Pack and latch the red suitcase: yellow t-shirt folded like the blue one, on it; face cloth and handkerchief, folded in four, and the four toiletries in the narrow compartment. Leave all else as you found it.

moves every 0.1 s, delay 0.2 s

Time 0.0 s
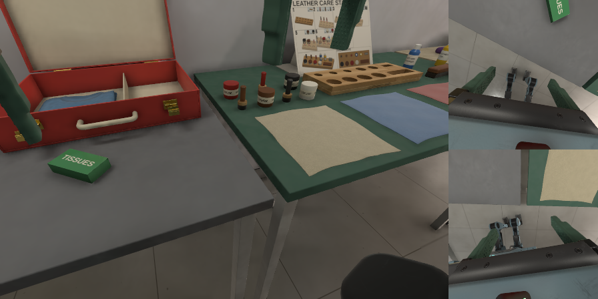C537 R524521312500600500582500557110e595486289 L443533279500600501582500557110e404507218 E465537

hold
E510500
E534500
E568500
E599501
E618501
E621501
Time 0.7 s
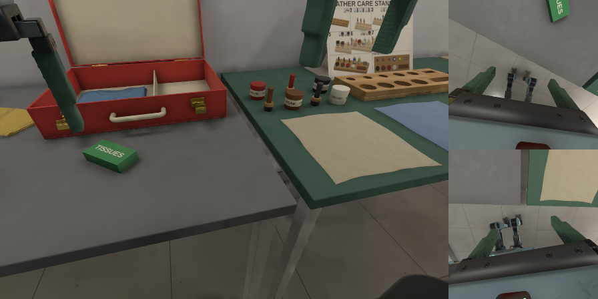C537 R539521307500600500590500543110e605486272 L452533288500600501590500543110e404507234 E475537

E606500
E576500
hold
hold
hold
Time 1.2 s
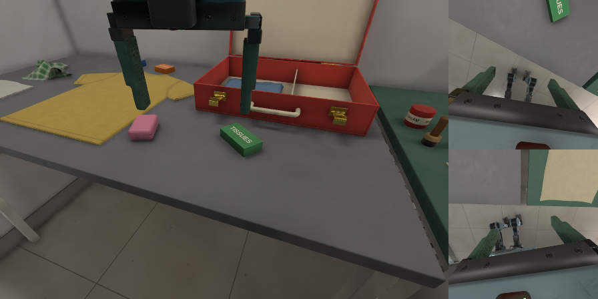C538 R576521274500600500599500489110e614486210 L493533303500600501599500489110e424507283 E506537

hold
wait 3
E508498
E532493
E565486
E596480
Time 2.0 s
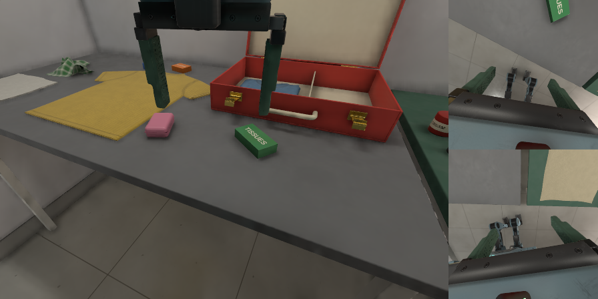C537 R579521270500600500599500484110e613486204 L497533304500600501599500484110e427507287 E509537

E615476
E616475
E598479
E565486
hold
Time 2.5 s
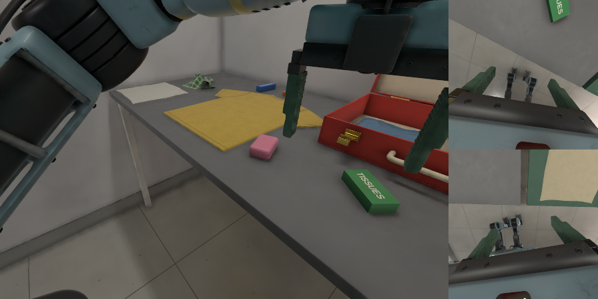C531 R591524225500600500578500437110e588489151 L536536295500600500578500437110e467510315 E539531

hold
hold
hold
hold
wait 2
R500498500 L500498500
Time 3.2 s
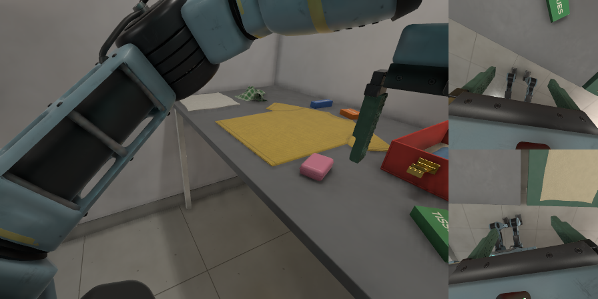C529 R590525210500600500566500425110e575490137 L548537288501600500566500425110e483511319 E549529

R499493499e498493499 L499493499e503501501
R499488499e496486499 L499488499e505499501
R499484500e495480499 L499484499e504494499
R500481500e495478500 L500481500e503489498
R500476500e495476500 L500476500e503486496
R500473500e495475501 L500473500501500499500e503484495
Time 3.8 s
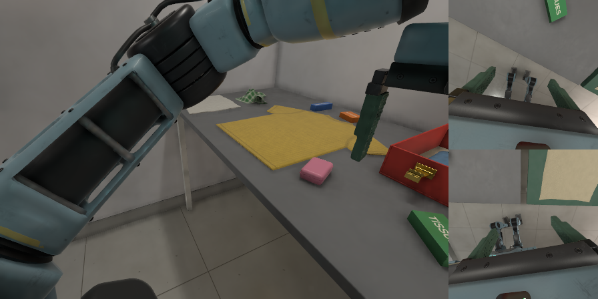C529 R591525211500600500566500425110e574489138 L548537288501600500566500425110e486514320 E549529

R500474500500500499500e495476500 L500474500e501482495
R500478500e496478500 L500478500500500500500e500481496
R500482500e497479499 L500481500e499481496
R500481500e497479499 L500481500e498480497
R500479500e497478500 L500479500e498479496
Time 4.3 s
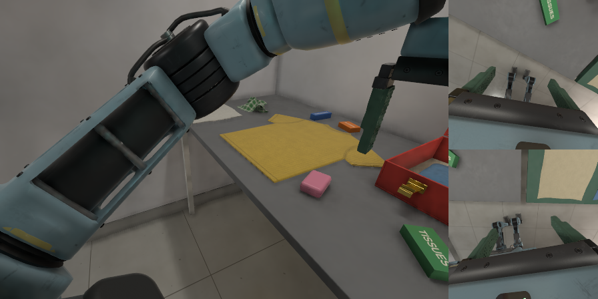C529 R594524214501600500566500425110e575489141 L551536291501600501566500425110e490518321 E549529

R500478500e497478500 L500479500e498478496
R500478500e497478501 L500478500e498478496
R500479500e497479500 L501479501e498479496
R500479500e497480500 L500479501e499479496
R500480500e498480500 L500480500e498479496
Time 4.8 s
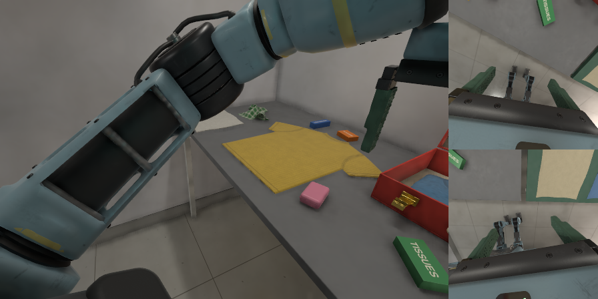C529 R596525216500600500566500425110e576489144 L554536293501600501566500425110e491518321 E549529

R500479500e498479501 L500479500e499479496
R500479500e498479500 L500480500e499479497
R500478501e497479501 L500478500e499478496
R500479501e497479500 L500479500e499479496
R500480500e497479500 L500480499e499479497
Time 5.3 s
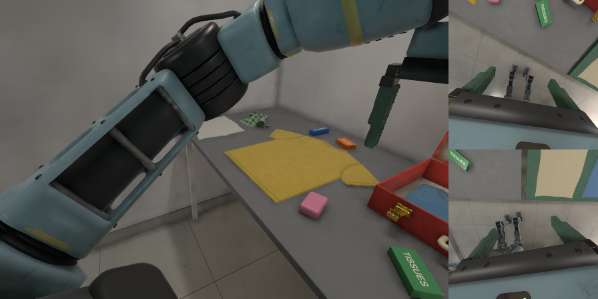C529 R598525218500600500566500425110e577489146 L556536295501600501566500425110e493518321 E549529

R500479500e498479499 L500479499e498478496
R500478500e497478500 L500478500e498478496
R500478500e497478500 L500478500e499479496
R500480500e497478499 L500480500e499480496
R501480500e498478500 L500480501e498479496
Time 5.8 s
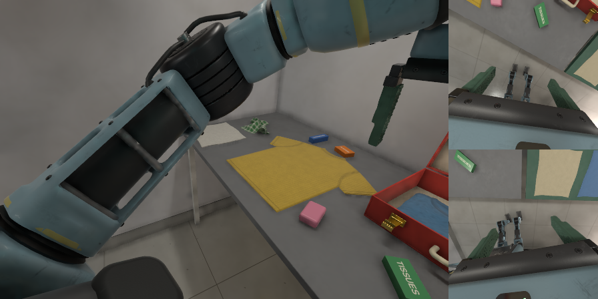C529 R601525220501600500566500425110e578488149 L559536298501600501566500425110e495517321 E549529

R501482500e498478500 L500482501e498480497
R501487501e499479499 L501487501e498483498
R501492501500500501500e500485500 L501493501e499489498
R501498501e501494501 L501498501e500496499
L501501501500500501500e501500499
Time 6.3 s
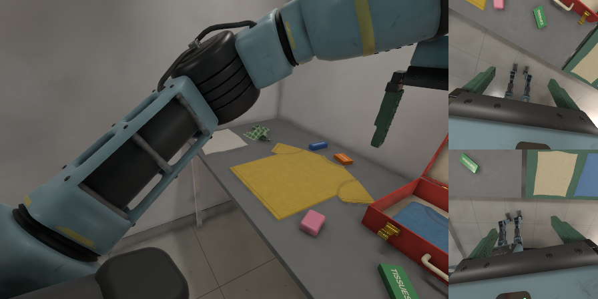C529 R605528224501600500566500425110e581490152 L563540301501600501566500425110e497521323 E549529

R500499500 L500499500
hold
hold
hold
E488504
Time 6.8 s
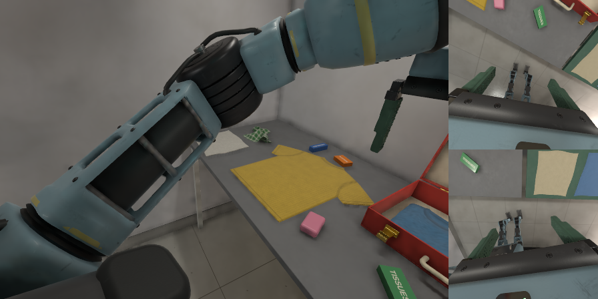C529 R606530224499600500566500425110e582491153 L564542302500600501566500425110e498522323 E549529

E462515
E428529
E397541
E380548
E380548
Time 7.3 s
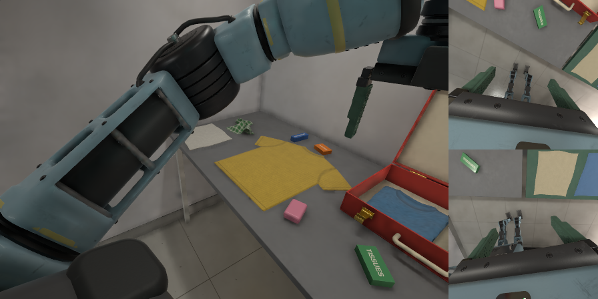C533 R604528243500600500579500438110e593489169 L549540312500600501578500438110e480520321 E538533

E398541
E431528
hold
hold
hold
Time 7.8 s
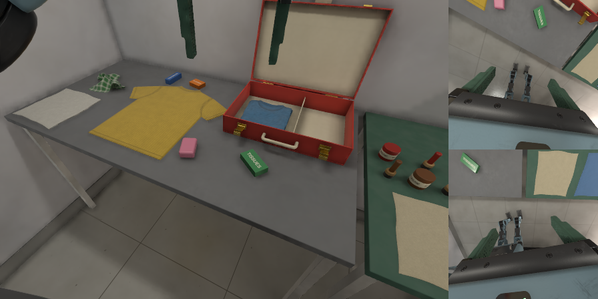C545 R581523293500600500599500485110e608484223 L499534325500600501599500485110e435515299 E509545

hold
hold
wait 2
E511504
E537514
E572527
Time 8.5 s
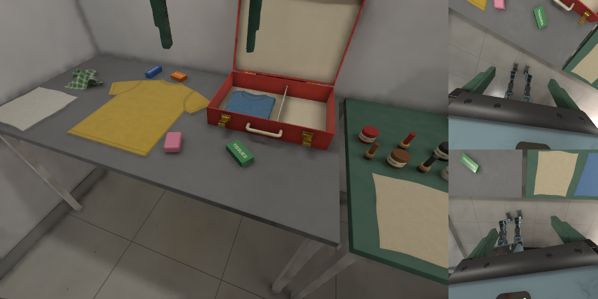C546 R578522297500600500600500490110e608483228 L494534325500600501599500490110e432514296 E506546

E604539
E623546
E626547
E611541
E581530
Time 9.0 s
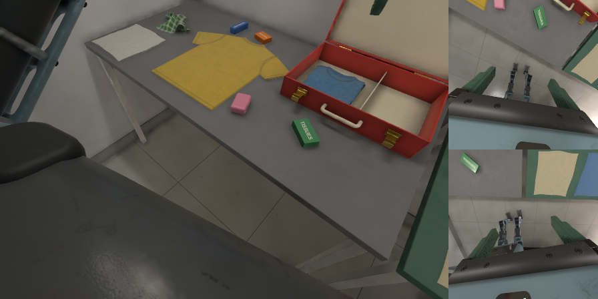C557 R603517251500600500582500442110e596479176 L544529317500600501581500442110e475510322 E535557

hold
hold
hold
hold
hold
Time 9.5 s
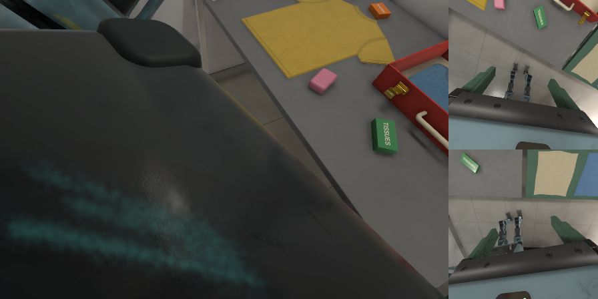C563 R606515223500600500563500422110e578476153 L567527303500600501562500422110e503507327 E551563

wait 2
E493498
E472491
E439480
E406469
E383461
E377459
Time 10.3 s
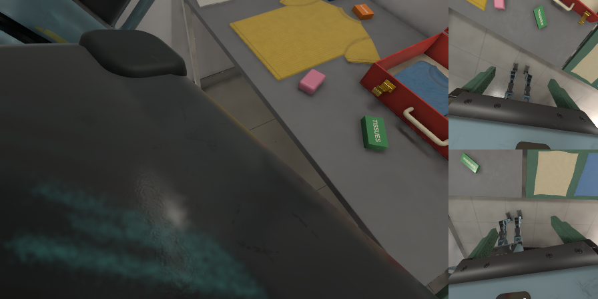C562 R606516233500600500570500428110e585477160 L560527308500600501569500428110e494508326 E546561

E390463
E420473
hold
hold
hold
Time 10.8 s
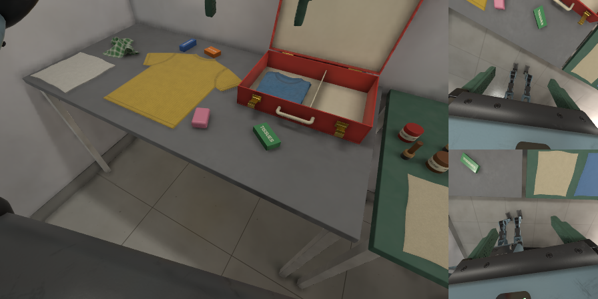C550 R584520290500600500598500481110e608482219 L503532326500600501598500481110e438513302 E511549

hold
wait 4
B500501499
B501503499
B502505498
B503507497
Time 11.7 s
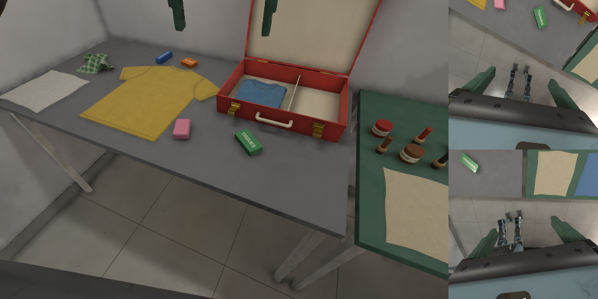C549 R581521294500600500599500485110e608482223 L499532326500600501599500485110e435513300 E509549

B503509496
B503511496
B504512495
B505513494
B506515493
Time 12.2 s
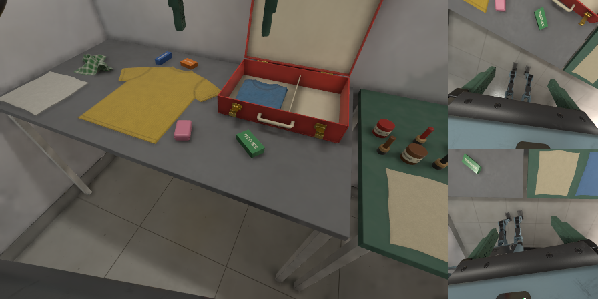C549 R581521294500600500599500485110e608482223 L499532326500600501599500485110e435513300 E509549

B506517493
B506519492
B507520492
B508522491
B508523490
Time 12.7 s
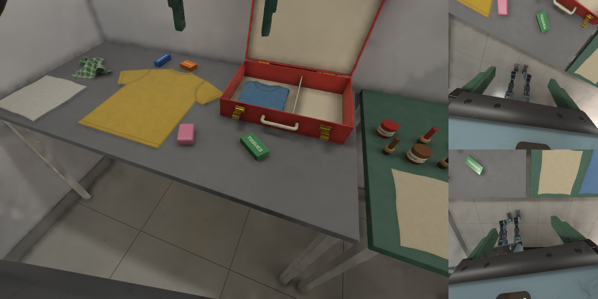C549 R581521294500600500599500485110e608482223 L499532326500600501599500485110e435513300 E509549

B508525489
B509526489
B510528489
B510529488
B511530487
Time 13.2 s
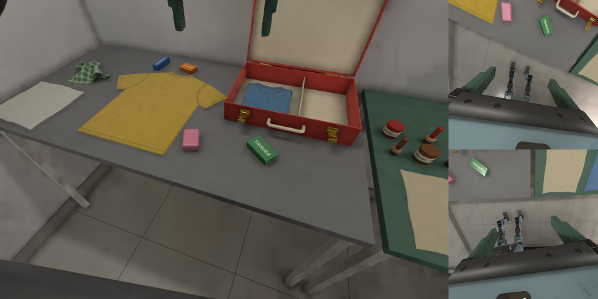C549 R581521294500600500599500485110e608482223 L499532326500600501599500485110e435513300 E509549

B511531487
B511532486
B512533486
B513534485
B513536485
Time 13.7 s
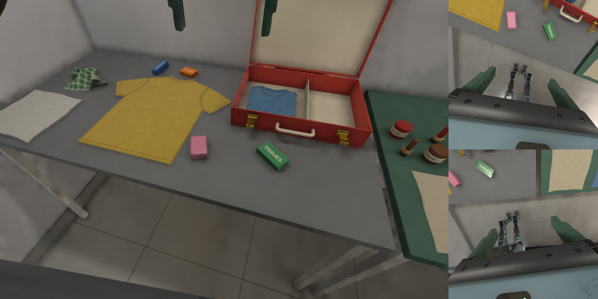C549 R581521294500600500599500485110e608482223 L499532326500600501599500485110e435513300 E509549

B513537485
B513537484
B513537484
B514538484
B514540483
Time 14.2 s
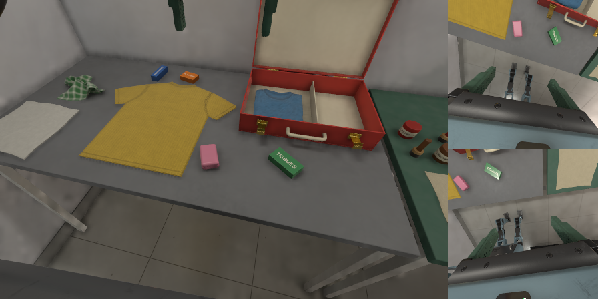C549 R581521294500600500599500485110e607482224 L499532326500600501599500485110e434513301 E509549

B514540483
B514540483
B515540483
B515541483
B515541482
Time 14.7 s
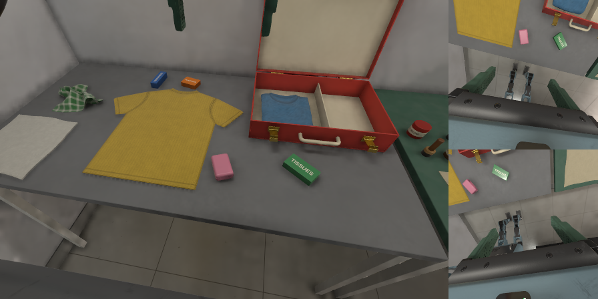C549 R581521294500600500599500485110e609482223 L499532326500600501599500485110e435513300 E509549

B515541482
B515542482
B514542483
B514541483
B515541483
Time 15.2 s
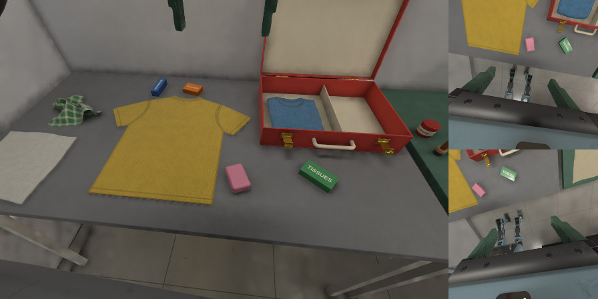C549 R581521294500600500599500485110e608482223 L499532326500600501599500485110e435513300 E509549

B515541482
B515541482
B515540483
B514540483
B514539483
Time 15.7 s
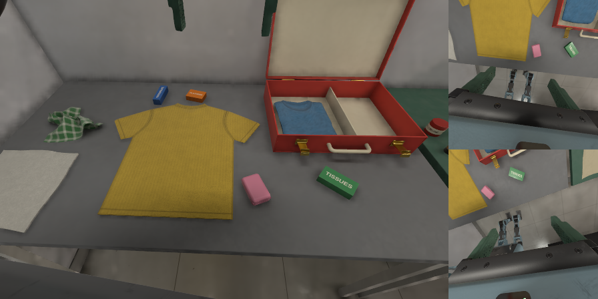C549 R581521294500600500599500485110e608482223 L499532326500600501599500485110e435513300 E509549

B514539484
B514538484
B513537484
B513537484
B512536485
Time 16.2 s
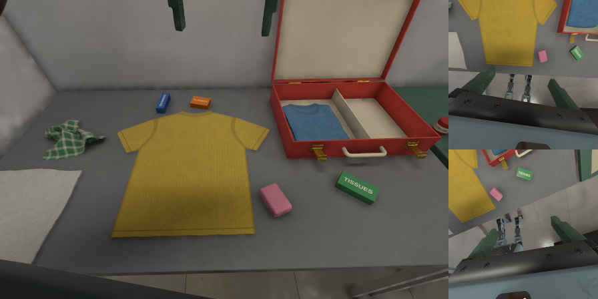C549 R581521294500600500599500485110e609482223 L499532326500600501599500485110e435513300 E509549

B512535486
B512534486
B512533486
B511531486
B511530487
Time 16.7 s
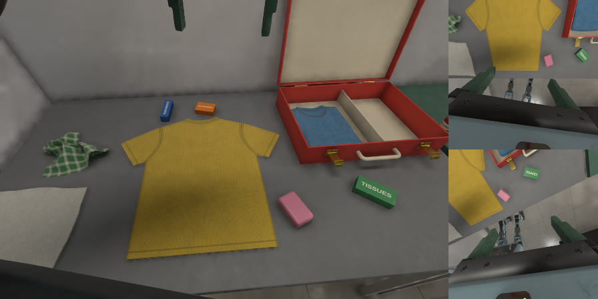C549 R581521294500600500599500485110e607482224 L499532326500600501599500485110e434513301 E509549

B511529488
B510528488
B509527488
B509526489
B508524490
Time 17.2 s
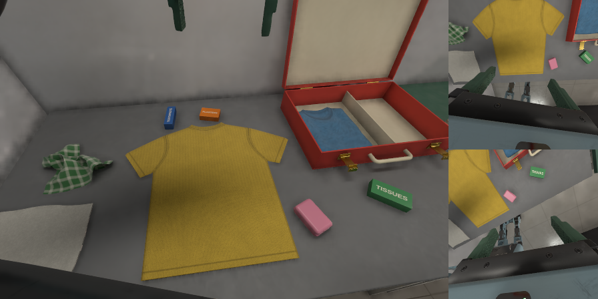C549 R581521294500600500599500485110e608482223 L499532326500600501599500485110e435513300 E509549

B508522491
B507521491
B507519492
B506518493
B506516493
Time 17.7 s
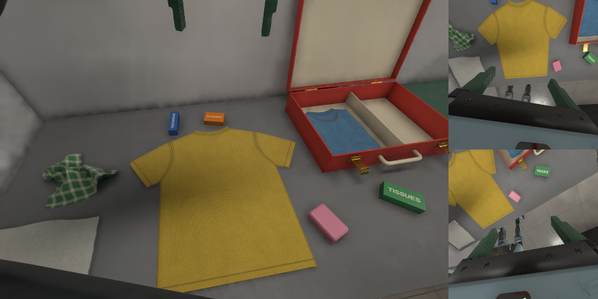C549 R581521294500600500599500485110e608482223 L499532326500600501599500485110e435513300 E509549

B505515494
B504513495
B504511495
B503509496
B503507497
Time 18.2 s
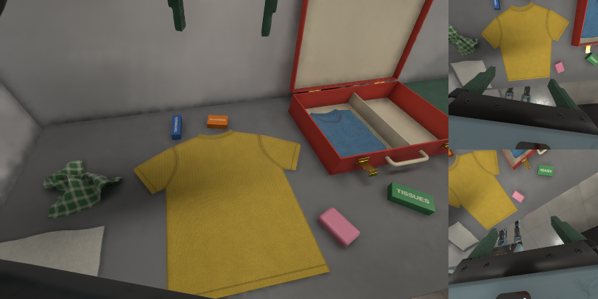C549 R581521294500600500599500485110e608482223 L499532326500600501599500485110e435513300 E509549

B502506498
B501504498
hold
hold
hold
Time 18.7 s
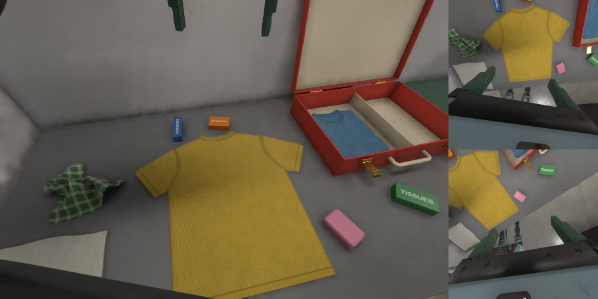C549 R581521294500600500599500485110e608482223 L499532326500600501599500485110e435513300 E509549

hold
hold
hold
hold
hold
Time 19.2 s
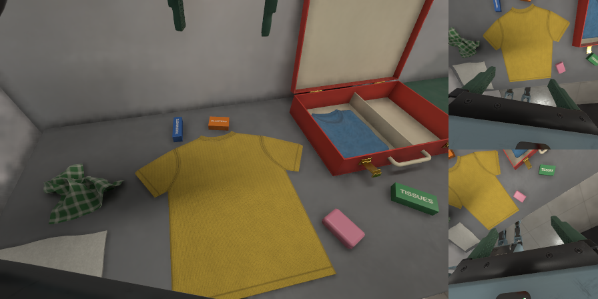C549 R581521294500600500599500485110e608482223 L499532326500600501599500485110e435513300 E509549

hold
L501500500500500499500
L503501498499499498500
L505501497498499496500
L508501495497498494500e496500500
L510501494495497492500e495500500
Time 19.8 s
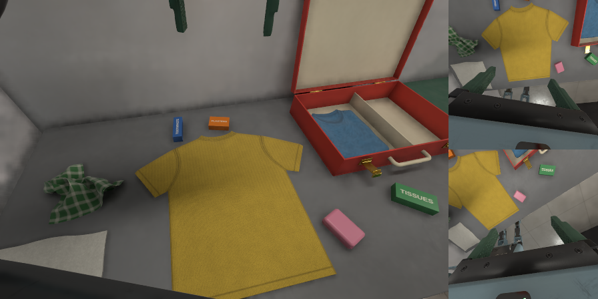C549 R581521294500600500599500485110e608482223 L500533325502600500599498486110e435513300 E509549

L512500492494497491500e496502501
L515500490493496489500e495504502
L517498488492495487500e492502501
L518496487490493486500e490504501
L519493485487492485500e490504501
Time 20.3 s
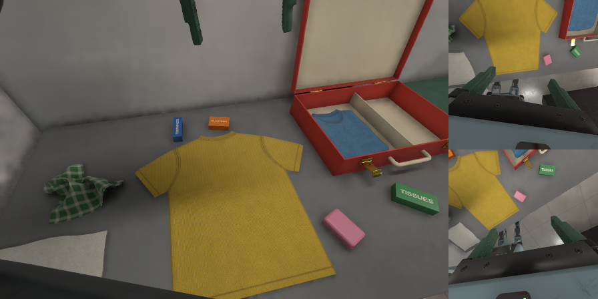C549 R581521294500600500599500485110e608482223 L506533321519598490598480492110e433514300 E509549

L520490483485492484500e489505501
L520485483483491483500e490506502
L520480482481489483500e488506501
L520476482478488483500e488506501
L519471484475487482500e487506501
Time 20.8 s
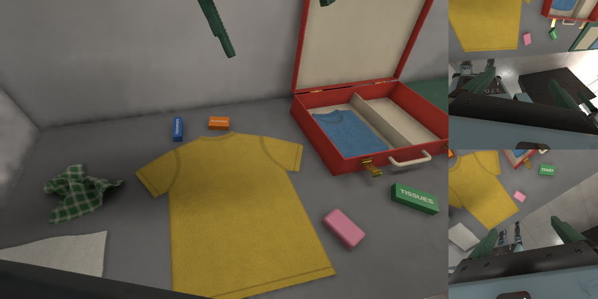C549 R581521293500600500599500485110e608482223 L517527313548583472588454516110e427516301 E509549

L516466486472487482500e485509501
L513460490469486483500e486509501
L510456494466486484500e485509500
L506454500463486484500e484510500
L501451507460486485500e483509499
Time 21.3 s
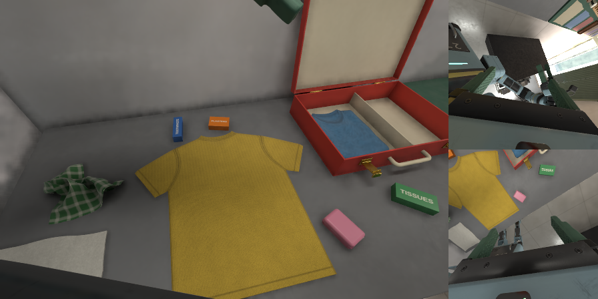C549 R581521293500600500599500485110e608482223 L526509305578543455562450560110e420520301 E509549

L497452515457486486500e483511499
L493454522455487487500e483511498
L488458530453488488500e482510498
L483463538451489488500e481509497
L480473545449490489500e481511496
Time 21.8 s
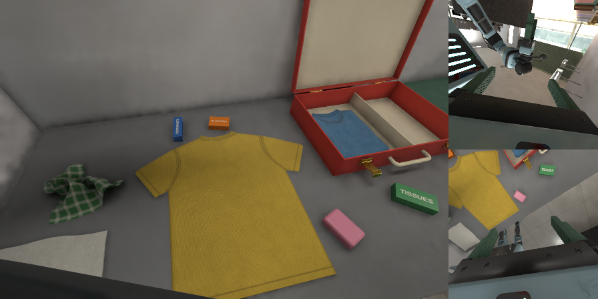C549 R581521294500600500599500485110e608482223 L524484312593488466535501594110e412525300 E509549

L478482550448491489500e483509496
L475492552447492490500e484510496
L473505553446492491500e483510495
L472516553446492491500
L471527550447492491500
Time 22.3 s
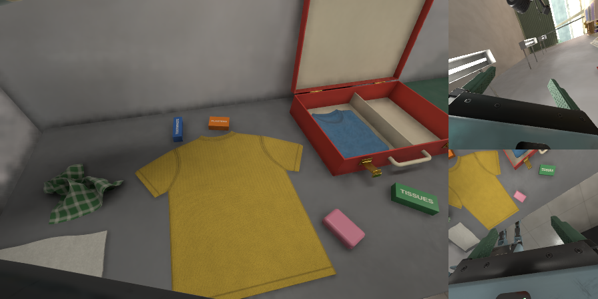C549 R581521294500600500599500485110e608482223 L513473337590457511528576559110e402529298 E509549

L471540547447492491500
L471547540448492492500e484510493
L471554531449492493500
L471561523450491493500
L470565516451489494500
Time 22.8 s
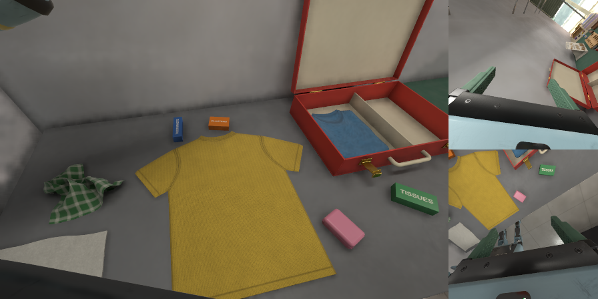C549 R581521294500600500599500485110e608482223 L497492361579479558541588476110e393534294 E509549

L470570509452488495500
L468572503454487496500
L466573499456484497500
L464573496458482499500
L463574492460480500500
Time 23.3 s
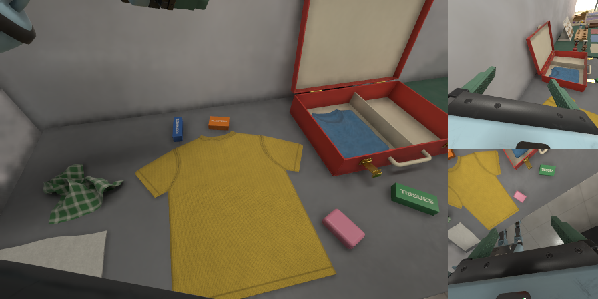C549 R581521293500600500599500485110e608482223 L481529367565531570560535428110e386539290 E509549

L463574489462478501500
L465572486464477502500
L468568484468477503500
L471565482471478505500
L473559481474479506500
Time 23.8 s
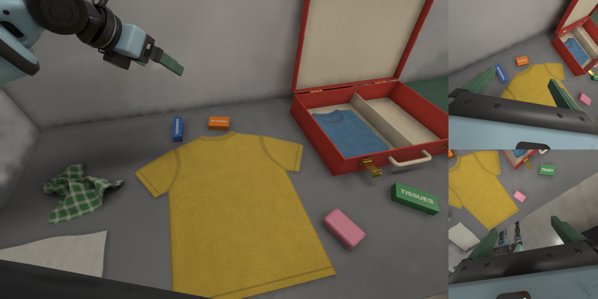C549 R581521293500600500599500485110e608482223 L462568362541575552586488450110e381545287 E509549

L475554480476480506500
L477549480479482507500
L479544480482484507500e502507501
L481537481485485507500
L483531482487486507500
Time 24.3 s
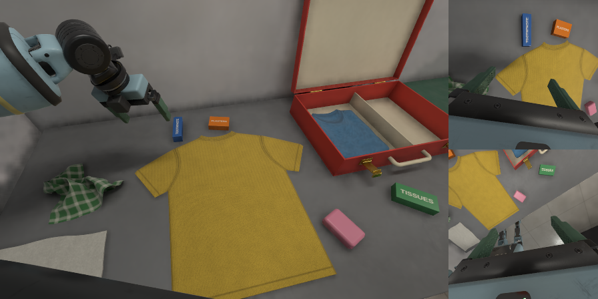C549 R581521293500600500599500485110e608482223 L448598352518596524598484492110e382552287 E509549

L486527483489488507500
L488522486491491506500
L490517489492493505500
L492512491494494504500
L495508493497496503500
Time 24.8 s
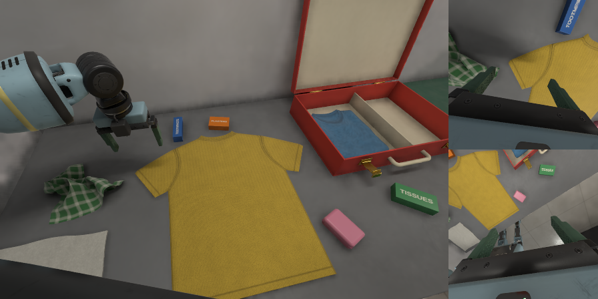C549 R581521294500600500599500485110e608482223 L440613343503600505599496516110e382556288 E509549

L497504497499498501500
hold
hold
L500500500
hold
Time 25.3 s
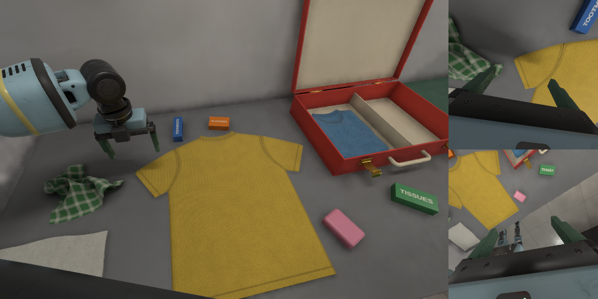C549 R581521294500600500599500485110e608482223 L438616341500600500598500521110e383557288 E509549

hold
R502500499
R506499498500501500500
R511499495501503499500
R517499492502504498500
R522498490502505498500e506501483
R526499487501506499500e506502480
R529499484501507499500e509504478
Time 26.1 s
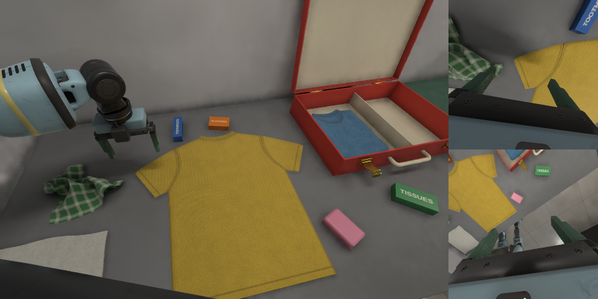C549 R587521291501600502598499481110e611483220 L438616341500600500598500521110e383557288 E509549

R533501482502508498500e511507475
R536503479502508498500e513509472
R537506476501508499500e514512471
R538508474501509500500e514514470
R537512473501509501500e515518470
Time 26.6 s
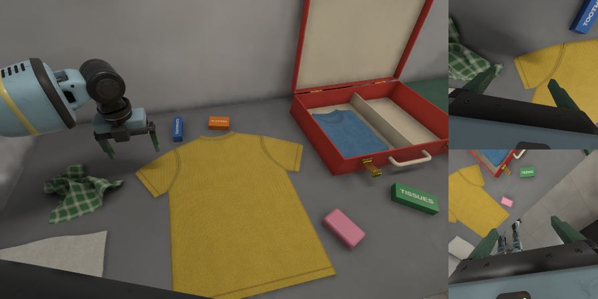C549 R604521281504600504595498468110e616486208 L438616341500600500598500521110e382557288 E509549

R535516472501508501500e516521471
R533520472500507501500e516524472
R530524473499506502500e516526474
R526528476499505503500e516530477
R521531479499503503500e515532480
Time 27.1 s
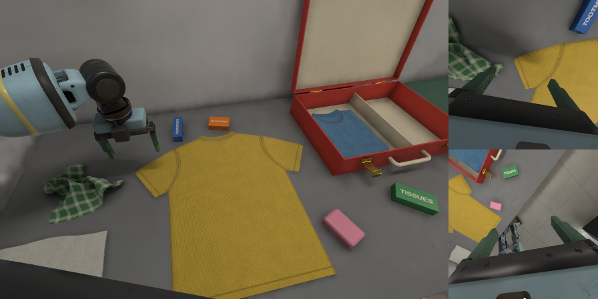C549 R624531266502600505588501453110e626499189 L438616341500600500598500521110e383557288 E509549

R516533482499502503500e515534484
R511533486499500503500e515534488
R506535491498499504500e514534494
R501535495498497503500e513534498
R497534499498496502500e513535502
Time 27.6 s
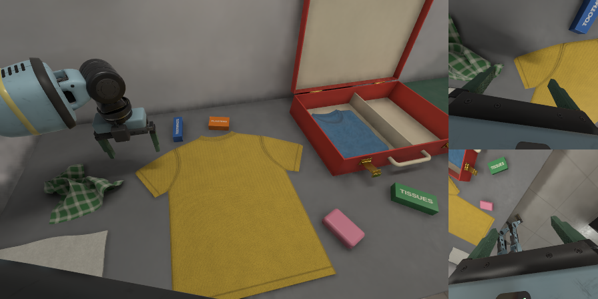C549 R632547257496600504587506451110e633514182 L438616341500600501598500521110e382557288 E509549

R494530502499494502500e512533506
R491529505499493501500e510529509
R489525508499493500500e509525512
R487522509499492500500e508523515
R487519510499492499500e507521516
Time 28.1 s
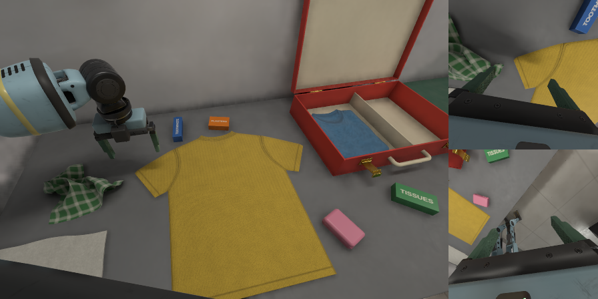C549 R628565258492600501592508461110e640534185 L438616341500600500598500521110e382557288 E509549

R486517511500492498500e506518517
R486513511500492498500e505514517
R487510510500492498500e504511516
R488509509500493497500
R490506508501494497500
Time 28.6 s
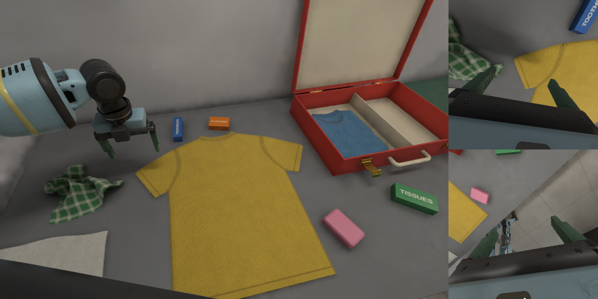C549 R621573263494600499596505474110e643542192 L438616341500600501598500521110e382557288 E509549

R491505507500495498500
R493504506500496498500
R494503504500496498500
R496501503
hold
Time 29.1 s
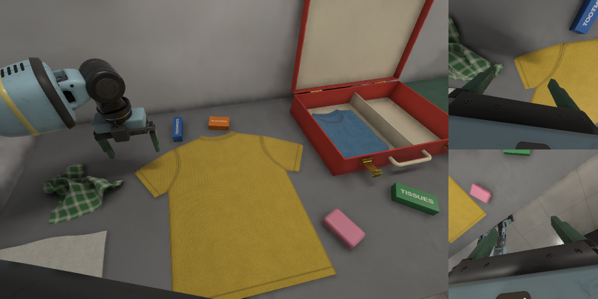C549 R617575267499600500599501483110e644545199 L438616341500600500598500521110e382557287 E509549

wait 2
R499501500
R498502502
R495503505500499501500
R492505508
R489507510500500502500
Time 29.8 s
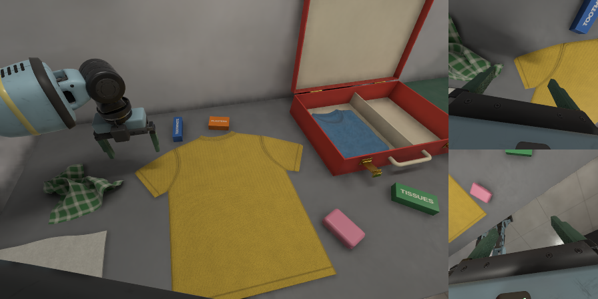C549 R615576268500600500599500485110e644546201 L438616341500600500598500521110e382557287 E509549

R486509513500500502500
R482510515500499503500
R478512518500499503500
R475513519500499503500e498508526
R471514520499498504500e496507530
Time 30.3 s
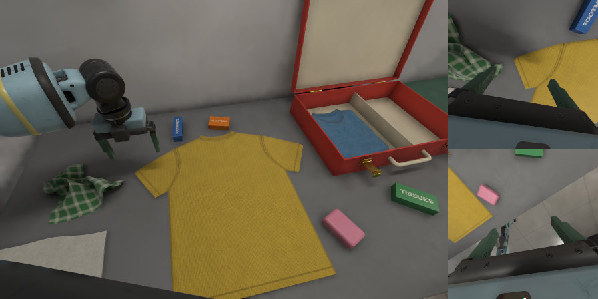C549 R608581275495600499599504486110e644551212 L438616341500600500598500521110e382557287 E509549

R466514521499498504500e495510533
R462516521499498503500e492512537
R458515520499498503500e489512539
R454514519499498503500e486511541
R451516517499497503500e483511541
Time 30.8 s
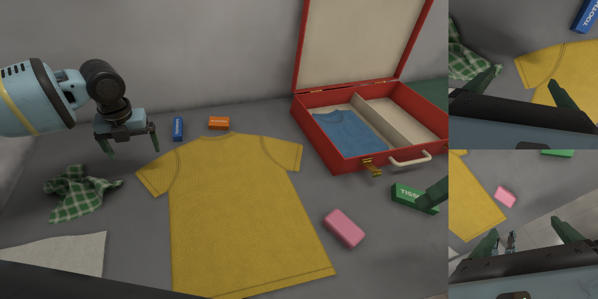C549 R592588284490599497599509489110e642555226 L438616341500600500598500521110e382557287 E509549

R447515514499497503500e480509542
R445514511499497502500e476508542
R443515508499497501500e472508543
R441514505499496501500e469506542
R441514501499496501500e466505540
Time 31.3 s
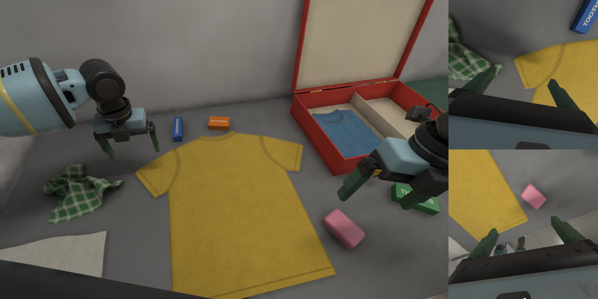C549 R565596292486599494599513494110e631560249 L438616341500600500598500521110e382557287 E509549

R441512496499496500500e463503538
R442513492500496499500e461501535
R443513489500496499500e459500532
R445512485500496499500e457500529
R449512482500495498500e457499526
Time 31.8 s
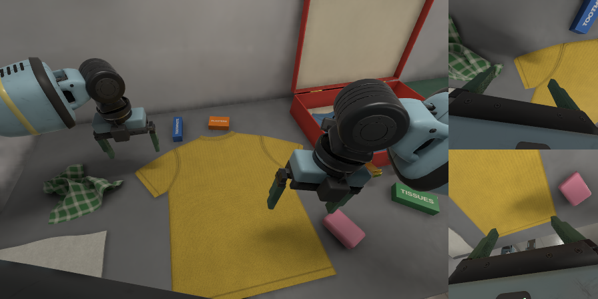C549 R534603292487599491599513501110e612562270 L438616341500600500598500521110e382557287 E509549

R452512480501495498500e455497523
R455512478502496498500e457497519
R459511477502496498500e458496515
R463511476502496498500e459496512
R468511476502496498500e461496509
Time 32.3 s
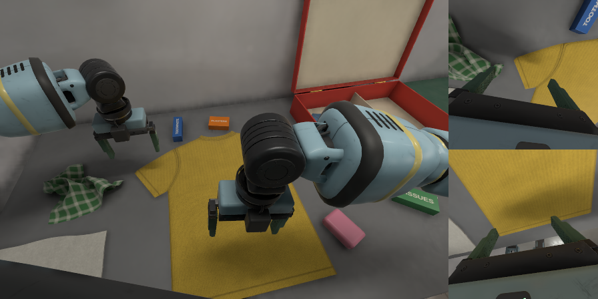C549 R507610282492599492599509509110e588561284 L438616341500600500598500521110e382557287 E509549

R472512476502496498500e463496507
R475510478502497498500e466495505
R478509479502497498500e469496503
R481508481502497499500e472497502
R485508483502498499500e476497501
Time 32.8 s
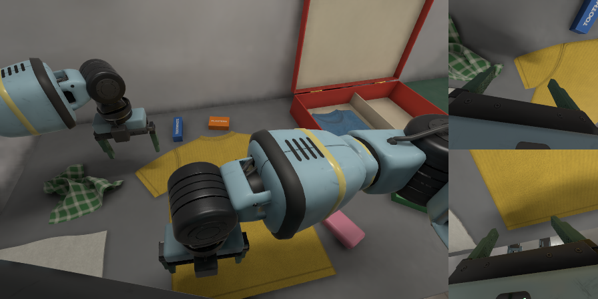C549 R490616269497600495599504516110e567559288 L438616341500600500598500521110e382557287 E509549

R489507485502498499500e479497500
R490505488502498499500e483497499
R493505490e487499499
R495503493501499500500e491499499
R497502496e495500500
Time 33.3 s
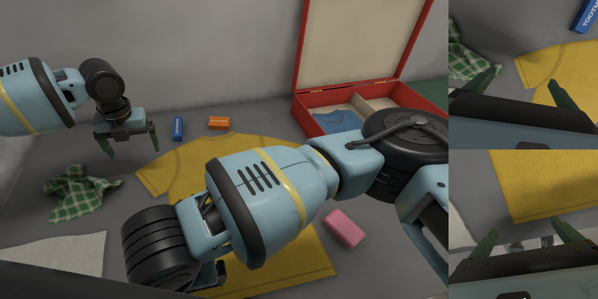C549 R482620260500600499598500520110e554557289 L438616341500600500598500521110e382557287 E509549

hold
hold
hold
R500508499500500500483 L501510500499500500483
R500515497500500500465 L501520500499500500466
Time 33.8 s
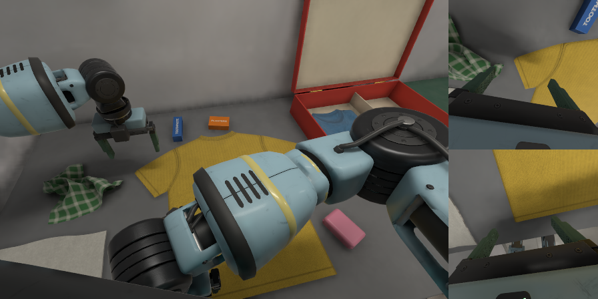C549 R481620258500600500598500521110e552557288 L438615341500600500598500521110e382557287 E509549

R500518497 L501524500
R500517498500500500466 L502523500501500500472
R500517497 L502523499
R500517496500500500477 L502523499500500500480
R499517496 L502522500
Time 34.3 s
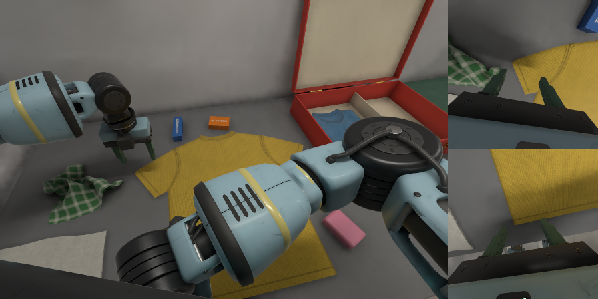C549 R481627257500600500598500521063e551561288 L439624341500600500598500521062e384561288 E509549

R499518497500500500495 L501523500500500500495
R500517499 L500520500e504505501
R500515499 L500517500
R500510500 L501510500
R500507500 L500507499
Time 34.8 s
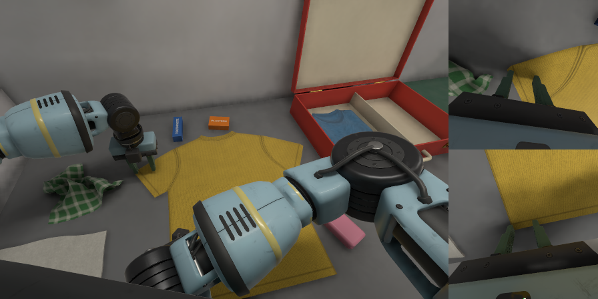C549 R481637256500600500598500521038e550566287 L439637341500600499598500521040e386566288 E509549

R500504500 L499505499
R500503500 L499506499
hold
hold
hold
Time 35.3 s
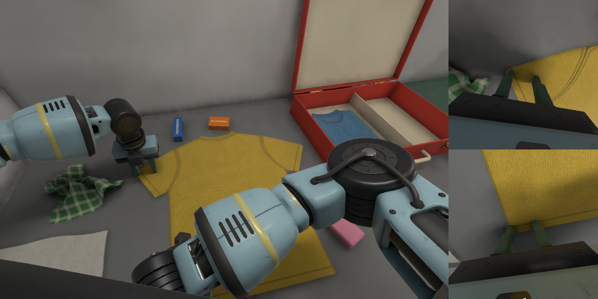C549 R481641256500600500598500521038e550569286 L440639342501600500598499521040e386567289 E509549

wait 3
R501502501500500500493 L501504500499500501493
R502503501500500500490 L502503500499500501490
R503502501500500500494 L502503500
R504503501500500500490 L502503500500500500490
R504503502 L503503500500500500490
R504502502500500500495 L502503500500500500495
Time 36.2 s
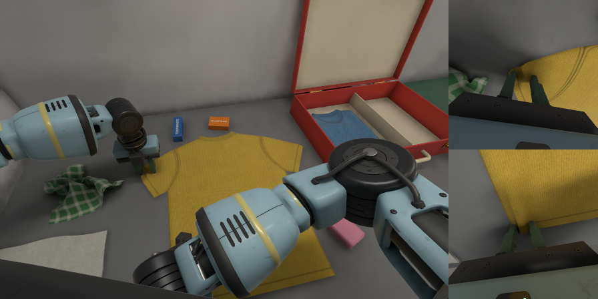C549 R481641256500600500598500521025e550569286 L440639342500600500598500521030e387567289 E509549

R504503502 L503503501
R504503501500500500493 L503503501499500500495
R505502502500500500493 L504503500
R505503502 L504503500500500500495
L504503500500500500495
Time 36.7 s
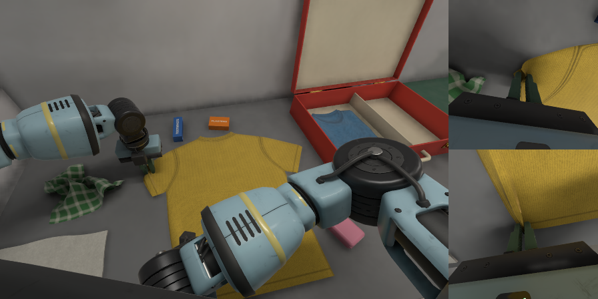C549 R483641256500600500598500521004e552568287 L442639342500600500598500521010e388567290 E509549

L503503500
R502503501
hold
hold
hold
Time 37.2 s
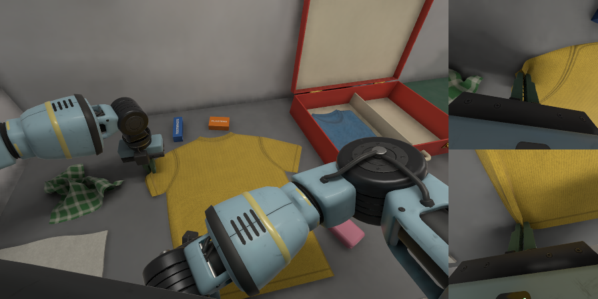C549 R484641257499600500598501521004e553568287 L443639342500600500598500521004e389567291 E509549

hold
R502498501500500502500 L502491501500500502500
R503494501499500505500 L504480501501500503500
R503492501498500507500e518496502 L507474502502500503500
R502493501498500508500e519497502 L509475502501500503500
R503493501499500508500 L513477503501501503500e511489510
R504494501499500508500 L516479504501501504500e514488511
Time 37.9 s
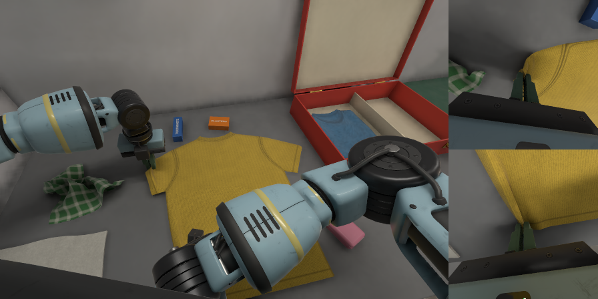C549 R485639256493600498597507521004e558567287 L445632342497600501598503521004e389565291 E509549

R505494501498500508500 L519480505501500504500
R506495501498500507500 L521482504501500503500
R507495502498500507500 L524483505501500503500
R507495502498500508500 L526485506501500503500
R508495501498500508500 L528488506501501503500
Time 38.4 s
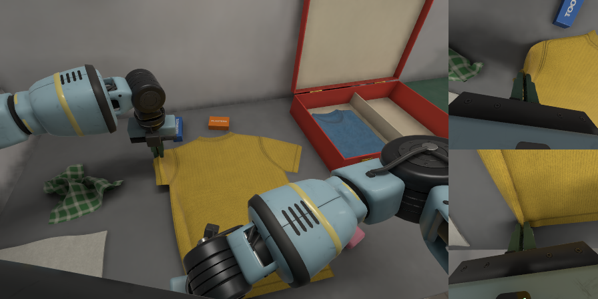C549 R487635257478597495595523521004e572567286 L455620344490599503597509521004e399559298 E509549

R508496502499500507500 L529490506502501504500
R508497502499500507500 L530493507502500504500
R508497501498500508500 L531495507502500503500
R508497501498500508500 L531498507501500503500e534495509
R509498502499500507500 L531500507501501503500
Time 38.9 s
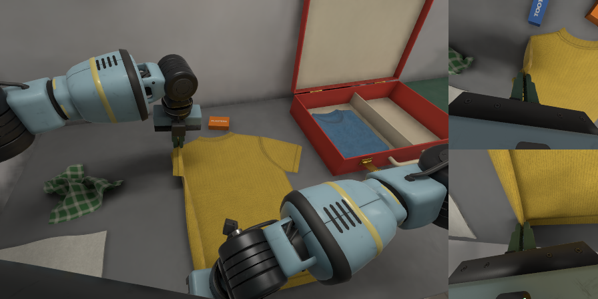C549 R491633258466594493592535520004e583569284 L469615347485599506597514520004e412557304 E509549

R509499502499501507500 L531503506502501503500
R508500502498500508500 L530505506502501503500
R507500501498500508500 L528508506501500503500
R507501502498500507500 L527510506502500503500
R507502501498500507500e519500488 L525513505502500503500
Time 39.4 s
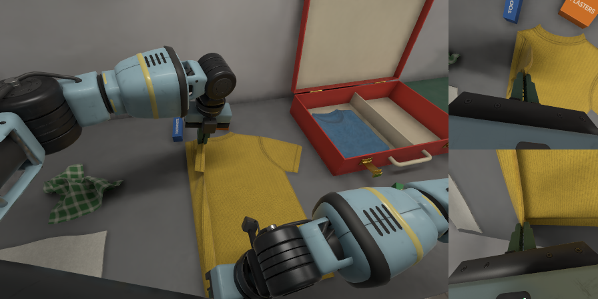C549 R496631259453588490586548519004e597571278 L485615351479597508596519520004e431556307 E509549

R506503501498500508500 L522514504502501503500
R505503501498500508500 L519516504502501503500
R505504501498500507500 L517519503501500503500
R504504501499500507500 L515519504501500503500
R503504501499500508500 L512521502502501503500
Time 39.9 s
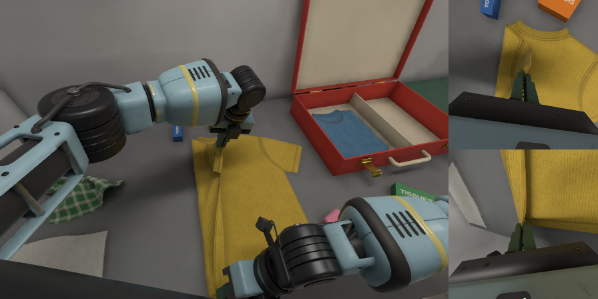C549 R499633260441580487578560517004e607572271 L498622354474596511595524520004e448560306 E509549

R502505500498500508500 L507522501502501503500
R501505500498500507500 L504521501502500503500
R501503500 L502513501501500502500
R501501500500500501500
hold
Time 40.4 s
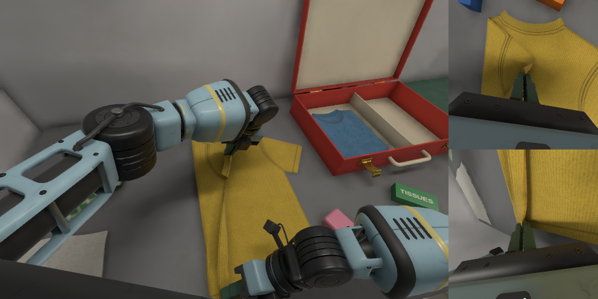C549 R500635260431571485569571515004e613575266 L503633355468594513593529521004e461566302 E509549

R499500500 L500501500
L500501500
hold
hold
hold
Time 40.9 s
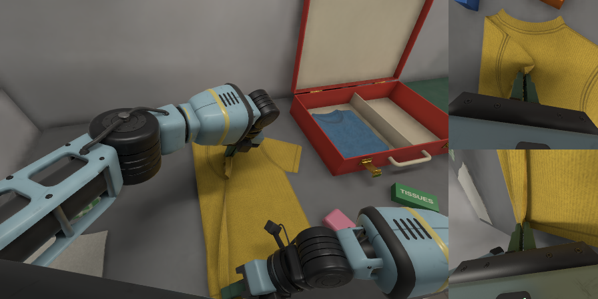C549 R500635260430570485568571515004e613575265 L504635355468594513593529520004e462567301 E509549

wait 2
R500500500500500500507 L500500500500500500508
R500499500500500500518 L500500500500500500520
hold
R501499500 L501500500
R505499501 L506500501500500498500
R510499502 L511500502501500495500
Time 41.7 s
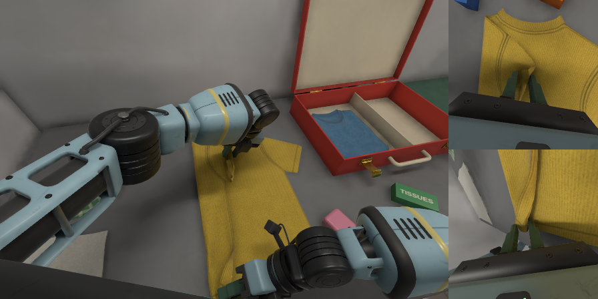C549 R500635260430570485569571515022e613575265 L504635355468594513593529520024e462567301 E509549

R513499503 L513501503501500494500
R513499503 L513501503501500494500
R513499502e510490495 L514501503501500494500
R513500502e509490495 L514500503502500494500
R513500503 L514500503502500494500
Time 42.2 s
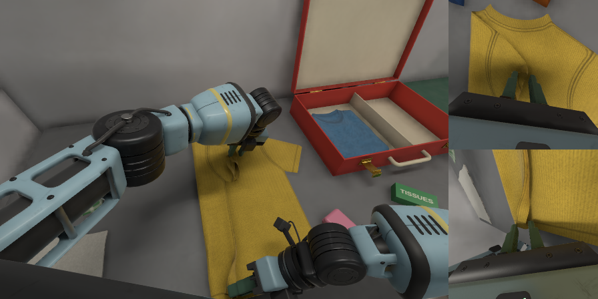C549 R506635261430570485568571515022e617572263 L509635356476596514596521521024e463567301 E509549

R513498503500500499504 L513498502501500495503
R516487503501500495500 L509489498501500497500e496492504
R518476504502500490505 L506477494500500498504e490485507
R519470504503500487500 L502471493
R518471503503500487500 L502472493500500500500
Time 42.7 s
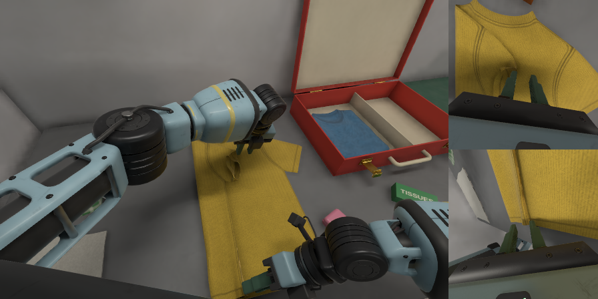C549 R514630263434573486572568515030e622566260 L516631356484597517597512521030e464566301 E509549

R511483502501500492500 L502484495
R504494501 L501494498
hold
L500500500
L498500500500500500495
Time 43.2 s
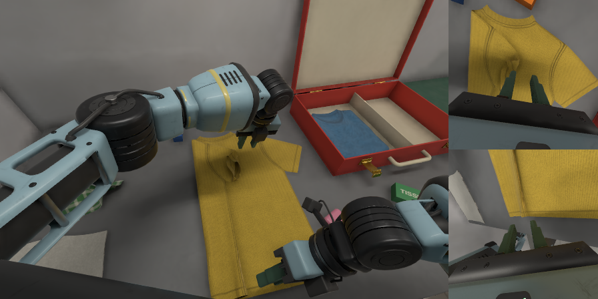C549 R520621264445583488581556517030e624555260 L517622354484597517597512521030e461560303 E509549

L487503497499500497500
L474506495497500495490
L466508494496500494500
L467508494496500494486
L468508494497499494500e455504502
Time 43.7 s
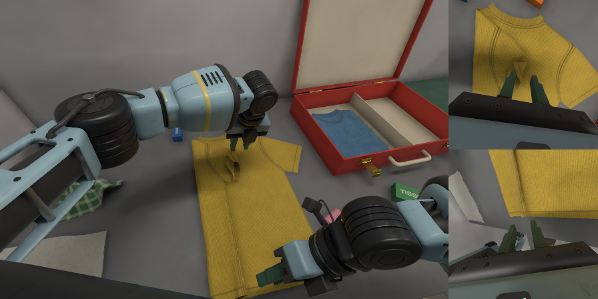C549 R520621264445583488581556517030e624555260 L509624352489598514597508521030e452562305 E509549

L470509494497499494496
L477513496
L487519498498500499500
L493521500
L495521501
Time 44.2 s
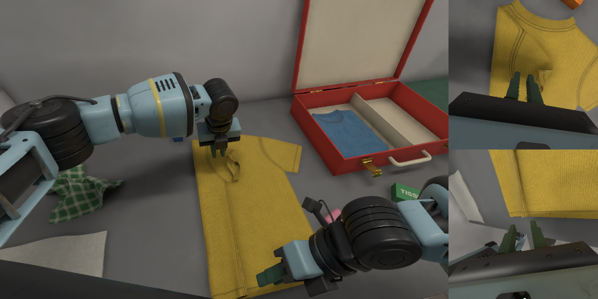C549 R520621264445583488581556517030e624555260 L495629350498599510598500521015e431565306 E509549

L501514502
L509507502
L514501503
L515500503
L515500503
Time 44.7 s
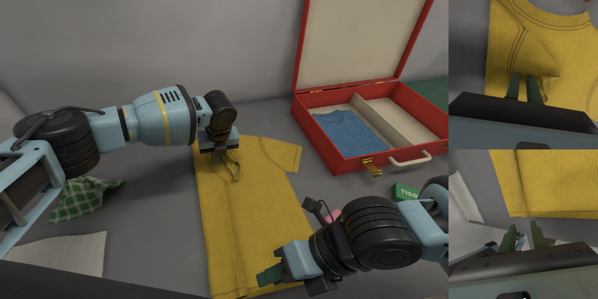C549 R520621264445583488581556517030e624555260 L496637351498600509598500521015e432570305 E509549

L515500503
L515500503
L515500503
L515500503
L515500503
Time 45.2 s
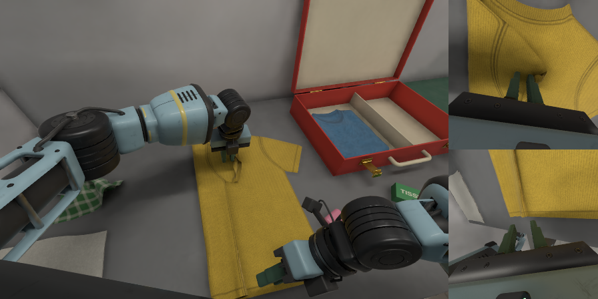C549 R520621264445583488581556517030e624555260 L504637352498600509598501521015e441570305 E509549

L515500503501500500497
L515500503
L514500503
L514500503
L515500504
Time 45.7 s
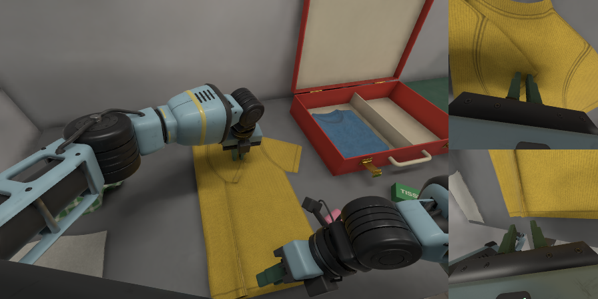C549 R520621264445583488581556517030e624555260 L512637354497600510598500522012e451570303 E509549

L514499503500500500504
L510491501e510492499
L505483499500500500505e499488503
Re499496501 L502478498e495488504
L502478498e495489502
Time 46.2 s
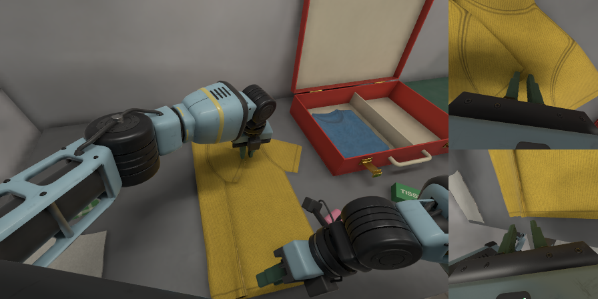C549 R520621264445583488581556517030e624555260 L518633355498600509598500521018e460567302 E509549

L503478498e496489502
L502481497500500500500e496490503
L501488498
L500496499500500500503
hold
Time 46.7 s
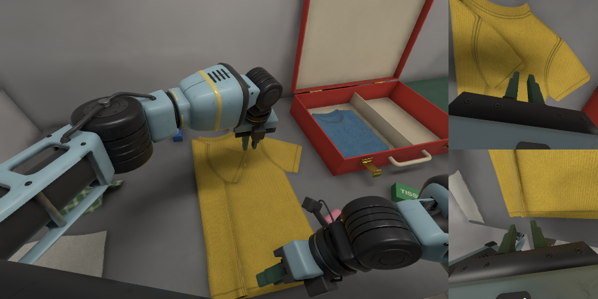C549 R520621264445583488581557517030e624554260 L519623354498599510598500521018e458563304 E509549

hold
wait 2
B500498503
B501494510
B503487521
B505480532
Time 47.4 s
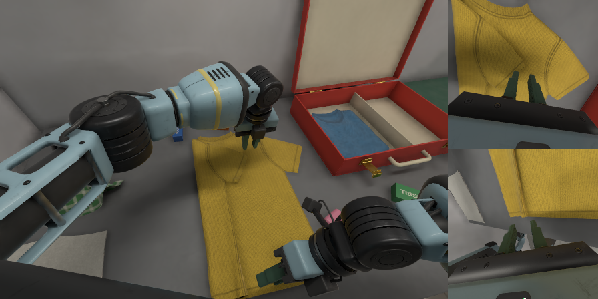C549 R520621264445583488581556517030e624554260 L519623354498600510598500521021e458562304 E509549

B506474541
B507471548
B508468553
B508466556
B508466556
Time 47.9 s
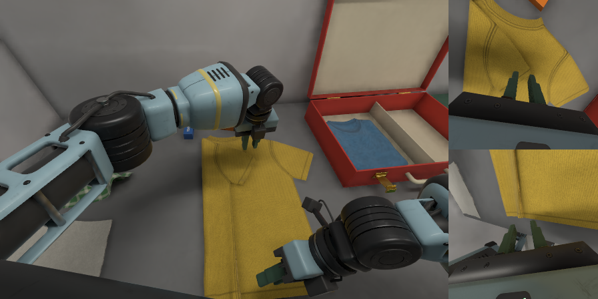C549 R520621264445583488581556517030e624554261 L519623354498600510598500521021e458562304 E509549

L501500500 B508468553
B508471548
B506475541
B504480532
B503487522
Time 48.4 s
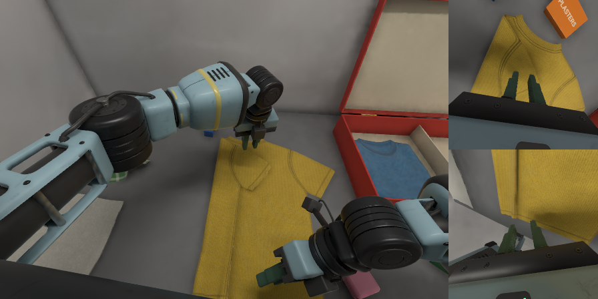C549 R520621264445582488581557517030e623554261 L519623354498600510598500521021e457562304 E509549

B502494511
hold
hold
hold
hold
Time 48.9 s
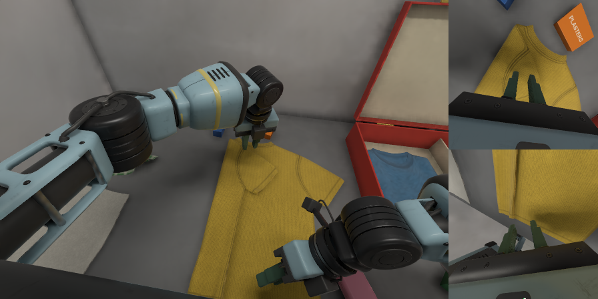C549 R520621264445583488581557517030e624554260 L519623354498600510598500521021e458562304 E509549

hold
hold
hold
E491497
E475492
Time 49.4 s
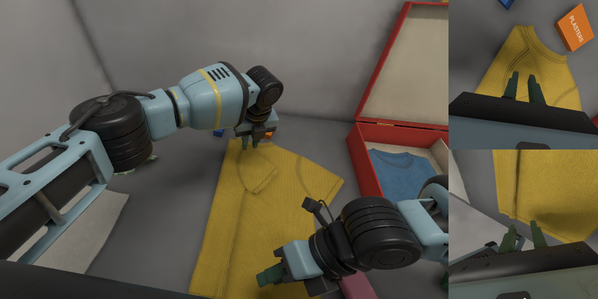C549 R520621264445583488581556517030e624554260 L519623354498600510598500521021e458562304 E509549

E462488
E466489
hold
hold
hold
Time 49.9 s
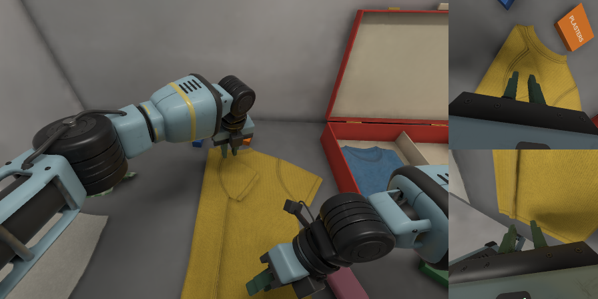C547 R515622266447583481578556528030e618555276 L502624355496600509594500534021e448563297 E501546

hold
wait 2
R515494510501504496503 L487496487499502500500
R531489520501507492500 L474491474498504499503
R536487523502508490500 L470489468497505499500
R534488523502508490500 L474490466497506499500
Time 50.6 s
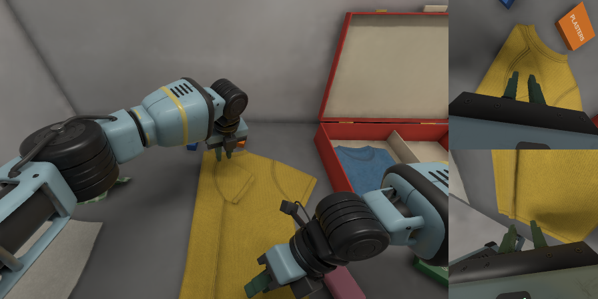C546 R518621269450585483580553526033e621552275 L496623351496600508594500534022e436563296 E500546

R534489525501509490500e512482485 L479491465497506499500
R533490526501509490504 L483492465497505499504e467495495
R530491526502509489500 L487494464496505500500e473497494
R528492526502509489500 L489495463496505500500e477500494
R526494527502509490500 L492497462496506499500e479502494
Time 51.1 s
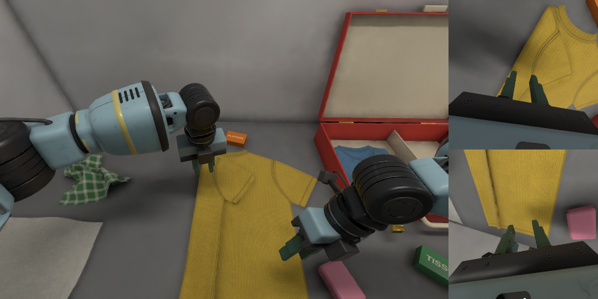C546 R535615281462592491591539515037e628545268 L485619335499600505597500525028e418562294 E500546

R523495527501508490503 L495497461497506499503e483501494
R520496528501508490500 L500498459498505500500
R516498529502508490500 L505500457499505500500
R514500529501505492500 L511502454499505500500
R511500531501502495500 L517501453499506500504
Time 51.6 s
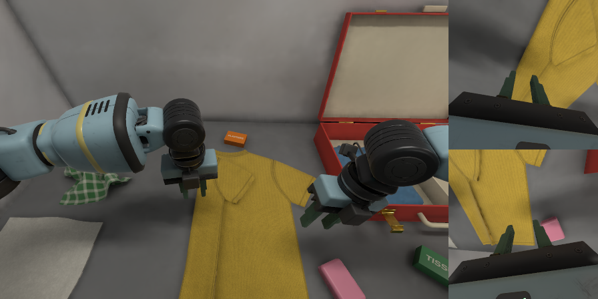C546 R548612296479598498598521501040e628540267 L482617315500600501599500516031e408563291 E500546

R510501533500500496500 L523501452500506500500e518504506
R510503535500500497500 L526502451500505500500e525504507
R510503537500500497500 L527503453499505500500e531506507
R509503537500500497500 L528503457499505500503
R508504536500500496500 L528503463500506500500
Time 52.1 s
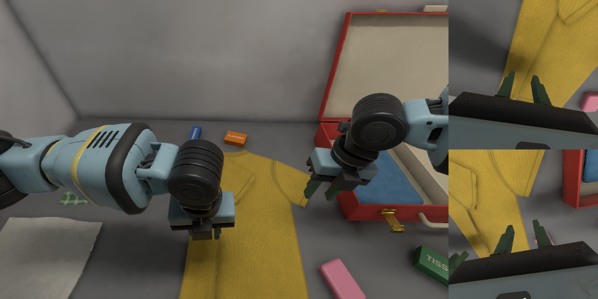C546 R554613313489599500599511497040e623539272 L492618289500600501600500506035e415566293 E500546

R508505534501500496500e483500515 L528503469500505500500
R506505532501500497500e483499514 L527504473499503500500
R505505529501500497500 L526504477
R504506524500500496500 L526505480
R503507518500500496500 L526506481
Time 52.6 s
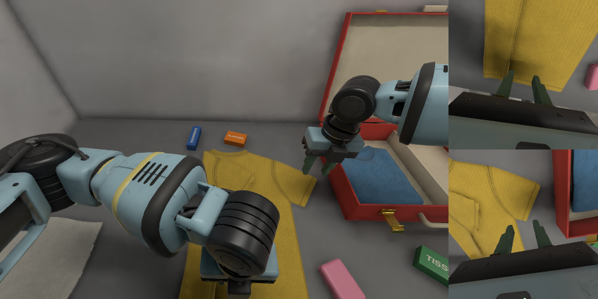C546 R558615332495600500600505497040e614539280 L507620270500600500600500497038e434570295 E500546

R502508514 L526506482
R501510511 L527506484
R501513509 L528507486
R500515508 L529508488
R500517506 L529509491501500499500
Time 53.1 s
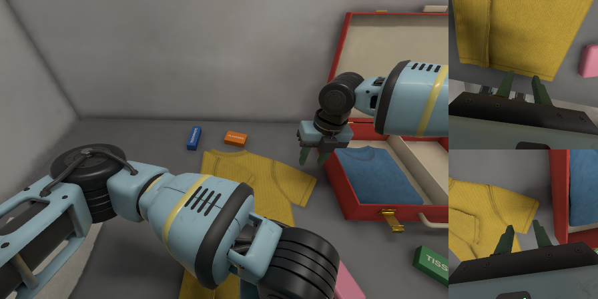C546 R560619341500600500600500497040e608542285 L521623260499600499600501497038e452573293 E500546

R500518504 L527508494
R500511502 L517505497
R500504501
hold
hold
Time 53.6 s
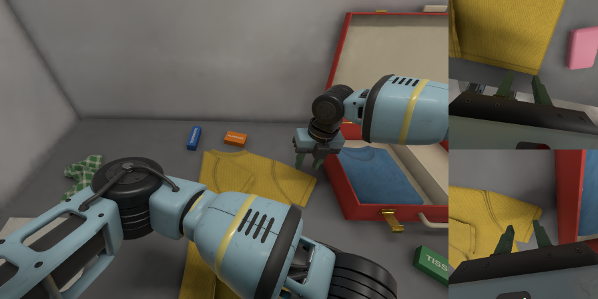C546 R560627344500600500600500497040e605547287 L535627256500600500600500497038e465576288 E500546

R503510499 L504510501e502501499
R507520498 L508520501e505505496
R509526498 L509525501e506509494
R508523499 L508523500
R505519499 L504518500
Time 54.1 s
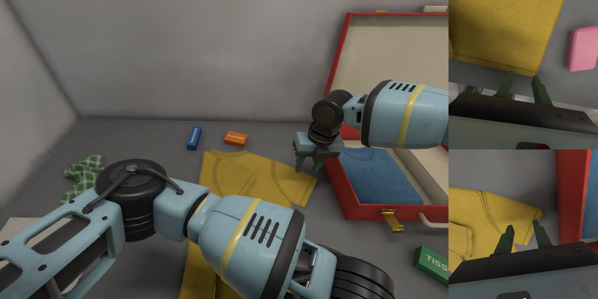C546 R561631344500600500600500497040e606549287 L536631256500600500600500497038e466577288 E500546

R502513500 L502513500
R500511500 L500511500
R501510500e497502502 L500509500
R501507500 L500505500500500500497
hold
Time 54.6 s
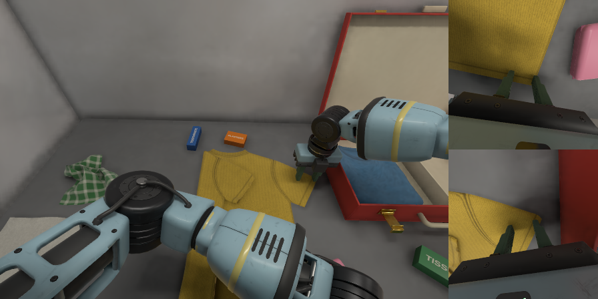C546 R563641344500600500600500497040e605554287 L539641256500600500600500497038e467581286 E500546

L500504500500500500490
hold
L500504500500500500509
hold
hold
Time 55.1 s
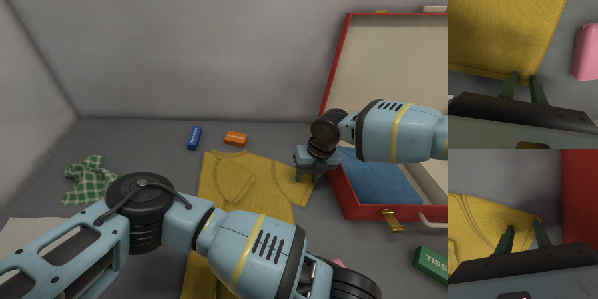C546 R563642344500600500600500497040e605554287 L539641256500600500600500497028e468581286 E500546

hold
R500502500 L499503501
R499503500500500500492 L498503501500500500494
R497503500 L497503501
R496503500500500500493 L496503501500500500490
R496503500 L495503501
R497503500500500500494 L495503501500500500493
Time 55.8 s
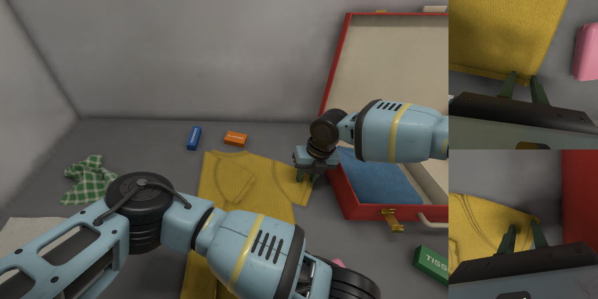C546 R563642344500600500600500497032e604554288 L538641257500600500600500497030e467581286 E500546

R496503500 L495503501
R496503500499500501494 L496503501500500500494
R496503499 L495503501
R496503499500500500495 L494503501500500500494
R495503500 L495503501500500500494
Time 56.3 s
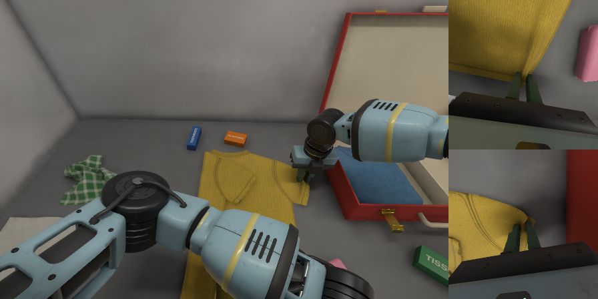C546 R561642344500600500600500497014e603555288 L536641257500600500600500497012e465581286 E500546

R495503500 L497503500
hold
hold
R499503499500500500495
hold
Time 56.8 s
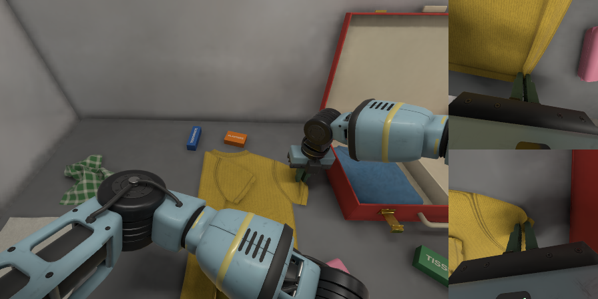C546 R559642344500600500600500497009e602554289 L535641257501600500600499496004e464581287 E500546

hold
hold
hold
R499503500499500501490
hold
hold
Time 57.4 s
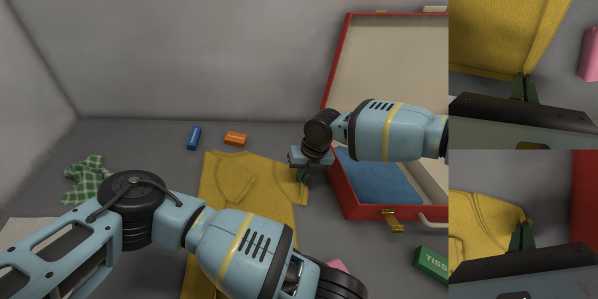C546 R559642344500600501600500497003e602554289 L535641257501600500600499497004e464581287 E500546

hold
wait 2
R498492499500500499500 L498499501500500499500
R496481499501500498500 L498495501500500498500
R494475500 L497493500500500497500
R492476500501500498500 L497493500499500497500
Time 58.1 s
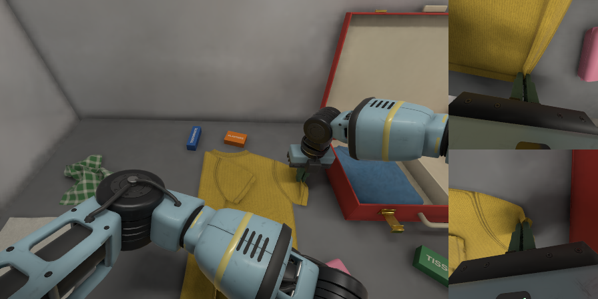C546 R559640344501600500600499497003e602554288 L534640257502600500600498496004e463581287 E500546

R488479501501500498500e493486504 L497494500499500497500
R485481501500499498500e490487505 L496494500500500497500
R482482500500499498500e487487506 L494495500500500497500
R479482500501500498500e486489506 L494495500500500496500
R477485500501500498500 L493496500500500496500
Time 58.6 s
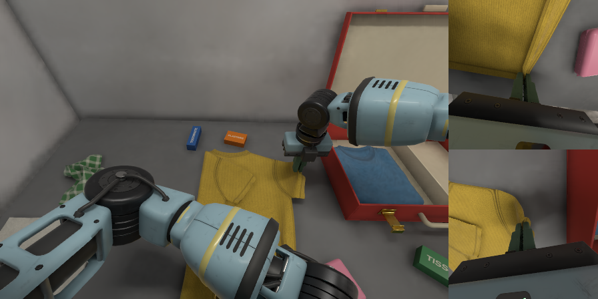C546 R553628344504600502600496497003e601547289 L533637256507600500600493496004e459581288 E500546

R476487501501500498500 L493496500500500497500
R474488502501500498500 L493496501499499497500
R473490501501500498500 L492496500499500497500
R471493501500500498500 L491497500500500497500e487497504
R471496501501500498500 L492498500500500497500
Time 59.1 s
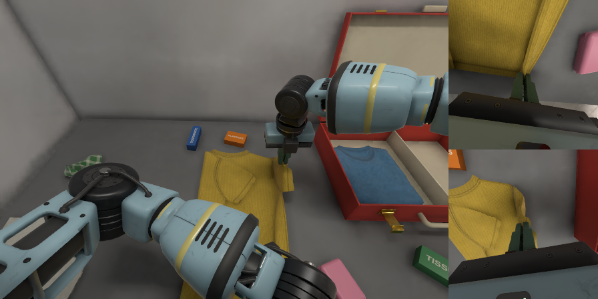C546 R540620344508600504600492497003e592542293 L529634257514599499599486497004e452581290 E500546

R471499501501500498500e473498507 L492499500500500497500
R471500501501500498500e472499506 L491499500500500496500
R471502501501500498500e472502505 L491499501500500496500
R472505501501499498500e473504504 L492500500499500497500
R474509501501499498500 L493502499499500497500
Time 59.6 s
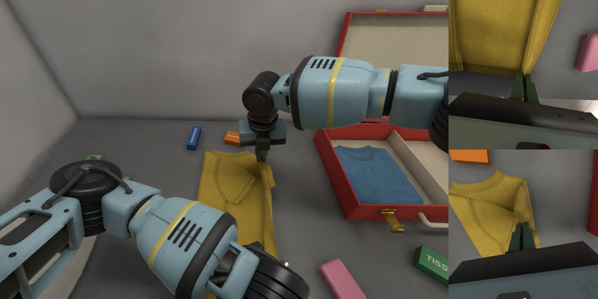C546 R524619345511599505599489497003e578542297 L524633257520598500598480497004e445580291 E500546

R475510501501500498500 L493502500500500497500
R477511501501500498500 L493502500500500497500
R479514500501500498500 L493503500500500497500
R482516501501500498500 L494504500500500496500
R484517501501500498500 L496504500500500496500
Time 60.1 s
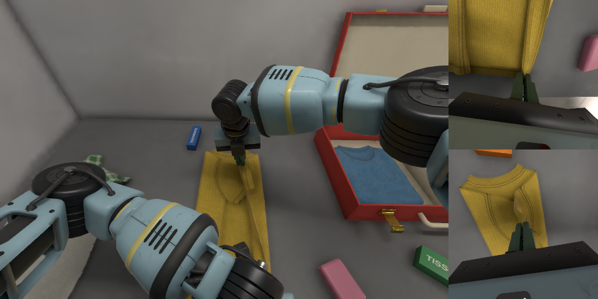C546 R511624345515599507599485497003e564545298 L520634257526597499597474497004e438582291 E500546

R487519501501500498500 L496504500500500497500
R490520500501500498500 L497504500499500497500
R493521500501500498500 L498505500499500497500
R495520500501500498500e487510497 L499505500500500497500
R498513500 L500503500
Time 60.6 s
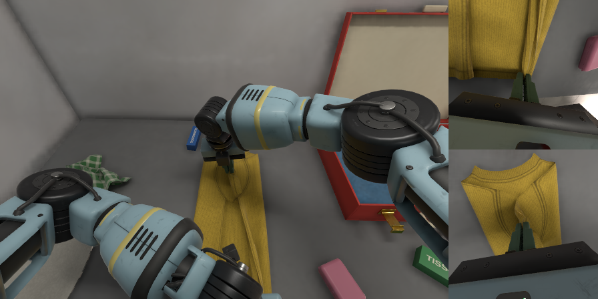C546 R503633345519598508598482497003e553553298 L518636257532595499595468497004e431584290 E500546

L500502500500500499500
L500501500
hold
hold
hold
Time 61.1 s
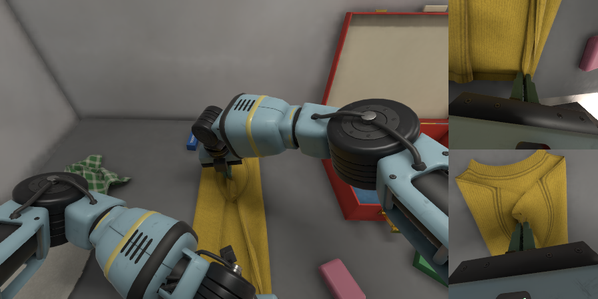C546 R503638345520598509598480497003e549556297 L518637257534594499594466497004e429585289 E500546

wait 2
R500500501502499501510 L500500500500500501505
R500500501503499502515 L500499500500500503514
R501499500503500503500 L500499500500500504500
R499499499503500504500 L500500500500500504500
R495500500502499505500 L497500501501500507500
R491501501501499506500 L493501501501500511500
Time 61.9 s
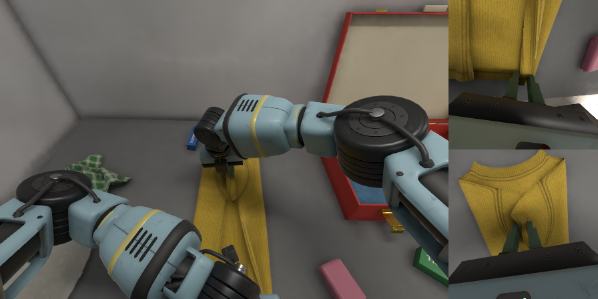C546 R503638345517598512599483497018e552555297 L518637257531595499595469497018e431585290 E500546

R488501501501500507500 L491501500501500513500
R488501500500501507500 L491501500500500514500e520489504
R488501500500500507500 L491501501500500514500
R489501501500500506500 L491501501501500513500
R488501500 L489501500501500508500
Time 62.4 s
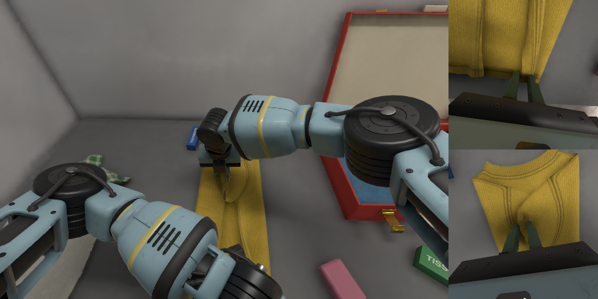C546 R498638346506599515600494497018e555555298 L515638257512599499599488497018e439581291 E500546

R486500500 L489500500500500503500
R485500500 L487501500
R486500500 L488501501
R487501501 L489501501
R487501501 L489500500
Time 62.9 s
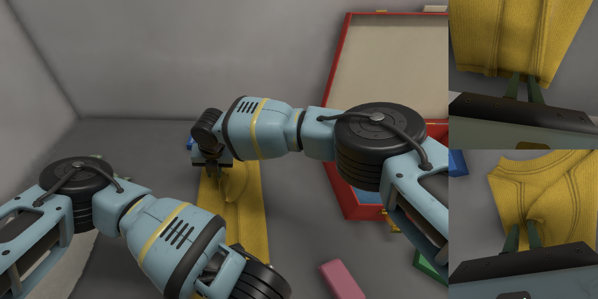C546 R491638346501599515600500497018e551557297 L509638257500600500600500497018e440579292 E500546

R486500500 L488500500
R487498500501500501503 L488499501500500500503
R492488499e496490500 L491489501
R499477498500500500503 L493477501
R501469497 L495470502500500500503
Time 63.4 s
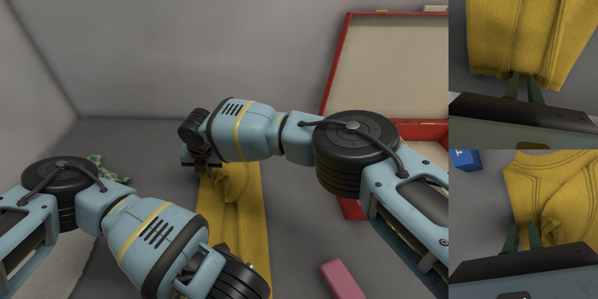C546 R484638346500599515600500497021e544558296 L502638258500600500600500497021e433578293 E500546

R502473496 L495473501
R501482498 L497483501
L499494501
hold
hold
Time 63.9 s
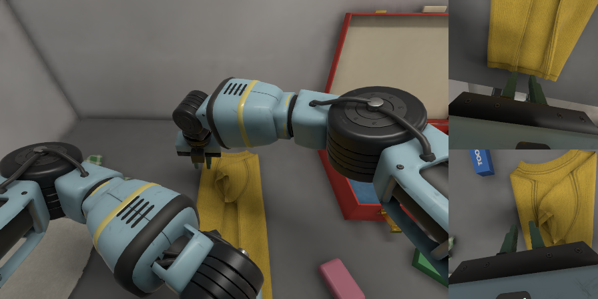C546 R484626345501599515600500497024e547551297 L500626258500600500600500497024e431573294 E500546

R515502498499500500496 L514503499500500500496e515499502
R530505496498500500493 L527506499500500500493
R539506496498500500500e536495504 L534507499
R538505496498500500497e535494502 L534506499500500500497
R536506496498500500500e535496500 L533506499
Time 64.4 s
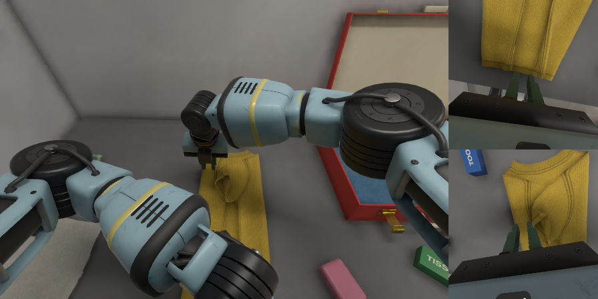C546 R490627344501599514600500496017e554550298 L505627258500600500600500497017e438572295 E500546

R534508495497500500500e532500499 L531508499
R526511498e521504499 L523511500
R516518499e511508499 L513516500
R509521499 L507519500
R507519500500500500500 L505518500
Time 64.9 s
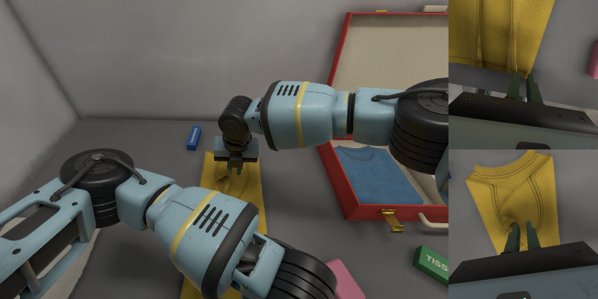C546 R508631342500599510600500497014e569549298 L521631258500600500600500497014e452575292 E500546

R501513500 L499512500
R493507500 L493506500
R486502501 L488502500
R484501501 L487501500
R483500501 L487500501
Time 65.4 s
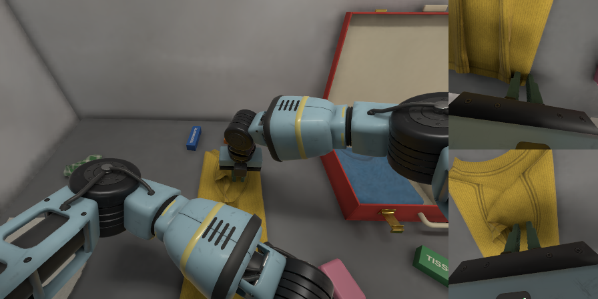C546 R509639342500600510600500497014e568554298 L522639258500600500600500497014e451579291 E500546

R484500501 L488500501
R483500501 L488500501
R483500501 L488500501
R483500502 L487500500
R484500502e482500499 L487500500
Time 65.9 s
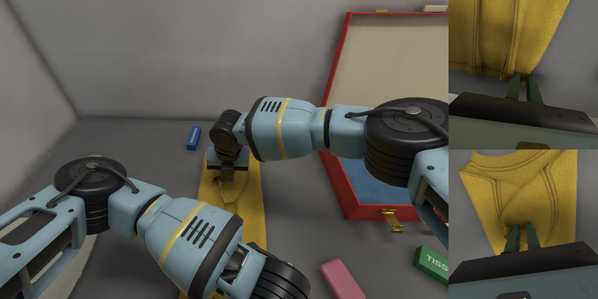C546 R501639342500600510600500497014e562556298 L516639258500600500600500497014e446579292 E500546

R484501501 L488500500
R483500501 L488500501e490496502
R483500501 L488501500e490495502
R483500501 L488501500e489497501
R484501501 L487500501
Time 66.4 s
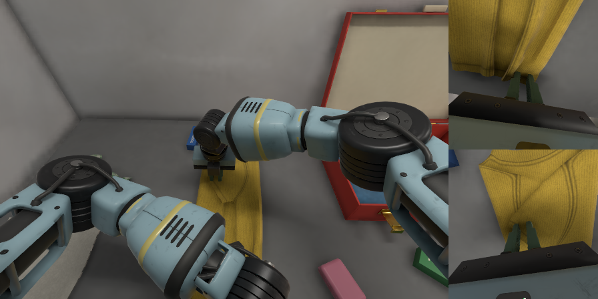C546 R492639343500600510600500497014e552557297 L509639258500600500600500497014e440578292 E500546

R485498501500500500505 L488498501500500500505
R490487500 L491487501
R496475498500500500506 L494476501500500500505
R500468497 L495470502
R501471496 L495471502
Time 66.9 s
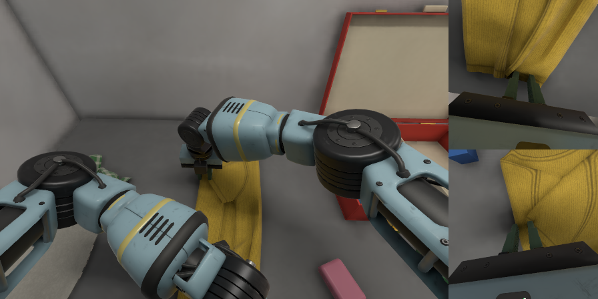C546 R484637343501600510600500497019e544558296 L503637259501600500600499497019e434576293 E500546

R500482498 L497482501
L499494500
R500500500
hold
R502499498500499500500 L498500500500501500500
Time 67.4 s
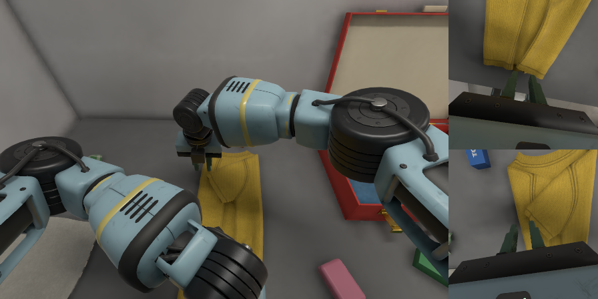C546 R484626342501600510600500497024e547552297 L501626259500600500600500497024e432571295 E500546

R513497492499493500500e518490503 L491498501500507500500
R524494485498487500503 L484497503500513500503
R530492481498485499500 L480497503500515500500
R529493478497484499500 L480497503500516500500
R527494477497484499500 L480497503500516500500
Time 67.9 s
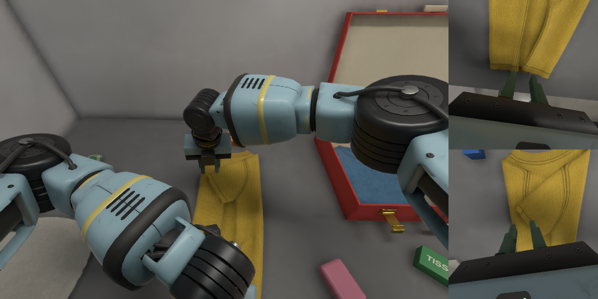C546 R491624338500600508600500509027e555548298 L496625260500600500599500484027e429569295 E500546

R525495475497484499500 L482497503500516501500e481488499
R523495474497484499500 L484498503500516501500e484488499
R520497474497484499503 L486499502500516500503
R517499473497484499500 L488499501500516500500
R513498472497483499500e518494496 L491499501500516500500
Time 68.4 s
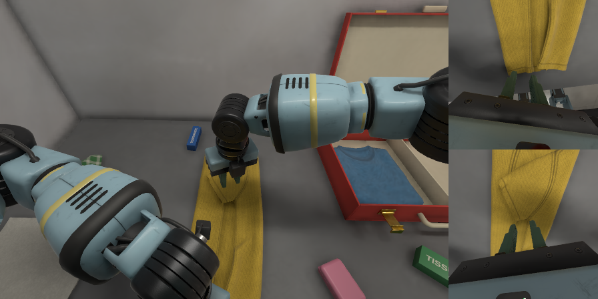C546 R505621325499600504593499538029e573543298 L487624261500600500590500456027e418564294 E500546

R510500469498483499500e515492496 L494500501500515500500
R508501467499482499500 L495500501500514500500
R508503464499481500500 L495500501500514500500
R507503461499481500500 L495501501500515500500
R506504459500482500500 L496501500500515500500
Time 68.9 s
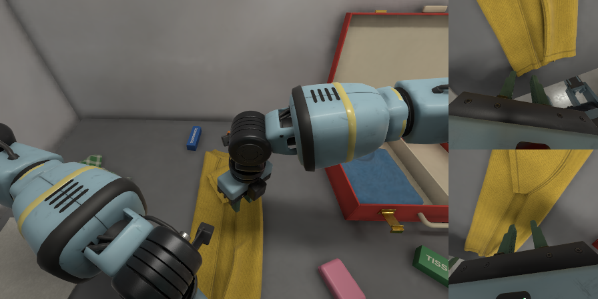C546 R511621309500600501575500566030e582541296 L483623262500600500574500432030e413561293 E500546

R504504458500482500503e503497499 L496501500499514500500
R504504459500481500500e499497499 L497501500499514500500
R503504461500481499500e497499501 L497502501500514500500
R502505464499482499500e494501502 L497502501501514500500
R501506467499482500500e491503502 L497503500500514500500
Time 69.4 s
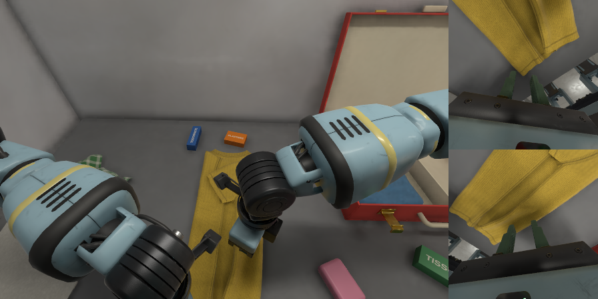C546 R514623287500600501548499588033e586541295 L481624262500600500553500415030e410560293 E500546

R499503471500485500500 L498502501500515500500
R499505473500489500500 L498503500500515500500
R499505477500491500500 L498503500500514500500
R499504478500491500500 L498504500500514500503
R498504479499491500500 L499504501500514500500
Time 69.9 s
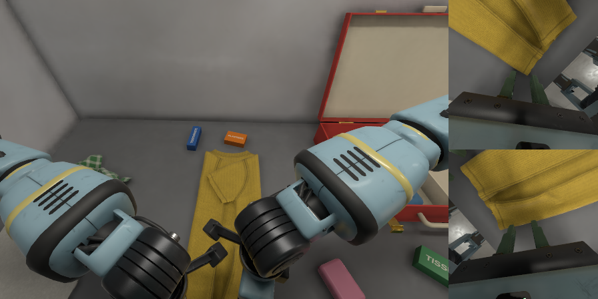C546 R514626271500600500523500597033e582541296 L479626262500600500528500404030e409559292 E500546

R498505480499491500500 L499504501500514500500
R498505483500491500500 L499505500500514500500
R498504486500492500500 L499505499500513500500
R498502491500495500500 L500503500500508500500
L500501500500503500500
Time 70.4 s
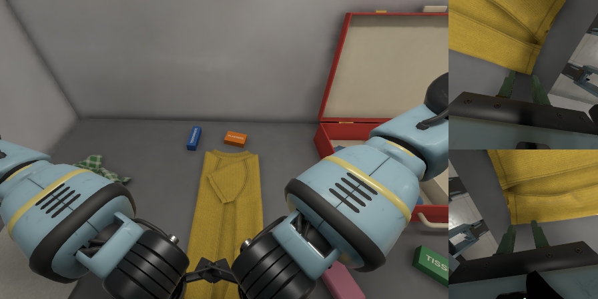C546 R513628260500600500505500600033e574545298 L479628262500600500500500400033e409558292 E500546

L500500500
hold
R500502500500501500500 L500501500
R501509500500504500500 L502508500
R501517499500507500500e497512501 L503516500
R501520498500509500500 L504519499e507511501
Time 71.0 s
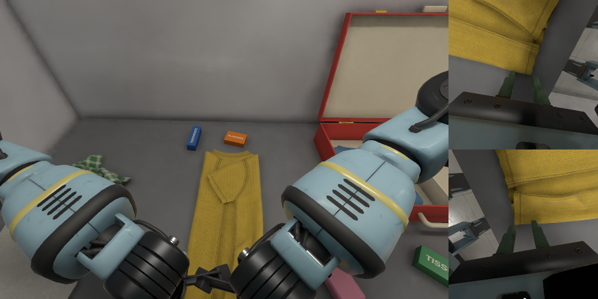C546 R513629259500600500504500600033e573545298 L479629262500600500497500400033e409558292 E500546

R500519498500509500500 L504518500
R500516499500506500500 L503515500
R500514500 L501513500
R500512501 L500511500500500500497
R500511500 L500510499
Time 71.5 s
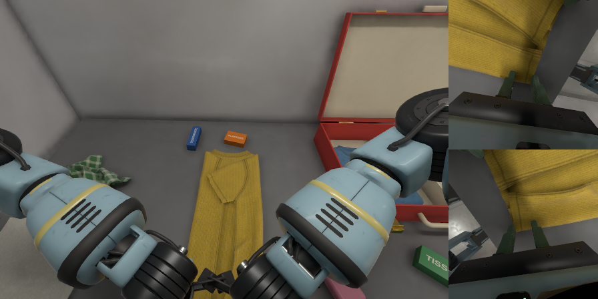C546 R513638258500600500517500599033e572553298 L480637262500600500497500400033e412564292 E500546

R500507500 L500506500
hold
R500504500 L500504500
hold
L500503500500500500503
hold
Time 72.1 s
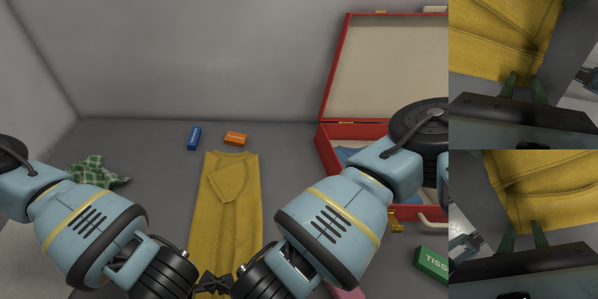C546 R513642258500600500517500599033e572556298 L480641263500600500497500400030e412566292 E500546

hold
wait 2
R500503501500500500494 L500504501500500500495
R500503502 L500504502
R501503503500500500494 L500503503500500500493
R501503504 L500503504
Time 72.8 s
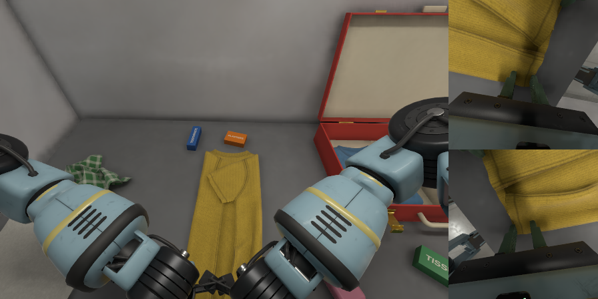C546 R513641258500600500517500599028e572556298 L481641263500600500497500400028e412566292 E500546

R501503504500500499495 L500504504500500500495
R501503505 L499504505
R501503505500500500495 L499503505500500500495
R501503506 L500504506
R502503506500500500493 L500504506500499500493
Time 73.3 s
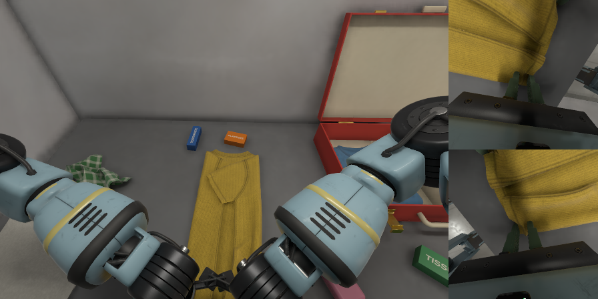C546 R513641260500600500517500599013e573555298 L481641264500600500496500400014e412566292 E500546

R502503505501501499493 L500503505500499500493
R501503503 L499503503500500500495
R501503502500500500500
hold
R501503502500500500490
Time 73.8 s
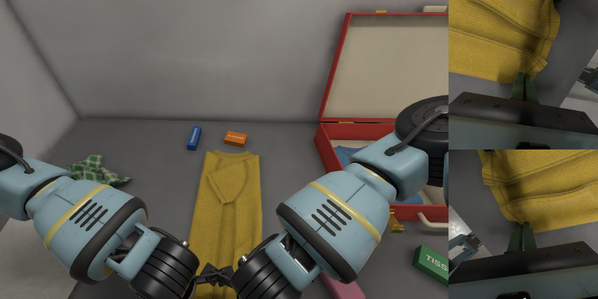C546 R513641261500600500517500598006e574555298 L481641265501600500496500400002e411565292 E500546

hold
hold
hold
R503494503501499499500 L499494503
R504485504501497499500 L500485504501500501500
R505480505501496500500 L500480506
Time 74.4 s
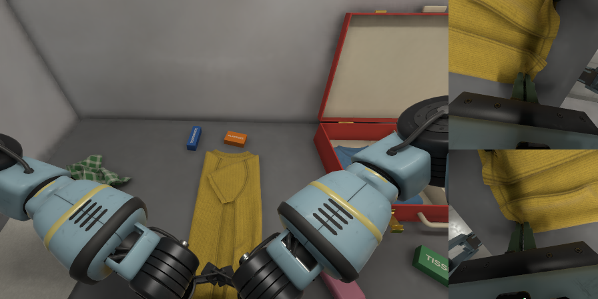C546 R514641261499600499517501599005e574555298 L481640265500600500496500400002e411565292 E500546

R505480506501496500500e508478499 L501480506501500500500
R505481508501497500500 L501481509
R505482510501497500500 L501482511501500500500
R505482513501496500500 L501482514e497482501
R505483515501496499500 L501483516
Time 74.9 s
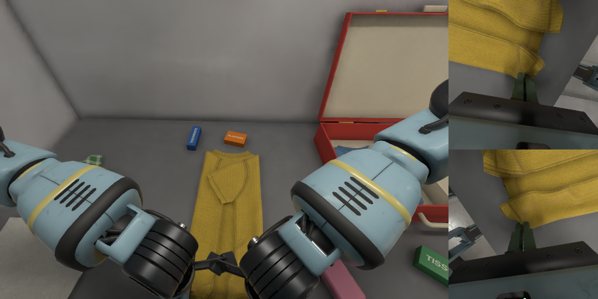C546 R516631264500600502511499599005e578545297 L481630269500600501496501400002e410559293 E500546

R506483517501496499500 L501484517501501500500
R506484519 L501484519
R504485521501498500500 L502485522
R503486523 L502486523501500501500
R502486525e508486494 L502487525
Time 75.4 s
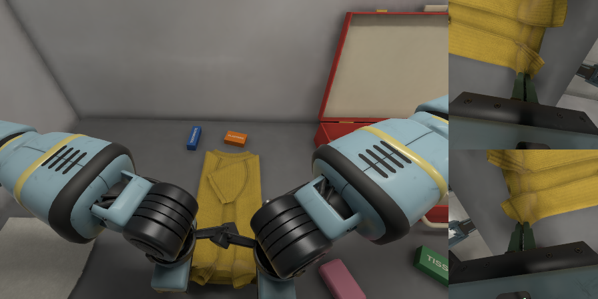C546 R519622273500600503505497600005e586536294 L481621278500600503496503400002e408550292 E500546

R502487526 L502487526501500500500
R502488527501500500500 L502488528
R503490528 L501490529501500500500
R503491530 L502491530
R502492529501500500500 L502492528501501500500
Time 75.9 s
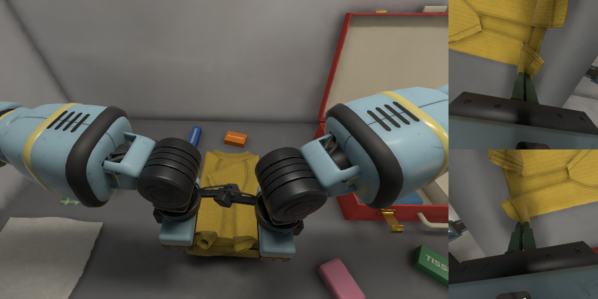C546 R520615287500600504504496600005e591531291 L483614292500600504496504400002e407546292 E500546

R501495518 L501496518
L500499507501500500500
L500500500
hold
hold
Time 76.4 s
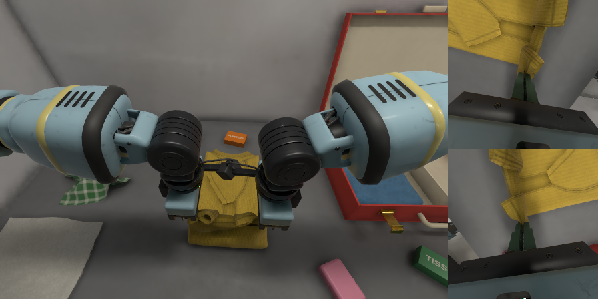C546 R521612297500600505505495600005e593531290 L483611302500600505495505400002e407545292 E500546

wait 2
R501498513 L501498513e503496501
R503496527501500499500 L502496527e506495502
R503495534 L503496534501500500500
R503496534501501500500e497500501 L503497533
R503499532e498501501 L502498532
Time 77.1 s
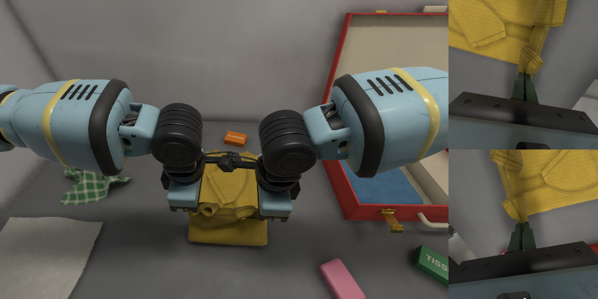C546 R521611302500600505505495600004e593531290 L484610307500600505495505400002e408543292 E500546

R503500532502500500500e496502502 L502499533501501500500
R502500533 L503501533502501500500
R503503532501500500500 L502504532
R502502532 L503502532
R503505531501500500500 L502505531501500500500
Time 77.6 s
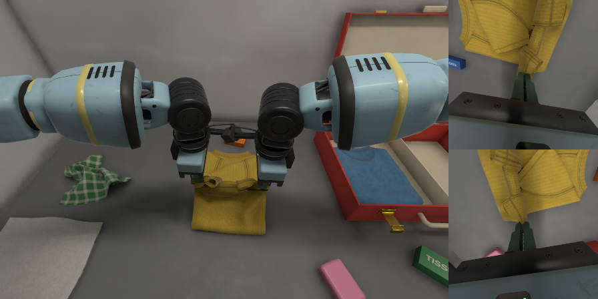C546 R522611320500600506505494600004e592532291 L485609324500600506494506400002e413544294 E500546

R503506531502500500500 L502507530
R502508529e489507505 L502507529502500500500
R502509528e488506505 L502508528e517504503
R502510526501501500500 L502510526e518505503
R502511525 L502511525501501500500e517507502
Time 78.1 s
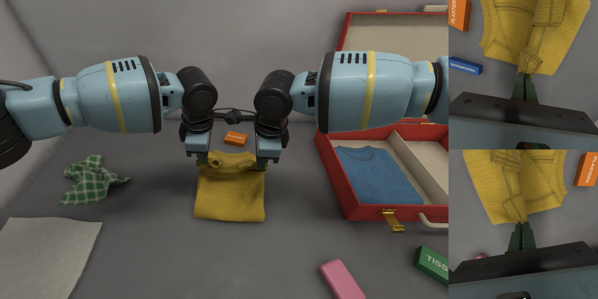C546 R524613336500600508506492600004e587537294 L486612341500600508494508400002e421548296 E500546

R502512524502500500500 L502513523
R502512522 L502512522502500500500
R502514520 L502514520
R502516518 L501515519
R502516516501501499500 L501516516501501500500
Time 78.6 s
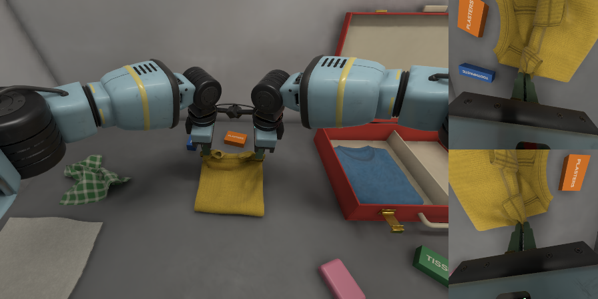C546 R525619349500600509506491599004e581543296 L487618354500600509494509401002e431552297 E500546

R501516514502501499500 L501516514502501500500
R501517512502500500500 L501517512
R501518510 L501517510
R501518508501500500500 L501518508501500500500
R500518506 L501518505
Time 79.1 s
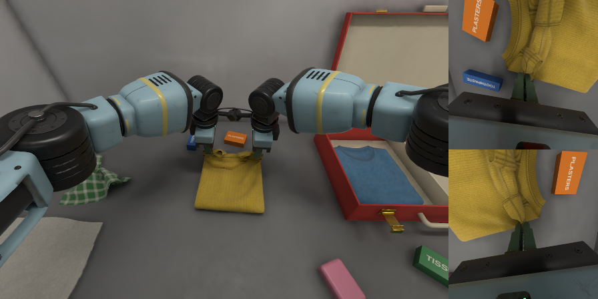C546 R525628358500599511507489599004e575550298 L488626363500599511493511401002e440559297 E500546

R500517503 L500518503501500500500
R500511501501500500500 L500511502
Re499498500
hold
hold
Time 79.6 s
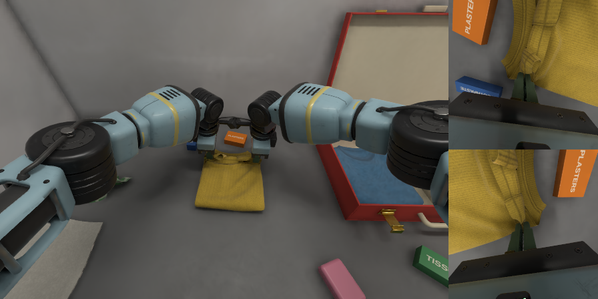C546 R525637360500599512507488599004e572557298 L488635365501599511493511401002e446564296 E500546

hold
hold
R500500500500501500510 L500500500500500500510
R500500500500501500505 L500500500500500500507
hold
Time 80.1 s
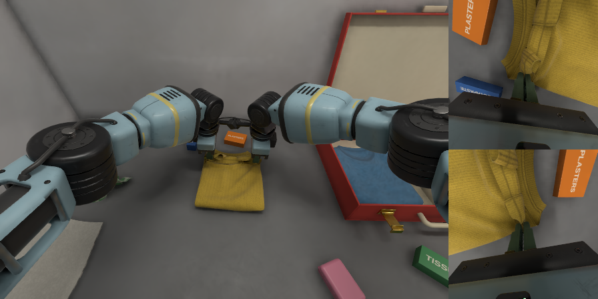C546 R525637360500599512507488599009e571556298 L488635365501599512493512401004e446564296 E500546

hold
R500500501500499500509 L500500500501500500510
hold
R500500500500500500500
hold
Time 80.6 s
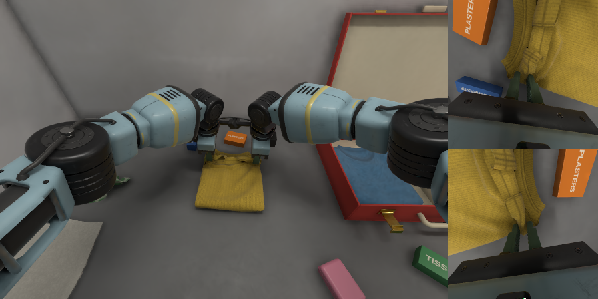C546 R525637360500599512507488599018e571556298 L488635365501599512493512401018e445564296 E500546

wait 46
R500499500 L500499500
R500493500 L500493500
R500487500 L500487500
R500485500 L500485500
R500487498500500500497 L500487498499500500497
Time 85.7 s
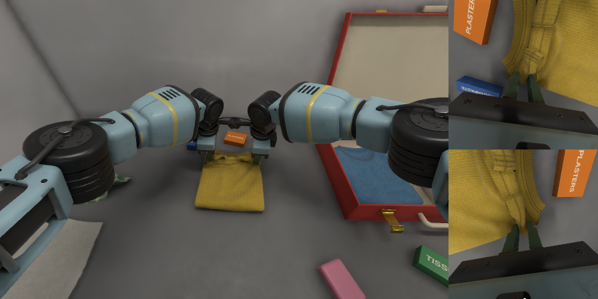C546 R525636360500599512507488599018e572555298 L488634365501599512493512401018e445564296 E500546

R498492490 L501493490e488490502
R495499482 L503499480500500500497
R494503477 L503503474
R494503478e508492499 L503502475
R496502487 L502502485
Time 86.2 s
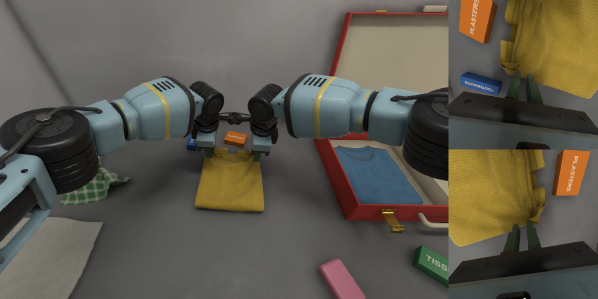C546 R524631356500599512507488599015e575551297 L488629361501599512493512401014e439559297 E500546

R499501495 L501501495
hold
hold
hold
hold
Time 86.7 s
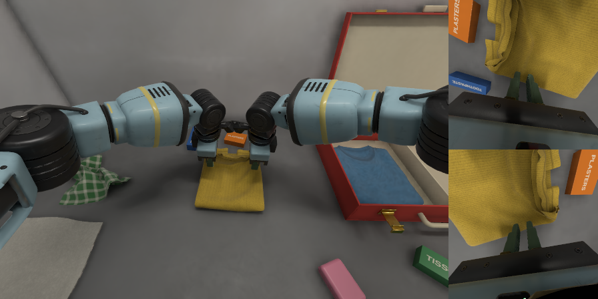C546 R523631350500599512507488599015e578549297 L489629354501599512493512401014e433558297 E500546

R500497492500500500504 L497497491500500500504
R501494483501500500508 L494495483501500500509
R502493479 L492493480
R502495479501499500505 L493495480501500500505
R502496480501499500500 L494497480501500500500
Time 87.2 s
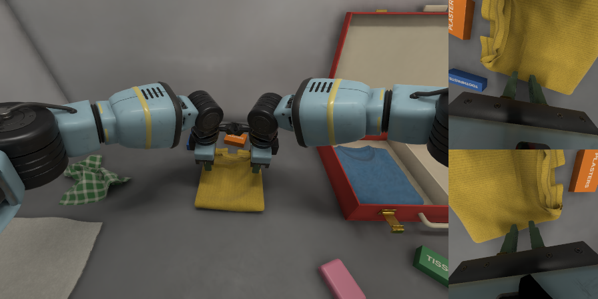C546 R523630346500599513507487599023e580547296 L488628349501599513493513401023e429557297 E500546

R501497480501500499503 L495498480501499500503e485492498
R500499479501500499500 L496498479
R500500479e505493498 L497499479500500500500
R500502479e505494498 L497502479
R499502479500500500504 L498502480500500500504
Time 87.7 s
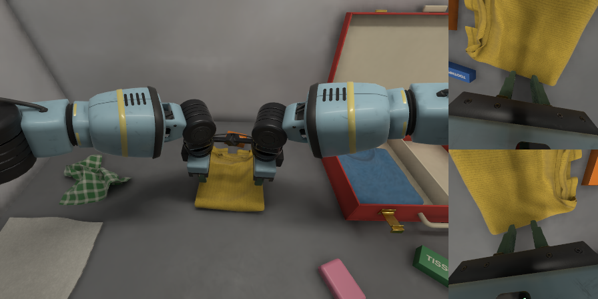C546 R524628335501599515506485599031e587543295 L485626338501599515494515401031e419553296 E500546

R499503479 L498503479
R500503479 L498504479
R500505479 L498505478
R499506480 L499506479
R499504487 L499504487
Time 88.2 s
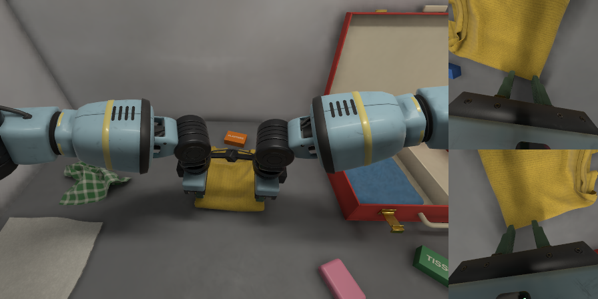C546 R524630322501599515506485599035e590541294 L484628326501599515494515401035e413553294 E500546

R500501495499500500503 L500502496500500500503
L500500500
hold
hold
hold
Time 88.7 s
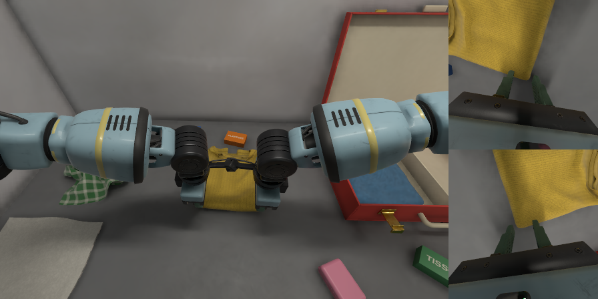C546 R524631319501599515506485599038e590542293 L484629323501599515494515401038e412554294 E500546

R498510500500498500500 L505510500
R496520500500497500500e492509503 L509518500e512508503
R497519500 L507518500
R499511500501499500500 L502511501
R500508500 L500509499
R500508500 L500508500
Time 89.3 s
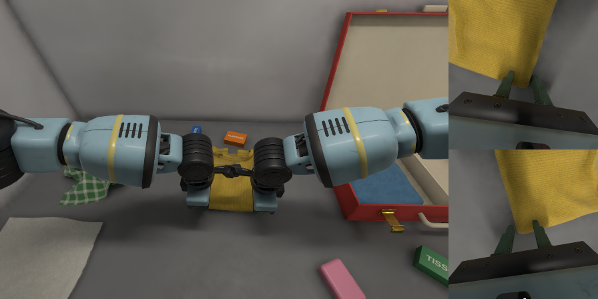C546 R522637319500599515504485599038e588545294 L486635323501599515494515401038e416557294 E500546

R500509500 L500508501
R500509500 L500508500
L500505500
hold
hold
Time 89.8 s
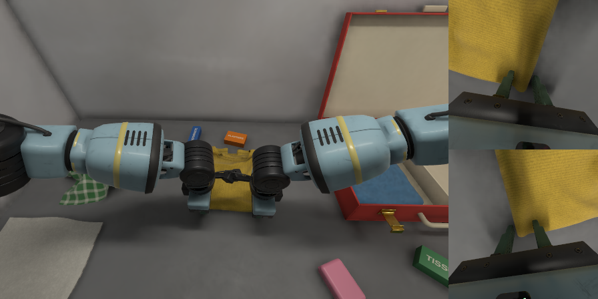C546 R522641319500599515503485599038e587547295 L486639323501599515494515401038e416559294 E500546

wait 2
R500501501
R500502502499500500495 L500502501499500500495
R500502502 L500502502
R501501502500500500494 L500502502499500500494
R501501502 L500502502
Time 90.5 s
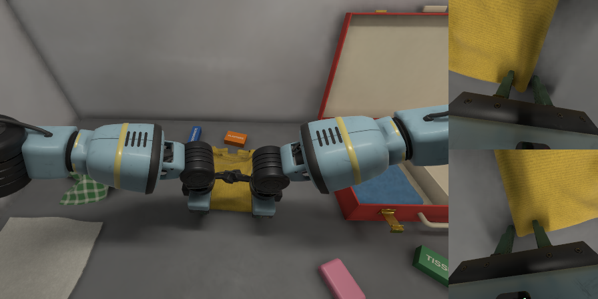C546 R522641319501599515503485599034e587548295 L486639323501599516494516401034e416560295 E500546

R500502502499500500494 L500503502500500500494
R500502503 L500502502
R501502502499500500495 L499503502499500501495
R501502502
R501502502500500500494 L500503502499500500494
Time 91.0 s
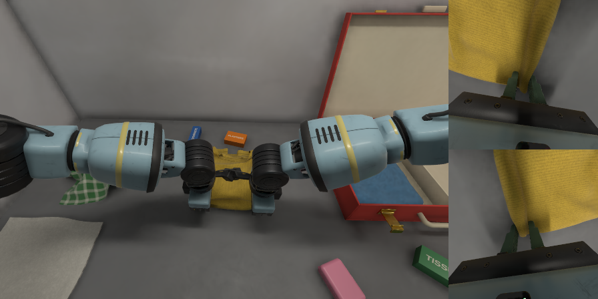C546 R522641321500599515503485599022e587548295 L487639325501599516494516401022e417560295 E500546

R500502503 L500503504
R501503504 L499503504
L499503503
hold
hold
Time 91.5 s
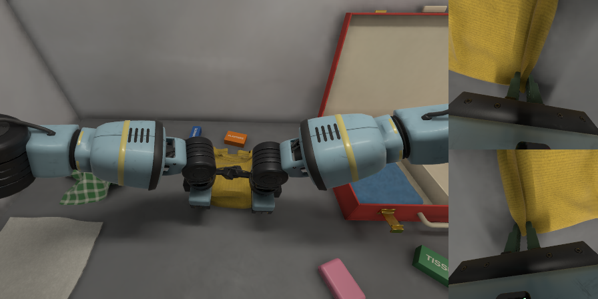C546 R522641322500599516503484599013e587548295 L487639326501599515494515401014e417560295 E500546

R501502501499500500493 L499503501500500500493
R501502501499500500493 L499503502500500500493
R501503501 L499503502500500500494
hold
hold
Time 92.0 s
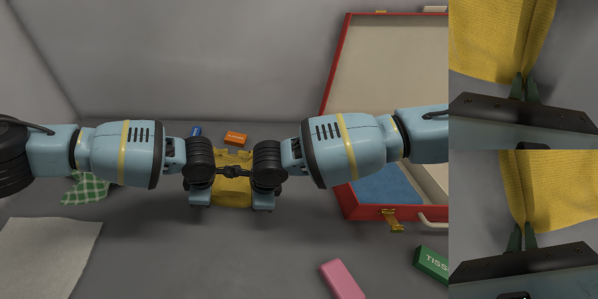C546 R523641322500599515503485599008e587548295 L487639327501599515494515401008e417560295 E500546

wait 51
R500500496 L500500495
R500496491 L500496491
R500493488 L499493488
R501492487 L499492486500499501500
R505494488500495500500 L503494481500494500500e501494501
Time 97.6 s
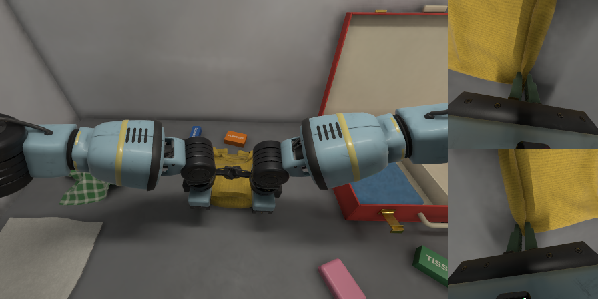C546 R522640320500599515503485599008e587547295 L487638325501599515494515401007e416559294 E500546

R508498490500490500500e510493496 L508497477500489500500
R511501494500487500500 L510500478500487500500
R511500499500486500500 L511500482500487500500
R511501502500487499500 L511501485499487500500
R510500503500487499500 L512500487499487501500
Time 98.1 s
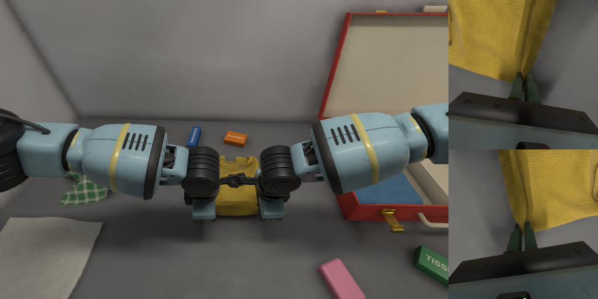C546 R525638315498599515491485598007e592544293 L489636315499599516507516401007e417558295 E500546

R510501503500487500500 L513501487500487501500
R510500503500487500500 L514500487500487500500
R510500503500487500500 L514500487500486500500
R509500504500486500500 L514500489500486500500
R509501505500486500500 L515500489500487500500
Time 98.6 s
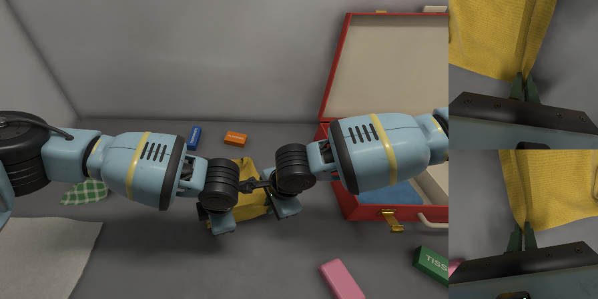C546 R531638317495599514467485593007e598544291 L496636307495599514530515406007e425560296 E500546

R509500506500487500500e506496497 L515500490500487500500
R509500507500487500500 L516500491500487500500
R509500507500487500500 L516500492500487500500e519503500
R508500507500487500500 L517500493500487500500e519501500
R507501506500487499500 L517501493500487500500
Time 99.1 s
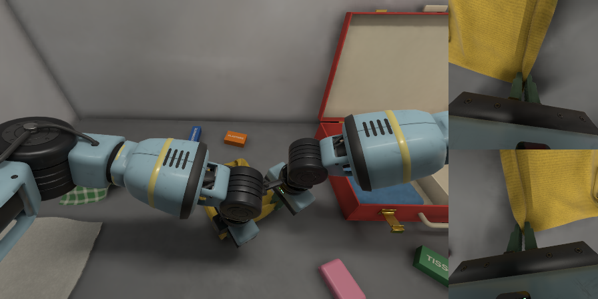C546 R536637320491599512443485581007e603542288 L505636301491599512554515417007e436563296 E500546

R507501507500487499500 L517501494500486500500
R507499509500487500500 L517500496500486500500
R506500509500487500500 L517500496500487500500
R506500509500487500500 L518500497500487500500
R505500509500487500500 L518500498501487500500
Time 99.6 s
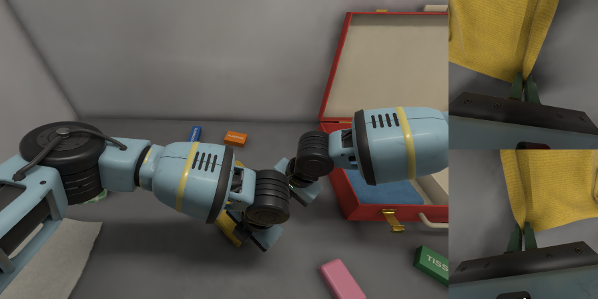C546 R540637323489599510427485567007e604543287 L513636298489599510571515432007e444565296 E500546

R505500509500487500500e500500500 L518500499500487500500
R505500509501486500500 L518500500500487500500
R504500510501486500500 L517500500500486500500
R503501510500487500500 L517500501500487500500
R502501511500487500500 L517501503500487500500
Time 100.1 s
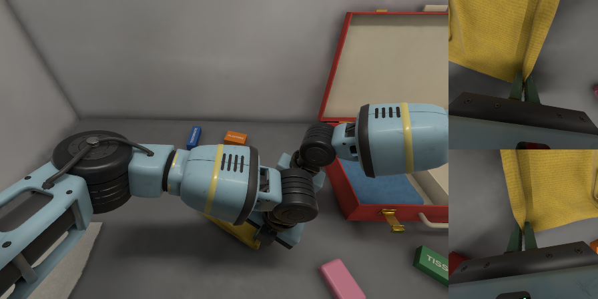C546 R542637328487599507413485546007e605544287 L523636297487599507586515451007e454567294 E500546

R502504510500487500500 L518504504501487500500
R502507509500488500500 L516507504501487500500
R501505506500492500500 L510505502500492500500
hold
R500501501 L501501500
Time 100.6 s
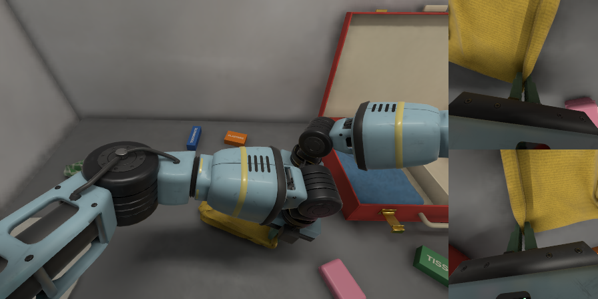C546 R543639333485599503404485525007e604547288 L532637299485599504595515473007e464570290 E500546

hold
hold
hold
R504501500501500500515 L503501500500500500515e503496499
R507501499501500500521 L507500499500500500521
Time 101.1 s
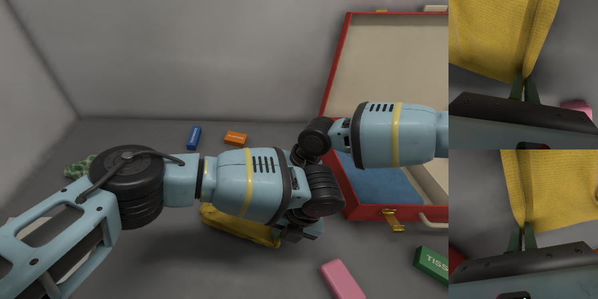C546 R543639334485599503404485522007e603548288 L533638299485599503596515475007e465570290 E500546

R508501499 L507500498
R505501499500500500511 L505500498500500500506
R503500499 L502500500
R502497499 L502498500
R502485499e503490498 L502486499
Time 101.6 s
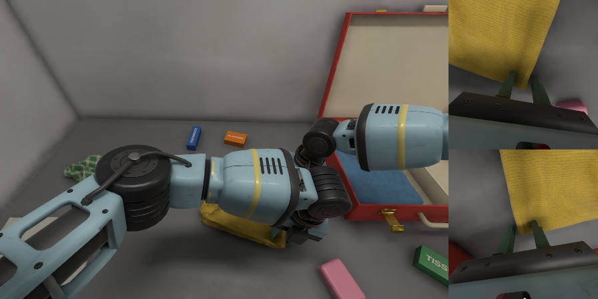C546 R546640333485599504404485522034e606548287 L536638299485599503596515475034e468570289 E500546

R502472499500500500504e505482496 L503472499500500500504
R502465499e507480494 L502465500
R501467499499501499500e506483494 L498467500500501500500
R501478500498508498500e500486498 L479478502499507499500
R499489499498515498500 L460490504498513497500
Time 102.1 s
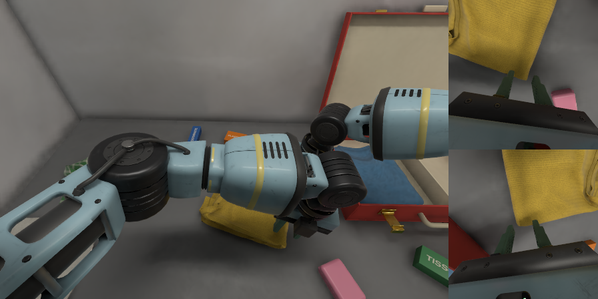C546 R547628333485599504404485522038e608542285 L536626298485599503596515475038e468565290 E500546

R497494498498518498500 L450497505497516497500
R497494497498519497500 L451497505498517497500
R498495495498519497500 L454497505498518498500
R497496494498519497500 L456497506497518498500e450494502
R496496493497519497500 L459497508497518497500e453493500
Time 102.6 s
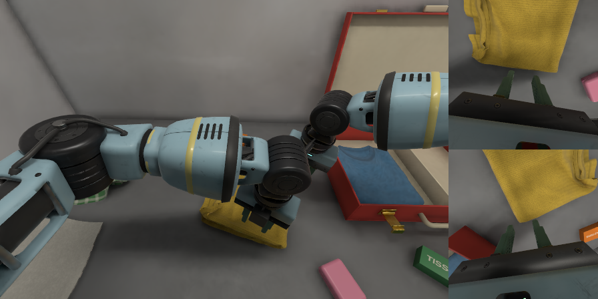C546 R547622332491599504414490549038e607536285 L515621300491600504587510451038e446561296 E500546

R494496493497519497500e492492503 L461498508497517497500
R494498492498518498500e492493503 L465499508497517498500
R494497492498518498500e491491503 L468498509498517498500
R494499490497519497500 L472500508498517497500
R493499491498519497500 L476500509498517497500
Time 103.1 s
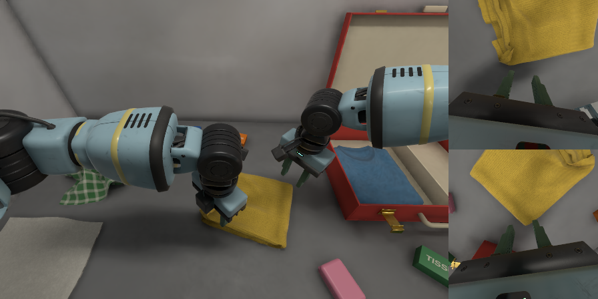C546 R544620328497600502435496576038e604533286 L495620305497600502566503425038e422559296 E500546

R492499491499518498500 L480498511499518498500
R492501490499516500500 L485500510499517500500
R495500493500509500500 L492500506500510501500
R498499498500503500500 L497500502500504501500
R500500500
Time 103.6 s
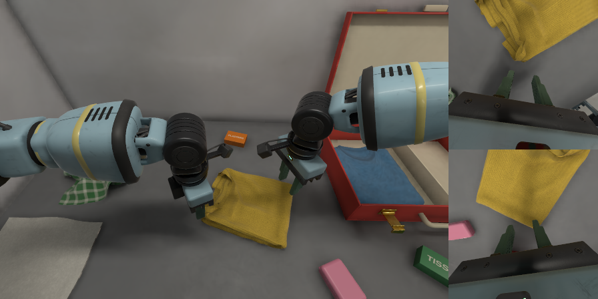C546 R540619323500600500463500593038e600530287 L484619309500600500540500408038e409558292 E500546

hold
R499500499500501500500 L499500502500501500500
R495500493500507500500 L495500507500507500500
R490500487500513500500 L490500513500514499500
R487501484500516500500e492493502 L488501517500517499500
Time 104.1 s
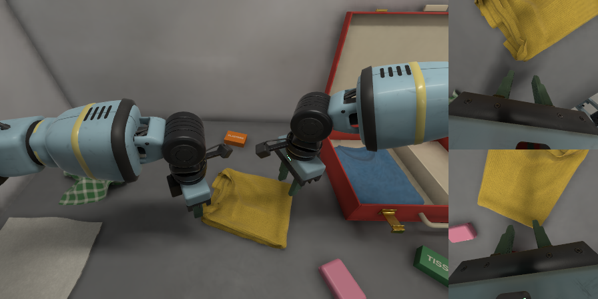C546 R540619322500600500465500594038e599529287 L483619310500600500537500407038e408558292 E500546

R485501483500516500500e490492503 L488501518500518500500
R484501482500516500500e490493503 L489500519500518500500
R484501481500516500500e490495503 L490500519500518500500
R482501481500516500500e487495504 L491501519500518500500
R481501481500517500500e486494504 L491501518500519500500
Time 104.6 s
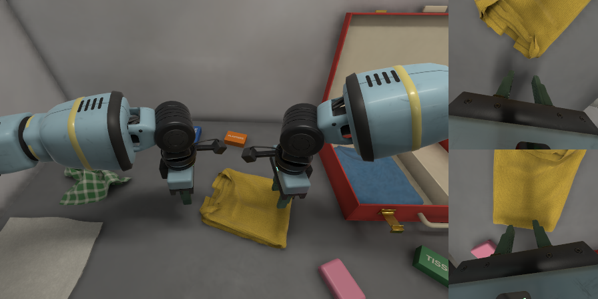C546 R532620313500600500494500600038e595527289 L477620320500600500506500400038e405558291 E500546

R480501483500517501500e484494504 L492499516500519500500
R480502484499516501500 L492500514500518500500
R480501486499516500500 L492500511500518500500
R478500488500517500500 L491499509500518500500
R477501490499517501500 L491500506499518500500
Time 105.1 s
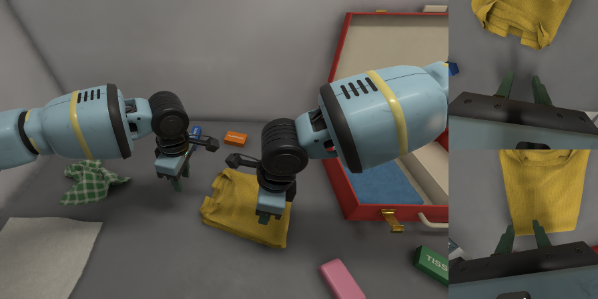C546 R521620303500600500527500596038e585524291 L472619329500600500468500405038e405557291 E500546

R475502491498517502500 L490501504499517501500
R474502493498518502500 L490501502499516502500
R472501494498518502500e477500504 L490501501498516502500
R469501494498518503500 L490501500498516502500
R468501494498517503500 L490502500498516502500
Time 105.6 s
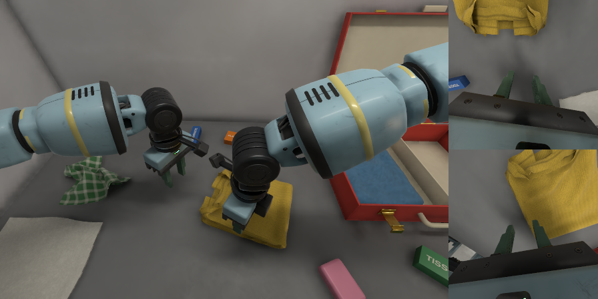C546 R507621299497600498557503582038e574525294 L466620331497600498440497420038e403557290 E500546

R466502495498517502500 L491503501498516503500e499496500
R464501496498518502500 L491503501498516503500e501496501
R463501496498518503500 L492503501498516502500e500498500
R462501496498518503500 L491503500498516502500
R460502497498518503500e469506499 L491504500498516502500
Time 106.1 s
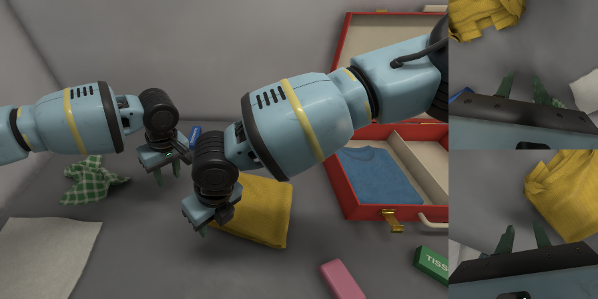C546 R491622296493600496578508561038e562527295 L462621331492600496421492439038e403555290 E500546

R459502499498518503500e467505497 L492503500498516502500
R458501500498518502500 L492503500498516502500
R460501500498516502500 L493502501498515502500
R475502500499510502500 L496503500499509502500
hold
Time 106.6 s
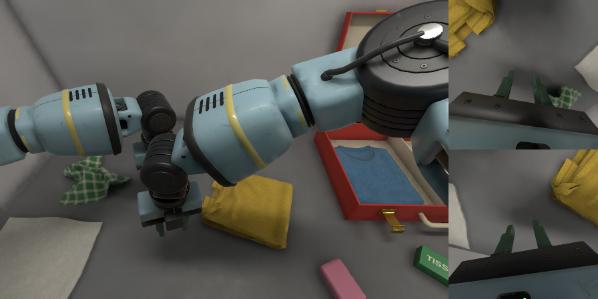C546 R469622295487599496594513532038e545530294 L458622331487599496407487466038e402555290 E500546

R500499501 L501500500500501500500
hold
hold
B500500499
B500498492
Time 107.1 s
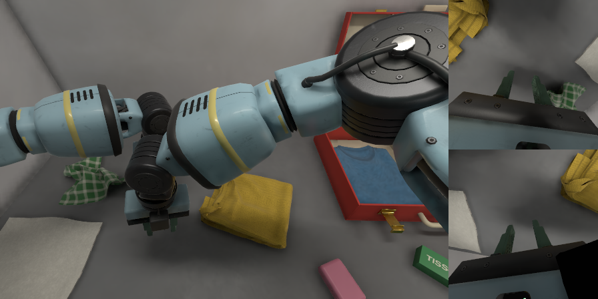C546 R465623295486599496595515526038e541532293 L457623331486599496405485471038e402555290 E500546

L500500500 B501495479
B501491464
B501487451
B501483440
B501481432
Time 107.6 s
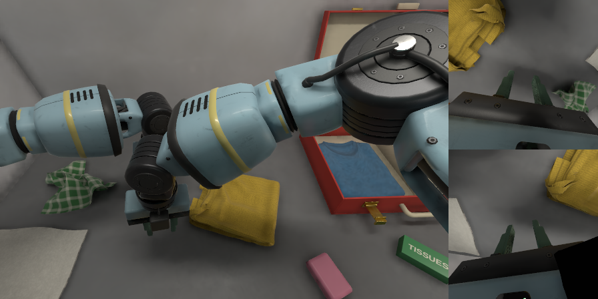C546 R465623295486599496595515526038e539532294 L457623331486599496405485471038e400555288 E500546

B501481427
B501481426
B501481429
B501482434
B501485443
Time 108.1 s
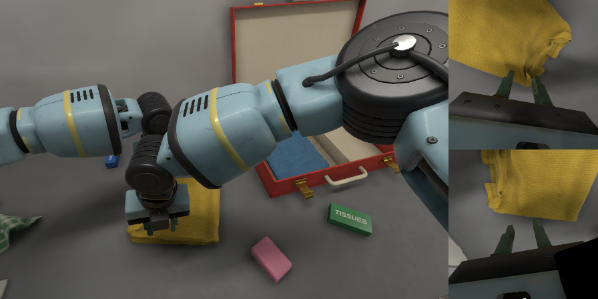C546 R465623295485599496595515526038e537532294 L457623331486599496405485471038e399555287 E500546

B501488454
B501492467
B501496482
hold
hold
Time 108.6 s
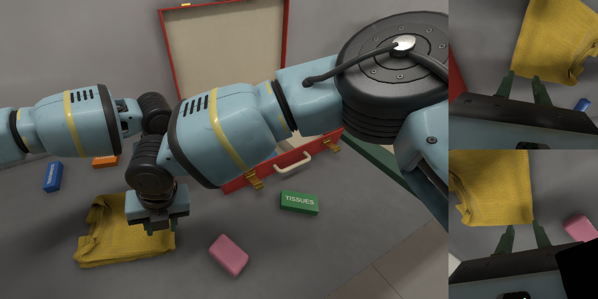C546 R465623295485599496595515526038e540532293 L457623331486599496405485471038e401555289 E500546

hold
hold
hold
R500511499500502500500 L501510500500502500500
R499523499500503500500 L502520499500505500500
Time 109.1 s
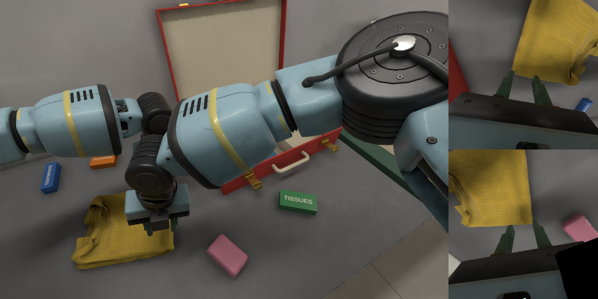C546 R465623295486599496595515526038e541532293 L457623331486599496405485471038e402555290 E500546

R498528498500504500500e495519502 L503524498500506500500
R498526499500504500500e498524503 L503522499500505500500
R499520499e501522503 L502518500500503500500
R500514500e502516502 L500512500
R500511501e502512501 L500510500
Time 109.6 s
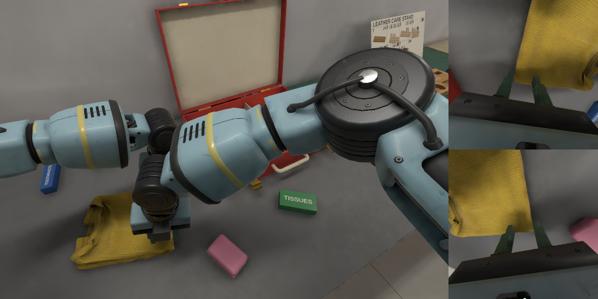C546 R464634294486599496597515521038e539539294 L458633330485599497403485479038e404560290 E500546

R500510500e501512501 L500510500
R500510500e501511501 L500510500
R500510500 L500510499
R500506500 L500506500
hold
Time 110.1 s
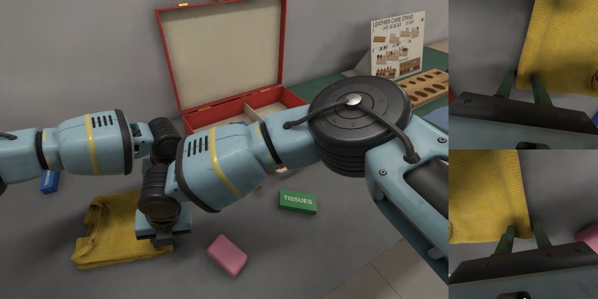C546 R464640294485599496597515521038e540547295 L458638330485599497403485479038e405563290 E500546

R501501500
hold
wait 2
R499502500
R499502500500500500493 L499502500500501500494
R498502500 L498502500
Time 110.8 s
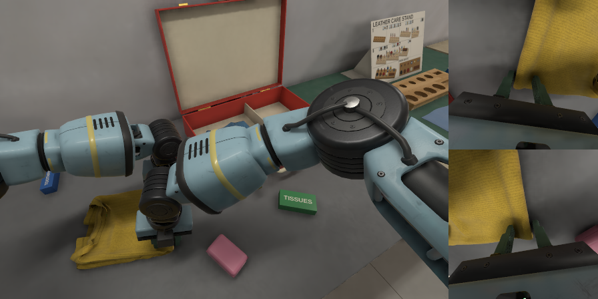C546 R464641295485599497597515521039e540548295 L458639331485599497403485479038e405564290 E500546

R497501500500500500490 L497502499500500499493
R497502500 L497502499
R498502500500500499493e500507500 L497502500500500499494
R497502499 L496502500
R498503500500500499493 L497503499499500500493
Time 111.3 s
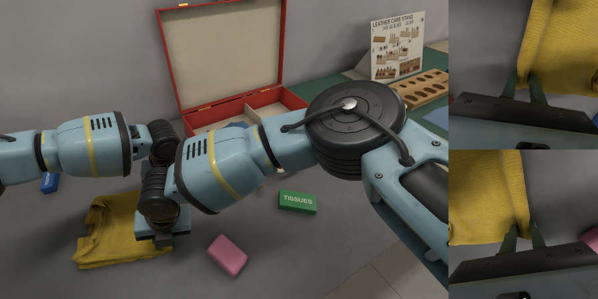C546 R463641295485599497597516521026e539549295 L457639330485599497403485480025e404564290 E500546

R496502499500500500500 L495503499
R496502499500500500493 L495503499500500500493
R496503499500500500493 L495503499500499500493
R497503499
hold
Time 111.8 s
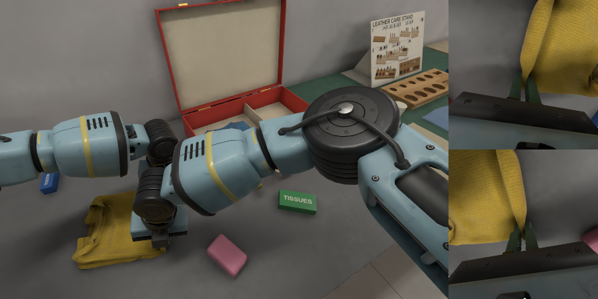C546 R461641294485599497597515521008e538550295 L455639330485599497403485480009e403563289 E500546

hold
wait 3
R498498499 L498499499
R498492499 L497493499
R498487500 L498489500
R499485500 L498485501
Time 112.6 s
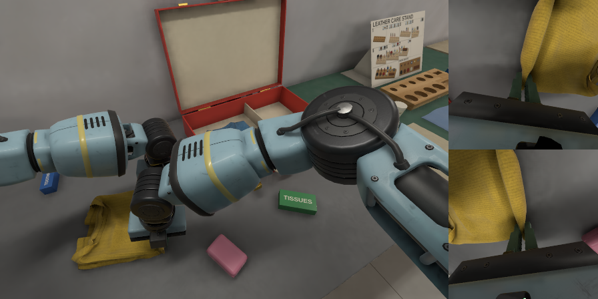C546 R461640294485599497597515521008e538550294 L455638330485599497403485479008e402563289 E500546

R499483499 L499483500
R499482499 L499482500
R499480500 L498480500e496487499
R498478500500499500500 L497478500e495485499
R498476499500498500500e501484499 L496476499500498500500
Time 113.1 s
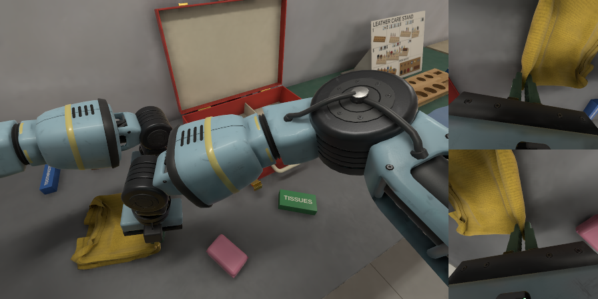C546 R460630294485599497597515521008e539544295 L454628330485599497403485479008e400558288 E500546

R498474499500497500500e501485499 L495475499500497500500
R498472499500497500500e501483498 L494472499500497500500
R498473499500496500500e501485498 L493472499500496500500
R498473500500495500500 L493472499500495500500
R499474500499495499500 L493474499500495500500
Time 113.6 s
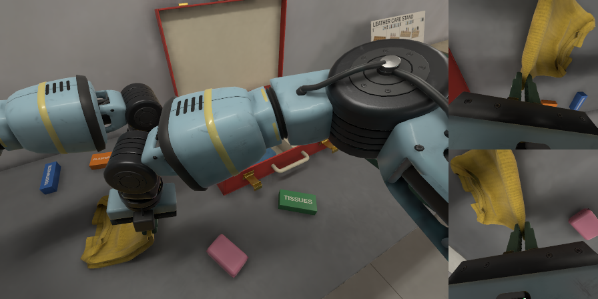C546 R459617293485599497596515525008e540537294 L451616329486599496404485475008e397552287 E500546

R500474500500494500500 L493475499500494500500
R500475500500494500500 L492475498500494500500
R501475500500494500500 L493476498499494500500
R501476501500493500500 L493476498500493500500
R501477501500493499500 L492476498500493500500
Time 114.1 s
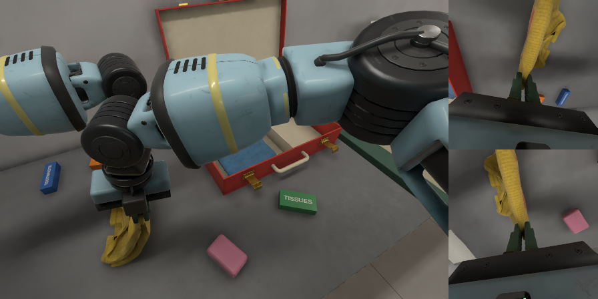C546 R459603294486599495593515534008e542531293 L447601328487599495407486466008e393546285 E500546

R501477501500493498500e497487496 L492477498500493499500
R501478500501493498500e498488497 L494479498501493499500
R502479501501493498500e499490497 L495479499501493499500
R505480502501493498500 L497480498501493498500
R506480503501493498500 L498480499501493498500
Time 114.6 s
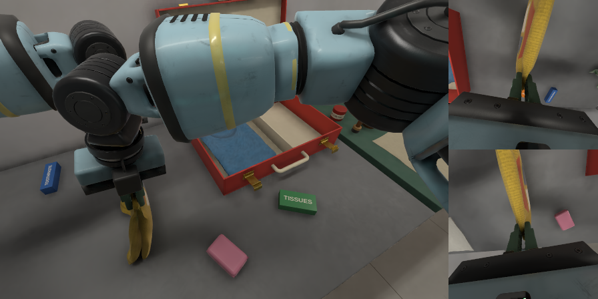C546 R460591294489599494588513546008e542526292 L444589327489599495412487454008e390541282 E500546

R508482503501493498500 L500482499501492499500
R510482503501492498500 L501481500501492499500
R512483504501492498500 L503483499501492498500
R513485505501492499500 L504485499501492498500
R513487505501491499500 L504487498501491499500
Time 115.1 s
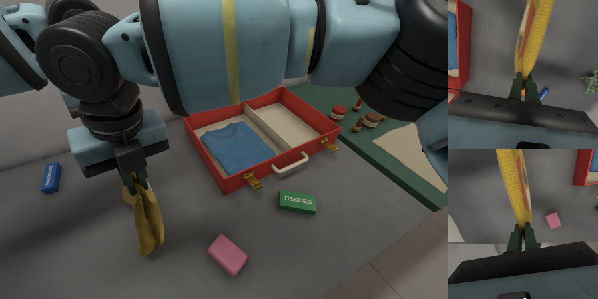C546 R464582296493600495581509558008e544522291 L444580327493600495419491442008e389537281 E500546

R514489505501490498500 L505489498501491499500e501491499
R515489505501490498500e510491498 L506489498502490499500
R516489505502490498500e512491498 L507489497502490499500
R518488505502490498500 L509488497502490498500
R519490505501490498500 L510490497501490499500
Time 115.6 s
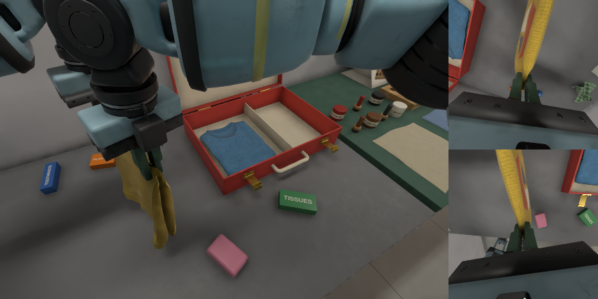C546 R471574299496600496570505571008e549519291 L446572325496600496430495429008e389533280 E500546

R520489507501490499500 L511489497502489499500
R522490506501489499500 L512490496502489499500
R523491506502488499500 L513491495502489499500
R524491507502488498500 L515491494501488499500
R524492507501488499500e522496498 L516492494501488500500
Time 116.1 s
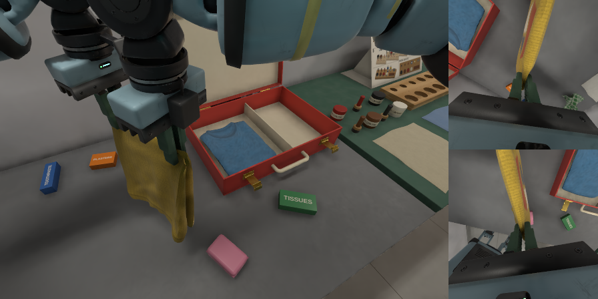C546 R482568302499600498555502584008e558516291 L452567323499600499445499416008e391529280 E500546

R525492507500488499500 L518492495501488500500
R527492508500488499500 L519492494500487500500
R528493508500487500500 L520493494500487500500
R529494509500487500500 L522494493500487500500e514489504
R529495509500487500500 L524495493500487500500
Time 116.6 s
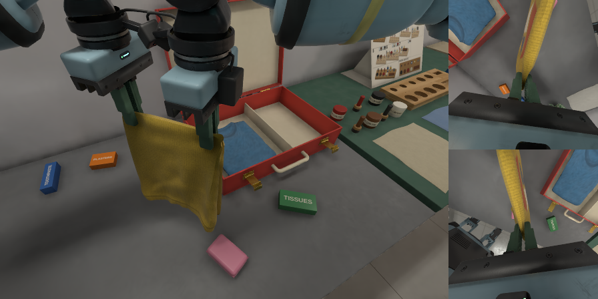C546 R495564306500600500534500594008e569515291 L462562320500600500466500406008e396526282 E500546

R529496508500487500500 L525496493500486500500
R530497509500486499500 L526497492500486500500
R531498510500486499500e524504495 L528497492500486500500
R530498509500487500500e524504494 L527498492500487500500
R519499505500491500500e516503496 L517500495500492500500
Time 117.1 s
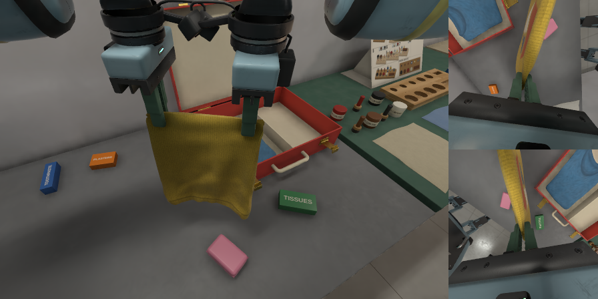C546 R511562311500600500510500600008e583519290 L475560316500600500490500400008e404521285 E500546

L506500498500497500500
hold
R499502500
hold
hold
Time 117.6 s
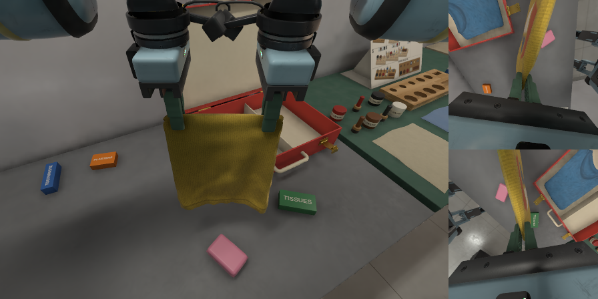C546 R517562313500600500499500600008e590520288 L481560314500600500500500400008e410520287 E500546

hold
hold
hold
hold
hold
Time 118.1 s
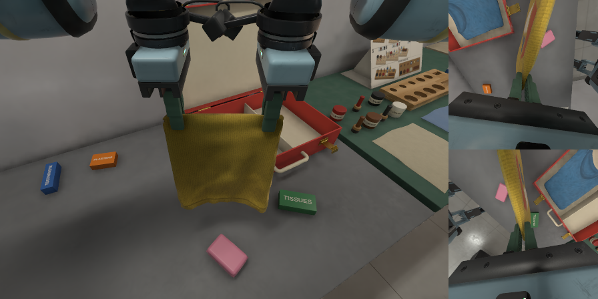C546 R517562313500600500500500600008e589520288 L481560314500600500500500400008e410520287 E500546

hold
hold
hold
hold
hold
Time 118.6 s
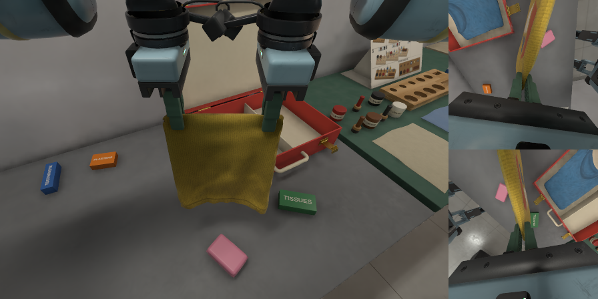C546 R517562313500600500500500600008e589520288 L481560314500600500500500400008e410520287 E500546

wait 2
B500500501
B501498503
B502494505
B503489508
B505485511
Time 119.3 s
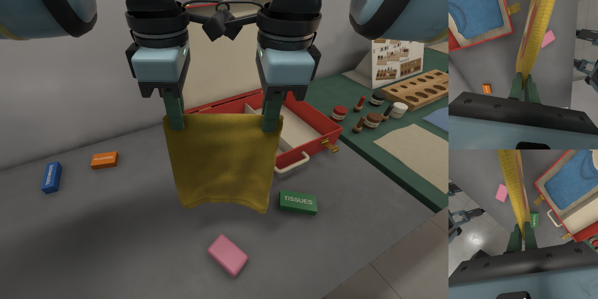C546 R517562313500600500500500600008e590520288 L481560314501600500500500400008e410520287 E500546

B506482514
B507479517
B508476520
B509473522
B510470524
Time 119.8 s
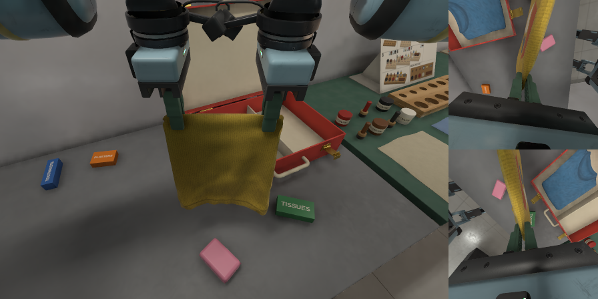C546 R517562313500600500500500600008e589520287 L481560314501600500500500400008e410520287 E500546

B511468526
B512466528
B512464529
B513462530
B513462531
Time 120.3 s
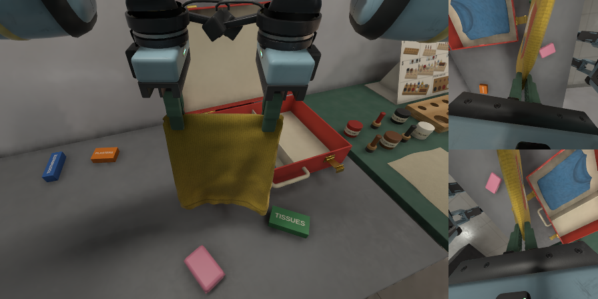C546 R517562313500600500500500600008e589520287 L481560314501600500500500400008e409520288 E500546

B513461531
B513461531
B513462531
B513462531
B513463530
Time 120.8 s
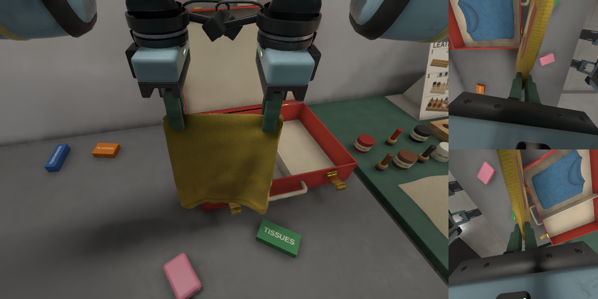C546 R517562313500600500500500600007e588520287 L481560314501600500500500400008e409520288 E500546

B513464529
B512466528
B511468526
B510471524
B509473521
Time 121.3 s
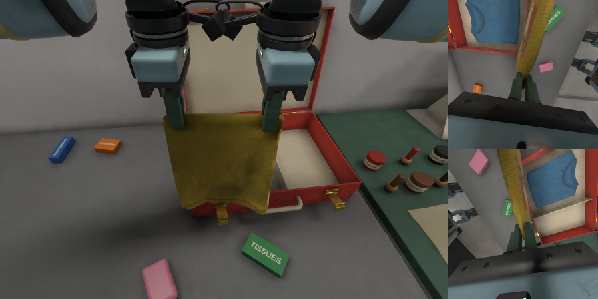C546 R517562313500600500500500600007e588520287 L481560314500600500500500400008e409520287 E500546

B508476519
B507479517
B505483515
B504486511
B503490508
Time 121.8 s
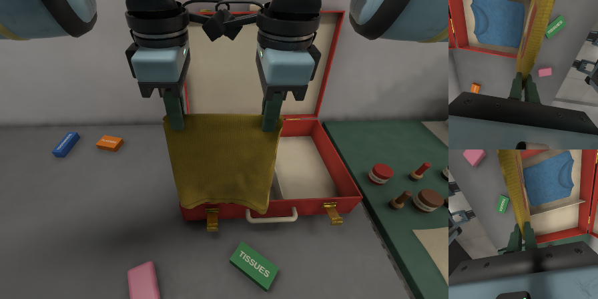C546 R517562313500600500500500600007e589520288 L481560314500600500500500400008e410520287 E500546

B502494505
hold
hold
hold
hold
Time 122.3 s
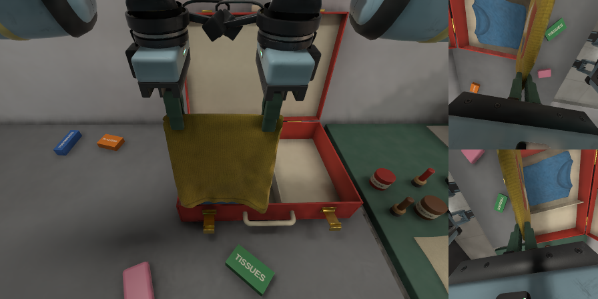C546 R517562313500600500500500600007e589520288 L481560314500600500500500400008e410520287 E500546

hold
hold
hold
hold
hold
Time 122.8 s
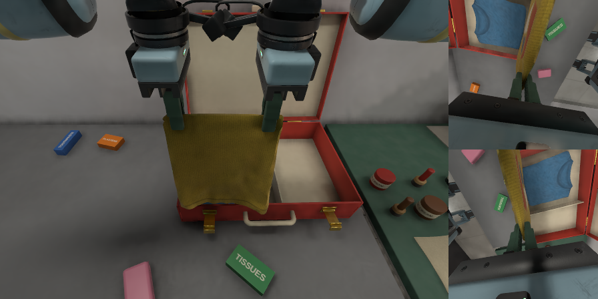C546 R517562313500600500500500600007e589520288 L481560314500600500500500400008e410520287 E500546

hold
R500500500 L500500500
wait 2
R503500511501500500500 L503500510501500500500
R506500522503499500500 L505501521503499500500
R507501527503499500500 L506502526503499500500
R506501526503499500500 L506501525503499501500
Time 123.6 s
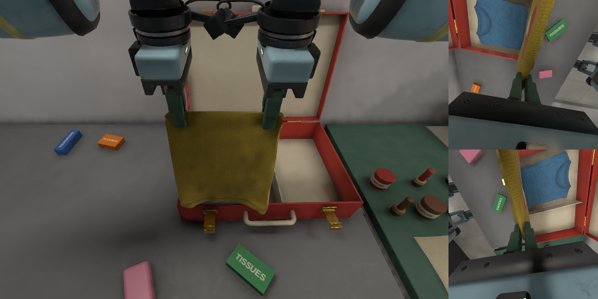C546 R518562316500600501500499600007e589520289 L482560317501600501500501400008e411520288 E500546

R506501525504499500500 L505501525504499501500
R505502525504499500500 L504501525504499500500
R504502525504499500500e496500501 L504502525504499500500e512499503
R503502526504499500500 L503503525504499500500
R503502526505499500500 L502503525505499500500
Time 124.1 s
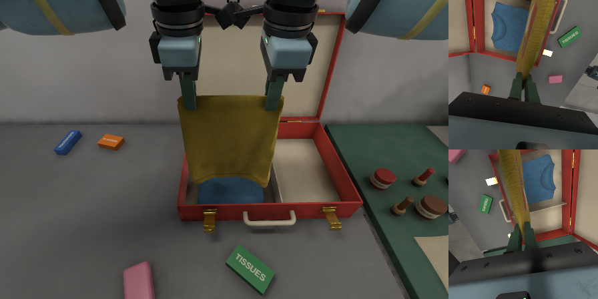C546 R521563330500600507498493600007e588523290 L485561331500600507502507400008e418521290 E500546

R502504526505500500500 L502503526505499500500
R502504527505500500500 L501504527505500500500
R502504527505500500500 L501505527505500500500
R502505527505500500500 L501506527506500500500
R501506527505500500500e492502502 L501506526506500501500
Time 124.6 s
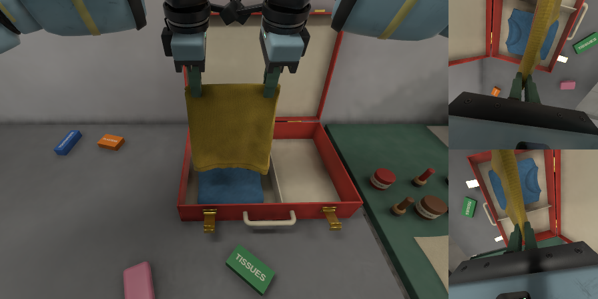C546 R522565344500599515497485599007e585524291 L486563345500599515503515401008e424522292 E500546

R501507526506500500500 L501507526505500501500
R501506525506500500500 L501507525505500500500
R501507524505500500500 L501507524505500500500e510503502
R500507523505500500500 L500507523506500500500
R500508522505500500500 L500507522505500500500
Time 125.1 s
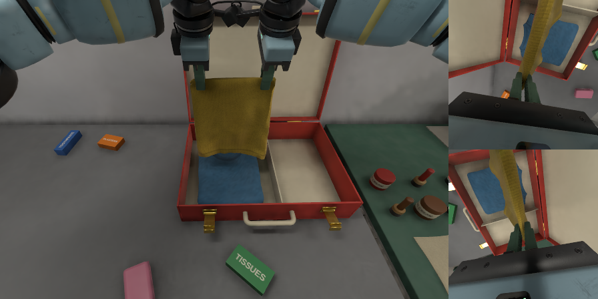C546 R522568358499597524497476597007e580526293 L486566358499597524502524403008e430526294 E500546

R500507521504500500500 L499507521504500500500
R500508521504500500500 L499509521504500500500
R500509520504500500500 L499509520504499500500
R500509519504500500500 L500509519504499500500
R500508517504500500500 L500509517504500500500
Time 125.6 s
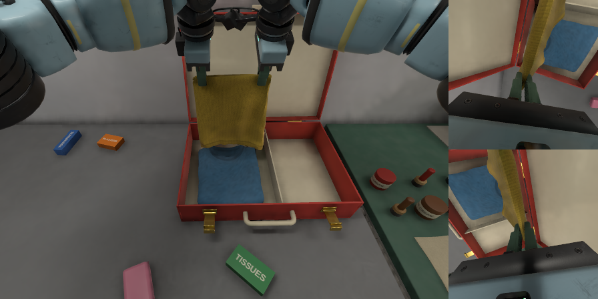C546 R522572370499595531497469595007e574530295 L486570370499595531503531405008e436529295 E500546

R500508515504500500500e493502501 L499509515504500500500
R499509512504500500500 L499508512504500501500
R499508509 L500509509
R500510507 L500510507501500500500
R500508507501500500500 L500508507501500500500
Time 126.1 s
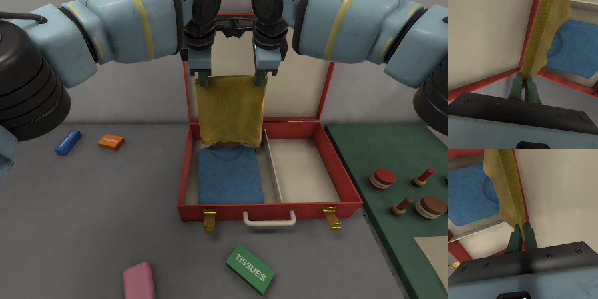C546 R522577378499593537497463593007e570533296 L486575378499593537503537407008e441533296 E500546

R500509506502500500500 L499508506502500500500
R500509504 L499509504
R500508502 L499508502
L500505501
hold
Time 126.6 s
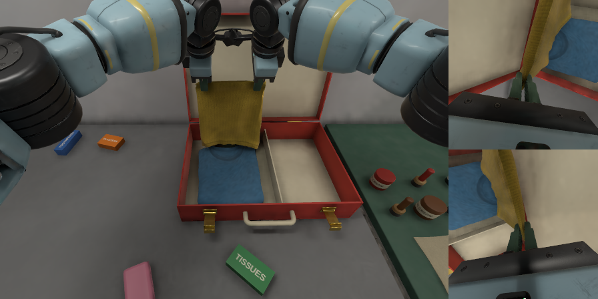C546 R522582381499592538497462592007e568536297 L486580381499592538503538408008e443536296 E500546

R500500500
hold
hold
hold
hold
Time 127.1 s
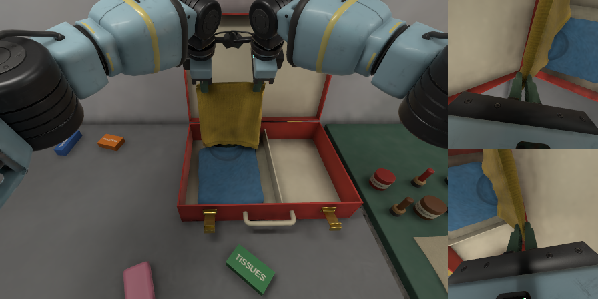C546 R522583381499592538497462592007e568537297 L486581381499592538503538408008e443537297 E500546

hold
hold
hold
hold
hold
R501501497 L500501497
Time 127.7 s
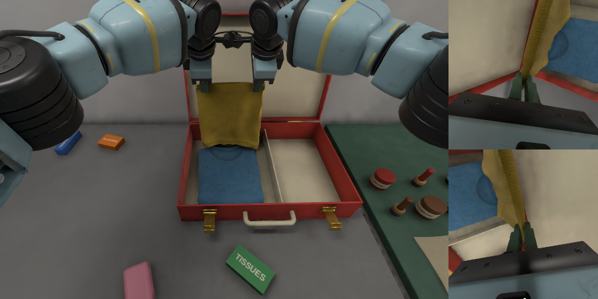C546 R522583381499592538497462592007e568537297 L486581381499592538503538408008e443537297 E500546

R501503494 L500503494
R501505492 L500505492499500500500
R501506492499500500500 L500505491
R501506491 L500506491
R500506490499500500500 L499507491499500500500e489497499
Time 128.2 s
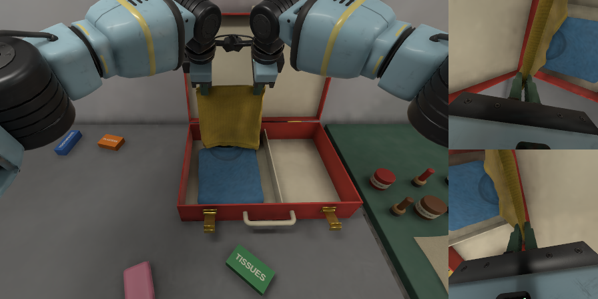C546 R522584378499592538497462592007e571537297 L486583379499593538503538407008e440537297 E500546

R500507489499500500500 L500508489
R501509489499500500500 L500508488
R501510488499500500500 L500509487499500500500
R500511486499500500500 L499511487
R500511485499500500500 L500512486499500500500
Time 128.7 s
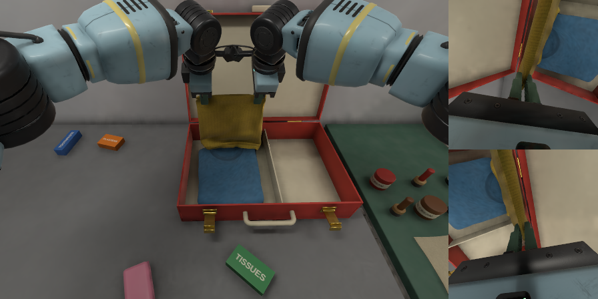C546 R522589373499593536497464593007e576538297 L486586373499593537503537407008e434536297 E500546

R500512486e510500498 L500512485499500500500
R500512486499500500500 L500512485499500500500
R501512485 L500513485499500500500
R501513484499500500500 L500514484499500500500
R501514484499500500500 L500514484499500500500
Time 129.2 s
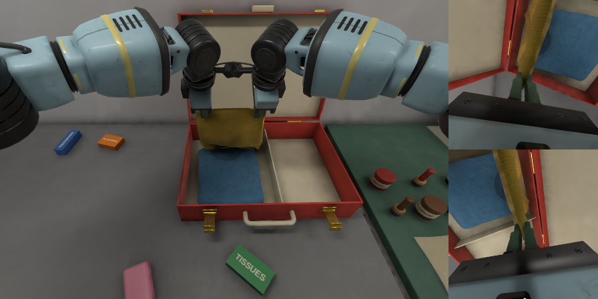C546 R522596364499594535497465594007e582540296 L486594364499594535503535406008e427538296 E500546

R500515484498500500500 L500514484498500500500
R500514485 L500514485
R501509491 L499509490
hold
L500500500
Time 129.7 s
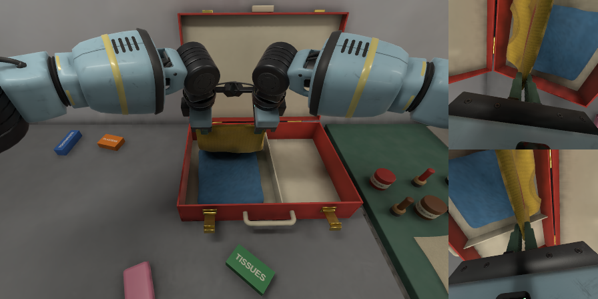C546 R523602357499594533497467594007e586542295 L486600357499594533503533406008e424540296 E500546

hold
hold
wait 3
R499506493 L499506493e496498499
R499513486499500500500 L499513486499500500500e494500499
R499517482 L498516482
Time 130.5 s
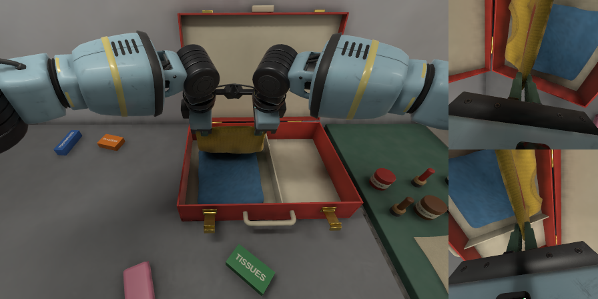C546 R522603356499594533497467594007e587543295 L486601357499594533503533406008e422540296 E500546

R499516483499500499500 L498516482498499500500
R499516483498500499500 L498517482
R499517482498500500500e504504499 L498517483498500500500
R499518482498500500500e506504498 L499517482
R500517482498500500500e506506498 L499517482498500500500
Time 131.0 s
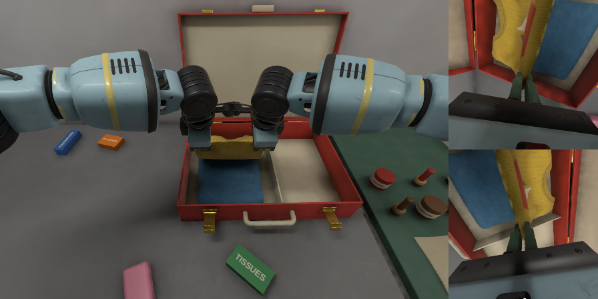C546 R522611347499595530497470595007e590546294 L486609347499595531503531405008e419543295 E500546

R501517483498500500500e505507498 L500517482
R501517484 L501516483498500500500
R500517484499500500500 L501517483
R500518483498500500500 L500518483498500500500
R501517483 L500517483
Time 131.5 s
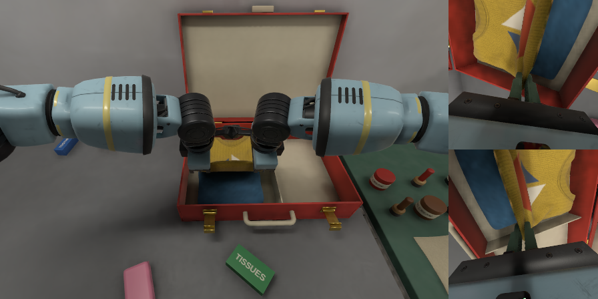C546 R522620339499596528497472596007e591549294 L486618339500596528503528404008e417546295 E500546

R501516484498500500500 L500516484499500500500
R501515486 L500515486498500500500
R500512488499500500500 L500512488
R500511490 L500510490
R500508493 L500508492
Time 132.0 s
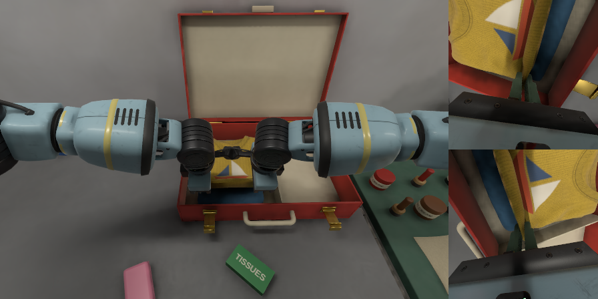C546 R522629330499597525497474597007e593554293 L486627331500597525503525403008e416551295 E500546

R501506495 L500506494e501500501
R501505496e499499501 L499505496
Re498498501 L500503498
R499500499
hold
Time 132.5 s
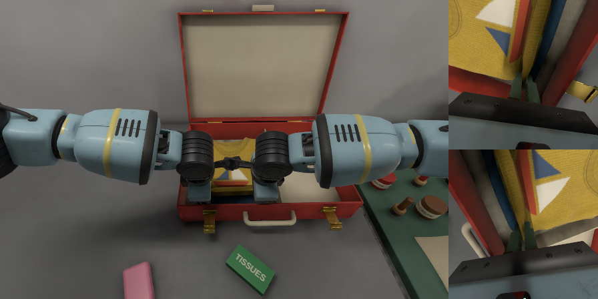C546 R522632326499597525497475597008e593555292 L486630327500597525503525403008e416552295 E500546

hold
hold
hold
R500500499497500500514 L499501498496500500514
R500499497494500500518 L500500497494500500518
R500499497493500500500 L500500497493500500500
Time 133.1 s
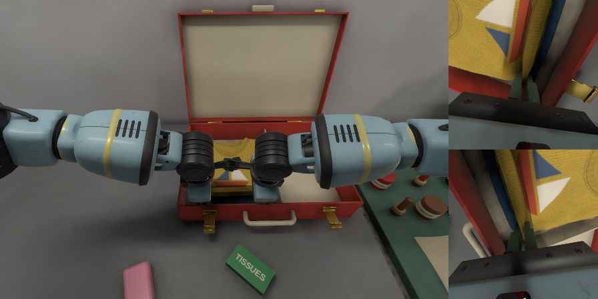C546 R522632326499597525497475597008e593555293 L486630326500597525503525403008e416552295 E500546

R500498498494500500504 L500499497494500500522
R500498498495500500500 L500499497494500500500
R500497499495500500500 L500498498494500500520
R500490499496500500500 L500490499496500500500
R500482499498500500503 L500482500
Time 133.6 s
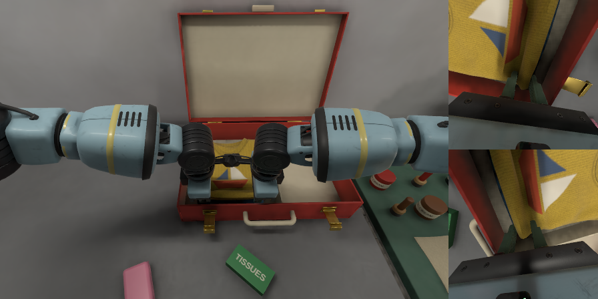C546 R522632324499599514497486599030e593555293 L486630325500599514503514401031e416553295 E500546

R500478499 L500477500499500500500
R500479499499500499500 L500478499499500500503
R500478500 L500479499499500500500
R501479498499501500500e503486499 L498480499499499500500e498486499
R507483493498505501500 L490484493498495500500
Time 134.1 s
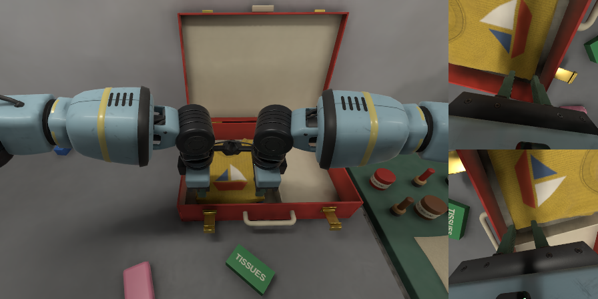C546 R522622324500599511497489599033e593551293 L486620325500599511503511401034e415549295 E500546

R514487488498510501500 L482487488498490500500
R516489486498513500500 L477490485498488500500
R516489486498513500500 L476490485498487499500
R516490486497513501500 L476491485498488499500
R517490486497513501500 L476491486497488500500
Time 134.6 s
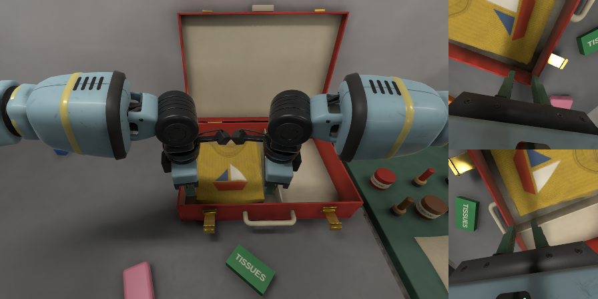C546 R528614319500600508512492599033e599546290 L478612319499600508517508402034e408543292 E500546

R517489486498513500500 L477490486497488500500
R516489486498513500500 L477490485498488500500
R516489486497513501500 L476491484498488500500e478494486
R516489486497513501500 L476491485497487499500e477493484
R516489486497513500500 L477491486497487499500
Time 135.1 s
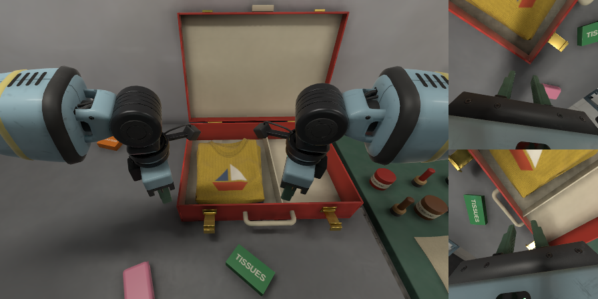C546 R537607311500600503538497592033e610543284 L464607310499600503541503409034e392540284 E500546

R515491486498512500500 L479492486498489500500
R509495491499508500500 L487494491499493500500
hold
hold
R500500501 L500501501
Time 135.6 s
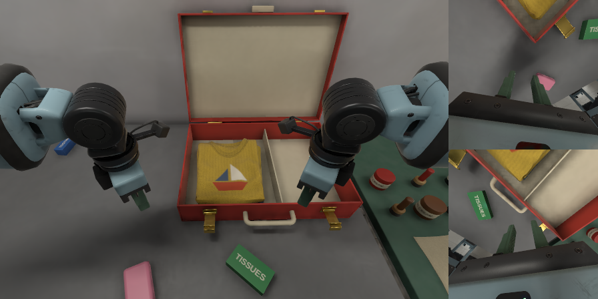C546 R543604306500600501553499585033e616542280 L456603305500600500555500417034e384539278 E500546

hold
hold
B500501501
B501504504
B503507509
B504511514
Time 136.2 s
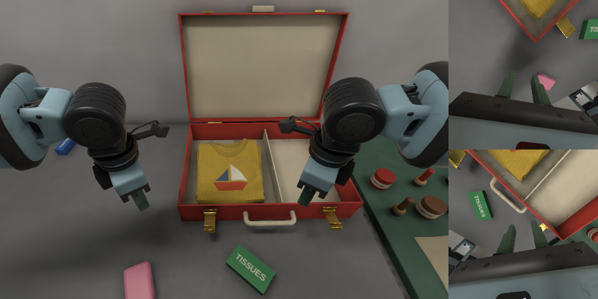C546 R543604306500600500553500585033e616541279 L456604305500600500555500416034e384539278 E500546

B505514519
B506518523
B508521527
B509525531
B510528535
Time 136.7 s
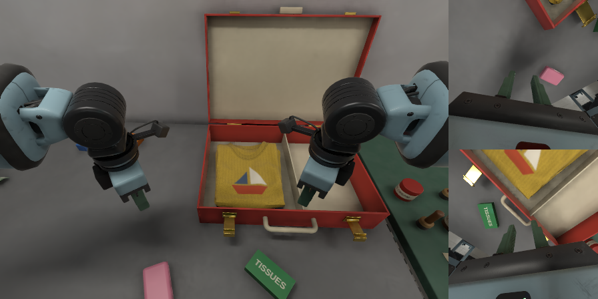C546 R543604306500600500553500585033e617541278 L456604305500600500555500416034e386539279 E500546

B510530539
B511532542
B512534544
B512536546
B512538549
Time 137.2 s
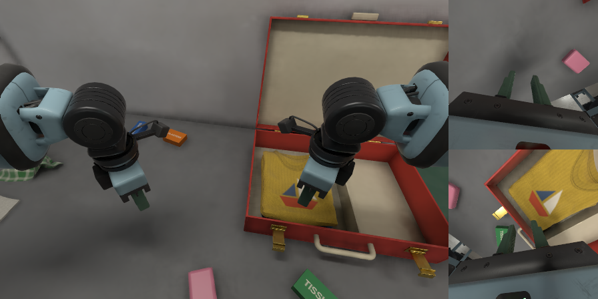C546 R543604306500600500553500585033e618541277 L456604305500600500555500416034e387539279 E500546

B513539550
B513540551
B513540551
B513540551
B514539551
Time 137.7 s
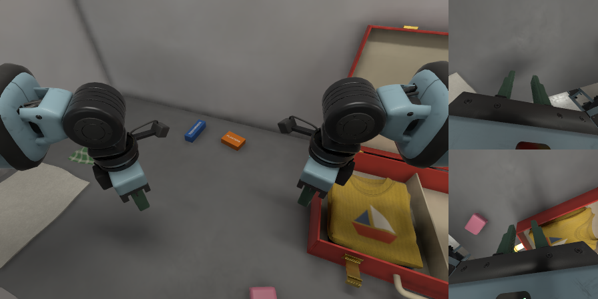C546 R543604306500600500553500585033e619541276 L456604305500600500555500416034e388539279 E500546

B513539550
B513538549
B512536547
B512535545
B511533542
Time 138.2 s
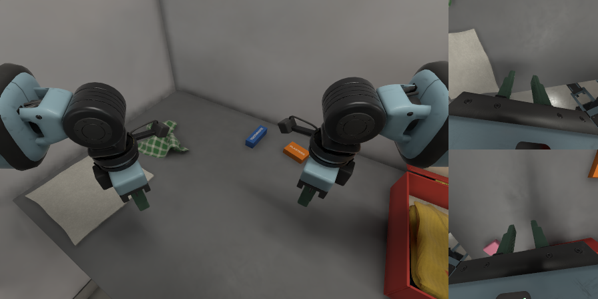C546 R543604306500600500553500585033e619541277 L456604305500600500555500416034e388539279 E500546

B510530539
B510528536
B509525532
B508522528
B507519524
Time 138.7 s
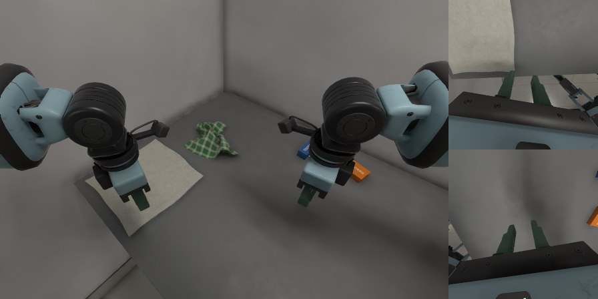C546 R543604306500600500553500585033e618541278 L456604305500600500555500416034e387539279 E500546

B505515520
B504511516
B503508511
hold
hold
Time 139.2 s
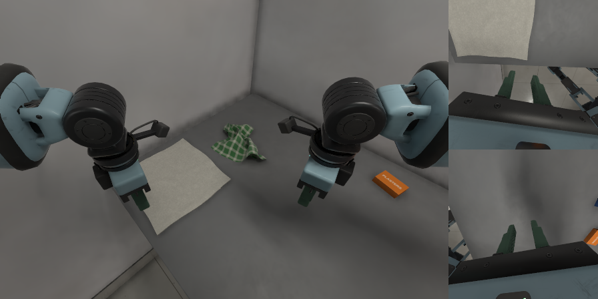C546 R543604306500600500553499585033e617541279 L456604305500600500555500416034e385539278 E500546

hold
hold
R500500500
hold
hold
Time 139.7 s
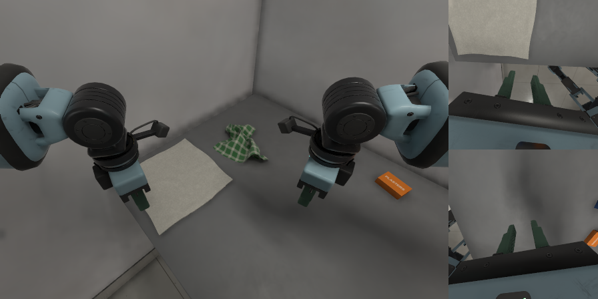C546 R543604306500600500553500585033e615541280 L456604305500600500555500416034e384539278 E500546

hold
R491504508500493500503 L500505500500499500500
R481507517500485500500 L500510501500498500500
R476510521500482500500 L500512502500497500500
R477510521500483500500 L501511502
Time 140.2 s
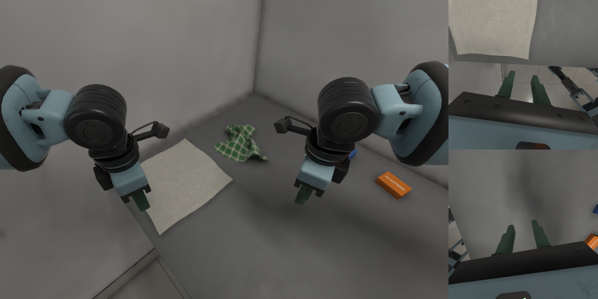C546 R541605308500600500547500588036e614542281 L456605305500600500556500417034e384539278 E500546

R478510520500483500500 L502511501500498500500
R478510519500482500500 L501512500500497500500
R478510519500482500500 L500512501500497500500
R478510519500483500500 L500512501500498500500
R478511519501483500500e474504511 L501511501500498500500
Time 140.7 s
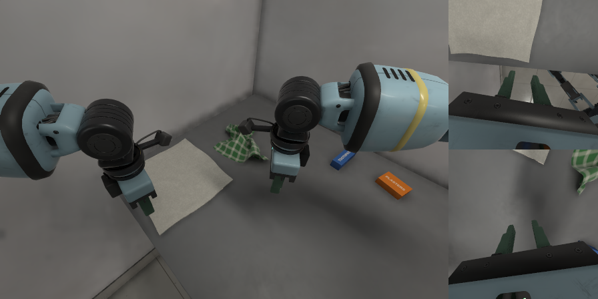C546 R528610319500600500516500599036e601545289 L456611306500600500560500420034e385543279 E500546

R479511519501483501503e474504510 L501511501500498500503
R480512519500482501500 L501512501500497500500
R480513518500482500500 L501512501500497500500
R479512518501482500500 L501511501500498500500
R479512518501483500500 L500511501500498500500
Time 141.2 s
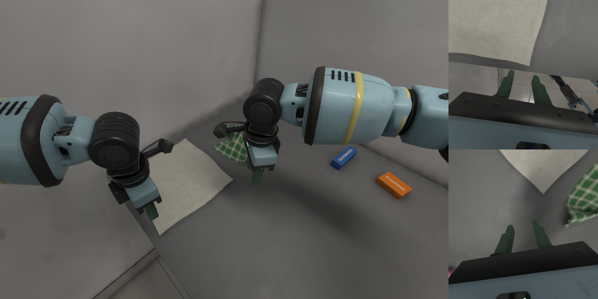C546 R517616329500600499483501599039e587549295 L457618307500600500563500423037e386546280 E500546

R480513517500482500500 L500512501500497500500
R481513517500482500500 L501512501
R481514517501482500500 L501511501500498500500e502503502
R481514517501482500500 L501511501500497500500e502502502
R481515516500482500500 L501511501
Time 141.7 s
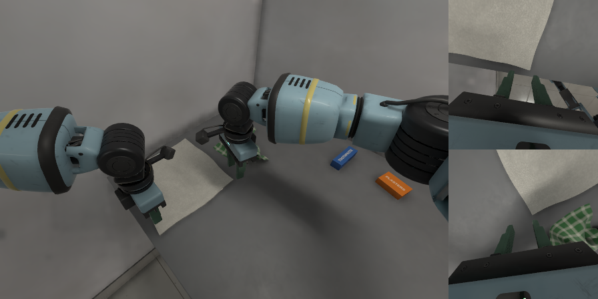C546 R506623338500600499452501588039e572554298 L457624307500600500566500425037e387549281 E500546

R482514515500483501500 L500511500500498500500
R489509509501489501500 L500507501
hold
hold
hold
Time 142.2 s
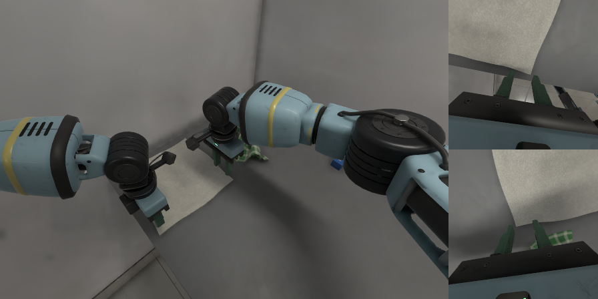C546 R498629345500600500430500572039e558560298 L457628308500600500569500428037e388551282 E500546

R500509501 L501509502
R501518502 L502517504
R502522502e494509499 L502521505
R503520502 L502519505
R502516501 L501516502
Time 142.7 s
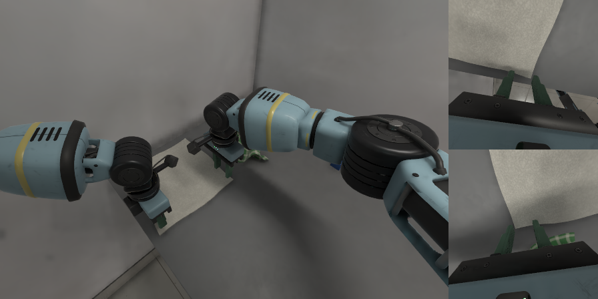C546 R499634345500600500430500572039e557562297 L458633309500600500569500428037e389553282 E500546

R500513500 L500512501
R500510501 L500510500
R500510500 L500509500
L500506500
R500503500500500500497
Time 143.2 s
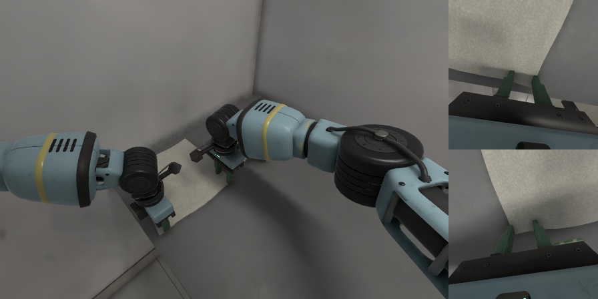C546 R499642346500600500430500572039e555566296 L458640310500600500569500428037e391558284 E500546

hold
R500503500
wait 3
R500503500499500500503
hold
hold
R500503500500500500493 L500504500500500500494
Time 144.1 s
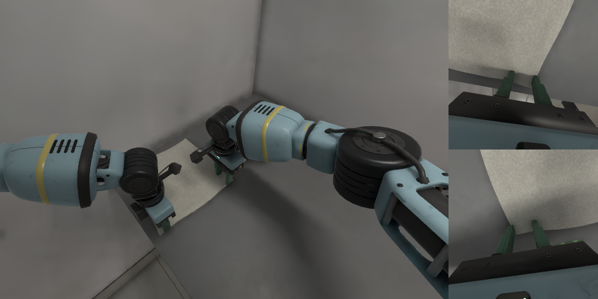C546 R499642346500600500430500572039e555567297 L458641310500600500569500428037e391558284 E500546

R500503500500500500490 L500503500500500500490
R500503500500500499490
R501503500500500499497 L500503499499500499497
hold
hold
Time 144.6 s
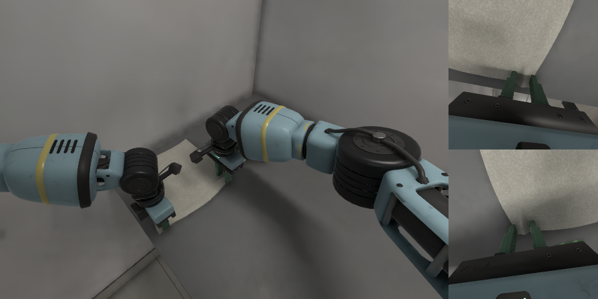C546 R499642346500600500430500572028e554566297 L458640310499600501569501428028e391558284 E500546

hold
R501503500499500500493 L500503500500500500495
hold
hold
hold
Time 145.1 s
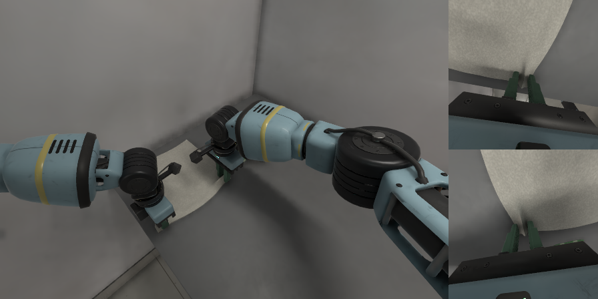C546 R499642346500600500430500572019e555566297 L458640310500600501569500428020e391558284 E500546

R501503499500501500494 L500503499499500500493
hold
R501503500
hold
R500503500499500500493 L499503499500500500493
R501503500499500500493 L499504499500500500493
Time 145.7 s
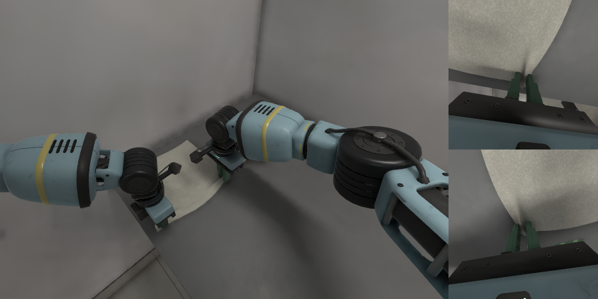C546 R499642346500600500431499572013e555566296 L458640310500600500569500428013e391558284 E500546

hold
R501503500500500499500 L499503500
hold
hold
hold
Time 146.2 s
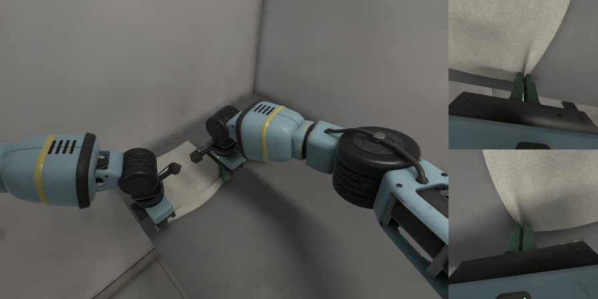C546 R499642346500600500431500572005e555567296 L458640310500600501569500428005e391558283 E500546

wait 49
R497495503500498500500 L502495496499497501500
R495487505500496500500 L505487494499496501500e502491502
R496481505 L505482496500497500500e500488501
R499481502 L501482498500499500500e499489500
R500482499 L499483499
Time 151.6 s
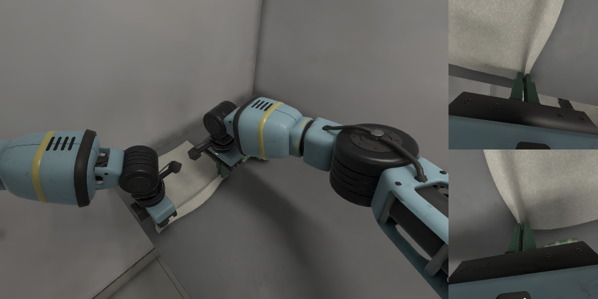C546 R498639347500600500428500570005e553565296 L460637309500600500572500430005e392557284 E500546

R501482499 L499481501500501500500
R502481500500501500500 L500480501
R502480499 L501479501500501500500
R503478499499501500500 L501479501
R504477499499502500500e506484502 L502478501500502500500
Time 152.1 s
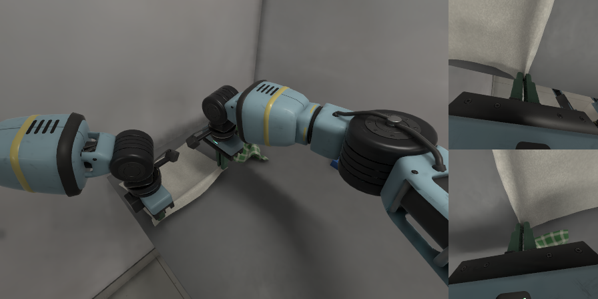C546 R498628347500600500429500570005e555560297 L460627308500600500571500430005e390551283 E500546

R505477498500503500500 L503477501
R506477497500502500500 L503477501499503500500
R507477497500502500500 L503477501499503500500
R508478496500503500500 L503478500500503500500e502486500
R507478495500504500500 L503479500500503500500
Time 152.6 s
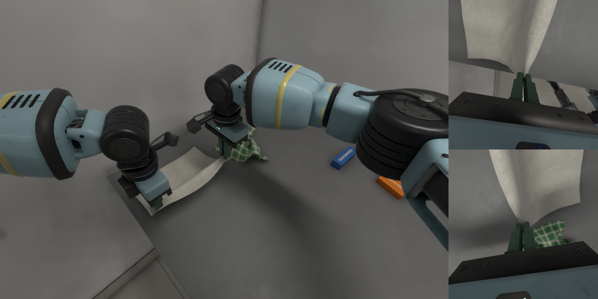C546 R501616346500600500431500573005e560552298 L461614309500600500568500427005e390546283 E500546

R507480494499504500500 L502480500500504500500
R507481492499504500500 L502481498500504500500
R509482489500504500500 L503482496500504500500
R510482486500505500500 L504482493500505500500
R512482483500505500500e520486497 L506483491500505500500
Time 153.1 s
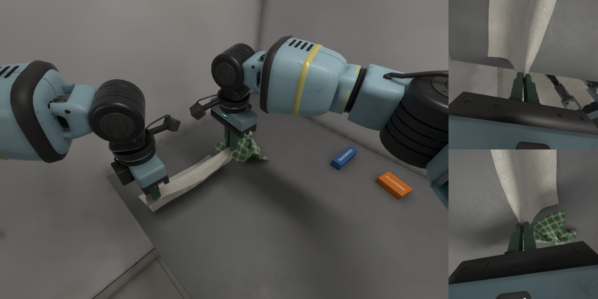C546 R505605343500600500437500577005e567546298 L462603308500600500564500423005e390540282 E500546

R513483480500505500500 L507483489500506500500
R514483479500506500500 L507483487499506500500
R515485477499506500500 L508484487499506500500
R515485476499506500500 L509485487500506500500
R515487475499507500500 L509487486500507500500
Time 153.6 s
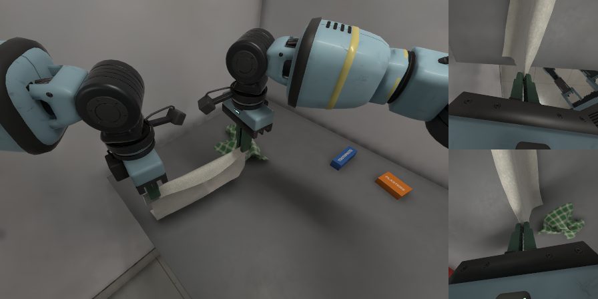C546 R512595332500600501445499584005e581539296 L466593302500600500554500416005e391535282 E500546

R515488476499507499500 L508488487500507500500e507488501
R515489477500507499500e520490492 L508489489500507500500e507491501
R514491477500508500500e520490491 L508491490500507500500e506494502
R513492478500508500500 L507492492500508500500
R513495479499508500500 L506494493499509500500
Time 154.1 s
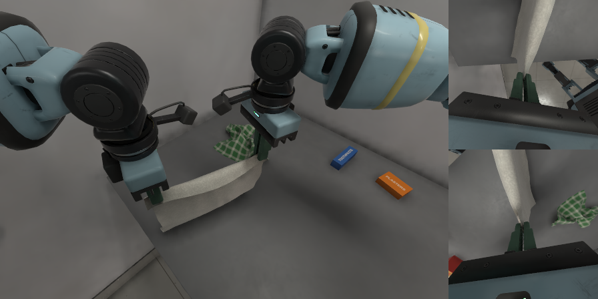C546 R520589320500600501456499590005e590536293 L470587296500600500545500410005e394530283 E500546

R513494480499508500500 L506494494499509500500
R513494479499509500500 L507495495500509500500
R512495479500509500500 L507495495500509500500
R511496479500509500500 L507495496500509500500
R511496479499509500500 L507495497500509500500
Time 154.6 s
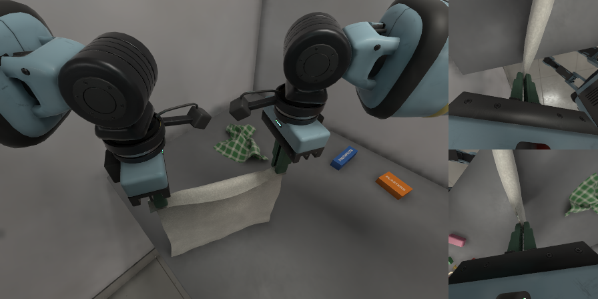C546 R527585309500600500470500595005e600533288 L474584292500600500530500404005e397529284 E500546

R511496479499510500500e513492490 L507496497500510500500
R511497478500510500500e512493490 L507497497500510500500
R510497478500510500500e512497491 L507498498500510500500
R510498478499511500500e512497491 L508499499500510500500
R509499480499510500500 L508499500500510500500
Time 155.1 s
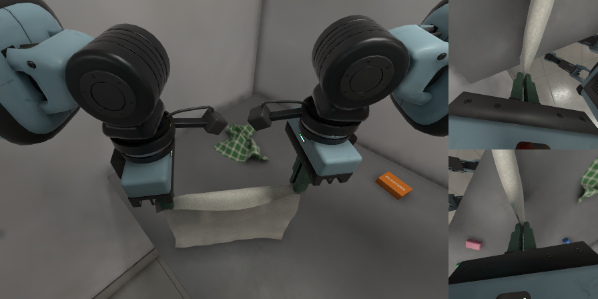C546 R532584297500600500488500599005e608530283 L478582291500600500512500401005e400528286 E500546

R506500488500506500500 L505500500500507500500
R502500496
hold
hold
hold
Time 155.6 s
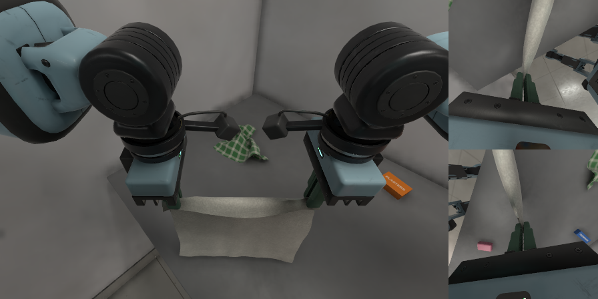C546 R535583291500600500499500600005e612530279 L480582290500600500500500400005e403528287 E500546

hold
hold
hold
hold
hold
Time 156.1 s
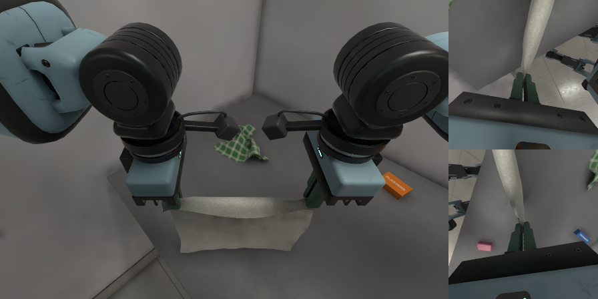C546 R535583291500600500499500600005e612530279 L480582290500600500500500400005e403528287 E500546

hold
hold
hold
hold
hold
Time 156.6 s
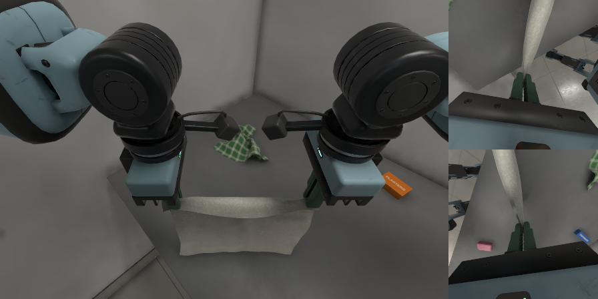C546 R535583291500600500499500600005e612530279 L480582290500600500500500400005e403528287 E500546

hold
hold
hold
R500504503 L500503502
R500508506 L500508505
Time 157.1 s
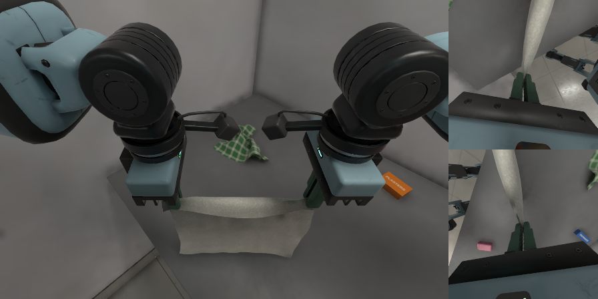C546 R535583291500600500499500600005e612530279 L480582290500600500500500400005e403528287 E500546

R500510508 L500511508
R500511510 L500511510
R500513512500501500500 L500513512
R500514515 L500515514
R500516517 L500516518e501506502
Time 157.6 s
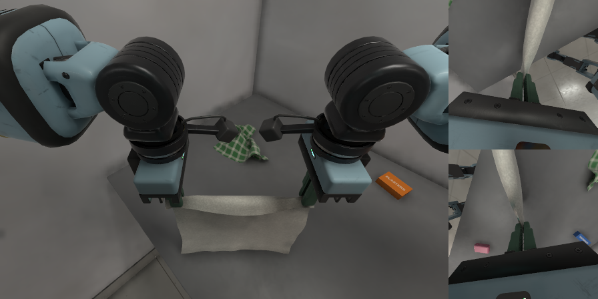C546 R535588295500600500499500600005e612532280 L480586294500600500500500400005e403531288 E500546

R500517520 L500516520
R500517520 L500517520
R500516520 L500517519
R500516519 L500516518
R500515517 L500515517
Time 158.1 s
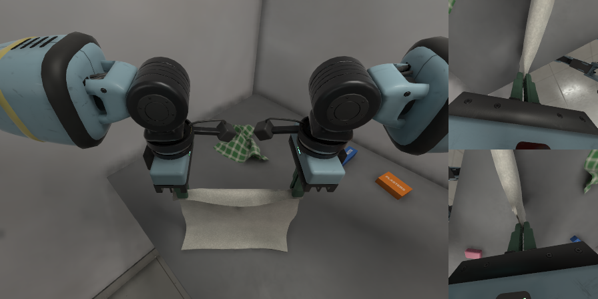C546 R535597304500600500500500600005e610537283 L480595304500600500500500400005e404535290 E500546

R500514516 L500514516
R500513516e494504504 L500514516
R500514516 L500514516
R500514516 L500514516
R500514516 L500513515
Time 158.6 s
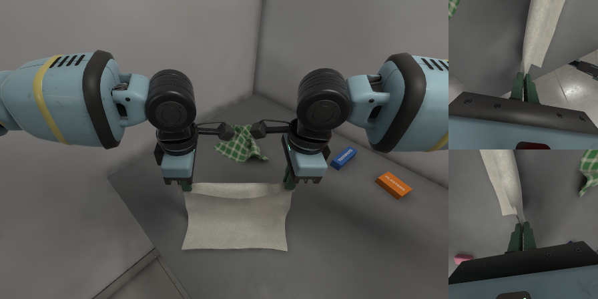C546 R535605314500600500500500600005e607542285 L480603313500600500500500400005e406541291 E500546

R500513516 L500513515
R500513515 L500514515
R500513514 L500514515
R500514514 L500514514
R500513514 L500513514
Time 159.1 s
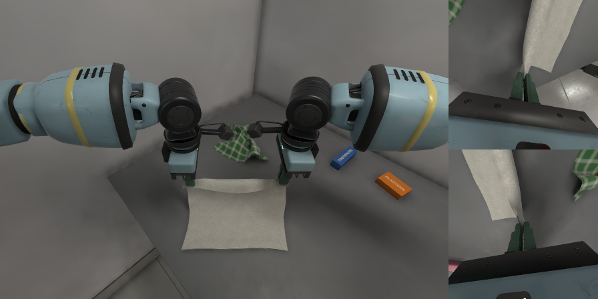C546 R535612322500600500499500600005e604546288 L480611322500600500500500400005e409545293 E500546

R500513514 L500513514
R500513513 L500512513e506504502
R500508508 L500508508
R500502503
hold
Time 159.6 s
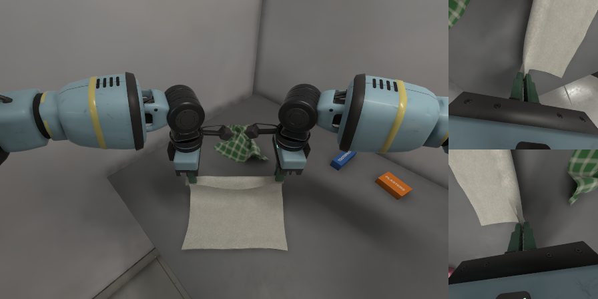C546 R535619329500600500499500600005e601550289 L480617329500600500501500400005e412549294 E500546

hold
hold
R500502493501500500500 L500502494501500500500
R499503485503500500500e506497497 L499503487502500500500
R499505481503500500500e508497496 L499504484503500500500
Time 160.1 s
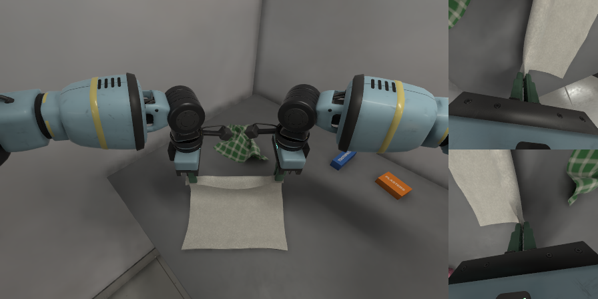C546 R535619329500600501499499600005e600550290 L480618329500600501501501400005e413550294 E500546

R499505482503500500500 L500505484504500499500
R499508482504500500500 L500508483504500500500
R499510481504500500500 L499510482504500500500
R500512480504500500500 L499511481504500500500
R499512480504500500500 L499512481504500500500
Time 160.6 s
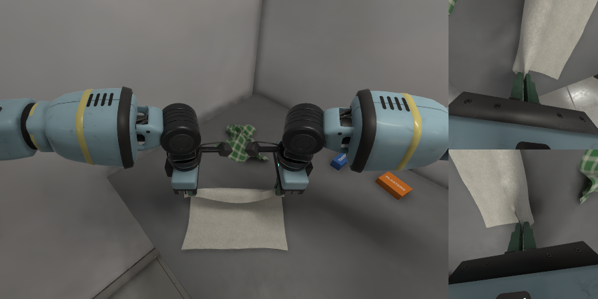C546 R535622319500600507499493600005e604550287 L480621320500600507501507400005e409550293 E500546

R499513482504500500500 L499513483504500500500e497502499
R500513484504500500500 L499513484504500500500
R500513485504501500500 L500512486504500500500
R500513486504500500500 L500513487503500500500
R500513487503500500500 L500513488503501500500
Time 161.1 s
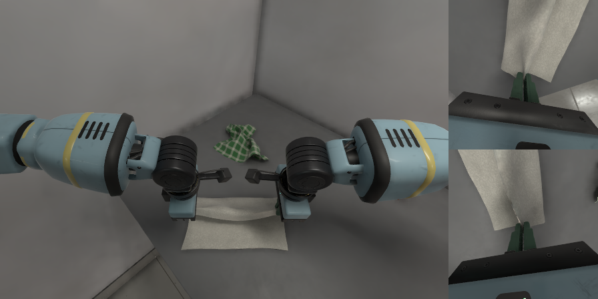C546 R535629309500599515499485599005e607553286 L479627311500599515501515401005e406552292 E500546

R500513489503500500500e499505500 L500513489503501500500
R500512491503500500500 L500512491503500500500
R500511492503500500500 L500510493503500500500
R500509494503500500500 L500509494503500500500
R500508496 L500508496503500500500
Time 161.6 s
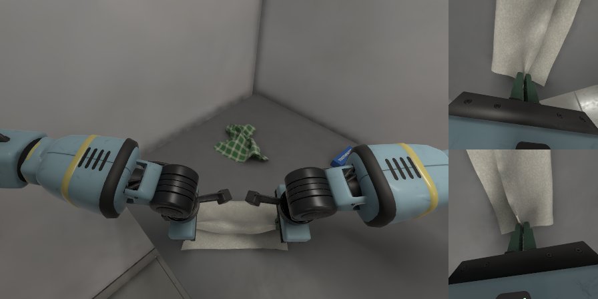C546 R535635303500598521499479598005e608557285 L479634305500598520500520402005e406556291 E500546

R500507497502500500500 L500506497502500500500
R500505498502500500500 L500505498502500500500
R500503499
hold
hold
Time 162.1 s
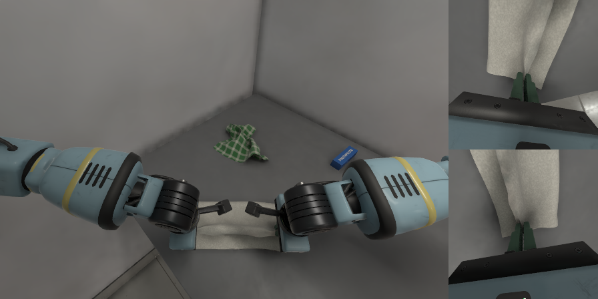C546 R535639301500597524499476597005e608560285 L479637303500597525500525403005e407559291 E500546

hold
R500499499499500500505 L500501499498500500505
R500498498498500500513 L500500497497500500513
R500498497497500500500 L500499497497500500500
R500497497496500500510 L500497497496500500510
R500494496495500500500 L499494497495500500500
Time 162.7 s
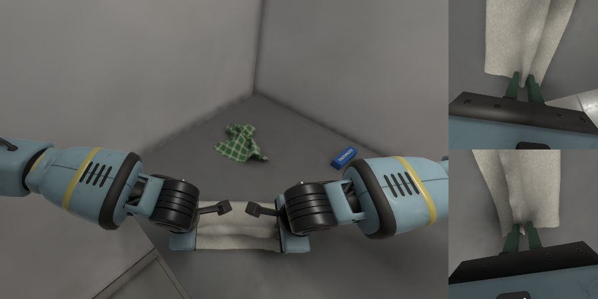C546 R535639301500597522499478597018e608560285 L480637302500597522500522403018e407559291 E500546

R500489495494500500503 L500489496494500500503
R500482495494500500500 L500482496493500500500
R500476497493500500503 L500476497493500500503e498483500
R500473498493500500500 L500473497493500500500
R500475498493500500500 L500474498494500500500
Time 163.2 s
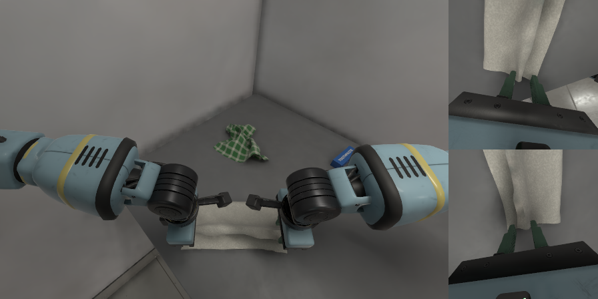C546 R534632298500599513499487599034e609557285 L479631301500599512500512401034e406556291 E500546

R500485498 L500484499496500500500
hold
R500500500
hold
hold
hold
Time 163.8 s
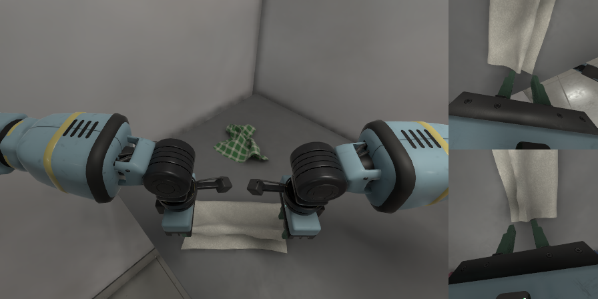C546 R535624298500600505499495600034e609552284 L479623300500600505500505400034e404550291 E500546

R499511501499500500500 L501511503499500500500
R499522501497500500500e495509503 L501522506497500500500
R499527502496500500500 L501528508496500500500
R499525502497500500500 L501525508497500500500
R500521501 L500520504
R500516500 L500515501
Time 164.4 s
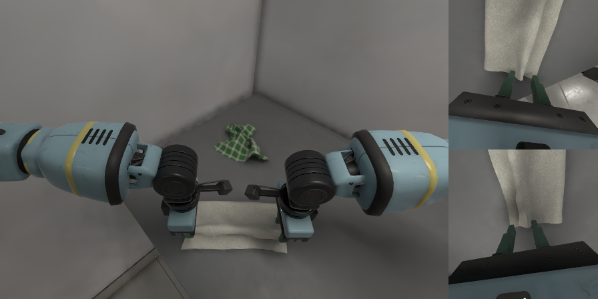C546 R534633298500600501499499600034e608555285 L480631302500600501500501400034e406555291 E500546

R500513500500500500500 L500513500
R500512500 L500512500
R500507500 L500508500
R500502500500500500497
hold
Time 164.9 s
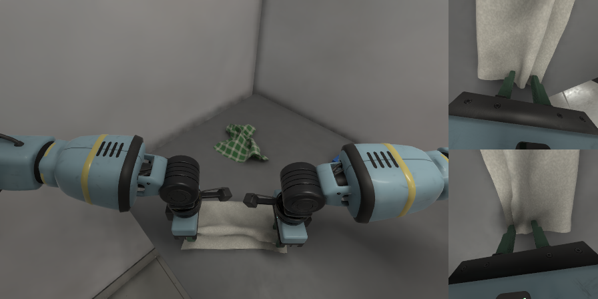C546 R534641299500600500499500600034e606560286 L480639303500600500500500400034e407560291 E500546

hold
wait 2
R500501501500500500496 L500500501500500500493
R500501502500500500490 L500500502500500500487
R500501502 L500501503e502497501
R500500502500500500493 L500501503499500500493
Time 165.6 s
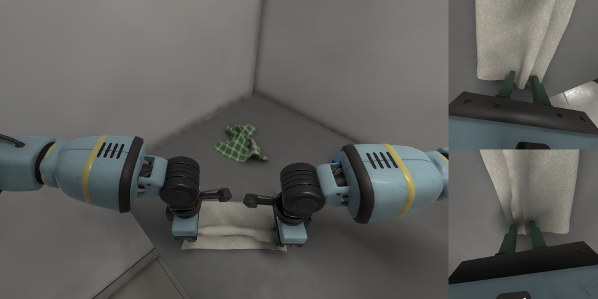C546 R534641299500600500499500600027e606560286 L480639303500600500500500400031e407561291 E500546

R500500503 L500500503
R500501503500500500495 L500500503500500500495
R500501503 L500501503
R500501503500500500495 L500501503500500500494
L500501502500500500494
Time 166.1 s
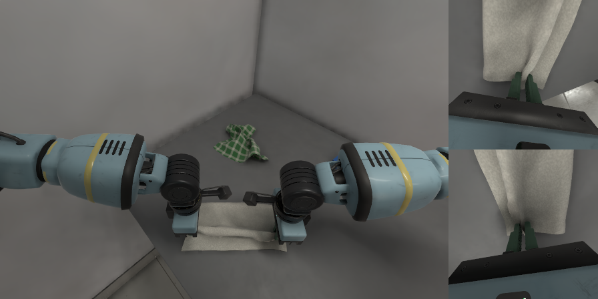C546 R534641300500600500499500600009e606560286 L480639305500600500500500400011e408560292 E500546

R500501502 L500500502
hold
hold
R500500501 L500501501
hold
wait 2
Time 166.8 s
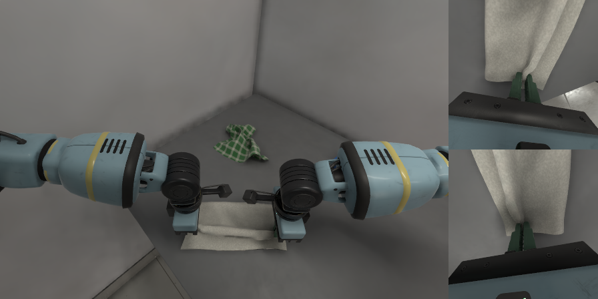C546 R534641301500600500499500600004e606560286 L480639306500600500500500400009e408560292 E500546

R500499500494500500500 L500498500494500500500
R500496500489500500500 L500496500489500500500
R500495501487500500500 L500495500486500500500
R500494501486500500500 L500494500486500500500
R500493500486500500500 L500493500487500500500
R499493500486500500500e491499505 L500494500487500500500
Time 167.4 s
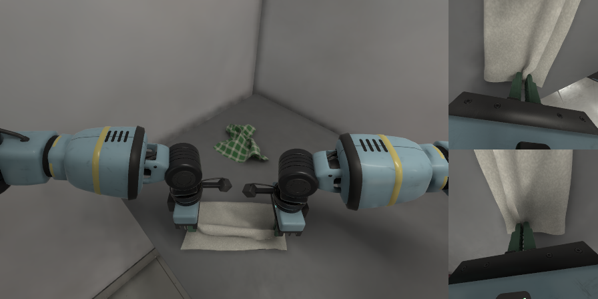C546 R534639301500599485499515599004e604560287 L480637306500599484500484401008e410561292 E500546

R500496500486500500500e490501505 L500496500486500500500
R500498500485500500500e489505505 L500498500485500500500
R500499500484500500500 L501499500485499500500
R500499500485500500500 L501499499485500500500
R500498500485500500500 L500498500485500500500
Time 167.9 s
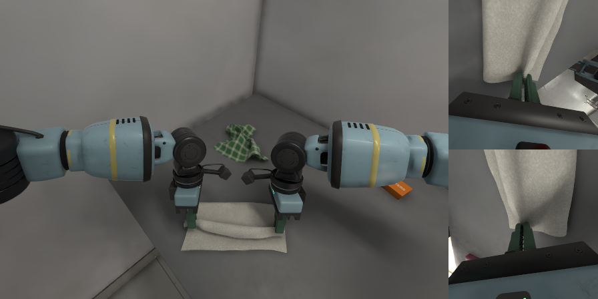C546 R534637301500591459499541591004e598562290 L480635306501591459500459409007e415564293 E500546

R500498500485500500500 L500498500485500501500
R500498500485500500500 L500498500485500501500
R500498500486500500510 L500498500486500500504e518507501
R500498499491500500507 L500498499491500500500
R500497498496500500515 L500497498497500500509
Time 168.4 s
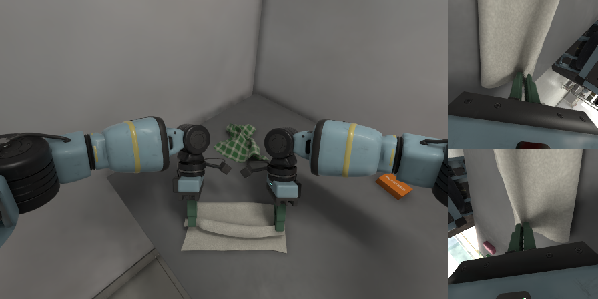C546 R534636301500579438500562579004e592566291 L480634306500578438500438422007e422569294 E500546

R500498497 L499498497
R500498497500500500520 L499498497501500500511
R500497497 L500497498
R500496498501500500500 L500496499
R500492503503500500500 L500492503502500500500
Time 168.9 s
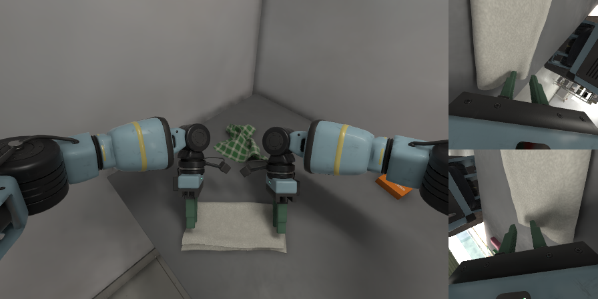C546 R534634300500573432500568573032e590568292 L480633305500573432500432427032e424569294 E500546

R500488508505500500504 L500488507505500500503
R500485510507500500500 L500486510507500500500
R500486509508500500500e505484501 L500487510507500500500
R500488507510500500500 L500488507510500500500
R500491504513500500500 L500490505514500500500
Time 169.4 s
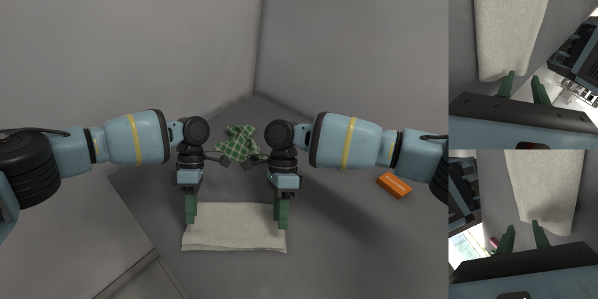C546 R534630303500577437499563577036e592564292 L480628307500577437500437423035e422566295 E500546

R500492503515500500500 L500491503516500500500
R500491503516500500500 L500491504516500500500e486481499
R500490503516500500500 L500491504515500500500
R500491503515500500500 L500491504514500500500
R500495502509500500500 L500495502509500500500
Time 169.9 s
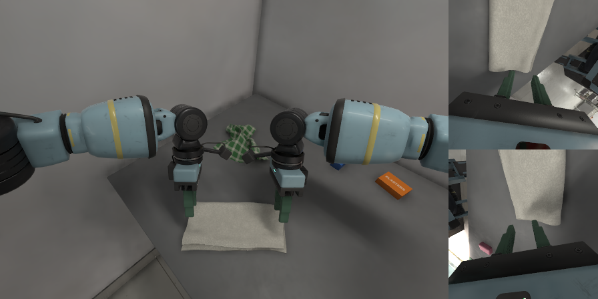C546 R534624305500590457499543590036e598556290 L480623310500591458500458409035e415557294 E500546

R500498501
hold
R500500500
hold
Le499508499
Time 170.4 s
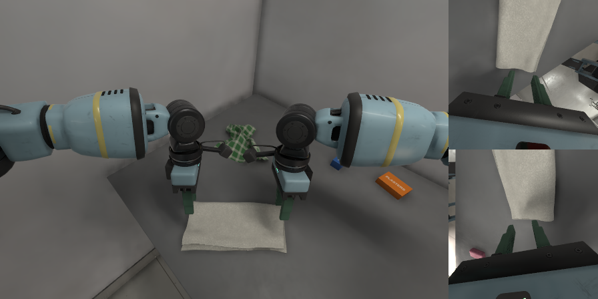C546 R534622306500596471499529596036e602553289 L480620311500596471500471404035e412553294 E500546

L500500500e498517498
Le498521497
Le498522497
R503499501501500500500 L502500500501499500500e500520497
R520496503503500500500e516492491 L508500499503493501500e502513499
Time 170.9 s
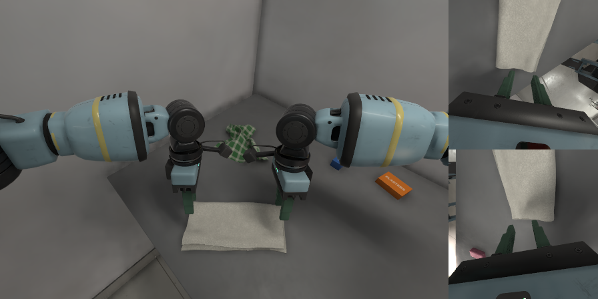C546 R534622306500595470499530595036e602553289 L480620311500595470500470405035e411559293 E500546

R537490505506500500500 L515498499505486502500
R545489506508500500500 L519499498506483503500
R545489506509500500500 L520499499507483503500
R542490507508500500500 L519500499507483503500
R539490507508500499500e528492474 L519500499506483502500
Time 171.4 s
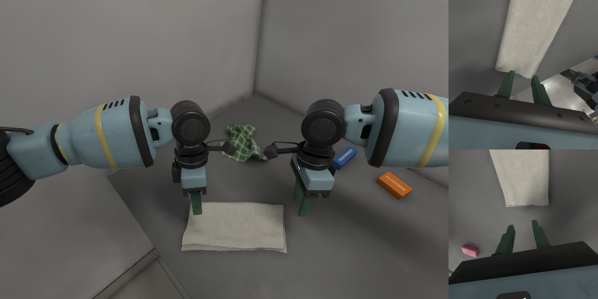C546 R547619308500598478499522598036e612549282 L485620311502597476517476404035e413564293 E500546

R535491507508500499500e523492476 L520500499506483502500
R531492507508500500500 L520500499507483503500
R527494507508500500500 L520500499507483503500
R523495508507501500500 L520500499506483502500
R519496508504502500500 L520500500507483502500
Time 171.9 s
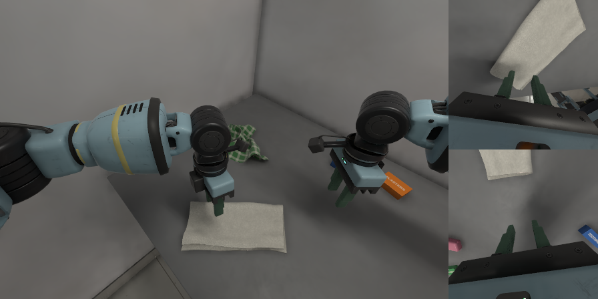C546 R567614312500600493499507600036e627547269 L496620310503599489548489413035e420564295 E500546

R516497508502504500500 L520500500506483503500
R515498507500505500500 L521501499504483503500e524496503
R515497507500506499500 L521501499503483503500
R514497506500505499500 L521502499502483503500
R513498506500505500500 L521504498501482502500
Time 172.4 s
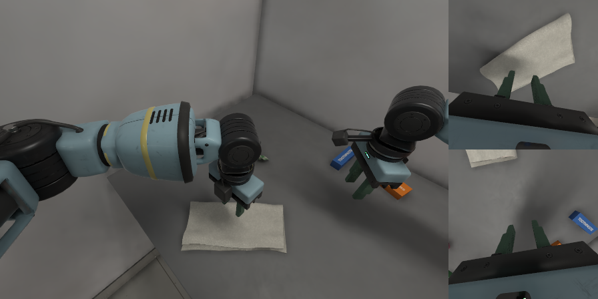C546 R577612316499600500504500600036e632547262 L507620310499600500573500432035e431563296 E500546

R512499506500505500500 L522506498501482502500
R511499506500505500500 L523507499501482502500
R510498505500505500500 L523508499501483503500
R509498505500506500500 L523509498502483503500
R508499504500506500500 L523509498502483502500
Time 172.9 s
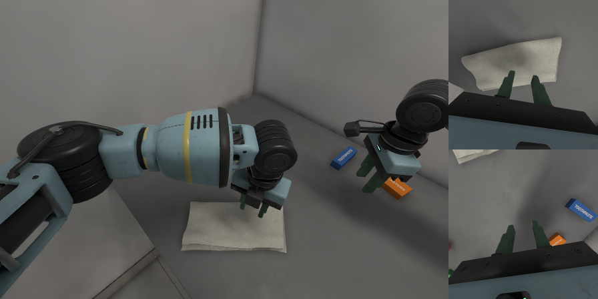C546 R584611319500600500514500599036e633547261 L518623309495600501591505460035e445565296 E500546

R506499503500505500500 L523510499502482502500
R504499502500505500500 L524511499501482503500e532502491
R502500502500505500500e500496500 L523510499501484502500
R501500501 L515505500501490501500
hold
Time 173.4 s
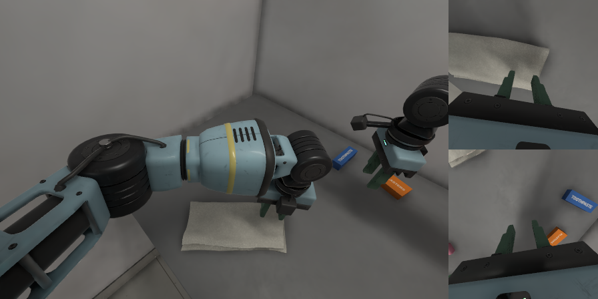C546 R587610321500600500524500597036e634547260 L531628308489599500599511492035e462567292 E500546

hold
hold
L502507498500502499504
L503514495500503498507
L503516494500504498500
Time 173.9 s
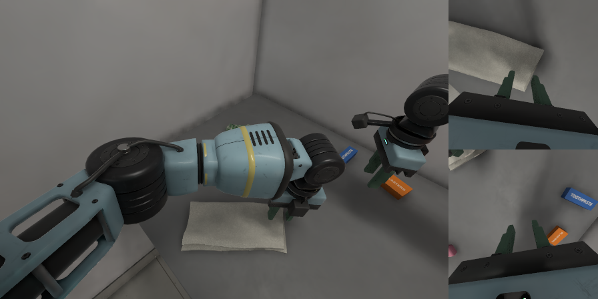C546 R588610322500600500526500596036e633545260 L535629308488599500599512500035e466568290 E500546

L502515494500504498500
L502514496
L500513499
L500512500
L500511500
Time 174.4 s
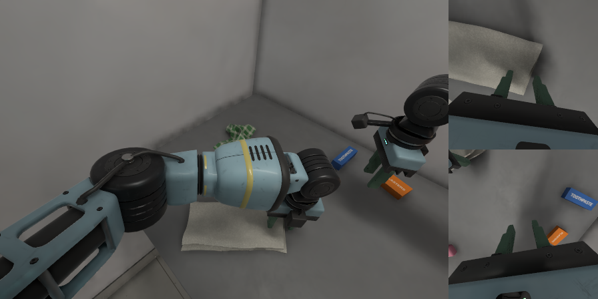C546 R588610321500600500526500597036e633545260 L536637306491600500599509495042e466572289 E500546

L500506500
L500503500
hold
hold
hold
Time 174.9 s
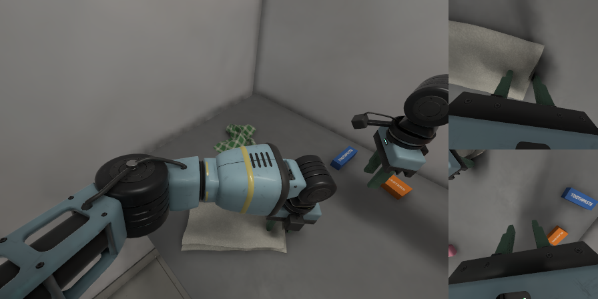C546 R588610322500600500526500597036e633545260 L536641306491600500599509495043e467574289 E500546

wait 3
L499503500500500499493
L498503500
L497503500500500500488
L497503500
L497503500500500500493
L496503500
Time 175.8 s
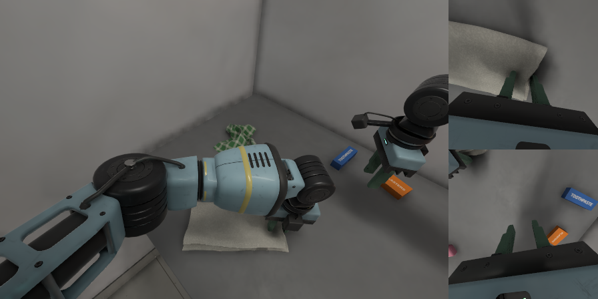C546 R588610322500600500526500597036e634545260 L535640306491600501599509495031e466574289 E500546

L497504500500500499494
L496504500
L496504500499500500493
L495504500499500500500
L496504499500500500494
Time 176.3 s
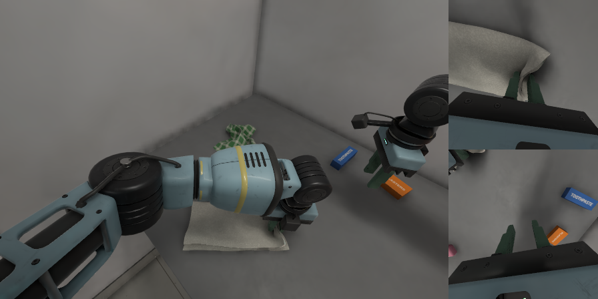C546 R588610322500600500526500597036e633545260 L533640306491600501599509495013e464574290 E500546

L495504499500500500494
hold
hold
hold
hold
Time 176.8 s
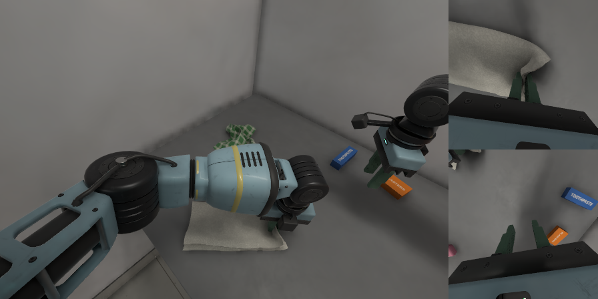C546 R588610322500600500526500597036e633545260 L532640306491600501599509494008e462574290 E500546

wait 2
L497496500499500497500
L496488501499499494500
L494485501499499492500e477494508
L494485500499500492500
L492485500500500492500
L490485500500500492500
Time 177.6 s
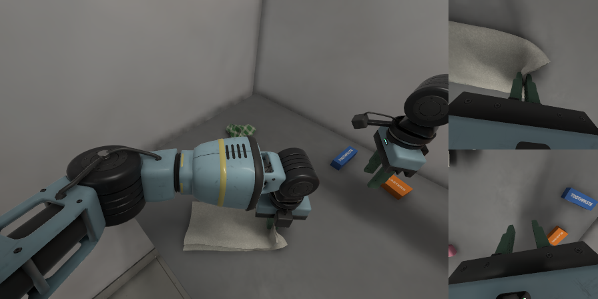C546 R588610321500600500526500597036e634545260 L531635306500600500600500495007e456573292 E500546

L487486501499500492500
L485487501499500492500
L484488501499499492500
L482489500499499492500
L481490500499500492500
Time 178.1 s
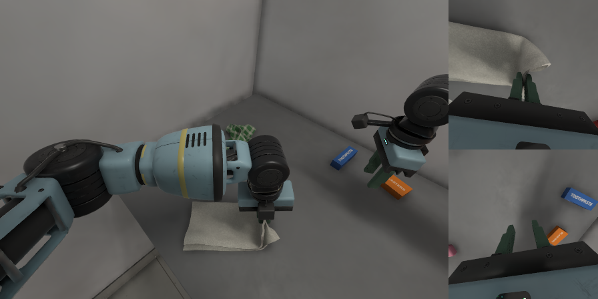C546 R588610322500600500526500597036e633545260 L523627306516599500599484495007e438572295 E500546

L480492500499500492500
L479493501499500492500e465501495
L479494501499500492500e465501493
L478495501500500492500e465503491
L478498501500500492500e465506489
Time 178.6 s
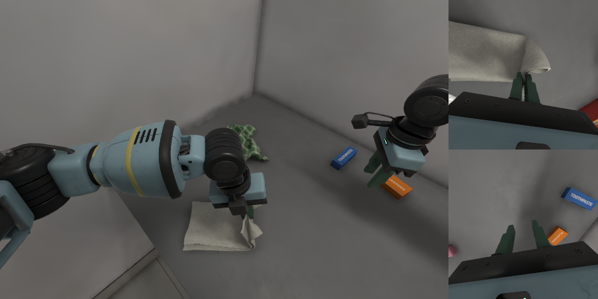C546 R588610322500600500526500597036e633545260 L512622306531595499595469496007e420573292 E500546

L478499501499500492500e466506487
L478500500499500492500
L479501500499500492500
L480504500499500492500
L481505501499499491500
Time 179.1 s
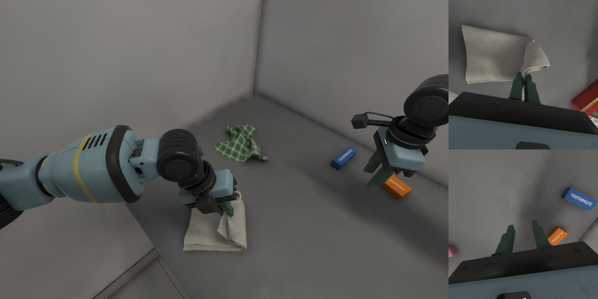C546 R588610322500600500526500597036e633545260 L502622307543590498590457496007e405575287 E500546

L481507501499499491500
L483508500500500492500
L485509500500500492500
L487510500499500492500
L488512501499500492500
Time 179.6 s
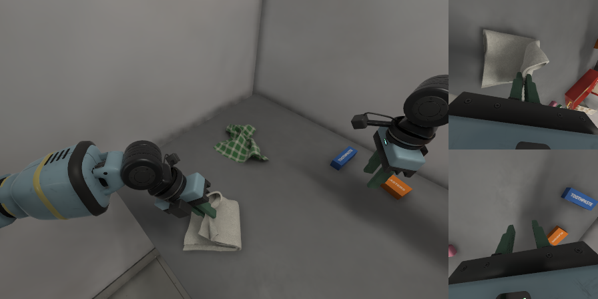C546 R588610322500600500526500597036e633545260 L492625307556583498583444496007e391580277 E500546

L491513501499500492500
L493513500500500492500
L495514499500499492500
L497514499500499492500
L499508500
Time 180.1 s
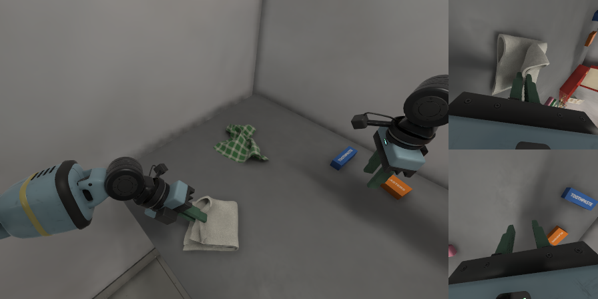C546 R588610322500600500526500597036e633545260 L486631307567574498574433497007e384584269 E500546

L499503501500500498500
L500500500
hold
hold
hold
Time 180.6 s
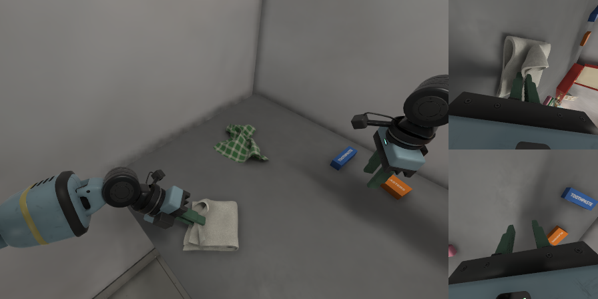C546 R588610322500600500526500597036e633545260 L486635307572570498569428497007e383587265 E500546

hold
L498500500
L496500500500500500503
L497499500
L499498500500500500510
hold
L499498500500500500510
L499498500
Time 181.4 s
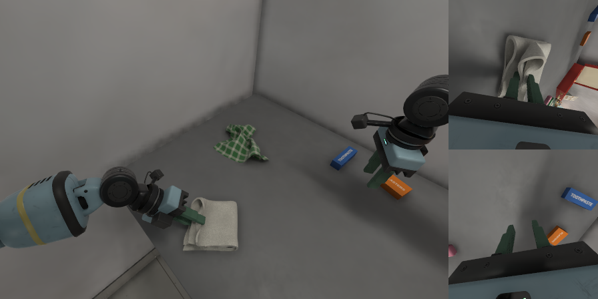C546 R588610322500600500526500597036e633545260 L485634307572570498570428497020e382587265 E500546

L499498500
L494497500
L487495500e491492496
L483495500
L483495500500500500503
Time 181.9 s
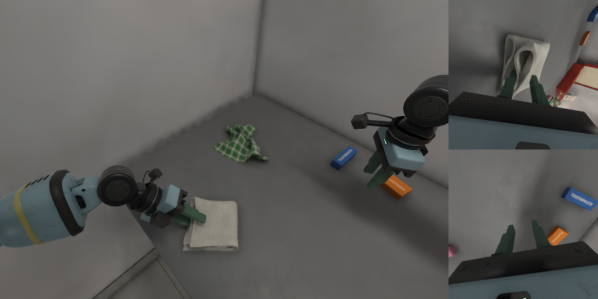C546 R588610322500600500526500597036e633546260 L483633307572570498570428498030e380585264 E500546

L484495500
L484495500499500501500
L487492502500500506500
L491488504500500512500
L493486505500499515500
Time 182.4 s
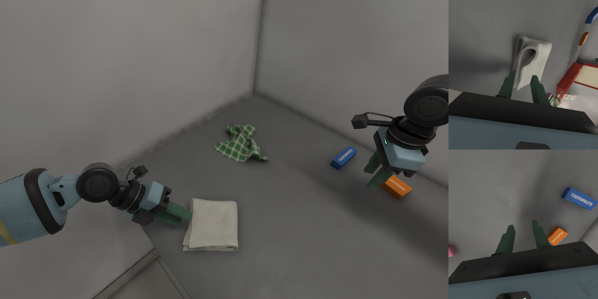C546 R588610322500600500526500597036e633545260 L474630307571571498571429498033e375581261 E500546

L494485505500499515500
L493485505501499515503
L492486505501498516500
L492485505500498516500
L493486504500499514500e510482517
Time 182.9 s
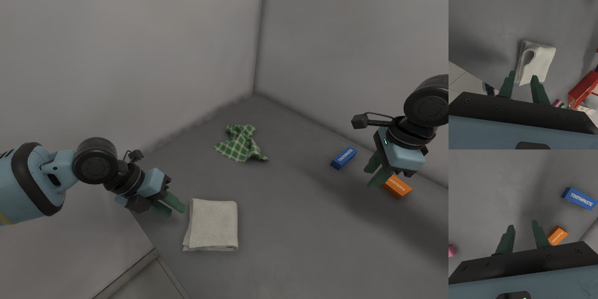C546 R588610322500600500526500597036e633545260 L470623309552585499585448499033e377575267 E500546

L496491503500500509500e506488511
hold
hold
hold
R490502503500501500500 L501501505501508501500
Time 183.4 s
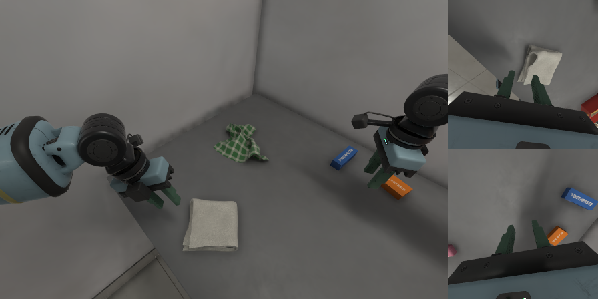C546 R588610321500600500526500597036e633545260 L467617311534594500594466500036e381568273 E500546

R481504507500502500500 L502502510503516501500
R476504510500502500500 L502502512503519501500
R476504510500503500500 L501501512503518502500
R476503509500503500500 L501501512503518502500
R477504508500502500500 L502501512503519502500
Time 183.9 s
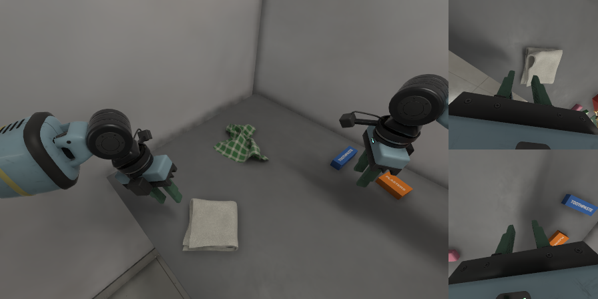C546 R581611324500600500528500596036e630546265 L468618314533594497593467482036e384568276 E500546

R477504508500502500500 L502501512503519502500
R477504508500503500500 L502501513504519501500
R477504509501503500500e485499515 L501502513504518501500
R477504509501502500500e483498515 L501501513503518502500e512495509
R476503509500502500500 L501501512503519502500e513494509
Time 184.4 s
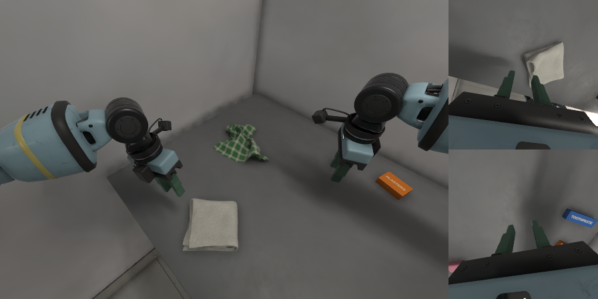C546 R568613328500600499533500594036e622547274 L469618321527596492582473449036e390568281 E500546

R476503509500503500500 L502501513504519502500
R477504508500503500500 L502502512504519502500
R477504508500502501500 L501501513503518502500
R477504508500502501500 L501501513503518502500
R477504509500503500503 L502501513503519502500
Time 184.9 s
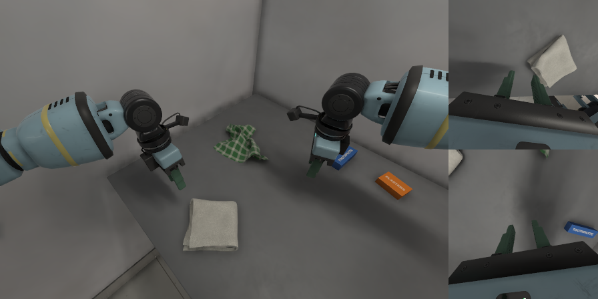C546 R556615333500600500538500593036e613547282 L470619327521597490560479423036e397566286 E500546

R477504509 L501501513504519501500
R476504508500502500500 L501501513504518501500
R476504508500503500500e479500511 L501502513503518502500
R477503509501503500500 L502501513503519502500
R477503509501502500500 L502501513503519502500
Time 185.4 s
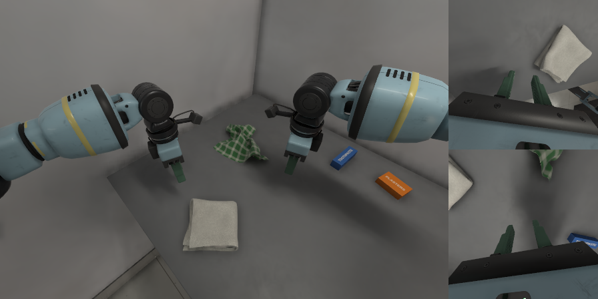C546 R543617338500600499541500591039e602549289 L470620334514599490531486406036e404566289 E500546

R477504509500502500500 L501501513504518502500e512494505
R476504509500503500500 L501502513504518502500e512494505
R477504509 L501501514504519501500e512495505
R477505508500502500500 L502502513503519501500
R477504508500503501500 L502500514503518502500
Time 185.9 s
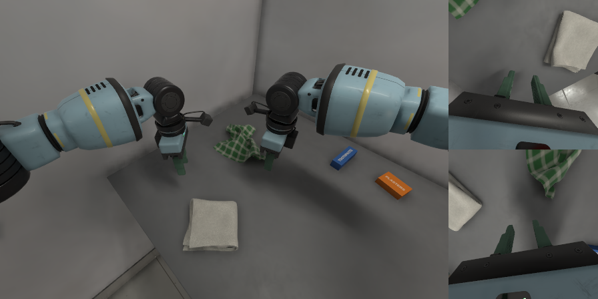C546 R531619342500600500546500589039e589550294 L471620342507599493497493400036e411563292 E500546

R476504508500503501500 L502501514503518502500
R477503509501502500500 L502501514504519502500
R477504509501502500500 L502501513504519502500
R478504508500502500500 L502501513503517501500
R486503505500502500500 L501501508502511501500
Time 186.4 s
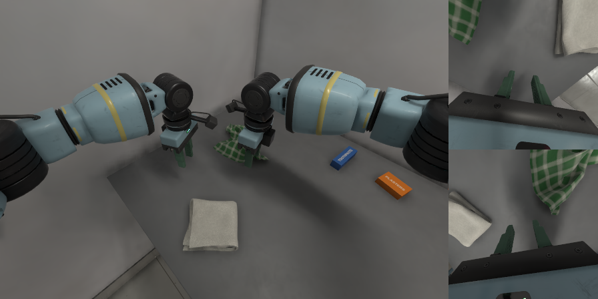C546 R518621347500600500550500587039e576553297 L472621349502600497463498407036e418562294 E500546

L500500503
hold
hold
B501500499
B506505491
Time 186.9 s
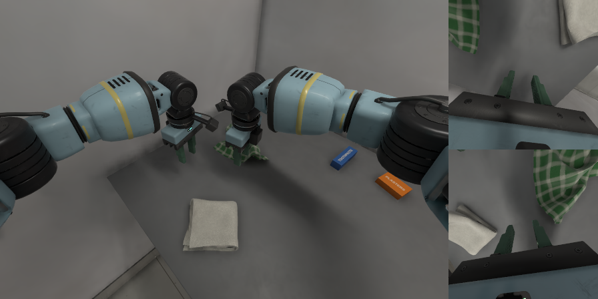C546 R512623349500600500552500585039e569555298 L472621352500600500448500415036e421562295 E500546

B516512477
B527520462
B535525451
B539528445
B539527446
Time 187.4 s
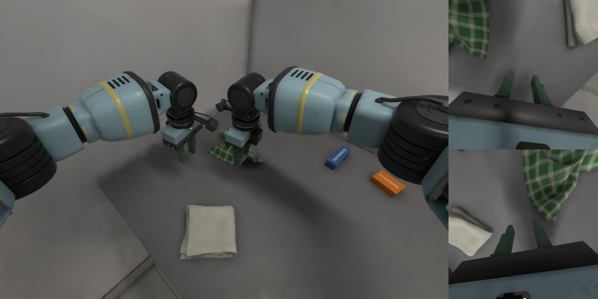C546 R512622349500600501552500585039e569555299 L472621353499600501448500415036e420562296 E500546

B534524452
B525518464
B513509480
hold
hold
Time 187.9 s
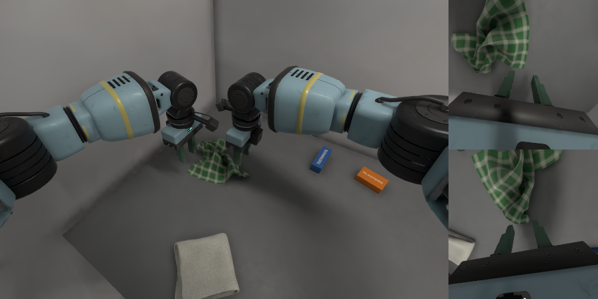C546 R512623349500600500552500585039e570554297 L473622352500600500448500414036e421562294 E500546

hold
hold
hold
hold
hold
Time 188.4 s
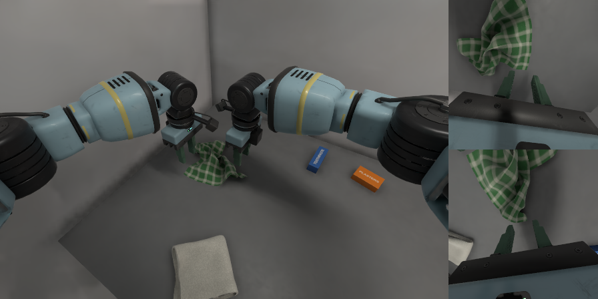C546 R512623349500600500552500585039e569555298 L472621352500600500448500414036e421562295 E500546

R501508498500500500503 L501509500
R501518497500500500506 L502520502
R501523496 L502525502
R501521496 L502523502
R501521496 L502523501
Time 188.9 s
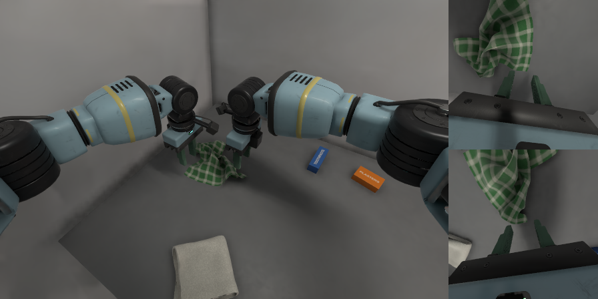C546 R513626348500600500552500585045e570557298 L473625353499600500448500414036e422564295 E500546

R501521496 L502522501500501500500
R501518498 L501519501
R500517499500500500503 L501515501
R499516500500500500503 L501514501
R500515500 L500512501
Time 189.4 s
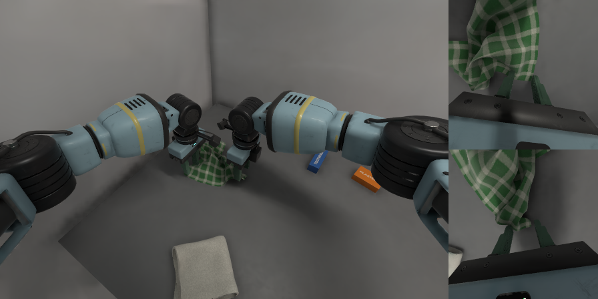C546 R513638346500600500552500585045e569564297 L474638354500600500448499415036e426571294 E500546

R500508500 L500508500
R500503500
hold
hold
R500500501
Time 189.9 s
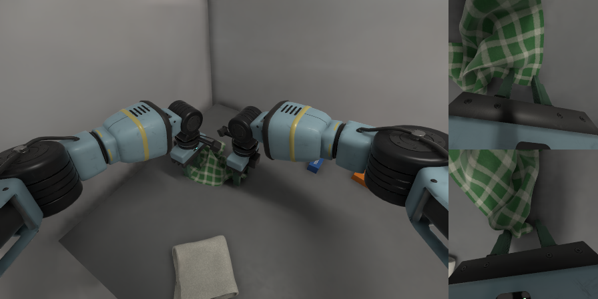C546 R513643346500600500552500585048e568566297 L474641354500600501447500415036e427572294 E500546

hold
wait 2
R500500501500500500492
R500501501500500500485 L499503500499500500494
hold
hold
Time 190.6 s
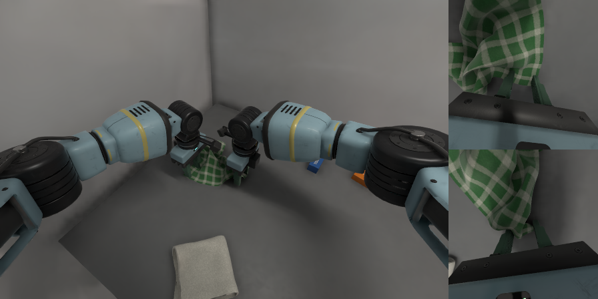C546 R513643347500600500552500585034e568566297 L474641354500600501447501415033e427572294 E500546

hold
R500500500500500500492 L500503500499500500495
hold
R500500501
hold
hold
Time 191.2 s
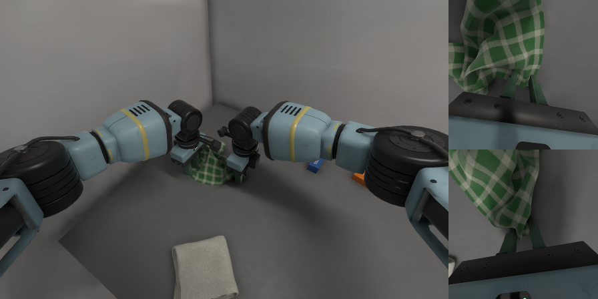C546 R513643347500600500552500585025e568566297 L474641355500600500447500415024e428572294 E500546

R500501500500500500493 L500503500500500501495
hold
R501500501
hold
R500500501
R500501500500500500493e498496501 L500503500499500500495
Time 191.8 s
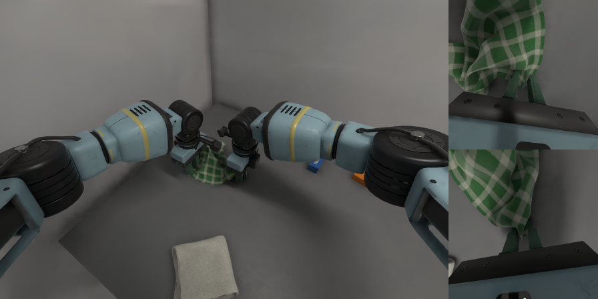C546 R513643347500600500552500585018e568566297 L474641355500600501447500415019e428572294 E500546

Re499496501
R500500501
hold
hold
R500500500500500500494 L500503500500500500496
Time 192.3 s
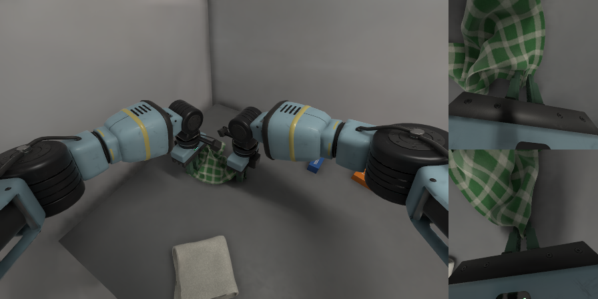C546 R513643347500600500552500585012e568565297 L474641355500600500447500415014e428572294 E500546

R500500500500500500494
R500500501500500500495
R500500501500500500495
hold
hold
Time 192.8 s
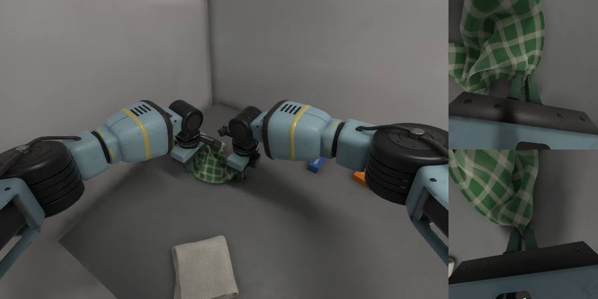C546 R513643347500600500552500585008e568565297 L474641355500600501447501415010e428572294 E500546

hold
hold
hold
hold
hold
hold
hold
hold
hold
hold
hold
hold
hold
hold
hold
hold
hold
hold
hold
hold
hold
hold
hold
hold
hold
hold
hold
hold
hold
hold
hold
hold
hold
hold
hold
hold
hold
hold
hold
hold
hold
hold
hold
hold
L500503500499500500495
L500503500499500500495
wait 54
R501494500 L500496499
R502488499 L499490499
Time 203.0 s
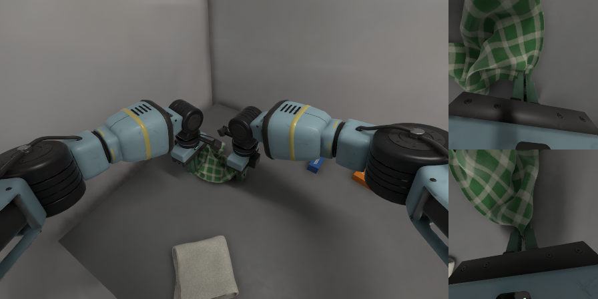C546 R513643347500600500552500585008e568565297 L474641355500600500447500415002e429572294 E500546

R502484498 L499484499
R502484496 L499484498
R502484497 L498484498e493489502
R503485497 L499485498500499500500
R502486496499498500500 L499485498500498500500
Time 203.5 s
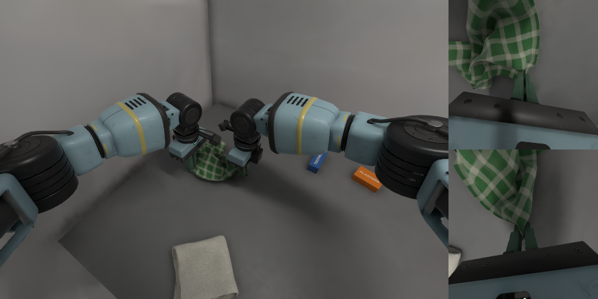C546 R514635346500600501552500585008e572561297 L474634354500600500447500415002e425568295 E500546

R503486496500496500500 L499485497500496500500
R503485496500495500500 L499486496500495500500
R503486495500495500500 L499486496500495500500
R503486495500496500500 L499486495500495500500
R503486495500496499500 L499486494499495500500
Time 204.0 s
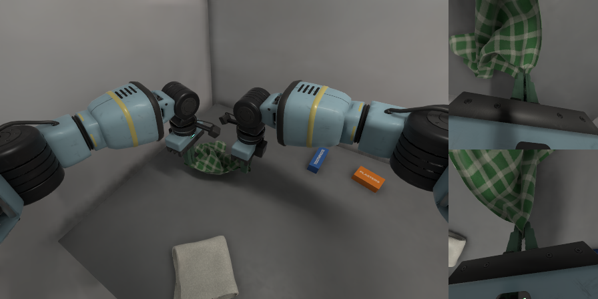C546 R515628344500600500547500588008e575558297 L473627352500600500452500412002e422565295 E500546

R503486494500495499500 L500487494499495500500
R503487494500495500500e507489499 L500486493500496500500
R504486494499495500500 L500486493500496500500
R503486493499495500500 L500486493500495500500
R504487492500495500500 L500487492500495500500
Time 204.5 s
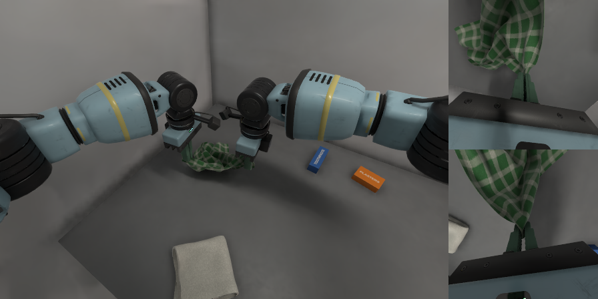C546 R517621341500600500539500592008e579553297 L473619349500600500460500408002e419562295 E500546

R504485493500495500500 L500485492500495500500
R505484493500495500500 L500485492500495500500
R505485493500496500500 L501485492500495500500
R506485493500496500500 L502485492499496500500e496490500
R506485493500496500500 L502484492499496500500
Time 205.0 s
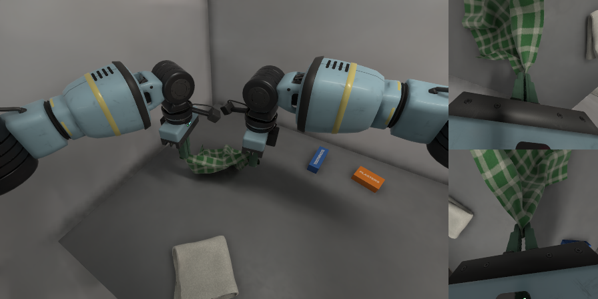C546 R520613337500600500531500595008e584549296 L473612345500600500469500405002e415559294 E500546

R507484492500496500500 L502485491500496501500
R506484492500496500500 L503484490500496500500
R507484491500496500500e510488496 L504484489500496500500
R508484491500496500500 L504484489500496500500
R509483491500496500500 L506484489500496500500
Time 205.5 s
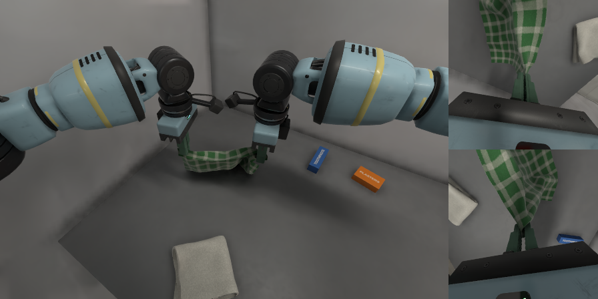C546 R523604333500600500524500597008e589544294 L475603340500600500476500403002e413555294 E500546

R509483491499496500500 L507483488500496500500
R509484491500496500500 L507483487499496500500
R510484490500496500500 L507483487499496500500
R510483489500496499500 L508483486500496500500
R510482489500496500500 L509483485500496500500
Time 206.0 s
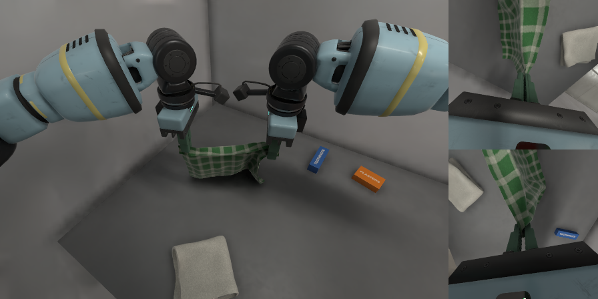C546 R528595328500600500516500599008e595539291 L478594333500600500484500401002e412551294 E500546

R511483489500496500500 L510482485500496500500
R512483490500496500500 L510482485500496500500e505487501
R512482489499496500500 L510483485500496500500e506486501
R512482488499496500500 L510482484500496500500e505483500
R513482488500496500500 L511482483500496500500e506479500
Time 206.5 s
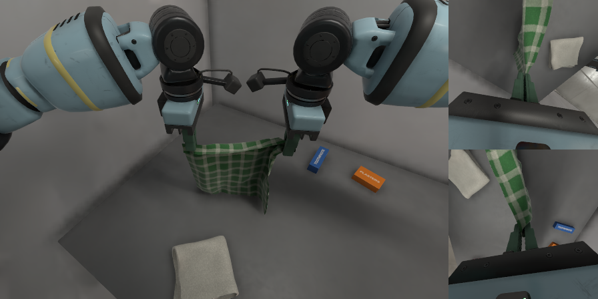C546 R534585321500600500508500600008e603535287 L483584325500600500492500400002e414545294 E500546

R514482488500496499500 L511482483500496500500e507480500
R513482488500496499500 L512482483499496500500e507486500
R512482489500496500500 L512482484499496500500e507484499
R508490493 L507489489e505487499
hold
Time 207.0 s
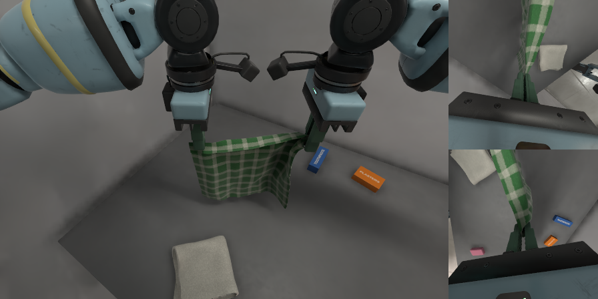C546 R540576316500600500501500600008e609531283 L489575316500600500499500400002e416537294 E500546

R500500500
hold
hold
hold
R500501500
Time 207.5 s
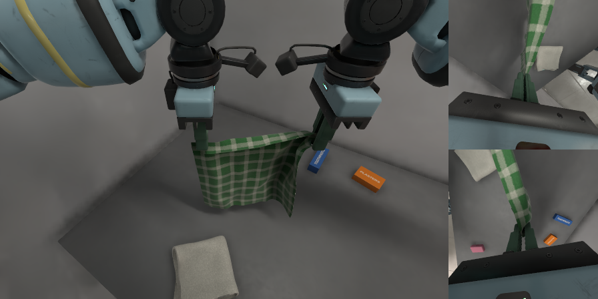C546 R542574314500600500500500600008e611530281 L490573314500600499500499400002e418534294 E500546

hold
hold
hold
hold
hold
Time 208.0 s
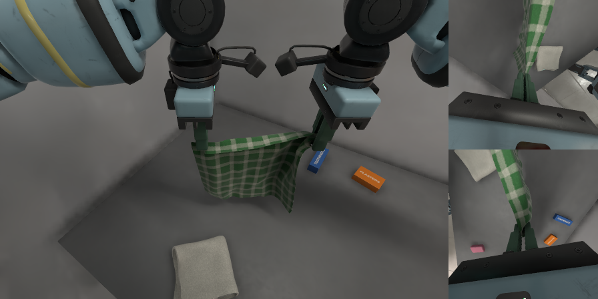C546 R542574314500600500500500600008e611530281 L490573314500600499500499400002e417534294 E500546

hold
hold
hold
hold
hold
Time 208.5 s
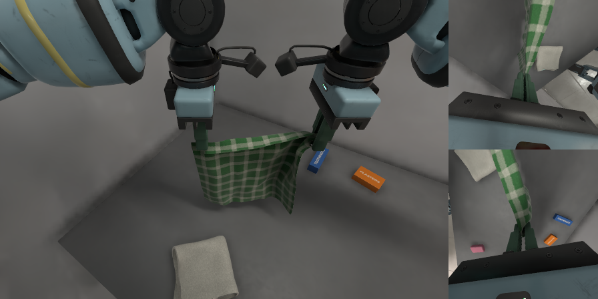C546 R542574314500600500500500600008e611530281 L490573314500600499500499400002e417534294 E500546

hold
hold
hold
hold
hold
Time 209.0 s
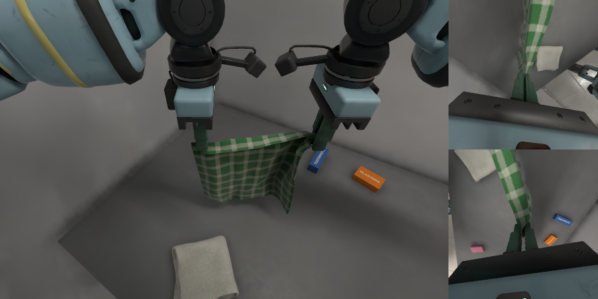C546 R542574314500600500500500600008e611530281 L490573314500600499500499400002e417534294 E500546

hold
hold
hold
hold
hold
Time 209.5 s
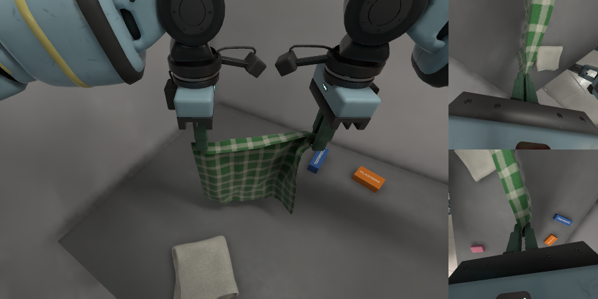C546 R542574314500600500500500600008e611530281 L490573314500600499500499400002e417534294 E500546

hold
hold
hold
hold
hold
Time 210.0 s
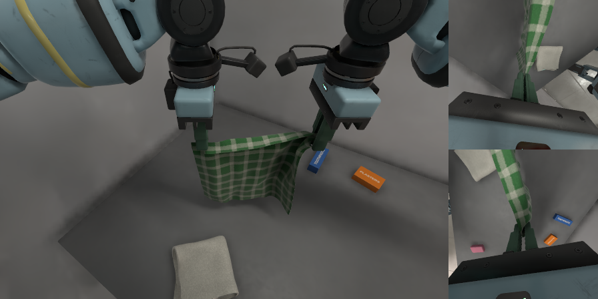C546 R542574314500600500500500600008e611530281 L490573314500600499500499400002e417534294 E500546

hold
hold
R502508496 L502509496
R504517493 L503517493
R504521494e508507496 L502521493
R502520497 L501520496
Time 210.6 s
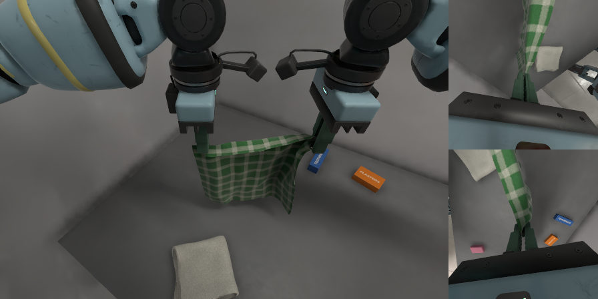C546 R542577313500600500500500600008e611531281 L491575313500600500500500400002e418534294 E500546

R501519501 L501519501
R500519505 L500519506500500500500
R501517510 L500517510
R500517512501500500500 L500517511
R500516514 L500516513501500500500
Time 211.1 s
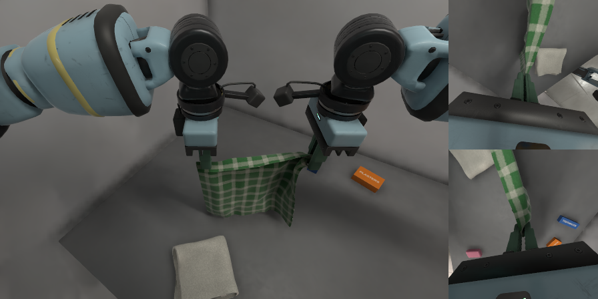C546 R543588314500600499500501600008e613536281 L491586314500600500500500400002e417540295 E500546

R500514514502500500500 L500515514502500500500
R500513516 L500514515502500500500
R500513516502500500500 L500513516502500500500
R500513518502500500500 L500513518502500500500
R500513518502500500500e495503504 L500513518
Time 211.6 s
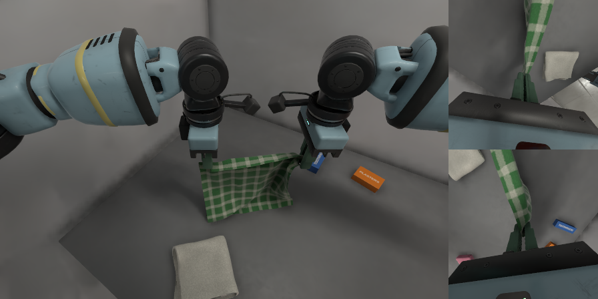C546 R543596322500600502500498600008e611541283 L491595322500600502500502400002e419546296 E500546

R500512518502500500500 L500512518502500500500
R500511518502500500500 L500512517502500500500e505502501
R500512518502500500500 L500512517502500500500
R500513518502500500500 L501513518502500500500
R500513517502500500500 L500514517502500500500
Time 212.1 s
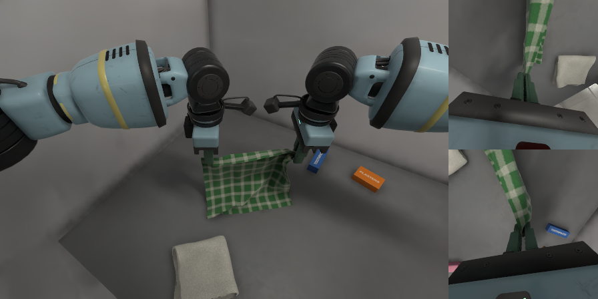C546 R543603332500600505500495600008e607543286 L491601332500600505500505400002e422548296 E500546

R500512517503500500500 L500513517502500500500
R500512517 L500512517502500500500
R500513518502500500500 L500512517502500500500
R501512518502500500500 L500512518502500500500
R500512517502500500500 L500512518502500499500
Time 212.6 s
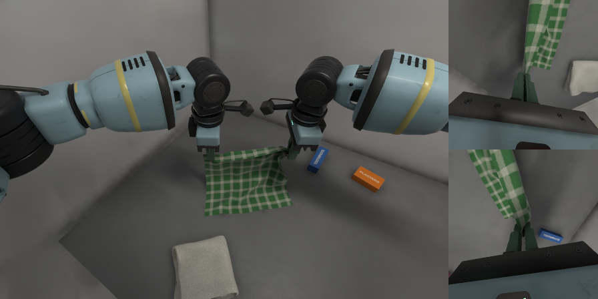C546 R543609340500600508500492600008e604547288 L491608340500600508500508400002e425552297 E500546

R500512517503500500500 L500512517503500499500
R500511518 L500512517503500500500
R500511518502500500500 L501511517
R500511518503500500500e491503504 L500511518502500500500
R500511517503500500500 L500511517503500500500
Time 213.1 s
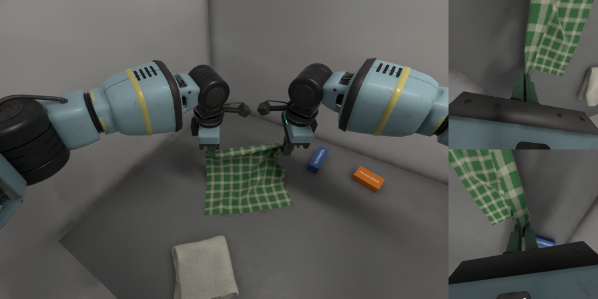C546 R543616350500599511500489599008e599551290 L491614350500599512500512401002e429555297 E500546

R500510516503500500500 L500510515503500500500
R500506510 L500506510
hold
hold
hold
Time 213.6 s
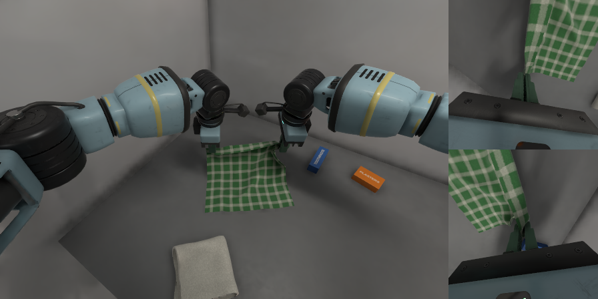C546 R543620357500599515500485599008e595553292 L491619357500599515500515401002e434558297 E500546

hold
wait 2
R500501496498500500500 L500501495498499500500
R501501493496499500500 L501501490496499500500
R501502491495499500500 L501502488496499500500e497498500
R501503491496499500500 L501503487496498500500
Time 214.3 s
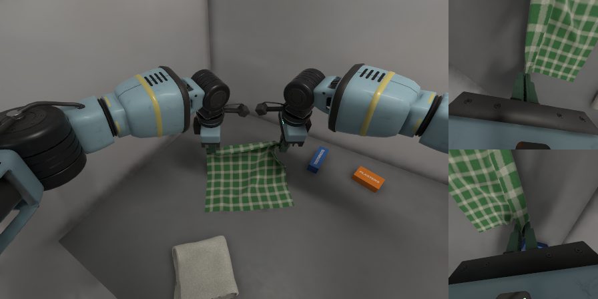C546 R543620357500599514499486599008e595553292 L491619356500599514500514401002e434558297 E500546

R501504490496499500500 L501503487495498500500
R501504489495498500500 L501504486494499500500
R500505487492498500500 L500505485493499500500
R500507485490498500500 L500507483490498500500
R499508485489498500500 L500508482489498499500
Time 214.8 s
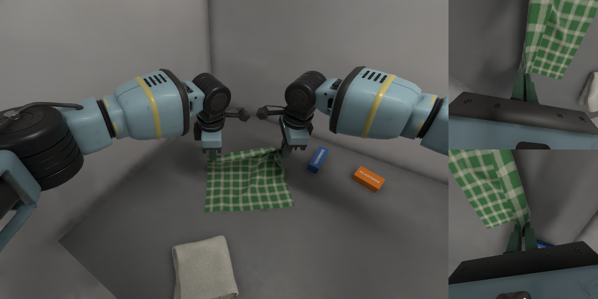C546 R544622351500600506497494600008e595554292 L492620349500600505503505400002e433558297 E500546

R500510484489498499500 L500510481489498499500
R500511484489499499500 L499510483489498500500
R499511485489499499500 L500510484488499500500
R500510487489499500500 L501510486488499499500
R500510488489499500500e488505504 L500510488489499499500
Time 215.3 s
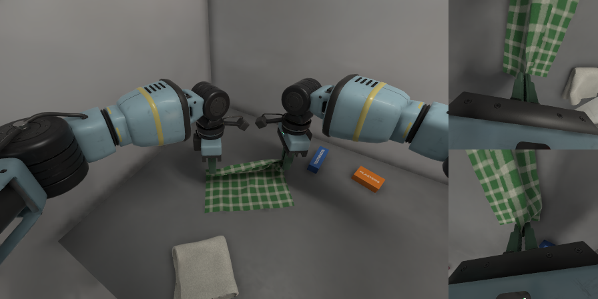C546 R544626343501599486494514599002e593557293 L492625340501599486506486401002e434563297 E500546

R500509489489500499500 L499510489489500500500
R500509490489500499500 L500509489489500500500
R500510491488500499500 L500509490489500499500
R500509492489500499500 L500508492489500499500
R499508494491500499500 L500508494491500500500
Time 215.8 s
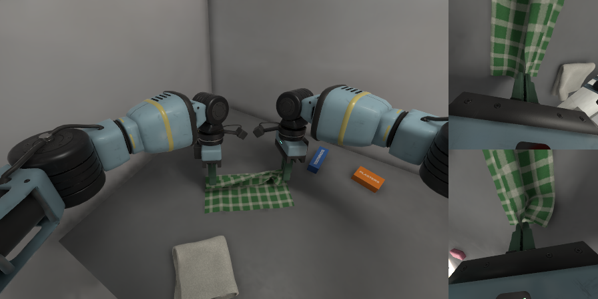C546 R544632337502594466493534594002e587561294 L492630334502594466507466406002e439568296 E500546

R500508495493500499500 L501508494493500500500
R500507496493500500500 L500507495493500500500
R500507496494500500500 L499506496494500500500
R499504498496500500500 L500504497496500500500
L500501499
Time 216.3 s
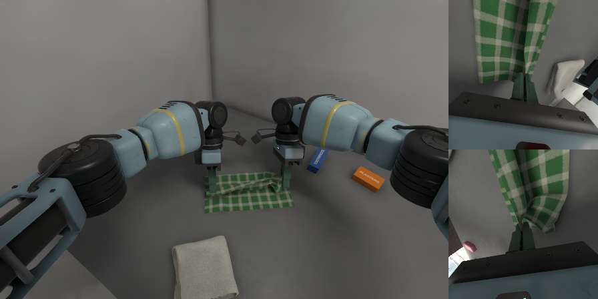C546 R544636333503587451494549587002e578567296 L492634330503587451506451413002e448572294 E500546

hold
hold
hold
hold
R501499499500500500509 L500499499500500499508
R500498498500500500519 L500498498500500499519
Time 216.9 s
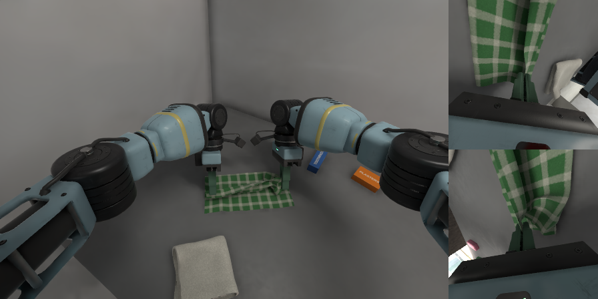C546 R544637333503585448494552585002e575568296 L492635329503585448506448415002e451572293 E500546

R500497498 L500498498
R500497498500500500511 L500498498500500500513
R500498498 L500497498
R500497498 L500497498501500500500
R500492501503500500500 L500492501503500500500
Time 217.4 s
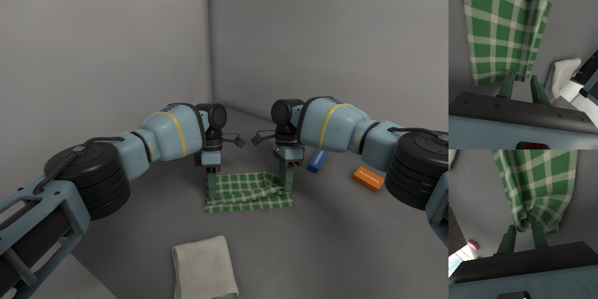C546 R544636332503585448494552585032e577567295 L492635328504585448506448415032e448572294 E500546

R500487505506500500504 L500488505505500501504
R500485507507500500500 L500485507506500501500e488487504
R500486507507500501500 L500486507507500500500
R500487507509500501500e515486498 L500488508510500500500
R500489508512500501500e518485497 L500490508512500501500
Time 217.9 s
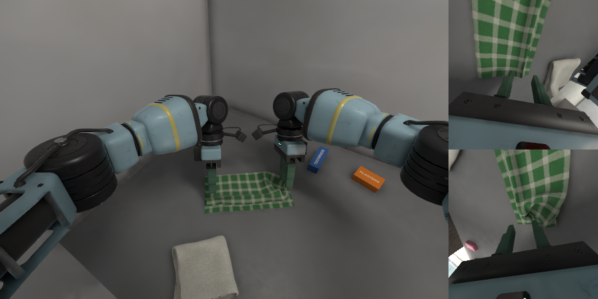C546 R544630333503589455494545589036e582564295 L492629330503589455506455411036e443569295 E500546

R500491508513500501500 L500491507513500501500
R500493508513500501500 L500492507513500501500
R500490509514500501500 L500491508513500501500
R500492507512500501500 L500493507512500500500
R500495505508500501500 L500495505508500500500
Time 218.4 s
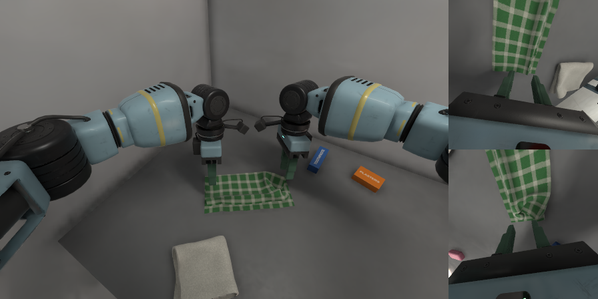C546 R544625338502597476493524597036e591557293 L492623334501597476507476403036e434564297 E500546

R500498502503500500500
hold
hold
R502507487502500500500 L500506487503501500500
R503514474505500500500 L500513474505501500500
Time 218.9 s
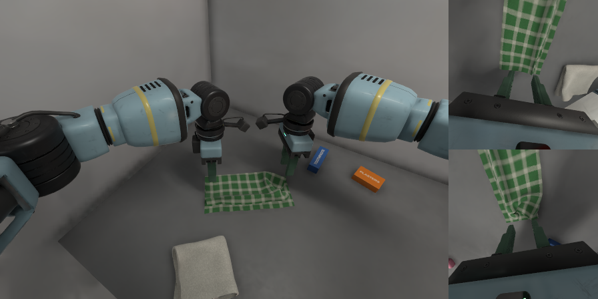C546 R544623340501599485493515599036e595555292 L492622336501599485507485401036e430561297 E500546

R505517468507501500500e528502486 L499517468506500500500e478505496
R504515469507501501500e525501486 L500515469507500500497
R504515470506500501500 L500515470507500501500
R503517472506500500500 L500516472505501501500
R502518481 L500516481503501500500
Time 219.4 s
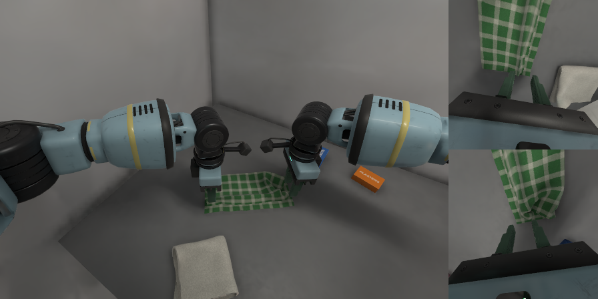C546 R546631324500600497493503600036e608557285 L492630321500600497506497400033e420564295 E500546

R501519491 L499518491
R500519497 L499519497
R500518499 L500517499
R500511505 L500511504
R500503512 L500503512
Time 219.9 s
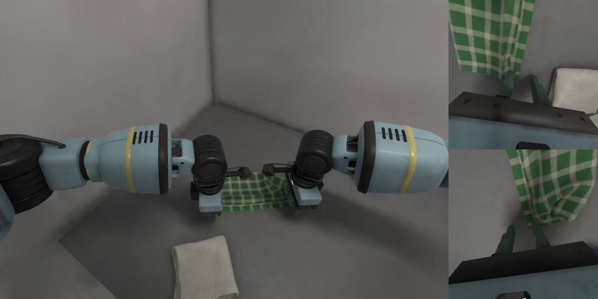C546 R546640319500600500494500600036e611561283 L492638315500600500506500400033e419568293 E500546

R500500516 L500500515
R500500517 L500500515
R500500517e493497505 L501500515
R500499516 L501500515
R500499516 L500500516
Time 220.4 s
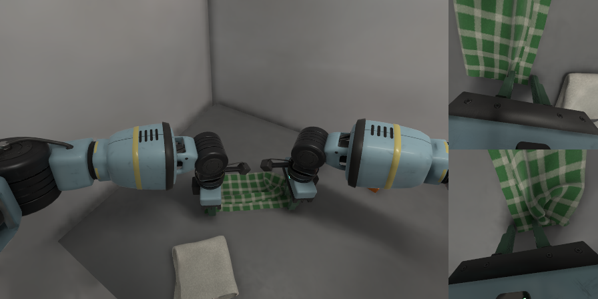C546 R546642326500600499494501600036e607563285 L492640322500600500506500400033e421570294 E500546

R500500516 L500500516
R500501516 L500500516
R500499515 L500499514e507496502
R500494508 L500494507
R500488501 L500489501
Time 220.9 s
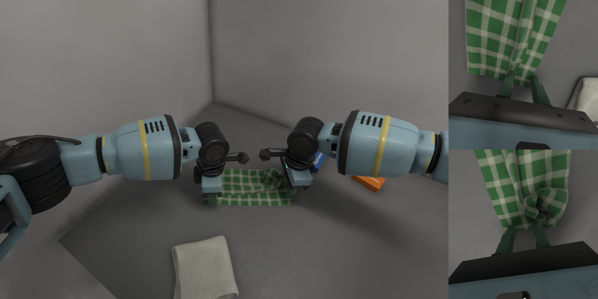C546 R546642334500600499494501600036e603562287 L492640330500600500506500400033e425570294 E500546

R500485497 L500486498
R500485495 L500487495
R500491485 L500491485
R500497476 L499496477
R500499481 L499499482
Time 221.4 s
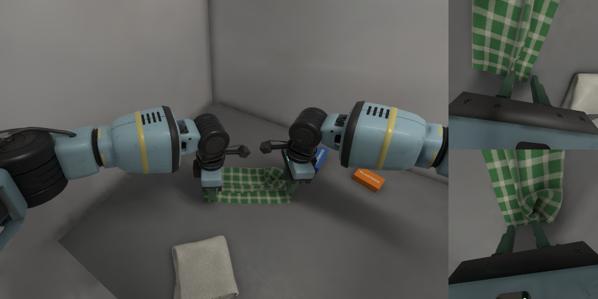C546 R546635334500600500494500600036e604560287 L492634329500600500506500400033e424566295 E500546

Re504496498 L500500493
hold
R500501500
R500501500500500500495 L499501501500500500496
R500504499500501500500 L497504505500502500500
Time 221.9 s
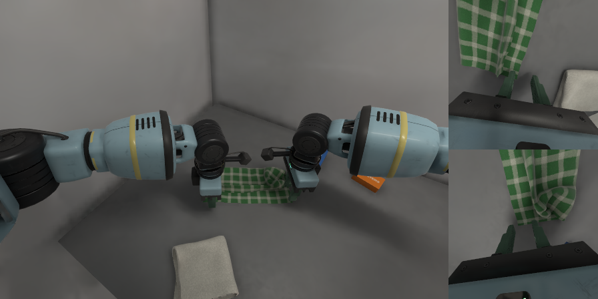C546 R546635328500600500494500600036e607559285 L492633323500600500506500400033e421566294 E500546

R499507500500501500492 L495508510500505500494
R499510500500501500500 L495509512500506500500
R499510500500501500500 L495509512500505500500
R499510499 L497510508500504500500
R500510500 L499510503
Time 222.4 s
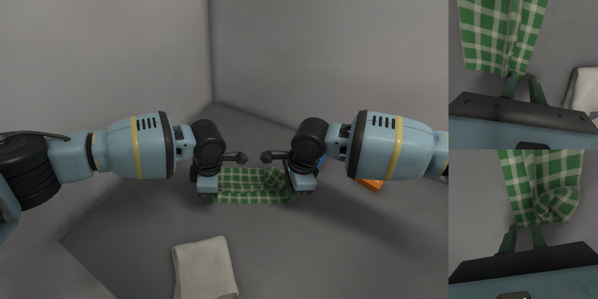C546 R546639327500600500495500600028e606561285 L490637328500600500498500400025e422568294 E500546

R500510500 L500510501
R500509500 L500509501e502501500
R500506500
L500503500
hold
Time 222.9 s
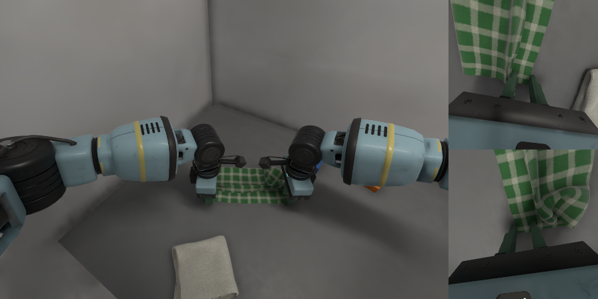C546 R546643328500600500496500600028e606563286 L489641330500600500496500400025e423570294 E500546

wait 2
R500502501500500500495 L500503500500500500495
R500502502500500500490 L500503501500500500490
R500502502 L500503502
R500502502500500500495 L499503502499499500496
R500502503 L499503502
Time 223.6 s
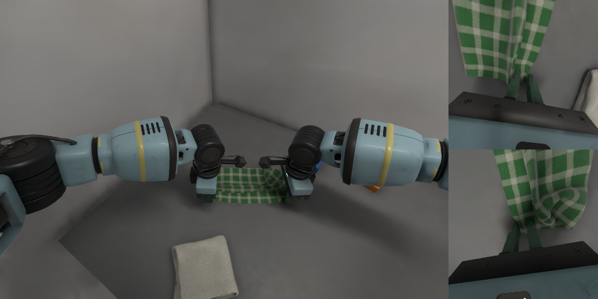C546 R546643328500600500496500600018e606564286 L489641330500600501496501400015e423569294 E500546

R500502503500500500494 L499503502500500500494
R500502503500500500494 L500503503500500500495
R500502503500500501495 L500503503
hold
L499503501500500501495
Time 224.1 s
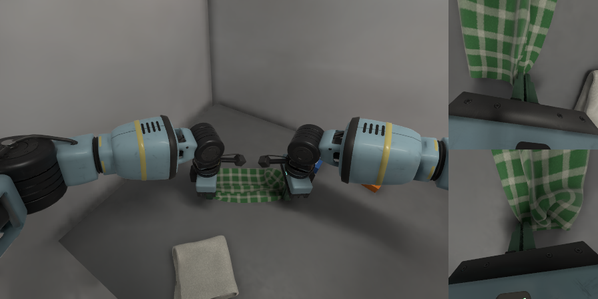C546 R546643329500600500495500600002e605564286 L489641331501600500497500400002e423569295 E500546

hold
hold
hold
R501497501e500494501 L499497501
R501492501 L499492501
R500486502 L500486502
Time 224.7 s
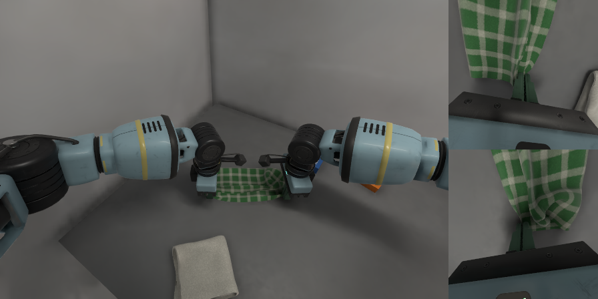C546 R546643330500600500496500600002e605564286 L489641331500600500497500400001e424569295 E500546

R500485501 L500485501
R500483502 L500483501
R500482503 L500482502
R500480504500501500500 L500480504
R501479505 L501480505
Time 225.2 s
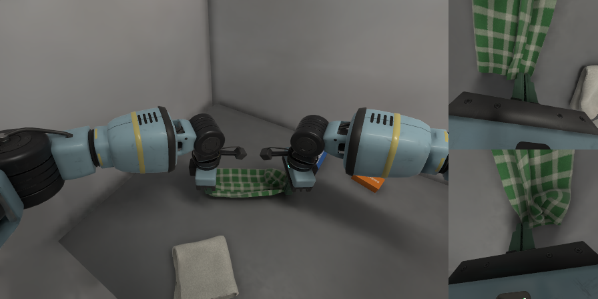C546 R546635330499600500496500600002e606559286 L489634332500600500497500400001e423565295 E500546

R501477507499501500500 L501478506500499500500
R500475508499501499500 L501475507
R500474508500502499500 L501474508499499500500e503484503
R500473508e498485502 L501473508500499500500
R500473506500501500500e499484501 L501473506500499500500
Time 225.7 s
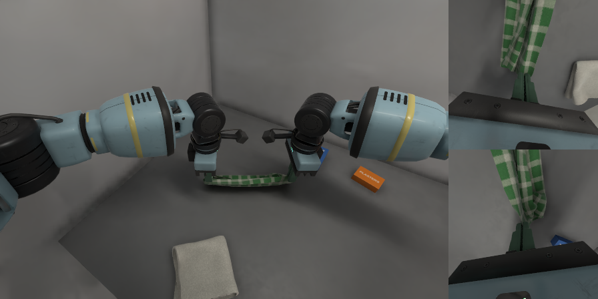C546 R546625333500600500497500600002e606555287 L489623334500600500498500400001e423561296 E500546

R500473504500501500500 L501473504500499500500
R500475501 L500475502
R500473501 L500474500
R500474498 L500474498
R501474497 L500475497
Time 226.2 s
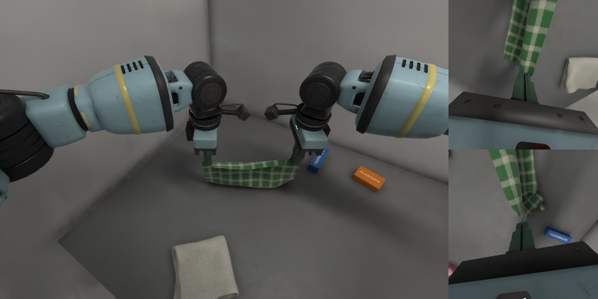C546 R546610336500600500500500600002e605547287 L490608337500600500500500400001e424552297 E500546

R501475496 L500474496
R500474496e502485497 L501474495
R500474495 L501474494
R501474493 L501474493e498485498
R501474491 L500474492e498483498
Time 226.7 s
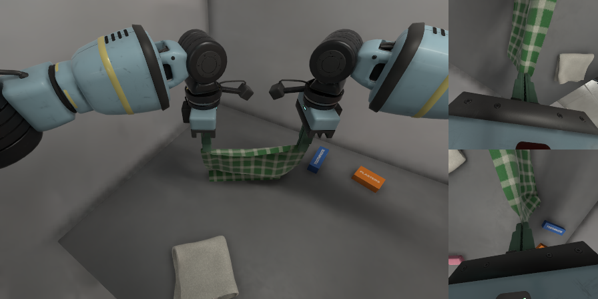C546 R546594334500600500500500600002e606539286 L490592335500600500500500400001e423544296 E500546

R501474490 L500474490
R500474489 L501474489
R500475490 L501476489
R501484493 L500485493
L500495497
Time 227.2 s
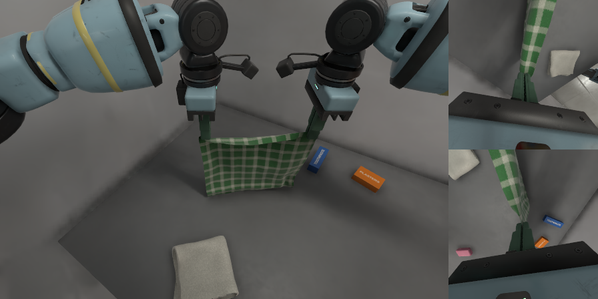C546 R547582330500600500500500600002e608534284 L490580330500600500499500400001e422538296 E500546

hold
hold
hold
hold
hold
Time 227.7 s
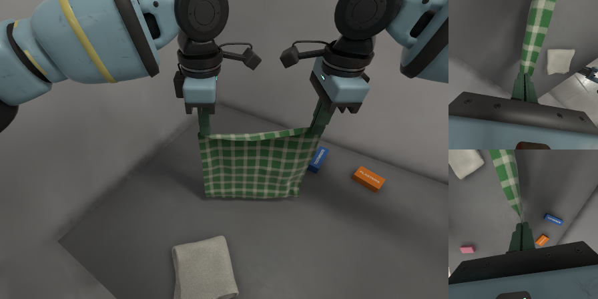C546 R547578328500600500500500600002e608533283 L490576328500600500499500400001e422536295 E500546

hold
B500500495
B500500481
R500500500 B500500463
B500500448
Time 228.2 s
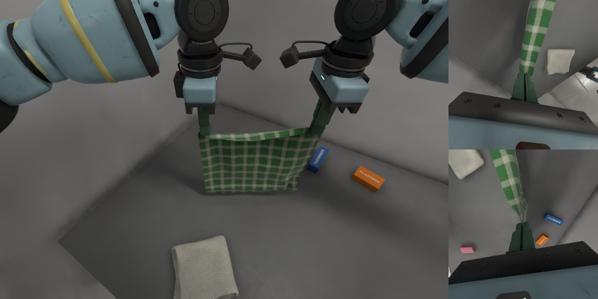C546 R547578328500600500500500600002e609533283 L490576328500600500499500400001e422536295 E500546

R501500500500500501500 B500500439
B500500436
B500500440
B500500450
B500500465
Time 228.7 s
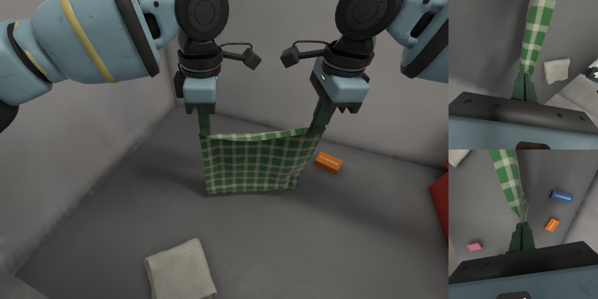C546 R547578328500600500500500600002e609533283 L490576328500600500499500400001e422536295 E500546

B500500483
hold
hold
hold
hold
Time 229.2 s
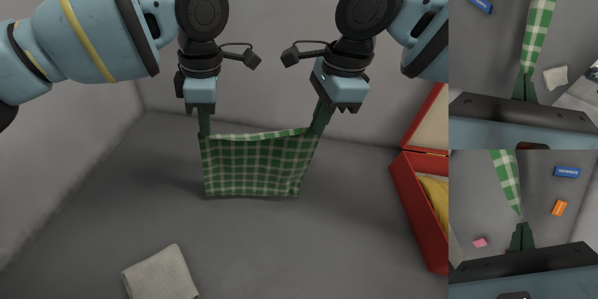C546 R547578328500600500500500600002e609533283 L490576328500600500500500400001e422536295 E500546

hold
hold
hold
hold
hold
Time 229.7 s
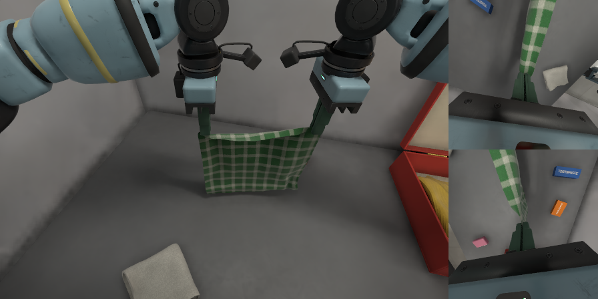C546 R547578328500600500500500600002e609533283 L490576328500600500500500400001e422536295 E500546

hold
hold
hold
hold
hold
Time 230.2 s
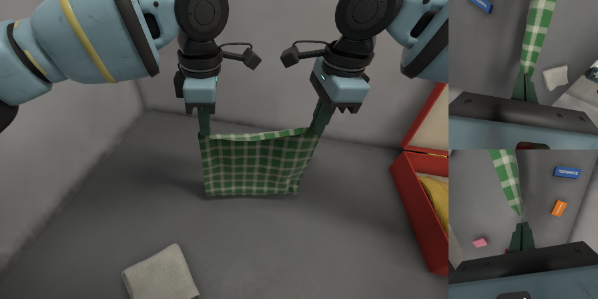C546 R547578328500600500500500600002e609533283 L490576328500600500500500400001e422536295 E500546

hold
hold
hold
hold
R501507499 L501507499
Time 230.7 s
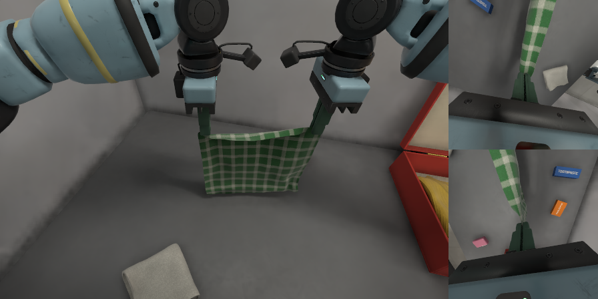C546 R547578328500600500500500600002e609533283 L490576328500600500500500400001e422536295 E500546

R503514498 L503514497
R504517497 L504517496500499500500
R504515496 L504515495
R503514493 L504514492
R503513490 L503513490
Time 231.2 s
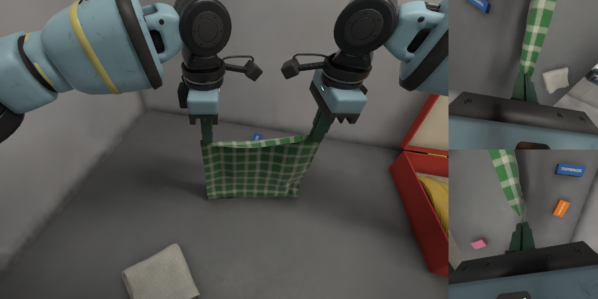C546 R548584327500600500500500600002e611536282 L492582327500600500501500400001e422540296 E500546

R504513487 L503513487
R503513486 L503512486
R503513486 L503512485
R502513485 L502513485
R501513484 L501514484
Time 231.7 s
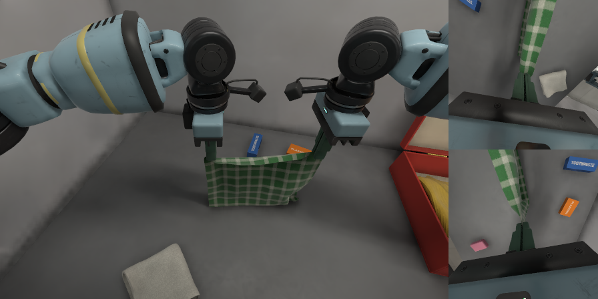C546 R550591321500600500500500600002e615540279 L494589320500600500501500400001e421543296 E500546

R500513484e506502495 L501513484e495504499
R500514484 L500513484
R500513484 L500513483
R501514483 L500514483
R501513484 L500513484
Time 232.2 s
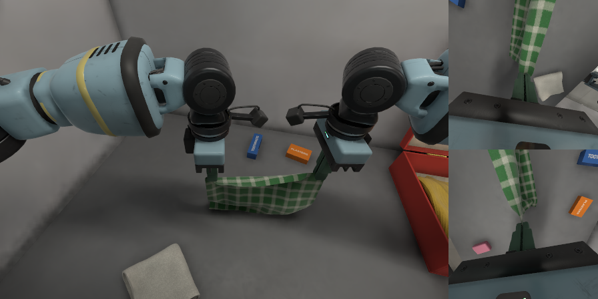C546 R550598313500600500500500600002e618541277 L494596312500600500501500400001e419546296 E500546

R500514484 L500513484
R500514484 L500513483
R500514484 L500514483
R500513484 L500514484
R500513484 L500513484
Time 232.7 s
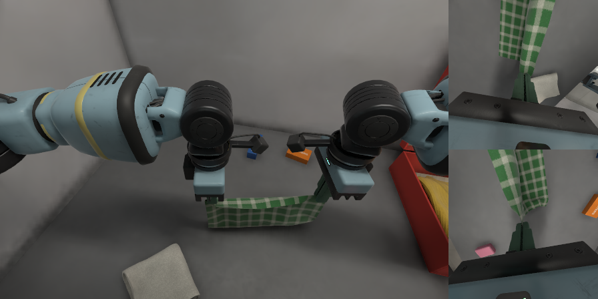C546 R550605304500600500500500600002e622545275 L494603304500600500501500400001e417550295 E500546

R500514484 L500513484
R500513484 L500512484e499504500
R500511485e503502497 L500512485
R500510485 L500510485
R500510486 L500510485
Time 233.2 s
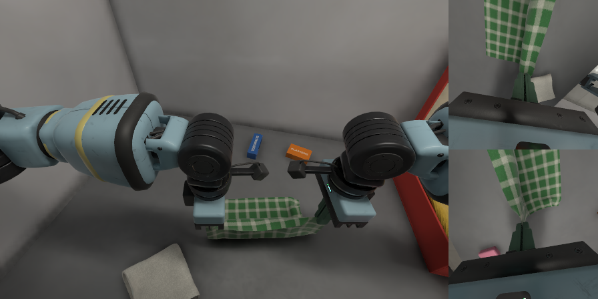C546 R550612295500600500500500600002e624549272 L494610295500600500501500400001e417554295 E500546

R500510486 L500509486
R500509487 L500508487
R500508487 L500508487
R500507488 L500507487
R500504492 L500504492
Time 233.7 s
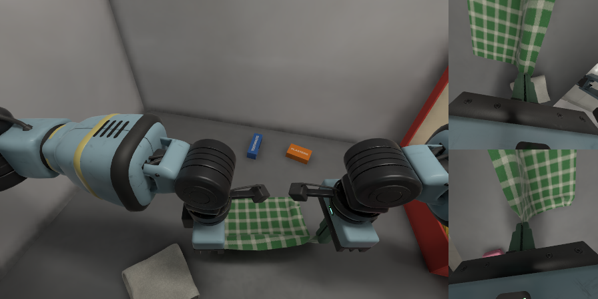C546 R550617288499600500500500600002e625551271 L494615287500600500501500400001e417557295 E500546

hold
hold
R500500500
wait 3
R500500505499500500500 L501501505498500500500
R501501511497500500500 L501501511496500500500
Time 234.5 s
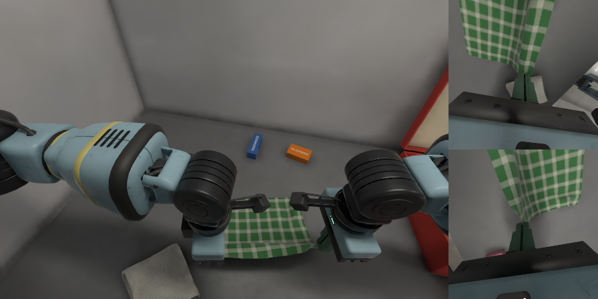C546 R550618285499600500500500600002e626552270 L494617285500600500501500400001e418558295 E500546

R502502515495500500500 L501502515496500500500
R501503516495500500500 L501503516496500500500
R501503517496500500500 L501504516495501500500
R501504517496500500500 L501504517495501500500
R501505518493500500500 L501506518493500500500
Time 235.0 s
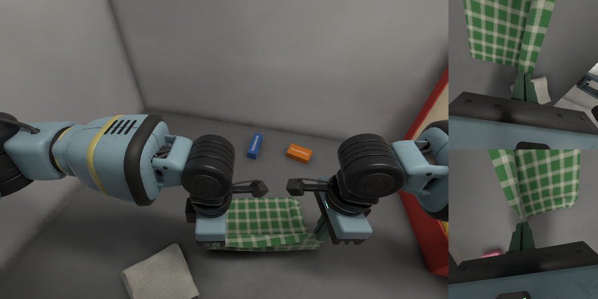C546 R551619292500600493499507600002e624552272 L495618291500600493501493400001e418559295 E500546

R500507520490500500500e488501512 L501508520491500500500
R500510522489500500500 L500510522489500499500
R500511523489500500500 L499511523489500499500
R500512522489500500500 L499512521489500500500
R499511521490500500500 L500512520489500500500
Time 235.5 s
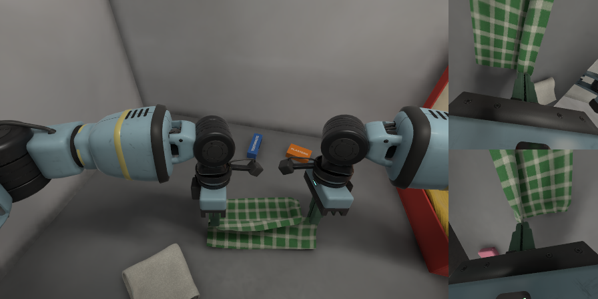C546 R551623302500597477499523597002e619553277 L495622302501597477500477403001e420563295 E500546

R500512519490500500500 L500512518490500500500e516507501
R500512517491500500500 L500511517491500500500e518505501
R500512515491500499500 L500512516491500501500e520506500
R500512514491500499500 L500513515491500501500
R500512512491500500500 L500512513492500500500
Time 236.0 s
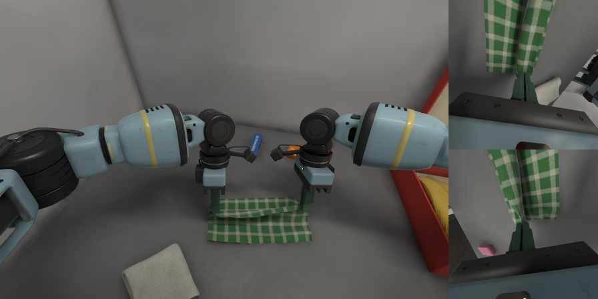C546 R551630313500591458499542591002e606560286 L495629313500590457500457410001e430568295 E500546

R500511511492500500500 L501511511492500500500
R500511509494500500500 L500511509493500500500
R500510508495500500500 L500510508495500500500
R500509507495500500500 L500509507496500500500
R500509505496500500500 L501508505496500500500
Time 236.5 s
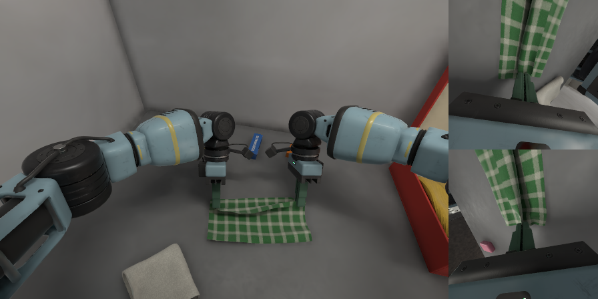C546 R551636319500584446499554584002e597565290 L495634318500584446500446416001e440572295 E500546

L500505503
R501502501499500500500
hold
hold
L500500500
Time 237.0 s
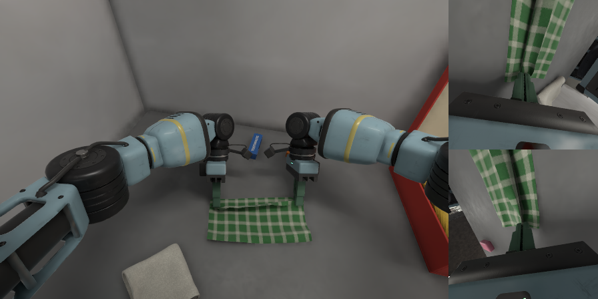C546 R551638321500581442499558581002e591568292 L495637320500581442500442419001e448574294 E500546

hold
R500500500500500500510 L500500500500500500510
R500499500500500500507 L500499500500500500508
R500498500501500500512 L500498500500500500510
R500498500 L500498500501500500500
R500498500501500500512 L500498500501500500511
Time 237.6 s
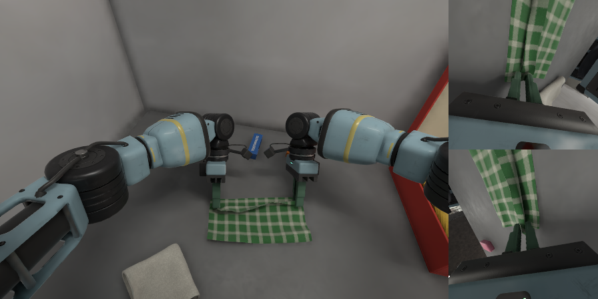C546 R551638320500581442499558581008e592568291 L495637320500582442500442418009e447574294 E500546

R500498501 L500498501
R500497502501500500500 L500497502501500500500
R500494507505500500500 L500494507505500500500
R500490512508500500504 L500491512509500500504
R500488515510500500500e505485501 L500489515510500500500
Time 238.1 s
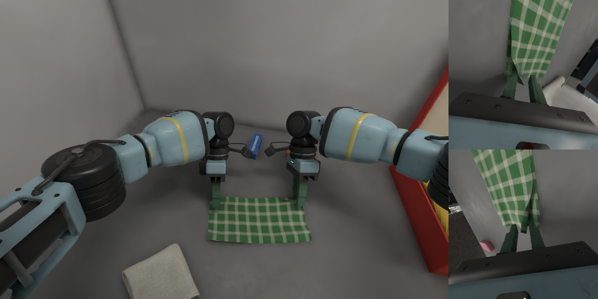C546 R551637321500583444499556583024e593566291 L495635321500583444500444417024e445572294 E500546

R500489515511500500500 L500489515510500500500
R500488511512500500500 L500488511512500500500
R500487505514500500504 L500488505514500500504
R500486502516500500500 L500486502516500500500e473484504
R500486501516501500500 L500486501516500500500e475483503
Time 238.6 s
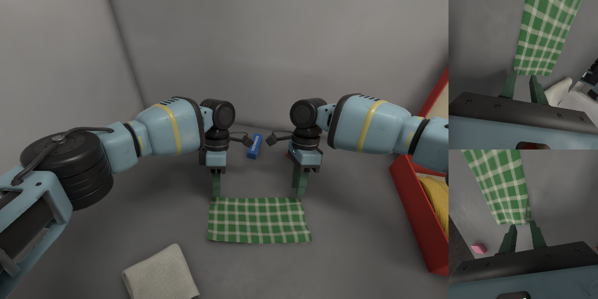C546 R551632328500591459499541591028e596561291 L495630327500591460500460409028e441568296 E500546

R500486502515501500500 L500486501515500500500e479485501
R500486503514500500500 L500487502514500500500e483487500
R499492502509499500500 L500492502509500499500e490491500
R500498500503500500503 L500498500503500500503
L500500501500500500500
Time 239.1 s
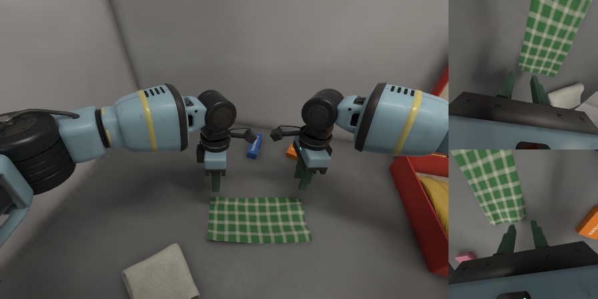C546 R551624329500599487500513599032e608553286 L495622328500599488501488401032e428559297 E500546

hold
hold
hold
R492500497501507500500 L480498494501497500500
R485499494502514499500 L461496488502493501500
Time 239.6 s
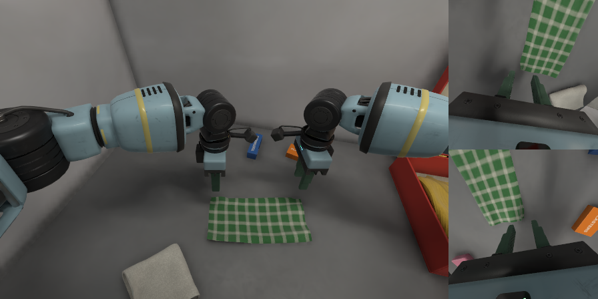C546 R551623329500599490500510599035e608553285 L495622329500599490501490401035e428559297 E500546

R480498492502517499500 L452495486502491501500
R480498492502517499500 L454495485502492500500
R481500492502517499500e493497505 L457495485502492500500e455493484
R481500493502517499500e492496505 L460495486502492501500
R480499493502517499500e491498505 L462496486502492501500
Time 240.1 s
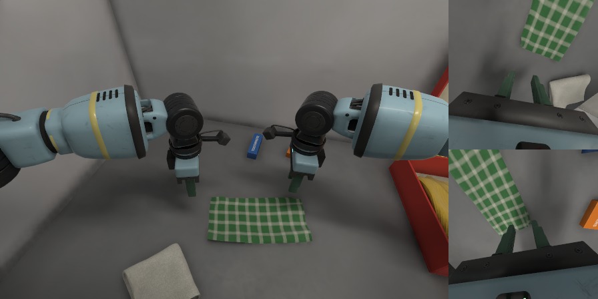C546 R544623326499600493522507597035e607553286 L477620323501600493512493401035e408558292 E500546

R480499494502517500500e491499505 L464497487502492501500
R480500494502517500500 L467498487501491500500
R480500494502518499500 L471498487501491500500
R479500494502518499500 L475498487502492501500
R479500494502517499500 L478499486502492501500
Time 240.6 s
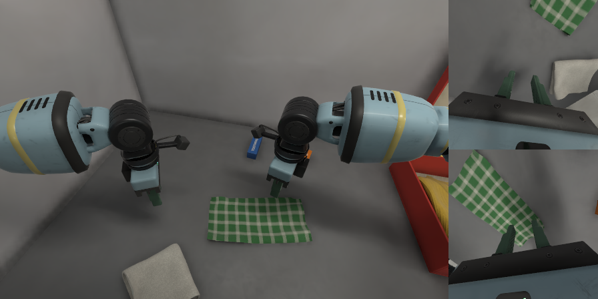C546 R533623322499600497552503586035e601552289 L457618316501600498527497404035e388555282 E500546

R479501494501517500500 L480500486501493501500
R479501494500517500500 L482500487500493500500
R478503494500518500500 L484500488500493500500
R477504495500518500500e481501507 L485500488500493500500
R507499502500493500500e506498498 L500500500500500500500
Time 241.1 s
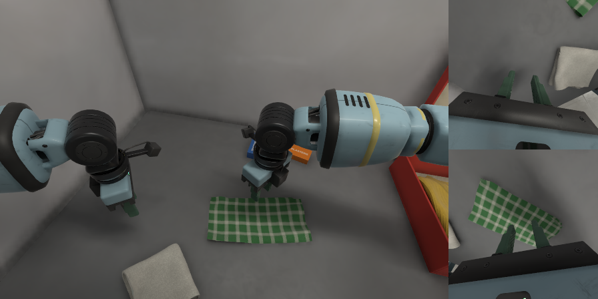C546 R522623319500600500576500564035e593553293 L445617308500600500540500408035e377554272 E500546

L500500499
hold
hold
hold
R494502499500505500497 L501499511500499500500
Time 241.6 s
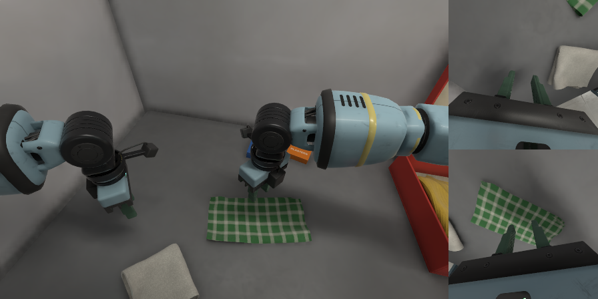C546 R521623319500600500577500564035e592553293 L445617308500600500541500409035e377554272 E500546

R487504497500510500500 L503498521500498500500
R484505496500512500500 L505498525500498500500
R485505497500511500500 L505498525500497500500
R486505497500511500500 L505498525500497500500
R485505497500512500500 L504498525500497500500
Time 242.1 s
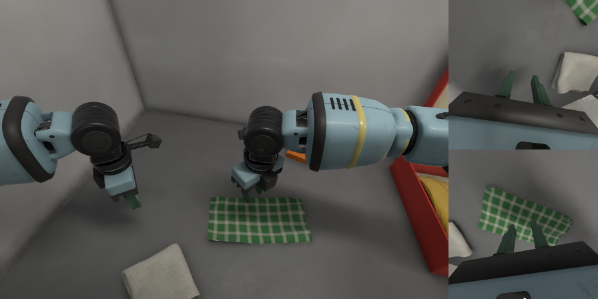C546 R517624317500600500584500554032e589554294 L446617315500600500543500410035e380554275 E500546

R485505497500512500500 L504498525
R485505496500511500500 L504498525500498500500e516497512
R485505496500511500500 L505498525501497500500e515496511
R486504497500511500500 L505498525501497500500
R486505496500511500500 L504499524500497500500
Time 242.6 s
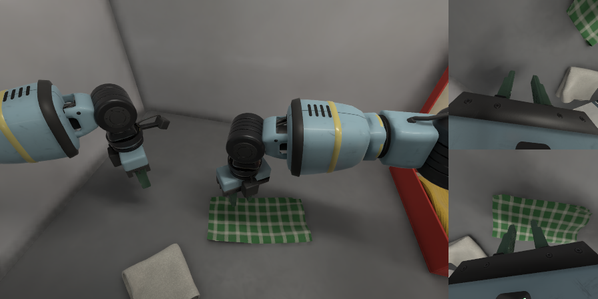C546 R509627316500600500593500536032e582557296 L449616328500600499547499412035e388554281 E500546

R485504497500512501500 L504498525500497500500
R485505496500512501500 L504498525
R485505497500511500500 L505498525501498501500
R485505497500511500500 L505498525501497500500
R486505497500510500500e487501501 L504498523500497500500
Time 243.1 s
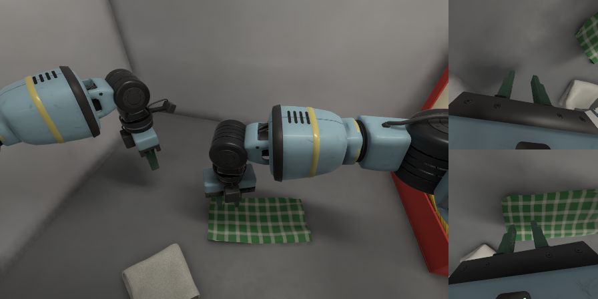C546 R502629314500600500599500514032e576559297 L451615342500600500551499414035e397554287 E500546

R492503498500506500500 L502499514
R497501499
L500500500
R500500499500500500500 L500500500
R500500500
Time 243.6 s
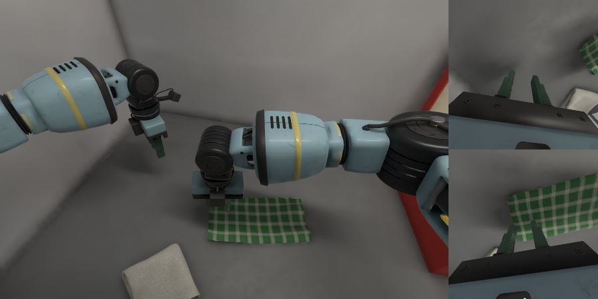C546 R496631313500600500600500501032e570560297 L453614351500600499554499416035e404554291 E500546

R498506500
R495513500
R493516499
R494515500
R496514500
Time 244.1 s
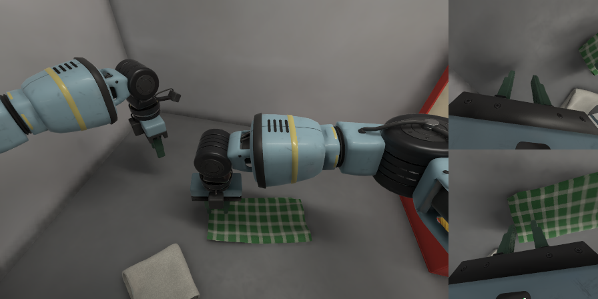C546 R495634313500600500600500501032e569562297 L453614351500600500554500416035e404554291 E500546

R499513500
R500512500
R500512500
hold
R500502500
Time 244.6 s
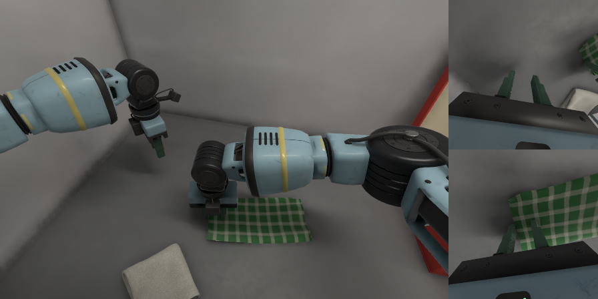C546 R493641312500600500600500501032e566567297 L453614351500600500554500416035e404554291 E500546

hold
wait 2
R501502500500500500495
R502502500
R503502500500500500493
R504502500
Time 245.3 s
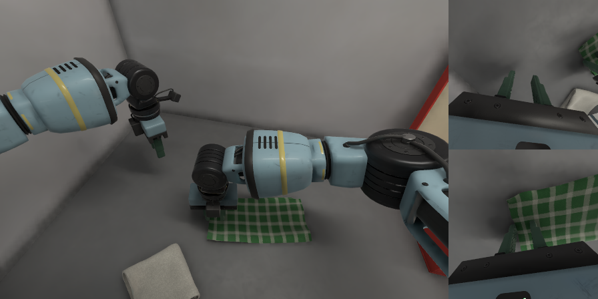C546 R493643313500600500600500501027e566568297 L453614351500600500554500416035e404554291 E500546

R504502500500501500495
R504502500
R504502500499500499495
R504502500
R504502500
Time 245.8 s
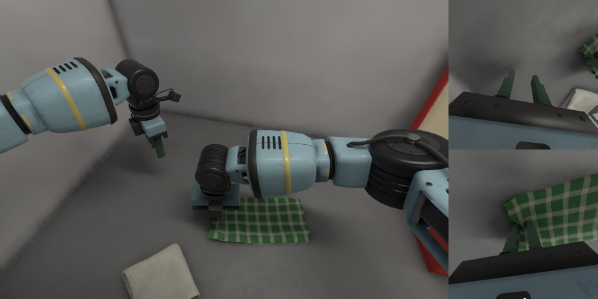C546 R495643313500600500600500500012e568568297 L453614351500600500554500416035e404554291 E500546

R504502500500500500500
hold
hold
R501502500500500500494
R502502500500500500494
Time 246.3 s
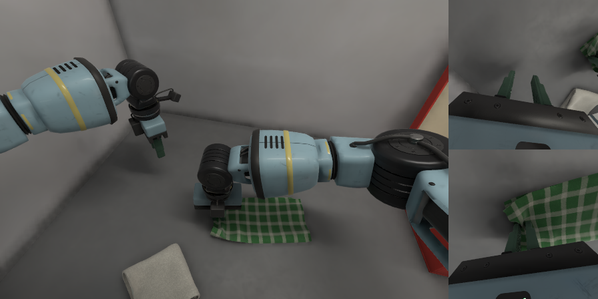C546 R496643313500600500600500501012e569568296 L453614351500600500554500416035e404554291 E500546

R502502500500500499495
hold
hold
hold
hold
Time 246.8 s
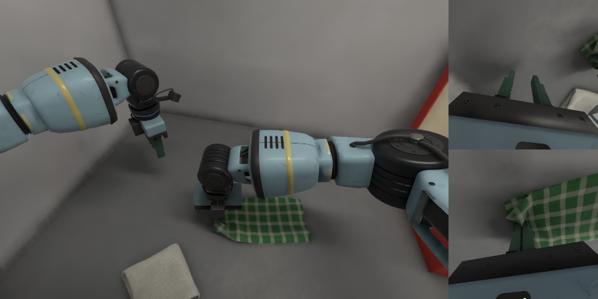C546 R496643313500600500600500501002e569568296 L453614351500600500554500416035e404554291 E500546

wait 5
R502496500
R503491500e504491502
R503487501
R503486500
R502485500
R502487500
R501492500
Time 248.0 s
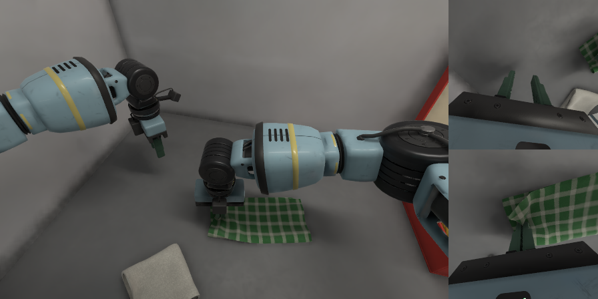C546 R497637312500600500600500501002e571563297 L453613351500600500554500416035e404554291 E500546

hold
hold
hold
hold
hold
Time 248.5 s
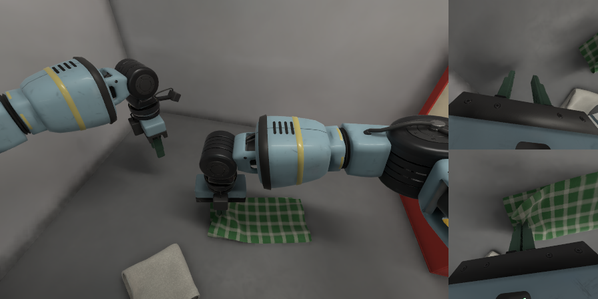C546 R498634312500600500600500501002e571562297 L453613351500600500554500416035e404554291 E500546

hold
R500501500500500507500
R499503500500500514500
R500503500500500517500
R500503500500500517500
R499502501500500518500e528511490
R499503500500500518500
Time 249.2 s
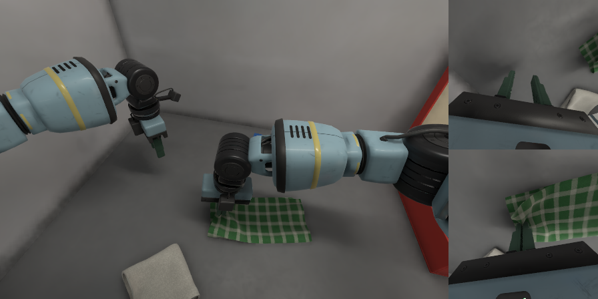C546 R497635312485599499599515501002e580565295 L453613351500600500554500416035e404554291 E500546

R499502500500500517500
R499502500500500516512
R499499500500500510500
R498498500500500504516
R496496500
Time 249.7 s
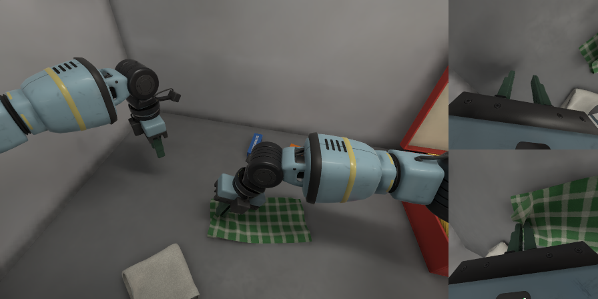C546 R497636312453588499588547501014e595573288 L453614351500600500554500416035e404554291 E500546

R497497500500500499503
R500494500500500495500
R503491500500500492503
R503489500500500490500
R502491499500500489500
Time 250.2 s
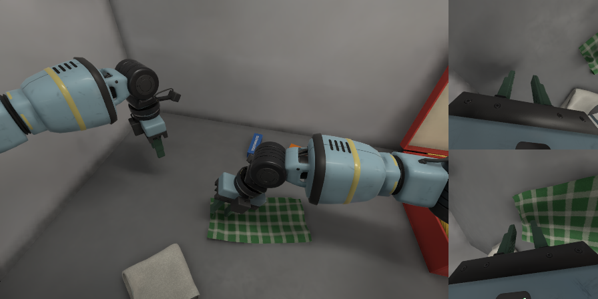C546 R496634312454589499589546501031e594572289 L453614351500600500554500416035e404554291 E500546

R498494500500500487500
R494498500500500484500
R491500500499500482500
R491501500500500482503e457485511
R491500500500500482500
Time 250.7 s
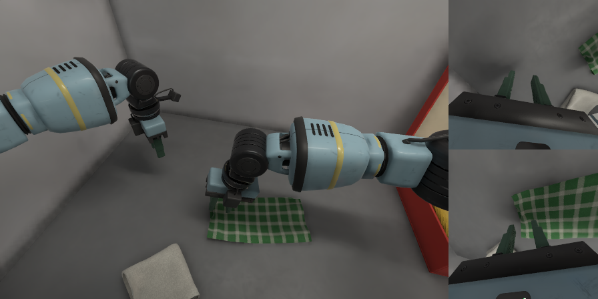C546 R496630312475597500597525501034e583565295 L453614351500600500554500416035e404554291 E500546

R492499499500500483500
R495499499500500489500
hold
hold
hold
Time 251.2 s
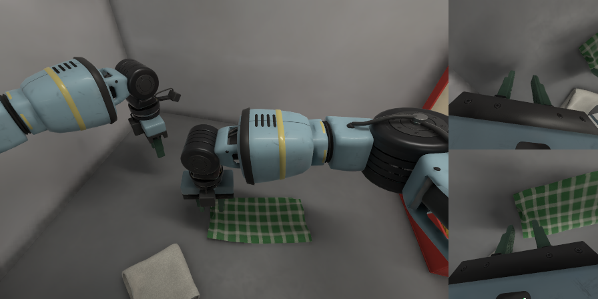C546 R492630312505600499600495501037e564559298 L453614351500600500554500416035e404554291 E500546

hold
hold
R501507502
R503515503
R503518504
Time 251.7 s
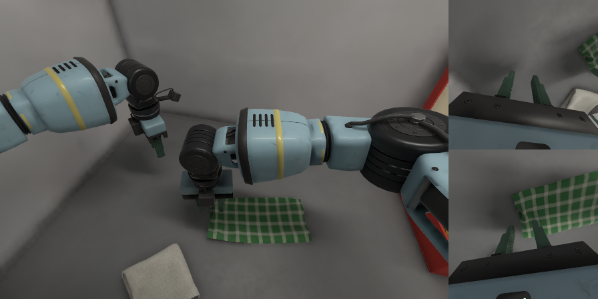C546 R492630312505600500600495501037e563559298 L453614351500600500554500416035e404554291 E500546

R503517504
R502516502500500499500
R501514500
R500513500
R500512500
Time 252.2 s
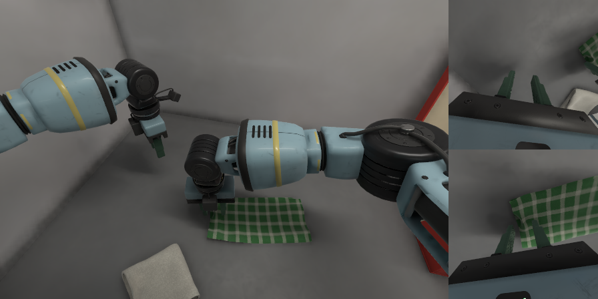C546 R493639314506600499600494501037e563564297 L453614351500600500554500416035e404554291 E500546

R500507500
hold
hold
R501502500
R501502500500500500495
R502502500
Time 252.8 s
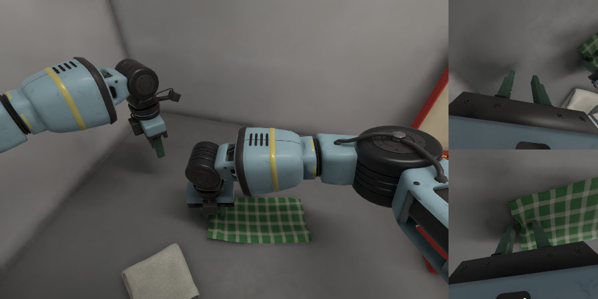C546 R493643314505600500600495501037e562566297 L453614351500600500554500416035e404554291 E500546

R504502500500500498496
R504502500
R504502500500500498496
R505502500500500498500
R506502500500501497495e498496501
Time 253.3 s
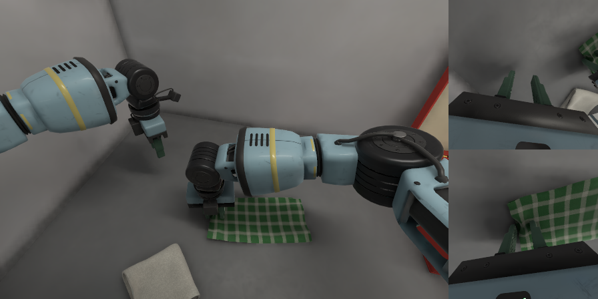C546 R494643314506600500600494501024e563566297 L453614351500600500554500416035e404554291 E500546

R506502500500501496500
R506502500500500496495
R506502500500500496500
R506502500500500495496
hold
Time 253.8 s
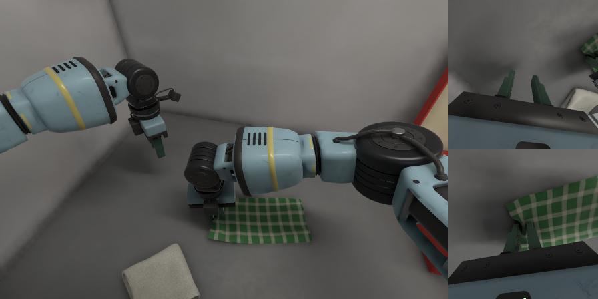C546 R495642314510600500600490500016e562565297 L453614351500600500554500416035e404554291 E500546

R505503501500500497494
R506503501499500498494
R504503500
R503503499500500500500
hold
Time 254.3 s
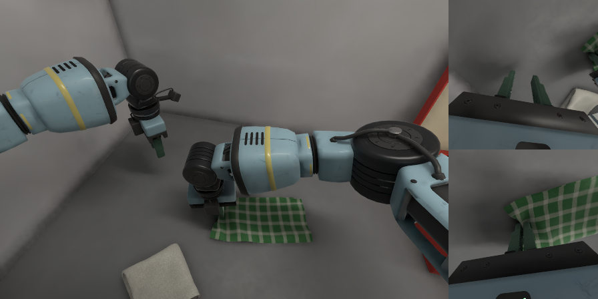C546 R497642314514599500599486500004e560565297 L453613351500600500554500416035e404554291 E500546

hold
hold
hold
R502495500499500503500
R503487500499500507500
R506484501500500509495
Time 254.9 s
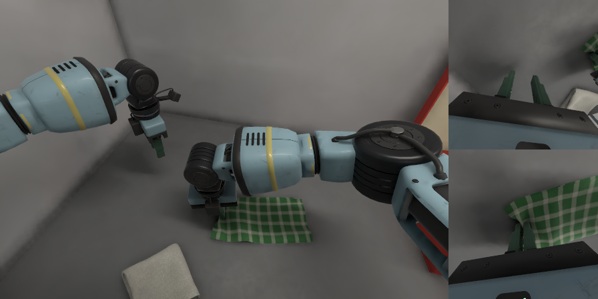C546 R497642314514599500599486500004e561564297 L453614351500600500554500416035e404554291 E500546

R507485500500500509500
R509486500500500508500
R511486500500500508500
R514486500500500509500
R516488500500500509500
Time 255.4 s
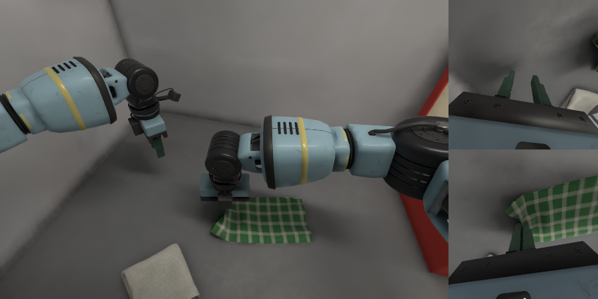C546 R501634314498600500600502500002e573562297 L453613351500600500554500416035e404554291 E500546

R518489500500500508500e532495492
R519490500500500508500e532495490
R520490500500500509500
R522493499499500509500
R523494500499500508500
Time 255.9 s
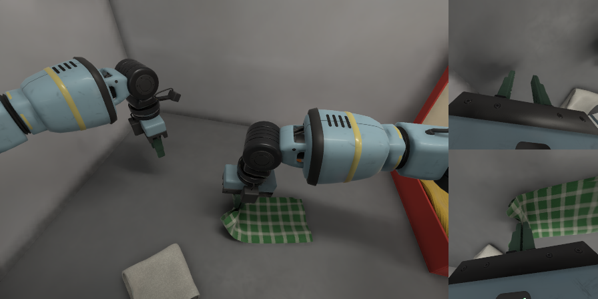C546 R510628314483598500598517501002e591560293 L453614351500600500554500416035e404554291 E500546

R524494500500500508500
R524496500500500508500
R524498500500500509500
R524499500500500509500
R524501500500500508500
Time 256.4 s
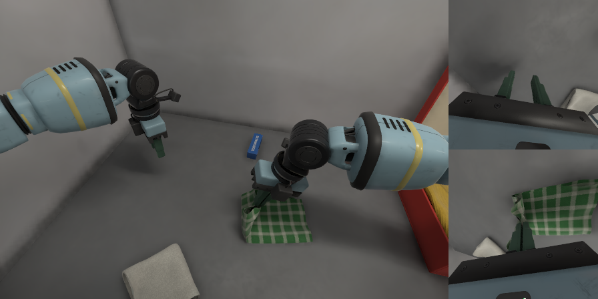C546 R522626314468595500595532500002e608562284 L453614351500600500554500416035e404554291 E500546

R523502500500500508500e524501479
R522503500500500509500
R521505500500500509500
R520506500500500508500
R519508500500500508500
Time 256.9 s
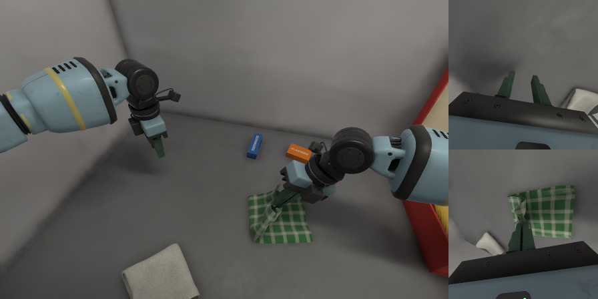C546 R535626314453588500588547500002e622563272 L453614351500600500554500416035e404554291 E500546

R517509500500500509500
R514510500500500509500
R513511500500500508500
R510511500500500508500
R508512500500500509500
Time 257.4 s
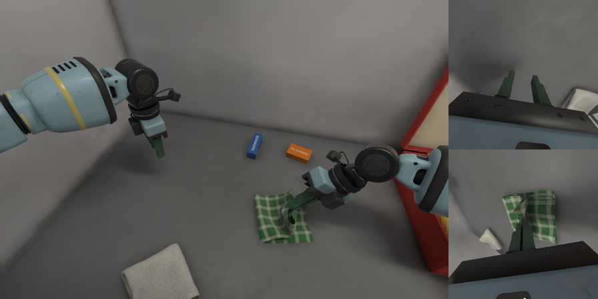C546 R544631314439579499579561500002e630568261 L453614351500600500554500416035e404554291 E500546

R505513500500500509500
R504513501500500508500
R502508500500500505500
R500503500
hold
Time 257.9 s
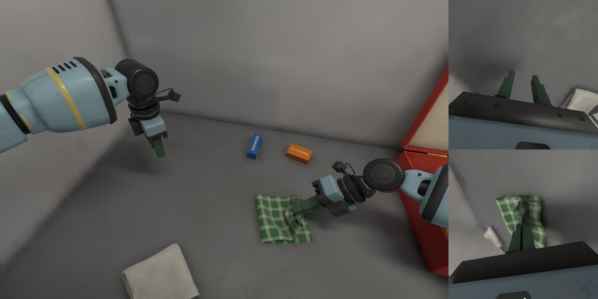C546 R547637314429570499570571500002e631572257 L453614351500600500554500416035e404554291 E500546

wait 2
R503501500500500501500
R506501499500500503500
R508502499500500504500
R508502500500500504500
R507502500500500504500
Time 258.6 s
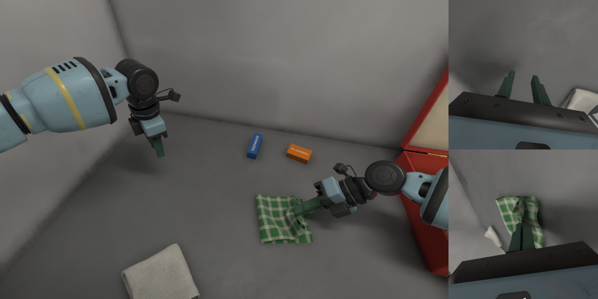C546 R549638314426568499568574500002e632574255 L453614351500600500554500416035e404554291 E500546

R506502499500500503500
R504501500500500502500
R502500500
hold
hold
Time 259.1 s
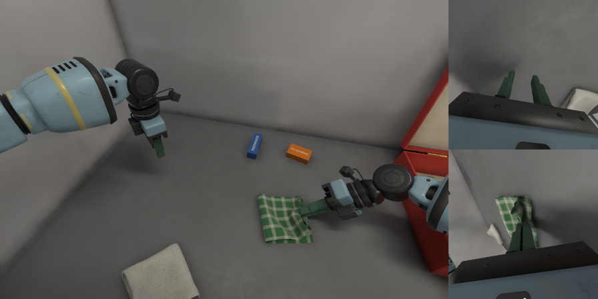C546 R552639314423564500564577500002e633575254 L453614351500600500554500416035e404554291 E500546

hold
R500499500500500500512
R501497500500500500520
R502495500
R503494500500500500503
R505493500
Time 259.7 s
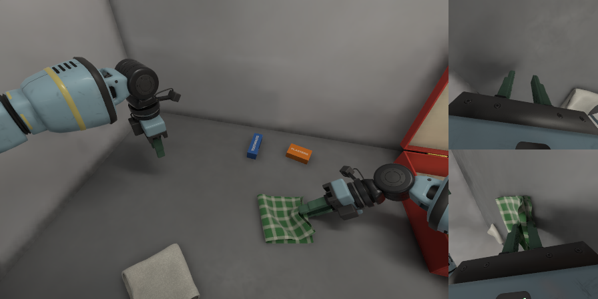C546 R552638314423564499564577500022e633574253 L453614351500600500554500416035e404554291 E500546

R508493500500500500503
R509492500
R510491500500500499503e504491497
R512486500500500495500e505485498
R514479500500499491504
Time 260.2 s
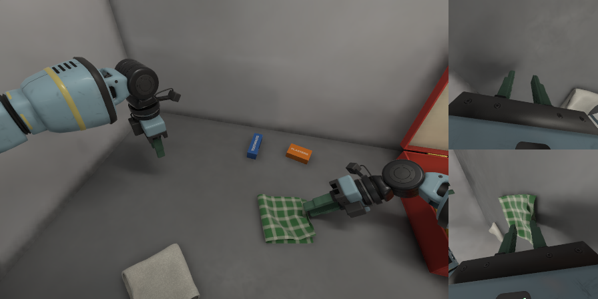C546 R555634314423564499564577500028e635572252 L453614351500600500554500416035e404554291 E500546

R515476500500500488500
R515478500500500489500
R510486500500500493500
hold
hold
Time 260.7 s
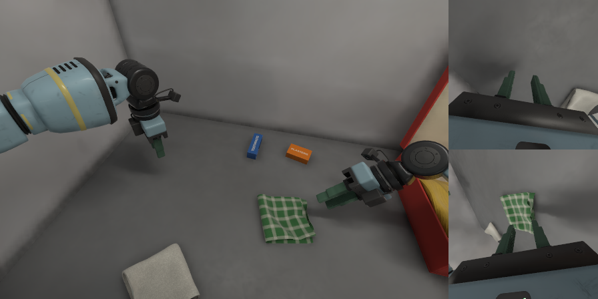C546 R563624314434575500575566500035e638564250 L453614351500600500554500416035e404554291 E500546

hold
R496500499500500497500 L507500492500494500503
R492499499500500494503 L515501485501488500500
R490498500499500493500 L518501481501486500500e497498499
R491499501500500492500 L517501481500486500500e499497500
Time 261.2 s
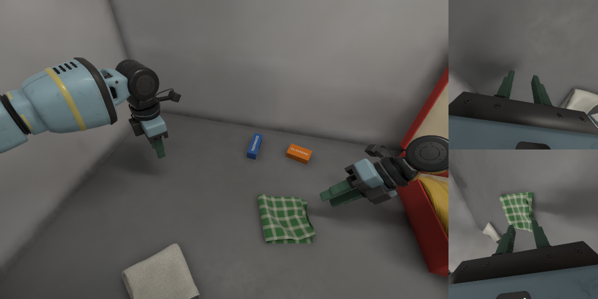C546 R563623314437578500578563500035e638563250 L454614350500600500557500418038e404554291 E500546

R491499500500500492500 L516501481499486500500
R490499500500500493500 L516502481500486500500
R490500500500500493500 L515502481500486500500
R490500500500500493503 L514502481500486500503
R490500500500500493500 L513502480500486500500
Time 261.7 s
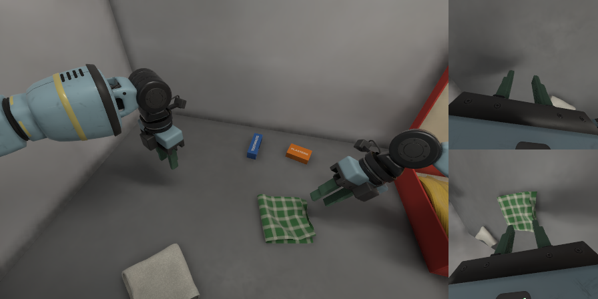C546 R558622314448585499585552500038e635562256 L463614339500600500576500435038e403554290 E500546

R490500500500500492500 L512502480500487500500
R490500500500500492500 L511501481500487500500
R489500500500500493500 L511502481500486500500
R489500500500500493500e490495515 L510502481500486500500
R489501500500500493500 L509502480500486501503e500498500
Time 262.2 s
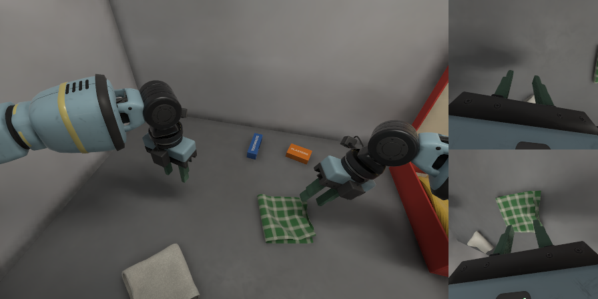C546 R552622314460592499592540500041e631562263 L470616329500600501590500457041e403555290 E500546

R489500500500500493500 L508501481500486501500
R489501500500500492503 L508501481500486502500
R489501500500499492500 L507503481499487502500
R489501500500499493500 L506502481499487502500
R489502500500500493500 L506502481500486502500
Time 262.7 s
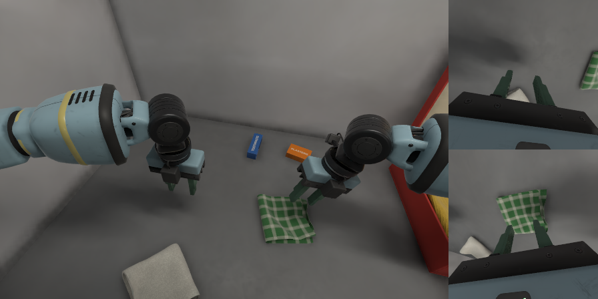C546 R546623314475597500597525501044e623560272 L475617318498600500599502484044e404556291 E500546

R488502500501499493500 L506502480500486502504
R488503500500499493500 L505502479500486502500
R488503500500499492503 L504502479500486502500
R487504500500499492500 L503503478500487503500e505500502
R487504500500500493500 L501504477500487503500e503500501
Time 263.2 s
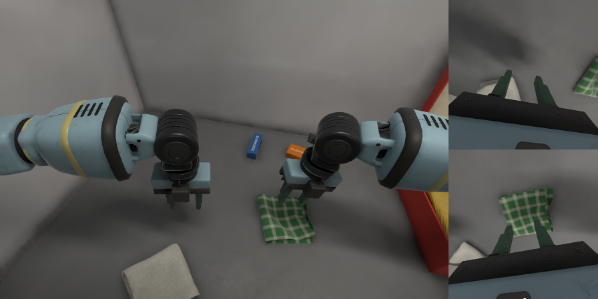C546 R540624314486599500599514502044e616559279 L478618308495600499600505508048e406557291 E500546

R487504500500500493500 L500504477500486502500e501502500
R487503500500499493500 L498504475499486502503e499504499
R487504500500499493500 L497506472499487502500e499506499
R487505500500499493503 L495507469499486502503e498508498
R486506499500499493500 L494510466499486502500e497509498
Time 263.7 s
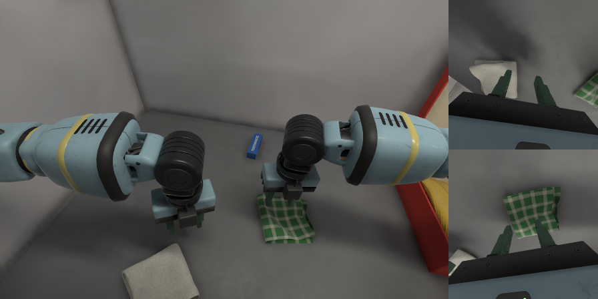C546 R534626314500600500600500503047e605559287 L478620296491600497594510532049e407558292 E500546

R487504500501499493500 L493510466499488502500
R492502500 L495507477499492502500
hold
hold
R500501500500500500500
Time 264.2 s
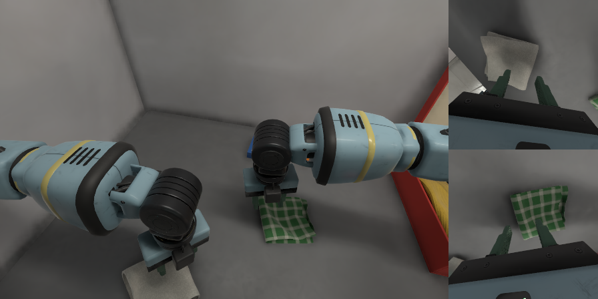C546 R527628314512599500599488505050e594559292 L476624280488599493584514552052e406562291 E500546

hold
hold
hold
R501507498 L501508500500501500500
R501514497500500500497 L501516500500501500497
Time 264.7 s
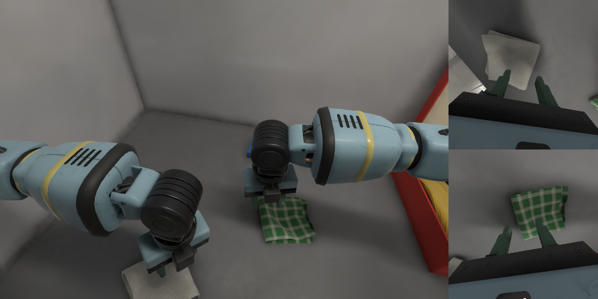C546 R527628314512599501599488505050e594559292 L476624280488599493584514552052e406562291 E500546

R500518496499500501500 L501520500500501500500
R500518497 L501520501
R501518497500499501500 L501520500500501500500
R500517497e500506499 L501519500
R500513498 L501514500
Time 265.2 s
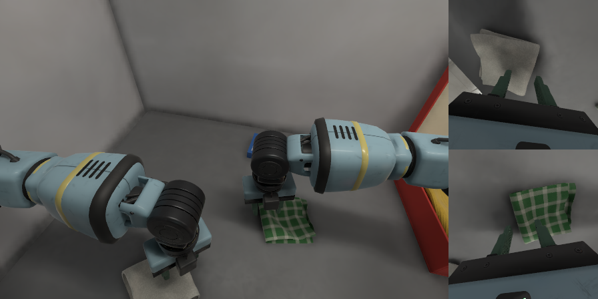C546 R527635312511599500599489505047e594563291 L476632280488599493585514551049e407567290 E500546

R500510499 L500510500500500499497
R500509500 L500508500500500499497
R500508500 L500508500
L500505500
R500502500
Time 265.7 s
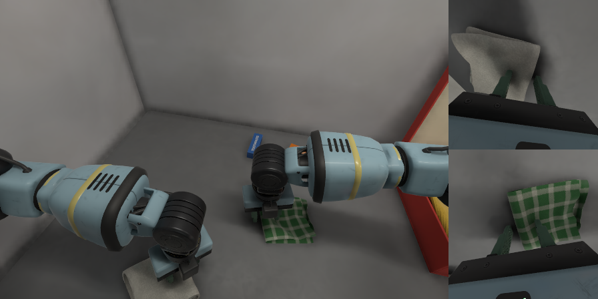C546 R528642311510599500599490506047e594566291 L476639280488599493585514551046e407571289 E500546

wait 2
R500502500500500500500
R501502500
L499502499
R502502500500500499494 L498502499500500500495
R503502500 L497503499
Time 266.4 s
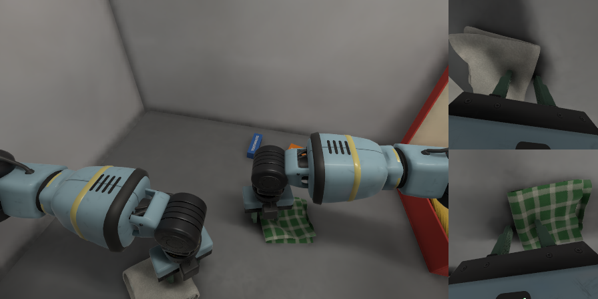C546 R528642312510600500599490506047e594567291 L476640280488599493585514551046e407571289 E500546

R505502500500500499493 L497503498500500500492
R506502500 L497502498
R506501500500500500494 L497503499500500499493
R506501500 L497503498
R505501501500500499493 L497503498501500499493
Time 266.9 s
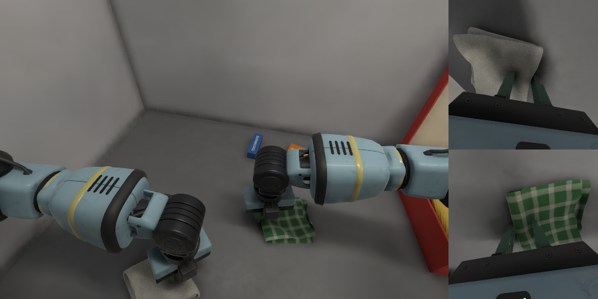C546 R529642311510600500599490506030e595567290 L475640279487599492585515551030e406571289 E500546

R504501501 L496503498
R504501501500500499494 L497503498500500500493
R504501500 L496504498
R504500500500500500493 L496504498500500500493
R505500500 L495504497e496497499
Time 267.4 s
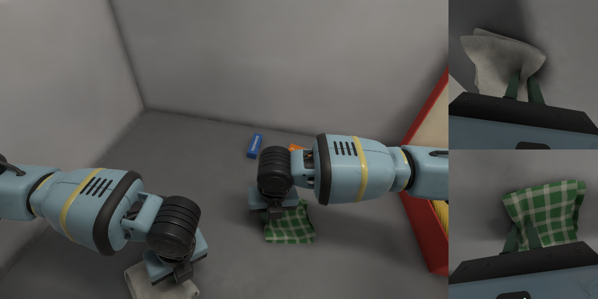C546 R531643312510599500599490506017e596567290 L474639278488599493585514551018e405571288 E500546

L496504497e497498499
R501501500 L496504498
hold
R500500500500500500495 L497505499499500500493
R501500501500500500495 L498505499499500500493
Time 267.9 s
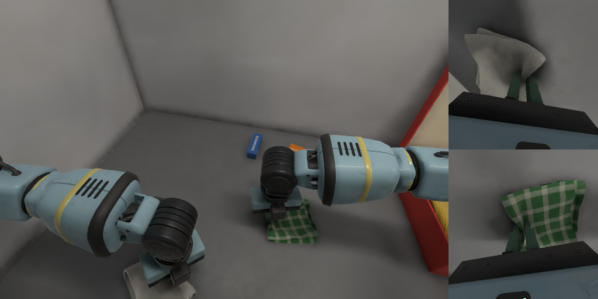C546 R532643312510600500599490506010e598567289 L473640278488599493585514550013e404570288 E500546

L498505499500500500495
L498505499500500500495
L498505499500500500495
hold
hold
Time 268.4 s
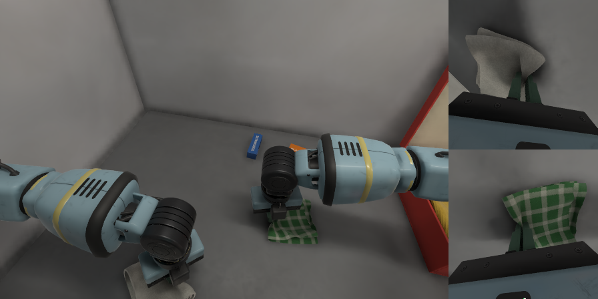C546 R533643312510599500599490506003e598567289 L472639278489599494585513550010e403570288 E500546

L498505499499500501500
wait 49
R500498500 L498502499
R500495500 L498499499
R501492500 L499496499
R501490500 L499494499
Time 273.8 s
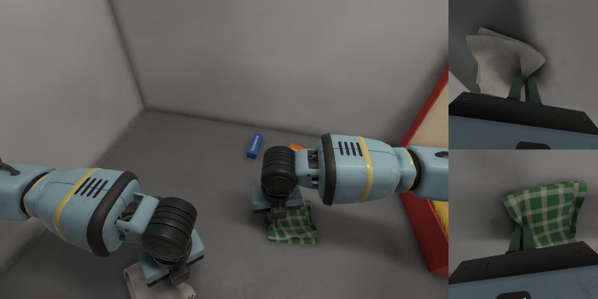C546 R533642312510599500599490506003e598567289 L472639278488599493585514550010e404570288 E500546

R501489500 L499491500
R502488500 L500489501
R502487500500500501500 L501487501501500499500
R503486500499500503500 L501485501501501498500
R505484500499500503500e511489496 L500484500501501497500
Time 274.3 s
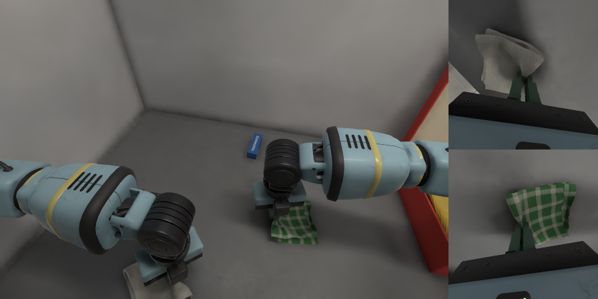C546 R533637311510599501599490506003e600564289 L472635277488599493585514550009e403568288 E500546

R506482500500500503500 L501482501501501497500
R506481500500500503500 L501481502501501498500
R507481500499500504500 L502480501501501498500
R509480500500500504500 L502479502502501497500
R509479500500499503500 L502479502502501497500e496485500
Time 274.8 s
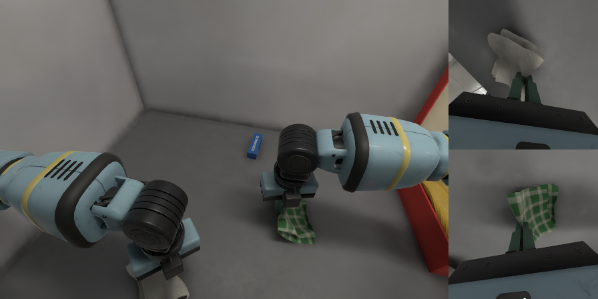C546 R536628312505600500600495506003e605559287 L473626278492600495587509549009e401563288 E500546

R509478500500495501500 L502479503501502498500
R510479500499492500500 L503479504501502498500
R511478500500490500500 L504478505501502498500
R511477499500489500500 L505477507501502498500
R512476499500488500500 L506476508501503498500
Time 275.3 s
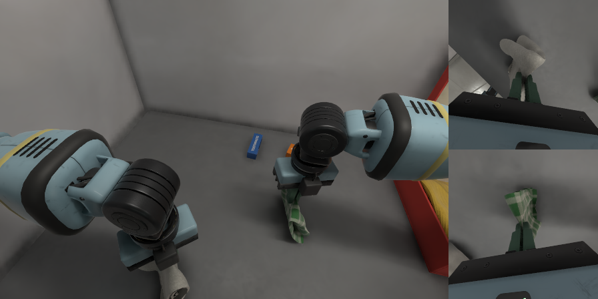C546 R541616312500600500599500512003e612554283 L474614279497600498588504547009e399556288 E500546

R512478500500489500500e509486493 L506478508501503498500
R508487500 L504486505
R503495500499498500500 L502496502
R500500500
hold
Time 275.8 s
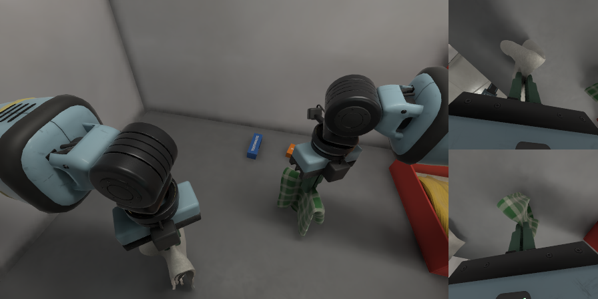C546 R546605312500600500596500530003e616548279 L476603282499600500590500543009e400550289 E500546

L500500500
hold
hold
hold
hold
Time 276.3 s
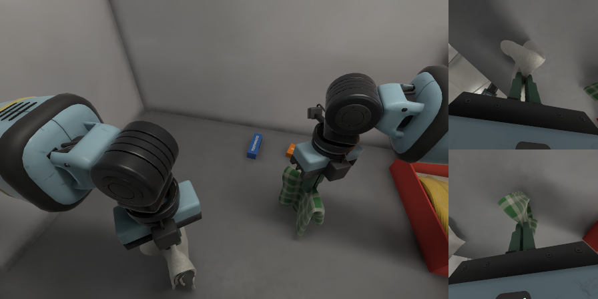C546 R546605311500600499595500530003e616548279 L477603283499600500590500543009e400550289 E500546

hold
hold
hold
hold
hold
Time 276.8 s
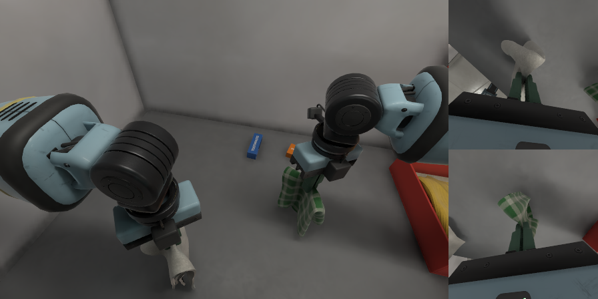C546 R546605311500600499595500530003e616548279 L477603283500600500590500543009e400550289 E500546

hold
hold
hold
hold
hold
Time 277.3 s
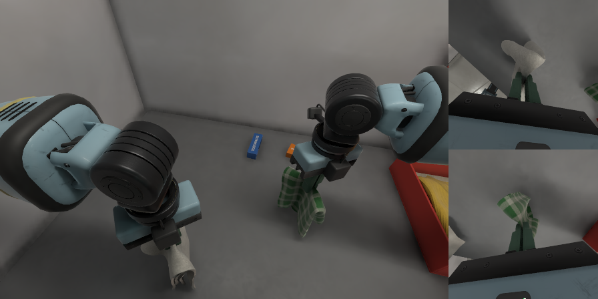C546 R546605311500600499595500530003e616548279 L477603283500600500590500543009e400550289 E500546

R500499501501499500500 L500499500
R499494505501493500500 L501495502500501499500
R498488508500486500500 L501490505500502499500
R497486510500483500500 L501489507500503500500
R498486510500483500500 L500489507500503500500
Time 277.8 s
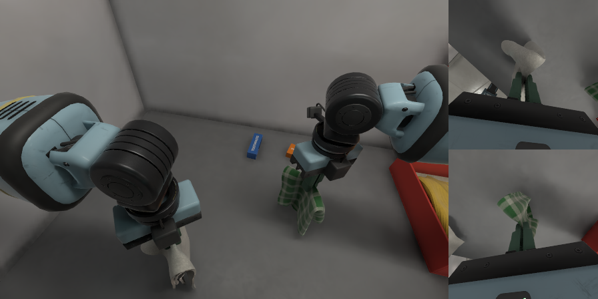C546 R546604312500600500594500534003e616547279 L477602283500600500590500543009e400550289 E500546

R498487510500483500500 L501489507
R498488509500483500500 L500489507500502500500
R498488509500483499500 L500490507500503500500
R498488509500484499500 L500491508500503500500
R498489509500484500500 L500491508500503500500
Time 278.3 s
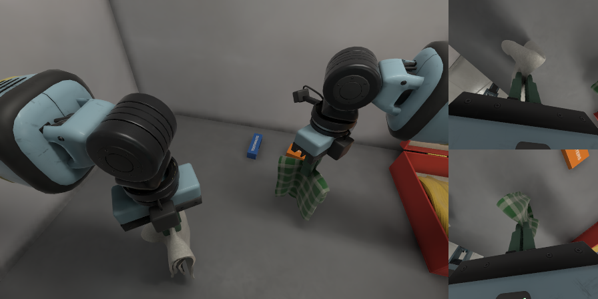C546 R545597318500600500579500562003e613545282 L477596286500600500592500540009e400546289 E500546

R499490508500483500500 L500491508500503500500
R499491508500483500500e496493502 L500492508500503500500
R499491508500483500500 L499492509500503500500
R498492507500483500500 L499492509
R498493507500483500500 L499493509500502500500
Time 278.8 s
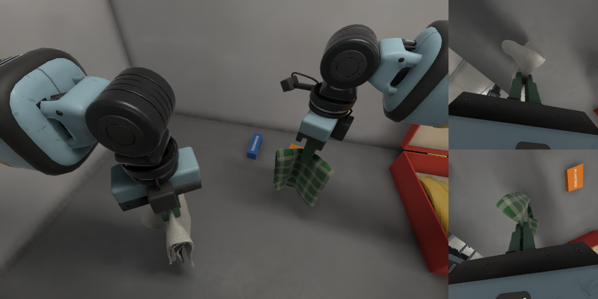C546 R544591323500600500553500585003e610542284 L477591291500600500594500534009e400544289 E500546

R499492507501483500500 L499493510500503500500
R500492507501484500500 L498493510
R499493507500484500500 L498493510500502500500
R499493507500483500500 L497494510501503500500
R499494506500483500500 L497494511e497493498
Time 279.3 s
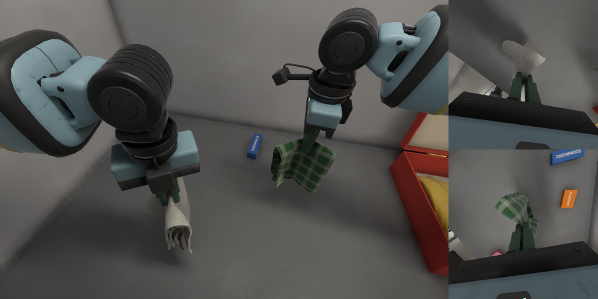C546 R543587326500600500525500597003e608541285 L476587296500600500595500531009e400542289 E500546

R499494506500483500500 L497494511500502500500e499494499
R499494506500483500500 L497494511500503500500
R499495506500483500500e496496502 L496495511500503500500
R499495505501483500500e497494501 L496495512500502500500
R500497504500485500500 L496496511500502500500
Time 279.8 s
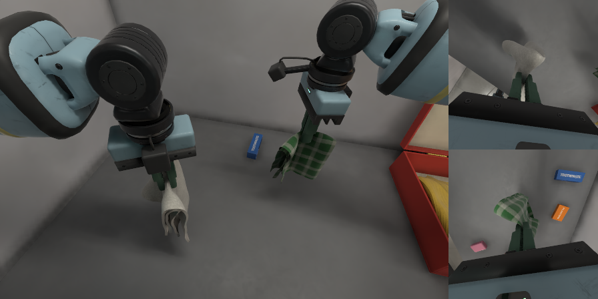C546 R543584329500600500496500600003e606540286 L474584301500600500596500527009e399540288 E500546

R500498503500491500500 L497498507
L499499503
R500500500500499500500
hold
hold
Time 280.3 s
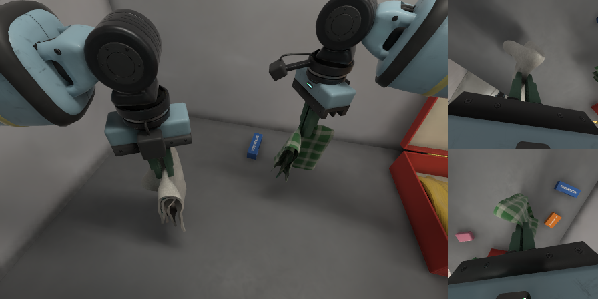C546 R543582331500600500475500597003e605539286 L473582306500600500597500525009e399540288 E500546

hold
hold
hold
hold
hold
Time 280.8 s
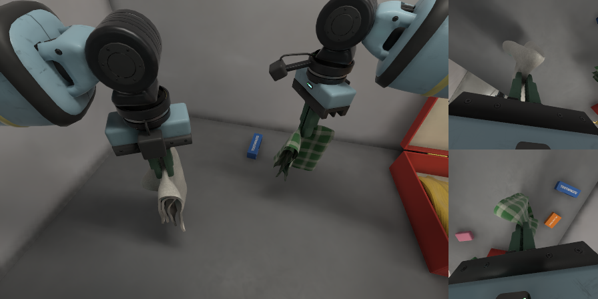C546 R543582331500600500475500597003e605539287 L473582306500600500597500525009e399540288 E500546

B500498498
B500495497
B501491495
B501489494
B501486492
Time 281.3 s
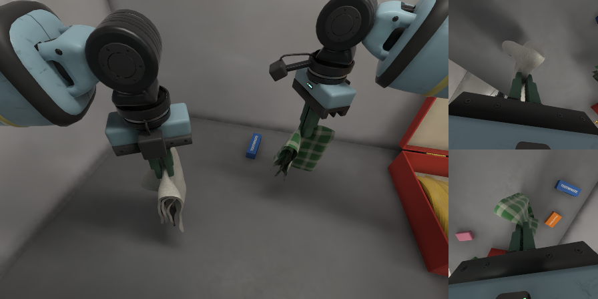C546 R543582331500600500475500597003e605539287 L473582306500600500597500525009e399540288 E500546

B501484491
B501481490
B501479488
B502477486
B502475485
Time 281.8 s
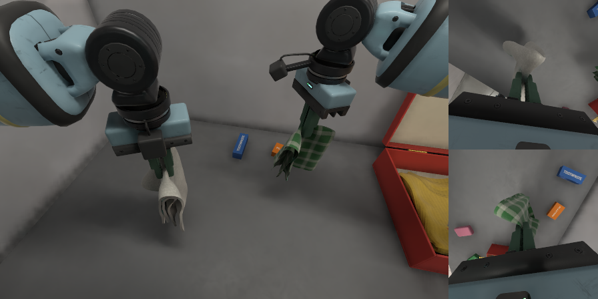C546 R543582331500600500475500597003e607539286 L473582306500600500597500525009e401540288 E500546

R500500500 B502472484
B502470483
B502468482
B502467481
B502465480
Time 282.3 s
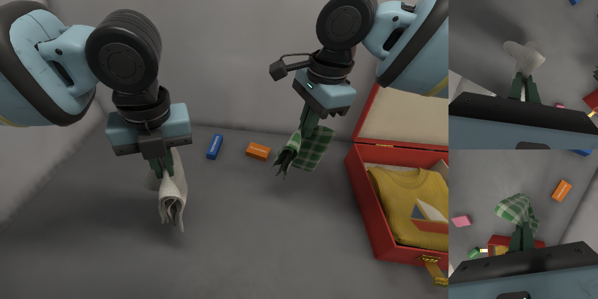C546 R543582331500600500475500597003e605539286 L473582306500600500597500525009e399540288 E500546

B502464480
B502463479
B502462478
B502461477
B502460477
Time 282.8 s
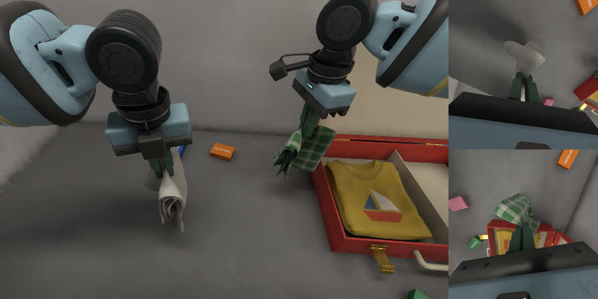C546 R543582331500600500475500597003e605539286 L473582306500600500597500525009e399540288 E500546

B502459477
B502459477
B502459477
B502460477
B502460477
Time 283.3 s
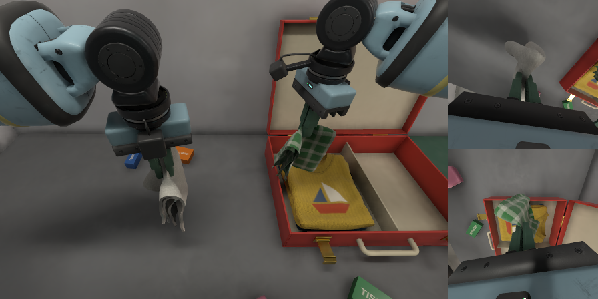C546 R543582331500600500475500597003e607539286 L473582306500600500597500525009e402540289 E500546

B503460477
B503461478
B502462478
B502463479
B502464480
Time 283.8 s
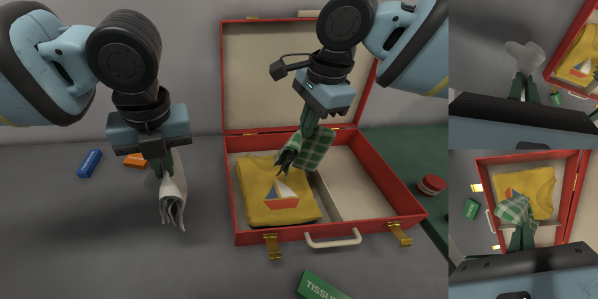C546 R543582331500600500475500597003e605539286 L473582306500600500597500525009e399540288 E500546

B502466480
B502467481
B502469482
B502471484
B501473484
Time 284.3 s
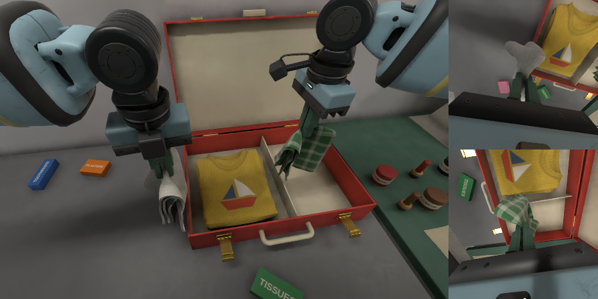C546 R543582331500600500475500597003e605539286 L473582306500600500597500525009e399540288 E500546

B501475486
B501477487
B502480488
B502482490
B501485491
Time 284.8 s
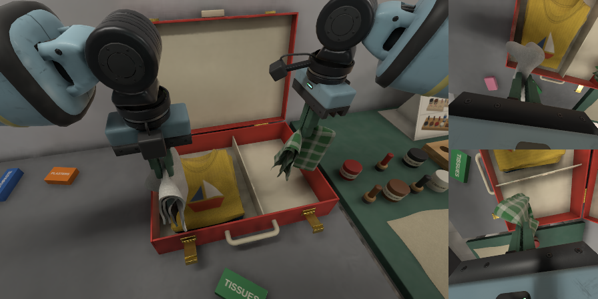C546 R543582331500600500475500597003e605539287 L473582306500600500597500525009e399540288 E500546

B501487493
B501490494
B500492496
B500495497
hold
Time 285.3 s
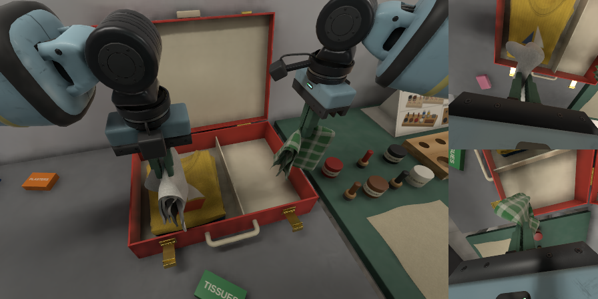C546 R543582331500600500475500597003e605539287 L473582306500600500597500525009e399540288 E500546

hold
hold
hold
hold
hold
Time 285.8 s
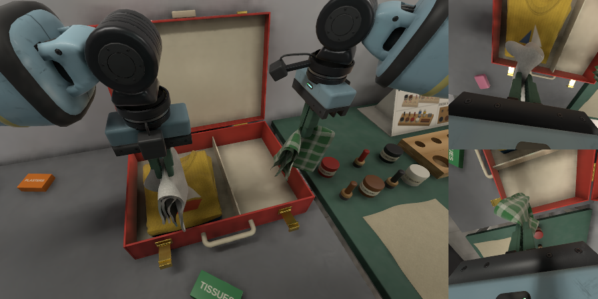C546 R543582331500600500475500597003e605539286 L473582306500600500597500525009e399540288 E500546

hold
hold
hold
hold
hold
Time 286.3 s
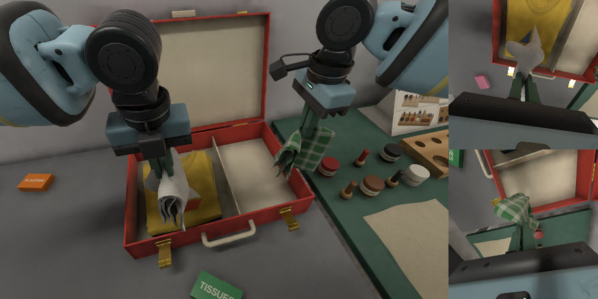C546 R543582331500600500475500597003e605539287 L473582306500600500597500525009e399540288 E500546

hold
hold
hold
hold
hold
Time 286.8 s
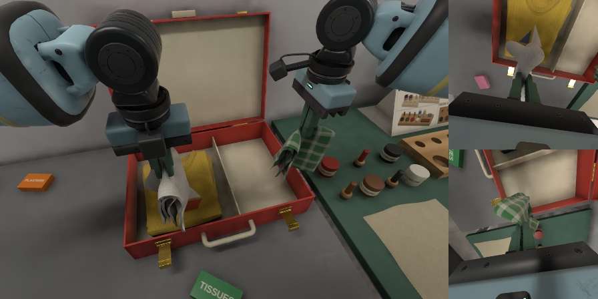C546 R543582331500600500475500597003e605539287 L473582306500600500597500525009e399540288 E500546

hold
hold
hold
hold
hold
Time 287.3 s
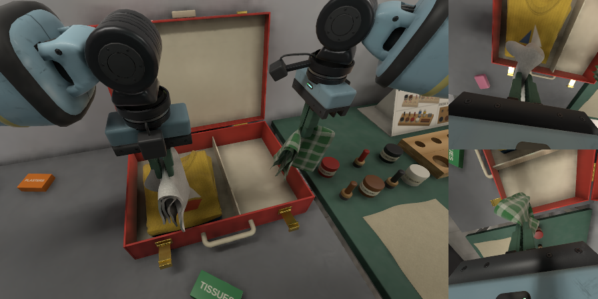C546 R543582331500600500475500597003e605539287 L473582306500600500597500525009e399540288 E500546

hold
hold
hold
hold
R491500510502500500500
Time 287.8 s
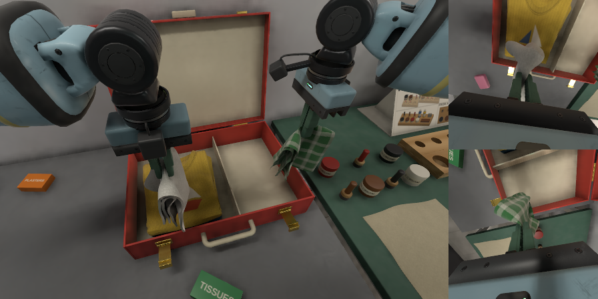C546 R543582331500600500475500597003e605539287 L473582306500600500597500525009e399540288 E500546

R483500520503500501500
R479501525504500501500
R480501525504500501500
R481501524504500501500
R482501523504500501500
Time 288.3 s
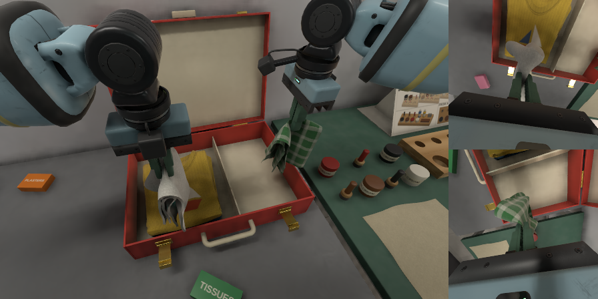C546 R537582338499600504475496597003e599539290 L473582306500600500597500525009e399540288 E500546

R483502522505500501500
R485502522505500501500
R487502522504500501500
R487501522504500501500e481498505
R488502522505500501500e483498504
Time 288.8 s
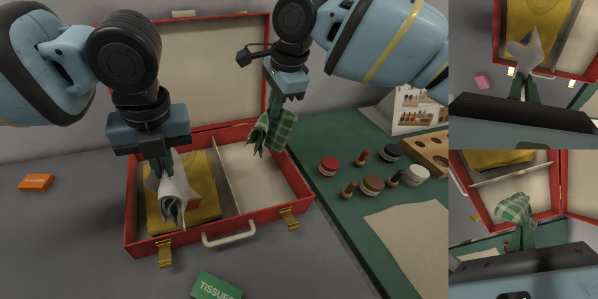C546 R528583350497599511475489596003e587540294 L473582306500600500597500525009e399540288 E500546

R488503522505500501500e483500503
R489506521505500501500
R490508521505500501500
R491510520504500501500
R491510520504500502500
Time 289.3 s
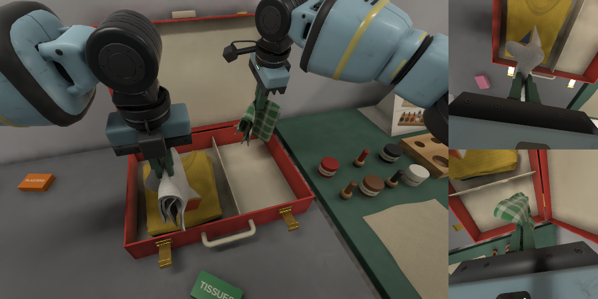C546 R521585362496598519475481595003e577540297 L473582306500600500597500525009e399540288 E500546

R492511519505500502500
R493511517505500501500
R494512515504500501500
R496513513503500501500
R497515512503500500500
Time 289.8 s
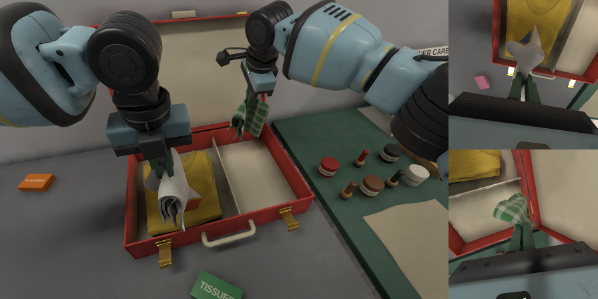C546 R516591373493596527475473593003e567545298 L473583306500600500597500525009e399540288 E500546

R497517511
R497520509501500501500
R498520509501500501500
R498522508502500500500
R498521506
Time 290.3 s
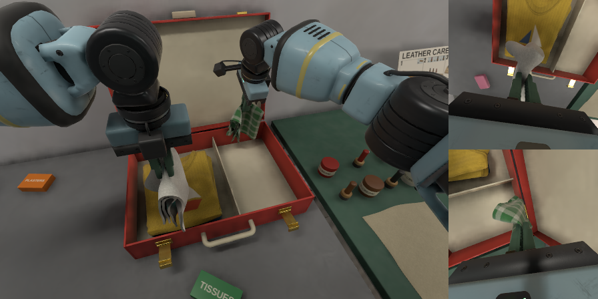C546 R515599378492595530475469592003e563549298 L473583306500600500597500525009e399540288 E500546

R499514503
R500505501
hold
hold
hold
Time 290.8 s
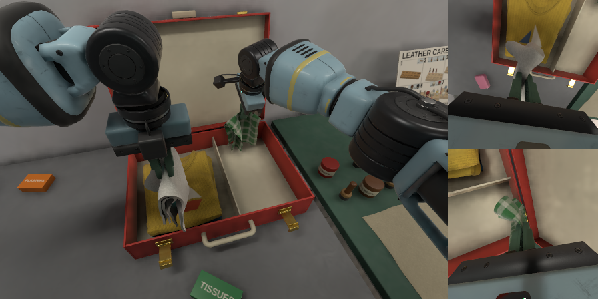C546 R514608381492595531475468591003e559554298 L473583306500600500597500525009e399540288 E500546

hold
hold
hold
hold
hold
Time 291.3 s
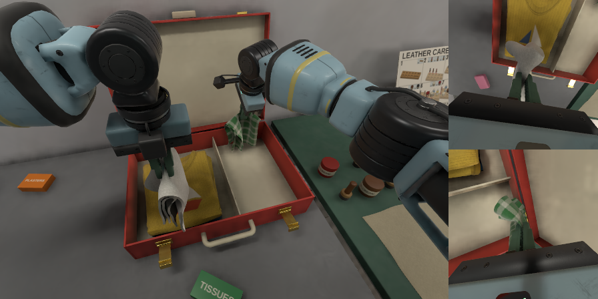C546 R514608381492595531475468591003e559554298 L473583306500600500597500525009e399540288 E500546

hold
hold
hold
hold
hold
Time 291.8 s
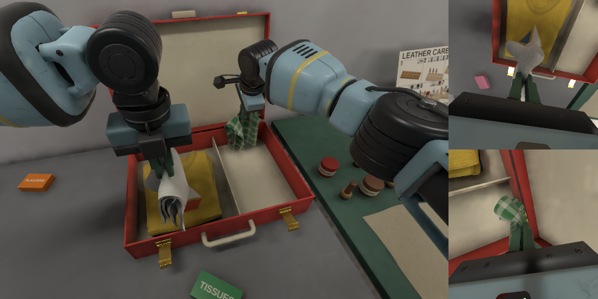C546 R514608381492595531475468591003e559554298 L473583306500600500597500525009e399540288 E500546

R500500499
R499499493497500500500
R498498487493500499500
R498498484491500498500
R497498484491500497500
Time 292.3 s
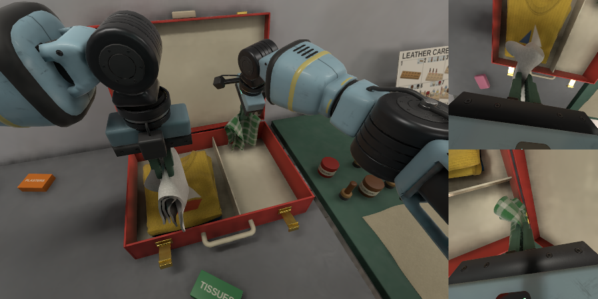C546 R514608380492595530475469592003e560554298 L473583306500600500597500525009e399540288 E500546

R498498484491500497500
R497498483491500498500
R498498484492500498500
R498498484492500498500
R498498484491500498500
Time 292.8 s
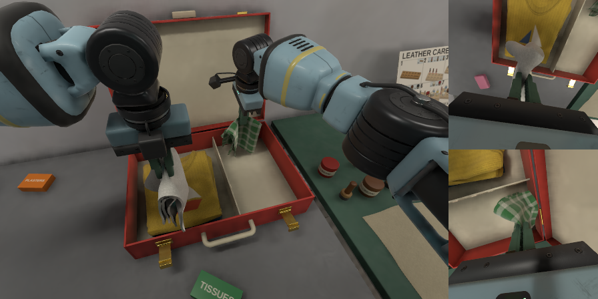C546 R513607371496599514475486596003e556552298 L473583306500600500597500525009e399540288 E500546

R498498485491500498500
R499498490
hold
hold
R500501500
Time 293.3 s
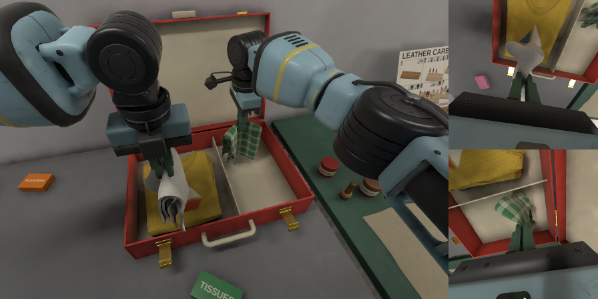C546 R512605364500600500474499597003e553551298 L473583306500600500597500525009e399540288 E500546

hold
hold
hold
hold
hold
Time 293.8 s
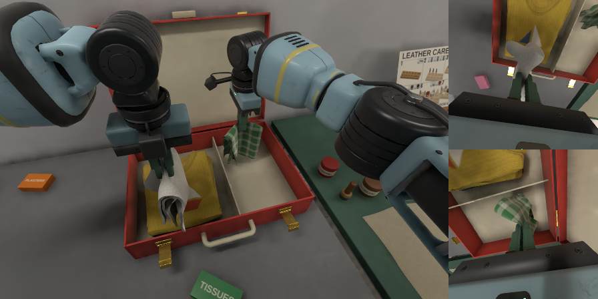C546 R512606364500600500474500597003e553551298 L473583306500600500597500525009e399540288 E500546

hold
hold
hold
hold
hold
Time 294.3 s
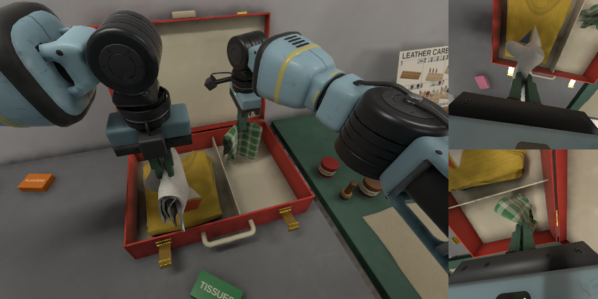C546 R512606364500600500474500597003e553551298 L473583306500600500597500525009e399540288 E500546

hold
hold
hold
hold
hold
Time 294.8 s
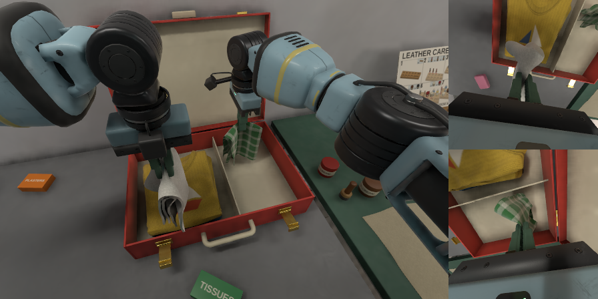C546 R512606364500600500474500597003e553551298 L473583306500600500597500525009e399540288 E500546

hold
hold
hold
hold
hold
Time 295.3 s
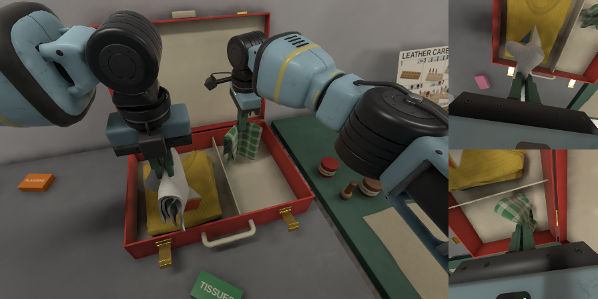C546 R512606364500600500474500597003e553551298 L473583306500600500597500525009e399540288 E500546

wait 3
R499504499e499498501
R498508499e498500501
R497509499e498503501
R498510498
R503509497
R509509496
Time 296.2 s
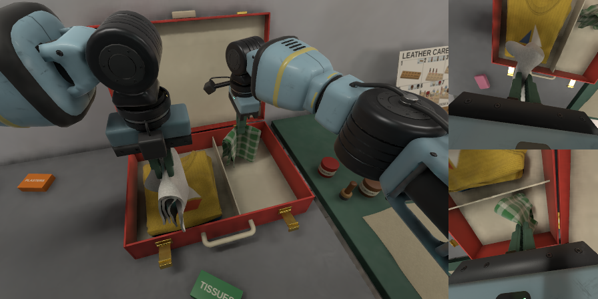C546 R511609363500600500474500597003e553552298 L473583306500600500597500525009e399540288 E500546

R512509495
R512509494
R512510493
R513510492501500500500
R513509491502500500500
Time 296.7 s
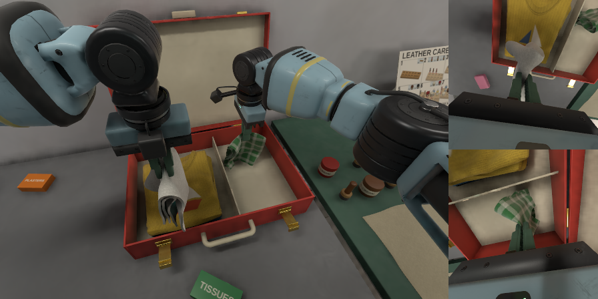C546 R516614360500600501474499597003e563555298 L473582306500600500597500525009e399540288 E500546

R512509491502500501500
R511511489502500501500
R510513487502500501500
R509513486503500501500
R508511488503500501500
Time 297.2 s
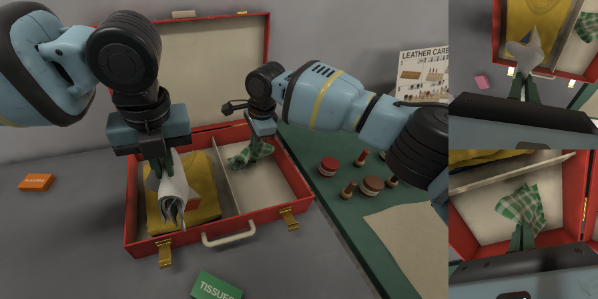C546 R522619355499600504474496597003e575558297 L473582306500600500597500525009e399540288 E500546

R505507492
R502503497
hold
hold
hold
hold
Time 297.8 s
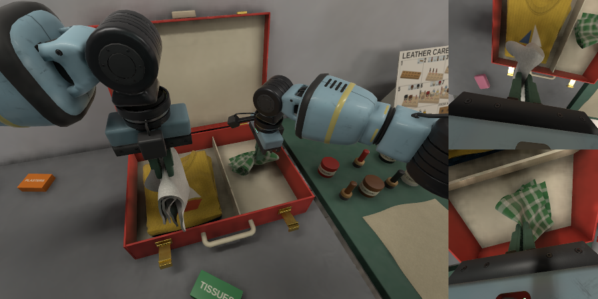C546 R525623351498600507474492596003e583561295 L473582306500600500597500525009e399540288 E500546

hold
hold
hold
hold
hold
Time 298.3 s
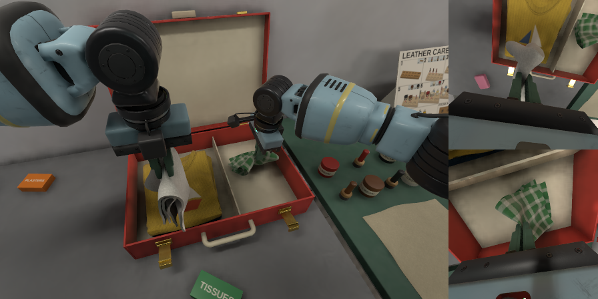C546 R525623351498600507474493596003e583561295 L473582306500600500597500525009e399540288 E500546

hold
hold
hold
hold
hold
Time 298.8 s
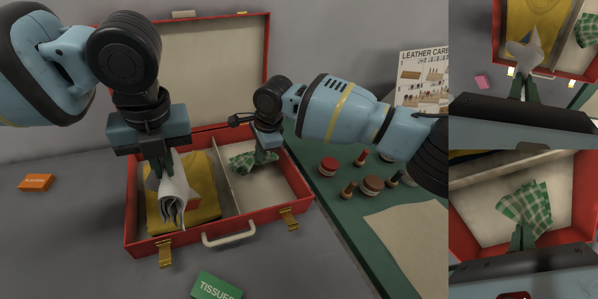C546 R525623351498600507474492596003e583561295 L473582306500600500597500525009e399540288 E500546

hold
hold
hold
R502506493503500500500e509499498
R504512486504500501500
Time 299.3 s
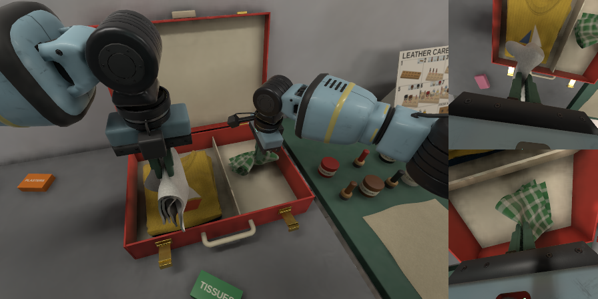C546 R525623351498600507474492596003e583561295 L473582306500600500597500525009e399540288 E500546

R505515483504500501500
R505515483504500501500
R503514483504500501500
R503513482
R503512481502500501500
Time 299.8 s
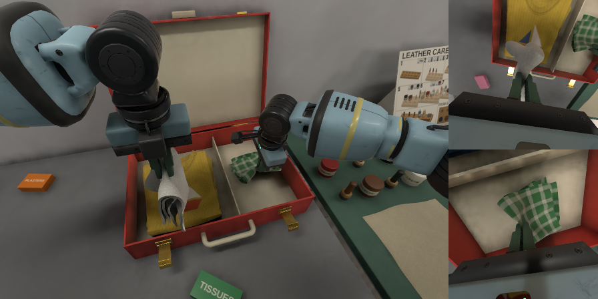C546 R527630344496599514474485596003e591563293 L473583306500600500597500525009e399540288 E500546

R503513481
R503511482499500500500
R502509483497500499500
R502508483496500499500
R502507484496500499500e503500499
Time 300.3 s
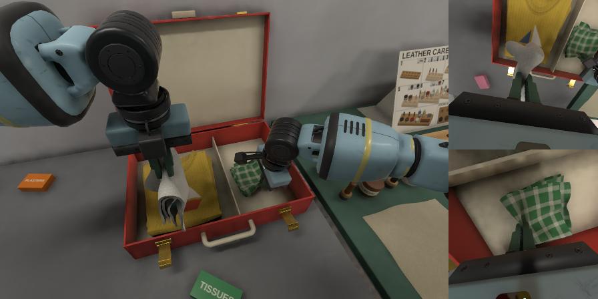C546 R528636334495599516475484595003e597566289 L473583306500600500597500525009e399540288 E500546

R502504490
hold
hold
hold
hold
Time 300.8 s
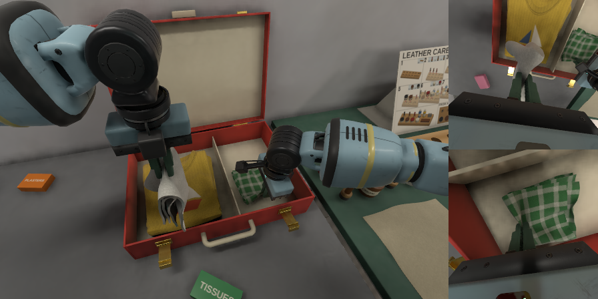C546 R529638328497599512475488596003e599566289 L473582306500600500597500525009e399540288 E500546

hold
hold
hold
hold
hold
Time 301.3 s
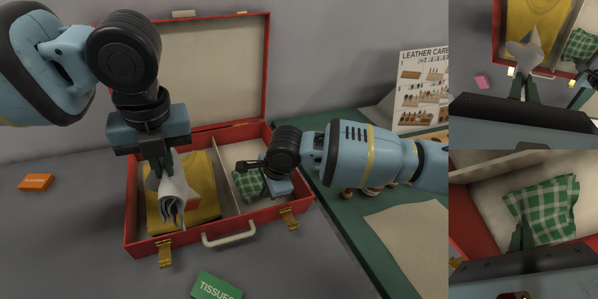C546 R529638328497599512474488596003e599567289 L473582306500600500597500525009e399540288 E500546

hold
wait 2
R500500495499500499500
R501501490498500499500
R502501488497500499500
R503502488
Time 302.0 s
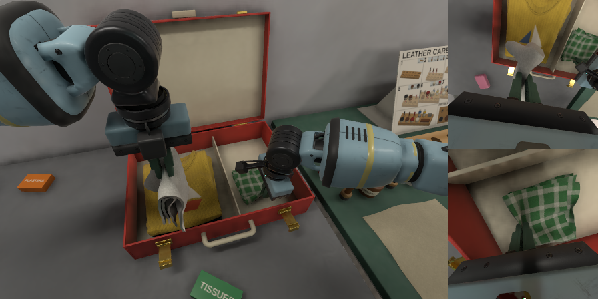C546 R529638328497599511474489596003e599567289 L473582306500600500597500525009e399540288 E500546

R502502488497500500500
R502501489497500499500
R501500494
hold
hold
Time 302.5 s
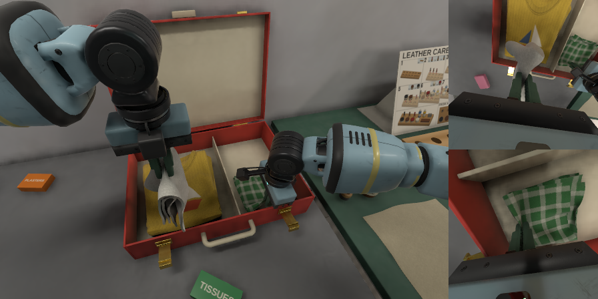C546 R530639321498600506474494596003e600567288 L473582306500600500597500525009e399540288 E500546

R500499500500500500511
R500497499500500500519
R500494499
R500492499500500500503
R500487499
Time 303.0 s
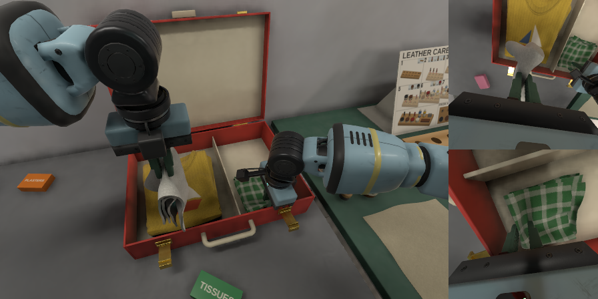C546 R530638321499600506474494596022e601567288 L473582306500600500597500525009e399540288 E500546

R500482500
R500479500
R500478500500500500504
R500474499
R501470498500500500503e503481501
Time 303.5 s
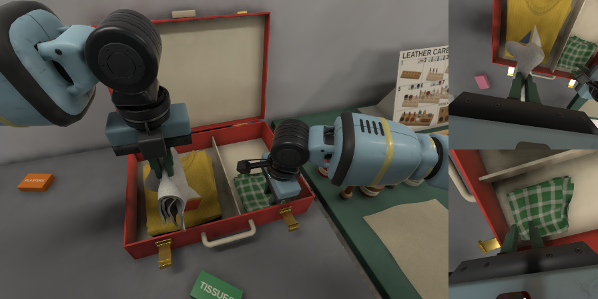C546 R530629320499600506474494596027e602563288 L473582306500600500597500525009e399540288 E500546

R501468497
R501470497
R500482498
R500494500
hold
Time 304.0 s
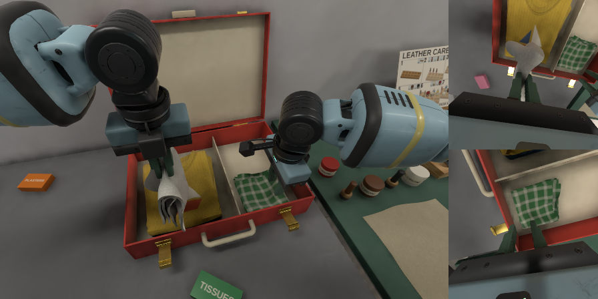C546 R531614319499600506474494596030e604554288 L473582306500600500597500525009e399540288 E500546

hold
hold
B500500499
B500500489
B500500473
B500500460
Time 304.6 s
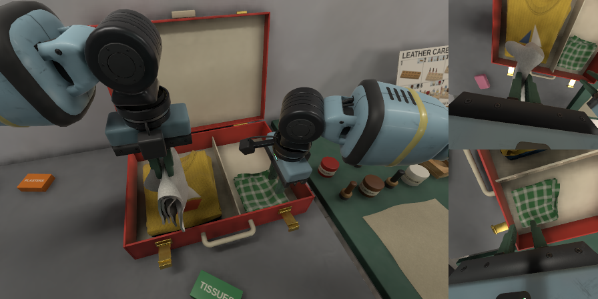C546 R531613319499600506474494596030e603554288 L473582306500600500597500525009e399540288 E500546

B500500460
B500500472
hold
hold
hold
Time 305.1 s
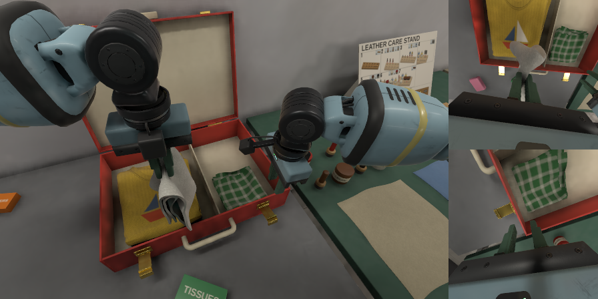C546 R531614319499600506474494596030e603554288 L473582306500600500597500526009e399540288 E500546

hold
hold
hold
hold
hold
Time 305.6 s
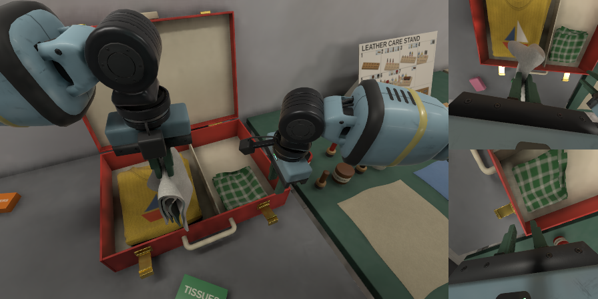C546 R531614319499600506474494596030e603554288 L473582306500600500597500525009e399540288 E500546

hold
hold
hold
hold
hold
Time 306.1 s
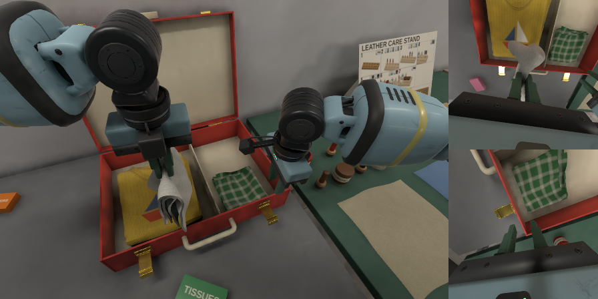C546 R531614319499600506474494596030e603554288 L473582306500600500597500525009e399540288 E500546

R502498490499504500507 L503500504500500500500
R504495479498507500514 L506500507501499500500
R504495475497509500500 L508500509
R504496476497509500506 L510500510501499501500
R503497476497509500500 L511500511501499501500
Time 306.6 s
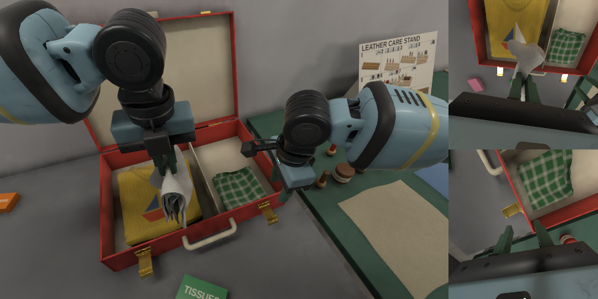C546 R532612314499600504481496598044e605554287 L474582308500600501596500527009e400540288 E500546

R503498476497509500505 L512500512502499500500
R502500477498510500500 L514500513502499500500
R502501478499510500505 L515500514501499500500
R502501479500509500500e504498497 L518500516501499500500
R501502480500509500505 L521501517502498500500
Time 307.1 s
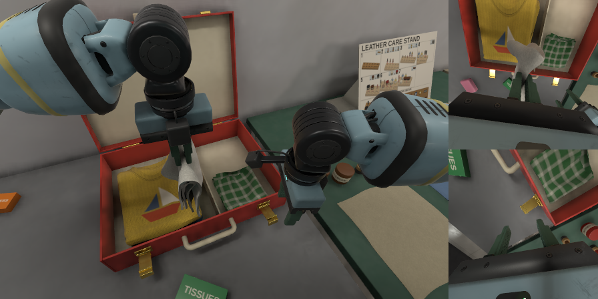C546 R533611301499600500498500600060e609555285 L481582314499600503596500529009e407539291 E500546

R501504480499509500500 L523502519
R501505479499509500505 L525502521502498500500
R500505480500509500500 L526503521502498501500
R500506480500510500505 L527503521502498501500
R500508480500510500500 L526503520502498500500e531496503
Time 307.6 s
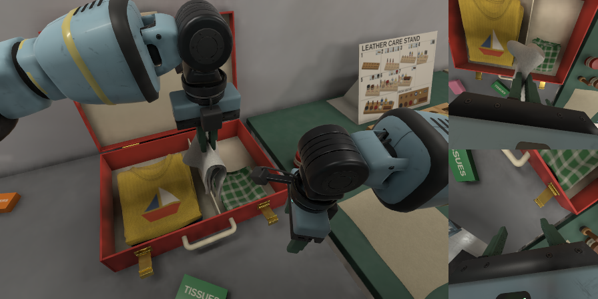C546 R534613290500600500515500599070e611555283 L493583324498600505594500533009e420539295 E500546

R499508482500509500500 L525503520502498500500
R499505489 L524503519
L523505517502499500500
R500500500499500500500 L522505516502499500500
R500500500 L522506516
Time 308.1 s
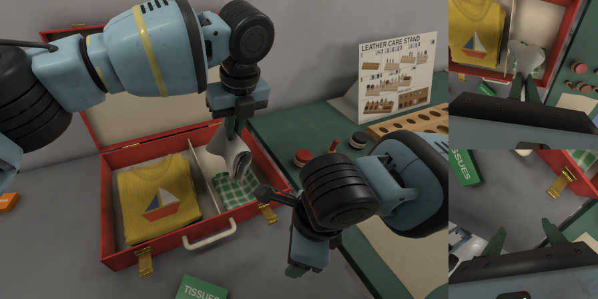C546 R534616282500600501529500596075e611558283 L506585335497600507593500536009e438539297 E500546

L521507515502500500500
L520509514503500501500
L517510512
L514511509
L510513506501500500500
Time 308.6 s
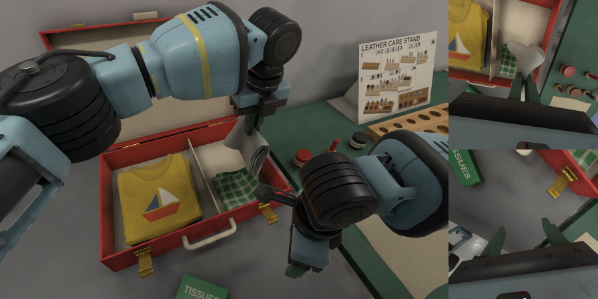C546 R534616282500600500529500596075e611558283 L517589343496599510593500536009e454541296 E500546

L507515504
L505518503
L503519502
L502513501
L500505500
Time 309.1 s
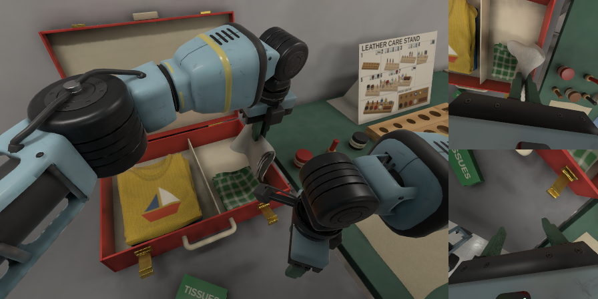C546 R534616282500600500529500596075e611558283 L522598346496599511593500536009e463547294 E500546

hold
L500500500500499500500
hold
hold
hold
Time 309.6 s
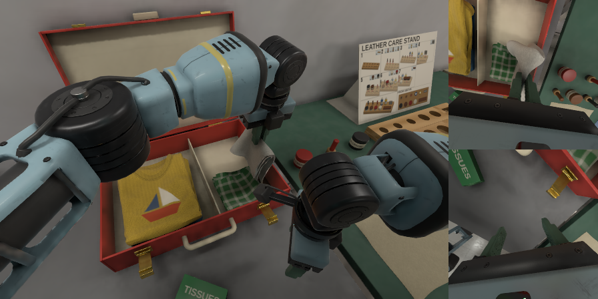C546 R534616282500600500529500596075e611558283 L522599346496599511593500537009e463547294 E500546

hold
hold
hold
hold
hold
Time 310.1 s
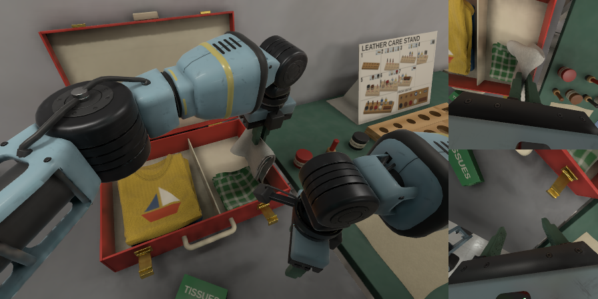C546 R534616282500600500529500596075e611558283 L522599346496599511593500537009e463547294 E500546

L498504500
L496509499
L495512499
L495512499e492503502
L492513498499500499500
L491514496499500497500
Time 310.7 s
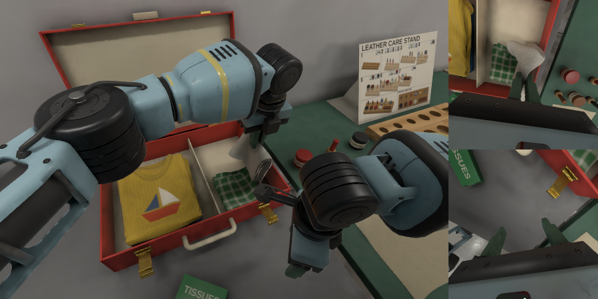C546 R534616282500600500529500596075e611558283 L521603346496599511593500537009e461549294 E500546

L490515496498500497500
L489514495498500497500
L490514493498500496500
L489515491498500496500
L489515490498500496500
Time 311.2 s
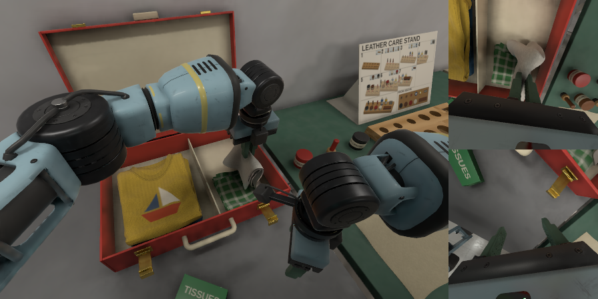C546 R534616282500600500529500596075e611558283 L515611343500600509593497537009e452553296 E500546

L489515490499500495500
L489515490499500495500
L489515490499500495500e477508500
L490514489499500495500
L491513490499500495500
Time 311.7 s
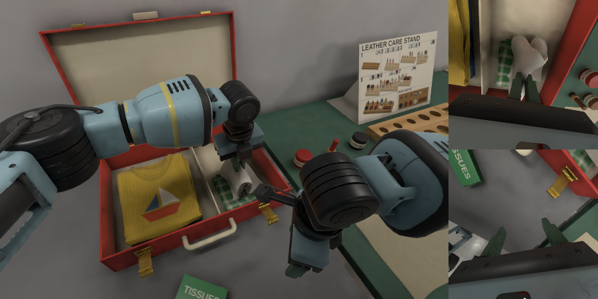C546 R534616282500600500529500596075e611558283 L510619338508600506593490536009e439559297 E500546

L494509494
hold
hold
hold
L500500500500500499500
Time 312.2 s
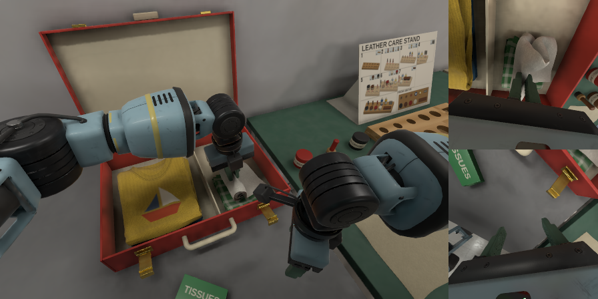C546 R534616282500600500529500596075e611558283 L506623335513599505592486537009e431562297 E500546

L498503498500500498500
L494508495501500497500
L490512492502500496500
L488513492502500496500
L490512493501500496500
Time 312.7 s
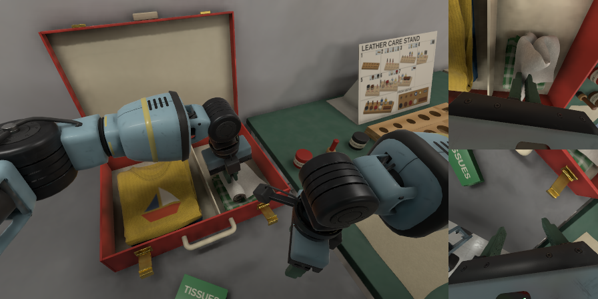C546 R534616282500600500529500596075e611558283 L505626334515599506592484536009e429563296 E500546

L492512495
L492511496
L492510496501500499500
L494508497
L497504498500500499500
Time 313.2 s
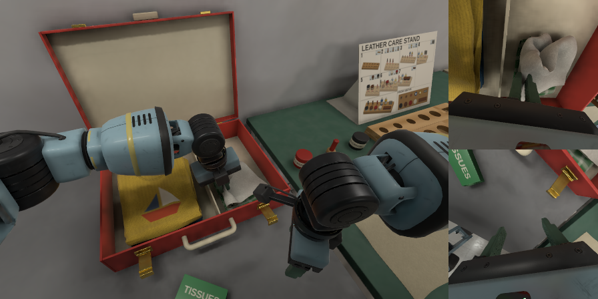C546 R534616282500600500529500596075e611558283 L500632331519598507591479536009e420567294 E500546

hold
hold
hold
hold
L499500502500495500500
L498499504501489500500e499497501
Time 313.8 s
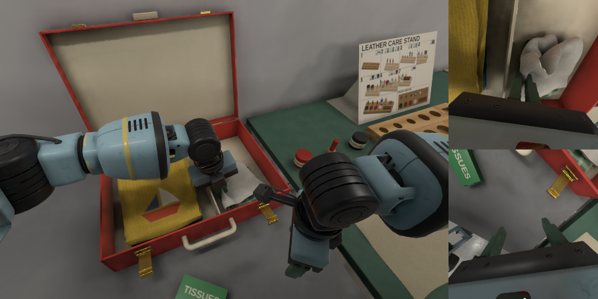C546 R534616282500600500529500596075e611558283 L498633330520598508591479536009e418569293 E500546

L498499504501486499500e499497501
L498499504500486499500
L498499504500486500500
L498499504500486500500
L498499504500486500500
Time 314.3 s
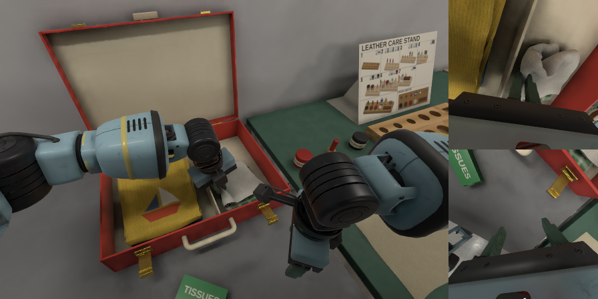C546 R534616282500600500529500596075e611558283 L497633332518598512580478555009e418568293 E500546

L498499504500487500500
L499500502500492500500
L499500501
hold
hold
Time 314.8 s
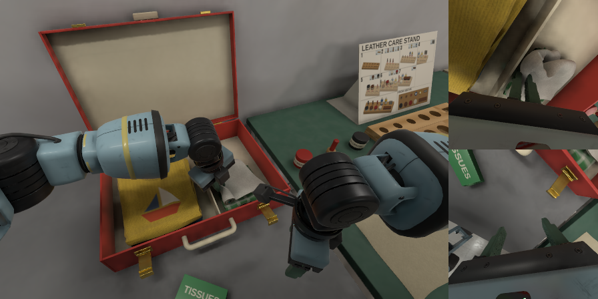C546 R534616282500600500529500596075e611558283 L497632333516598515570478568009e418568293 E500546

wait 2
L501499501500499500511
L502498502500499500514
L502496502
L501493500
L499487499
L498481498500500500503
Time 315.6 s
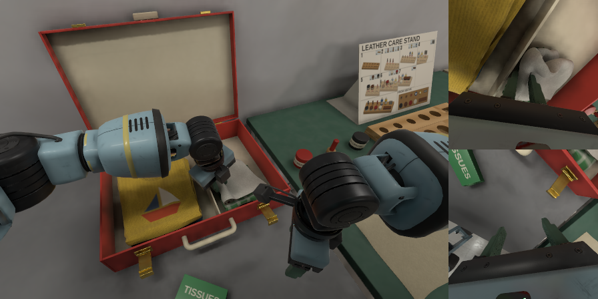C546 R534616282500600500529500596075e611558283 L497631334516598515570478568023e419568294 E500546

L497478497e495486501
L497478497500500501505e495485501
L493475495498503503500e496483502
L489471492495505505504
L487467490495507506500
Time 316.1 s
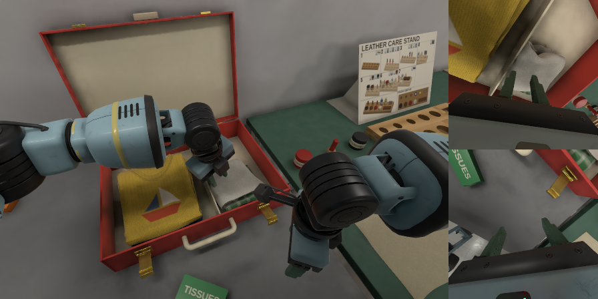C546 R534616282500600500529500596075e611559283 L496621332515598515570479568031e416561294 E500546

L488470490495507505500
L493482494496504503500
hold
L500500500
hold
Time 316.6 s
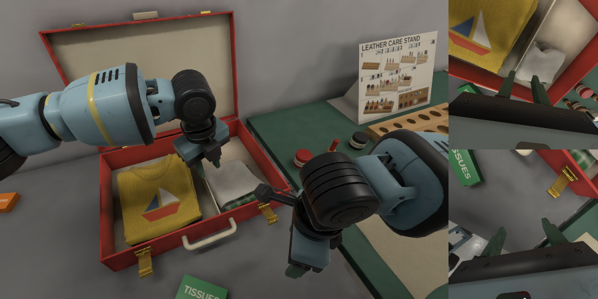C546 R534616282500600500529500596075e611558283 L491607328509599507578489562035e415554295 E500546

L500500501500501501503
L500500503500507501500
L500500505500514500503
L500500506500518500500
L500501507499519500503
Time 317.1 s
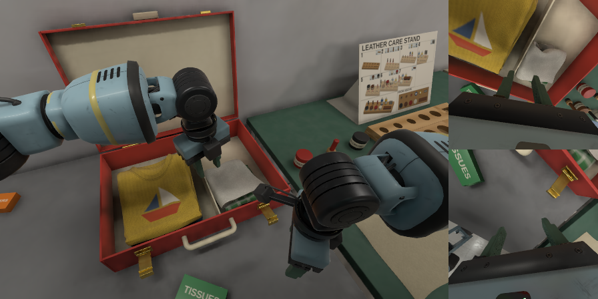C546 R534616282500600500529500596075e611558283 L491607329508600506580491559038e416553295 E500546

L500501506499519501500
L500501506500518501503e504497501
L500501506500518500500e504496501
L500501507500518500503
L500501507500519500500
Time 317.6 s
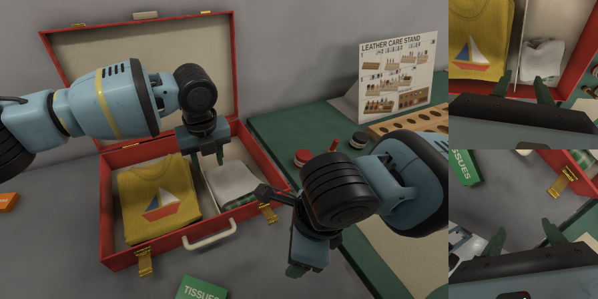C546 R534616282500600500529500596075e611558283 L491607332508600502595492529047e417554295 E500546

L500501506500518501503
L500501506500518501500
L500501506500518500503
L500502507500518500500
L500502507500518501503
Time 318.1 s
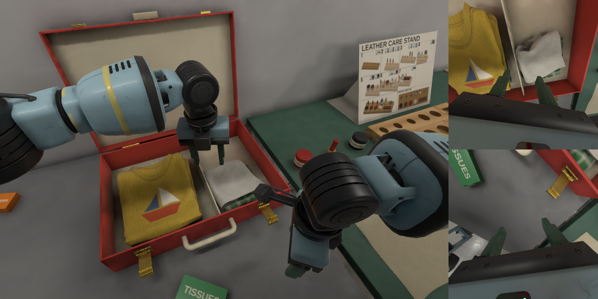C546 R534616282500600500529500596075e611558283 L490608336507600499599493491056e421554296 E500546

L500502506500518501500
L499502506500519500503
L500502506500519500500
L500502506500518500503
L500502507501518501500e507497501
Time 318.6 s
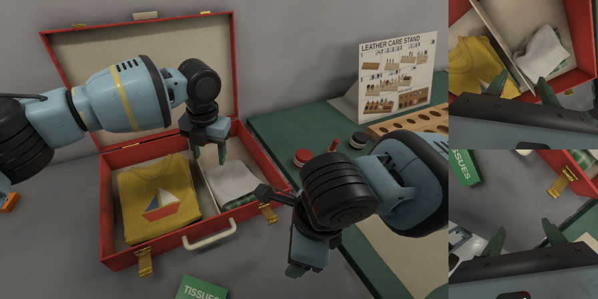C546 R534616282500600500529500596075e611558283 L490609339506600497592493461062e423555296 E500546

L500502507501518501503e507496501
L500502506500518500500
L500503506500518500503
L500503507501518500500
L500503506501518500503
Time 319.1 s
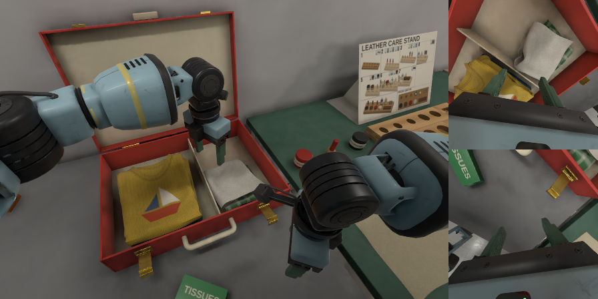C546 R534616282500600500529500596075e611558283 L490610342504600496574495433068e427554297 E500546

L500504506500518500500
L500503506500519501503
L500503507501518501500
L500503507501518500503
L499504506500518500500
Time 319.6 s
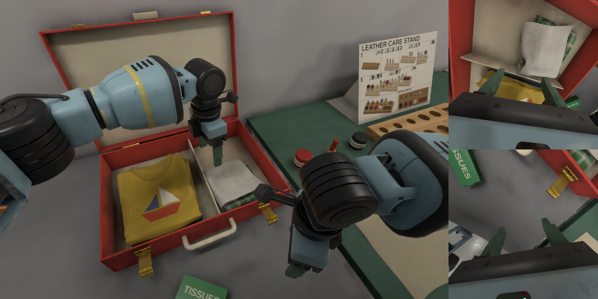C546 R534616282500600500529500596075e611558283 L490612346502600496547495412077e431555297 E500546

L499504506500518500503
L500504506501518500500e505498500
L501504506501519500503
L500504507501518500500
L500505507501518500500
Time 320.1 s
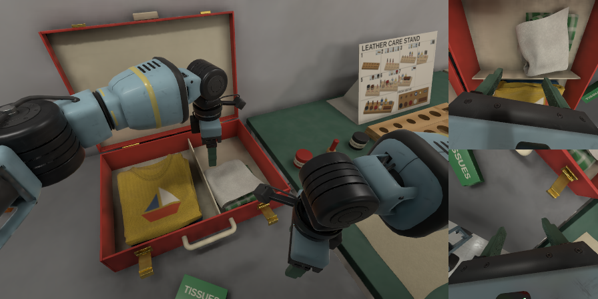C546 R534616282500600500529500596075e611558283 L490614349500600497515497401083e434556297 E500546

L500504507500518499500
L500504506500518499506
L500505506501518500500
L500505506501519500500
L500505506501519500500
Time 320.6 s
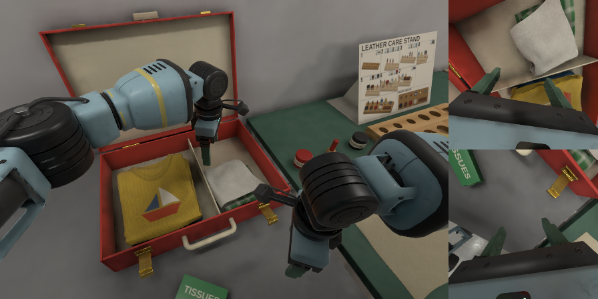C546 R534616282500600500529500596075e611558283 L490616353500600498481498402092e438557297 E500546

L500505507501518500505
L500505507500518499500
L500505506500518499503
L500506506501518499500
L500506506501517500500
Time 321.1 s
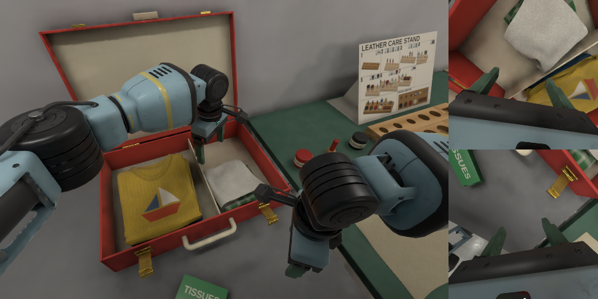C546 R534616282500600500529500596075e611558283 L490619356500600499448499414097e441559297 E500546

L500504504500511500500
L500501501
hold
hold
L501500492500503501488e494496502
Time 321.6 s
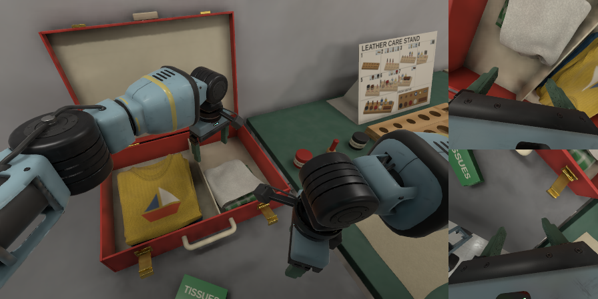C546 R534616282500600500529500596075e611558283 L490621358500600500430500429100e444560297 E500546

L503501484499507502476
L504501481498509502500
L504502481498510502486
L504501481498510503500
L504501481498509503488
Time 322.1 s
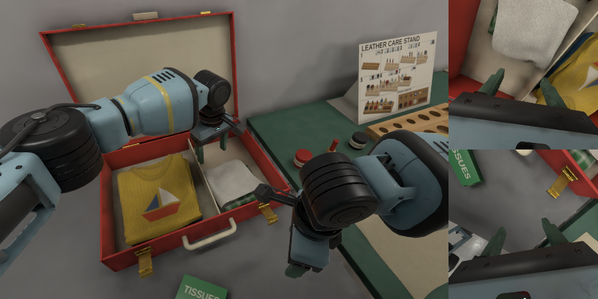C546 R534616282500600500529500596075e611558283 L491622353498600499424497435076e441559297 E500546

L504501481498509502500
L504502481498509502488
L504502481498510502500
L504501481498510503488
L504501481498509503500e498496500
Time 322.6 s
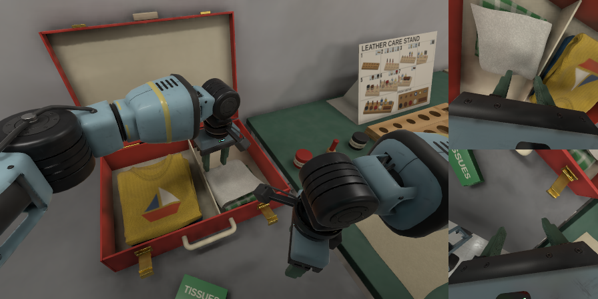C546 R534616282500600500529500596075e611558283 L494622342492600496413491451040e437559297 E500546

L504501482498508502500
L502500489499505501500
hold
hold
hold
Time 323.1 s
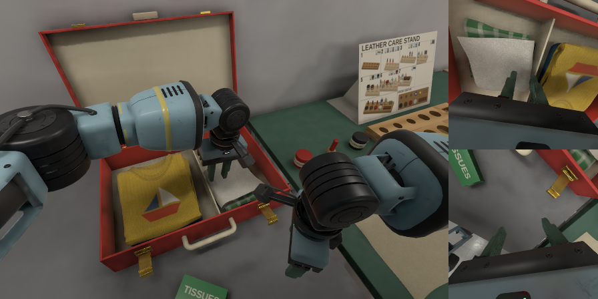C546 R534616282500600500529500596075e611558283 L495623334488599496408487463028e436558297 E500546

L502506496
L503511493
L504513491
L504513492
L502515495
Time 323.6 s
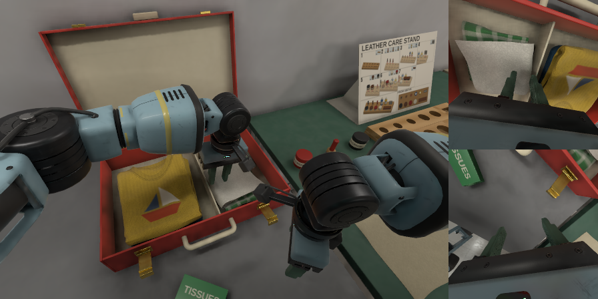C546 R534616282500600500529500596075e611558283 L496625332488599495408487463028e436560297 E500546

L501515498
L504510501
L507504503
L509501504
L510500504
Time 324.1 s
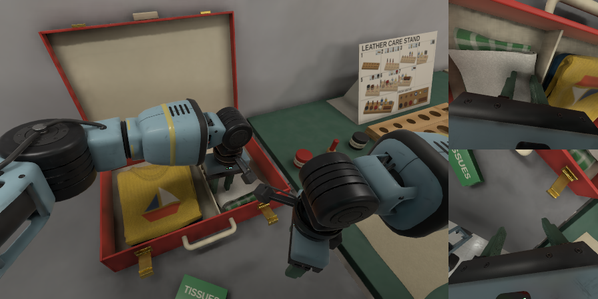C546 R534616282500600500529500596075e611558283 L498632330488599495408487463028e438564296 E500546

L510500504
L509500504
L506501502
hold
hold
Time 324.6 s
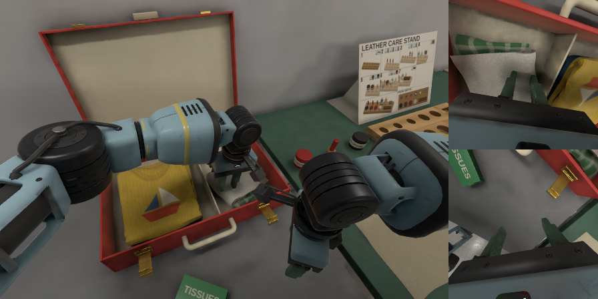C546 R534616282500600500529500596075e611558283 L502632332488599495408487463028e444564296 E500546

hold
L499491500501498498500
L498484500501495497500
L497487499503492495500e482491502
L496496497504490493503
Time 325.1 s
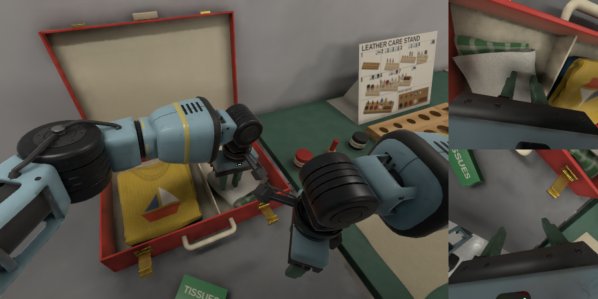C546 R534616282500600500529500596075e611558283 L503630333490599496409489461028e443564296 E500546

L496500496504490492500
L496501497504490492500
L496500497504490492500
L496501497504491493500
L497505498503495496500
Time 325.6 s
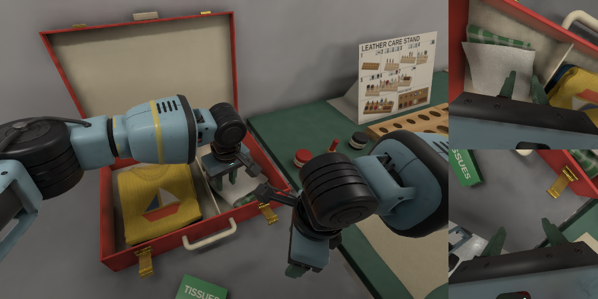C546 R534616282500600500529500596075e611559283 L501628331503600503416504445031e432563297 E500546

L499510499
L500512500
L500512500
L500512500
L500512500
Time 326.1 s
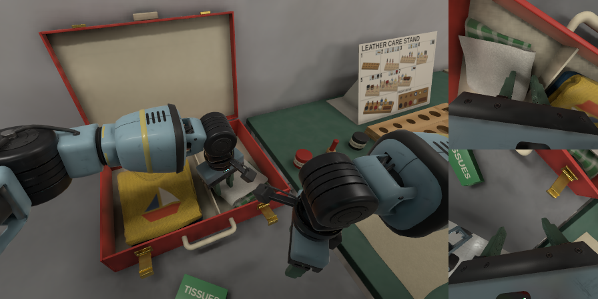C546 R534616282500600500529500596075e611558283 L500632331508600506420510440031e426566295 E500546

hold
L499503500
hold
hold
L500501500
L501501500500499500493
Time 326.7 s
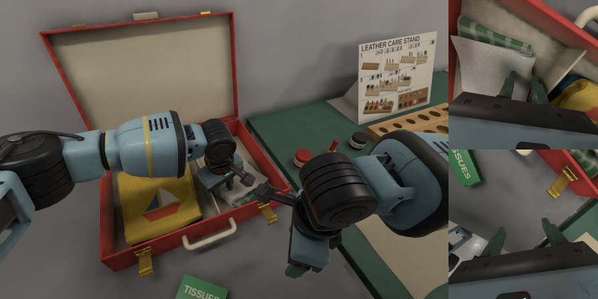C546 R534616282500600500529500596075e611558283 L500636331508599506420510440031e427568295 E500546

L502501501
L502501502499500500493
L502501502
L503501502500500500493
L504501502
L504502503500500500493
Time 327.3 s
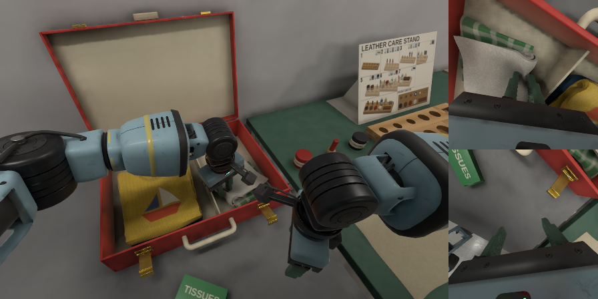C546 R534616282500600500529500596075e611558283 L501635331508600506421510440019e428568295 E500546

L503502502500500500493
L502502501
hold
hold
hold
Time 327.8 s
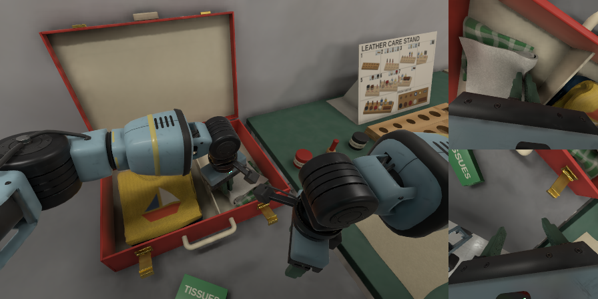C546 R534616282500600500529500596075e611559283 L502635332508599506421510440007e429568295 E500546

L501497501
L502492501
L502490501
L502488501
L503484502499502502500e506488503
L505481504498503503500e512485504
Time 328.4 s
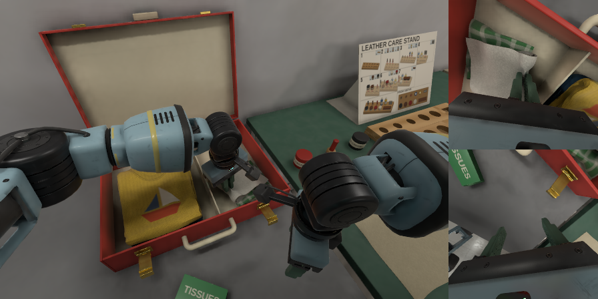C546 R534616282500600500529500596075e611558283 L503632333508599506421510440007e430567296 E500546

L505480505497503504500
L505480505497503504500
L503488502
L501496501
hold
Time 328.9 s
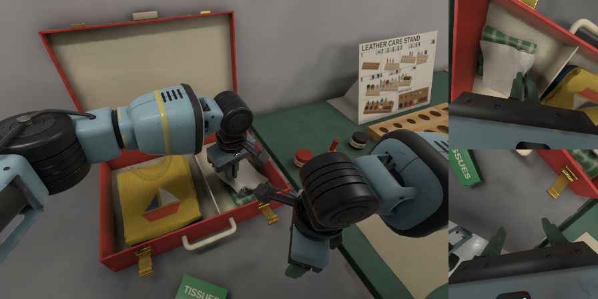C546 R534616282500600500529500596075e611558283 L505622334503600502417503444007e435560297 E500546

L500500500
L500499500
L499491500499502501500
L499483501499504501500
L498479502499505501500
L497478502499505501500
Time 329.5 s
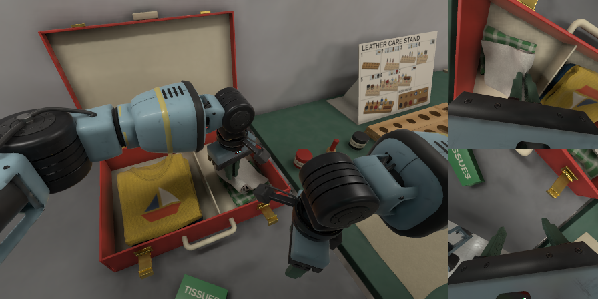C546 R534616282500600500529500596075e611558283 L505620335502600501417503444007e436559297 E500546

L497479502499505501500
L497479502499505501500
L497479502500505501500
L496478503500505501500
L495478503500505500500e497485500
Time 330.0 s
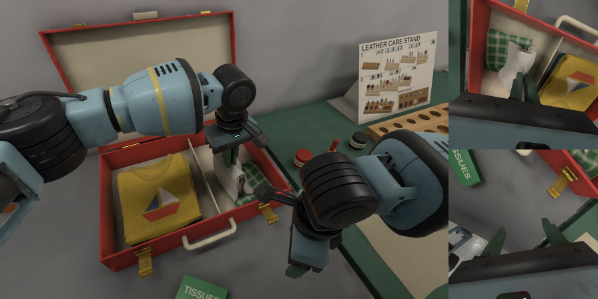C546 R534616282500600500529500596075e611558283 L503608336500600500412500453007e436552298 E500546

L494479503500505500500
L493480503500505500500
L492482504500505500500
L490482504500504500500
L489484504
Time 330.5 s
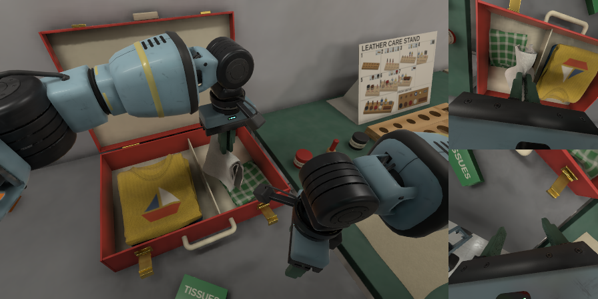C546 R534616282500600500529500596075e611558283 L501598337500600500408500460007e434547298 E500546

L487485504
L484486504
L482488504
L482489504
L488493503
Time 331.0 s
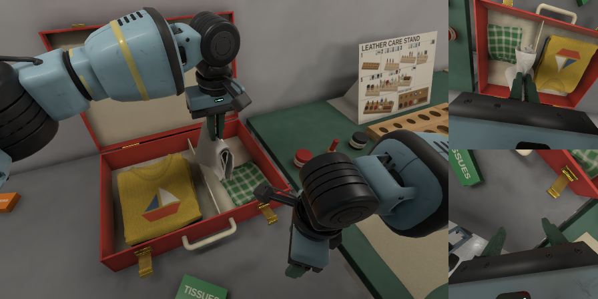C546 R534616282500600500529500596075e611558283 L494589339500600500407500463007e430543297 E500546

hold
L500500500
hold
hold
hold
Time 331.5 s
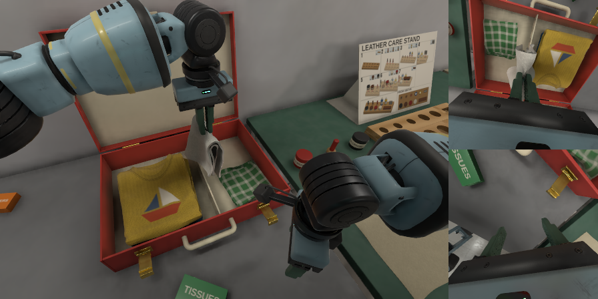C546 R534616282500600500529500596075e611558283 L489586340500600500407500463007e426542297 E500546

hold
hold
hold
hold
hold
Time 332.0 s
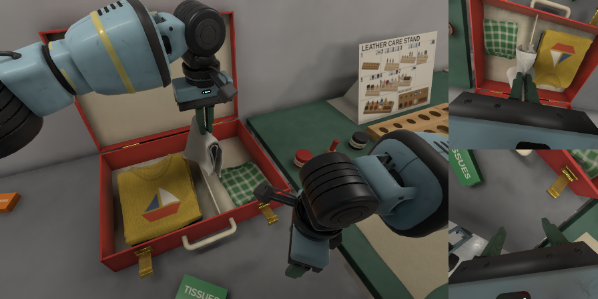C546 R534616282500600500529500596075e611558283 L489586340500600500407500463007e426542297 E500546

hold
hold
hold
hold
hold
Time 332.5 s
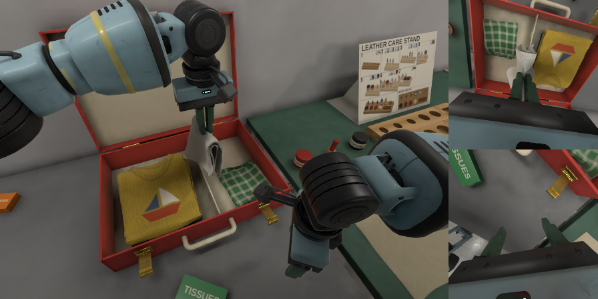C546 R534616282500600500529500596075e611558283 L489586340500600500407500463007e426542297 E500546

hold
hold
hold
hold
hold
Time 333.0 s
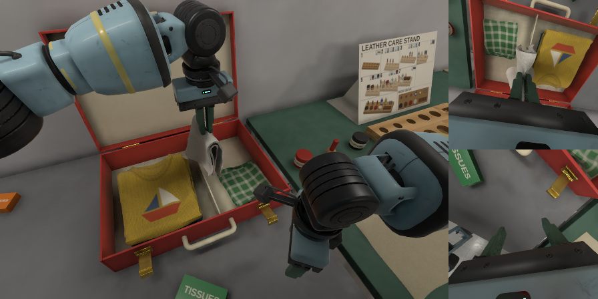C546 R534616282500600500529500596075e611558283 L489586340500600500407500463007e426542297 E500546

hold
L499500500
L497500500500499500500 B500500498
L495500500 B500500495
L493500499500499500500 B500500493
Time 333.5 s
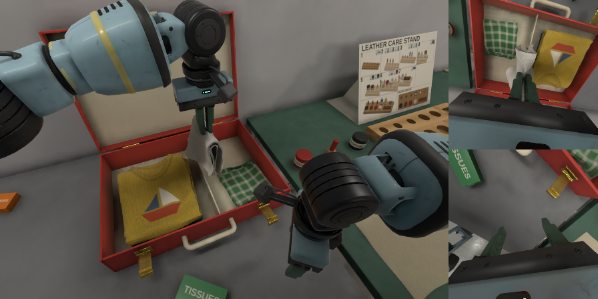C546 R534616282500600500529500596075e611558283 L489586340500600500407500463007e426542297 E500546

L491500499500498500500 B500500491
L488500499500498500500e489497498 B500500488
L486500498500498500500 B500500485
L484499497500497500500 B500500484
L482500497499496500500 B500500482
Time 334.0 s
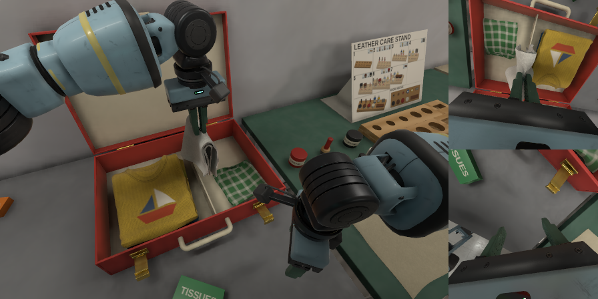C546 R534616282500600500529500596075e611558283 L485586340500600500408500460007e422542296 E500546

L480500497499496500500 B500500481
L480500497500496500500 B500500479
L479500496500496501500 B500500478
L478500496500496501500 B500500477
L477500495500495500500 B500500476
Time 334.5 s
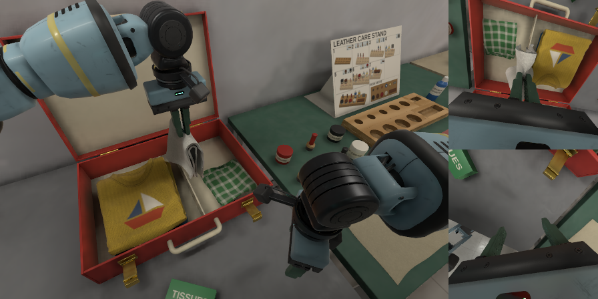C546 R534616282500600500529500596075e611558283 L475586338500600500411500454007e413542294 E500546

L477500494500495500500e478498491 B500500476
L477500494499496500500 B500500476
L478499494500496500500 B500500477
L479500494500495500500 B500500477
L479500494500496500500 B500500478
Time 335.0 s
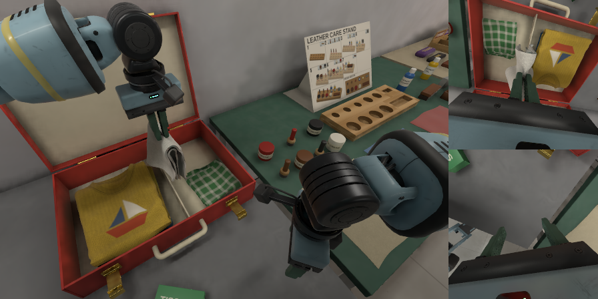C546 R534616282500600500529500596075e611558283 L463586335500600500416500446007e402542289 E500546

L480500493499496500500 B500500479
L482500493500496500500 B500500481
L484500494500497500500 B500500482
L485500495500497500500 B500500484
L487500495500497501500 B500500486
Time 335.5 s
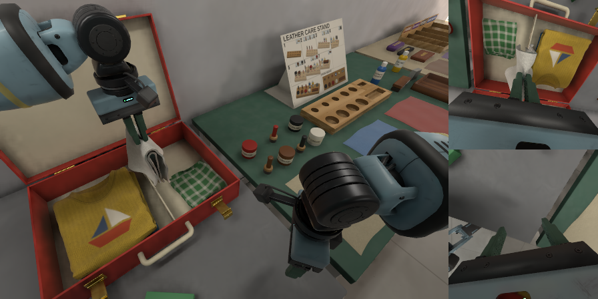C546 R534616282500600500529500596075e611558283 L452586332500600500420500439007e392543284 E500546

L489500495500498501500 B500500488
L492499496500499500500 B500500490
L494500498500499500500 B500500492
L496500499 B500500495
L498500499
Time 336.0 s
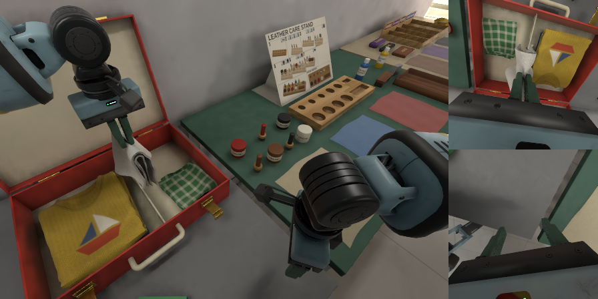C546 R534616282500600500529500596075e611558283 L446586329500600500423500436007e387543281 E500546

hold
hold
hold
hold
hold
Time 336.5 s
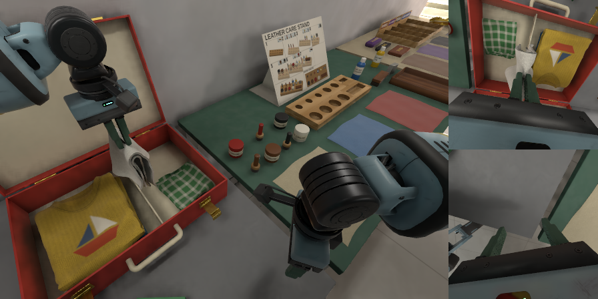C546 R534616282500600500529500596075e611558283 L445586329500600500424500435007e386543280 E500546

hold
hold
hold
hold
hold
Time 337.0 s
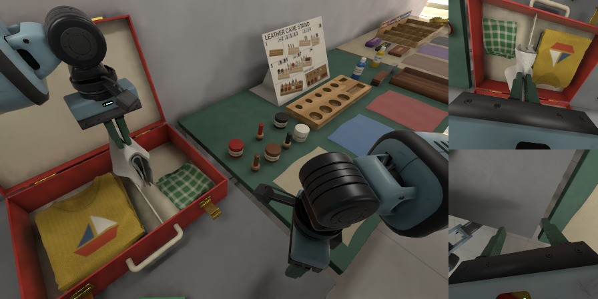C546 R534616282500600500529500596075e611558283 L445586329500600500424500435007e386543280 E500546

hold
hold
hold
hold
L489501496
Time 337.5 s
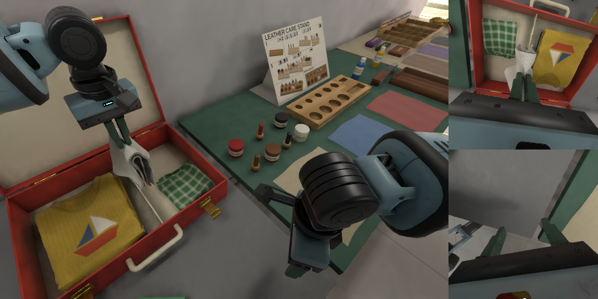C546 R534616282500600500529500596075e611558283 L445586329500600500424500435007e386543280 E500546

L477501492
L471501490
L472501489
L473501490
L473501490
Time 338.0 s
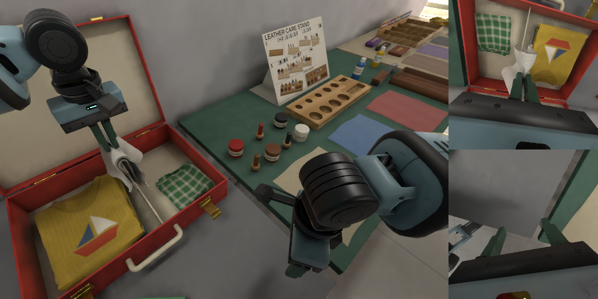C546 R534616282500600500529500596075e611558283 L436586326500600501424500435007e378545273 E500546

L473502490499500500500
L473503490
L474507492
L475511493e486502481
L475514493e487502481
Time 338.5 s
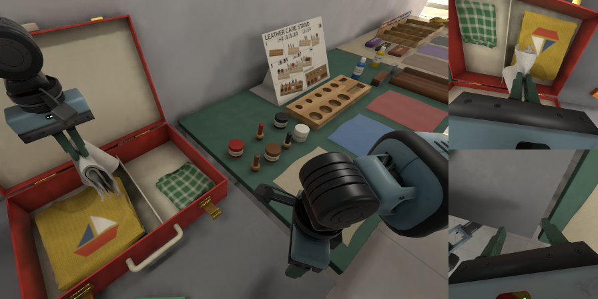C546 R534616282500600500529500596075e611558283 L421588320500600500424500435007e370547263 E500546

L478514494
L489515500
L502516506499501501500
L508515510498501502500
L510515510498500502500
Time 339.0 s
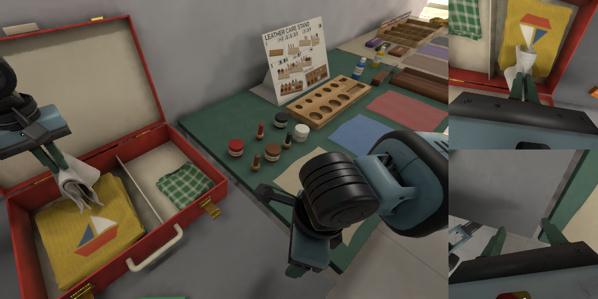C546 R534616282500600500529500596075e611558283 L411595318500600500424500435007e366548257 E500546

L510515511499500503500
L511515513498500503500
L512515514497500503500
L512514514497500504500
L513513514497500505500
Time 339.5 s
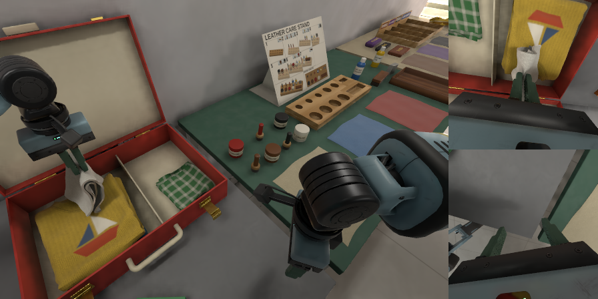C546 R534616282500600500529500596075e611558283 L416603324496600496424494436007e371551265 E500546

L513513515496500505500
L513512515496500505500
L514512516496501505500
L514511515496501505500
L513510515497500505500e527501519
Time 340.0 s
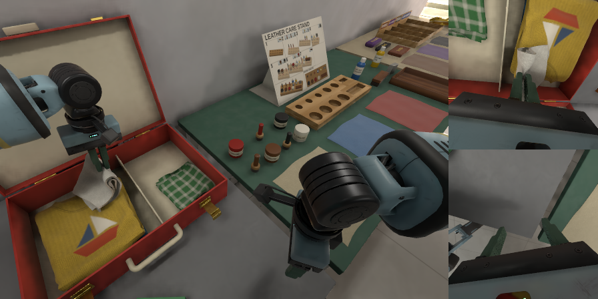C546 R534616282500600500529500596075e611558283 L423610332488599489425484436007e382554277 E500546

L513509515497500504500e527500517
L513509515497500504500
L514511515498500503500
L514511515499500502500
L514511515
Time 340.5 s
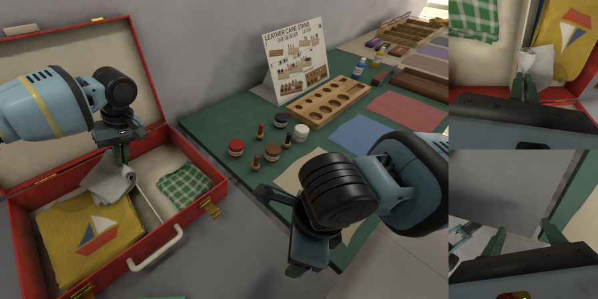C546 R534616282500600500529500596075e611558283 L430616340480596482426473438006e397555287 E500546

L513510514500500501500
L509506509500500501500
hold
hold
hold
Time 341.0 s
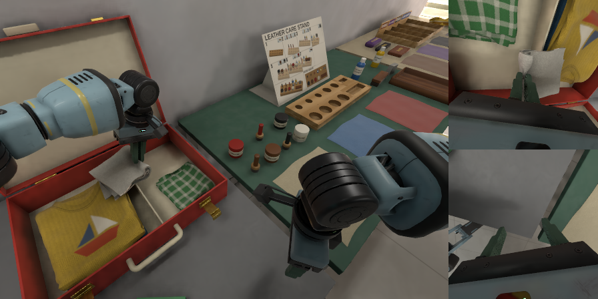C546 R534616282500600500529500596075e611558283 L437621347477596481427470438006e410558292 E500546

hold
hold
L506506506
L512511511501500499500
L515514513
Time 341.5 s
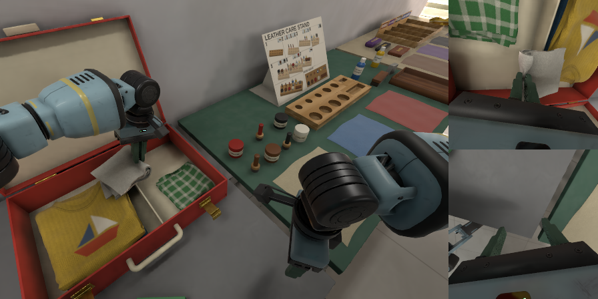C546 R534616282500600500529500596075e611558283 L437621348477596481427471438006e410558293 E500546

L514512514501500499500
L515512514502500498500
L515511513503500496500
L514511512504500496500
L514510512504500496500
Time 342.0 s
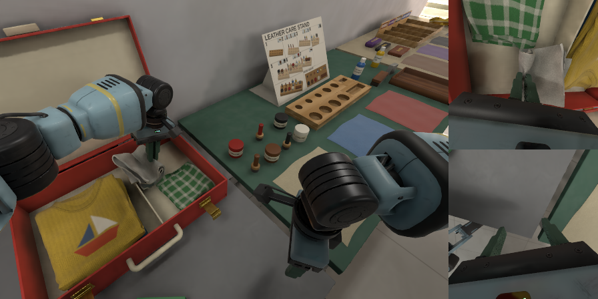C546 R534616282500600500529500596075e611558283 L445628355480597483426474438006e422562295 E500546

L514509512504500495500
L512507511504500495500
L511507509505500495500
L511507509505500495500
L509506509504500495500
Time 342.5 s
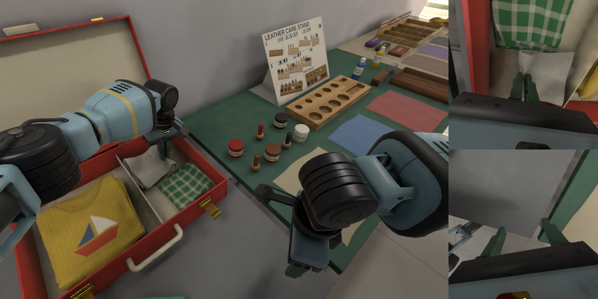C546 R534616282500600500529500596075e611558283 L452632361489599490425485436006e430565296 E500546

L509505508504500496500
L509505507504500496500
L508505506503500496500
L505504504
hold
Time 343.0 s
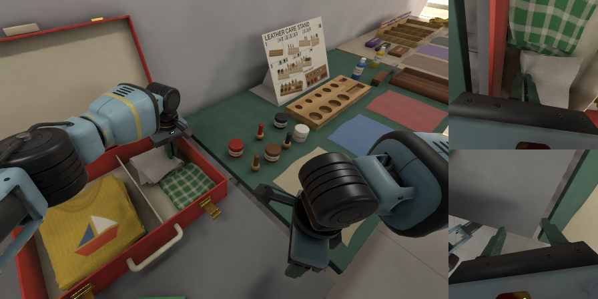C546 R534616282500600500529500596075e611559283 L457635365497600497424496435006e431567296 E500546

hold
L500503500
L500502500500500500511
L499500499
L499497499500500500512
L497493499
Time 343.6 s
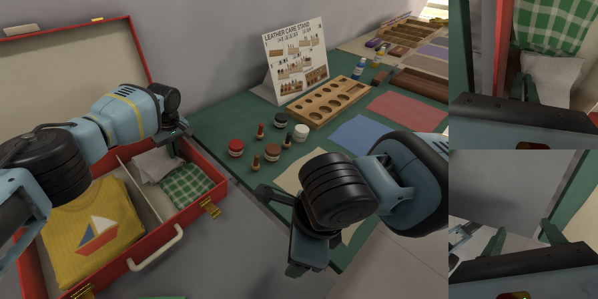C546 R534616282500600500529500596075e611559283 L458635366498600498424497435010e433567296 E500546

L497490499
L498484498
L499479498500500500504e486487501
L498476499e487485501
L496477498500500500511e487487500
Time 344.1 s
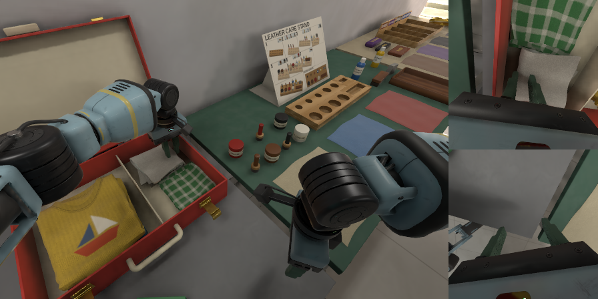C546 R534616282500600500529500596075e611559283 L457630365498600498424497435026e427563296 E500546

L486480492e473490495
L474485484501500499512e456492491
L467488481
L467487480500500498511
L468487480
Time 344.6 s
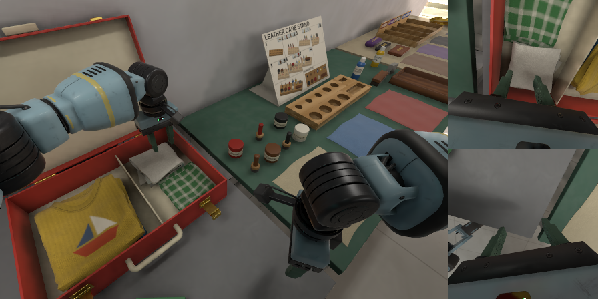C546 R534616282500600500529500596075e611558283 L451620361498600499424498435049e415559294 E500546

L470487482500500499500
L481492489
hold
hold
L501501500500500500500
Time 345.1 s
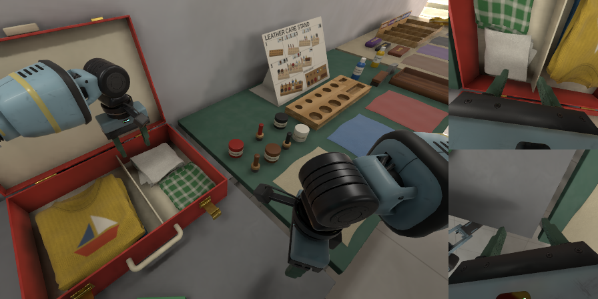C546 R534616282500600500529500596075e611559283 L435613352500600500424500435060e396556286 E500546

hold
hold
R494500500500499500500 L492496485500496500500
R489500500 L484491469500493500503
R486500499500498500500 L478489462500491500500e462493473
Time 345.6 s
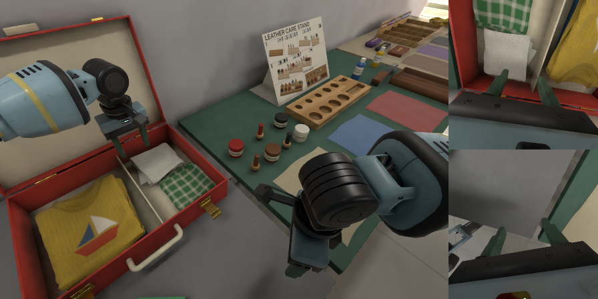C546 R534616282500600500529500596075e610559283 L435614351500600500424500435060e393556285 E500546

R486500498 L478490462500490500500e465492472
R487500498500498500500 L478492463499490500500
R487500498 L478494464499491500500
R485500498500498500500 L476495465499491500500
R484501498 L474496467500490500503
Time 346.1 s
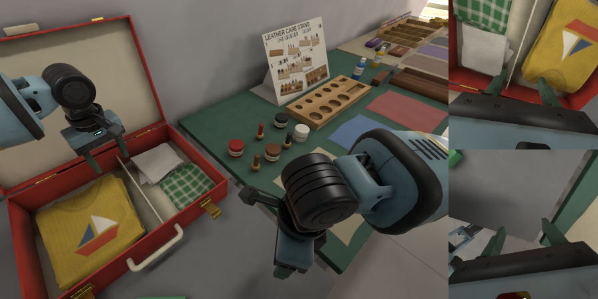C546 R527616281500600500526500597075e604559287 L425609334500600501435500424063e378554273 E500546

R485501498500498500500 L472498469500490500500
R485500497 L471500470499490500500
R485500496500498500500 L470500470499490500500
R484501496500498500503 L469500470499490500500
R484501496500498500500 L469500470500489500500
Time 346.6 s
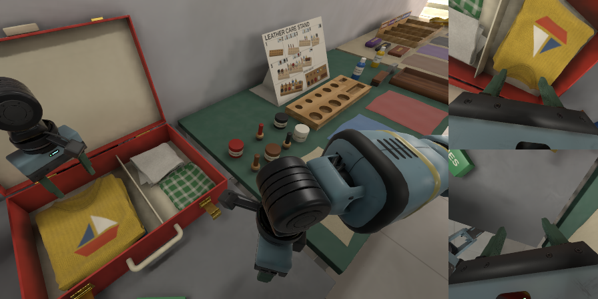C546 R518616280500600500523500597075e594560292 L410608315500600500451500413066e362553251 E500546

R484500496 L469500471500489500503
R484500496500498500500 L469501471499490500500
R484501496 L468501471499490500500
R483501495500498500500 L468501471500489500500
R483501494 L468501471500489500500
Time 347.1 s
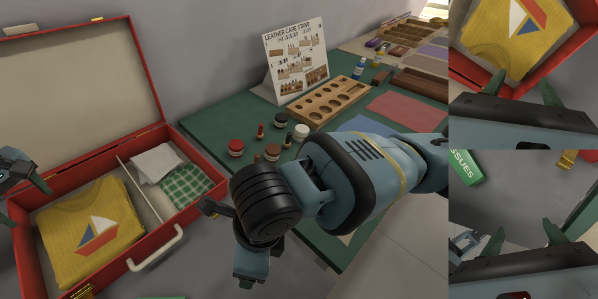C546 R511617278500600500520500598078e586561294 L395608301500600500467500405069e356552234 E500546

R483501494500498500500 L468501472500490500500
R483501495 L468501473500490500503e498497462
R483501495500498500500 L468501473499490500500e501499464
R483501494500498500500e481498503 L468502474499490500500
R483501493500498501500 L466503477500490501500
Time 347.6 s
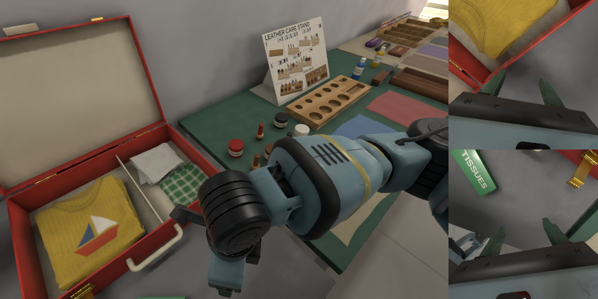C546 R502617275500600500517500599078e576562297 L377608285500600500486500401072e354549212 E500546

R482502493500497501500 L464504479500490501503
R482503493500497500500 L463506482500491500500
R481503493500497500500 L461507485500491500500e503500485
R480504492500497500500 L459508487500491500500e503502488
R480505492500497500500 L459508488500491500500
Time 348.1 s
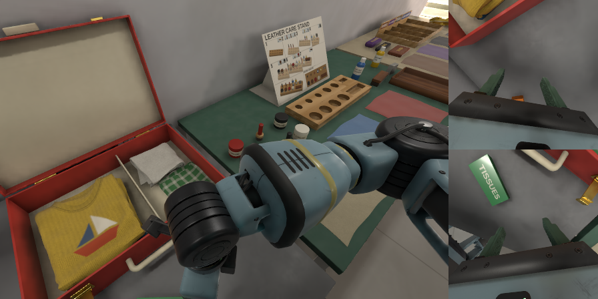C546 R492618271500600500512500599078e565563297 L359610273500600500505500400075e356547196 E500546

R481507491500497500500 L458509488499490501500
R480505491501497501500 L458508490500490501503
R479508490500497500500 L460511490500491500500
R479507490500497500503 L461511491500492500500
R479507489500497500500 L461513492500492501500
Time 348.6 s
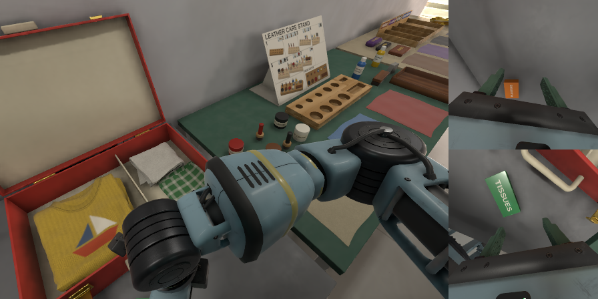C546 R482620266500600500506500600078e553565296 L336614266500600500522500403078e356546193 E500546

R479508489500497500500 L461516492500492501500e497506511
R478508489500497500500 L462517493500492501500
R479507490500497501500 L464517495500492501503
R487505493 L478512497
L493503500
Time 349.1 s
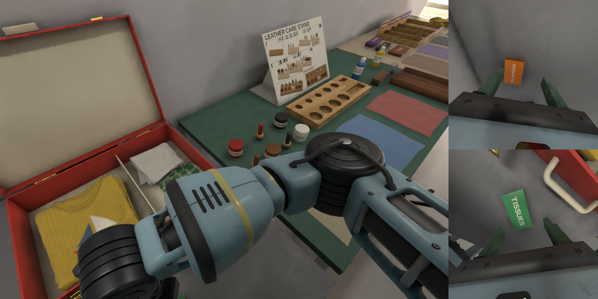C546 R470625261501600500501500600081e540567293 L315622262500600500537500407078e355549199 E500546

L500499500
hold
hold
hold
R502507501500499500497 L500506504500499500497
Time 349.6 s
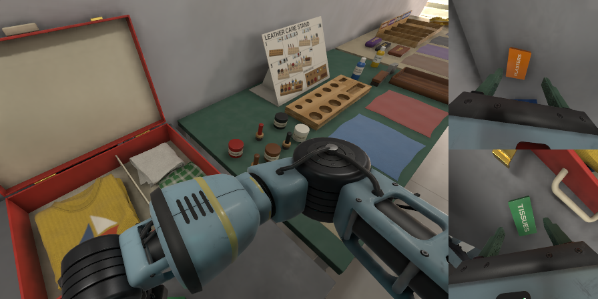C546 R467626259500600500499500600081e537568292 L310625261500600500541500409081e354549202 E500546

R504514501500499500495 L500513507500499500495
R504517500500499500500 L499516508
R503517500500499500497 L499515507500499500497
R502518500 L499516504
R501517500500500500497 L500516501501500500497
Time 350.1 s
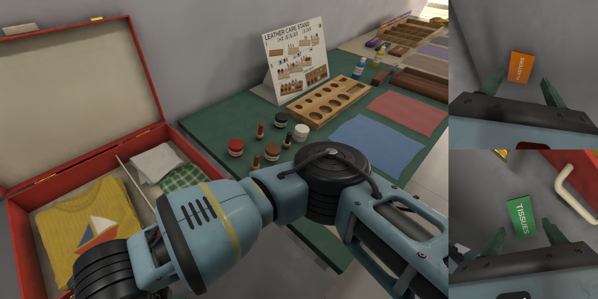C546 R468631259500600500498500600076e538571292 L310629263500600500541500409076e354550205 E500546

R500517500 L500516500
R500516500 L500515500
R500510500 L500510500
hold
R500500500 L500500499
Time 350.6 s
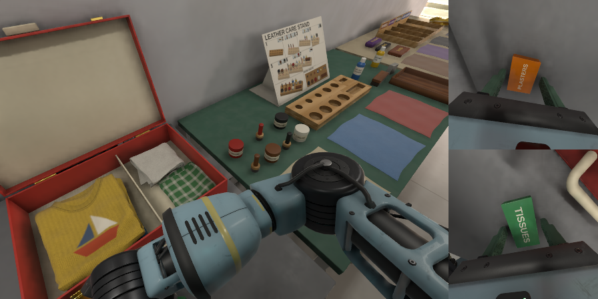C546 R469640259500600500498500600070e539575290 L309638265500600500542500409070e354551210 E500546

R500500500500500500496 L500500499500500500496
hold
R500500500500500500496 L500500500500500500496
hold
L500500500500500500496
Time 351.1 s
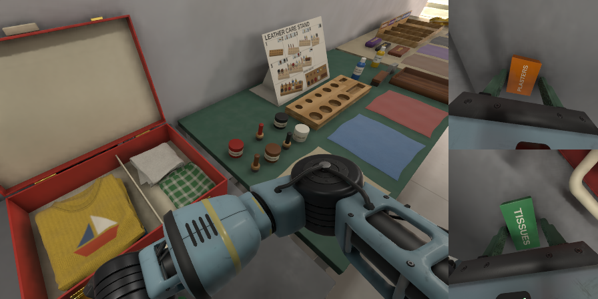C546 R469641259500600500498500600070e539576290 L309639265500600500542500409066e354551210 E500546

hold
R500500500500500500496 L500500500500500500496
hold
R500500500500500500496 L500500500500500500496
R500500500500500500496
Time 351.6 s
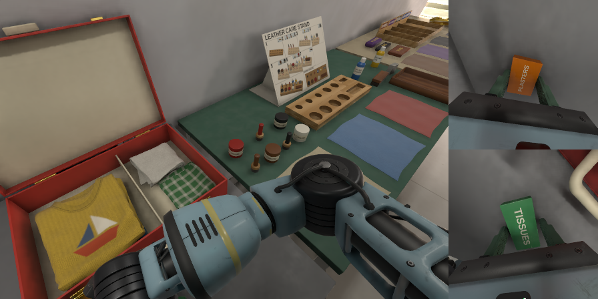C546 R469641259500600500497500600065e539576290 L309639265500600500542500409054e354551210 E500546

L500500500500500500496
R500500500500500500496
L500500500500500500496
R500500500500500500496 L500500500500500500505
hold
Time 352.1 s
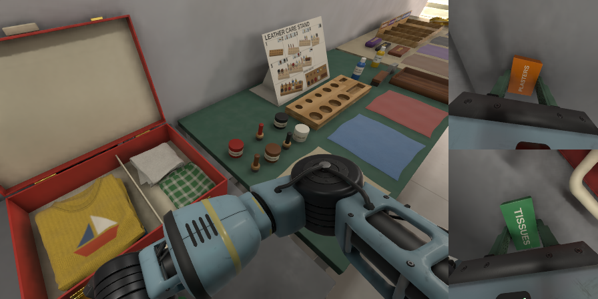C546 R469641259500600500497500600054e539576290 L309639265500600500542500409051e354551210 E500546

R500500500500500500496
hold
R500500500500500500496
R500500500500500500505
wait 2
R500489500e499491503 L500491500
R500478501 L501481500
R501473502 L502477500
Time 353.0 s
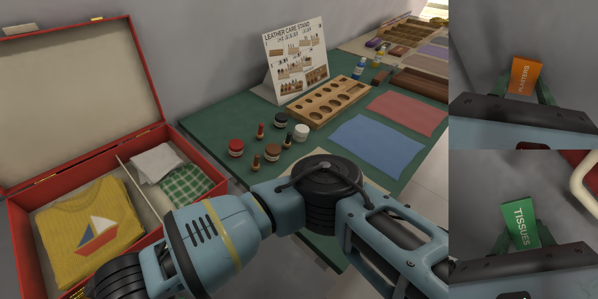C546 R469640259500600500498500600050e539576290 L309639264500600500542500409050e354551210 E500546

R502475502 L503479500
R502476504500498500500 L504481501
R502477506500495500500 L505483500
R505477512500493499500 L508484500499499500500
R508477518500492499500 L512484500500498500500
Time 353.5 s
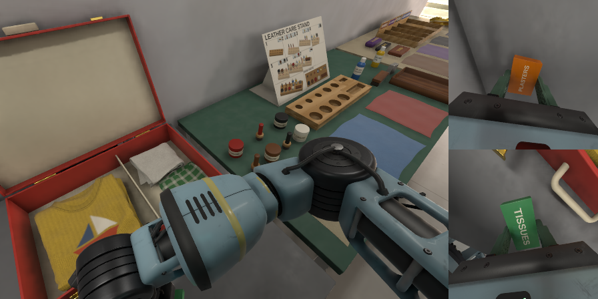C546 R469625261499600500494500600050e540567293 L311627264500600500542500409050e354549204 E500546

R510479524500492500500 L517485501500497500500e502501486
R511482527500491500500 L522485501
R510488528500491500500 L526486502500498500500
R509493528500491500500 L528488502500497500500
R509496529500491500500 L530489504
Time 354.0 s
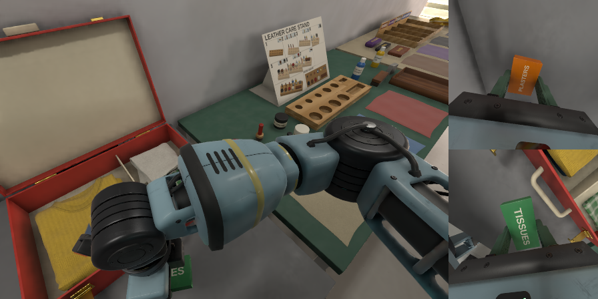C546 R474616272500600500480500598050e546561296 L319619265499600500545500411050e355549199 E500546

R508497530500491500500 L531490504500498499500
R507498532501491500500 L530492506500497499500
R507498533501491500500 L527494507
R507498535500492500500e510493502 L525496509500498500500
R507499535500492500500 L524497509500498500500
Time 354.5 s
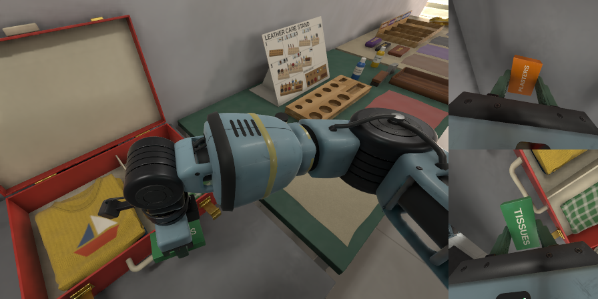C546 R478614288500600500464500593050e554559297 L335614267500600500549500413050e356547194 E500546

R506499534500491500500 L524498510500498500500
R504499533501491500500 L524498510500498499500
R503499532501491500500 L524498511500497499500
R502499530500491500500 L525498512
R501500528500493500500 L525499512500498500500e498504510
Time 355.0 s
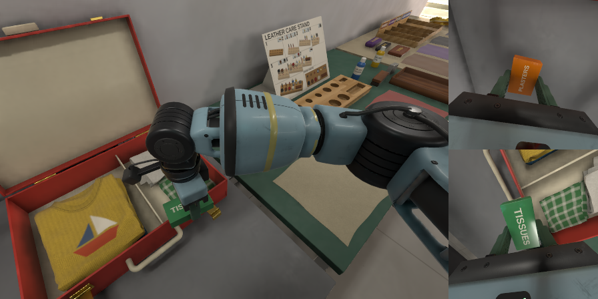C546 R481613307500600500449500586050e558557298 L348612272500600500553500415050e356547195 E500546

R499501526501494500500e493497500 L525499512500498500500e497505513
R498502526501495500500e491497499 L525499513500498500500
R496503526501496500500e489498498 L525498514500498500500
R496508523500497500500 L525500514499498500500
R496507520500497500500 L525499515500498500500
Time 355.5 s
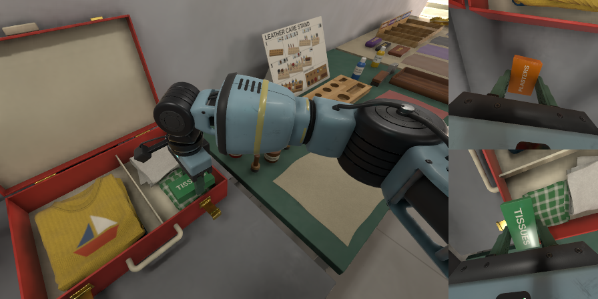C546 R481614322500600500439500579050e555556298 L362611279500600500556500417050e355548202 E500546

R497508513 L526499516500498500500
R499510506501498501500 L526499517500497500500
R500513502 L526499517
R500515501500500500500 L526500518500498500500
R499518500 L525500519500498500500
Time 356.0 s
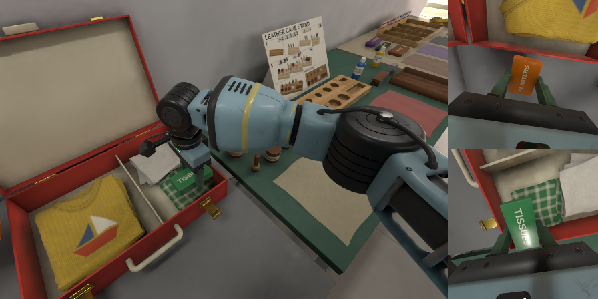C546 R479619329500600501435500576050e549558297 L376611288500600500560500420050e354549213 E500546

R499520500 L523500519501498500500
R500513500 L515500512
R500504500
L500499500500500499500
hold
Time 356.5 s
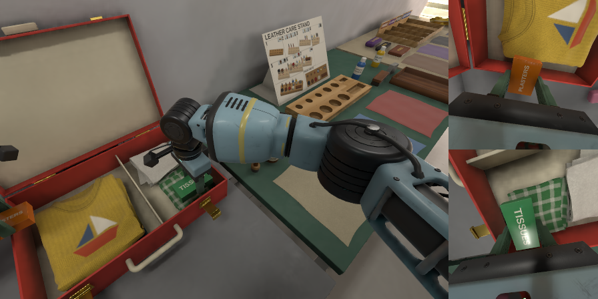C546 R479627329500600500436500576050e548563296 L386611296500600500562500422050e354551225 E500546

hold
R500507501
R500513501
R499516500
R499514501
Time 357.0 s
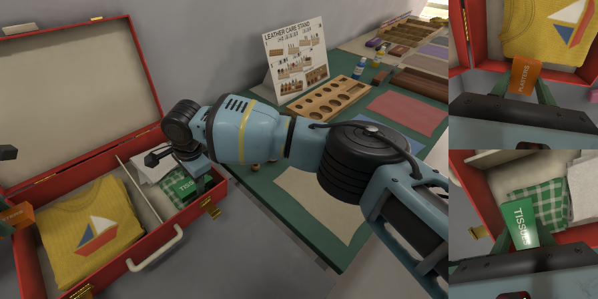C546 R479629329500600500436500577050e548563296 L386611296500600500562500422050e354551225 E500546

R499513501
R500511500
R500509499
R501508500
R500505500
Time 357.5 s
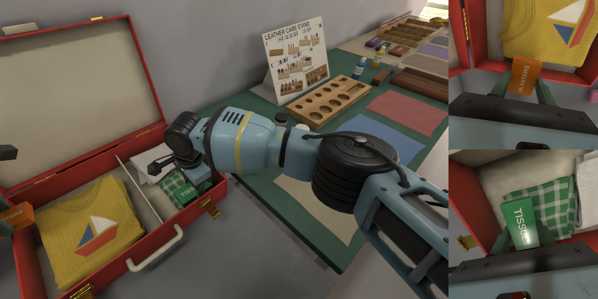C546 R479635329500600500436500576050e547567295 L386611296500600500562500422050e354551225 E500546

hold
hold
hold
R500500501500500500510
hold
R500500500
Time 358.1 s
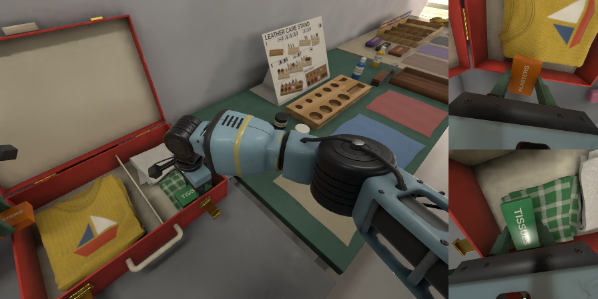C546 R479637329500600500436500576050e546569294 L386611296500600500562500422050e354551225 E500546

hold
R500492500e502492502
R500478500e505485503
R501468499500500500503e506482504 L500500500
R501466497e506482504
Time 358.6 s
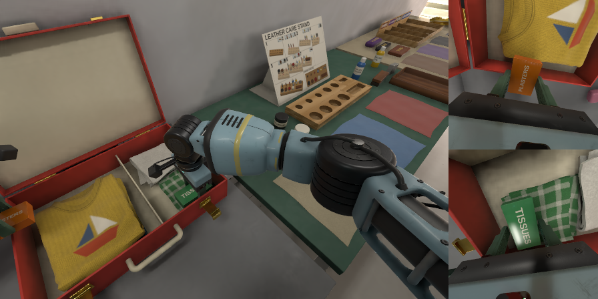C546 R479636329500600500436500576060e546567295 L386611296500600500562500422050e354551225 E500546

R501468496
R501468497
R501475498
R501488498
hold
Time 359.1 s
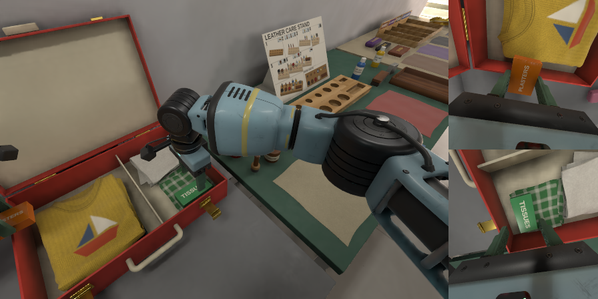C546 R479619328500600501436500576063e550558297 L386611296500600500562500422050e354551225 E500546

hold
hold
R503498491500504500503 L509500509500499501500
R507495482500509500504 L518500519
R510495479500511500500 L522500524
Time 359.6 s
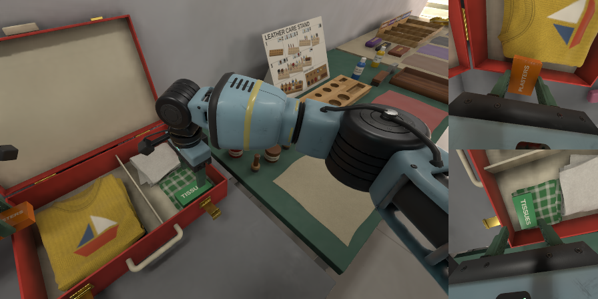C546 R480616327500600500436500577065e550557297 L387611296500600500562500422050e355551225 E500546

R510495480500511500500 L522500523500499500500
R508495480499511500500e515496501 L522500523e509500530
R508496480499511500504 L523500523e511499531
R507497481500511500500 L523500524500499500500e512500530
R507498482500511500500 L523501524500499500500
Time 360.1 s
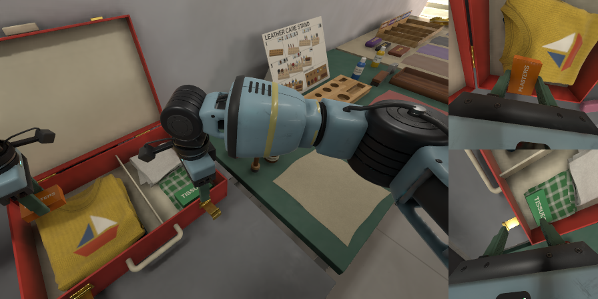C546 R484613316500600500453500588071e559556298 L398611309500600500563500423050e358552241 E500546

R506498483499512500500 L524500525
R505499483499512500503 L524500525501499500500
R504500484500513500500 L525500526
R504500484500514500500 L526501527
R504500485500514500500 L528502528
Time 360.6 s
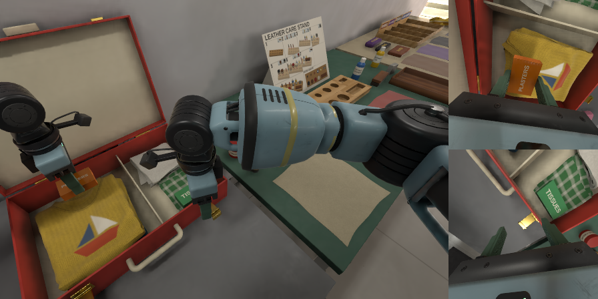C546 R487612307500600500473500596074e564556298 L411611322500600500565500424050e366554257 E500546

R504501485499514500500 L529502530e526500531
R504501485499514500500 L529502531e529499531
R504500485500514500503 L529502531e531501530
R503500486500514500500 L529503529e531502527
R503501486500514500500 L527505527
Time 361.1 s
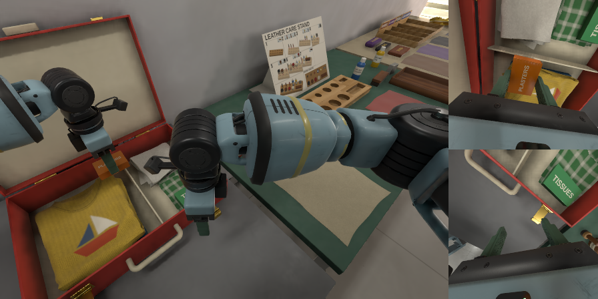C546 R490612299500600500499500600075e567558298 L426612338500600500565500424050e379554274 E500546

R502501486500514500500e501499500 L524504526
R502502487500514500500 L522505523
R501502488499514500500 L519506519
R501502488499514500504 L516508515
R501502488500514500500 L513511513
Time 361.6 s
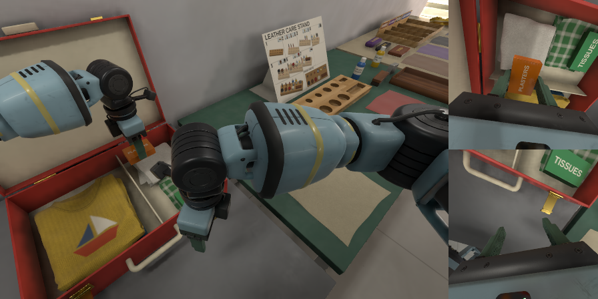C546 R491613291500600500528500596077e568558298 L440614352500600500565500424050e398556288 E500546

R500503489500514500500 L511514511
R499504490500514500500 L510517509
R499503490500513500500 L508518507
R500502493500508500500 L504512504
hold
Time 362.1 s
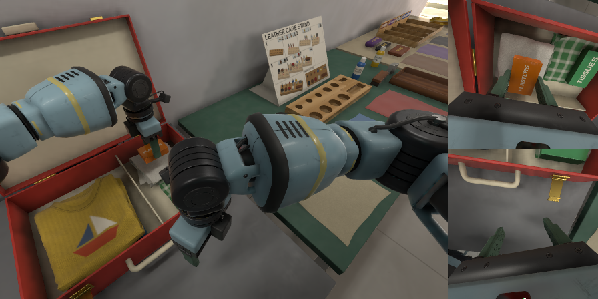C546 R491614285500600500550500587081e568560298 L446621357500600500565500424050e406559291 E500546

L500500500
hold
L500501500
L500505501
L500511502
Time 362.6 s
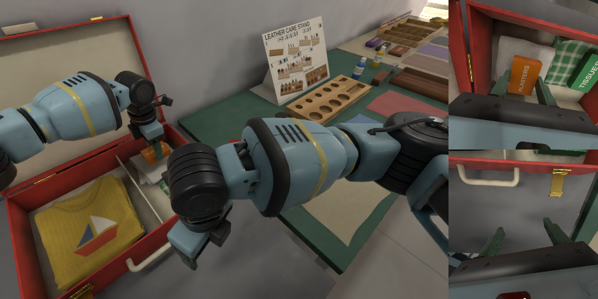C546 R491614284500600500554500584081e567561297 L446623358500600500565500424050e408561291 E500546

L499514503
L499513503
L499510502
L500509500
L500509500
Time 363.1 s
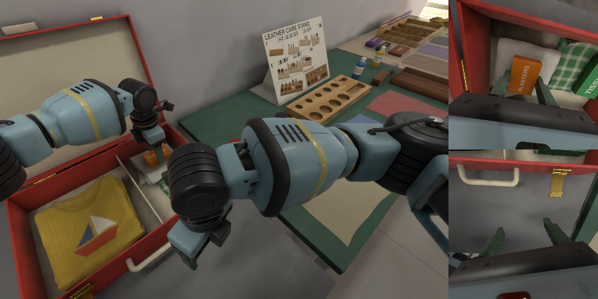C546 R491614284500600500554500584081e567561297 L446629359500600500565500424050e410563292 E500546

L500508500
L500504500
hold
hold
hold
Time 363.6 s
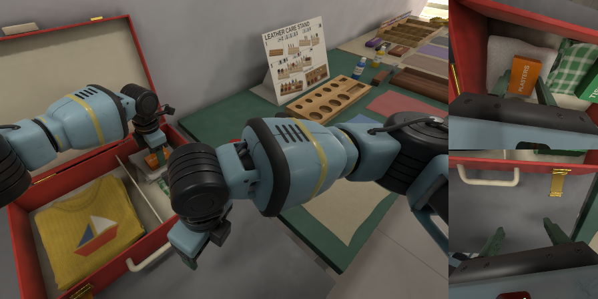C546 R491614284500600500554500584081e567561298 L446632359500600500565500424050e411565292 E500546

hold
hold
hold
hold
hold
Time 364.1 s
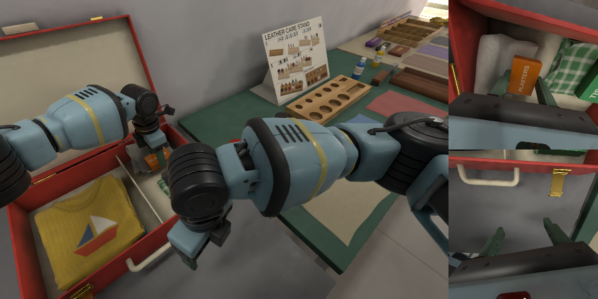C546 R491614284500600500554500584081e567561298 L446632359500600500565500424050e411565292 E500546

hold
L500501500500500500510
hold
L500500501
hold
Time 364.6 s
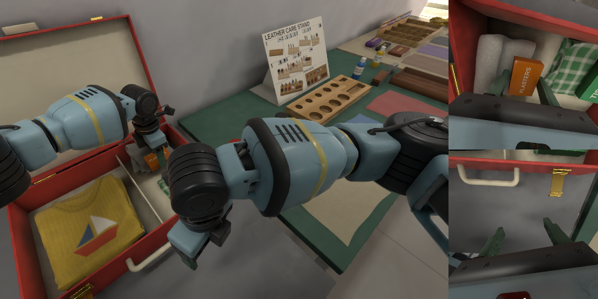C546 R491614284500600500554500584081e567561298 L446632359500600500565500424060e410565292 E500546

L500498500
L500487499e497490501
L499474499
L496468495500500500503
L493471489
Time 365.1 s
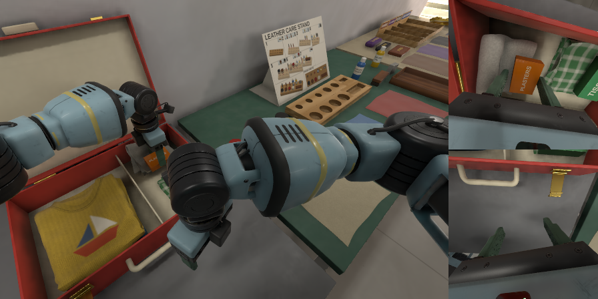C546 R491615284500600500554500584081e567561297 L446629359500600500565500424060e410564292 E500546

L491473487
L491474488
L494483492
hold
hold
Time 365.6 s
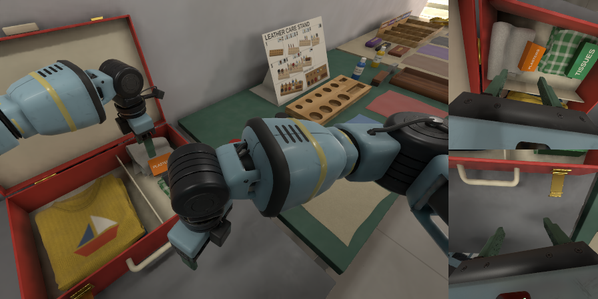C546 R491615284500600500554500584081e567561298 L442613354500600501565500424063e400556289 E500546

hold
L504500499501493500503
L507500497502486499507
L508500496502483499500e497498499
L507500496502482499504e497497499
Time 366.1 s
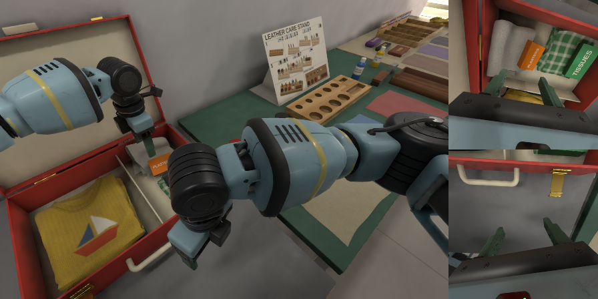C546 R491615284500600500554500584081e567561298 L443613353500600501570501428070e400556289 E500546

L507500497502482499500
L507500497502483499504
L507500497502483499500
L507500497503483499505
L506500497503482499500
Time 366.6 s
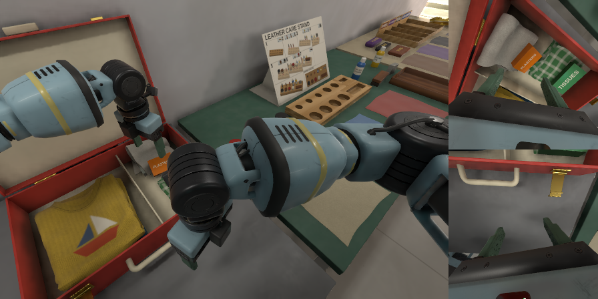C546 R491615284500600500554500584081e567561298 L448613351501600506590501457078e399556288 E500546

L506500497502482499500
L505500498503484499500
L505501498506485500504
L504501499508485500500e495498497
L504502499509485501500e496498498
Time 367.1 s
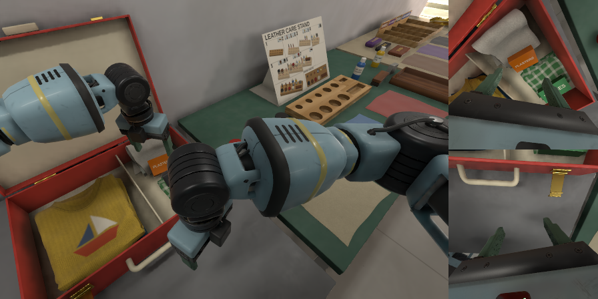C546 R491615284500600500554500584081e567561297 L451613350500599513599501488087e397557287 E500546

L504503500510486502500e498500499
L503505499510486502503e498503499
L503505500511486502500e500502500
L503507499510486502500
L503507499510486502500
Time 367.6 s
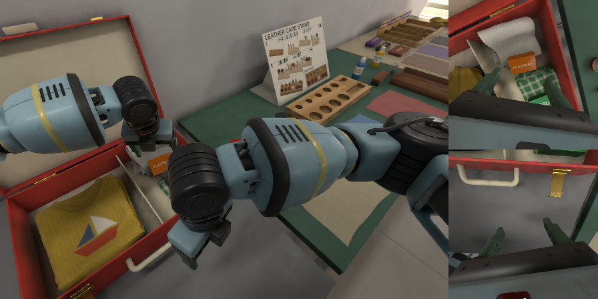C546 R491615284500600500554500584081e567561297 L452615350493596528599504513090e396557286 E500546

L502507500510485502503
L502508499510485502500
L502509499510486502500
L501509499511486502500
L501508499510487502500
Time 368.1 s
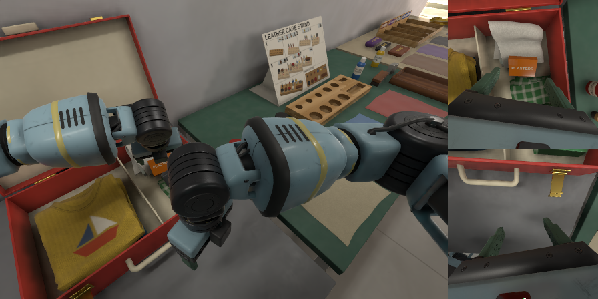C546 R491614284500600500554500584081e567561297 L454619349480589541592502539093e398560287 E500546

L501506499506492501500
L501502500502497500503
hold
hold
hold
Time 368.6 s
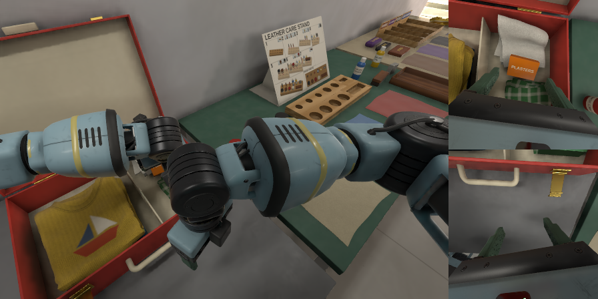C546 R491614284500600500554500584081e567561298 L454622349472583547585498553096e402564288 E500546

hold
L495512507500500500496
L491523513500500500495e503507500
L492524512
L495515509
R500500500 L496512506
L497511506
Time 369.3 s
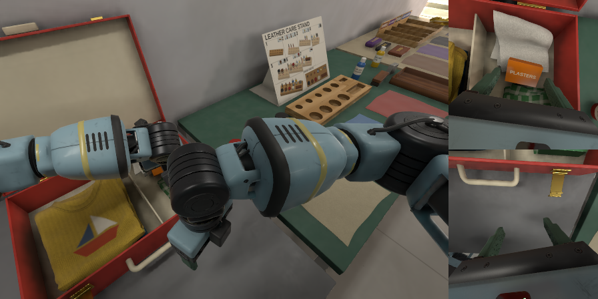C546 R491615284500600500554500584081e567561297 L451629353472584547585499553091e403566288 E500546

L498507504
hold
L500500500
L500500500500500500496
hold
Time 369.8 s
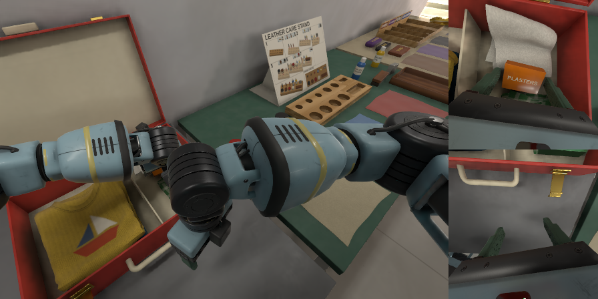C546 R491615284500600500554500584081e567561297 L450633355472584547585499553091e403568288 E500546

L500500500500500500496
hold
L500500500500500500496
hold
L500500500500500500496
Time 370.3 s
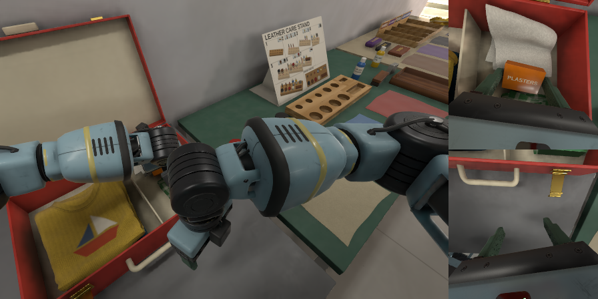C546 R491615284500600500554500584081e567561298 L450633355472584547585499553083e403568288 E500546

hold
L500500500500500500496
hold
L500500500500500500496
hold
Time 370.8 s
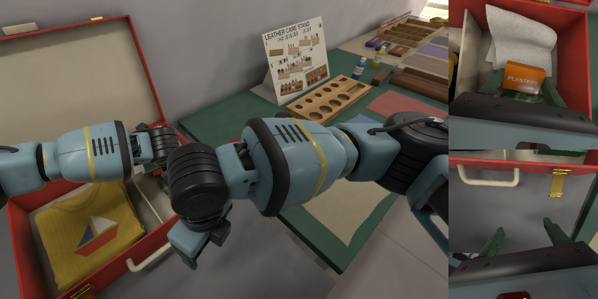C546 R491615284500600500554500584081e567561298 L450633355472584547585499553074e403568288 E500546

L500500500500500500496
L500500500500500500505
hold
L500499500
L501493499
L502487498
L503485497
L504486495499500500500
L507488492495499498500
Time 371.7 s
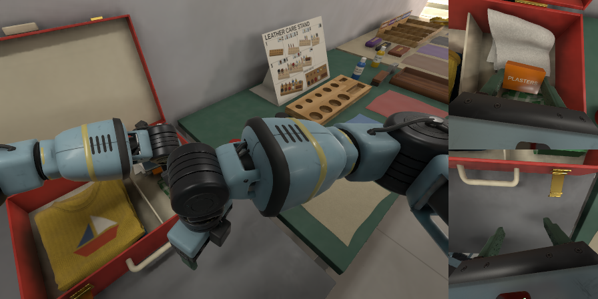C546 R491615284500600500554500584081e567561297 L450631355472584547585498553073e403567288 E500546

L511488489491498495500
L516489485489497494500e506492504
L519489483489497494500
L521491481489497494500
L521493481488497494500
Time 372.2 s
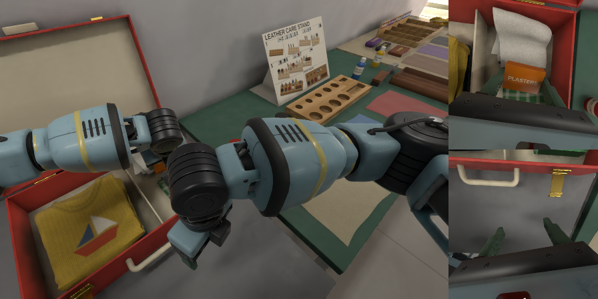C546 R491615284500600500554500584081e567561298 L456624349477591535583500556073e405563290 E500546

L521496482489497494500
L519499483490497493500
L518501483490497493500
L518502484491497493500
L518503485491497492500
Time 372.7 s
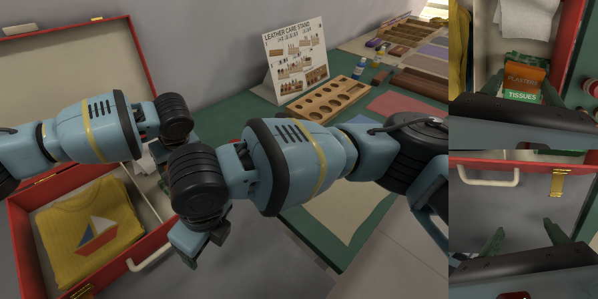C546 R491615284500600500554500584081e567561298 L467621339487598516580501560073e408565291 E500546

L516504485491497492500e502505500
L514504487492497492500
L512505489492498493500
L509508492494499495500
L506510495497499497500
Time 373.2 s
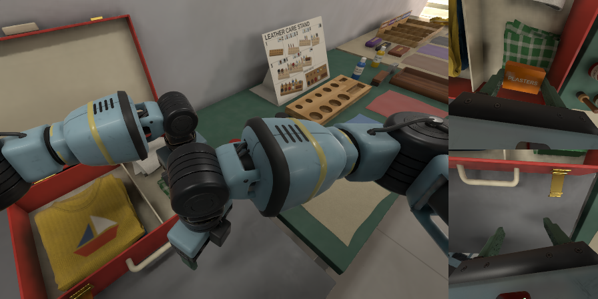C546 R491615284500600500554500584081e567561297 L475622332499600501577500564073e410567291 E500546

L503508498
hold
hold
hold
L500503500
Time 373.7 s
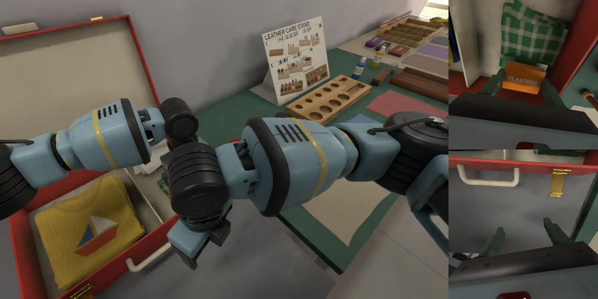C546 R491614284500600500554500584081e567561298 L478626330505600495576500565073e411570291 E500546

L500507499
L500509499
L500507500
L500504500
hold
hold
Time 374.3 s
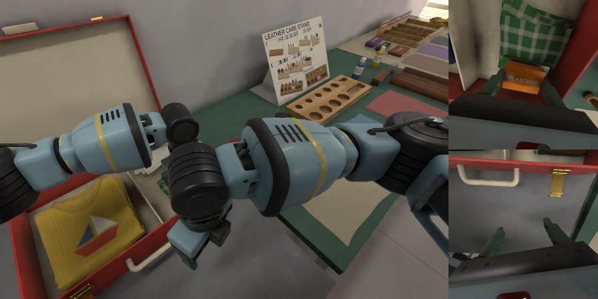C546 R491615284500600500554500584081e567561297 L478629330504600495576500565073e411572290 E500546

hold
L500500500499500500510
L500500500499500500509
hold
hold
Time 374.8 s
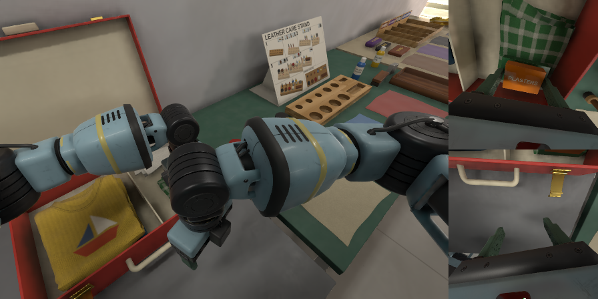C546 R491615284500600500554500584081e567561298 L478629330504600494576500565083e411572290 E500546

L500496500
L499488501
L498482502
L498481501
L493484506501500501496
L483487515503500502500
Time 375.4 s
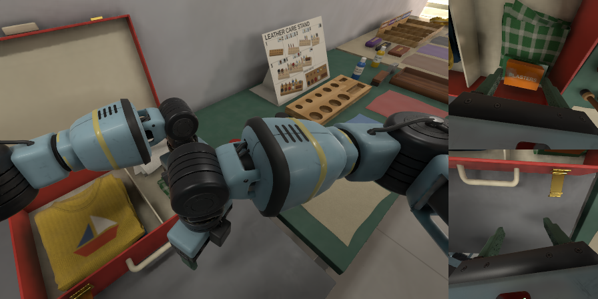C546 R491615284500600500554500584081e567561298 L478624330505600494576500565082e410569291 E500546

L476489522503500502496
L473490524503500503500e493487500
L474494524504500503496
L476499524504500503500
L477505524503500503496
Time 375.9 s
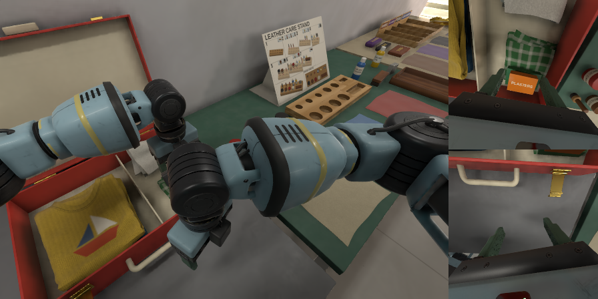C546 R491615284500600500554500584081e567561298 L469618338501600498576500565074e408565291 E500546

L477506524504500503500
L477506524504500503496
L476506524504500503500
L482504518503501503500
L491502508
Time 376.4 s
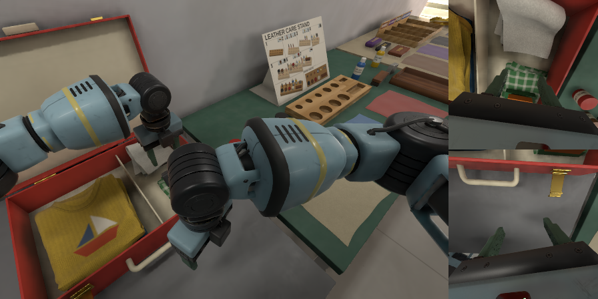C546 R491615284500600500554500584081e567561298 L455620352495600506576500565062e407564290 E500546

hold
L501500500
L501500500500499500497
hold
L500500500
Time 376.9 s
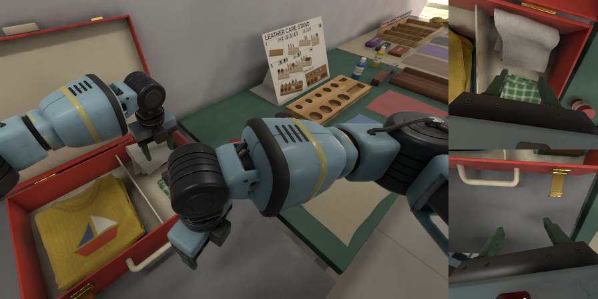C546 R491615284500600500554500584081e567561298 L451621355493599508577500564062e407564291 E500546

L497504503499500499500
L492511509498500498500
L488517514498500498500
L487518516498500498500
L490516512
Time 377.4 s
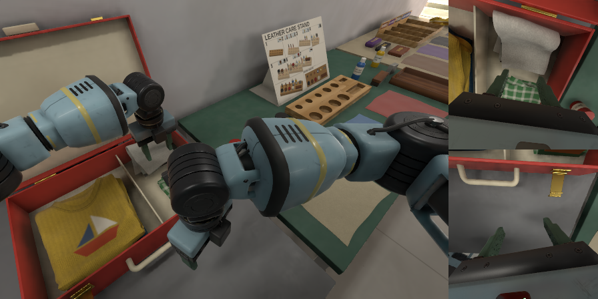C546 R491615284500600500554500584081e567561298 L450623357495600506576500565059e408565291 E500546

L495513507499500499500
L498511502500501500497
L499511501
L499512501500500500500
L500511501
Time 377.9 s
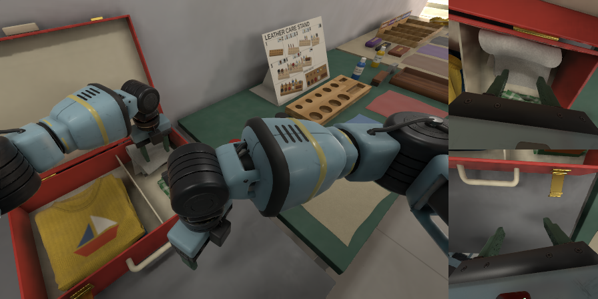C546 R491615284500600500554500584081e567561298 L445631362497600504576500564056e412568292 E500546

L500508500
Le500498500
hold
L499502500
hold
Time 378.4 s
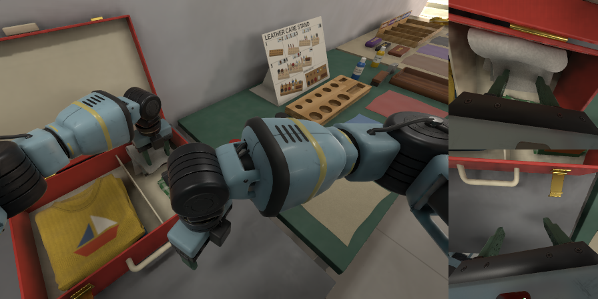C546 R491615285500600500554500584081e567561298 L445635363497600504577500564056e414570292 E500546

L501501499
L503500496
L505500493
L506501492
L506501492
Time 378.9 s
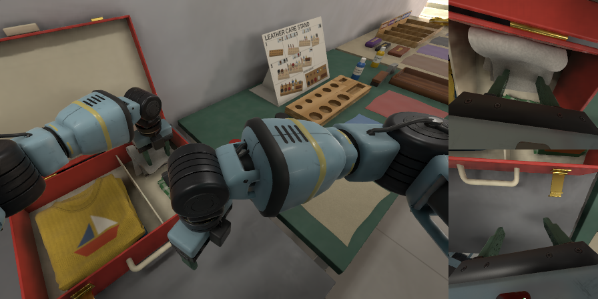C546 R491615285500600500554500584081e567561298 L446635362497600504576500564056e413570292 E500546

L506501492
L505502492
L505502492
L505501492
L506501492
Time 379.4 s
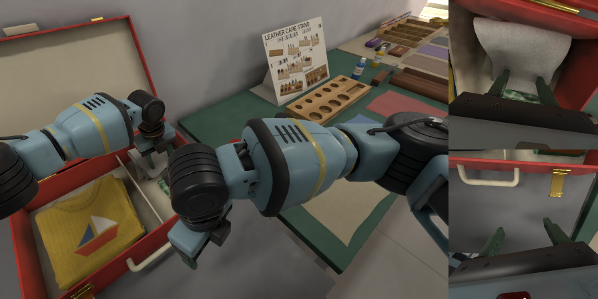C546 R491615285500600500554500584081e567561298 L449635359497600504576500564056e411570291 E500546

L504496494
L502485497
L498475497
L495469494
L493468491e484483497
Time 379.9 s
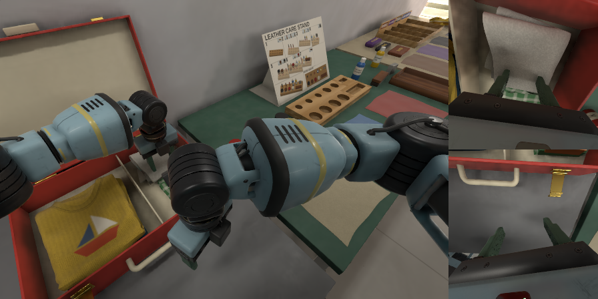C546 R491615285500600500554500584081e567561298 L451631355497600504576500564056e408568290 E500546

L493468490
L495475493
L498488496
L499498499
hold
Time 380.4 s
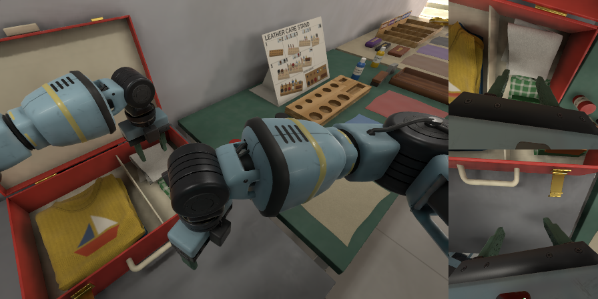C546 R491615285500600500554500584081e567561298 L448616351497600504577500564056e401562289 E500546

hold
B500500504
B500500516
B500500534
B500500550
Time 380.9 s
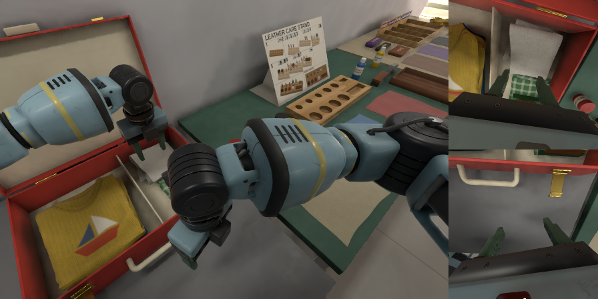C546 R491615285500600500554500584081e567561298 L448616351497600504576500564056e401562289 E500546

B500500560
L500500500 B500500565
B500500565
B500500559
B500500547
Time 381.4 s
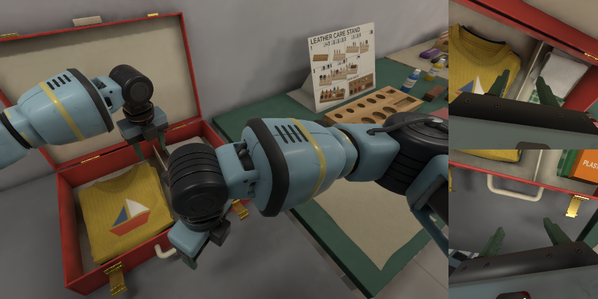C546 R491615285500600500554500584081e567561298 L448616351497600504576500564056e401562289 E500546

B500500532
B500500515
hold
hold
hold
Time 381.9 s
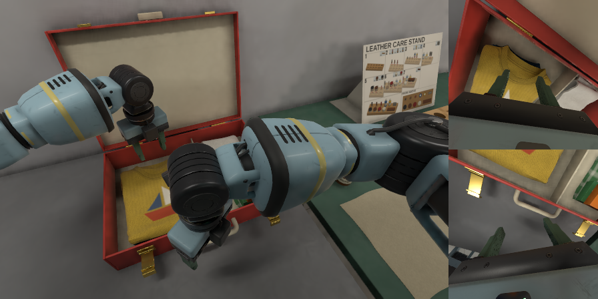C546 R491615285500600500554500584081e567561298 L448616351497600504577500564056e401562289 E500546

hold
R506500500500503500500 L484496489501503500500
R512500499500506500500 L468491477502505501500
R514500498500507500500 L459489472502506501500
R514500499500507500500 L460490473501506501500
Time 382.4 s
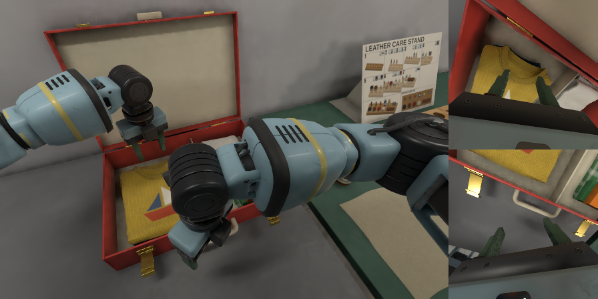C546 R492615285500600500555500583081e568561297 L446616349497600504578500563056e398562287 E500546

R515500500500507500500 L459492475501506501500
R515500500500507500500 L459494477501506501500e466491470
R515500499500507500500 L458495479502506502500
R514500499500507500500 L457496481502506502503
R514500499500507500500 L457499482501505501500
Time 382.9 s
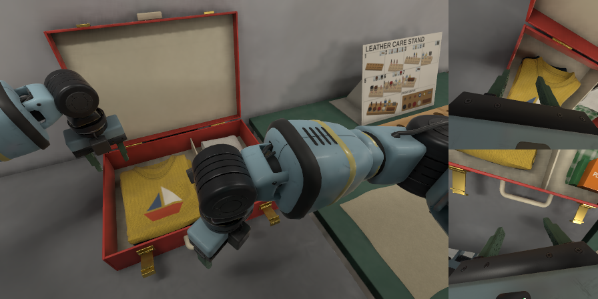C546 R500615284500600501566500575081e576561296 L424611336495600508584499554056e377559271 E500546

R514500499499507500500 L456500484501504500500
R515500499499507499500 L455501485501504500500
R515500499500507499500 L455501485501504501500
R515500499500507500500 L455501485501504501500
R515500499500507500500 L454501486501504501500
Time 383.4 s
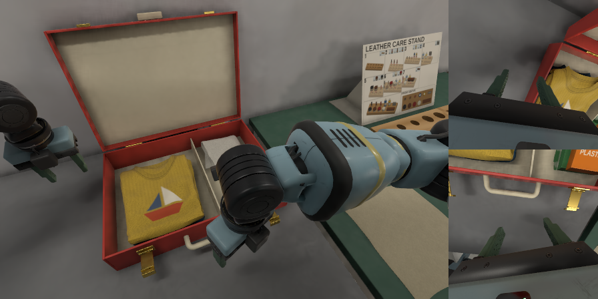C546 R508615284500600500575500566081e584562295 L400610326494599513589499546059e364557253 E500546

R515500499500507500500 L454502487501503501500
R514501499500507500500 L454503487501503500500
R515501500500507500500 L455502487501504500500
R515500499500506500500e515497494 L455502488501504501500
R515500499500507500500e514496494 L455503488501503501500
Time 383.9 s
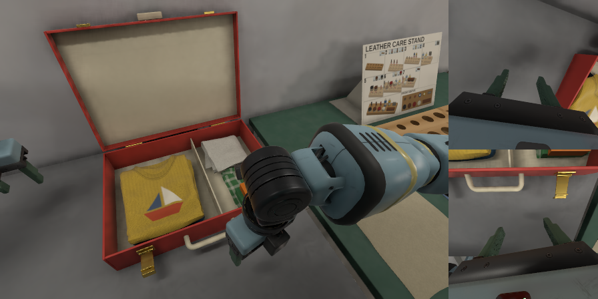C546 R516615283500600500583500555081e592562292 L376611319494599515592499540059e357554237 E500546

R514500499500507500500 L454504489502502501503
R514500499500507500500 L454505490502502501500
R514500499500507500500 L454505491502502501500
R515500499499507499500 L453506492502502501500
R515500500499507500500 L453507493502502501500
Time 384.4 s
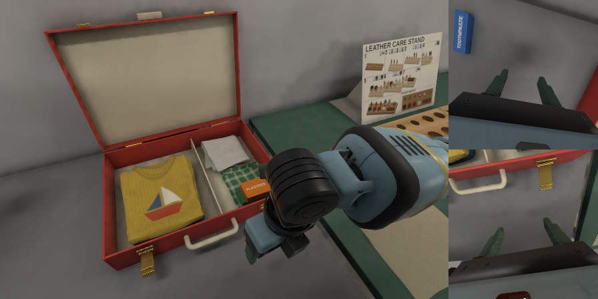C546 R523615283500600501590500544081e601561289 L351613313493598518594500535062e355552226 E500546

R514500500500507500500 L453508495502502501500
R515500499500507500500 L454509496502502500500
R515500499500507500500 L454510496502502500500
R514500499500507500500 L455511497502502501500
R514500499500507500500 L457514498e504507521
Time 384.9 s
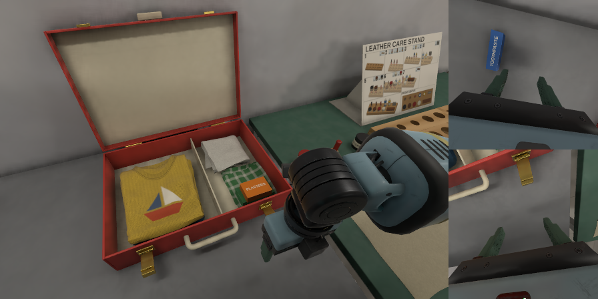C546 R531615283500600500595500532081e609561284 L326617309494597522595499531062e354552225 E500546

R514500500500506500500 L460515499e506509529
R509500500500504500500 L474509500
L490505500
hold
hold
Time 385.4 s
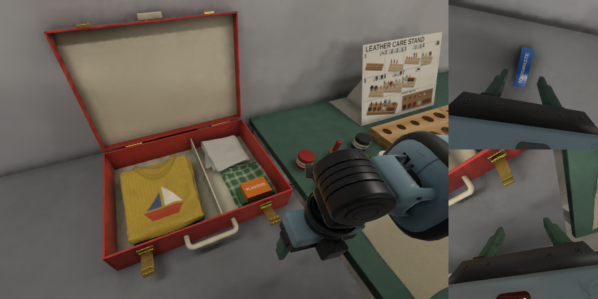C546 R538615282500600500598500521081e616561279 L305624308493597524596499529062e357557236 E500546

hold
hold
L501507501500501500496
L502515502
L502518503500501500496
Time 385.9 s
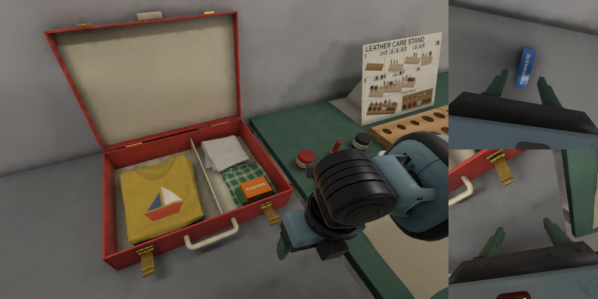C546 R538615282500600500598500521081e616561279 L305624308493597524596500529061e357557236 E500546

L502517503500501500500
L501516503500501500497
L500516502
L500515502500500500497
L499514503
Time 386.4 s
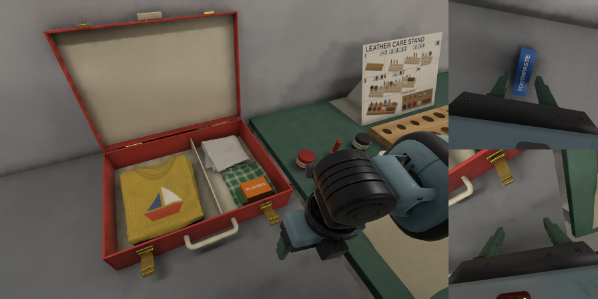C546 R538615282500600500598500521081e616561279 L306633309493597524596500527051e358560239 E500546

L500508502
hold
hold
L500500500500500500496
hold
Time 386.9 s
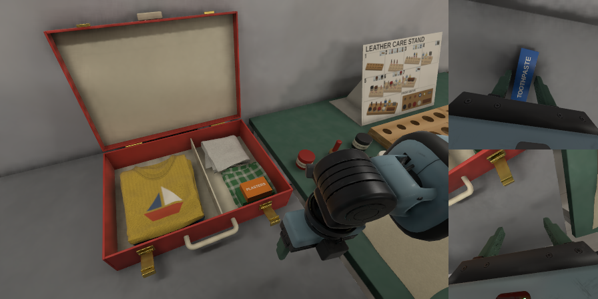C546 R538615282500600500598500521081e616561279 L306638310493597524596500527048e360563243 E500546

L500500501500500500496
hold
L500500500500500500496
hold
L500500500500500500496
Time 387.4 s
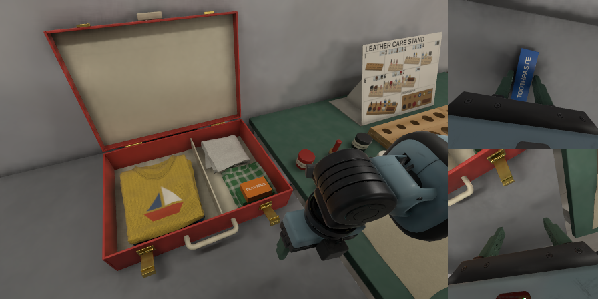C546 R538615282500600500598500521081e616561279 L306638310493597524596500527036e360564243 E500546

hold
L500500500500500500496
hold
L500500500500500500496
L500500500500500500505
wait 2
L501489499
L502478499
L504474498
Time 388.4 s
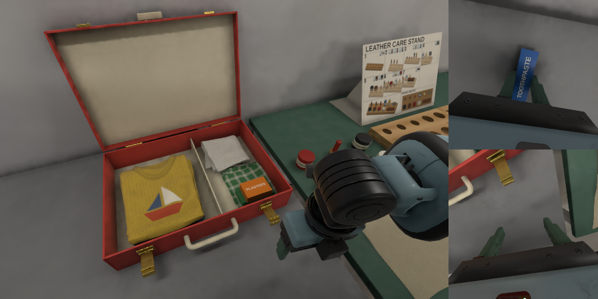C546 R538615282500600500598500521081e616561279 L306638310493597524596500527031e360564243 E500546

L507477499
L508479498
L511481499
L518483499
L525483500
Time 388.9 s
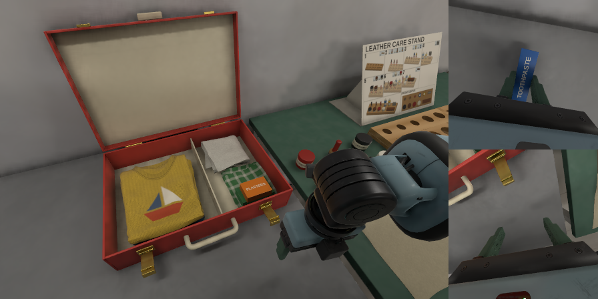C546 R538615282500600500598500521081e616561279 L308626310493597524596500527031e357557235 E500546

L533483500
L539485500
L545486501500500500500
L547487502
L549489503
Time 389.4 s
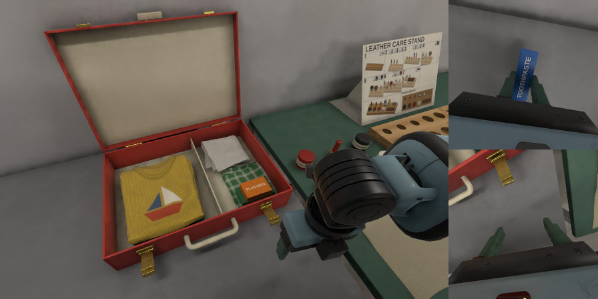C546 R538615282500600500598500521081e616561279 L323617309493597524596500527031e354552225 E500546

L549492503
L548494503
L546496503500499499500
L547497503
L548497504500499500500
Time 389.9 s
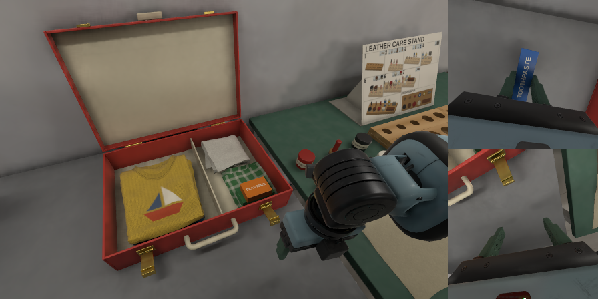C546 R538615282500600500598500521081e615561279 L349611311493597524596500527031e354550221 E500546

L549497504500499500500
L550498505500498500500
L551498505500498500500e503503522
L552498505e505502526
L546497505500499500500
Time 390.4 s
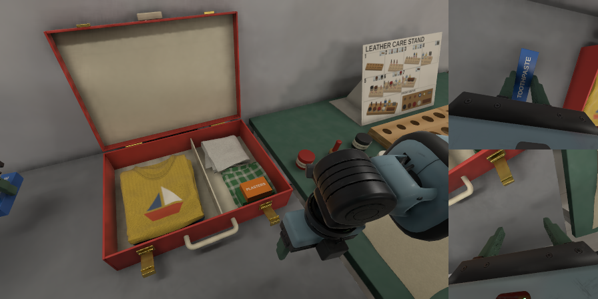C546 R538615282500600500598500521081e615561279 L375610313492597524595500530031e355552227 E500546

L537500503
L521499503
L507500501500500499500
hold
hold
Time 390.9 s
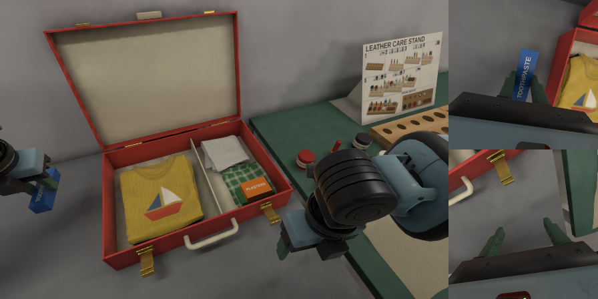C546 R538615282500600500598500521081e615561279 L396609315492597523595500532031e357554238 E500546

L515500502500499500500
L530499503
L537499504500499501500
L537499505
L542500505500499500500
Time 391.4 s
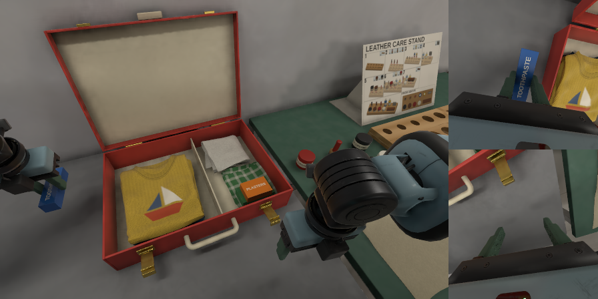C546 R538615282500600500598500521081e616561279 L402609316492597523594500533031e359555242 E500546

L548500505
L552499506500499500500e525505540
L551499507e529503540
L547500507501499500500e528503535
L542501505
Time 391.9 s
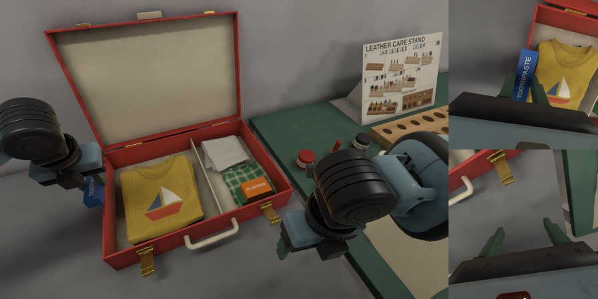C546 R538615282500600500598500521081e616561279 L426609318491597523594500535031e368558260 E500546

L541500505
L541500506
L541501506
L541501506
L541501506e534500523
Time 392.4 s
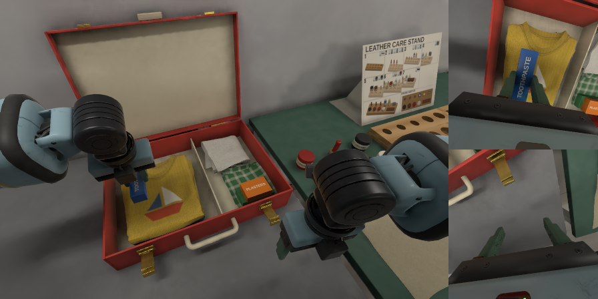C546 R538615282500600500598500521081e616561279 L451609322491597523593500536031e387562280 E500546

L541501506
L543502506
R500500500 L546502506
L544503506
L539503506e536500511
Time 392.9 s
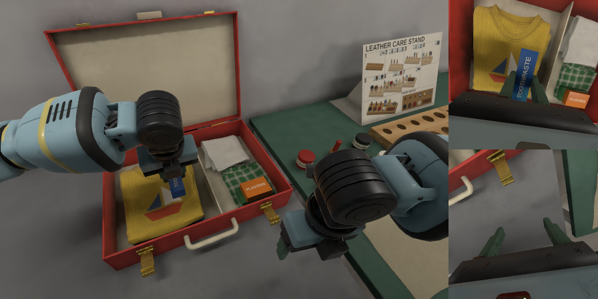C546 R538615282500600500598500521081e616561279 L474610325491597523593500536031e408563291 E500546

L533505506e531499508
L528506505
L523511504
L520516503
L517521503
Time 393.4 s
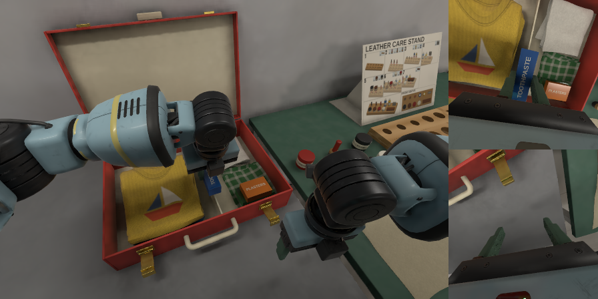C546 R538615282500600500598500521081e615561279 L493613328491597523593500536031e424564295 E500546

L514521502
L508513501
hold
hold
L500500500
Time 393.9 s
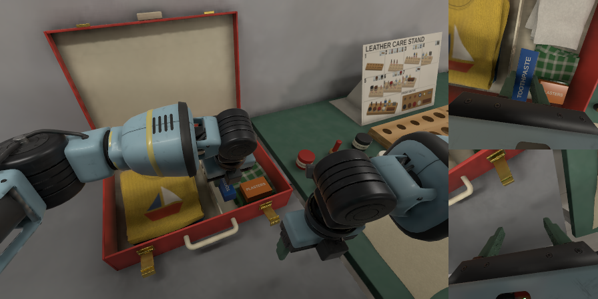C546 R538615282500600500598500521081e615561279 L500621330491597523593500536031e430568295 E500546

L500502500
L500508501
L500516501
L501520501
L501520501
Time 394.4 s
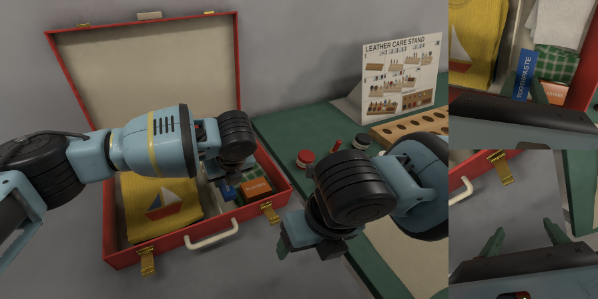C546 R538615282500600500598500521081e616561279 L500623330491597523593500536031e431570295 E500546

L501518501
L500516500e501505499
L500514500e501503499
L499513501
L500509500
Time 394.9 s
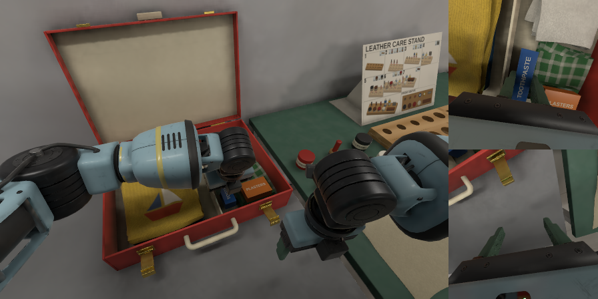C546 R538615282500600500598500521081e616561279 L500633330491597523593500536031e432574294 E500546

hold
hold
hold
L500503499500500500510
L500503500500500500506
hold
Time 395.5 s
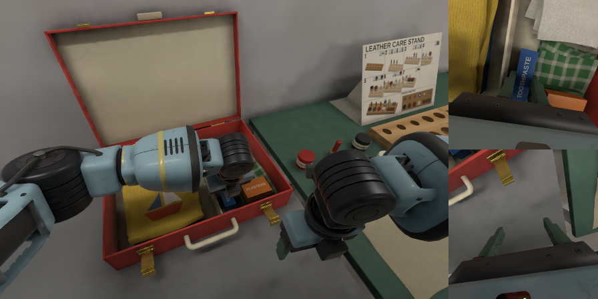C546 R538615282500600500598500521081e616561279 L500636331491597523593500536031e432575294 E500546

hold
L500498499
L500493499
L501487498
L501483498
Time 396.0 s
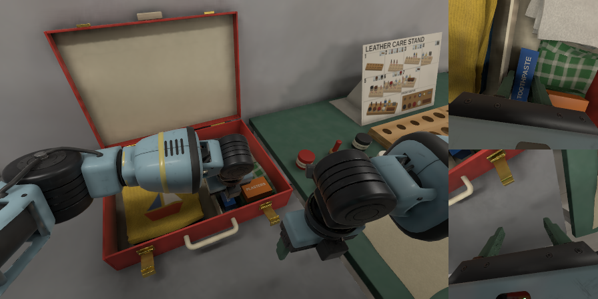C546 R538615282500600500598500521081e616561279 L500636330491597523593500536037e432575294 E500546

L501483497
L501479496
L501474496
L500472496e498484504
L497473495500500500505
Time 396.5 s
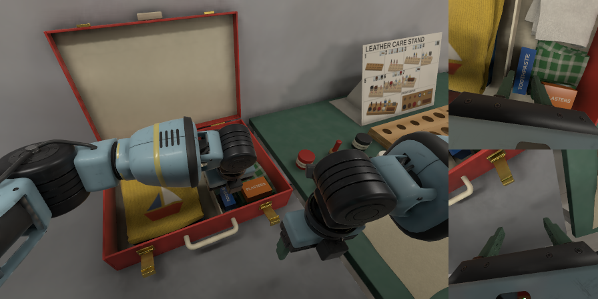C546 R538615282500600500598500521081e616561279 L500628329491597523593500536037e431572295 E500546

L484478493499500500500
L469484492498500500507
L461487491497500499500
L460486490497500499504
L460487490e461492490
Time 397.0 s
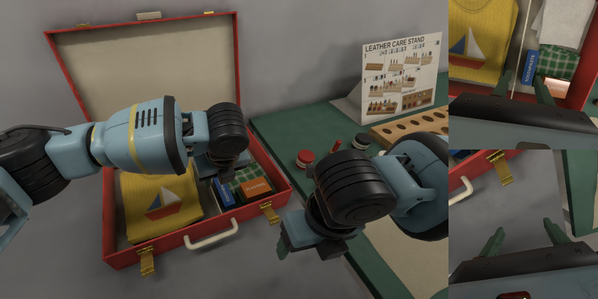C546 R538615282500600500598500521081e615561279 L494615326492597522593500536046e423566295 E500546

L464488491498500500500e464491489
L477492494
hold
hold
hold
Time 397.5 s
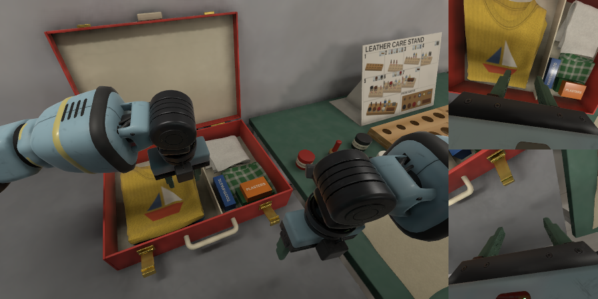C546 R538615282500600500598500521081e616561279 L475609321493598519594500535050e405563290 E500546

hold
hold
B500500503
B500500513
B500500528
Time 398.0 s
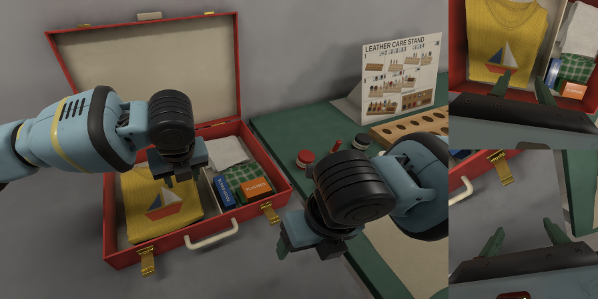C546 R538615282500600500598500521081e616561279 L475609321493598519594500535050e405563290 E500546

B500500543
B500500556
B500500565
B500500570
B500500573
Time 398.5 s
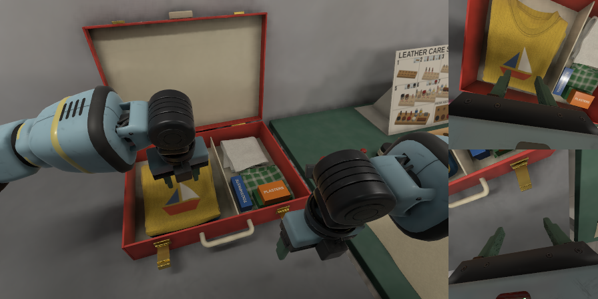C546 R538615282500600500598500521081e613561282 L475609321493598519593500536050e403563288 E500546

B500500573
B500500569
B500500562
B500500552
B500500540
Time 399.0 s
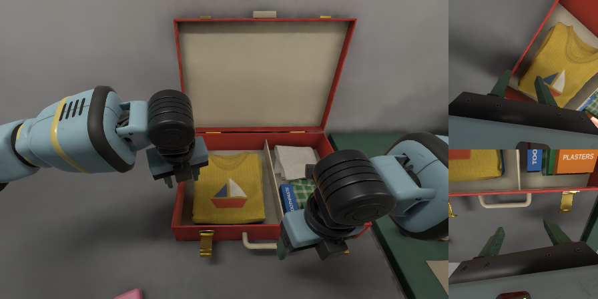C546 R538615282500600500598500521081e616561279 L475609321493598519594500535050e405563290 E500546

B500500526
hold
hold
hold
hold
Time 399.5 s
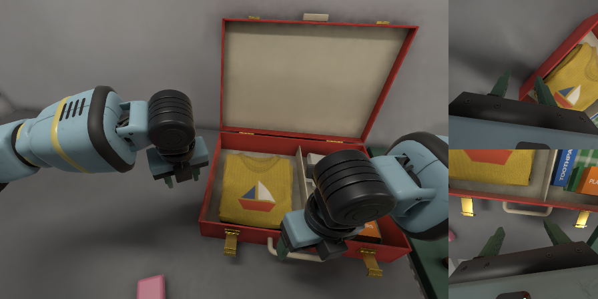C546 R538615282500600500598500521081e616561279 L475609321493598519594500535050e405563290 E500546

hold
R485500497 L493500501500502500497
R469500495 L486499502500503500496
R461500494 L482499502500504500497
R462501493 L483499502500504500495
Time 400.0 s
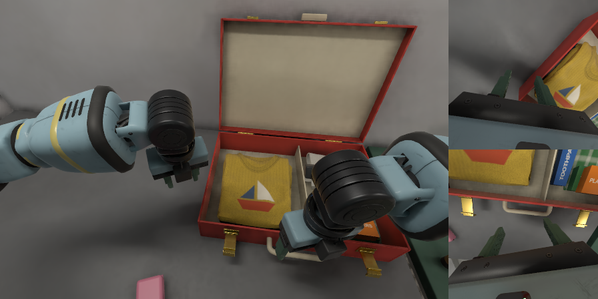C546 R534615281500600500598500521081e609562284 L473609321493598519594500534046e402562289 E500546

R464501493 L484499501500504500500
R464501493 L484499501500504500497
R464501493e460502514 L484499502500504500500
R464502493e460501512 L483499502500504500497
R464502494 L483499502500504500500
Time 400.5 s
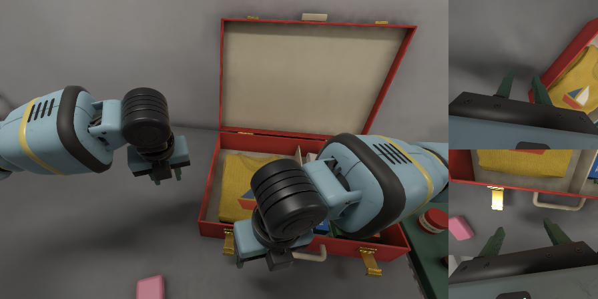C546 R514616278500600500598500521081e587565293 L464608322494598520596500527038e394562285 E500546

R464502493 L484499502499505500497
R464502493 L484498502499505500500
R464503493 L483499502500504500497
R465504493 L483499502500504500500
R465506492 L484499502500504500497
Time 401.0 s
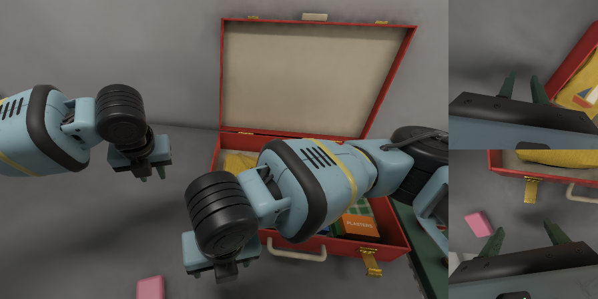C546 R497617274500600500598500521081e570566296 L456607323496598519598500519032e388561281 E500546

R465508492 L484498502500504500500
R465509493 L484499502500504500497
R465510493500500500500e465502494 L483499502500504500500e487495489
R465511492 L483499501500504500497e488495489
R465512492 L484498502500504499500e488496489
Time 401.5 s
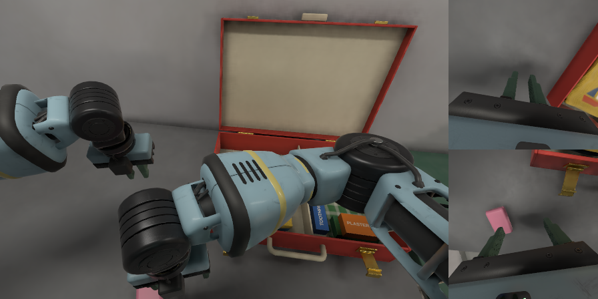C546 R478620270500600500598500521081e551569295 L448607324497598520599500512023e382560276 E500546

R468512493 L485499502500504499500
R480507496 L490500501500502500500
hold
R500500500
hold
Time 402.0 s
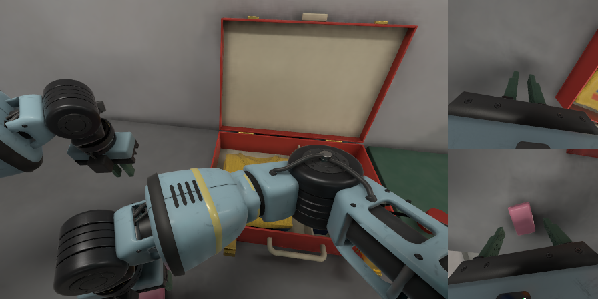C546 R462626267501600500598499521081e535571291 L440606325499598520600500505020e377559271 E500546

R500501499500500500497
R499508497
R499515495500499500500
R499519495
R499519495500499500496
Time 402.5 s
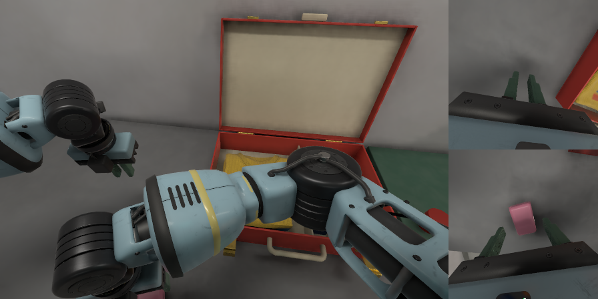C546 R461627266500600500598500521078e535572290 L440606325499598520600500505020e376559271 E500546

R499518497
R500518499
R500517500
R500516500
R500510499
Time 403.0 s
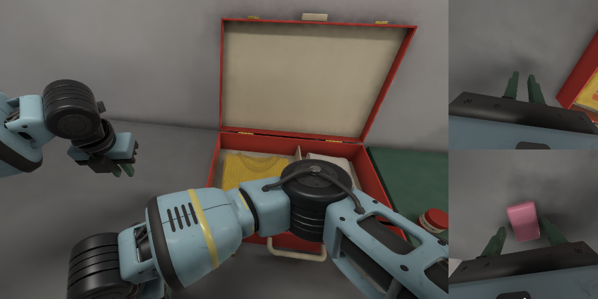C546 R461637264500600500597499523074e534577288 L440606325499598520600500505020e376559271 E500546

R500504500500500500497
hold
R500500500500500500494
hold
hold
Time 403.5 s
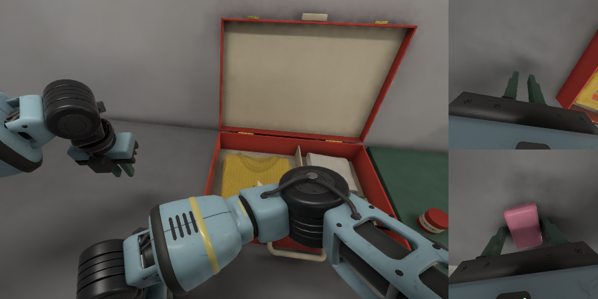C546 R461641264500600500597500523074e534579287 L440606325499598520600500505020e376559271 E500546

R500499500500500500494
hold
R500500500500500500494
hold
R500500500500500500494
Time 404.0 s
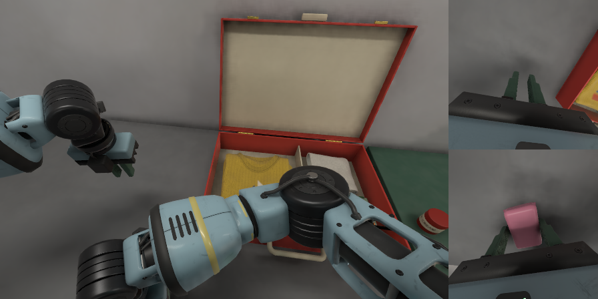C546 R461641264500600500597500523062e534579287 L440606325499598520600500505020e376559271 E500546

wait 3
R500500500500500500494
hold
hold
R501488500e501491504
R502477501
R503472501
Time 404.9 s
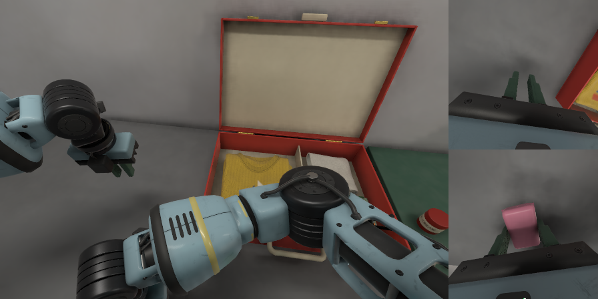C546 R461641264500600500597500523054e534579287 L440606325499598520600500505020e376559271 E500546

R505475501500499500500
R507476501500498500500
R509479502500497500500
R514480504500495500500
R520480505500493500500
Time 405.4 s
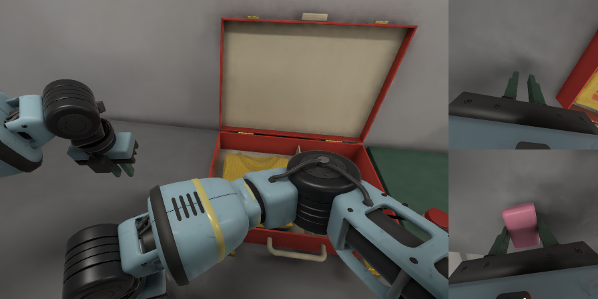C546 R463627264500600500597500525054e537572291 L440606325499598520600500505020e376559271 E500546

R526481506500493500500
R530483507500493500500
R533486509500493499500e532488508
R535488510500492499500e535488507
R536491511499491499500e537492505
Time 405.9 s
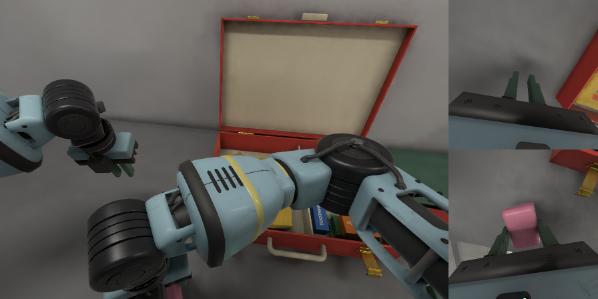C546 R474618267499600501594500535054e547568295 L440606325499598520600500505020e376559271 E500546

R537495511499490499500e539495503
R539496513500489500500
R542497515500487500500
R545497518500487500500
R546498519500487499500
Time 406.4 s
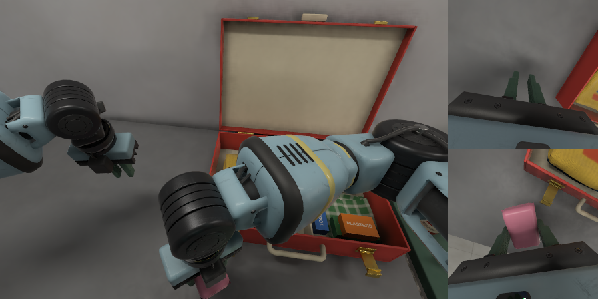C546 R494614273500600500586500551054e568564297 L440607325499598520600500505020e376559271 E500546

R542498518500489499500
R536499515500490500500
R533499514500491500500
R532499515501491499500e533492486
R532499515501491499500e532491485
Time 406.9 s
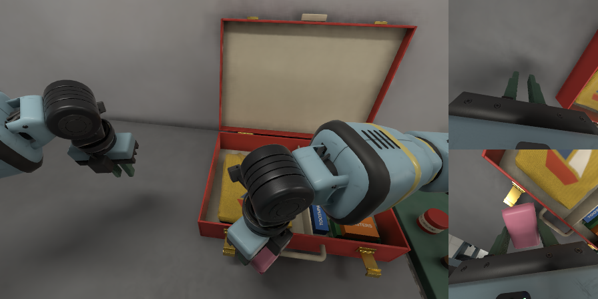C546 R518613283499600500571501570054e597561290 L440607325499598520600500505020e376559271 E500546

R533499515500491500500
R538499518500490500500
R543499521500488499500
R544500522500488499500
R543500522500490500500
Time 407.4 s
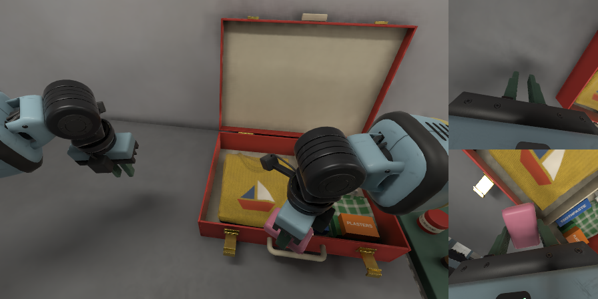C546 R535613291500600500559500580054e612558282 L440606325499598520600500505020e376559271 E500546

R536500519500492500500
R528500516500494500500
R523500513500495499500
R524500514501495499500e511494488
R531501518501493500500
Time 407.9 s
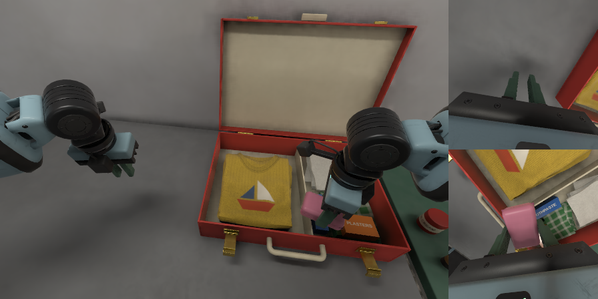C546 R555613302500600500545500590054e625557270 L440606325499598520600500505020e376559271 E500546

R538501522500491500500
R539502523500490500500
R535502521500490500500
R528503516500490499500
R521503512501490499500
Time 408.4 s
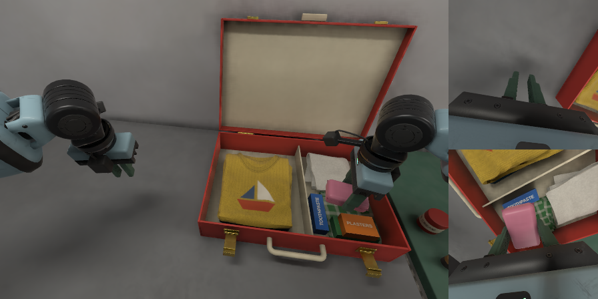C546 R572614312500600500531500595054e631555263 L440606325499598520600500505020e376559271 E500546

R515505509501493500500
R511508507500497500500
R507512505500498500500
R505516504500498500500
R504518502500498500500
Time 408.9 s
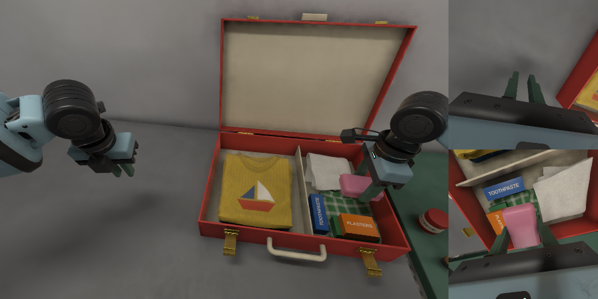C546 R583616319500600500518500598054e633556260 L440606325499598520600500505020e376559271 E500546

R503518502
R501511501
hold
R500500500
hold
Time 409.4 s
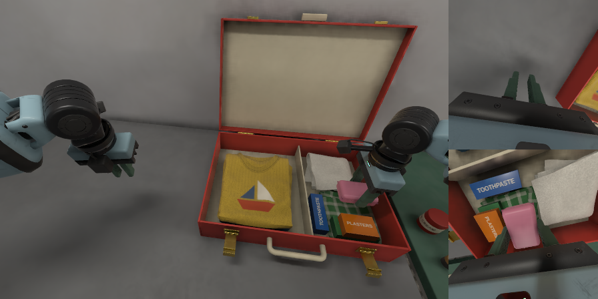C546 R585625320500600500515500599054e633559260 L440606325499598520600500505020e376559271 E500546

hold
R500499500500499500500
R500504500e499498502
R500511500500500500500
R500517499
R500518499
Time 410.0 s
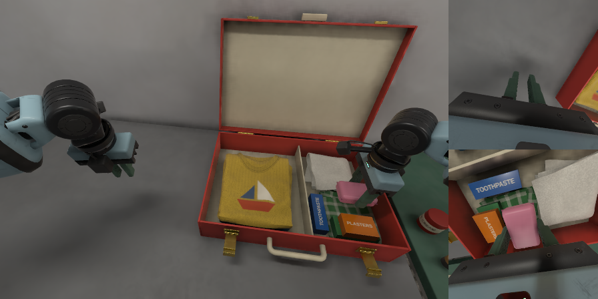C546 R585626320500600500514500599054e633558260 L440606325499598520600500505020e376559271 E500546

R500517499
R499514500
R500513500
R500512500
R500509500
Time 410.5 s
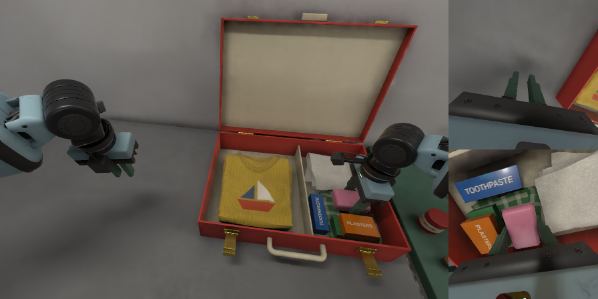C546 R585635320500600500515500599054e632561261 L440606325499598520600500505020e376559271 E500546

R500504500
R500501500
hold
hold
R500500500500500500510
R500500500500500500507
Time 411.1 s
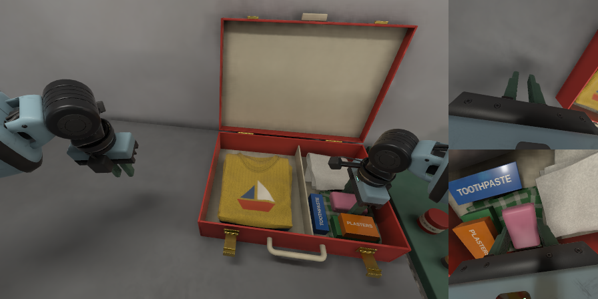C546 R585638320500600500515500599054e632563261 L440606325499598520600500505020e376559271 E500546

hold
hold
R500495500
R500488500
R500483500
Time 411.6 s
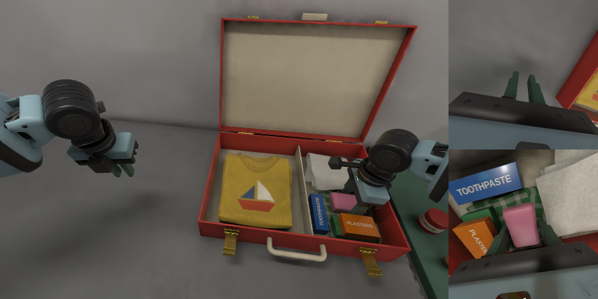C546 R585638320500600500515500599061e632563261 L440606325499598520600500505020e376559271 E500546

R500482500
R499479500
R499474501
R498469502e501486501
R498468502
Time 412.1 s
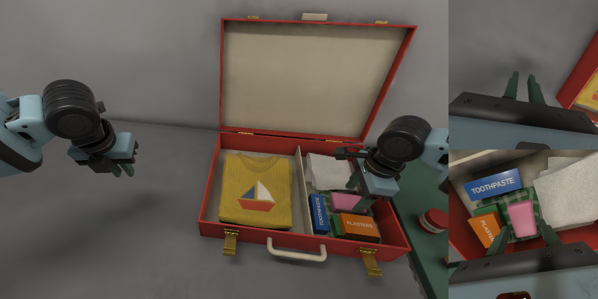C546 R585628320500600500515500599061e633560260 L440606325499598520600500505020e376559271 E500546

R498475501
R499488500
hold
hold
R496492504501506502503
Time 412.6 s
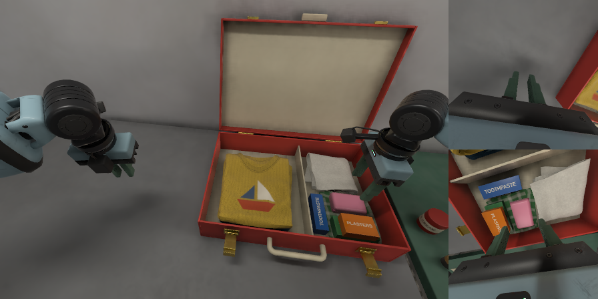C546 R584616320500600500515500599061e633555261 L440607325499598520600500505020e376559271 E500546

R492484507501512503504
R491480508502515504500
R491480508502515504500
R491479509502515504500
R490478510501515504500
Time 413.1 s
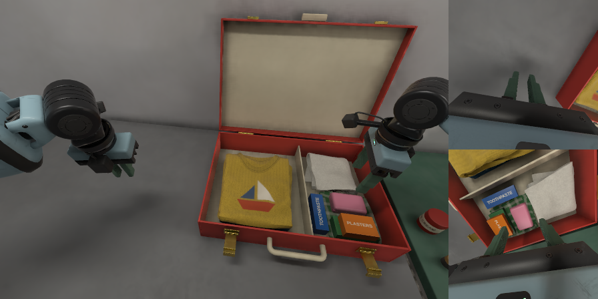C546 R581610323496600503532499595065e632554262 L440606325499598520600500505020e376559271 E500546

R490479510501515504500
R490478511502515504503
R490477511503514505500
R490477512504514505503e497490504
R490477513505514504500
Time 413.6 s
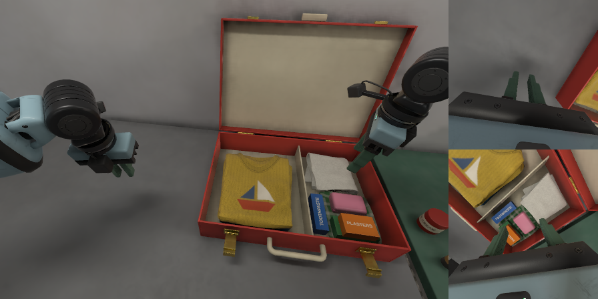C546 R576598329490599508557499582068e630551264 L440606325499598520600500505020e376559271 E500546

R490475514506513504500
R490475515507512505500
R490474516508513505500
R490473517508513504503
R490473517508513504504
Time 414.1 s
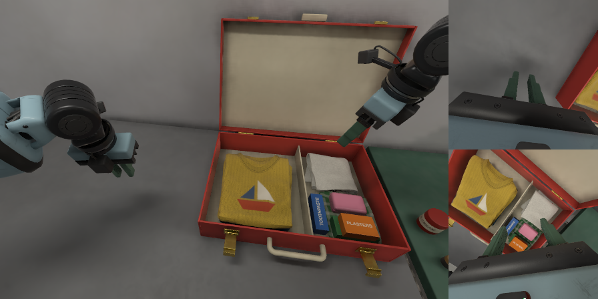C546 R570585336485596522575497566069e629547267 L440607325499598520600500505020e376559271 E500546

R490473519508513505500
R490473519507513505500
R490473519507513505500
R490473519508512504500e491488508
R491473520508513504503
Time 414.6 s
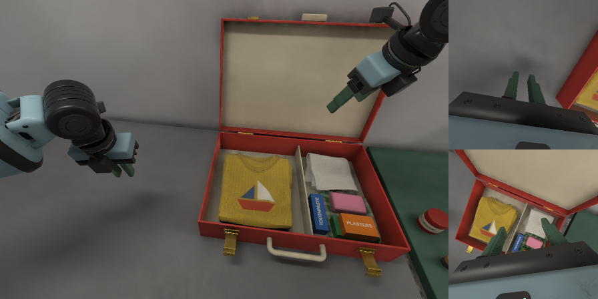C546 R564569347484590540590497543073e624543272 L440607325499598520600500505020e376559271 E500546

R491474520508513504500
R491475521508512504500
R492474521508512504500
R493474522510512503500
R493475523511511501500
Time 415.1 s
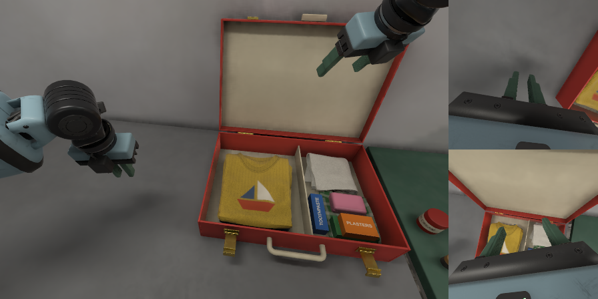C546 R560555358489582556598499520076e618537277 L440607325499598520600500505020e376559271 E500546

R493476524511511500503
R493476525511511500500e483489510
R494476526511511500500e481487510
R494476527512511500500
R494476527512511500500
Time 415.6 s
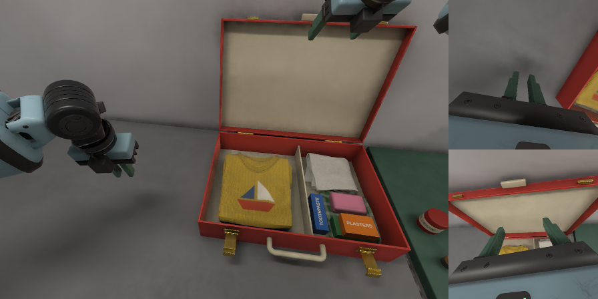C546 R556542371502569572600498499079e608531283 L440607325499598520600500505020e376559271 E500546

R495479526511510500500
R497486516507506500500
R499496505
hold
hold
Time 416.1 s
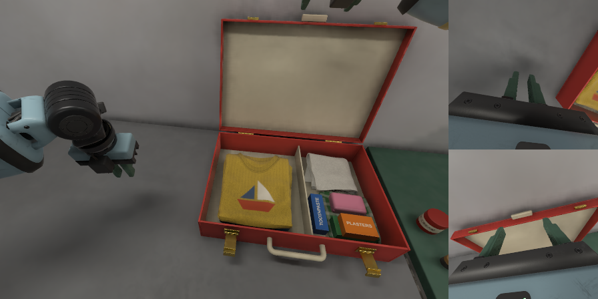C546 R554534381512558580599500485079e600529287 L440607325499598520600500505020e377559271 E500546

hold
hold
R500504507
R501509514
R500511517
R500510517500499500500
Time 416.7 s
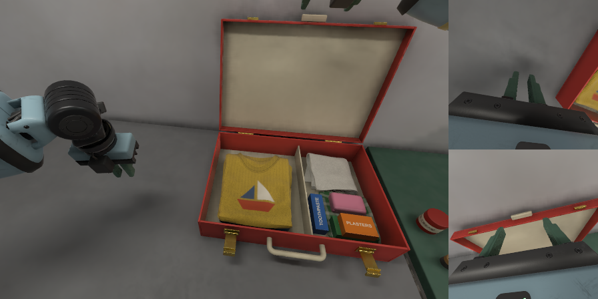C546 R554534382512558581599500486079e599529288 L440607325499598520600500505020e376559271 E500546

R500509517
R500510515
R500506509
hold
hold
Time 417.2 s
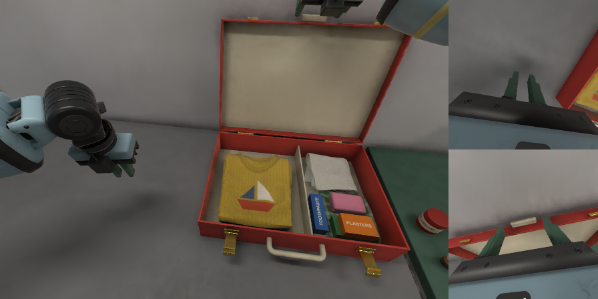C546 R554540391511558580599500486079e594532291 L440607325499598520600500505020e376559271 E500546

hold
hold
hold
R501503504500500500497
R501506508
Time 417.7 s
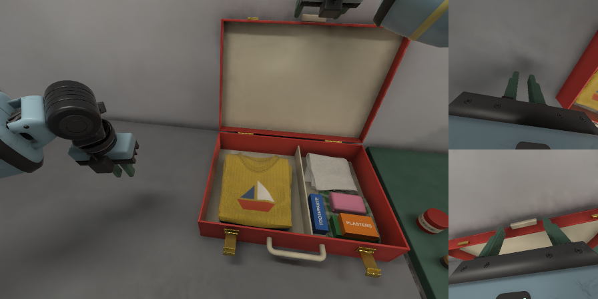C546 R554540392511558581599500487079e594532291 L440607325499598520600500505020e376559271 E500546

R501507510500500500497
R500506510
R501504506
hold
hold
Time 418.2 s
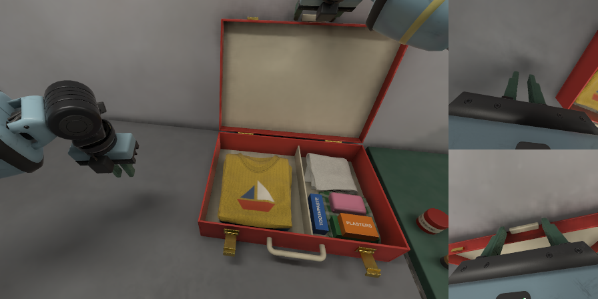C546 R554543396511558581599500486074e591534292 L440607325499598520600500505020e376559271 E500546

R500500500500500500497
hold
R499500500500499500497
Re501496499
R500500500500500500497
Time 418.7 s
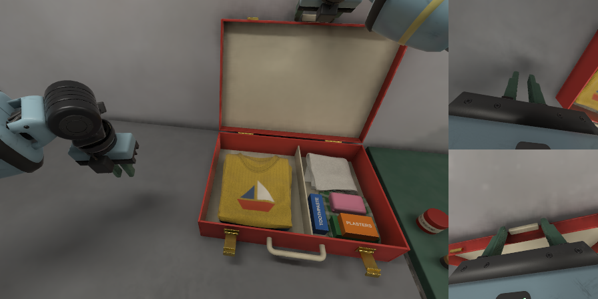C546 R555543396511558581599499487068e592534292 L440607325499598520600500505020e376559271 E500546

hold
R500501500500500500497
hold
R500500500500500500497
hold
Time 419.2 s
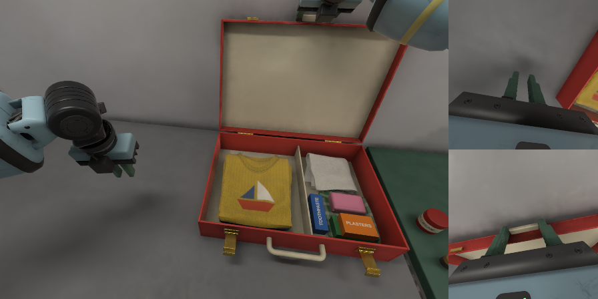C546 R554543396511558581599500487062e592533292 L440607325499598520600500505020e376559271 E500546

R499500500500500500497
hold
hold
hold
R499500500500500500506
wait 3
R501500501
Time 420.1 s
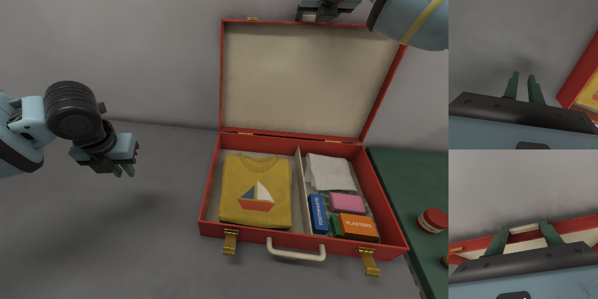C546 R554543396511558581599500487066e592533292 L440607325499598520600500505020e376559271 E500546

R501501504
R501501505500500500496
hold
R500500500500500500496
R500500500
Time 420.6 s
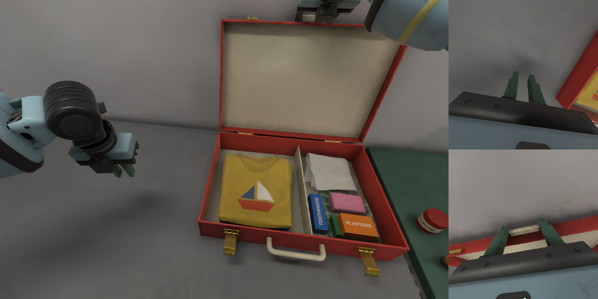C546 R555543398511558581599499487062e591533292 L440607325499598520600500505020e376559271 E500546

R499500500500500501496
hold
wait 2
R498498494
R498497488499500501500
R497495482497500501500
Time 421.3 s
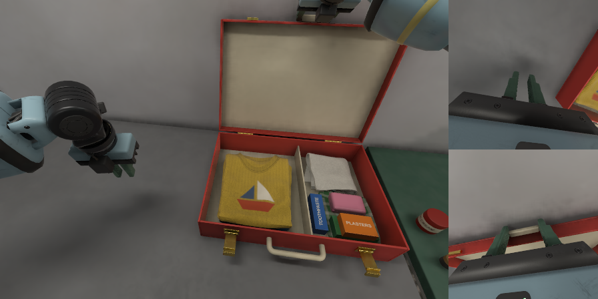C546 R555543397511558581599500487060e591533292 L440607325499598520600500505020e376559271 E500546

R496495478497500501500
R495495473496501501500
R495495470496501501500
R495496468495500501500e513492492
R494498466495500501500
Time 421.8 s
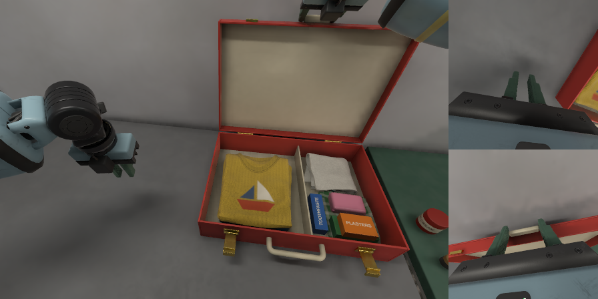C546 R553541386511561578599499487060e596532290 L440607325499598520600500505020e376559271 E500546

R494499465495500501500
R494501464495500501500
R494502465495500501500
R494504466495500501500
R494505466493500501500e509496494
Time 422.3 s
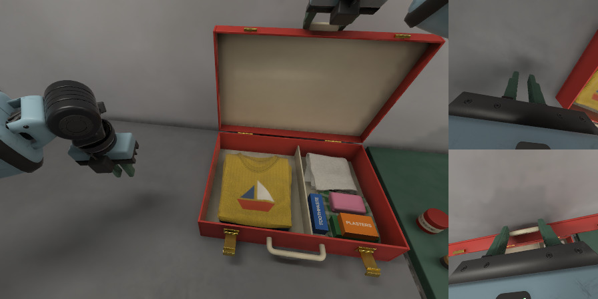C546 R551540368510567574599499487060e603530285 L440607325499598520600500505020e376559271 E500546

R494506466492500502500e507495494
R495507467492500501500
R495508470493501501500
R495508472493500501500
R496507475494500501500
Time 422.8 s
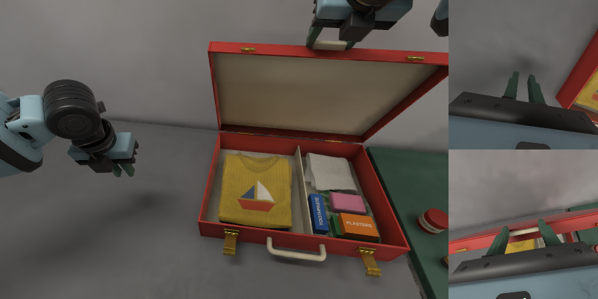C546 R549544351509575566599500487060e608529282 L440607325499598520600500505020e376559271 E500546

R497506481495500501500
R497504486496501501500
R498501491
hold
hold
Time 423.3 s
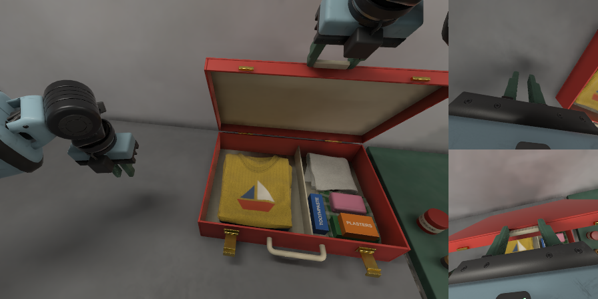C546 R547548340508580559599499487060e610530281 L440607325499598520600500505020e376559271 E500546

R499498499
R499498498
R498502493498500501500
R497506487497500501500
R496510482495500501500
R496513478494500501500e503501498
R496516475493501501500e505501497
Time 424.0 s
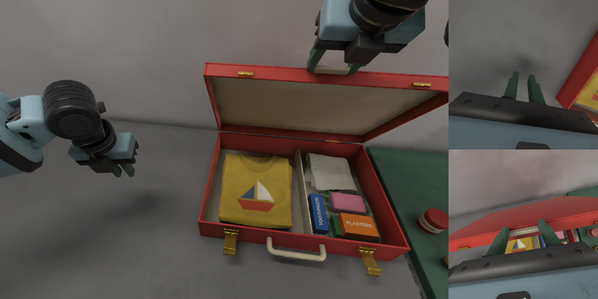C546 R547549337508581558599500487060e611531281 L440607325499598520600500505020e376559271 E500546

R495519473493501501500e504503498
R495521472492500501500e505498496
R495522473492500501500e505496495
R495523474491500501500
R496525475491500501500
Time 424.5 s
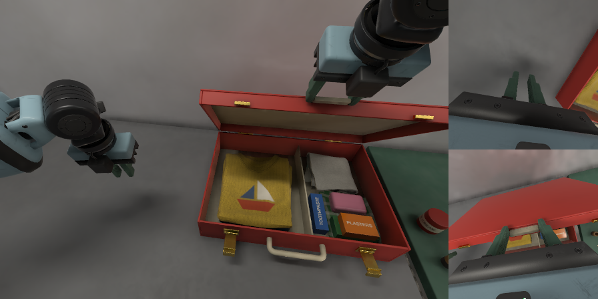C546 R545557324507587549599500487060e613531279 L440606325499598520600500505020e376559271 E500546

R496527477492500501500
R496528478493500501500
R497529480493500501500
R497530481492500501500
R497531482493500501500
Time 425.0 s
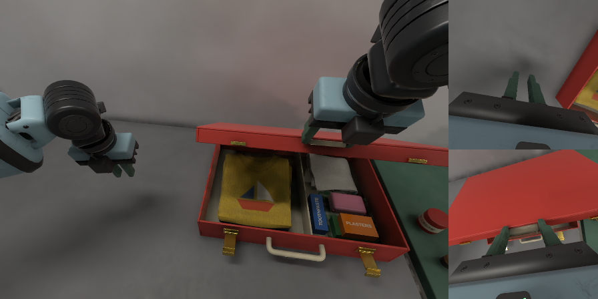C546 R543570311505592538599500487060e615534279 L440607325499598520600500505020e376559271 E500546

R497532483493500501500e502513501
R497533485493500501500e502514501
R498533487493500501500e501516501
R498532489494500501500e501516501
R498531490494500501500e500516501
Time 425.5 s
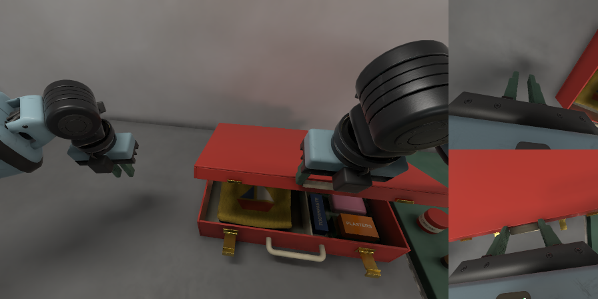C546 R542587299504596527599500487060e616542279 L440606325499598520600500505020e376559271 E500546

R499529492495500501500e501516500
R499528494495500501500e501515499
R499525495496500501500
R499521496497500501496
R500517496497500500496
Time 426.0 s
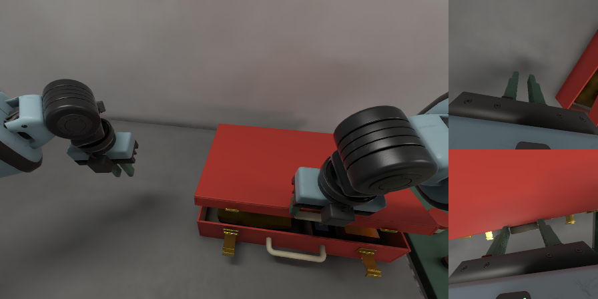C546 R541601294503598519599500487058e617549279 L440606325499598520600500505020e376559271 E500546

R500509498498500500496
R500503499499500500496
R500500500500500500496
R500500500500500500496
R500500500500500500496
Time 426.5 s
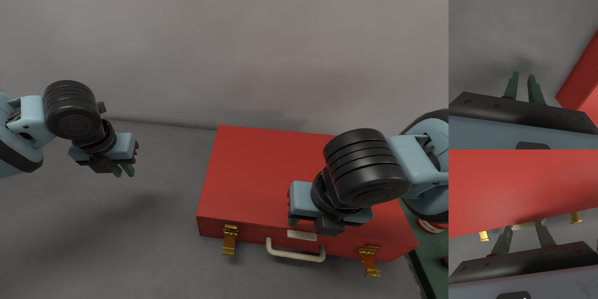C546 R541608292502599514599500487048e617553279 L440607325499598520600500505020e376559271 E500546

R500500500500500500496
R500500500500500500496
R500500500500500500496
R500500500500500500496
R500500500500500500496
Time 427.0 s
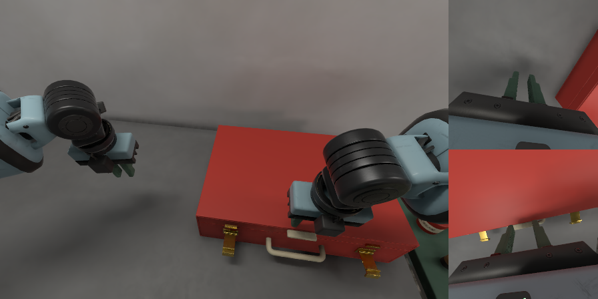C546 R541608292502599514599500487038e617553279 L440607325499598520600500505020e376559271 E500546

R500500500500500500496
R500500500500500500496
R500500500500500500496
R500500500500500500496
R500500500500500500496
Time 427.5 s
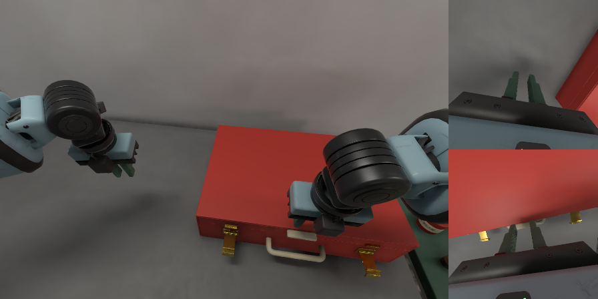C546 R541608292502599514599500487028e617553279 L440607325499598520600500505020e376559271 E500546

R500500500500500500496
R500500500500500500496
R500500500500500500496
R500500500500500500496
R500500500500500500496
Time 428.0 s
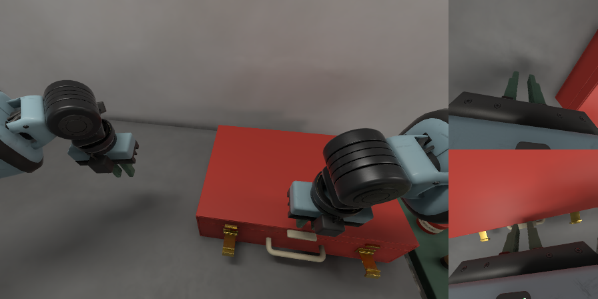C546 R541608292502599514599500487018e617553279 L440607325499598520600500505020e376559271 E500546

R500500500500500500496
R500500500500500500497
R500500500500500500497
hold
R500500500500500500497 B498499499
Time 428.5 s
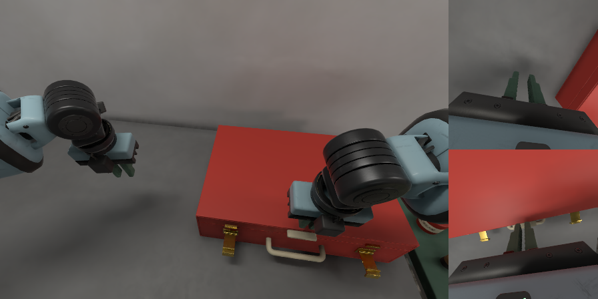C546 R541608292502599514599500487008e617553279 L440607325499598520600500505020e376559271 E500546

B491495495
B478490488
B464484481
B454478475
B448475472
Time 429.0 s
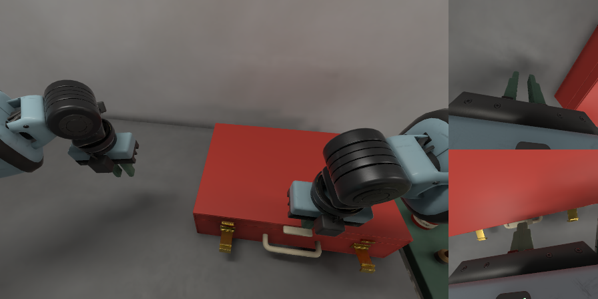C547 R541608292502599514599500487000e619553274 L440607325499598520600500505020e379559268 E500546

B447475471
B450478473
B458481477
B469486483
B483492491
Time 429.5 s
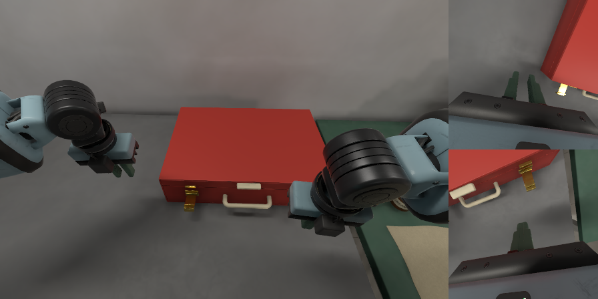C546 R541608292502599515599500487000e616553279 L440607325499598520600500505020e376559271 E500546

hold
hold
hold
hold
hold
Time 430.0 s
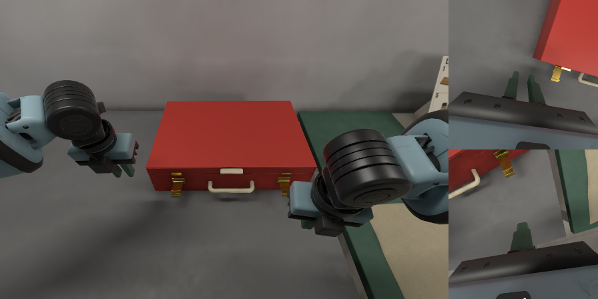C546 R541608292502599515599500487000e617553279 L440607325499598520600500505020e376559271 E500546

hold
hold
R500505506503499500500 L505502497503500500497
R501509511507498499500 L511504493507501500500
R502511512509497499500 L513506492508501500500
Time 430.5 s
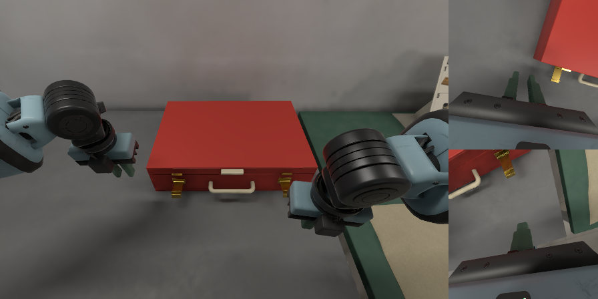C546 R541608292502599514599500487000e617553279 L440607325499598520600500505020e376559271 E500546

R501511512509497499500 L512506493508500500495
R501511512509497499500 L512508493508500500500
R501511512509497500500 L513508493508501501500
R501510512509497500500 L513508493508501501500
R501511511508497499500 L513509493509501500496
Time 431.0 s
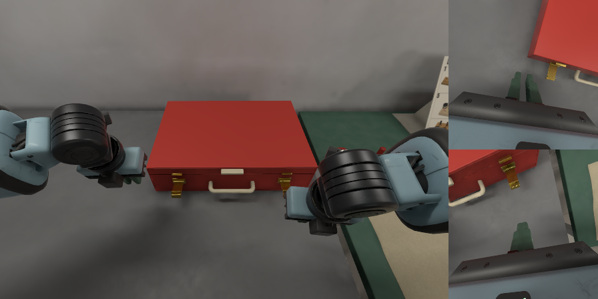C546 R541614298503596529600500492000e617557279 L446610321499594533600499505012e377562270 E500546

R501511511508498499500 L512510494509501500500
R501511511509498499500 L512510494508500500500
R501511511509498500500 L512510495508500500500
R501511510509499500500 L513510495508501500500
R501511510509499500500 L513511495508501500500
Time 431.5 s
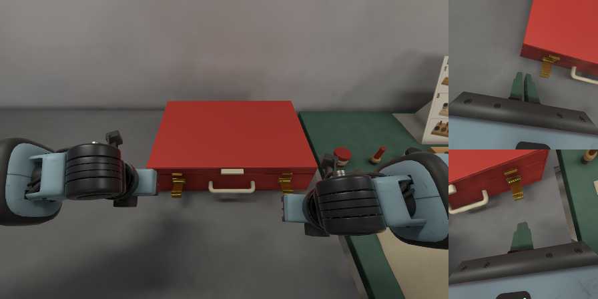C546 R542619305502590544600500497000e618561277 L453615318499588547600500503006e379567272 E500546

R500511509509499500500e500507499 L513512495508500500503e509511505
R500511509509499500500 L513514495508500500503
R500511509509499500500 L512514496508501500497
R501511509509499500500 L512515496508501500500
R501510508509498500500 L512516496508500500497
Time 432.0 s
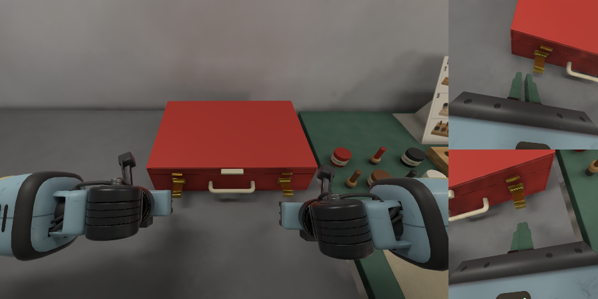C546 R542625310501582558600500499000e617566277 L460621316499580560600500503008e384573274 E500546

R501511508509498500500 L513517496508500500500
R501511507509499500500 L512516497507501500500
R500506504 L507510498504501500500
R500502501502500500500 L503503499502500500500
hold
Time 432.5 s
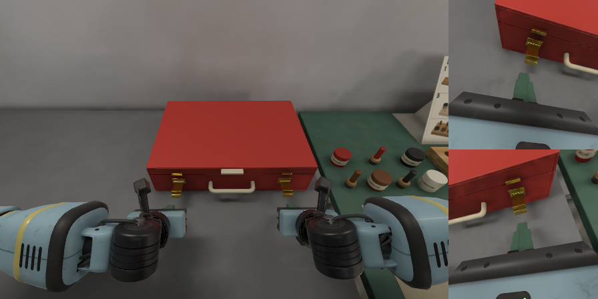C546 R542632314499570571600500501000e617572275 L466630314499570571600500501000e390584274 E500546

hold
R500500500
hold
L499500501
hold
L499500501
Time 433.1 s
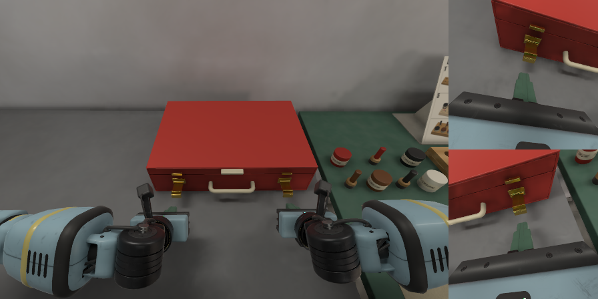C546 R542632314499570572600500501000e617572274 L467630313499569572600500501000e391584275 E500546

hold
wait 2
R500503505 L501503504
R499505510 L501505507e502497503
R499507512 L501506509
R499507512e496499504 L500506510
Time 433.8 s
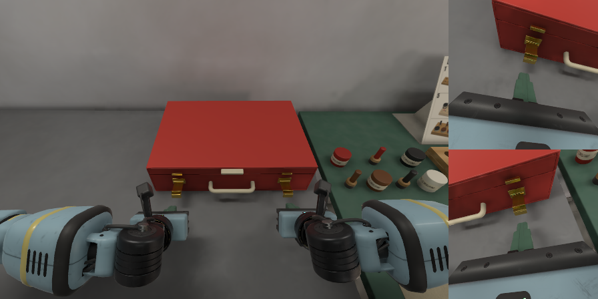C546 R542632315499570572600500501000e617572275 L467631314499569572600500502000e390584275 E500546

R499507512e496498504 L501506510
R499505511 L501504510
R500501509 L501500508
R501498506 L500497505
R500493503 L500493503
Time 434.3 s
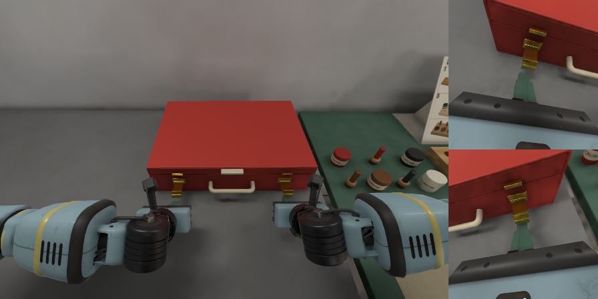C546 R542636322499570572600500501000e615573276 L467634320499569572600500502000e392583276 E500546

R500490502 L500491501
R500490502 L500490501
R500490501 L500490501
R500489502 L500490502
R500489503 L500489503
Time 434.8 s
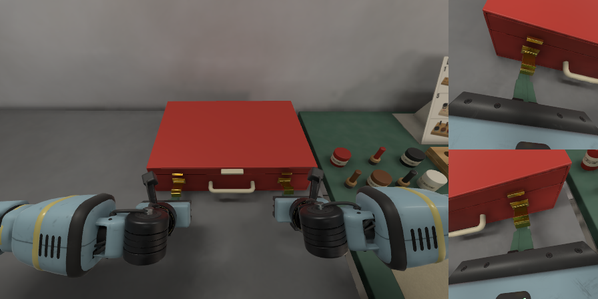C546 R542632323499570572600500502000e616571277 L467630321499570572600500501000e391582276 E500546

R500489503 L500488504
R500489504 L499489505
R500490505e500491503 L499491506
R500491506 L500491506e501492505
R499492507 L500492507
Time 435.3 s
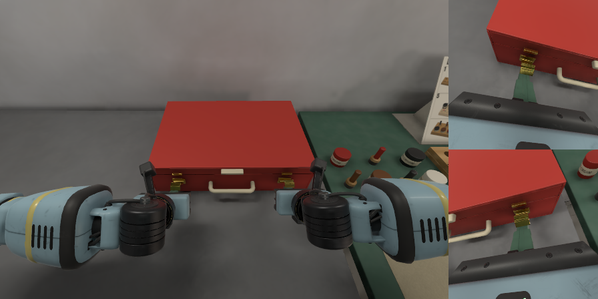C546 R542627325499570572600500501000e616568277 L467625323499569572600500501000e391579277 E500546

R500492507 L500492507
R500494506 L500494506
R500495505 L500495506
R500496505 L500497505
R500497505 L500498504
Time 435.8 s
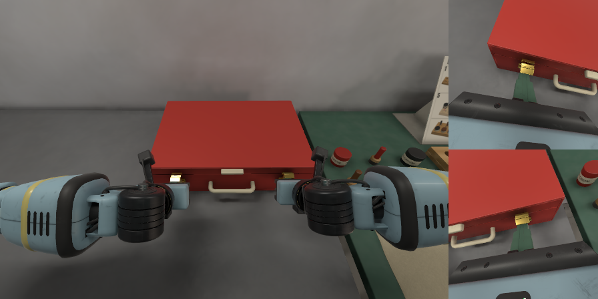C546 R542622328499570572600500501000e616564278 L467620326499570572600500502000e391576279 E500546

L500499503
hold
hold
hold
L500500501
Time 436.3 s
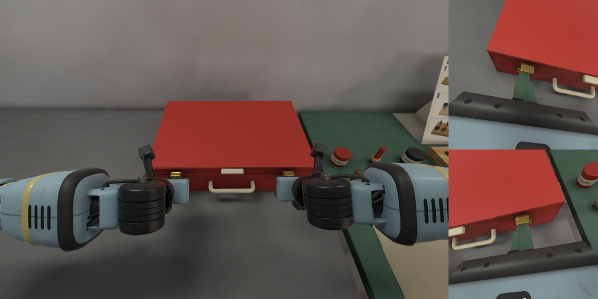C546 R542621329499570571600500501000e616564278 L467619328499569572600500501000e391575279 E500546

L500501502
R500498504 L500501503
L500500503
L500500502
hold
hold
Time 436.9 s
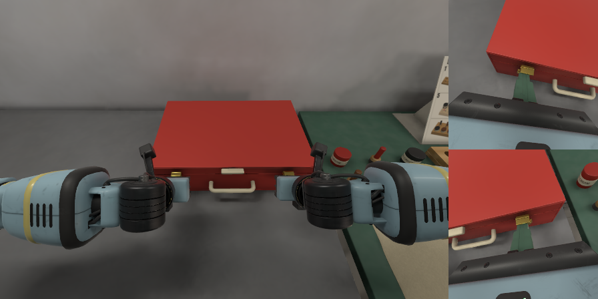C546 R542622329499570571600500501000e616564278 L467619329499570572600500501000e391575279 E500546

R499498499 L500500497
R499498494 L500500492
R500497487 L500499486
R501498481 L500498481
R500498478e503500497 L500497479e499500499
R500499479e502499498 L500498480
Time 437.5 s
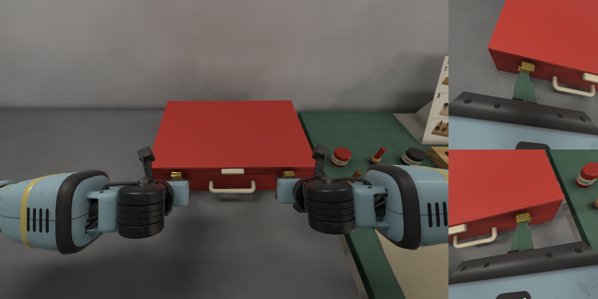C546 R542621327499570572600500501000e617564277 L467619326499570572600499501000e391576278 E500546

R500499488 L500498488
hold
hold
R500500500 L500500500
hold
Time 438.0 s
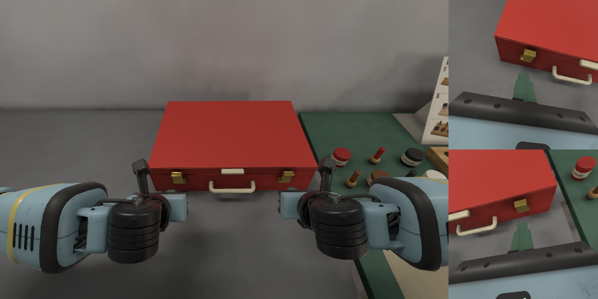C546 R542620319499570572600500501000e618565277 L467618318499569572600500502000e390576278 E500546

hold
hold
L500500499
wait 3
R486501501503500500500 L498498498498500500510
R472502502507500500500 L496495496497500500520
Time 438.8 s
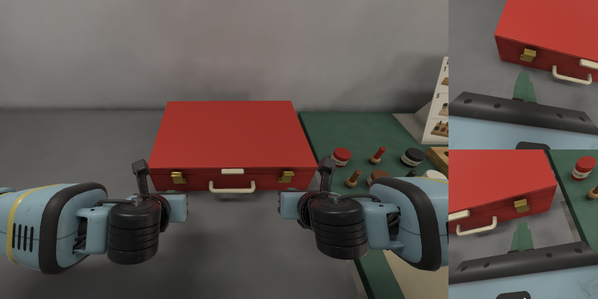C546 R542620319499570572600500501000e618565277 L467618318499569572600500501000e390576278 E500546

R465502503508500500500e465516522 L494493496496500500500
R466502504508500500500e465513520 L494493496496500500518
R467502505508500500500e465513517 L495493495496500500500
R468502506508500500500e466513514 L495493494496500500510
R468503508507500500500e466512512 L494493495496500500500
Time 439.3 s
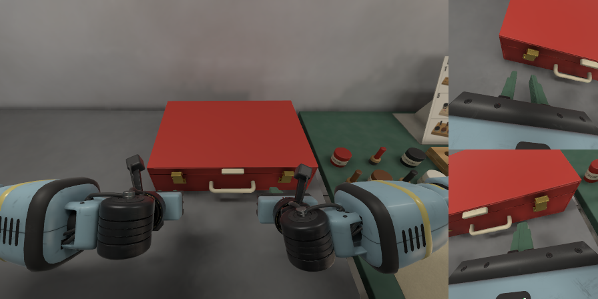C546 R529621320499562579600500501000e605571284 L465615316499573568600500501030e388574277 E500546

R468503511507500500500e466511510 L494493496496500500510
R470503513507500500500e469509508 L494493495496500500500
R474503513507500500500e473507506 L494493495496500500510
R481501513506500500500 L495493495496500500500
R487500513 L495494495496500500510
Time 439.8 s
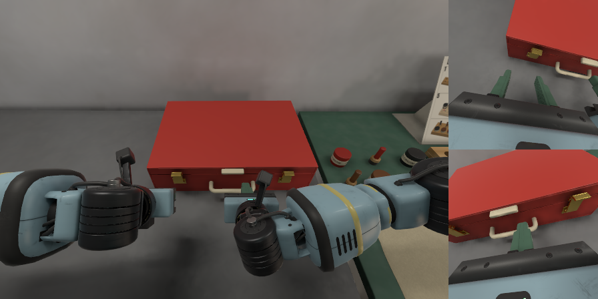C546 R512623325499551586600500501000e586577291 L462612313500578563600500501050e385571276 E500546

R491499513 L495493495496500500500
R494499512 L495494496497500500500
R497499507501499500500 L497496497498500500500
hold
hold
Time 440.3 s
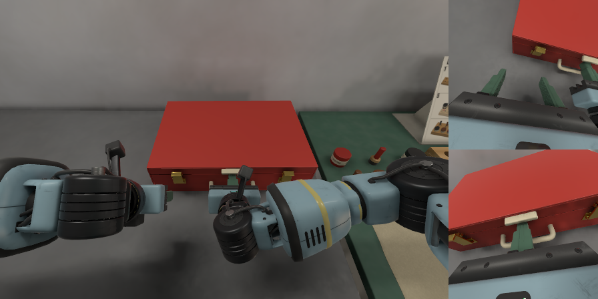C546 R505623333499546589600500501000e579578292 L459608310500582557600499501070e382567275 E500546

hold
hold
R500497500
R500494500
R500494500
R500494500
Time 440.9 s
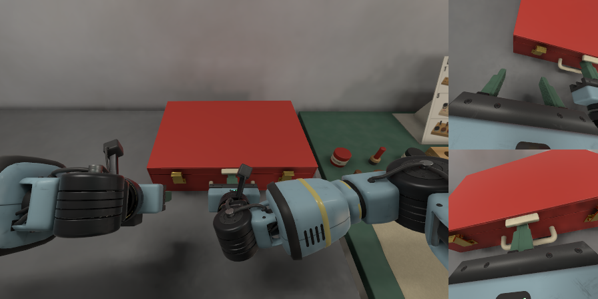C546 R504622333498545589600500502000e580578292 L459608310500583556600500501070e382567275 E500546

R500492501e500493502
R500491501
hold
hold
hold
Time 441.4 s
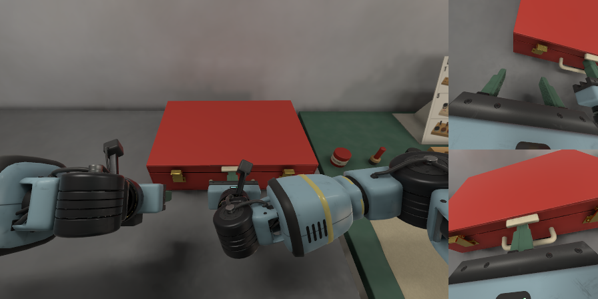C546 R504620333499545589600500502000e580576293 L459608310500582557600499501070e382567275 E500546

R500499500
R500501500
R500502500
R500502500
R500502501
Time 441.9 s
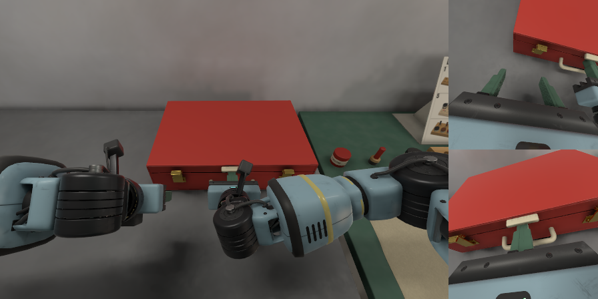C546 R504620333499546589600500502000e580576293 L459608310500583557600500501070e382567275 E500546

R500502501
R500502502
R500503501
R502502494
R504501485499500500510
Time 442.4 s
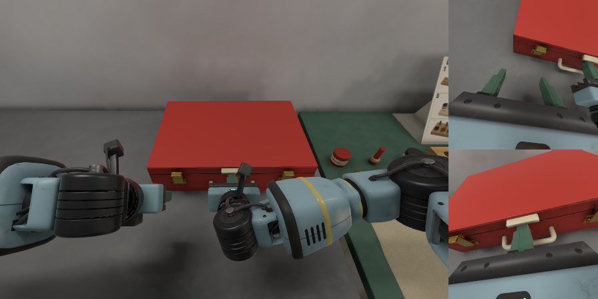C546 R504622333498545589600500502000e580577292 L459608310500582557600500501070e382567275 E500546

R506500481498500500507e504501499
R509500481497500500512e507499500
R515497482494500500500e514496498
R520494483491500500520e521493496
R526491484489500500500e528489494
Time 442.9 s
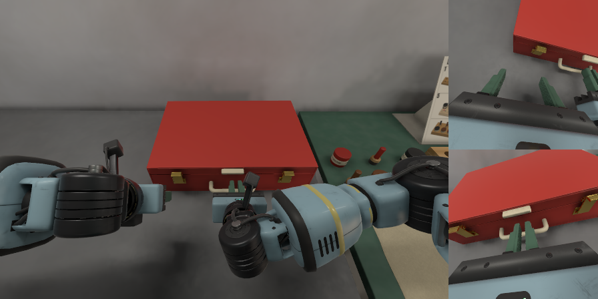C546 R508621324498548588600500502016e582577292 L459608310500583556600499501070e382567275 E500546

R529491484489500500512e532488492
R530489486489500500500e532486491
R529488488489500499509e532485490
R528490489489500499500e530485488
R526489490489500500510e529484487
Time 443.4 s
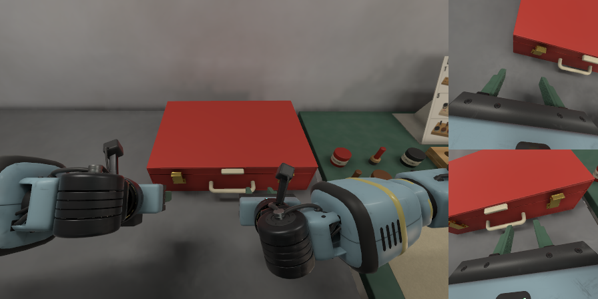C546 R524615315498566575600500502051e600570287 L459608310500583556600499501070e382567275 E500546

R526490491489501500500e528484486
R525489491490500500509e527484485
R525488493490500499500e526483484
R524490494490500499500e523485483
R515493497494500500500
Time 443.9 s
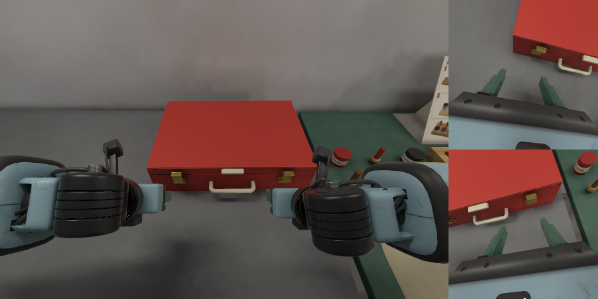C546 R536610311498578563600500502070e613563281 L459608310500583556600499501070e382567274 E500546

hold
hold
hold
hold
hold
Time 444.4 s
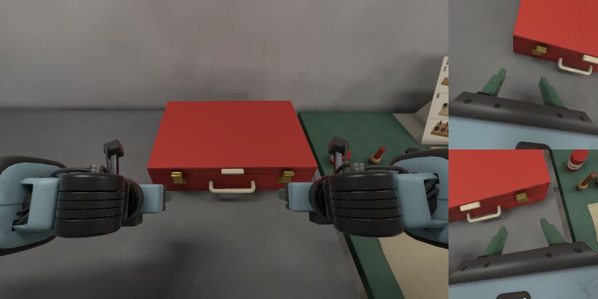C546 R541608310499582557600500502070e619560276 L459608310500583556600500501070e382567275 E500546

hold
hold
hold
hold
hold
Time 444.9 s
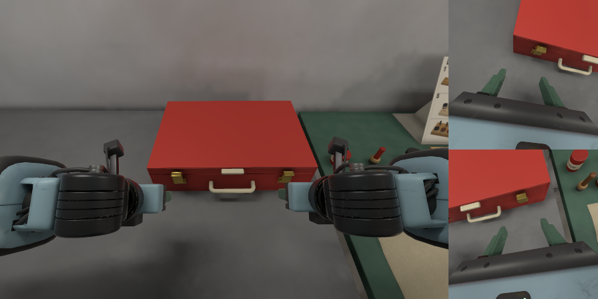C546 R541608310499582557600500502070e619560276 L459608310500583556600500501070e382567275 E500546

hold
hold
hold
hold
hold
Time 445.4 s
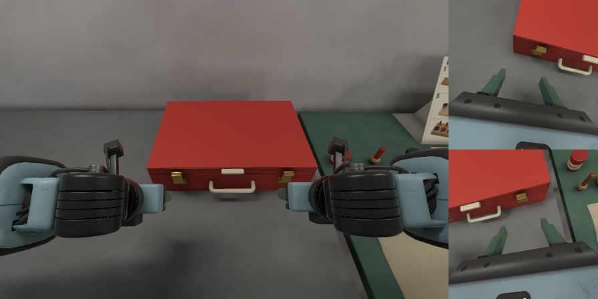C546 R541608310499582557600500502070e619560276 L459608310500583556600500501070e382567275 E500546

done
